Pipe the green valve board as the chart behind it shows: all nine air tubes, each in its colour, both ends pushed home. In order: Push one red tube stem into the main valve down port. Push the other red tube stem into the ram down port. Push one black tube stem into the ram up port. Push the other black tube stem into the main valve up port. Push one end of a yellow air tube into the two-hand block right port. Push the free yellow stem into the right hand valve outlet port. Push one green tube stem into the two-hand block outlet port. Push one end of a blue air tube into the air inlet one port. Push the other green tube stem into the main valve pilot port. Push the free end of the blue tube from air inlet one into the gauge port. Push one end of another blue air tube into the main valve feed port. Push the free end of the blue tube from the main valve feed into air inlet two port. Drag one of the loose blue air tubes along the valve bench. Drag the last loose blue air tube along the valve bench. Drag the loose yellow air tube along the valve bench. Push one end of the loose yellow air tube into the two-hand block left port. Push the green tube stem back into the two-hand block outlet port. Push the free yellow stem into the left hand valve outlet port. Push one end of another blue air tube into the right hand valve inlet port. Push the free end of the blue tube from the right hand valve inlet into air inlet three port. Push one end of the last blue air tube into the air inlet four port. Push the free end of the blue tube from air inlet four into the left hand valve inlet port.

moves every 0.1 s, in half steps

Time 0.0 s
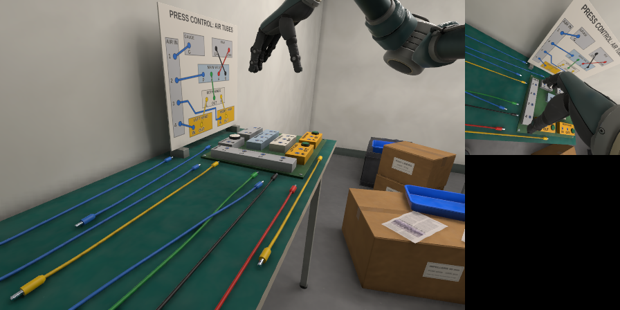C520 R522498395499600500425499566096t515488623i521606624m504606625r487607622l472604602e609489408

R500498496
R500496496
R501488498e504490500
R501478498e504480500
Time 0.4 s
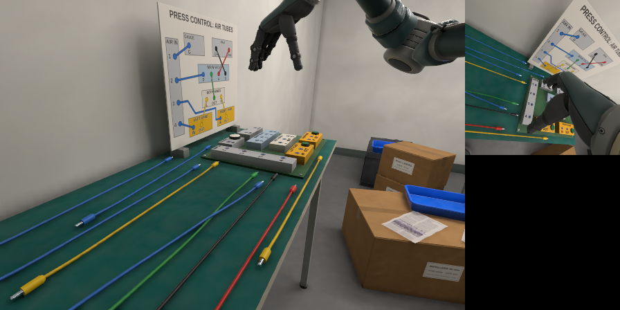C520 R522497395499600500425500566096t515488623i521606624m504606625r487607622l472604602e609488408

R500468496e503472499
R500460496e503462499
R500452496e503454499
R501444496e500452500
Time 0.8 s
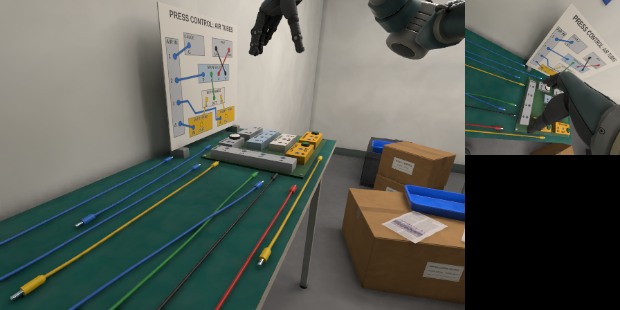C520 R522489395499600500425499567096t515488623i521606624m504606625r487607622l472604602e609479408

R501452498e501458498
R499460497e503462499
R500458496e503460499
R500454496e504458500
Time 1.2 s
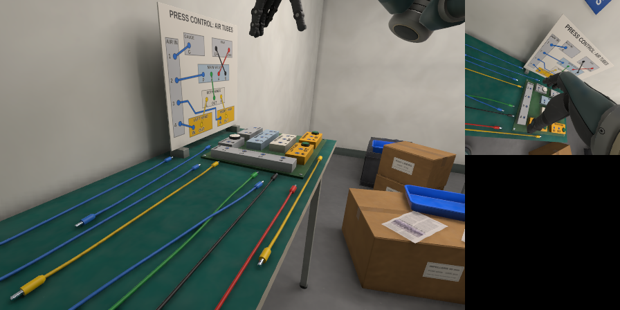C520 R522477395499600500425499566096t515488623i521606624m504606625r487607622l472604602e608470408

R501454496e504456500
R501456498e504458500
R501456498e504458500
R500456496e503458499
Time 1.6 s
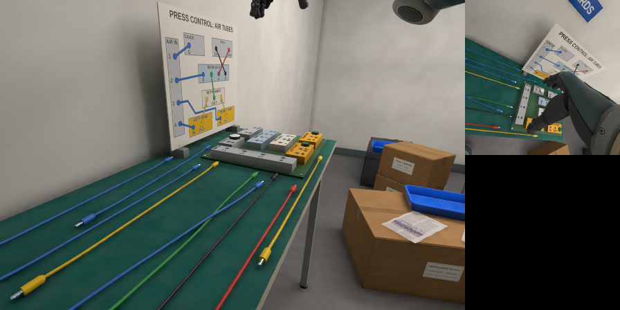C520 R523468395499600500425499567096t515488623i521606624m504606625r487607622l472604602e609460408

R500456496e504458500
R500454496e504456500
R501454496e504456500
R501456496e504460500
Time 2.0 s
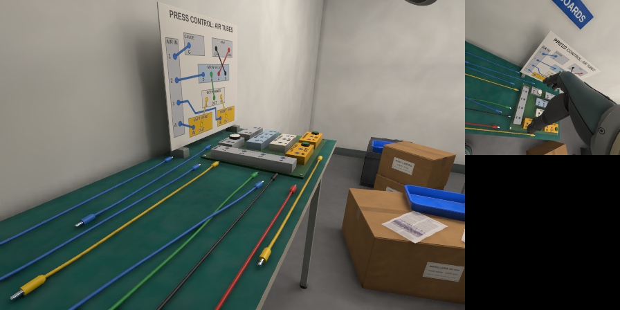C520 R523458395499600500425499567096t515488623i521606624m504606625r487607622l472604602e609450408

R500458496e504460500
R500456496e503456499
R500454496e504456500
R500458496e504458500
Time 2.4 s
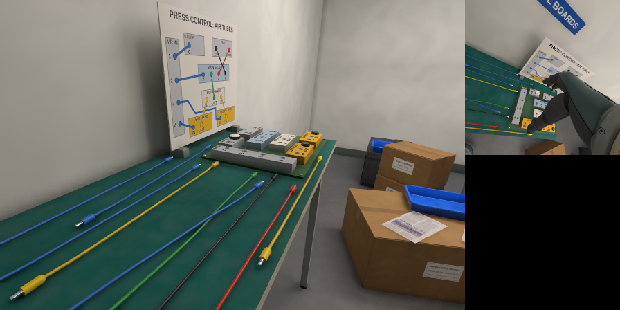C520 R522448395499600500425499566096t515488623i521606624m504606625r487607622l472604602e609441408

R500466496e507462498
R501474498e509470499
R501484498
hold
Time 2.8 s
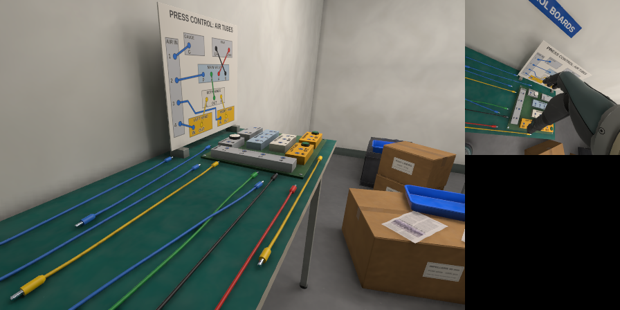C520 R523444395499600500425499566096t515488623i521606624m504606625r487607622l472604602e609434408

hold
hold
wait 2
Ri498500500m500487500r500495501
Ri496500500m500461491r500472499l501485506
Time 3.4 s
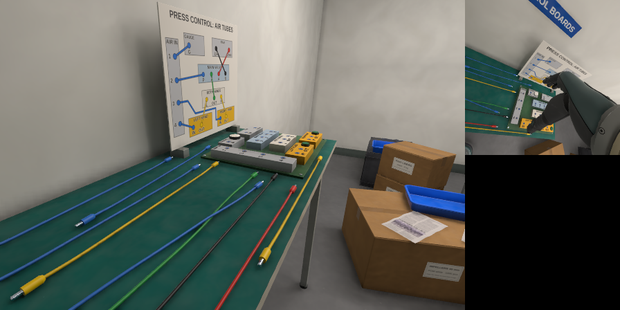C520 R523444395499600500425499567096t515488623i521606624m504603625r487606622l472604602e609434408

Ri495500500m501444468r501440477l505454502
Rm502455454r502443452l507438477
Ri498500500m502479461r505469448l506455454
Rr502494470l504484459
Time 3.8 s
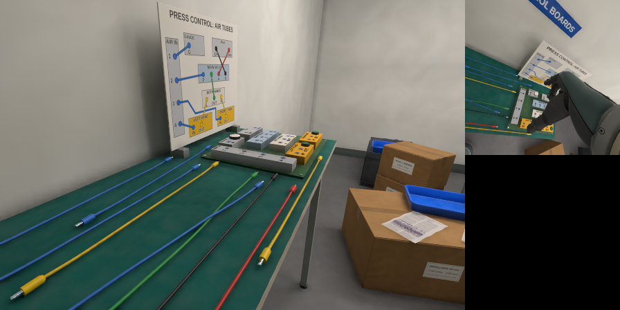C520 R523444395499600500425499567072t515488623i516604624m505545586r490542586l477545592e609434408

Rr500499493l500499480
Rr500500498l501500497
R500502496r500500498l501500497
R498518495501504498500
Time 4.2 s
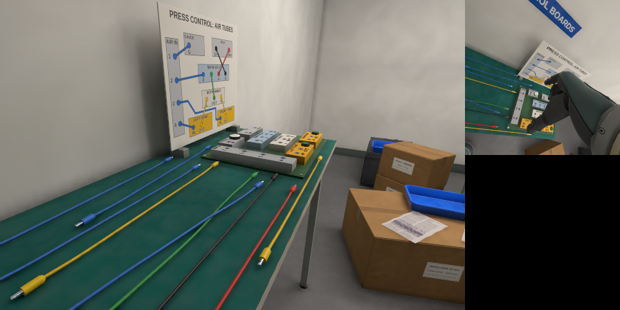C520 R522444395499600500425499567072t515488623i515606624m506544575r490540568l479538562e609434408

R492554493500512494500l500500498
R490598488502520490500r500500499l500500499
R491634479502524488500
R499660463504526489500e482560491
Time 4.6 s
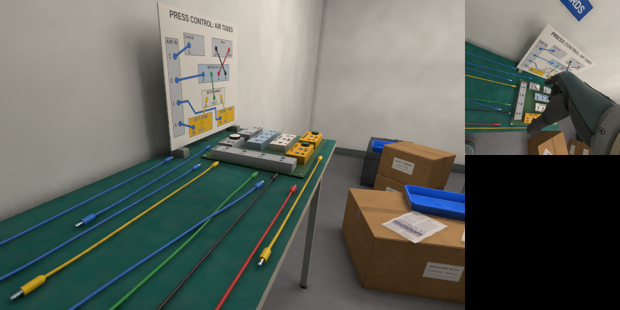C520 R521464393506600500435504576072t515488623i515606624m506544575r490540566l479539559e606442407

R511672444507526492500e482568487
R523670428508524497500e484578481
R533658412506520502500e488582476
R539636403503516508500e493578474
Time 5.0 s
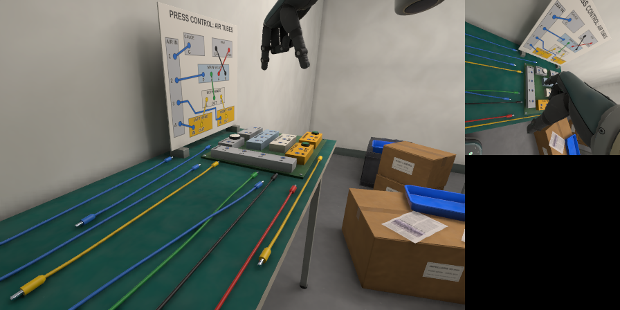C520 R525501379509600503450502586072t515488623i515606624m506544575r490540566l479539559e602459403

R541608404500512511500e497568473
R539580414496508511500e505556474
R529554434494506511500e507538481
R517528460
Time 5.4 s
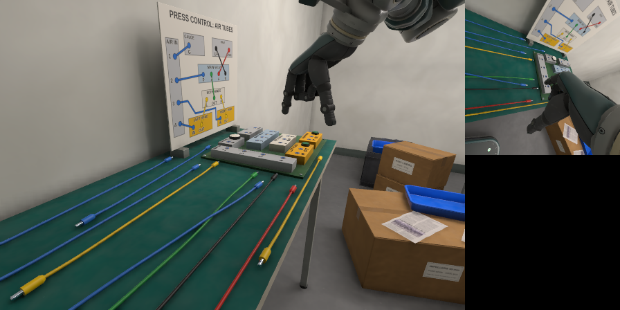C520 R533520361501600501456500590072t515488623i515606624m506544575r490540566l479539559e602471398

R507510481
R502502494500500500500
hold
hold
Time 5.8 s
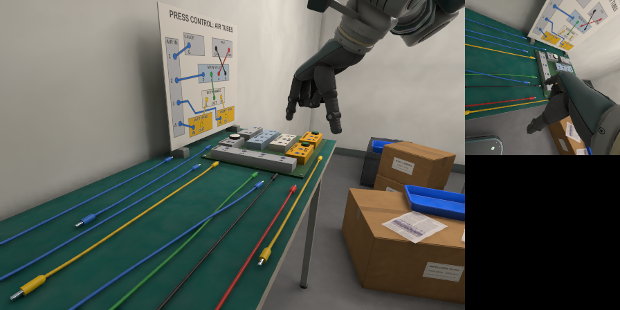C520 R534522359500600500456500590072t515488623i515606624m506544575r490540566l479539559e602473397

hold
R499498497
hold
R498496495
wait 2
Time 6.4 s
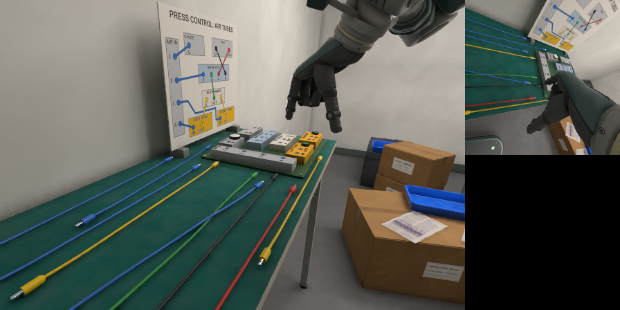C520 R534521359500600500456500590072t515488623i515606624m506544575r490540566l479539559e601473397

hold
B501498502
B504493510
B508485523
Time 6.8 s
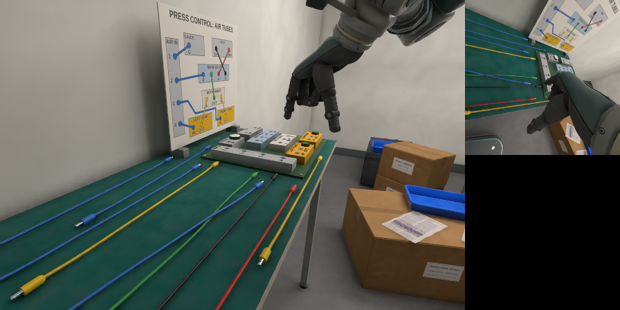C520 R533521359500600500454500589072t515488623i515606624m506544575r490540566l479539559e600473398

B513476536
B518468547
B523462556
B526458563
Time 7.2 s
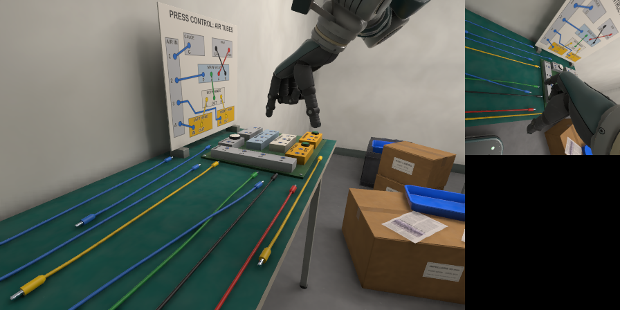C520 R525521367500600500441500581072t515488623i515606624m506544575r490540566l479539559e587473414

B527455568
B528453571
B529453572
R501500496 B528454571
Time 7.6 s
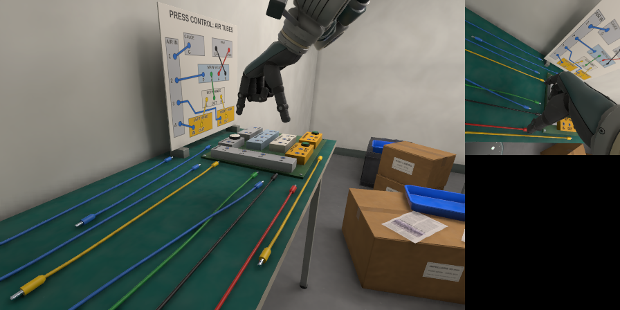C520 R511521375500600500425500567072t515488623i515606624m506544575r490540566l479539559e562473434

B526456567
B524460560
B521466552
B516472542
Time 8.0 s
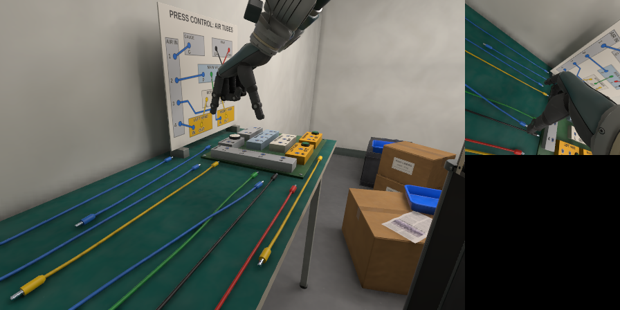C520 R499521380500600500415500552072t515488623i515606624m506544575r490540566l479539559e537473447

B511479531
B507487519
hold
hold
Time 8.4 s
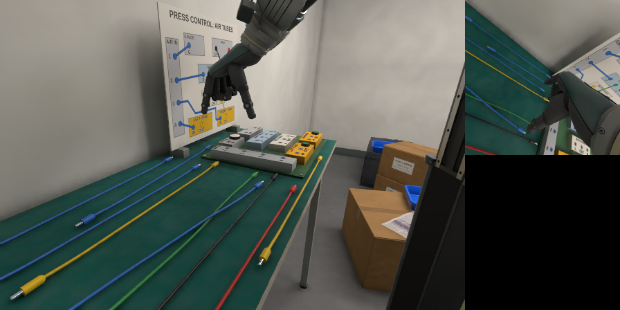C520 R495521381500600500412500548072t515488623i515606624m506544575r490540566l479539559e528473450

R505500498 B500500500
R522508510t500506502i500495502
R544518525t500511502i500489502
R573534532502502501500t500511501i500489501
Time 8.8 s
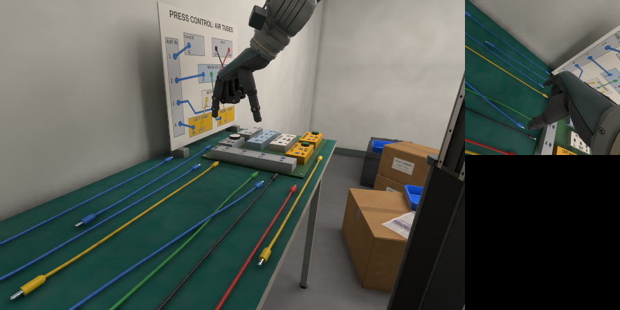C520 R502524384500600500412500548059t515496625i515597626m506544575r490540566l479539559e532473453

R597550531504502500500t500510499i500488496e558512526
R605562521506502500500t500508495i500490491e556522515
R603572511508502501500t500510490i500488484e551536500
R597580498508504501500t501512483i501489486e542548484
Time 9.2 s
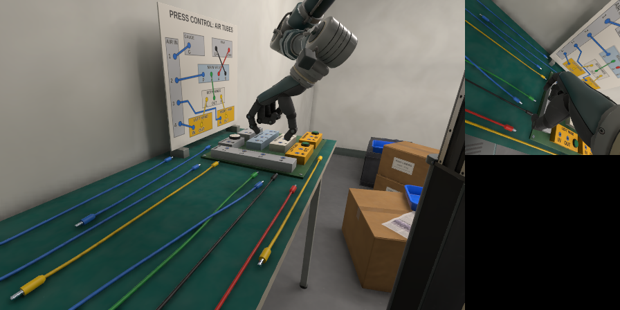C520 R522536389500600504413498549041t516507620i516582616m506544575r490540566l479539559e544479456

R589582487506504500500t500510487i501490492e536552473
R576576480t500511492i501490498e531548469
R562566478503500499500t500510498i501489500e526542471
R544550480t501511499i501490500e519530477
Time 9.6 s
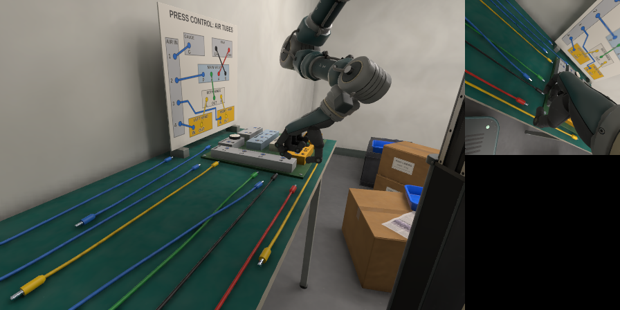C520 R539555385500600508414496551017t516523607i517567608m506544575r490540566l479539559e551490449

R529534485i501495500e513518483
R514516490t501505500i500497500
R504504495t501503500i500499500
Rt500502497i501491496m500500498r500500499
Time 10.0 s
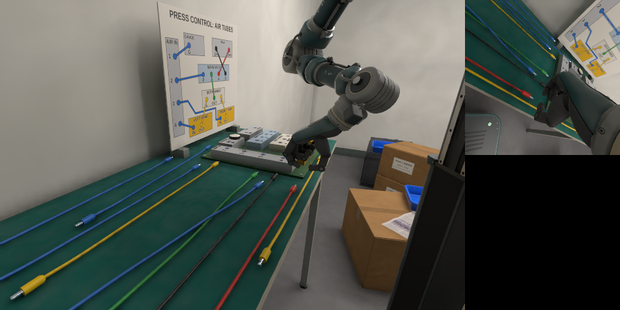C520 R542558384500600508414496551008t517530607i518563608m507544574r490540566l479539559e553493446

Rt500498500i500499500m499500500r499500500
Rt500501500i500499500
Rt501510497i501493497m500500499r500501499l500501499
R501500498t500502500i500502500m501500500r500500501l500500501
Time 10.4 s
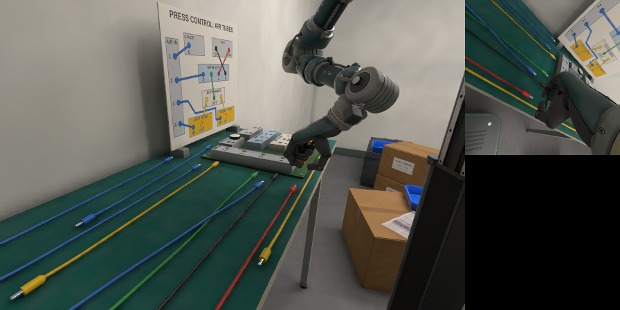C520 R542558384500600508414496551000t518535605i519556606m506543573r490540565l478539559e553493447

R500502500t500499501m500500501r500500501
Rm500500501r500500501
hold
hold
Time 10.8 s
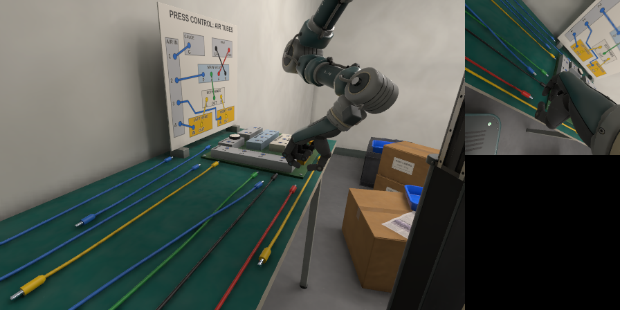C520 R542558384500600508414496551005t517532606i518562607m506543574r490540566l478539560e553492447

R515498510
R534498524500498500500
R555500542500492500500e556472545
R569502554500486500500e582456561
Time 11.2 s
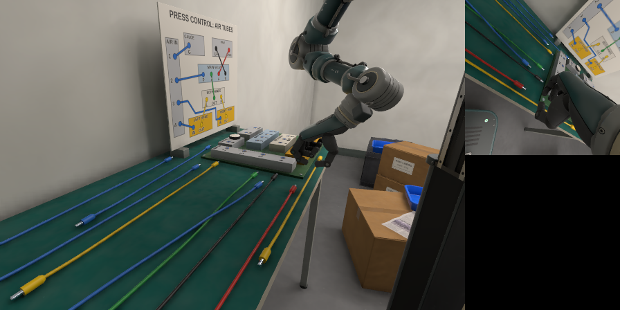C520 R550558391500600508412496547006t518532606i518562607m506543574r490540566l478539560e559489452

R577500561500482500500e574444560
R575500561499482502500e560438555
R564500552500486500500e555442542
R553500541500492500500
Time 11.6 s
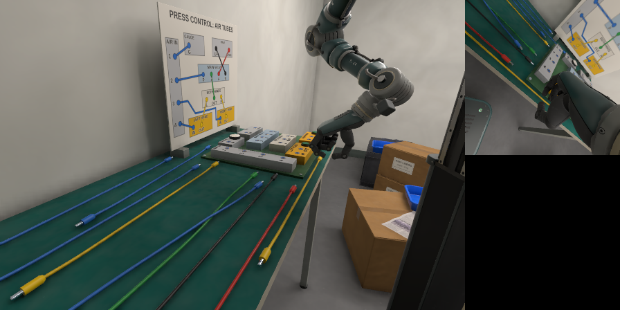C520 R565558404499600508407496536006t517532606i518562607m506543574r490540566l478539560e573477463

R538500529
R525500520
R512500509
R504500501
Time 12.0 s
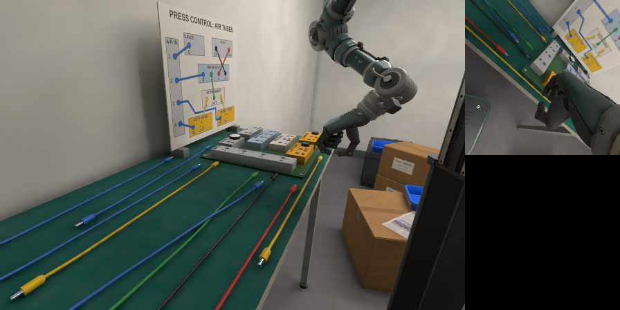C520 R570558408498600507407496536006t517532606i518562607m506543574r490540566l478539560e577473466

hold
hold
R514500508500498500500
R532500518500494500500
R551500530500484500500e525462518
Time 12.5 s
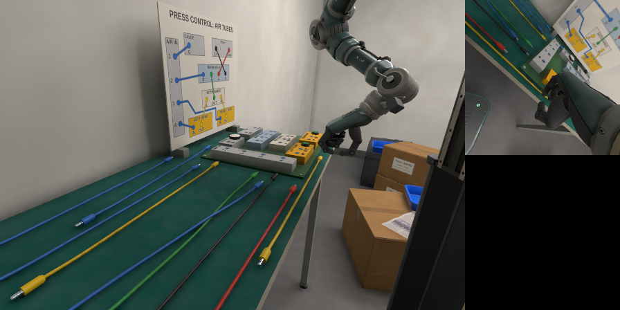C520 R573558410498600507406496534006t517532606i518562607m506543574r490540566l478539560e578471467

R561500536500474500500e530452522
R561500536500474500500e527456519
R553498531500480500500e523464513
R539498521e518474509
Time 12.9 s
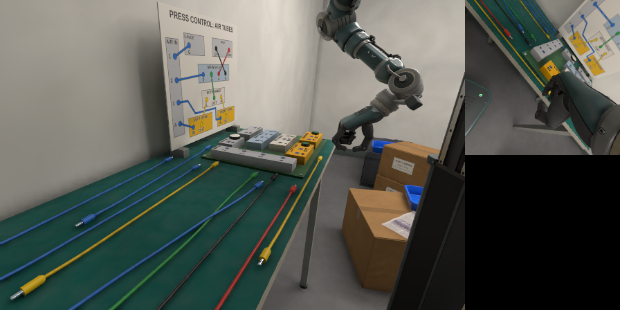C520 R585559417497600507402496519006t517532606i518562607m506543574r490540566l478539560e584463470

R525500514501496498500
R511500506
R504500501500500500500
hold
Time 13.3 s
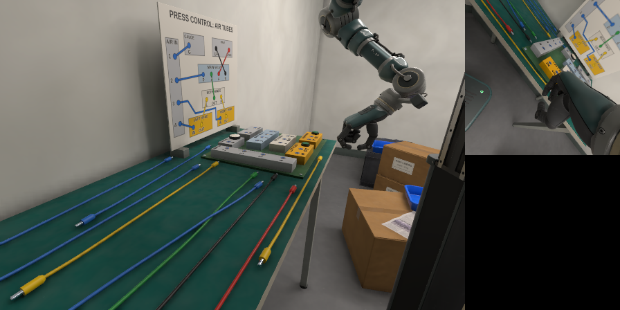C520 R590558420497600507401496515006t517532606i518562607m506543574r490540566l478539560e585461471

hold
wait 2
R497500497
hold
R496500499
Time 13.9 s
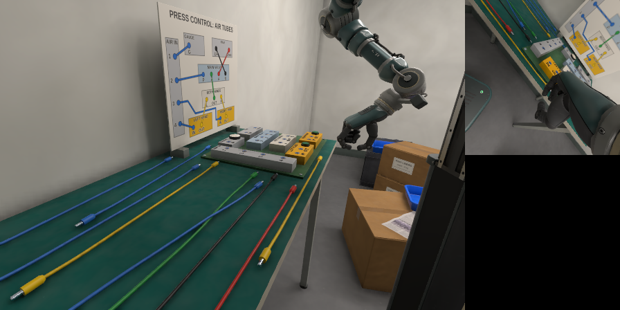C520 R589559420497600507401496515006t517532606i518562607m506543574r490540566l478539560e585461470

hold
hold
hold
R489508496500506500500
R478518491500512500500
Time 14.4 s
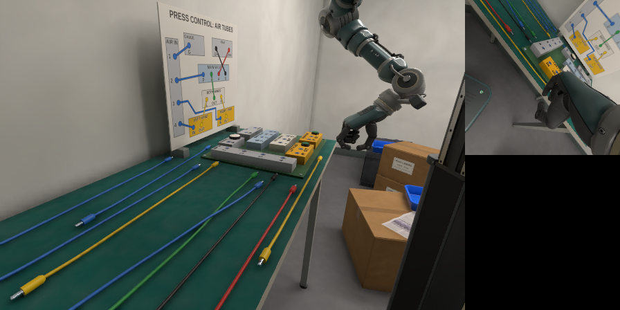C520 R588559420497600507402496517006t517532606i518562607m506543574r490540566l478539560e585462470

R468530490501518498500
R463540490501524498500
R469542491500520500500
R481538493500512500500
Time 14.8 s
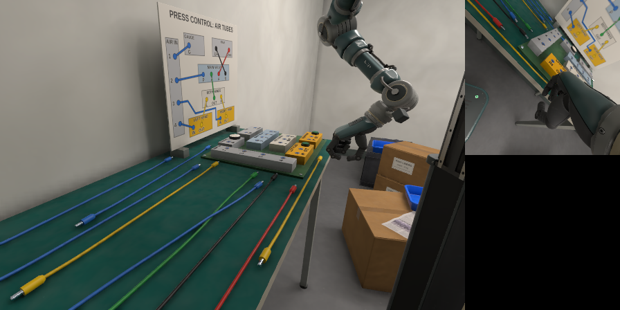C520 R582566418499600507405497530006t517532606i518562607m506543574r490540566l478539560e584469467

R491530496
R496520499
R498510499
hold
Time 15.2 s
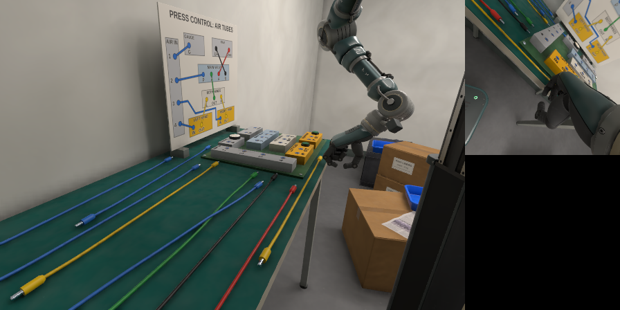C520 R580572418499600507406497534006t517532606i518562607m506543574r490540566l478539560e583472466

hold
Rt500503500i500498501
Rt500505500i500496501
Ri500495500
R501500498i501494500
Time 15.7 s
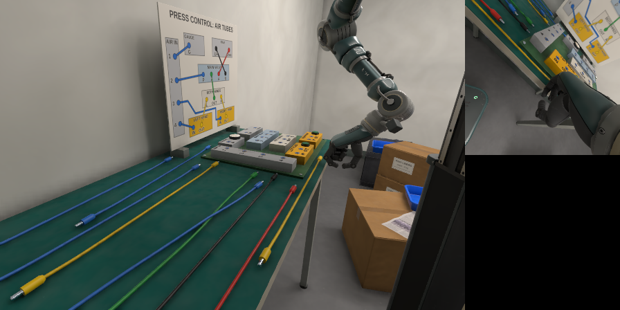C520 R580572418499600507406497533001t518535606i518559608m506543574r490540566l478539560e583472466

Ri501495500
Rt500501500i501495500
Rt500502500i500496499
Rt500503500
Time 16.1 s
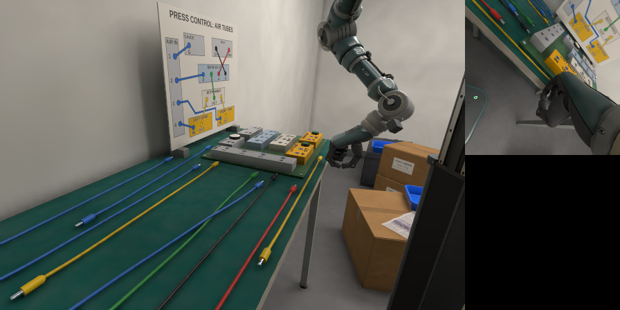C520 R580572418499600507406497533000t518538607i519552608m506543574r490540566l478539560e583472466

Rt500504500
Rt500504500i500499500
Rt500502498i500497498r500500499l501500499
Ri501496498m500500497r500500497l501501498
Rl501500497
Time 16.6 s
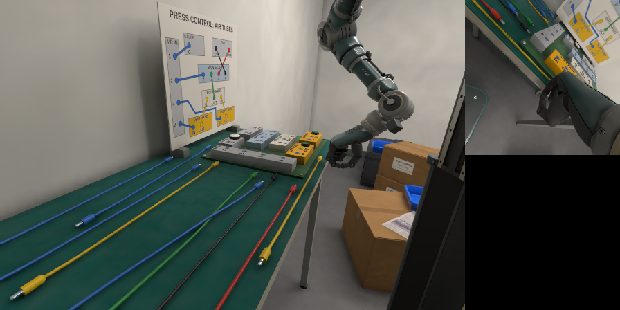C520 R580572418499600507406497533000t517540606i519551608m506543573r490540565l479539559e583472466

Rt501502499m500500497r500500497l500500497
Rm500500497r500501497l500500498
Rl500501498
hold
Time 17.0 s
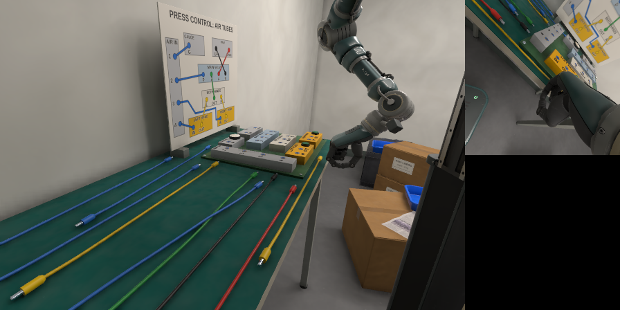C520 R580572418499600507406497533000t518539606i520551607m507543569r490541562l479539556e583472466

R498490499
R498478499r500500499
R499466497t500502499i500498499m500500499e496480511
R501460496
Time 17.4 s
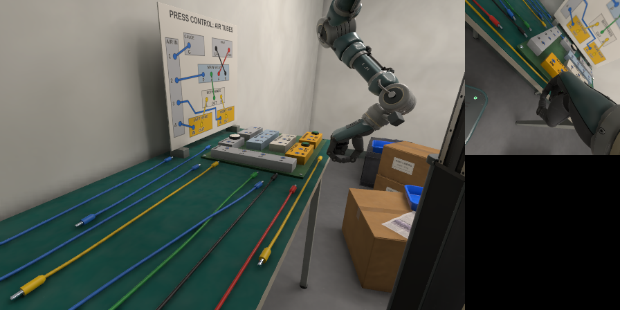C520 R580568418499600507406497533000t518539606i520551607m507543569r490541561l479540555e583470467

R499464497i500499499
R499474497
R501486498
R501496498
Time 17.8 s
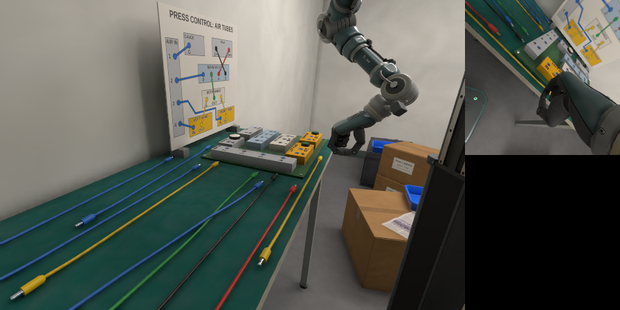C520 R580562418499600507406497533000t517539606i519551607m507543568r490541561l479540555e584466469

hold
hold
R509496510t500501499i500500499m500500501
R517492522t500497500i500505500m500500502r500500502l500500502
R524488533t500493500i499510500m500501504r500499505
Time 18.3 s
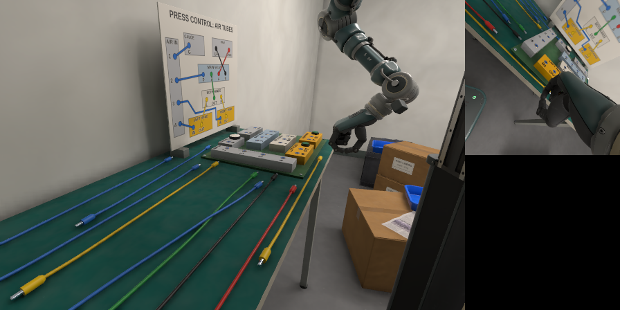C520 R583561421499600507406497533000t517538606i519554607m507543570r490541562l478540556e584464470

R527488536t500492501i499510501
R523488530m500500502r500500502l500500502
R516492519t500498500m500499503r500500501
R508496507
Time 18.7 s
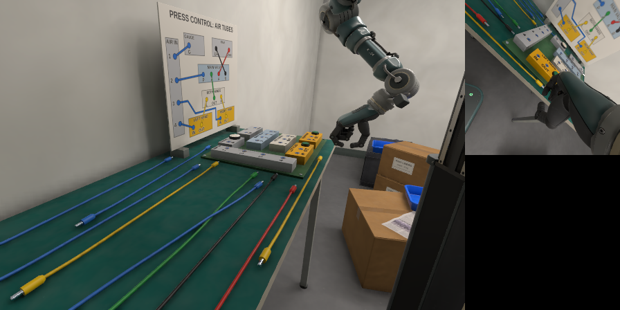C520 R587559427499600507406497533006t517531607i518562608m507544573r490540565l478540558e585458472

Rl501500501
Ri500499500
Rl500499501
R494498500l500499501
R476494508
R452488514
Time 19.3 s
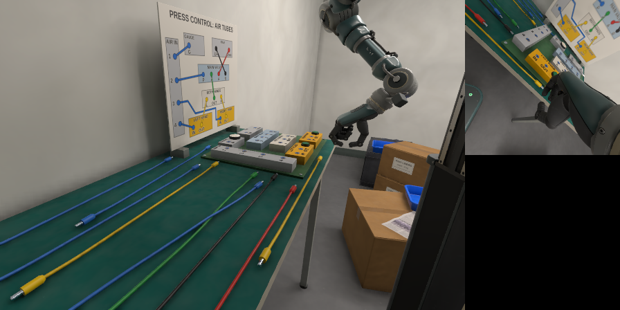C520 R586558428499600507406497533006t517532606i518562608m507543574r490540566l479539560e585456472

R419480506500502500500
R395478488500506500500
R393482455500510500500
R402486424500512500500e469554486
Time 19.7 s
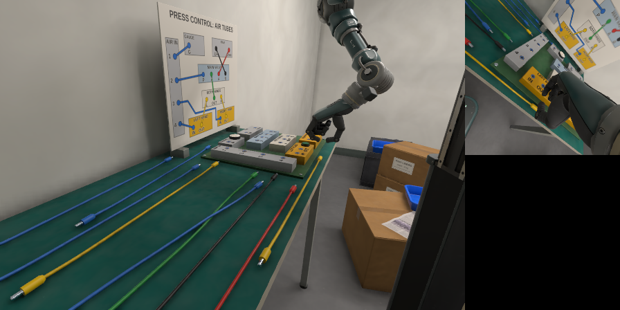C520 R568555427499600507407497536006t517532606i518562608m507543574r490540566l479539560e582452474

R417492402502512501500
R430498392502512501500
R439504389500510500500
R445508391500508500500e453610431
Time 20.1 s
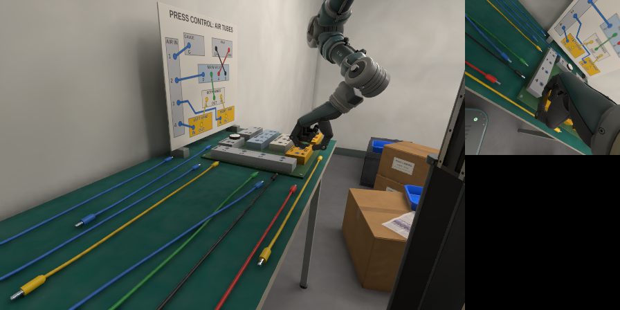C520 R549553403500600507411497546006t517532606i518562608m507543574r490540566l479539560e573475465

R453512403500506500500e456594430
R465516418e468572437
R483522442e482548452
R496524464
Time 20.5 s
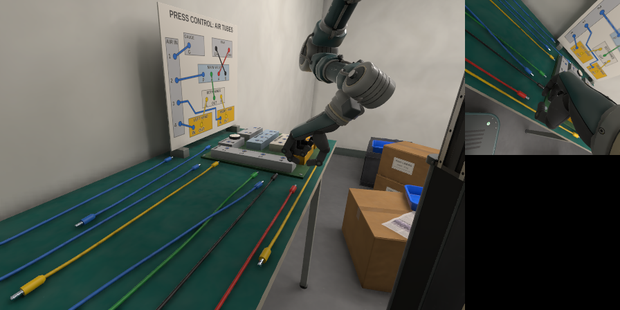C520 R542557385500600507412497548006t517532606i518562608m507543574r490540566l479539560e566492451

R500514483
R500504494
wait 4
R503500499
hold
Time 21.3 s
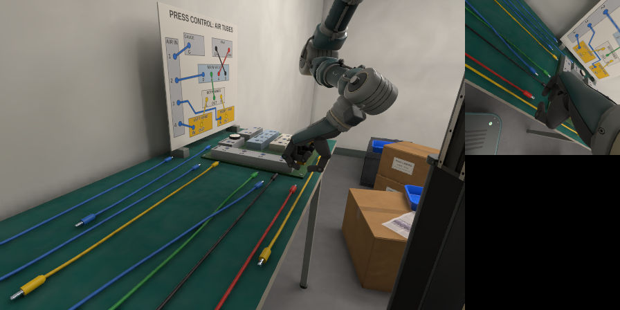C520 R542559383500600507412497548006t517532606i518562608m507543574r490540566l479539560e566494449

R503500499
hold
hold
R491506490
R478514479
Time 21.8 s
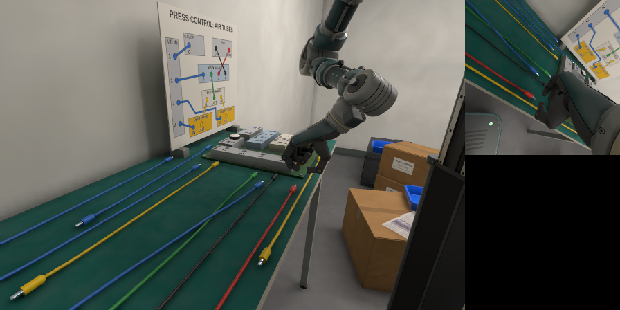C520 R541560382500600507412497548006t517532606i518562608m507543574r490540566l479539560e566494448

R466526470t500503499i500497499m500500499l500500499
R463536467501502503500t500501500i500499500m500501500l501500500
R470540472t500503499i500497499m500500499l500500499
R482540480500500500500t500500501i500501500m499500500l500500501e487512478
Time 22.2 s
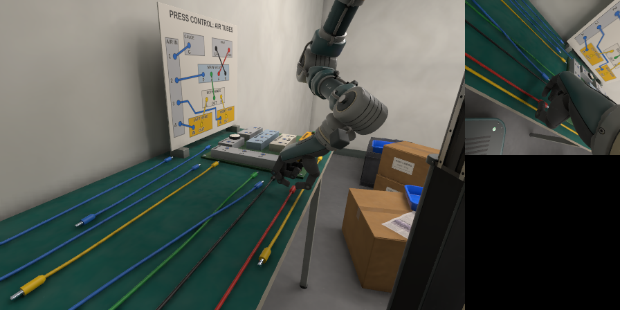C520 R533568376499600508413496549002t517534606i518560607m507543574r490540566l479539559e562500441

R493532491e490506488
R497520497
R501510498
Rl500500499
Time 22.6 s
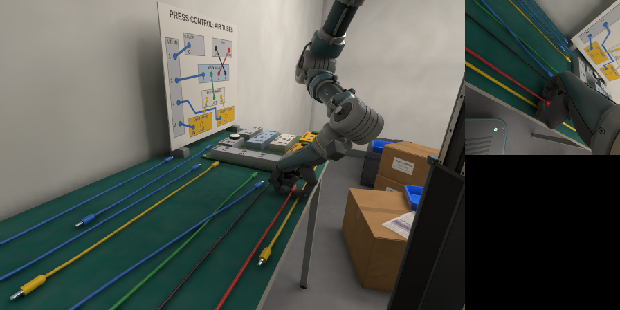C520 R533571376500600507413496549004t517533606i518561608m506543574r490540566l479539560e561501439

hold
Rt500502500i500498500
Rt500504500i500495500
hold
Ri500495500
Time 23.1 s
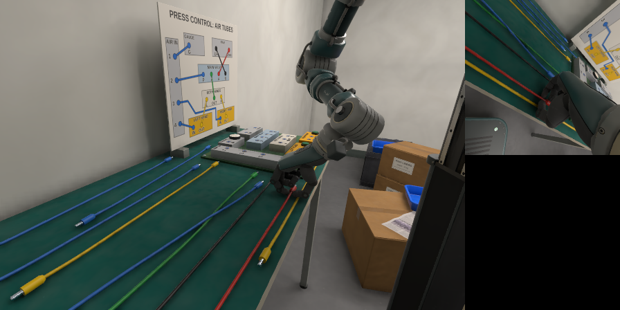C520 R533571376500600507413496549000t517535606i518557608m506543574r490540566l478539559e561501439

Rt501498500i501495500
Ri501495500
R498502499i501495499
Ri500495499
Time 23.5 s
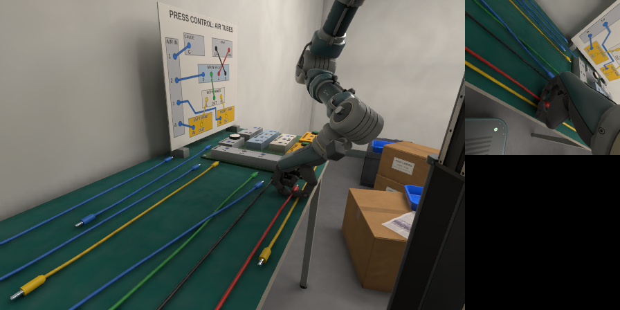C520 R533571376500600507413496549000t517534606i519552608m506543574r490540566l478539559e561501439

Ri500496499
Rt501507497i501494496m500500499r500501499
Rt502515493i503488491m501500497r500500497l501501498
Rt503521488i504483486
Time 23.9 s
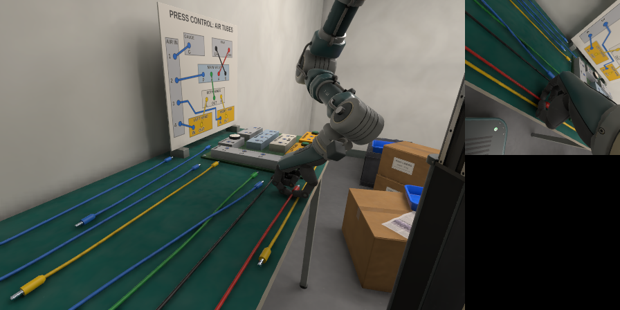C520 R533571376500600507413496548000t518536605i519550607m506543571r490540564l479539558e561501439

Rm500500497r500500497l501501497
Rm500500497r500500497
Rt503520489m500500497r500500497l500500498
Ri504483486m500500497r500500497l500500498
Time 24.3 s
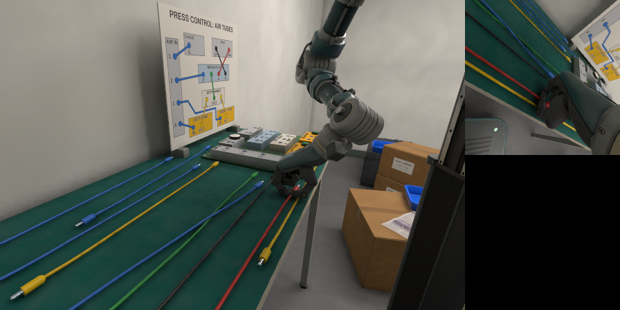C520 R533571376500600507413496549000t517537605i520550607m507543568r490540560l479540555e561501439

Ri504482486m500500497l500500498
R501490498t503520488m500500497r500501497l500501498
R500478500i504482485m500500497l500501498
R500468500t502516491i503485488m500501498l500501498
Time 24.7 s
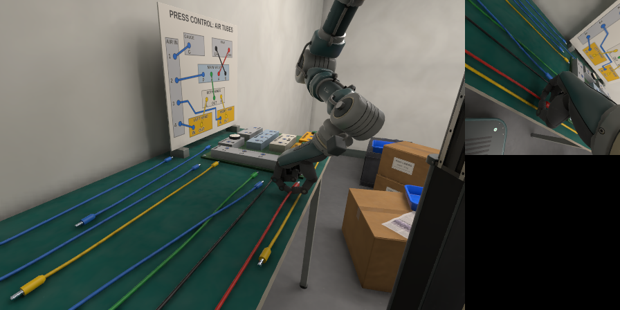C520 R533568376500600507413496548000t517537606i519550608m507543564r490541557l478541552e561500440

R501462498t502512494i503488492m500501498r499501498l500501498
R501464498t501510495i502490493
R501474498m500501499r500501499
R501486498r500502500
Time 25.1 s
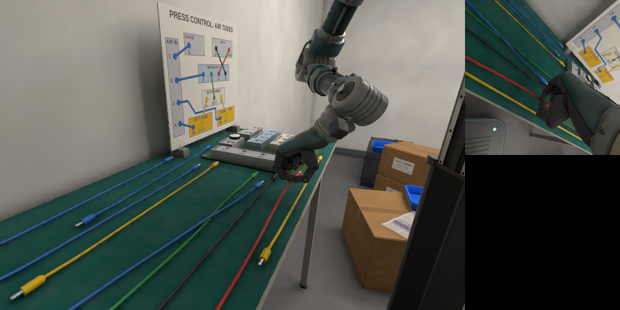C520 R533562376500600507413496549000t517536606i519550608m507545562r490542556l478542551e561499441

hold
hold
hold
R501500496e511502500
Re539506498
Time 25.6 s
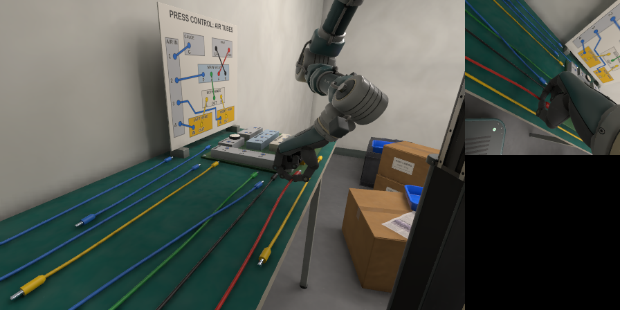C520 R532561376499600507413496549000t517536606i519550608m507545562r490543556l478542551e562499441

Re566510495
Re576510492
Rt501511494i502489492e575508488
R501500496t501510495i502490493e575506483
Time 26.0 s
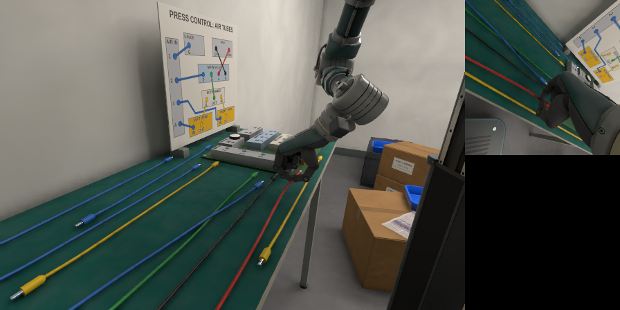C520 R533561376500600507413496549000t517536606i519550608m507545562r490543556l478542551e577502439

Re574504479
Re573502476
R499500497e573502470
Re576500464
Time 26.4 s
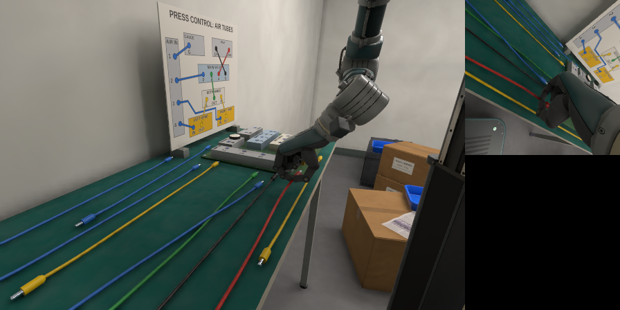C520 R533561376500600507413496549000t517536606i520550608m507545562r490543556l478542551e593503434

Re575498460
Re573494455
R500500496499500502500e570492450
Re569490443
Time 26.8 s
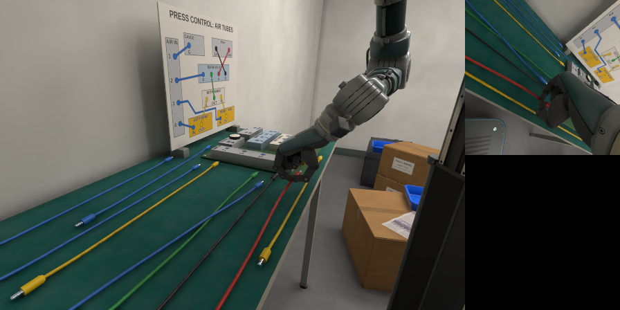C520 R533562376500600507413496549000t517536606i520550608m507545562r490543556l478542551e609502423

R497492501499500504500e558488456
R493472512492500505500e536480496
R487454534481502512500e520466548
R481442561466506521500
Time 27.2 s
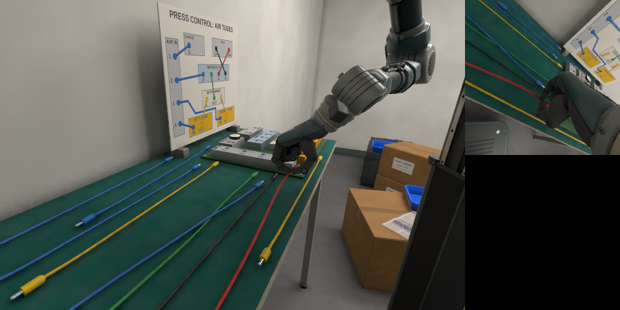C520 R531556379495600500413496549000t517536606i520550608m507545562r490543556l478542551e618497422

R480442582455506528500
R480454591449506532500
R480470591446508535500
R481482589448506536500
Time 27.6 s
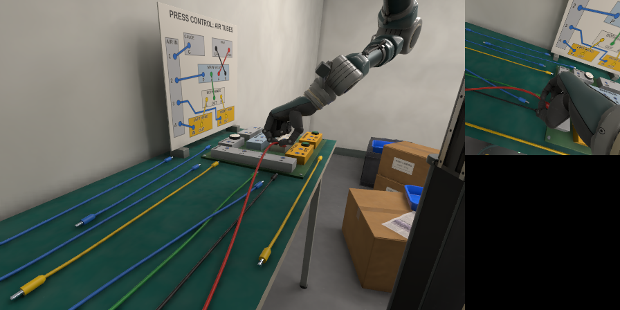C520 R526546398472589465417495555000t517536606i520550608m507545562r490543556l478542551e622474447

R484490588450504535500t501512493i502488491
R490494595456506532500t501511494i502489492
R496498601459506529500t502514492i503487490
R501498610470506523500t501512493i502488491e527546416
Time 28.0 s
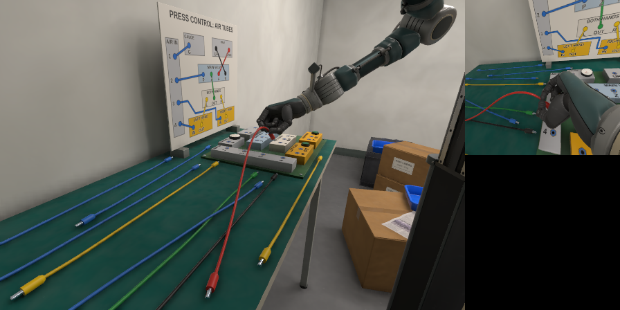C520 R523543418452564440420496560000t517536606i519550608m507545562r490543556l478542551e635471435

R505496615482506514500t501511494i502489492e502532462
R511496618493506508500t502513493i503488491e492514499
R519496614e489502517
R531498610500502500500t501511494i502489492r500500499e487496523
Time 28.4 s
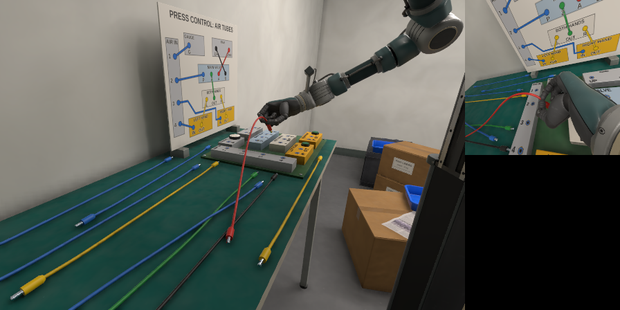C520 R526542444446555437422496563000t517536606i519550608m507545562r490543556l478542551e635475432

R541498607t501510495i502490493e486494527
R546498605500498500500e482496532
R546498605502494501500e472498539
R521496585500480500500e450500558
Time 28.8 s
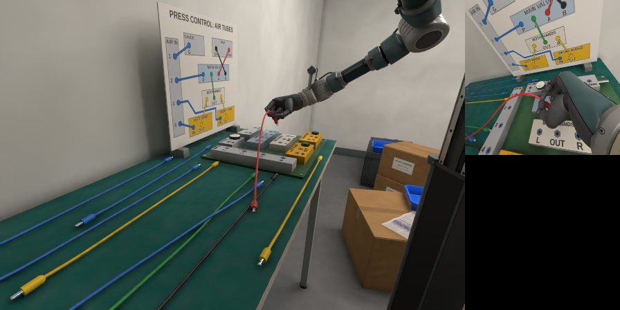C520 R537542468447555436421496561000t517536607i520550608m507545562r490543555l478542551e631474438

R485494556501464498500t501512493i502488491e426500577
R456506520501458498500
R445522488501462498500
R459530478502474501500t502514492i503487490e434518533
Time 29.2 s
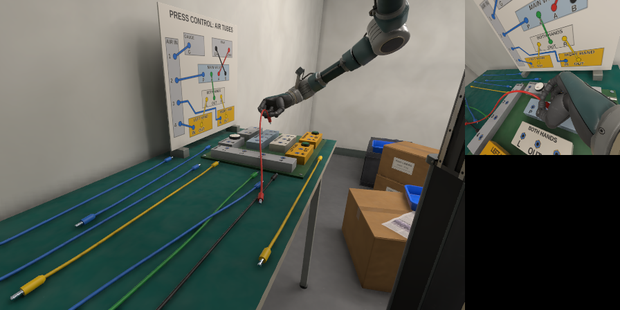C520 R531544473467555423407496537000t517536606i520550608m507545562r490543555l478542551e615475452

R480532486502488501500t502516490i503485488e454518515
R497522492501496498500e475516503
Rt502512494i503489492
R501500498t501510495i502490493
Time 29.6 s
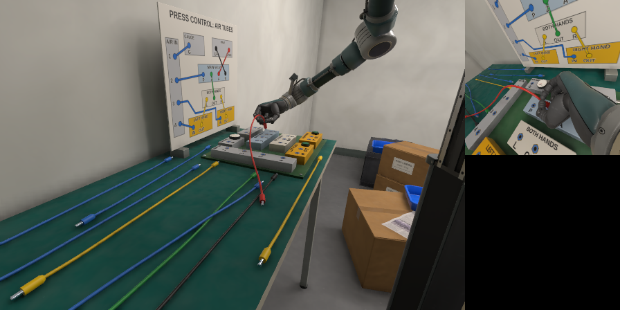C520 R528549472471555422405496532000t517536606i519550608m507545562r490543555l478542551e609478453

hold
hold
hold
hold
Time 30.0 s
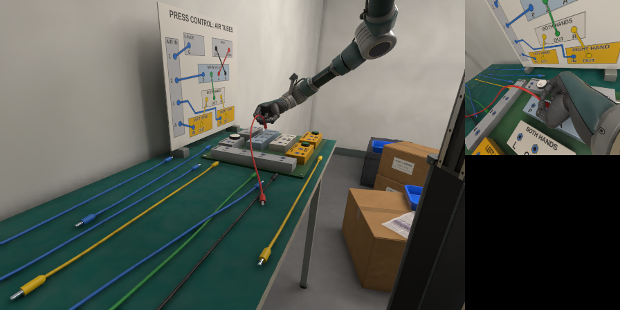C520 R528549472471555422405496532000t517536606i520550608m507545562r490543555l478542551e609478453

R501504498
R501510503
R501514503
R500514504
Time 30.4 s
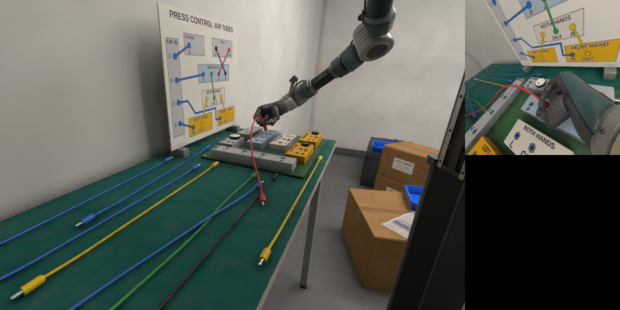C520 R528551473471555422405496532000t517536606i520550608m507545562r490543555l478542551e608479453

R501512503
R502510501
R503508499
R501506498
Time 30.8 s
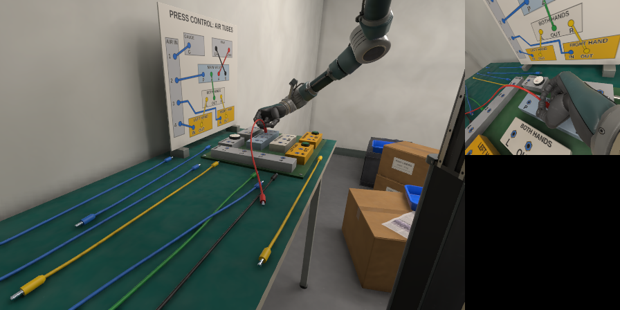C520 R529554473471555422405496532000t517536606i520550608m507545562r490543555l478542551e605481453

R500506500
R502506501
R502506501
R503504503
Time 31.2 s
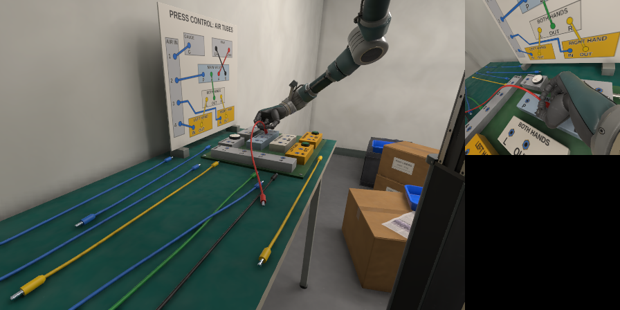C520 R529555474471555422405496532000t517536606i520550608m507545562r490543555l478542551e604482453

R504498506
R507494509t501511494i502489492
R508494512t502513493i503487491
R510496514t502515491i503486489
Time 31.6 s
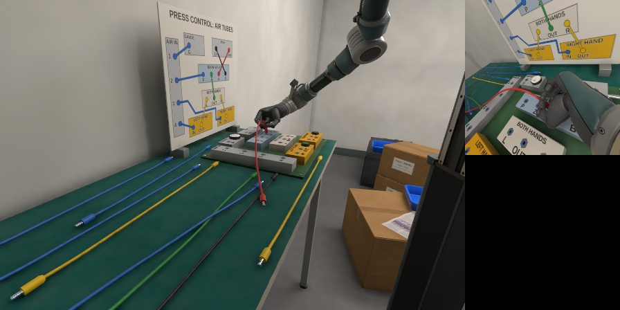C520 R530554476471555422405496532000t517536606i519550608m507545562r490543555l478542551e603482454

R510498514504500500500t502517490i503484488
R510500514507500498500t503519488i504483486
R510502514508500497500t503521487i504482484
R510504512506500496500
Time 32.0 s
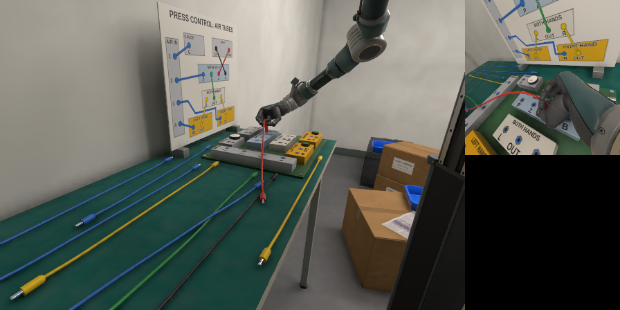C520 R531554479472558424405496532000t517537606i520550608m507545562r490543555l478542551e603480455

R507506505505502498500
R504506500507502498500
R503506497505500498500
hold
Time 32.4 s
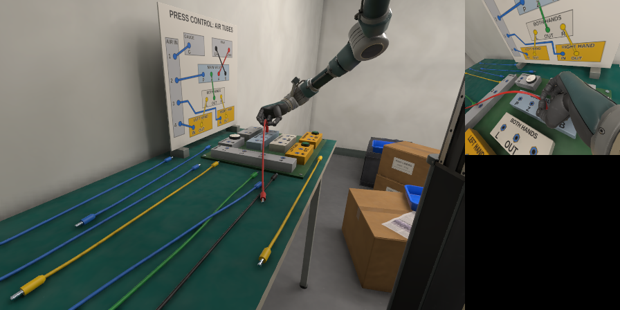C520 R532554480472561426405496532000t517537606i520550608m507545562r490543555l478542551e605479455

hold
R501510496
R503514493t503520488
R503514493
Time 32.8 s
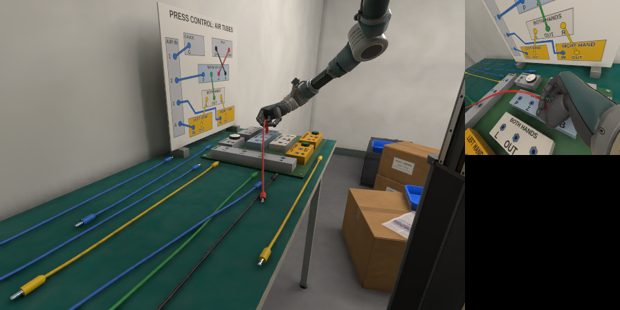C520 R532555480472561426405496532000t518537606i520550608m507545562r490543555l478542551e604479455

R503512493
R502512494i504482485
hold
hold
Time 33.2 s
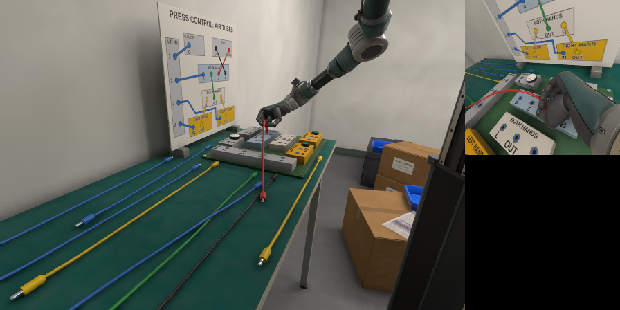C520 R532555479472561426405495532000t518537605i520550607m507545562r490543555l478542551e604480455

R504516495
R505522493
R507526492
R507528494
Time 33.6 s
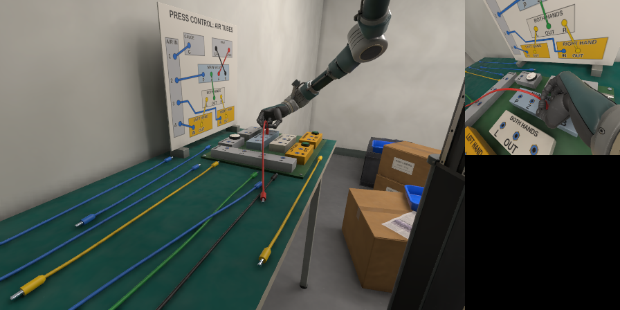C520 R532556479472561426405495532000t518537605i520550607m507545562r490543555l478542551e603481454

R504526495i504482486
R505528493
hold
hold
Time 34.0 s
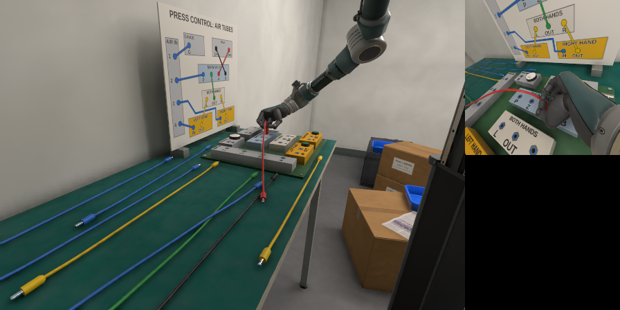C520 R532556479472561426405495532000t518537604i520549606m507545562r490543555l478542551e602481454

R504516495t502520490i504483488
R503504497t501515494i502489492m500499503r500499502l500499501
R503502497t501504499i500502499m500500505r500499504l501498505
R503498499t500496501i498511501m500499510r500498508l501497506
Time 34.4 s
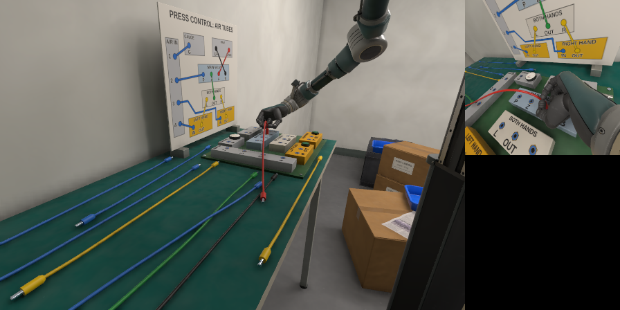C520 R533556480473562426405496532000t518537605i520552607m507544566r490542559l479540554e604480455

R507484511t500495502i498512501m500500506r500499505l501498506
R510462523t499494502i498511501m499501504
R510426523i499504500m499500502r500500502l500500503
R506400507t500499500i500499500m500500502e548438514
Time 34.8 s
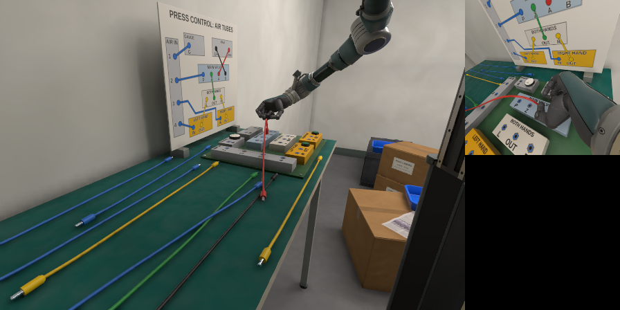C520 R534545485472562426405496532008t518531607i518564608m506544573r490541564l479539559e607474457

R495410456i500498500r500500502e566442495
R484436406t500501500m500500502r500500502e572456478
R479460381
R477476374r500499501e550494463
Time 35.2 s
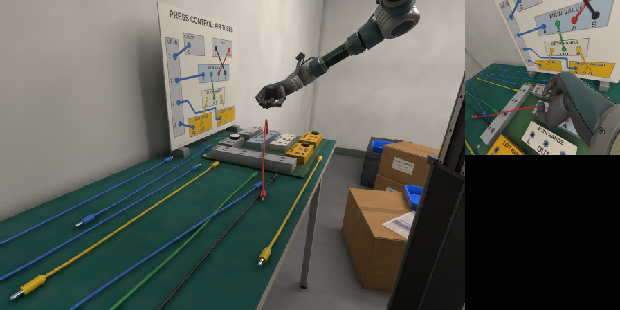C520 R531532465473562427405496532006t518532607i518562608m506544574r490541566l479539560e623463454

R475486373e542508458
R475492373e532506467
R477496374e520500480
R477498376e513498488
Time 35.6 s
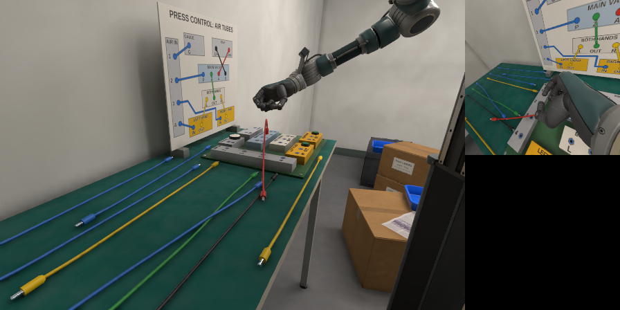C520 R526531438472562426405496532006t518532607i518562608m506544574r490540566l479539560e630463447

R477502374e501502496
R477506376
R478510383512498496500
R481514388523498491500
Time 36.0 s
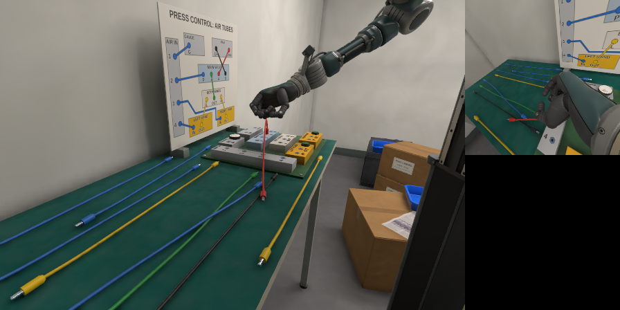C520 R522532411474567430405496531006t518532607i518562608m506544574r490540566l479539560e627461451

R485516404529498492500e368450610
R488518431531498491500e366472584
R494520448535498487500e401506542
R499522451537498488500e447542505
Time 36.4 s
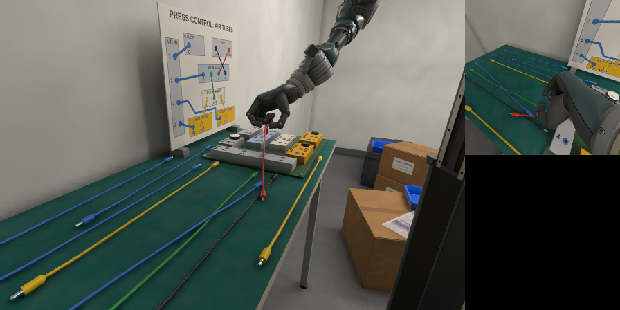C520 R519537397480583447404496529006t518532607i518562608m506544574r490540566l479539560e601456469

R503532441541496488500e478586473
R502550428553494484500
R504566422560492482500
R507574436554492486500e501634391
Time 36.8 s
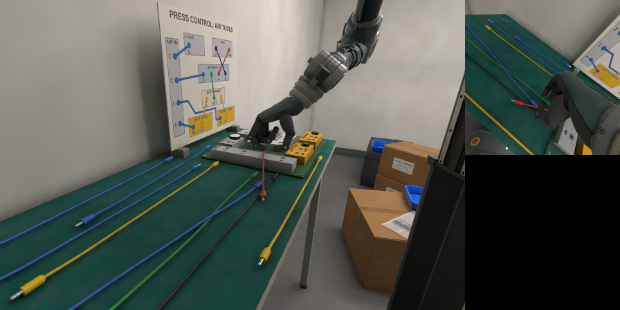C520 R521549383492598482403496523006t518532607i518562608m506544574r490540566l479539560e598483455

R510570457542494490500e504590410
R510556478528496494500e500548444
R508538490517498496500
R503518497
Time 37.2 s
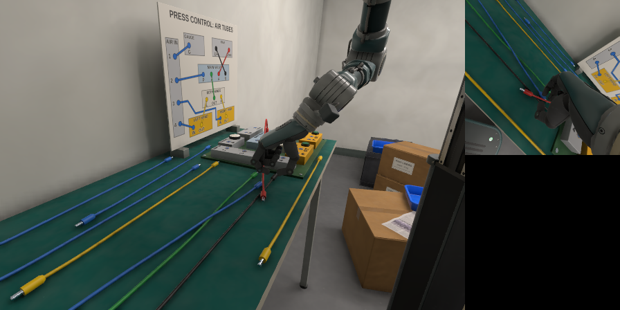C520 R523560380496600501402496520006t518532607i518562608m506544574r490540566l479539560e598496441

hold
hold
hold
R492506493t500497500i500503500
R484514485499496497500
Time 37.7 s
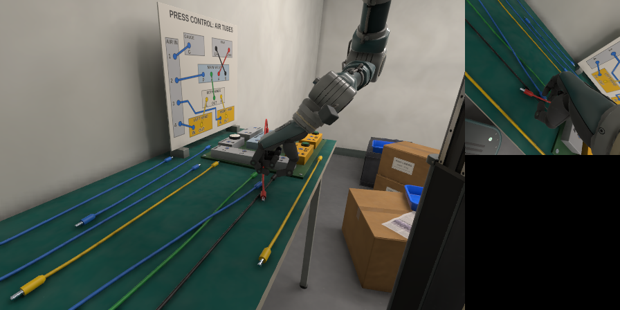C520 R522560379496600501402496520007t518532607i518563608m506544575r490540566l479539560e598497440

R476524478500494496500t500497500
R474534477500492496500
R481536482499494497500
R489534489
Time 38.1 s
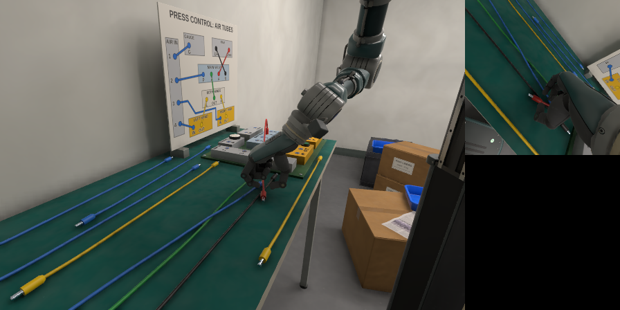C520 R517567375499600500401499516011t518529607i518565608m506544575r490540566l479539560e593501436

R496528494500498500500
R499518497
R501508498
hold
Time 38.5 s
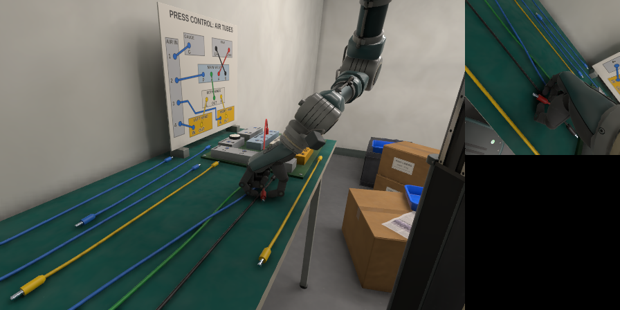C520 R516571375499600500401499515011t518529607i518565608m506544575r490540566l479539560e593502434

hold
Rt500503500i500497500
Rt500505500i500495500
Ri500495500
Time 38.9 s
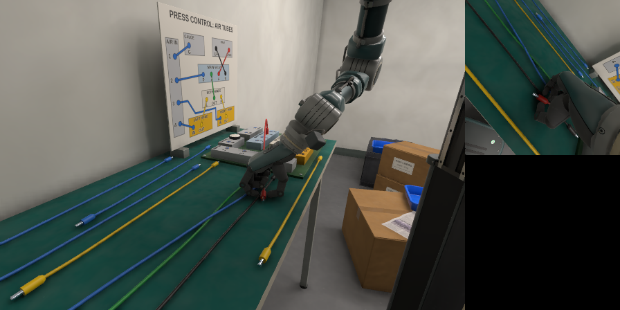C520 R516571375499600500401499515007t518531607i518563608m506544575r490540566l479539560e593502434

Ri501495500
Rt500497500i501495500
Ri501494500
Ri501494499
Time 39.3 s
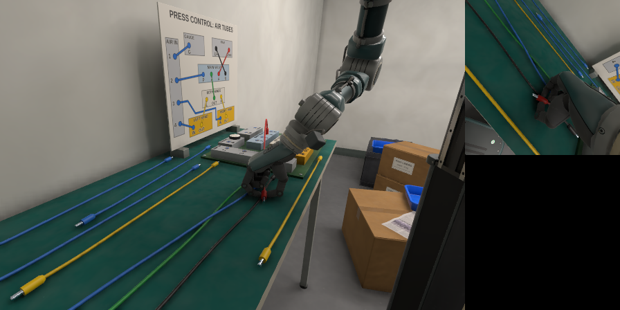C520 R516571375499600500401499515005t518531607i519558609m506544575r490540566l479539560e593502434

Ri501494499
Ri501494499
Ri500494499
Rt500502499i500498498
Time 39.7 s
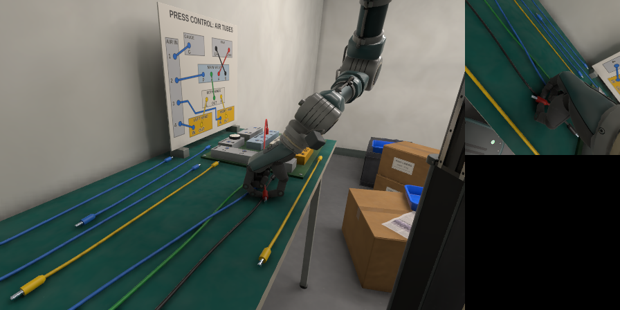C520 R516571375499600500401499515004t518529607i519554609m506544575r490540566l479539560e593502434

Rt500506498i500495497m500500498r500500498l500501499
Rt500508497i501493495m500500497r500500497l501500497
Rt501508497i502492495m500500497r500500497l501500497
Ri502491495m500500497r500500497l501500497
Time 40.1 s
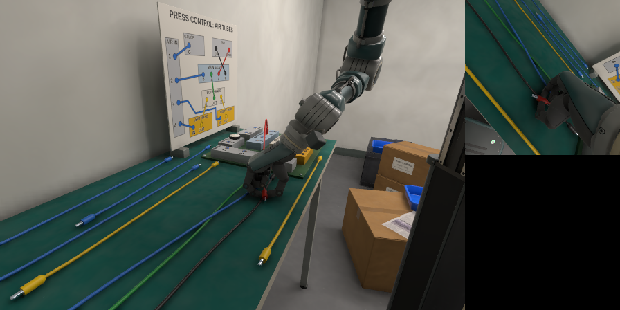C520 R516571375499600500401499515001t518533606i519555609m506544572r490540563l479539557e593502434

Rm500500497r500500497l501500497
Rt500507497m500500497r500500497
Ri501490494m500500497r500500497l500500498
hold
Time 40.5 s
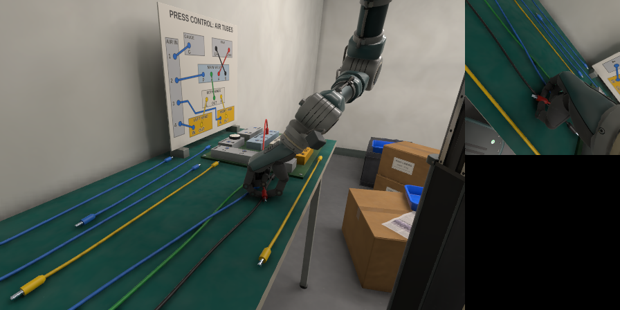C520 R517571375499600500401499515001t518533607i519555609m506544568r491540560l479539554e593502435

Rm500500497r500501498l500501498
hold
R500496500m500500497r499501498l500501498
R501488498
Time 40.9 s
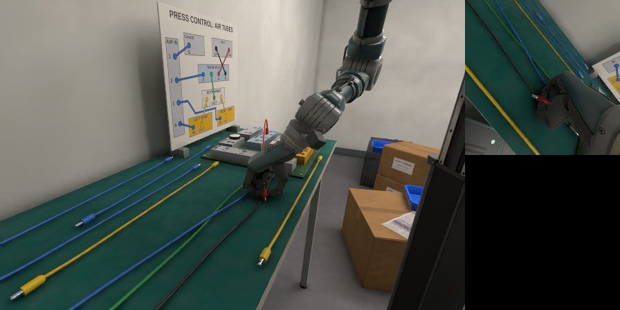C520 R517571375499600500401499515001t517533607i519555609m506544565r490541558l479540552e593502435

R510484495
R524482494t501507496m500501499r500502499l500501499
R528492494e512490509
R523508496
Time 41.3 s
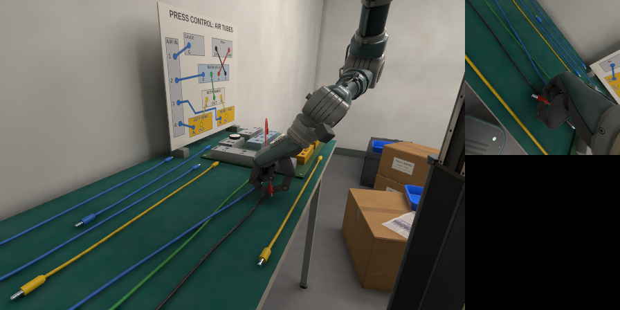C520 R521568374499600500401499515001t518533607i519555609m506545563r490542556l478541551e595501436

R514518497
R506516496
R501510498t500503499i501495498
Rt500499500i500499500
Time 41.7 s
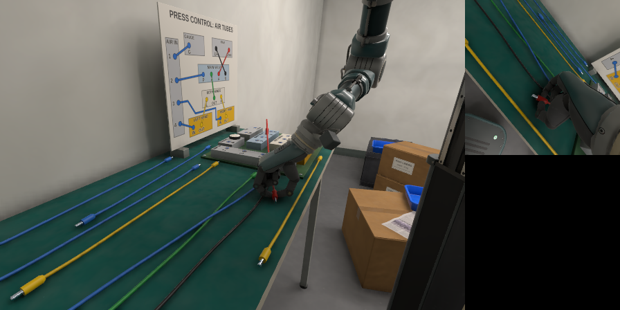C520 R522571374499600500401499515002t518533607i519555609m506545563r490542556l478541551e596501435

R501502498i500501500
Rt500499499i500502499
Rt500498499i500502499
Rt500497500i499504500
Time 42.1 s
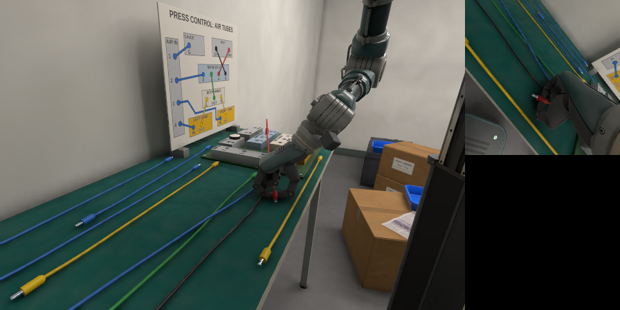C520 R522571374499600500401499515005t518531607i519557609m506545563r490542556l478541551e596501435

Rt500492501i499512499m500499504r500498503l501498502
Rt499494500i498512499m500498507r500498506l500498505
Rt500499499i499510498m500498508r500498506l500499504
Rt500503499i500501499m500500506r500500503l500501504
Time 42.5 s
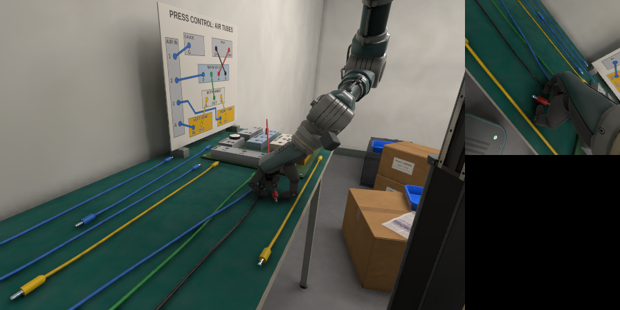C520 R522571374499600500401499515016t517525607i517569607m506543570r490540561l478540555e596501435

Ri500497501m500501504r500500502l501500504
Rt500502500i500496501r500500502
Rr500500502l500499502
Rm500500501r500500502
Rt500499500r500500502l500500501
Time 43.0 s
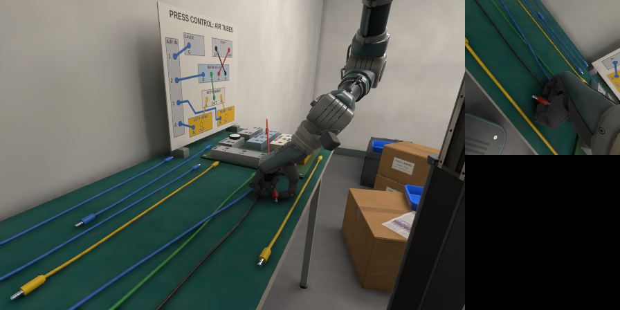C520 R522571374499600500401499515012t517528606i517566608m506544574r490540565l478539559e596501435

R504490506t500503500i500496500
R511476517t500501499i500498499
R516464525501500503500t500504499i501496498m500500498r500500499l500500498
R520456531502500507500t500501500i500499500m499500500r499500500l501500500
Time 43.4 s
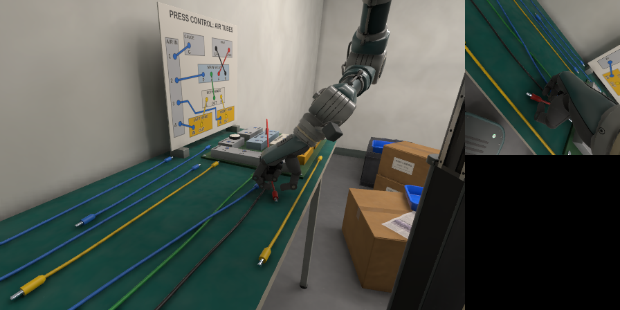C520 R524567377498600500401498515008t517530606i518563607m506544574r490540566l479539559e598498439

R519460529t500501500i500497500m500500499
R513470522t500500501i500500501m500500501r500500501l500500501
R507482511t500501500i500498500
R503494503i500501500
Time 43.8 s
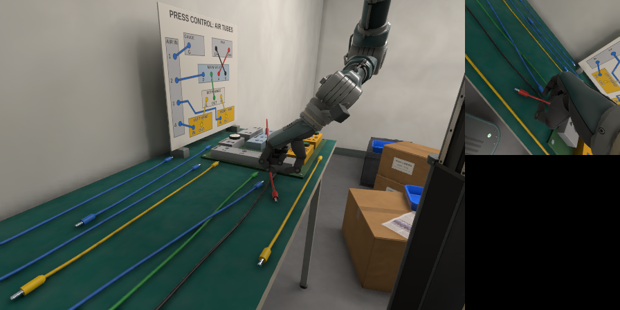C520 R527560383496600500401496515006t517531606i518562608m506543574r490540566l479539560e601492445

hold
hold
R499500497
R494508493502498501500i500499500
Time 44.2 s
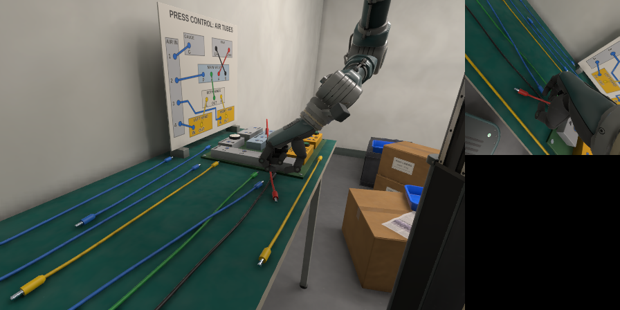C520 R527560383496600500401496514006t517532606i518563608m506544574r490540566l478539560e601492445

R488518487504494501500
R485530484506488500500
R484540485509486499500e475520488
R487540489507490498500
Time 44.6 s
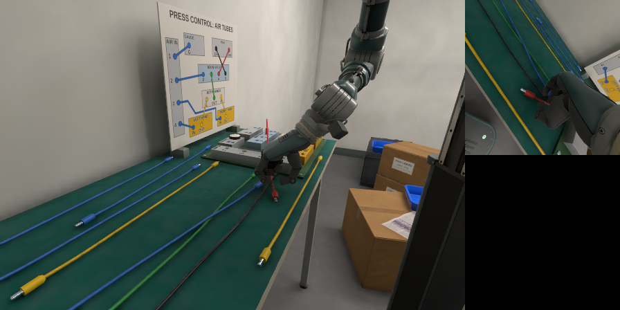C520 R524567380496600505400495506006t517532606i518562608m506544574r490540566l478539560e597495442

R492534493503494499500
R500526496
R501516498
R501508498
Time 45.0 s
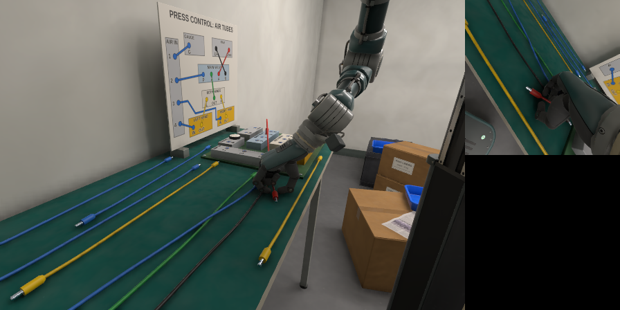C520 R524572379496600506400496504006t517532606i518562608m506544574r490540566l478539560e596497440

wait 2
Rt500502500i500498500
Rt500504500i500496500
hold
Rt500503500i500495500
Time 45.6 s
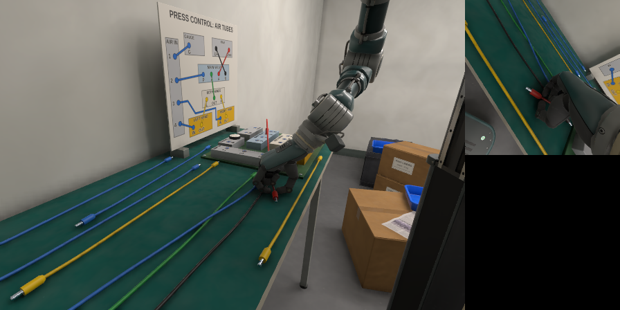C520 R523572379496600506400495504002t517535606i518560608m506544574r490540566l478539560e596497440

Ri501495500
Ri501495500
Rt500502500i500500499
hold
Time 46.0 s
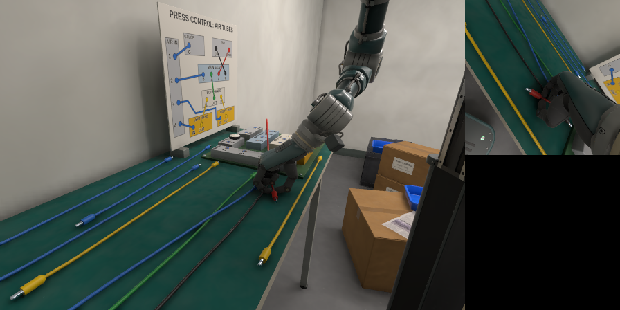C520 R523572380496600505400495504000t517537606i518559608m506544574r490540566l478539560e596497440

Rt500502500
Rt500502500
Rt500503500i500500501
Rt500503500
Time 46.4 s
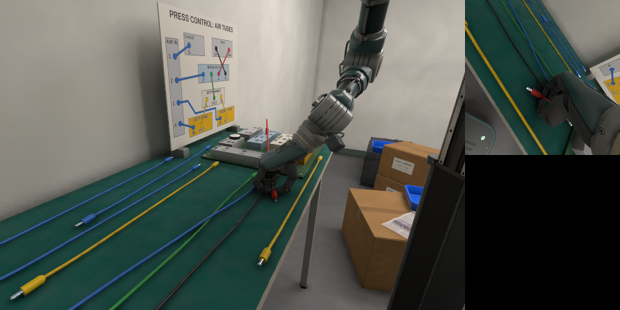C520 R523572379496600506400496504000t517540606i518560608m506544574r490540566l478539560e596497440

Rt500503500
Rt500503500
Rt500503500
Rt500503500
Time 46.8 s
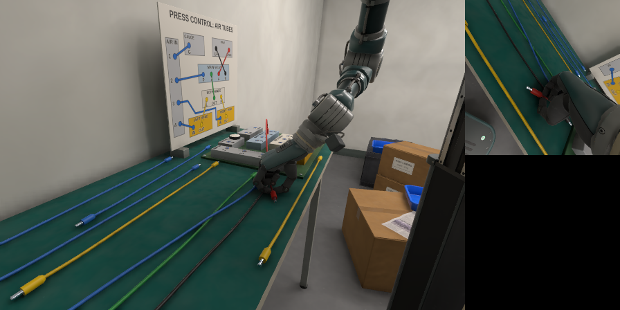C520 R523572379496600505400495504000t517542606i518560608m506544574r490540566l478539560e596497440

R501504498t500503500
Rt500504500
Rt501503498i501496498
Rt502510493i502488494m500500497r500500497l500500498
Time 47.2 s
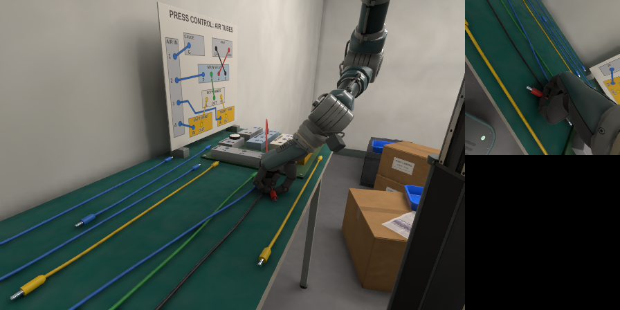C520 R523572379496600505400495504000t517544607i518561608m506544574r490540566l478539560e596497440

Rt503517487i503482489l501500497
Rt503518486i504481488m500500497r500500497
Rm500500497r500500497l501501497
Ri503482490m500500497r500500497
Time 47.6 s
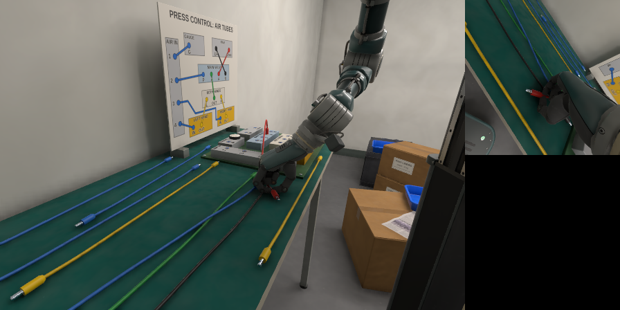C520 R523572380496600505400495504000t518545605i519559606m506544570r490540562l479540556e596498440

Rm500500497r500500497l500500498
Rt503517488m500500497r500500497l500500498
Rm500500497l500500498
Rm500500497r500501497l500501498
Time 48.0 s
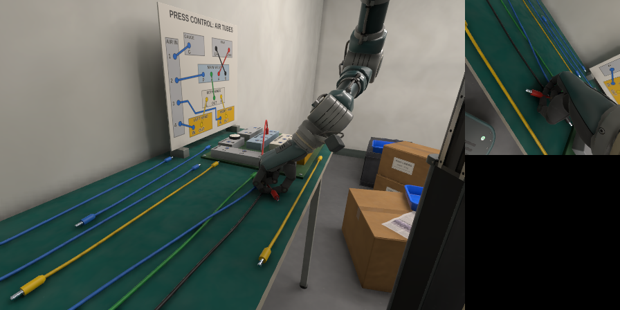C520 R523572379496600505400495504000t518545605i518559606m506544567r490540559l479540554e596498440

Rm500500497l500501498
Rm500501498
R503502499r500501499l500501499
R503492499m500501499
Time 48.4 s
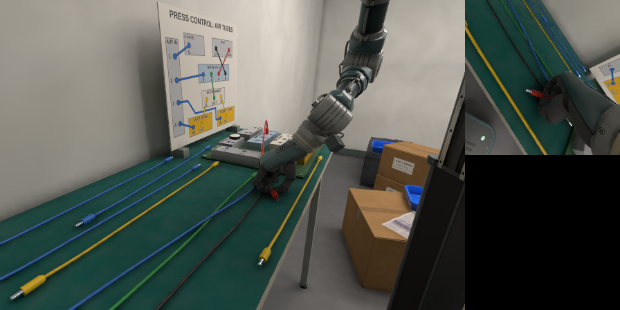C520 R523572379496600505400495504000t518545605i518559606m506545563r490541557l478541551e596498440

R503480499r499502499
R501468498t502516489i503484491
R501462498t501512493i502488495m500500499l500500499
R501466498t500507496i501492497r500501499
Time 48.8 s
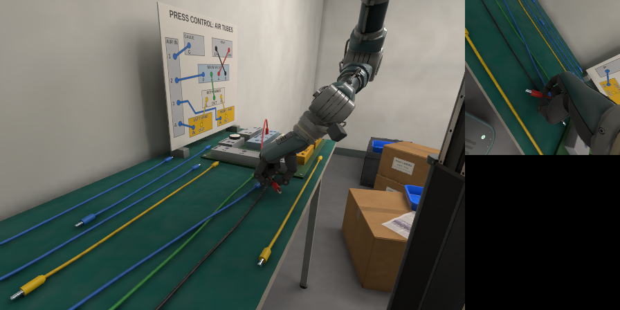C520 R524566379496600505400496504000t518545605i518559607m506545562r490543556l478542551e597496442

R501474498502500501500
R501486498t501508495
Rm500500501
hold
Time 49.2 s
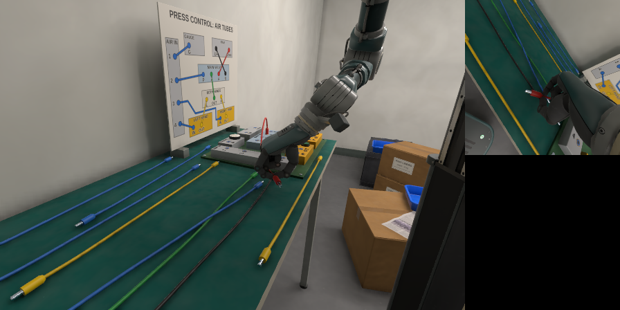C520 R524562380496600506400495504000t518544606i518559607m506545562r490543555l478542550e597496443

R499500497
R499496497
R499474502e494490515
R500448511e494480528
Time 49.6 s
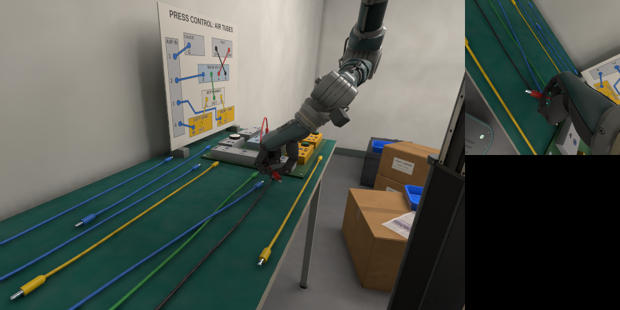C520 R524560380496600506400495504000t518544606i518559607m506545563r490543555l478542550e596495444

R500426534506502500500e496466539
R501416560513504499500e496454550
R502422584518506498500t501509494i502490495l501500501e493438559
R503438599522508498500t502511493i502489494r500500501e491428563
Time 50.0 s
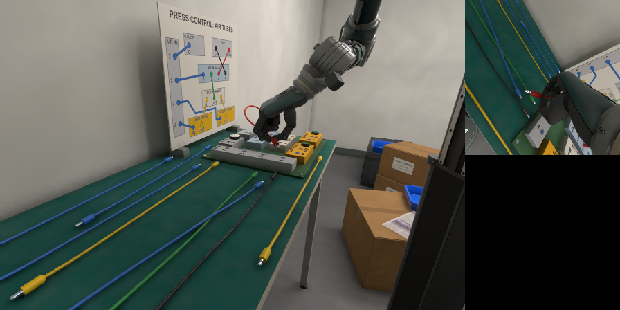C520 R524543393496599514400495507000t518544606i518559607m506545563r490543555l478542550e595485454

R501454610527510497500t502513491i503487493e487422562
R502466614529512496500t502515490i503485492e484418558
R501474616529512496500t502516488i502484490
R502480618527512495500t501516489i499485491r500500499
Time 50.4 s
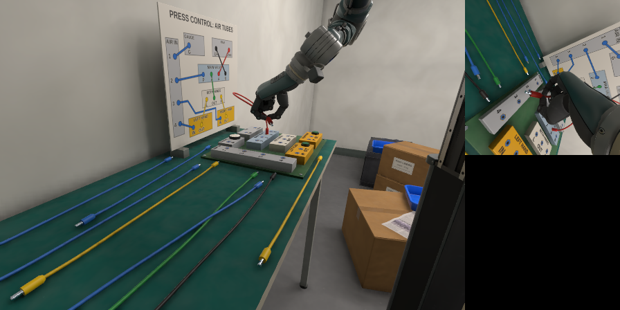C520 R524534422501593536401496515000t518545605i518558607m506545563r490543556l478542551e592467467

R501486620526512495500t501511493i501489494m500500499l500500499
R501490620525512497500t501508496i501492497
R501494620523512496500t502509495i502491496
R501498620524512494500
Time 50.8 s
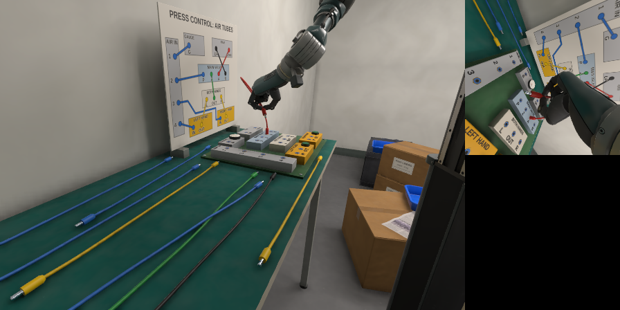C520 R525532450509585551403496523000t518544606i519559607m506545562r490543555l478542550e586446475

R501500620524512494500t502509494m500500501
R501500620526510495500l500500501
R503502621526510493500t501508495i501492496
R503508621527508491500t501510494i501490495
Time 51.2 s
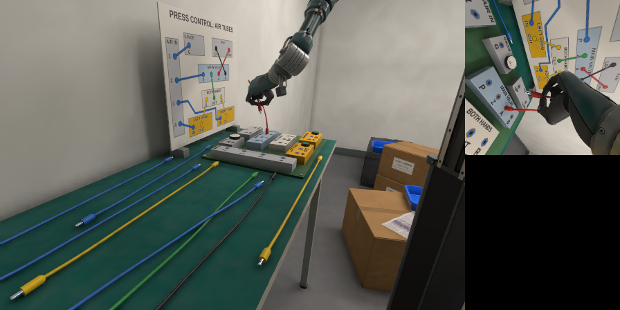C520 R525533478517574565405496530000t518544606i519559607m506545563r490543555l478542551e581435477

R503512621524506492500t502512492i502488493
R502516618524506492500t502514491i502487493
R501524616522504493500t502516489i501485491
R503534610517500496500t501517488i498484490
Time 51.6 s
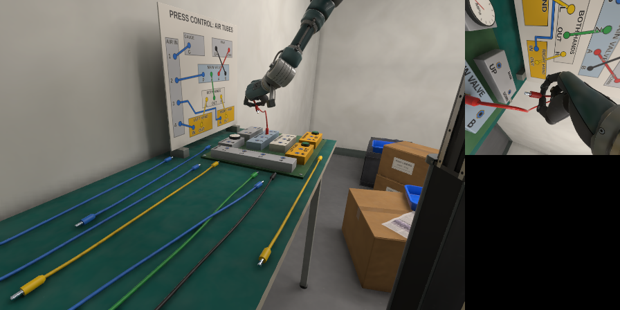C520 R526537505524561576406496533000t519545605i522558607m506545563r490543555l478542551e582438476

R504546591510500497500t502518487i499483489
R502552567504500500500
R501548537
R502540511
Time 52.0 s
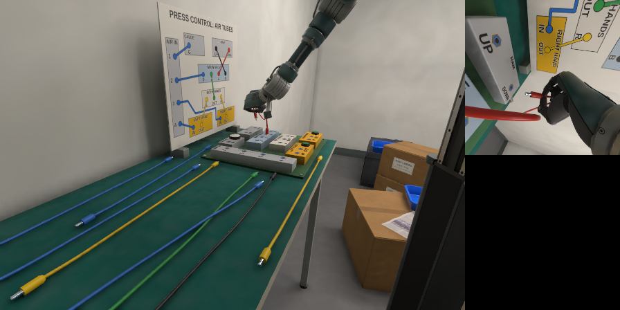C520 R526547518525558577406496533000t517545605i519558607m506545563r490543555l478542551e586450474

R500522500
Rt503514491i503486493l501500500
Rt502509495i502490496m500500499r500501499l500500499
R501500496t502507496i502492497
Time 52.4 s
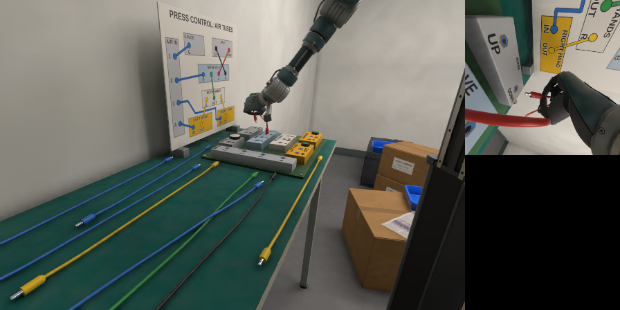C520 R526549518524558578406496533000t517545606i519558607m506545562r490544555l478542550e587453473

hold
Rr500500501l501500500
Ri500492496m500500501
Rl501500501
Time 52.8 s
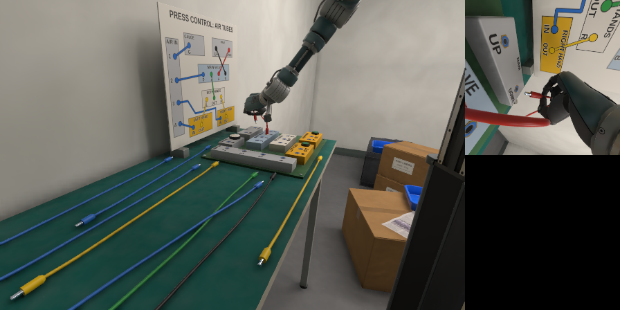C520 R526549518524558578406496533000t517544606i519558607m506545562r490544556l478542550e587454473

R500500496
R497506490t502508495
R498510489
R497512490
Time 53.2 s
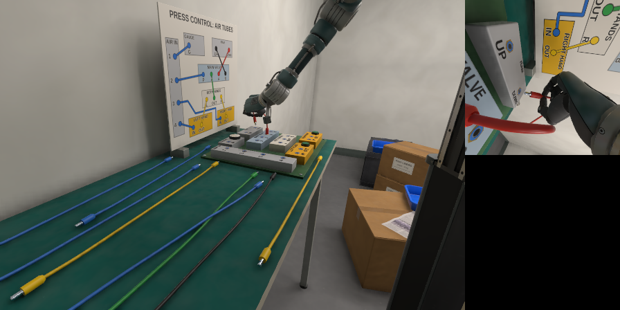C520 R525551517524558578406496533000t517544606i518558607m506545563r490544556l478542551e587456472

R500512494
R501508496
R501506496
R500506494
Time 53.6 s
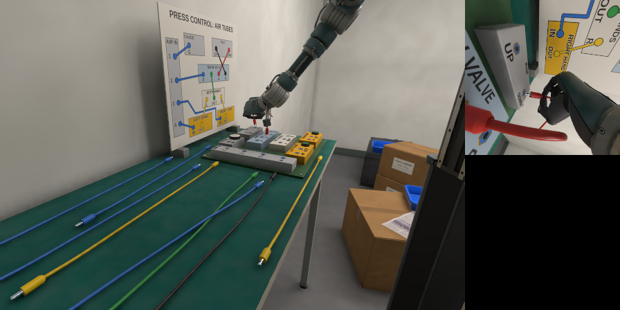C520 R525553516524558578406496533000t517544606i518558607m506545563r490544556l478542551e588458471

R501504492
R503504493
R504502491
R504498489
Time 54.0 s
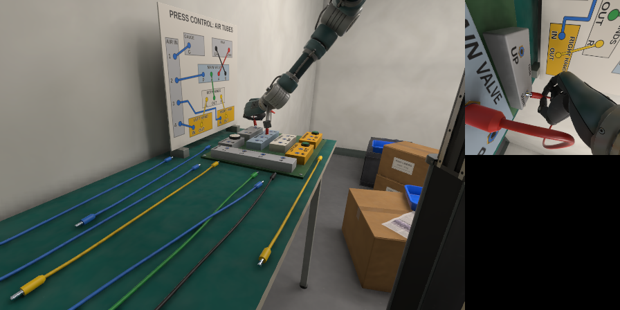C520 R526554515524558578406496533000t517544606i518558607m506545563r490544556l478542551e588460471

R503494486
R504494484
R504494484
R504496484
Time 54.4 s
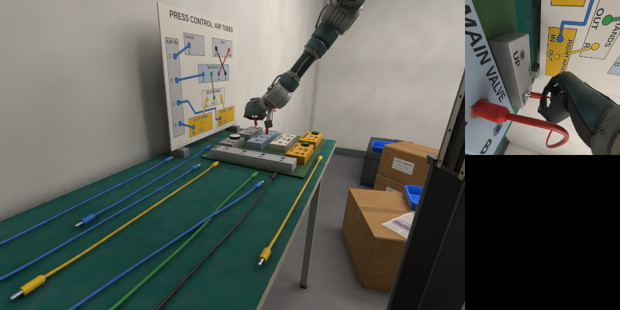C520 R526553512524558578406496533000t517544606i518558607m506545563r490544556l478542551e588459471

R504498484
R503500486
R502500488
R503502493
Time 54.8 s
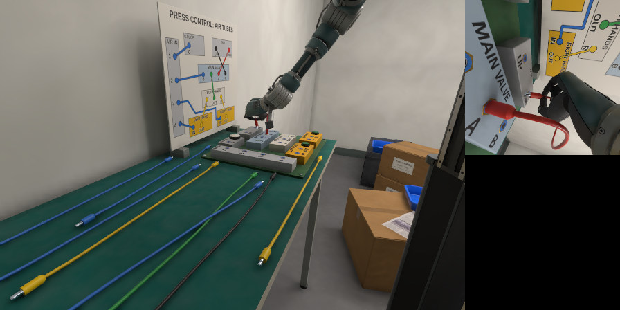C520 R527554510524558578406496533000t517544606i518558607m506545563r490544556l478542551e589459471

R501502496
hold
hold
R500498500
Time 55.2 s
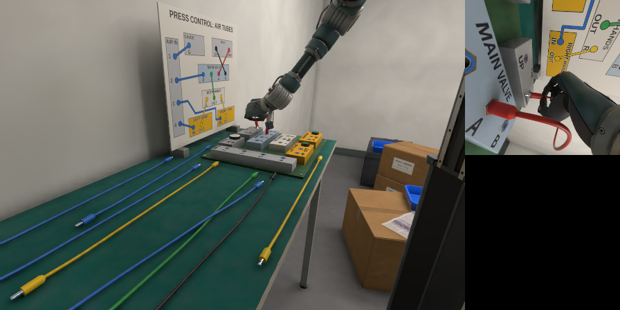C520 R527554510524558578406496533000t517544606i518558607m506545563r490544556l478542551e589459471

R502498507
R501500513
R503500516
R502500518
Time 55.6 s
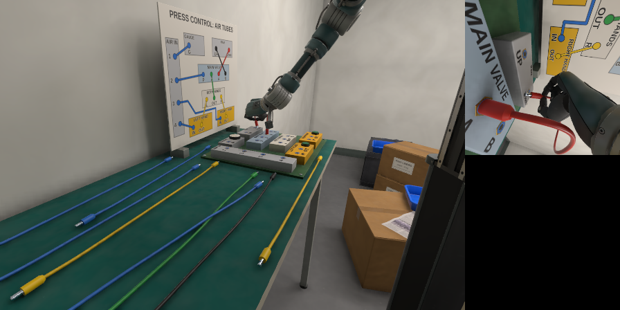C520 R527554512524558578406496533000t517544606i518558607m506545563r490544556l478542551e589459471

R502500518
R502500518
R502500518
R502498518
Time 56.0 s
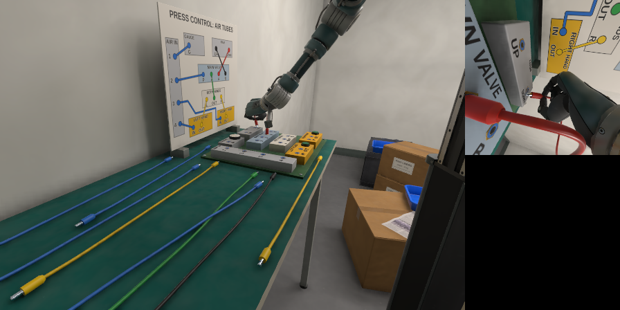C520 R527555517524558577406496533000t517544606i518558607m506545563r490544556l478542551e588459471

R503498514
R502498511
hold
hold
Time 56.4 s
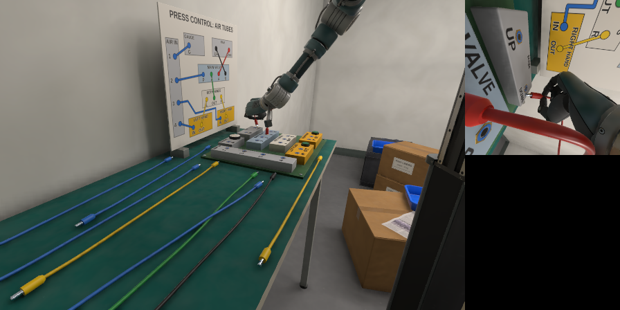C520 R527555520524558578406496533000t517544606i518558607m506545563r490544556l478542551e588459471

hold
hold
hold
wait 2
R490498498
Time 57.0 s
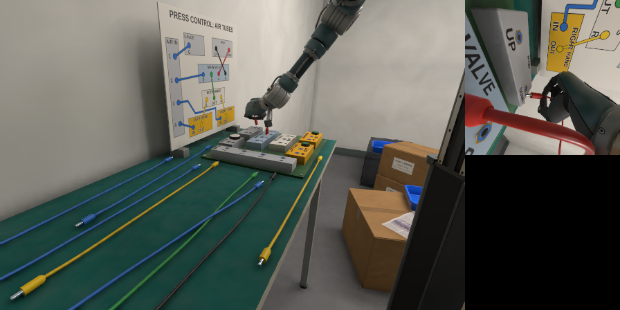C520 R527555520524558578406496533000t517544606i518558607m506545563r490544556l478542551e588459471

R479498499
R480498497
R489500494
hold
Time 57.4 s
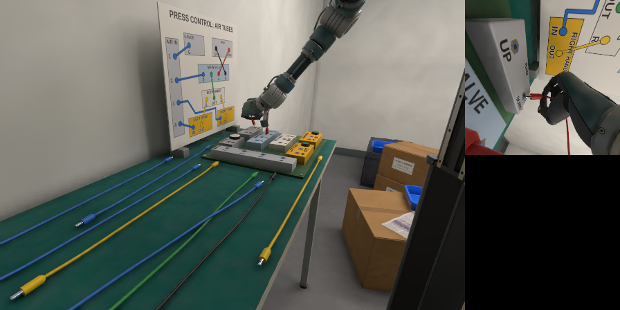C520 R524555519524558577406496533000t517544606i518558607m506545563r490544556l478542551e587461470

R501498496
R510498497
R513498499
R510500497
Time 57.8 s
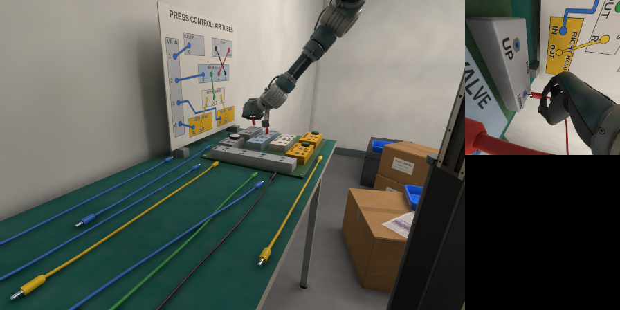C520 R525555519524558578406496533000t517544606i518558607m506545563r490544556l478542551e588460470

R504500495
R497500492
R490500492
R492498493
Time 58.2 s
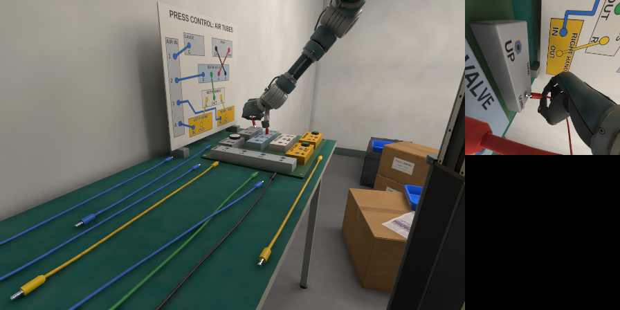C520 R524555518524558577406496533000t517544606i518558607m506545563r490544556l478542551e588461470

R500498496
R508498497
R513498499
R511498500
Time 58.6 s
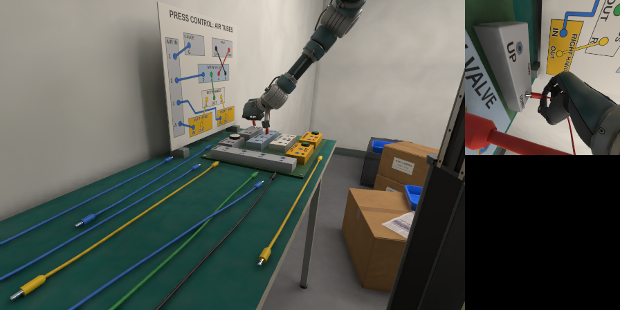C520 R525555518524558577406496533000t517544606i518558607m506545563r490544556l478542551e588461470

R505500498
R498500495
R495498492
R498500493
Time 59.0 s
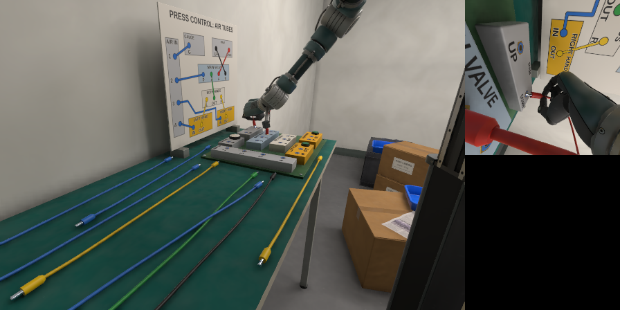C520 R525555518524558578406496533000t517544606i518558607m506545563r490544556l478542551e588461470

R503502493
R504498489t503509495i502491496
R506494485t503511493i502489494
R506494483t503513492i502487493
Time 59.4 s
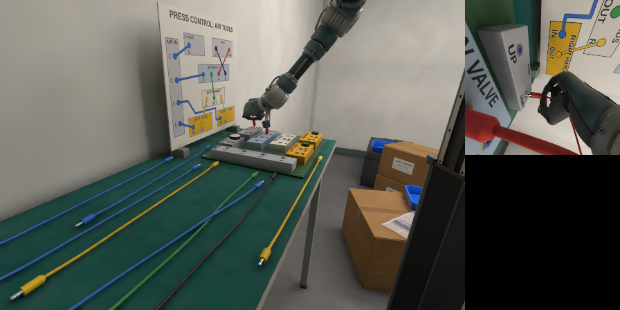C520 R525554516524558578406495533000t517544606i518558607m506545563r490544556l478542551e588460470

R505494481t503515490i503486492
R505496481t504516488i504484490
R505498481t504518487i504482489
R507500481
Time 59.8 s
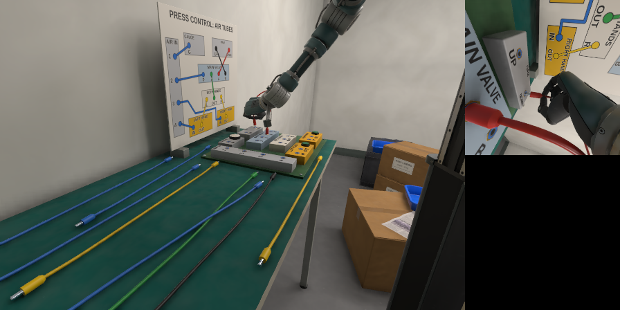C520 R526553513524558578406495533000t517545605i518558607m506545563r490544556l478542551e588459471

R508500479t504517488
R508502479
R507506481
hold
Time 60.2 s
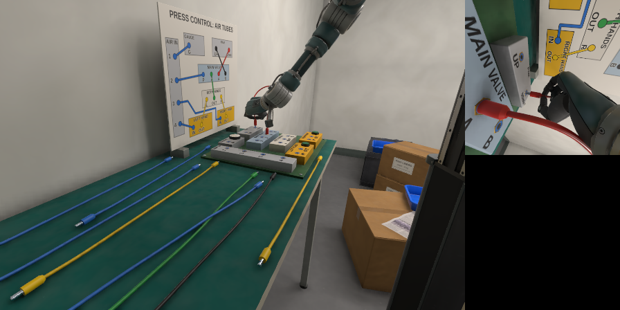C520 R526552511524558578406495533000t517545605i518558607m506545563r490544556l478542551e589458471

R503506493i504483490
hold
hold
hold
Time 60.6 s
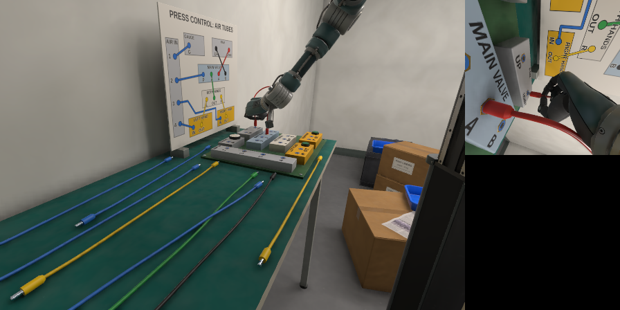C520 R527553510524558578406495533000t517545605i518558607m506545563r490544556l478542551e589459471

R504508500
R506510502
R506512500
R504512500
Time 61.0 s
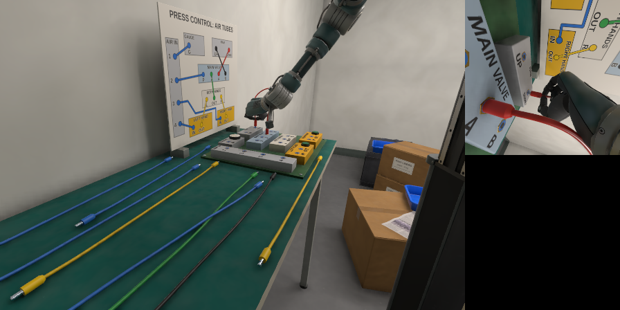C520 R527553511524558578406495533000t517545605i518558606m506545563r490544556l478542551e589459471

hold
R503508497
hold
hold
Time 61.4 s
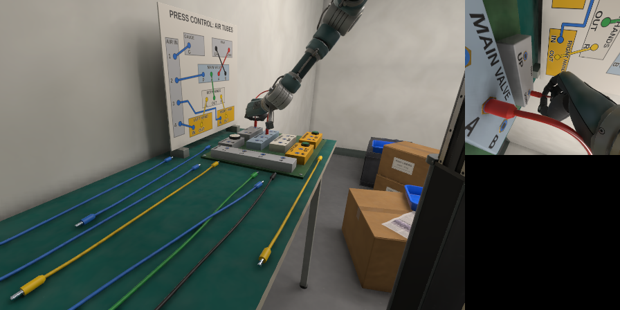C520 R527554511524558578406495533000t517545604i518558606m506545563r490544556l478542551e589460470

hold
hold
R503512497
R505516498e497512497
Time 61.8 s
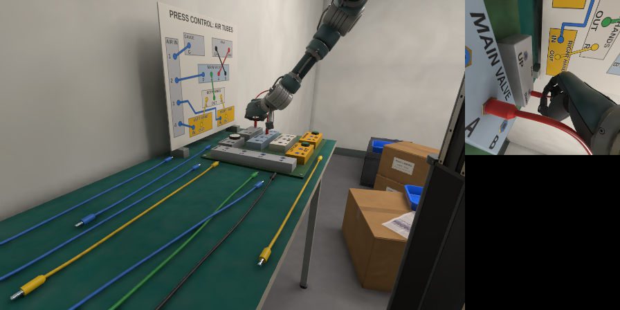C520 R527554511524558578406495533000t517545604i518558606m506545563r490544556l478542551e589460470

R506520496
R504524495
R505528493
R507528494
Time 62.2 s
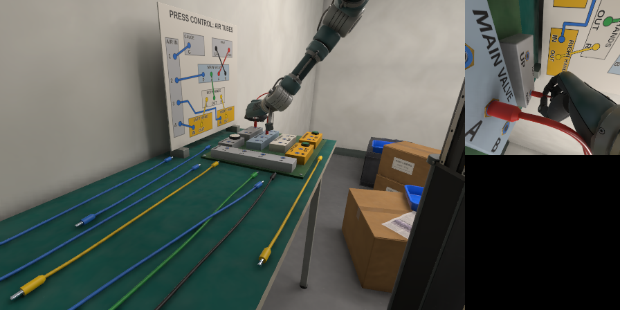C520 R527555511523558578406494533000t517546604i519559606m506545563r490544556l478542551e589461470

hold
R506522496
hold
hold
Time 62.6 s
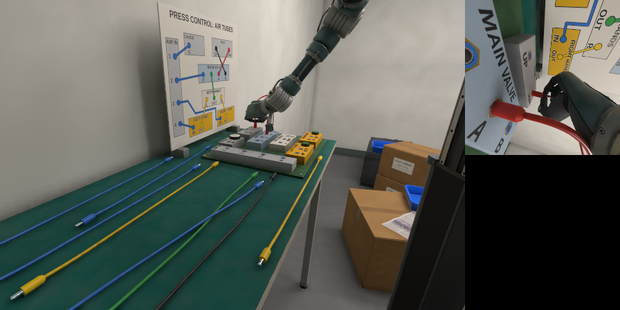C520 R527556511523558578406494533000t517546604i519559606m506545563r490544556l478542551e589462470

Rt504516490
hold
hold
R504510495
R503502497t502509495i502488495m500499503r500498502l500499501
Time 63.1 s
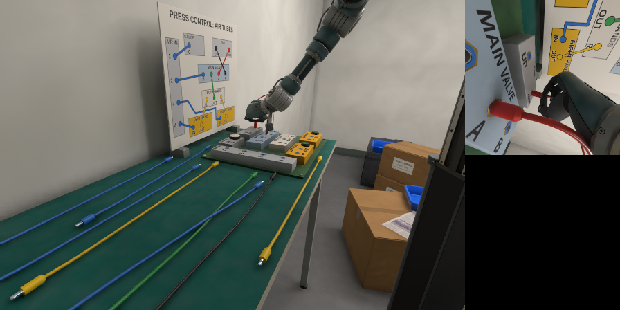C520 R527556511523559577406495533000t517545604i519559606m506545563r490544556l478542551e589461470

R503500497t501496500i500497500m500498507r500499504l501498506
R502498494t500488502i499503502m500500506r500498508l500499505
R499486480t500487503i499504502m500500505r500498507l500499504
R495466468t501489503i499504502
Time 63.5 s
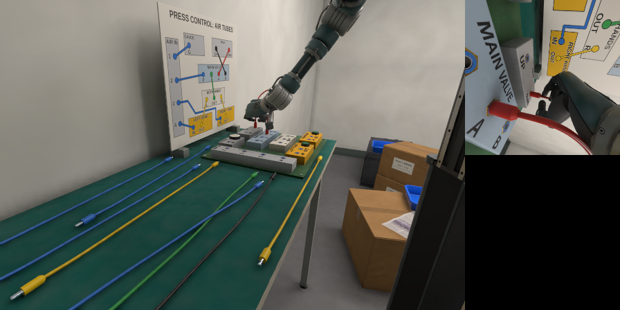C520 R526554509524559577406496533004t517534606i518562608m506544570r490541564l478540556e589460471

R491428467t501496501i500502500m500500502l500500502
R492402465i500501500m500500502r500500501
R496408443498500499500i500499500m500500502l500500502
R502428415494502500500m500500502
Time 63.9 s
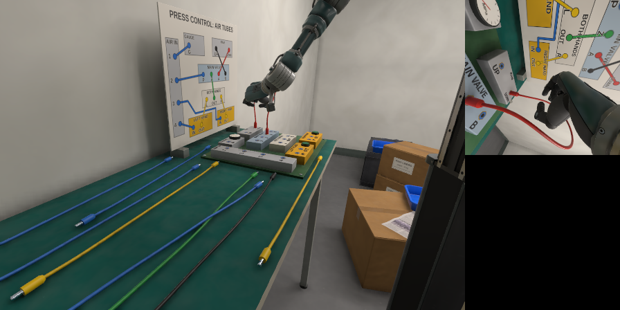C520 R525537501524559577405496532007t518531607i518563608m506544572r490540565l478540558e584443476

R506452395486502503500m500500502l501499501
R505470384480504507500
R507484381472504511500
R505490380470504512500
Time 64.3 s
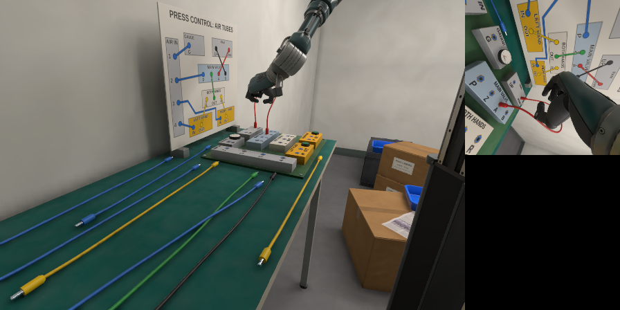C520 R526530473521573565406496535006t518531607i518562608m506543574r490540566l479539559e582437476

R505496380467506513500
R505498380465506514500
R506502383465504514500
R506506383465504514500
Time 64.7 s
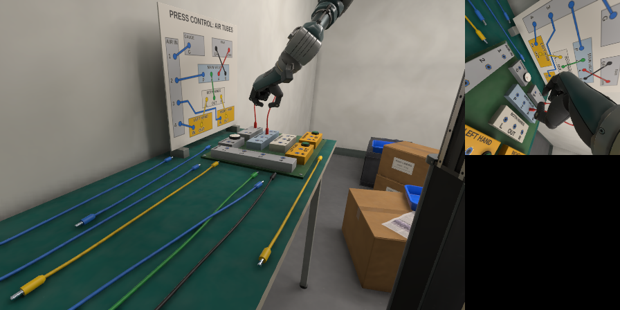C520 R527530450515588546408496539006t518531607i518562608m506543574r490540566l479539559e585445475

R506512383465506514500
R508520383466504515500
R509532386468504516500
R511542391471504515500e535584453
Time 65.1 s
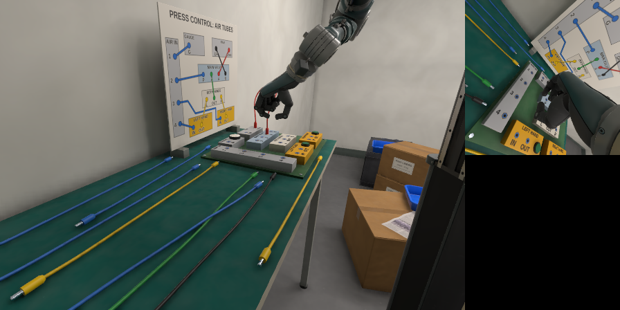C520 R528536421505598519410496544006t518531607i518562608m506543574r490540566l479539559e594464468

R512558402476504512500
R513572415481502510500
R515576437490500505500
R513572460
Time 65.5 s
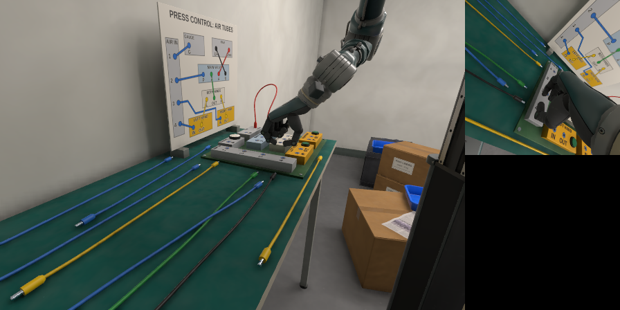C520 R531551404499600508411496545006t518531607i518562608m506543574r490540566l479539559e601481455

R508558479
R506540489
R504522495
hold
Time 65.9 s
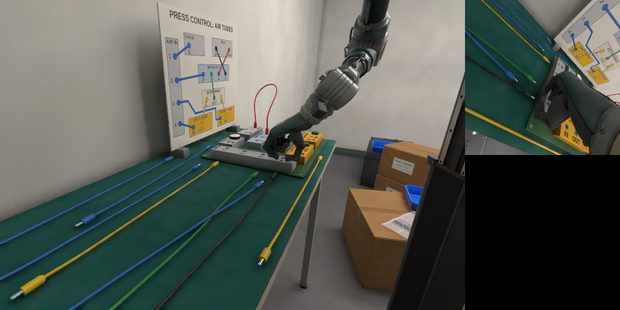C520 R532559402499600508411496545006t518531607i518562608m506543574r490540566l479539559e603485451

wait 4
R498500499
hold
hold
hold
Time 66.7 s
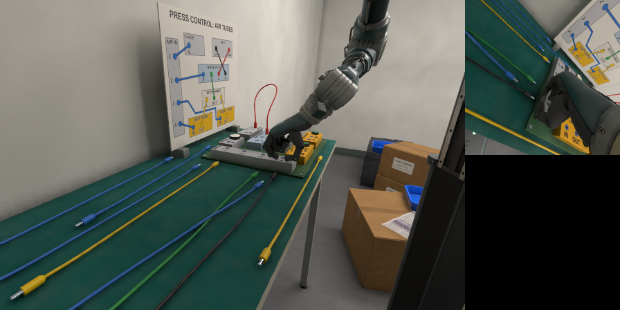C520 R532559402500600508411496545006t518531607i518562608m506543574r490540566l479539559e603485451

R489508489
R480516480
R472528472500498500500e481532476
R467538468e476536472
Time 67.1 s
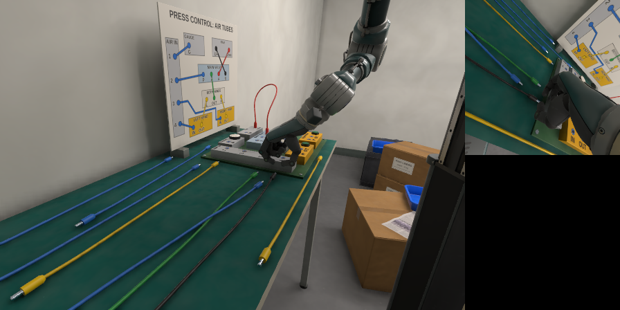C520 R528562399499600508411496545006t518531607i518562608m506543574r490540566l479539559e600490447

R473544475
R483540483
R492530493
R497520497
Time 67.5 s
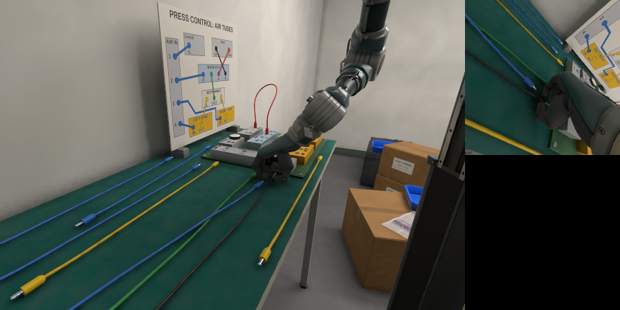C520 R524570395500600508411496544006t518531607i518562608m506543574r490540566l479539559e598496441

R501512498
R501504496498498499500t499501500
hold
R501504498500500500500t500502500i501497500
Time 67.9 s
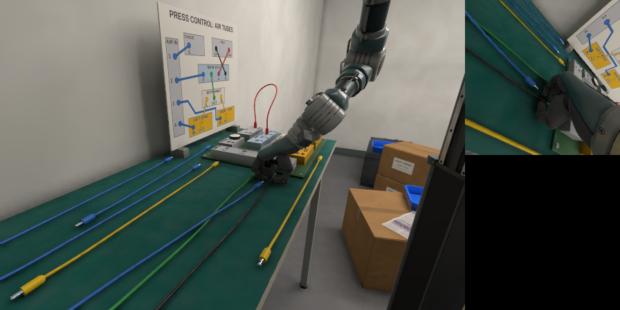C520 R524572395499600507410496544006t517532606i518562608m506543574r490540566l479539559e598496441

R501504498t500504500i501495500
Rt500504500
Ri500496500
Ri500496501
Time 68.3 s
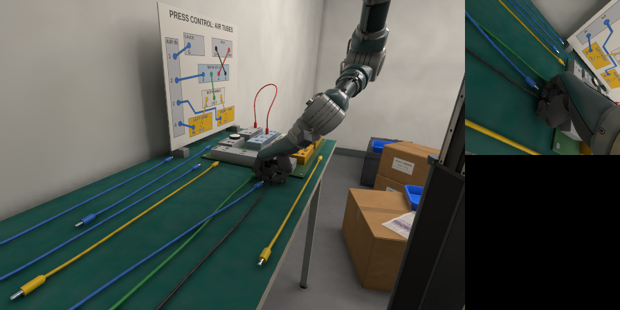C520 R524572395499600507410496544000t517535606i519557607m506544574r490540566l479539559e598496441

Rt500502501i500496501
Rt500502501i500496501
Rt500503500i500495500
Rt500504500
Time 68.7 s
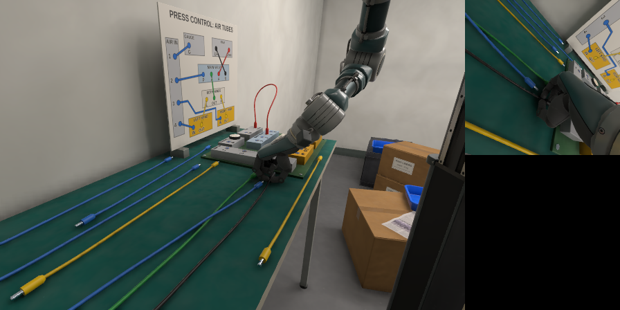C520 R523572395499600507410495544000t517537607i519554608m506544574r490540566l479539559e598496441

Rt500504500i501495499
Rt500501499i500499499
Rt501508495i502491495m500500498r500500499l500500499
Rt502515490i503485490m500500497r500500497l500500497
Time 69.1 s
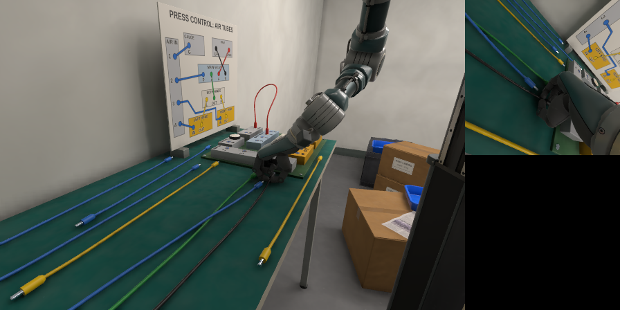C520 R523572395499600507410496544000t518538606i519554608m506544574r490540565l479539559e598496441

Rt503520487i504481487m500500497l501500497
Rm500500497r500500497
Rm500500497r500500497l501501498
Rm500500497l500500498
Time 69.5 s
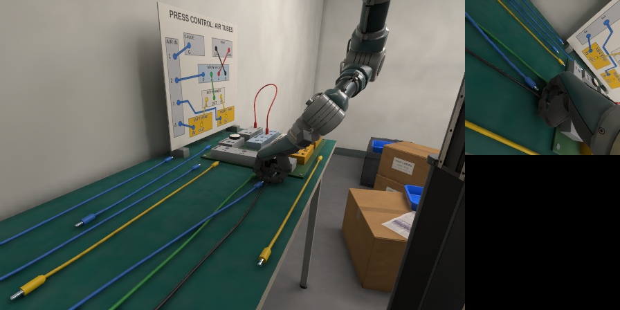C520 R523572395499600507410496544000t518539606i519553607m507544570r491540562l479539556e598496441

Rm500500497r500500497l500500498
Rm500500497l500500498
Rm500500497r500501497l500501498
Rm500500497l500501498
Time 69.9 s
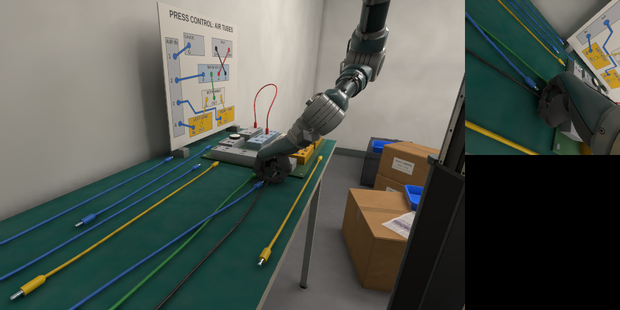C520 R523572395499600507410496544000t518539606i519553607m507544566r491540559l479540553e598496441

Rr499501498
Rm500501498r499501499l500501499
R503494499
R503482499r500501499l500501499
R501468498t503517489i504484489r500501499
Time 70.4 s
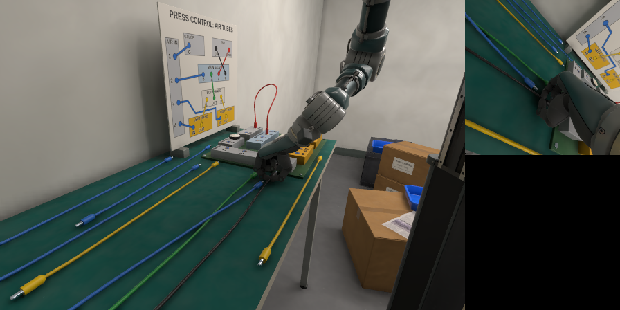C520 R524570395499600507410496544000t518539606i519553607m507545563r490542557l478541551e598496441

R501460498t502513492i503487492m500501499r500501499l500501499
R501464498t501509495i502491495r500501499
R501474498
R501486498
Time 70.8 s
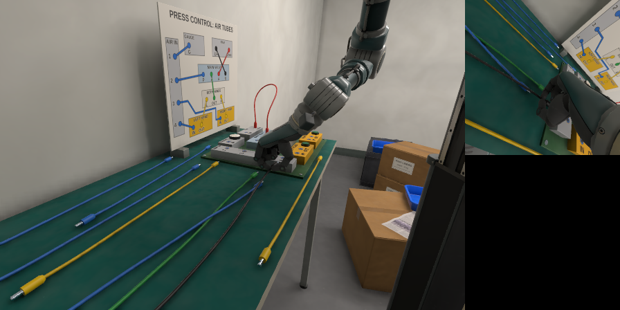C520 R524563395499600507410496544000t518538606i519553608m507546562r490543556l478542550e599494443

hold
hold
hold
hold
R502478507490500505500m500499501e501472532
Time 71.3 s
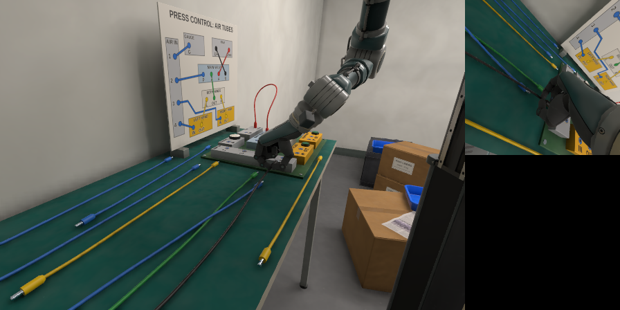C520 R524562395499600506410496544000t518538606i519553608m507546562r490543555l478542550e599494443

R501456520479500511500
R497448542462498520500
R494448560450498526500
R491458563447498527500t501511493i502489493
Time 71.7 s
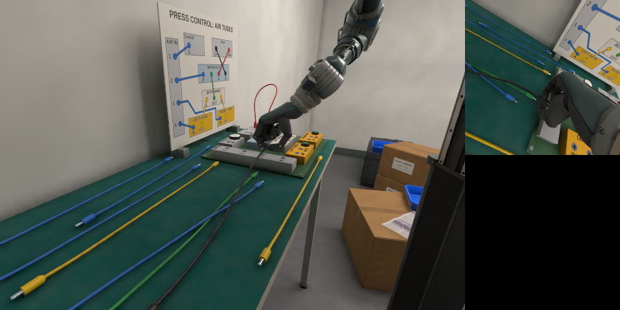C520 R523551405483596477410495544000t518538606i519553608m507545563r490543555l478542550e600473461

R489470558450498526500t501511494i502490494m500500499
R493480542461498519500t501509495i502491495
R498490523474500512500e504460512
R497496514485502507500e507484503
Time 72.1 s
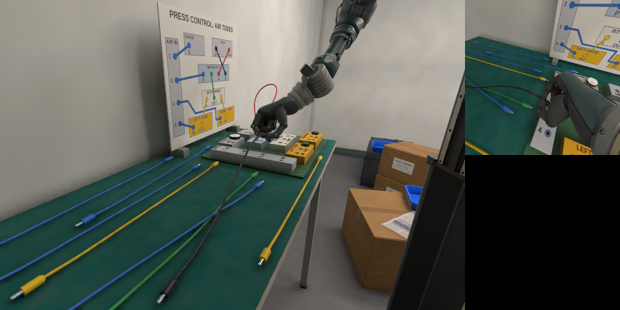C520 R521547412473584453410496544000t518538607i519553608m507545562r490543555l478542550e600455469

R495496513487500506500m500500501
R498496512489500507500
R496496511489500507500
R495496509487500506500
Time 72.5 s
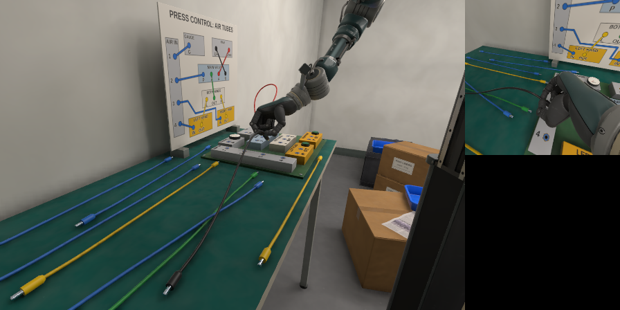C520 R520546415470578446410496544000t518538607i519553608m507545563r490543555l478542550e604455468

R496498511489500507500e558524464
R489494507488498508500e592558426
R490492509488498508500
R499498530487502506500t501510494i502490494e611606343
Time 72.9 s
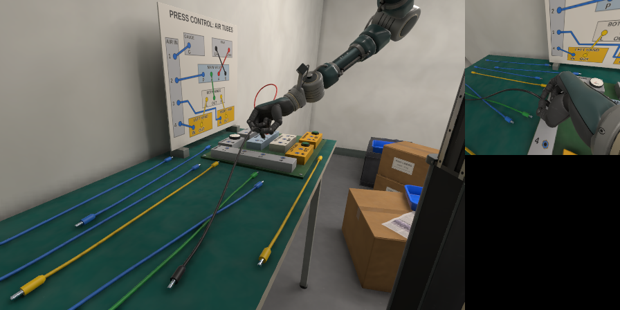C520 R519545419466571439410495544000t518538607i519553608m507545563r490543555l478542550e622465453

R501500554478502507500i502491495e566606350
R490492567469500514500e510594395
R482490581472500517500
R477492600486500510500
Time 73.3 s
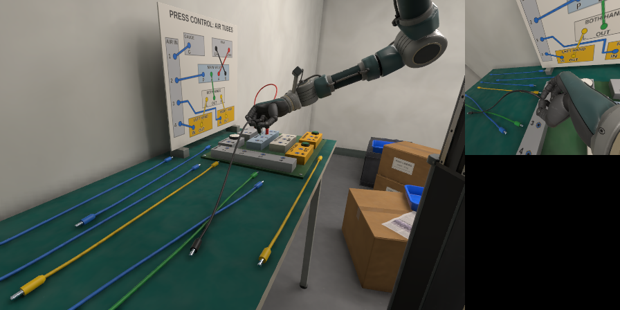C520 R517543435460555427411496546000t518538607i519553608m507545563r490543555l478542550e628484431

R476492615
R476494619
R477500617t501511494i502490494e437508549
R476504613e427512545
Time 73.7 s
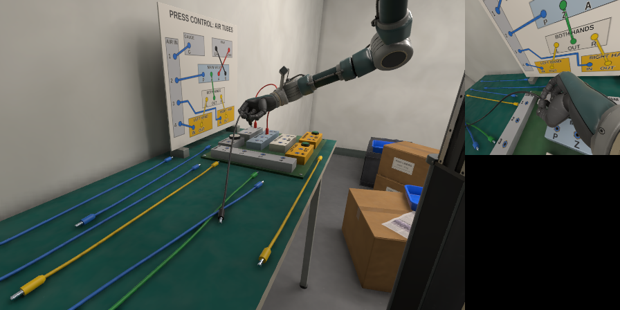C520 R512543461460555426411496545000t518538607i519553608m507545563r490543555l478542550e616486441

R479510605t501513493i502488493
R482518592t502515491i503486491
R487524568t502516489i503485489
R494528538t502518488i503483488
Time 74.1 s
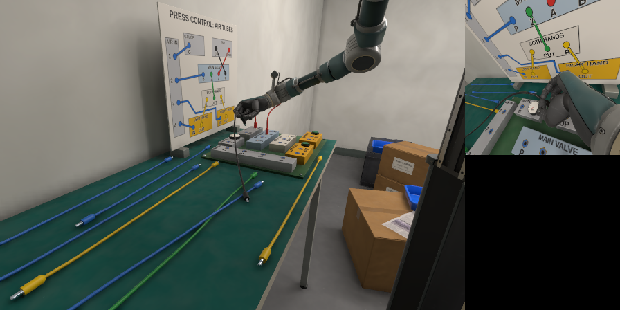C520 R508547479460554426411496545000t518539606i519553608m507545563r490543555l478542550e600488449

R498524516t503520486i504482486
Rt503519488i504483488
Rt502514491i503487491m500501499
Rt501510494i502491494r500501499
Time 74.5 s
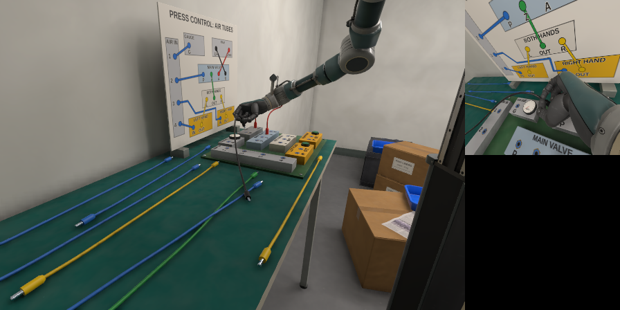C520 R508549480460555426411496545000t518539606i519552608m507545562r490543555l478542550e596489450

Rt501510495i502491495r500501500
R501500498
hold
Rt501510494
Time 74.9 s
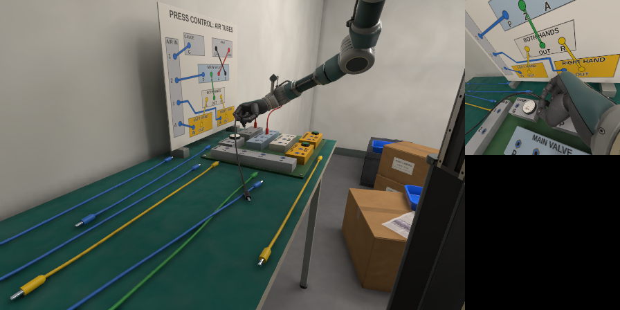C520 R508550480460555426411496545000t517538607i519553608m507546562r490544555l478542550e596489450

hold
R503502497
R505512498m500499501
R505516498
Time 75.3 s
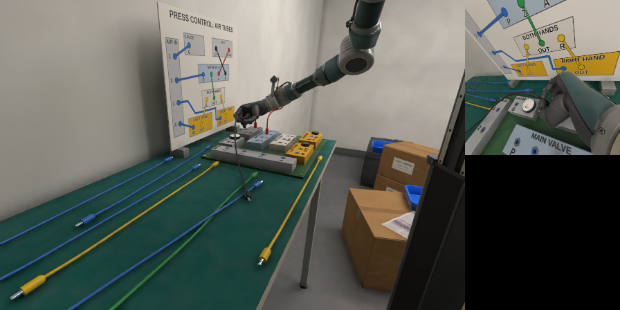C520 R509552480460555426411496545000t518538607i519553608m507545562r490544555l478542550e595489450

R503516499
R503512499
R503510499
R503506499
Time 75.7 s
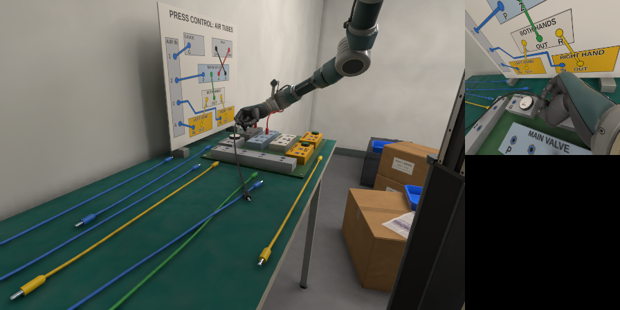C520 R509554481460555426411496545000t518538607i519553608m507545563r490544555l478542550e593491449

R503504499
R504504501
R504506501
R505502504
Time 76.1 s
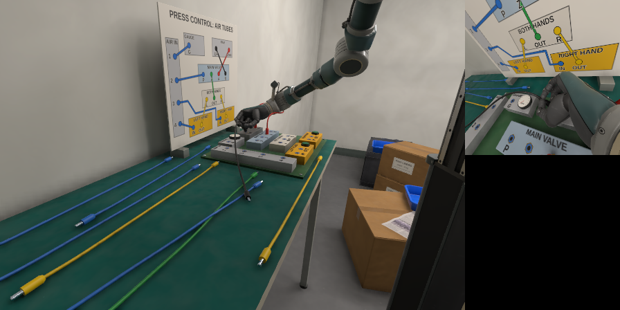C520 R509556481460555426411496545000t518538607i519553608m507545563r490544555l478542550e591491450

R506496507
R509494510t501512493i502489493
R510494512t502514491i503487491
R512496513503500499500t502516490i503485490
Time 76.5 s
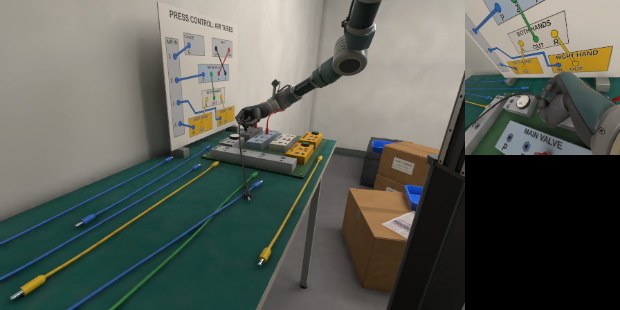C520 R511554484460555426411496545000t518538607i519552608m507545563r490544555l478542550e591490451

R512498513508502497500t502518488i503484488
R511500511511502493500i504483488
R511502511514500492500t502516490i503485490r500499501l501499501
R510504508513500494500t502517490m500500501
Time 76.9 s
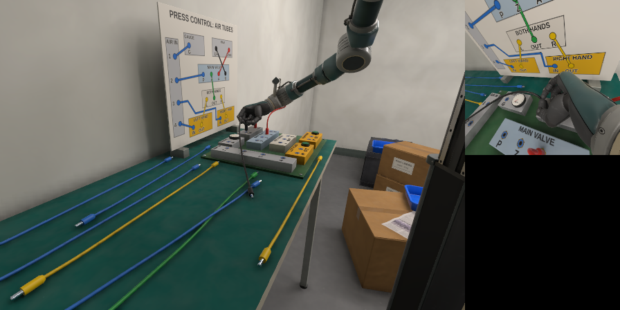C520 R512554486462562431411495545000t518538606i519552608m507545563r490543556l478542551e594488452

R507506505511502493500t502517489i503484489
R504506500508502495500t502518489
R504506500t502518488i503483488
Rt502519488
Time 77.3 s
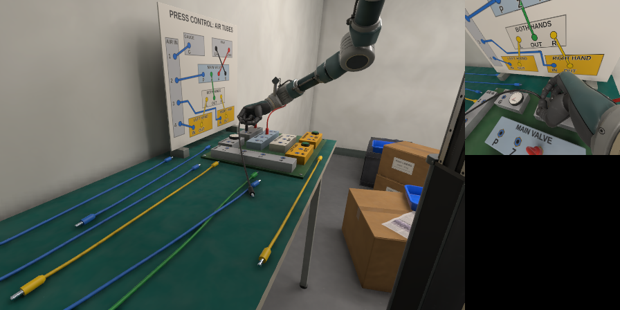C520 R513555487463566434411495546000t518539606i520552608m507545564r490543556l479541551e596487452

hold
Rt503520487i504482487m500500499
hold
Rr499501499
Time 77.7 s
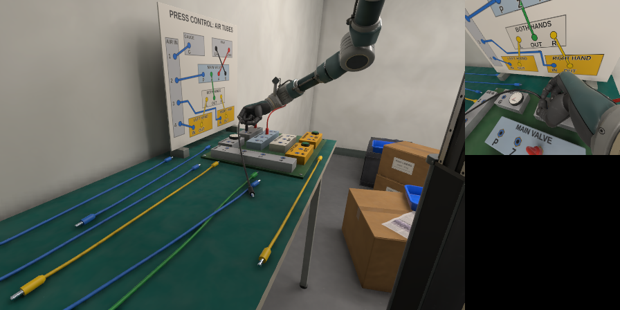C520 R513555487463566434411495546000t518539606i519552608m507545563r490543556l479541551e596487452

hold
R503506499
R503512497501500498500
R506518496
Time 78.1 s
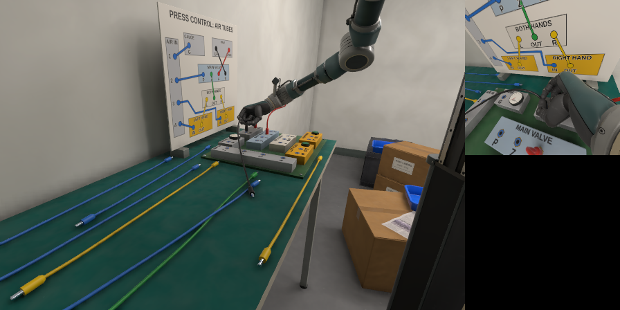C520 R513555487463566434411495545000t518539606i519552607m507545563r490543556l478541551e596487452

R506522496
R507526494
R507530494
R504528495t502519489i503484489
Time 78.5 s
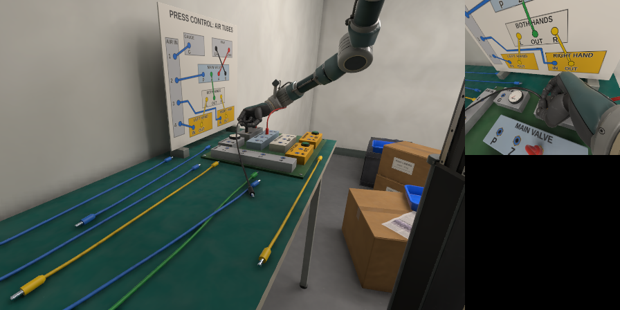C520 R513557486463566435411495545000t518539605i519552607m507545563r490543556l478541551e594488451

R506524496t502516491i503486491
Rt501514493i502488493m500500501r500499501
Rt501511496i502491496m500500502r500499502l500500501
Rt500508498i501493498m500499503r500499502l500499502
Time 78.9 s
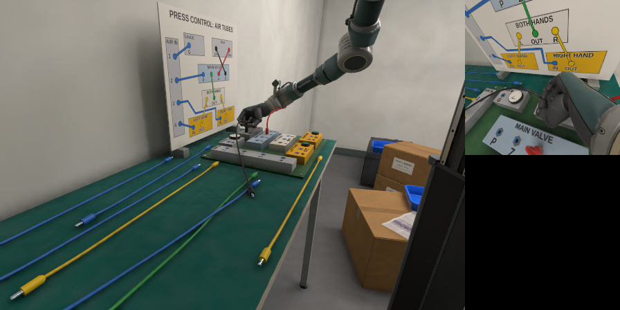C520 R513557486463566435411495545000t518538605i519552606m507545564r490542557l478541552e594488451

Rt500505499i501496499m500499504r500499503l501499503
R508524497m500499504r500499503l501499503
Rm500500503r500499503
Rm500500502l500500502
hold
R506520496t499505499i500496499m500500501r500500501
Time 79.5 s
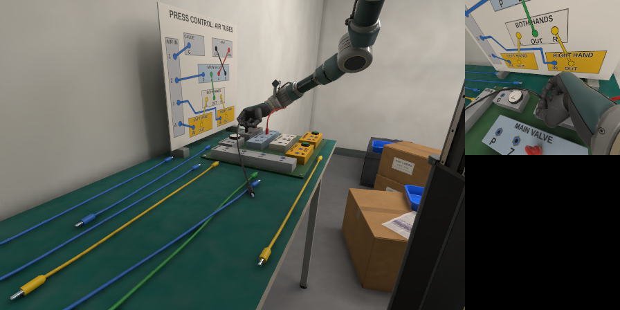C520 R513557486463566435411495545000t519538605i520553607m507544569r490541561l478540556e594488451

R503510497t499502500i500499500m500500502r500500502l501500501
R501502496t499497501i499505501m500500504l500500502e502506494
R501500496t499494501i499509501m499500504r500500502
R503494499t498494502i498509501r500500502l500500502
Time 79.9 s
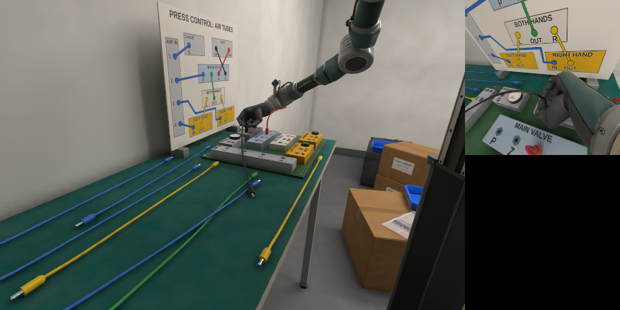C520 R513557487464567435411496546000t519535606i519558607m506543573r490541564l478540558e595489451

R505478515t499496501m500500501r500500502
R506460530i499501500
R488432532r500499501l501499501
R468418511
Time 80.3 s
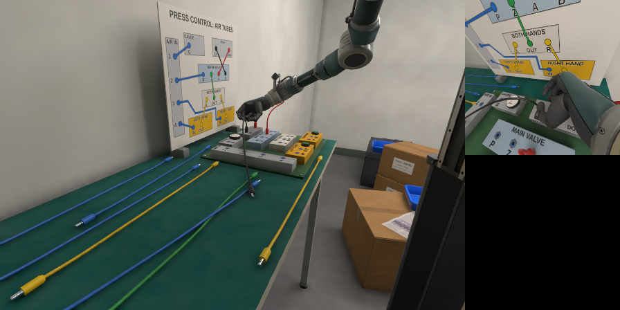C520 R513551491464566435411496546006t518532607i518563608m506543574r490541565l478540559e596484454

R465436450
R476462395e566490478
R488480369e568498468
R492486369t500501500e556496470
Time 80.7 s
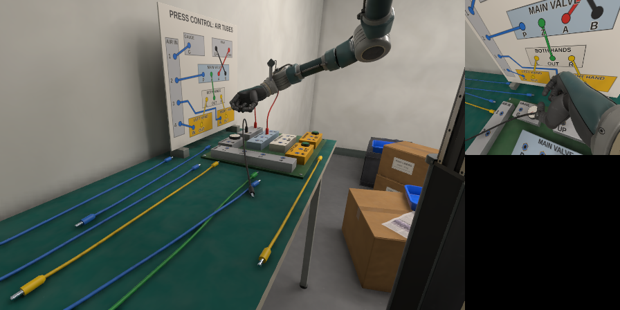C520 R507539474464567435411496546006t518531607i518562608m506543574r490540566l479539560e609480452

R494494369500498500500e547492477
R494498369505496498500e536482490
R496500370515488493500
R495498378526480488500
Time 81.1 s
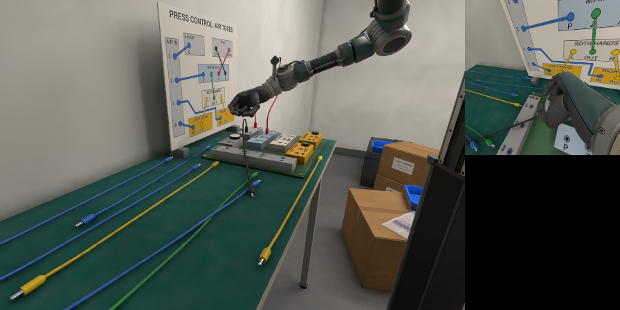C520 R506538446468571438409496542005t518532607i518562608m506543574r490540566l479539560e617473452

R496500409525480490500
R497502439517484494500
R496504449515488495500e378396573
R496502454516488497500e389430544
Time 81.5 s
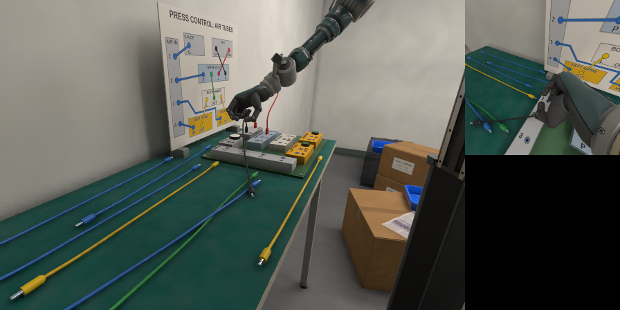C520 R506539432479581445405496530005t518532607i518562608m506543574r490540566l479539560e595446473

R498502461517490496500e432462521
R502502460517490494500
R506508451521488495500
R504512444523484496500
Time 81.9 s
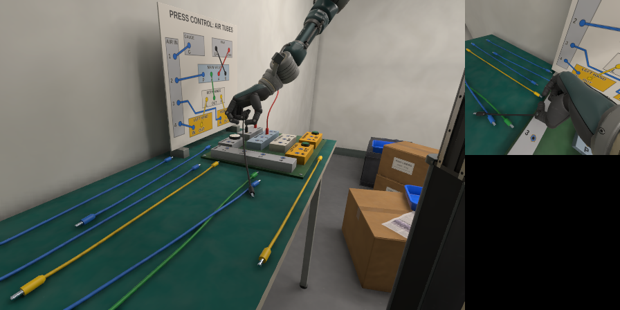C520 R506540422486589456402495521005t518532607i518562608m506543574r490540566l479539560e584443475

R503514441524482494500
R503512441526482495500
R507518430529480496500
R512536406537472499500
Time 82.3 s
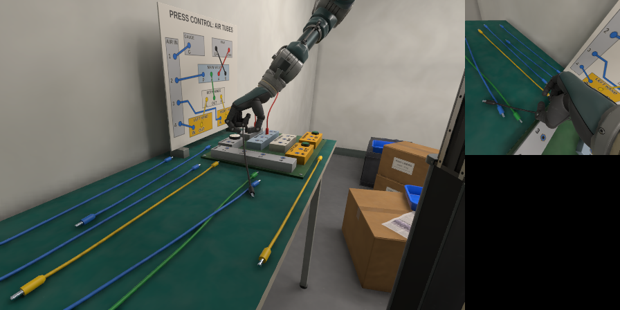C520 R507544409494596473400496507005t518532607i518562608m506543574r490540566l479539560e582456473

R516550397540470500500
R519556411536476501500
R520556435525484501500
R517546460512490502500
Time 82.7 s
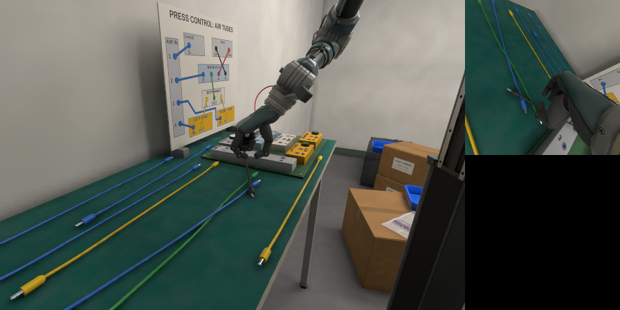C520 R511556391497600497401496488005t518532607i518562608m506543574r490540566l479539560e581480461

R512532479504496501500
R505514491
R501504496
hold
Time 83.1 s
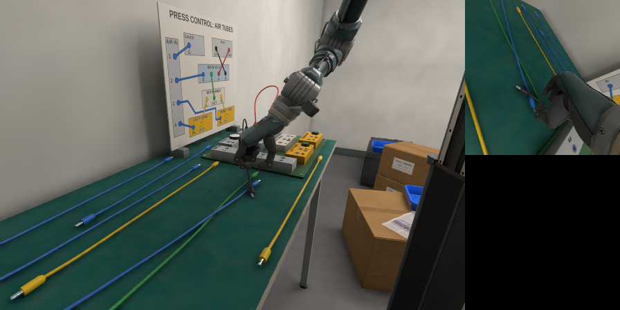C520 R512560389496600499401496486005t518532607i518562608m506543574r490540566l479539560e581484458

hold
R499504487503502499500t500497500i500502500
R495510474i500503500
R491522462501506498500t500497500
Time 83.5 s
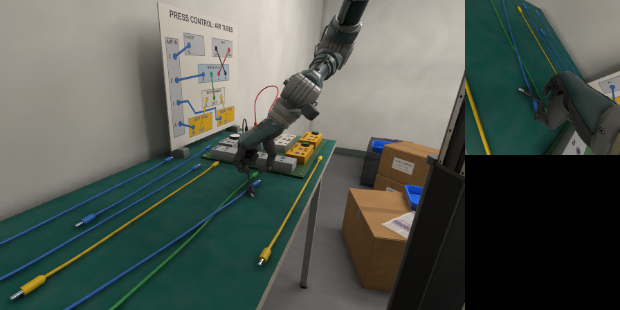C520 R511562386497600500401497487009t518530607i518564608m506543574r490540566l479539560e581487456

R488532459501508496500t500498500
R490534464501506496500
R493534478
R498528489e493510489
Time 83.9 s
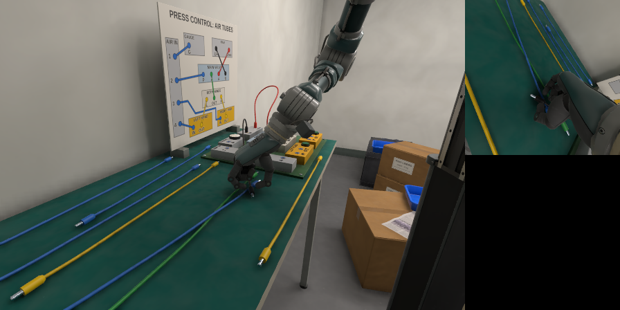C520 R509569379499600500400499491011t518529607i518565608m506543574r490540566l479539560e579495448

R502520494
R501510498
hold
Rt500503500i500498501
R503502499t500505500i500496501
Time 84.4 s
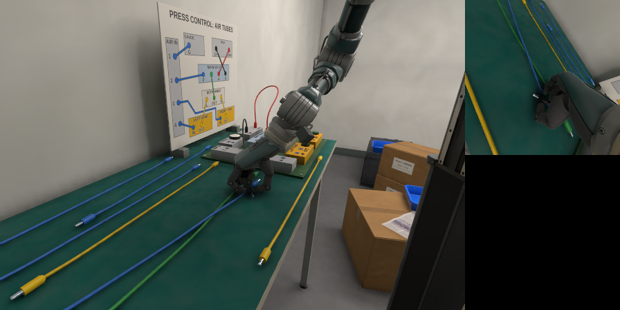C520 R509571379499600500400499491010t518529607i518565607m506543574r490540566l479539560e579496447

Ri500496501
Rt500503500i499500500
Ri500501500
Rt500499500i500499500
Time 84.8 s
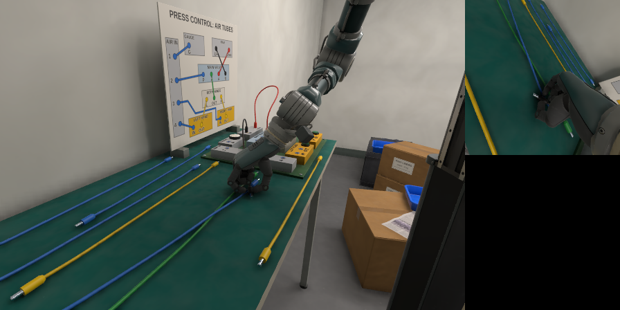C520 R509571379499600500400499491005t518534607i518564607m506543574r490540566l479539560e579496447

Rt500499499i501496500l500500499
Rt500502498i501494498m500500497r500500497l500500498
Rt500505497i501492497l501500497
Ri501492497m500500497r500500497
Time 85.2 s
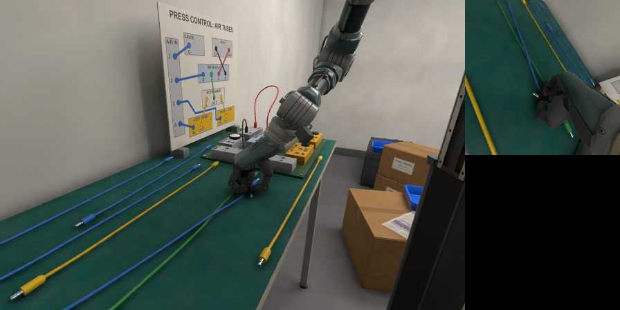C520 R509571379499600500400499491002t518535605i518560606m507543572r490540564l479539558e579496447

Rt501504498m500500497r500500497l501501497
Rm500500497r500500497
Rt501504499i501495499m500500497r500500497l500500498
Rt500504499m500500497r500501497l500500498
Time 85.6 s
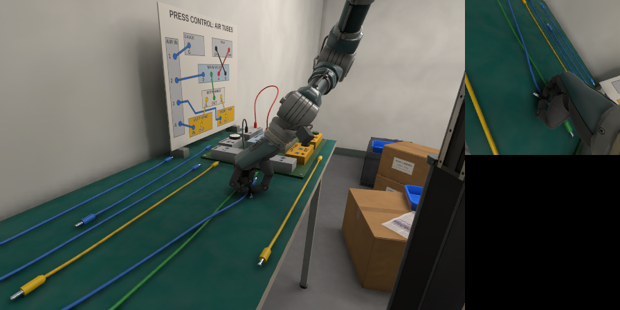C520 R509571379499600500400499491000t518536604i519558606m507543568r490540561l479540555e579496447

Rt500505498i501494498m500500497l500500498
Rt500505498m500500497r500501498l500501498
Rr500501498l500501498
Rm500501498
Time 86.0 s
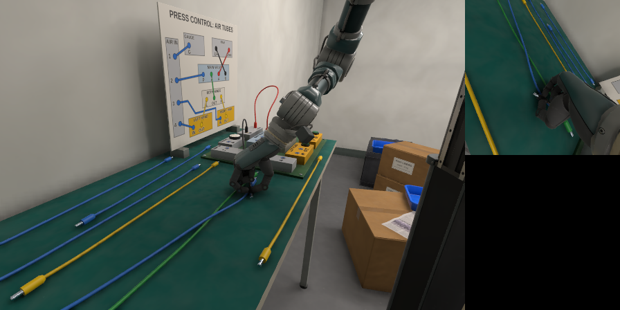C520 R509571379499600500400499491000t518536605i519558607m507544564r490541557l478541552e579496447

Ri501494498r500501499l500501499
R503496499m500501499r499501499
R505488498
R515482499
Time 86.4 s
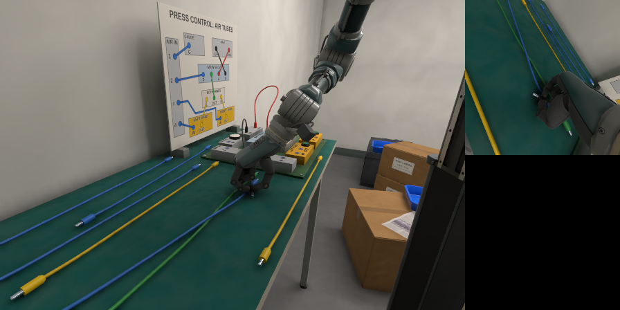C520 R510569379499600500400499491000t518536605i518558607m507545563r490542556l478541551e579495447

R528482500
R534492500
R532506501
R523516500
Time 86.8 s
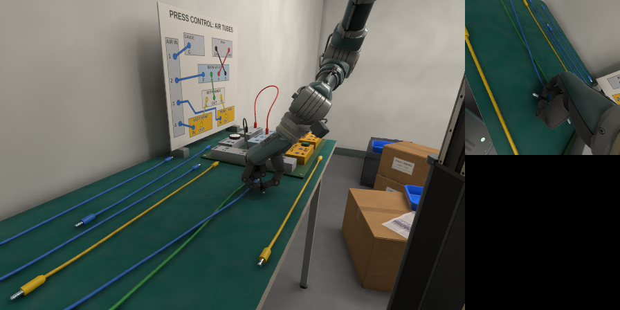C520 R517569380499600500400499491000t518536605i518558607m507545563r490542556l478541551e583493449

R511518500
R503512497t500503499i500497499
Rt501500500i500499500
Rt500499500i500501500
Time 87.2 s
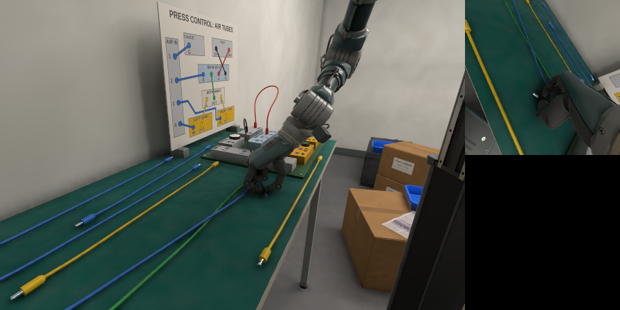C520 R517571380499600500400499491001t518535606i518558608m507545563r490542556l478541551e584494448

Rt500498500i500502500
Rt500497500i500503499
Rt500497500i500503500
Rt500496500i499505500m500499504r500500503l500499501
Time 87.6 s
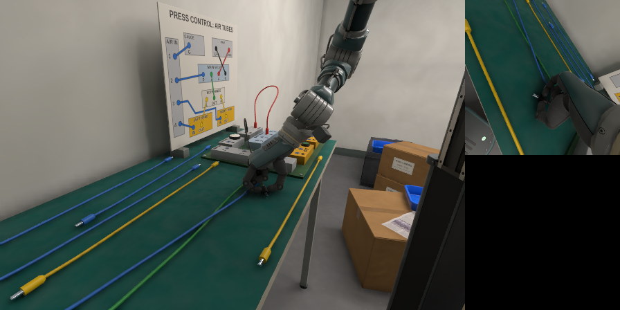C520 R517571380499600500400499491006t518532606i518561607m507545563r490542556l478541551e584494448

Rt500496501m500498507r500499504l501498505
Rm500498507r501497505l500499504
Ri500501500m500500506r500499505
Rm500501504r500500504l500500502
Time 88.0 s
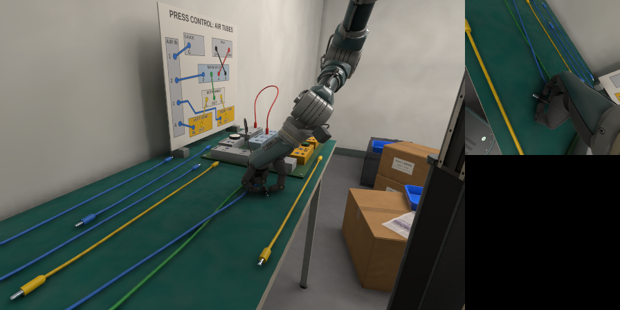C520 R517571380499600500400499491011t518528606i518565607m507543572r490540563l478540555e584494448

Rm500501503r500501503
Rr500500502
Rr500500502l501500502
hold
R502492505t500502500l501499502
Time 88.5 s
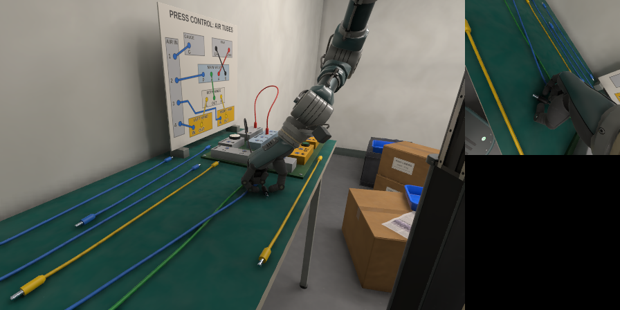C520 R517571380499600500400499491011t518528606i518565607m507544574r490540566l479540558e584494448

R506478517t500503499i500498499r500500499
R511466528499500502500t500502500i500498500r500499500
R511458534498500506500t500501500i500499500r500499500
R511460534500502506500t500503499i500497499m500500499r500500499l500501499
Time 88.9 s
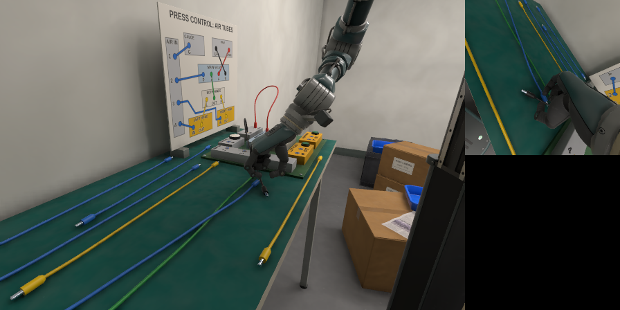C520 R519563387497600500400496491008t518531606i518564607m507544574r490540566l479539559e586487455

R510468525t500499500i500500501m500500501r500501500l500500501
R506480513t500501499i500498499m499500500r500501500l500501500
R501492503t500500501i500499501m500500501r500500501l500500501
Rt500501500i500498500
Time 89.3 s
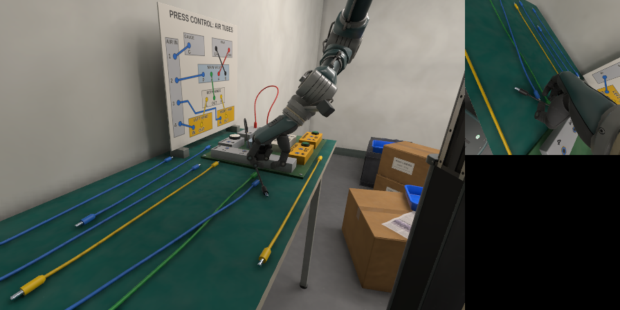C520 R520560389496600500400496492006t518532606i518562607m506543574r490540566l479539559e587482458

Rt500500501i500500501
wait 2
R495508492502498501500e490504498
R490516486504496501500
R487528482508496501500
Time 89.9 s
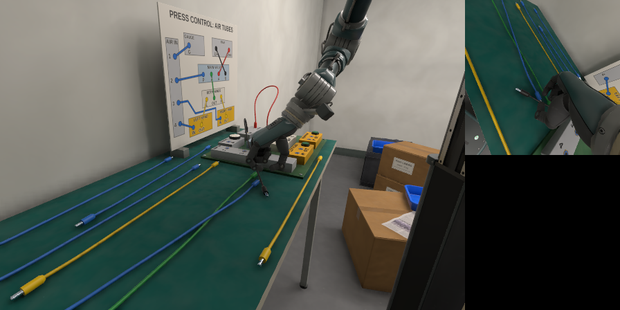C520 R519561388495600501401495490006t518532607i518562608m507543574r490540566l479539560e586484457

R488540481513494501500
R490540486
R495534492504498501500
R498524495
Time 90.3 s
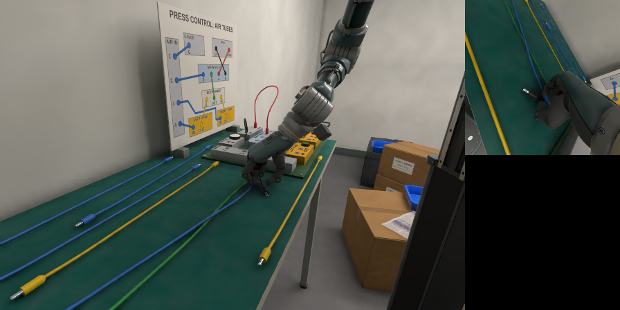C520 R517570386495600507401496487006t518532607i518562608m507543574r490540566l479539560e585491451

R501516496
R501508498
hold
hold
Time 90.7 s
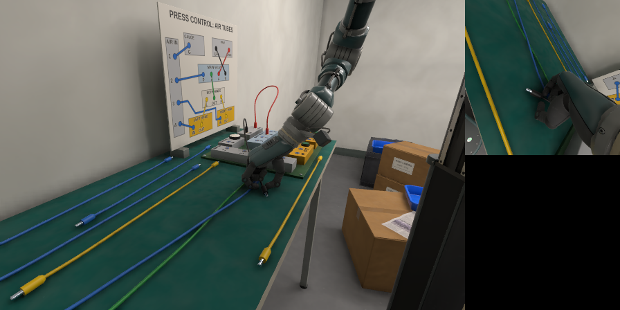C520 R517571385494600507401495487006t518532607i518562608m507543574r490540566l479539560e585492450

Rt500503500i500498501
Rt500505500i501496501
R502504501i501495500
Ri501495500
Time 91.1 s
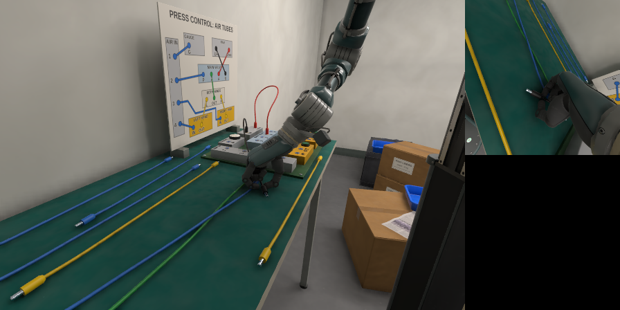C520 R516571385494600507401495487000t518536607i519559608m507543574r490540566l479539560e585492450

Ri500495500
Rt500501500i499500500
Rt500502499
Rt500503499i500501499
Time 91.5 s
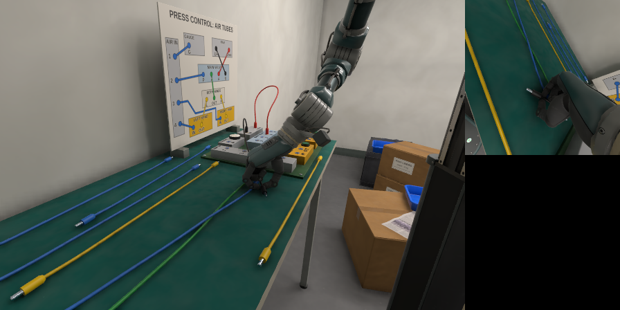C520 R516571385494600507401495487000t518537607i518558608m507543574r490540566l479539560e585492450

Rt500504500
hold
Rt500503500
Rt500503500
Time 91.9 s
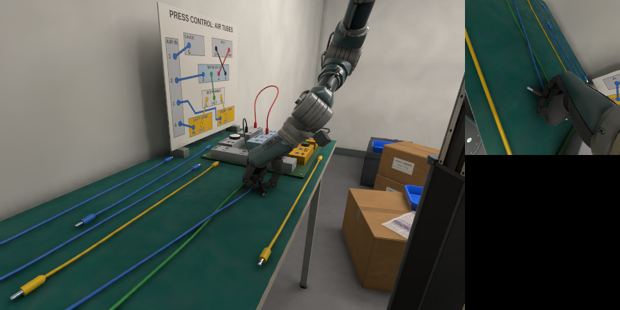C520 R516572385494600507401495487000t518541607i518559608m507543574r490540566l479539560e585492450

Rt500504500
hold
Rt500504500
Rt501503497i501496498
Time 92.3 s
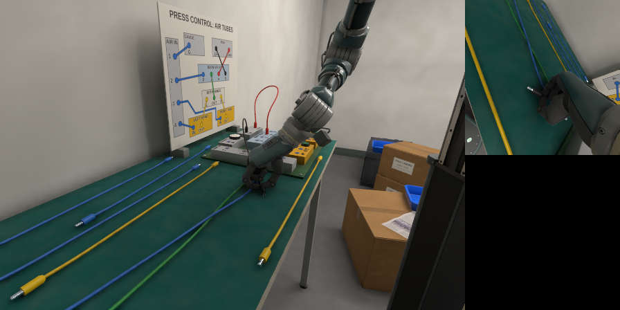C520 R517572385494600507401495487000t517544607i518560608m507543574r490540566l479539560e585492450

Rt502510492i502489494m500500497r500500497l500500498
Rt503517487i503482489l501500497
Rt503518487i504481489m500500497r500500497
Rm500500497r500500497l501501497
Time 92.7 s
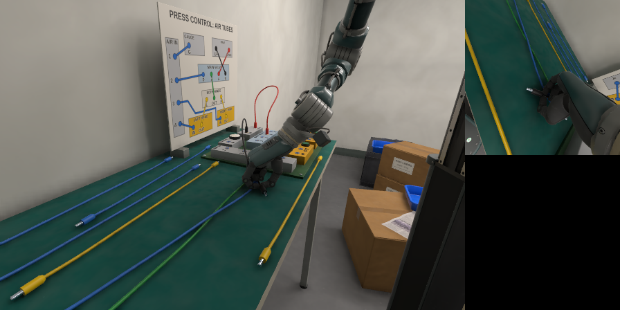C520 R516572385494600507401495487000t518545605i519559606m507544571r490540563l479539557e585492450

Rm500500497r500500497
Ri504482491m500500497r500500497l500500498
Rm500500497r500500497l500500498
Rm500500497l500500498
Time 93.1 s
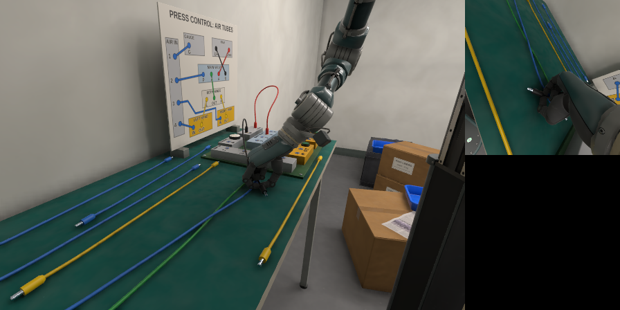C520 R517572385494600507401495487000t518544605i518559606m507544568r490540560l479540554e585492450

Rm500500497r500501497l500501498
Rm500500497l500501498
R502502501m500501498
R502492501m500501498r499501499l500501499
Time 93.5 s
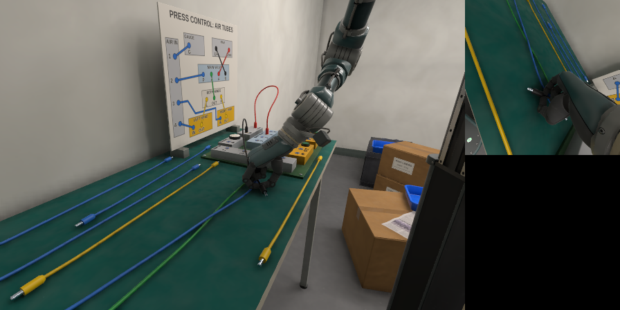C520 R517572385494600507401495487000t518544605i518559606m507544564r490541557l479541552e585492450

R502480501
R503468499t502516490i503484492r500501499l500501499
R501462498t502512493i503488495m500501499r500501499
R501464498t501508496i501492497
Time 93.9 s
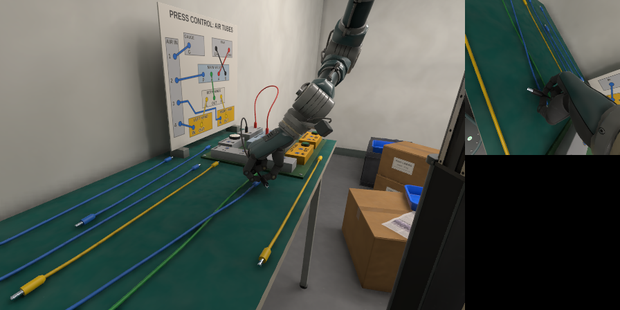C520 R517566385495600507401495487000t519544605i521559607m507545562r490542556l478542551e585490452

R501472498r500502499
R501486498
hold
hold
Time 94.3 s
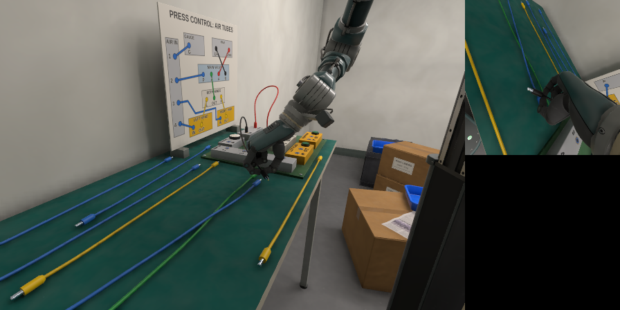C520 R517562386495600507401496487000t518544606i518559607m507546562r490544555l478542551e585489453

hold
hold
Rr499500501
Rm500500501
hold
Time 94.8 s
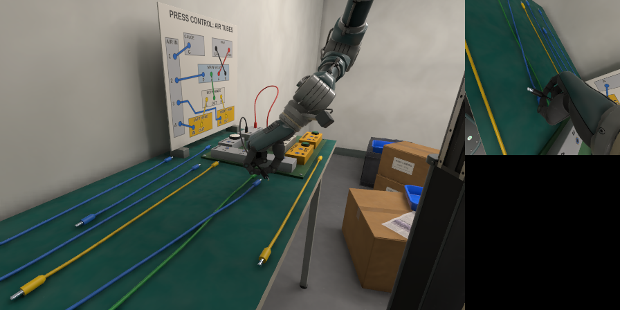C520 R517562385495600507401495487000t518544606i518559607m507546562r490543556l478542551e585489453

R500486500
R501462503e491482518
R504438517504502500500
R509418540513504501500
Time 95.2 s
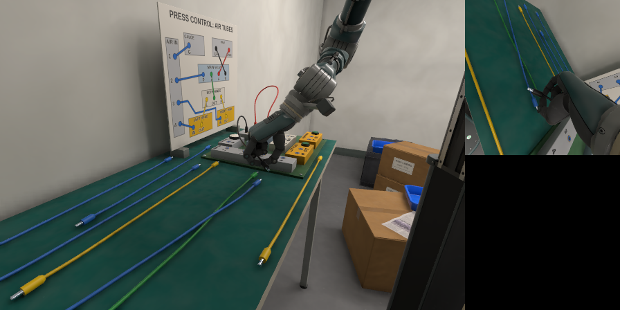C520 R517554387494600508401495488000t518544606i518559607m507546563r489543556l478542551e584485457

R515414563520506499500t502510494i502490496
R519426584524510498500t502512493i502489495
R520444600529512498500t502514491i502487493
R522460605529512496500t503515490i503485492
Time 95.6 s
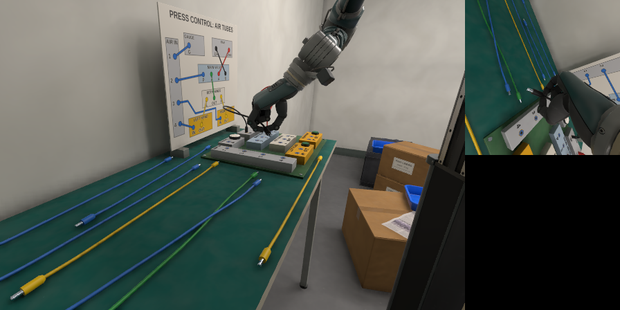C520 R521538406496597525400498494000t518544606i518559607m507546563r489543556l478542551e585470467

R521470608529512496500t503517489i504484491
R521478613529512496500t502516489
R523486614527514495500t502514491i503486493m500500499r500500499
R523492614526514493500t501510495i502490496
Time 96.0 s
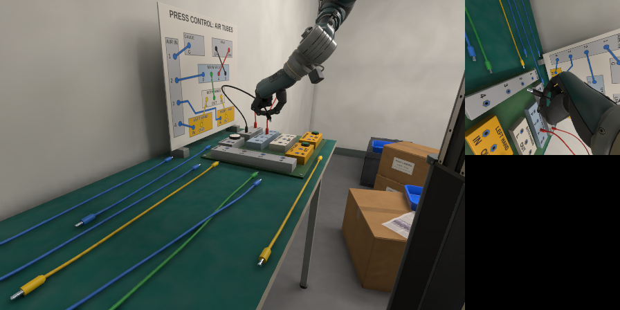C520 R526533432502589545400501503000t518544605i518559607m507546563r489543556l478542551e584450474

R523496614526512493500t501508496i501492497
R522498615526512493500
R522500615527510491500t501509495
R523504614527510491500
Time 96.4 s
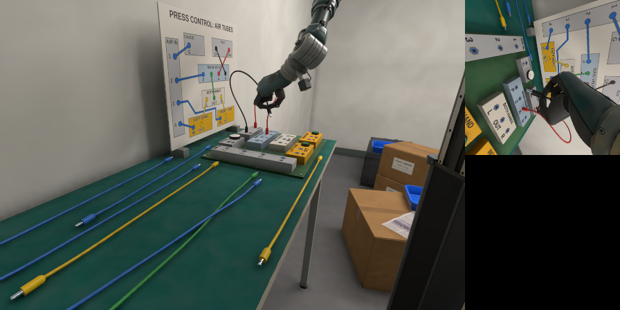C520 R530532455511580558401504512000t518543606i518559607m507546562r490543555l478542550e581434477

R525510614527508491500
R525514614527506491500
R521522613525504490500t502510494i502490495m500499501
R521532608522500493500t502512492i502489494
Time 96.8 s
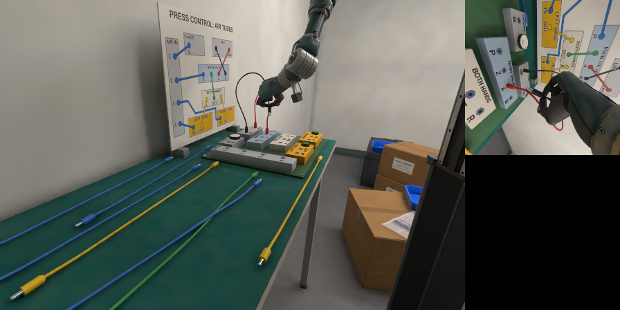C520 R536535484520565574402509519000t518544606i518559607m507545562r490543555l478542550e580430477

R520542593517498496500t502514491i502487493
R518552571t502515490i503485492
R511550545504500500500t503517489i504484491
R505542521t503518487i504482490
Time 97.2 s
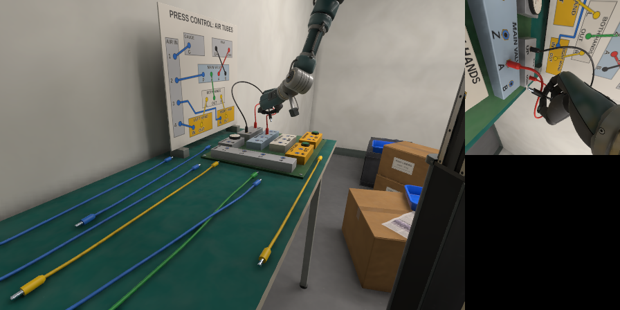C520 R540546502521558579402510519000t518544605i518559607m507545563r490543555l478542550e582438476

R500528504
R500512500t502515491i503486493m500501499
Rt501511494i502490496
Rt501508496i501492497
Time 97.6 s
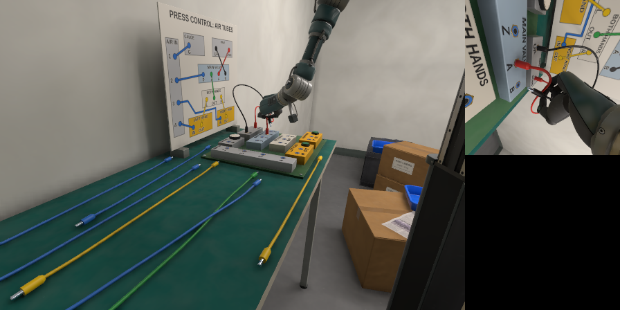C520 R540550503521558579402509519000t518544606i518558607m507545562r490543555l478542550e584442476

hold
Rt501509495
hold
R501498496
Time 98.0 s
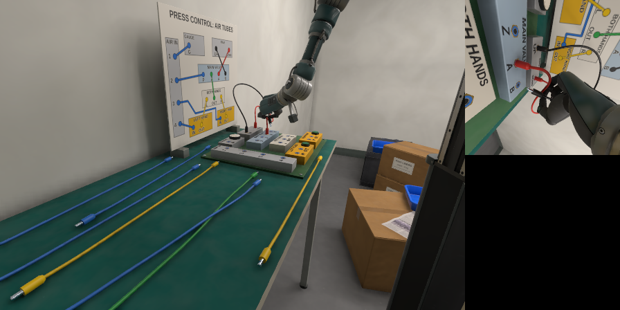C520 R540550503521558579402509519000t518543606i518559607m507546562r490543555l478542550e583442476

hold
hold
Rm500500501
hold
R501500496
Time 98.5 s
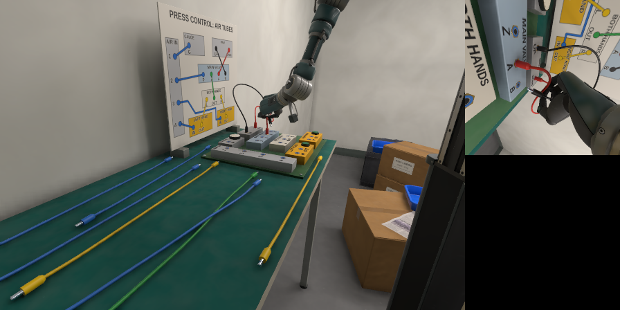C520 R540550503521558579402509519000t518543606i518559607m507546563r490543555l478542550e583442476

R503506493
R505510491
R505512491
R504514491
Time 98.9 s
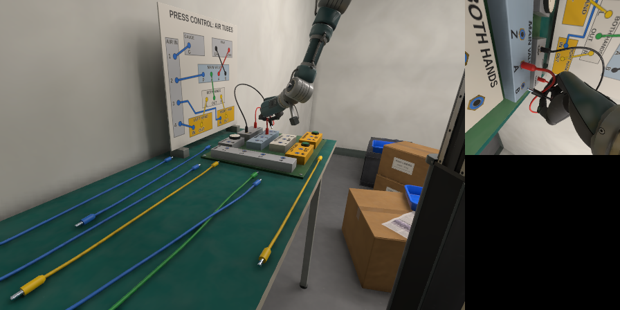C520 R541552501521558579402510519000t518543606i518559607m507546563r490543555l478542550e584444475

R502512494
R501506498
R500506496
R500506494
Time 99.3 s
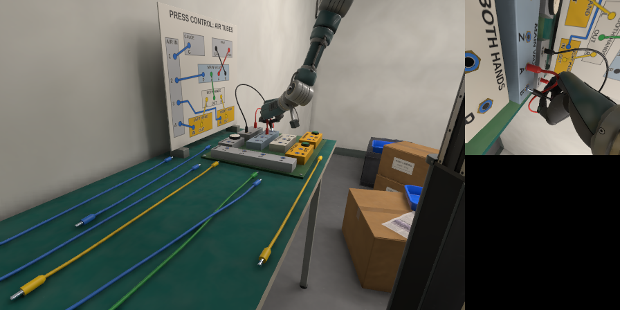C520 R541554501521558579402510519000t518543606i518559607m507546563r490543555l478542550e585446475

R501506492
R501504492
R502500490
R501496485t502511493i502490495
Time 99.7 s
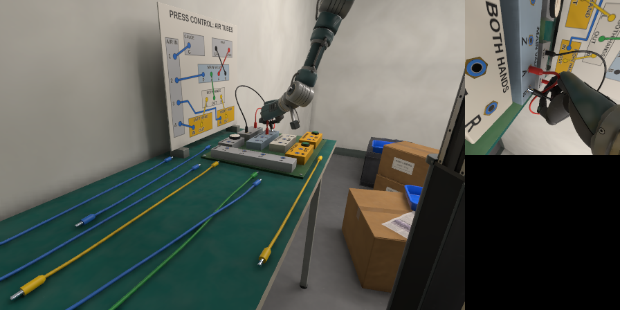C520 R541555499521558579402509519000t518543606i518559607m507546563r490543555l478542550e585447475

R502496484t502513492i502488494
R501496485t502515490i503486492
R502496484t503516489i503485491
R500498483t503518488i504483490
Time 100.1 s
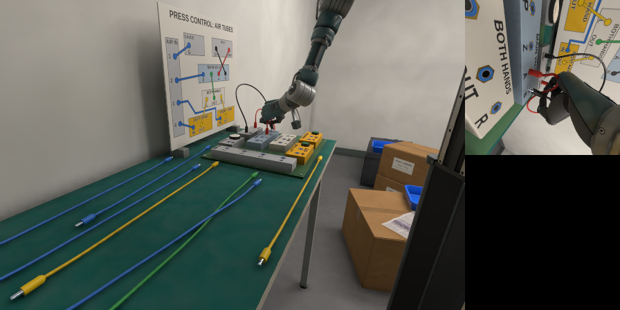C520 R541554496521558579402509519000t518544605i519558607m507546563r490543555l478542550e585447475

R499500485t503519487i504482490
R499500485t503517489i503484491
R500502489t503518487i504483490
hold
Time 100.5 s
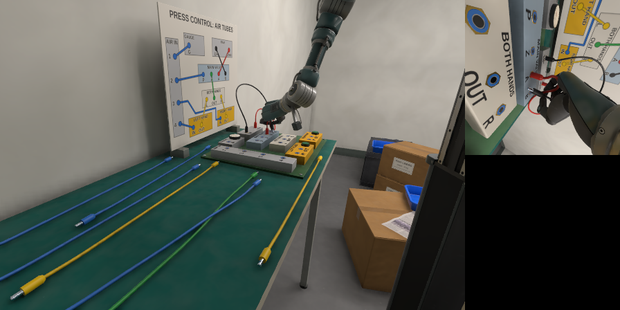C520 R541554494521558579402509519000t518544605i518558606m507546563r490543555l478542550e585449474

Rt502515491i503486493m500500499
R501500498
Rt502517489i503484491
Rt503518487i504483490
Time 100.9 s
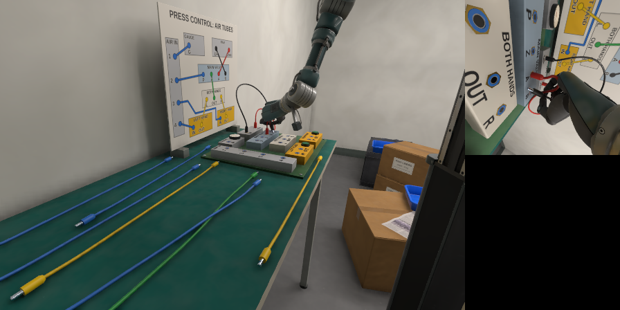C520 R541555494521558579402509519000t518544605i519558607m507546562r490543555l478542550e585449474

R501500498
R500500504
R502500511m500500501
R503500516t503518488
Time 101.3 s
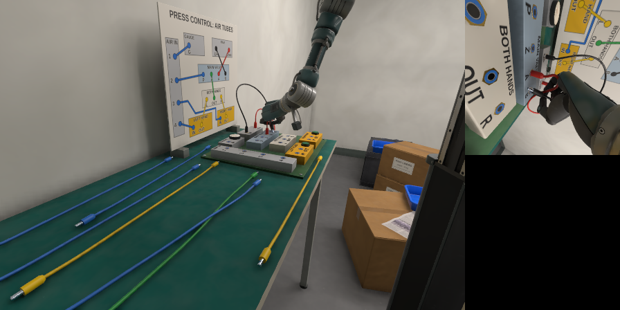C520 R541555496521558579402509519000t518544605i518558606m507546562r490543555l478542550e585448474

R502500518
R501498520
R502498518
R504500519t502517489i503484491
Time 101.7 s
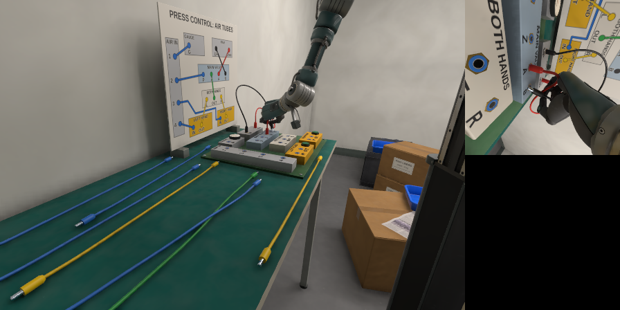C520 R542555500521558578402509519000t518544605i518558606m507546563r490543555l478542550e585447475

R504500519t502513493i503488495m500500499
R503500516t501508496i501492497
R502498511
R500498504
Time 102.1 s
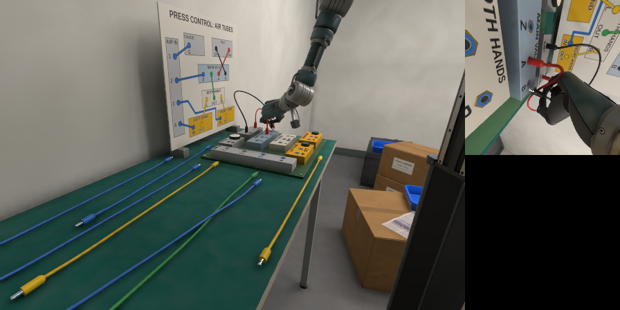C520 R542555504521558579402510519000t518543606i518558607m507546562r490543555l478542550e585446475

hold
hold
hold
hold
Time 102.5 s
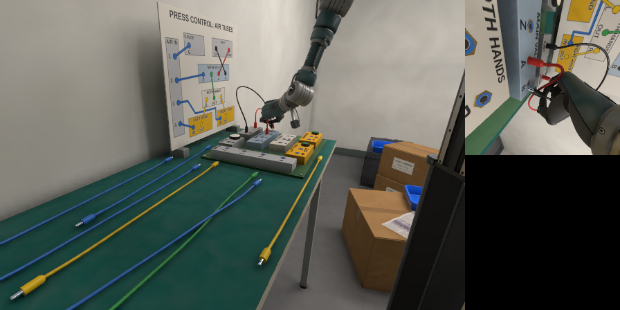C520 R542555504521558579402510519000t518543606i518559607m507546562r490543555l478542550e585446475

Rm500500501
hold
R492498499
R484498498
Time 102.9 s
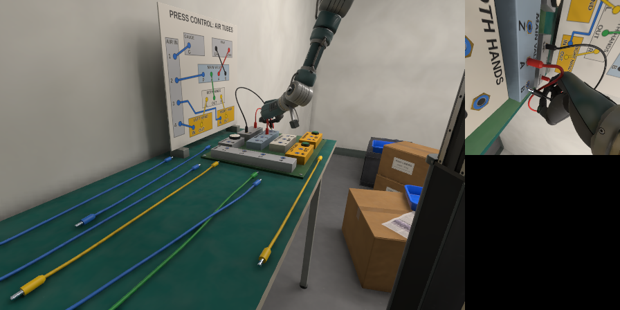C520 R541555504521558579402509519000t518543606i518559607m507546563r490543555l478542550e585446475

R484500496
R491500496
R495498496
R500498496
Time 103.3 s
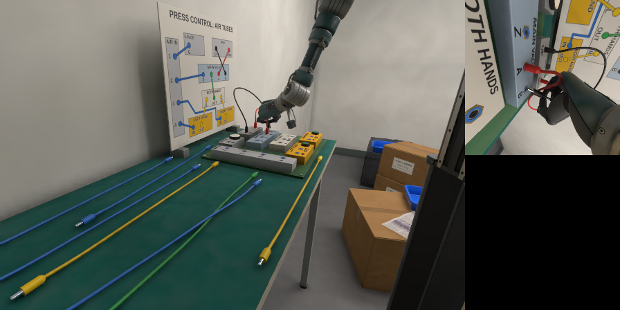C520 R539555503521558579402510519000t518543606i518559607m507546563r490543555l478542550e585448475

R508500497
R514500497
R510498495
hold
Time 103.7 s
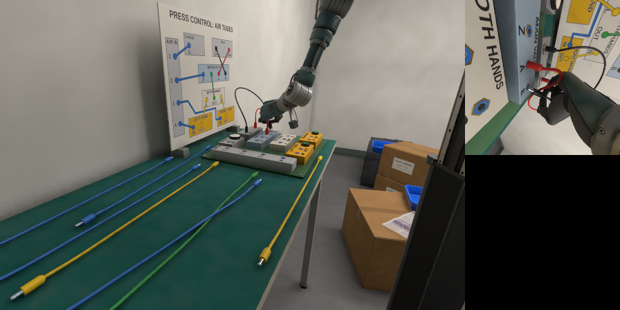C520 R540555503521558579402509519000t518543606i518559607m507546563r490543555l478542550e585447475

R496500494
R489500494
R491500495
R498500495
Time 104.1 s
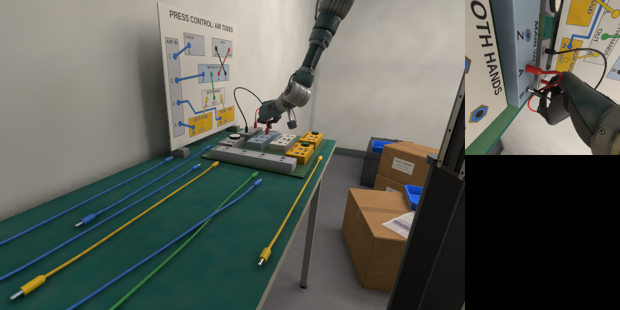C520 R539555502521558579402510519000t518543606i518559607m507546563r490543555l478542550e585448474

R506500496
R512498496
R510498495
hold
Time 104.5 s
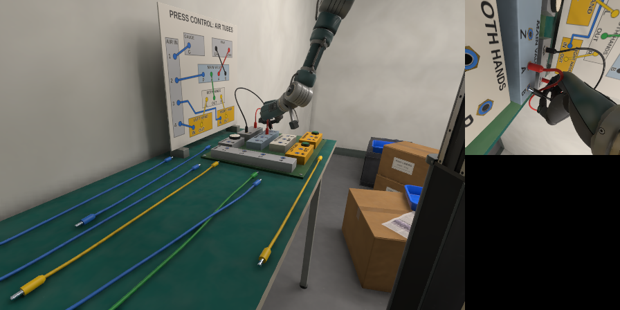C520 R541555502521558579402509519000t518543606i518559607m507546563r490543555l478542550e585447475

R498500495
R494500493
R496500494
R500502494
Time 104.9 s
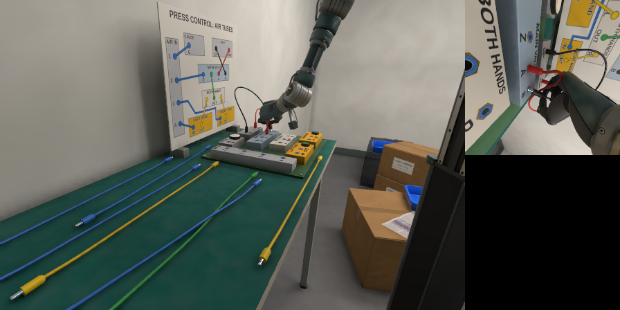C520 R540555501521558579402509519000t518543606i518559607m507546563r490543555l478542550e585448474

R504500491t502510494i502491496
R504496484t502512493i502489495
R503494482t502514491i502487493
R503496482t503516490i503485492
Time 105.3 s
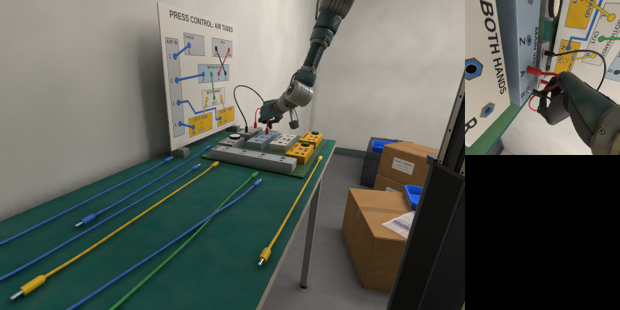C520 R540554499521558579402509519000t518544606i518559607m507546563r490543555l478542550e585447475

R505496482t503517488i503484490
R505498481t503519487i504482489
R505500481t503518487
R505502482
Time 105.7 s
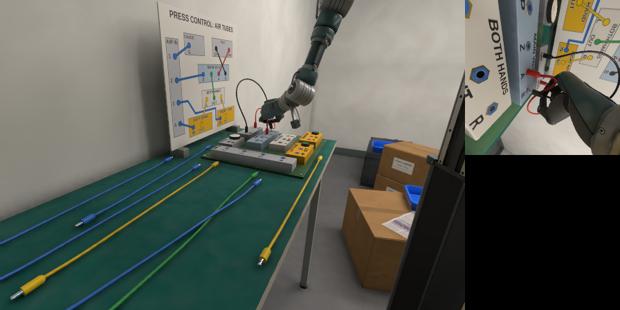C520 R541553497521558579402509519000t518544605i518559606m507546563r490543555l478542550e585447475

R505504482
R505506482
R503508486
R504510491
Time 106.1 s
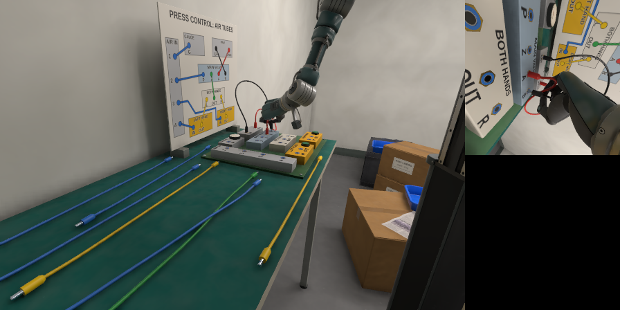C520 R541553494521558579402509519000t518544604i519559606m507546563r490543555l478542550e585448475

hold
hold
Ri504483491
hold
hold
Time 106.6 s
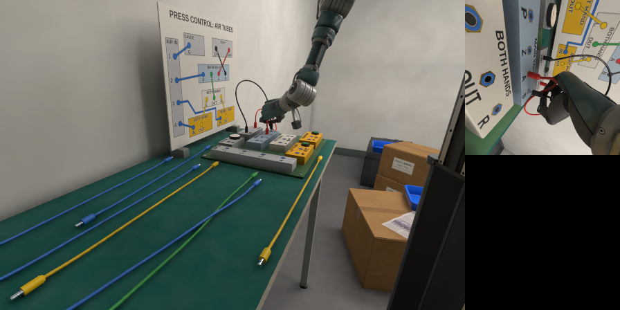C520 R541553494521558579402508519000t518544604i518559606m507546563r490543555l478542550e585448475

R505512498
R506514500
Rt503517489
hold
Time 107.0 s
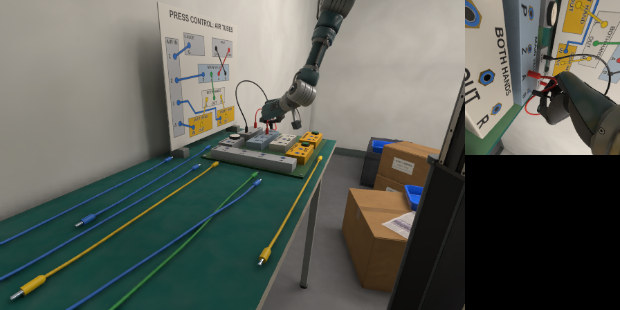C520 R541553495520558579402508519000t518545604i519559605m507546563r490543555l478542550e585448474

hold
R506512502
R505512508
R506512513
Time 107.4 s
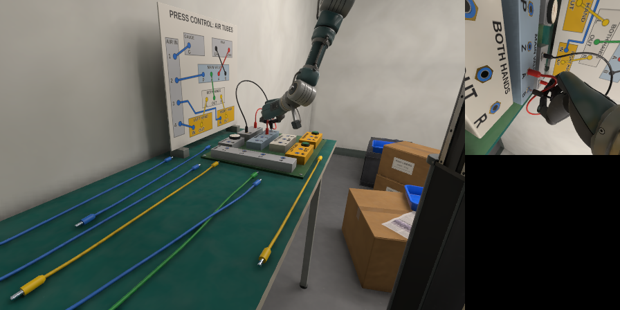C520 R541553497521558579402508519000t518544604i519558606m507546563r490543555l478542550e585447475

R506510513
R504506512
R504504512
R503502514
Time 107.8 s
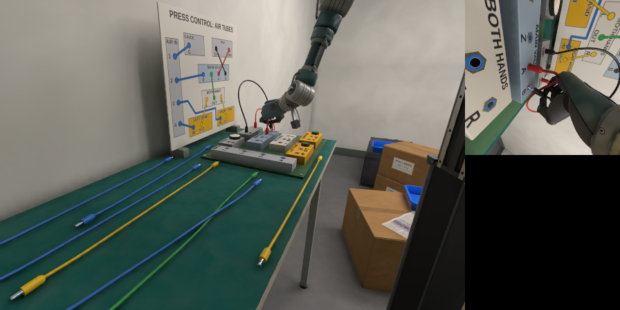C520 R542554500521558579402509519000t518544605i519558606m507546563r490543555l478542550e585447475

R503500516
R501496515t502514492i503486494m500500499
R502496511t502513493i503487495
R502498505t502513492
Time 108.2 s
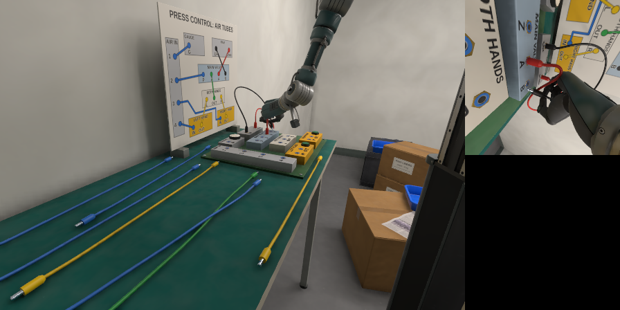C520 R542554504521558579402509519000t518544606i518559607m507546562r490543555l478542550e585446475

Rt502514491i503486493
Ri501486492
Rt502515490
Ri503485492m500500501
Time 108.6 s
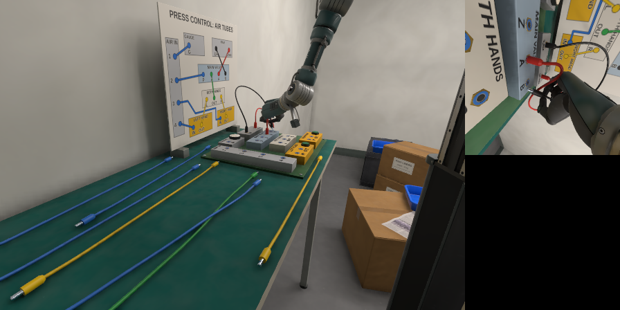C520 R542554504521558579402510519000t518544606i518559607m507546562r490543555l478542550e585446475

hold
Rt502516490
Rt503516489i503484491
hold
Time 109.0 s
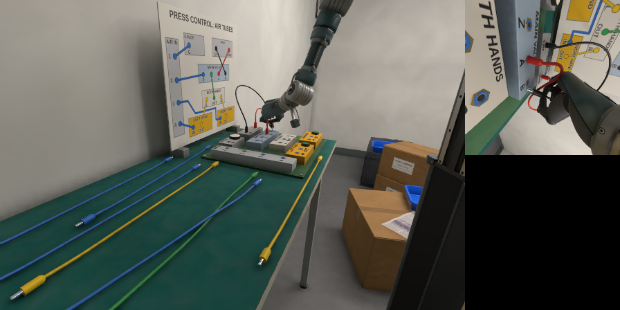C520 R542554504521558579402510519000t518544606i519559607m507546563r490543555l478542550e585446475

Rt503517489
hold
R499500497t503517488
R489500496t503518488i504483490
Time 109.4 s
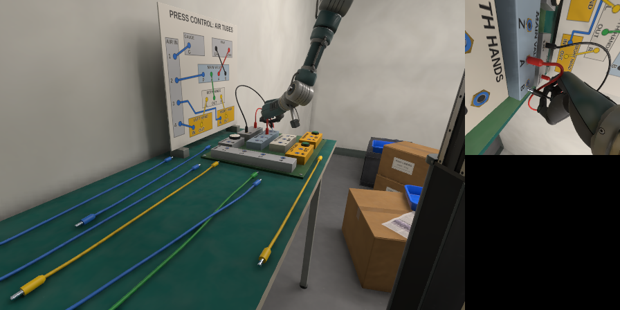C520 R542555504521558579402510519000t518544605i518558606m507546563r490543555l478542550e585446475

R481498493
R484498492
R489498494
R493500495
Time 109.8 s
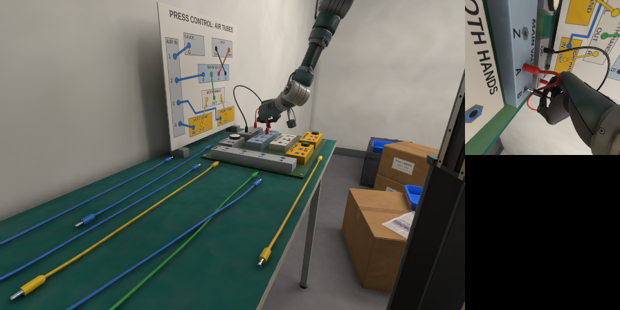C520 R538554503521558579402510519000t518544605i518558606m507546563r490543555l478542550e585447475

R500500496
R510498497
R516498497
R514500497
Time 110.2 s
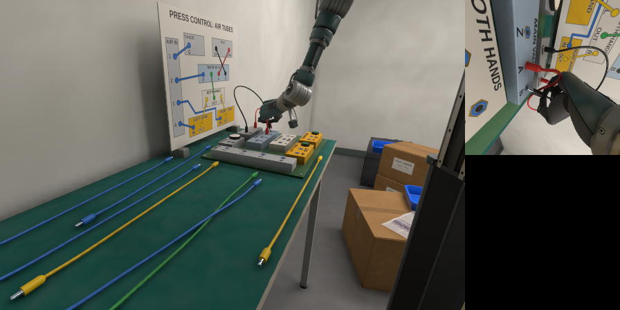C520 R540555503521558579402510519000t518544605i518558606m507546563r490543555l478542550e585447475

R506500496
R493500495
R486500492
R488498493
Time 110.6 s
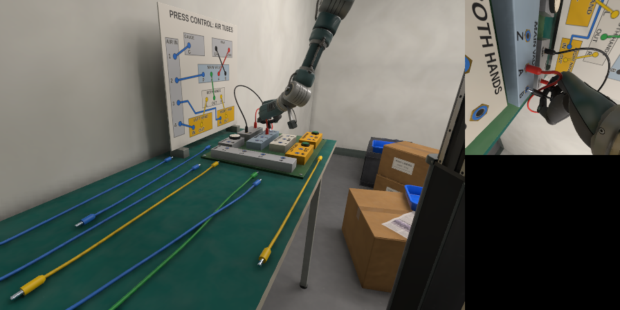C520 R539555502521558579402509519000t518544605i518558606m507546563r490543555l478542550e585448475

R498498495
R510500497
R516500497
R512498496
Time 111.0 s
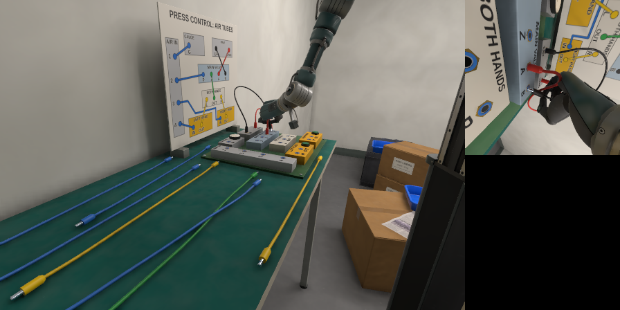C520 R541555502521558579402510519000t518544605i518558606m507546563r490543555l478542550e585447475

hold
R498500495t502516489i503484491
R491500495t502512493i502488495m500500499
R494502493t501508496i501492497
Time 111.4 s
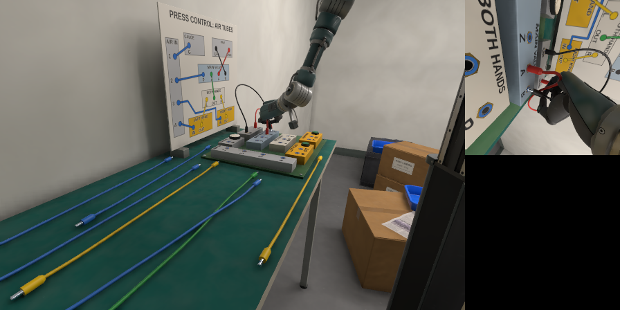C520 R540555501521558579402510519000t518544605i518558606m507546563r490543555l478542550e585448474

R500502494
R504498491t501509495
R503496486t502511493i502489495
R505496482t502513491i502487493
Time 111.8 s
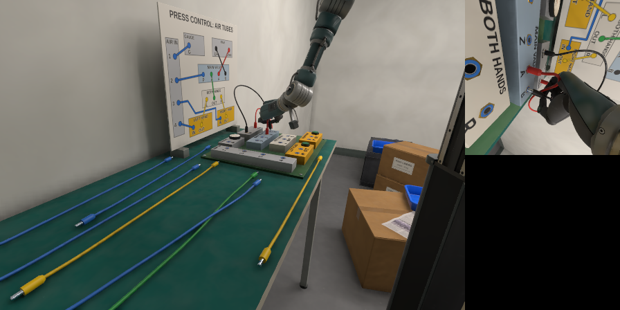C520 R540555500521558579402509519000t518544606i518559607m507546562r490543555l478542550e585448475

R505496482t503515490i503486492
R505496482t503516489i503484491m500500501
R505498482t503518488i504483490
R505500482i504482490
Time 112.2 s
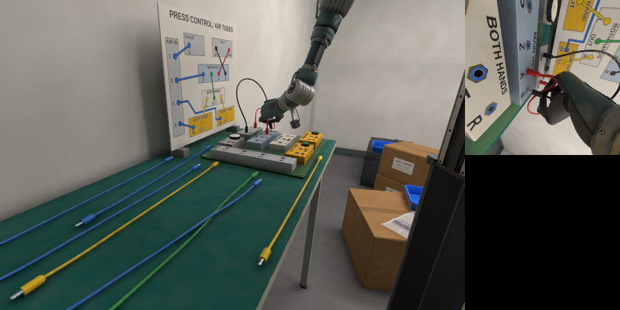C520 R540553497521558579402509519000t518544605i518559607m507546563r490543555l478542550e585447475

R505502482t503518488
R505504482
R505506482
R505508487
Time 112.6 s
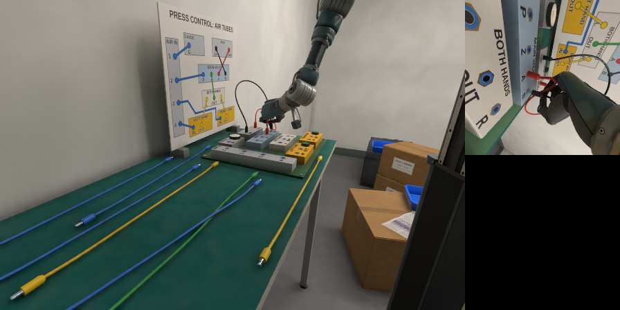C520 R541553495521558579402509519000t518544605i518559606m507546563r490543555l478542550e585447475

hold
hold
hold
hold
hold
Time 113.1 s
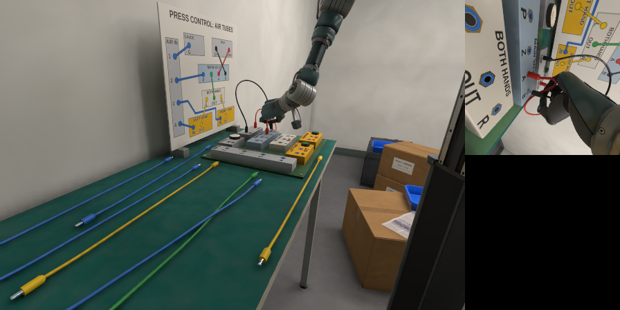C520 R541553494521558579402509519000t518544605i518559606m507546563r490543555l478542550e585448474

R506514496
R508520497
R508524495
R508530495
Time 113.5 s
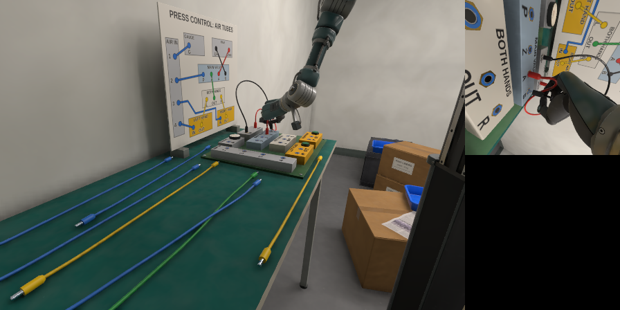C520 R541553495520557579402508519000t518545604i519559605m507546563r490543555l478542550e586448474

R510534495e500522496
R511536493t503517490i503483492
R512534492
Rt505515492
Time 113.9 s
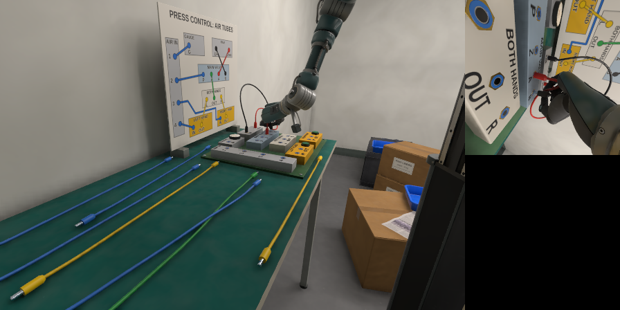C520 R541557495520558579402508519000t516547604i519556606m507546561r490543555l478542550e585450474

Rt505515489i503484490
R508512490
Rt505516489
hold
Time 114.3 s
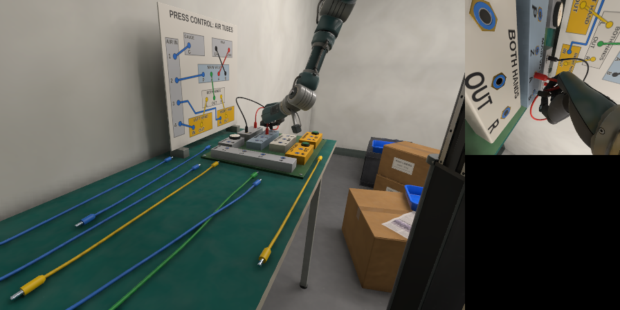C520 R541557495520558579402508519000t516547604i519556607m507546561r490543555l478542550e585451474

hold
hold
hold
Ri503483489
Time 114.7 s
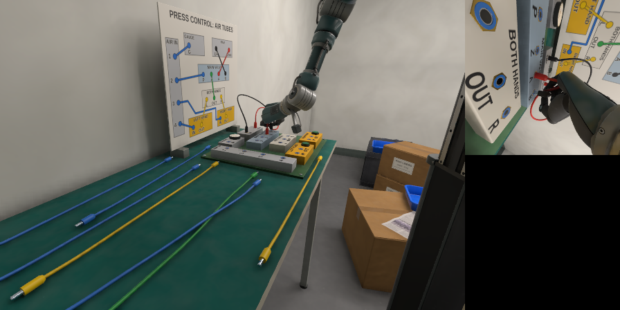C520 R541557495520558579402508519000t516548605i519556607m507546561r490543555l478542550e585451474

hold
Rt505516488i503483489
Ri503483489
hold
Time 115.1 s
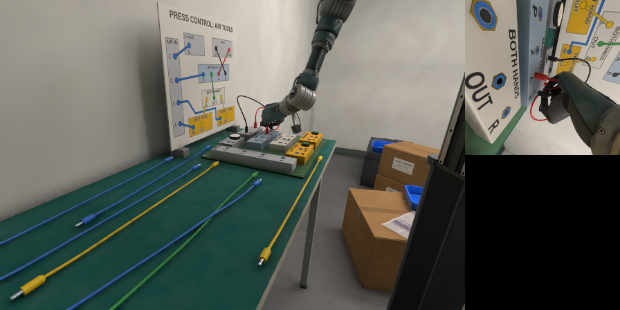C520 R541557495520558579402508519000t516548605i519556607m507546561r490543555l478542550e585451474

hold
R506510496m500499502r500500501
R506508496t504508493i502488493m500499505r500498502l500499501
R506506496t503495499i501497498m500498508r500499503l501498504
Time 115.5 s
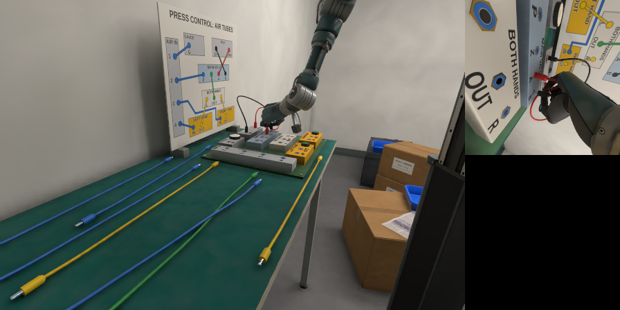C520 R541557495520558579402508519000t516548605i520556607m507545562r490543556l478542551e585451474

R507506494t501487502i499504501m500499511r500498508l501497509
Rt501488502i498505501m499500510r500498508
Ri498505501m499501509r500499505
Rm499500507r500500502
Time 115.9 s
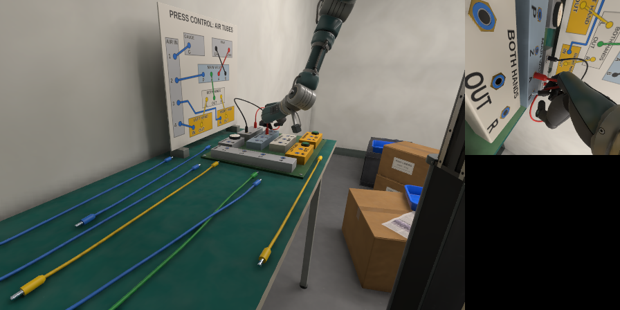C520 R541557495521558579402509519003t518535607i518561609m506545575r490540565l479539560e585450474

Rt500503500i500497500m500499503r500500501
Rt500506500i501495500m500499499
Rt500505500i501494500m500500497
Rt500502500i501494500m500500498
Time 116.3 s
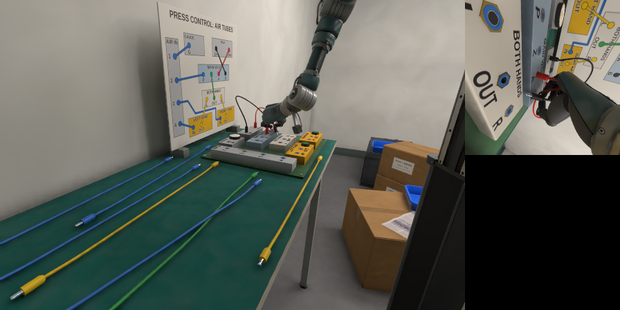C520 R542557494521558579402509519000t518539607i519556608m506544575r490540566l479539560e585451474

Ri500495500
Ri500495499
Rt500504500i501495499
Ri501495498
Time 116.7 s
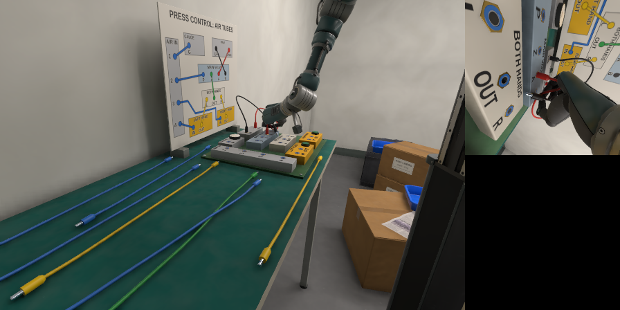C520 R542557494521558579402509519000t517540607i520551608m506543574r490540566l479539560e585451474

Rt500505499
Rt500506499
hold
Rt500506498
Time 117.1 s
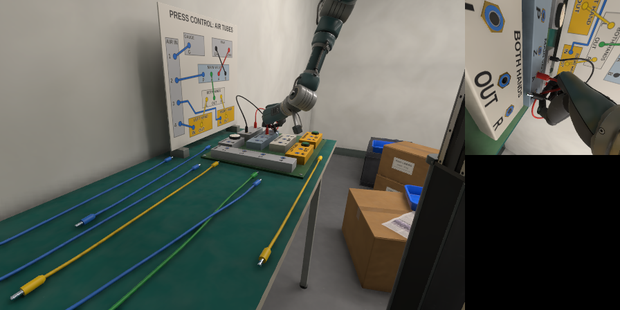C520 R542557494521558579402509519000t517541608i519552609m506543574r490540566l479539560e585451474

Rt501506496i501495497m500500499l500500499
Rt502511492i502489493m500500497r500500497l501500498
Rt503517488i503484488l501500497
Rm500500497r500500497
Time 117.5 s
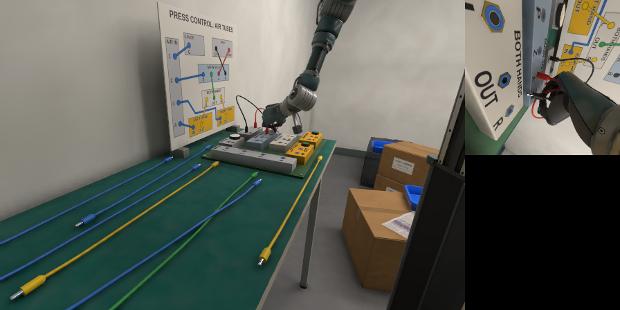C520 R542557494521558579402509519000t517542607i519551608m506543572r490540563l479539558e585451474

Rm500500497r500500497l501500497
Rm500500497r500500497
Rm500500497r500500497l501501498
Rm500500497r500501497l500500498
Rm500500497l500500498
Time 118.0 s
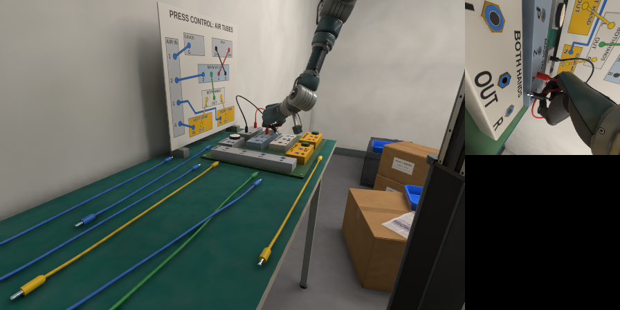C520 R542557494521558579402509519000t517542607i519551608m506544567r490540559l479539554e585451474

Rm500500497r500501498l500501498
Rm500500497r500501498
Rm500501498l500501499
Rr500501499l500501499
Rm500501499r499501499
Rr499501499l500501499
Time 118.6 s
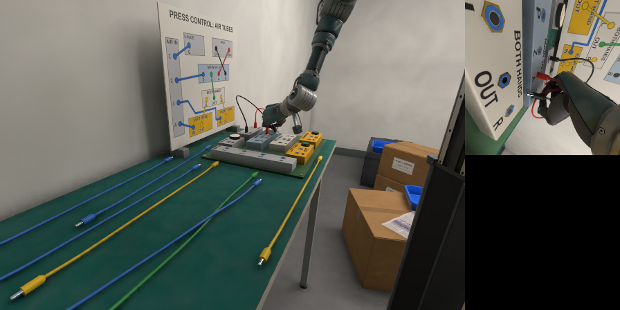C520 R542557494521558579402509519000t517542607i519551608m506545563r490542556l478541551e585451474

Rr500501499
hold
Rr500501500
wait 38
R500498496
R498496493t503512491i502489491m500500502r500499501l500499501
R498494493t502503496i501497496m500499507r500498505l501499503
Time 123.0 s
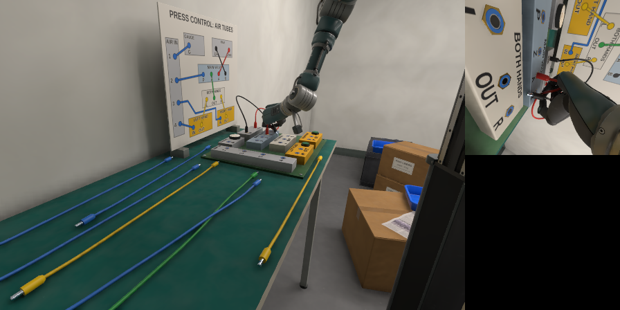C520 R542557494521558579402509519000t517542607i519551608m506545563r490543556l478542551e585451474

R498492493t501496499i499505499m500500508r500499506l501497506
R498492493t501495500i499506500m500500506r500498508l501499505
R500494496i499506501m500500505r500499505l500499503
Ri499504501m500500502r500499503l500500502
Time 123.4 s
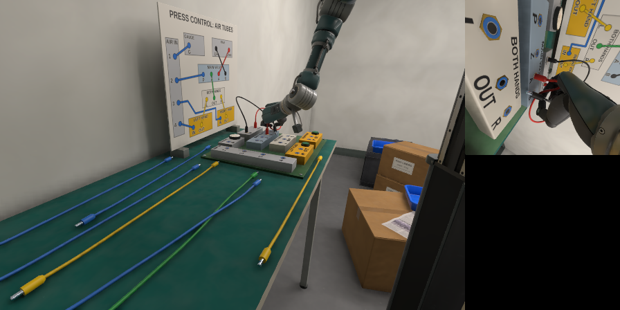C520 R541556493521558579402509519000t518538606i519557608m506544572r490540565l479539557e585450474

Rm500500502l500500502
Rr500500501
Rm500499501l500500502
R500498496i500499500
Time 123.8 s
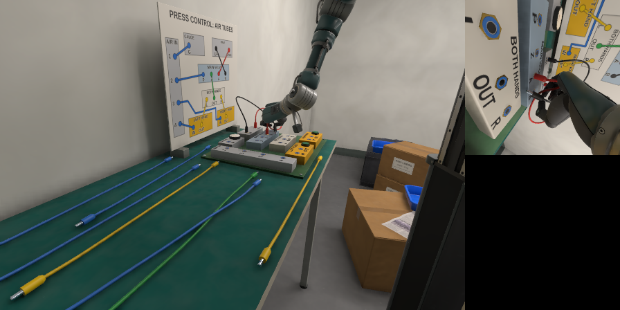C520 R541556493521558579402509519000t518537606i518559608m506544574r490540566l478539559e585450474

hold
hold
Rt499502500i500497500
Rt500504500i501495500
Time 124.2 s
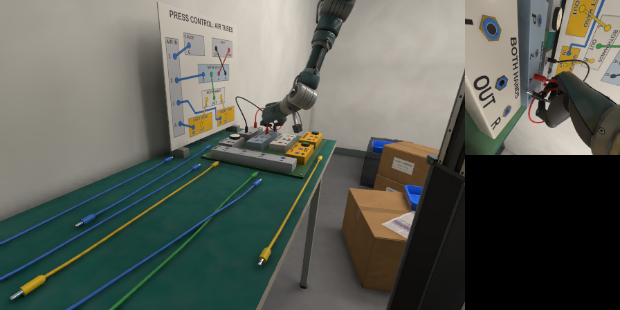C520 R541556493521558579402509519000t518537606i518558608m506543574r490540566l478539560e585450474

Rt500504500i501495500
Rt500504500i501494499
Rt500503500i501495499
Rt500504499i501495498
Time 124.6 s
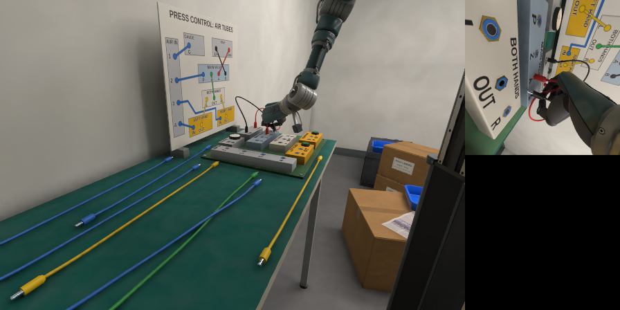C520 R541556493521558579402509519000t518541607i519552609m506543574r490540566l478539560e585450474

Rt500505499i501495498
hold
Rt500506499
Rt501503497i500496497l501500499
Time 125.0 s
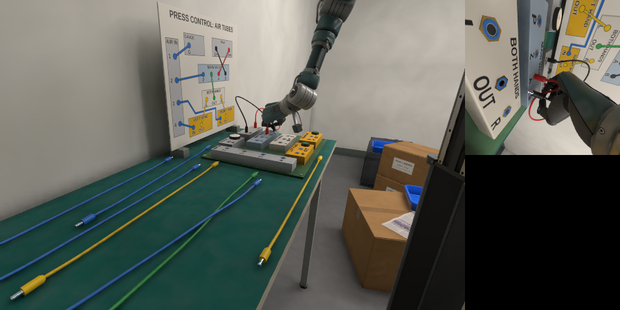C520 R541556493521558579402509519000t517542608i520552609m506543574r490540566l478539560e585450474

Rt502510493i501490493m500500498r500500498l501500498
Rt503516488i503484488m500500497r500500497l501500497
Rt504521484i504481484m500500497r500500497
Ri504481485m500500497r500500497l501500497
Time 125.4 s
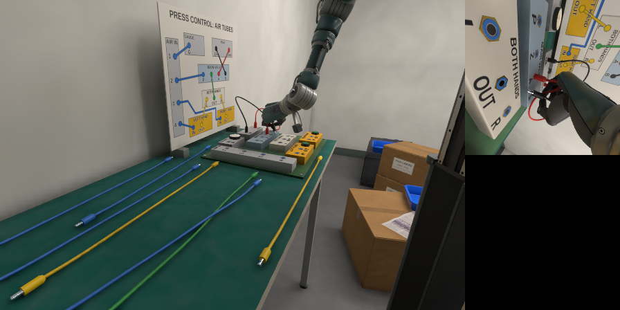C520 R541556493521558579402509519000t517542607i519551608m506543571r490540563l479539557e585450474

Rt504521485m500500497r500500497
Rm500500497r500500497l500500498
Rm500500497r500500497l500500498
Rm500500497l500500498
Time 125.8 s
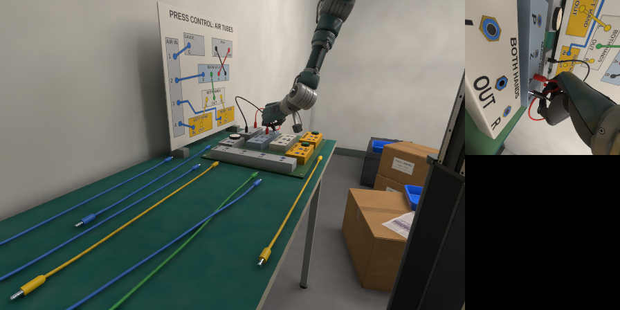C520 R541556493521558579402509519000t517542607i519551608m507543567r490540559l479539554e585450474

Rm500500497r500501497l500501498
Rm500500497l500501498
Rm500501498
Rr499501499l500501499
Rm500501499
Rr500501499l500501499
Rr500502499
hold
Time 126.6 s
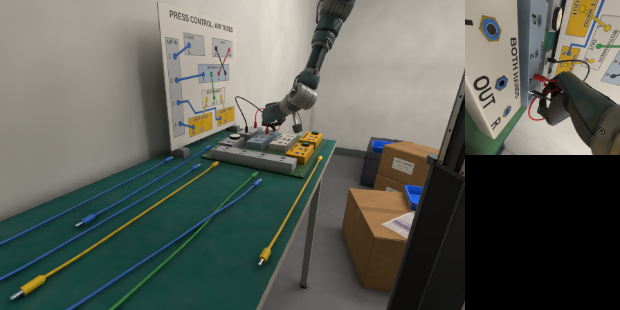C520 R541556493521558579402509519000t517542607i519551608m507545563r490543556l478541551e585450474

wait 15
Rt503516489i503486489m500500502r500499502l500500501
Rt502505495i501496495m500499507r500497504l501498505
Rt500496499i499504499m500500508r500498508
Rt500495500i499506500m500499505r500499505l501498507
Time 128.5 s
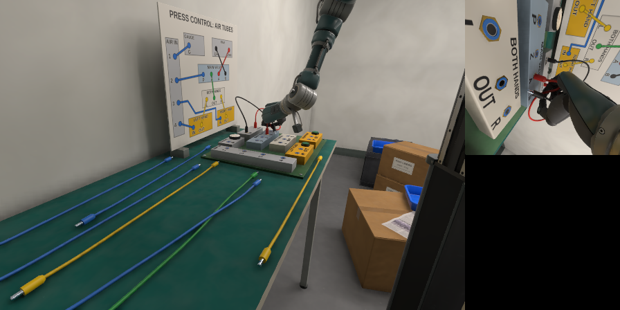C520 R541556493521558579402509519000t517542606i519552607m507544567r490541559l479540554e585450474

Ri499506501m500500502
Rm500500502r500500502l500500503
Rr500500502
Rt500503500i500499500m500500503r500500503
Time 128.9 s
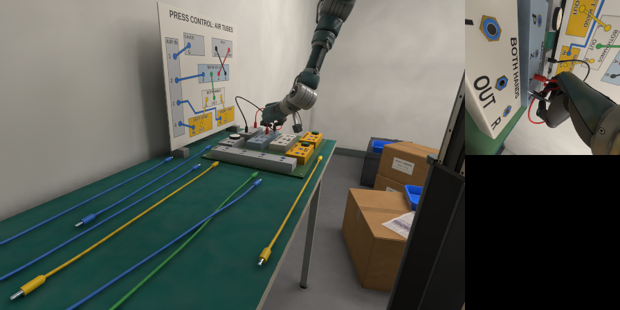C520 R541556493521558579402509519000t517537607i518558608m507544572r490540564l479539559e585450474

Rt501505500i501495500
Rr500500501
Rt500504500i500495500
Rt500504500i501495499
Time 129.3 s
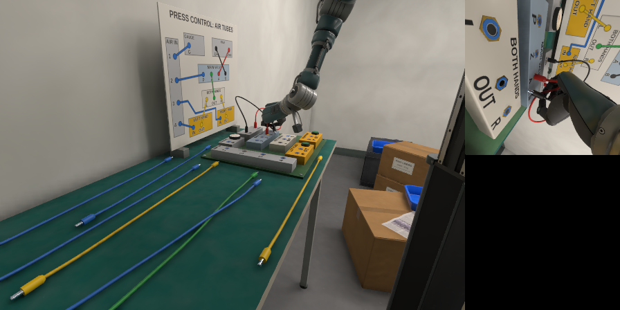C520 R541556493521558579402509519000t518542607i519554609m507544574r490540566l479539560e585450474

Rt500504499i501494498
Rt500505499i501494498
Rt500503498i500497498
Rt502510494i502491494m500500498r500500498l500500498
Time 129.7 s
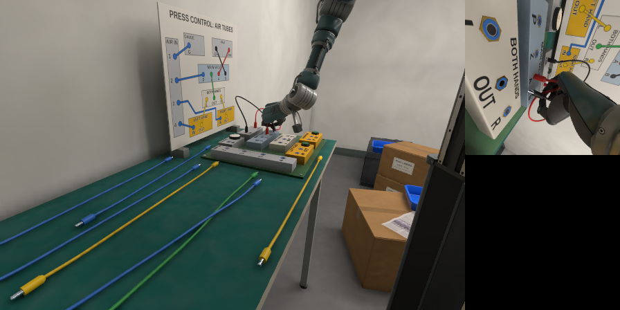C520 R541556493521558579402509519000t517542608i519553609m507544574r490540566l479539560e585450474

Rt503516488i503485488m500500497r500500497
Rt504521484i505480485m500500497r500500497l501500497
Rm500500497r500500497
Rm500500497r500500497l501501497
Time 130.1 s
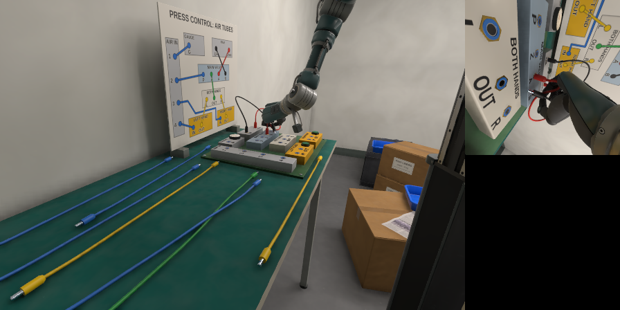C520 R541556493521558579402509519000t517543607i519552608m507544570r490540563l479539557e585450474

Rm500500497r500500497
Rm500500497r500500497l500500498
Rm500500497r500501497l500500498
Rm500500497l500500498
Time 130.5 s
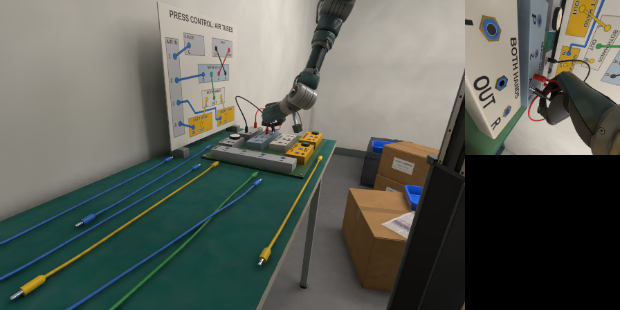C520 R541556493521558579402509519000t517543607i519552608m507544566r490541558l479540553e585450474

Rm500500497r500501498l500501498
hold
Rm500501498r499501498l500501499
Rl500501499
Rr499501499
Rr500501499
Rr500501500
Rr500501500
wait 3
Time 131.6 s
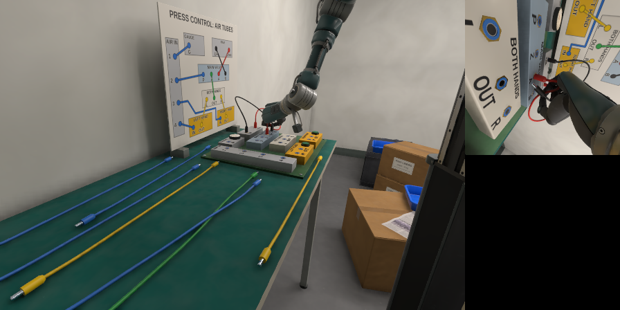C520 R541556493521558579402509519000t517543607i519552608m507545563r490543556l478542551e585450474

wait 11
Rt504519486i504483487m500500501
Rt502510492i502490493m499499504r500500503l500500502
Rt501499497i500501498m500497506r500498507l501498507
Rt500494499i499506499m500498508r500498506l501498505
Ri499507500m500500507l500499503
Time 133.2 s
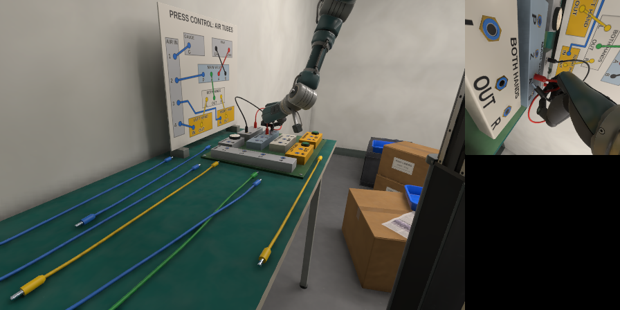C520 R541556493521558579402509519000t518539606i519555607m507542571r490541562l479540556e585450474

Rt500496501m500500502r500500502l500500502
Ri499503501m500500502r500500502
Rm500501502r500500502
Rr500500502l500500501
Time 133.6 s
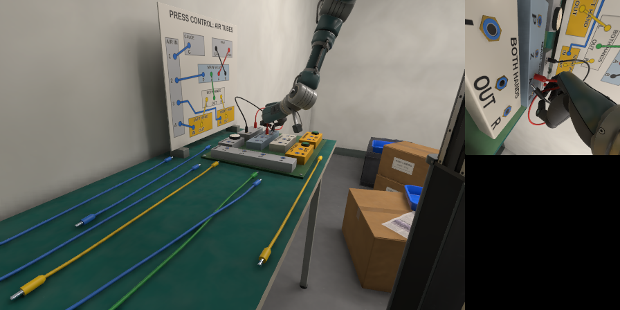C520 R541556493521558579402509519000t518536607i518559608m507543573r490541564l478540558e585450474

hold
Rt500501499i500499499r500499501l501499501
Rt501507496i502493496m500500498r500499499l501500500
Rt500499499i500498499m499500500r500499500l501500501
Rt501505497i501494497m500500499r500500499l500500499
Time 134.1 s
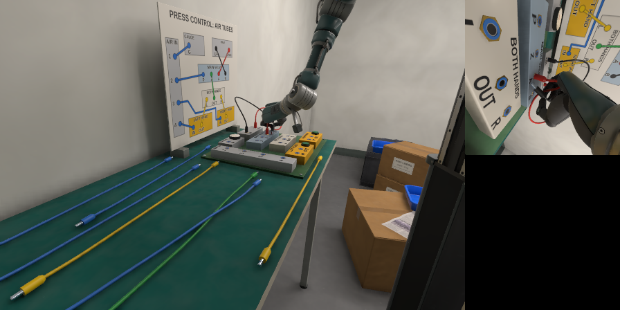C520 R541556493521558579402509519000t518540605i519556606m507544573r490540565l479539559e585450474

Rt501511494i502489494m500500497r500500497l500500497
Rt502516490i503485490
Rt499497502i499502502m500500502r500500502l500500502
Rt499496503i499503503m500500502r500500502l500500502
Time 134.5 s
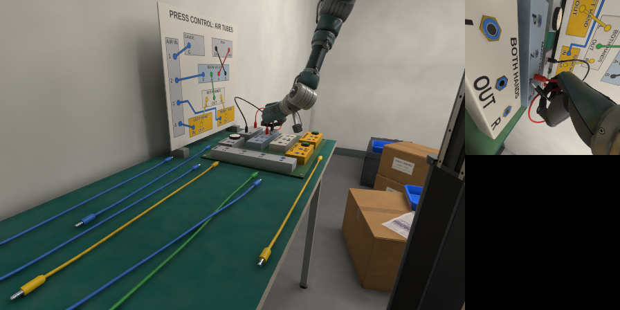C520 R541556493521558579402509519000t518541604i519553606m507544571r490540563l479539557e585450474

Ri499504503m500500502r500500502
Rm500500501r500500501l500500501
hold
hold
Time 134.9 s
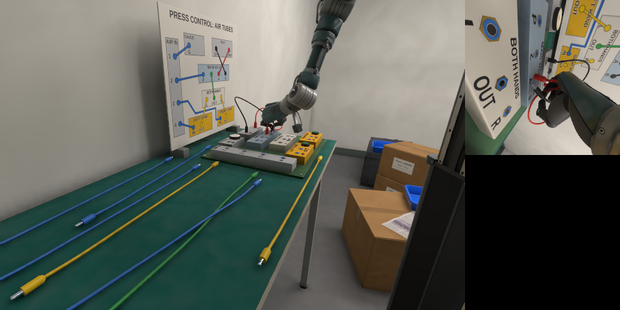C520 R541556493521558579402509519000t517538607i518557609m507544574r490540566l478539559e585450474

R501494496
R500492496
R499494497
R499496497i500499499
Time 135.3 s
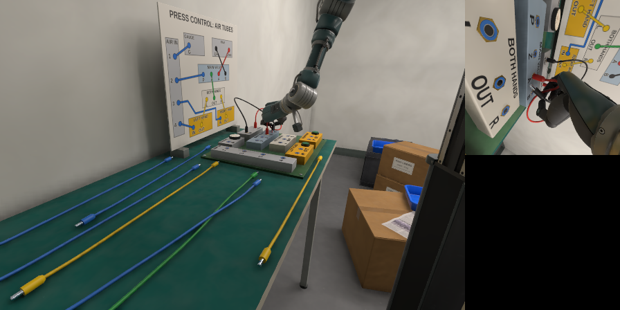C520 R541555493521558579402509519000t517538607i518557609m507544574r490540566l478539560e585450474

hold
hold
Rt500503500i500497500
Rt500505500i501495500
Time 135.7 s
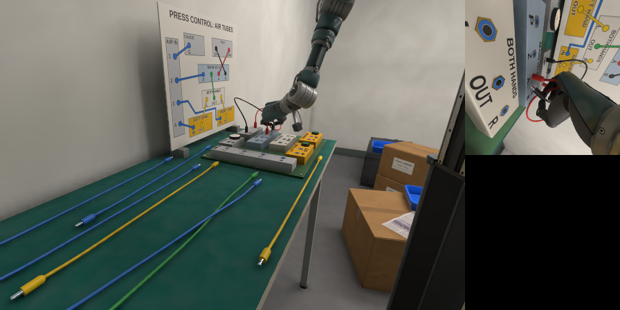C520 R541555493521558579402509519000t517537607i518556608m507544574r490540566l478539560e585449474

Ri501495499
Rt500504500i501495499
Rt500505499i501495498
Ri500495498
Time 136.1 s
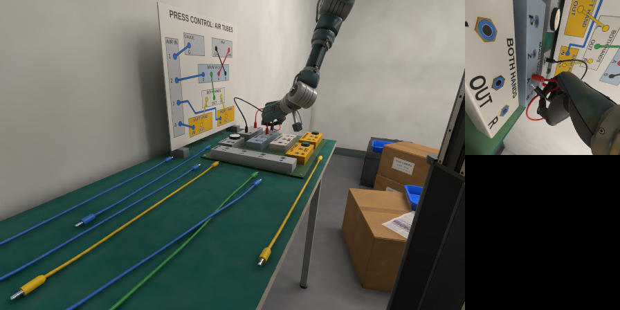C520 R541555493521558579402509519000t517541608i519552609m507544574r490540566l478539560e585449474

R501498496t500501498i500498498
Rt501504497i501496497m500500499r500500499l501500499
R501498498t501507496i501493496m500500497r500500497l501500497
Rt501507496i501493496
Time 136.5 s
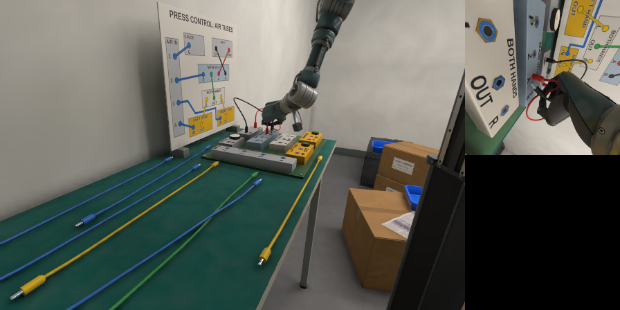C520 R541555492521558579402509519000t517542607i519552608m507544573r490540565l479539558e585449474

Rm500500497r500500497l501500497
Rm500500497r500500497l501500498
Rm500500497r500500497l501500498
Rm500500497r500500497l500500498
Rm500500497r500501497l500500498
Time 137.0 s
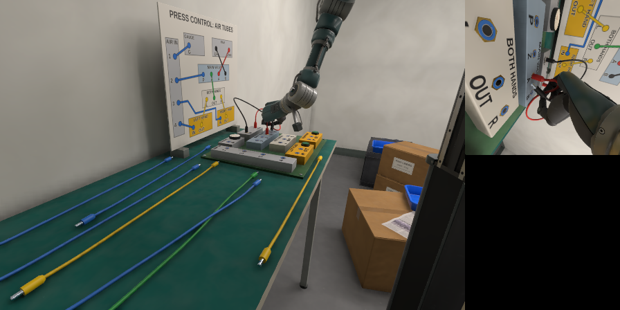C520 R541555493521558579402509519000t517542607i519552608m507544568r490540560l479539555e585449474

Rm500500497l500500498
Rm500500497r500501498l500501498
hold
Rm500501498r500501499l500501499
Rr499501499l500501499
Rr499501499l500501499
Rr500501499l500501499
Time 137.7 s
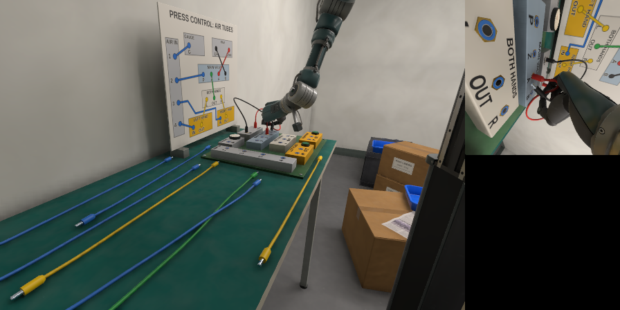C520 R541555493521558579402509519000t517542607i519552608m507545563r490542556l478541551e585449474

Rr500502499
hold
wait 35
R510494491
R519488484
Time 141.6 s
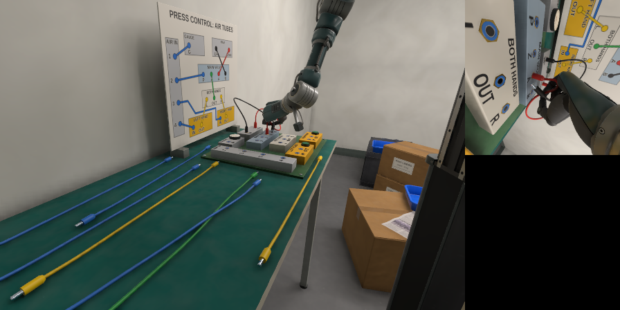C520 R542554492521558579402510519000t517542607i519552608m507545563r490543556l478542551e585449474

R528480476
R535472470
R535466464
R531464463
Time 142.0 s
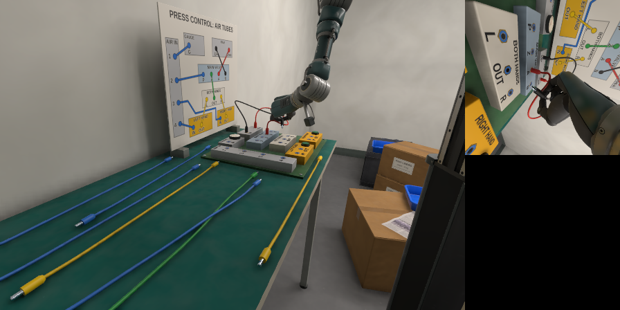C520 R549548485521558579402509519000t517542607i519552608m507545563r490543556l478542551e585444475

R526462465
R518464470
R512470475
R507476481
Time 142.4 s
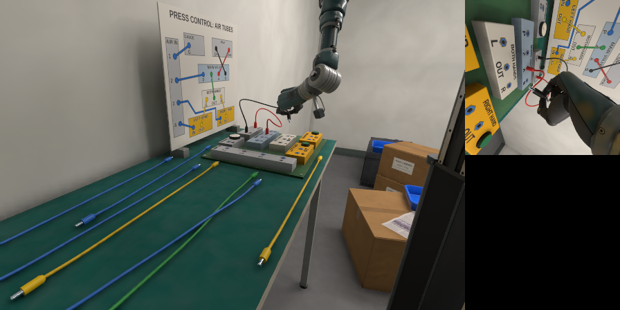C520 R553542480521558579402509519000t517542607i519552608m507545563r490543556l478542551e584438476

R504486489
hold
hold
R499500497
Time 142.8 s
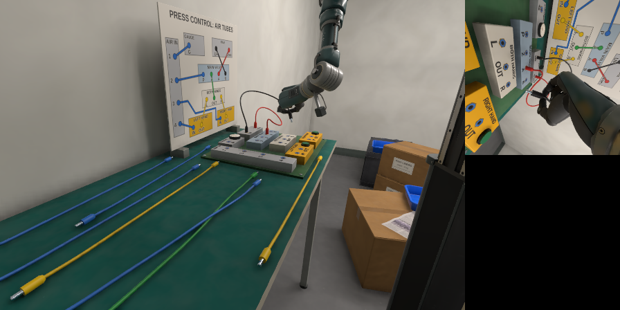C520 R553540479521558579402509519000t517542607i519551608m507545563r490543556l478542551e583437476

R499500497
hold
hold
hold
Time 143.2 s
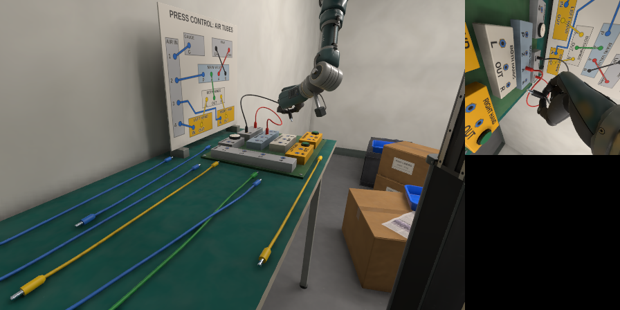C520 R553540479521558579402509519000t517542607i519551608m507545563r490543556l478542551e583438476

hold
hold
R495498479
R490498458
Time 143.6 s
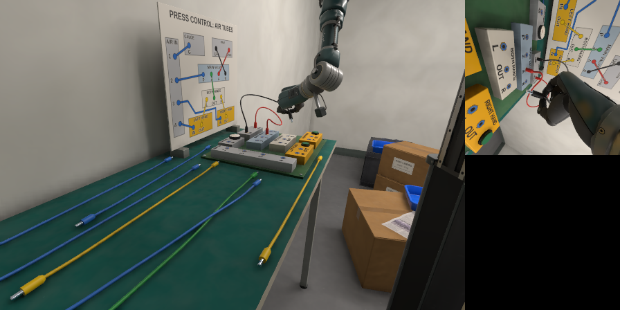C520 R552540476521558579402509519000t517542607i519551608m507545563r490543556l478542551e584438476

R485496439
R482496425498500499500
R480498418493498502500
R480500418490498505500
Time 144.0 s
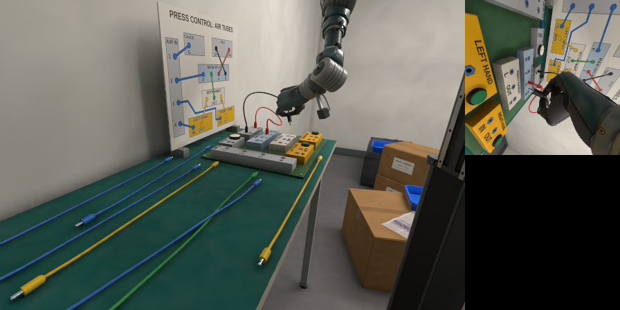C520 R548539460520561577402509518000t517542607i519551608m507545563r490543556l478542551e586448474

R480500418483496506500
R480502418478496507500
R479504419474496507500
R479506419471494508500
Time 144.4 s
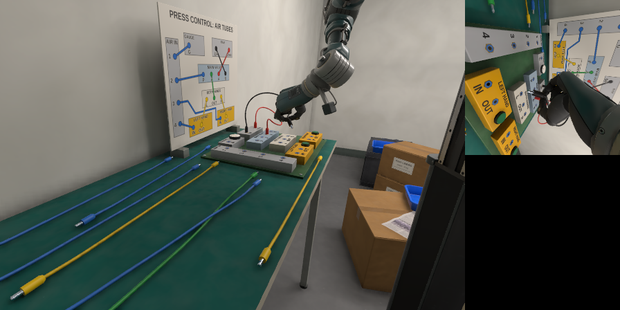C520 R544541442514574566401507514000t517542607i519551608m507545563r490543556l478542551e588457472

R479508421469494509500
R480510422467494509500
R479512421467492509500
R478516423467492509500
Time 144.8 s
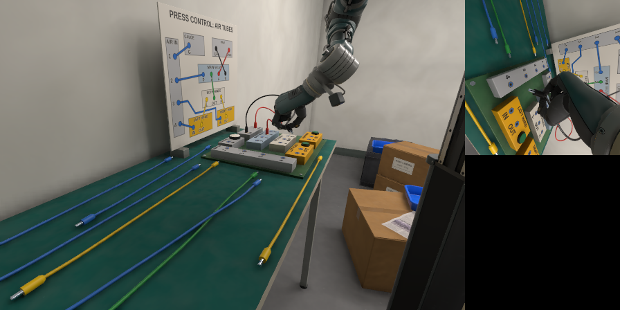C520 R539544424506588546400503507000t517542607i519551608m507545563r490543556l478542551e590462470

R477518425465492508500
R477520425465492508500
R477522425466492506500e495520492
R476526427468492505500e492526488
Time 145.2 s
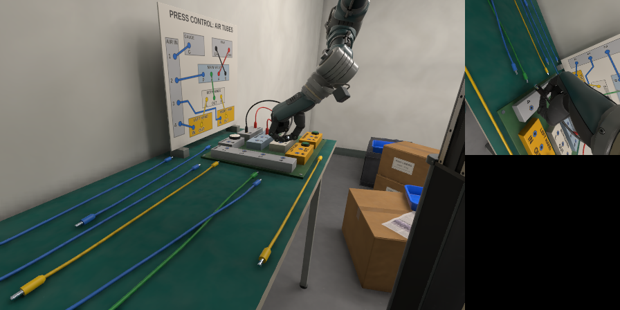C520 R533549407499597522400499501000t517542607i519551608m507545563r490543556l478542551e590468467

R473530430471492504500
R474536432473492503500
R472544438475494503500
R474552445480494503500
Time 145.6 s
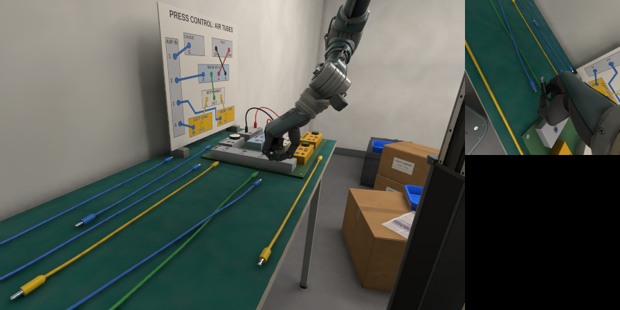C520 R527558392496600503400496496000t517542607i519551608m507545563r490543556l478542551e589477462

R476556457489496502500
R480554467
R489544479
R495532490
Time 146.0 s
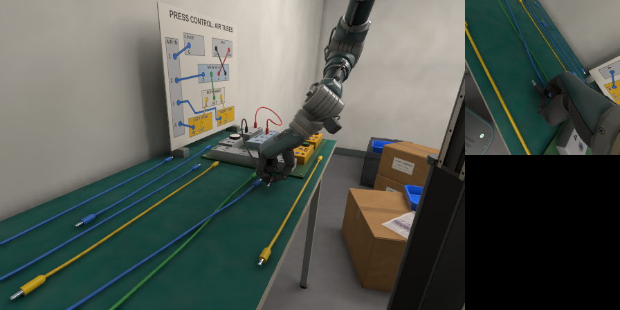C520 R524567386496600500400496495000t517542607i519551608m507545563r490543556l478542551e588487455

R498518495
hold
hold
hold
hold
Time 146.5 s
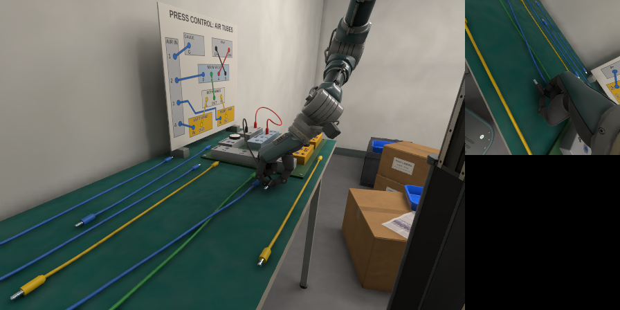C520 R523570386496600500400496495000t517542607i519551608m507545563r490543556l478542551e588488453

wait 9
R501500498
hold
hold
hold
R501502498
R501506498t502505497i501496497m500500502r500499502l500499501
Rt501498499i500503499m500497504r500497504l501499503
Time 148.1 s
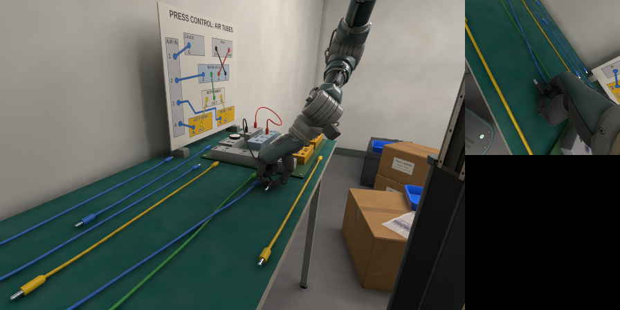C520 R524571386496600500400496495000t517542607i519552608m507545564r490543557l478541551e588488453

R501502498t501488501i499513500m499499507r500499506l501497506
Rt500483500i498518500m499500506r500499505l501499505
Rt500485501i498514500m500500506l500499503
Rm500500505r500500502l500500502
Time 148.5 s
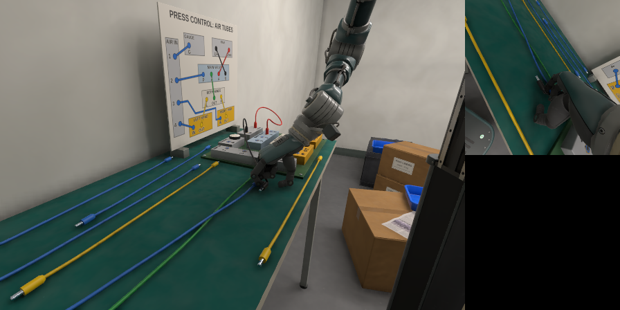C520 R524571386496600500400496495016t517525607i517569608m506543572r490541563l478539557e588488453

Rt499497499r500500502l500500502
Rr500500502
Rt500500499r500500502l501500502
hold
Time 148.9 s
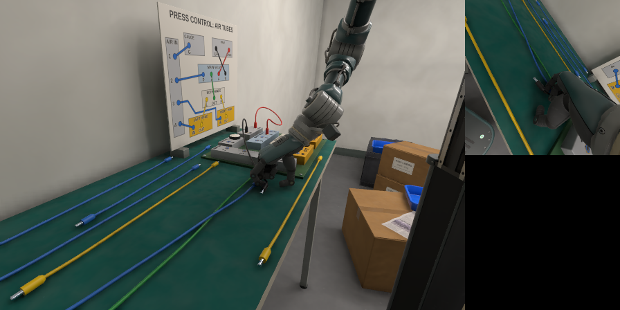C520 R524571386496600500400496495018t517524606i517570608m506543574r490541565l479539559e588488453

Rr500499501l500500501
hold
R493496497
R486490497e485496507
R487478499500504500500
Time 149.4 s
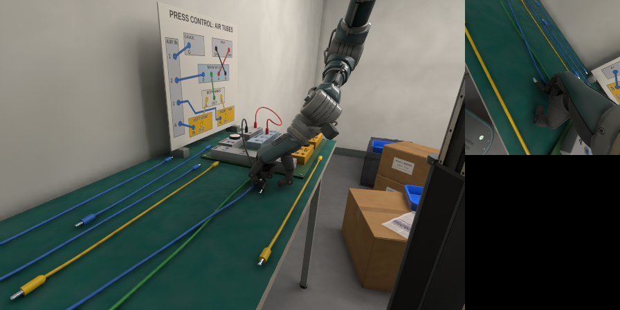C520 R522570386496600500400496495018t517524606i517570608m506543574r490540566l478539560e587488453

R493464502500512500500t500501500i500498500
R504464501500528500500t500505500i500495500
R511470504500544500500
R516478504500546500500i500495500
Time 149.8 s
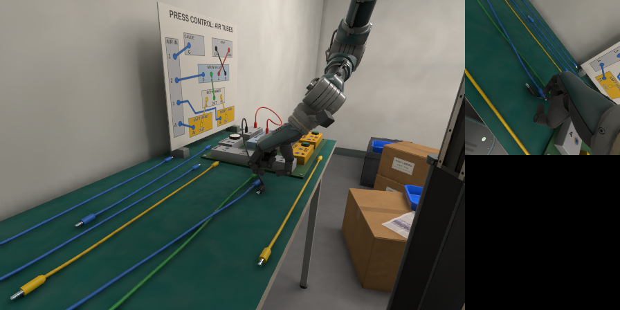C520 R522563387496600500401496515012t517527606i517566608m506543574r490540566l478539560e590490452

R513484505502540501500i500496500
R511488506502532501500t500501500
R509490505500522500500t500502500i500498500
R506496502500512500500t501500500
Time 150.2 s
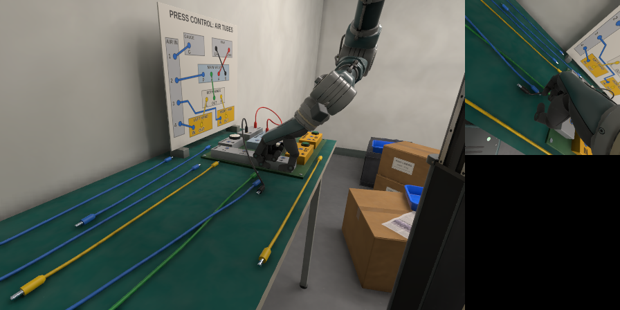C520 R525560388496600501408496539008t517530606i518563608m506543574r490540566l478539560e595493447

R503500499t501502499i501496498m500500499r500500499l501500499
Rt500502500i500499500m500501500r500500501
R501500498i500498499r500501500
Ri500501501m500500501r500500501
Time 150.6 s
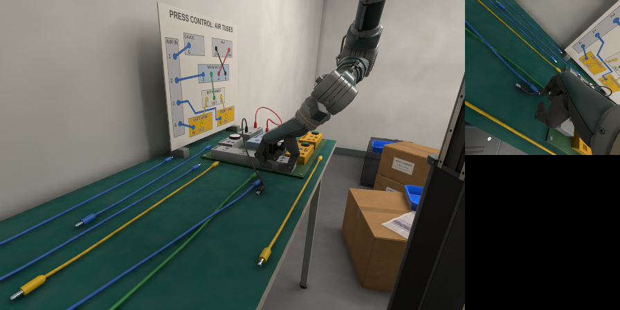C520 R525560389496600501409496540005t518532606i518561607m506544574r490540566l479539559e595493446

R499498497505504498500l500500501
R495496496508510495500e489518483
R493494495510512495500
R493496495510510495500
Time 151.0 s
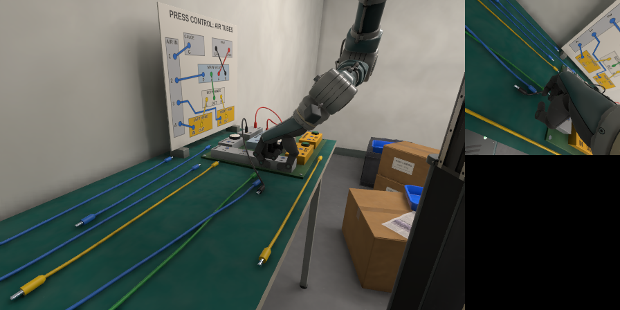C520 R524559388498600506411496545005t517532606i518561608m506543575r490540566l479539560e593497443

R497498497
hold
hold
hold
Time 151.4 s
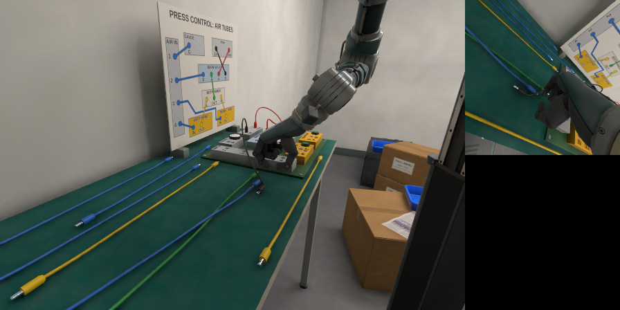C520 R524559388500600509412496547005t517532606i518561608m506543575r490540567l479539560e593498441

R491506490498500499500t500498500i499502500
R479516481496500500500t500497500i499503500
R471526474491502501500t500497500i499504500
R468536471489502500500i500502500
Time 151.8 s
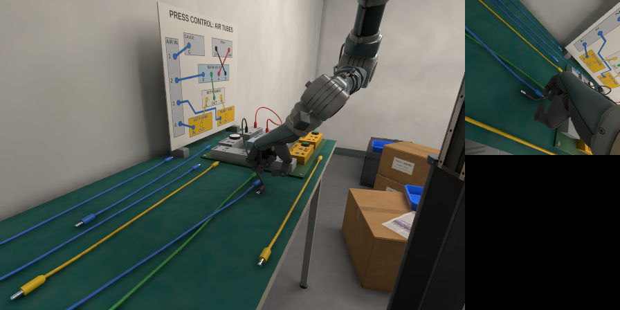C520 R519563384500600504412498548010t517529606i517565608m506543575r490540567l479539560e591501438

R474540477491500501500
R482538485493500502500
R492530493
R498522495
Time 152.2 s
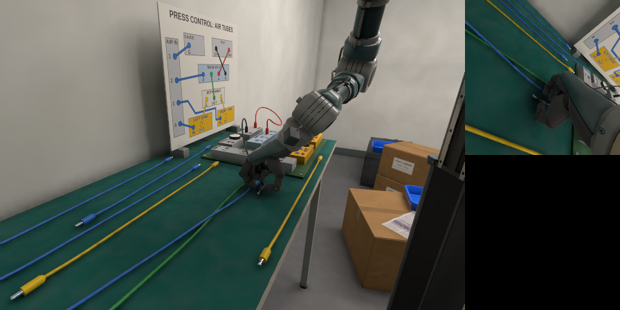C520 R516570381499600500412500548010t517529606i518565608m506543575r490540567l479539560e589503434

hold
hold
Rt500502500i500498500
Rt500505500i500495500
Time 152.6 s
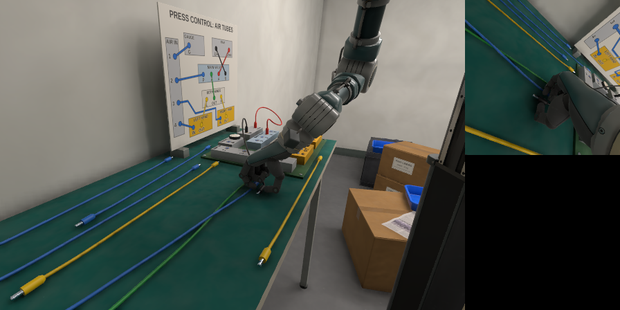C520 R516571381499600500412499548009t517530606i518564607m506543575r490540567l479539560e589504433

hold
R503502499i500496500
Ri500496500
Rt500501500i500496500
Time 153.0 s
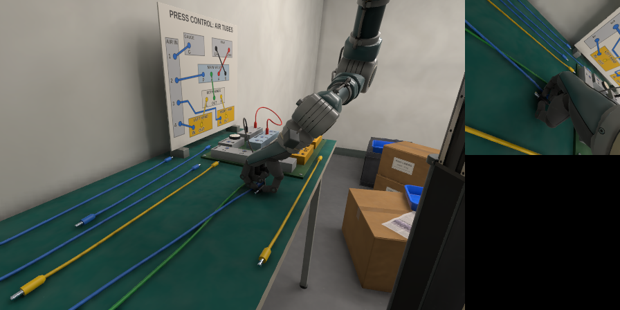C520 R516571381499600500412499548002t517534606i518559607m506543575r490540567l479539560e589504433

Rt500502500i500496500
Rt500499500i500499500
Rt501503498i501497498m500500498r500500498l500500499
Rt501506497i501494497m500500497r500500497l500500497
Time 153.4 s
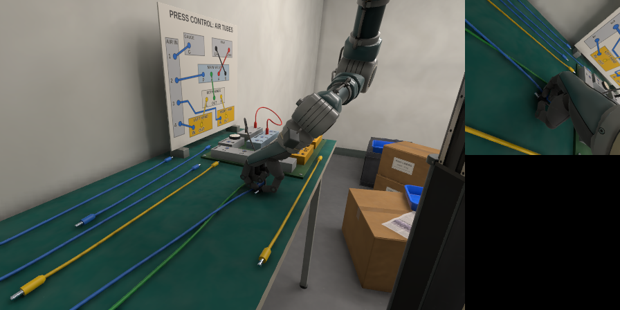C520 R516571381499600500412499548002t518534606i518558607m506543574r490540566l479539560e589504433

Rt501507496i501493497m500500497r500500497l501500497
Rt500506497m500500497r500500497
Rm500500497r500500497l501501497
Rm500500497r500500497
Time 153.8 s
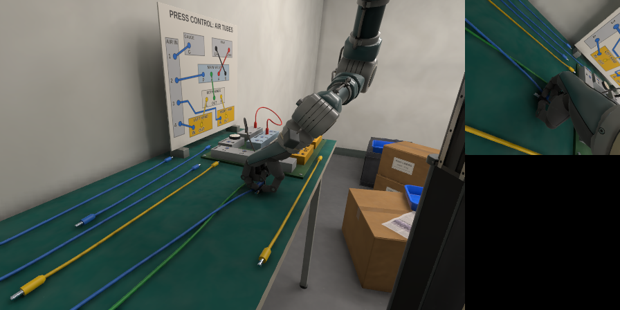C520 R516571381499600500412499548000t518535606i519557607m506543569r490540562l479540555e589504434

Rt501506497m500500497r500500497l500500498
Rm500500497r500500497l500500498
R503494499
R506486496m500500497r500501498l500501498e496496509
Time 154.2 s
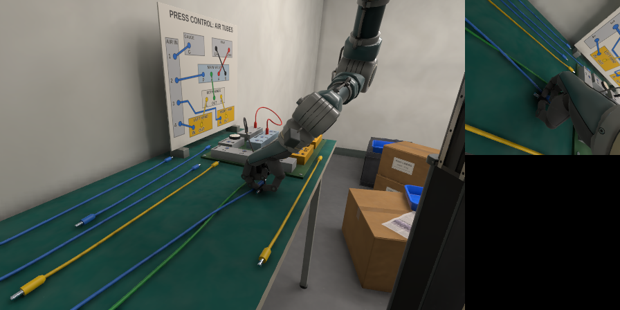C520 R516570381499600500412500548000t518535606i519557607m506543566r491540559l479540553e589504434

R512482490
R518484486
R520498486t500507497m500501498r499501499l500501499
R517512489
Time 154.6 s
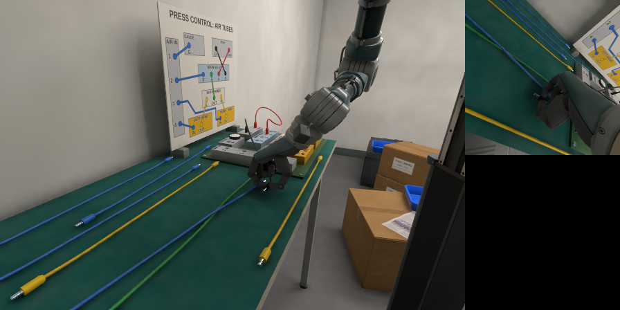C520 R520569379499600500412500548001t517535606i518557607m506544563r490541557l479541552e590503434

R509518493
R503514497t501505498i501495498r500501499
R501508498t500502499i500498499r501500500
Rt500499500i500501500r500499500
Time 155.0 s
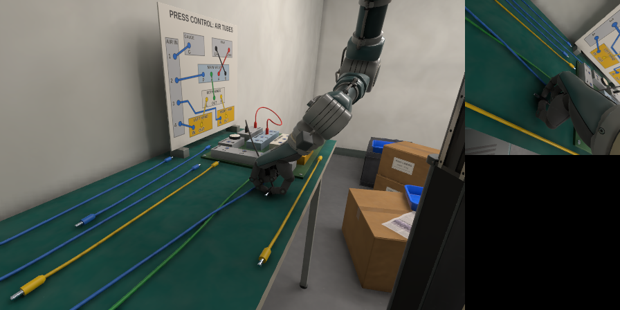C520 R521571379499600500412499548001t517535606i518557608m506544563r490542557l478541551e591504433

Rt500498500
Rt501498500i500502500
Rt501497501i500503500
Rt500495501i499506500m500499502r500500501l500499501
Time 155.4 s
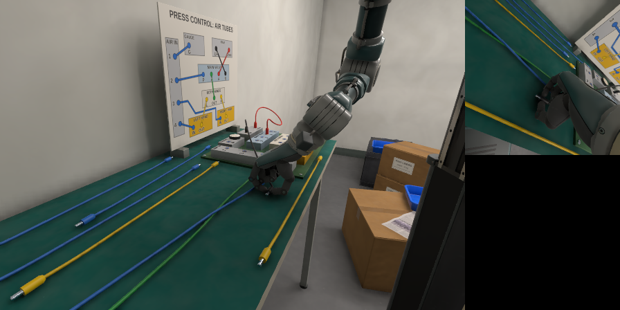C520 R521571379499600500412500548006t518532606i518561608m506544563r490541557l478541551e591504433

Rt500496500m500499506r500500504
Ri499504500m500498507r500499504l500498505
Rm500500506r500500506l500499504
Rm500501505r500500504
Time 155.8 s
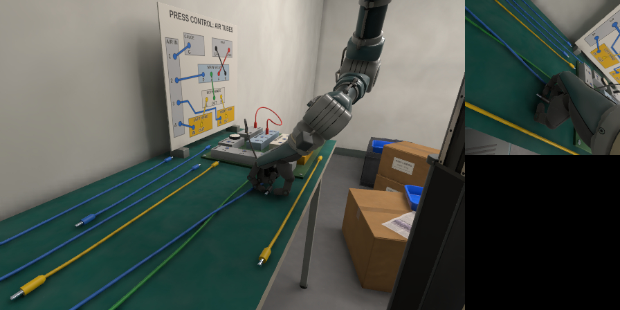C520 R521571379499600500412499548011t517529606i517565608m506543570r490540563l478539556e591504433

Rm500501504r500501503l501500502
Rr500500502
Rr500500502l500500502
Rl500500502
R502498501t500503500i500497500m500500501l500500502
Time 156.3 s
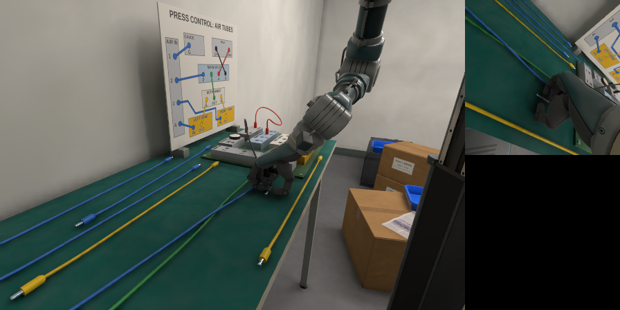C520 R521571379499600500412499548011t518529606i517566608m506544574r490540566l478539559e591504433

R511486506t500502500i500498500
R520470514501500503500t500504499i501496499m500500498r500500498l501500499
R528460521503500503500t500501500i500499500m499500500r500500501l501500500
R529456524502498505500i500498499r499500500
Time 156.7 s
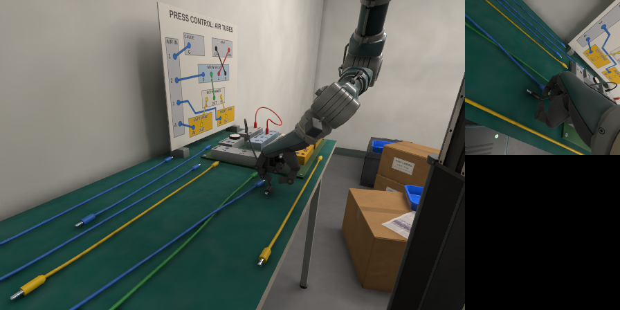C520 R525564383498600501412497548006t518532606i518563607m506543573r490540566l479539559e594500437

R525462518i500499501m500500501r500500501l500500501
R518474513502500501500i500498500
R509488505t501504498i501495498m500500498r500500498l500500498
R502496501t500501500i500500499m500500501r500500501l500499500
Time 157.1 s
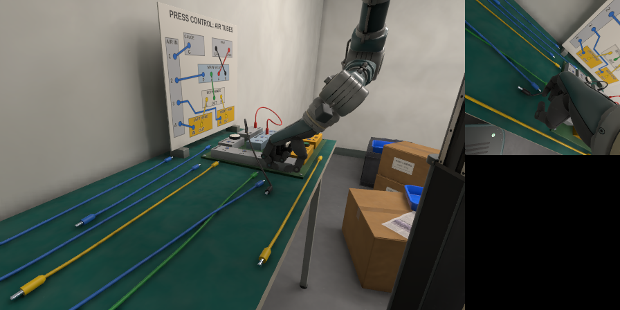C520 R529560385496600501412496548003t518533605i518559607m506543573r490540565l479539558e598496441

Ri500502501r500500501l500500501
Rr500500501
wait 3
R499502497
hold
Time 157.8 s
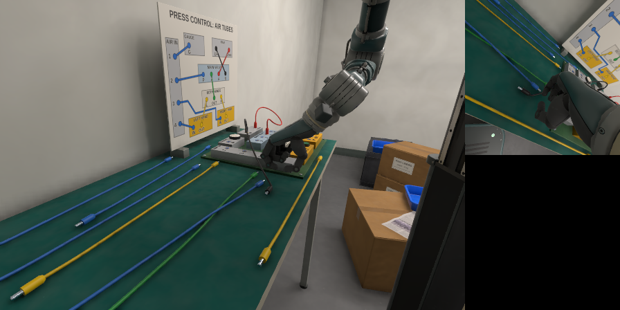C520 R529560386496600502412496547005t518532606i518562608m506543575r490540566l479539560e598496442

hold
R501500498
hold
R496504499
R488512498503502499500e487508495
R482524495505502498500e482516487
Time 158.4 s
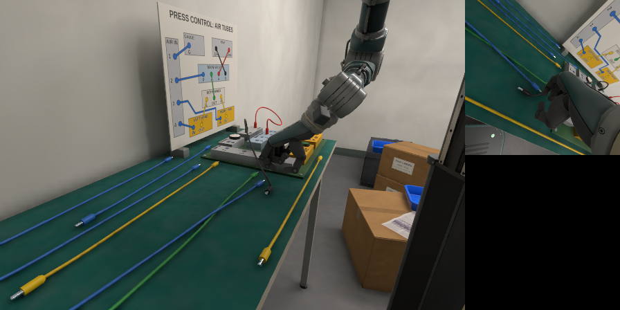C520 R528561386497600502412496548005t518532606i518562608m506543575r490540566l479539560e596497441

R481536495510502497500
R484540496510502495500
R489536496
R494530498503502499500
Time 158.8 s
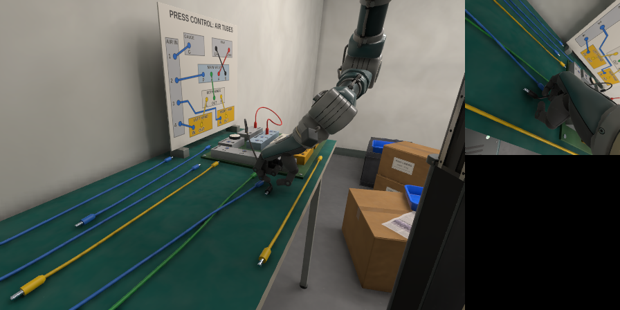C520 R524569385500600508413496549005t518532606i518562608m506543575r490540566l479539560e593501435

R498520499
R502514501
R502514501t500505500i500496501
hold
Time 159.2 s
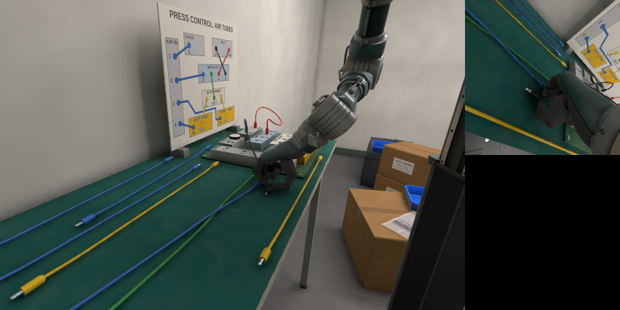C520 R524570385498600509413494549003t518533606i518560607m506543575r490540566l479539560e593502434

R502514501i500497501
Ri500497501
Ri501496501
Rt500501501
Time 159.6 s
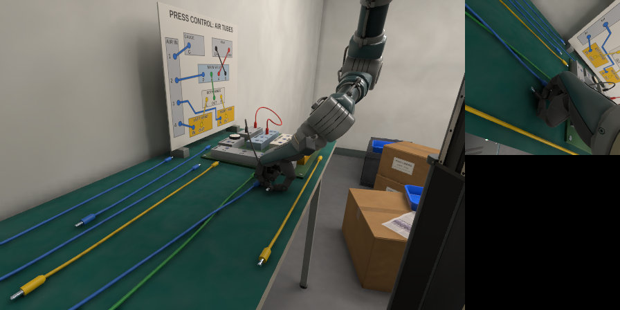C520 R524572386499600509413495549000t518537606i519555607m506543575r490540566l479539560e593502434

Rt500502500i500496500
Rt500501500i500495500
Rt500500499i500499500
Rt501508496i502493496m500500498r500500498l500500498
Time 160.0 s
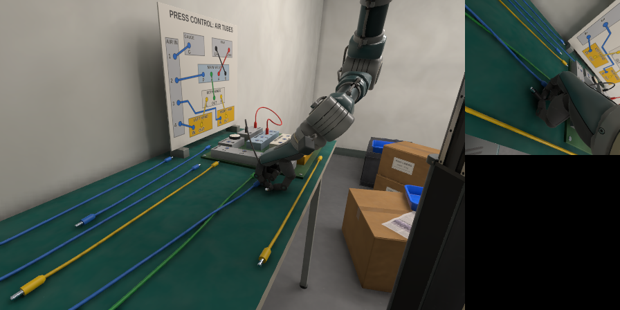C520 R523572386499600509413495549000t518537607i519554608m506543575r490540566l479539560e593502434

Rt502515491i503487491m500500497r500500497
Rt502520487i503482487m500500497r500500497l501500497
Rm500500497r500500497
Rm500500497r500500497l501501497
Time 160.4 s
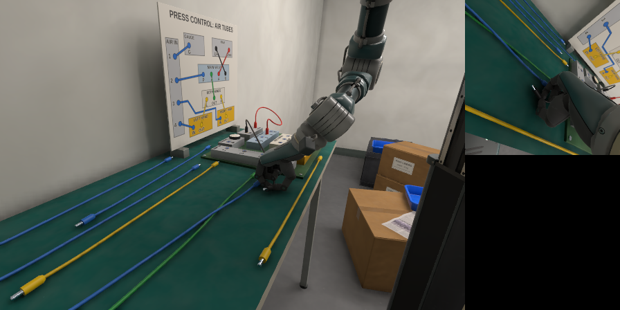C520 R524572385499600509413495549000t519539606i519553607m506543571r490540563l479539557e593502434

Rm500500497r500500497
Rm500500497r500500497l500500498
Rm500500497r500501497l500500498
Rm500500497l500500498
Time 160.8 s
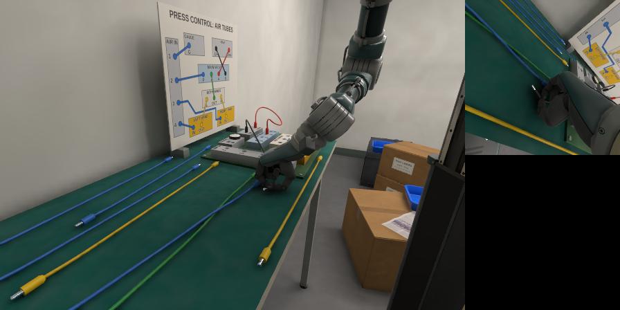C520 R524572385499600508413495549000t519539606i519553607m506543567r490540559l479540554e593502434

Rt502519487m500500497r500501498l500501498
Rr500501498l500501498
R501496496m500501498
R501486496r499501499l500501499
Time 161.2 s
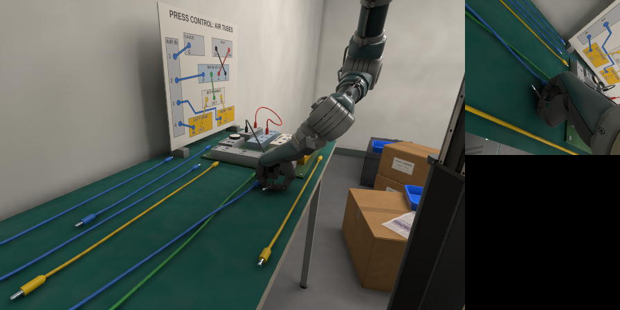C520 R524572385500600508413495549000t519539606i519553607m506544564r490541557l478541552e593502434

R501474498t501518488i503484489m500501499r499501499
R501462498t501514491i502488492m500501498l500501499
R501462498t500509495i501491495r500501499e497492514
R501470498
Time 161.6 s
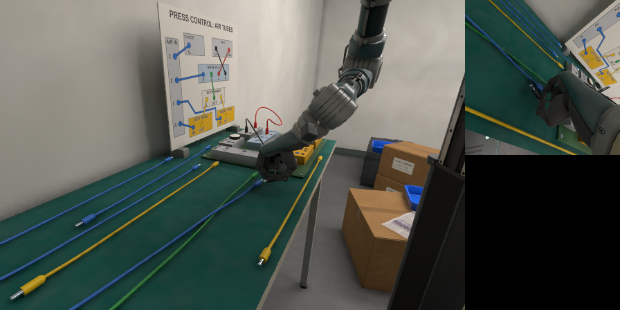C520 R524565385500600508413496549000t519539606i520553608m506545562r490542556l478542551e593501436

R498480499
R499490497i497492495m500500501
hold
hold
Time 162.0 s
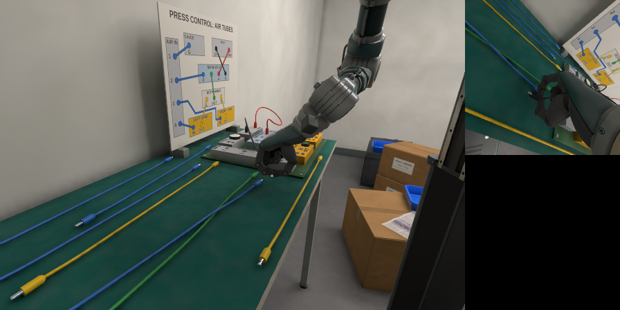C520 R524562385500600508413496549000t520538607i525551608m506545562r490543555l478542550e593501437

Rt498511494
hold
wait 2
R507506498
R513514499
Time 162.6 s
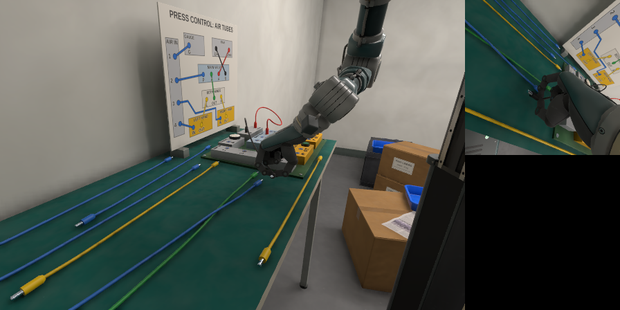C520 R524562385500600508413496549000t520538607i525551608m506545562r490543555l478542550e594501437

R520522499
R522528500
R520530499
R513528499
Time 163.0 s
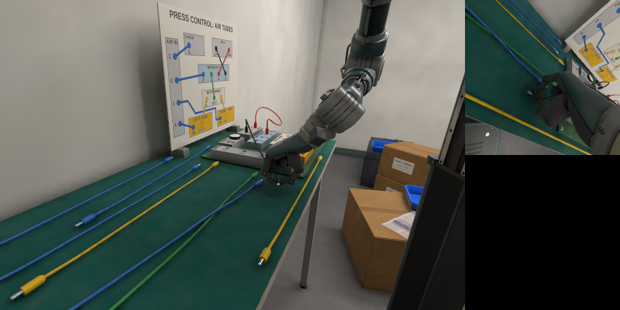C520 R529568386500600509413495549000t520538607i525551608m506545562r490543555l478542550e596500436

R507522498
R503516499i495494496
R501510498t498506496i495497497m500499503r500499502l501499502
Rt499498499i496505499m500498507r500499504l502497504
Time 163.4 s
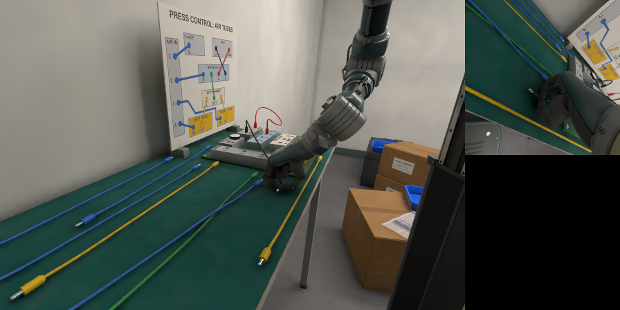C520 R529572385499600508413495549000t517538607i520553608m506545563r490542556l478542551e596500435

Rt500491501i498512500m500499506r500498508l501498505
Rt500489502i498513501m500499508r500499505l501498507
Rt500490502m500500506l500499505
Rt500492501i499504500r500500502
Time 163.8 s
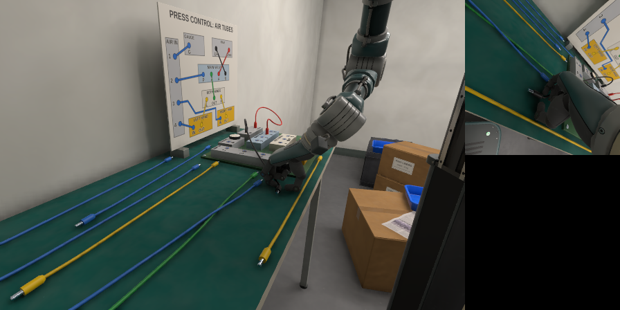C520 R529572386500600508413495549009t517530607i518565608m506543573r490541563l479539558e596500436

Rt500494500r500500502
Rr500500502
Rt500498500i500499500r500500502
R501500498t500507498i501493497m500500498r500500499l500501499
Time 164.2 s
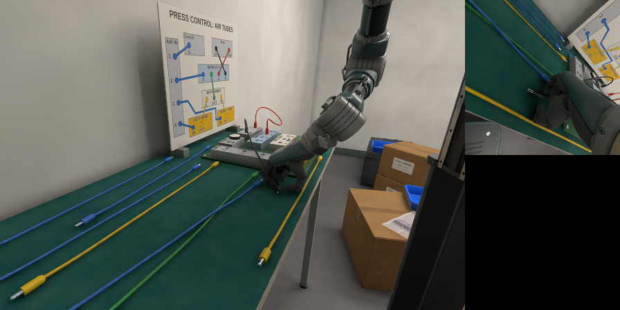C520 R529572386500600508413496549014t517526606i517567608m506543574r490541565l479539559e596500436

Rt501514495i502487494m500500497r500500497l501500497
R501498498t502519493i503484492m500500497l501500497
R501488498t500496502i499506503m500500502r500500502l500500502
R501476498497500501500t499490505i498511506m500500502r500500502l500500502
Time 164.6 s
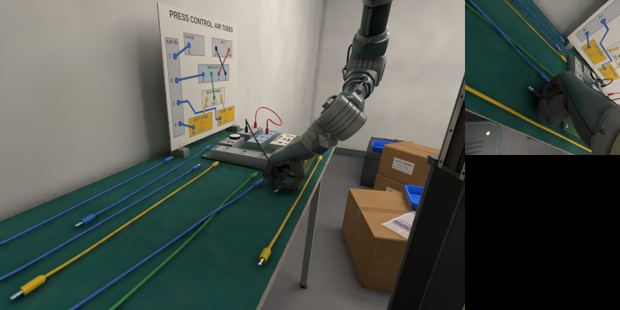C520 R530571386500600508413496549000t518538602i519555603m506543571r490541563l479539557e597500436

R503468499481498510500t499488504i498512505m500500502r500500502e509470540
R506466500466498517500t499495501i499504501m500500501r500500501l500500501e515448563
R511470500461498517500t500499500i500500499e517442562
R510476497466498517500t500501500i500499500r500500501e515448551
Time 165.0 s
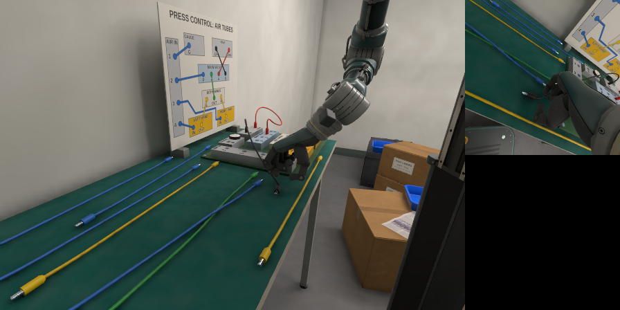C520 R531564385490599488413497549013t517527606i517567608m506543574r490541565l478539560e599491446

R508482497473498513500i500499500
R507488498481500510500
R504494500
R503498499
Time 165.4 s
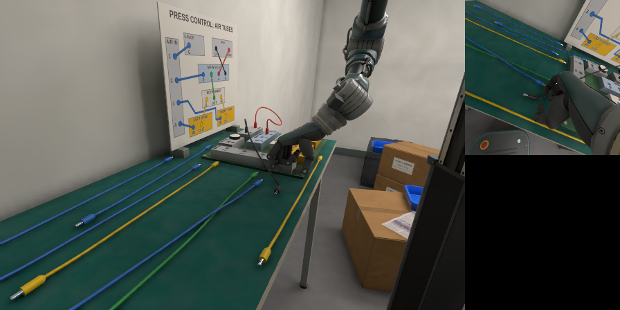C520 R532561384483595474413498549012t517528607i517566608m506543574r490540566l478539560e602485451

hold
R499500497
R497502497
R491506495500496500500t500501500i500499500
R484514492500490500500
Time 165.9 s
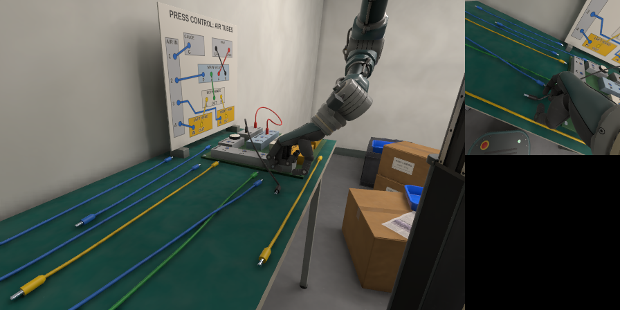C520 R531561384483595473412498548011t517528607i517566608m506543574r490540566l478539560e601486451

R478526491500484500500
R476534491500480500500
R482536491501486498500
R489532494500492500500
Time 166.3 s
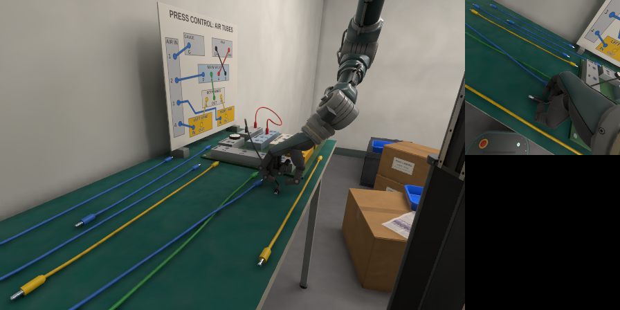C520 R527568382487595472407498537010t517529607i517565608m506543574r490540566l478539560e597488450

R497524497
R501516498
R500508500
hold
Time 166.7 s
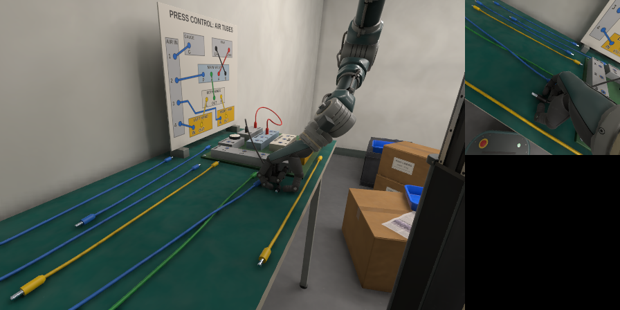C520 R526572382487595471407498535010t517529606i517565608m506543574r490540566l478539560e597490449

hold
Rt500502500i500497500
Rt500504500i501495500
Ri501495500
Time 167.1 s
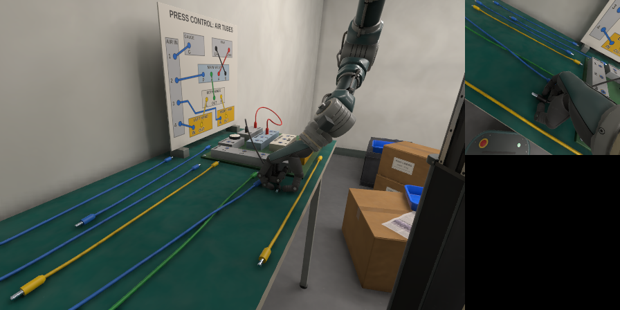C520 R526572382487595471407498536008t518530606i518563608m507543574r490540566l478539560e597489449

Ri501495500
Rt500502501i501495500
Rt500502501i500495500
Rt500499500i500499499
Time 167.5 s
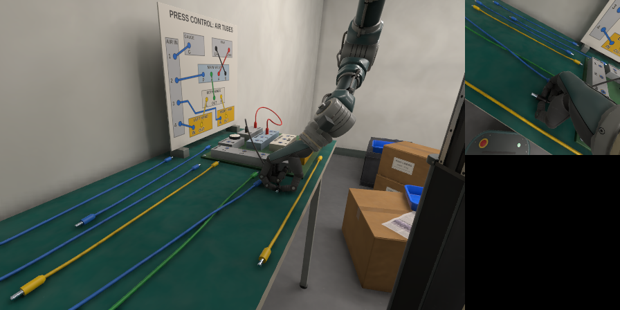C520 R526572382487595471407498536002t518533607i519557609m507543574r490540566l478539560e597489449

Rt500507496i501492495m500500499r500500499l501500499
Rt501515492i503485491m500500497r500500497l501500497
Rt502520489i504482488
Rt502515493i503486492m500500497r500500497l501500497
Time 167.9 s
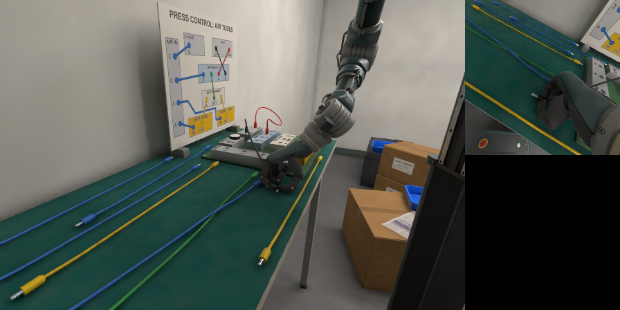C520 R526572382487595471407498536000t518535605i519555607m507543572r490540563l479539557e597490449

Rt501510495i502489494m500500497r500500497l501500497
Rt501508497i502491496m500500497
Rm500500497r500500497l500500498
Rt501509496i500490495m500500497l500500498
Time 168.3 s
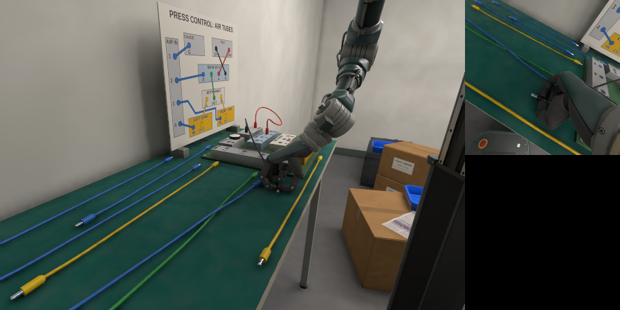C520 R526572382487595471407498536000t518535606i521556608m507543568r490540561l479539555e597490449

hold
Rm500500497r500501497l500501498
hold
hold
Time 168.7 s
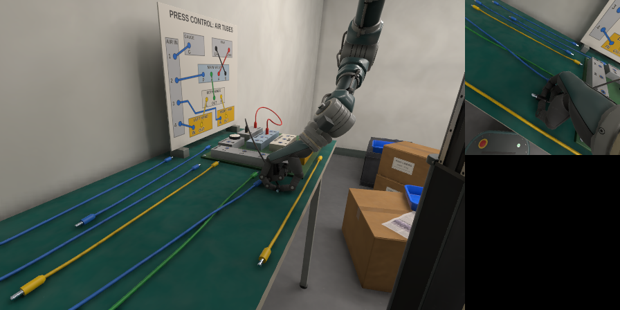C520 R526572382487595471407498536000t518535606i520556608m507543564r490541557l479540552e597490449

Rt501510495i501489494m500501499r499501499l500501499
R501500498t501512494i501487492
R501490498t501514493i502485491m500501499r499501499l500501499
R501480498i502486491m500501499r500501499
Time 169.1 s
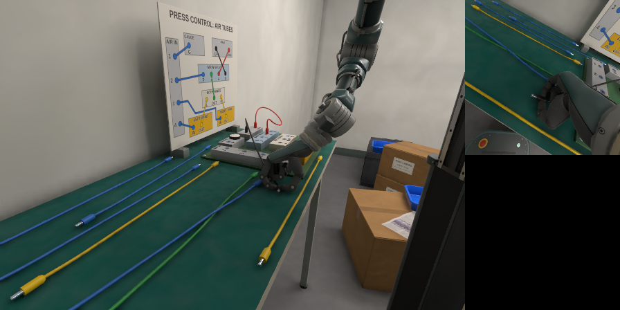C520 R526572382487595471407498536000t517535606i520556608m507544563r490542557l478541551e597489450

R499468497t502509496i500490495l500501499e494486517
R499462497r500501499l500501500
R499464497
R501474498
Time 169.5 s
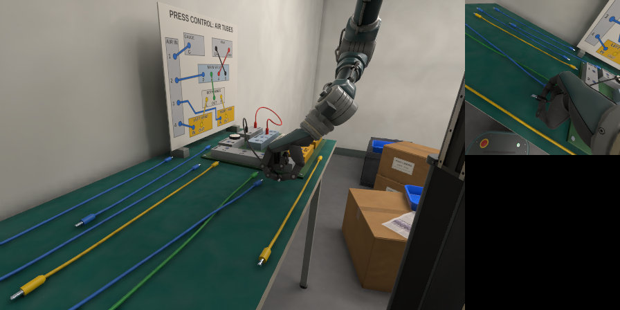C520 R526564382487595472407497536001t517535606i519556609m507545563r490543555l478542551e596486453

R499486497
R499496497
hold
hold
hold
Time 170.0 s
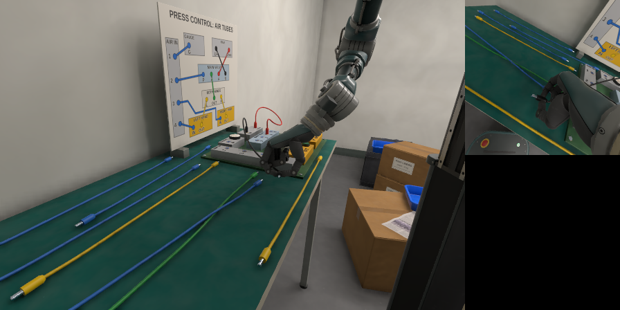C520 R526562382487595471407498536001t517535606i519556609m507545563r490543555l478542551e596486453

R502476505
R503450514503500499500
R505430538510496495500
R509422561520492493500
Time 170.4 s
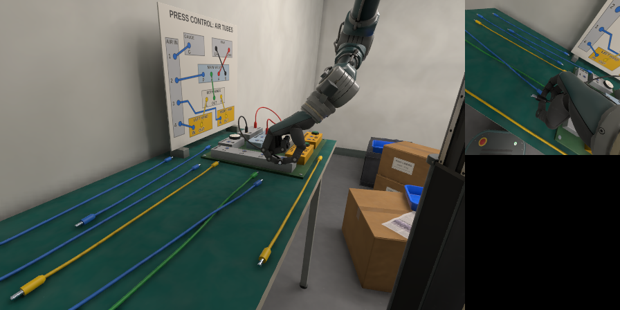C520 R527555385487595473407498535001t517535606i519556609m507545563r490543555l478542551e595479459

R509428583528490489500t501510495i502489493
R509444595532488489500t501512494i502487491
R508456603537486488500t502514493i502485490
R509466606539486487500t503516492i501484489
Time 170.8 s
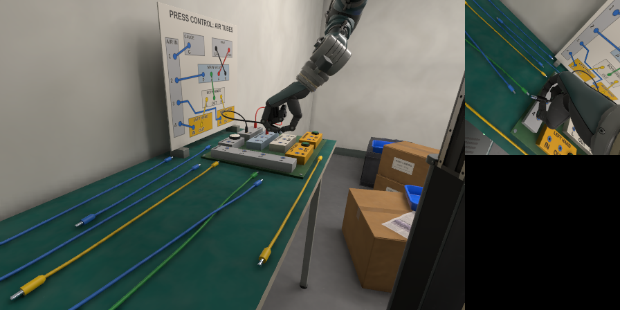C520 R530540408497600497403498526000t516535606i520555609m507545563r490543555l478542551e589458471

R508474610538486489500t503514493i502486490
R509482611535484492500t503513494i502486491
R511486613533484493500t503509496i502490494
R510490615533484493500
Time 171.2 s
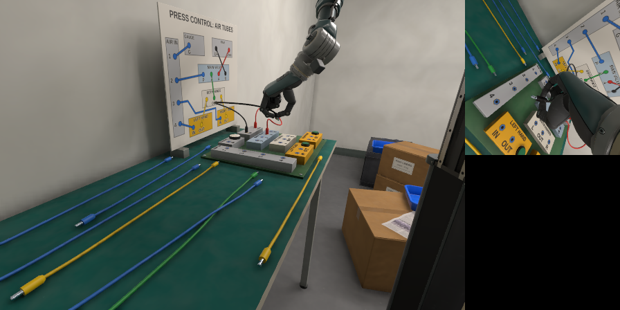C520 R532535434503597524401500514000t516535606i521555609m507545563r490543555l478542551e581434477

R508494614528484494500
R508496614525486497500
R510498615527486497500
R512504614527488497500
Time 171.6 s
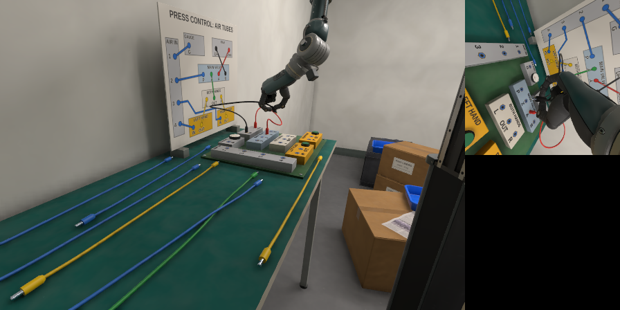C520 R533534461502590543400501502000t516535606i523555609m507545563r490543555l478542551e575417476

R512510614527492497500
R511518611526496499500
R513530607523498500500t504510495i498489493
R511542600519498501500
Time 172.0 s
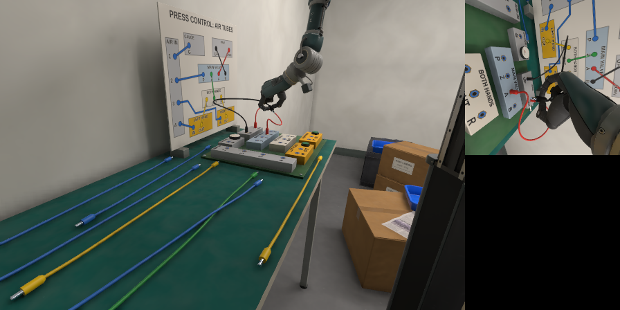C520 R535538486501580559400502498000t516535606i522555609m507545563r490543555l478542551e576419476

R511554577511500500500
R511562551t502513494i503487492
R505554526500500500500t501515492i503485490
R503538508t502517491i504483489
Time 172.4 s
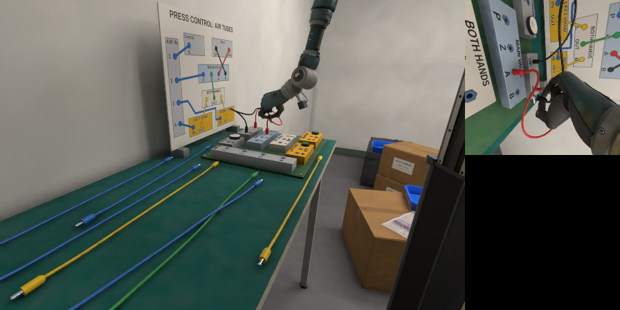C520 R537551500501578563400503498000t517535606i519555609m507545563r490543555l478542551e581431477

R501518498t503516492i504484490
Rt502511495i502488493m500500499
Rt502509496i502490494
R501500498
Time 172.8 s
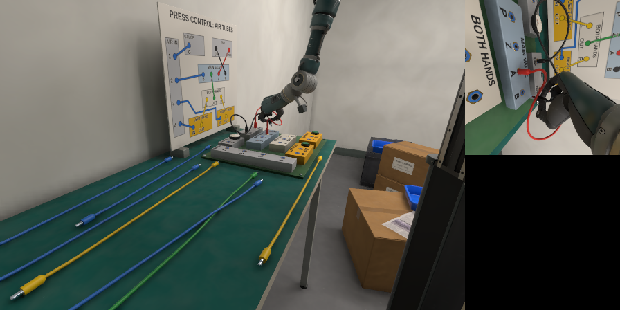C520 R537553500501578563400503498000t517535606i520555609m507545562r490543555l478542551e582434477

Rm500500501
hold
hold
hold
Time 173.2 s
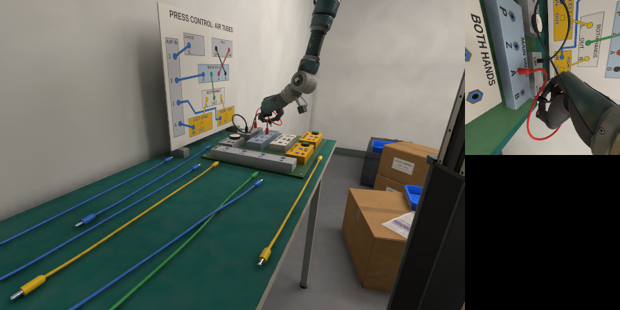C520 R538554500501578563400503498001t517535606i518555609m507545563r490543555l478542551e582434477

hold
R500504496507500503500
R498510493514500503500
R499514491516500504500
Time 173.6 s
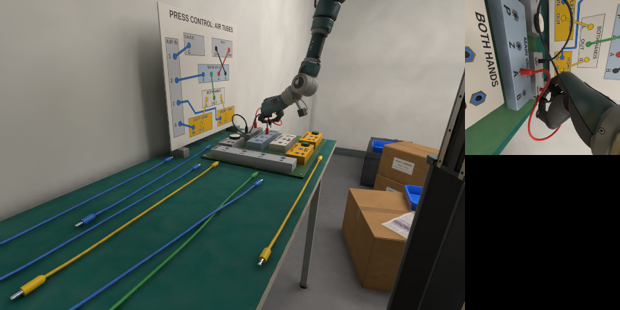C520 R537555500500575567400501498001t517535606i519555609m507545563r490543555l478542551e583437476

R499516491515500506500
R500514494509500504500
R499508497
R499504497
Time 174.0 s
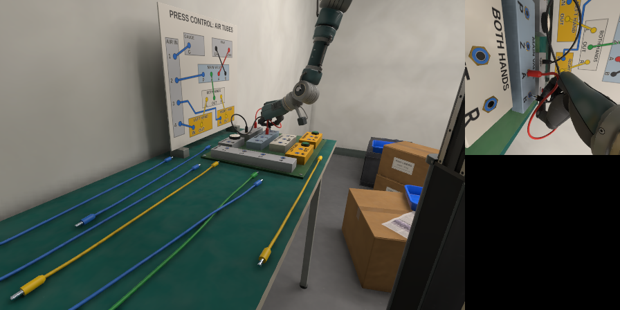C520 R537557499498570572400499498001t517535606i519555609m507545563r490543555l478542551e585443475

hold
R501500496
Rt503512494i503488492
Rt503515492i503485490
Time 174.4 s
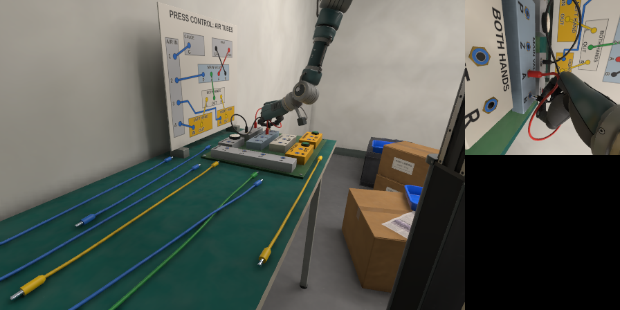C520 R537557499498570572400499498001t516535606i518555609m507545563r490543555l478542551e585443475

R502502494t503517491i504483489
R502502494t503513494i503487492m500500499
R505502493t502511495i502489493
R505502493t503513494i503487492
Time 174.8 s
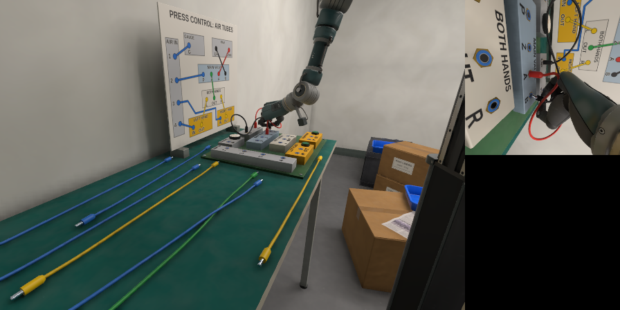C520 R537558498498570571400499498000t516535606i519555609m507545562r490543555l478542551e585444475

R503502493t503515493i502485490
R502500494t503513494i500487491
R502500494t504515492i503485490m500500501
R502502494t504517491i504483489
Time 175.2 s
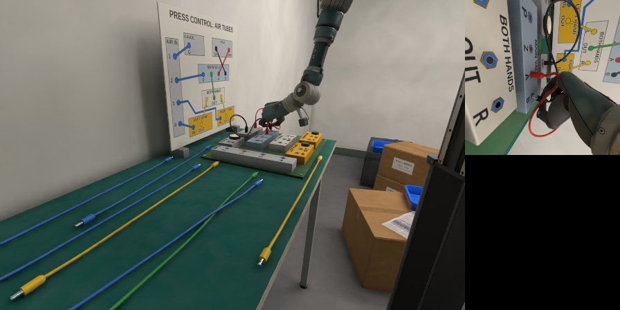C520 R538558497498570571400499498000t516535606i518555609m507545562r490543555l478542551e585444475

R500504494t504518490i504482487
R502504494t505520488i505480485
R504502491506500500500t505520488
R505500487510500502500
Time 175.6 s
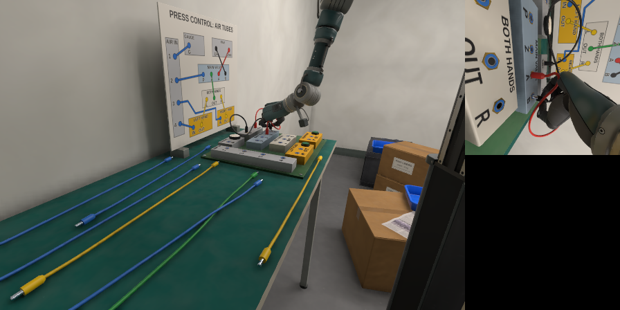C520 R538558497498569572400499498000t515535606i519555609m507545563r490543555l478542551e585445475

R506502485512500502500
R506502485515500501500
R506502485515500501500
R506504483514500503500
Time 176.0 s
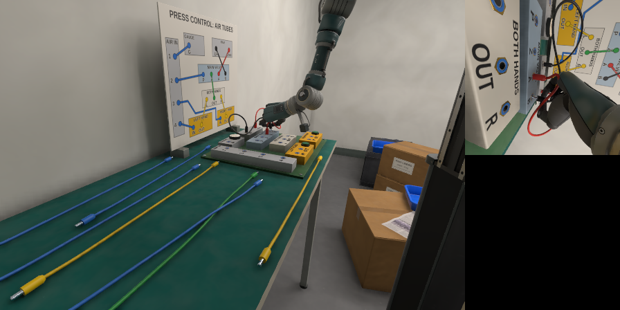C520 R538557496497562579400497498000t515536606i519555609m507545563r490543555l478542551e587448474

R506506483512500502500
R506508483513500501500
R505510487
R506512489
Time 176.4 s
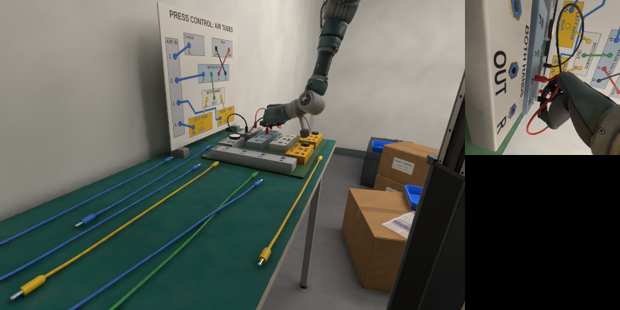C520 R538557495496555583400495498000t513536606i519555609m507545563r490543555l478542551e588452473

hold
hold
hold
Rt506518489i504481487
R506508489t506516491i504483489
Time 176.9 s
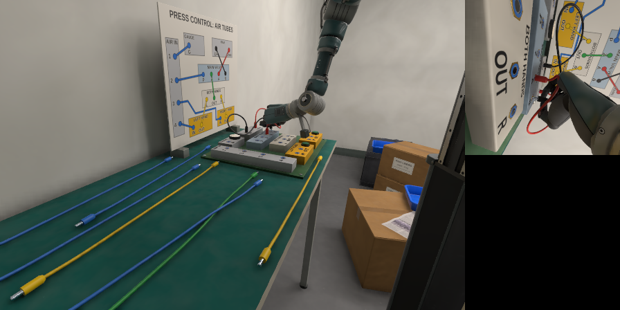C520 R538557495495555583400495498000t513536606i519555609m507545563r490543555l478542551e588453473

R506506489t506515492i503484490
R507506488t506514493i503485491
R508506486t506513493
R508506486i503486491
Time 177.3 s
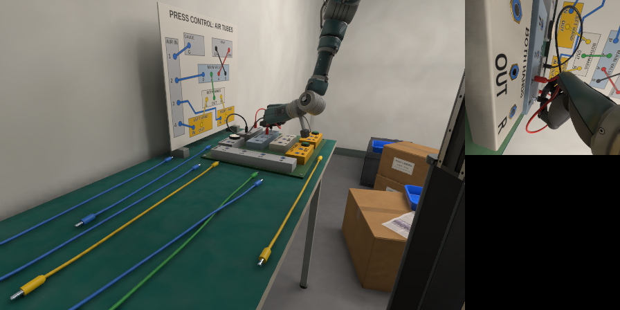C520 R538557494496555583400495498000t513536606i519556609m507545563r490543555l478542551e588452473

R507508488t506513494
R505508487t505512494
Ri503487492
R506508489
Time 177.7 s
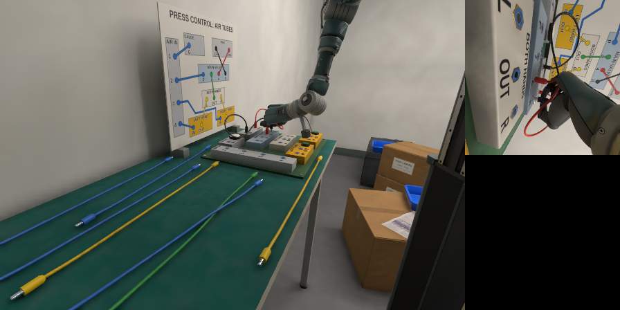C520 R538557493496555583400495498000t513535606i518555609m507545563r490543555l478542551e588453473

hold
hold
hold
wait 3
R504506495t505514492i503485490r500500501
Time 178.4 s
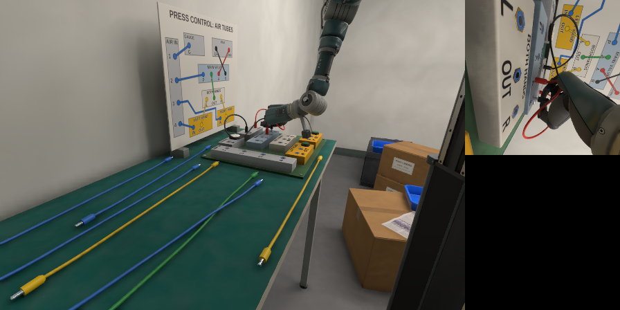C520 R539557492496555583400495498000t513535606i518556609m507545563r490543555l478542551e588453473

R504504495t507521487i505479485l501499501
Ri505479484
R503504497t507522486
hold
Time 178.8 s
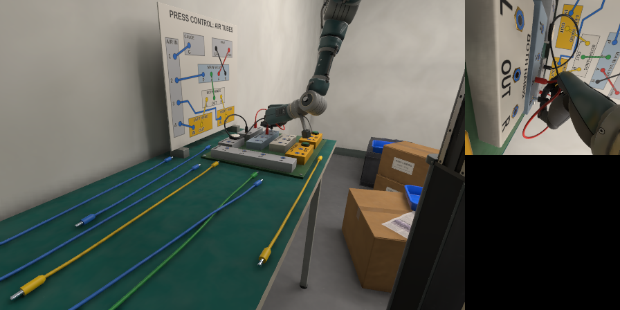C520 R539557492496555583400495498000t514535606i518556609m507545563r490543556l478541551e588453473

R503502499
hold
R501504498
R503504499
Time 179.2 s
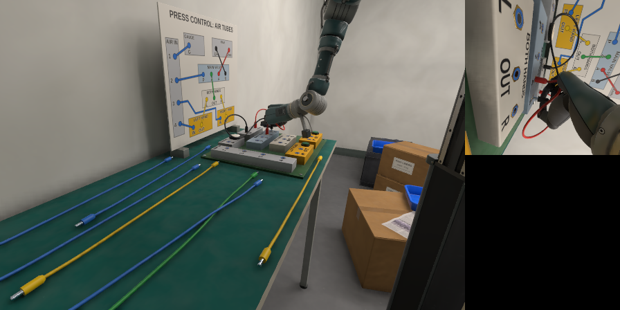C520 R539557493496555583400495498000t514535606i518556609m507545563r490543556l478541551e588452473

R502504501
hold
R500504500
R499504502
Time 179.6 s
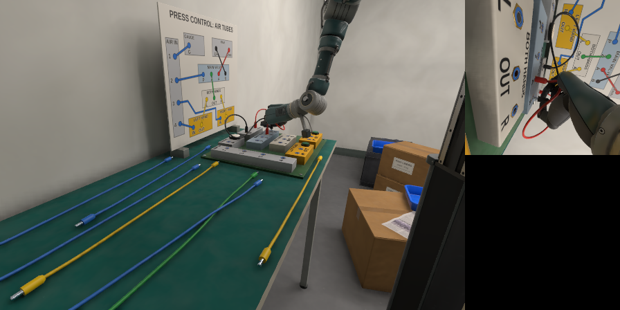C520 R539557493496555583400495498000t514535606i518556609m507545563r490543556l478541551e588452473

R501506503
hold
hold
hold
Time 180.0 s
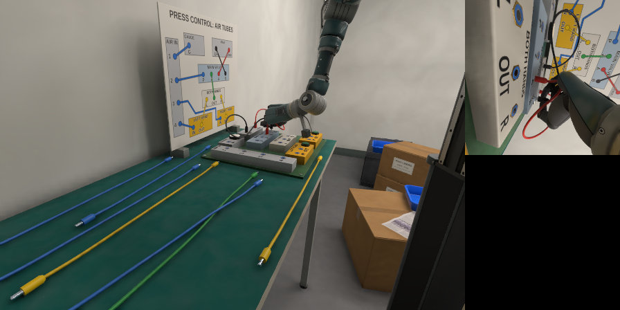C520 R539557493496555583400495498000t514535606i519556609m507545563r490543556l478541551e588452473

R502502501
hold
R499500502
R499500502
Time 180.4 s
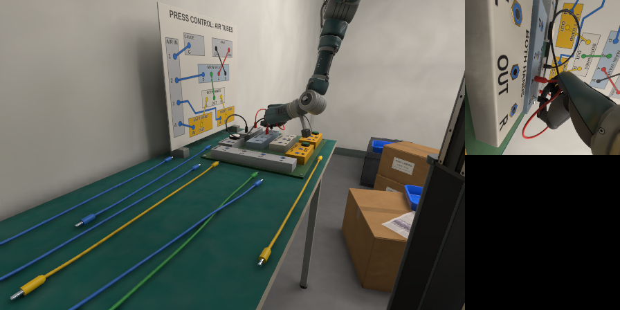C520 R539557494496556583400495498000t515535606i519555609m507545563r490543556l478541551e588452473

R500500504
hold
R499502504
hold
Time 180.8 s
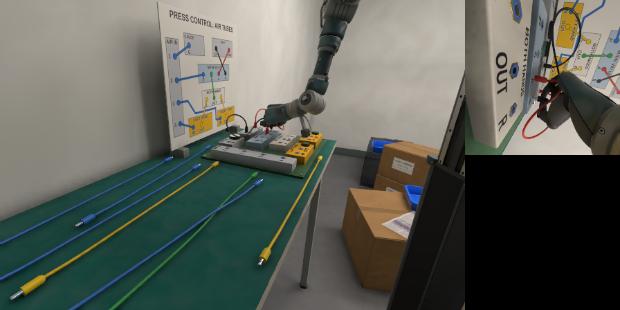C520 R538557494496556583400495498000t515535606i519555609m507545563r490543556l478541551e588452473

R500500504
R500502504
R500502504
R499502502
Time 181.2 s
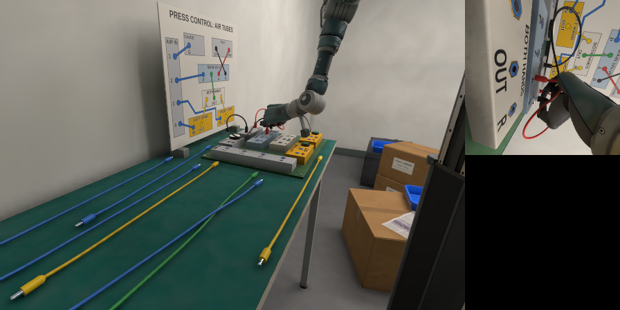C520 R538557495496556583400495498000t515535606i519555608m507545563r490543556l478541551e588452473

hold
hold
hold
hold
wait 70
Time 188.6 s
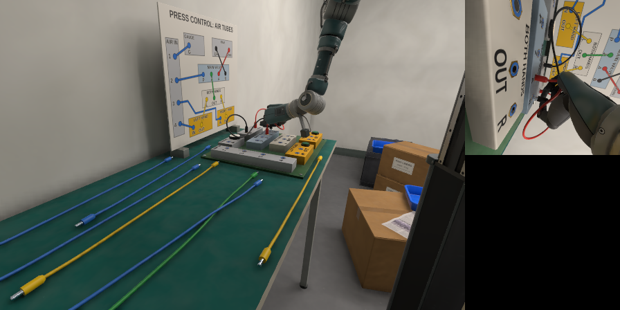C520 R538557495496556583400495498000t515535606i519555608m507545563r490543556l478541551e588452473

Rt505520488i504480486r500500499l500501499
R502502501t505518490i504482488
R504502500t504516491i503484490
R505502498t505515492i503485491
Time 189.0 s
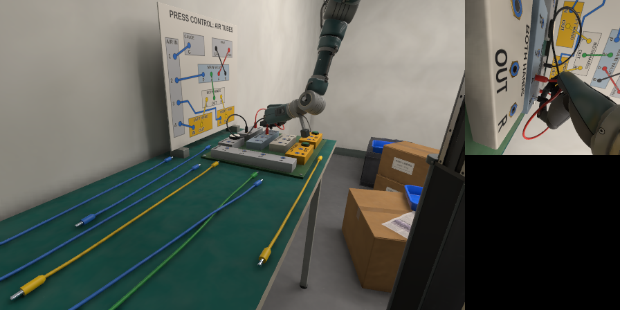C520 R538557495495556583400495498000t515535606i519555609m507545563r490543556l478542551e588452473

R505504498t504514493i503486491
R506504496t504513493
Ri503487492
R505506498t504512494
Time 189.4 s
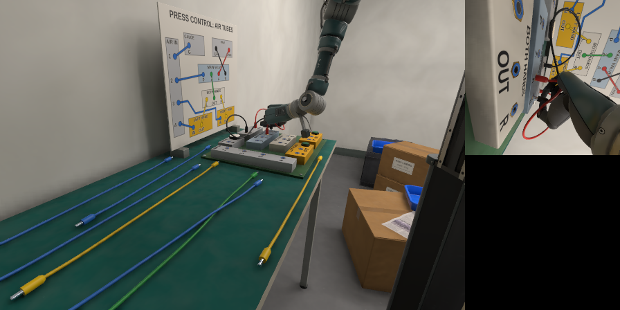C520 R539557494495555583400495498000t515535606i518556609m507545563r490543556l478542550e588452473

hold
R505508498
R504508500
R504510500i503488493
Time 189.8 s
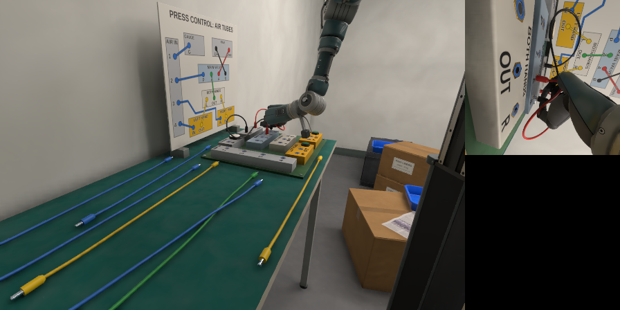C520 R539558494495556583400495498000t515535606i518556609m507545563r490543556l478542550e588453473

hold
Rt504511495
R504508501
hold
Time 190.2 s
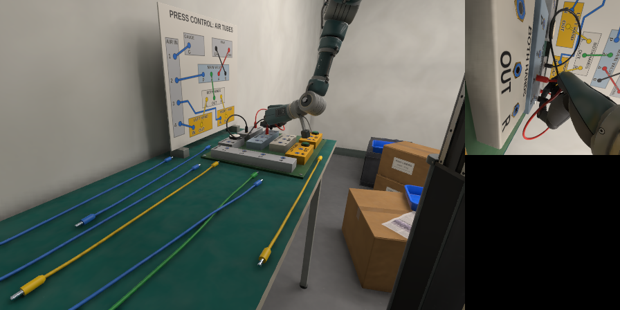C520 R539558494495556583400495498000t515535606i518556609m507545563r490543556l478542550e588453473

Rt504512494i503487492
R503508499t504513493i503486491
R503508497
R504508495
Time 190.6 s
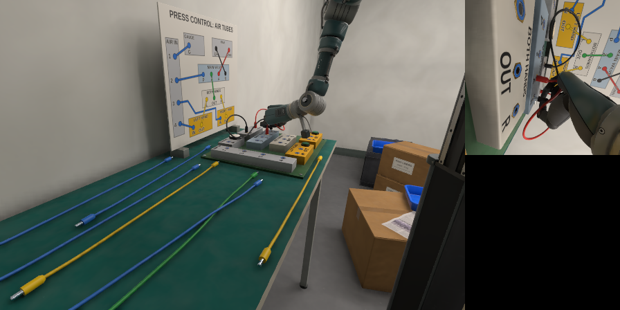C520 R539558494495556583400495498000t515535606i519556609m507545563r490543556l478542550e588453473

R504508495
R505508493
hold
R505510491
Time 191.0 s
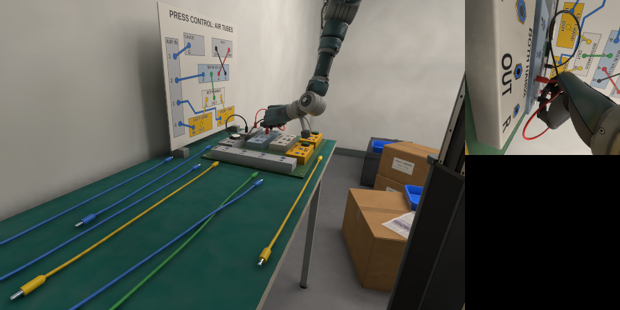C520 R539558494495555583400495498000t515535606i519556609m507545563r490543556l478542550e588453473

hold
R505512493
hold
hold
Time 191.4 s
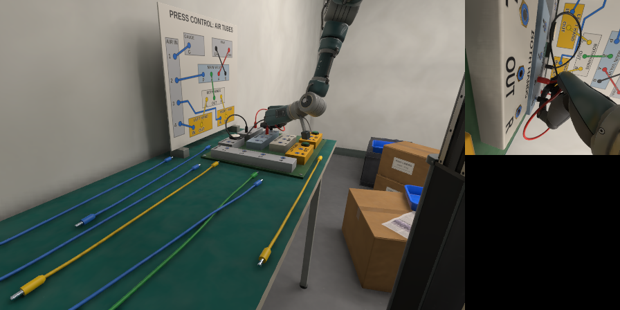C520 R539558493495555583400495498000t515535606i519556609m507545563r490543556l478542550e588454473

hold
R505508498
hold
hold
Rt504516491i503483489l500499501
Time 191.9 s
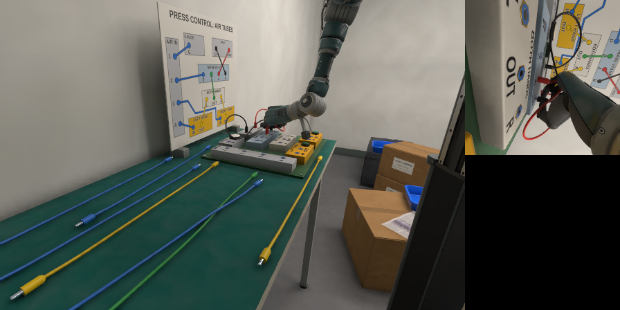C520 R539558493495556583400495498000t515535606i519556609m507545563r490543556l478542550e589454473

Rt506524484i506476481m500500501r500500501
R505514498t506528480i506473477
R505518498
R505522498m500500499r500500499
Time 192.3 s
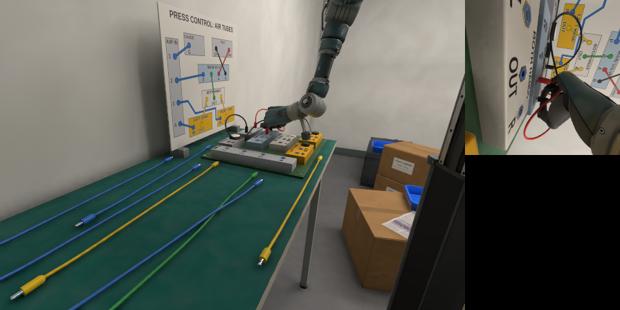C520 R539559493495555583400494498000t514536606i518556609m507545564r490543557l478541551e589454472

R506524500t508527480i507472476
R506526500
R508530501
hold
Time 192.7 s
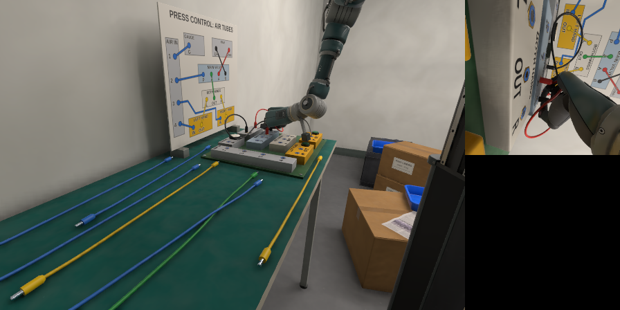C520 R539559493494555583400494497000t512536606i518556610m507545563r490543556l478541551e589456472

hold
R506520502
hold
R506518502
R504510500t507520487i505479483m500499503r500499502l501500501
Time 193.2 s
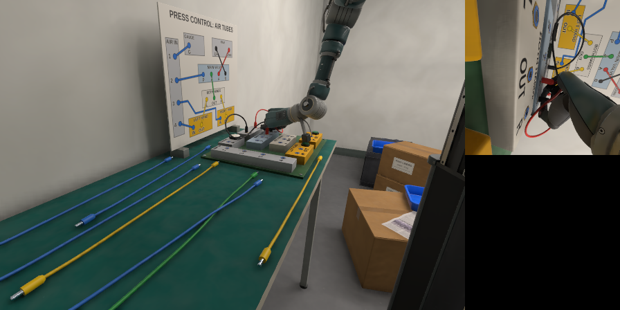C520 R539560493494556583400493497000t513537606i518556610m507545563r490543556l478541551e589456472

R503502499t506506497i502494494m500498507r500497504l501499504
R503500499t504495500i499507498m500499507r500498508l500499505
R501498496t504492501i499508498m500500507r500499507
R501492492t502491502i498508499m499501508r500500506l500500502
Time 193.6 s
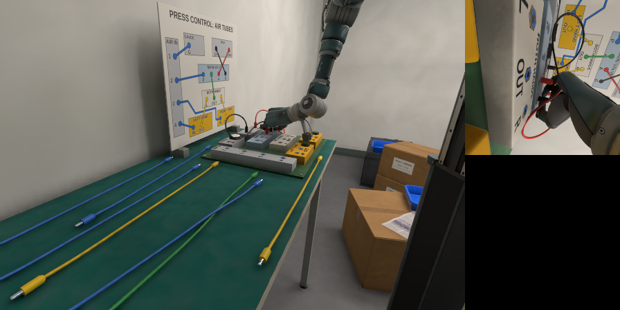C520 R539560493495556582400495498005t517533606i518562608m507543570r490540563l478540556e589455472

R498482482t501493501m499500506r500501505l501499503
R497462473t500499500i499503500m500501505l501499503
R500446466t500502499m500501501r499500500
R502442460t500507497i501494498m500500498r500500497l500500499
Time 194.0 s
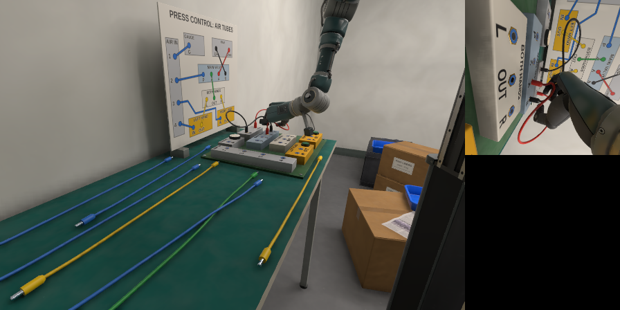C520 R539553488496556583400495498012t518528607i517567608m506544577r490541568l479539559e588449474

R502444456t499501499i500498500r500500498l500500501
R502452449t500504499i501497499m500500498r500500499l501500500
R503462441t501508497i501493497m500500497r500500497l500500498
R504468438t500499500i500498500m500501500r500500501l501500500
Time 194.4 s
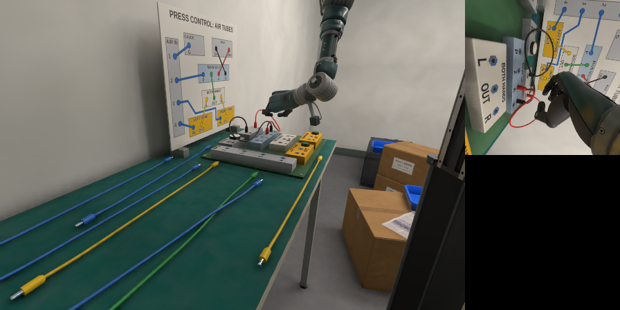C520 R540542477496555583400495498004t518534605i518562606m506544573r490540565l479539559e586444475

R503472435t500497502i500500502m500500501r500500501l500500501
R503476437t500497502i500501502
R503478441t500503499i500496499m500500498r500500498l500500499
R502482449t499500500i499500500m500500501r500500501l500500501
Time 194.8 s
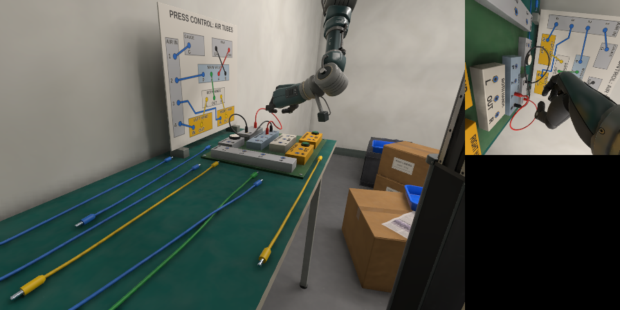C520 R541536464496555583400495498004t518533606i518561607m506544573r490540565l479539559e587447474

R502488460t500499501m500500501r500500501l500500501
R502494477t500498501i500502501l500500501
R501498492
hold
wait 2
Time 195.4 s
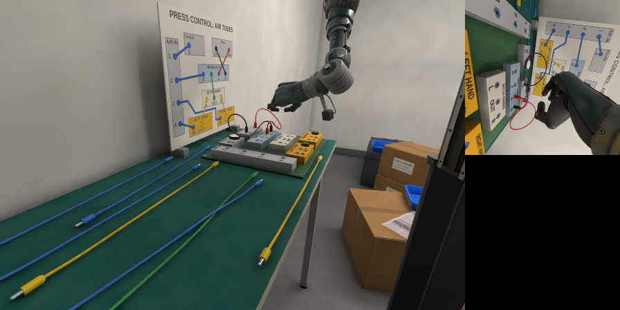C520 R541535458496555583400495498006t518532606i518562608m506544574r490540566l478539560e589449474

R486488491
R469476480498500499500
R441474463487506499500
R419482448476512502500
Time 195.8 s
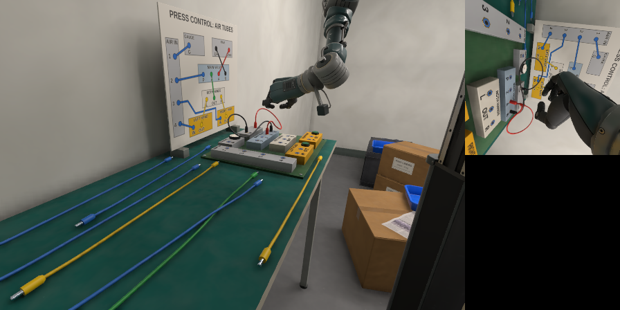C520 R534531454497559581400496500006t518532606i518562608m506544574r490540566l478539560e588450474

R407488441461520502500
R405494440449524504500
R406502443443526508500e472540489
R410512444441528514500e473542487
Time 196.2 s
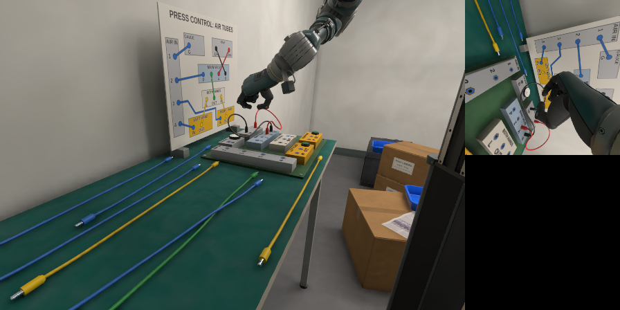C520 R516530443506580560401496516006t518532606i518562608m506544574r490540566l478539560e583461471

R414526446442528517500
R421544449444526517500
R436566459453524516500
R452582469464520516500
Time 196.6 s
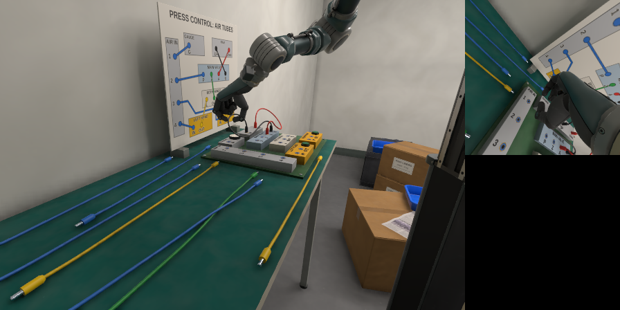C520 R496541429503599517408496540006t518532606i518562608m506544574r490540566l478539560e579475464

R472582479481510512500
R490574488
R498558495
R501540498
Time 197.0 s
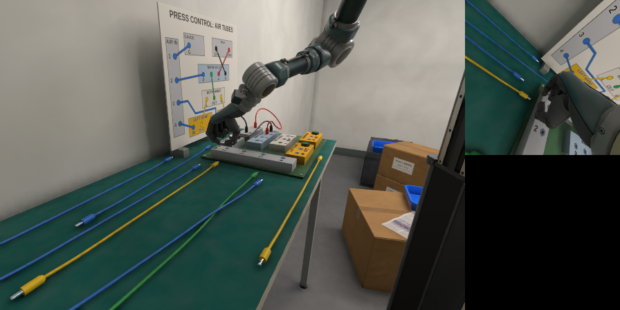C520 R491556426499600507410496544006t518532606i518562608m506544574r490540566l478539560e580485458

R503520499500500500500
hold
R503500499
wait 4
R503498497
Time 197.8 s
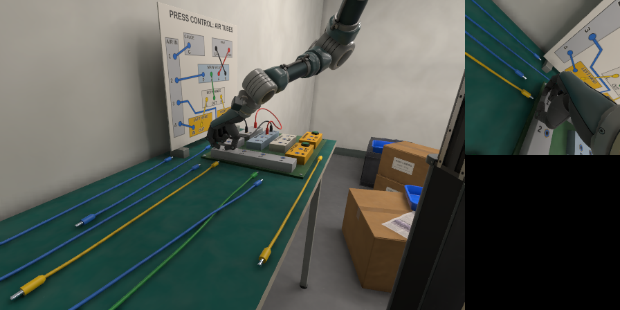C520 R491559426499600507410496544006t518532606i518562608m506544574r490540566l478539560e580486457

hold
hold
hold
R492504488
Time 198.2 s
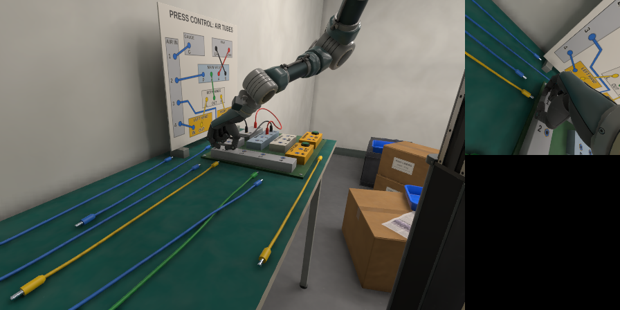C520 R491559426499600507410496544006t518532606i518562608m506544574r490540566l478539560e580486457

R481514478
R469526469502502501500e471534470
R466536466
R473540470500502500500
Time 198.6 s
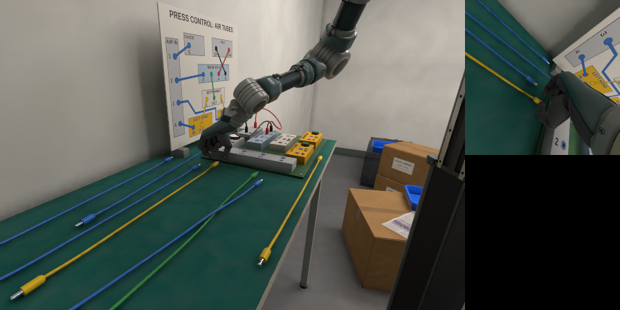C520 R486564420499600508411496545006t518532606i518562608m506544574r490540566l478539560e575493450

R483540478
R493532489
R500520496
R501510496
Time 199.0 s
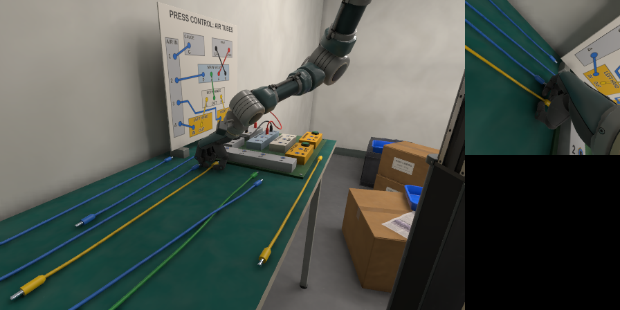C520 R483572417499600508411496545006t518532606i518562608m506544574r490540566l478539560e573497445

hold
hold
Rt500502500i500498500
Rt500505500i500495500
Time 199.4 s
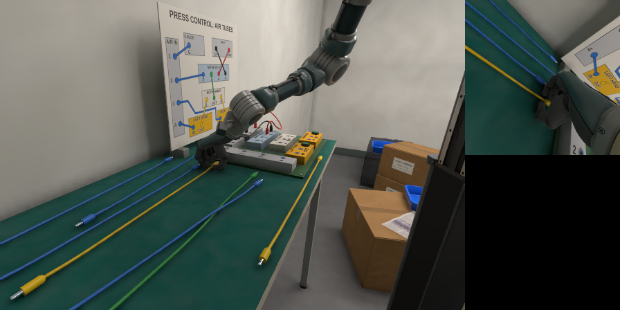C520 R483572417499600508411496545004t517533606i518561607m506544574r490540566l478539560e573497445

hold
Ri500496501
Ri500496501
R503502499i500496501
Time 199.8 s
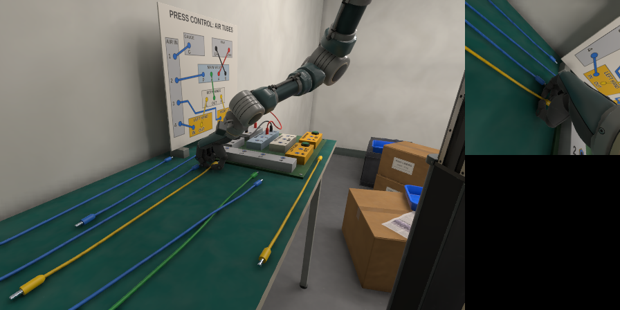C520 R483572417499600508411496545000t517537606i519556608m506543574r490540566l478539560e572497445

Rt500502500i500495500
Ri501495500
Rt500504500
Rt500504500i501495499
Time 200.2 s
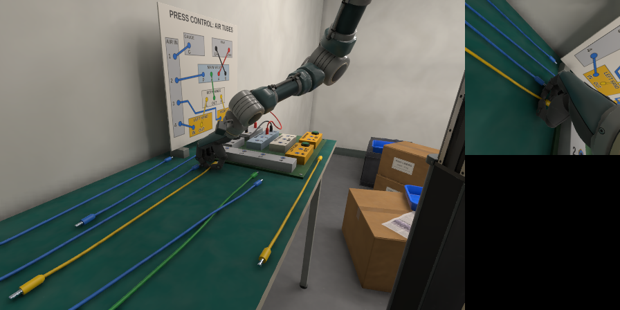C520 R482571417499600508411495546000t518538607i519554608m506543574r490540566l478539560e572497445

Rt500500499i500499499
Rt501508495i501491495m500500498r500500498l500500498
Rt502515490i503485490m500500497r500500497l501500497
Rt503520487i505481487m500500497r500500497
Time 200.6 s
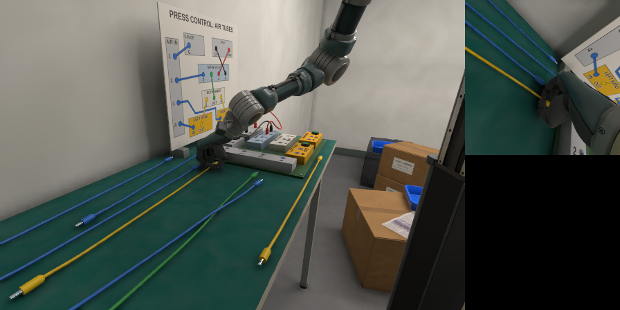C520 R482572417499600508411496545000t518538606i519553607m506544572r490540564l479539558e572497445

R505502498i504482487m500500497r500500497l501501497
Rm500500497r500500497
Rm500500497r500500497l500500498
Rm500500497r500500497l500500498
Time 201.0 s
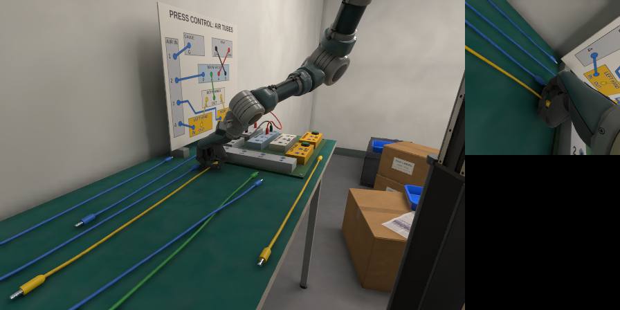C520 R483572417499600508411496545000t518539606i519553607m506544569r490540561l479540555e572497445

Rm500500497l500500498
Rm500500497r500501497l500501498
Rm500500497l500501498
hold
Rm500501498r499501499l500501499
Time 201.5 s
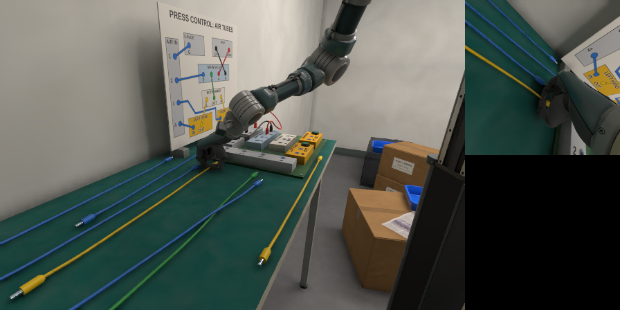C520 R483572417499600508411496545000t518539606i519553607m506544564r490541557l478541552e572497445

R505492498l500501499
R505480498r500501499
R501466498t502517489i503484489r500501499
R501460498t502513492i503487492m500501499r500501499l500500499
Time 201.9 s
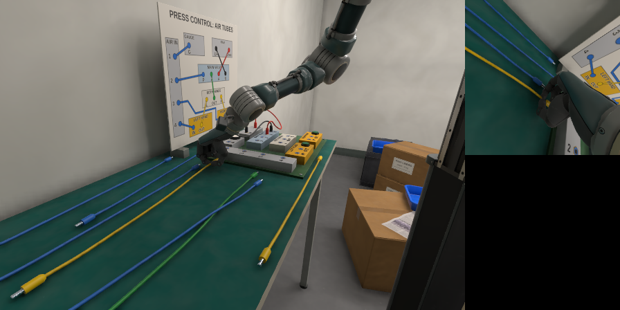C520 R483568417499600508411496546000t518539606i519553607m506545563r490542556l478542551e573496446

R501464498t501509495i502491495r500501499
R503472499
R501484498t501509495i502491495
hold
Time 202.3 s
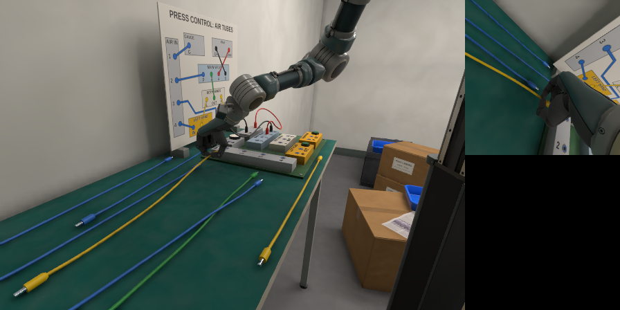C520 R483562417499600508411496546000t518538606i519553608m506546562r490543555l478542550e573495448

hold
hold
R506476502492500503500e508480524
R514452508481500510500m500499501e526458544
R530438518467502520500t501510494i502490494e555428564
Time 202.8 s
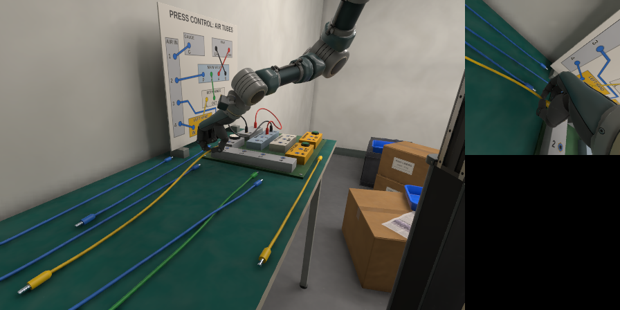C520 R484557418496600501411496546000t518538606i519553608m506545562r490543555l478542550e575491453

R545434523454504525500t501509495i502491495
R553442524451504526500t501511494i502489494l501500501
R554458521452506525500t502513492i503488492e568398547
R551472517455506523500t502515491i503486491e567420526
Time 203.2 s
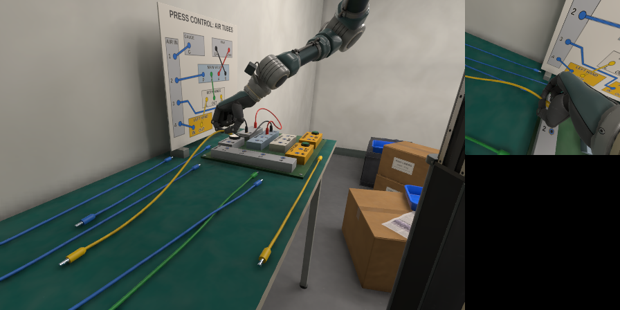C520 R492546422479594472413495550000t518538606i519553608m506545563r490543556l478542551e591469466

R549482517459504523500t501511494i502489494m500501499e580454498
R554488516462504522500i502490494e597486470
R566490523458508525500
R584492532453510529500t501513492i502488492
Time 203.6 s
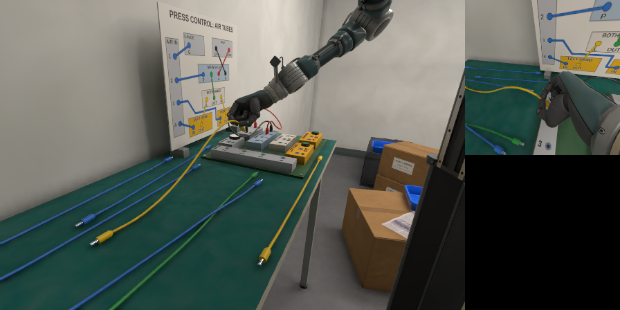C520 R503541425463576446416497553000t518538607i520552608m506546562r490543556l478542551e612465460

R604496542461514524500t502515491i503486491m500500501
R611498544475516514500t502517489i503485489
R607498549487514506500t503519488i504483488
R600498557494514500500t503520486i504482486e559472441
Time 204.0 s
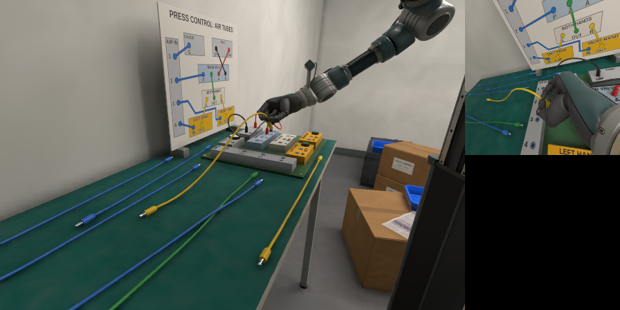C520 R528539436447555435422500563000t518538606i519552608m506546563r490543556l478542551e636465439

R588496568496512499500e546486440
R577494578498508499500e529500451
R551496592499504497500t503520487e502510488
R517504603t502518489i503484489
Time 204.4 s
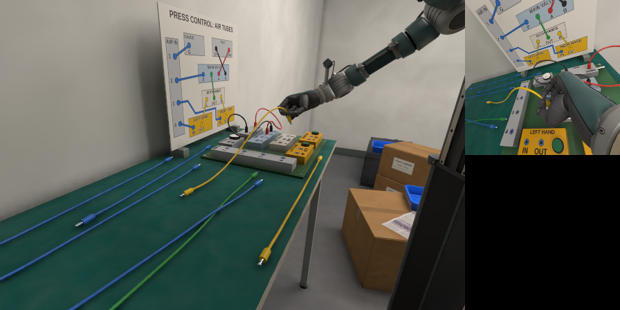C520 R545538454444554438427502568000t518539606i519552608m506546563r490543556l478542551e643464430

R496522590t503519487i504483487
R491544563t502515491i503486491m500500499l500500499
R494552532t501512493i502489493
R496544509t502514492i503487492
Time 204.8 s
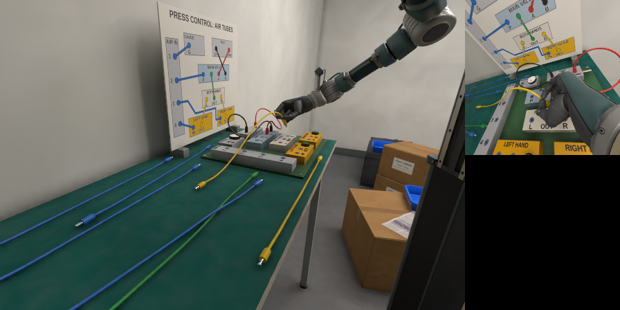C520 R545546469444554437427503568000t518538606i519552608m506546562r490543555l478542550e634471437

R498526499t502516490i503486490
R499510497t501511493i502490493
Rt501510494i502491494
hold
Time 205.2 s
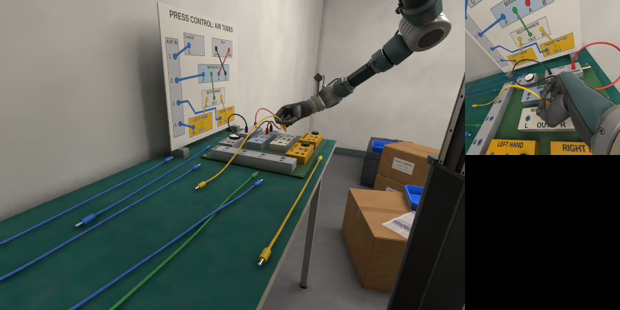C520 R545550469444554437427502568000t518538607i519552608m506546562r490543555l478542550e633473437

Rl500500501
Rm500500501
hold
R494500498
hold
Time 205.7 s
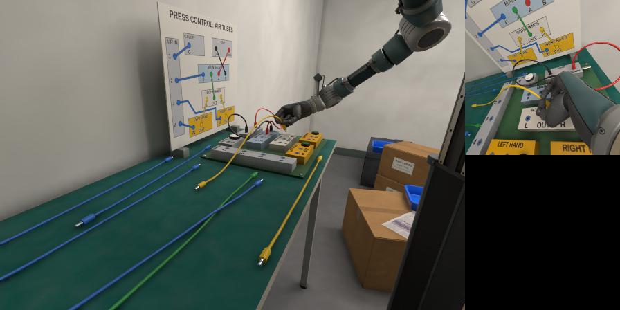C520 R544550469444554437427503568000t518538607i519553608m507546563r490543556l478542551e633473437

hold
hold
R505506498
R510514497
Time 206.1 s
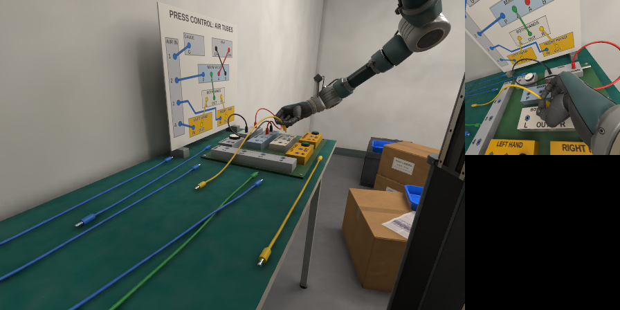C520 R545551469444554437427503568000t518538607i519553608m507546563r490543556l478542551e632473437

R510516497
R505516498
R501512498
R500508500
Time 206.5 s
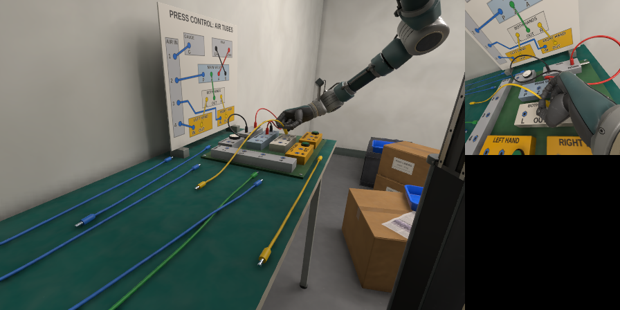C520 R546554469444554437427503568000t518538607i519553608m507546563r490543556l478542551e631476436

R502506501
R502506501
R502506501
R503506503
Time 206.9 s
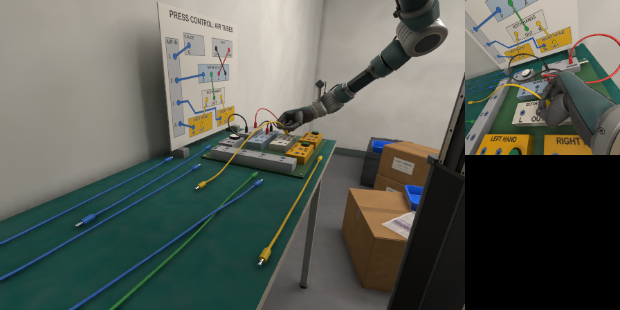C520 R547555469444554437427503568000t518538607i519553608m507546563r490543556l478542551e631476436

R505500504
R509496505
R512496509t501512493i502489493
R512496509t502514492i503487492
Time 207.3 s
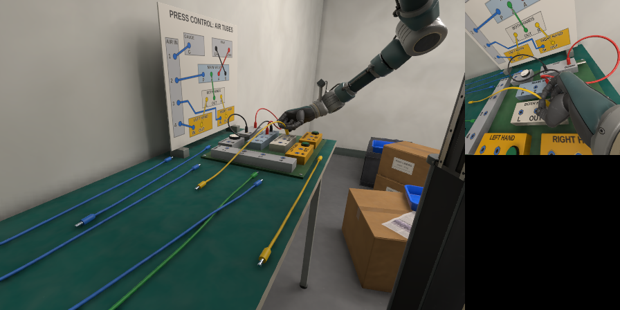C520 R549554471444554437427502568000t518538607i520553608m506546563r490543556l478542551e631476436

R512498509t502516490i503485490
R514500509t502518489i503484489
R514502509t503519487i504482487
R512504509t503520486i504482486
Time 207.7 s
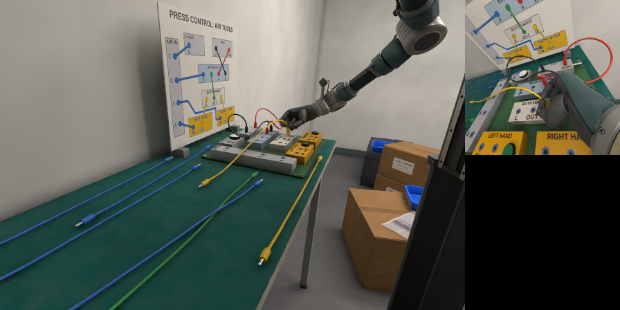C520 R551554473444554437427502568000t518539606i519552608m507546563r490543556l478542551e631475437

R509506505
Rt503520487
R501506498i504482487
hold
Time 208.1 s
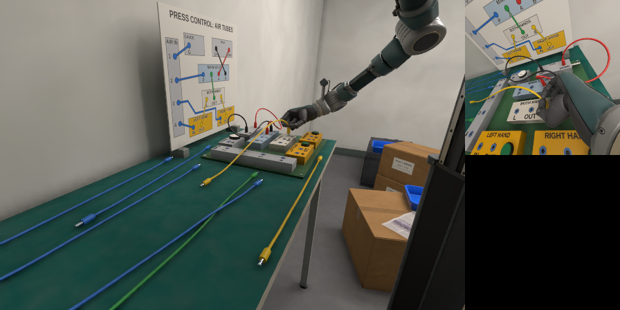C520 R552554474444554437427502568000t518539606i519552607m507546563r490543556l478542551e631475437

hold
R502512494
R501518492
R501520492
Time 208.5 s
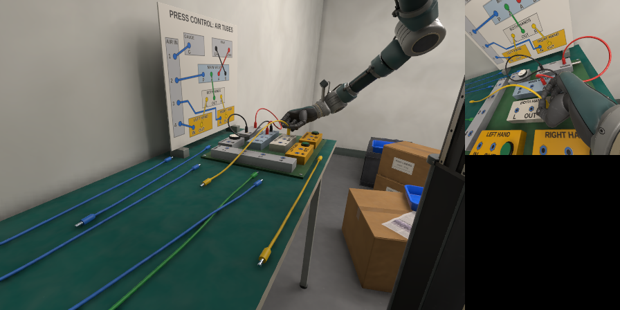C520 R552555473443554437427502568000t518539606i519552607m507546563r490543556l478542551e630476437

R503524493
R502526494
R501526496
R502522494
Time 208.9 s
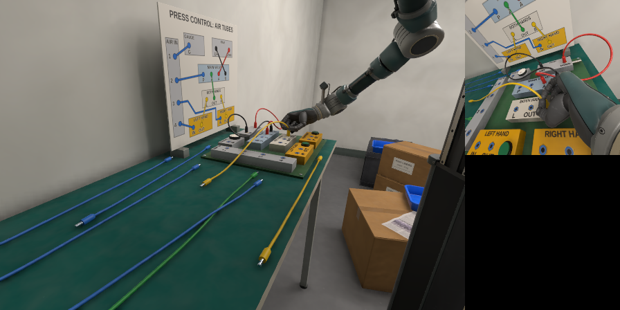C520 R552557473443554437427502568000t518539605i519552606m507546563r490543556l478542551e629478437

hold
Ri504483489
hold
R504520495t502519489
R501512496t501514493i502489493m500500502r500499502l501499501
R501502498t500503499i500501499m500498507r500498506l501498505
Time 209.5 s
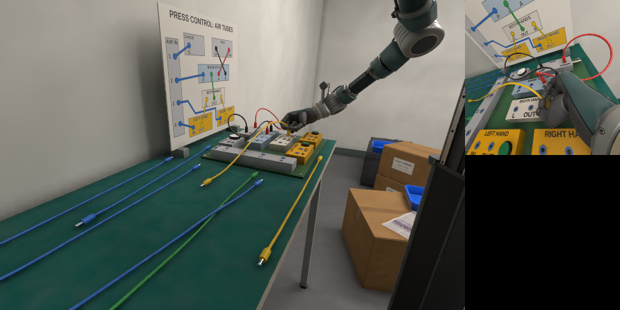C520 R552557473444554437427502568000t518538605i519552606m507546563r490543556l478542551e629477437

R499500497t499495501i498509501m500499507r500498509l501497506
R501496498t499493502i498510502m500500506l501498506
R510480508t498492502i498509502m500501504r500499505e504494500
R518460520i500503500r500500502
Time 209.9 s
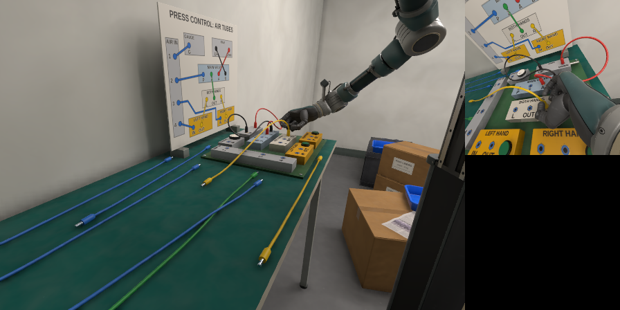C520 R553554475444554437427503568007t517531607i518563608m507545572r490540566l479539558e631476437

R519426518t500499500l500500501
R507400505t500501500i500499500m500499501e539442498
R473410464498500499500e540470468
R440436426m500499501e532488461
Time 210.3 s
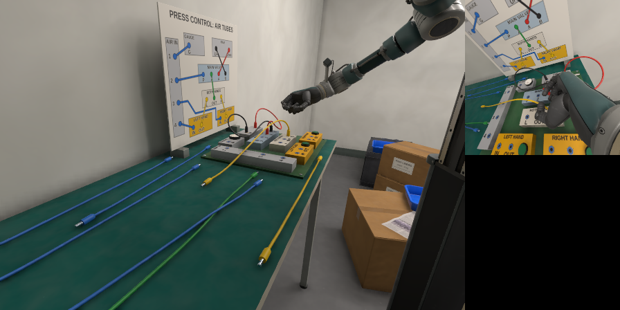C520 R552536472444554437427503568007t517531607i518562608m507544573r490540566l479539559e639466434

R422460406
R417476402
R417488402
R418492400
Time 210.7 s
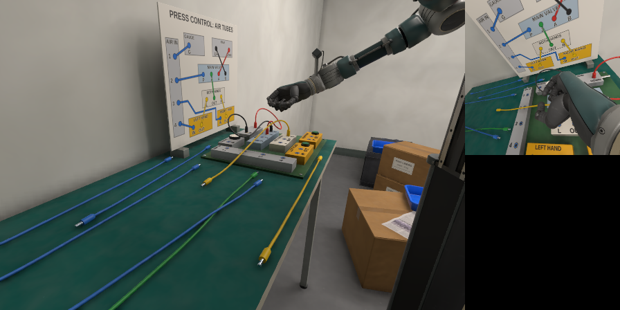C520 R534531451444554437427503568006t517532607i518562608m507544574r490540566l479539559e642463432

R419496399
R419498399
R418502400
R417506402503500499500
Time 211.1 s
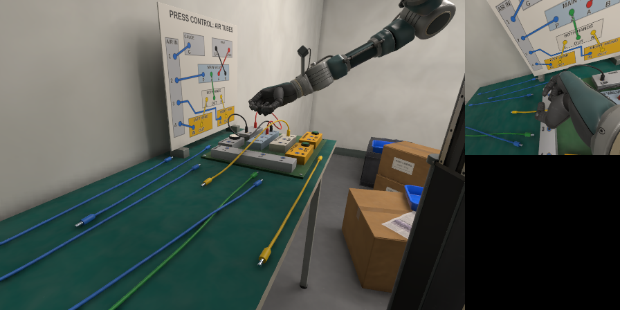C520 R516531429444554437427503568006t517532607i518562608m507544574r490540566l479539559e635465440

R423510409514496490500e404504594
R432514419527494478500e375492611
R441522430537492471500e365504590
R452528441542490469500e382534545
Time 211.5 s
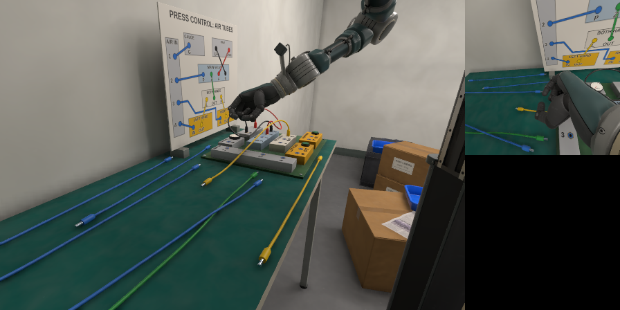C520 R502535412457574448424500565006t517532607i518562608m507544574r490540566l479539559e610467460

R458528448544490468500e412568501
R461538445547490466500e424606458
R458554441555486463500e409626429
R460566448554486465500e404610421
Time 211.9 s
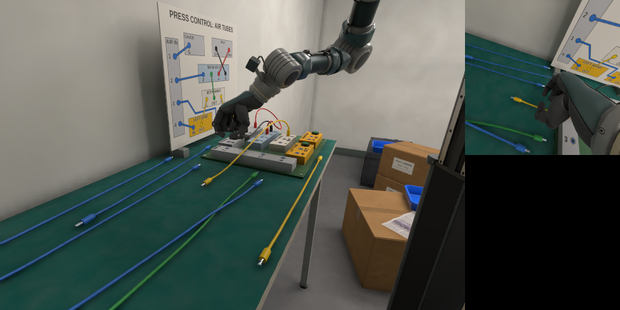C520 R494546401482596478418498558006t517532607i518562608m507544574r490540566l479539559e591489452

R467572462550490470500e419580426
R483566478538492478500e445550443
R493552489524494488500e470528465
R501532496511498493500
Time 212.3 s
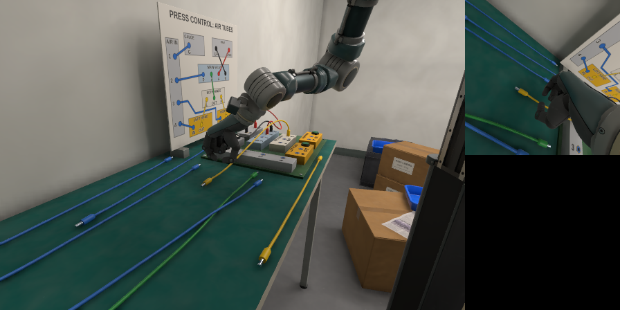C520 R491559398497600501415497553006t517532607i518562608m507544574r490540566l479539559e578502439

hold
R501500498
hold
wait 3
R504500500
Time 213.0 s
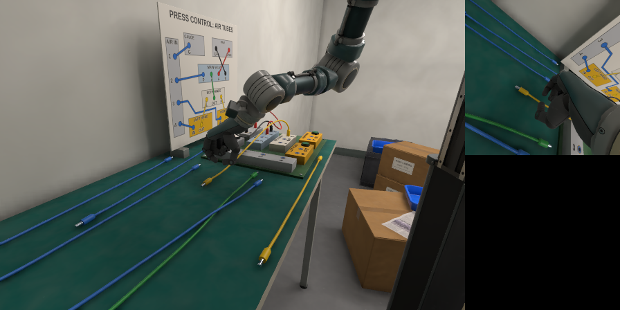C520 R491560398497600501415497553006t517532607i518562608m507544574r490540566l479539559e577502438

hold
hold
R501500498502500501500
R493506495
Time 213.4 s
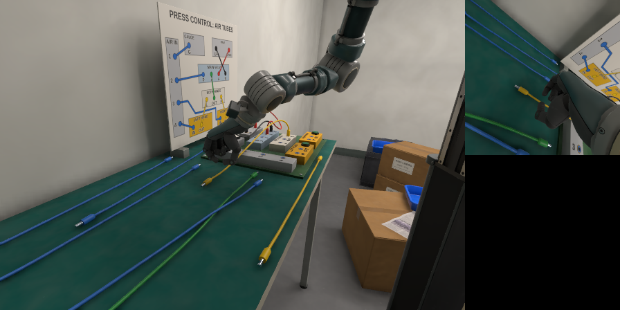C520 R491560398497600502415497553006t517532607i518562608m507544574r490540566l479539559e577502438

R486516492503502499500
R480528490507506498500
R478536490508506497500
R486538492505504498500
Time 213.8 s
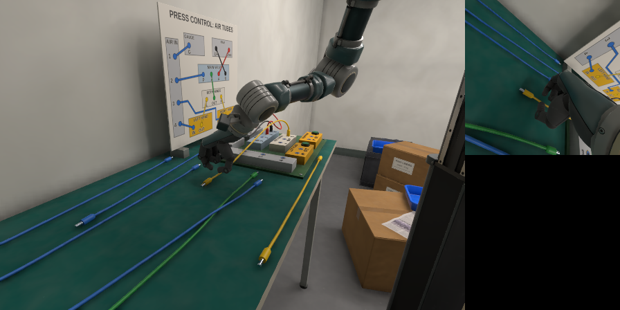C520 R488565397498600505417496555006t517532607i518562608m507544574r490540566l479539559e573506432

R493534497504504500500
R499526497
R501516498500500500500
hold
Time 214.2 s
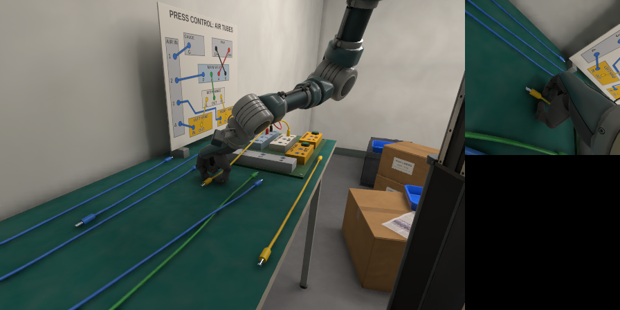C520 R486572397500600507418496557006t517532607i518562608m507544574r490540566l479539559e572508429

hold
hold
Rt500504500i500495500
hold
Rt500504500i500495500
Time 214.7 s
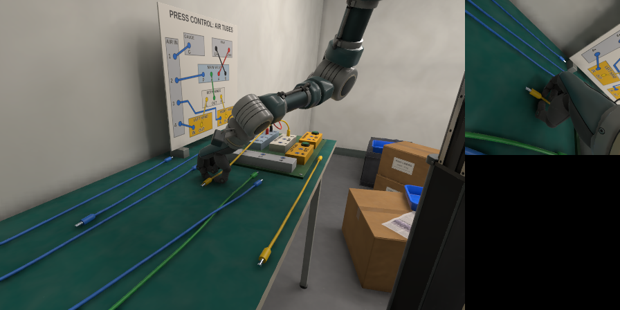C520 R486572397500600507418496556001t517535606i518558608m507544574r490540566l479539559e572507429

Ri500495500
Rt500502500i500495500
Ri500495500
Rt500503500i500495500
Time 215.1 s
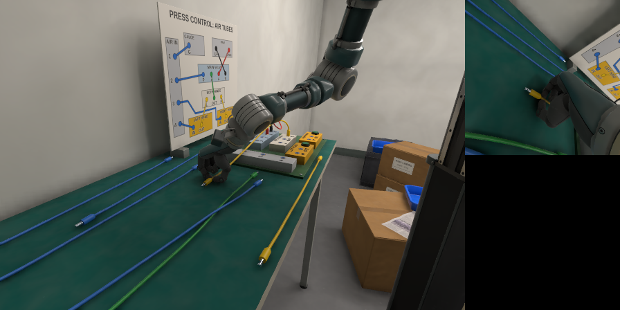C520 R486572397499600507418496556000t517537607i519554608m507544574r490540566l479539559e572507429

Ri501495499
Rt500505500i501495499
Rt501508496i502493496m500500499r500500499l500501499
R503504497t502515490i503486490m500500497r500500497l501501498
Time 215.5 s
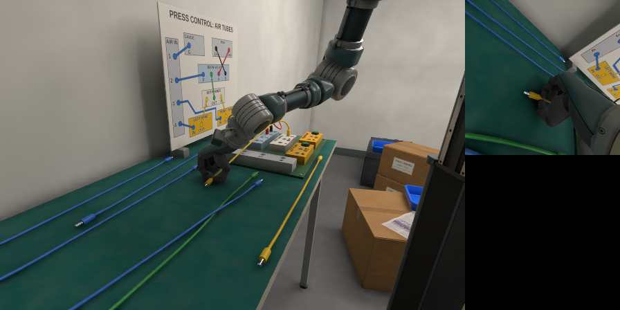C520 R486571397499600507418496557000t518538607i520553609m507544573r490541565l479539559e572507430

Rt503521485i504480484l501500497
Ri503481486m500500497r500500497l501500497
Rt502519487m500500497r500500497
Rm500500497r500500497l500500498
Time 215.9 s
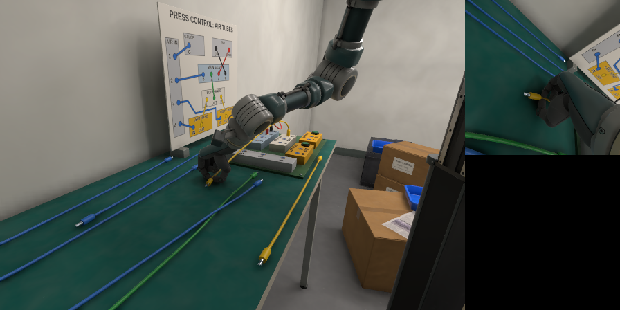C520 R486572397499600507418496556000t518539606i519553607m507544569r490540561l479539555e572507429

Rm500500497r500500497l500500498
Rm500500497r500500497l500501498
Rt502519488m500500497l500501498
Rm500500497r499501498l500501498
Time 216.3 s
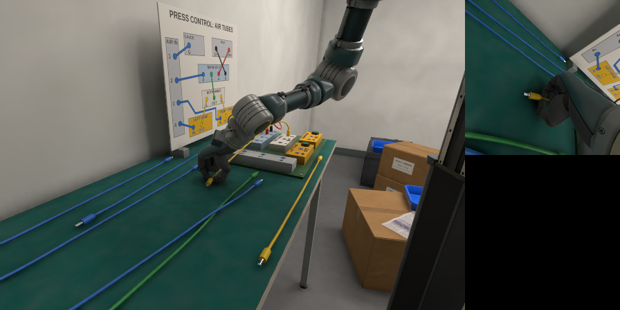C520 R486572397499600507418496556000t518539606i519553607m507544565r491540558l479540553e572507429

Rm500501498
R501496498m500501498r500501498l500501499
R501486498r500501499
R501472498l500501499e497494514
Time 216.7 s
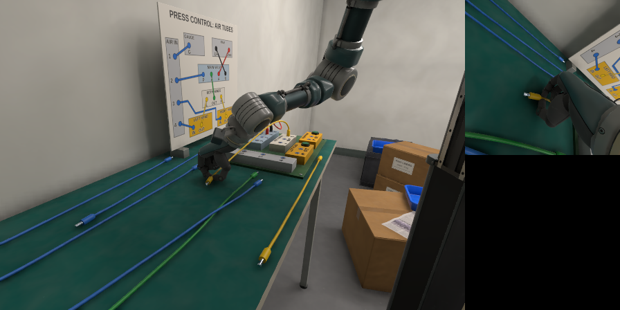C520 R486571397500600507418496556000t518539606i519553607m507545563r490541557l478541551e572507430

R501460496r500501499
R501460496r500501499
R501468498
R501480498
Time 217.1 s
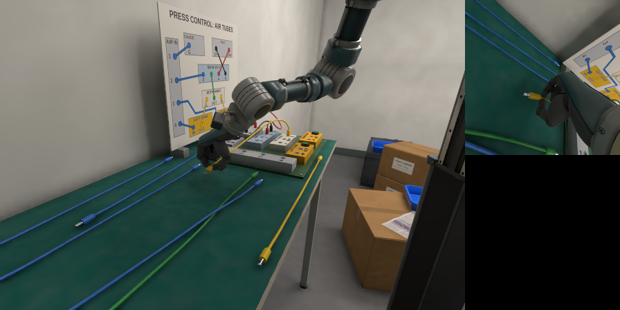C520 R486562397500600507418496556000t518539606i519553607m507545563r490542556l478542551e572506432

hold
hold
hold
R504472500
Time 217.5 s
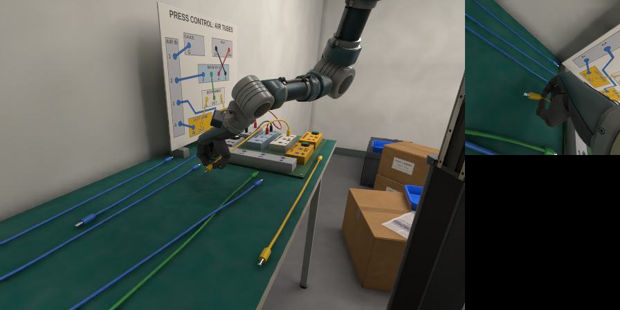C520 R486562397500600507418496556000t518539606i519553607m507545563r490542556l478542551e572506432

R511444506
R526422523508498497500e505478536
R545412540514496490500e509468550
R562418556519494488500e522458560
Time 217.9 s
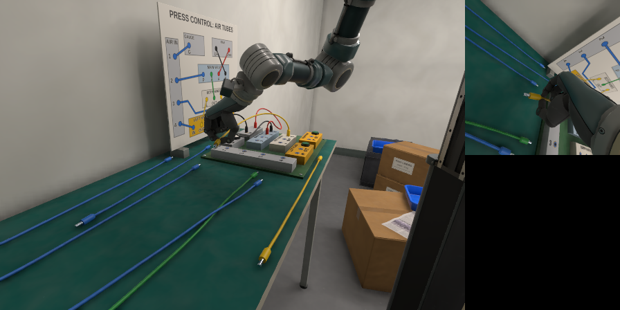C520 R493544404503599514416495554000t518539606i519553607m507545563r490542556l478542551e573502439

R577436568525494486500e535450567
R585452575527492485500e541438571
R588464578527492485500e547426573
R589474581527492487500e550412572
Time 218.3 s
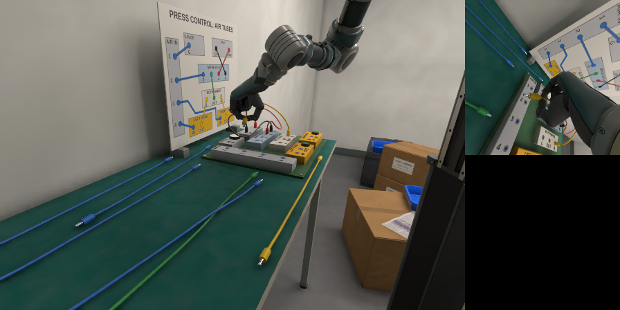C520 R511534422511594533413494548000t518539606i519553607m507545563r490542556l478542551e582489454

R591482582526492488500e548396572
R590488583528492489500e538384568
R590492583528490489500
R591496582525492490500
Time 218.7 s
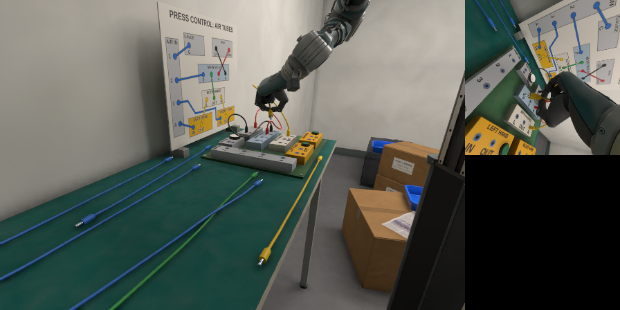C520 R531532441515584552409492541000t518539606i519553607m507545563r490542556l478542551e590464468

R591498582525492490500t502516490i504483490
R590502583527494491500t502518488i504482488
R590506583529496492500t502519487i504481487
R590510583529496492500t502518489i504483489
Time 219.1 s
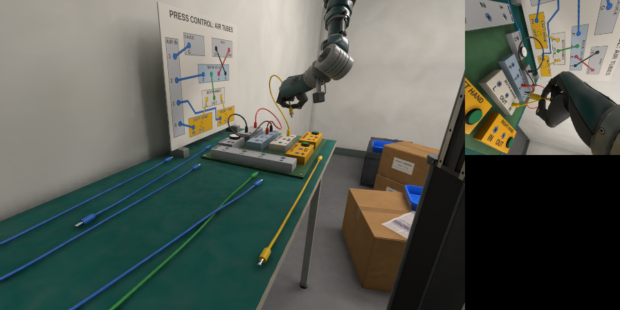C520 R551532461517571568407490534000t518538606i519553607m507545563r490542556l478542551e587443475

R590516583529498492500t502519488i504482488
R589526581524500492500i504482487
R585536575522502493500
R569546560515502495500
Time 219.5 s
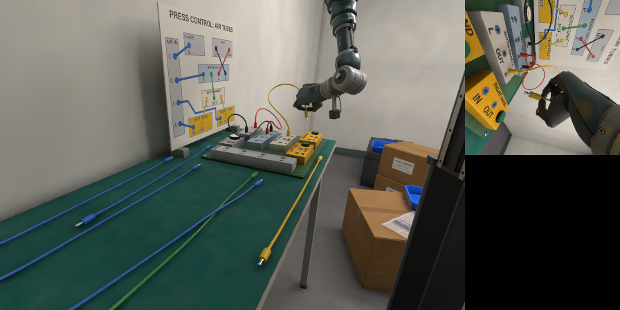C520 R568537477520559578406489532000t518538606i519553607m507545563r490542556l478542551e588441475

R551554545t502517489i504483489
R529550526t502519488i504481487
R512540509
R502522501
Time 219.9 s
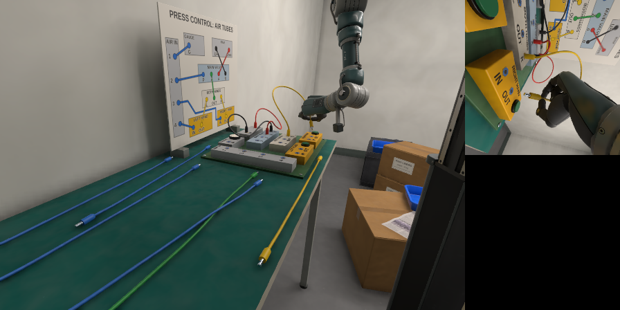C520 R576549484521557580406489532000t518538606i519553607m507545563r490542556l478542551e594448473

hold
hold
hold
hold
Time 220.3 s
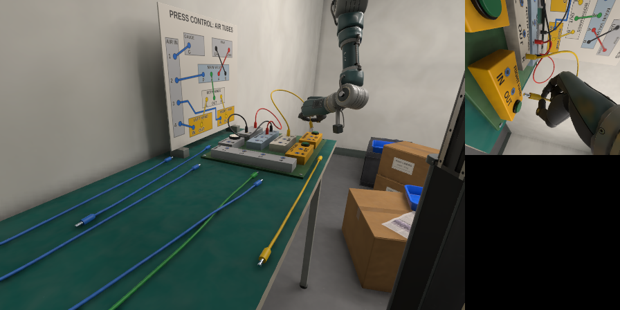C520 R576549484521557580406489532000t518538606i519553607m507545563r490542556l478542551e594448473

hold
hold
R497498497
hold
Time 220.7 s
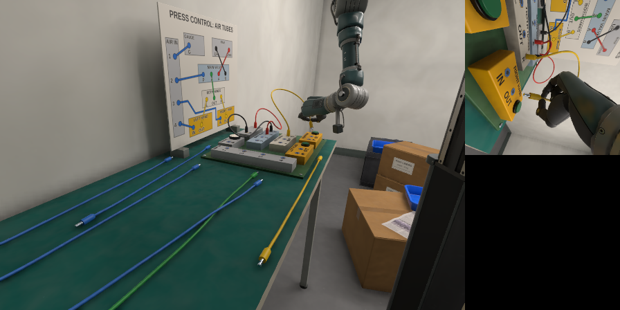C520 R576549484521557580406489532000t518538606i519553607m507545563r490542556l478542551e594448473

R499500497
hold
hold
R500508496
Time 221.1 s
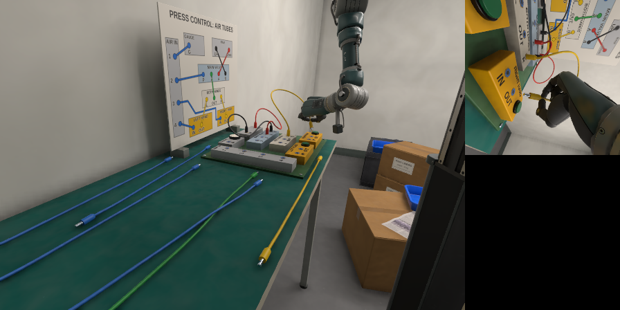C520 R576549484521557580406489532000t518538606i519553607m507545563r490542556l478542551e594448473

R500516494
R500518494
R500516496
R499512497
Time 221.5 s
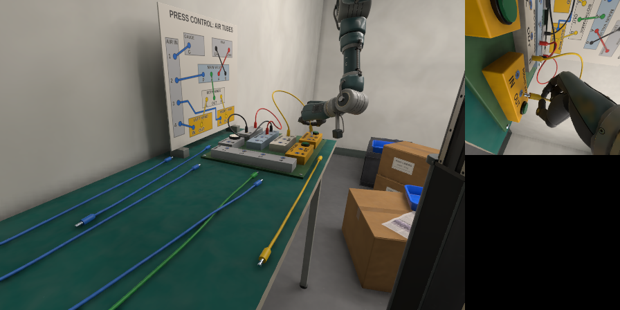C520 R576553483521557580406489532000t518538606i519553607m507545563r490542556l478542551e596452471

R499508497
R500506496
R500506494
R500506494
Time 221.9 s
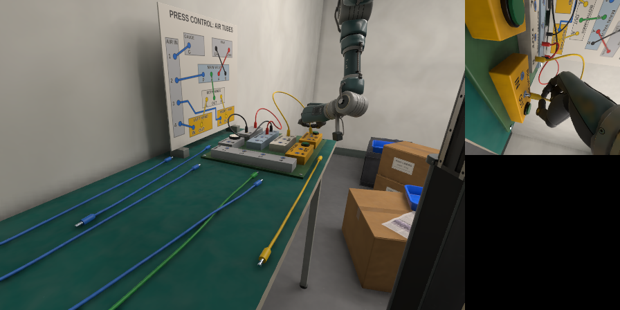C520 R576555483521556580406489532000t518538606i519553607m507545563r490542556l478542551e598454470

R501504492
R501502487
R501498485
R502496484
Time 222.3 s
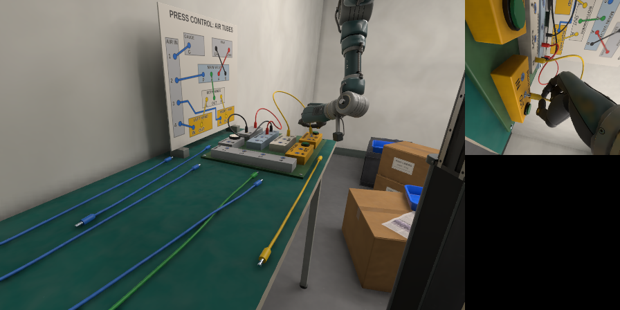C520 R576554482521556580406489532000t518539606i519553608m507545563r490542556l478542551e598454470

R503498482
R503500482
R503500482
R503502480
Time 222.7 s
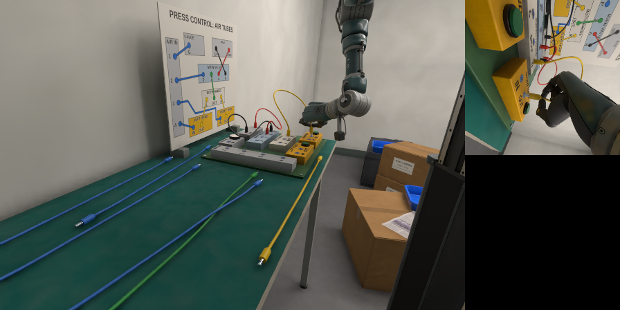C520 R576553479521556580406488532000t518539606i519553608m507545563r490542556l478542551e598454470

R503504480
R503506480
R504506484
R502506490
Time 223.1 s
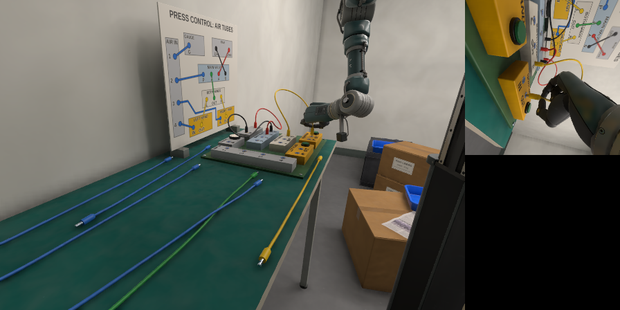C520 R576553477521557580406489532000t518539606i519553607m507545563r490542556l478542551e599455469

R502508494
hold
hold
hold
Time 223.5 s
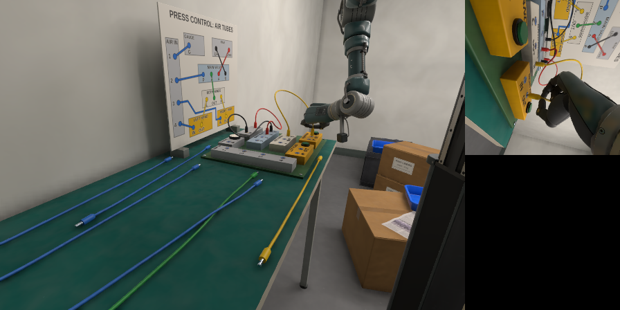C520 R576554476521557580406489532000t518539606i519553607m507545563r490542556l478542551e599456469

hold
R501508498
R501514498
R501518498
R501520496
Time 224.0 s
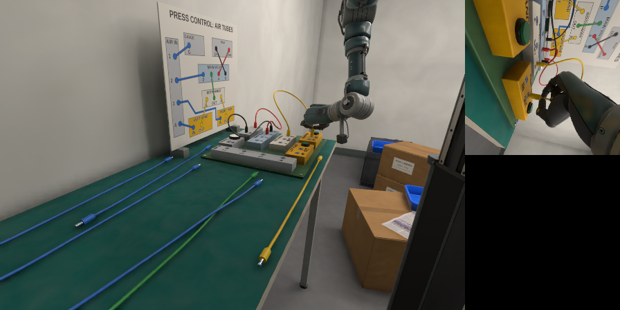C520 R576554476521556580406488532000t518539605i519553607m507545563r490542556l478542551e600457469

R503520499
R503522499i504482488
R503518499
hold
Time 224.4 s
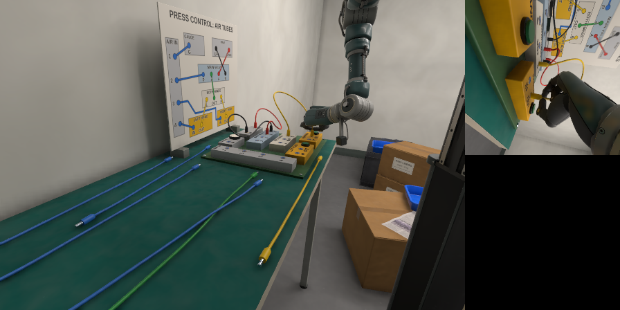C520 R576556477520556580406488532000t518539604i519553606m507545563r490542556l478542551e600458468

hold
hold
R501508496t502516491i503484490m500500501r500500501l500500501
R501502498t501507496i501493496m500499505r500500503l500500503
R501500498t500497501i499505501m499499510r500498508l500499505
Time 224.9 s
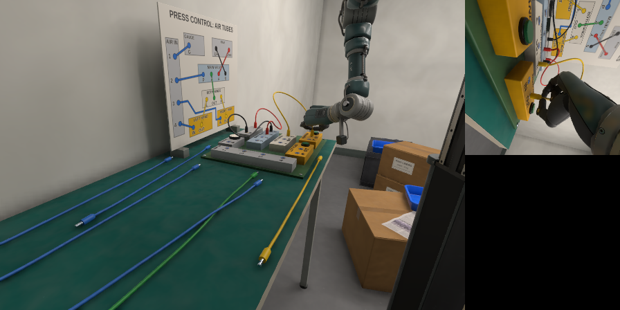C520 R576556477520557580406488532000t518539604i519553606m507545563r490542556l478542551e600457469

R500496496t500493502i499509502r500499506l501498504
R494482483t500492503i499509502m500500505r500499503l500499503
R481458471m500500502r500500502l500500503
R466424476t500498500i500501500m500500502l500500502
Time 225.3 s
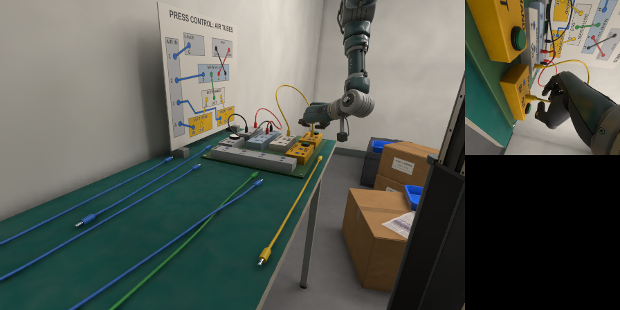C520 R575551474521557580406489532006t518532607i518562608m506543573r490541563l478540557e599455469

R453400484r500500502
R436410465r500500502l500500501
R422432436
R417456413l501499501
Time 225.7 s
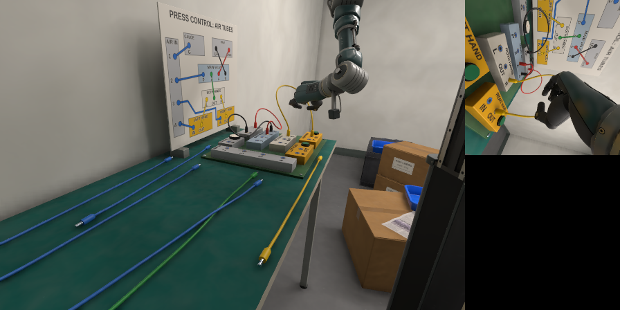C520 R562533466521557580406489532006t518532606i518562608m506543574r490541566l478540558e592447473

R421476399500500500500l501499501e525592469
R425488394490502503500
R423496392478502507500e517606449
R425502393463504512500e533600436
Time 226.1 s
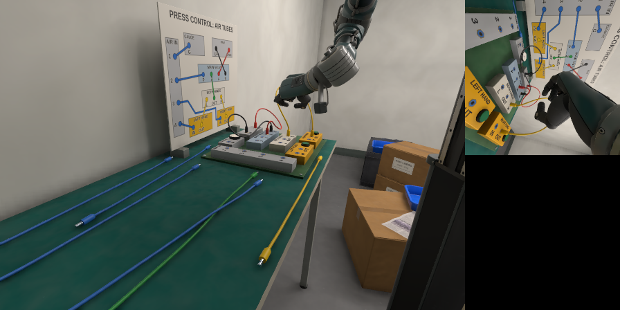C520 R545529443521563574407490535006t518532606i518562608m506543574r490541566l479539559e597470464

R428510396451508516500e527586435
R433522400445510520500
R434536402442510523500
R442558412443510526500
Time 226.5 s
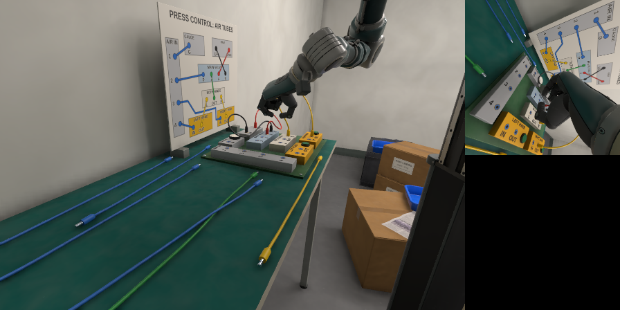C520 R529535420515589543411493544006t518532606i518562608m506543574r490541566l479539559e600487450

R451576426448510525500
R467586447458508520500e513510483
R482586468468506516500e512502492
R493572485479504509500e510500495
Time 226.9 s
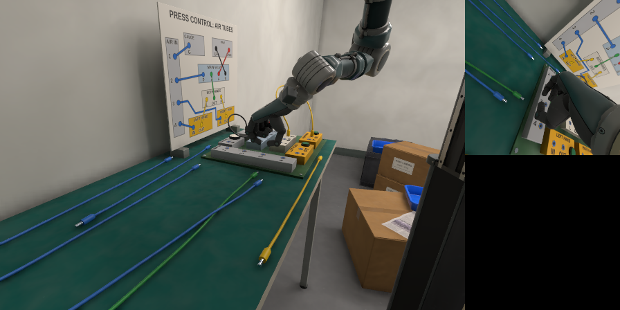C520 R521550407503599515414495551006t518532606i518562608m506543574r490541566l479539559e602492444

R500552496490502505500e508500497
R503526499e504498500
Re501496503
hold
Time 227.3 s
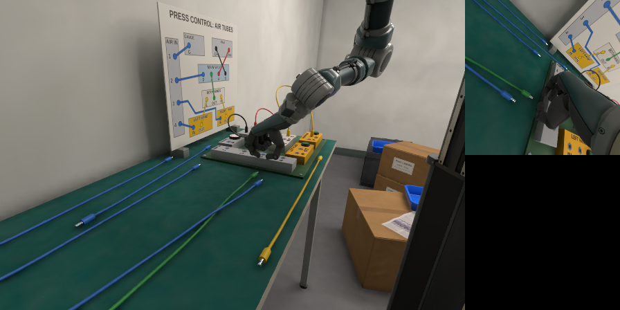C520 R520559406500600508415496552006t518532606i518562608m506543574r490541566l479539559e602493443

hold
hold
hold
R489508489
R478516479500502500500
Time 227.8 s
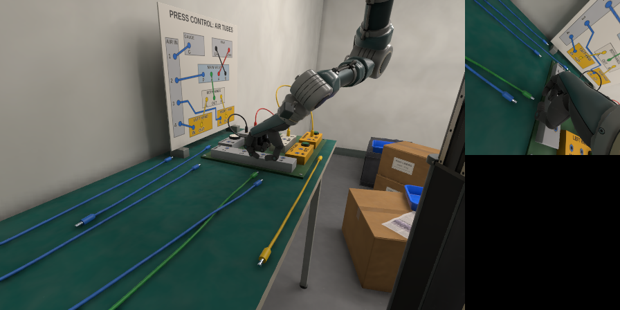C520 R519560404500600507415496553006t518532606i518562608m506543574r490541566l479539559e602493442

R466528470
R462538466
R468542471
R479540481
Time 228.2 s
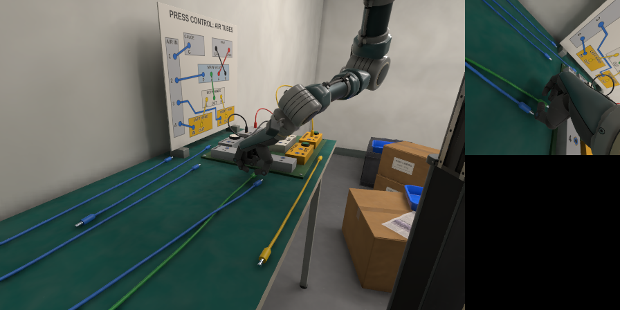C520 R512568398500600508415496553006t518532606i518562608m506543574r490541566l479539559e597501434

R493532491
R498522495
R501512498
Rt501502501i500497500
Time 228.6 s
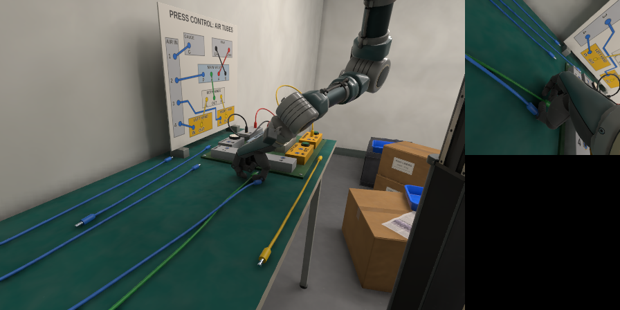C520 R511571398500600507415497553005t516533605i518562608m506543574r490541566l479539559e595503432

Rt501504501i500495500
R501508496i500495500
Ri501495500
Rt502501501i501495500
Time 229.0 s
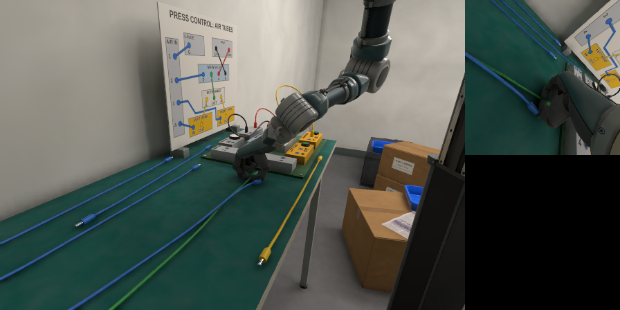C520 R511572398501600507415497553000t515537606i519556608m506543574r490541566l479539559e595503432

Rt502501501i501495500
Rt502502500i500495499
R503506497502502501500t502503500i500495499
Rt502504500i501495499
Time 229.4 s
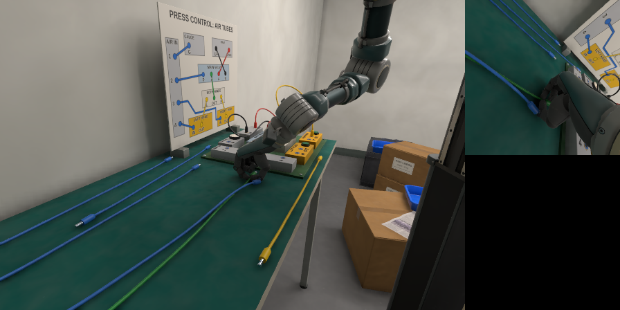C520 R510572398500600507416496553000t516537606i519553608m506543574r490541566l479539559e595503431

Ri500499500
Rt502503498i501496497
Rt503511494i502489493m500500497r500500498l500500498
Rt504517489i504482488r500500497
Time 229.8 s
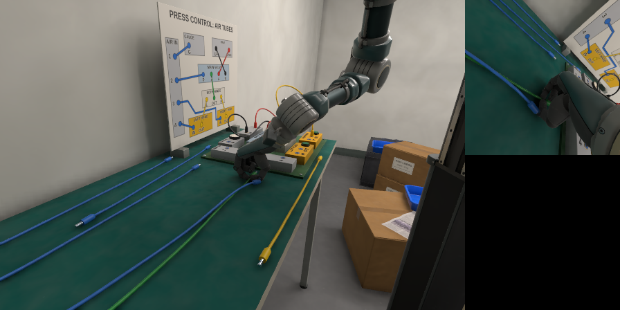C520 R511572398500600508416496554000t516538606i519553608m506544573r490541565l479539558e596503431

Rt504520487i504481486m500500497l501500497
Rm500500497r500500497
R501506498m500500497r500500497l501501498
Rm500500497l500500498
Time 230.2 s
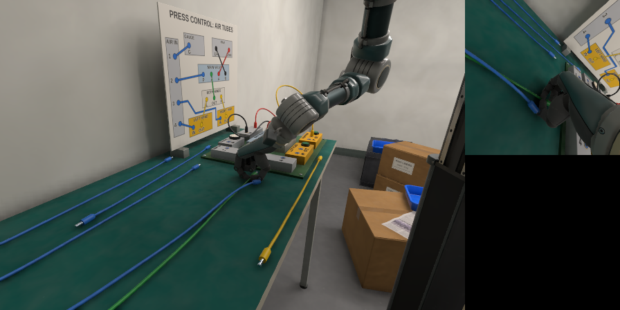C520 R511572398500600507416496554000t516539606i519552608m506544569r490541561l479540555e595503431

Rm500500497r500500497l500500498
Rm500500497l500500498
Rm500500497r500500497l500501498
Rm500500497l500501498
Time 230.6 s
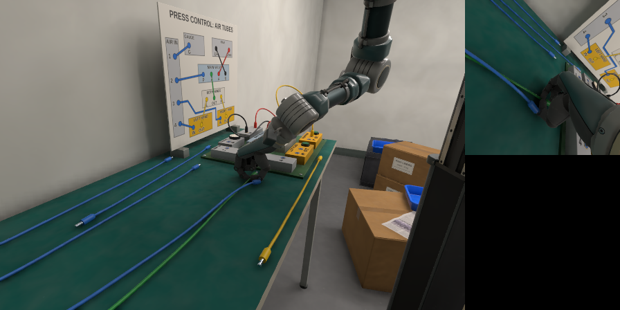C520 R511572398500600507416496554000t516539606i519552608m506544565r491540558l479540553e595503431

Rm500501498r499501498
R501504498m500501498l500501499
R501496498l500501499e497496507
R501484498r500501499
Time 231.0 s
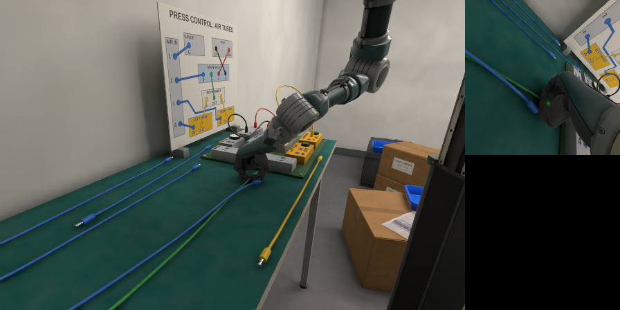C520 R511571398500600507416496554000t516539606i519552608m506545563r490541557l478542551e595503432

R500468500t504518489i504483488
R503460499t503513492i503487491m500501499r500501499
R503464499t503509495i502491494r500501499l500501499
R501474498
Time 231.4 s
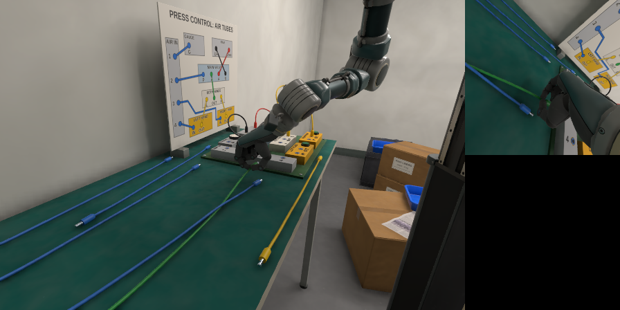C520 R511563398500600508416496554000t516538606i519552608m506546562r490543556l478542550e596502433

R499486497
Rm500500501l500499500
hold
hold
R496476505492498505500
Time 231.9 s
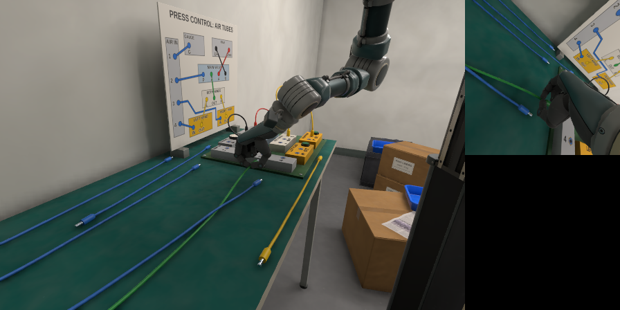C520 R511562398500600508416496554000t516538606i519552608m506546563r490543555l478542550e596502433

R492450516481496512500
R489432530464494521500e522428588
R488424538451490526500e526392611
R486428548446488529500t503512494i503489493e525364614
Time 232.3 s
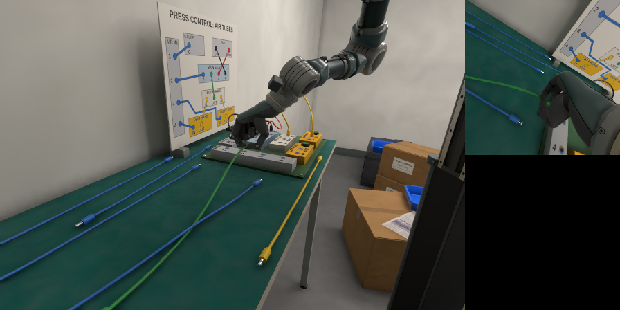C520 R508549403486598483414497550000t516538606i519552608m506546563r490543555l478542550e600487450

R486440554443486527500t503514493i503487492e520358595
R489462564443484526500t503515491i503485490e518376567
R496480573444484524500t504516490i504484489
R516490587449482517500t503515491i503486490
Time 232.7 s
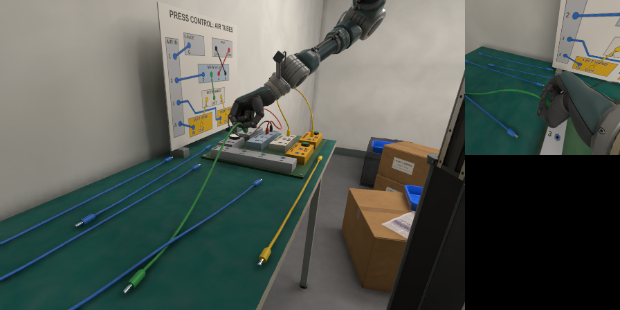C520 R505539416474578443409499541000t516538606i519552608m506546563r490543555l478542550e604462465

R540494598457480512500t503513493i503488492
R563496594473480505500t503510495i502490494
R581498580486480497500t503513493i503488492
R583500553495484496500t503515491i503486490e528474494
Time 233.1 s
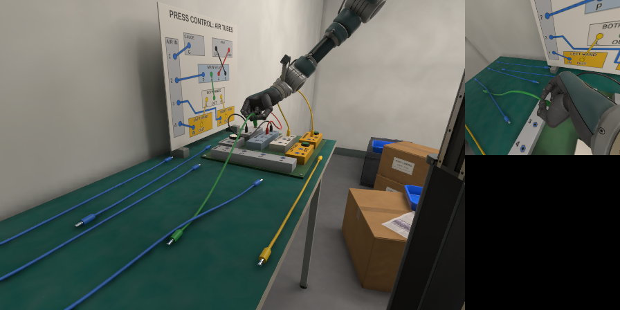C520 R518538436482563424404505527000t516538606i519552608m506546563r490543555l478542550e605448469

R577500527499488497500t504517490i504484489e567514464
R577502516500490496500e583534446
R579502534500494496500t503512493i503488492m500500499r500501499l500501500e573536444
R578500560500496496500t503511494i502490493e557528451
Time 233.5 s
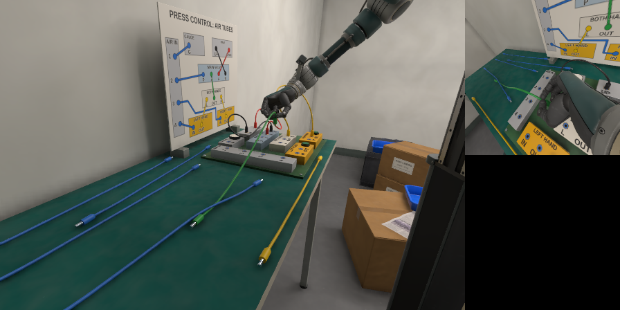C520 R536538444489563423402507520000t516538606i519552608m506546562r490543555l478542550e621453459

R559520559500498496500i502489493r500501500l501500500e529544462
R529550541t503514492i503487491e499564474
R509558521t503515491i502486490m500500501e481558488
R500548506t503514492i502487491e478542496
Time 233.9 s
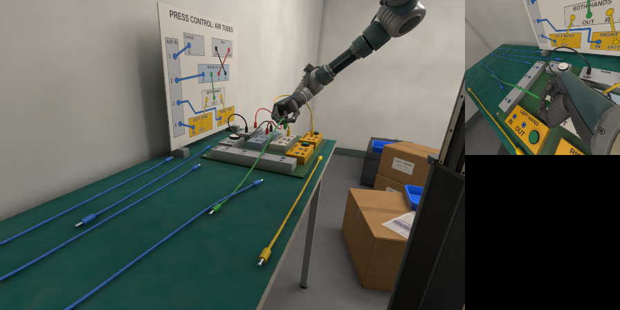C520 R545547454491562422402509519000t516538606i519552608m506546562r490544555l478542550e624463453

R498530499t503516491i503485490
Rt504518489i504484488
Rt504519487i504482486
Rt504520486i504481485
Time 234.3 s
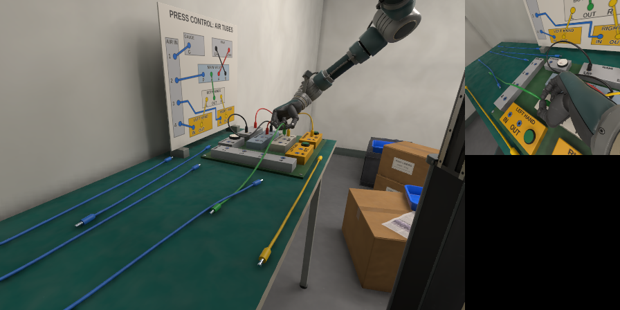C520 R544551454491563423402510519000t516538606i519552608m506546563r490544555l478542550e622466453

hold
hold
hold
hold
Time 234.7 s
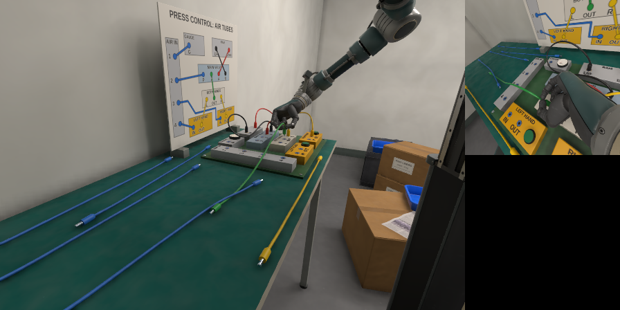C520 R544551454491563423402510519000t516538606i519552608m506546563r490544555l478542550e622466453

hold
hold
hold
R502506501
R504514506
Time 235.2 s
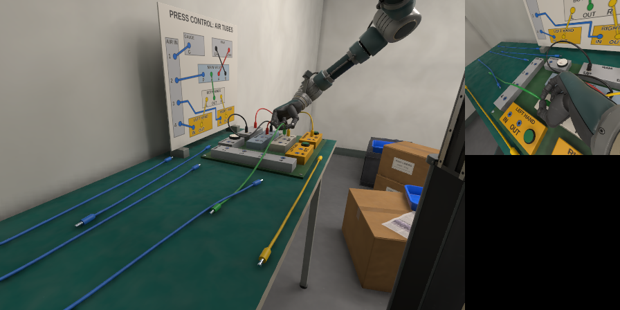C520 R545551454491563423402509519000t516538606i519552608m506546563r490544555l478542550e622466453

R504518506
R504516501
R501512498
R501508498
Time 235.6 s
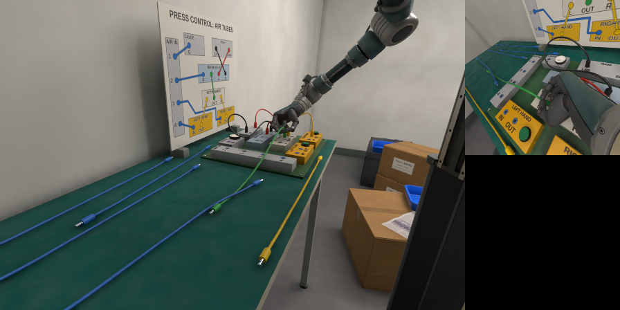C520 R545554455491563423402509519000t516538606i519552608m506546563r490544555l478542550e621469452

R502508501
R501508503
R501506503
R503506503
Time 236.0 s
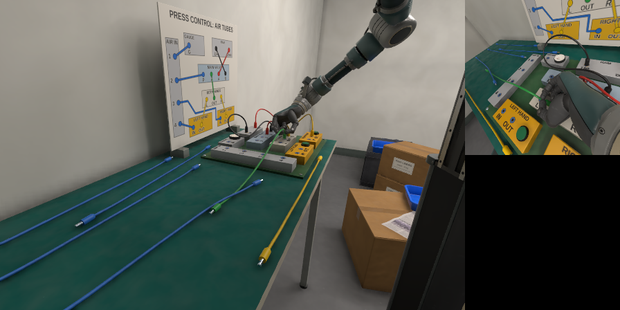C520 R545556456491563423402510519000t516538606i519552608m506546563r490544555l478542550e620470452

R502502505
R503498510
R504496512
R503496514
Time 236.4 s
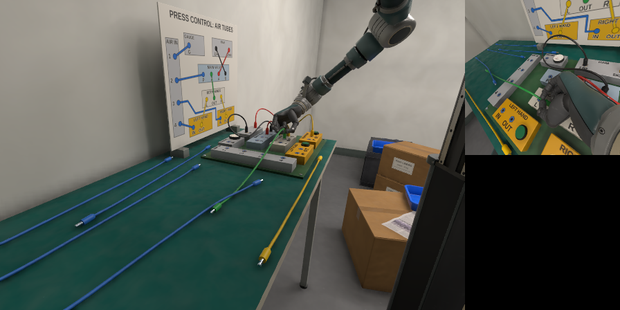C520 R546555457491563423402510519000t516538606i519552608m506546563r490544555l478542551e619470453

R504496517
R504496519
R501498520t504519488i504483487r499499500
R501500520503500499500t503517490i503485489l500500501
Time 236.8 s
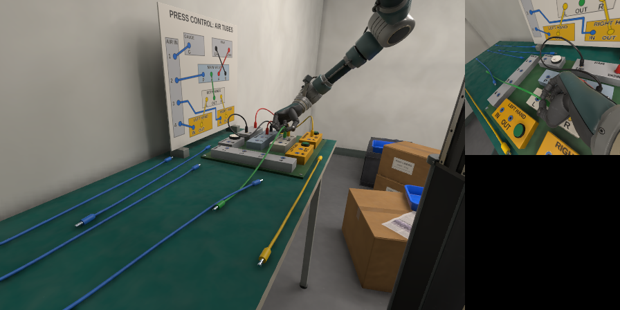C520 R546554459491562422402509519000t516538606i519552608m506546563r490543556l479542551e618469453

R504502519504500500500t503516490m500499501r500499501
R504504519504500500500t503513493i503488492m500499502
R502504511504500500500t503511495i502490494m500499502r500499502l500499501
Rt502512494i502490493m500499502
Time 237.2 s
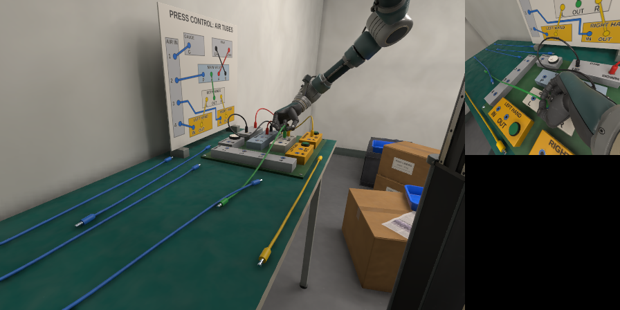C520 R547555462492564424402509519000t516538607i519552608m506544564r490542557l479541552e618469454

R500504504503500499500t503512493i503489492m500500502
Rt503513493r500500501l500500501
Rt503514493i503488492
Rt503515492i503488491
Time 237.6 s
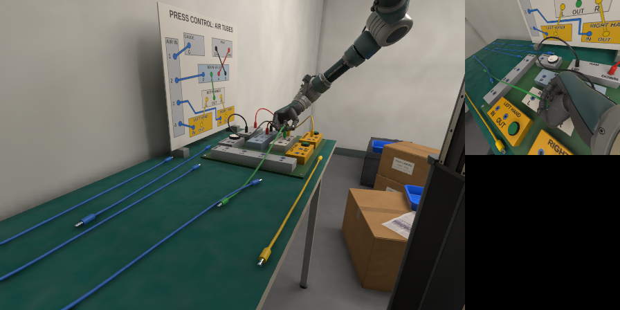C520 R547555462492565424402510518000t516537606i519552608m507544566r490542559l479541554e618469454

Ri503487491l500500499
Rt503516491i503487490r500500499
Ri503486490m500500499
Rt503517491
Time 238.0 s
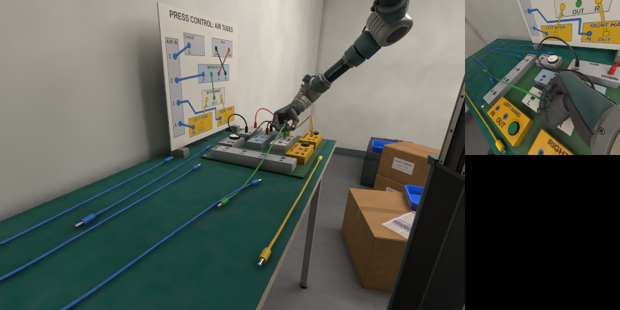C520 R547555463492565424402510518000t516537606i519552608m506544566r490542559l479541553e618469454

R500508500t503517490i503485489
R501512498t503518490
R503518497i503484488m500500499r500501499l500501499
R503522497t504519489
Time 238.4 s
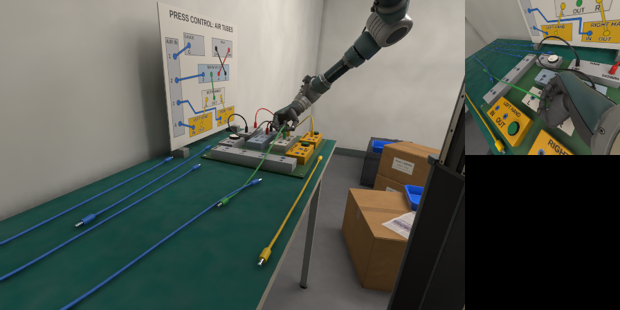C520 R547555462492565424402509518000t516537606i520551608m507544565r490542558l479541552e617469454

R503524497i504483487
R503520497t504520488r500500499
R503520497m500501499
R503520497501502498500t504521488i504482487l500500499
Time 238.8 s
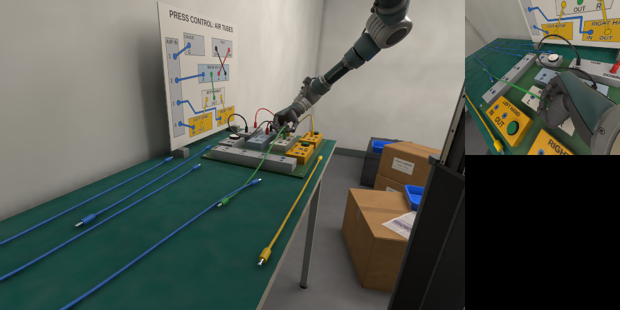C520 R547557462492565424402509518000t516537605i519551607m507544564r490543557l479542552e617470454

hold
Rm500500499
hold
hold
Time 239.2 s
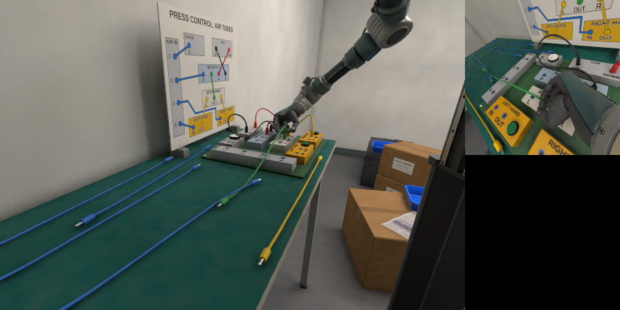C520 R547557462492565425402509519000t517537605i520551607m507545563r490542556l479542551e617470454

hold
hold
hold
R503510499r499501499
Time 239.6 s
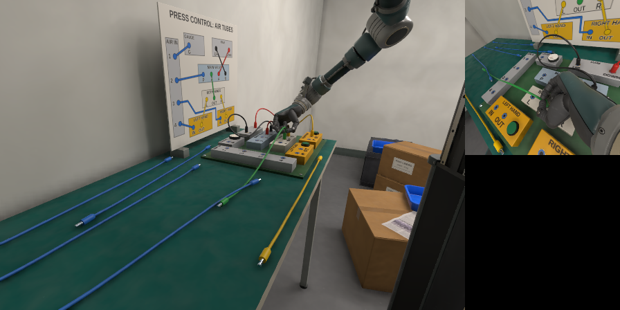C520 R547557462492565425402509519000t517537605i520551607m507545563r490542556l479542551e617470454

R501502498t503518491i503487490m500499502r500500501l500499501
R501500498t502507497i501499497m500499507l501498503
R502496501t501497500i499509500m500500507r500497506l500499505
R501484515t501495501i498510500m500500506r500498508l500498506
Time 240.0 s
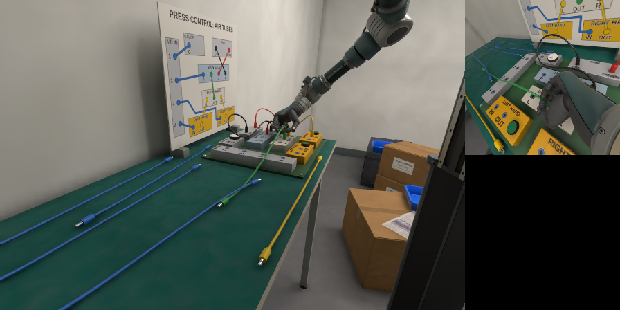C520 R547556462492565425402510519000t517537605i520555607m507544568r490542559l479541553e618469454

R501466526t501493501i498509500m500500505l500499505
R499438519t500496501i499504501m500499504r500500504l500499504e514464509
R492418493t500499500i500501500m500500502l500500504e530460499
R478432445m500500501l500499503e543480476
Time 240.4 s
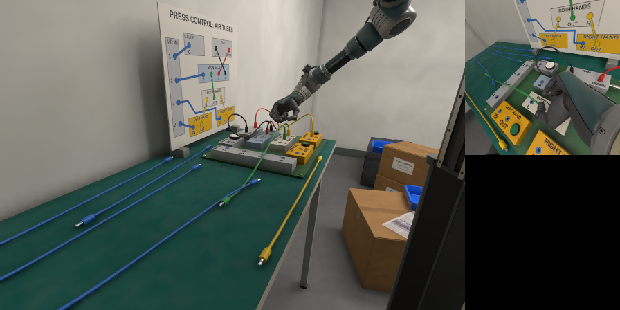C520 R547544466492565425402510519007t517531606i518563608m507544574r490540566l479539560e622461455

R464460403i500499500l500500501e539496470
R458480386l500500499e525496479
R457490383e512494492
R457496383e502496501
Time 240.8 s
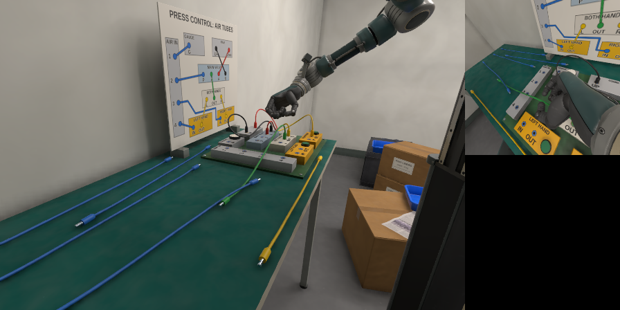C520 R539538443492565425402510519006t517532606i518562608m507544574r490540566l479539560e629459451

R457498383e493498508
R459502384504502500500e480498518
R459508388509504499500e462488537
R469508418516510497500e439464560
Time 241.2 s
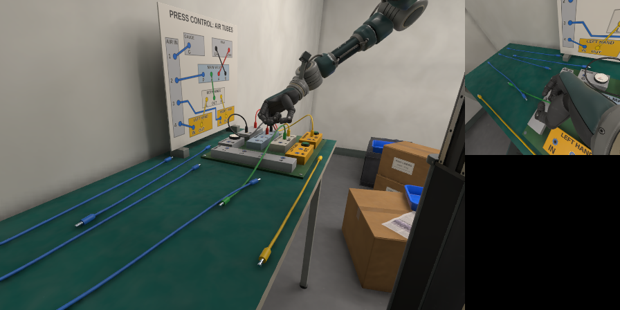C520 R530539418491568427403510521006t517532606i518562608m507544574r490540566l479539560e624457456

R478504447522514498500e402438583
R482504457524514498500e367438584
R487510465527516495500e377468558
R486508469531520497500e432512521
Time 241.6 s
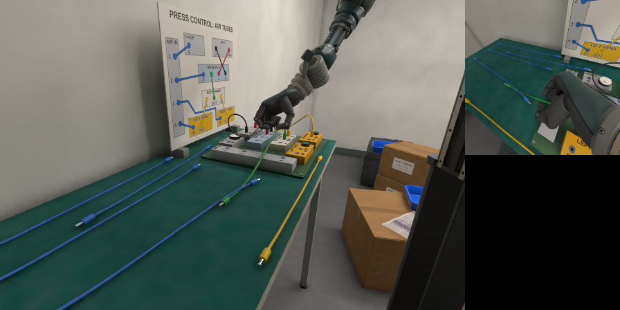C520 R525540408485579441405507532006t517532606i518562608m507544574r490540566l479539560e598446472

R491514467535522492500e490562488
R492518459538522489500e528606459
R492524454542524484500
R488532453546528479500
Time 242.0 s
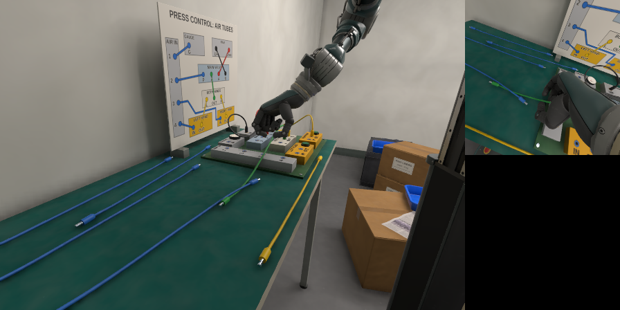C520 R523545401484593468413502550006t517532606i518562608m507544574r490540566l479539560e601468464

R485540454547532477500
R488546463543530476500
R493548474536524477500
R495544485525518484500
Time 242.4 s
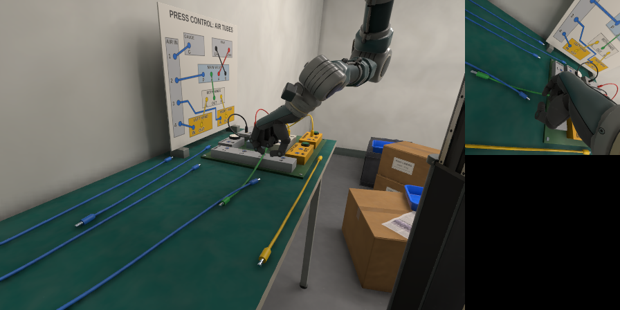C520 R521554394497600500426498567006t517532606i518562608m507544574r490540566l479539560e600499437

R498534495514512490500
R500518500508506495500
hold
R501500498
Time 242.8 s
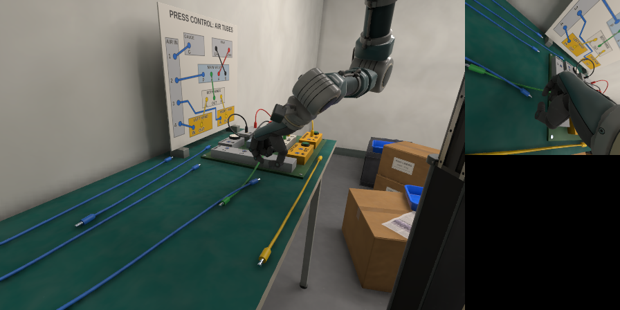C520 R521559394502600508430496571006t517532606i518562608m507544574r490540566l479539560e597503430

hold
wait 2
R501502498e497496507
hold
hold
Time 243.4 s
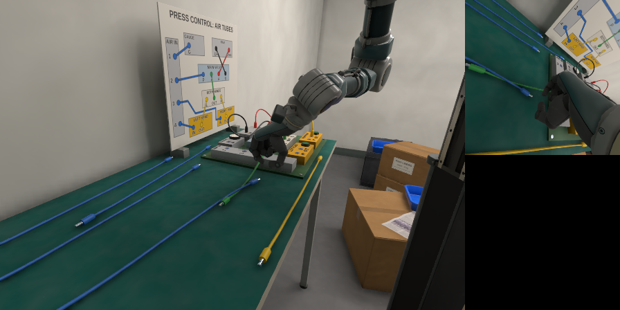C520 R521559394502600508430496571006t517532606i518562608m507544574r490540566l479539560e597503431

R491508496497502501500t500499500i500501500
R481516495495502502500t500497500i500503500
R471528491492502503500i500503500
R469536491490502503500
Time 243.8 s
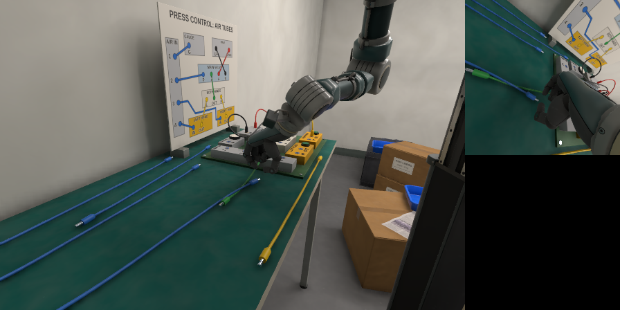C520 R516564392501600503431498572010t517529606i518565608m507544574r490540566l479539560e595504429

R477538493492502503500
R485536494495502502500
R493528495
R499518497
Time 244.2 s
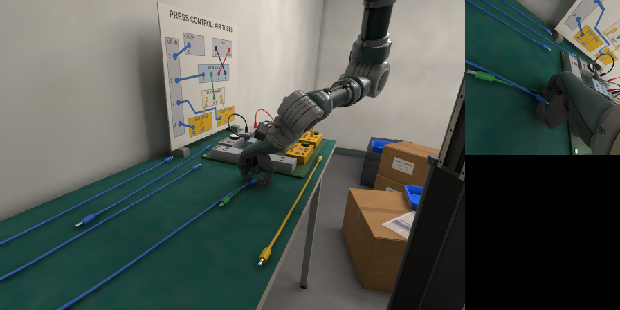C520 R513570392500600500431500573010t517529606i518565608m507544574r490540566l479539560e593506427

R501510498
R501504498
Ri499501501
Rt500503500i500498501
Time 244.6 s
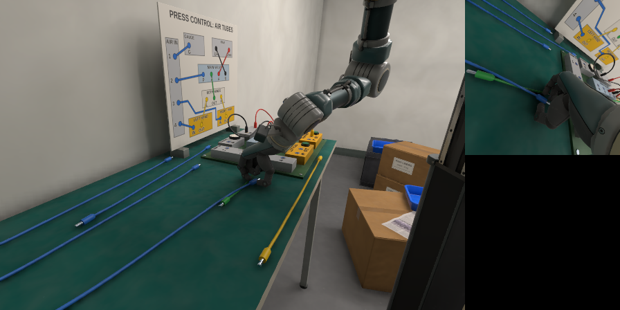C520 R513571392499600500432500573010t517529606i518565607m507544574r490540566l479539560e593506427

Rt500505500i500496501
hold
Rt500503500i500498500
Ri500501500
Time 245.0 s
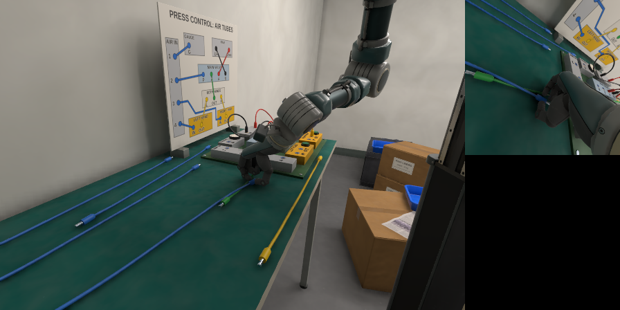C520 R513571392499600500432499573004t517534606i518563607m507544574r490540566l479539560e593506427

Rt500501500
Rt500502500
Rt500502500
Rt500502500
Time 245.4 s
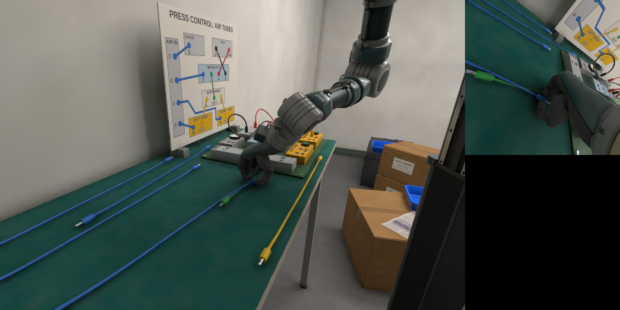C520 R513571392499600500432500573003t517536606i518564607m507544574r490540566l479539560e593506427

Rt500502500
Rt500497500
Rt500499499i500498500m500500499r500500499l500500499
Rt501501498i501496499m500500497r500500497l500500497
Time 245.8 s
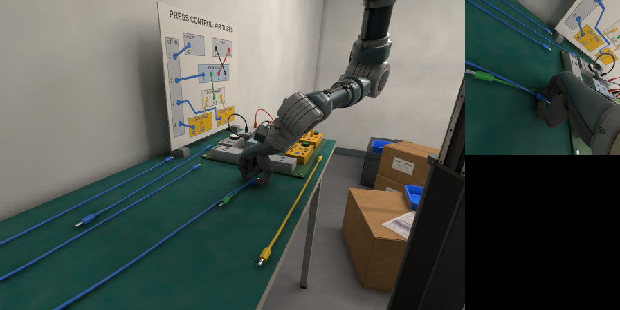C520 R513571392499600500432500573004t517535606i518564607m507544574r490540566l479539560e593506427

Rt501503498i501495499l501500497
Rt500502501i500501501m499500502r500500501l500500501
Rl500500502
hold
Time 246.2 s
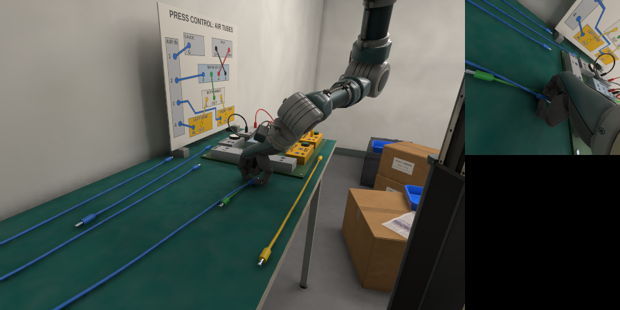C520 R513571392499600500432500573001t518537606i518563607m506544574r490540565l479539559e593506427

hold
Rt500501500
Rt500502500
hold
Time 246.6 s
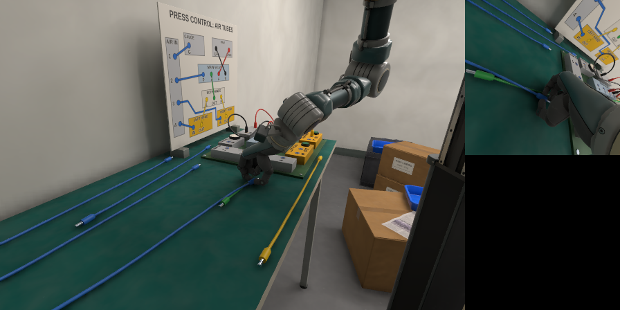C520 R513571392499600500432500573000t518539606i518563607m506544574r490540566l479539559e593506427

hold
Rt500496500
Rt500498499i500498500m500500499
Rt500501498i500497499m500500497r500500498l500500498
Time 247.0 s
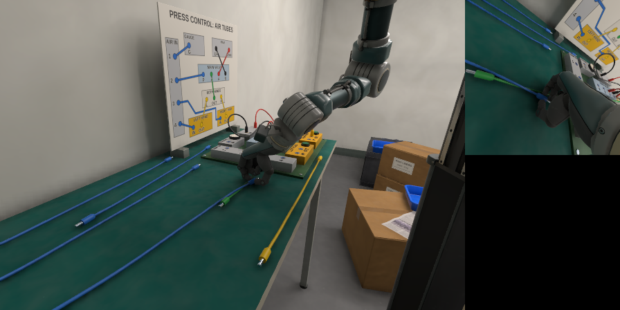C520 R513571392499600500432500573002t518537606i518563607m506544574r490540566l479539559e593506427

Ri500496499r500500497l501500497
Rt500499501i500499501m500500501r500500501l500500501
Rt500496501i500501501
Rt500499500i500499500m500500501r500500502l500500501
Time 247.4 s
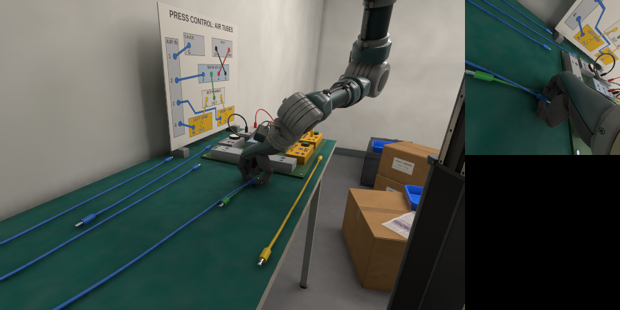C520 R513571392499600500432500573002t518536606i518563607m506543574r490540566l478539560e593506427

Rt500503498i500497499m500500498r500501498l500500498
Ri500496499m500500497r500500497l501500497
R503496497t501503499i501496499m500500497r500500497
R504488495t501503499i501495499m500500497r500500497l501501498e498496510
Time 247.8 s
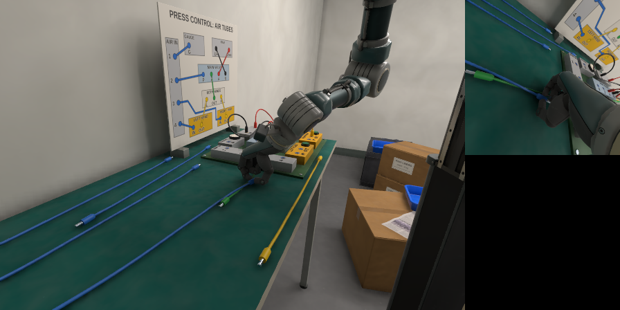C520 R513570392500600500431500573000t518538605i518561607m506544570r490540563l479539557e593506427

R511482489t501504498i501495498m500500497r500500497l501500498
R516482485t500505498m500500497r500500497l500500498
R519496484i501495498m500500497r500500497l500500498
R516512487m500500497l500500498
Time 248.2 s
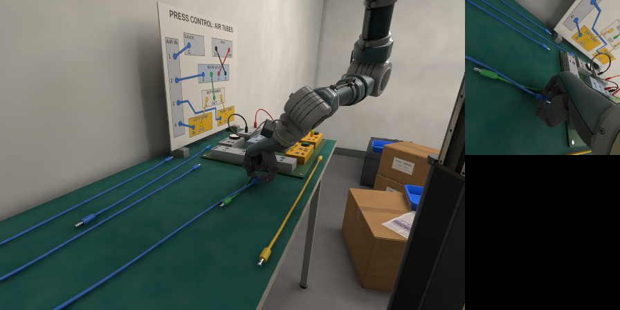C520 R516569389500600500431500573000t518538606i519561607m506544566r491540559l479540554e595506427

R509518493m500500497r499501498l500501498
R503514497
R501508498t500503498i500496498m501500500r499500500l501500500
Rt500497500i500501500m500500505r500500502l501498502
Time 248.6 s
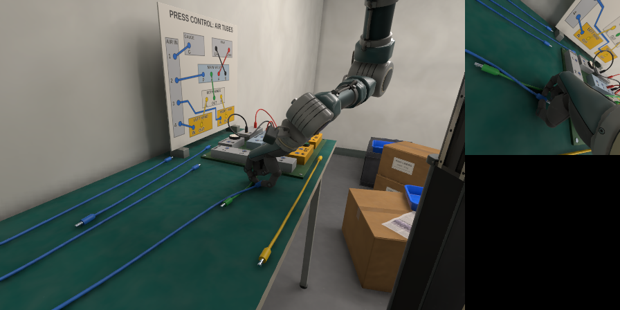C520 R517571389499600500431500573000t518537606i518561607m507544565r490541558l479540553e595506426

Rt499492500i499504500m500500509r500499507l500499506
Rt499491501i499505501m500500509
Ri499505501l500500503
Rr500500502l500500502
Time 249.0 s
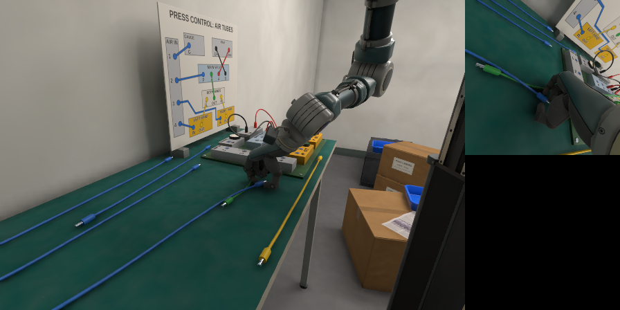C520 R517571388500600500431500573010t517529606i518565608m507543574r490540564l478539558e595506426

hold
hold
hold
hold
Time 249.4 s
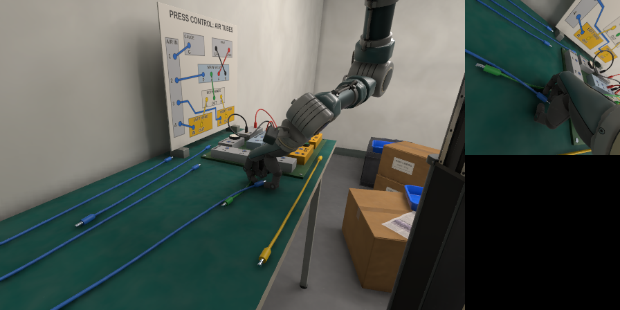C520 R517571388500600500431500573012t517528607i517566608m507543575r490540566l478539559e595506426

R508486501503500499500t500501500
R518468503504500500500i500499500
R525456503510500497500t500503499i500497499m500500499r500500499l501500499
R527452502512498496500t500502500i500498500m499500500r500500501l501500500
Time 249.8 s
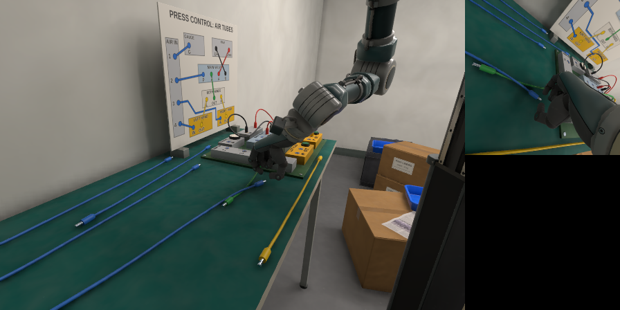C520 R520565390501600503431498573010t517529606i517565608m507543574r490540565l478539559e598505427

R522460500t500500499i500499500r500500501e507494511
R515472501504500500500t501502499i501497499m500500499r500501499l500500499
R508486501t500501500i500499500m501500500r500501500l500500501
Rt500501500i500497499l500501500
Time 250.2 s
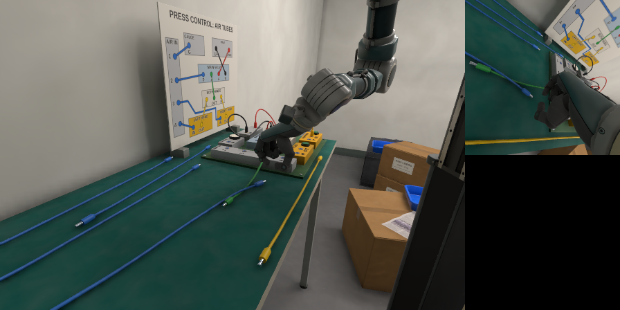C520 R524559390501600508431496572007t518531606i518563607m507543574r490541565l479539559e599504428

Rt500500501i500499501m500500501r500500501l500500501
Rt500501500i500499500m499500500
Ri500500501
R496500499500506500500
R496500500500510500500
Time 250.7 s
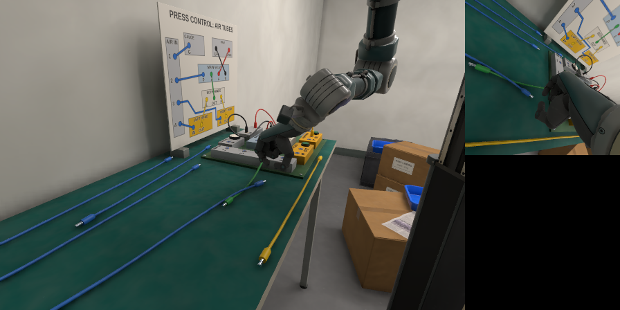C520 R524559390502600507433496574005t517533606i518562608m506543574r490540566l478539560e599504428

R496500500500512500500
R496500499500510500500
hold
hold
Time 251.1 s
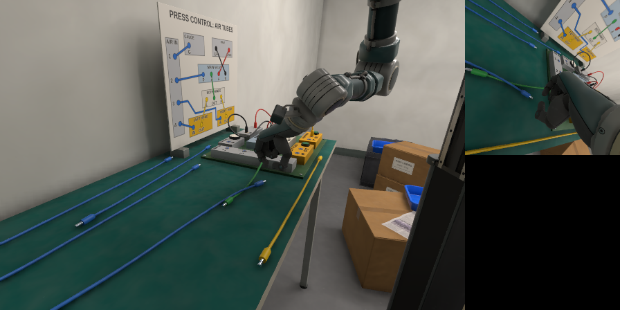C520 R523559391502600507437496578005t517533606i518562608m506543574r490540566l478539560e599506425

R500500500
hold
R499500497i500499499
R488506491i500499500
R475516486
R463528479501500498500t500502499i500497499r500500499l501500499
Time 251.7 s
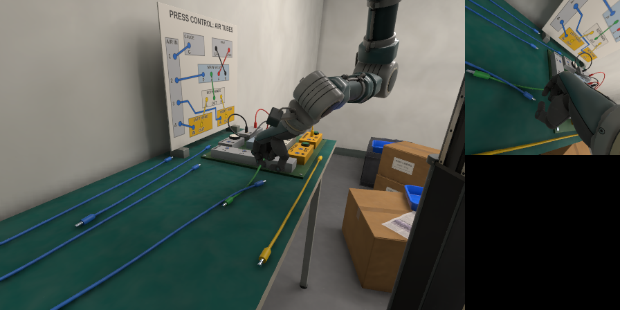C520 R521560389502600507437496578005t517533606i518562608m506543574r490540566l478539560e597507423

R457538477t500500501i500499500r500499500l501500500
R465542480t500500501
R477542487e476508489
R489532494
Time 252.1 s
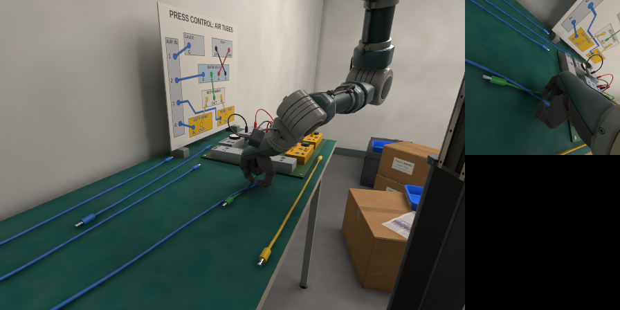C520 R513569385503600507437496578004t517533607i518561608m506543574r490540566l479539560e590511417

R496520499r500501500
R499510497
Rt500502500i500498501
Rt500505500i500497502
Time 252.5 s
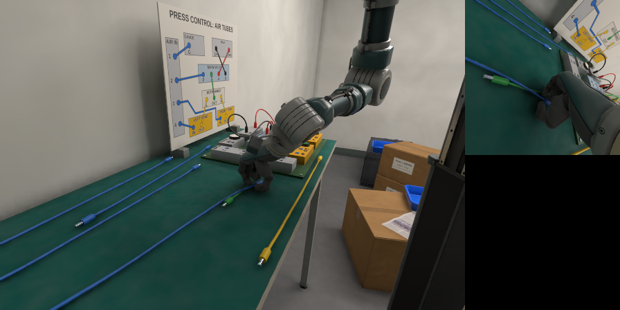C520 R513571386502600508437495578003t517533607i518560607m506543574r490540566l479539560e589511417

hold
Ri500501501
Rt500502500
hold
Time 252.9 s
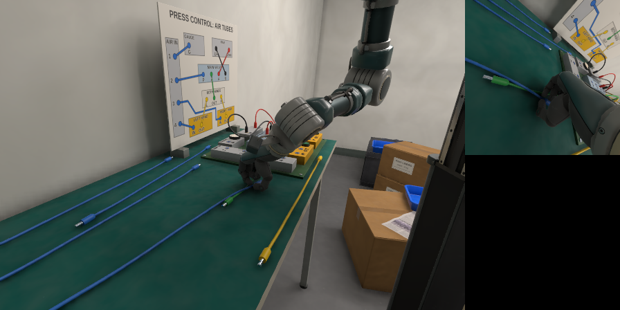C520 R512571386502600508437495578000t517538607i518559607m506543574r490540566l479539560e589511417

Rt500502499
Rt500503499i500501501
Rt500503500
Rt500503500i500502501
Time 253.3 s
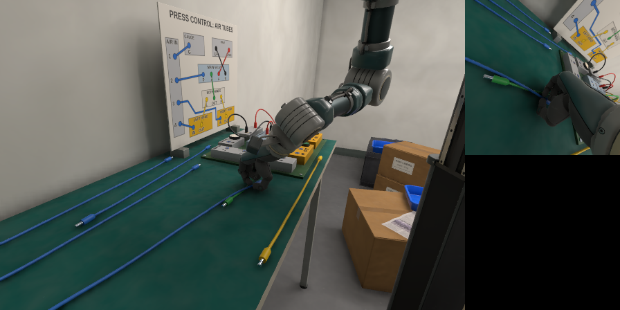C520 R513571386502600508437495578000t518541606i518560606m506543574r490540566l479539560e589511417

Rt500503500
Rt500503500
Rt500503500i499502502
Rt500503500
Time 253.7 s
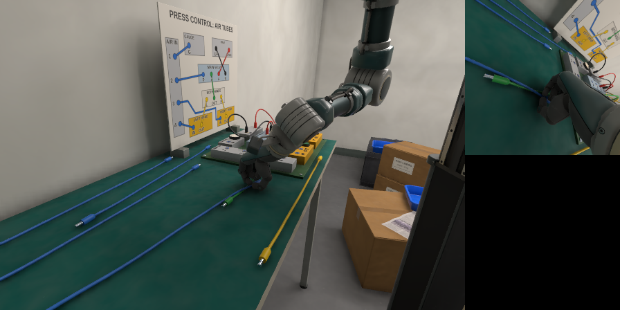C520 R513571386502600508437495578000t518544606i518561606m506543574r490540566l479539560e589511417

Rt500499500
Rt501506496i501494499m500500499r500500498l500500499
Rt502513490i502488495m500500497r500500497l500500497
Rt503518486i503483491r500500497
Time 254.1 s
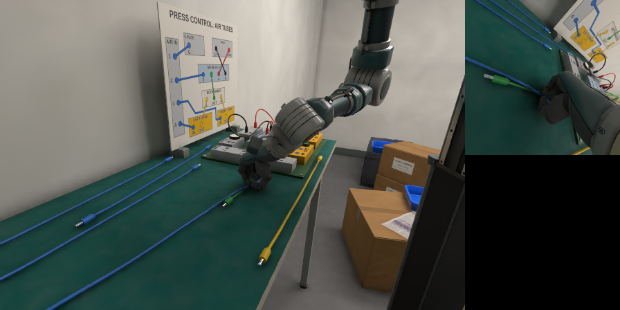C520 R513571386502600508437495578000t518545606i518560606m506543573r490540565l479539558e589511417

Rt503517487i503484492m500500497r500500497l501500497
Rm500500497r500500497
Rm500500497r500500497l501501498
Rm501500497r500500497l500500498
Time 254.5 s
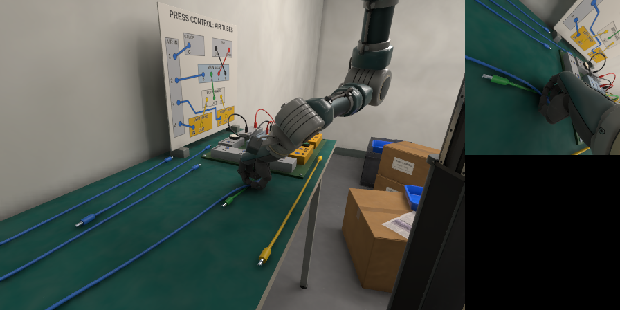C520 R513571386502600508438495578000t518546605i519560605m506543569r490540561l479539556e589511417

Rm501500497l500500498
R500506494m500500497r500501497l500500498
Rm500500497l500501498
Rm500501498
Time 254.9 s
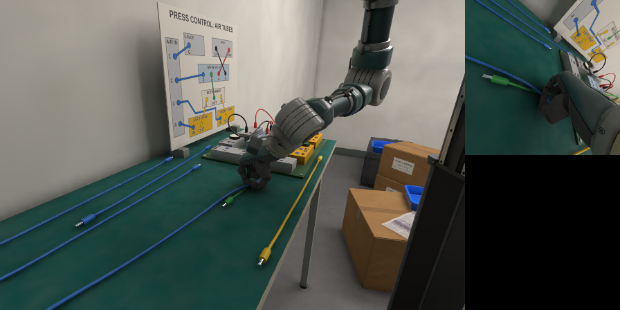C520 R513571386502600508438495578000t518546605i519560605m507543565r491541558l479540553e589511417

R500504494m500501498r499501499l500501499
R500496494m500501499r499501499l500501499
R500484494m500501499
R499470497t503517487r500501499l500501499
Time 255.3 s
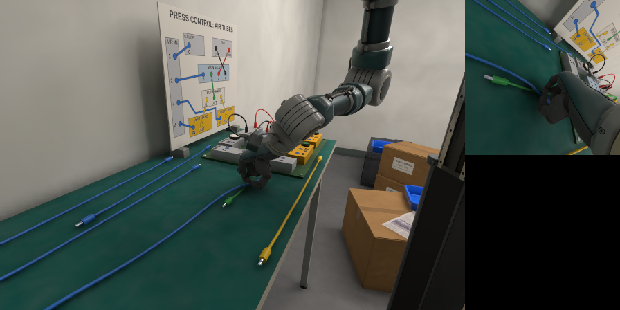C520 R512569385503600507437496578000t518546606i519559606m507545563r490542556l478541551e589511417

R500460500
R502464501i502484492
R501474498r500501500
R501486498t503518486i502484491
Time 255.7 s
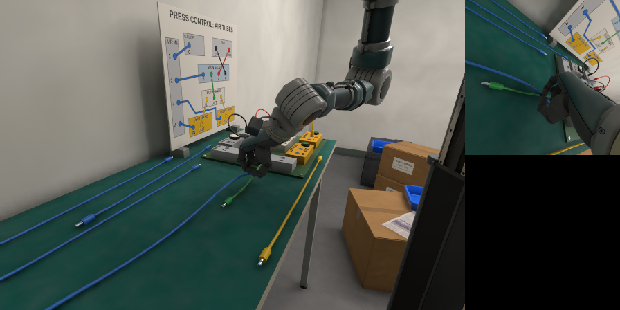C520 R513563385503600507437496578000t518545606i520559606m507545563r490543556l478542551e590511418

hold
Ri502484491
hold
R500496500
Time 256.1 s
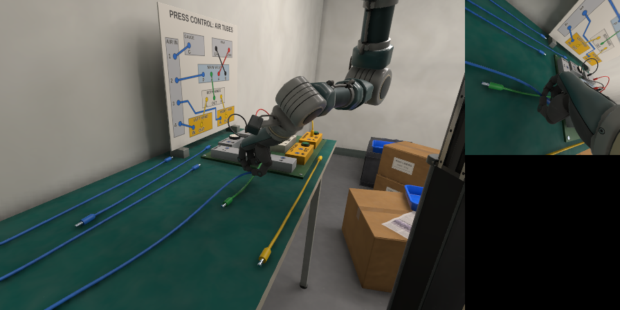C520 R512562385503600507437496578000t518545606i519559606m507545563r490543556l478542551e590511418

R496480505497498501500
R493460512493496506500
R487442527483488517500e517468568
R482432542472478528500e529440609
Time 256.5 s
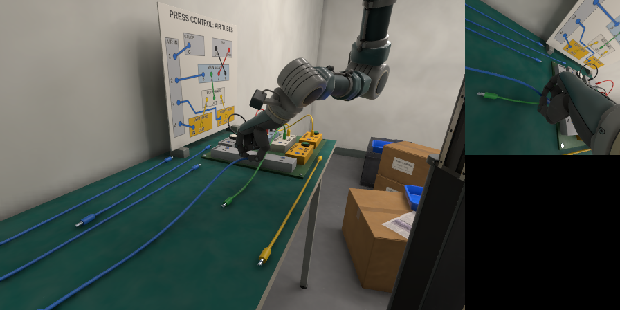C520 R510554389497600501434497575000t518545606i519559606m507545563r490543556l478542551e592507425

R478436554465472531500
R475446559462468533500
R471458566459468529500
R467470571458466525500
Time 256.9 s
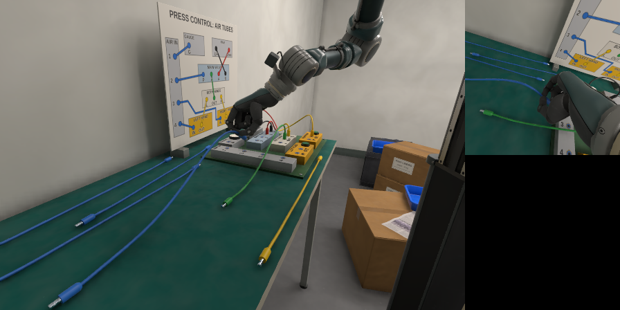C520 R503541403476591466417499556000t518545606i519559606m507545563r490543556l478542551e598484454

R463482574457468522500
R464490578456470520500
R464502583452476518500
R465516587451480518500
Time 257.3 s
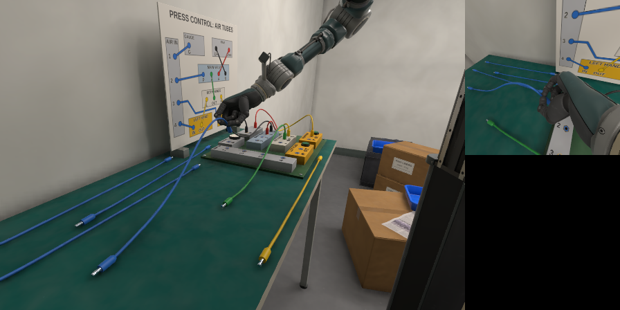C520 R496539417475574437408502538000t518545606i519559606m507545563r490543556l478542551e594462469

R470530574458488514500
R479544556472496511500
R489546528485500505500e489554479
R497538507e494542481
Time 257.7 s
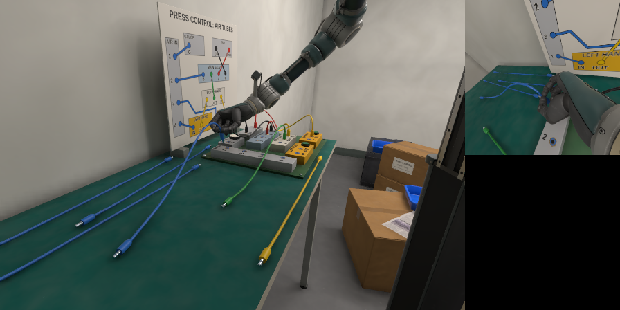C520 R491548429475555420405503532000t518545606i519559606m507545563r490543556l478542551e588468467

R501522498e495522490
R501508498e497508497
Re500502500
hold
hold
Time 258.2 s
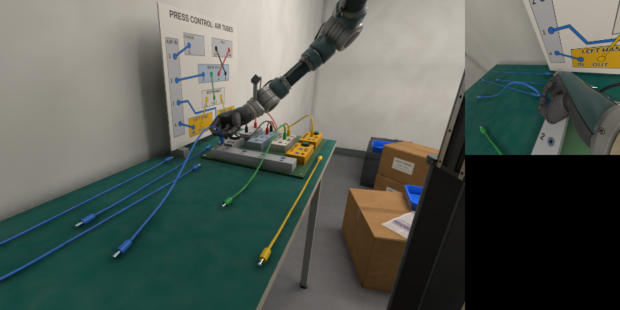C520 R491550429474555421406503533000t518545606i519559606m507545563r490543556l478542551e588471466

hold
hold
R503498497
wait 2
R502506501499500502500
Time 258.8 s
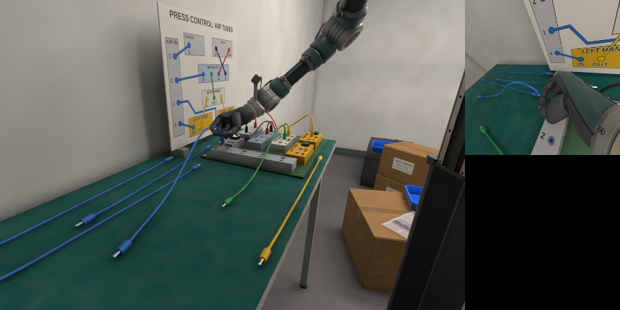C520 R491550429474555421406503533000t518545606i519559606m507545563r490543556l478542551e588471466

R502514501
R500518500
R501516498
R503512499
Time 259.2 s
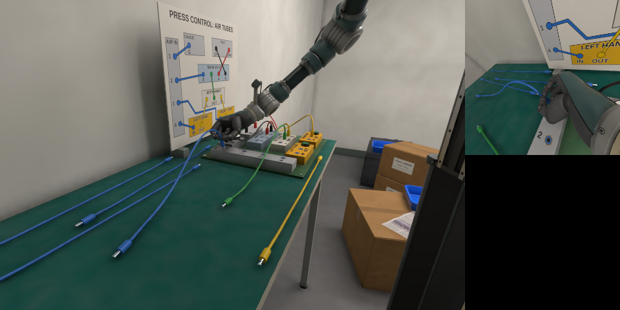C520 R491553430474555420405502532000t518545606i519559606m507545563r490543556l478542551e588474464

R502510501
R503510503t502516488i502487493
R507512505t502513491i502489495m500500501l500500501
R508516507t501510493i501492497m500499502r500499501l501499502
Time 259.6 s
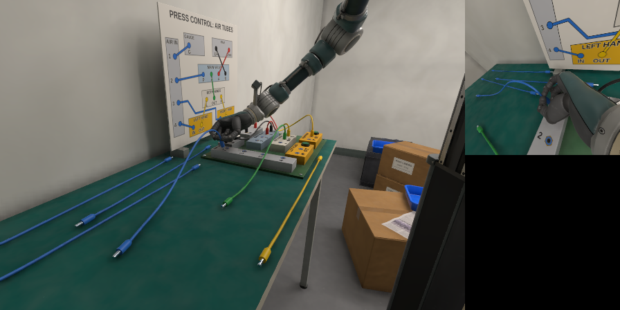C520 R491554429474554420405502532000t519545606i520559606m507545563r490543556l478542551e587475464

R507516509t500507495i499495498m500499503r500499502
R506506507t499506496i498496499m500499503r500499503l501499502
R509496505t500507495i500495498m500500503r500499503l500499502
R509492505t501508495
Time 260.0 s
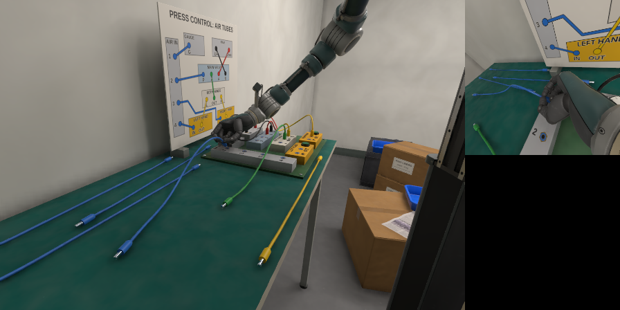C520 R492556432474555420406503533000t518545607i518560607m507544566r490542559l479540554e588475464

R509494505i501493497l500500501
R508496507t501509494
R508496507i502492496
R508496507503500497500t502510493
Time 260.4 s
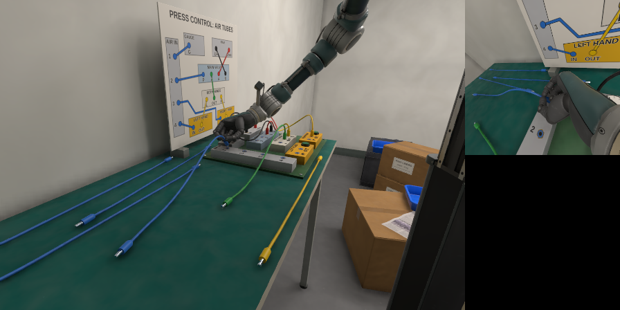C520 R494555434474555420406503533000t518545607i518560607m507544567r490541560l478540554e589473464

R508496507508500497500t502511493i502491496
R508498507510500497500t501511492i501490495r500500499
R509500505510500497500t501512492m500500499
R507502505510500497500i502489494l501500499
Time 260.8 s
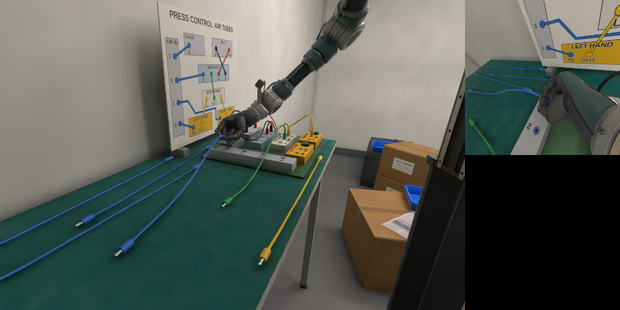C520 R495555436476560424406503533000t518545607i518560607m507544567r490541560l478540554e589470466

R502500501507500498500t502513491
R501500498504500500500i502488494m500500499r500501499
Rt502514490i502487493
hold
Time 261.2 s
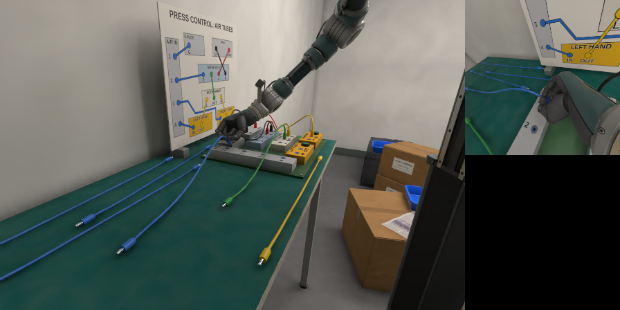C520 R496555436476563426406503533000t518545607i519560607m507544566r490542559l479540554e589469466

Rt502515489i502486492m500500499l500501499
Rt500516488r499500499
Rt500514490i499488493m500500498r499501498l500501498
Rt500511492i499490495m500501498r500501498
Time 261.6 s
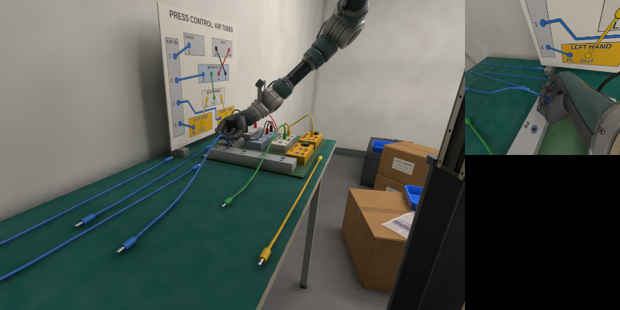C520 R496555436476563426406503533000t520545607i521559607m507544565r490542558l479541553e589469466

Rt499510494i498492496m500501498r500501498
R500498494l500500499
R496498488t501510493
R493500485i502491496
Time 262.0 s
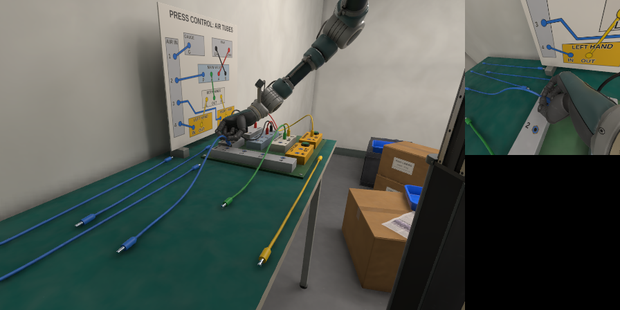C520 R495555435476563426406503533000t517545607i518560608m507545563r490543556l478542551e589470466

R492500482i502491495
R494500481t502511492i502490495
R494500481
R493498480t502512492
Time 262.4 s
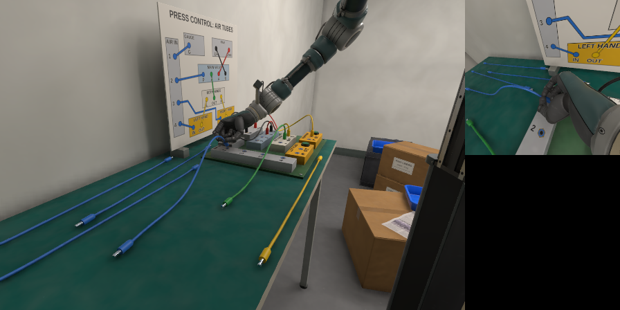C520 R494556432476563426406503533000t518545607i519560608m507545563r490543556l478542551e588471466

R492498482i502489494
R494500483t502513491
R495500485
R496500488i502488494
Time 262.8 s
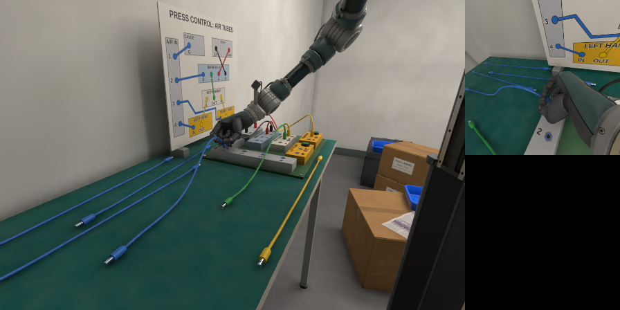C520 R492556428476563426406503533000t518545607i519560608m507545563r490543556l478542551e588472465

Rt502514490i502488493
Ri502487493
hold
Rt502515489
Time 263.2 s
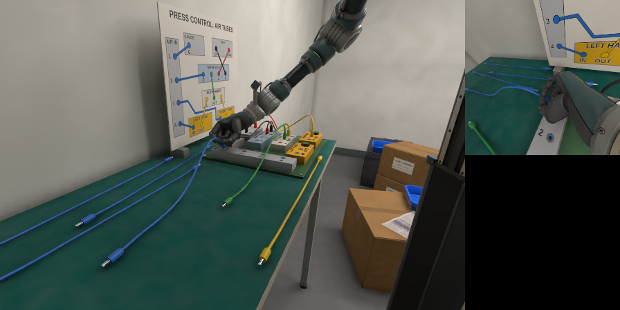C520 R491556428476563426406503533000t519545607i520560608m507545563r490543556l478542551e587473465

Ri501486492
hold
hold
R500498496t501516488
Rt502516488i502485491
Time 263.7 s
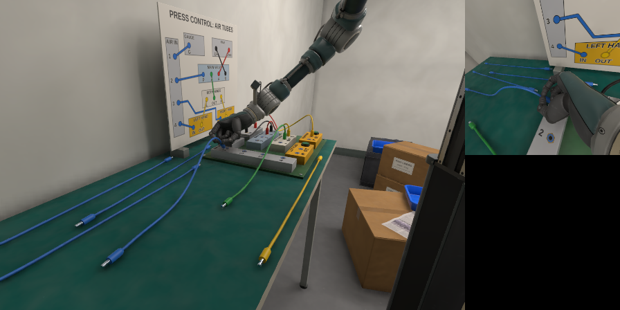C520 R491556427476563426406503533000t518545607i520560608m507545563r490543556l478542551e587473465

R504500495
R508500495t503517487
Ri503484491
R502500501
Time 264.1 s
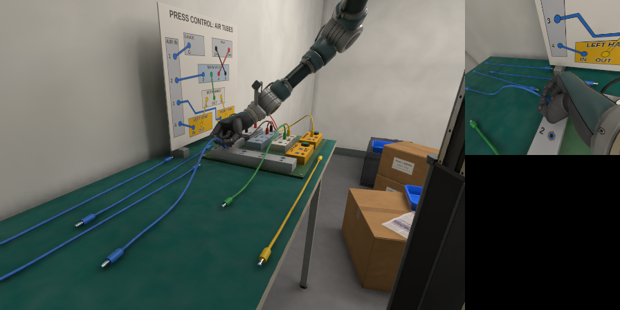C520 R492556427476563426406503533000t518546607i519560608m507545563r490543556l478542551e588473465

R496500505t503518486i503483490
R492500505i502483490
R494500504t502519485
Ri502483489
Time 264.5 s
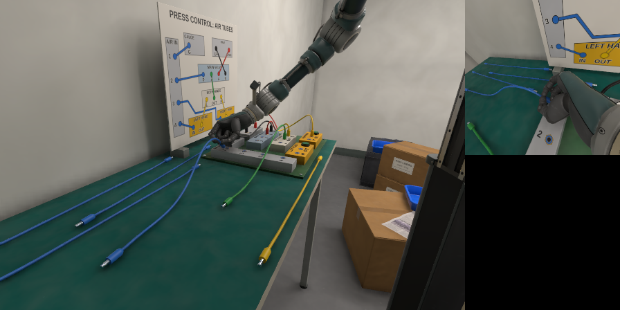C520 R491556428476563426406503533000t518546607i519559608m507545563r490543556l478542551e587473465

R509500499i503482489
R514498497
R512500496t504520484i504482488
hold
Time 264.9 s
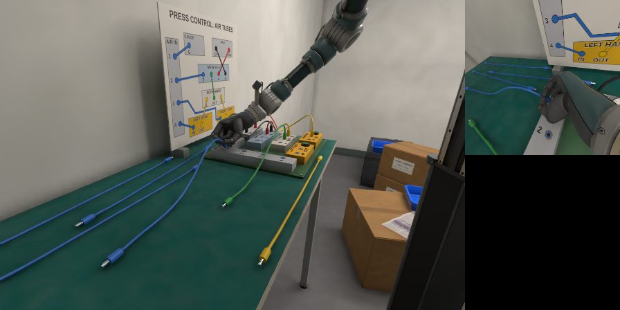C520 R493556428476563426406502533000t518546607i518559608m507545563r490543556l478542551e588472465

R497500503
R492500505
R492498503
R499498502
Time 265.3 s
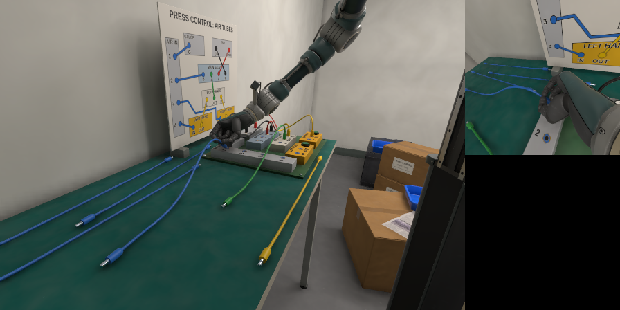C520 R491556429476563426406503533000t518546607i518559608m507545563r490543556l478542551e587472465

R507500498
R510500497
R505500498
R502502501
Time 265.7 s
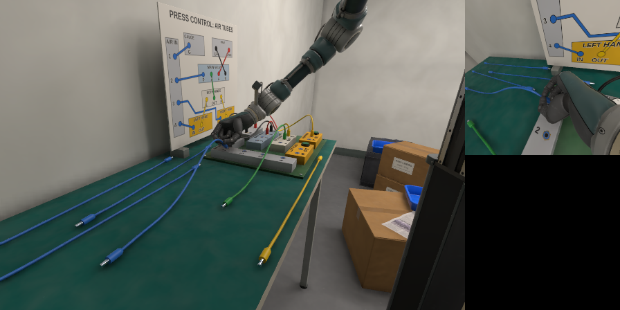C520 R492556429476563426406503533000t518546607i518559608m507545563r490543556l478542551e588472465

R504500506
R507496511
R508494514
R508496514
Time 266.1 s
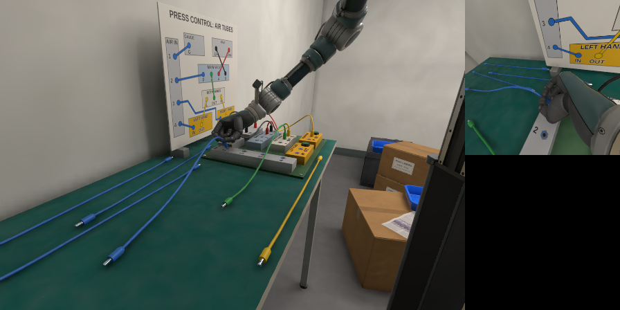C520 R493555431476563426406502533000t518546607i518559608m507545563r490543556l478542551e588471466

R510498514t504518486i504483490
R510500514t503516488i503486492
R511502517t502513491i502488494m500499501r500500501l501500501
R510504519t502510493i502491496m500499502r500499502l501499502
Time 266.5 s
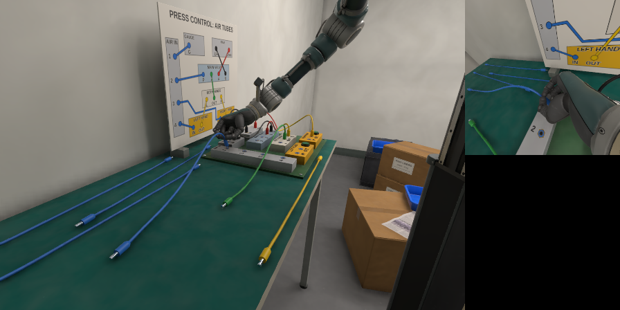C520 R494553433476563426405502532000t518545607i518559608m507545563r490543557l478542551e589469466

R512508519t501507495i501494497m500499503r500499503l501499503
R513512518t501505497i501496499m500499504r500499503l500499503
Rm500500504r500499503l500499503
R506516507t499507497i500496499
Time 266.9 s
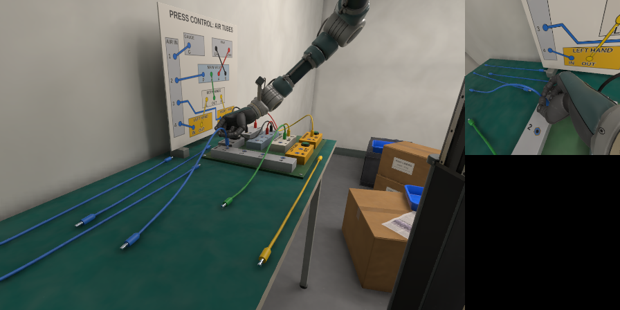C520 R495553435476562426405502532000t519544607i519559607m507544568r490542560l478540555e589468467

Rt499507496i500495498
Rt499508496
Rt500509495i501494497
hold
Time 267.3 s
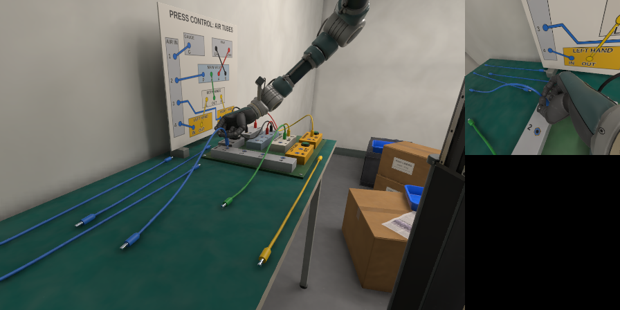C520 R495553435476562426405501532000t519545607i519559607m507544569r490541561l478540556e589468467

R505518504t500510495i501493497
R505520504i501492497l501500499
R504524506t500511494m500500499r500500499
R506524507i500491496
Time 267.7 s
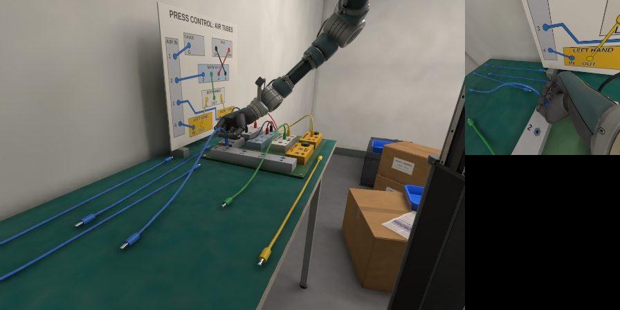C520 R495553435475562426405501532000t520545606i520559607m507544569r490541561l479540555e589469467

Rt499512493i500490496l500501499
Rt500513493m500500499
Ri502489496r500500499
Rt501514492i502489495m500500499
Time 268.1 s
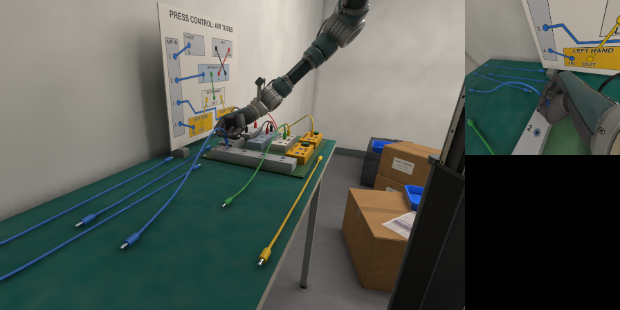C520 R495553435475562426405501532000t520545606i520559607m507544567r490541560l479541554e589469467

Ri502488495r500501499
Rt500515491i501487494m500500499l500500499
hold
R503514499t498513492i498489495r500500499
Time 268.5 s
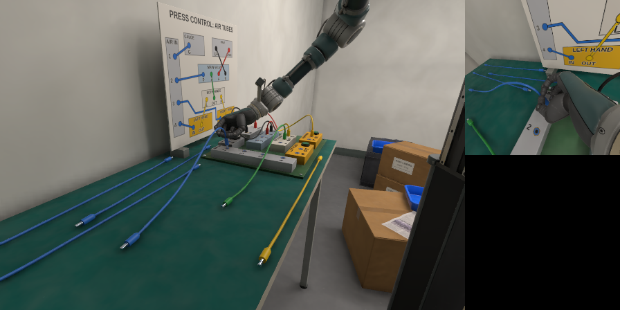C520 R495554435475562426405501532000t522545607i522559607m507544566r490542559l478541553e589469467

R499502491t497510494i497491496
R497498486t498507496i498494498m500500501r500500501l501500501
R496502483t499505497i500496499m500500502r500499502l501500502
R494506481501500498500t500506496i501495498r500499502
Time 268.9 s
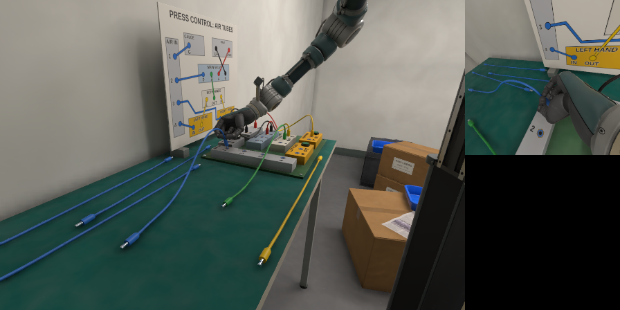C520 R494553433476563426406502533000t518545607i518560608m507544567r490542560l479540554e589469467

R497506480t500505496i501496498m500500502r500499502
R496506481l500499501
R496508483
R497506486
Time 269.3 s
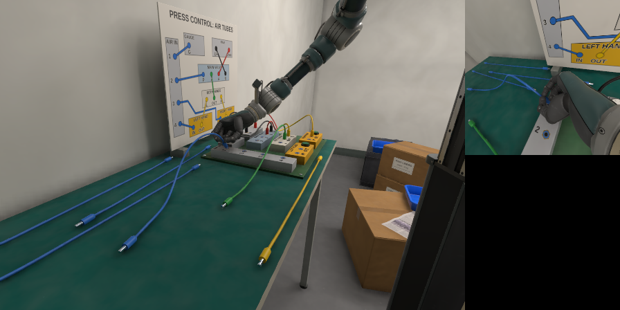C520 R493555430477564426406503533000t518545607i518560608m507544569r490541562l479540556e588471466

R498502489
R498500489
R498500489
Rr500501499
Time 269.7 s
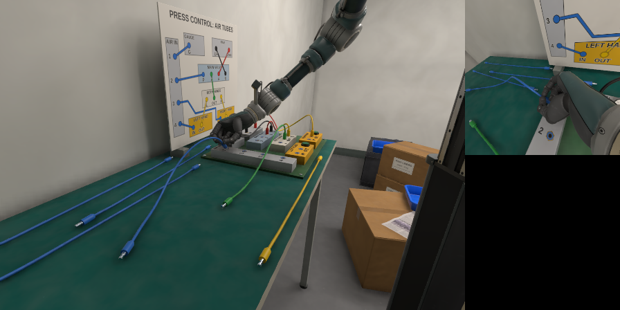C520 R492556427477564426406503533000t518545607i518560608m507544569r490541562l479539556e587472465

R500500496
hold
hold
hold
R494498498
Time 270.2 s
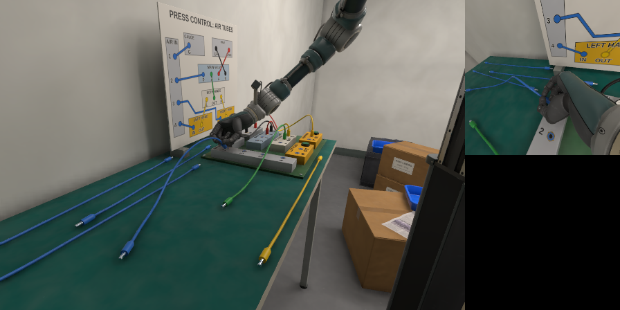C520 R492556427477564426406503533000t518545607i518560608m507544569r490541561l479539556e587472465

R490498498
R497500497
R506500496
R508500497
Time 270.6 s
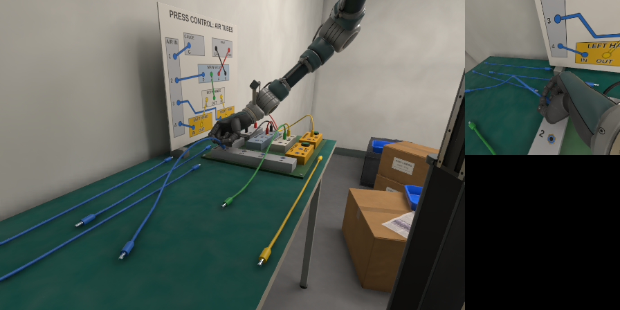C520 R491556427477564426406503533000t518545607i518560608m507544569r490541561l479539556e587472465

R503500499t500506496i501495498
R496500505m500500499l500501499
R490500509t500507496i501494498m500500498r499500499
R491500507t499505497i500496498
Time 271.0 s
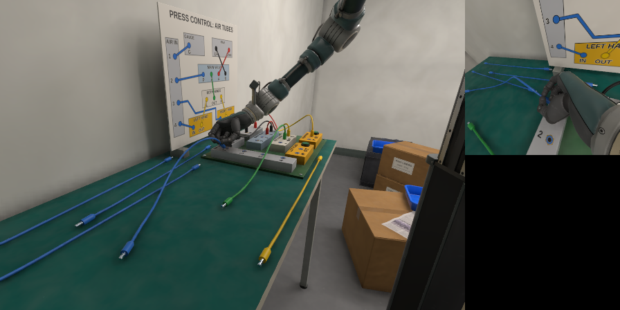C520 R490556428476563426406503533000t519545607i519560608m507544568r490542561l478540555e586472466

R499500502
R510498495m500500501
R516498491r500500501
R513500494t500506496i501495498
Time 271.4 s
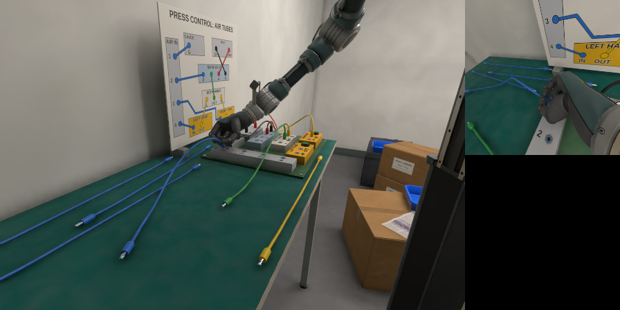C520 R491556428477564426406503533000t518545607i518560608m507544568r490541560l478540555e587472466

R505500498t500507496i501494498r501500500
R496500505i501494497m500500499r500500499l501500499
R490500509t500508495i501493497m500500498r500500498
R493500508l500500499
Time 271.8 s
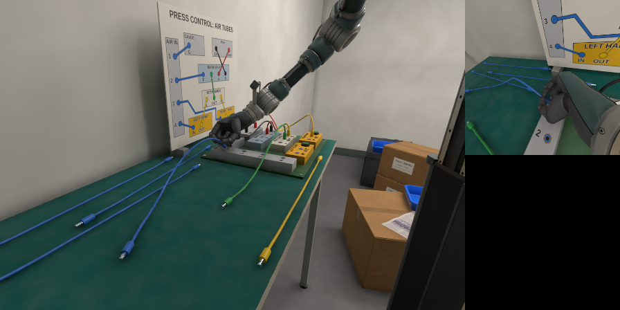C520 R491556429476563426406503533000t518545607i518560608m507544567r490541560l479540554e586472466

R499500502t500505497i501495498
R508500497m500500501r500500501
R511500493t500506496l501500501
R508500497i501494497
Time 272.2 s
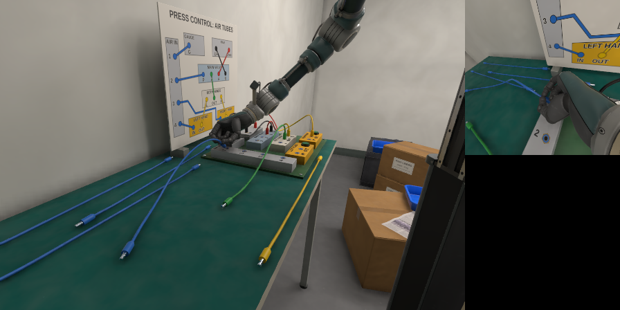C520 R491556429477564426406503533000t518545607i518560608m507544567r490541560l478540554e586472466

R504500501t500507495r500500499
R504498506t500508495i501493497m500500499l500500499
R506494507t501509494m500500498r500501498
R508492507i502492496l500501498
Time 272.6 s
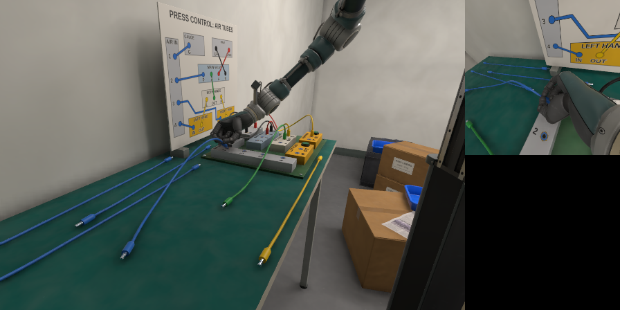C520 R492556430477564426406503533000t518545607i518560608m507544567r490541559l479540554e587471466

R508492507t501510494i502491496m500501498r500501498
R507494509t501510493i502491495
R509494510t500507495i501494497
R509496510t499505497i500495498m500499501r500500501l500500501
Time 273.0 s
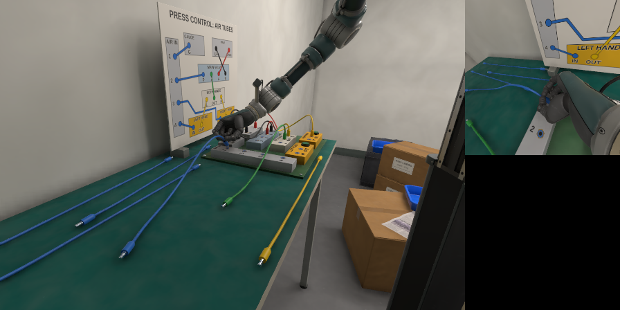C520 R494555433477564426406503533000t519545607i519560608m507545564r490542557l478541552e588469467

R509498510m500499502r500499502l500499502
R509500510m500499503r500499503
R507500509t500505496
R505500504l501500501
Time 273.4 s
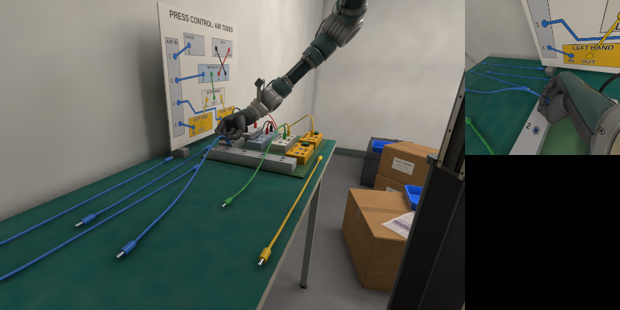C520 R495555436477564426406503533000t518545608i518560608m507544567r490541560l478540554e589468467

hold
R501500498t500506496
R501500498t500507495i501494497
Rm500500499r500500499l500500499
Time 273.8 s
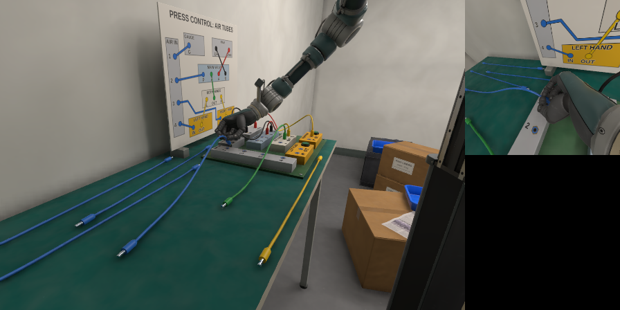C520 R495555436477564426406503533000t518545607i518560608m507544568r490541560l479540555e588468467

Rt500505497i501495498
Rm499500500
Rm500500501r500500501l500500501
R499500491t500506496
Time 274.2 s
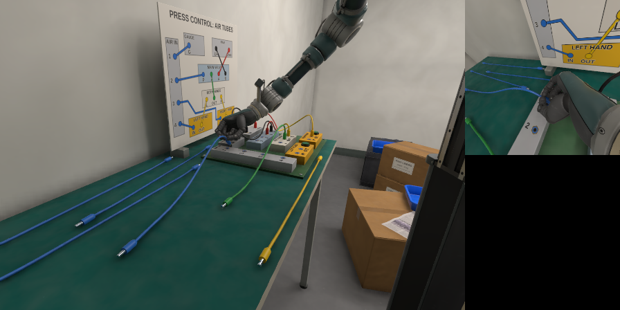C520 R495555436477564426406503533000t518545608i518560608m506544567r490541560l479540554e588468467

R496500483499500502500i501494497
R493500480497500501500i501495497r499500499l500500499
R493500480496500500500i501495498l501500500
R493500480495500502500r499500500
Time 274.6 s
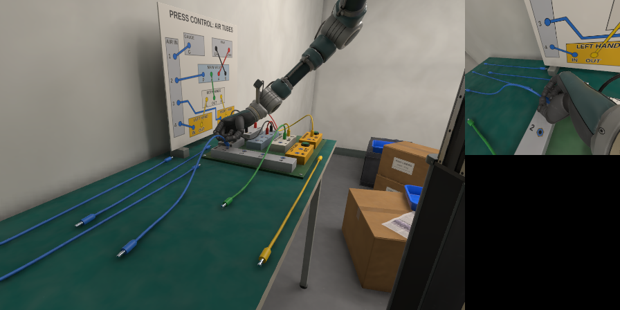C520 R494555432476562425405503532000t518545607i518560608m507544568r490541560l478540554e588470466

R493500480495500502500r500500501
R493500480m500500501
R494500481497500501500
R494500481
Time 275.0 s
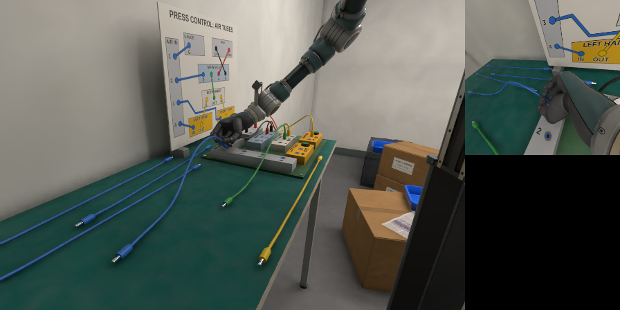C520 R492555428476559423405503532000t518545607i518560608m507544568r490541561l479540555e587473465

R495500485497502501500
R499498491t500507496i501494497m500500499r500500499
R501498496500500500500t500507495l500500499
Rt500508495i501493497m500500498r500501498
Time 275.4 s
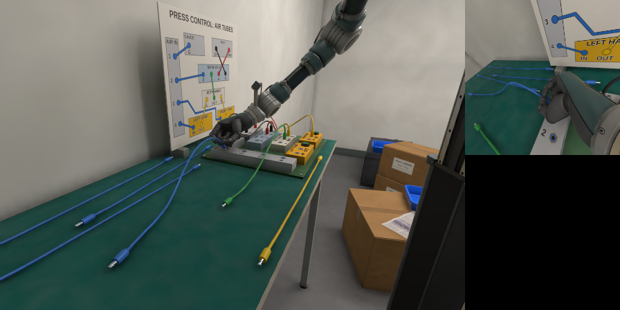C520 R491555426475558423406503533000t518545607i518560608m507544568r490541560l479540555e587474464

Rl500500499
Rt501509494i502492496m500501498r500501498l500501499
R500500500m500501498l500501498
Rt501510493i502491495m500501498r500501498
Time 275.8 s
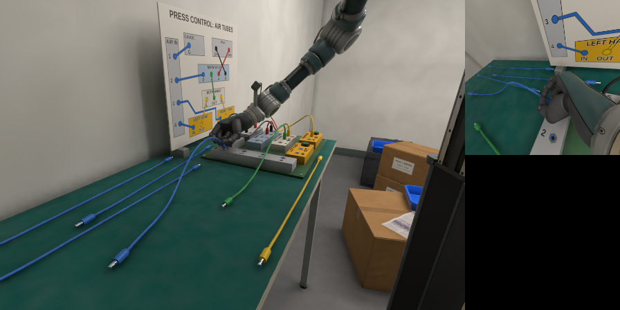C520 R491555427475559423406503533000t519545607i519560608m507545565r490542558l478541553e587474464

R504500500m500500498
R507500498t500507495i501494497m500500499
Rm500500501r500499501
R502498501t500508495i501493497l501500501
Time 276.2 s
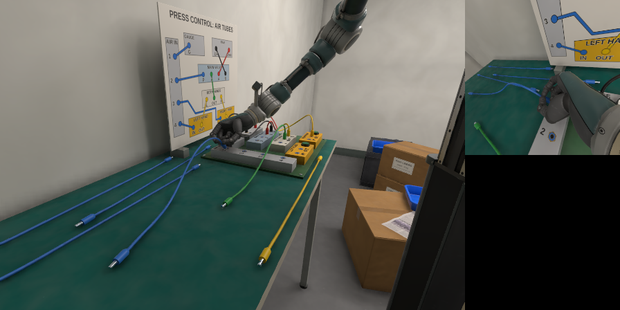C520 R492556427475559423406503533000t519545607i519560608m507545564r490543557l478541552e587474464

R497498503
R494500504t500509494i501492496
R497500503t500507495i501494497
R501500503t499505497i500495498m500499501l500499501
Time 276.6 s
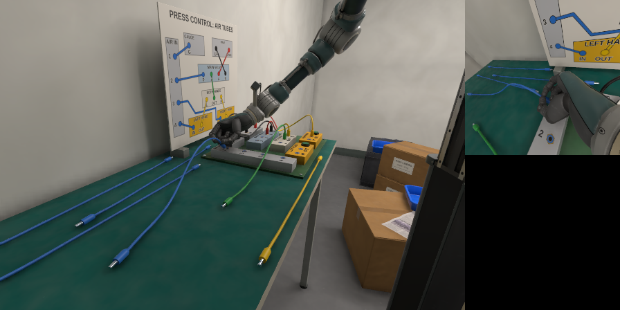C520 R491556428475559423406503533000t519545607i519560608m507545565r490542558l479541553e586474465

R507500498m500499502r500500501
R510500495t500506496r500500502l500499502
R510500497l500500501
R504500500t500507495i501494497
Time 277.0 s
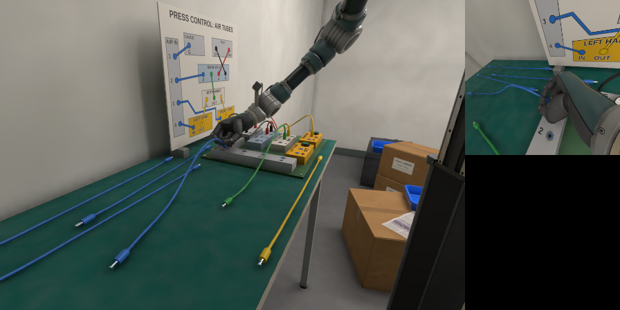C520 R492556428475559423406503533000t518545608i518560608m507544567r490542560l478540554e588473465

R497500503t500508495i501493497r500500499l501500499
R494498504t501508494m500500499
R497500503t501509494i502492496m500501498r500500498l500501499
R499500502l500501499
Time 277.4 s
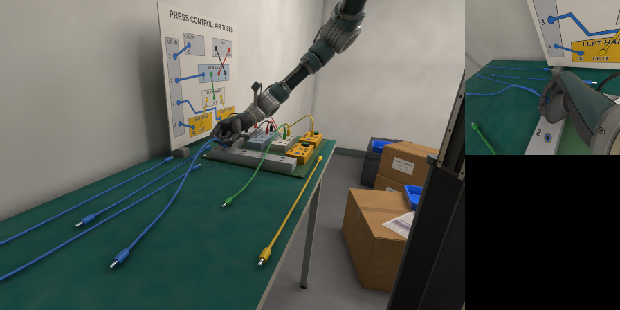C520 R491556429475559423406503533000t518545608i518560608m507544566r490542559l479541553e587473465

R504498500t501510493i502491495m500501498r500501498l500501498e506504496
R508498497i501490495
R508500497m500500498r499501498
R502500501
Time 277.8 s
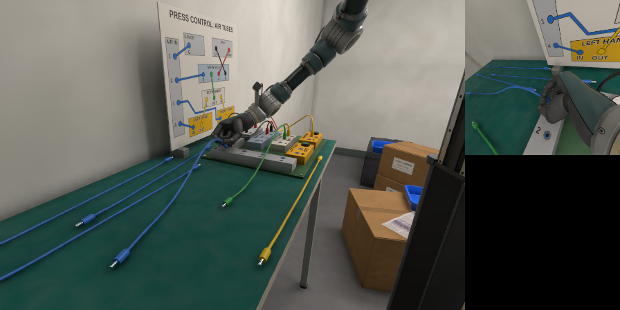C520 R492556429475559423406503533000t518545607i518560608m507545564r490543557l478542552e588474464

R502498505
R503494508t501511493
R507492509t501510493i502491495
R507494509t500507495i501494497m500500501
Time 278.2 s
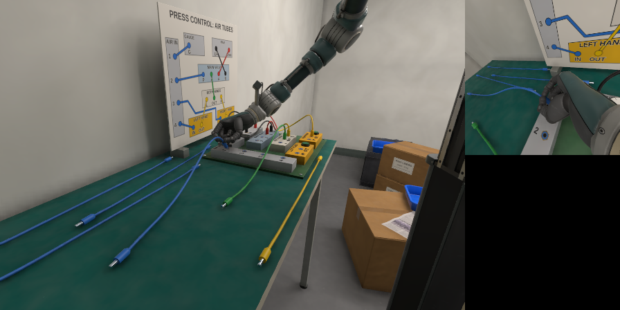C520 R493555431475559423406503533000t518545607i518560608m507545563r489543556l478542551e588472465

R508496512t500505497i501496498m500499503r500499502l501499502
R508498512m500499504r500499503l501499503
R508500512503500499500m500499504r500499504
R510502514505500498500m500500503l500499502
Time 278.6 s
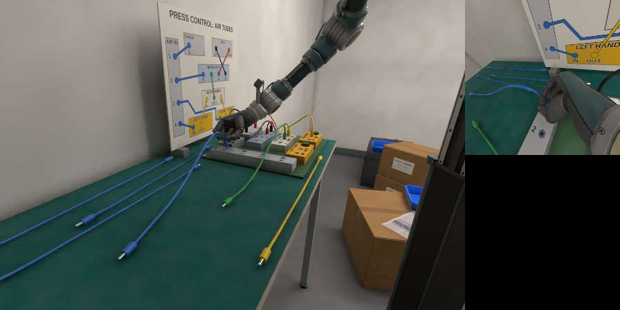C520 R494554433475558423405503532000t519545607i519560608m507544566r490542559l479541554e588471466

R509504516505500498500m500500503r500499502l500499502
R510508514507500498500t500506496i501495498
R509510510508502497500i501494497
Rt500507495
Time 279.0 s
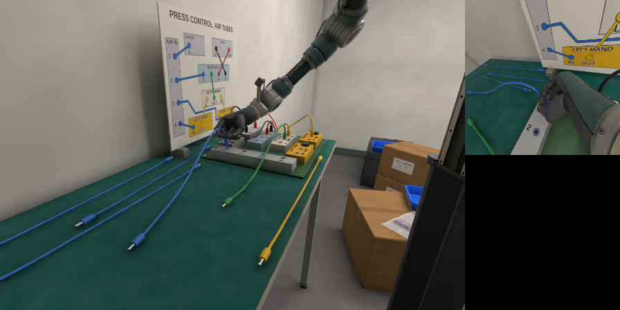C520 R495554436476562426405502533000t519545607i519560608m507544570r490541561l478539556e589469467

R504510500503500497500t499508495i500493497m500500499
hold
Rt500509495i501492497l501501499
Rt501510494i502491496r500500499
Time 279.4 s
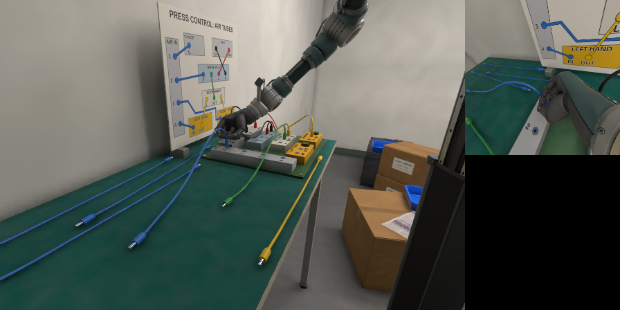C520 R495554436476563426405502532000t519545607i518560607m507544569r490541561l478540556e589468467

Rm500500499
Rt500511493i501490495r500501499
Rl500500499
Rt501512492i502489495m500500499
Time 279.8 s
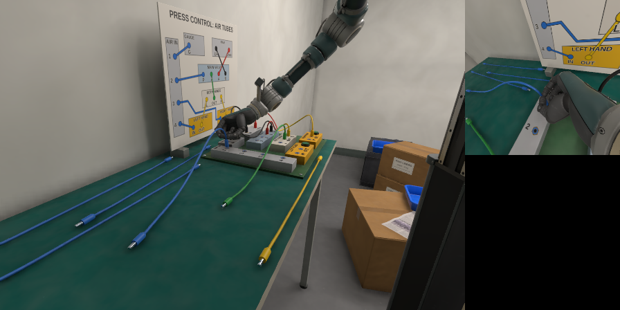C520 R495554436476563426405502532000t518545607i518560607m507544568r490541560l479540555e589468467

Rt501513492r500500499
Rt501513491i502488494m500500499
R503510497t501514491r500500499
R504516495t501514490i502487493m500500499l500500499
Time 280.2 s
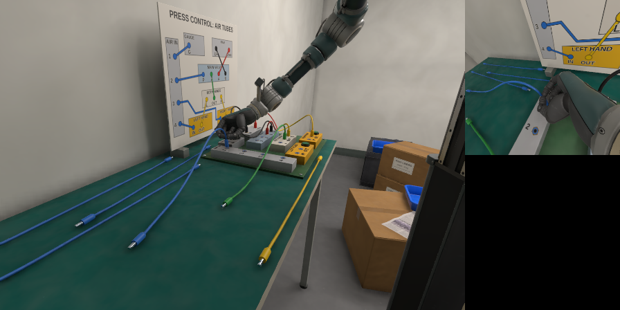C520 R495554436476563426405502532000t519545607i518560608m507544567r490541560l478540554e589469467

R504522495t502515490i503486493r500501499
R506526496t502515490i503486493m500501499
R507530494t501516490m500501499l501501499
R505532493t500516489i500485492r500500499
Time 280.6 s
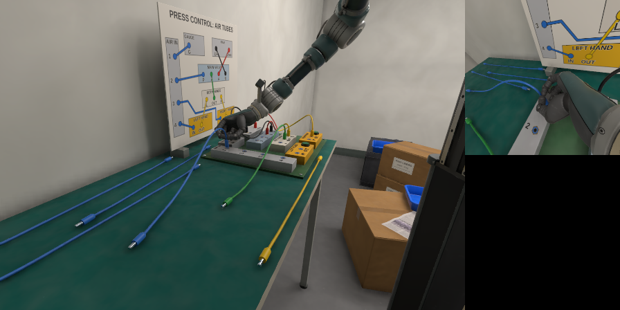C520 R495555435476563426405501532000t521545606i521559607m507544566r490542559l478541553e589470466

Rt500517489m500500499
Ri500484492r500500499
R504528495t500518489m500500499
Rt500518488i500483492r500501499l500500499
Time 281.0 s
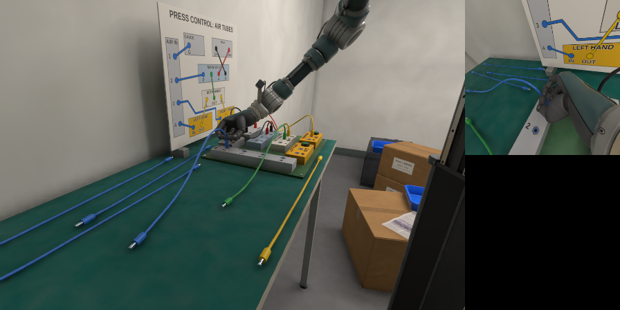C520 R495555435475563426405501532000t519545605i519559606m507545565r490542558l479541552e588470466

Rt502519488i503483492m500500499
Rt502519487i503482491r500500499
Rt502520487m500500499
Rr500500499
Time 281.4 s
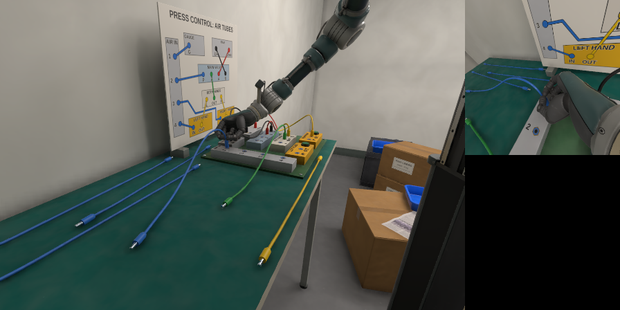C520 R495555435475563426405501532000t519545605i519559606m507545564r490543557l478541551e588471466

R510532497
R510536497
R510538497m500500499
R511542498
hold
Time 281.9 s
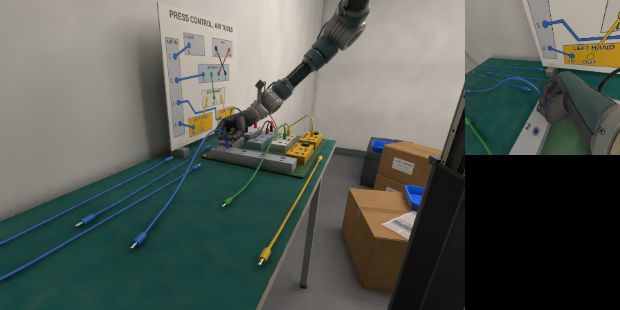C520 R495555435475562426405500532000t520545605i519559605m507545563r490543556l478541551e588471465

hold
R513536501
R512530502
R513526505
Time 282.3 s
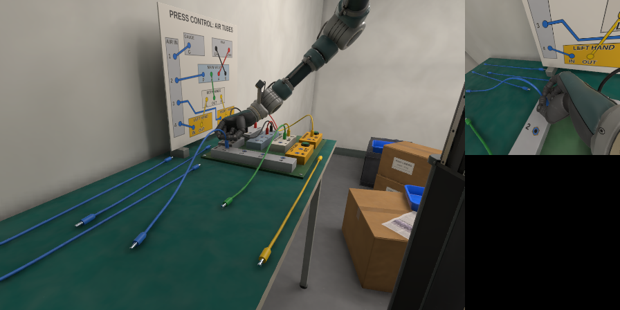C520 R495555435475563426405501532000t520545605i519559606m507545563r490543556l478541551e588471466

R514524508
Rl500501499
hold
hold
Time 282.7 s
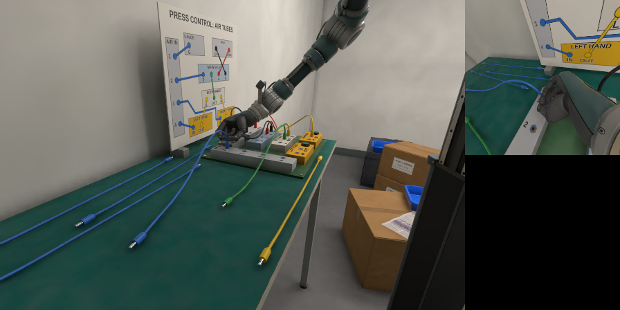C520 R496556436476563426405502532000t519546606i519559607m507545563r490543556l478542551e589470466

R507518498
hold
hold
R505508498t502519486l500500501
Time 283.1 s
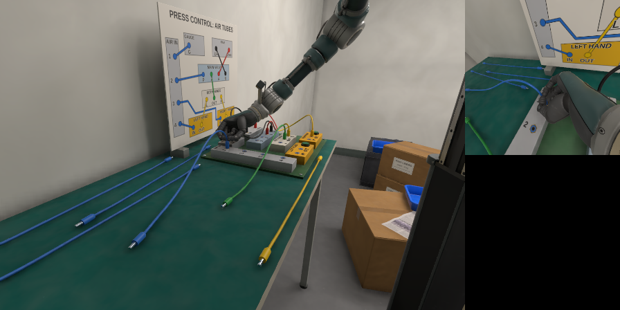C520 R496556436476563426405502532000t519546606i519559607m507545563r490543556l478542551e589470466

R503502497t501510492i502488494m500500504r500499502
R503498497t499495498i500497499m499499509r500498506l501498505
R504494500t499487501i500502501m499500508l501498505
R508480514t499486501i500503501m500500506r500499507l501498506
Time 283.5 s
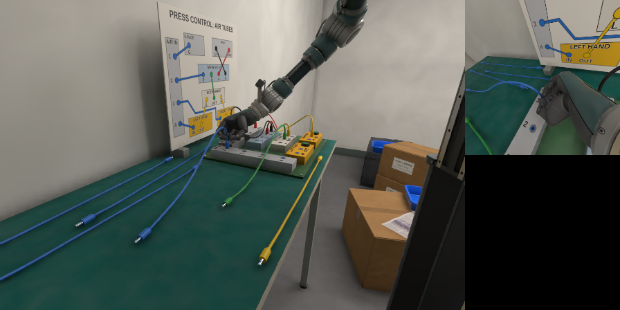C520 R496556437477564426406503533000t518541605i518560608m506544570r490541561l479540555e589468467

R513458528t499490501m500500502l500499504
R513424527t500497500m500500502r500500502l500499503
R510400508m500500502r500500501
R506410455510502497500
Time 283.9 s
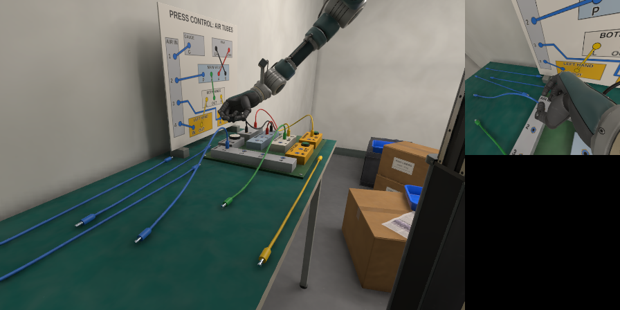C520 R498538441476565428406503533006t518532607i518562608m506544574r490540565l479539559e591453472

R505436401521504495500
R511460376531508491500
R512478372539510487500e547572466
R510490378542510486500e529610453
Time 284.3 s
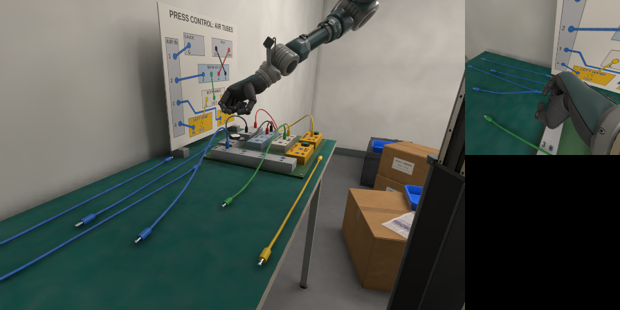C520 R500531416478582447408501539006t518532607i518562608m506544574r490540566l479539559e599456469

R510496384542510486500
R508504390542510484500
R506518383546512481500
R506532378546514479500
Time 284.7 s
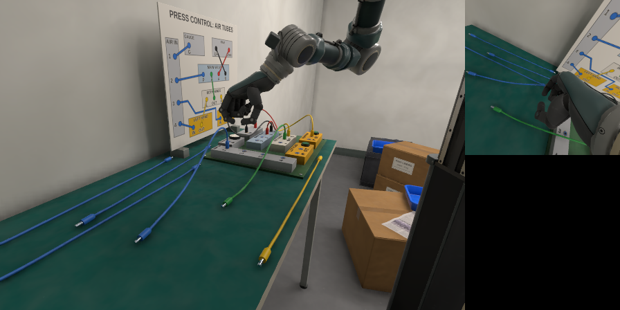C520 R502534392486597479412497547006t518532607i518562608m506544574r490540566l479539559e596490449

R508554383539512481500e442626348
R509578398534510483500e455582372
R507590432524508488500e475544414
R504588461511504493500
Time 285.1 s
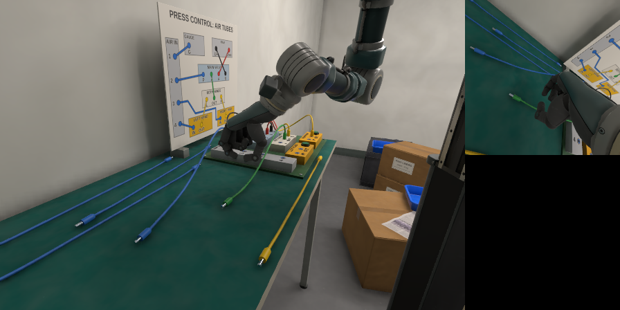C520 R503550374496600501415496553006t518532607i518562608m506544574r490540566l479539559e586510421

R504572484
R505550493
R503526497500500500500
hold
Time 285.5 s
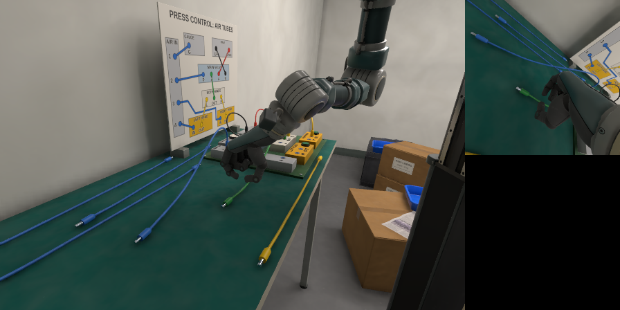C520 R504559373497600502415496553006t518532607i518562608m506544574r490540566l479539559e587511418

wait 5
R499500497
hold
hold
hold
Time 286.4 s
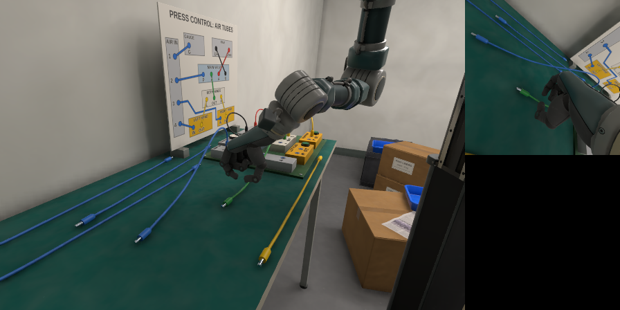C520 R504559373496600502415496553006t518532607i518562608m506544574r490540566l479539559e587511418

R494510498500498500500
R485520499
R481532499500496500500
R480540497500494500500
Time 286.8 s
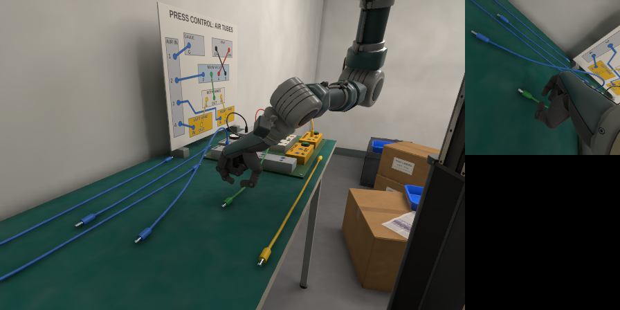C520 R501564373497600502414496551006t518532607i518562608m506544574r490540566l479539559e585512417

R486540497e484502503
R493536497500498500500
R498526499
R501516498
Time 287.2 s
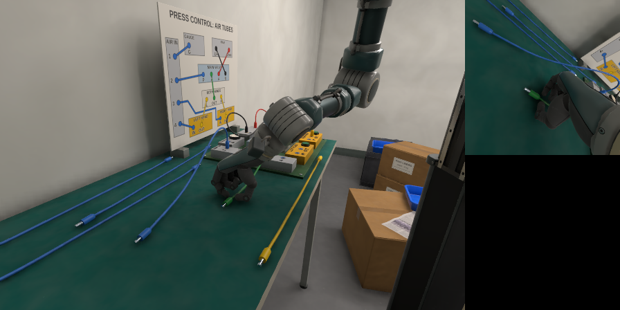C520 R499571372497600502413497549006t518532607i518562608m506544574r490540566l479539559e582512417

R501508498
hold
Ri499500500
Rt500502500i500497500
Rt500505500i500495500
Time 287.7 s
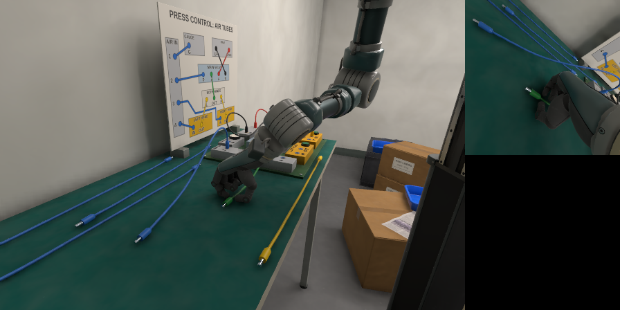C520 R499572372496600501413496549005t517532606i518562608m506544574r490540566l479539559e582512417

hold
Ri500495500
Ri500496500
Ri500496500
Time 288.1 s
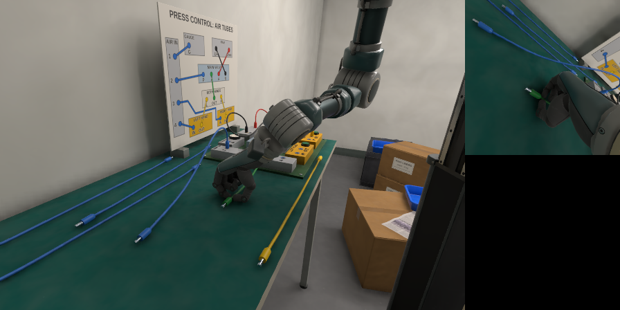C520 R498572372496600501413496549000t517537606i519556607m506544574r490540566l479539559e582512417

Rt500502500i500496500
Ri500496500
Rt500503500i500495500
Rt500504500i501495500
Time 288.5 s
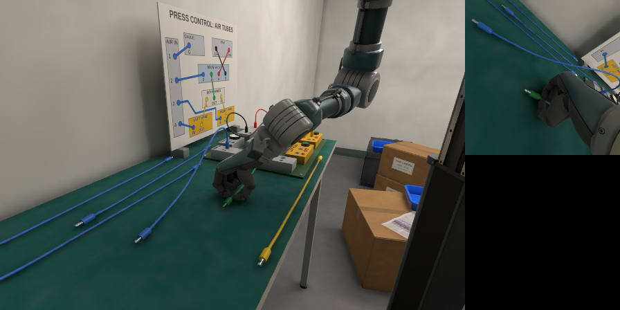C520 R498572373496600501413496549000t517537606i519554608m506544574r490540566l479539559e582512417

Rt500502500i500498500
Rt501508496i502493496m500500499r500500499l500500499
Rt502515491i503486491m500500497r500500497l501500497
Rt503520486i504481486
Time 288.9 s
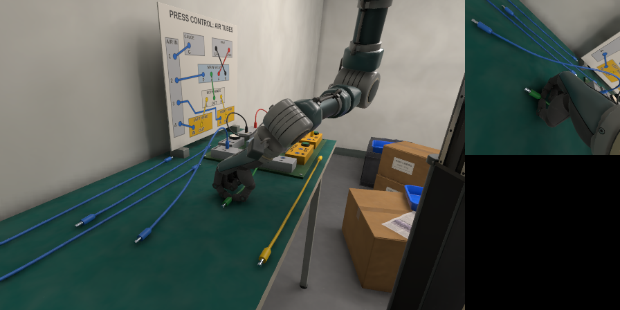C520 R498572373496600501413496549000t518539606i520553608m506544573r490540564l479539558e582512417

Rm500500497r500500497l501501497
Rt503519487m500500497r500500497
Ri504482488m500500497l500500498
Rm500500497r500500497l500500498
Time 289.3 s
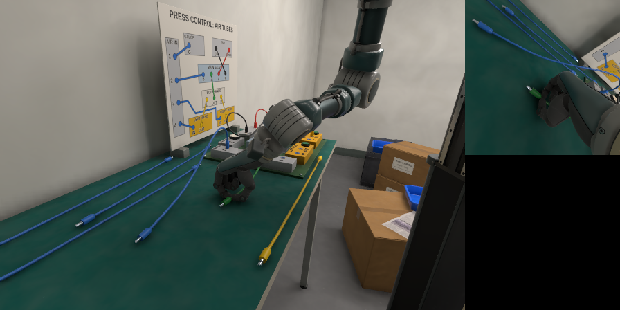C520 R498572372496600501413496549000t518539606i519553607m507544569r490540561l479540555e582512417

Rm500500497l500500498
Rm500500497r500501497l500501498
Rm500500497l500501498
Rm500500497
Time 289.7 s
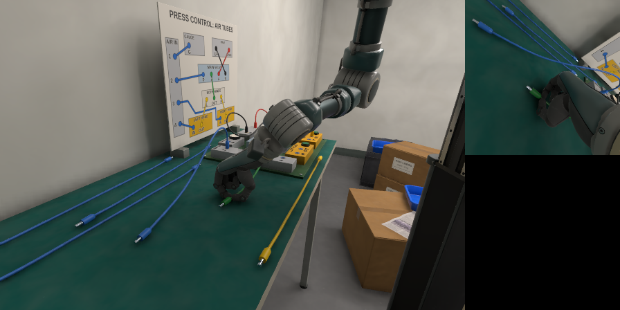C520 R498572372496600501413496549000t518539606i519553607m507544566r491541558l479540553e582512417

Rm500501498r499501499l500501499
R503494497r499501499
R503482497m500501499l500501499
R501466498r500501499
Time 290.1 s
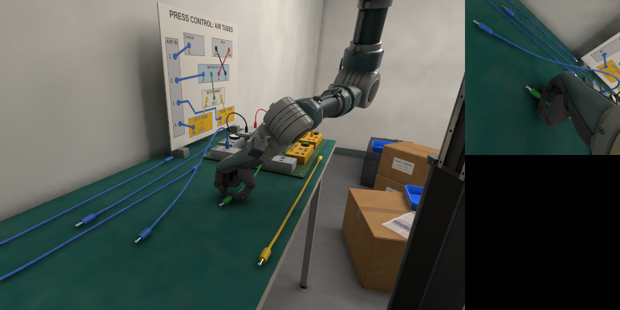C520 R499570372497600501413496549000t518539606i519553607m507545563r490542557l478542551e582512417

R502460501t502516490i503485490
R503464499t501511494i502489494m500500499r500501499
R501474498t501509495i502491495
R501486498
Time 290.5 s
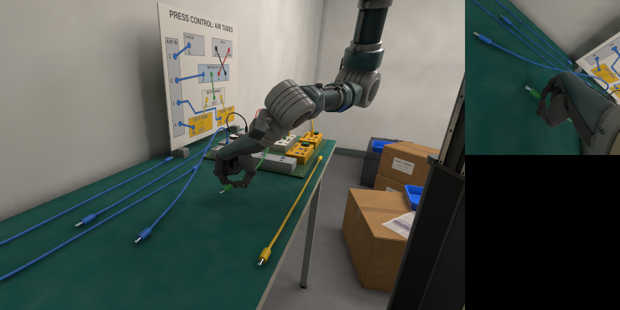C520 R499563372497600501413496549000t518539607i519553608m507545562r490543556l478542551e583512418

hold
Rm500500501
hold
hold
R502476501
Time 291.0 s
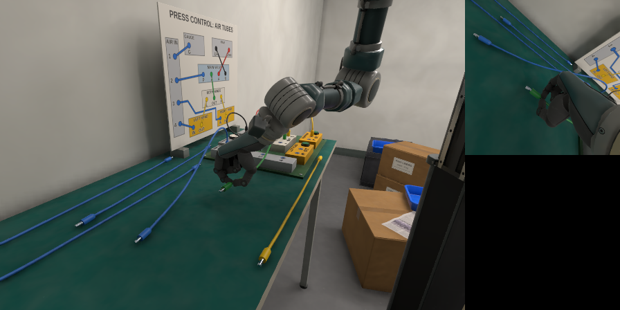C520 R499562372497600501413496549000t518539607i519553608m507545562r490543556l478542551e583512418

R502450505502498501500e496496516
R509428523508498497500t501510494e491492522
R513414544512500490500i502490494e490490526
R519416567518500486500t501512493i502489493e488486536
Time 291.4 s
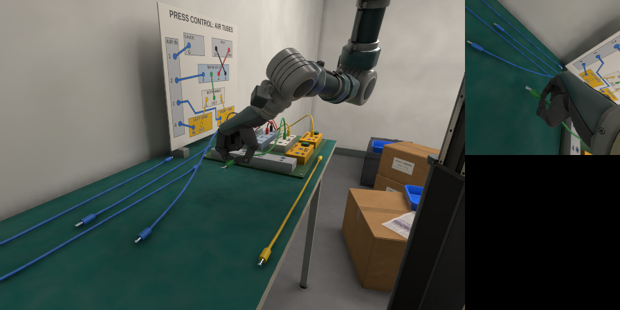C520 R500548378500600506413497549000t518539607i519553608m507545563r490543556l478542551e582510422

R524432582522500481500t502514492i503487492e489482547
R528448594524500477500t502515490i503486490e492476555
R530460601524498477500t502517489i503484489e497470563
R531472604524496477500t503519487i504483487e506462569
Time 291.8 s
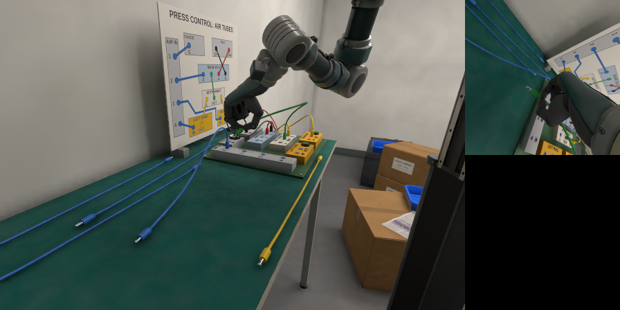C520 R507535399514596523412502548000t518539606i519553608m507545563r490543556l478542551e580505434

R532480606522498476500t503520487i504482487e514452571
R534486607520498475500t503518488i504484488
R534492609519496477500t502514491i503487491
R532496608521496478500
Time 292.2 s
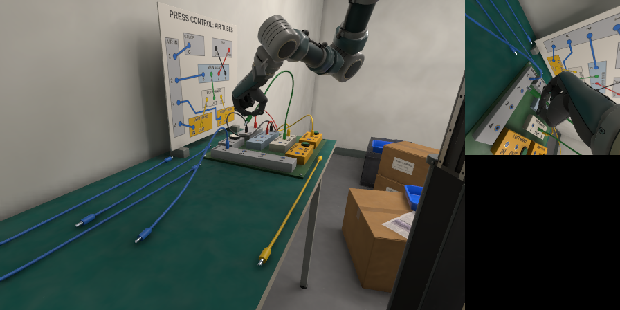C520 R514532421529589536412510547000t518539606i519552608m507545563r490543556l478542551e584493449

R532498608521494478500t502516490i503485490
R534502607521494478500t503518488i504483488e521418564
R534504607521494478500t503520487i504482487
R532510608523494479500t503518488i504483488
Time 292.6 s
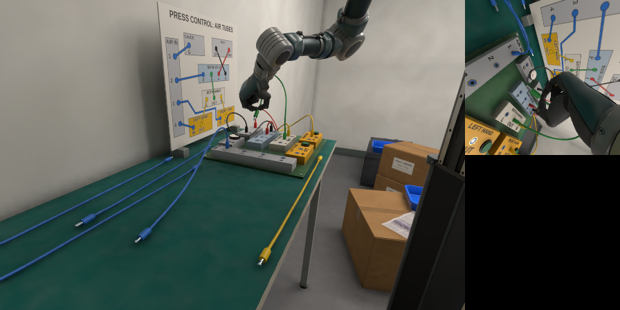C520 R521532446541576550412517545000t518539606i519552608m507545563r490543556l478542551e589477462

R532518606522494481500t502515491i503486491
R531528604520494482500t502517489i503484489
R530536597516494487500t503519487i504483487
R525546576509496493500t503520486i504482486
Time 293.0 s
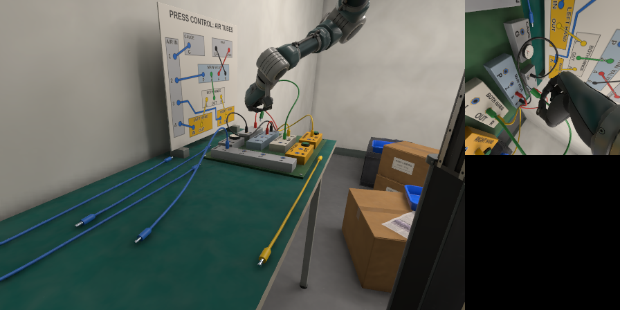C520 R528536470548561563413523544000t518539606i519552608m507545563r490543556l478542551e591464468

R517552551505498498500i504482487
R509548527
R505536510
R502520501500500500500t503518488i504483488
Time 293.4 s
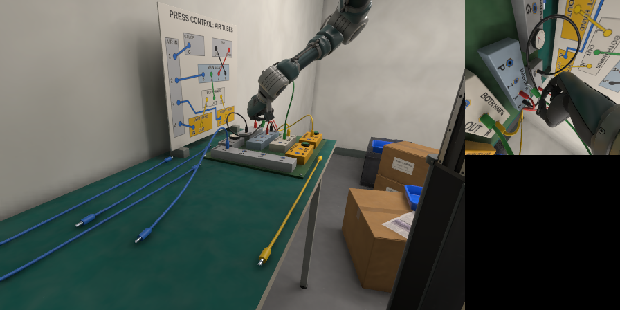C520 R531548481549558565413524544000t518539606i519552608m507545563r490543556l478542551e592467467

Rt502514492i503487492m500500499
Rt501509495i502491495r500501499
hold
R501498498t501510494
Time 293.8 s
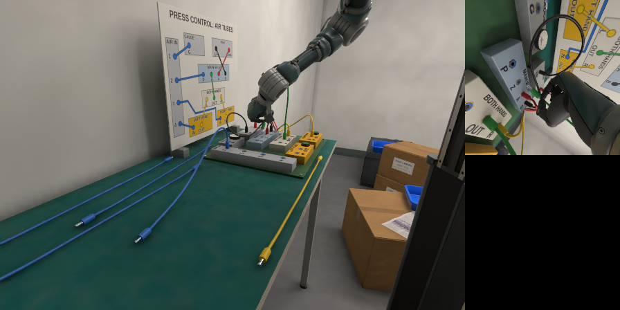C520 R531549481549558565413524544000t518538607i519553608m507545562r490543555l478542551e592467466

Rm500500501
Rr500500501
hold
hold
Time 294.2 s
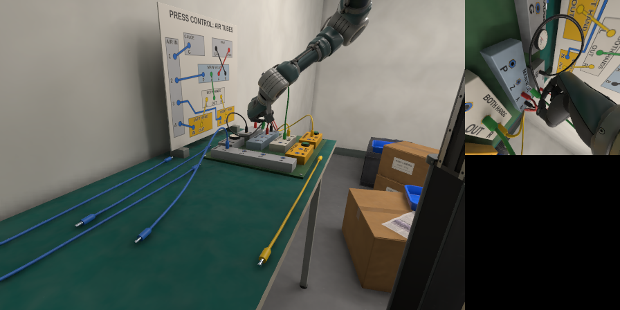C520 R531549481549558565413524544000t518538607i519553608m507545562r490543556l478542551e592467467

hold
hold
hold
hold
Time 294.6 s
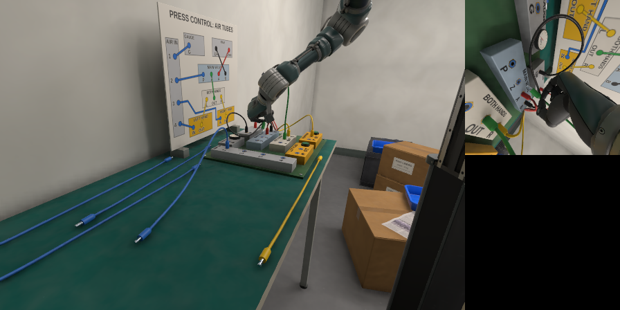C520 R531549481549558565413524544000t518538607i519553608m507545563r490544556l478542551e592467467

hold
hold
hold
hold
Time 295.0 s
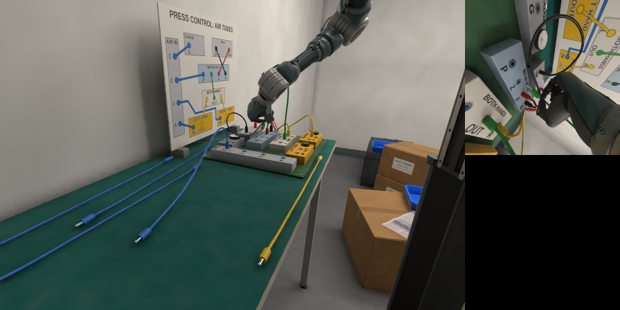C520 R531549481549558565413524544000t518538607i519553608m507545563r490544556l478542551e592467467

hold
R504506495
R505514493
R505518493
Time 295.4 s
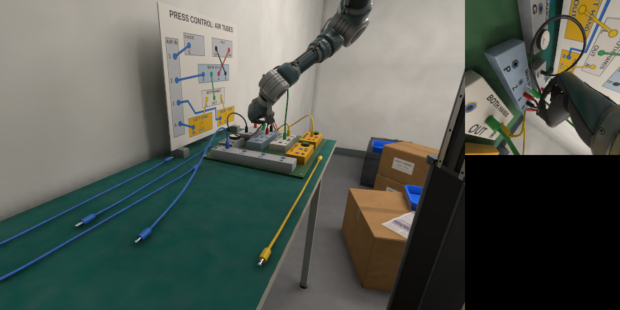C520 R532550481549558565413524544000t518538607i519553608m507545563r490544556l478542551e592469466

R505516493
R504512495
R501508496
R500506496
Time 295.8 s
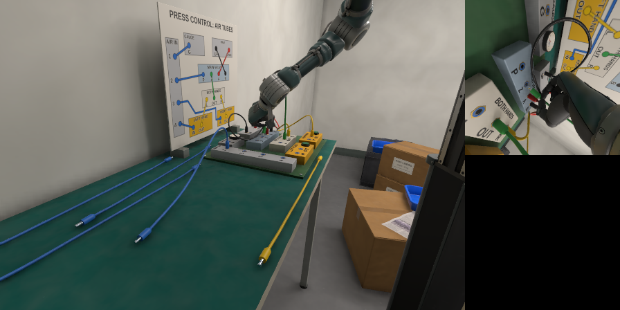C520 R532553480549558565413524544000t518538607i519552608m507545563r490544556l478542551e593471465

R500508496t501512493i502489493
R500508496t502514491i503487491
R498504495t501513492i502488492
R495500490t501510494i501491494r499500499
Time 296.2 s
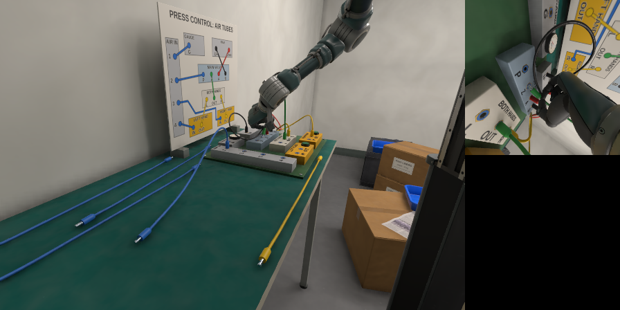C520 R532554479549558565413524544000t518539607i519552608m507545563r490544556l478542551e593473464

R495496485
R496496483t501512493i501489493
R494498481t500514492i499488492
R493498478t501516490i501486490
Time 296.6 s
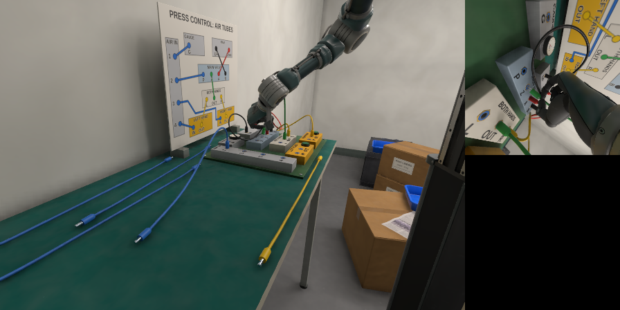C520 R531553478549558565413523544000t518538607i520552608m507545563r489543555l478542551e592474463

R493500480t502518489i503484489
R493504480t503519487i504483487
R494506483t503520486i504482486
hold
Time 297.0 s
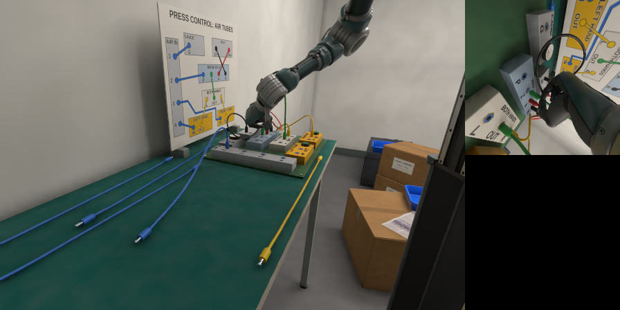C520 R529553474549558565413523544000t518539606i519552608m507545563r489543555l478542551e592476462

R500508494i504482487
hold
hold
hold
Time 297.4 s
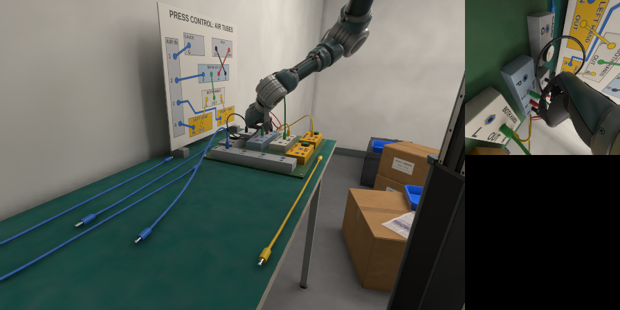C520 R529553474549558565413523544000t518539606i519552607m507545563r489543555l478542551e591476462

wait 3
R504510495
R506516496e498504499
R506522496e496506499
R506524496
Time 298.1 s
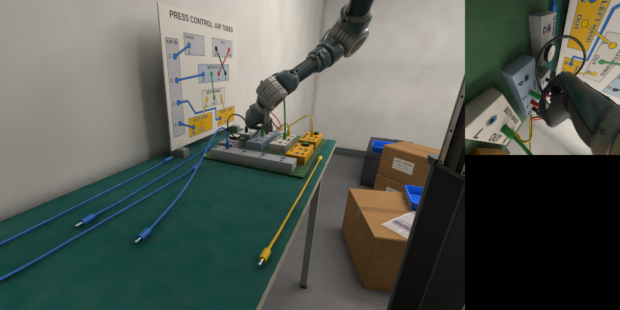C520 R529554474549558566413523544000t518539606i519552607m507545563r489543555l478542551e591477462

R507526494t503520487
R506524496
R507522494
R507522494
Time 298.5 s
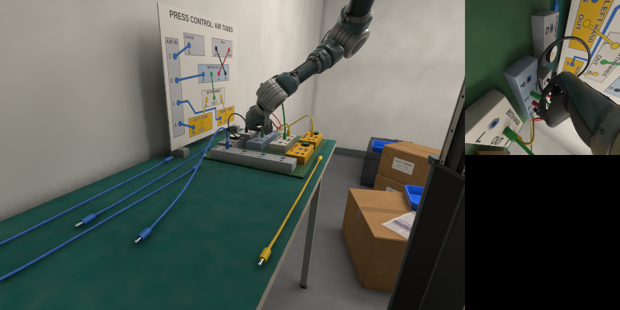C520 R529555474548558566413522544000t518539606i519552607m507545563r489543555l478542551e591477461

hold
hold
hold
hold
hold
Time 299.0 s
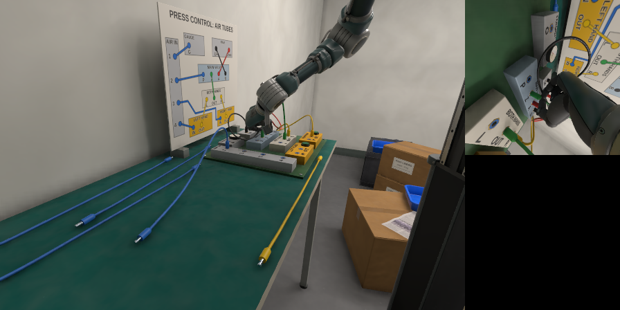C520 R529556474548558566413522544000t518539605i519552607m507545563r489543555l478542551e591477461

R504512495t502518490i503485490m500500501r500500501l500500501
R503502497t501509495i501494496m500498503r500498504
R503500499t500497500i499506500m500500506r501498507l501497505
R501498498t500493501i499509501m500499506r500498508l501497507
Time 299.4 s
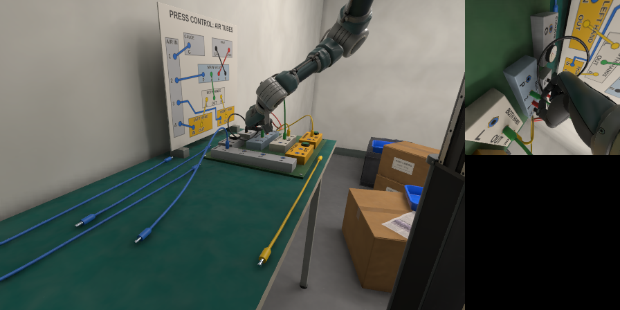C520 R529555474549558565413524544000t517537605i519555606m507544567r490541561l478540554e591477462

R492484486t500493501i499510501
R482464474t500494502i499506501m499500502r500499503l500500503
R480428469t500498500i500502500m499500505r500500502l501500502
R480404467i500499500r500500501
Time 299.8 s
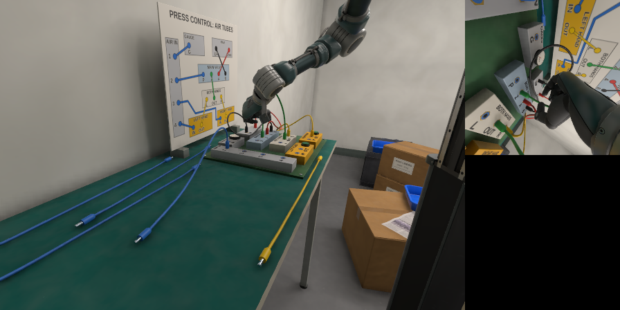C520 R525544469549558565413523544007t518531606i518563608m506544572r490540566l479539559e590476463

R470414444t500501500i500499500l500500501
R460436414
R452460396496502505500
R448476390489502511500e448570450
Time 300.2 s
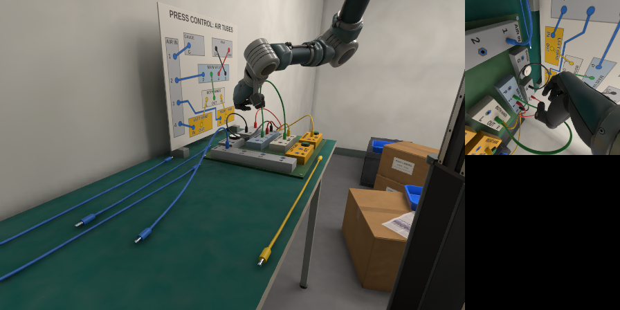C520 R518532454548560564413523544006t518532606i518562608m506543574r490540566l478539560e583484458

R448486388484502515500e446564445
R448490388481504516500e450562440
R450494389480504520500e455560434
R449496391477502521500e464556426
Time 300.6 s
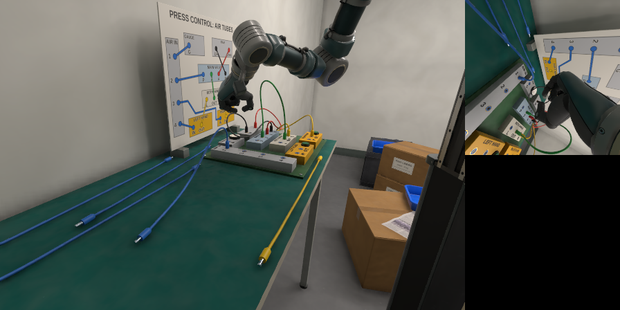C520 R506530429541574554411517543006t518532606i518562608m506543574r490540566l478539560e571498445

R449498391476502523500
R449498391474502524500
R451500392474500524500
R451502392474500524500
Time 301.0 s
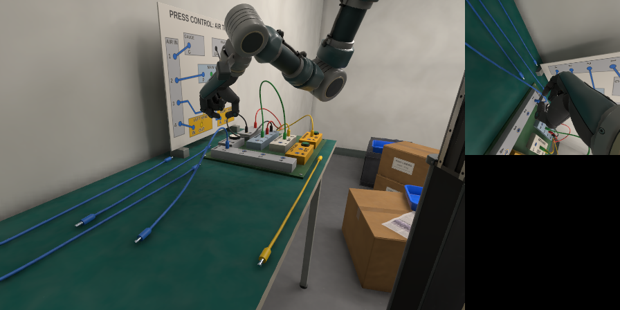C520 R492530402525590536409509541006t518532606i518562608m506543574r490540566l478539560e564508428

R451508392472500524500
R451512394472498524500e480518441
R451514394474498522500e481514444
R451520394477498521500e483512442
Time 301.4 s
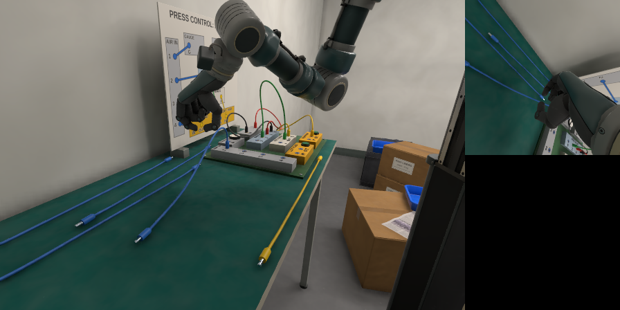C520 R480533378509598517408502539006t518532606i518562608m506543574r490540566l478539560e559512413

R452530394478498519500
R454540397478498517500
R457556405484496515500
R463568417488498510500
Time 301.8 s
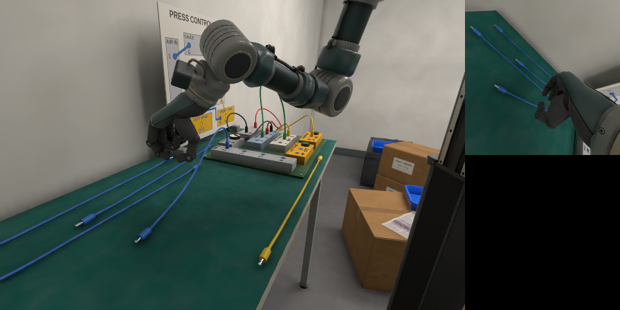C520 R470544355498600503407497537006t518532606i518562608m506543574r490540566l478539560e556514400

R473574441493500506500e489500468
R484574462
R494562483
R498544493
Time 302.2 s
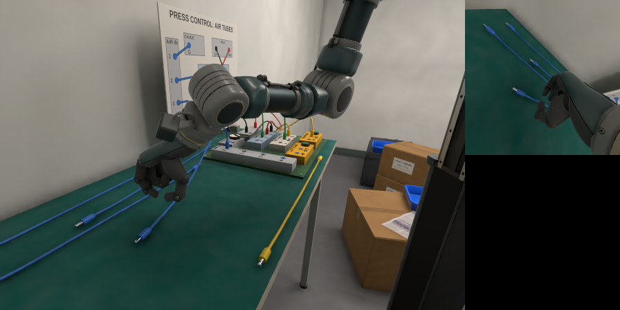C520 R466558348496600502407496538006t518532606i518562608m506543574r490540566l478539560e554514394

R501524498
hold
hold
hold
R495508496
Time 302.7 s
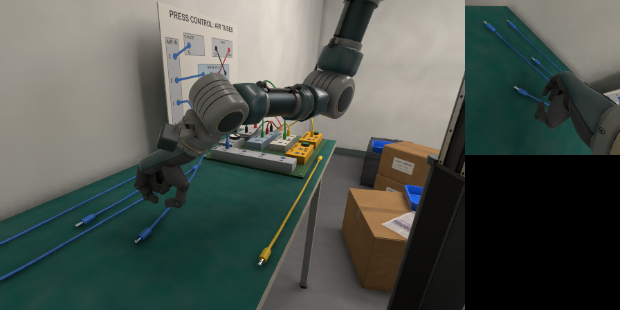C520 R466560348496600501407496538006t518532606i518562608m506543574r490540566l478539560e555514394

R488518491503498499500
R481528488
R482538487505500498500
R486540491
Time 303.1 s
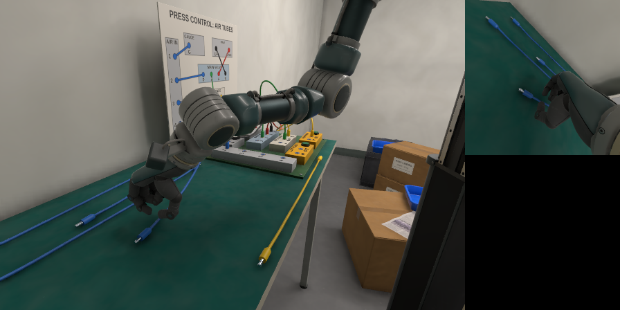C520 R462566346497600504407496537006t518532606i518562608m506543574r490540566l478539560e551513390

R494534493
R499524497
R501516498
hold
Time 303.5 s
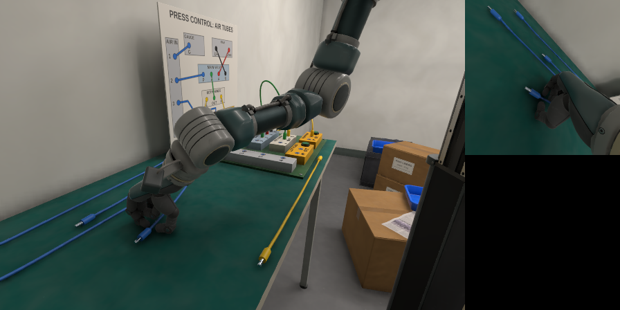C520 R461572345498600504407496537006t517532606i518562608m506543574r490540566l478539560e550513388

hold
Rt500502500i500497500
Rt500504500i500495500
hold
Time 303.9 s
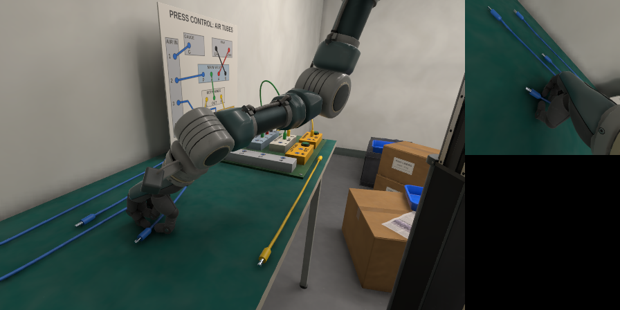C520 R461572345498600504407496537003t517534606i518560607m506543574r490540566l478539560e550513388

Ri500495500
Rt500502500i500496500
Ri500496500
Rt500502500i500496500
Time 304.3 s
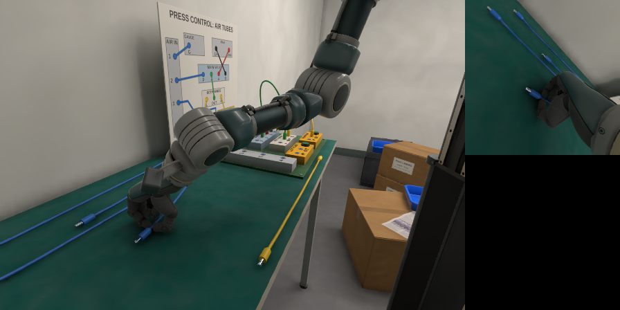C520 R461572345497600504407496537000t517537606i519555607m506543574r490540566l478539560e549513388

Rt500503500i500496500
Ri500496500
Rt500504500i501495500
Rt500504500
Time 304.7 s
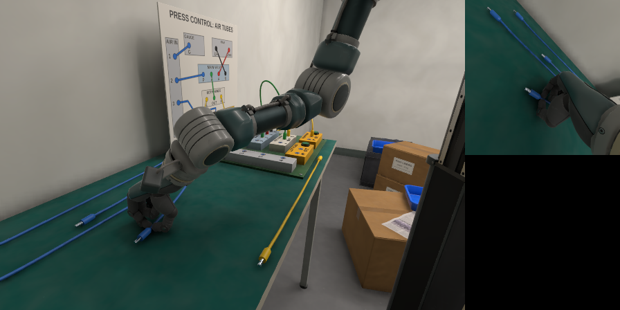C520 R461571345497600504407496537000t517538607i519554609m506543574r490540566l478539560e549513388

Rt501503498i501496498
Rt502511493i502489493m500500498r500500498l501501498
Rt503518488i504483488m500500497r500500497
Rt503520487i504481487m500500497r500500497l501501497
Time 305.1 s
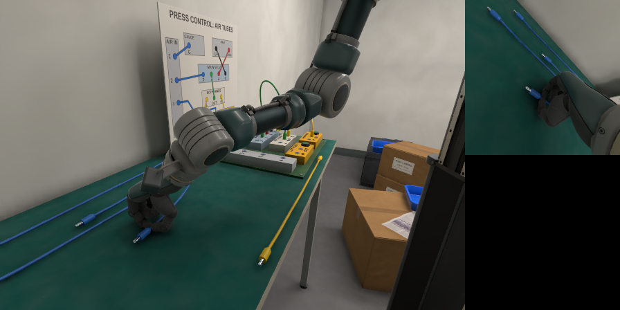C520 R461572345497600504407496537000t518539606i519553608m506544572r490541564l479540558e549513388

Rm500500497r500500497
Rm500500497r500500497l500500498
Rm500500497r500500497l500500498
R504504500m500500497r500500497l500500498
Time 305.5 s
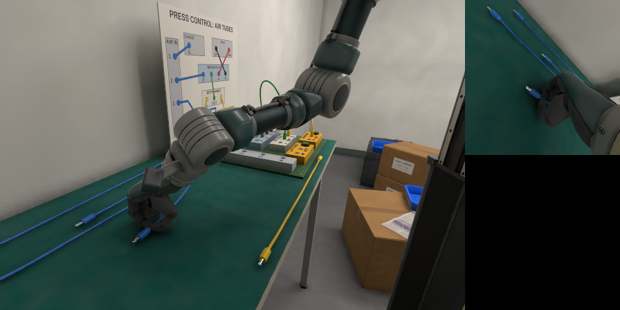C520 R461572345497600504407496537000t518539606i519553608m506544568r490540560l479540555e549513388

Rm500500497r500501497l500501498
Rm500500497r500501497l500501498
Rm500500497l500501498
Rr500501498l500501498
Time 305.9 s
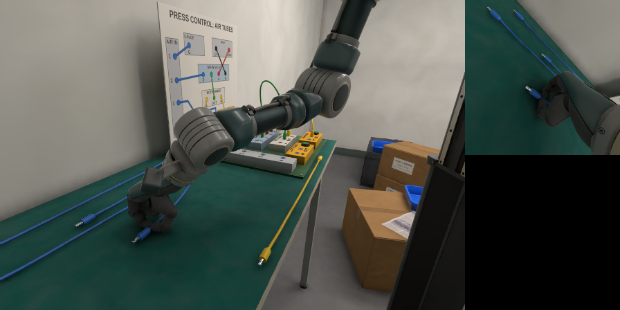C520 R461572345497600504407496537000t518539606i519553608m506544564r490541557l478541552e550513388

R504494500m500501498
R504482500r500501499
R503466499i504482487r500501499
R503460499e495498509
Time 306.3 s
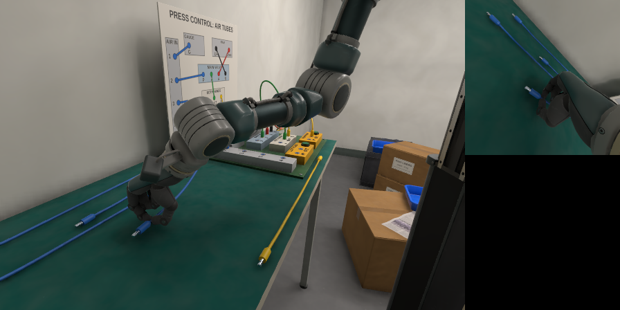C520 R461567345497600504407496537000t518539606i519553608m506545563r490543556l478542551e550513389

R501464498
R501474498
R503486499
hold
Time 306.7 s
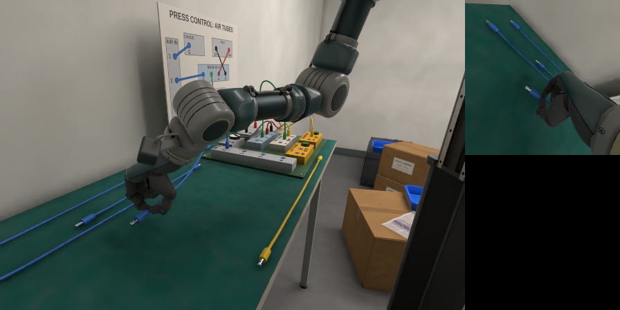C520 R461562345498600504407496537000t518539606i519553608m506545563r490543556l478542551e549513390

hold
R501500498
R501496498
R500480500
R500460506502498501500
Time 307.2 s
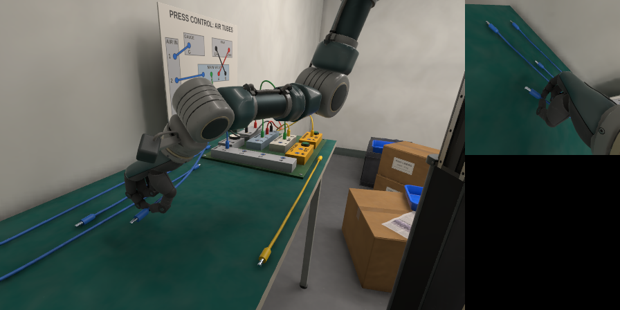C520 R461560346498600504407496537000t518539606i519553608m506545563r490543556l478542551e549513390

R500436517505498498500
R501420530508498495500
R504416551515498493500
R507420573523496491500e475492544
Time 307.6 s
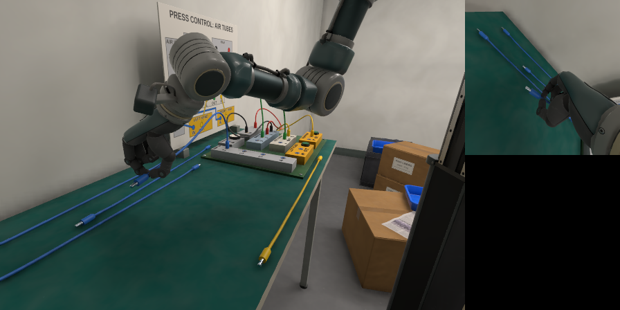C520 R461545353500599511406496535000t518539606i519553608m506545563r490543556l478542551e547512394

R508436591526494488500e476488557
R512454603528494487500e485488563
R515472608528494487500e496488567
R514484610528494487500e503486572
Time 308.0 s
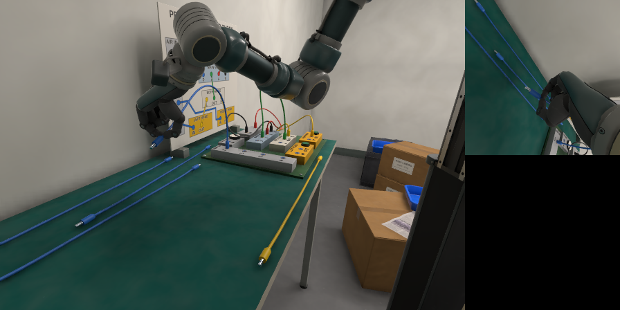C520 R463534373507596528405498531000t518539606i519553608m506545563r490543556l478542551e544510407

R515490613528492487500e508482574
R518494611528492489500e516482577
R522496611528494489500e522480577
R525498610528494489500e527476576
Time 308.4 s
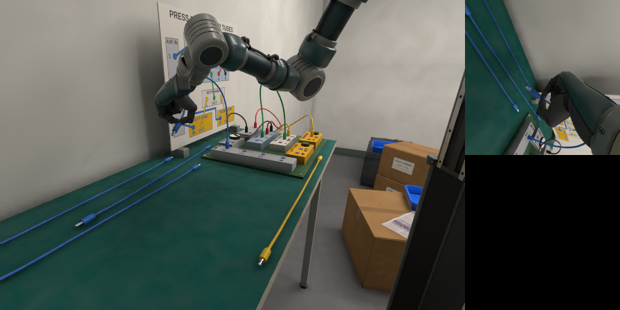C520 R467532399513587548403500525000t518539606i519553608m506545563r490543556l478542551e548506424

R527500609528492489500e531472576
R534502607530492488500e538468574
R544504604531494491500e544466570
R550510600531496492500
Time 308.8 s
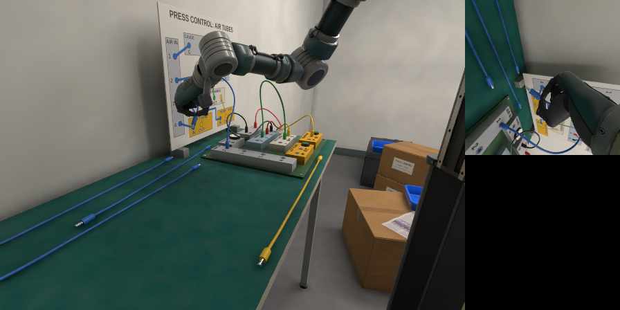C520 R473532424516573567402503520000t518539606i519553608m506545563r490543556l478542551e556499440

R552528595524496492500
R551548586520498493500
R544572566513500494500
R537584550503500497500
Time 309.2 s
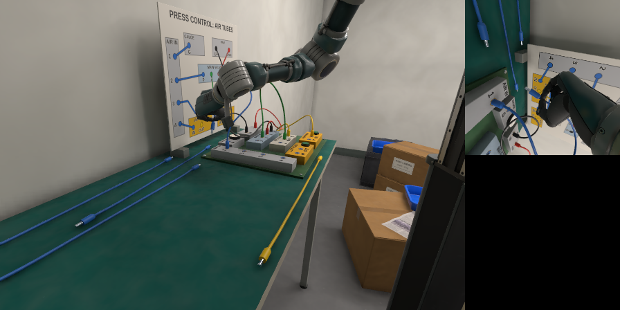C520 R484540445519559578402505519000t518539606i519553608m506545563r490543556l478542551e567494449

R538562553
R545526562e536462539
R544508559
R534502551
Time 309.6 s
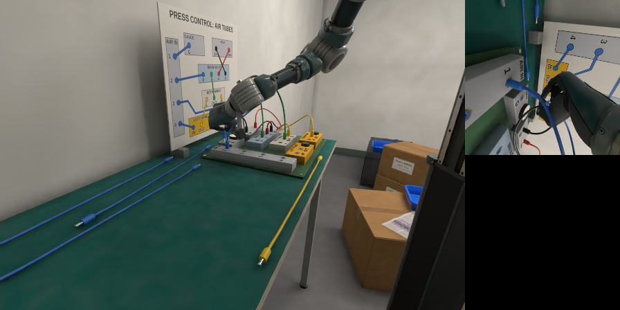C520 R494551459519559579402506519000t518539606i519553608m506545563r490543556l478542551e575487456

R524498537
R519496524
R510498512
hold
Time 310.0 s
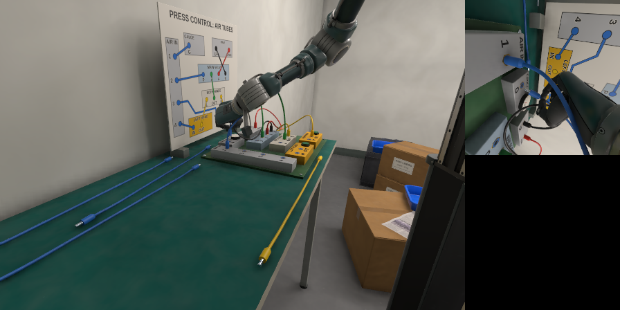C520 R497551466519559578402506519000t518539606i519553608m506545563r490543556l478542551e578483459

hold
hold
hold
hold
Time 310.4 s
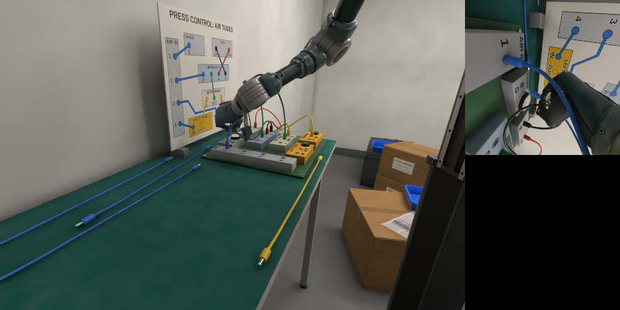C520 R497551466519559578402506519000t518539606i519553608m506545563r490543556l478542551e578483459

hold
hold
hold
hold
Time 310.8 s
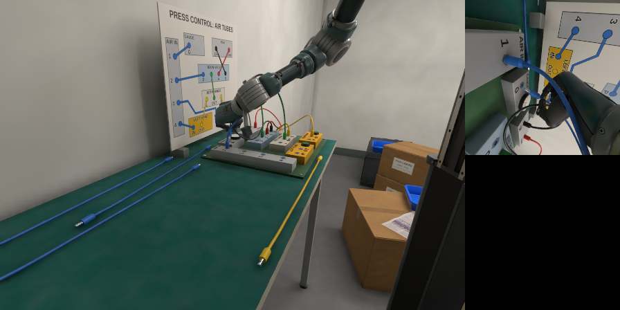C520 R497551466519559578402506519000t518539606i519553608m506545563r490543556l478542551e578483459

hold
hold
R500500500
R496504500
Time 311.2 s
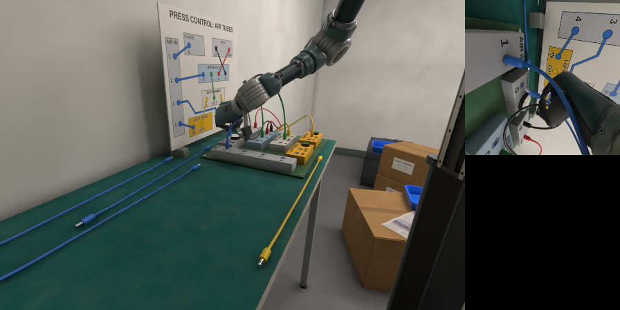C520 R497551466519559578402506519000t518539606i519553608m506545563r490543556l478542551e578483459

R496506499
R498506499
R501506498
R501506496
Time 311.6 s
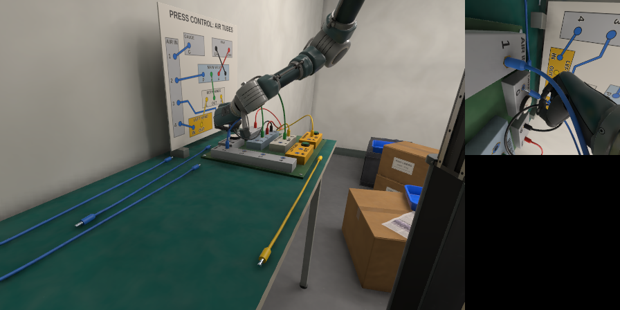C520 R496552466519559578402506519000t518539606i519553608m506545563r490543556l478542551e577484458

R502506494
R502506494
R502504494
R500504494
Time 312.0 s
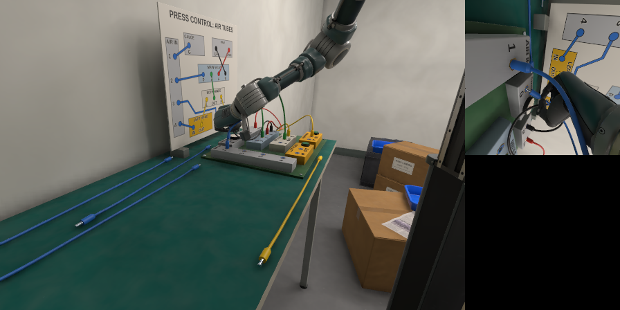C520 R496554465519559578402506519000t518539606i519553608m506545563r490543556l478542551e577485458

R502500490
R503496486
R502496484
R502496484
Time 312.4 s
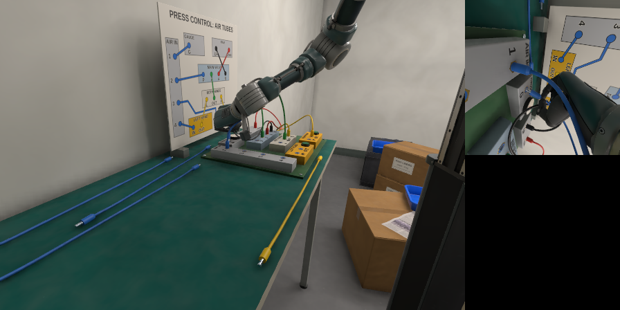C520 R496553464519559578402506519000t518539606i519553608m506545563r490543556l478542551e577486457

R502496484
R502498484
R503500482
R503502482
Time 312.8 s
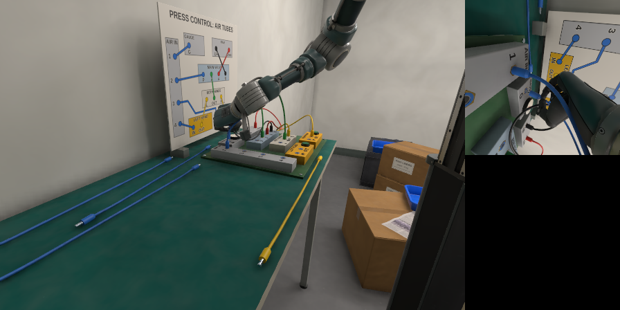C520 R496552462519559579402506519000t518539606i519553608m506545563r490543556l478542551e577487456

R503504482
R501504485
R502506490
hold
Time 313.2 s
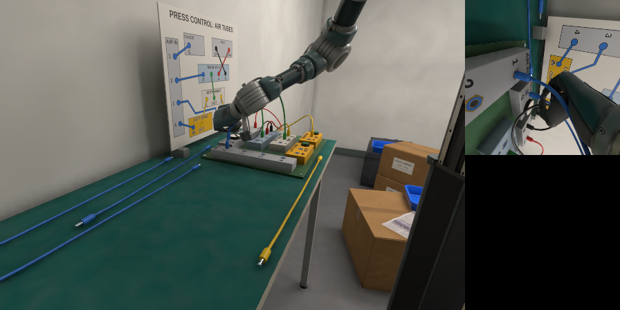C520 R496552459519559579402506519000t518539606i519553608m506545563r490543556l478542551e577488455

hold
hold
R503506497
R503510497
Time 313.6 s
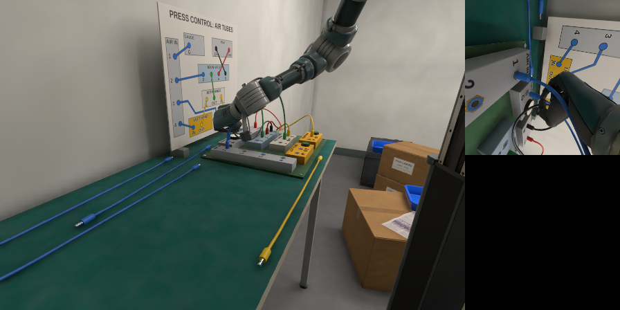C520 R496553459519559578402506519000t518539606i519553608m506545563r490543556l478542551e577488455

R503516497
R505522498
R505522498
R506526496
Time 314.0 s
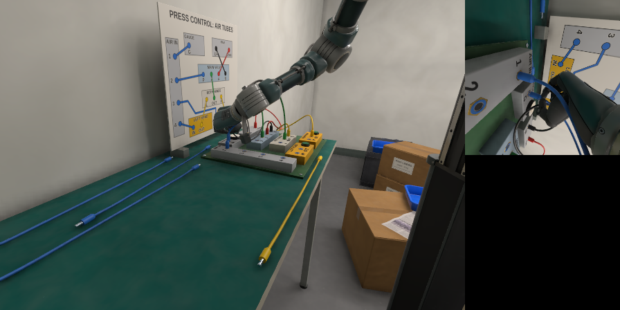C520 R496554459518559579402505519000t518539605i519553607m506545563r490543556l478542551e577488455

R506530496
R506530496
hold
hold
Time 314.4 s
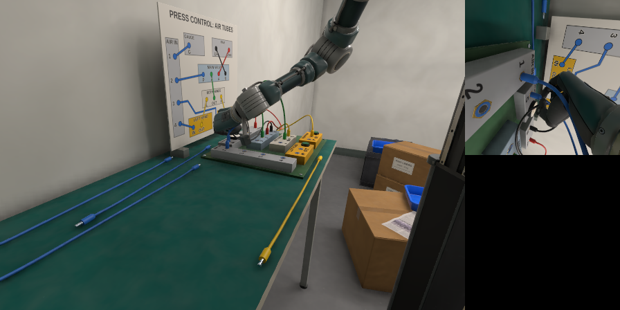C520 R496555459518559579402505519000t518539605i519553607m506545563r490543556l478542551e577489454

hold
hold
hold
R505512498t502516491i503485490m500500501r500500501l500500501
R503502499t501507496i501494496m500500504r500499502l501498503
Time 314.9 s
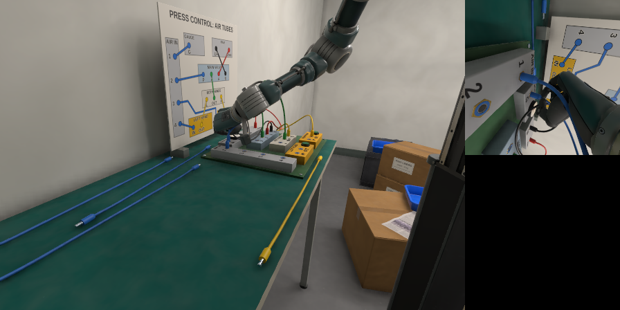C520 R496555459518560578402505519000t518539605i519553607m506545563r490543556l478542551e577489455

R503500499t500496500i499505500m500499509r500498505l500499505
R501498496t500493501i499508501m500499509r500498508l500499504
R497486484t500492502i499510502l500499503
R494466470t500493503i499505501r500500504l500500502e489496500
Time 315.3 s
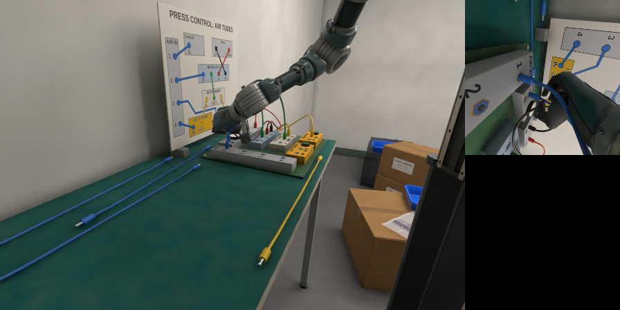C520 R496553457519559578402506519005t517532606i518562608m506544573r490540564l478540557e576489454

R494434466500500500500t500495501m500500502r500500502e489486511
R493408467495504502500t500498501i500499500l501500502e492480516
R486404458478512507500t500501500l501499502e489488511
R474414445463518514500t500502500e481502499
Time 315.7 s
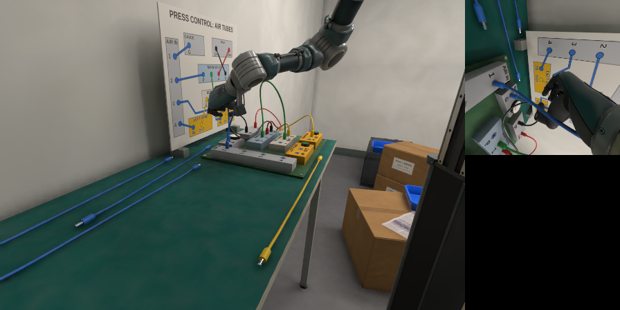C520 R493535449521569570403505524008t517530607i518562608m506543574r490540566l479539559e574486457

R462444426454524521500t500502499e474526477
R454476412448526525500
R452512411447526527500
R458540418448524530500
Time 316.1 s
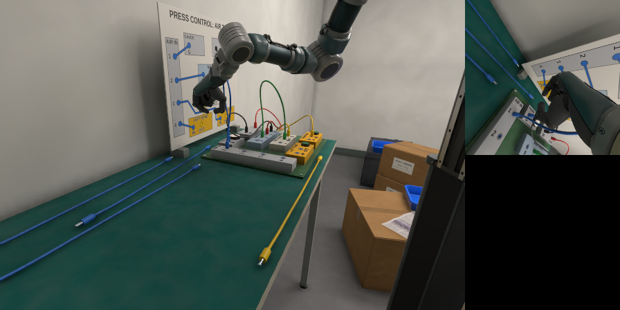C520 R483533429515593534409500541006t517532606i518562608m506543574r490540566l479539559e569495448

R470568437454522530500
R481586459462520528500
R492588476475512521500
R498578489487506512500e522512483
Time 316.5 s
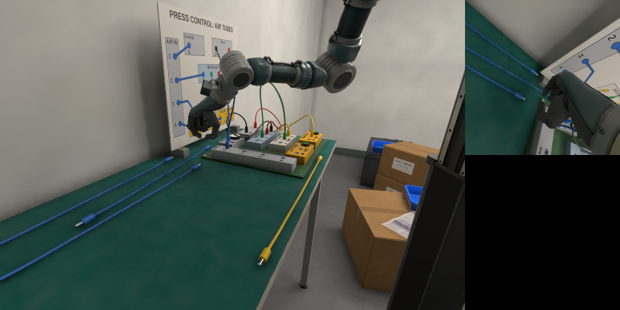C520 R478551420501600509415497552006t517532606i518562608m506543574r490540566l479539559e575502438

R500560494e510506491
R499540497
R501520498
hold
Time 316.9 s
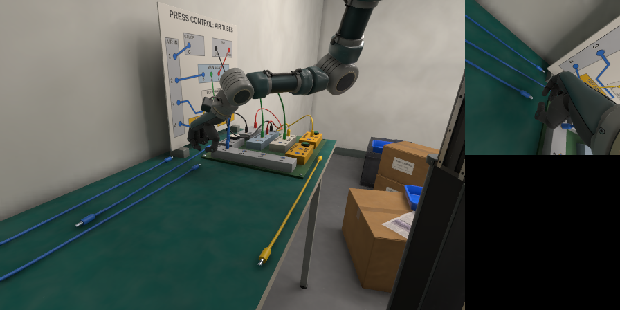C520 R478559420500600508415496553006t517532606i518562608m506543574r490540566l479539559e576504436

hold
hold
R492506488
R481516478500496500500
R471528470500494500500
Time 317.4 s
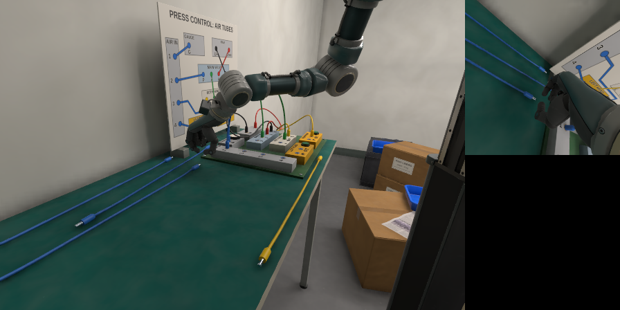C520 R476560418500600507414496552006t517532606i518562608m506543574r490540566l479539559e574505434

R465538468500492500500
R473542470
R484538481502496501500
R493530489
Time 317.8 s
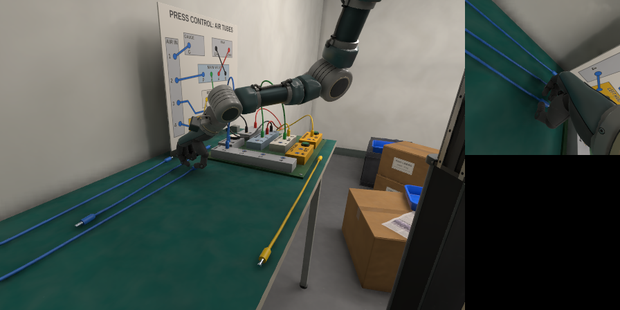C520 R469569412500600508412496548006t517532606i518562608m506543574r490540566l479539559e568508428

R498522495
R501510498
hold
Rt500502500i500498500
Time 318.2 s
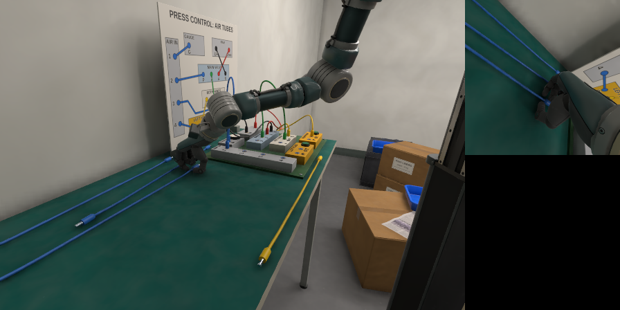C520 R469572412500600508412496547006t517532606i518561608m506543574r490540566l479539559e568508427

Rt500504500i500495500
hold
R503502499t500503500i500496500
Ri500496501
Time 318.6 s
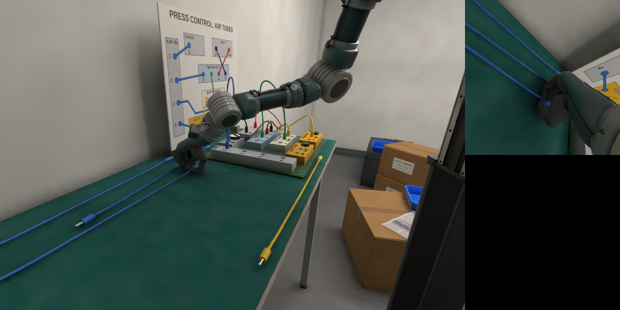C520 R469572412500600508412496547000t517535606i519557607m506543574r490540566l479539559e568508427

Rt500502501i500496501
Rt500502500i500496500
Rt500503500i500495500
Rt500504500
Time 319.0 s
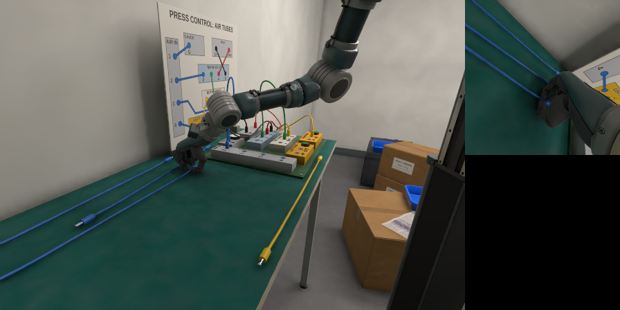C520 R469571412499600508412495548000t517537607i519554608m506543574r490540566l479539559e567508427

Rt500504500i501495499
Rt500500499i500499499
Rt501508495i502492495m500500498r500500499l500500499
Rt502515490i503485490m500500497r500500497l500500497
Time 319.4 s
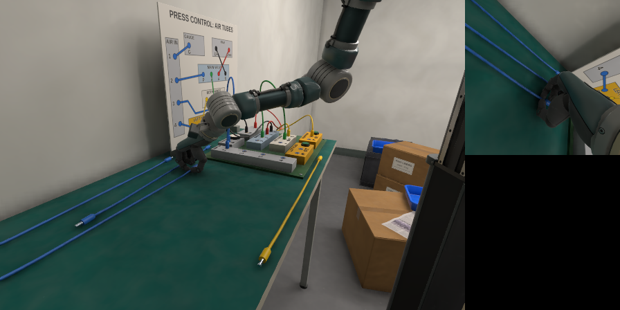C520 R469572412499600508412496548000t518538606i520554608m506543573r490540565l479539559e567508427

Rt503520487i504481487m500500497l501500497
Rm500500497r500500497
Rm500500497r500500497l501501498
Rm500500497l500500498
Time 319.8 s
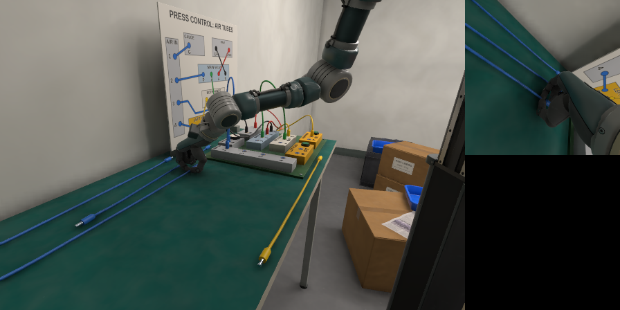C520 R469572412499600508412496547000t518539606i519553607m506544569r490540561l479540555e567508427

Rm500500497r500500497l500500498
Rm500500497r500500497l500500498
Rm500500497l500501498
Rm500500497r499501498l500501498
hold
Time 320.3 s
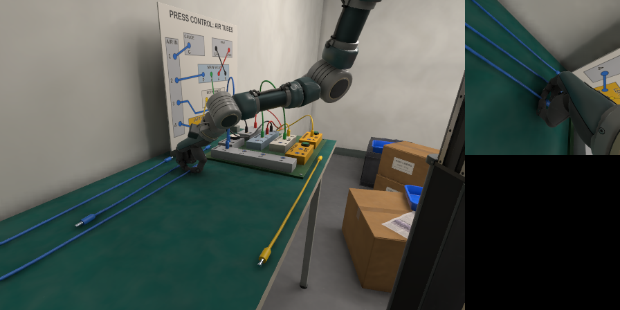C520 R469572412499600508412496547000t518539606i519553607m507544565r490540558l479541552e568508427

Rm500501498r500501499l500501499
R505492498r500501499
R505480498m500501499l500501499
R503466499t503518489i504484489r500501499
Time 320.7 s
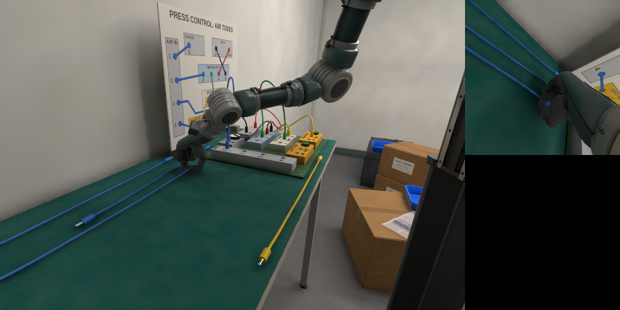C520 R469569412500600508412496547000t518539606i519552607m507545563r490541557l478542551e568508428

R503460499t502513492i503488492m500501499r500501499e498492516
R501464498t501509495i502491495
R501474498r499501499
R501484498
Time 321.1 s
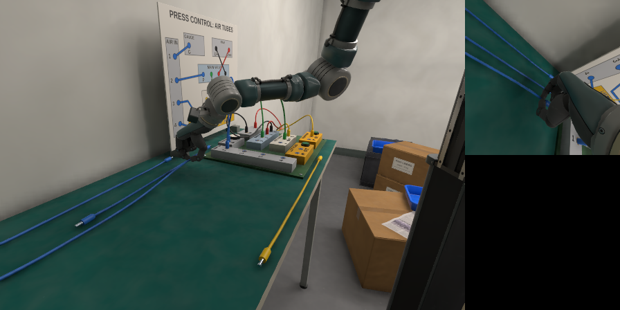C520 R469562412500600508412496548000t518538606i519553608m507546562r490542556l478542551e568507430

hold
Rr500501500
hold
R503496499
R504474501497500501500
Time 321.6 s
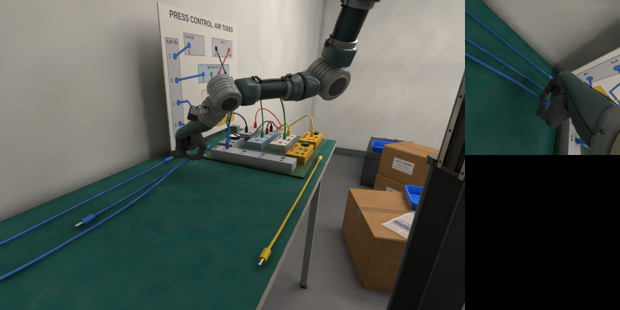C520 R469561412500600508412496548000t518538606i519553608m507546562r490543556l478542551e568507430

R509448504495500502500
R527422502486494508500
R548410499474490512500
R579426494463486514500t501511494i502490494e596442575
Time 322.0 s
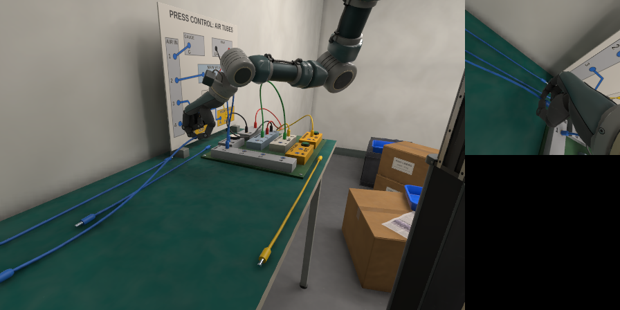C520 R476545412493600493410496544000t518538606i519553608m507546562r490543556l478542551e576502438

R603452488458484516500t501513493i502489493e622420578
R612476498458484514500t502515491i503487491
R609492511459484512500t502517489i503484489e607372579
R596498534462484509500t502519487i503483487e572348585
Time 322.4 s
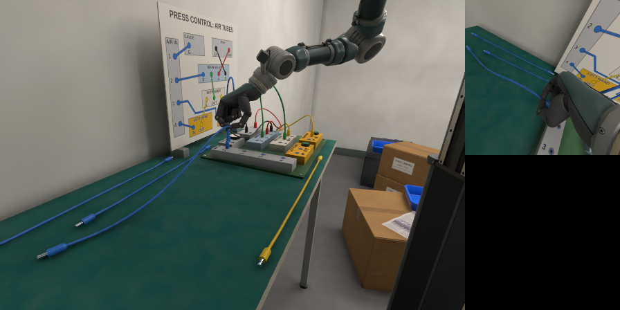C520 R500540413486592462406499533000t518539606i519552608m507546562r490543556l478542551e601481455

R581500558463484507500t503520487i504482487e531336582
R561500564467488507500e490348571
R540500554474492505500
R525500542480494503500
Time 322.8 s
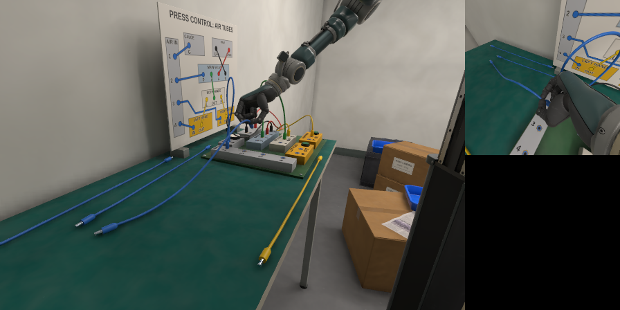C520 R512539425486581442403501525000t518539606i519552608m507546562r490543556l478542551e602451470

R519498541481496504500t503518488i504483488
R519496541481494504500t502514491i503487491r500500499e470458517
R519498552479494505500t501510495i502491495l500500499e492484505
R523502579471496504500e493502502
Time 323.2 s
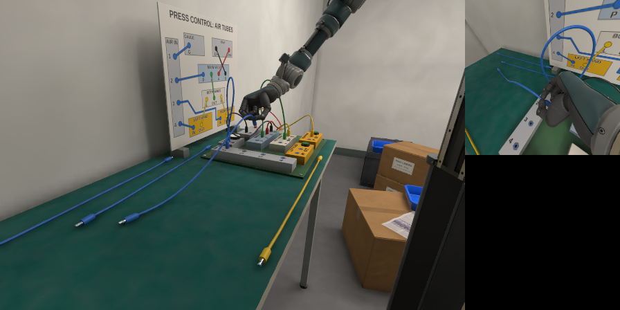C520 R515539436486570430402501521000t518538607i519553608m507546562r490543555l478542550e597443473

R521508596467498502500e480516503
R513522573477498504500l501500501e489538496
R505536543488500504500r500500501e503562486
R505542521493500502500e507566481
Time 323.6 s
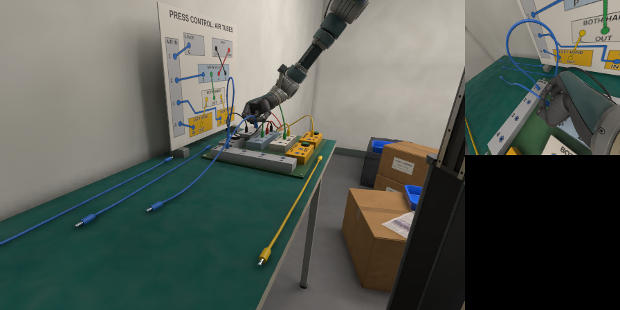C520 R518544450485558420402502520000t518538607i519553608m507546562r490543556l478542551e595450472

R503540510
R502532501
R501516498
hold
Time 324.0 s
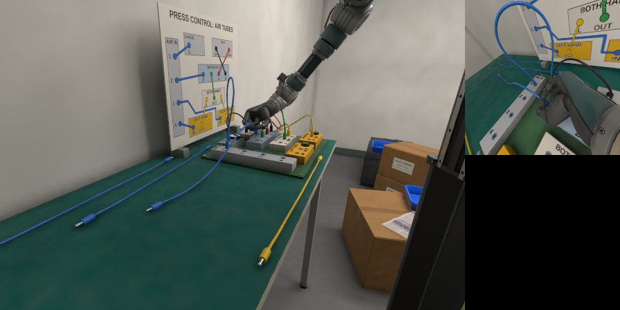C520 R518550451486558419402503519000t518538607i519553608m507546562r490543556l478542551e595459469

hold
hold
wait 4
R503506499
R504514500
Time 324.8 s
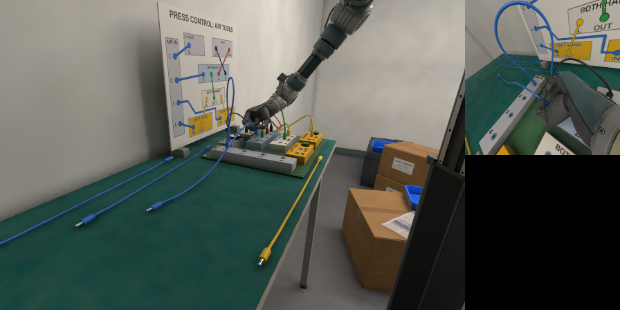C520 R518550451486558420402503519000t518538607i519553608m507546562r490543556l478542551e595459469

R505516498
R503516497
R501512498
R501510496t501512493i502489493
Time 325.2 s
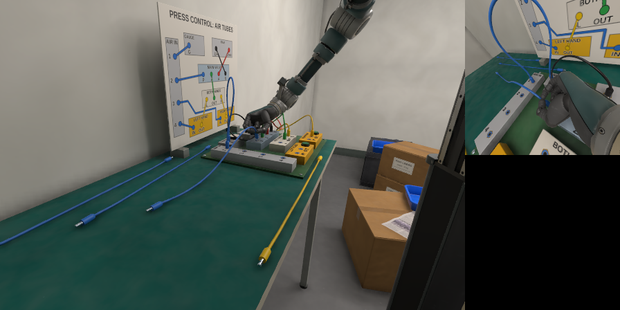C520 R519554452486558420402503519000t518538607i519553608m507546562r490543556l478542551e595462468

R503508499t502514491i503487491
R502506501t502516490i503485490
R502506501t502518488i503484488
R504506501t503520487i504482487
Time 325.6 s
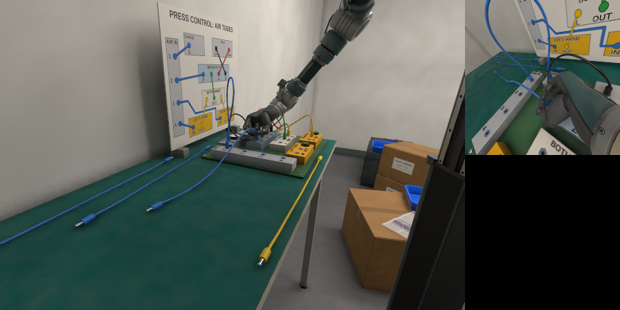C520 R519555452486558420402503519000t518539607i519552608m507546562r490543556l478542551e595464467

R504500506t503520486i504482486
R503496508
R504496512
R506496513
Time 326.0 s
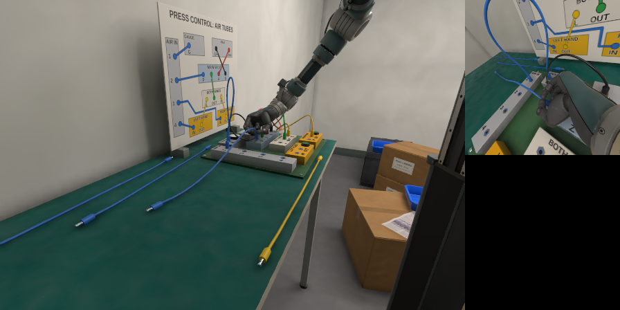C520 R520555454486558420402503519000t518539606i519552608m507546562r490543556l478542551e595464468

R506496513
R505498515
R505498515503500499500
R505500515505500498500i504482487
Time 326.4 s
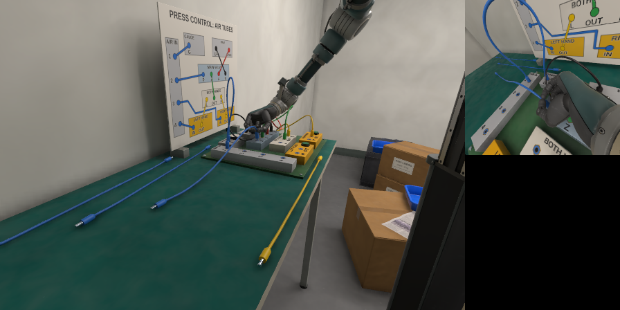C520 R520554456486558420402503519000t518539606i519552607m507546562r490543556l478542551e594463468

R505502515507500498500
R506504513507500498500
R505506508507500498500
R505506504507500498500
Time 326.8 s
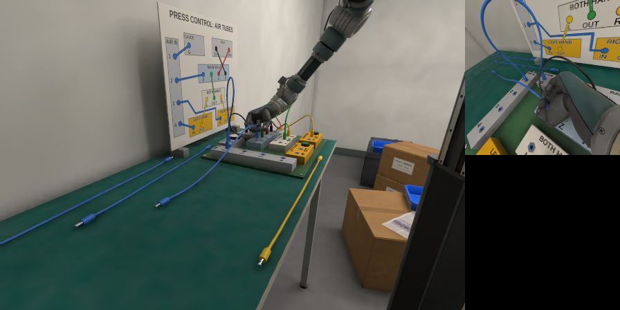C520 R521554458487562422402503519000t518539606i519552607m507546562r490543556l478542551e594461469

hold
hold
R503506503503500499500
hold
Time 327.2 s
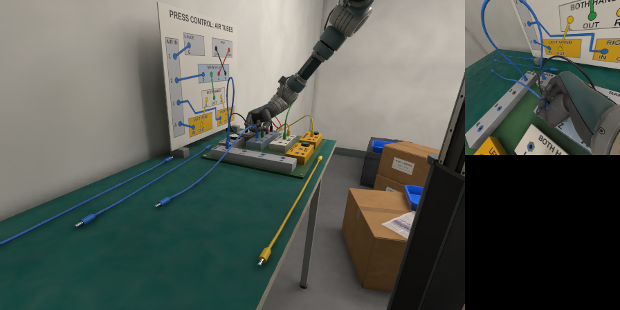C520 R521554459487563423402503519000t518539606i519552607m507546562r490543556l478542551e594460469

R504506501
hold
R504512500
R505518498
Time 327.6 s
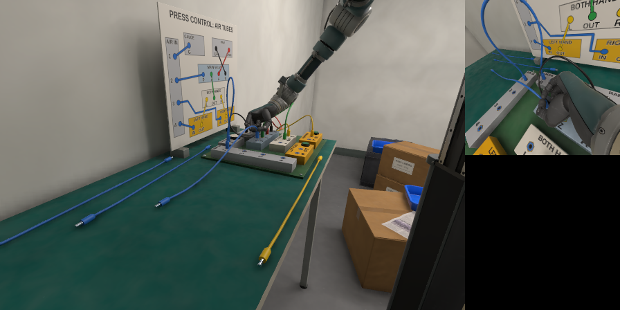C520 R521554458487563423402503519000t518539606i519552607m507546562r490543556l478542551e594461469

R507522498
R507524498
R508528497
R510530497i504483489
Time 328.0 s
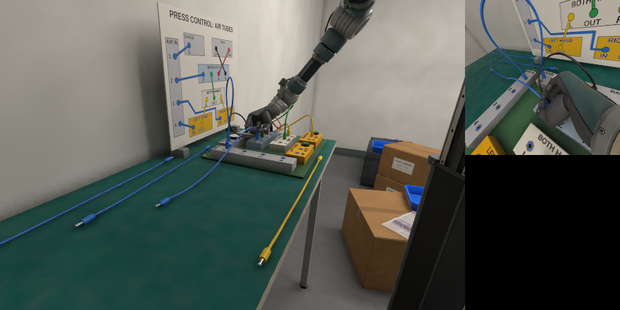C520 R521556458487563424402502519000t518539605i519552606m507546562r490543556l478542551e594463468

R509530499t502520489
hold
R509522499
hold
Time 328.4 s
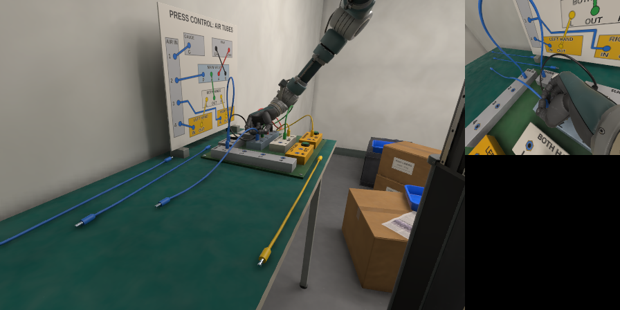C520 R521557458487564424402502518000t518538605i519552606m507546562r490543555l478542551e594463468

Rm500499501
R506512500t501514493i502489494m500500502r500499503l500499502
R503502499t500503498i500501499m500499507r500497506l501497505
R503500499t499495501i498509501m500497508r500498506l501498505
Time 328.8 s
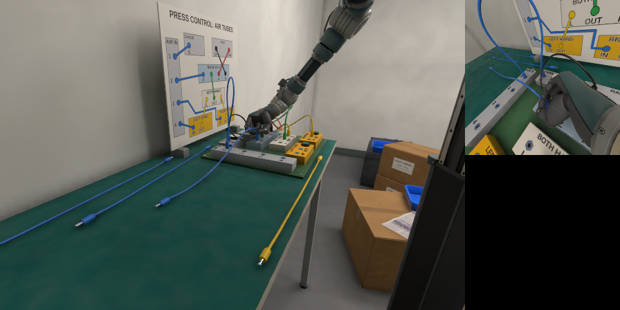C520 R521556458488564424402503518000t519538605i519553606m507544567r490541559l479540554e594462468

R503496499t499493501i498510501m500499505r500499505l500499504
R505480515t498493502i498509502m500500502r500499504l500499503
R507464526t499497501i499503501m500500502r500500504l500499504
R503444510m500499503r499500505l500500504
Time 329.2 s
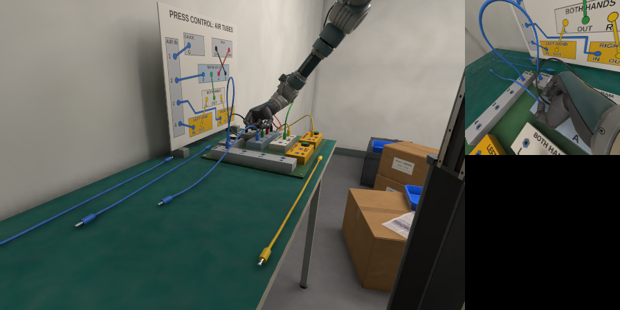C520 R522553462487564424402503519007t517531607i518563608m507543571r490540564l479539558e594458470

R499428480i500499500m500500502r500500503l500500502e480410529
R491432445t500501500m500500502e447394533
R481452403m500501502e424410525
R476470377e437444513
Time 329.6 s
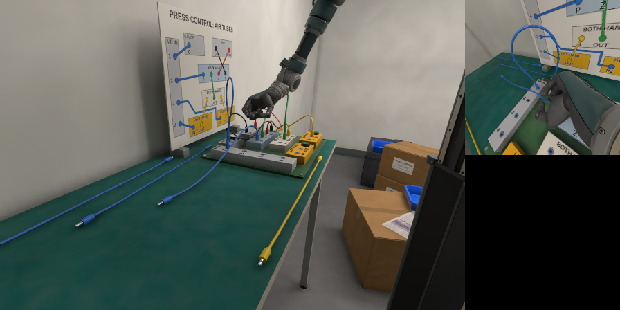C520 R519539447488564424402503519006t517532607i518562608m507543574r490540567l478539560e583437476

R474478372500502500500
R475482386504502500500
R475486414509504499500
R476490433513506499500
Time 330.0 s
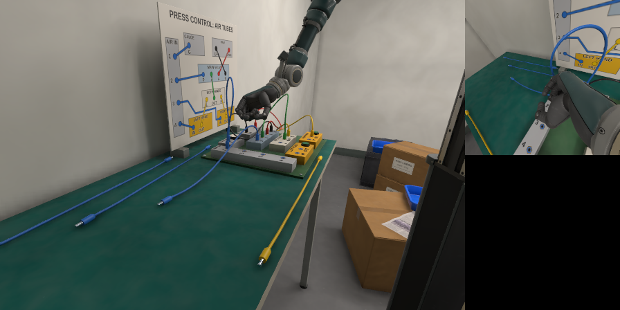C520 R513536426486567427402503521006t517532607i518562608m507544574r490540567l478539560e581436476

R475494437515506499500e556548489
R476494440515504499500e609594466
R480494452513504499500e631628436
R479494460513504499500e605632420
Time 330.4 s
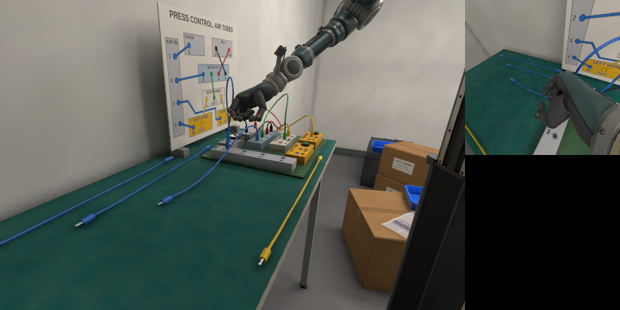C520 R507535415484574435403501525006t517532607i518562608m507544574r490540567l478539560e602455468

R476498463514506497500e561614423
R473500464517506496500e529592434
R473500464516506497500
R470500461516506497500
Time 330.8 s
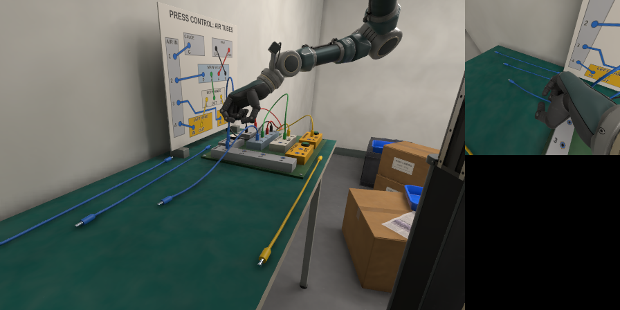C520 R502535407483582445404500530006t517532607i518562608m507544574r490540567l478539560e611478452

R454500442526510493500
R430500420538516489500
R412500405546520485500
R405506402547522484500
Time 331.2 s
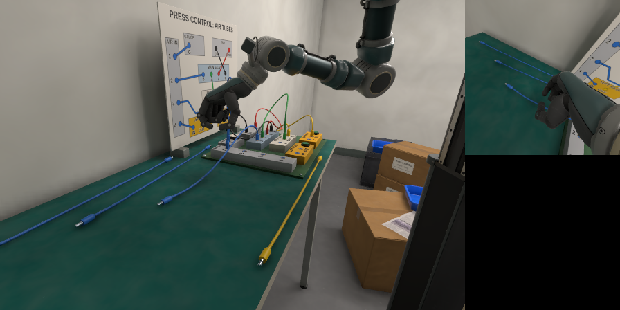C520 R486536390486595472409499541006t517532607i518562608m507544574r490540567l478539560e596505427

R408528410545522483500e355568374
R420556418541518483500e367534411
R444574440530514488500e396508465
R470582467520510493500e430496497
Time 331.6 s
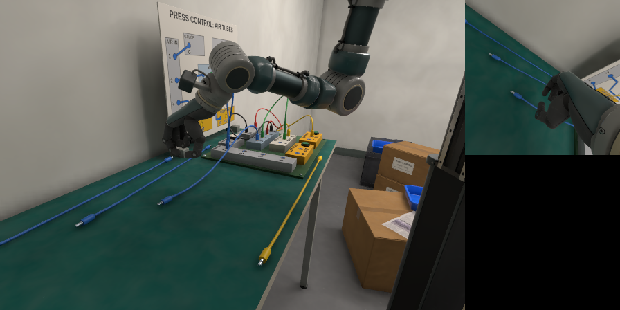C520 R470549375495600498414497552006t517532607i518562608m507544574r490540567l479539560e567515407

R490574488512506496500e458492514
R498558495e480494514
R501534498
hold
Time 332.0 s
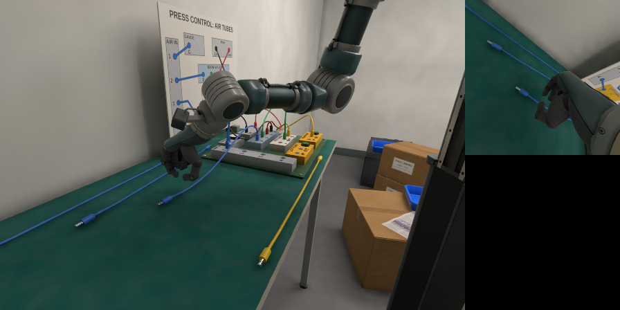C520 R469559375496600502415496553006t517532607i518562608m507544574r490540567l479539560e562513409

hold
hold
R494508498
R487518495501504498500
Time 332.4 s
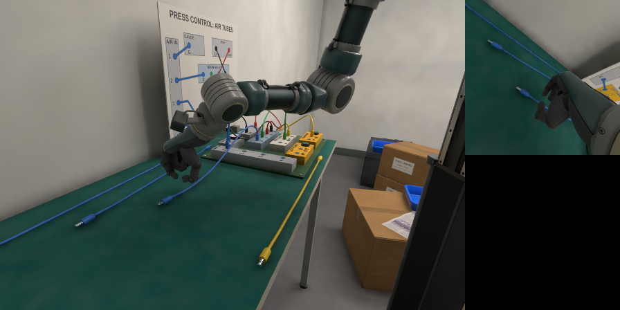C520 R469561375496600502415496553006t517532607i518562608m507544574r490540567l479539560e561514409

R481530493503508497500
R481540493505508498500
R487540495503506497500
R494534498501504498500
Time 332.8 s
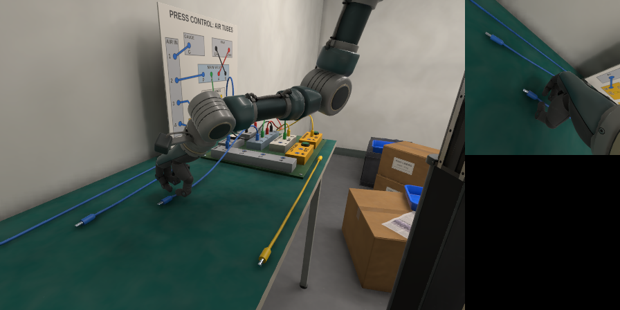C520 R465569374499600504418497558006t517532607i518562608m507544574r490540567l479539560e557514403

R499524497
R503516499
hold
R503504499
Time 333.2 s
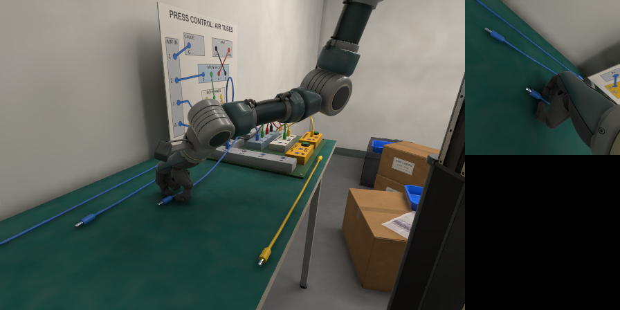C520 R465572374499600504419497558005t517532606i518562608m507544574r490540567l479539560e557514402

Rt500502500i500497500
Rt501504500i501495500
hold
Rt500503500i500495500
Ri500496500
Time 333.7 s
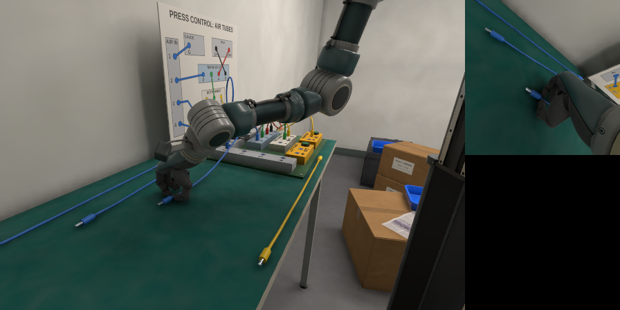C520 R465572374499600504419497558000t518536606i519557607m507544574r490540567l479539560e557514402

Rt500502500i500496500
Rt500502500i500496500
Rt500503500i500496500
Rt500504500i501495500
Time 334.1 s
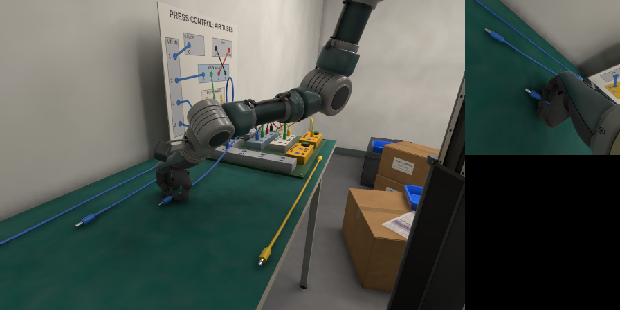C520 R465572374499600504419497558000t517537607i519554608m507544574r490540567l479539560e556514402

hold
Rt501503498i501496498r500500499l500500499
Rt501512493i502489493m500500497r500500497l501500498
Rt502519488i503483488l501500497
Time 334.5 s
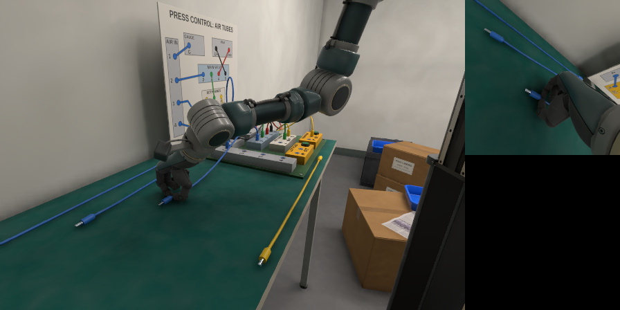C520 R465572374499600504419497558000t518538607i519553608m507544574r490540565l479539559e556514402

Rt503520486i504481486m500500497r500500497
Ri504482487m500500497r500500497l501500497
Rt503519487m500500497r500500497
Rm500500497r500500497l500500498
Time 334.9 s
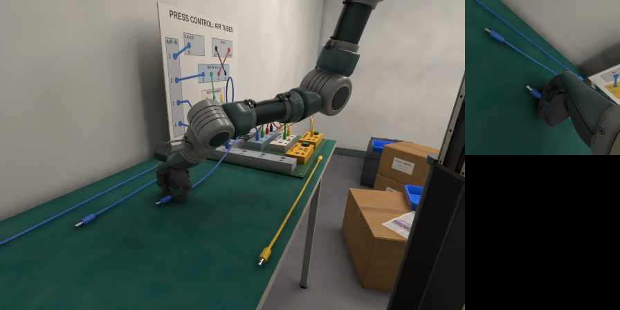C520 R465572374499600504419497558000t518539606i519553607m507544569r491540561l480539556e556514402

Rm500500497r500500497l500500498
Rm500500497l500500498
Rm500500497r499501497l500501498
Rm500500497
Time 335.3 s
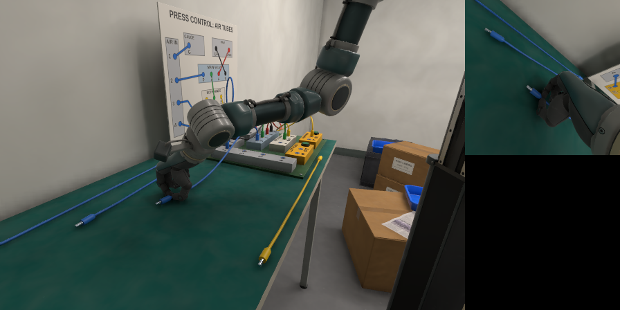C520 R465572374499600504419497558000t518539606i519553607m507544566r491540559l479539553e557514402

Rl500501499
Rm500501498r500501499l500501499
R505492498
R505480498r500501499l500501499
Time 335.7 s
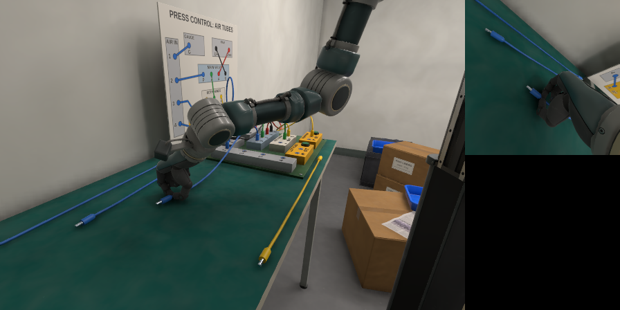C520 R465571374499600504419497558000t518539606i519553607m507545563r490542557l478541552e557514402

R503468499t503517489i504484489r500501499l500501499
R501462498t502513492i503487492m500501499
R501464498t501509495i502491495r500501499l500501499
R501472498e495498509
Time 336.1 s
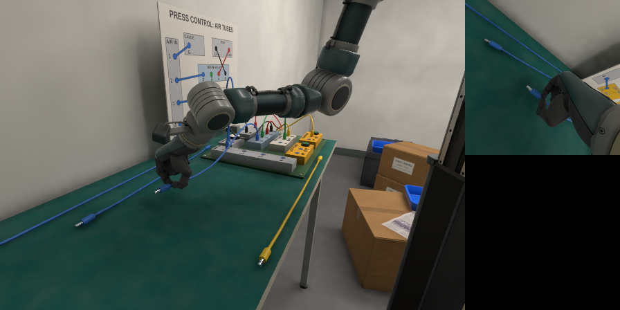C520 R465563374499600504419497558000t518539606i519553608m507546562r490543556l478542550e557514403

R501484498i502491495
hold
hold
Rm500499501
hold
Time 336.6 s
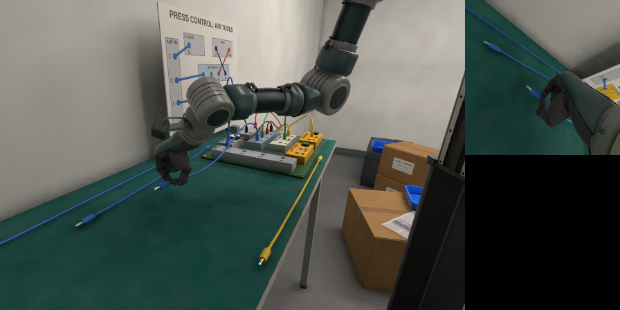C520 R465562374499600504419497558000t518539607i519553608m507545562r490543555l478542550e556514404

R503496499
R502478501e490496515
R505454504503500499500l501500501e480490529
R512426513509496493500e476488529
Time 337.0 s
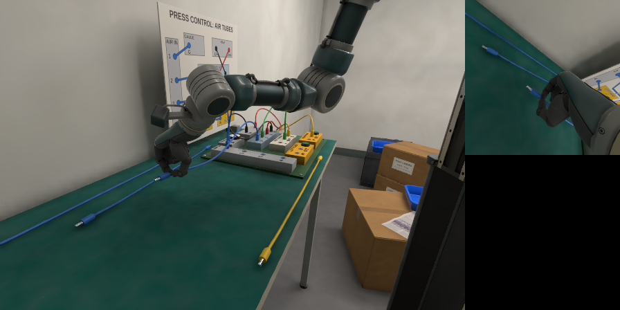C520 R466555375500600506418497558000t518539607i519553608m507545563r490543555l478542551e554513407

R522410526516494485500e479490522
R534412545521490478500t501512493i502489493e485492522
R546424560525488473500t502513492i503487492
R553442574528486470500t502515490i503486490
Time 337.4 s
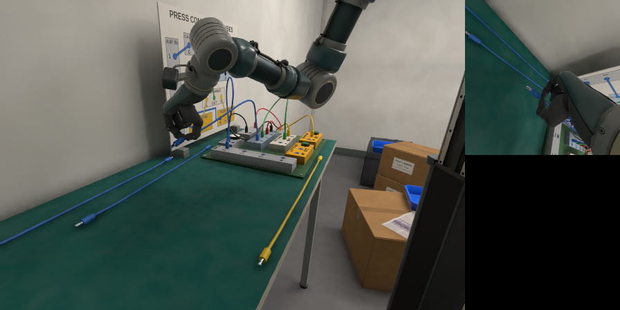C520 R474537387515596523414501551000t518539606i519553608m507545563r490543555l478542551e551510413

R559458582527484469500t502517489i503484489
R563472588526484471500t503519488i504483488
R567484589525484473500t503520487i504482487
R567492589525482473500t503518488i504484488
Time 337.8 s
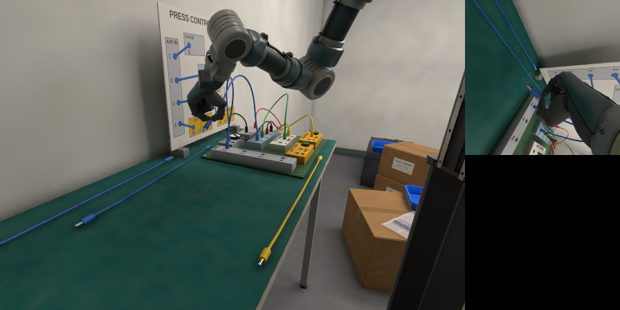C520 R488532407530585543409511541000t518539606i519553608m507545563r490543555l478542551e556506428

R565498589525482473500t502514492i503487492m500501499l500500499e538462581
R565508587527484474500t501509495i502491495r499501499e543456578
R565516587531484475500
R562528584529486479500
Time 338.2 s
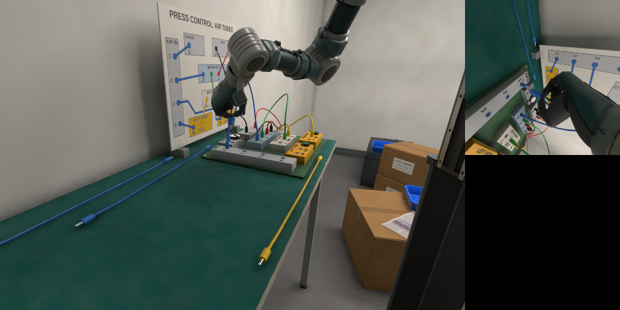C520 R502534428537567564408520533000t518539607i519553608m507546562r489544555l478542550e565497444

R556540577523490483500r500500501l500500501
R544552558515496489500
R529558537508498495500m500499501
R514550518
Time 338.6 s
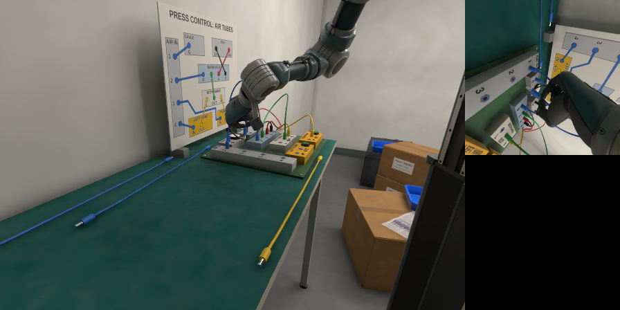C520 R511545440540557572408524531000t518539607i519553608m507545562r490543556l478543551e574492451

R506536507
R503518499l501499500
R503506497
hold
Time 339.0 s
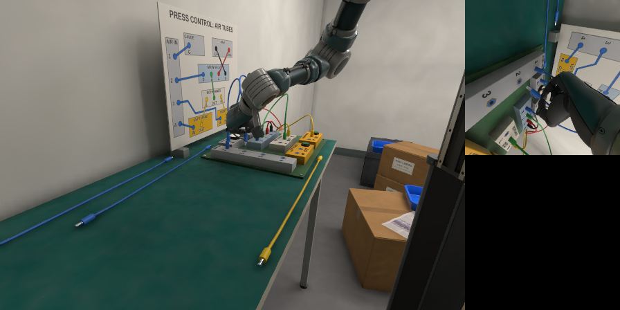C520 R511549440540558572408524531000t518539607i519553608m507545563r490543556l478542551e575493450

hold
hold
R500506496
R500512494
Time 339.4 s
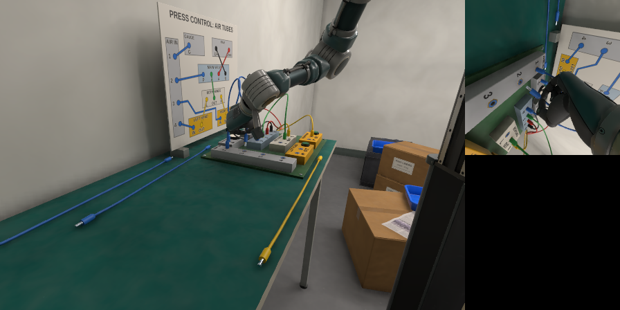C520 R511550440540558572408524531000t518539607i519553608m507545563r490543556l478542551e575493450

R500516494
R500516494
R501512496
R501506498
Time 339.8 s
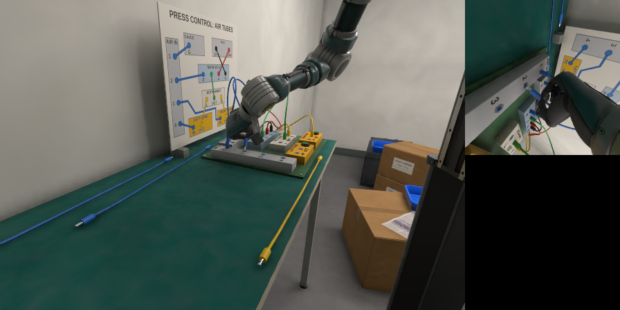C520 R511553440540558572408524531000t518539607i519553608m507545563r490543556l478542551e575494449

R501504496
R500506494
R500506494
R501504492
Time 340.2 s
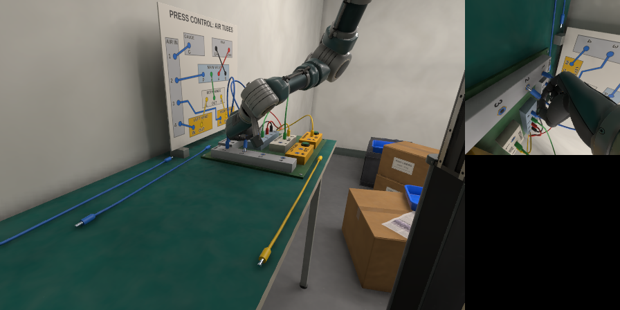C520 R510554439539558572408524531000t518539607i519553608m507545563r490543556l478542551e575495448

R500500489
R499496487
R498496482t501512493i502489493
R498496482t502514491i503487491
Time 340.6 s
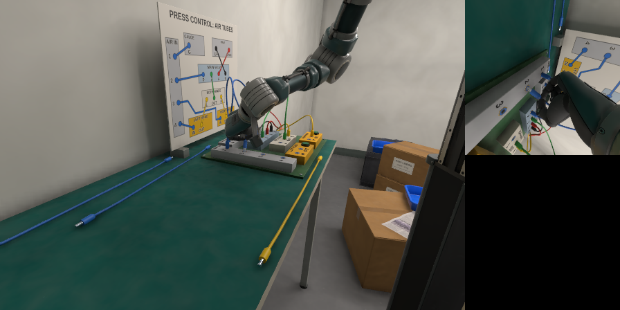C520 R510553437540558572408524532000t518539607i519553608m507545563r490543556l478542551e574496447

R498498482t502516490i503486490
R498500482t502518489i503484489
R499502480t503519487i504483487e491506496
R498504482t503520486i504482486e491506496
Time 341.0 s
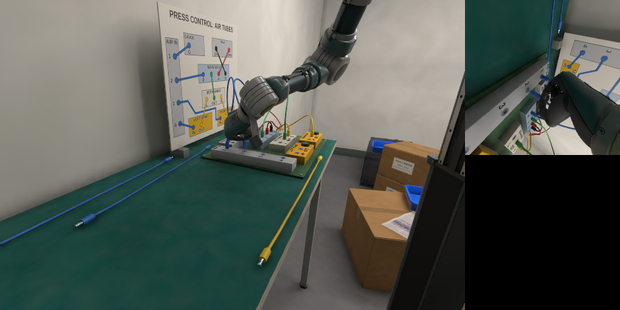C520 R509552434539558572408523532000t518539606i519553608m507545563r490543556l478542551e573497445

R499506487e495504496
R501508492i504482487
hold
hold
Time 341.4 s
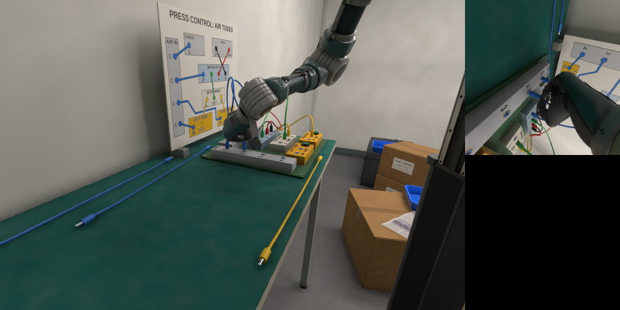C520 R509553433539558572408524532000t518539606i519553607m507545563r490543556l478542551e572498445

R503504497
hold
R505510498
R507514498
R507518498
R507522498
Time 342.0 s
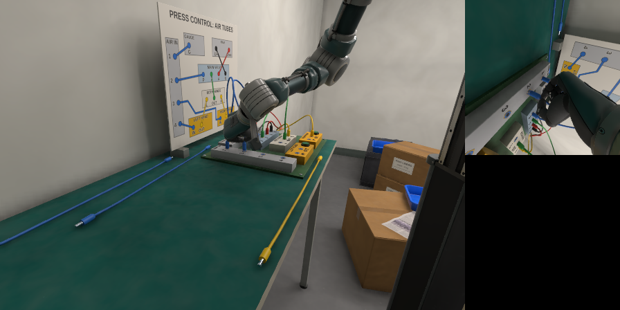C520 R509554433539558572408523532000t518539606i519553607m507545563r490543556l478542551e572498445

R508524497
R508526495
R505518498
hold
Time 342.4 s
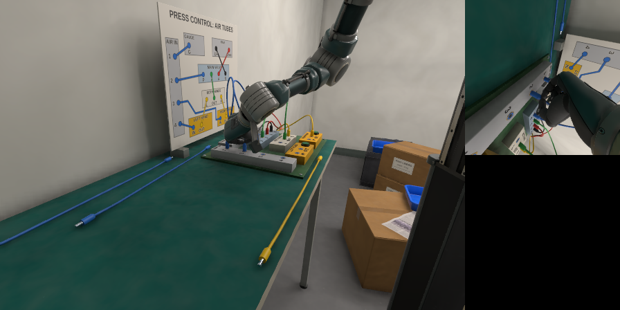C520 R509555434539558572408523532000t518539606i519552607m507545563r490543556l478542551e572498444

hold
hold
R505508498t502517489i503484490m500500501r500499501
R503502497t501508495i501494496m500498503r500500503l501498502
R503500499t500497500i499505500m499499507r500497506l500499504
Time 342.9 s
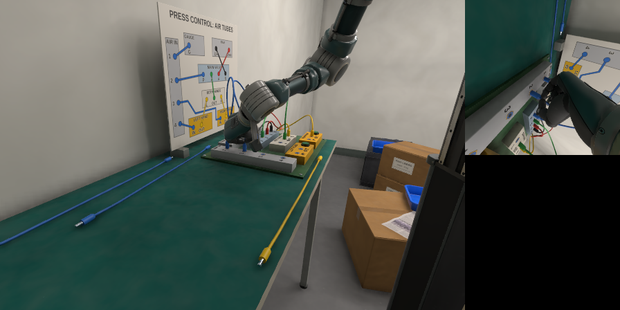C520 R509555433539558571408524531000t518538606i519553607m507543565r490543558l478540552e573498445

R501496496t500493501i499509501r500498505l500499505
R494480483t500493501i499510501m500500504r500499503l500499504
R483458470t499493501m500500502r500500502l500500502
R482424469499502502500t500498500i500502500m500500502r500500502l501500502
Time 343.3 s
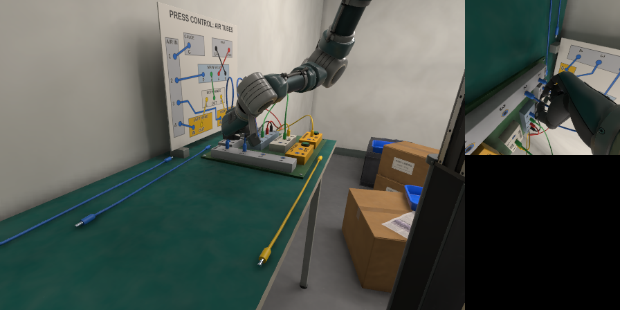C520 R508550430539558571408524531006t518532606i518563608m506543570r490541562l478540557e570499443

R478396474494502504500i500499500m500500504r500500502
R447404476482508513500t500501500r500500502l500500502
R412430473467512524500t500501500r500500502l500500501e447502486
R389460471456514532500l500500501
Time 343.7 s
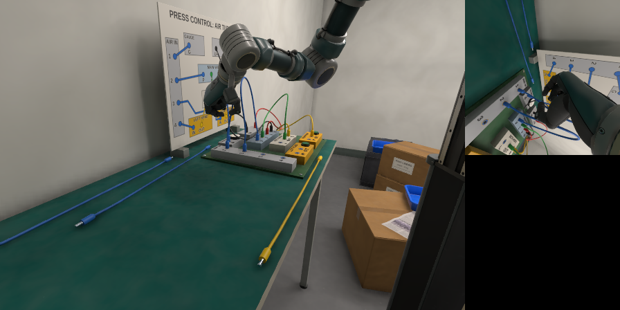C520 R492531423535575557407517534006t518532606i518562608m506543574r490541565l478540559e562499442

R384484469450516537500
R385510469446514540500l501499501
R392532470446512540500
R409564474452510537500
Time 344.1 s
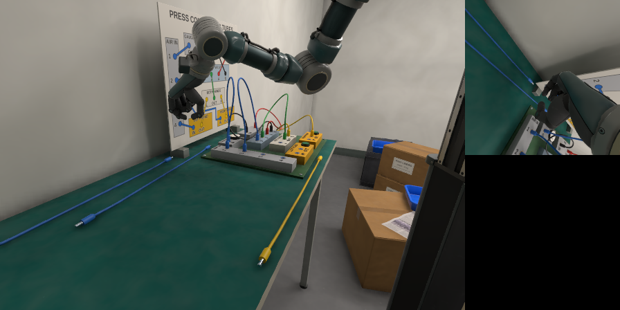C520 R467535416515597519408506538005t518532606i518562608m506543574r490541566l479539560e556503434

R430590482459508536500
R457598488471504525500
R479592492484502515500
R493574495493500508500e512506490
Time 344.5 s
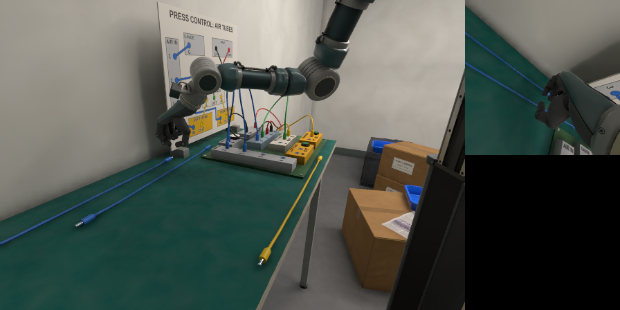C520 R457555413500600500409500541005t518532606i518562608m506543574r490541566l479539560e560507428

R501552498e506502496
R503528499
hold
R503502497
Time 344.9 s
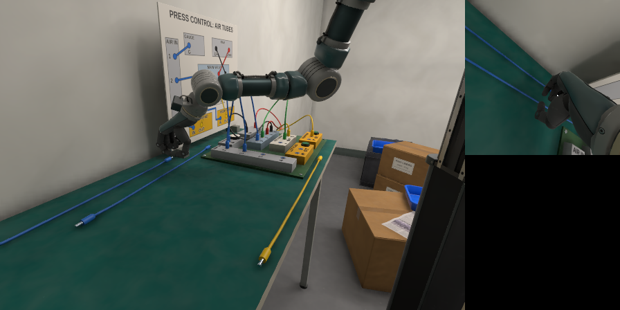C520 R457560413499600500408499540005t518532606i518562608m506543574r490541566l479539560e560507427

hold
hold
hold
R498508499
R495520502
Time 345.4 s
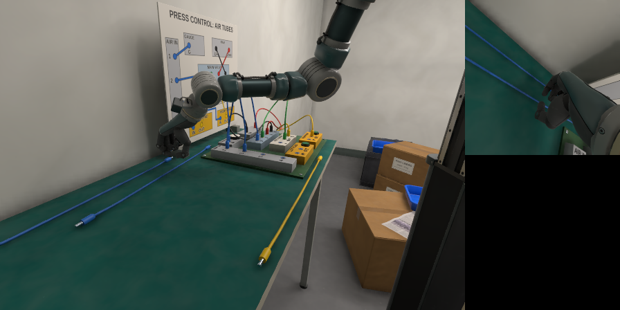C520 R457561413499600500408499540005t518532606i518562608m506543574r490541566l479539560e560507427

R492530503500498500500
R492538503
R493536502
R496530500
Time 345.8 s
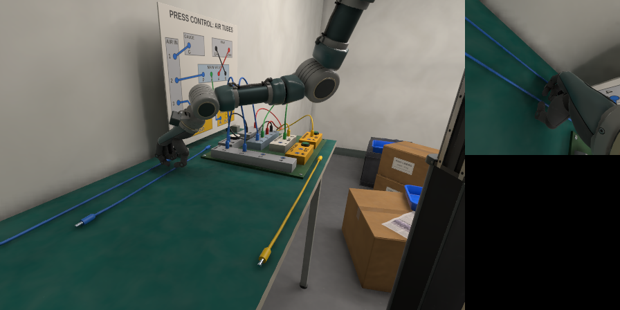C520 R455569414500600500408500539005t518532606i518562608m506543574r490541566l479539560e558508425

R500522500
R503516499
R503508499
hold
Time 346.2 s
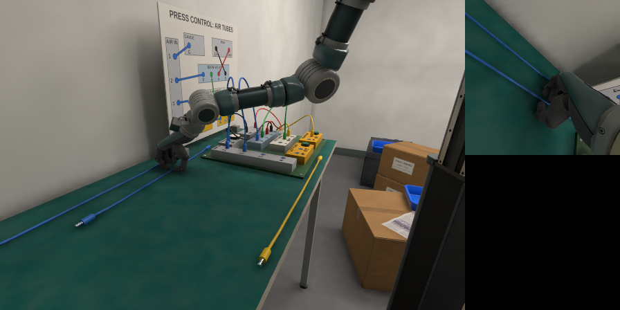C520 R455572414499600500408499539005t518532606i518562607m506543574r490541566l479539560e558508424

hold
Rt500502500i500498501
Rt500505500i500496501
hold
Ri501495500
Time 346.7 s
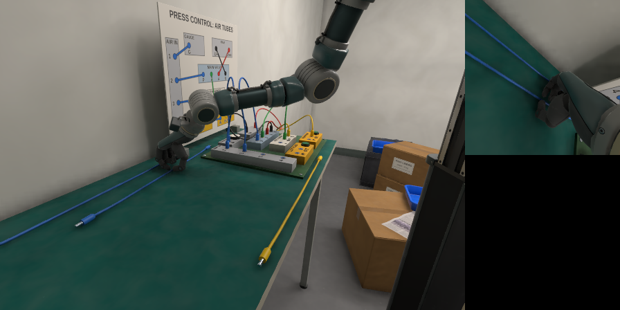C520 R454572414499600500408499539000t518536606i518559608m506543574r490541566l479539560e558508424

Ri501495500
Rt500501500
Rt500502500i500496500
Rt500502500i500496500
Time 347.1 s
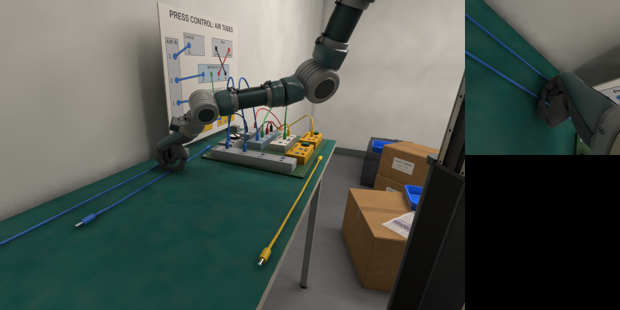C520 R454572414499600500408499539000t518538606i519554607m506543574r490541566l479539560e558508424

Rt500503500
Rt500504500i500496500
Rt500505500
Rt500501499i500499500
Rt501504497i501496498m500500499r500500499l500500499
Rt501507496i501493496m500500497r500500497l500500497
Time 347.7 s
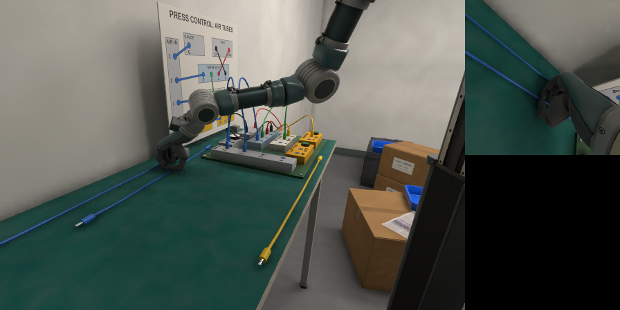C520 R454572414499600500408499539000t517538607i519553608m506543573r490541565l479539559e558508424

Rt501509495i501492495l501500497
Rm500500497r500500497
Rm500500497r500500497l501501497
Rm500500497
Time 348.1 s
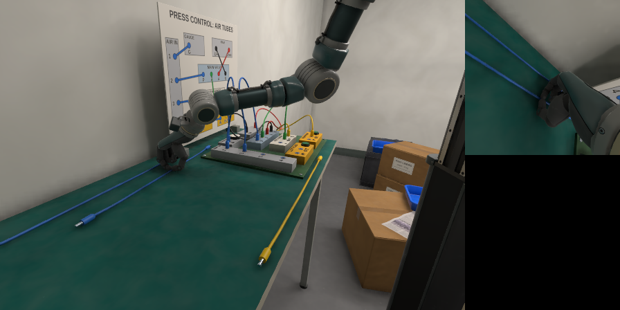C520 R454572414499600500408499539000t517539607i519553608m507543569r490540561l479539555e558508424

Rm500500497r500500497l500500498
R504502495m500500497r500501497l500500498
R497490484m500500497l500500498
R488478463m500500497r500501497l500501498
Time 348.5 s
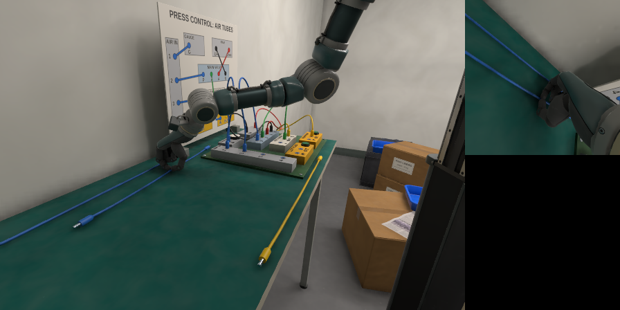C520 R454570412499600500408500539000t517539607i519553608m507543566r490541558l479540553e557508424

R471472436
R457474411m500501498r500501498l500501499
R452480396l500501499e441502441
R455484393m500501499r499501499l500501499e437492451
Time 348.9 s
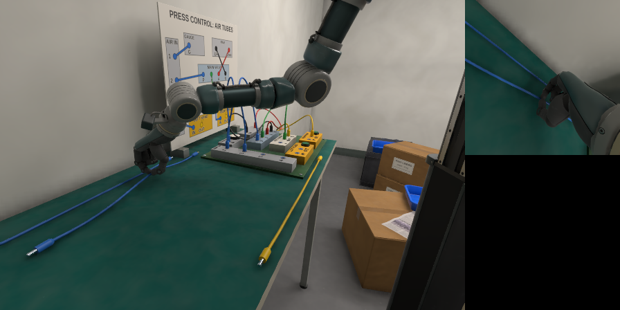C520 R444566392500600500408500539000t517539607i519553608m507544563r490542556l478541551e548509413

R466488393e442490455
R482488390e459494446
R513490392r500501500
R543492397
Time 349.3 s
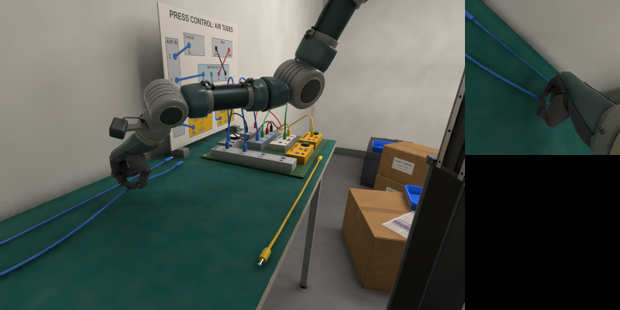C520 R443564369500600500408500539000t517539607i519553608m507545563r490543556l478541551e540509401

R573500414
R586504432
R582518448
R564528460500498500500
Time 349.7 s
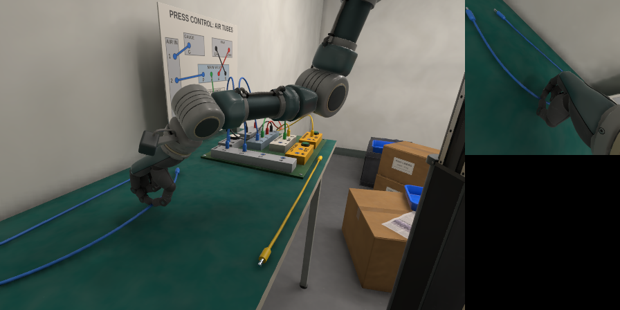C520 R459565356499600500408499540000t517539607i519553608m507545563r490543556l478541551e551513395

R539534476e523504496
R519532488e507500498
R508520497t501505497i501496497m500500502r500499502l500499501e501500498
Rt501499499i500503499m500499507r500499503l501498506
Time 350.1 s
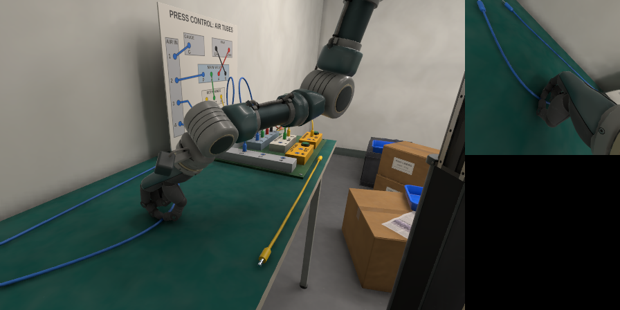C520 R464571353499600500408499539000t517539607i519553608m507545564r490543557l478541552e554514394

Rt500494500i499508500r500498508l501498505
Rt500493500i499509500m500500505r500498507
Ri499506501l500500502
Rm499500504r500500502
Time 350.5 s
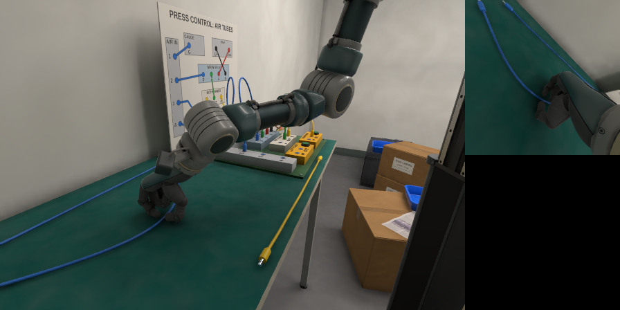C520 R464571353499600500408499539006t517532606i518562608m507544571r490540565l478539557e554514394

Rr500500502l500500502
hold
Rm500500501l501500502
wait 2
R498476499
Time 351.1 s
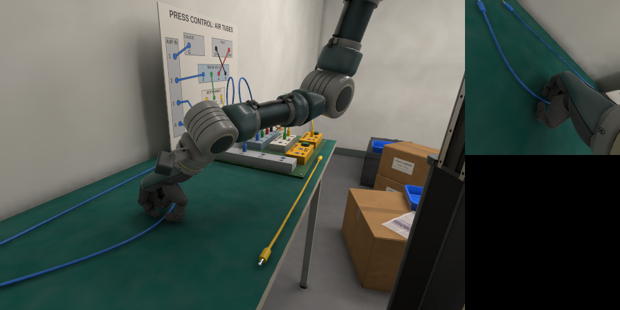C520 R464571353500600500408500539006t517532606i518563608m506543574r490540566l479539559e554514394

R492450505
R469430518500502500500
R444424534500504500500
R419440550500506500500
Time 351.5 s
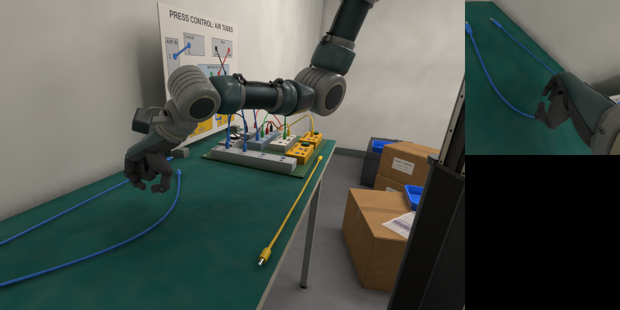C520 R457558358499600500408499540006t517532606i518563608m506543574r490540566l479539559e550513396

R404466560500506500500e425472517
R399488564500506500500
R400500565500506500500
R416510554
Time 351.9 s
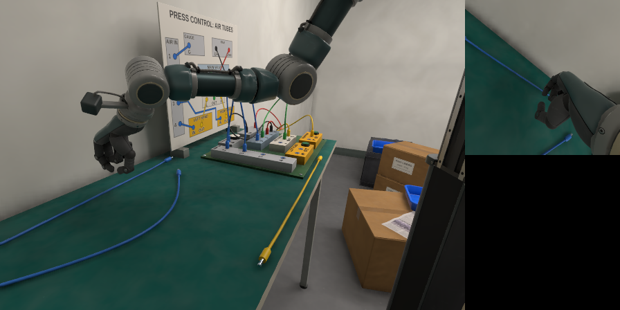C520 R433554373500600499410500544006t517532606i518563608m506543574r490540566l479539559e534506398

R432518543501502503500
R458526527
R478526513
R494516504
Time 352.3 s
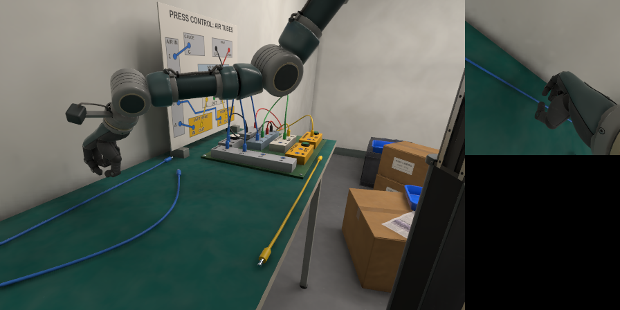C520 R424559379500600500411500545006t517532606i518563608m506543574r490540566l479539559e525501397

R500504500
hold
hold
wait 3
R503500497
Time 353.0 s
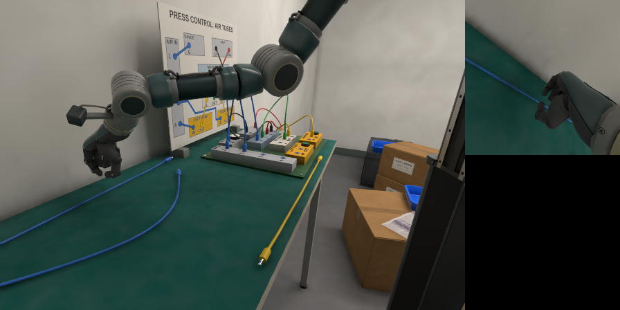C520 R424560379499600500411499545006t517532606i518563608m506543574r490540566l479539559e525501397

hold
hold
hold
R497508501
R493518502
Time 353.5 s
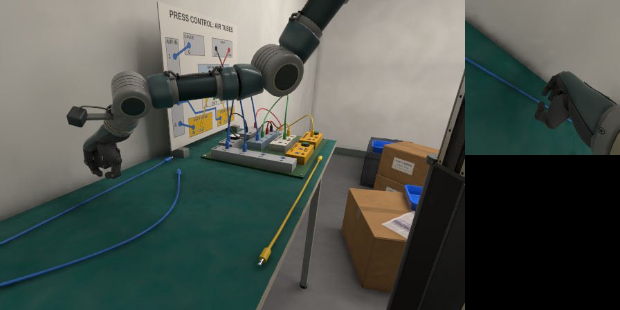C520 R424561379499600500411499545006t517532606i518563608m506543574r490540566l479539559e525501397

R490528503500498500500
R490536505501496498500
R492536503
R496532500
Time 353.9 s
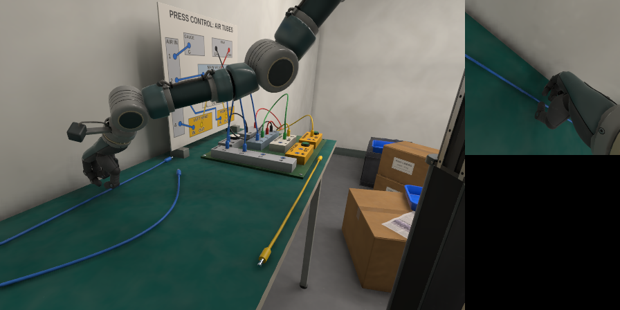C520 R422568380500600500410500543006t517532606i518563608m506543574r490540566l479539559e521498395

R499522497
R501514498
hold
hold
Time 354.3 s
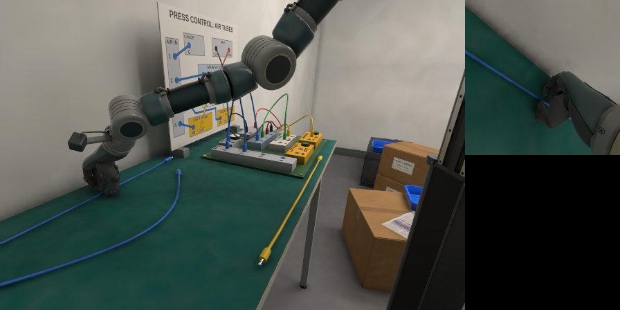C520 R421572380500600500410500543006t517532606i518562607m506543574r490540566l479539559e520497393

Rt500503500i500498500
Rt500505500i500495500
hold
Ri500496500
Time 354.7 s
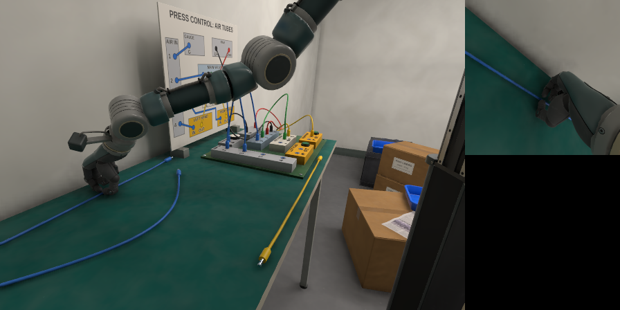C520 R421572380500600500410500543000t517536606i518558607m506543574r490540566l479539559e520497393

Ri500496500
Rt500501500i500496501
Rt500502500i500496501
Rt500503500i500496500
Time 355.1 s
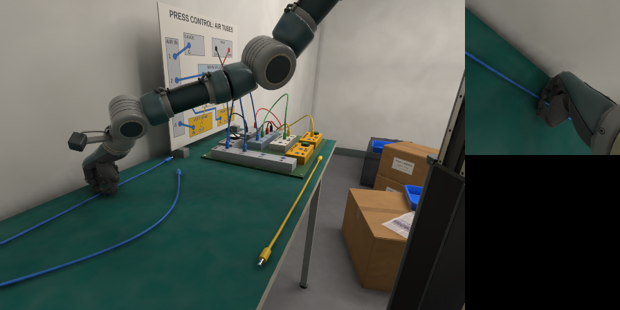C520 R421571380500600500410500543000t517538606i519555608m506543574r490540566l479539559e520497393

Rt500504500i501495500
Rt500504500i501495499
Rt500504500i501495499
Rt500502498i500497498
Rt500505496i501494496m500500498r500500498l500500498
Rt501508494i502491494m500500497r500500497
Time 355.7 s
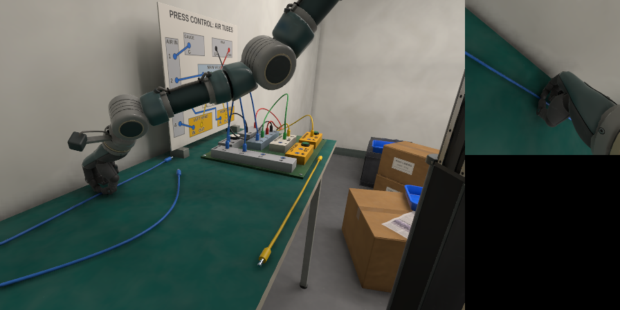C520 R421571380500600500410500543000t518539607i519554608m506544573r490540565l479539558e520497393

Rt501509495m500500497r500500497l501500497
R505504498m500500497r500500497
Rm500500497r500500497l501501498
Rm500500497r500500497l500500498
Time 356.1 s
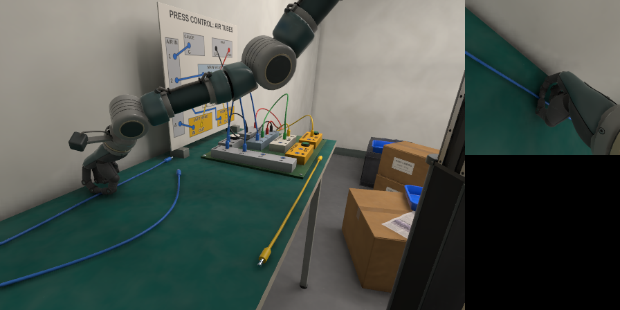C520 R421571380500600500410500543000t520539606i523553608m506544569r490540562l479540555e520497393

Rm500500497r500500497l500500498
R505502498m500500497r500500497l500500498
R513488505m500500497l500501498
R523476517m500500497r500501498l500501498
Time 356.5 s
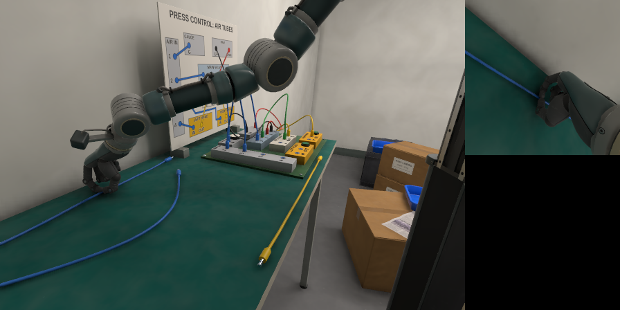C520 R422571380500600500410500543000t520539607i523553608m506544565r490540559l479540553e521498394

R546474543m500501498r500501498
R566484563l500501499e569536573
R575494573m500501499r500501499l500501499
R574498571
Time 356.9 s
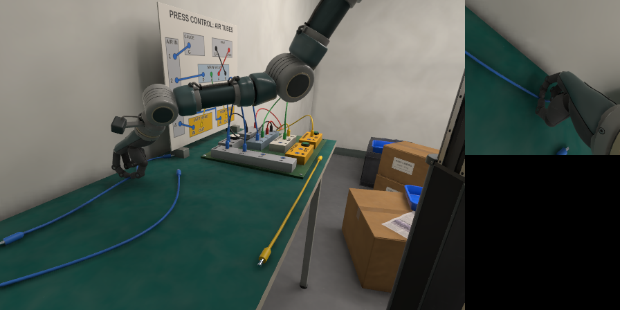C520 R436567395500600500410500543000t520539607i523553608m506545563r490541557l478541551e535505408

R565502561r499501499
R552508550r499501499
R533516532
R520522516r500501500
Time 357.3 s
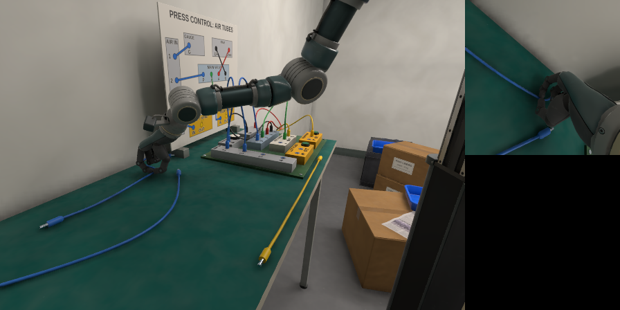C520 R445570405500600500410500543000t520539607i523553608m506545563r490542556l478542551e547508417

R509514505t498505496i497495496m500499503r500500502l500499501
R504504501500500500500t498498498i496502498m500499506r500499503l500499503
Rt498494499i496508499m500498508r500498507l501497506
Rt499493500i498509500m500499508r500499505l501498507
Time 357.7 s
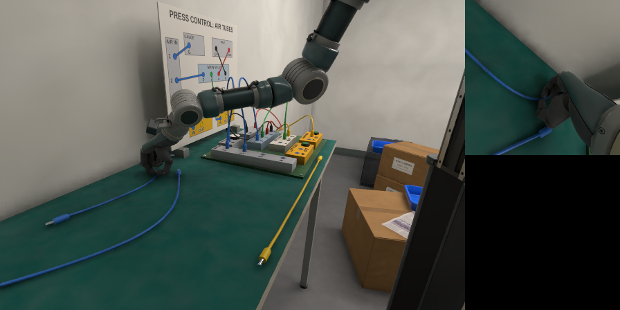C520 R446571405500600500410500543000t518537605i519556607m506543569r490541560l478540554e548508418

Rm500500505
Rt500498501r500500502
Ri500500501m500501501r500500502
Ri500499500r500500502
hold
Rr500499501
R501500498
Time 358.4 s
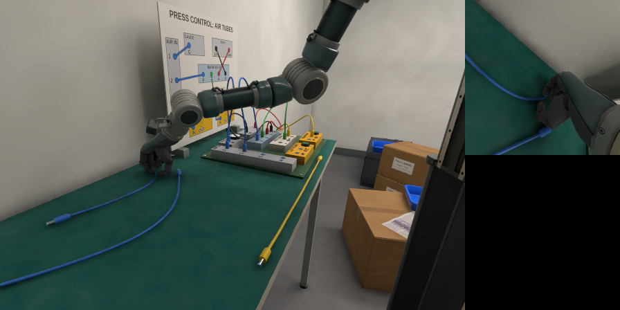C520 R446571405500600500410500543006t517532606i518562608m506544574r490541565l479539559e548508418

R501502498
R501506498
hold
hold
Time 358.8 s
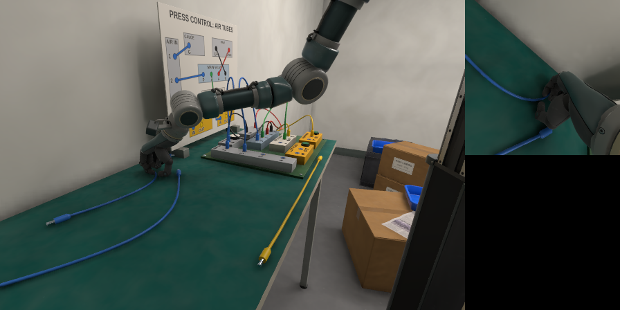C520 R446572405500600500410500543006t517532606i518561607m506544574r490540566l479539559e548508417

Rt500502500i500498501
Rt500505500i500496501
hold
Ri501495500
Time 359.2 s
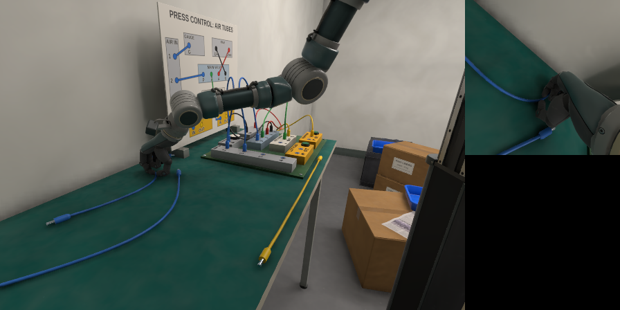C520 R445572406500600500410500543000t517536606i518559608m506544574r490540566l479539559e548508418

Ri501495500
Rt500501500i501495500
Rt500502500i500495500
Rt500503500i500495500
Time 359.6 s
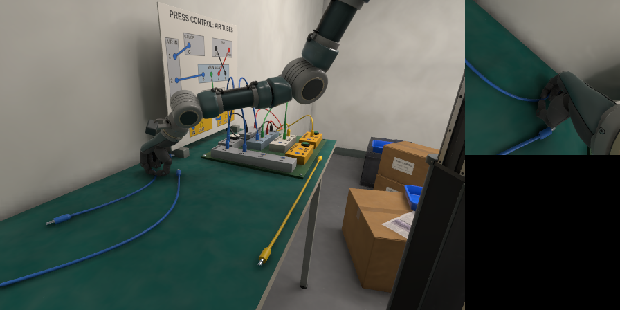C520 R445571405499600500410500543000t518537607i519555609m506544574r490540566l479539559e548508418

Ri501495499
Rt500502499i500499499
Rt500503498i501496498
Rt500506496i501493496m500500497r500500498l500501498
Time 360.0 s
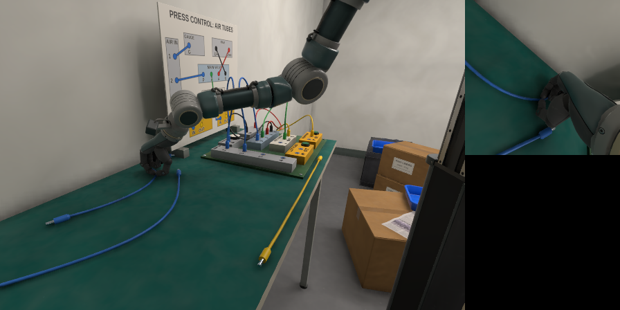C520 R445571405500600500410500543000t518537607i519555608m506544574r490540566l479539559e547508418

R505504498t501508495i502491495r500500497l501500497
Rm500500497r500500497l501501497
Rm500500497r500500497l501501497
Rm500500497r500500497
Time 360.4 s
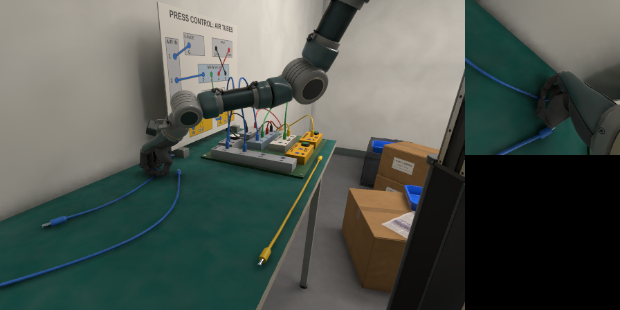C520 R446572406500600500410500543000t519538606i521553608m506544569r490540562l479540555e548508418

Rm500500497r500500497l500500498
R504500495m500500497r500501497l500500498
R503490486m500500497l500500498
R500478472m500500497r500501498l500501498
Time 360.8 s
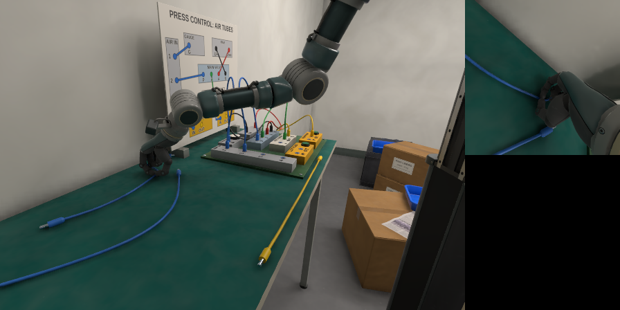C520 R446571404500600500410500543000t519538606i521553608m506544566r490541559l479540553e548508417

R496476447500498500500m500500497r500501498
R496482421500494500500m500501498l500501499e483502470
R494490408500492500500r500501499l500501499e480502462
R493496405500492500500e479504454
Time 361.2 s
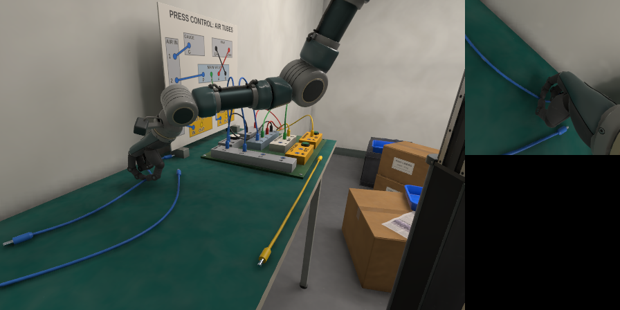C520 R445567389500600500408500540000t519538606i521553608m506545563r490542557l478541551e545509411

R494500404500490500500r499501499e479502449
R494498404500490500500r499501499e478500451
R493500405500490500500
R495502411500492500500
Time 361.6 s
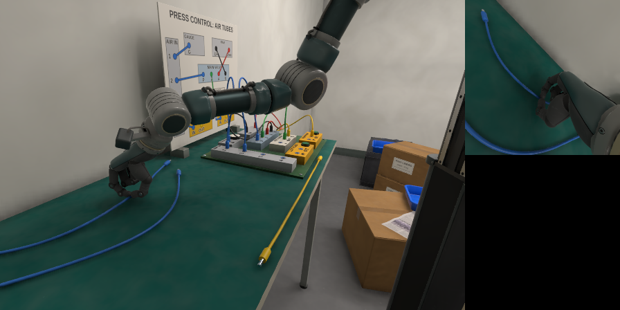C520 R443568366501600500405501532000t519538606i521553608m506545563r490543556l478542551e540509400

R496504421499494502500
R496510437
R499516457e481492476
R500516477e484492492
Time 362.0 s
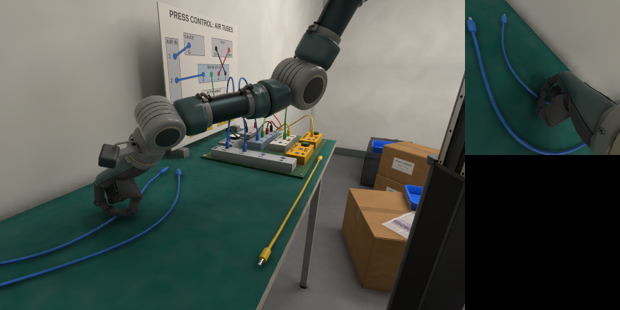C520 R442570354500600500405500531000t519538606i521553608m506545563r489543556l478542551e537508391

R501510492t499504497i499496497m500500502r500499502l500499501
Rt498498499i498503499m500499507r500499503l501499503
Rt498494500i498508500m500500508r500498508l501497506
Rt499494501i498509501m500500506r500499505l501498507
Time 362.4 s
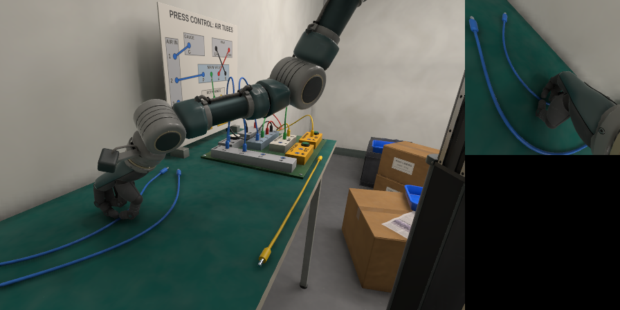C520 R442571354500600499405500531001t518535605i519558607m506544570r490540562l479539556e536508391

Rm500500505
Rr500500502
hold
Rr500500502
Rr500500502
hold
R501496498
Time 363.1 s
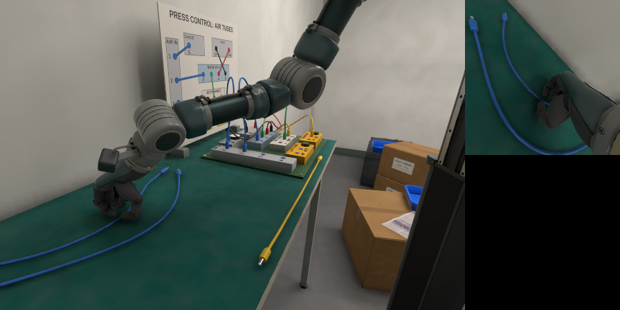C520 R442571354500600499405500531006t518532606i518562608m506544574r490540566l479539559e536508391

R503474499
R506446502
R519418507
R533398515
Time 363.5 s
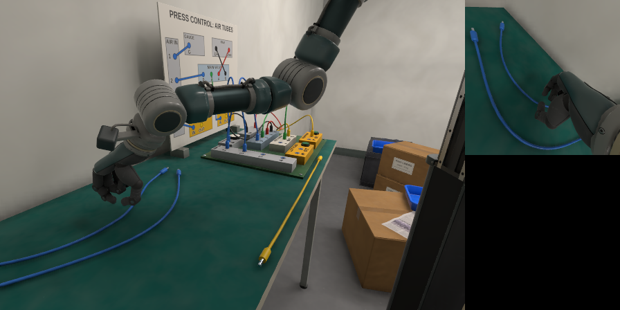C520 R443560355499600499405500531006t518532606i518562608m506544574r490540566l479539559e538509394

R553396524503502499500e517502558
R573408534501506498500e526504566
R588428544500506500500e553512552
R601446549501506498500
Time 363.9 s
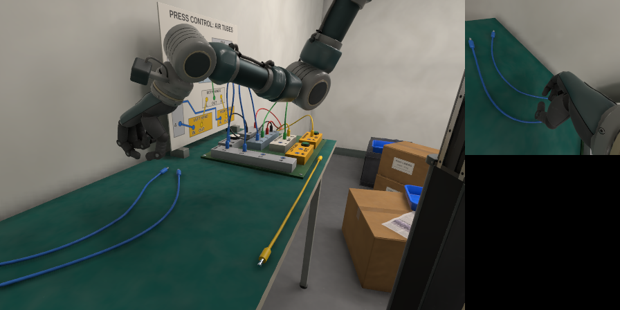C520 R458541363499600499406499534006t518532606i518562608m506544574r490540566l479539559e546511406

R609462552501508498500
R612476555501510498500
R614488556501510498500
R614496556500508500500e601488562
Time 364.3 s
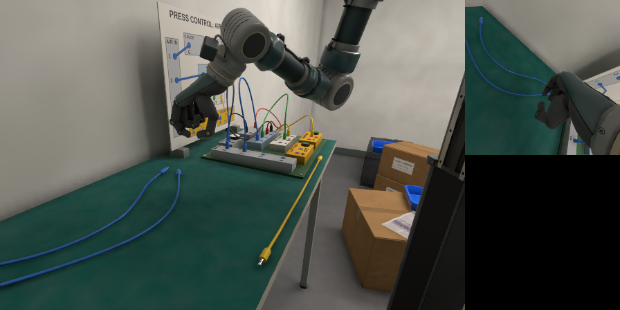C520 R479535373499600499408500539006t518532606i518562608m506544574r490540566l479539559e566512417

R615504552500508500500e606478566
R616510550503508499500e611468562
R618518545503508499500e613456558
R617524536500508500500e613442558
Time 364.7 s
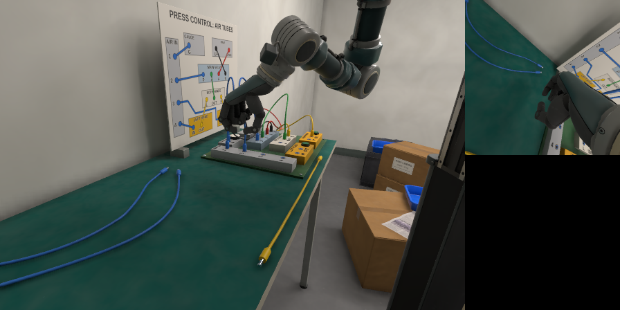C520 R507537387499600500411499545006t518532606i518562608m506544574r490540566l479539559e590505430

R618532528500508500500e607432551
R614542520501506498500
R610554510501504498500
R601562498
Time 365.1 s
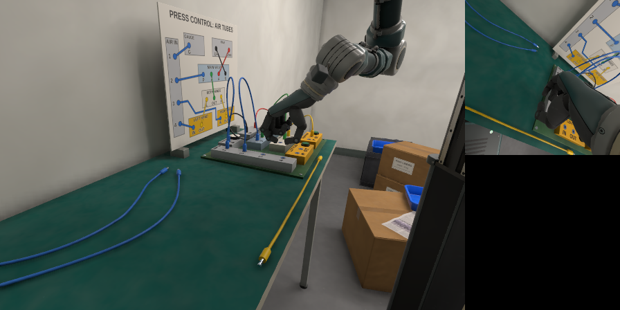C520 R532546392499600500413499549006t518532606i518562608m506544574r490540566l479539559e612491439

R584562487500502500500e548462503
R567556482
R545544483
R527532487
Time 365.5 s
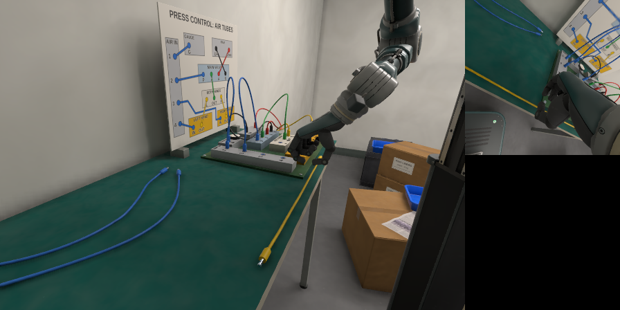C520 R547558389499600500413499550006t518532606i518562608m506544574r490540566l479539559e620485438

R512518492
hold
hold
hold
hold
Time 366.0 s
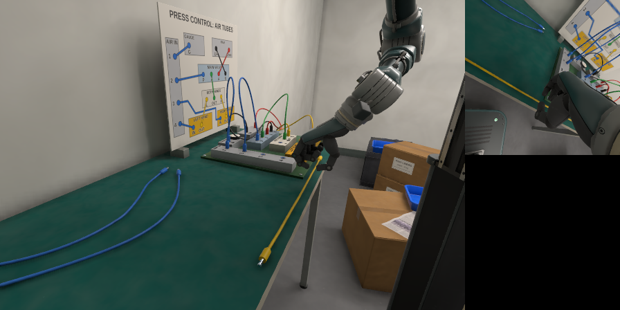C520 R549560388499600500413499550006t518532606i518562608m506544574r490540566l479539559e621485437

hold
R496500499
R496500500
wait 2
R499500497
R499502497
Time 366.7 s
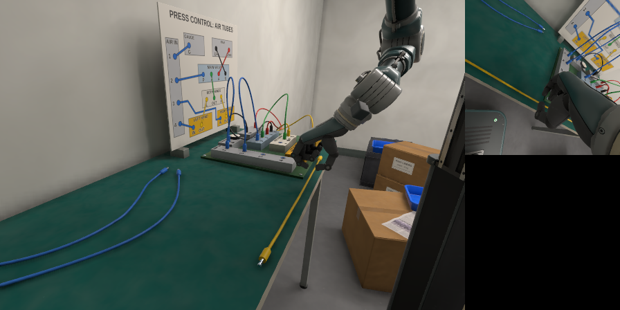C520 R548560388499600500413499550006t518532606i518562608m506544574r490540566l479539559e621485437

R496510499
R493518502500498500500
R490530505
R488540504503498499500
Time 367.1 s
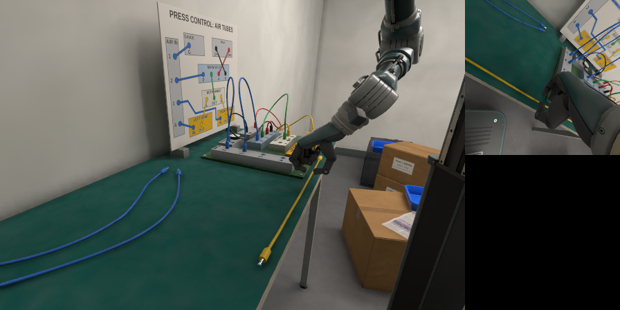C520 R547564389499600500413499549006t518532606i518562608m506544574r490540566l479539559e620487437

R491540501
R494534500500498500500e487510501
R497524501
R499516502
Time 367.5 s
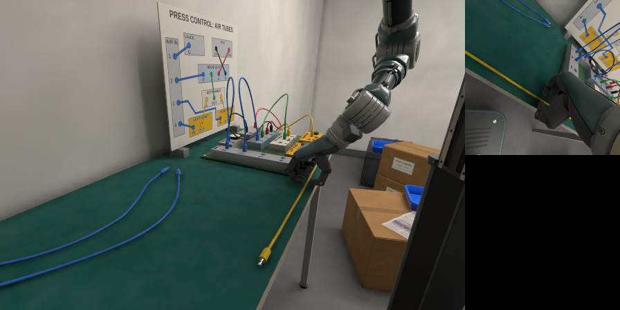C520 R546571390500600500412499548006t518532606i518562608m506544574r490540566l479539559e618489436

R498508499
R499504497
Rt500502500i500498500
Rt500505500i501496501
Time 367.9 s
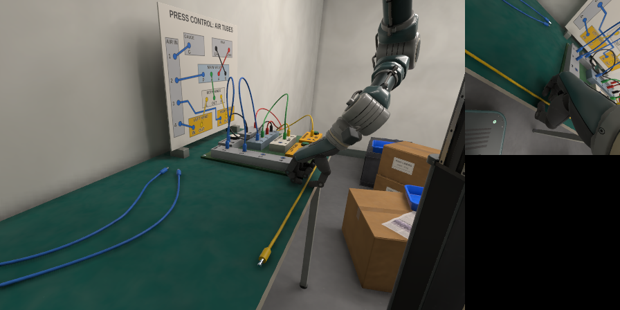C520 R546572390499600500412499548006t518532606i518562607m506544574r490540566l479539559e618490436

hold
Ri500496501
Ri500496500
Rt500501500i500495500
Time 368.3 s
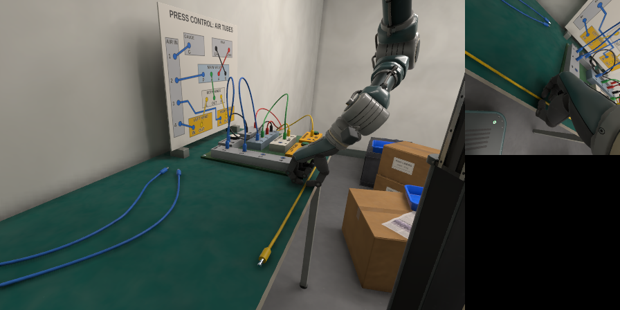C520 R545572390499600500412499548000t518537606i518557608m506544574r490540566l479539559e618490436

Rt500502500i501495500
Rt500502500
Rt500503500i500496500
Rt500504500i500496500
Rt500504500
Rt500502499i500498499
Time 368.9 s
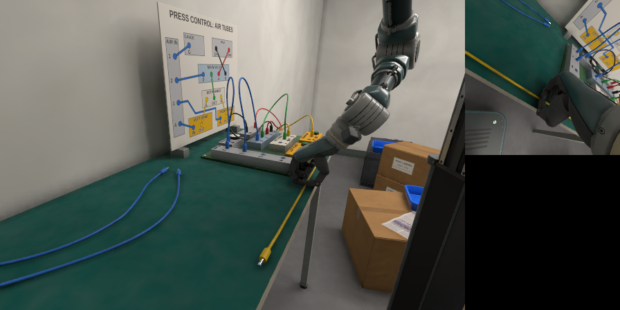C520 R546572390499600500412499548000t517539607i519553608m506544574r490540566l479539559e618490436

Rt501505497i501495497m500500498r500500498l500500499
Rt501508495i501492495m500500497r500500497l501500497
Rt501509495i502492495m500500497
Rm500500497r500500497l501501497
Rm500500497r500500497
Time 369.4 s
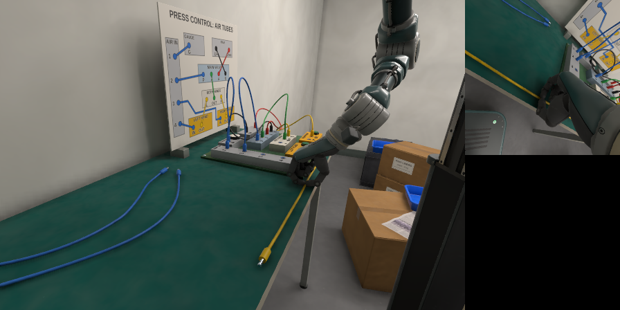C520 R546572390499600500412499548000t518539607i521553608m506544570r490540562l479540556e618489436

Rm500500497l500500498
Rm500500497r500500497l500500498
R500502496m500500497l500500498
R496492488m500500497r500501497l500501498
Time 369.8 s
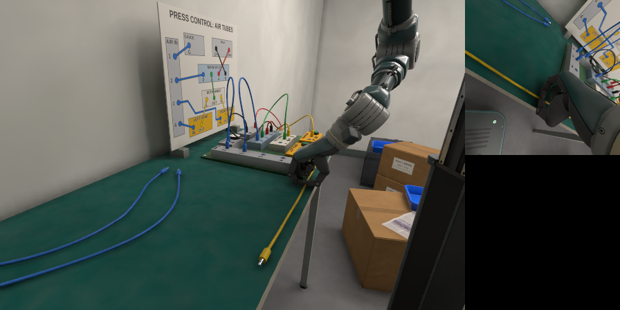C520 R546572390499600500412499548000t519539607i521553608m507544567r490540559l479540553e618490436

R488480474m500500497l500501498
R472478451r500501498
R459486429m500501498r500501499l500501499
R451494415r500501499e472556427
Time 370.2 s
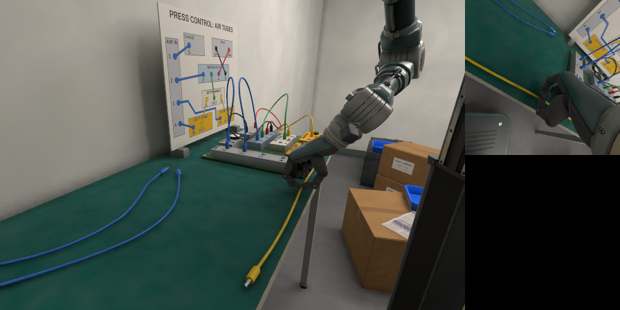C520 R539568377499600500412499548000t519539607i522553608m507545563r490541557l478541551e616496427

R449498410r500501499e465556423
R449500410r500501499e462550419
R452502413
R457504426
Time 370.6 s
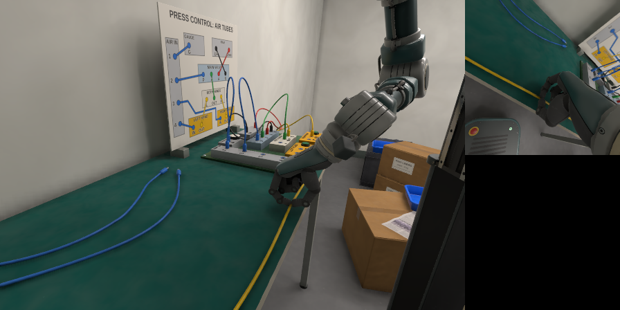C520 R528568358500600500412499548000t519539607i522553608m507545563r490542556l478542551e608507409

R467508440
R477514459
R486518475
R493512489t500505496i499494496m500499502r500500501l500500501
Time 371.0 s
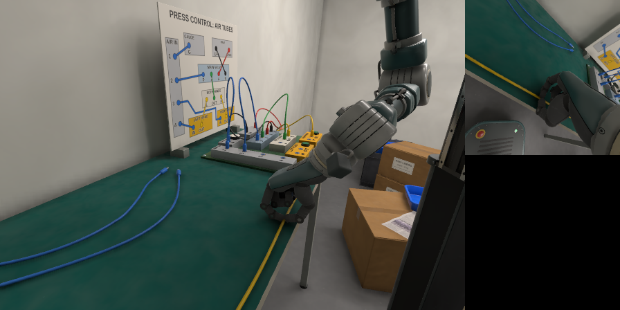C520 R524571351500600500412500548000t519539607i521553608m507545563r490542556l478542551e603511400

Rt499499498i498501498m500499506r500499504l501499504
R501502498t499494500i498507500m500499510r500498508l501498507
Rt500493500i498509500m500499509r500499505l500499504
Rt500494501i498507501
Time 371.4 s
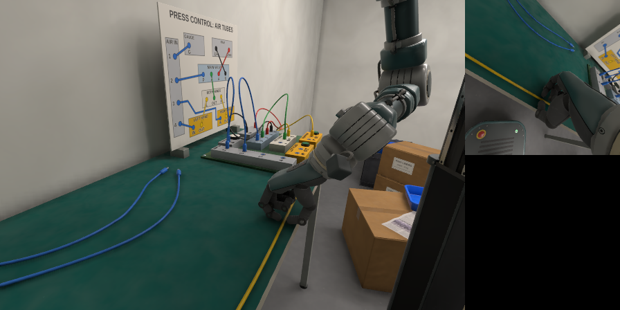C520 R524571351500600500412500548004t518533606i519561607m507543573r490541563l478540557e603511399

Rt500498500r500500502l500500502
Rr500499503
Rr500500502
Rr500500502
Rl501499501
hold
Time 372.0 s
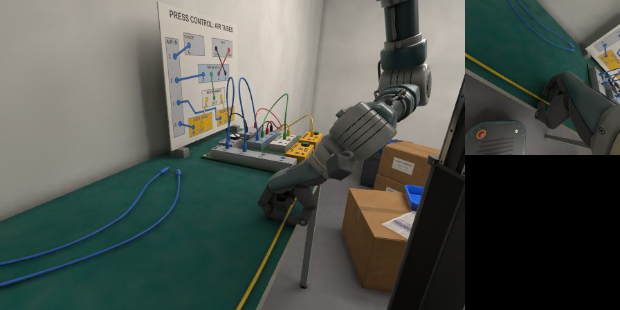C520 R524571351500600500412500548005t518532606i518562608m507543574r490540566l479539560e603511399

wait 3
R501500498
hold
hold
R490478505
R476452512e489502511
R462426526e484504515
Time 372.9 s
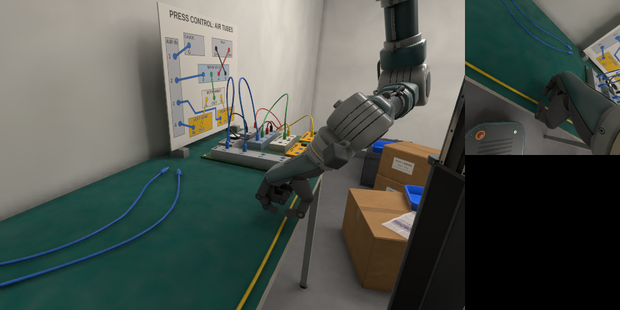C520 R523568352499600500412500548005t518532606i518562608m507543574r490540566l479539560e602511401

R454406538e479506516
R453398551e476506519
R458400561e474504524
R467410575e478500536
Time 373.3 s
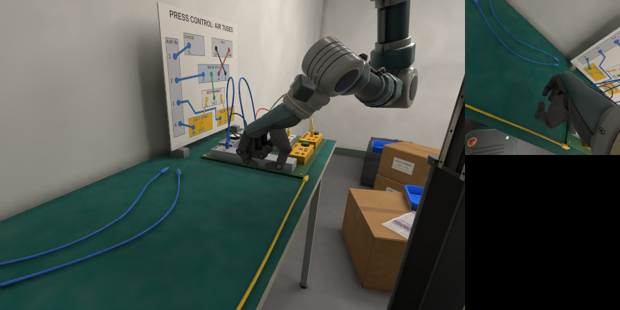C520 R512545363500600500412500548005t518532606i518562608m507543574r490540566l479539560e597512405

R479424588e485494550
R494448590e501486560
R504470581e513478563
R509486561e518476554
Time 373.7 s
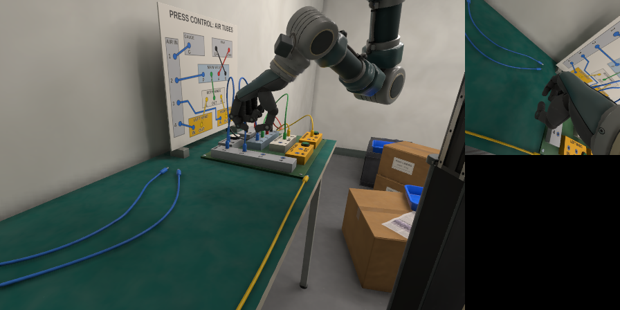C520 R510533381500600500412500548005t518532606i518562608m507543574r490540566l479539560e597509417

R510494542
R506498519
hold
R499502497
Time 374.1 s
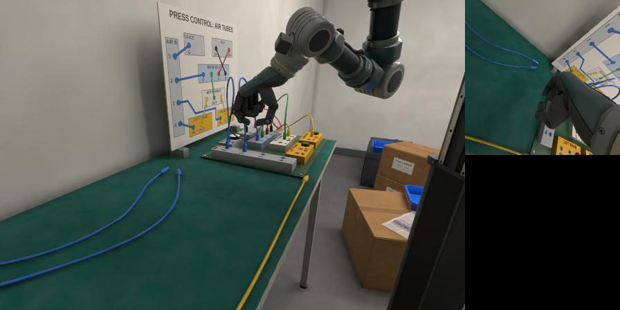C520 R511532389500600500412500548005t518532606i518562608m507543574r490540566l479539560e599506423

hold
B499500500
B492498500
B479494500
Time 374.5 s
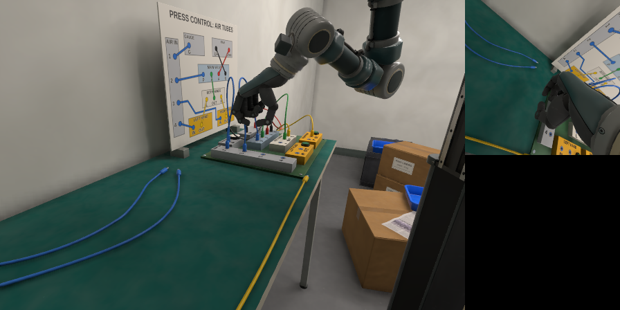C520 R511532389500600500412500548005t518532606i518562608m507543574r490540566l479539560e601506423

B465490500
B455487500
B452487500
B455488500
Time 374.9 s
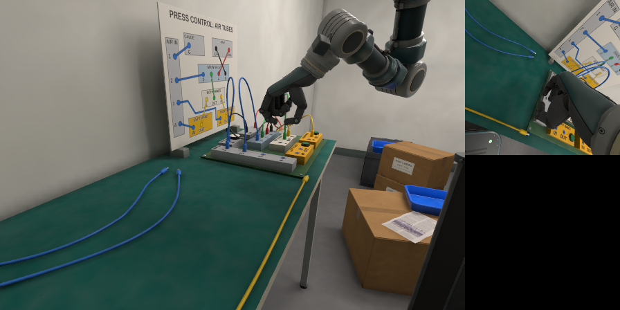C520 R531532392499600500412499548005t518532606i518562608m507543574r490540566l479539560e619506426

B464490500
B477494500
hold
hold
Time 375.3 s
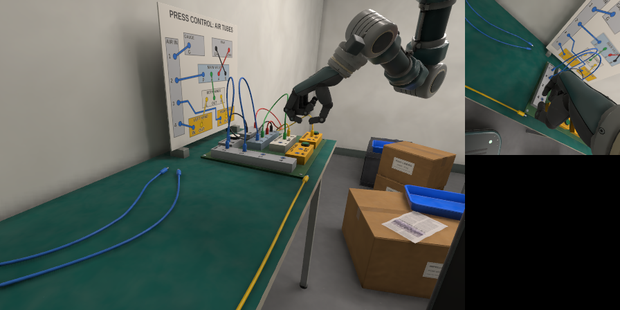C520 R543532393499600500412499548005t518532606i518562608m507543574r490540566l479539560e630507427

hold
hold
hold
R506498500
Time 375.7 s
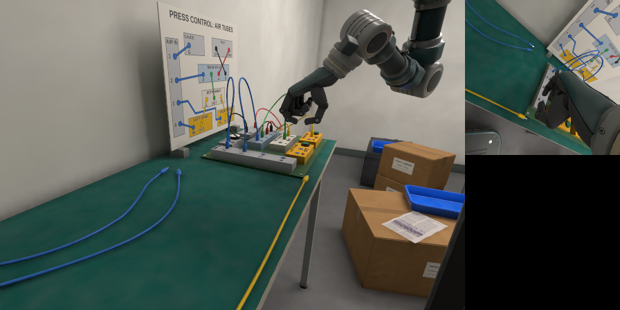C520 R541532393500600500412500548005t518532606i518562608m507543574r490540566l479539560e629506427

hold
hold
hold
R512520502
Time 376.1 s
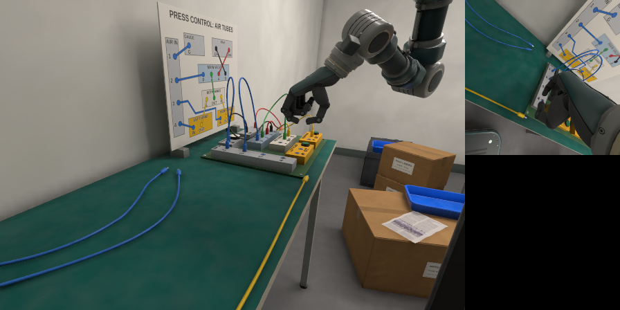C520 R541532393500600500412500548005t518532606i518562608m507543574r490540566l479539560e630506427

R525544507502500501500
R538568512506502500500
R548582514511504500500
R548582514511504500500e543472512
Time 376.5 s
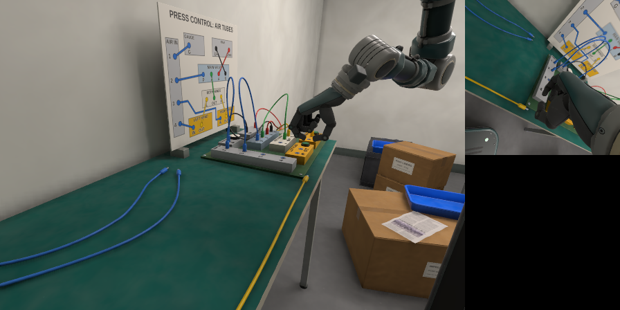C520 R547543396500600503413498549005t518532606i518562608m507543574r490540566l479539560e640501429

R541570511506502500500
R529552509
R519536505
R509518504
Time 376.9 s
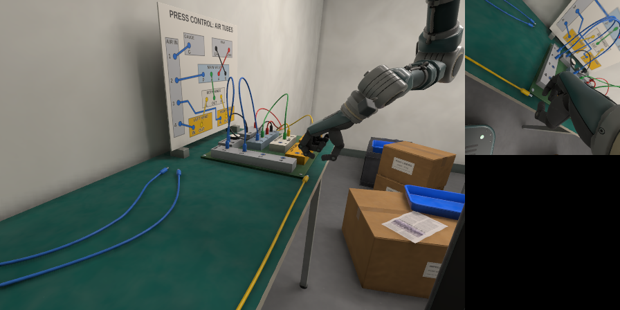C520 R556558399500600507414496550005t518532606i518562608m507543574r490540566l479539560e645497431

R502506501503500499500
hold
hold
R501500498
hold
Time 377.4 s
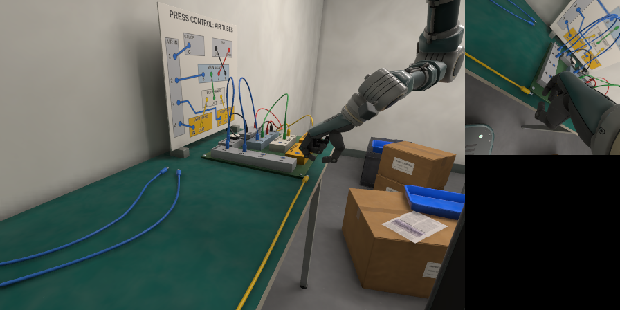C520 R556559399500600508414496550005t518532606i518562608m507543574r490540566l479539560e645497431

R494502493
R480510484
R467522475500498500500
R456532468500496500500
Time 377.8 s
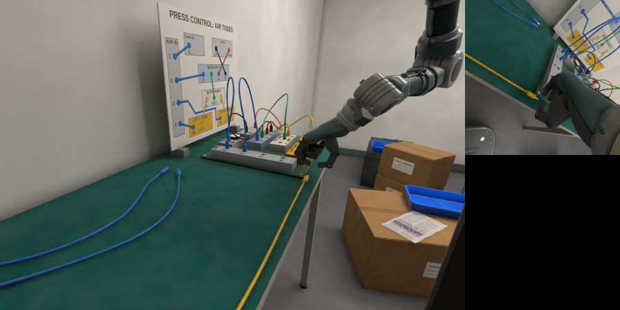C520 R551562396500600508413496549005t518532606i518562608m507543574r490540566l479539560e642501428

R457540467498496499500
R467544475500496500500e468522483
R480538486e478514491
R492528493
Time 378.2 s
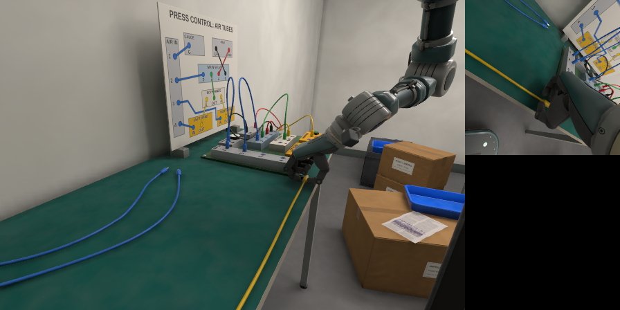C520 R545571391500600508412496547005t518532606i518562608m507543574r490540566l479539560e635506423

R500516496
R501506498
hold
Rt500502501i500498501
Rt500504501i501496501
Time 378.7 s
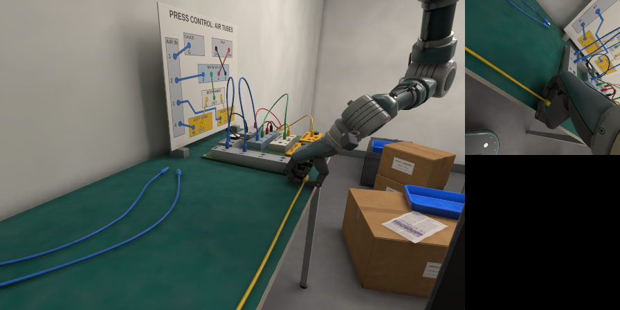C520 R545572391500600508412496547005t518533606i518562608m507543574r490540566l479539560e634506422

Ri501495500
Rt500503500i501495500
R503504499500500500500i500495500
Ri500495500
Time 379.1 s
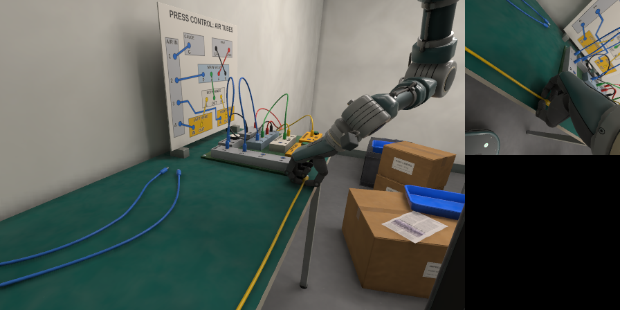C520 R545572391500600508412496547000t517536606i519557608m507543574r490540566l479539560e634506422

Rt500502500i500496500
Rt500503500i500496500
Ri501496500
R503504499t500504500i501495500
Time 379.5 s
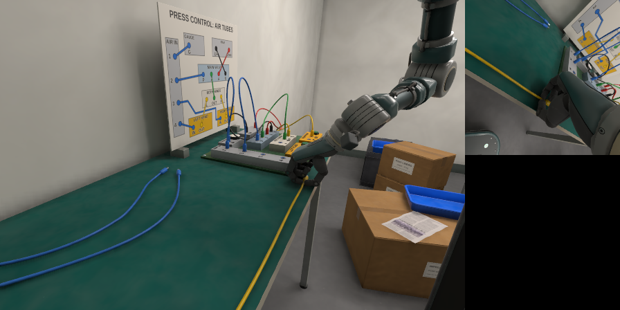C520 R545572391499600508412496547000t517537607i519554608m507543574r490540566l479539560e634506422

Rt501504498i501496498r500500499
Rt502512493i502489493m500500498r500500497l500500498
Rt503519488i504483488m500500497l500500497
Rt503520487i504482487m500500497r500500497l501500497
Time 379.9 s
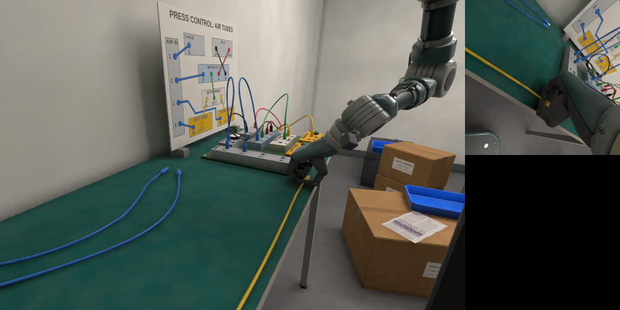C520 R545572391499600508412496547000t518538606i519553607m507543572r490540564l479539558e634506422

Rm500500497r500500497l501501497
Rm500500497r500500497
Rm500500497r500500497l500500498
Rm500500497r500500497l500500498
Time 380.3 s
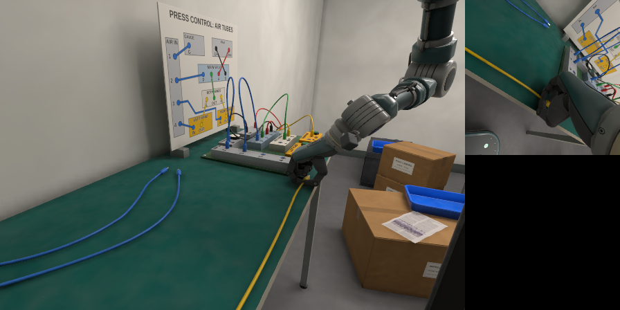C520 R545572391499600508412496547000t518539606i519553607m507543569r491540561l479540555e634506422

Rm500500497l500500498
Rm500500497r499501497l500501498
Rm500500497l500501498
Rm500501498
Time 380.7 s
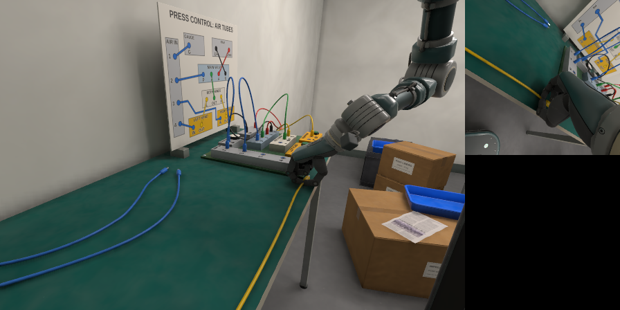C520 R545572391499600508412496547000t518539606i519553607m507543564r490541557l479541552e634506422

Rm500501498r500501499l500501499
R503494499m500501499
R503482499r500502499
R501466498t503518489i504484489
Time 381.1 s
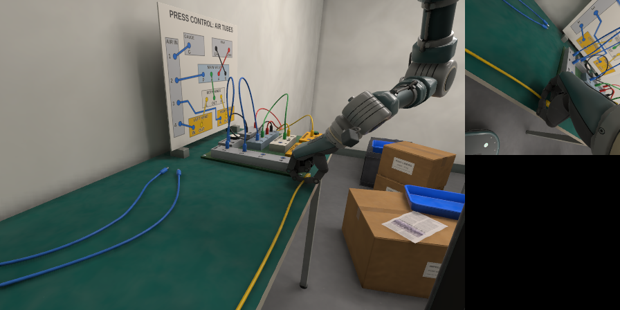C520 R545570391499600508412496547000t518539606i519552607m507545563r490542556l478541551e635506422

R501460498t502514492i503487492m500501499r500501499l500501499
R501466498t501509495i502491495r500501499
R501474498
R500486500
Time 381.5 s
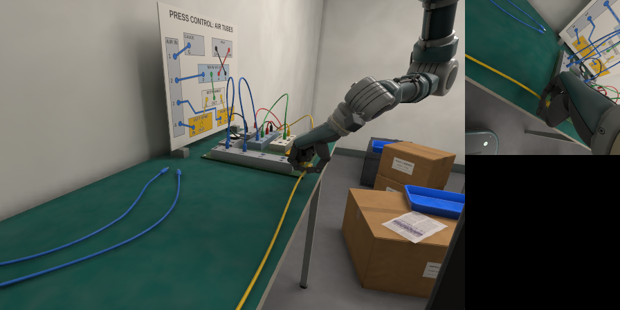C520 R545562391500600508412496547000t518538607i519553608m507545562r490543555l478542550e636506423

hold
R499500497
hold
hold
hold
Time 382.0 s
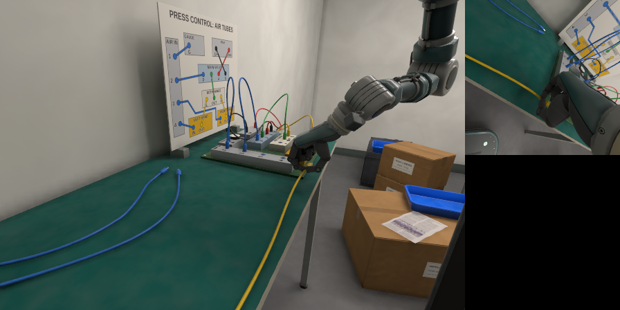C520 R545562391500600508412496547000t518538607i519553608m507546562r490543555l478542550e636506423

R491478507497498501500e494494521
R481454521490496505500e494486543
R476434546474492512500e506458586
R474424567458486520500e516418632
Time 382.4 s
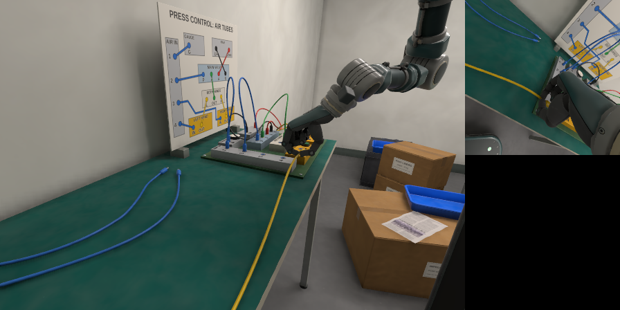C520 R542554396495600498411496545000t518538607i519553608m507546562r490543555l478542550e636501433

R478430581448480523500t501511494i502490494
R484444588447478521500t501510495i502491495
R489460592448478519500
R493476592451480516500t501510494
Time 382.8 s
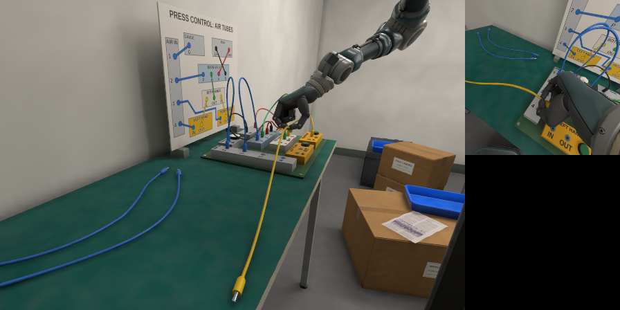C520 R538541414484590460405497531000t517538607i519553608m507545562r490543555l478542550e636471465

R497486593452482514500t501512493i502489493m500500501
R497498593451486516500t501511494i502490494
R498506595451488516500t501513492i502488492e435456531
R501522588459492512500t502515491i502486491e459510508
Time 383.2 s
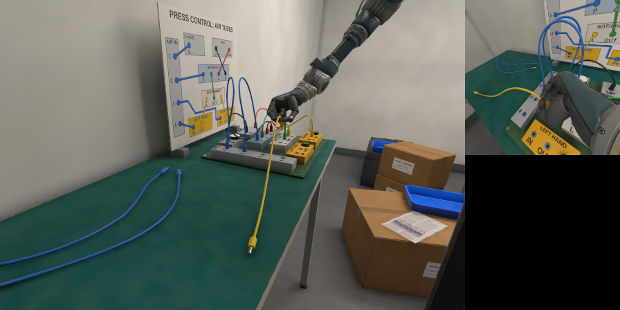C520 R536540437482565426402496520000t518538607i520552608m507546563r490543555l478542550e624450477

R507542571467496507500t502517489i503485489e481558488
R506548541481498504500t502519488i503483488e493568480
R506542513t503520486i504482486
R503526499t503519487i504482487
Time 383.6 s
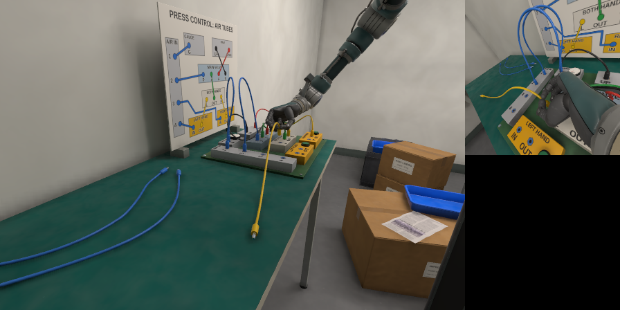C520 R537549444482555419402496519000t517539607i519552608m507546563r490543555l478542550e621461474

R501510496500500500500t502515491i503486491m500500499
Rt501511494i502490494
Rt502513493i503488493
Rt502515491i503486491
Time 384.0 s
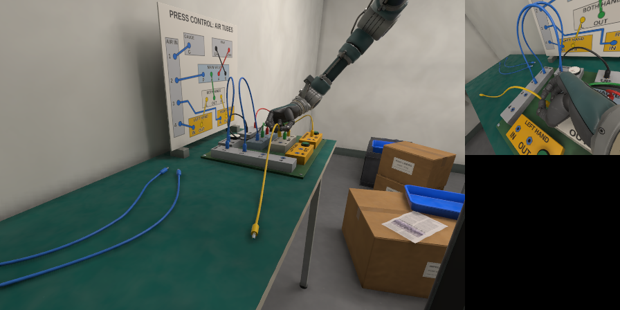C520 R537550444482556419402496519000t517538607i519552608m507545562r490543555l478542550e621462474

Rt503517489i504485489
Rt503518488i504484488
R501504498t502514492i503488492m500500499
R501512498t501510494i502491494
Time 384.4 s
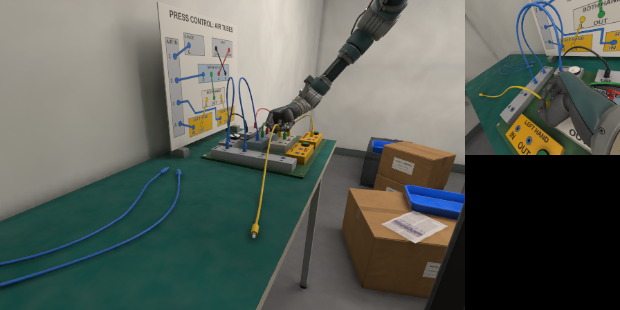C520 R537550444482556419402496519000t517538607i519552608m507546562r490543555l478542550e621463474

R503518497t501511494i502490494m499500500
R503518497
R501514496t502513492i503488492m500500501
R501510496t502515490i503486490
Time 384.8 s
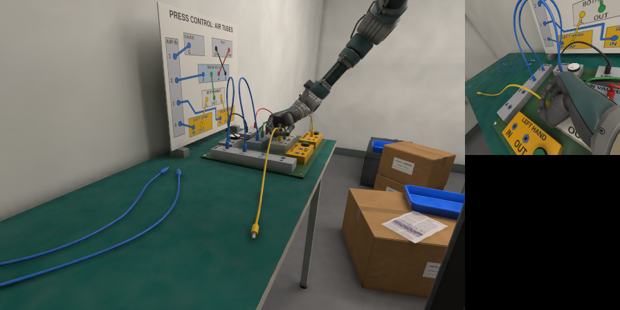C520 R537554445482556419402496519000t517538607i519552608m506545562r490543555l478542550e620466472

R503508499t502517489i503484489
R502506501t503519488i504483488
R504508501t503521486i504482486
R504508501
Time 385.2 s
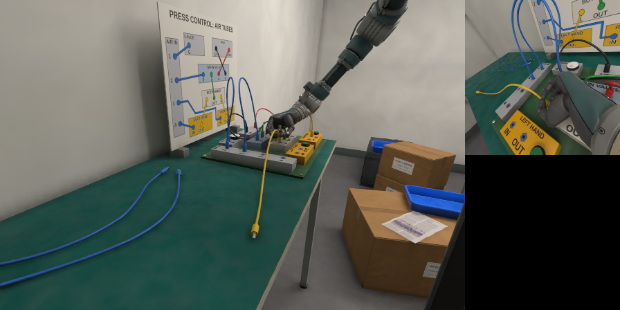C520 R538555445482556419402496519000t517539607i519552608m507545562r490543555l478542550e620467472

R503504503
R504498506t503520486
R507496509
R508496512
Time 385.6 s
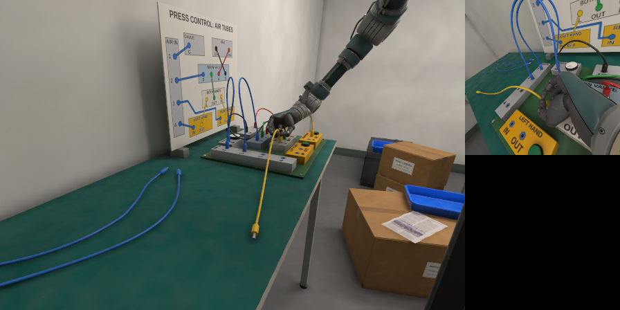C520 R538555447482556419402496519000t518539607i519552608m507545562r490543555l478542550e620467472

R508498514
R506498513
R508500514
R507500515503500499500
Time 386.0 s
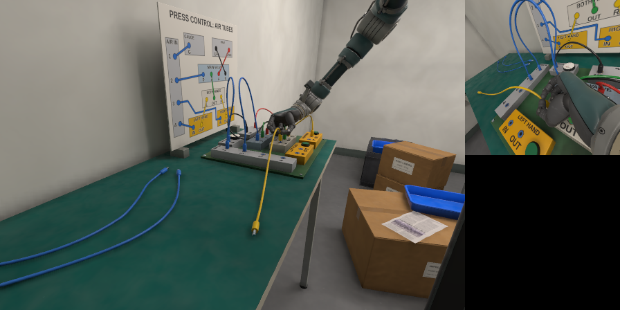C520 R539554449482555419402496519000t518539607i519552608m507545562r490543555l478542550e620466472

R507502515507500498500
R507504515507502498500
R508506512507502498500
R508506507507500498500
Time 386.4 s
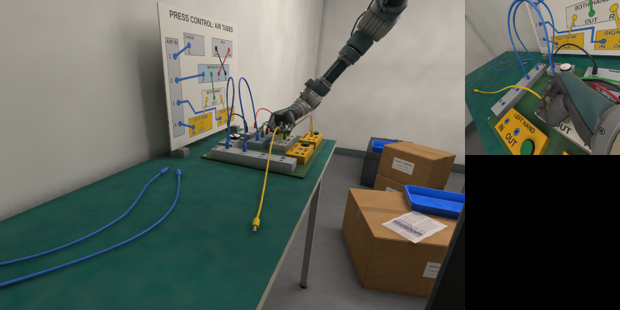C520 R540554451482559422402496519000t518539606i519552607m507545562r490543555l478542550e620464473

R505508504
hold
Ri504482487
hold
hold
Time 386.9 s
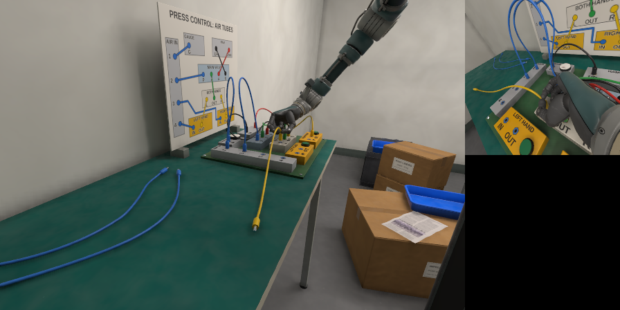C520 R540554451483560422402496519000t518539606i519552607m507545562r490543555l478542550e620463473

R504512500
R506518500
R507522498
R507526498503502499500
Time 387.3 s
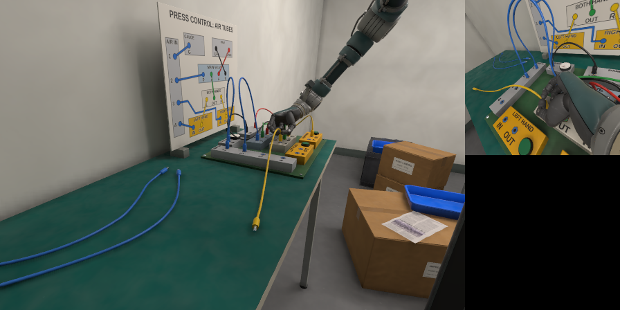C520 R540555451482560422402496519000t518539606i519552607m507545562r490543555l478542550e620465473

R510528497i504482488
R509530499
Rt502520489
R506522500
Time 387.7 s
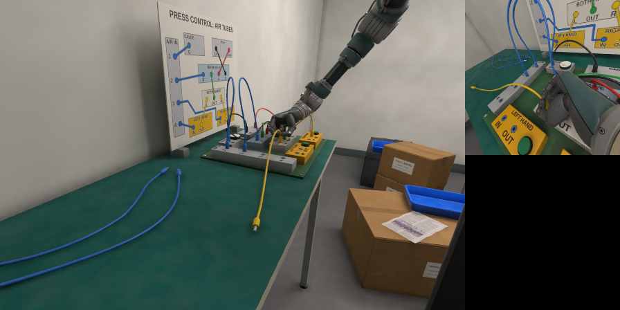C520 R541557451482561423402495519000t518539605i519552606m507545562r490544555l478542550e620466472

hold
hold
hold
R504512500t502518490i503485491m500499501r500499501l500499501
R503504499t500509495i501494496m500501503l501498503
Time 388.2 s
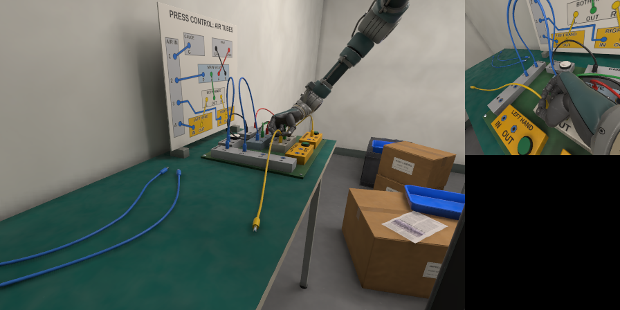C520 R541556451482562423402496519000t518539605i519552606m507545562r490543555l478542550e620465473

R501502498t500498500i499506500m500499509r500497506l501497505
R502498501t500493501i499510501m500499507r500498509l501498508
R506484517t499492502i499510502
R508464529t498493502m500500502
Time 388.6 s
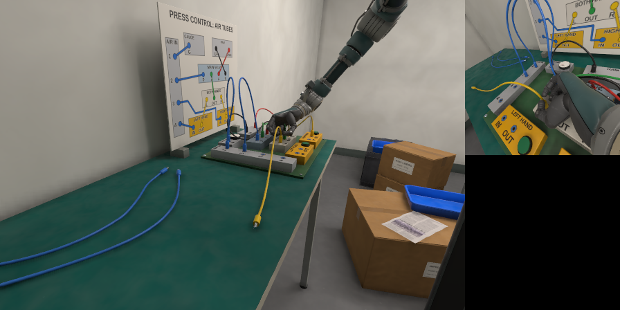C520 R541555453483561423402496519005t518533606i518561607m507544570r490540564l479539558e620463474

R503434510t499498500i499501500m500499504r500500502
R494418472t500501500i500499500
R482426425i500499500r500500497
R479454385
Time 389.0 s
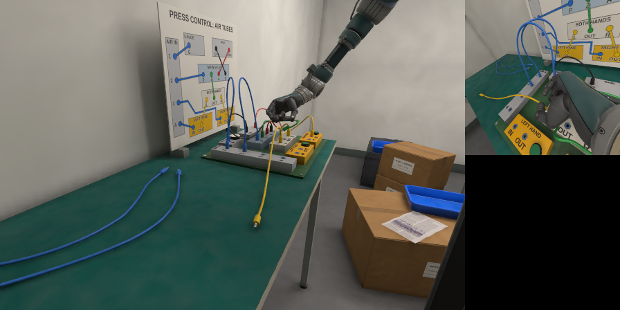C520 R540541448482561423402496520006t517532607i518562608m507543574r490540567l479539559e620448478

R477476369
R474484372503500499500
R471488373514500497500
R470490371527500495500
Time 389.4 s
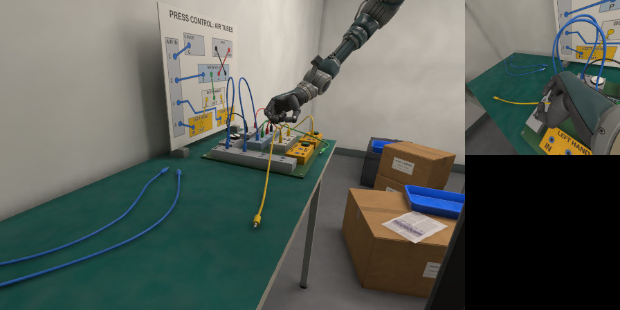C520 R534537420483565426402496520006t517532607i518562608m507543574r490540566l479539559e623455476

R469492368537502493500e505592464
R466494369544502491500
R463496377548502491500
R464498381549502489500
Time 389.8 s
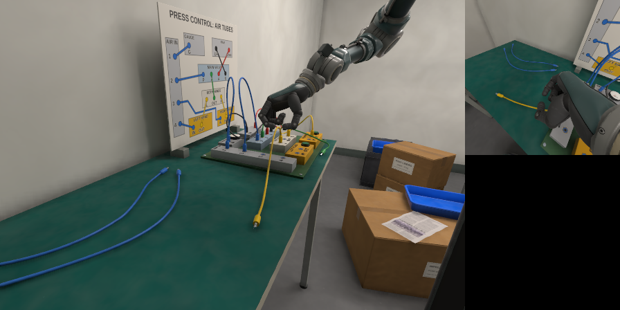C520 R526536392486585449402496520006t517532607i518562608m507543574r490540566l479539559e620480464

R464506380551504489500
R464516375551504489500
R467536378547502490500e404596346
R470558388542502490500e416560361
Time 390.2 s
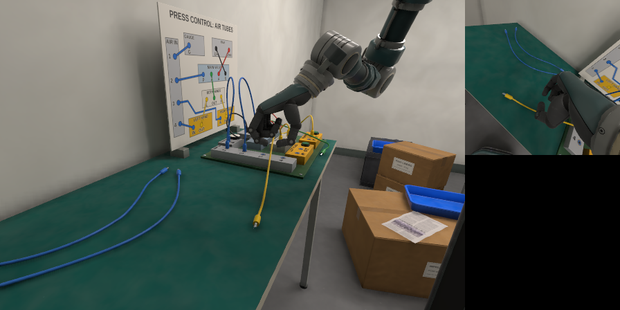C520 R518540367492598483402496520006t517532607i518562608m507543574r490540566l479539559e600508433

R478572417533502493500
R488576448520502497500
R498568478509500499500
R501552492503500499500
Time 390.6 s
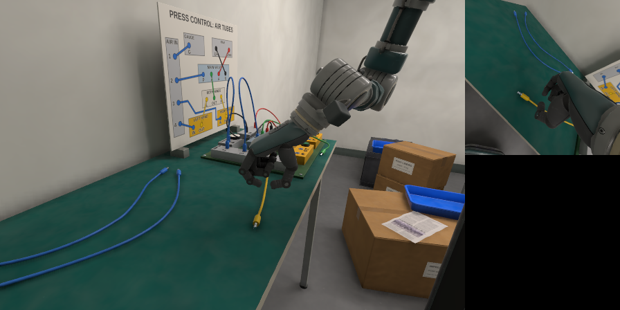C520 R515556355496600501402496520006t517532607i518562608m507543574r490540566l479539559e593513416

R501530496
R501510496
hold
hold
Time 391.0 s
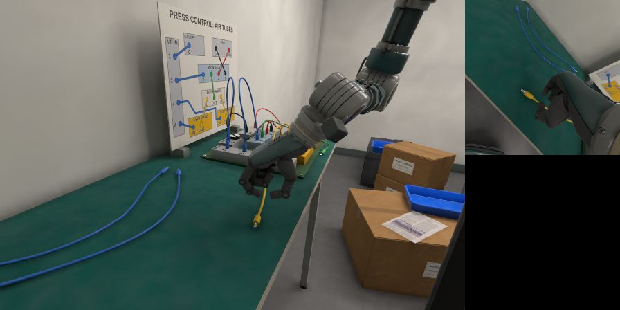C520 R515560355496600501402496521006t517532607i518562608m507543574r490540566l479539559e594514415

R503500499
hold
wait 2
R496512499507508498500
R491526501517516496500
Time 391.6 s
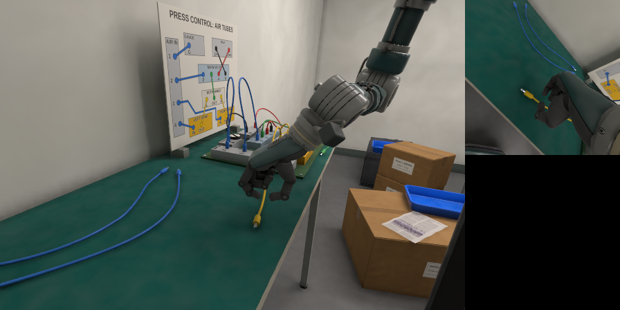C520 R514562355497600505403496525006t517532607i518562608m507543574r490540566l479539559e593514413

R490534498522522493500
R494538498522522493500
R499532497514514497500e483502466
R501522498506506500500e489500489
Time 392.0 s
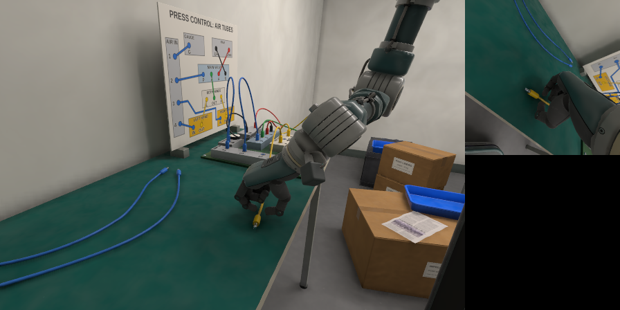C520 R513569355502599517407496536006t517532607i518562608m507543574r490540566l479539559e589515403

R502512501
hold
hold
Rt500502500i500497500
Rt500504500i500495500
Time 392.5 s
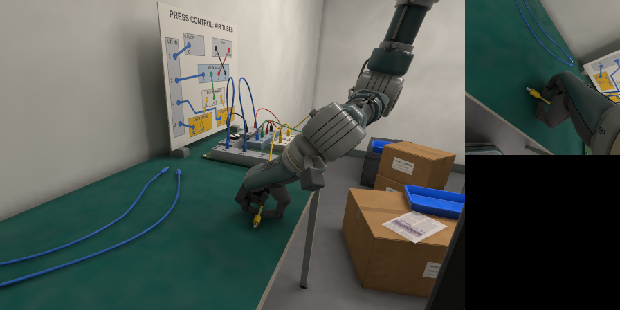C520 R513570355502598517407496536006t517532607i518562608m507543574r490540566l479539559e589515403

Ri501495500
Rt500503500i501495500
Ri501495500
R501500498t500502500i500495500
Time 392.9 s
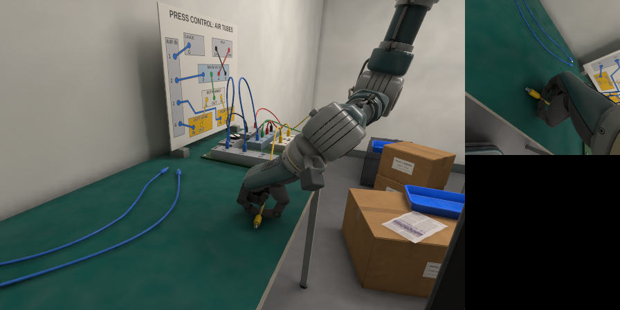C520 R513570355502598517407496536000t518536607i519556608m507543574r490540566l479539559e589515403

Rt500502499i500495499
Rt500503500i501495499
Rt500504500i501495499
Rt500505499
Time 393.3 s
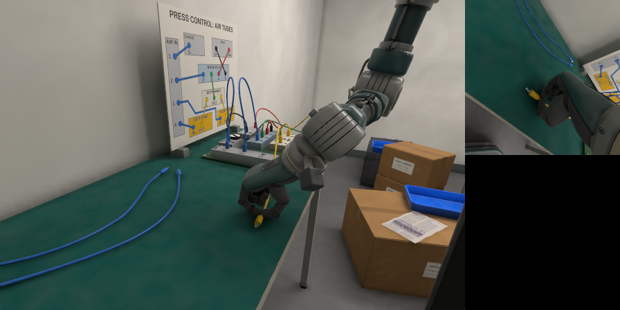C520 R513570355502598517407496536000t518538608i519551609m507543574r490540566l479539559e589515403

Rt500502498i500498498
Rt501510494i502491493m500500499r500500498l500500499
Rt502517489i503485488m500500497r500500497l500500497
Rt503522485i505481484r500500497
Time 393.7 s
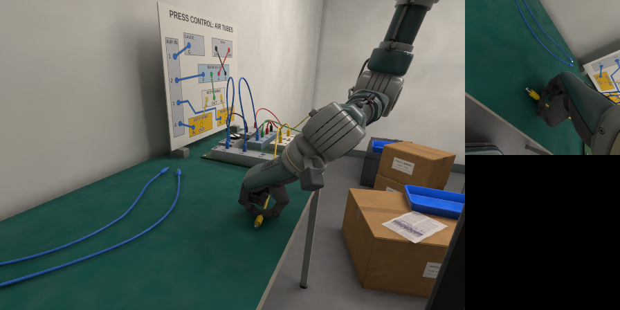C520 R513570355502598517407496536000t518538607i519552609m507543573r490540565l479539559e589515403

Rm500500497r500500497l501500497
Rm500500497r500500497
Rm500500497r500500497l501501498
R503490499m500500497r500500497l500500498
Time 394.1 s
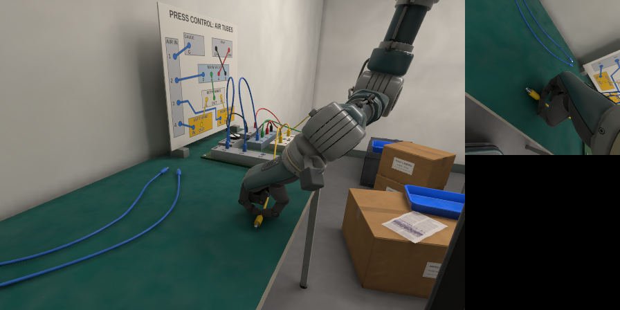C520 R513570355502598517407496536000t518539607i519552609m507543569r490540561l479540555e589515403

R503478499m500500497l500500498
R501466498m500500497r500501497l500500498
R501460498m500500497l500501498
R501464498
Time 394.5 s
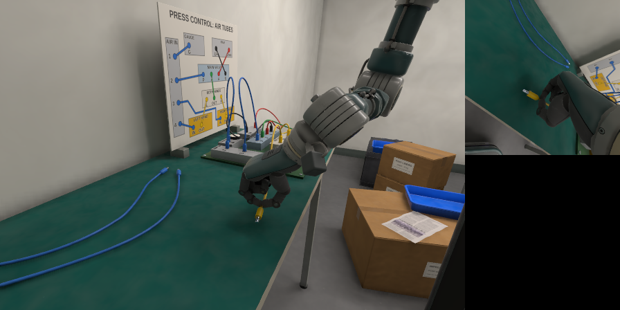C520 R513563355502598517407496536000t518539607i519552609m507543565r490541558l479540552e589515403

R501474498m500501498r499501499l500501499
R501486498l500501499
Rr500501499
Rm500501499r500501499
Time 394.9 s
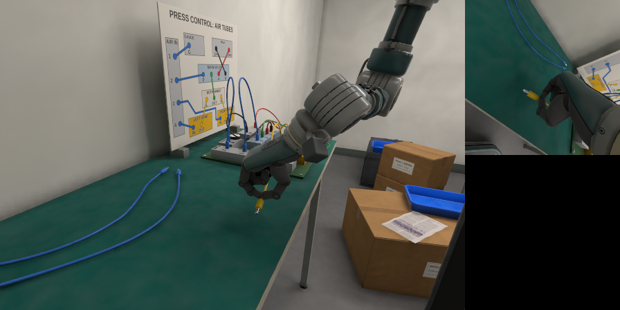C520 R513560355502598517407496536000t518539607i519552609m507544563r490541557l478541551e589515403

R503500499r500502499
hold
hold
R502476501
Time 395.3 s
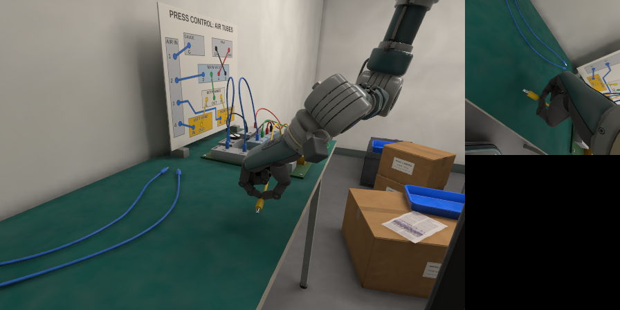C520 R513560355502598517407496536000t518539607i519552609m507545562r490543556l478542551e589515403

R504450506
R513428522506500496500e489496517
R520416542514500490500
R530420563520498486500
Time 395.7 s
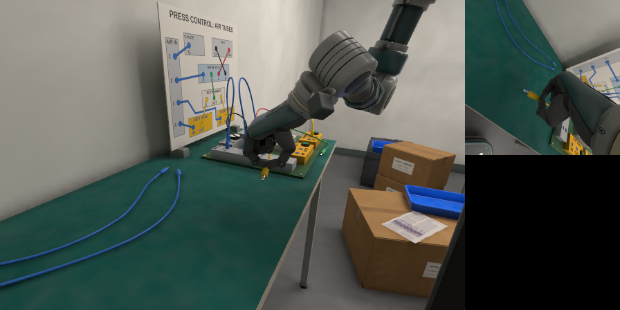C520 R516543363506597523407497536000t518539607i519552609m507545562r490543556l478542551e587514407

R538434581523498483500
R542450591524498481500e517496541
R545464596525498479500e548504520
R548476599523498479500e573508506
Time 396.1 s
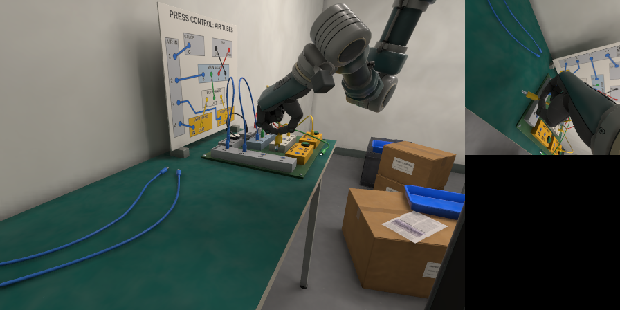C520 R524534381517591538406503535000t518539607i519552609m507545562r490543556l478542551e592514414

R549484602520498480500e584506500
R547490601520496480500e587504497
R547494601522494481500e586500492
R546500603522494481500e587496486
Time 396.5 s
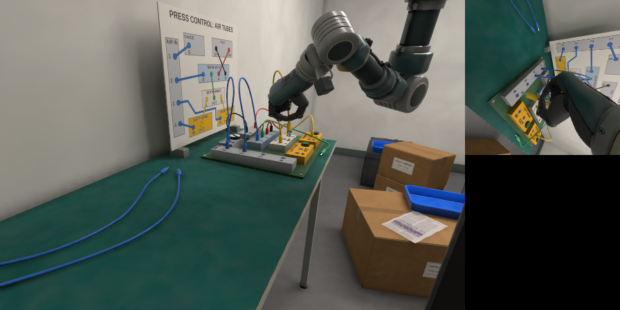C520 R537531408530579553407514533000t518539607i519552609m507545562r490543556l478542551e610514413

R546504603522494481500e584492481
R549510602524494481500e574484502
R549516602526494482500e562476541
R545528601523494485500
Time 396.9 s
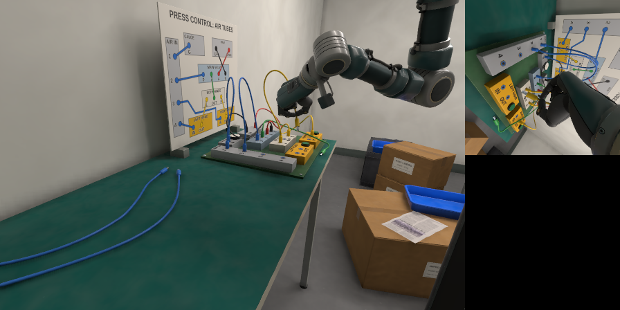C520 R547533431538564567408521532000t518539607i519552609m507545562r490543556l478542551e626511415

R540540592518494487500
R533550570512496492500
R523554545
R513548522
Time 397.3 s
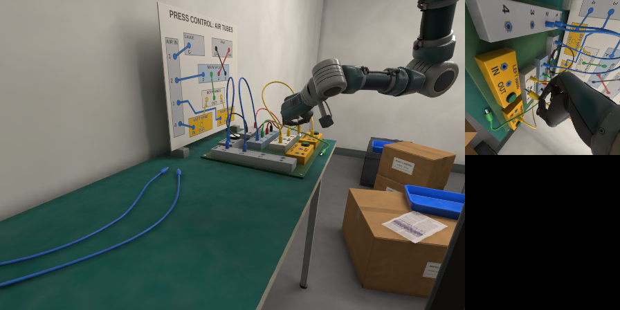C520 R554544446540557572408524532000t518539607i519552609m507545562r490543556l478542551e636505425

R505536508
R502522501
hold
hold
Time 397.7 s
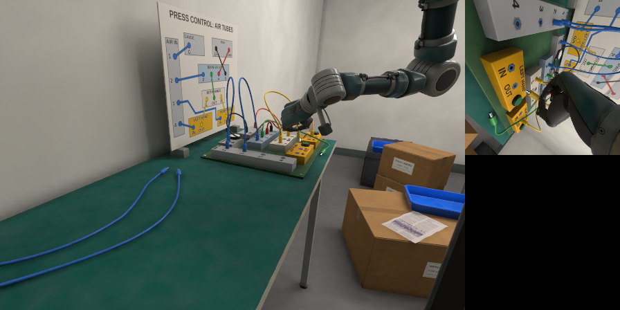C520 R554548447540557572408524532000t518539607i519552609m507545562r490543556l478542551e637505425

hold
hold
hold
R499498497
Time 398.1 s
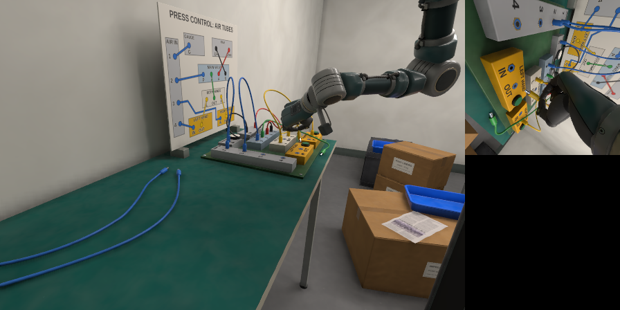C520 R554548446540557572408524532000t518539607i519552609m507545562r490543556l478542551e637505425

R497498497
hold
hold
hold
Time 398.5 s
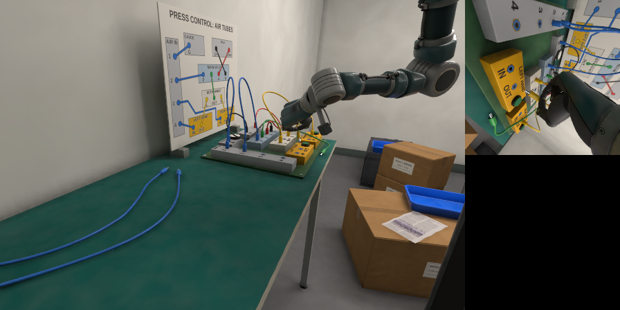C520 R554548446540557572408524532000t518539607i519552609m507545562r490543556l478542551e636505424

hold
hold
hold
hold
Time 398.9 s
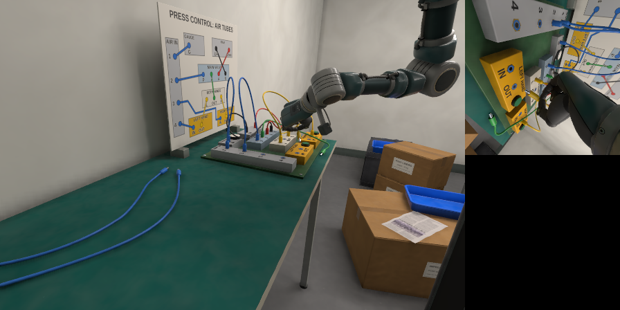C520 R554548446540557572408524532000t518539607i519552609m507545562r490543556l478542551e636505424

R503502499507498503500
R504504500516498508500
R506506500522498510500
R504506500524498511500
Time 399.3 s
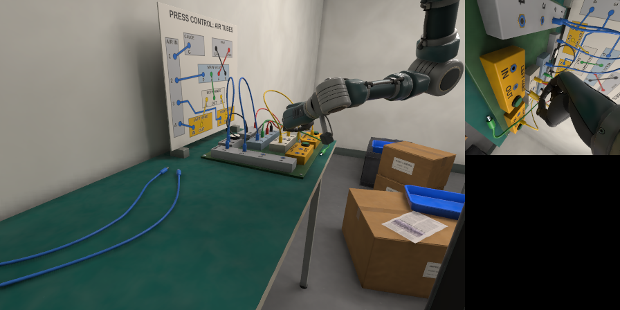C520 R554549447536551578407516533000t518539607i519552609m507545562r490543556l478542551e638504424

R504506500524498511500
R504506500524498511500e501498503
R504506500524498511500
R504506500522498510500
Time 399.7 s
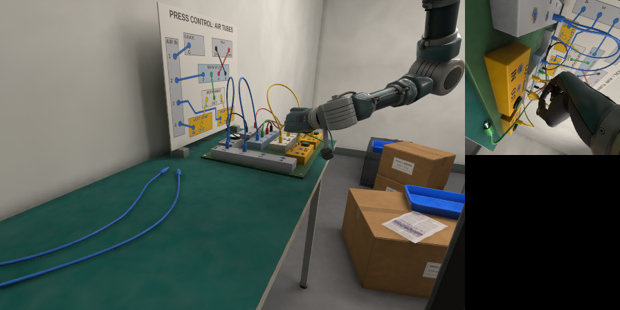C520 R555550447530538587405501533000t517539607i519552609m507545562r490543556l478542551e638504423

R504506500514500508500
R504506500509500504500
R503504499
hold
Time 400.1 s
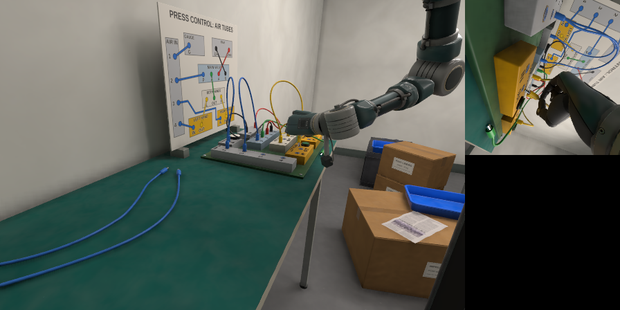C520 R556551448529534589405496532000t517539607i519552609m507545562r490543556l478542551e638505422

hold
hold
hold
hold
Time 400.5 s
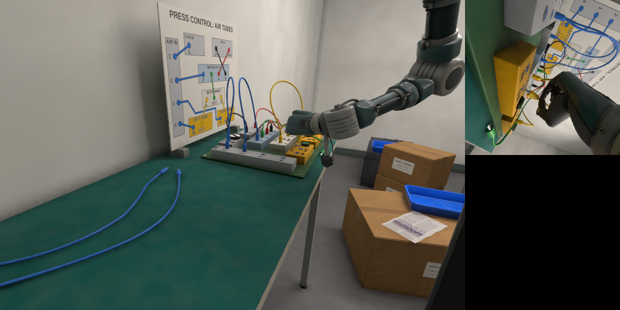C520 R556551448529534589405496532000t517539607i519552609m507545562r490543556l478542551e638505422

hold
hold
R499502497
R498506495
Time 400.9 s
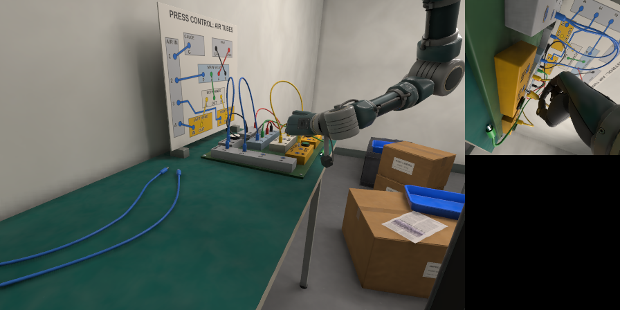C520 R556551448529534589405496532000t517539607i519552609m507545562r490543556l478542551e638505422

R498508495
R500506496
R500506496
R500506494
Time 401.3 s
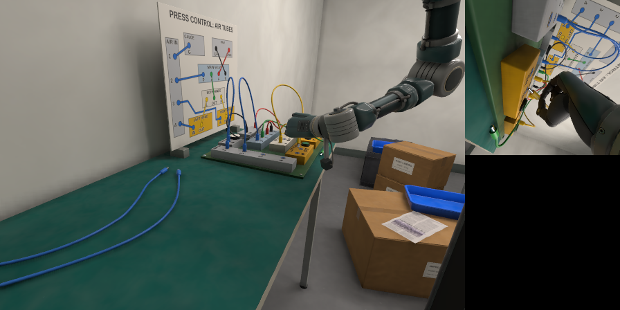C520 R556553447529534589405496532000t518539607i519552609m507545562r490543556l478542551e637505422

R498506493
R499504491
R500498489
R501494487
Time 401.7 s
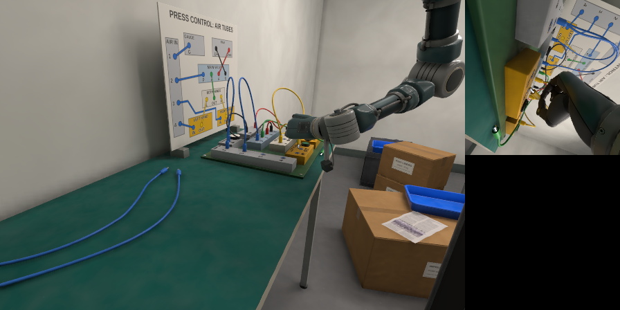C520 R555553445529534589405496532000t518539608i519552609m507545562r490543556l478542551e637506420

R499492485
R499490485
R500492483
R500494483
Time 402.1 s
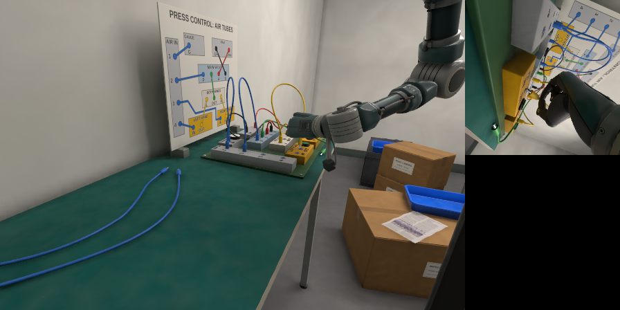C520 R555551443529534589405496532000t518539607i519552609m507545562r490543556l478542551e637506419

R500496483495500502500
R497496484488500504500
R499498485485500505500
R499500485485500505500
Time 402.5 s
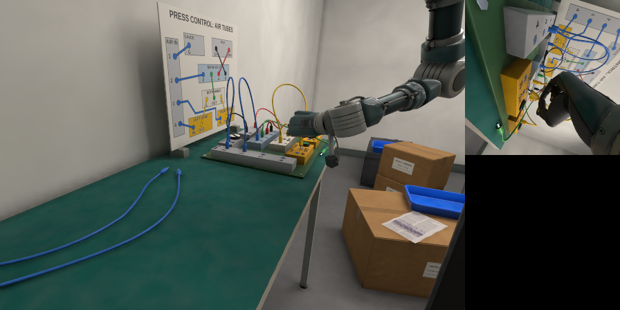C520 R555551439528543586406496533000t518539607i519552609m507545562r490543556l478542551e639506418

R500502489485500505500
R500502496487500506500
R500500500492500503500
R500500500
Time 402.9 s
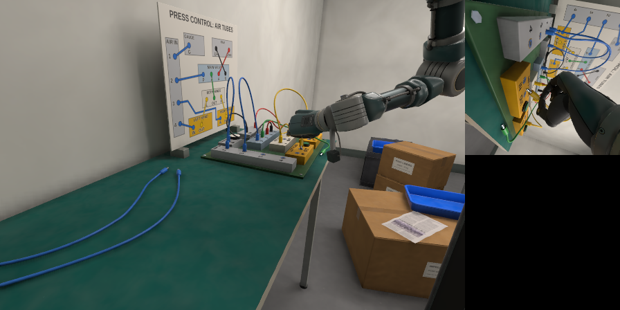C520 R555552438527550582406496533000t518539607i519552609m507545562r490543556l478542551e640505418

hold
hold
hold
hold
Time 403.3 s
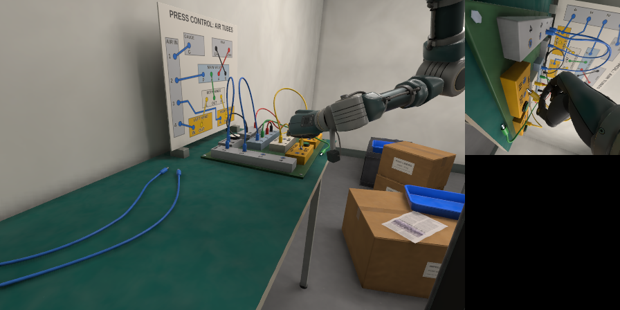C520 R555552438527550582406496533000t518539607i519552609m507545562r490543556l478542551e640505418

hold
R503498508
R506496517504500500500
R506496524511500498500
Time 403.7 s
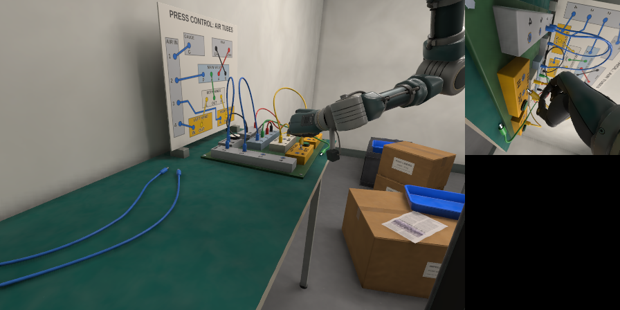C520 R556551441527548584406496533000t518539607i519552609m507545562r490543556l478542551e641504419

R508498524518500498500
R508500524520500497500
R507504522519500496500
R504508517513500499500
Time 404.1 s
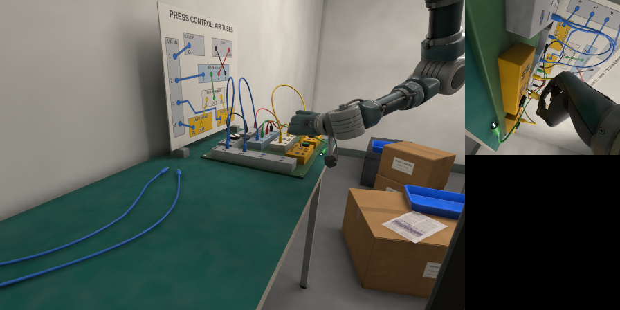C520 R558551446528536589406493532000t518539607i519552609m507545562r490543556l478542551e640504421

R503510510507500498500
R500506504
R500502500
hold
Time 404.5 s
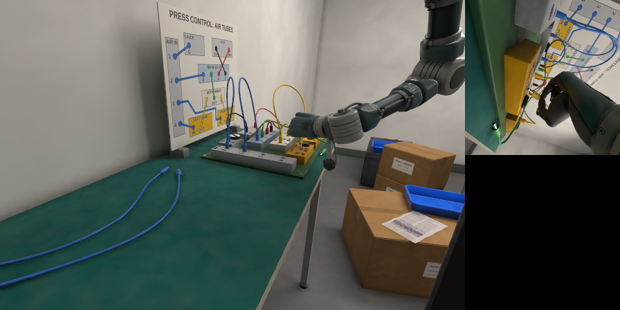C520 R558552448528534590405493532000t518539608i519552609m507545562r490543556l478542551e640504421

hold
hold
hold
R496500499
R494500500
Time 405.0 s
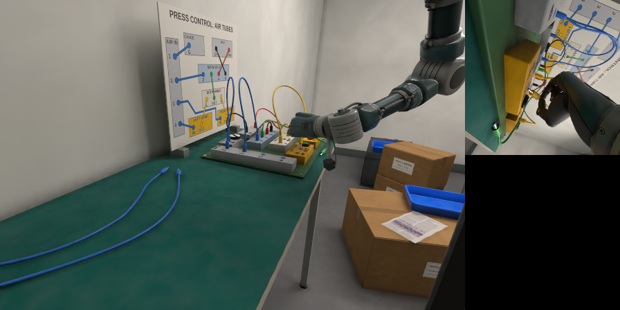C520 R558552448528534590405493532000t518539608i519552609m507545562r490543556l478542551e640504421

R494500500
R494500498
R497500497
R500500496
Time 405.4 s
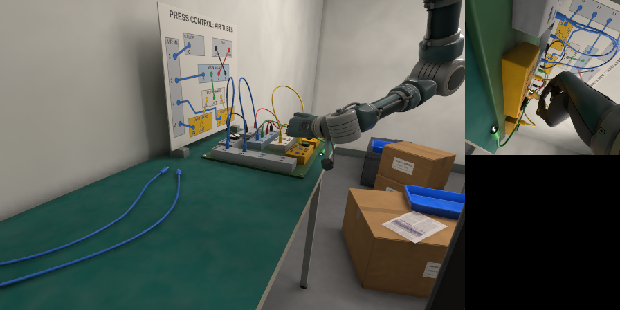C520 R556552448528534590405493532000t518539608i519552609m507545562r490543556l478542551e639505421

R502500494
R505500493
R504500495
R501502496e498500506
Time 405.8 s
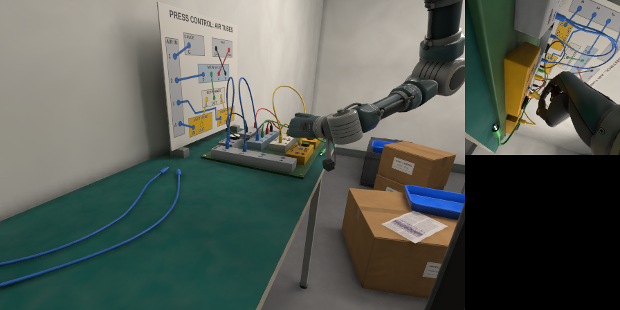C520 R557552447528534590405493532000t518539608i519552609m507545562r490543556l478542551e639505421

R497502497e493502506
R493500497
hold
R498500495
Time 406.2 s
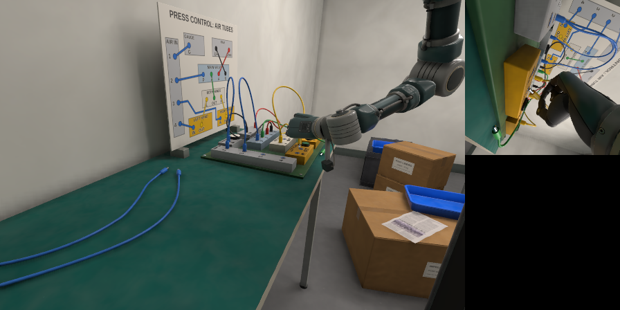C520 R556553447528534590405493532000t518539608i519552609m507545562r490543556l478542551e638505421

R502500494
R506500496
R504500495
hold
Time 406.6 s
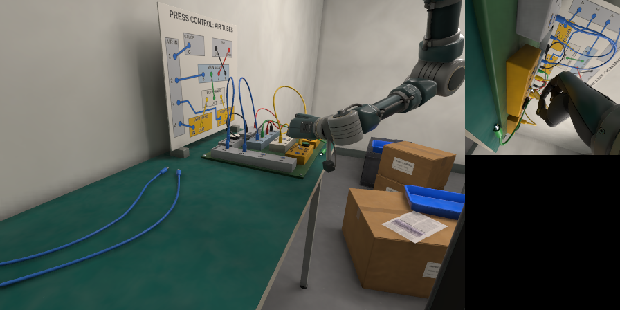C520 R557553446528534590405493532000t518539608i519552609m507545562r490543556l478542551e639505421

R498500495
R495500496
R497502497
R498502495
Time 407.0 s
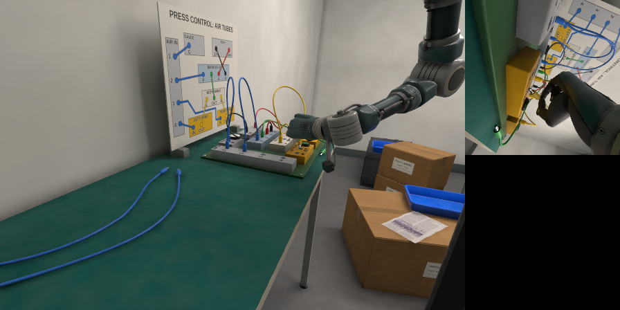C520 R556553445528534590405493532000t518539608i519552609m507545562r490543556l478542551e638505420

R499500491
R499496487
R497494484
R497492486
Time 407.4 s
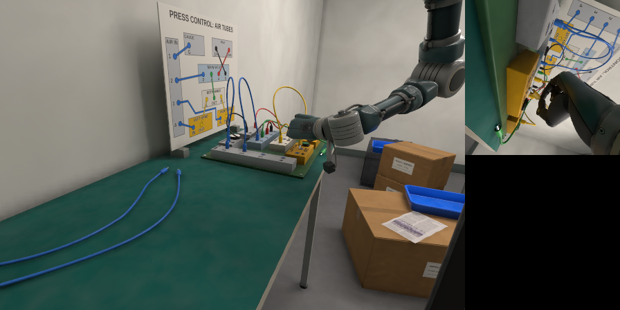C520 R556552443528534590405493532000t518539608i519552609m507545562r490543556l478542551e638506419

R497494486
R497496486
R497496486497500503500
R499498487492500503500
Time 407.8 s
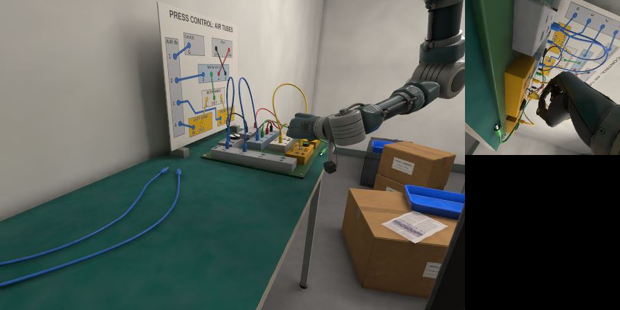C520 R555551441527535590406493532000t517539608i519552609m507545562r490543556l478542551e638506418

R499500487490500503500
R499500487490500503500
R499502491490500505500
R500502496490500505500
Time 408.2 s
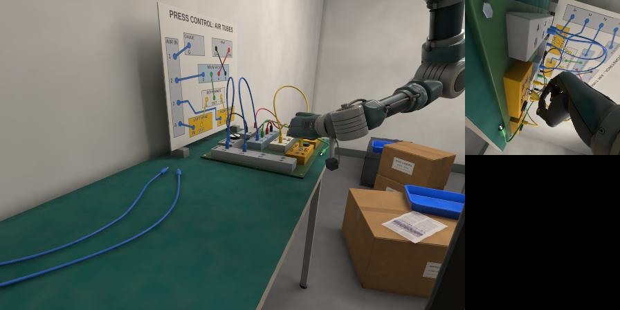C520 R555552438526543586406493532000t518539608i519552609m507545562r490543556l478542551e639506417

hold
hold
hold
hold
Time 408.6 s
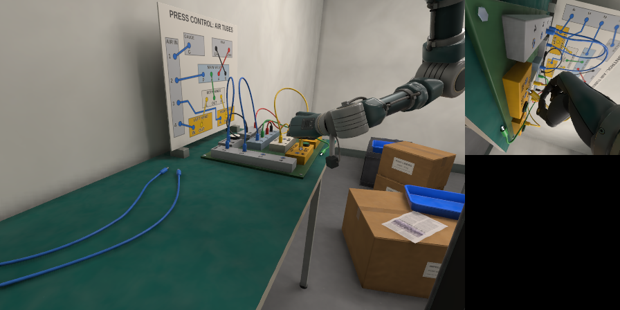C520 R555552438526545585406492533000t518539608i519552609m507545562r490543556l478542551e640506417

hold
hold
hold
hold
R501476498
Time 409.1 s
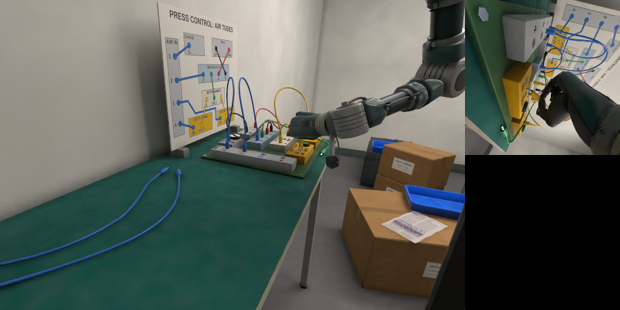C520 R555552438526545585406492533000t518539608i519552609m507545562r490543556l478542551e640506417

R500452496498498499500
R492432482493498502500
R480424462485500505500e495504492
R464444431473500509500e477518470
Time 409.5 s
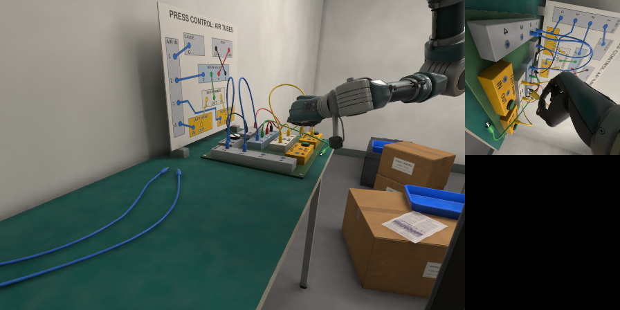C520 R553539434525551583406493532000t518539608i519552609m507545562r490543556l478542551e641505417

R450472406461500513500e467528447
R445488396451500516500e455528461
R446494394446498518500e450522481
R447498398444498519500e448518495
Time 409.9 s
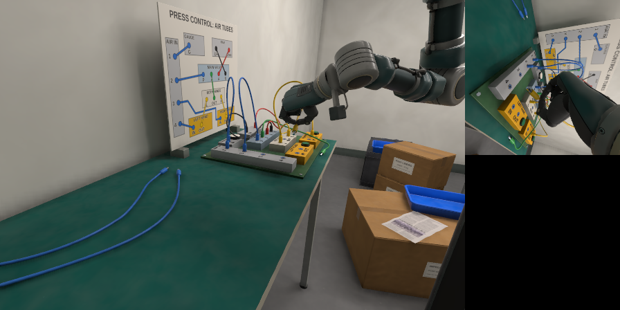C520 R543536415518575564406494534000t518539608i519552609m507545562r490543556l478542551e632511409

R448500399442500519500e447514505
R449502397444500519500e446512514
R449508397446500518500e453510506
R449516397451500516500e454508502
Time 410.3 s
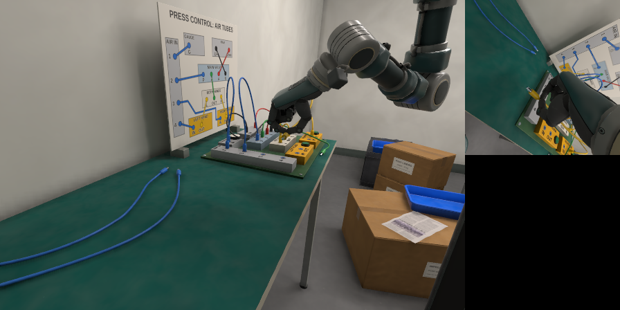C520 R530537388504597523407495536000t518539608i519552609m507545562r490543556l478542551e620514410

R447524397458500514500e446506507
R450540402475500510500e431506508
R452556407488500504500e418506503
R460576420495500502500e435504486
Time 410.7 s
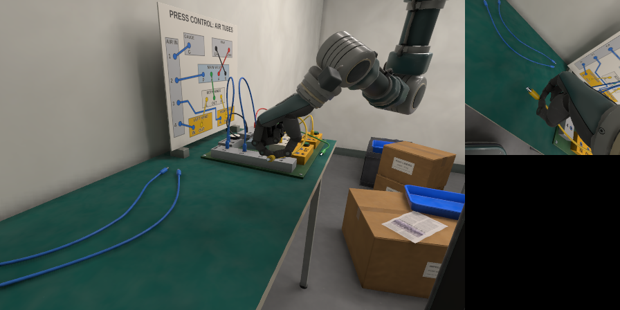C520 R518546366497600502407497536000t518539608i519552609m507545562r490543556l478542551e605515410

R468590437e463504469
R482590457e483502470
R491580477e493502480
R497564492e497500490
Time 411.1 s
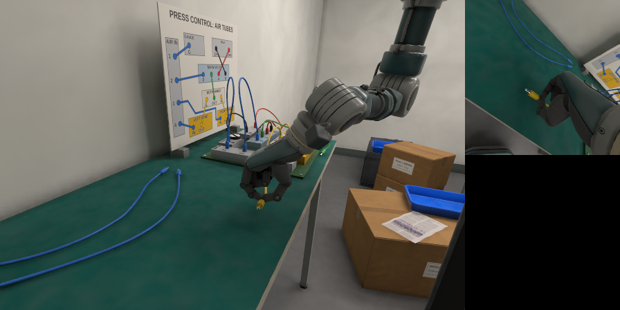C520 R513562356497600501407497536000t518539608i519552609m507545562r490543556l478542551e599516404

R500546496e498500495
R501524498
hold
hold
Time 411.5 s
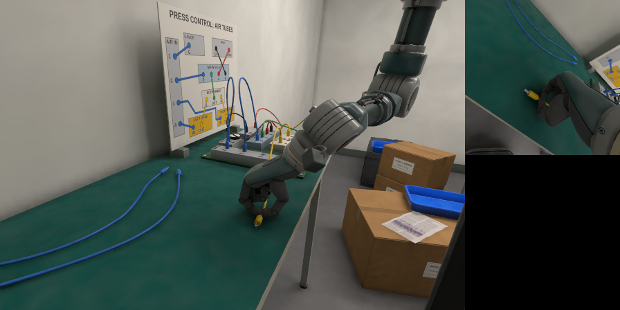C520 R513570355496600501407496536000t518539608i519552609m507545562r490543556l478542551e599516403

hold
R503500499
hold
R504500500
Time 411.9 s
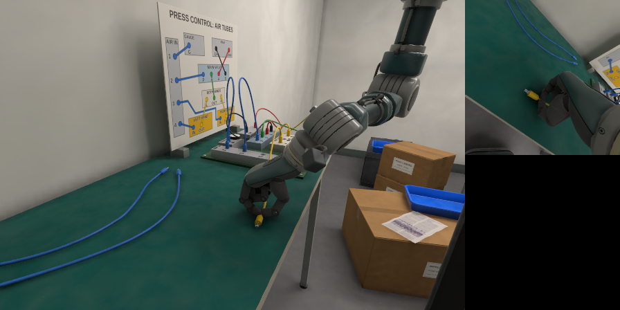C520 R513570355496600501407496536000t518539608i519552609m507545562r490543556l478542551e599516403

hold
hold
hold
hold
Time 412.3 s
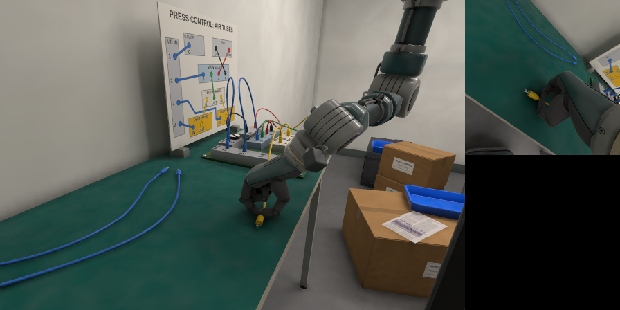C520 R513570355497600501407496536000t518539608i519552609m507545562r490543556l478542551e599516403

R501496498t503520485i505481484
R501492498t502514490i503488490m499499503r500499502l500499501
R501492498t501502496i501501496m499499506r500498506l500499503
Rt500494499i499509499m500497508r500499506l500499505
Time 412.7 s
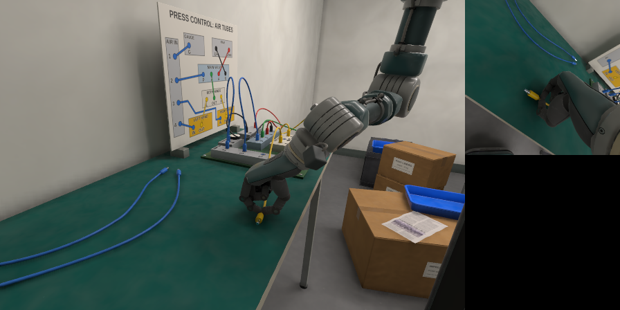C520 R513569356497600501407496536000t518539607i519553608m506544565r490542558l478541552e599516403

Rt500492500i499510500m500499508r500499504l501499505
Ri498509501r500500502l500499502
Rt500497500i499503500m500501503r500500502l500500502
Rr500500502l500500502
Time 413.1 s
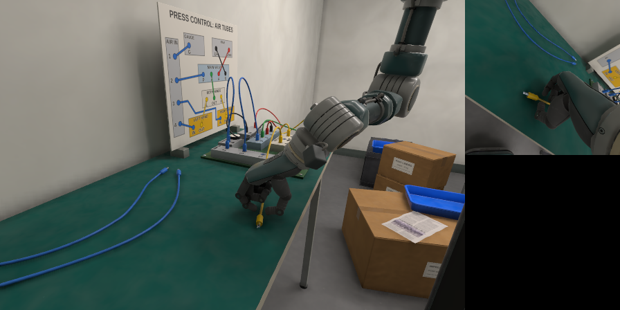C520 R513569356497600501407496536006t518531606i518563608m506543573r490541563l478540556e599516403

Rr500500502
Rl501500502
Rr500499501
Rr500499501
R503490497r500499501l500499501
R505464498
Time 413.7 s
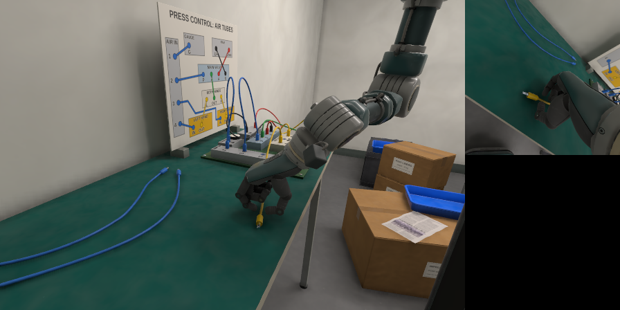C520 R513568355496600501407496536006t518532606i518562608m506543574r490540566l479539560e600516403

R510434502
R519406507
R536398522e519498524
R563416548e541494550
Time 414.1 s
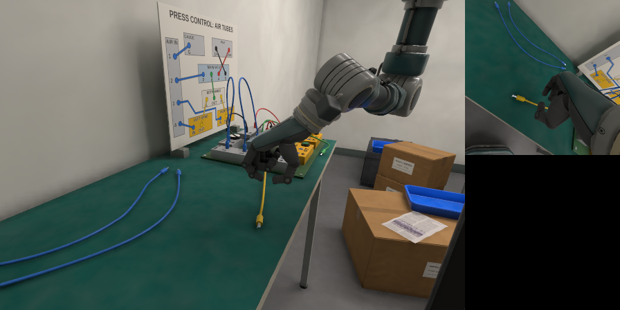C520 R517550358496600501407496537006t518532606i518562608m506543574r490540566l478539560e603516406

R583442570e565486572
R587468586502502501500e580474588
R585484597505502504500
R583492602509504510500
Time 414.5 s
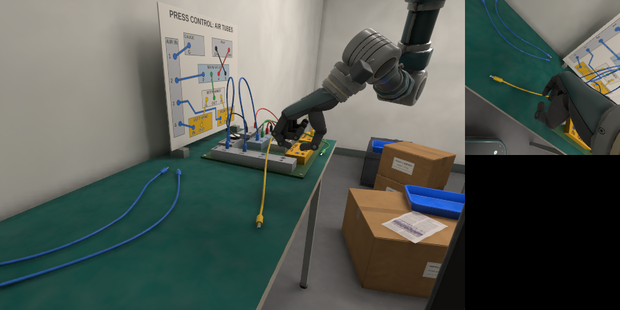C520 R533542374495600502407495537006t518532606i518562608m506543574r490540566l478539560e619510425

R581496603511508515500
R579498603514510520500e586410601
R577498602516510521500
R575500601517510522500
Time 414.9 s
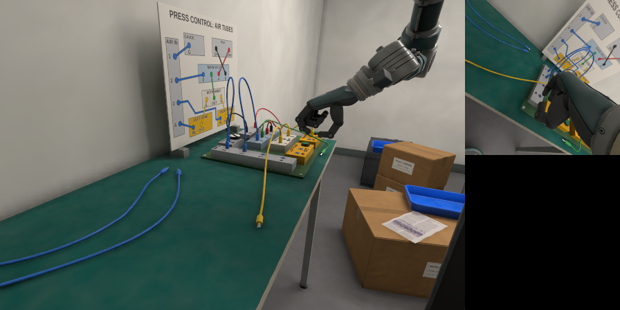C520 R552541400481597512412478542006t518532606i518562608m506543574r490540566l478539560e638491446

R575504601517512522500
R575506601519512524500e530400561
R575508601519512522500e514410552
R574512603518512520500e509424540
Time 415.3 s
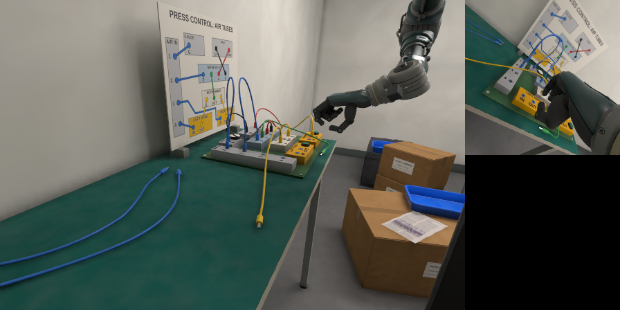C520 R568541424466590527421458544006t518532606i518562608m506543574r490540566l478539560e646469460

R576522599516512519500e496444533
R577536596515512516500e486468525
R569550584513510511500e495492507
R552562560508506507500
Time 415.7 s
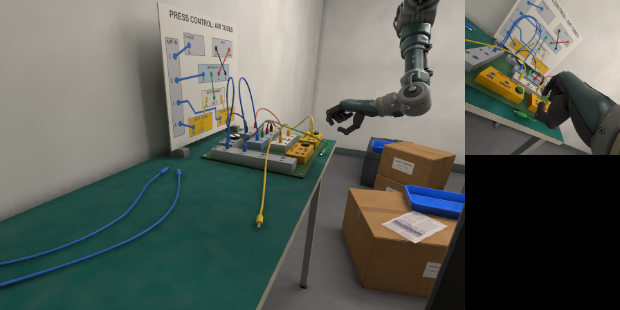C520 R584548445458583538430444545006t518532606i518562608m506543574r490540566l478539560e645461465

R537566538
R521556519
R509538505
R502518501
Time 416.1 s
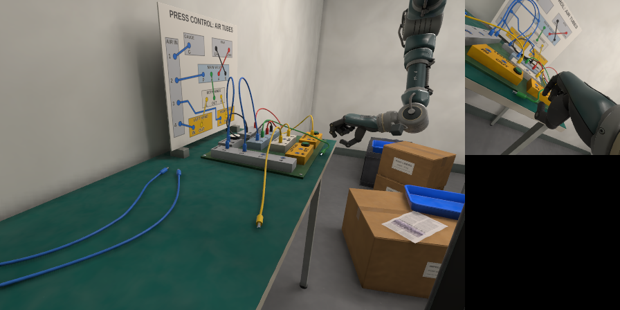C520 R589560450457581539432442545006t518532606i518562608m506543574r490540566l478539560e648467460

hold
R499500497
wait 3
R496498499
R494498498
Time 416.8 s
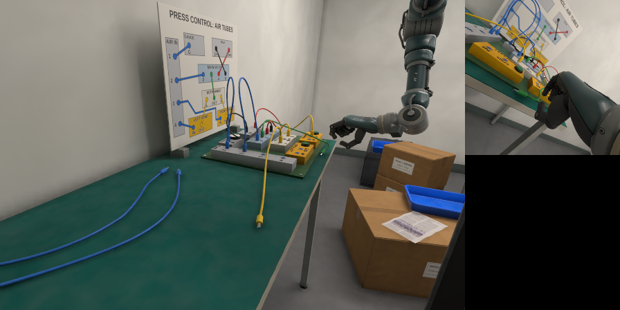C520 R589561450457582539431443545006t518532606i518562608m506543574r490540566l478539560e648467460

hold
hold
hold
R484508498505502498500t500501500
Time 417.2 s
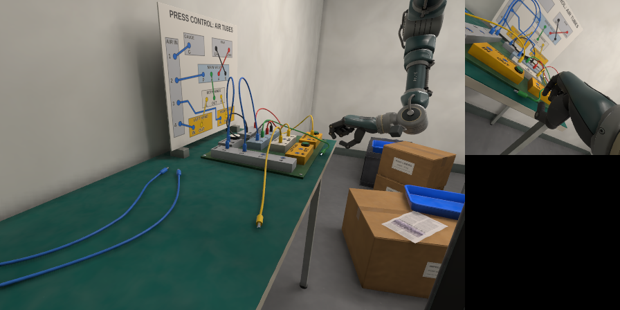C520 R589561450458581540431443545006t518532606i518562608m506543574r490540566l478539560e648467460

R468520499511504493500t500504499i501496499m500500499r500500499l500501498
R462530505514504492500t500502500i500498500m500500501r500501500l500500499
R466534511514502492500t500505498i501495498m500500498r500501498l501500498
R476530512t500498501i500501501m500500501r500500501l501500501
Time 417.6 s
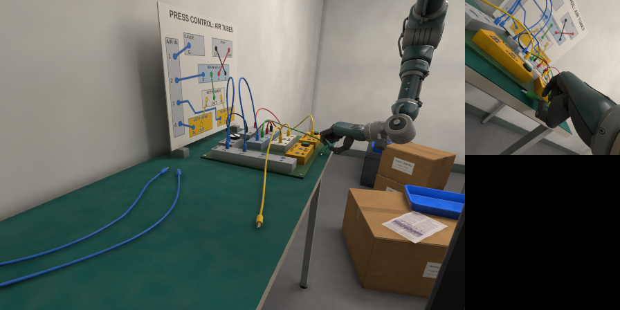C520 R582567452463579548430442541000t518536605i519559606m507543573r490541565l479539558e647475456

R486520510t500498501
R494510504l500500501
hold
hold
Rt500501501i500497500
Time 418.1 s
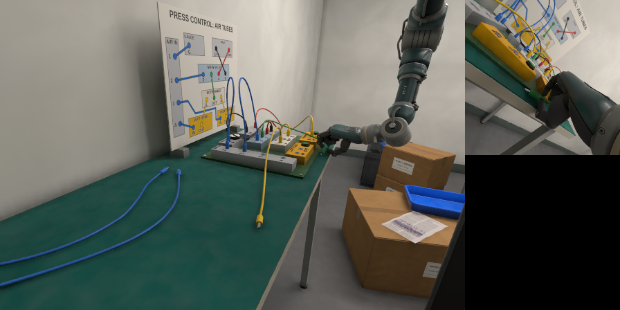C520 R581569453463579548429442541003t517534605i518561608m506543574r490540566l479539560e646477455

Rt500504501i500495500
Ri500495500
Ri501495500
Ri501495499
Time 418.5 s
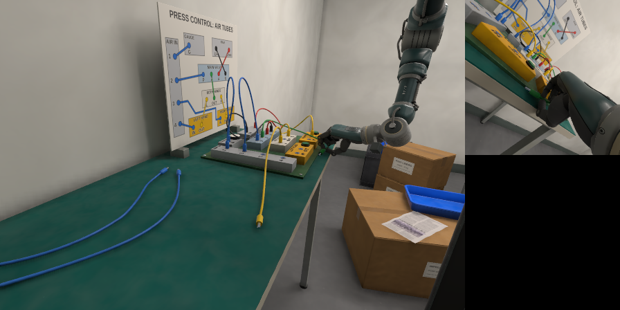C520 R581569453463579548429442541000t517537607i519556609m507543574r490540566l479539560e646477455

Rt500502500i501494499
Rt500503500i500494499
Rt500504500i500499499
Rt502508496i502492495m500500499r500500499l500500499
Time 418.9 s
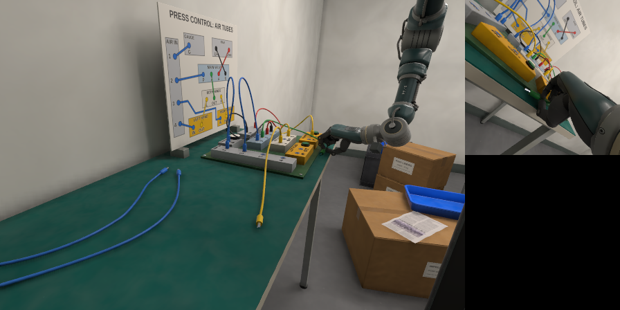C520 R581569453463579548429442541000t517538607i519554609m507543574r490540566l479539559e646477455

Rt503515490i504485489m500500497r500500497l500500497
Rt503517488i504482487l501500497
Rt502513492i502486491m500500497r500500497
Rt502509495i502490494m500500497r500500497l501501497
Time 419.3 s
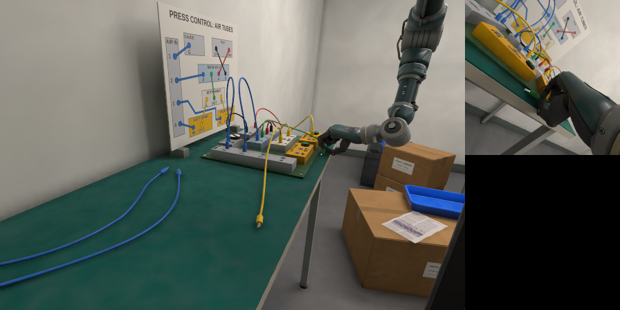C520 R581569453463579548429442541000t517539606i519553608m507543571r490540563l479539556e646477455

Rm500500497r500500497
Rm500500497r500500497l500500498
Rm500500497r500500497l500500498
Rm500500497l500500498
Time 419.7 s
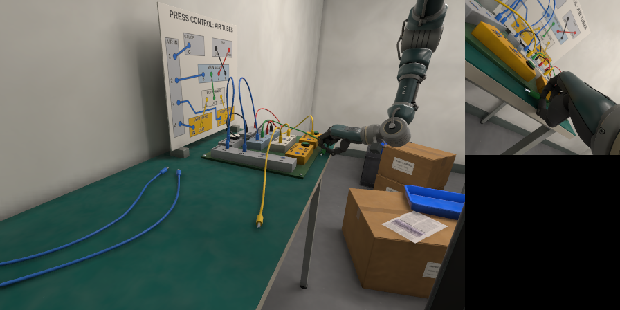C520 R581569453463579548429442541000t517539606i520553608m507543567r491540559l479540553e646477455

Rm500500497r500501498l500501498
Rm500500497
R499490497m500501498r499501498l500501499
R499478497r499501499l500501499
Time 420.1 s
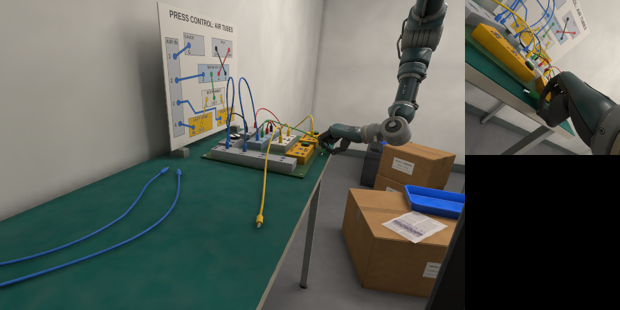C520 R581568453463579548429442541000t517539606i520553608m507544563r490541557l479541551e646476455

R498466499m500501499
R498460499r500502499
R499466497
R499474497
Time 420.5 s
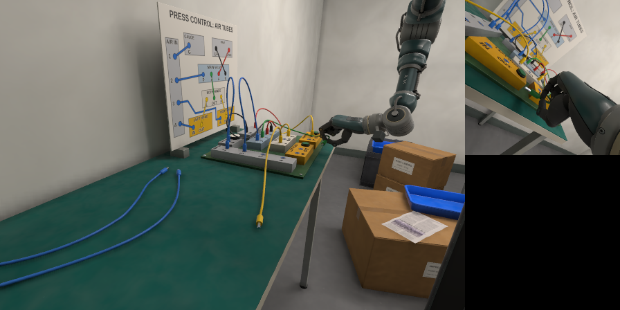C520 R581560453463579548429442541000t517539606i520553608m507545563r490543556l478541551e646471459

hold
R498496499
hold
hold
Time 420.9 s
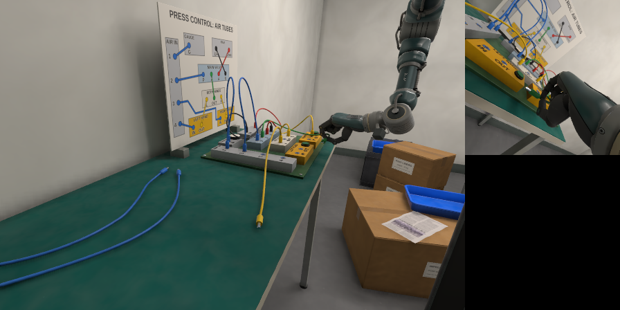C520 R581559453463579548429442541000t517539606i520553608m507545563r490543556l478541551e646469460

R493478502503500497500
R482454508507500492500e480468529
R465440519511502472500e457448550
R449438528512500451500
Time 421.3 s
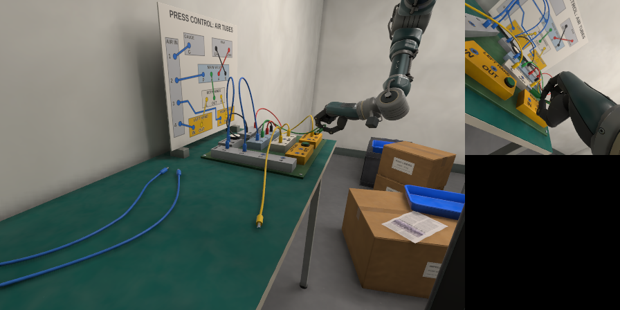C520 R576549457475581553422451538000t517539606i520553608m507545563r490543556l478541551e641463466

R437448532514496441500
R434462533513490438500i502489493
R436472533513486438500i501490494
R436480533516486440500t502510494
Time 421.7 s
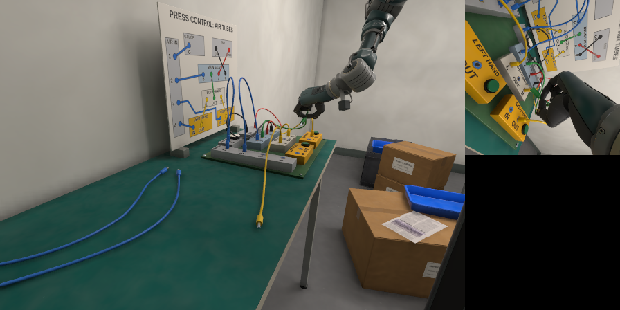C520 R565542464504580560406483529000t517539606i519552608m507545563r490543556l478541551e626452476

R435490535520484441500
R437502536523484445500t501512493i501488492
R442518534523488455500t502514491i501486490
R451532526518492468500t502516490i502484489
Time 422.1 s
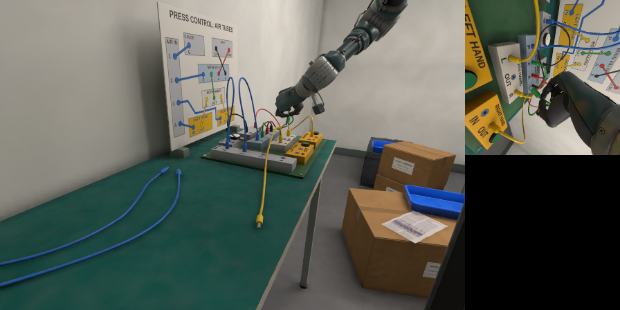C520 R550543473528561574404520520000t517539606i519552608m507545563r490543556l478541551e620463474

R471538515511494483500t503518489i504483488
R487534506t503519487i504482486
R498518499
hold
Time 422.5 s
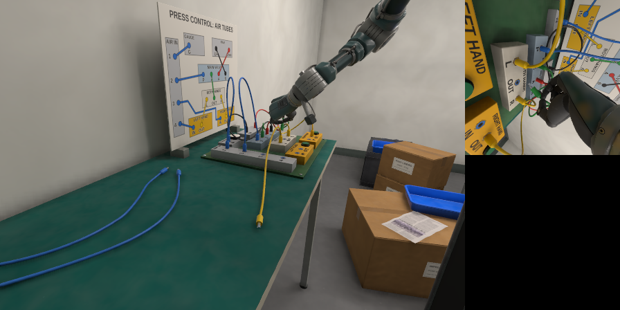C520 R547548475529557577405524519000t517539606i519552608m507545563r490543556l478541551e618472470

R503500497t502515491i503485490m500501500
Rt502511494i502489493m500501499r500501499l500501499
Rt502509495i502491494
hold
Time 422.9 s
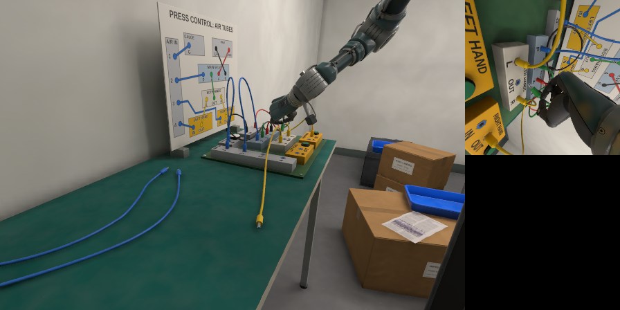C520 R547548475529557577405524519000t517539606i519552608m507546562r490544555l478542550e619472470

Rl500500501
R503498499i502490494m500500501
hold
Rt502511494
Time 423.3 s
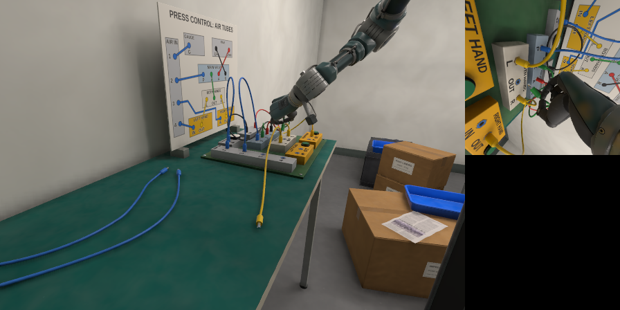C520 R547548475529557577405524519000t517538606i519552608m507546562r490544555l478542551e619472470

Ri502489493
hold
R503500497t501509495i501491494
R508506495
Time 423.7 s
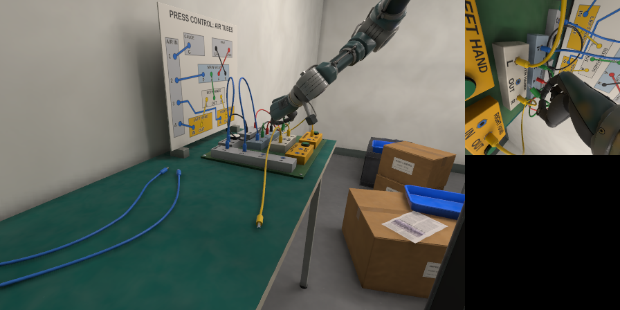C520 R548548475529557577405524519000t518538606i521552608m507546563r490544555l478542551e619472470

R511510493i501490494
R511512493i499491494
R510512495
R508510495
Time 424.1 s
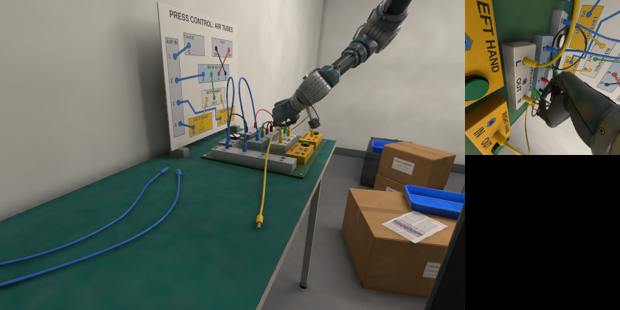C520 R550551474529557577405524519000t517538606i519552608m507546563r490544555l478542551e620473469

R506510496
R503508497
R501506496
R498506495
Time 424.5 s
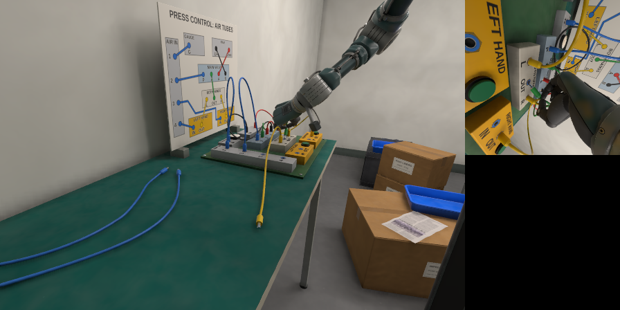C520 R550553474529557577405524519000t517538606i519552608m507546563r490544555l478542551e620474468

R498506493i502490494
R499508491t502510494r500499500
R497502492t502509495
R496496488
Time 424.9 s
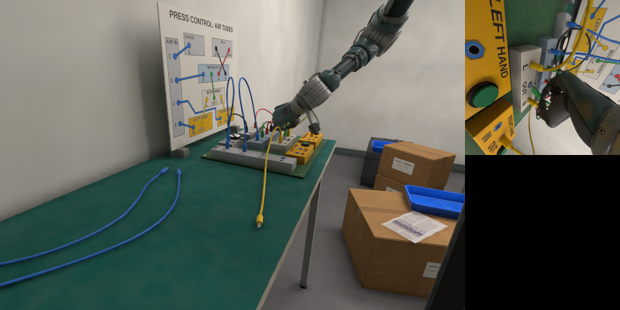C520 R550554473529557577405524519000t517538606i520552608m507546563r490543555l478542551e620476467

R496494483t502512494i502489493
R494494481t502514492i502487491
R494496481t502516491i503486490
R494498481t503517489i504484488e492506499
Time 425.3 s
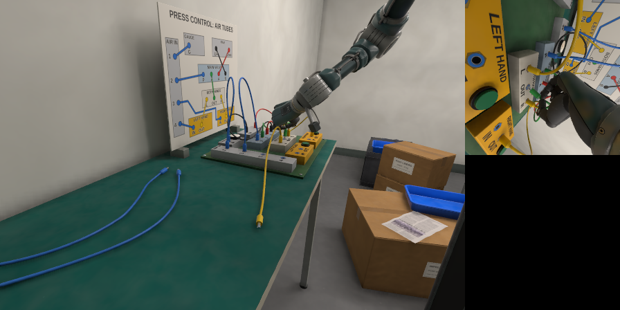C520 R549552470529557577405523519000t517538606i519552608m507546563r490543555l478542551e620477466

R494500481t503519488i504482487
R494502481t503520487i504482486
R495504485
R499506491
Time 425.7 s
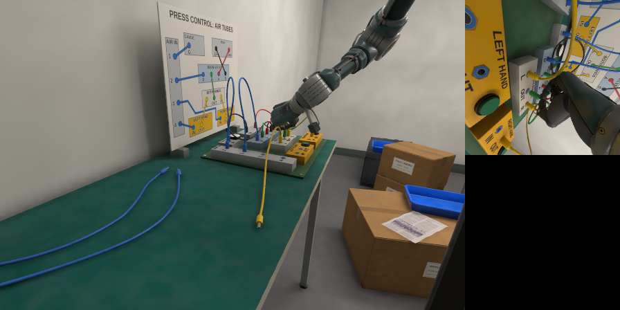C520 R547552467529557577405523519000t517539606i519552608m507546563r490543555l478542551e618479466

hold
hold
hold
hold
hold
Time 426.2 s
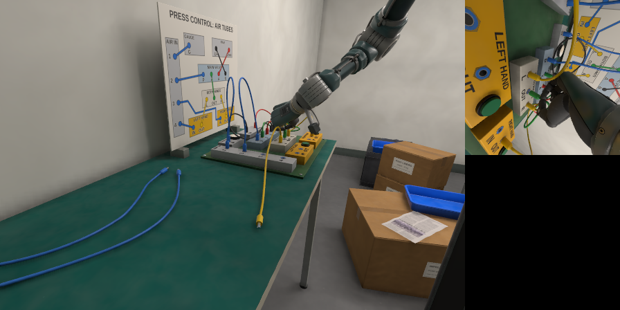C520 R547553467529557577405523518000t517539606i519552608m507546563r490543555l478542551e618479465

R501508498
R500512500
hold
R503510497
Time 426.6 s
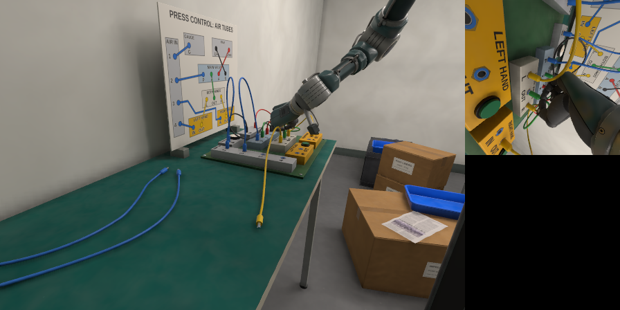C520 R547553467529557577405523519000t517539606i519552608m507546563r490543555l478542551e618480465

hold
hold
R505512498
R505518498
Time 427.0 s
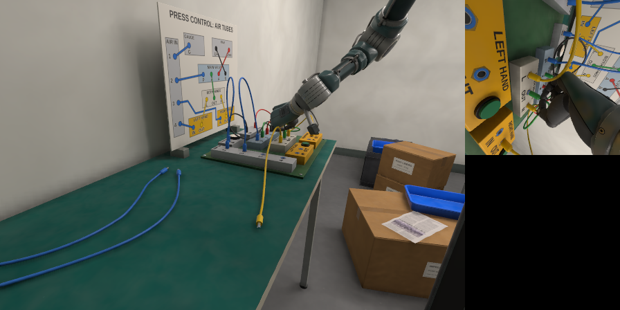C520 R547553468529557577404523519000t517539606i519552607m507546563r490543555l478542551e618480465

R506522496
R508524495
R507522498
R505522498
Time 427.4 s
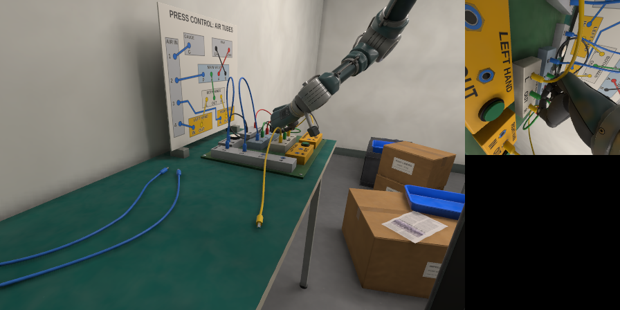C520 R547555467529557577404523519000t517539605i519551607m507546563r490543555l478542551e618480465

Ri504483488
hold
hold
hold
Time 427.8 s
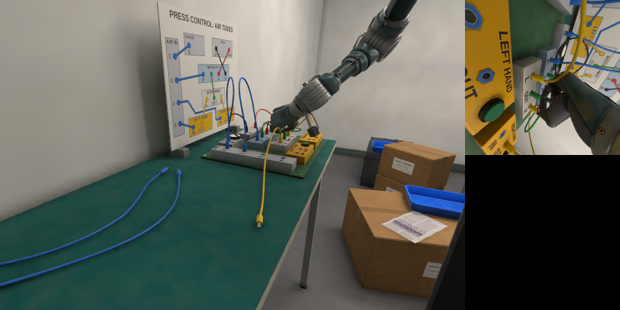C520 R547555468528558577404522518000t517539604i519550606m507546563r490543555l478542551e618480464

hold
R505510498t503518490i503484489
R503502499t502512494i502491494m500500502r500499502l500499501
R503498499t501500499i500503499m500498506r500498506l501498505
R501496496t501493501i499511501m500499506r500497507
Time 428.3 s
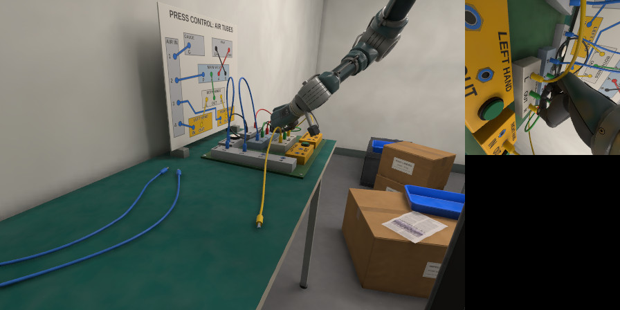C520 R547555467529558576404523518000t517539605i519551606m507545565r490542558l478541553e618480465

R494482483t501492502i498512501m500499508r500499507l501498506
R487460465t500492503i498510502
R485428454t500497501i499503500m499500505r500500502
R484406447i500499500m499500502r500500502l500500502
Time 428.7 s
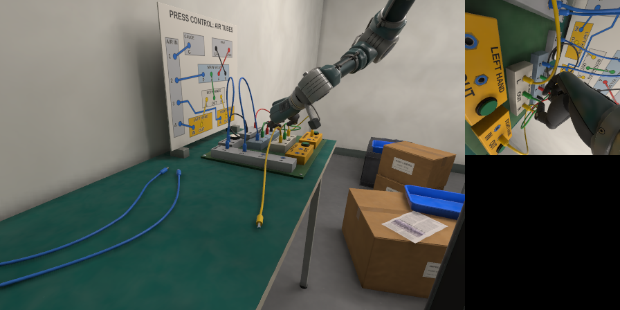C520 R545546461529558576405524518008t518531607i518564608m506544573r490540565l479539558e617481465

R477422421495502502500t500501500e473524486
R470454392490504505500t500501500e462558458
R468476377481506510500
R467486374473506513500
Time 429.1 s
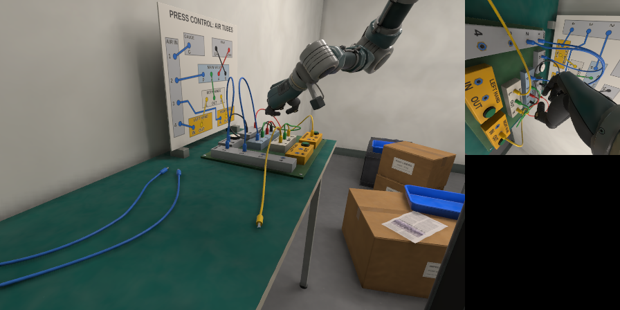C520 R539534440528565570404521519006t518532607i518563608m506544574r490540566l478539560e610491457

R468492377468508518500
R468496377462508520500
R470498377460506521500e482546433
R469502379459506523500e487538437
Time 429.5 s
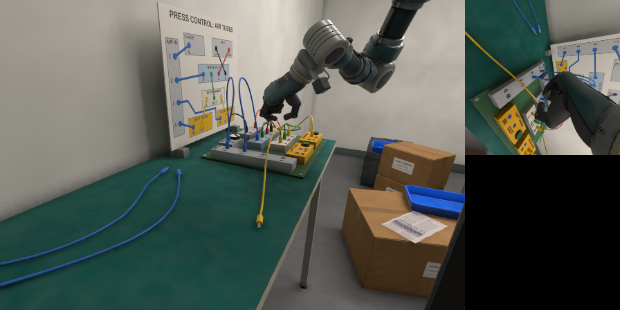C520 R532534416522583552403514519006t518532607i518563608m506544574r490540566l478539560e605504440

R469506379459506523500e494536436
R471512380459504523500e500532434
R471520380462502522500e505526436
R472530382465502519500e506522438
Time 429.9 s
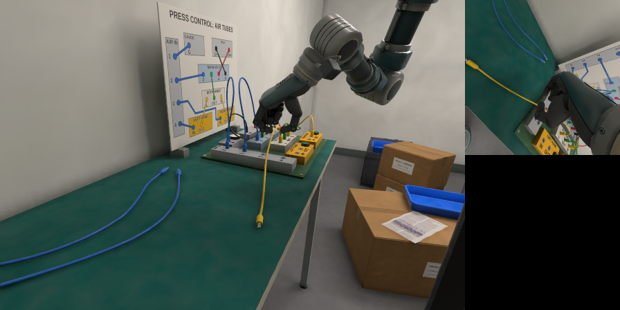C520 R524537385506598520402502520006t518532607i518563608m506544574r490540566l478539560e604511426

R472546389468500516500
R474560398473500513500
R482572423483500511500
R489576449
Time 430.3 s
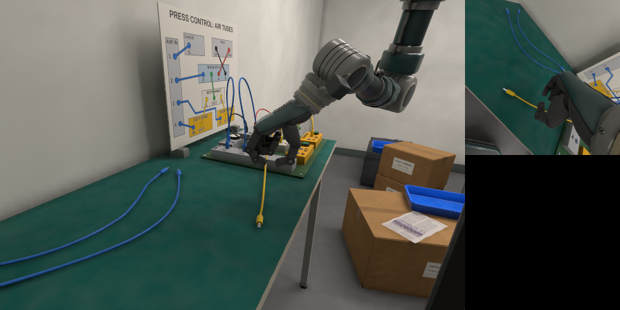C520 R518547364498600502402497521006t518532607i518563608m506544574r490540566l478539560e605515413

R495566474
R499548491e498500499
R501526498
R502508501
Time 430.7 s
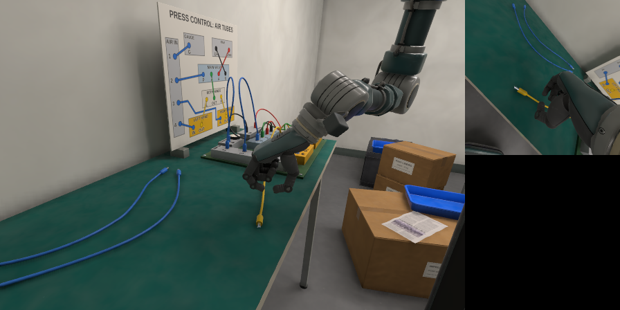C520 R517559359496600501402496521006t518532607i518563608m506544574r490540566l478539560e605515411

hold
hold
R497508492
R488518487497500501500
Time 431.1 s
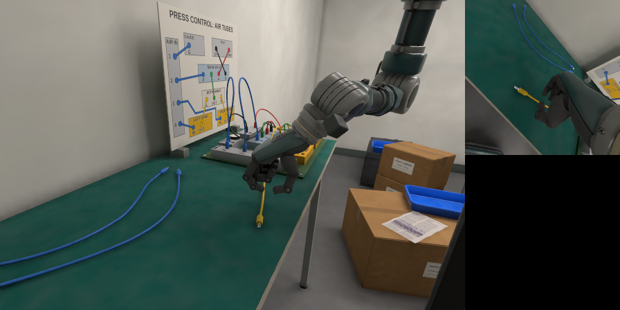C520 R517560359496600501402496521006t518532607i518563608m506544574r490540566l478539560e604515411

R485530484496500500500
R484540485496502500500
R489540489496502500500
R495534492497500501500
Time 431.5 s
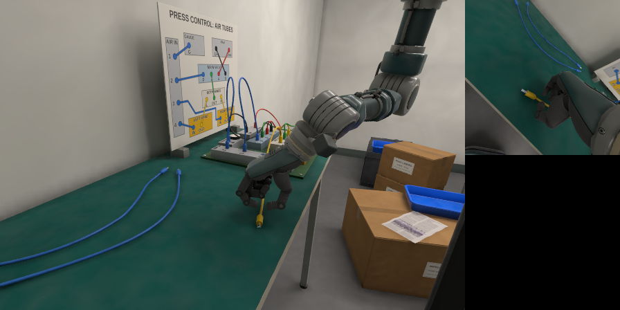C520 R513568356496600497402497521006t518532607i518563608m506544574r490540566l478539560e602516408

R500526496
R501516498
R501508498
hold
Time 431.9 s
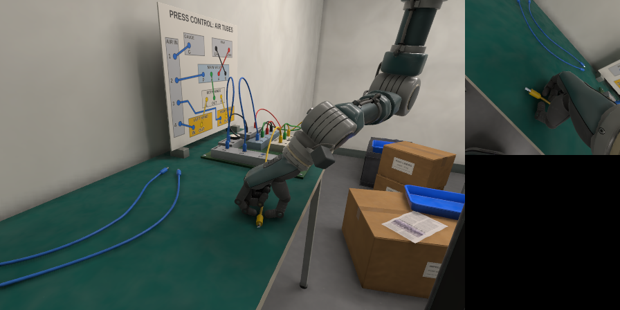C520 R513572356496600497402496521006t517532606i518563608m506544574r490540566l478539560e602516407

hold
Rt501502499i501497499r500500499l500500499
Rt501509496i502491495m500500498r500500497l501500498
Rt502516493i503485492m500500497l501500497
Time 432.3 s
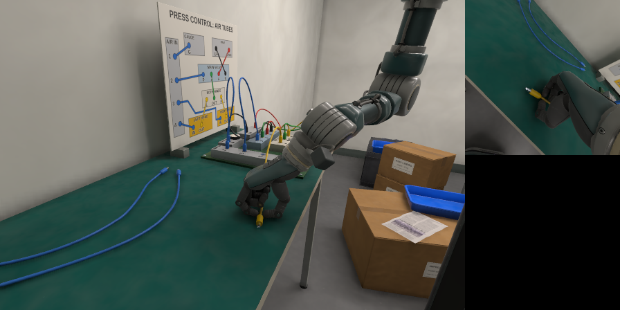C520 R513572356496600497402496521000t518537604i519556605m506544573r490540564l479539558e602516407

Rt502517491i503485491m500500497r500500497
Rt502513493i502488494m500500497r500500497l501500497
Rt501513493m501500497r500500497
Rt502513493i503487494m500500497r500500497l500500498
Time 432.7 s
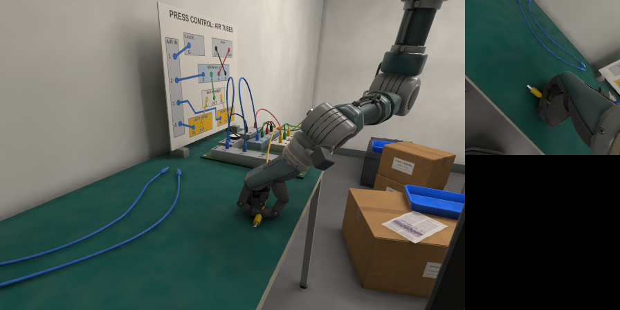C520 R513572356496600497402496521000t518541604i519555605m506544569r491540561l479539555e602516407

Rt502515491i503486492m500500497r500500497l500500498
Ri503485492m500500497l500500498
Rt502516490i503484491m500500497r499501498l500501498
Rm500500497
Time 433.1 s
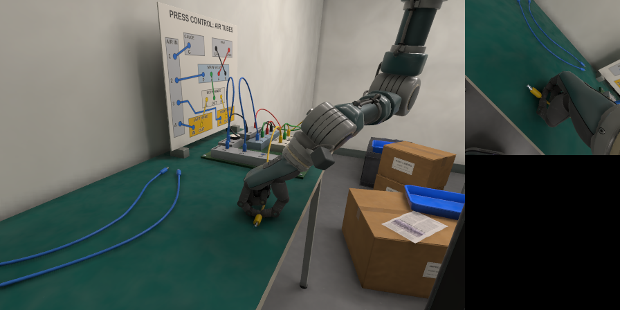C520 R513572356496600497402496521000t518540605i519554606m506544565r490540558l479540553e602516407

Rt502515491i503486492m500501498r500501498l500501499
Rt502517489i503484490m500501498r500501499l500501499
Rm500501499r500501499l500501499
Rr500501499l500501499
R501492498t503518489r500501499
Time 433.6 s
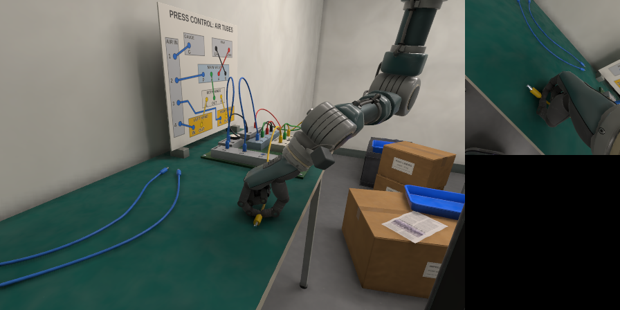C520 R513572356496600497402496521000t518540605i519554606m506545563r490542557l478541551e602516407

R503480499r499502499
R501466498t502514491i503487492
R501460498t502510494i502490494m500501499r500501499l500501499e495498509
R501464498t501508496i501492496
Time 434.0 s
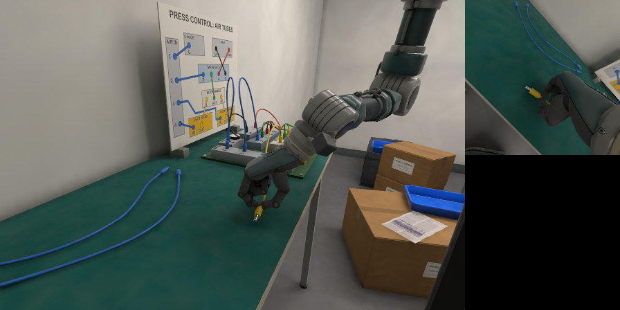C520 R513566356496600497402496521000t517540606i519554607m506545562r490543556l478542551e602515408

R501474496i502491495
R501486496t501510495m500499500l500499500
Rt501510494i502490494m500499501
Rt501511494r500500501
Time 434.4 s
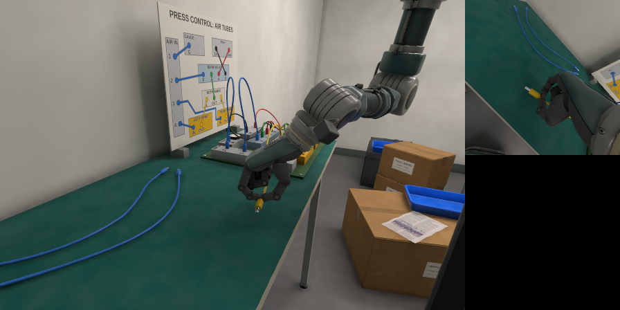C520 R513562356496600497402496521000t518540606i521554608m506545562r490543555l478542550e602515408

Rt500509495i500491495
hold
hold
hold
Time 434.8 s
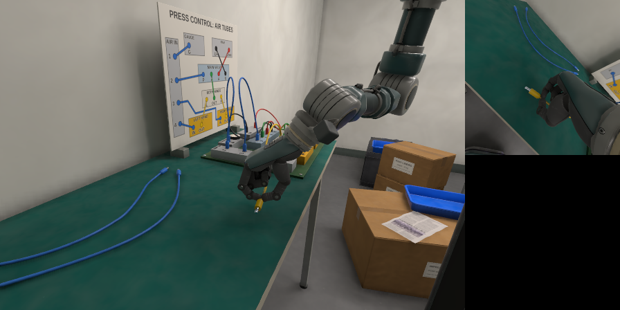C520 R513562356496600497402496521000t518540606i520554608m506545563r490543556l477542550e602515408

R503476499t501510494
R505448504502500501500i501490494
R511424521510502497500e487498518
R522410538518502492500t501511494e476496523
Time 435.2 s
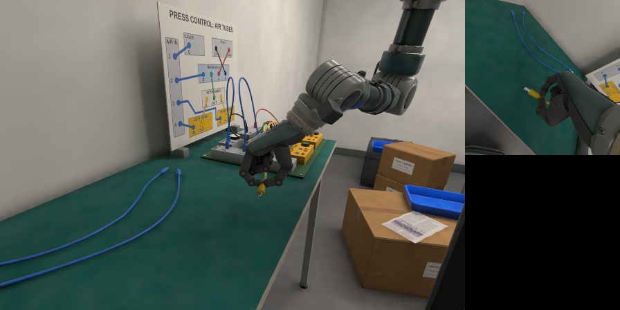C520 R514552358496600500402496522000t519540607i523554608m506545563r490543556l478542550e601515410

R531414559526504488500e480494525
R537428576532504484500t500512492i498489493
R544446587534504483500t500514491i498487492
R547460595533504480500t501516489i500485490
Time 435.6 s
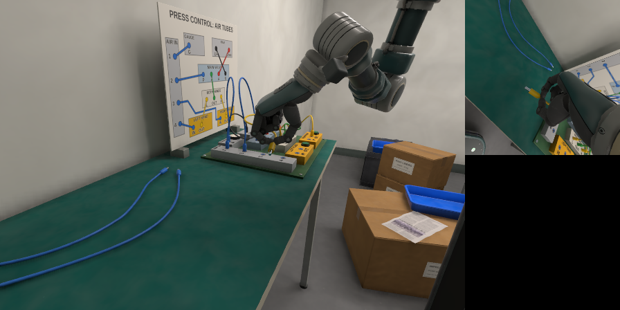C520 R522536375506598521403501524000t518540607i520554608m506545563r490543556l478542550e598514416

R550472600532504478500t502518488i502483488
R551480603529504479500t503520486i504482486e521486546
R551488603529504479500e551494524
R551494603529502479500i504482487e574500498
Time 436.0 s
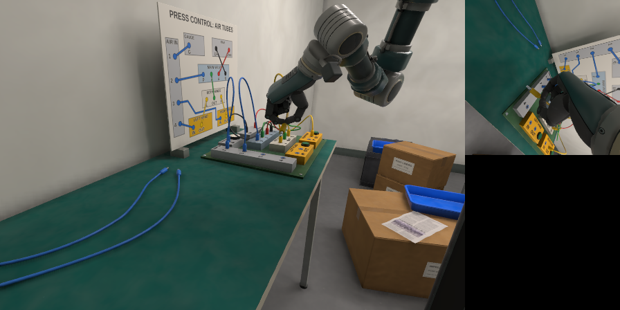C520 R533532398521589541405510528000t517541606i519554608m506545563r490543556l478542550e604511425

R552498601529500479500e582498486
R552502601529500479500e582496482
R551510603531498480500e583492478
R551516603531496480500e578484493
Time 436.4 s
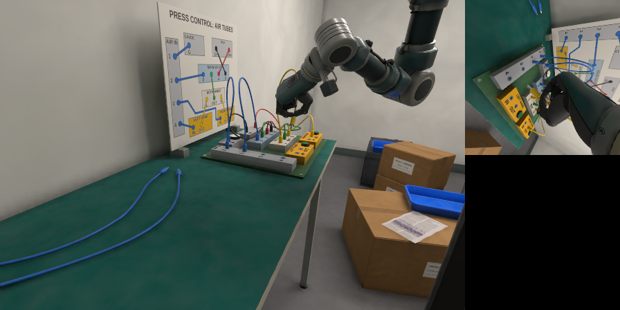C520 R544532422534574558407519531000t517541606i519554608m506545563r490543556l478542550e622511421

R550528600529496481500e567470527
R546540594525496486500
R536550574516496491500t503518488i504483488
R524556550t503516490i504485490
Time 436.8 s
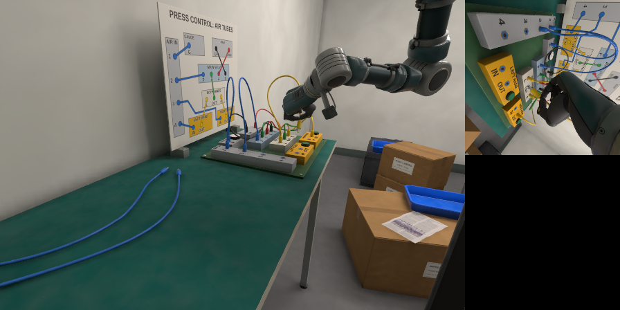C520 R554539442540559571408524532000t517541606i519554608m506545563r490543556l478542550e635504429

R512550524503498499500t502514491i503486491r499500499
R505538508t502511493i502489493m500500499
R502520501t502511494i502490494
R501506498t501509494i501491494
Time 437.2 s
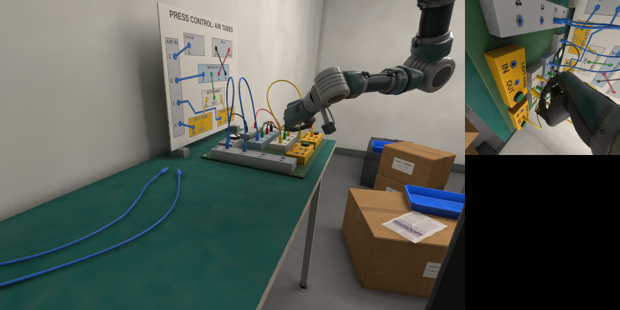C520 R556548446540557572408524532000t518540607i520554608m506545562r489543555l477542550e637502430

hold
Rt500510494m500500501
Ri497491495
hold
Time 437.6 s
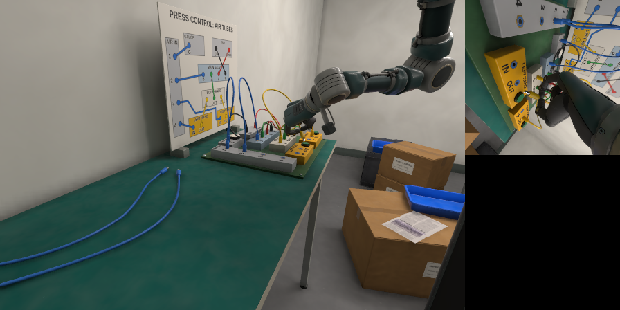C520 R556548446540558572408524532000t520539607i524553608m506545562r489543555l477542550e637502430

hold
Ri498491494
hold
Rt500512493i498490494
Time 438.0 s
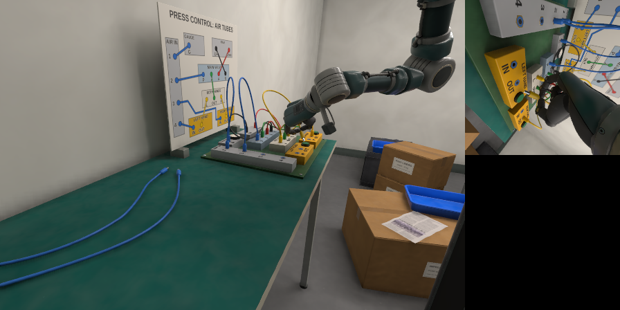C520 R556548446540558571408524532000t520539607i523553609m506545563r489543555l477542550e637502430

hold
Rt500513492i499489493
hold
Rt502513492
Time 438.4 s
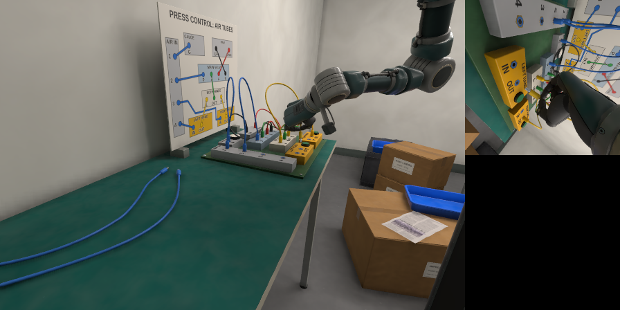C520 R556548446540558571408524532000t517539607i519553608m506545563r489543555l477542550e637502430

Rt502514491i503488492
hold
hold
Rt502515491
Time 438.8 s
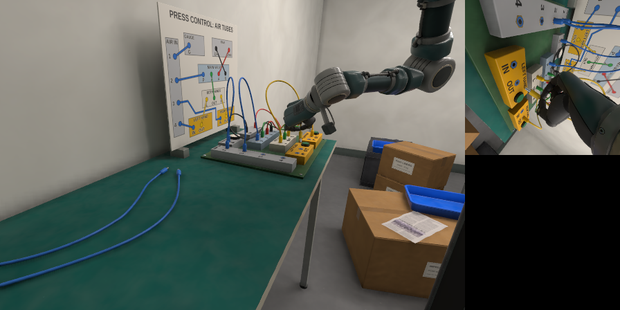C520 R556548446540558571408524532000t517539607i519553608m506545563r489543555l477542550e637502430

Ri503487492
Rt502515490i503487491
Rt502516490i503486491
hold
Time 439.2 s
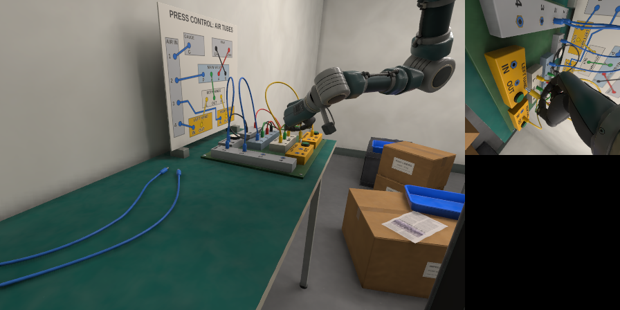C520 R556548446540558571408524532000t517539607i519553608m506545563r489543555l477542550e637502430

Rt502516489
Ri503485490
Rt502517489
hold
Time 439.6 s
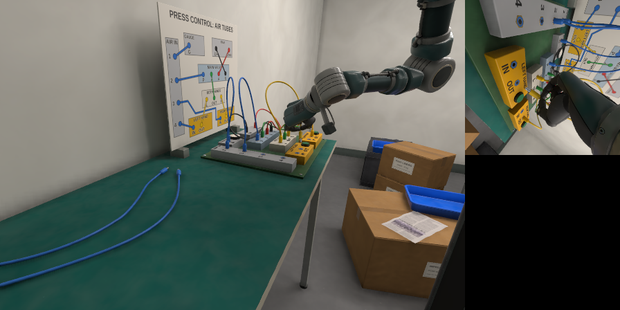C520 R556548446540558571408524532000t518540607i519553608m506545563r489543555l477542550e637502430

Rt502518488i503484489
hold
Rt503518488
Rt503519487i504483488
R499506497
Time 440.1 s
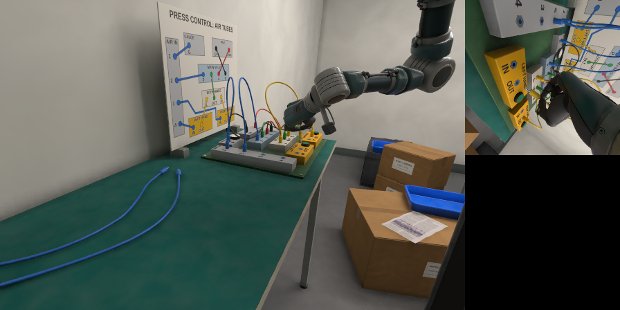C520 R556548446540558571408524532000t517540607i519553608m506545563r489543555l477542550e637502430

R500514496
R501518496t503520486i504483487
R501518496i504482487
R500516496
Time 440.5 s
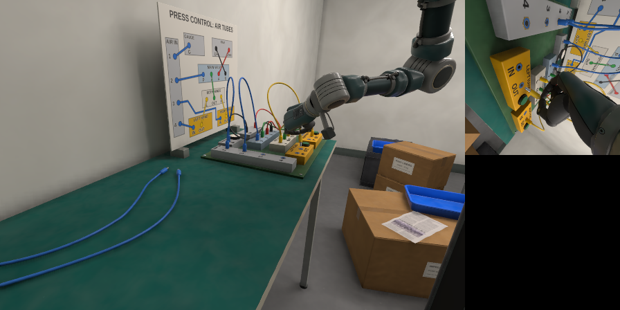C520 R556551446540558572408524532000t517540607i519553608m506545563r489543555l477542550e637503429

R500512496t503520485
R500508496t503521485i504481486
R500506494
R500506494
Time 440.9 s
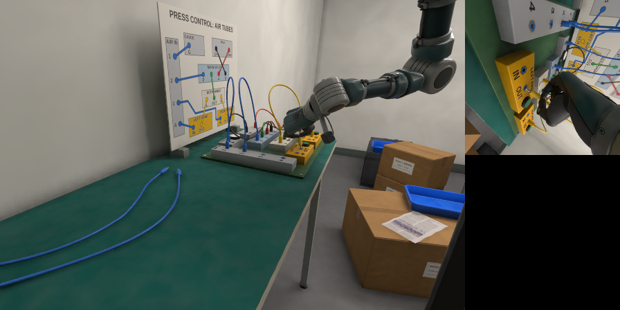C520 R556554445540558571408524532000t517540607i519553608m506545563r489543555l477542550e636503428

R500506494
R499502491
R500498489
R501496485
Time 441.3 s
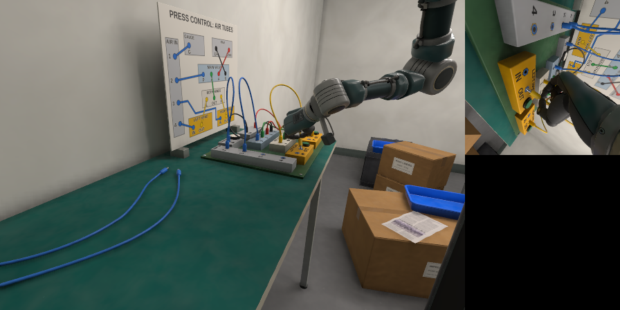C520 R556554444539558572408524532000t517540607i519553608m506545563r489543555l477542550e636504427

R500496483
R500498483
R500498483
R500500483
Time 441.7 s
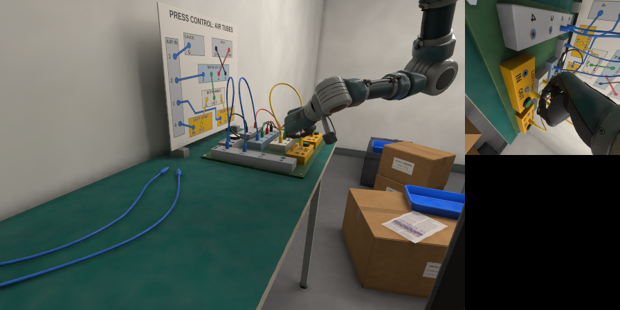C520 R556553442539558572408524532000t517540607i519553608m506545563r489543555l477542550e636504426

R498502482
R498504482
R500506483e496504499
R501508485e496502500
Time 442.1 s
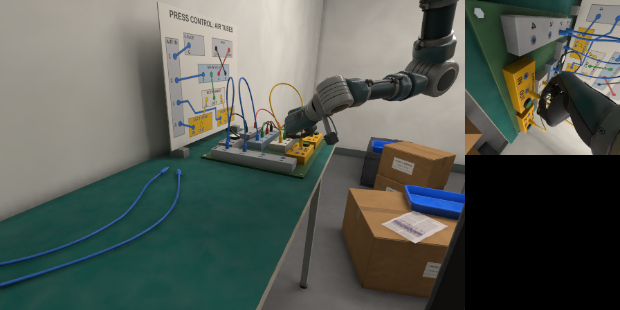C520 R556552439539557572408523532000t517540607i519553608m506545563r489543555l477542550e635505425

hold
R500506496
hold
hold
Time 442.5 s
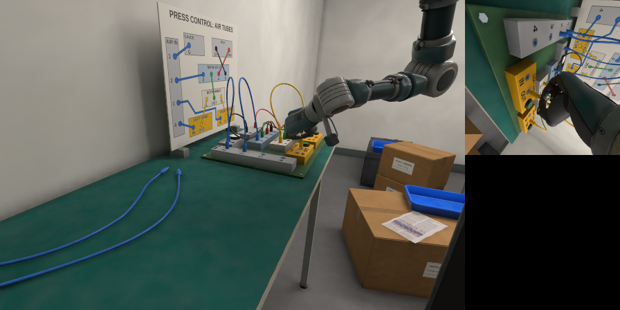C520 R555553438539558572408523532000t517540607i519553608m506545563r489543555l477542550e635505424

hold
R503510497
R505516498
R505520498
R505524498
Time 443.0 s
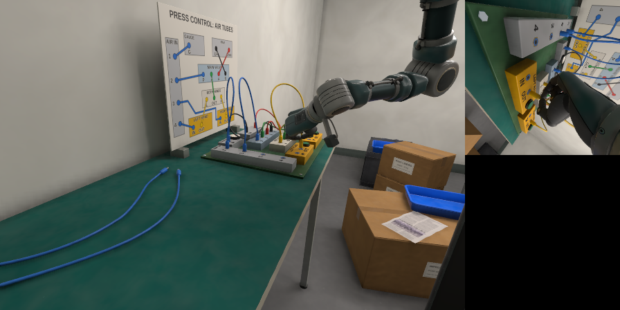C520 R555553439539558572408522532000t517540607i519553608m506545563r489543555l477542550e635505424

R506528496
R508530497i504482487
hold
Rt503520487i504482488
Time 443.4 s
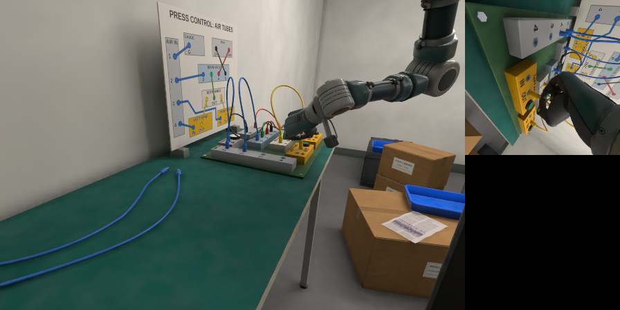C520 R555554439538558572408521532000t517540606i519553607m506545563r489543555l477542550e635505425

hold
hold
R508526495
R511524493
R511522493
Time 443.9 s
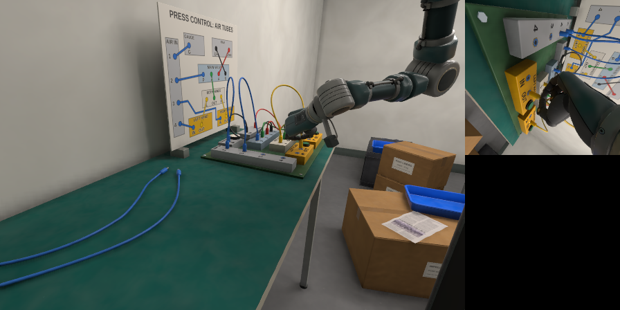C520 R556554438539558571408522532000t517540606i519553607m506545563r489543555l477542550e636505425

R511520493
R508516495l501500501
R508518495
R510520495
R510524495
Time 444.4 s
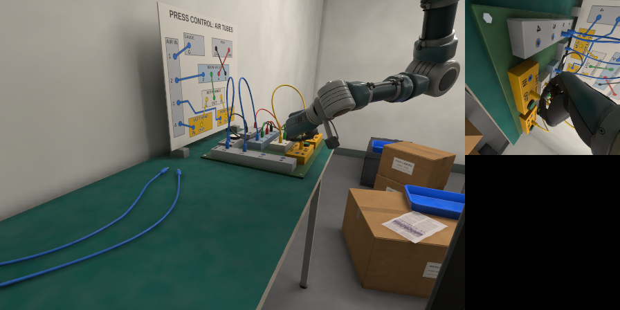C520 R556554438539558572408522532000t517540606i519554607m506545563r489543555l478542551e636505424

hold
hold
R505512498t503518488i504484489m500500501r500500501
R503502497t502508494i502493495m500500502r501498504l501499503
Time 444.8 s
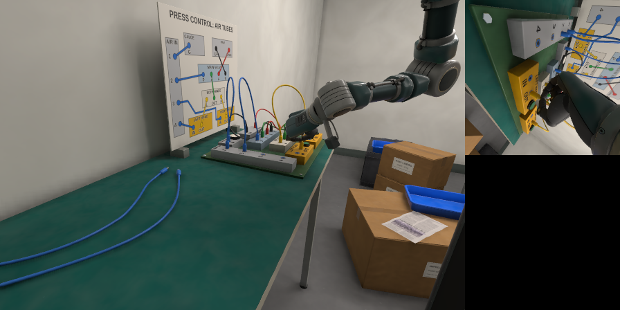C520 R556554438539558571408522532000t517540606i519554607m506545563r489543556l478542551e636505424

R503498499t500497499i499504499m500499506r501497508l501498507
R501496496t500492500i499508500m500499509r500498505l500499505
R494482483t499491501i497509501m500499508l500499503
R485464471t499492501m500500505r500500502l500500502
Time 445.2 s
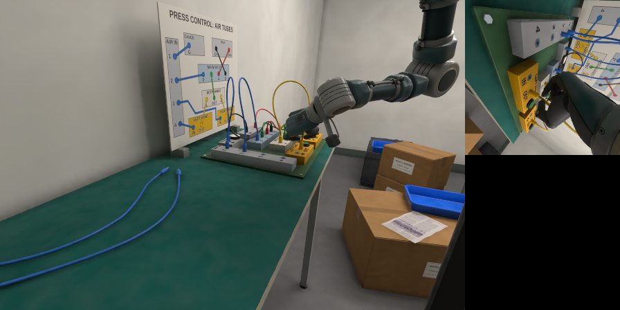C520 R556554438540558571408524532001t518535606i518559607m506544571r490540562l478540557e635506423

R482432469t500498501i500501501
R481406471t500501500m500500501r500500502l501500502
R464408461i500499500r500500502
R441428446r500500502
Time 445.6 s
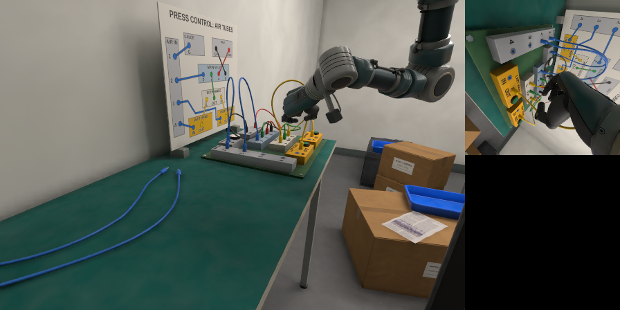C520 R550535430539558571408524531006t517532606i518562608m506543574r490540565l479539559e629509419

R421456432
R409480423500500500500
R403494429494498504500
R399498438486494510500
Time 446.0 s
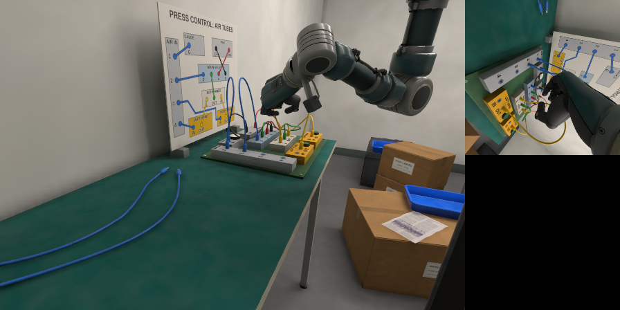C520 R531529414538559571408523531006t517532606i518562608m506543574r490540566l479539559e606516406

R395500456477490517500
R390500473471486521500
R387502489466482521500e441492510
R386502502460480521500e436484557
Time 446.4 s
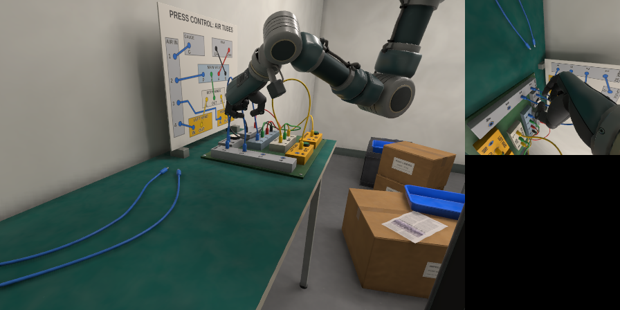C520 R506530407523577560403516517006t517532606i518562608m506543574r490540566l479539559e591515402

R385502516456478520500e433474597
R388506526454478519500e443470588
R391520529455478517500
R398536526456478515500
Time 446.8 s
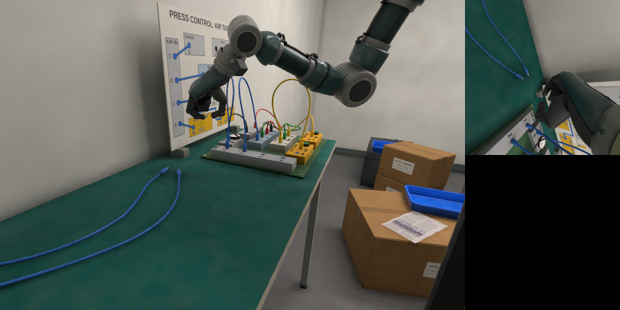C520 R483532410507592538400508500006t517532606i518562608m506543574r490540566l479539559e578510417

R413560520459478512500
R433580519466480511500
R458586516476486508500
R479580509483492504500
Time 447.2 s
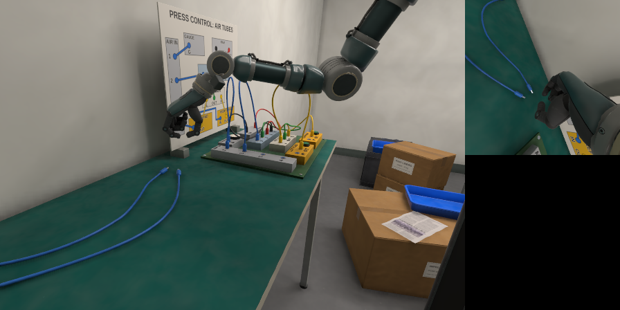C520 R465546413497599512401499483006t517532606i518562608m506543574r490540566l479539559e571506420

R494564504
R501546503
R503524499
R503506499499500502500
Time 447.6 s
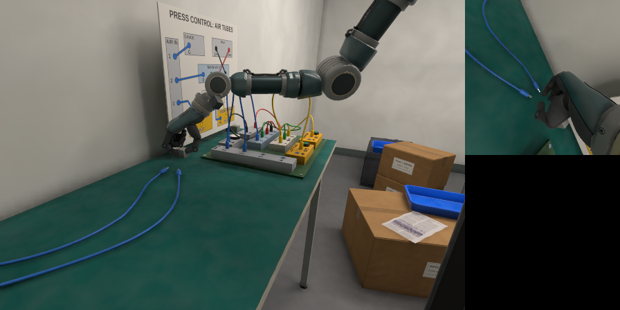C520 R463558414496600507402497481006t517532606i518562608m506543574r490540566l479539559e571506420

hold
hold
R502506484
R499516468
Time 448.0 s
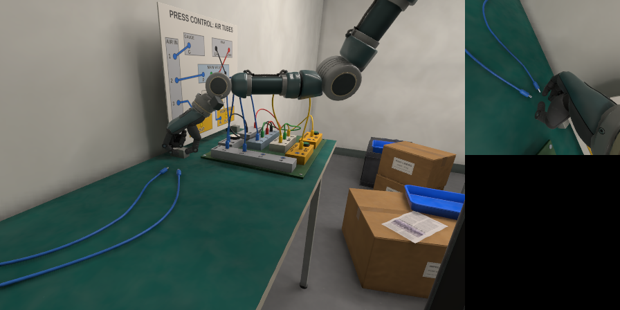C520 R463559413495600506402496481006t517532606i518562608m506543574r490540566l479539559e571506419

R499528452500498500500
R498536448500496500500e488496493
R499542457e485492505
R499540474e485492505
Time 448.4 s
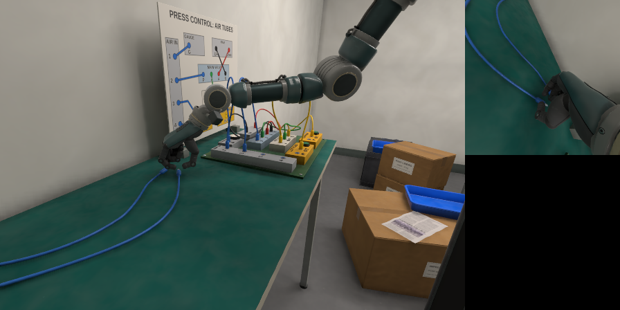C520 R462567403495600506402497479006t517532606i518562608m506543574r490540566l479539559e569506417

R502532484e489494500
R503522493
R501510496
hold
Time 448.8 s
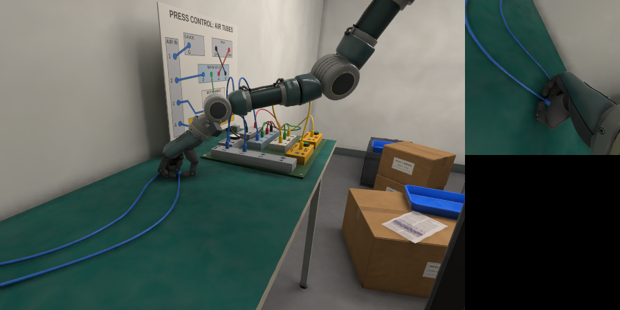C520 R462572401495600506402496479005t517532606i518561607m506543574r490540566l479539559e567505417

R503504497500498500500
Rt500502501i500498501
Rt500504501i500496501
Ri500495500
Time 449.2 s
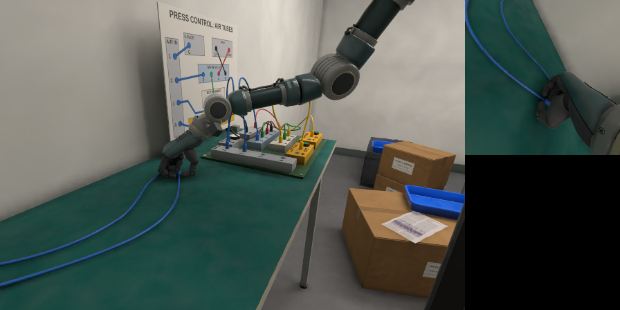C520 R462572401494600506402496478004t517533606i518561608m506543574r490540566l479539559e567505417

Rt500503500i500495500
Ri501495500
R503504499t501502500i501496500
Rt500502500i500496500
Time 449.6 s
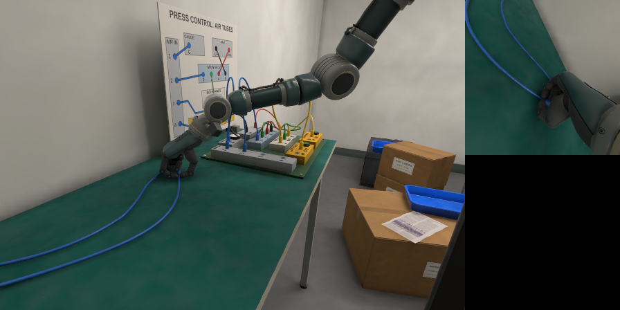C520 R461572401494600506403496478000t517536606i519555607m506543574r490540566l479539559e567505417

Rt500503500i500496500
Rt500503500i500496500
Rt500504500i501495500
Rt501503498i501497498
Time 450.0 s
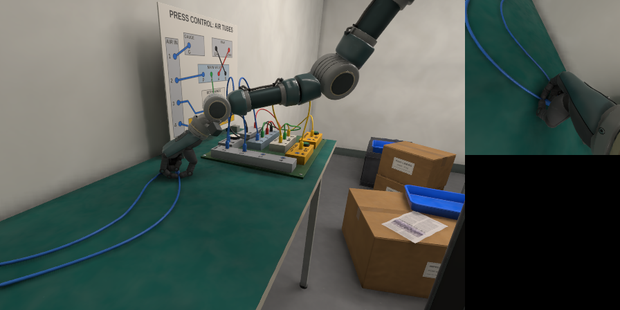C520 R461571401494600505403495478000t517537607i519553608m506543574r490540566l479539559e567505417

Rt501511493i502490493m500500498r500500498l500500498
Rt502518488i503483488m500500497r500500497
Rt503520487i504481487m500500497r500500497l501500497
Rm500500497r500500497
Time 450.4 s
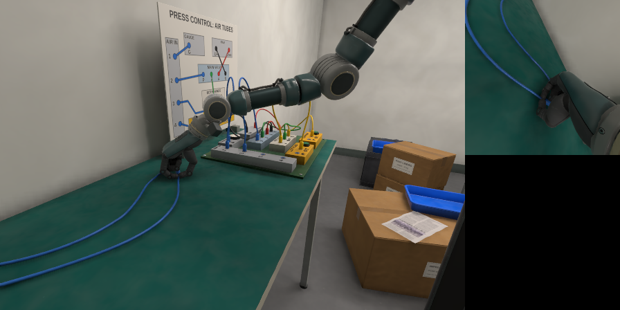C520 R461572401494600505403496478000t518539606i519553607m507543571r490540563l479539557e567505417

Rm500500497r500500497l501501498
Rm500500497r500500497l500500498
Rm500500497r500500497l500500498
Rm500500497l500500498
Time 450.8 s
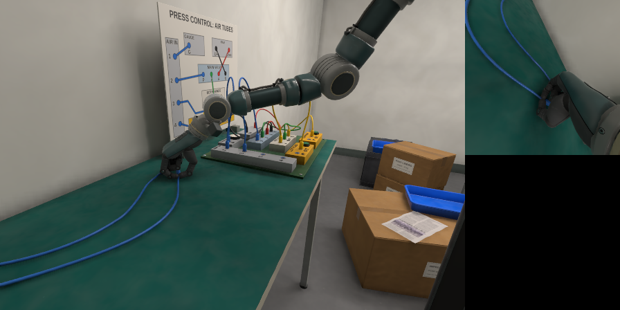C520 R461572401494600505403496478000t518539606i519552607m507544567r490540560l479540554e567505417

Rm500500497r500501497l500501498
Rm500500497l500501498
Rm500501498
Rm500501498r499501499l500501499
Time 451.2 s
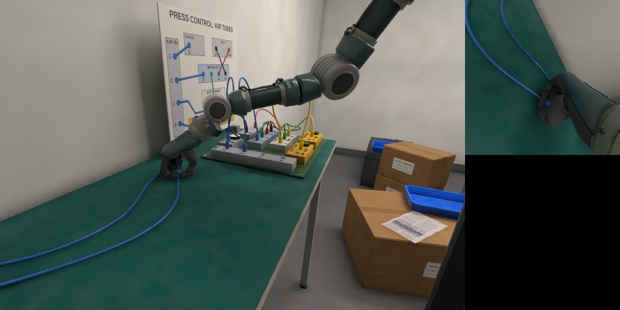C520 R461572401494600505403496478000t518539606i519552607m507544564r490541557l479541552e567505417

R506494500m500501499l500501499
R506482500r499501499
R503466499t503518489i504484489r500501499
R501458498t502514492i503488492m500501499l500500499
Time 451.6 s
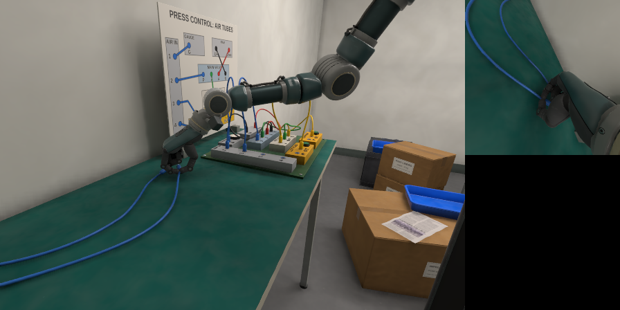C520 R462567401495600506403496478000t518538606i519552607m507545563r490542556l478542551e568505418

R501464498t501509495i502491495r500501499
R503474499r500501499
R503484497
hold
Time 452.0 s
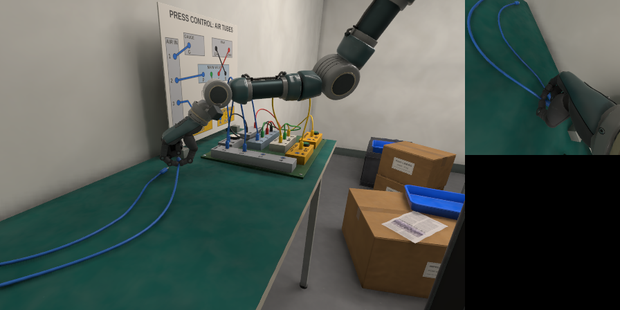C520 R462562401495600506402496478000t518538607i519552608m507546562r490543555l478542550e569505419

Rm500499501
R501500498
R503496497
R512476492r500500501l500500501
R527454487
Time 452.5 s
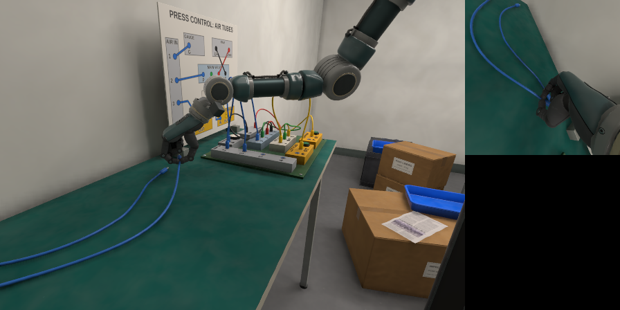C520 R463559400495600506402496478000t518538607i519552608m507545563r490543556l478542551e570506420

R550436476500502500500
R575432466t501511494i502490494l501500500
R596442462496504499500t502513493i503489493
R606458457487506495500t502515491i503487491
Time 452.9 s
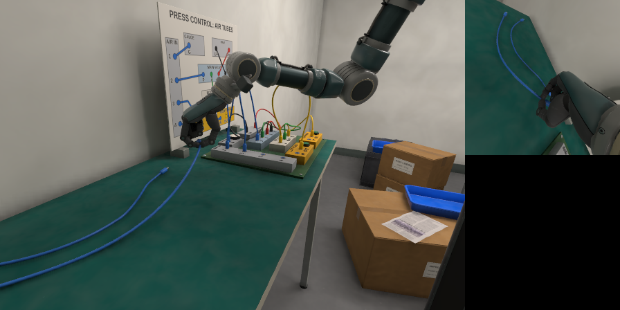C520 R481546393495600503402496481000t518538607i519552608m507545563r490543556l478542551e583510422

R610476458473506492500t502517490i503485490
R612488459462504492500t503519488i504484488
R613494462452504490500t503520487i504482487
R615498462447506488500
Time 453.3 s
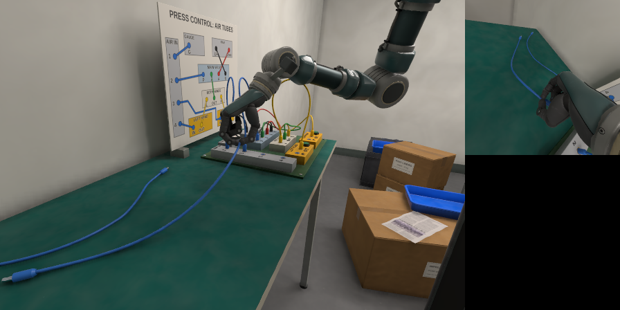C520 R505543384501596474401497486000t518539606i519552608m507545563r490543556l478542551e604512423

R616502469442506489500
R618502476442504491500e622472516
R619502490443504491500e622458523
R618500504445504492500e615444531
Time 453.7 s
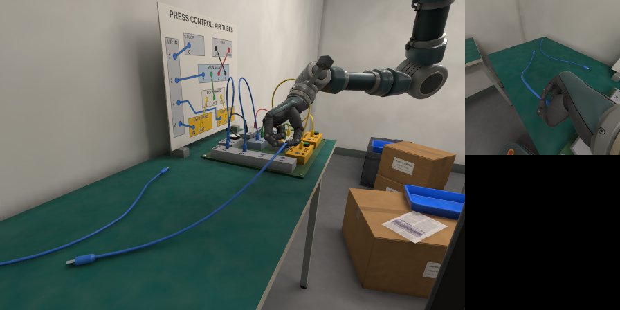C520 R531543379505577436400499490000t518539606i519552608m507545563r490543556l478542551e631506427

R613498530453502493500e601434538
R603498554464502493500e586434533
R593498572478500496500
R583496581491500496500
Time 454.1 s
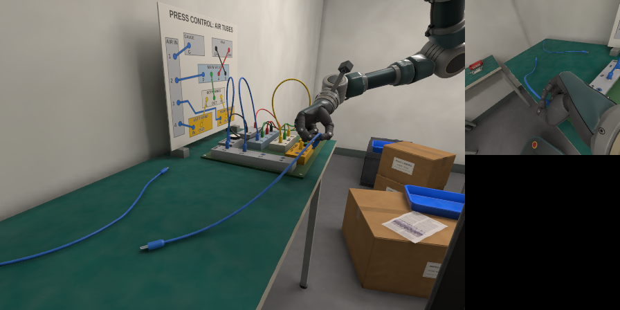C520 R551542390507561421400500492000t518539606i519552608m507545563r490543556l478542551e651492434

R576496589
R569496595499498497500
R563496599
R555498602
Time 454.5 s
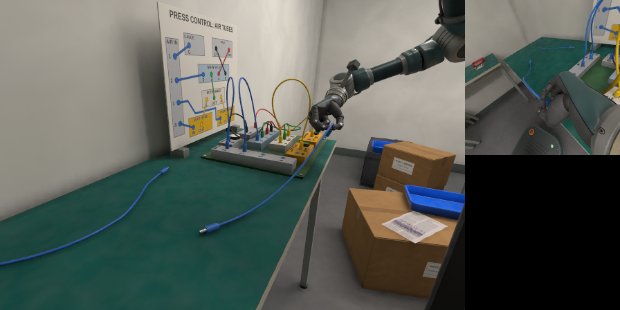C520 R569541414508560421400501492000t518539606i519552608m507545563r490543556l478542551e660481437

R542502608499500497500
R530504612
R512506616501498498500
R493510613
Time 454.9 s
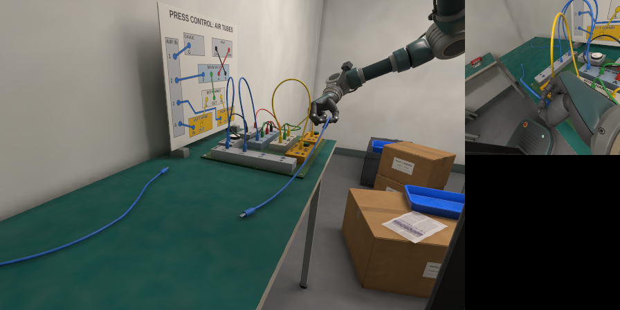C520 R574542439508560420400502491000t518539606i519552608m507545563r490543556l478542551e658478442

R480518593501500498500
R476526568t503518488i504483488
R484534537t502517490i503485490r500500499
R493534512t501512493i502489493m500501499r500501499l500500499
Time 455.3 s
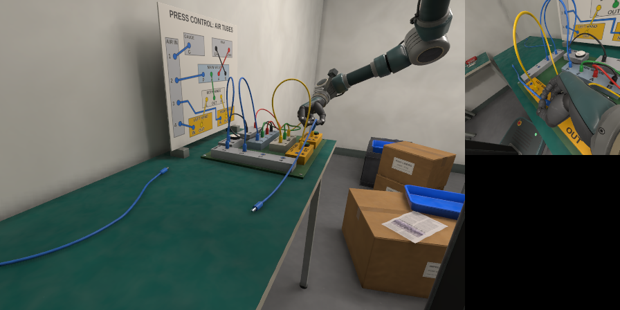C520 R571547452508560420400503492000t517538606i519552608m507545563r490543556l478542551e647482449

R498522499t501510495i502491495
hold
hold
Rl500500501
Rt501511494m500499501
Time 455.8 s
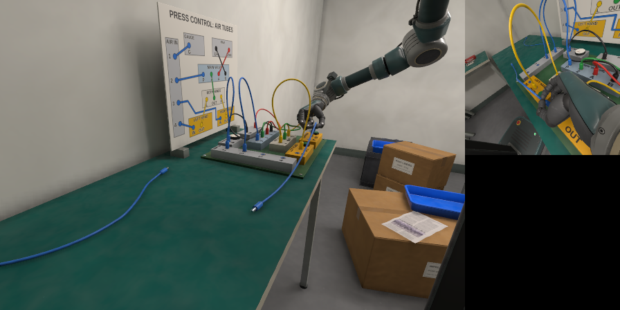C520 R570550452509560420400503492000t517538607i519552608m507546562r490544555l478542550e645484449

R500508500e491500507
R499516502
R499520504r499499500
R499518504
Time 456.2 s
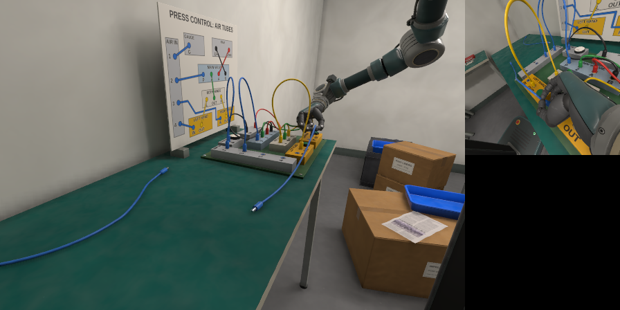C520 R570553453509560420400503492000t517538607i519552608m507545563r490544555l478542551e643485450

R500514500
R501508498
R500506500
R499506504
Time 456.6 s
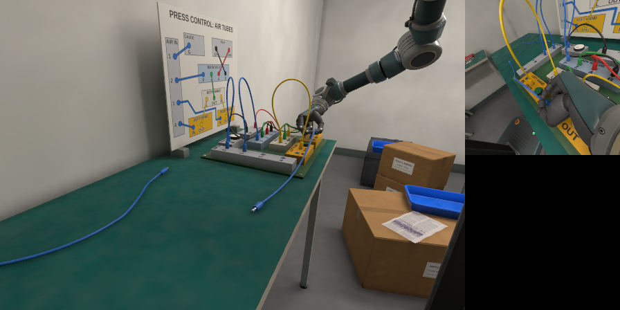C520 R570555454509560420400503492000t517538607i519552608m507545563r489543556l478542551e642486449

R499506504
R499504504
R498500506
R498496510t501512493i502490493
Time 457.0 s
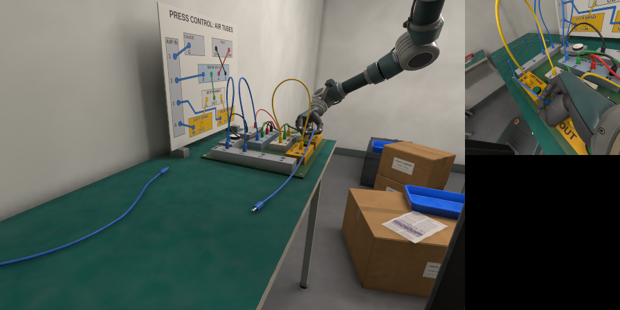C520 R570556455509560420400503491000t518538607i519552608m507545563r489543556l478542551e641486450

R499494513t502514492i503488492
R499496515t502516490i503486490
R497496514t502517489i503484489
R497498514t503519487i504483487
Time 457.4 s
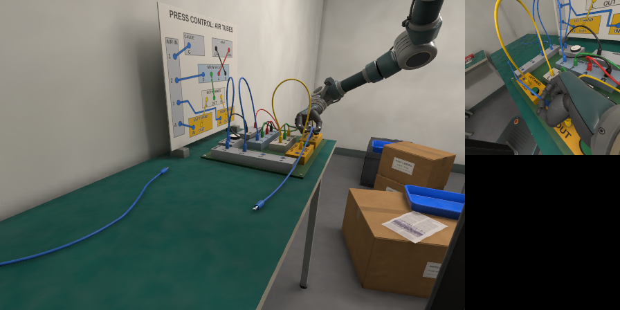C520 R570555457509560420400503491000t518538607i519552608m507545563r489543556l478542551e639486451

R499500515t503521486i504482486
R499502515t503520487
R499504515i504482487
R498504512t502517489i503485489
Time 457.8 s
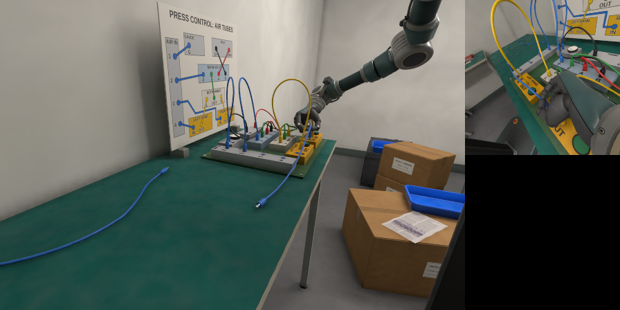C520 R570554460509560420400503491000t518538606i519552608m507545563r489543556l478542551e638486452

R499504508t502516490i503486490m500500501r500500501
R499504504t502517490i503485490l501499501
Ri503485489
Rt502518489i503484489
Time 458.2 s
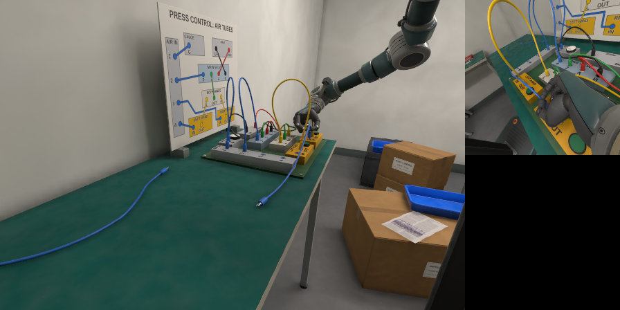C520 R570555461509560420400503491000t518538607i519552608m507545564r489543557l478541552e637486453

Rt502519488i503484488
Ri503483488
R500504500t503520487i504483487
R501508498i504482487l500501500
R504514495t503521486i504482486m500500499r500500499
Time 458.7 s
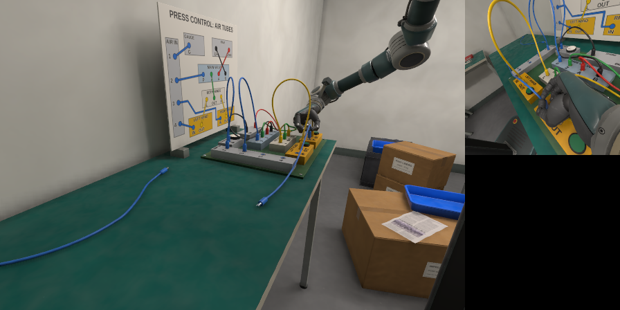C520 R570555461509560420400503491000t518538606i519552608m507545564r489543557l478541552e636486453

R504518495l500501499
R504522495i504482487
R504524495
R504524495t503520488
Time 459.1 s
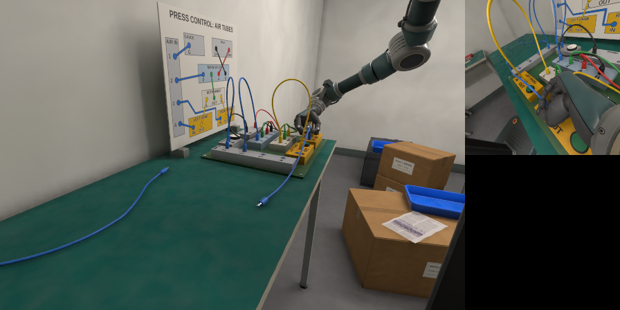C520 R570557461508560420400502491000t518538606i519552607m507545563r490543556l478542551e636487452

hold
R505520498t502520488
Rt502517491i503485491
Rt501514493i502488493m500500501r500500501l501499501
Rt501511495i502490495m500500502r500500502
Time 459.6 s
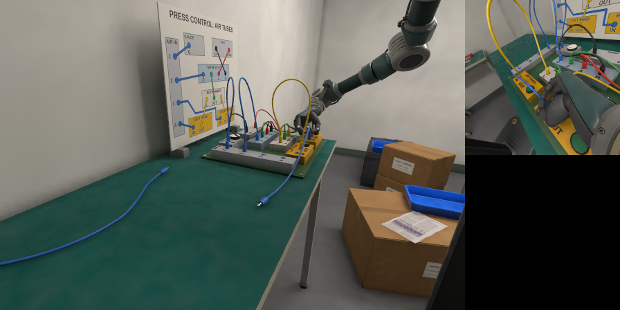C520 R570557460508560420400502491000t518538605i520552607m507545563r490543556l478541551e635487452

Rt500509497i501493497m500499503r500499502l501499502e496494509
Rt500505499i501496499m500499503r500499503l501499503e497486518
Ri501496499m500499503r500499502l501499502e496486516
R505510498t500503500i500499500m500500504r500499503
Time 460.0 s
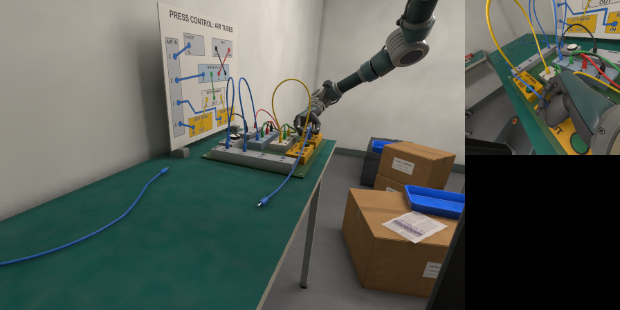C520 R570557460508560420400502491000t519538605i520552607m507544567r490542559l479540554e635484455

R503498497t499498501i499504501m499500505r500499505l500500502
R501496496t499495501i499508501m499500506l501498503
R501494498t499494502i498508501r500499505l500499505
R499482508t499495501i498506501r500500502
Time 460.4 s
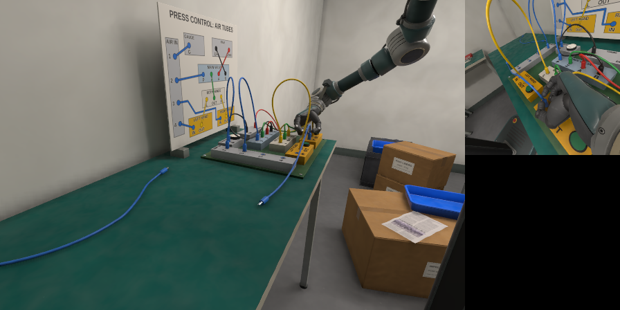C520 R570557461509560420400503491003t518534606i519560608m506543573r490540565l479538557e637483456

R497466525t500498500i499502500m500500501r500500501
R502438524
R511414511
R536424473497500497500
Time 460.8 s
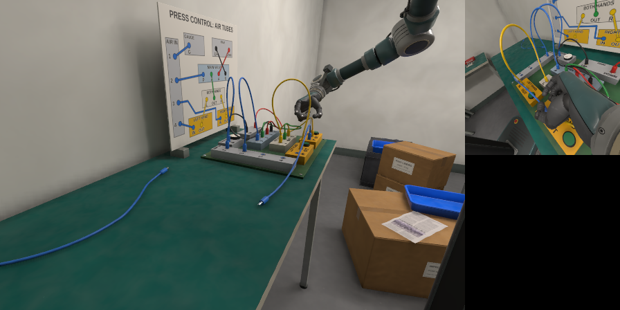C520 R572542465509560421400503492006t518532607i518562608m506543574r490540566l478539559e642476459

R561450435495500496500
R563474408491500495500
R549490394491500495500e564504439
R513502392493502495500e545520438
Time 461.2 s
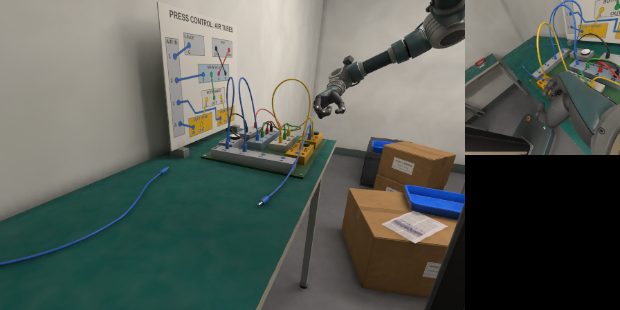C520 R584537445511556418401507492006t518532607i518562608m506543574r490540566l478539559e658470449

R478504389496506494500e527514457
R456506389507510494500e524494475
R449506393519516496500e526486478
R447504397529522498500
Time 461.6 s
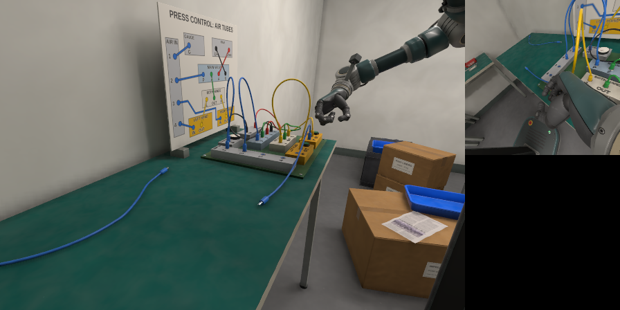C520 R574538422505562422401511502006t518532607i518562608m506543574r490540566l478539559e665470441

R445504402537524497500
R451502420535522498500e499480521
R459500444528518500500e492496516
R465502457523514500500e501534468
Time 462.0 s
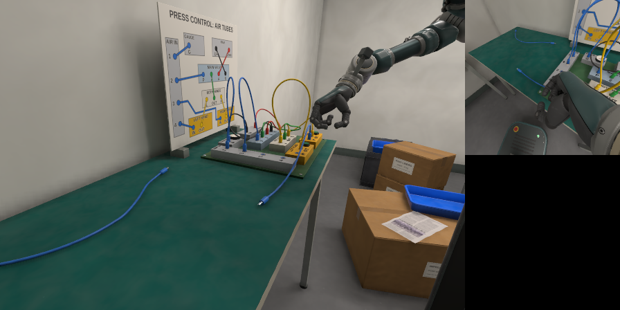C520 R564539407496578438402509518006t518532607i518562608m506543574r490540566l478539559e666467443

R464502459523512500500e510566418
R464502454526514499500e507582387
R455504451531516497500e490594357
R445508447539518493500e466598335
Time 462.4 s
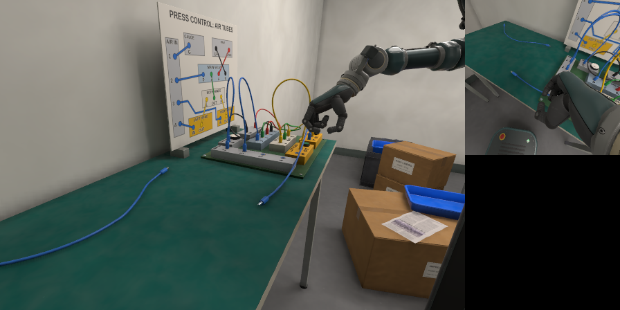C520 R556540398491589456405506531006t518532607i518562608m506543574r490540566l478539559e666485418

R438508444541520492500
R431510444541522492500e429568345
R430512443542522490500e417556385
R429518445538520489500e410550432
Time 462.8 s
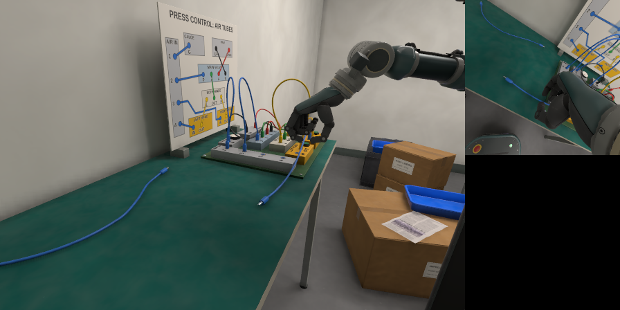C520 R541543385493599486412500547006t518532607i518562608m506543574r490540566l478539559e652501385

R450516464524512492500e437532468
R479508488
hold
R504502501502500501500
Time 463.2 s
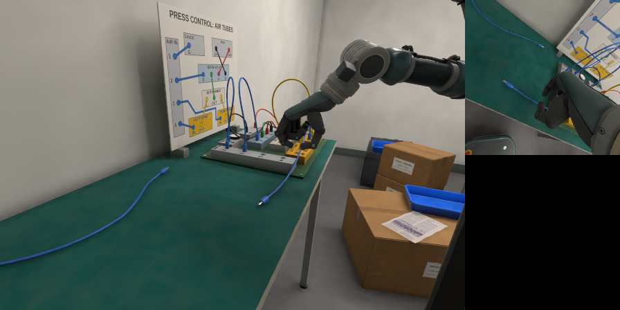C520 R536544383495600493413499550006t518532607i518562608m506543574r490540566l478539559e643505381

hold
hold
R492510493e492508516
R483522489502502501500e480516531
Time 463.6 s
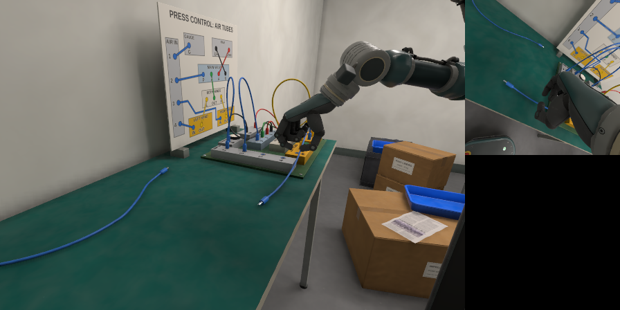C520 R535546382495600494414498550006t518532607i518562608m506543574r490540566l478539559e643506382

R470538482503506499500e464524533
R462550477504508500500e450526530
R459556474506510500500e442526529
R461558474504510500500e440524529
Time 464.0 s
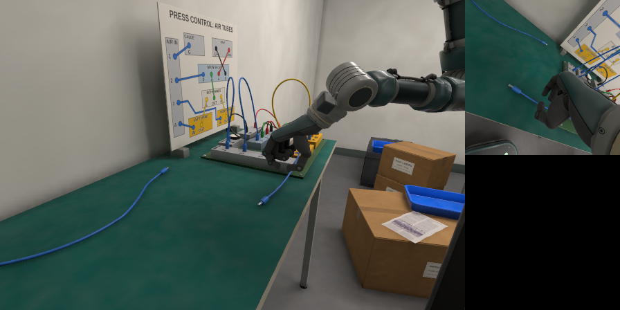C520 R527557377495600498417497556006t518532607i518562608m506543574r490540566l478539559e633511389

R464558478504508500500e439522532
R468556482503506499500e442518536
R478550485e450512535
R485542490e463506531
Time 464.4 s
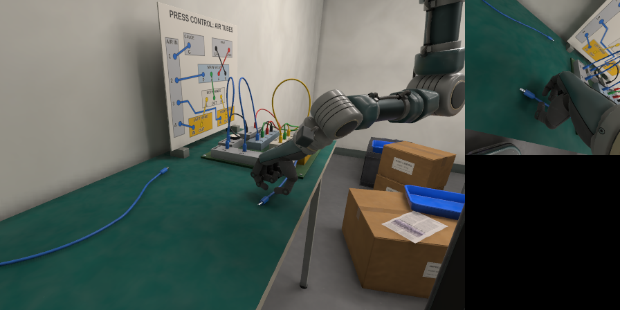C520 R521569374495600499419496559006t518532607i518562608m506543574r490540566l478539559e620515396

R494530493500500500500e476504525
R498520495e485502518
Re492500510
hold
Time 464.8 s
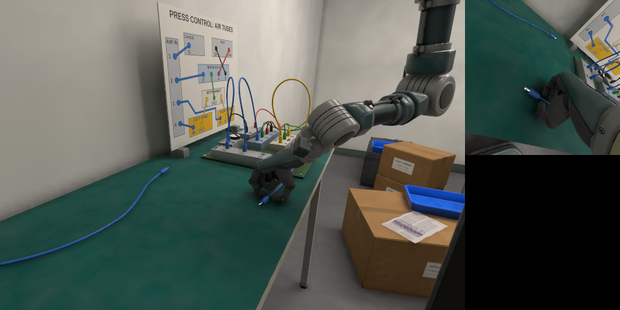C520 R520572374495600499419496559005t517532606i518562608m506543574r490540566l478539559e616515400

Rt500504500i500495500
hold
hold
R503504499t500502501i500495501
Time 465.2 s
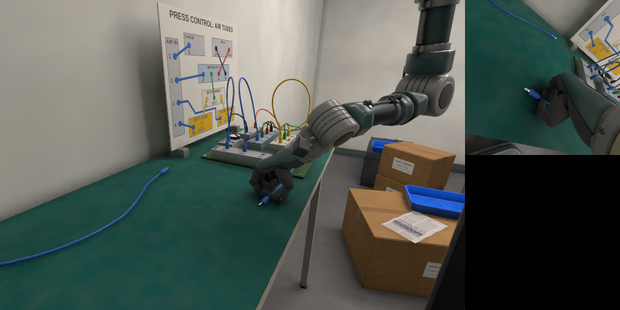C520 R520572374495600499419496559000t517536606i518558607m506543574r490540566l478539559e616515400

hold
Rt500502500i500495500
Rt500502500i501495500
Rt500503500
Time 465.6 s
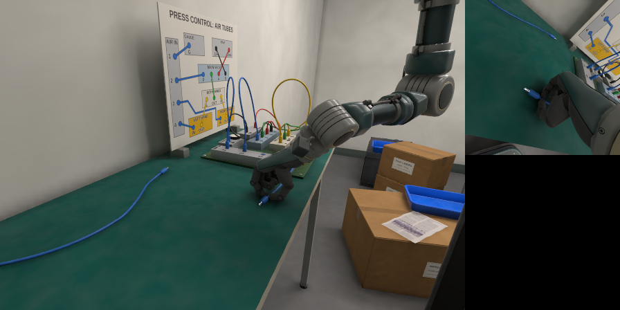C520 R520572374494600499419496559000t518537606i519554608m506543574r490540566l478539559e616515400

Rt500503500i501495499
Rt500504500i501495499
Rt500504498i500496498
Rt501511493i502489492m500500497r500500498l501501498
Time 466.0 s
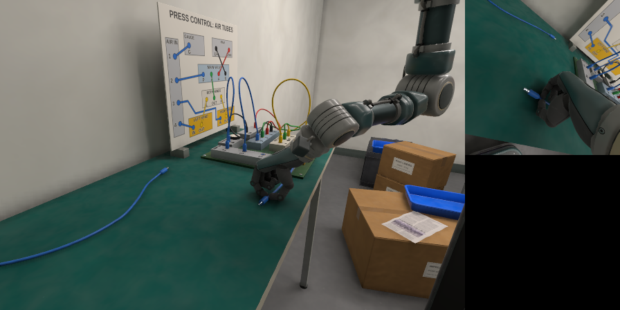C520 R520572374494600499419496559000t518538607i519553608m506543574r490540566l478539559e616515400

Rt502518488i503482487r500500497
Rt503520487i505481486m500500497r500500497l501501497
Ri504482487m500500497r500500497
Rm500500497r500500497l500500498e495500509
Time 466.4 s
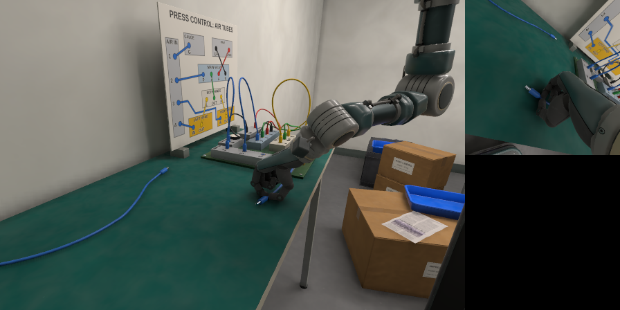C520 R520572374495600499419496559000t518539606i519552607m506543570r490540562l479540556e616515400

Rm500500497r500500497l500500498e492502516
Rm500500497r500500497l500500498e491502518
Rm500500497r500501497l500501498e489500517
Rm500500497r500501497l500501498
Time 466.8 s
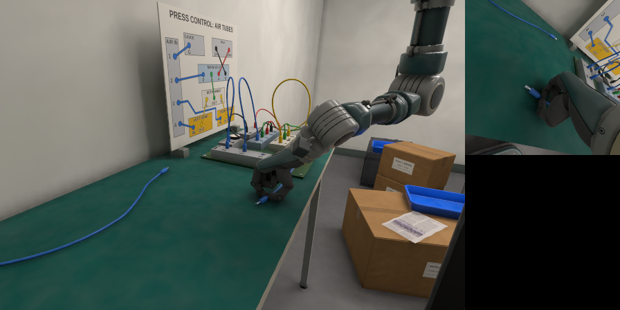C520 R520572374494600499419496559000t518539606i519552607m506544566r490541558l478541553e614516404

Rm500500497l500501498e490498515
R503506497m500501498r500501498l500501498e488500519
R503500499e489500517
R503488499m500501499r500501499e491498518
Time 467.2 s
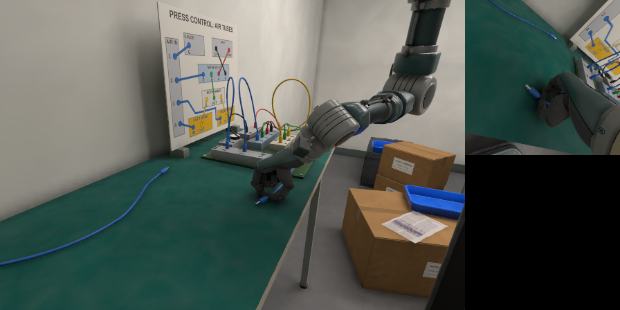C520 R520572374495600499419496559000t518539606i519552607m506544563r490542556l478542551e612515407

R503474499r500502499e488498521
R501462496e488498521
R501462498e493498512
R501468496e499498504
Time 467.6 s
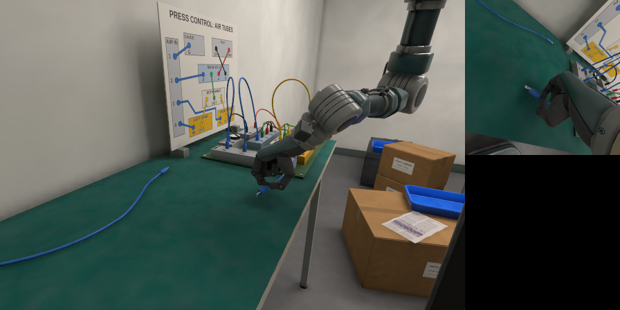C520 R520564374495600499419496559000t518539606i519552607m506545563r490543555l478542551e609515411

R501480496
hold
R501498498
hold
hold
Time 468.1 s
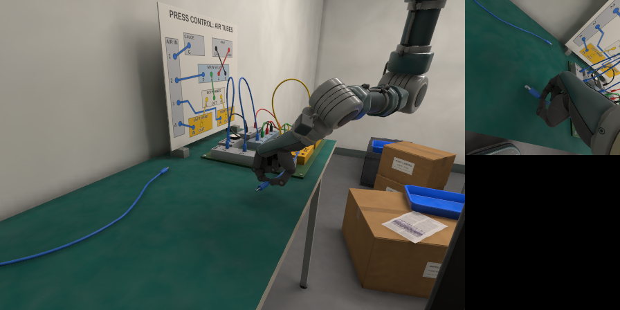C520 R520562374495600499419496559000t518539606i519552607m506545563r490543555l478542551e609515411

hold
R502478501503498499500
R502452505506496496500
R500426522516488487500
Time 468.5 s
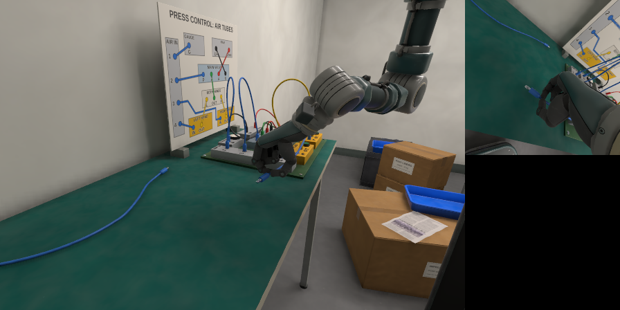C520 R520556375498600503418497557000t518539606i519552607m506545563r490543555l478542551e609515411

R500414540526478476500e450496526
R500424562534470468500e438490545
R500442579539466466500
R501460592541462466500
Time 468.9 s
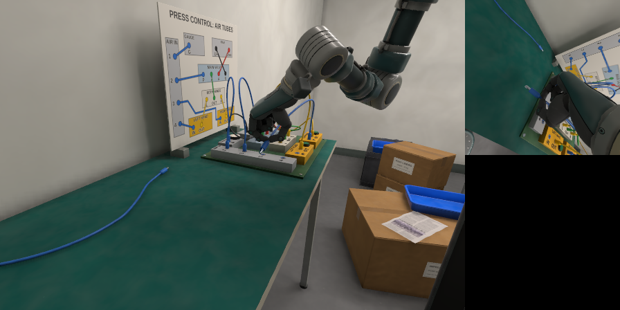C520 R521540391516594530407505536000t518539606i519552607m506545563r490543555l478542551e598513420

R502476597538460467500
R503488599538460472500
R504496602542462475500
R504508602545466478500e499452581
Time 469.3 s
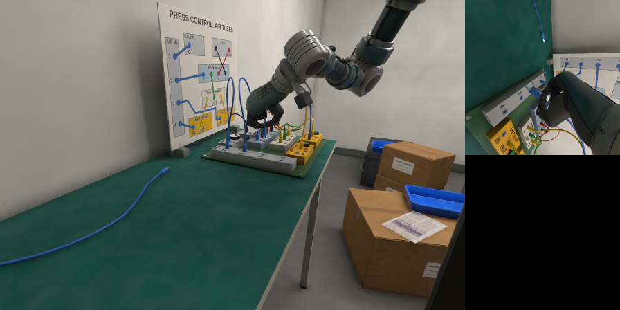C520 R521538415521576562402518511000t518539606i519552607m506545563r490543555l478542551e594505438

R501518599543472482500e503454572
R503530582532482489500
R503540559519492494500
R504540534510498497500
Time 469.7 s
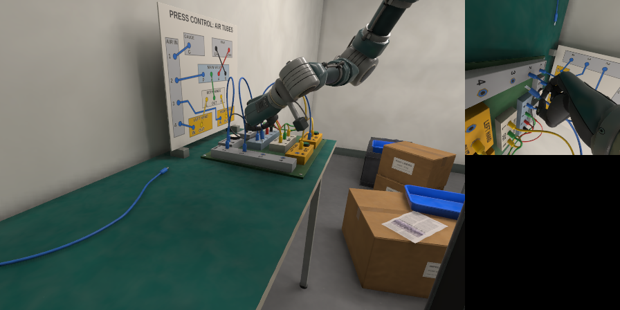C520 R521544432518559579403524505000t518539606i519552607m506545563r490543555l478542551e596498449

R503534514
R502520501
hold
hold
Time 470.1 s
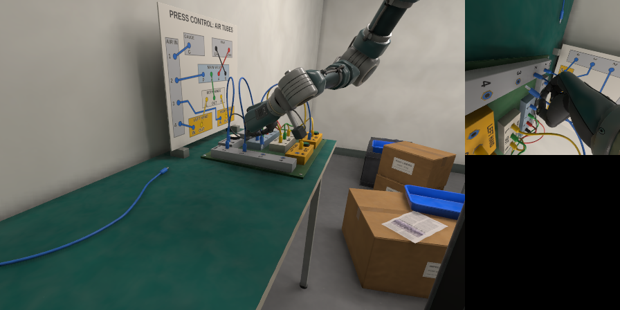C520 R521548433518558579403524505000t518539606i519552607m506545563r490543555l478542551e597498448

hold
hold
R501506498
R501514496
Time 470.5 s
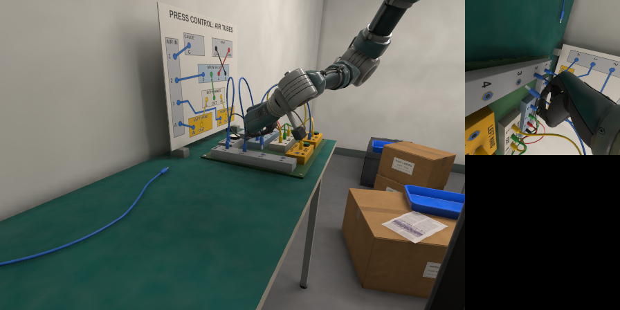C520 R521549433518558579403524505000t518539606i519552607m506545563r490543555l478542551e597498448

R503518497
R503516499
R501510498
R501506496
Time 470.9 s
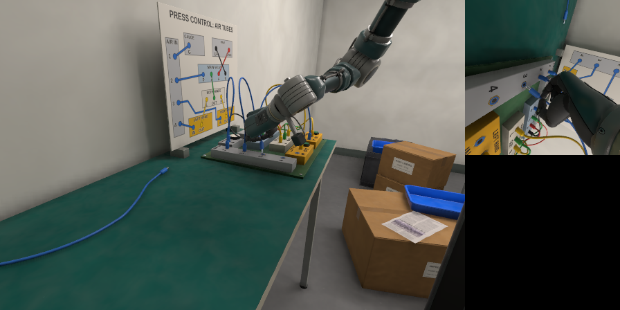C520 R521552433518558579403524505000t518539606i519552607m506545563r490543555l478542551e597499447

R502506494
R502506494
R503506493
R503504493
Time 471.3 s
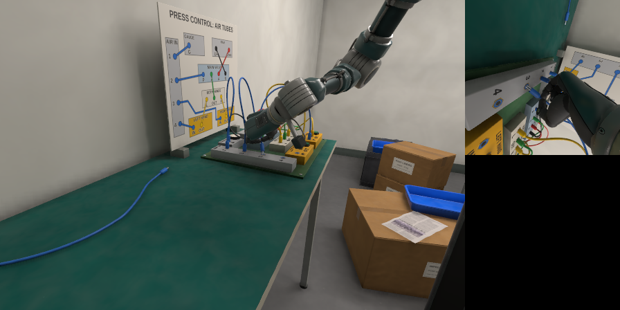C520 R521554432518558579403524505000t518539606i519552607m506545563r490543555l478542551e597500446

R502500490
R503496486
R504494484
R504494484
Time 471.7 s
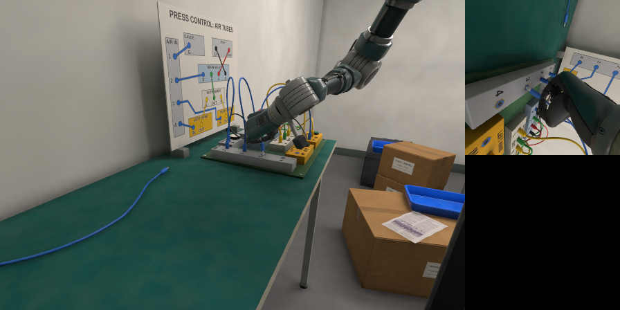C520 R522553431518558579403524505000t518539606i519552607m506545563r490543555l478542551e597500445

R504496484
R505498482
R505500482
R504500484
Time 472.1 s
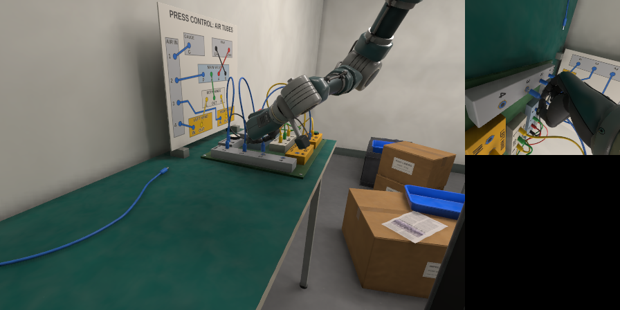C520 R522552427518559579403524505000t518539606i519552607m506545563r490543555l478542551e596501444

R504502484
R503502486
R504504491
hold
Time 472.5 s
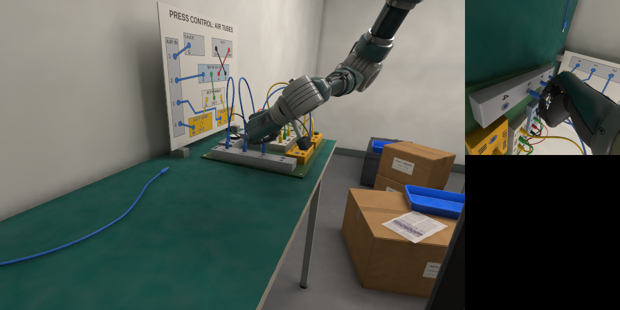C520 R522552425518559579403524505000t518539606i519552607m506545563r490543555l478542551e596502442

R503504499
hold
hold
R504510500
R504516501
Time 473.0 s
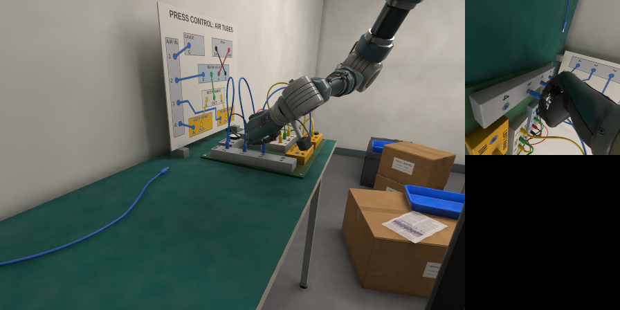C520 R522553425518559579403524505000t518539606i519552607m506545563r490543555l478542551e596502442

R504518501
R504520500
R506522500
R506524500
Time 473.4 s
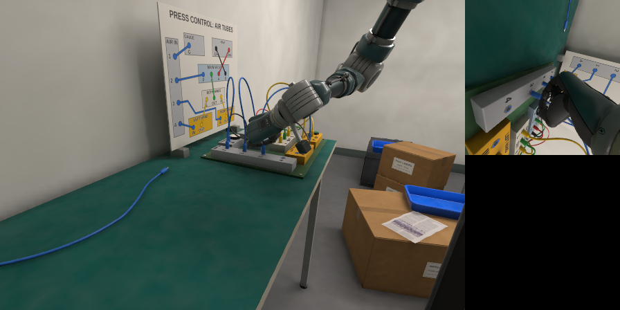C520 R522554426518559579403523505000t518539605i519552607m506545563r490543555l478542551e596503442

Ri504482488
hold
hold
Rt503518489
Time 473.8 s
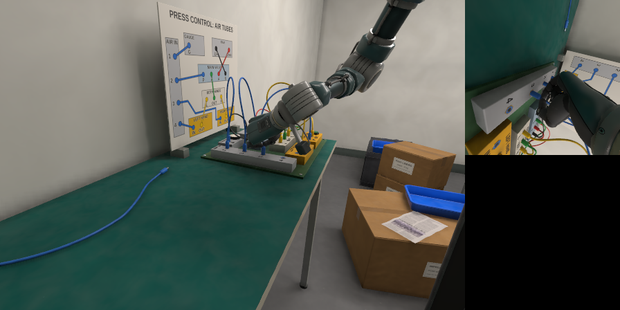C520 R522555426518559579403523505000t518539605i519552607m506545563r490543555l478542551e596503442

hold
hold
R503510497t502513493i503489493m500500502r499499502l500499501e497498503
R501502498t500502498i500500498m500499507r500497506l501499503
R501502498t500494501i499509501m500500507r500499506l501498507
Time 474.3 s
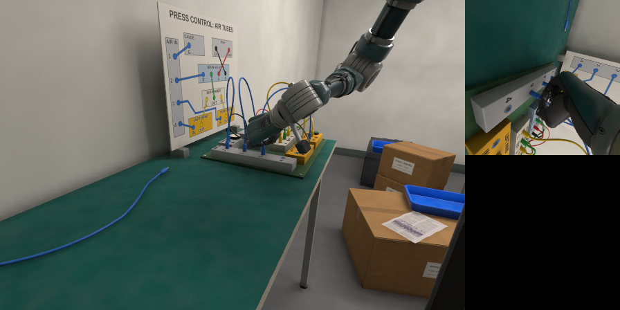C520 R522555426518559579403523505000t518538605i519552606m506544565r490542558l478541552e596502443

R500500496t500493501i499510501m500499508r500498508l501499504
R494490481t500493503i498509502r500499505
R489476462t500496502i499503501m500499503l500500502
R481464433499502502500t500499501m500500502r500500501
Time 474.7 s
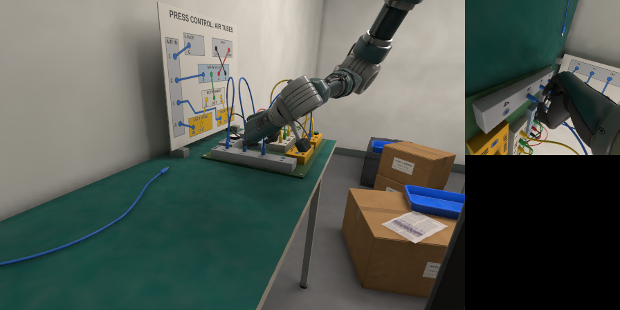C520 R520552420518559579403524505008t517530607i518563608m506543573r490540565l479540558e594504440

R471454414494506504500t500501500i500499500r500500501
R452450413481512510500l500500501
R434454426469518514500e445512443
R411468458459524519500l500499501e447502459
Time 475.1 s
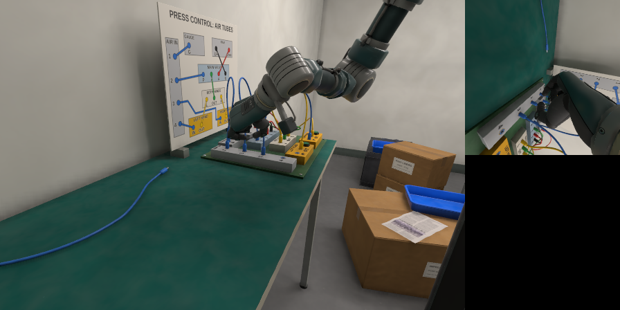C520 R508542402521573565402517512006t518531607i518562608m506543574r490540566l478540559e583508427

R393480489453526523500
R385490514451526528500
R387498528452524531500l501500500
R391506534454522532500
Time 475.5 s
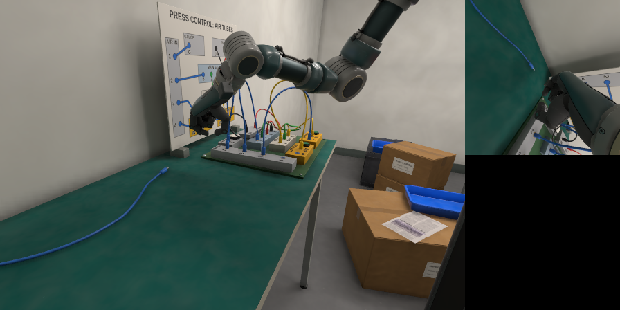C520 R483541405513594531404505527006t518532607i518562608m506543574r490540566l479539559e574507422

R392514536459520529500
R399528536469514527500
R408542534477510521500
R429552529487506512500
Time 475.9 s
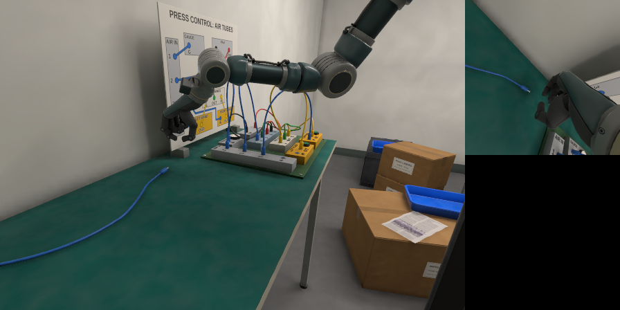C520 R461549411500600508407497536006t517532607i518562608m506543574r490540566l479539559e567504419

R451556522
R472550513
R487536506
R499520504
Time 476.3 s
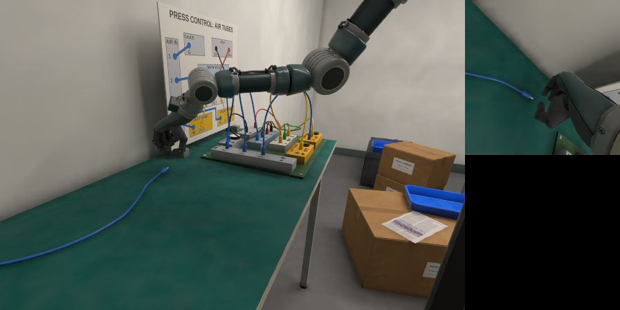C520 R455558414499600507407497536006t517532607i518562608m506543574r490540566l479539559e560502416

R501506503
hold
hold
R493506489502498501500
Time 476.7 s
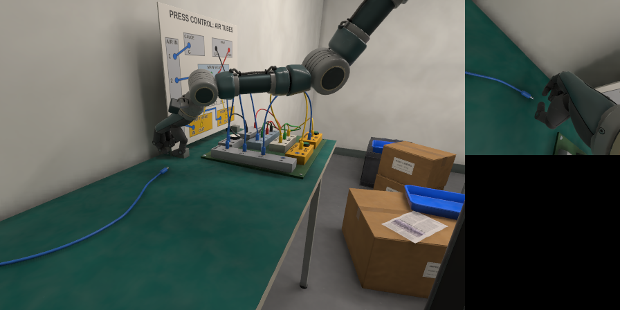C520 R454559414499600508407496536006t517532607i518562608m506543574r490540566l479539559e560502416

R485514477502496501500
R477526464500494500500
R474538460500494500500
R478542468501494503500
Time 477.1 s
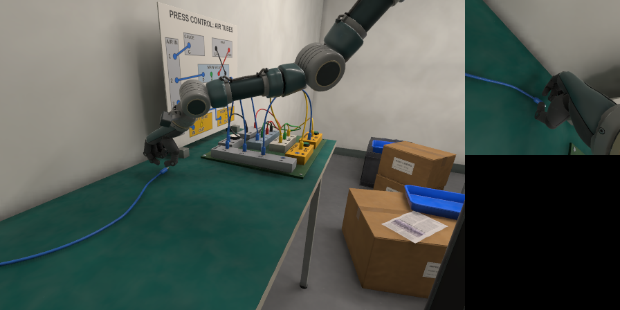C520 R449566407499600508405496532006t517532607i518562608m506543574r490540566l479539559e554499410

R487540478
R497530490
R500518496
R503508499500500500500
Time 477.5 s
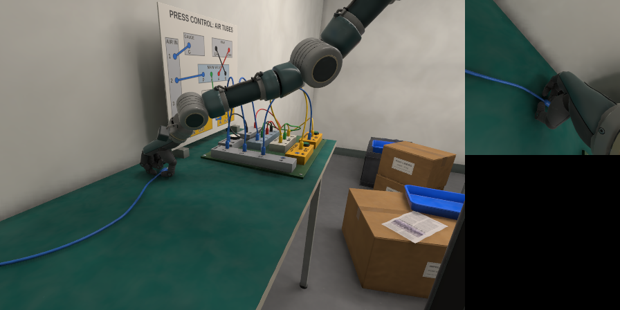C520 R447571405498600508405495531006t517532606i518562608m506543574r490540566l479539559e550497406

hold
hold
Rt500502500i500497500
Rt500505500i500495500
hold
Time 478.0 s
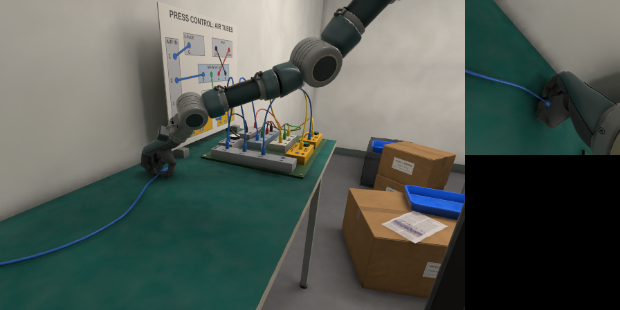C520 R447572405498600508405495531001t517535606i518559608m506543574r490540566l479539559e550496406

Ri500495500
Ri500495500
Rt500501500
Rt500502500i500496500
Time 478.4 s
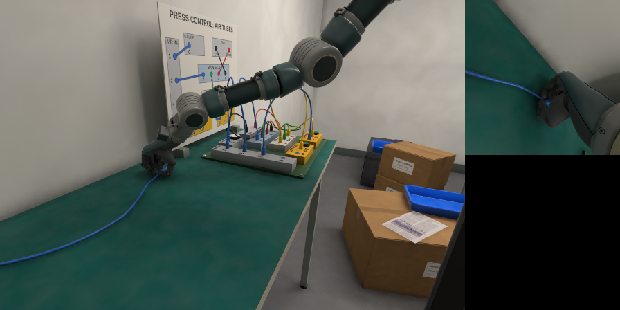C520 R447572405498600508405495531000t517537606i519555608m506543574r490540566l479539559e550496406

Rt500503500i500495500
R505504498t500504500i501495500
Rt500504500i501495499
Rt501504498i501496498
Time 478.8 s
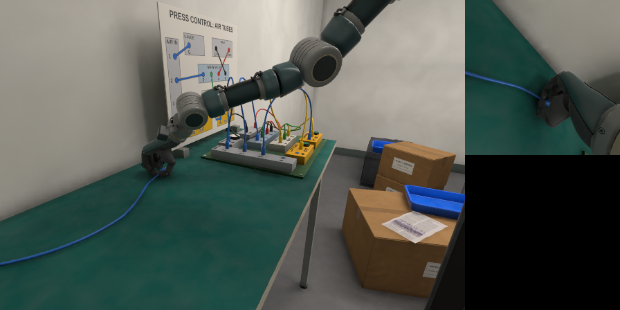C520 R447571405497600508405495531000t518538607i519554609m506543574r490540566l479539559e550496406

Rt501511493i502489493m500500497r500500497l500500498
Rt502518488i503483488
R505504498t503520486i504481486m500500497r500500497l501500497
Rm500500497r500500497
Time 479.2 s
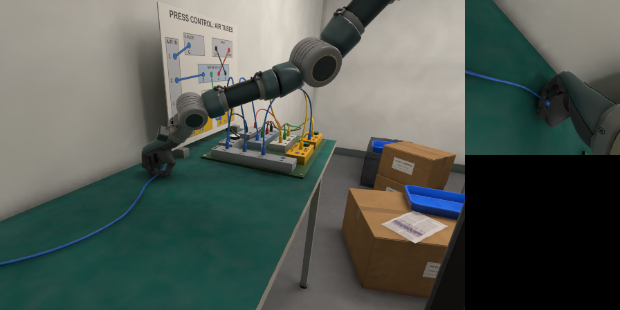C520 R447572405497600508405495531000t518539606i519553607m506543571r490540563l479539557e550496406

Rt503519487i504482487m500500497r500500497l501501498
Rm500500497r500500497l500500498
Rm500500497r500500497l500500498
Rm500500497l500500498
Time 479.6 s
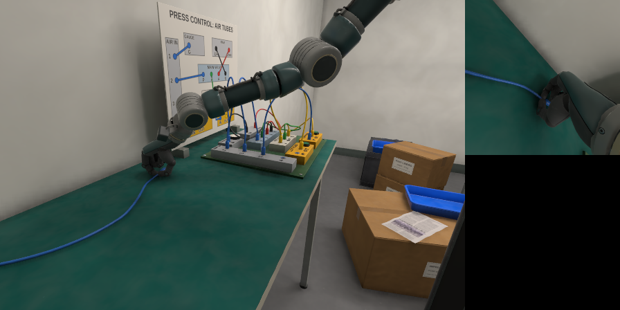C520 R447572405497600508405495531000t518539606i519553607m507543567r490540559l479539554e550496406

Rm500500497r500501497l500501498
Rm500500497l500501498
Rm500501498
Rm500501498r499501499l500501499
R505492498m500501499
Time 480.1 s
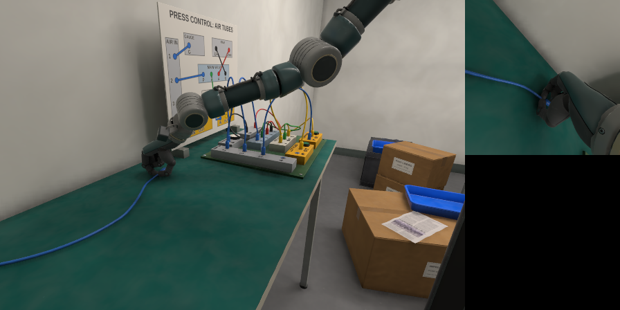C520 R447572405497600508405495531000t518539606i519553607m507544563r490541557l479541552e550496406

R505480498r500501499l500501499
R503466499t502517489i503483489r500501499
R504460500t502513492i503487492m500501499l500501499e507502520
R503464499t501509495i502491495r500501499
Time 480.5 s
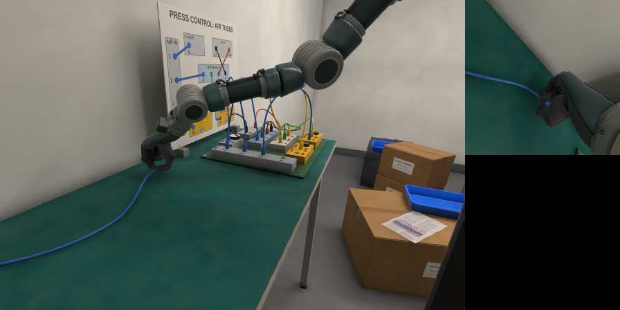C520 R448566405498600508405495531000t518539606i519553608m507545563r490542556l478542551e552498409

R501472496r500502499
R501484496
hold
R503498499
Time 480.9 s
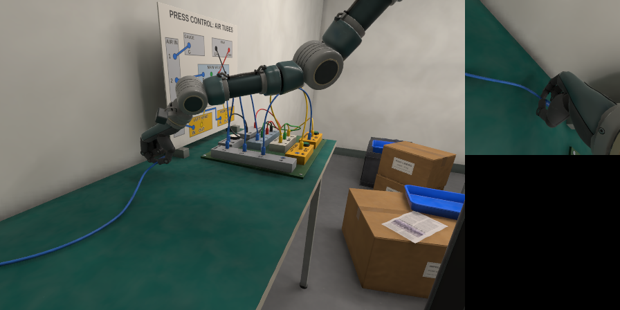C520 R448562405498600508405496531000t518538606i519553608m507546562r490544555l478542550e553498410

Rm500500501
R503494497r499500501
R512478490
R529458481496502500500
R556440472481506506500e555528540
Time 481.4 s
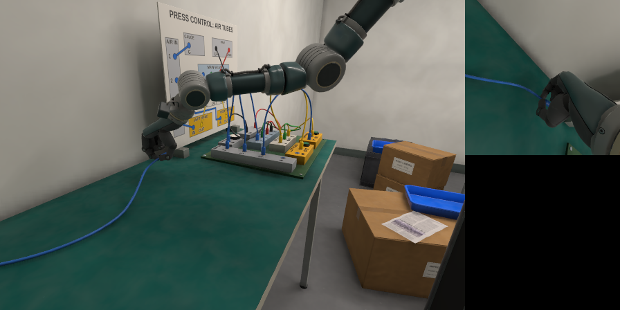C520 R450558403498600507405496532000t518538606i519553608m507546563r489544556l478542550e556500411

R580434464466510511500t501511494i502490494e578534553
R599446458453514512500t501513493i502488493e603542539
R607460455445518515500t502514491i503487491e621544520
R609476456440520518500t502516490i503485490
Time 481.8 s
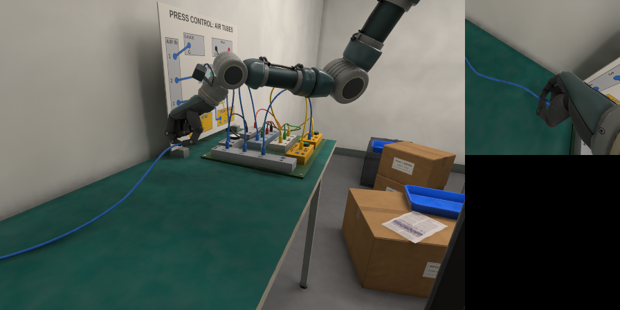C520 R467547395489597480409498540000t518538607i520553608m507546563r489544556l478542550e579509420

R610488458439522520500t502518488i503483488
R613496462440524522500t503520487i504482487
R615500462441524525500
R620502471448524523500
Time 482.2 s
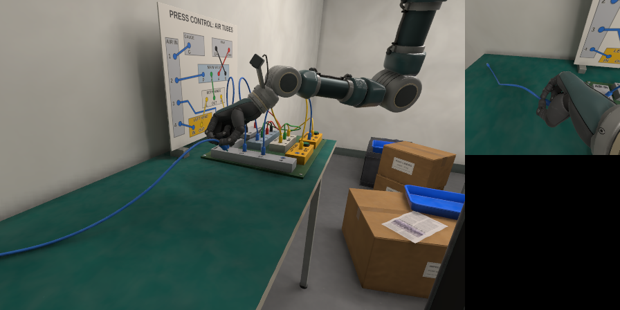C520 R490543386468577445416505555000t518539606i519552608m507546563r489544556l478542550e612514415

R625502481456524520500
R622502506470516510500
R611502534485510501500
R582502572491504495500
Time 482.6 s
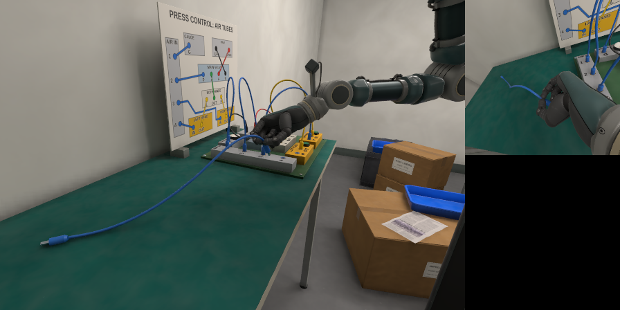C520 R519543386451555432425513565000t518539606i519552608m507546563r489544556l478542550e643505412

R552504595
R530514595497498497500
R520526578t502516490i503485490m500500499r500500499
R509532548t501511493i502489493
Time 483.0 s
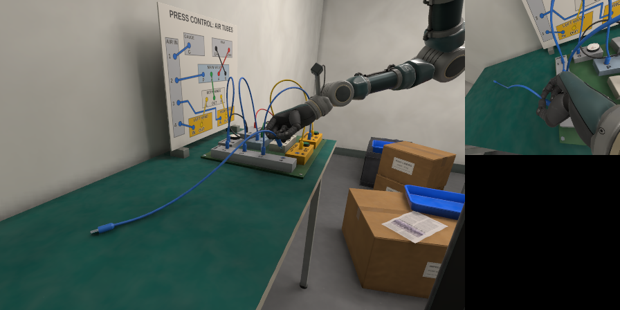C520 R528546406453554430425517564000t518539606i519552608m507546563r489544556l478542550e648494434

R505532521t501509495i502491495
R502520505
hold
hold
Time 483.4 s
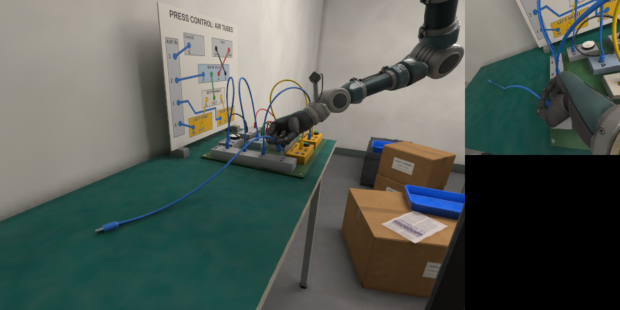C520 R528550409453555430425517564000t518538607i519553608m507546562r490544555l478542550e646493437

Rm500500501
hold
hold
R499500497
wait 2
R500508500
R500516504
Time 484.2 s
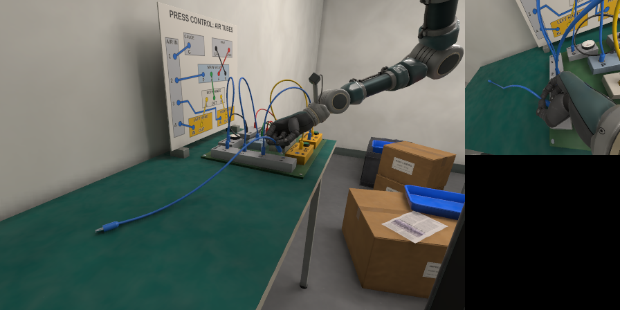C520 R528551409453555431425517564000t518538607i519553608m507546563r490544555l478542550e646493437

R500520504
R501518503
R500512500
R500508500
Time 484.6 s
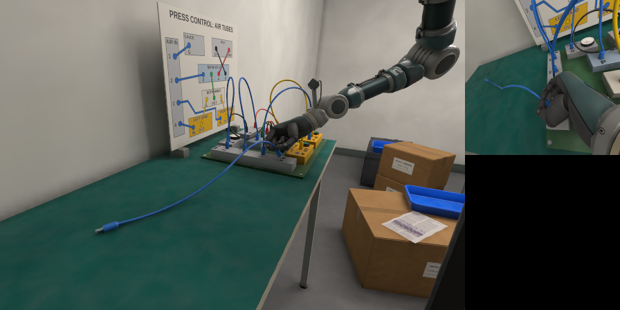C520 R528554410453555430425517564000t518538607i519553608m507546563r490544555l478542550e645493438

R503508499
R504508500
R506508502
R506506502
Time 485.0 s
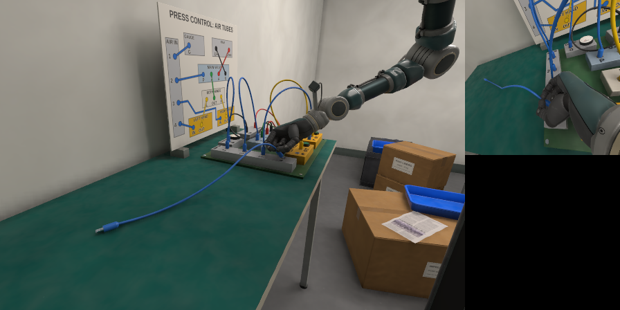C520 R529556411453555431425517564000t518538607i519553608m507546563r490544555l478542550e645493439

R506500502t501510494
R510496502t501511494i502490494
R511496504t501513492i502488492
R513496505t502515491i503486491
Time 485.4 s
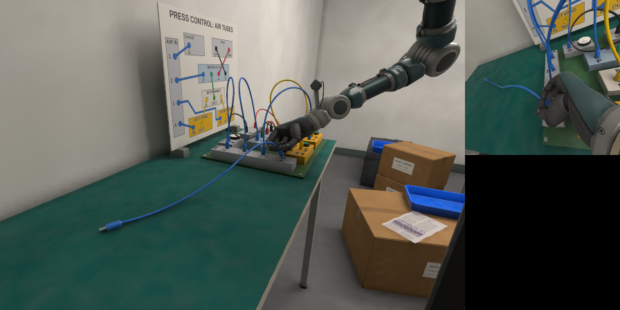C520 R531555411453555431425517564000t518538607i520552608m507546563r490544555l478542550e646491440

R513498505t502517489i503485489
R512498507501500498500t502519488i503483488
R512500507504500495500t503520486i504482486
R515502506509498493500
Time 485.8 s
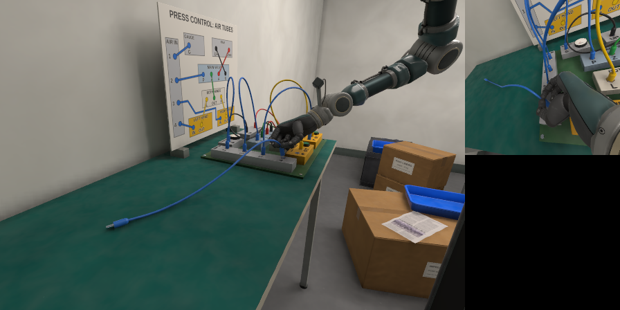C520 R533554413454557432425517564000t518539606i519552608m507546563r490544555l478542550e648490440

R516504504510498491500
R515506506510498491500i504482487
R509508504510498491500
R504508501510498491500e498502499
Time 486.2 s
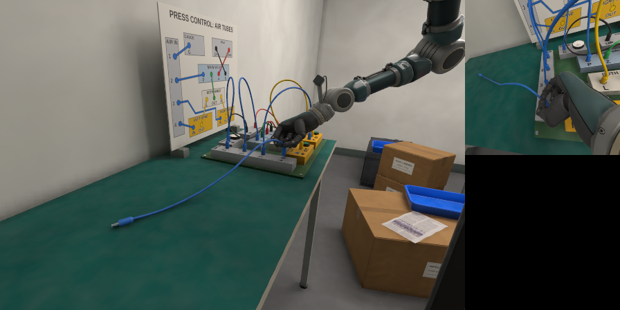C520 R535554414458564435425517564000t518539606i519552607m507546563r490544555l478542550e650489439

hold
hold
R504508500
hold
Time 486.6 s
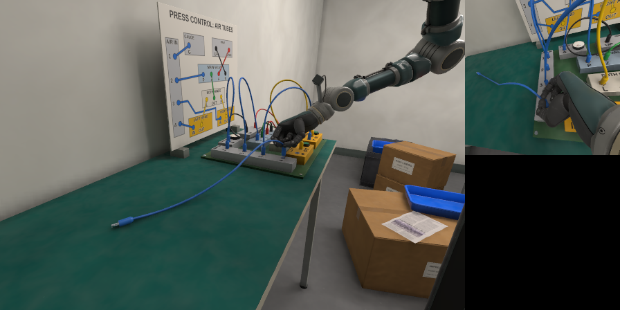C520 R535554414459565436425517564000t518539606i519552607m507546563r490544555l478542550e649489439

hold
hold
hold
R503514497
R504520495
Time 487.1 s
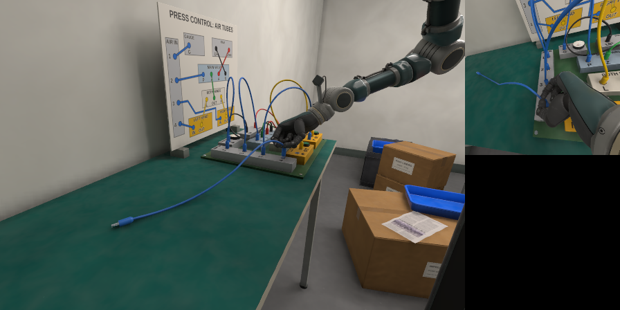C520 R535555414459565436425517564000t518539606i519552607m507546563r490544555l478542550e649490439

R504522495
R506524496
R507528498
R507530498t503520488
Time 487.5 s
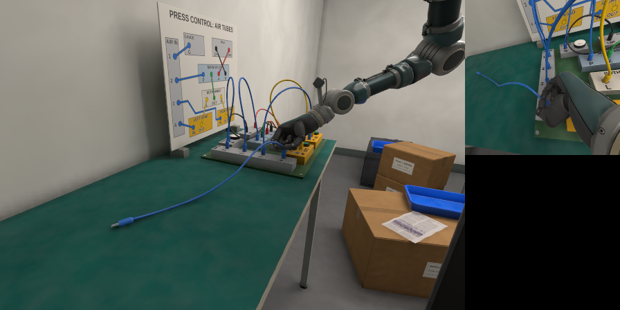C520 R534556413459565436425516564000t518538605i520551606m507546563r490544555l478542550e649491438

hold
Rt502520489
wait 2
R510530502
R510534502
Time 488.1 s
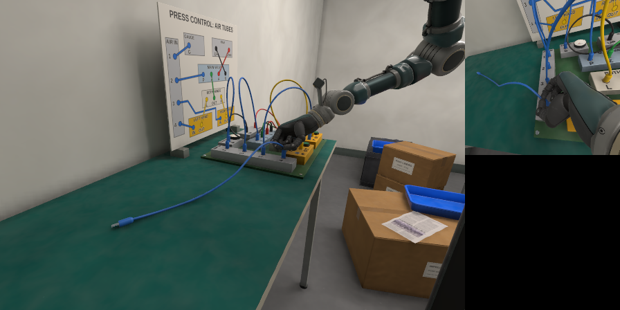C520 R534556413458565436425515564000t518538605i520551606m507546563r490544555l478542550e649491438

R510536502
R509532499
Ri503484489
hold
hold
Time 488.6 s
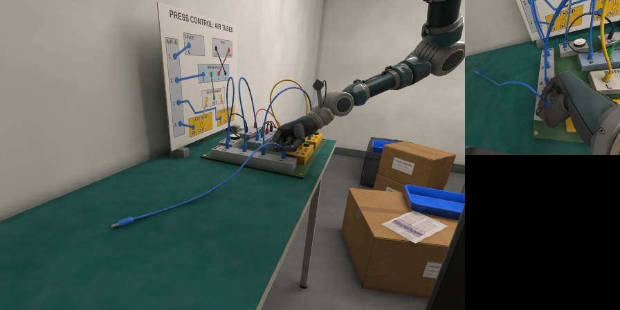C520 R534557413458565436425515564000t518538604i520551606m507546563r490544555l478542550e648491438

R505516498t502518491i503486491m500499501r500499501l500499501
R501506498t501509497i501495497m500499505r500500503l501498503
R499502497t500498501i499506501m500499508r500498508l501497505
R501498498t499494502i498510502m500500507r500498506l501498508
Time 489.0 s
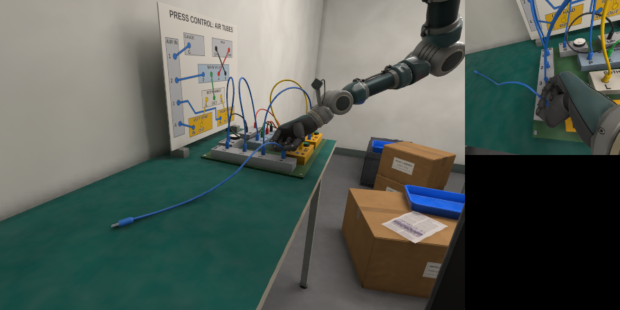C520 R535557414460566436425517564000t519538605i520553606m507544568r490542559l478540553e648491438

R511484506t498493502i497510502m499500506
R519462512t499494502i498507501m500499504r500500502
R517430500t500498500i500502500m500500502r500500502
R506408479503500497500m500500501r500500502
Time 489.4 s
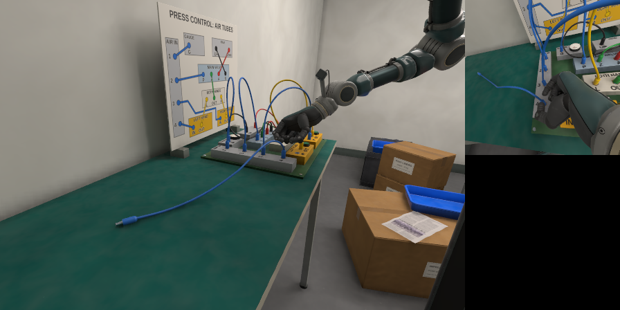C520 R538548415460566436425517564007t517531607i518563608m506544574r490541564l478539559e653486440

R481422442514500492500t500501500i500499500
R453452409523500490500t500501500r500499501e467584406
R430478396532502484500e424608385
R418496400538504480500e388604383
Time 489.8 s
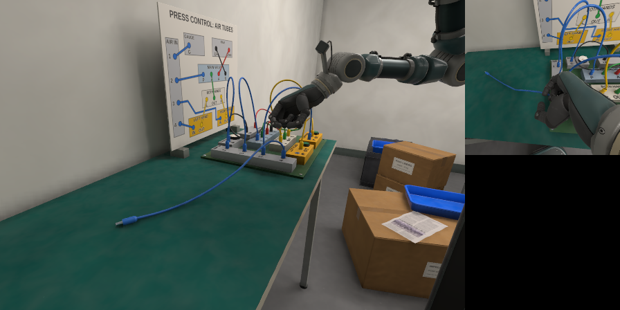C520 R530537399465578448427513567006t518532607i518563608m506544574r490540565l479539559e647501421

R405504413539506476500e351588418
R395508428540506474500e316564473
R386510446542506475500e293536505
R381512457540508474500e284506510
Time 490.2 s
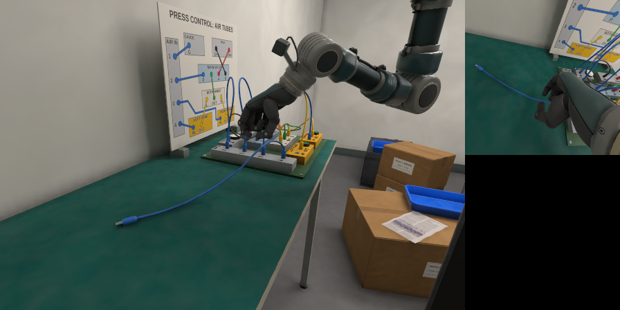C520 R508539383479595475432504573006t518532607i518562608m506544574r490540566l479539559e609515410

R379514463537510476500e301484484
R382520466534508479500e333472449
R391534467523506483500e371466434
R402548471515504489500e397462438
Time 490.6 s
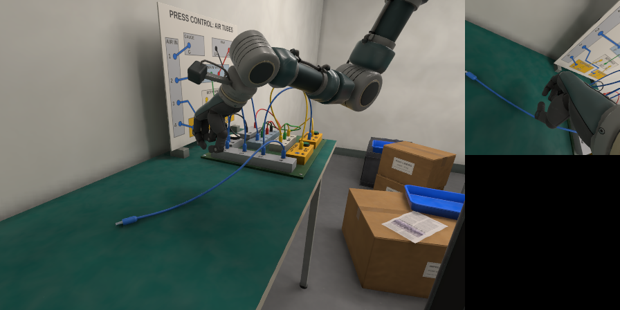C520 R482545377495600500437497578006t518532607i518562608m506544574r490540566l479539559e572510402

R425560478507502494500e425466456
R448562485e442470482
R469554491499500502500e460476500
R484540496e473482505
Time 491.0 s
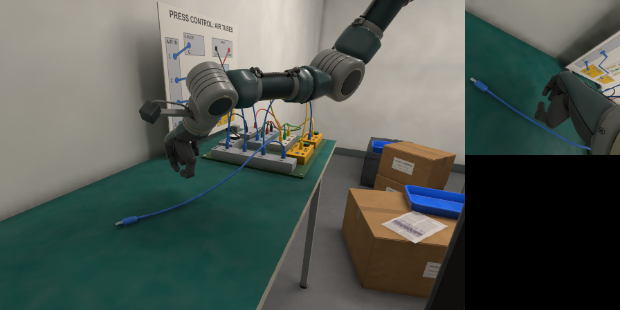C520 R469557373498600504438496578006t518532607i518562608m506544574r490540566l479539559e558503396

R494522498e486492503
R501508498e495498502
hold
hold
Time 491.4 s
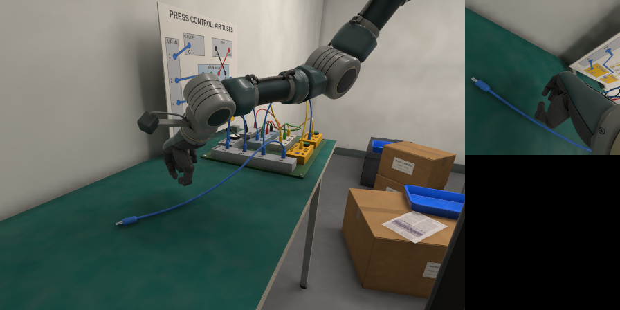C520 R469560373497600503438496578006t518532607i518562608m506544574r490540566l479539559e557502397

hold
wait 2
R504498500
hold
hold
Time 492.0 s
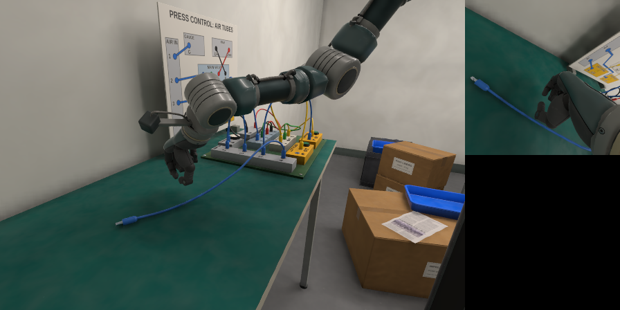C520 R469560373497600503438496578006t518532607i518562608m506544574r490540566l479539559e557502397

R501500498
hold
B502504500
B506516500
B512531500
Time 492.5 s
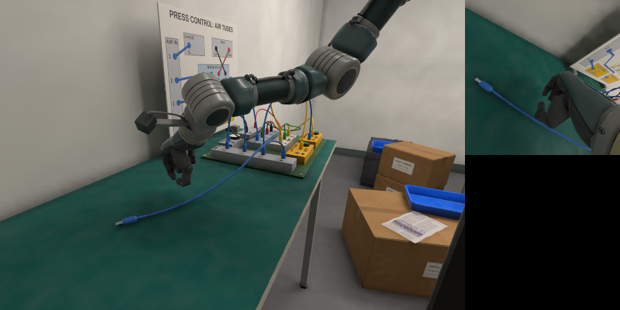C520 R467560370497600503438496578006t518532607i518562608m506544574r490540566l479539559e556502394

B516542500
B516544500
B514538500
B509524500
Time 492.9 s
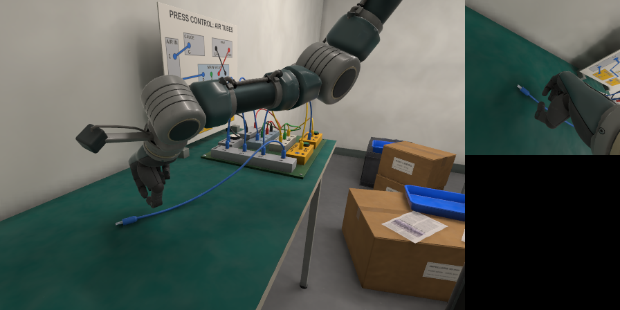C520 R457560351497600504438496578006t518532607i518562608m506544574r490540566l479539559e547502377

hold
hold
hold
hold
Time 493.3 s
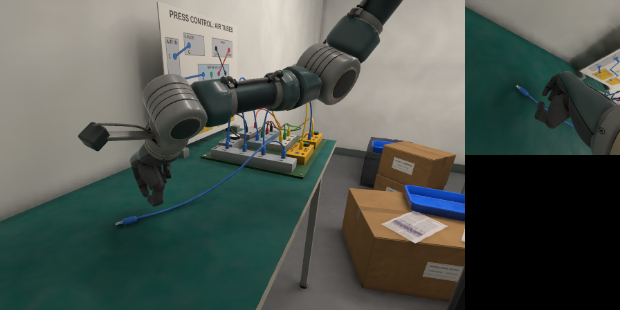C520 R458560353497600503438496578006t518532607i518562608m506544574r490540566l479539559e546502376

hold
hold
hold
hold
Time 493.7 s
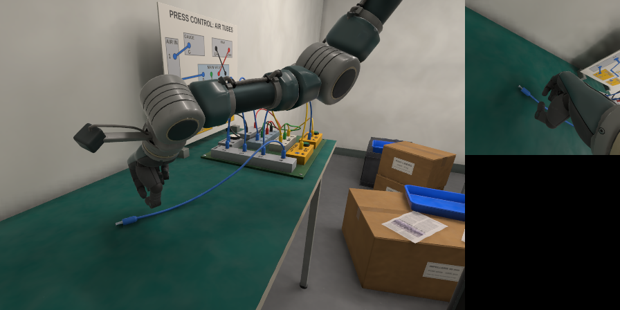C520 R458560352497600503438496578006t518532607i518562608m506544574r490540566l479539559e546502376

hold
hold
R494508500500504500500
R487518501499508502500e478486490
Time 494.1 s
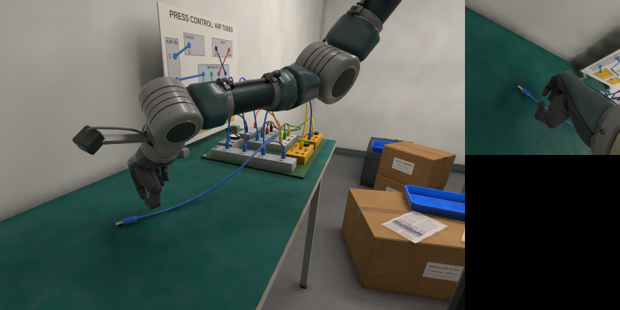C520 R457561352497600503439496579006t518532607i518562608m506544574r490540566l479539559e545502375

R484528503497516503500e471478487
R484536503496520505500e467474479
R489536502499516504500e469476480
R496532500499508502500e475480486
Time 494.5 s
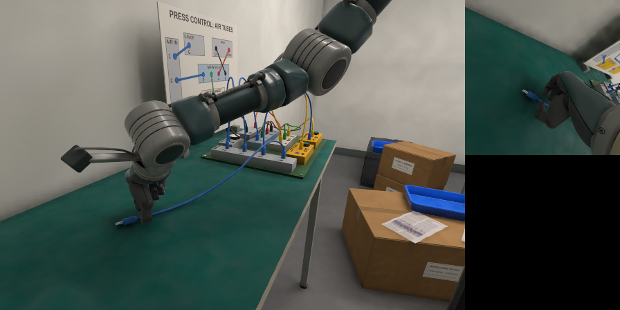C520 R454569353495600502449496586006t518532607i518562608m506544574r490540566l479539559e539497371

R500522500e484486492
R502514501e489490494
hold
hold
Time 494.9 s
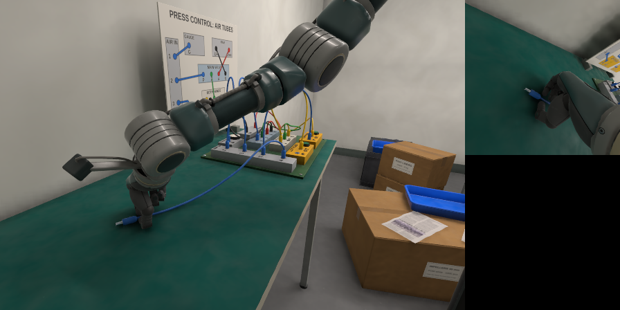C520 R453572353495600501449497586006t517532606i518562608m506544574r490540566l479539559e537495371

hold
Rt500501500i500497500
Rt500504500i501495500
Ri501495500
Ri500495500e494494500
R503502499i500495500
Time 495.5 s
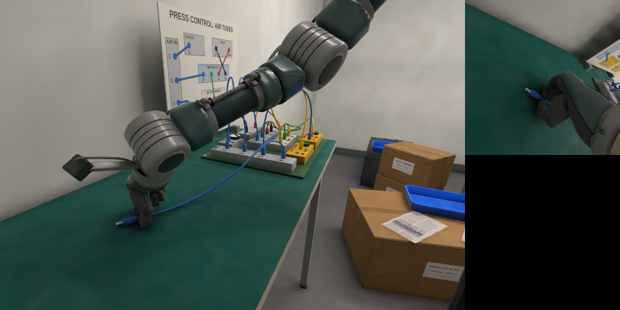C520 R453572353495600501449496586000t517536606i519557608m506544574r490540566l479539559e537495371

Rt500502500i500495500
Ri500495500
Rt500503501i501495500
Rt500503500i501495499
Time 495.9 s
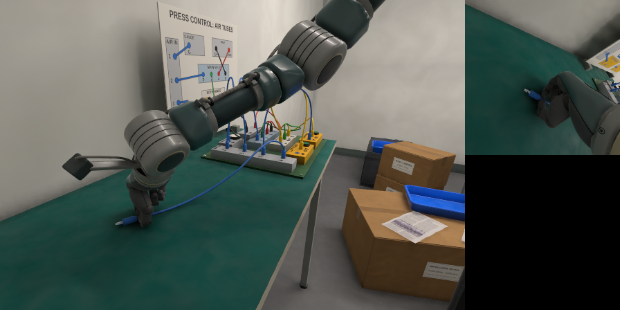C520 R453571353494600501450496586000t517537607i519553609m506544574r490540566l479539559e536494371

Rt500505500i501495499
Rt501507496i501493495m500500499r500500499l500500499
Rt502515491i503486490m500500497r500500497l501500497
Rt503520486i505481485
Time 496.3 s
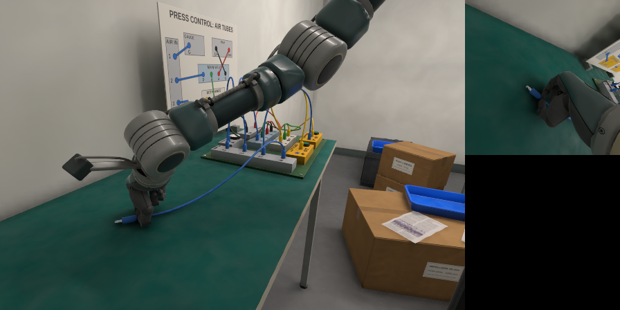C520 R453572353495600501450496586000t518538606i519553608m506544572r490540564l479539557e536494371

Rm500500497r500500497l501501497
Ri504482487m500500497r500500497e493496502
Rm500500497l500500498
Rm500500497r500501497l500500498
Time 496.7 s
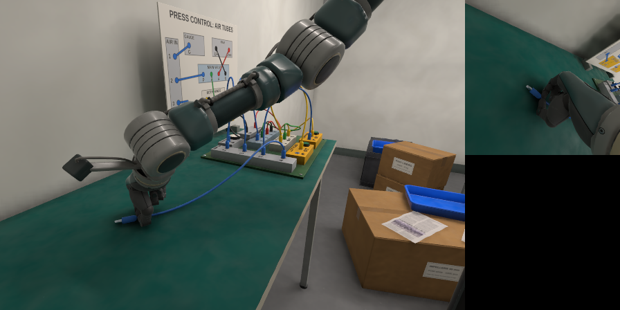C520 R453572353495600501449496586000t518539606i519552607m506544569r490540561l479540555e536494372

Rm500500497l500500498e493494502
Rm500500497r500501497l500501498
Rm500500497l500501498
Rm500500497r500501498e493492502
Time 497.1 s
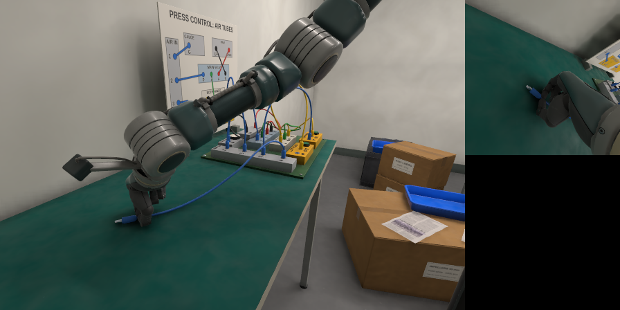C520 R453572353494600501450496586000t518539606i519552607m507544565r490541557l478541552e535493372

R504492500m500501498l500501499
R504480500r500501499l500501499e493494519
R503466499t503517489i504483489m500501499r500501499e493494523
R501458496t502513492i503487492e494494521
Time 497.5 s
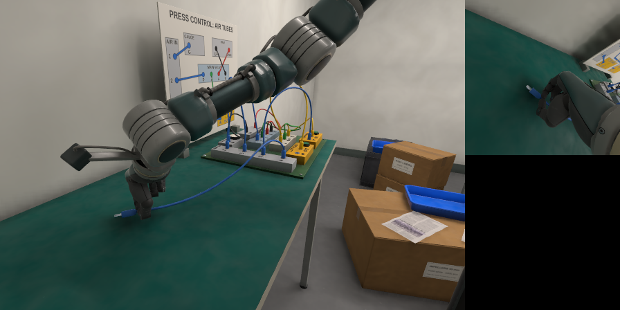C520 R453567353495600501449496586000t518539606i519552608m507545563r490542556l478542551e534492377

R503464499t501509495i502491495m500500499r499501499l500500499
R503472499
R503484499
Rl501500500
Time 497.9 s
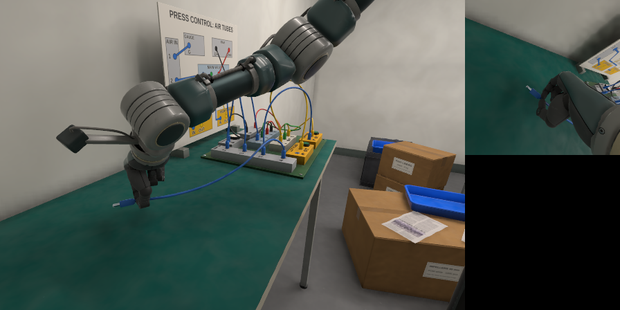C520 R454562353495600501449496586000t518538606i519552608m507545562r489543555l478542550e533492380

hold
hold
R514478503
R529456507501498498500
R554438516505490493500t501511494i502490494
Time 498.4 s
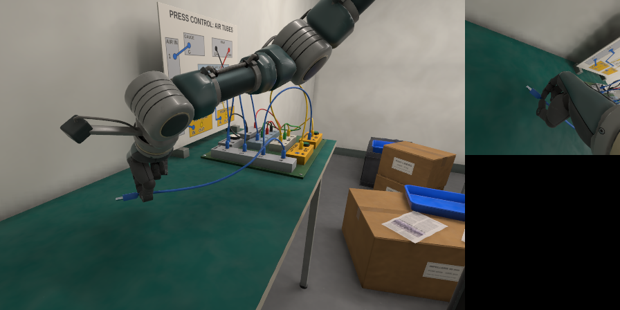C520 R455559353495600501449496586000t518538606i519552608m507545562r489543555l478542550e535493385

R577432523508480486500t502513492i503488492m500500501
R595440525512470479500t502515491i503486491e526496585
R603452526517462472500t502516490i503485489e523490581
R610466527520456469500t503518488i504483488e525488574
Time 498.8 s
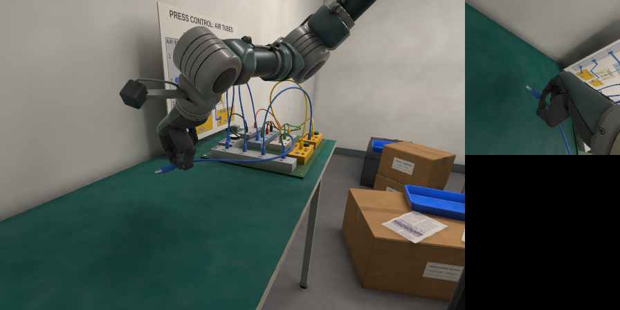C520 R476544360508599510432498573000t518538606i519552608m507545563r489543555l478542550e541493403

R615478524523450468500t503520487i504482486e528488568
R617486525525446469500e527484564
R618492528528446472500e529482560
R616494533528446476500e531480559
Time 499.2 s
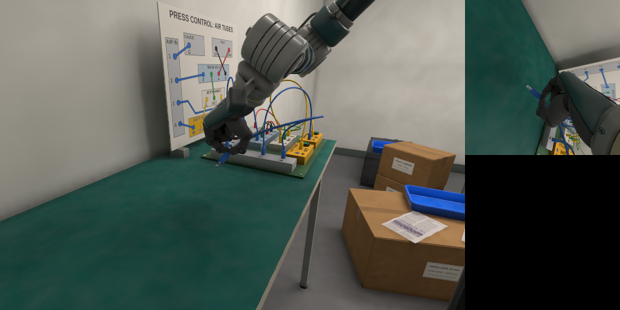C520 R498541366519593530411503546000t518538606i519552608m507545563r489543555l478542550e547490417

R615494540527446478500e532476561
R613494547527448480500e536472563
R607496556525452484500e540468562
R601498566527460487500e545464562
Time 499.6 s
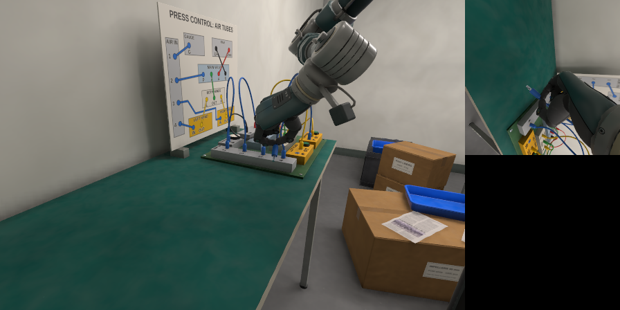C520 R525539379512580558401511505000t518539606i519552608m507545563r489543555l478542550e555484431

R593498576528466489500e549462562
R581498584527478491500t503518488i504483488e551460558
R570500593526490493500t502514492i503487492m500500499e554456555
R556500600526496495500t501510494i502490494e557448554
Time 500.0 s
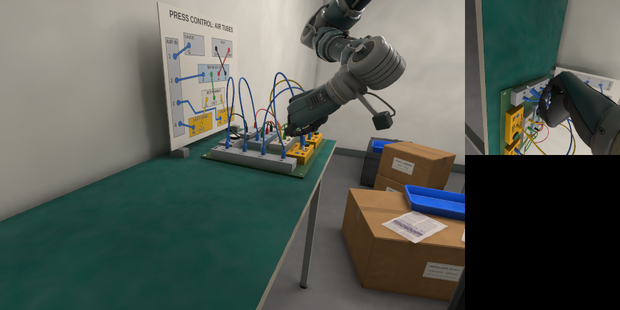C520 R542538399505566575402518490000t518538606i519552608m507545563r489543555l478542550e566475443

R545504607522498493500t501509495i502491495e561438553
R526508611513498494500e563422554
R509512611508500497500i502491494
R498524595503500497500t501510494
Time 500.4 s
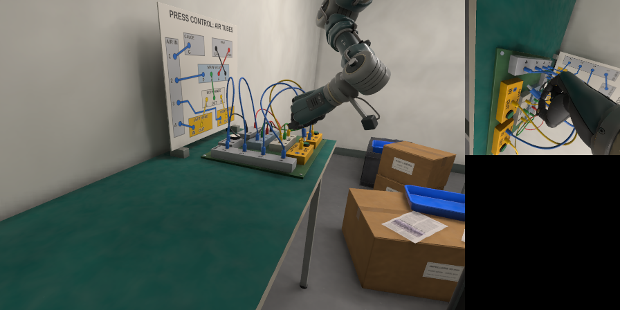C520 R548540423506557582403523491000t518538607i519552608m507545562r489543555l478542550e579460454

R494534573t501511494i502490494
R494536545m500500501
R497532525t501513492i502488492
R499518508t501512493
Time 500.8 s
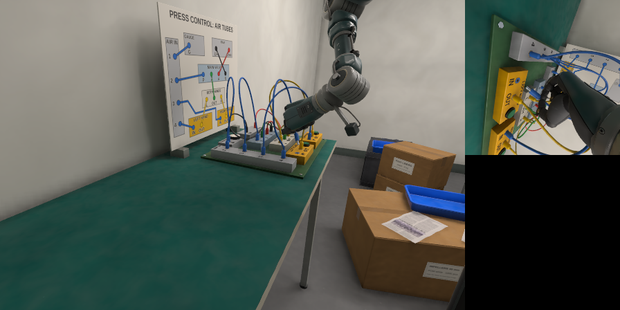C520 R547547435507556582403524491000t518538607i519552608m507545562r489543555l478542550e583456456

Rt501510494i502490494
hold
hold
hold
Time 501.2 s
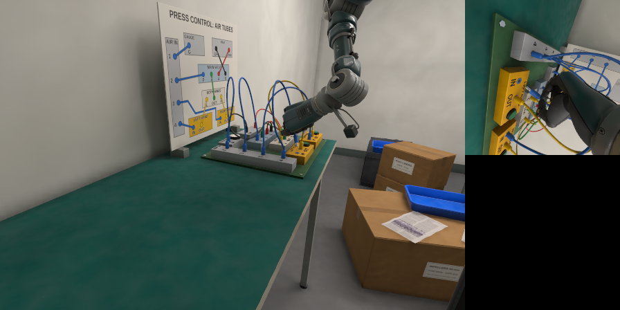C520 R547548436507557582403524491000t518538607i519552608m507545563r489543555l478542550e583456456

hold
Rt501511494
Ri502490493
Rt501512493i502489493
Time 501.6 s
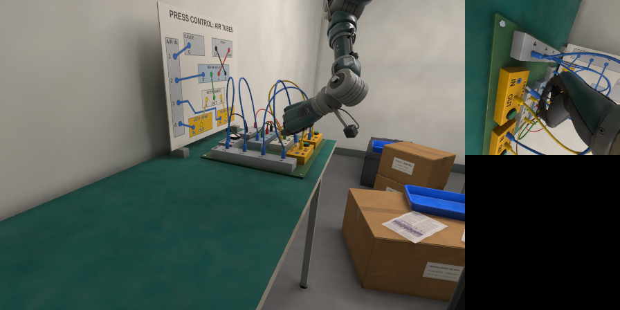C520 R547548436507557582403524491000t518538607i519552608m507545563r489543555l478542550e583456456

hold
hold
Rt501510494i501491494
hold
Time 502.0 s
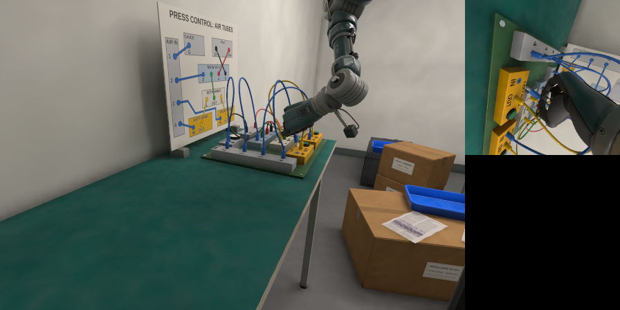C520 R547548436507557582403524491000t518538607i520552608m507545563r489543555l478542550e583456456

R501508496
R500516496
R499518497
R499516497
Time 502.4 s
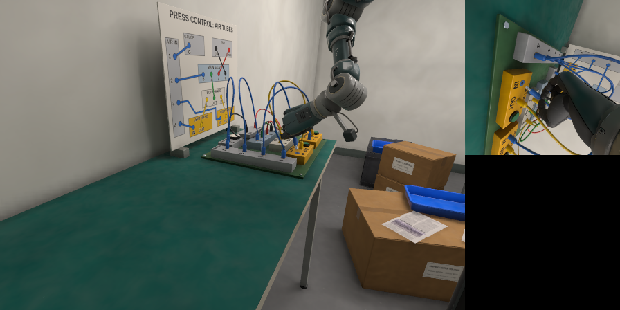C520 R547550435507557582403524491000t518538607i519552608m507545563r489543555l478542550e582458455

R500512496
R501508496
R501506496
R502506494
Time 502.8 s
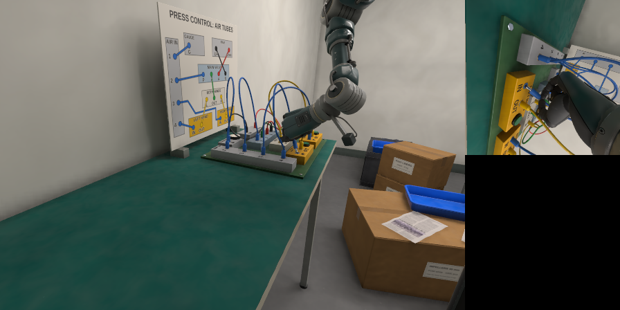C520 R546553435507557582403524491000t518538607i519552608m507545563r489543555l478542550e581460455

R503506493
R503504493
R504500491
R505496487
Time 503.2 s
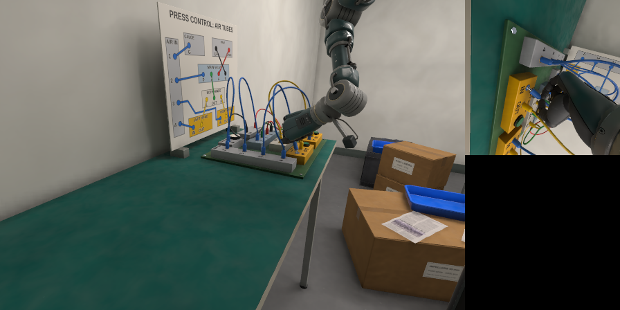C520 R547554434507557582403524491000t518538607i519552608m507545563r489543555l478542550e581461454

R505494482t501512493i502489493
R505496481t502514492i503487491
R507498481t502516490i503485490e491506496
R507500481t503518489i504484488
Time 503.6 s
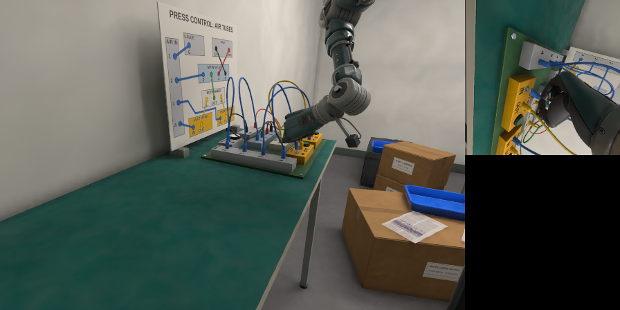C520 R547553432507556582403524492000t518538607i519552608m507545563r489543555l478542550e580462454

R505502481t503520487i504482487
R507504481500500500500i504482486
R505506487
R505508493
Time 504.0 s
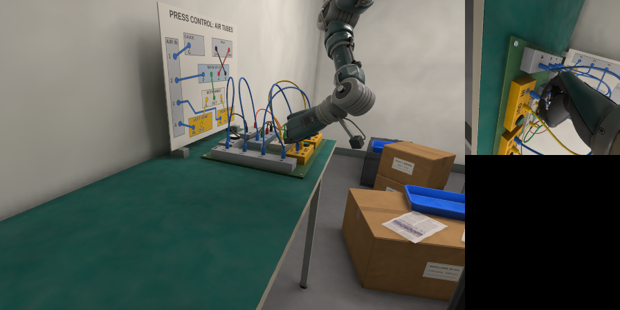C520 R548553429506557582403523491000t518538606i519552608m507545563r489543555l478542550e578464453

hold
hold
hold
R503510497
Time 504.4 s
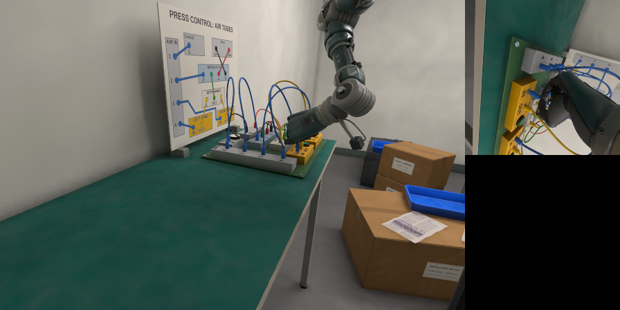C520 R548553429506557582403523492000t518538606i519552608m507545563r489543555l478542550e578464453

R503514497
R503518497t503520487
R503522497
R505526498
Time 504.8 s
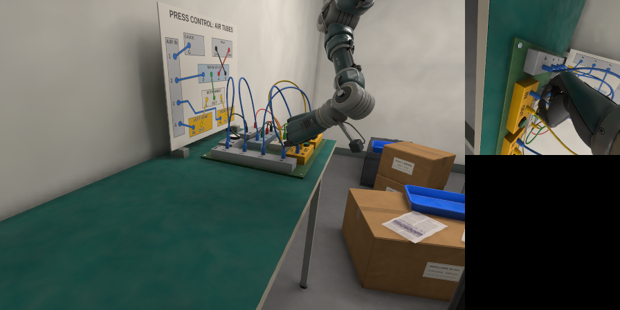C520 R548555429506557582403523492000t518538606i519551607m507545563r489543555l478542550e578465452

R504522500
hold
hold
R503510497i504483488l500500501
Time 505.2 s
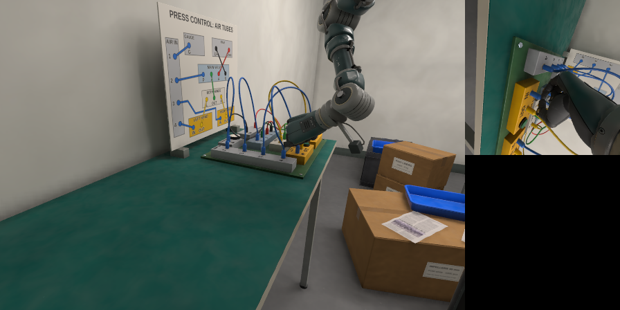C520 R548555429506557582403523492000t518538605i519551607m507545563r489543555l478542550e578465452

R503502497t502514492i503489492m500500502r500499502
R503500499t500503498i500501498m500498504r500499504l501498505
R503498497t500495501i499509501m500499507r501498508l501497506
R506488483t500493501i499510501r500499505l501498506
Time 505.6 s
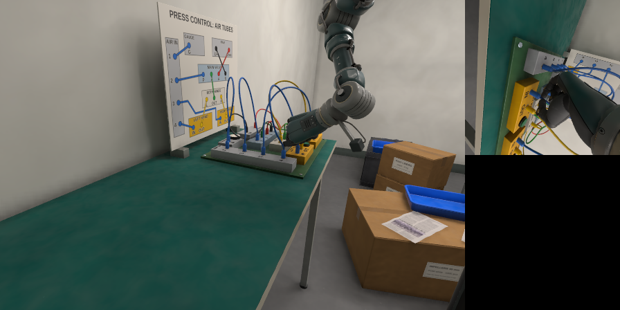C520 R549554428507557582403524491000t518537605i519557607m507544569r490541562l478539556e578465452

R512476468t500492502i499509501m500500503
R516458446t499496501i499504500m500500502r500500502
R519444428t500499500i499500500m500500504l500500502e482520485
R508442417t500501500i500499500r500500502e466530476
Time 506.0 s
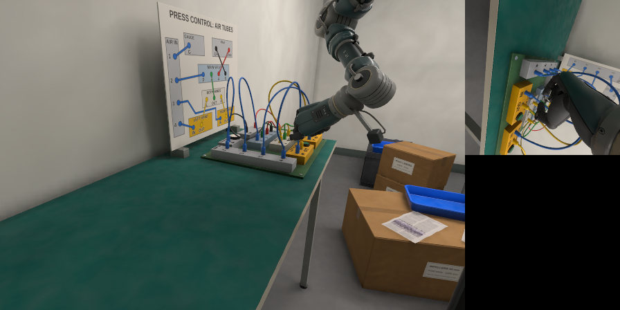C520 R552545416506557582403524491007t517531606i518563608m507543573r490541564l478539559e577468450

R494448414r500500502e463542467
R483464427i500499500e492550469
R478480445500500500500r500499501e542558473
R477486455e572564474
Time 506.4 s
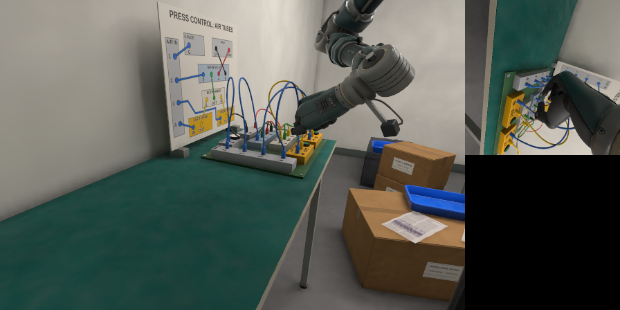C520 R548538401507557582403524492006t518532607i518562608m507544574r490540566l478539560e576479444

R477486459499502502500e574564464
R470486454498508506500e577574444
R461486451496516509500e575584420
R458488452496522509500e563582402
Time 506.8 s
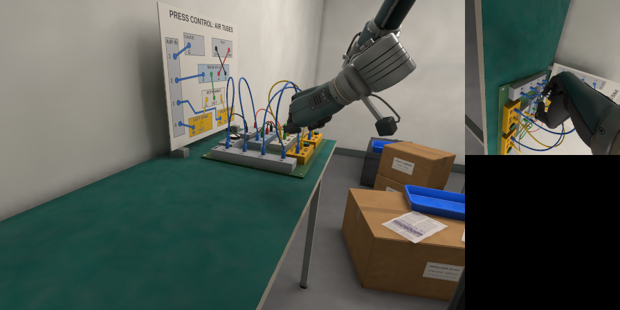C520 R542535393511559580402521498006t518532607i518562608m507544574r490540566l478539560e592496431

R449486455495530513500e544578384
R431480457493540519500e520578358
R417476464491546522500e490566351
R408474478493548523500e458544369
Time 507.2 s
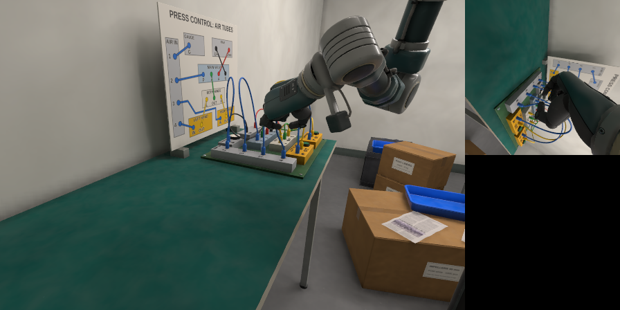C520 R527531384528566569405509530006t518532607i518562608m507544574r490540566l478539560e596512401

R407474492496542522500e437522401
R418476503498530516500e435508439
R435480507499516513500
R455486506502506507500
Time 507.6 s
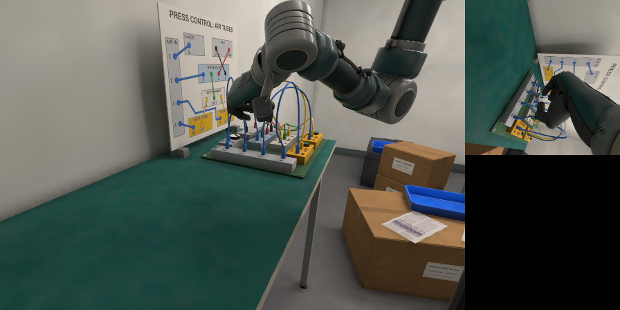C520 R511527384535571562413501549006t518532607i518562608m507544574r490540566l478539560e583515386

R473490505
hold
hold
hold
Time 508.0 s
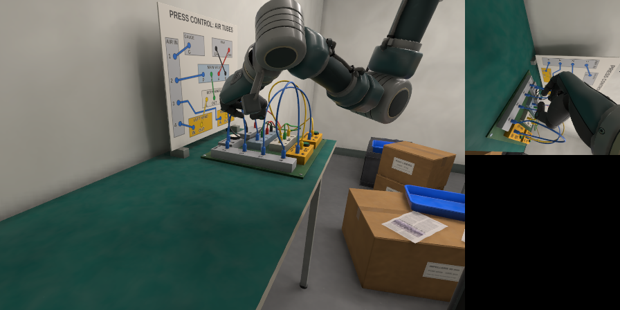C520 R508526385534570562413500548006t518532607i518562608m507544574r490540566l478539560e580515385

hold
hold
hold
hold
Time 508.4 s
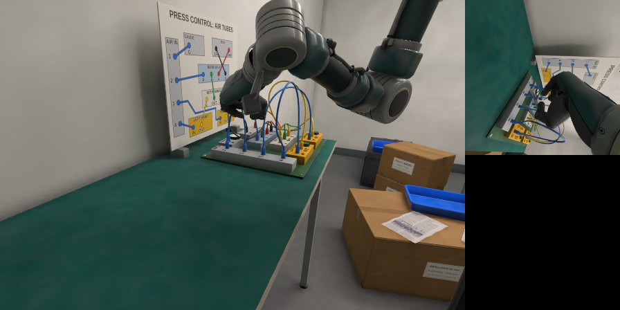C520 R508526385534571562412500548006t518532607i518562608m507544574r490540566l478539560e580515385

hold
hold
hold
hold
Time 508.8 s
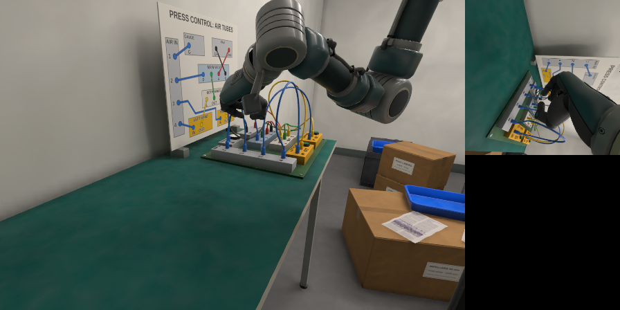C520 R508526385534571562412500548006t518532607i518562608m507544574r490540566l478539560e580515385

done
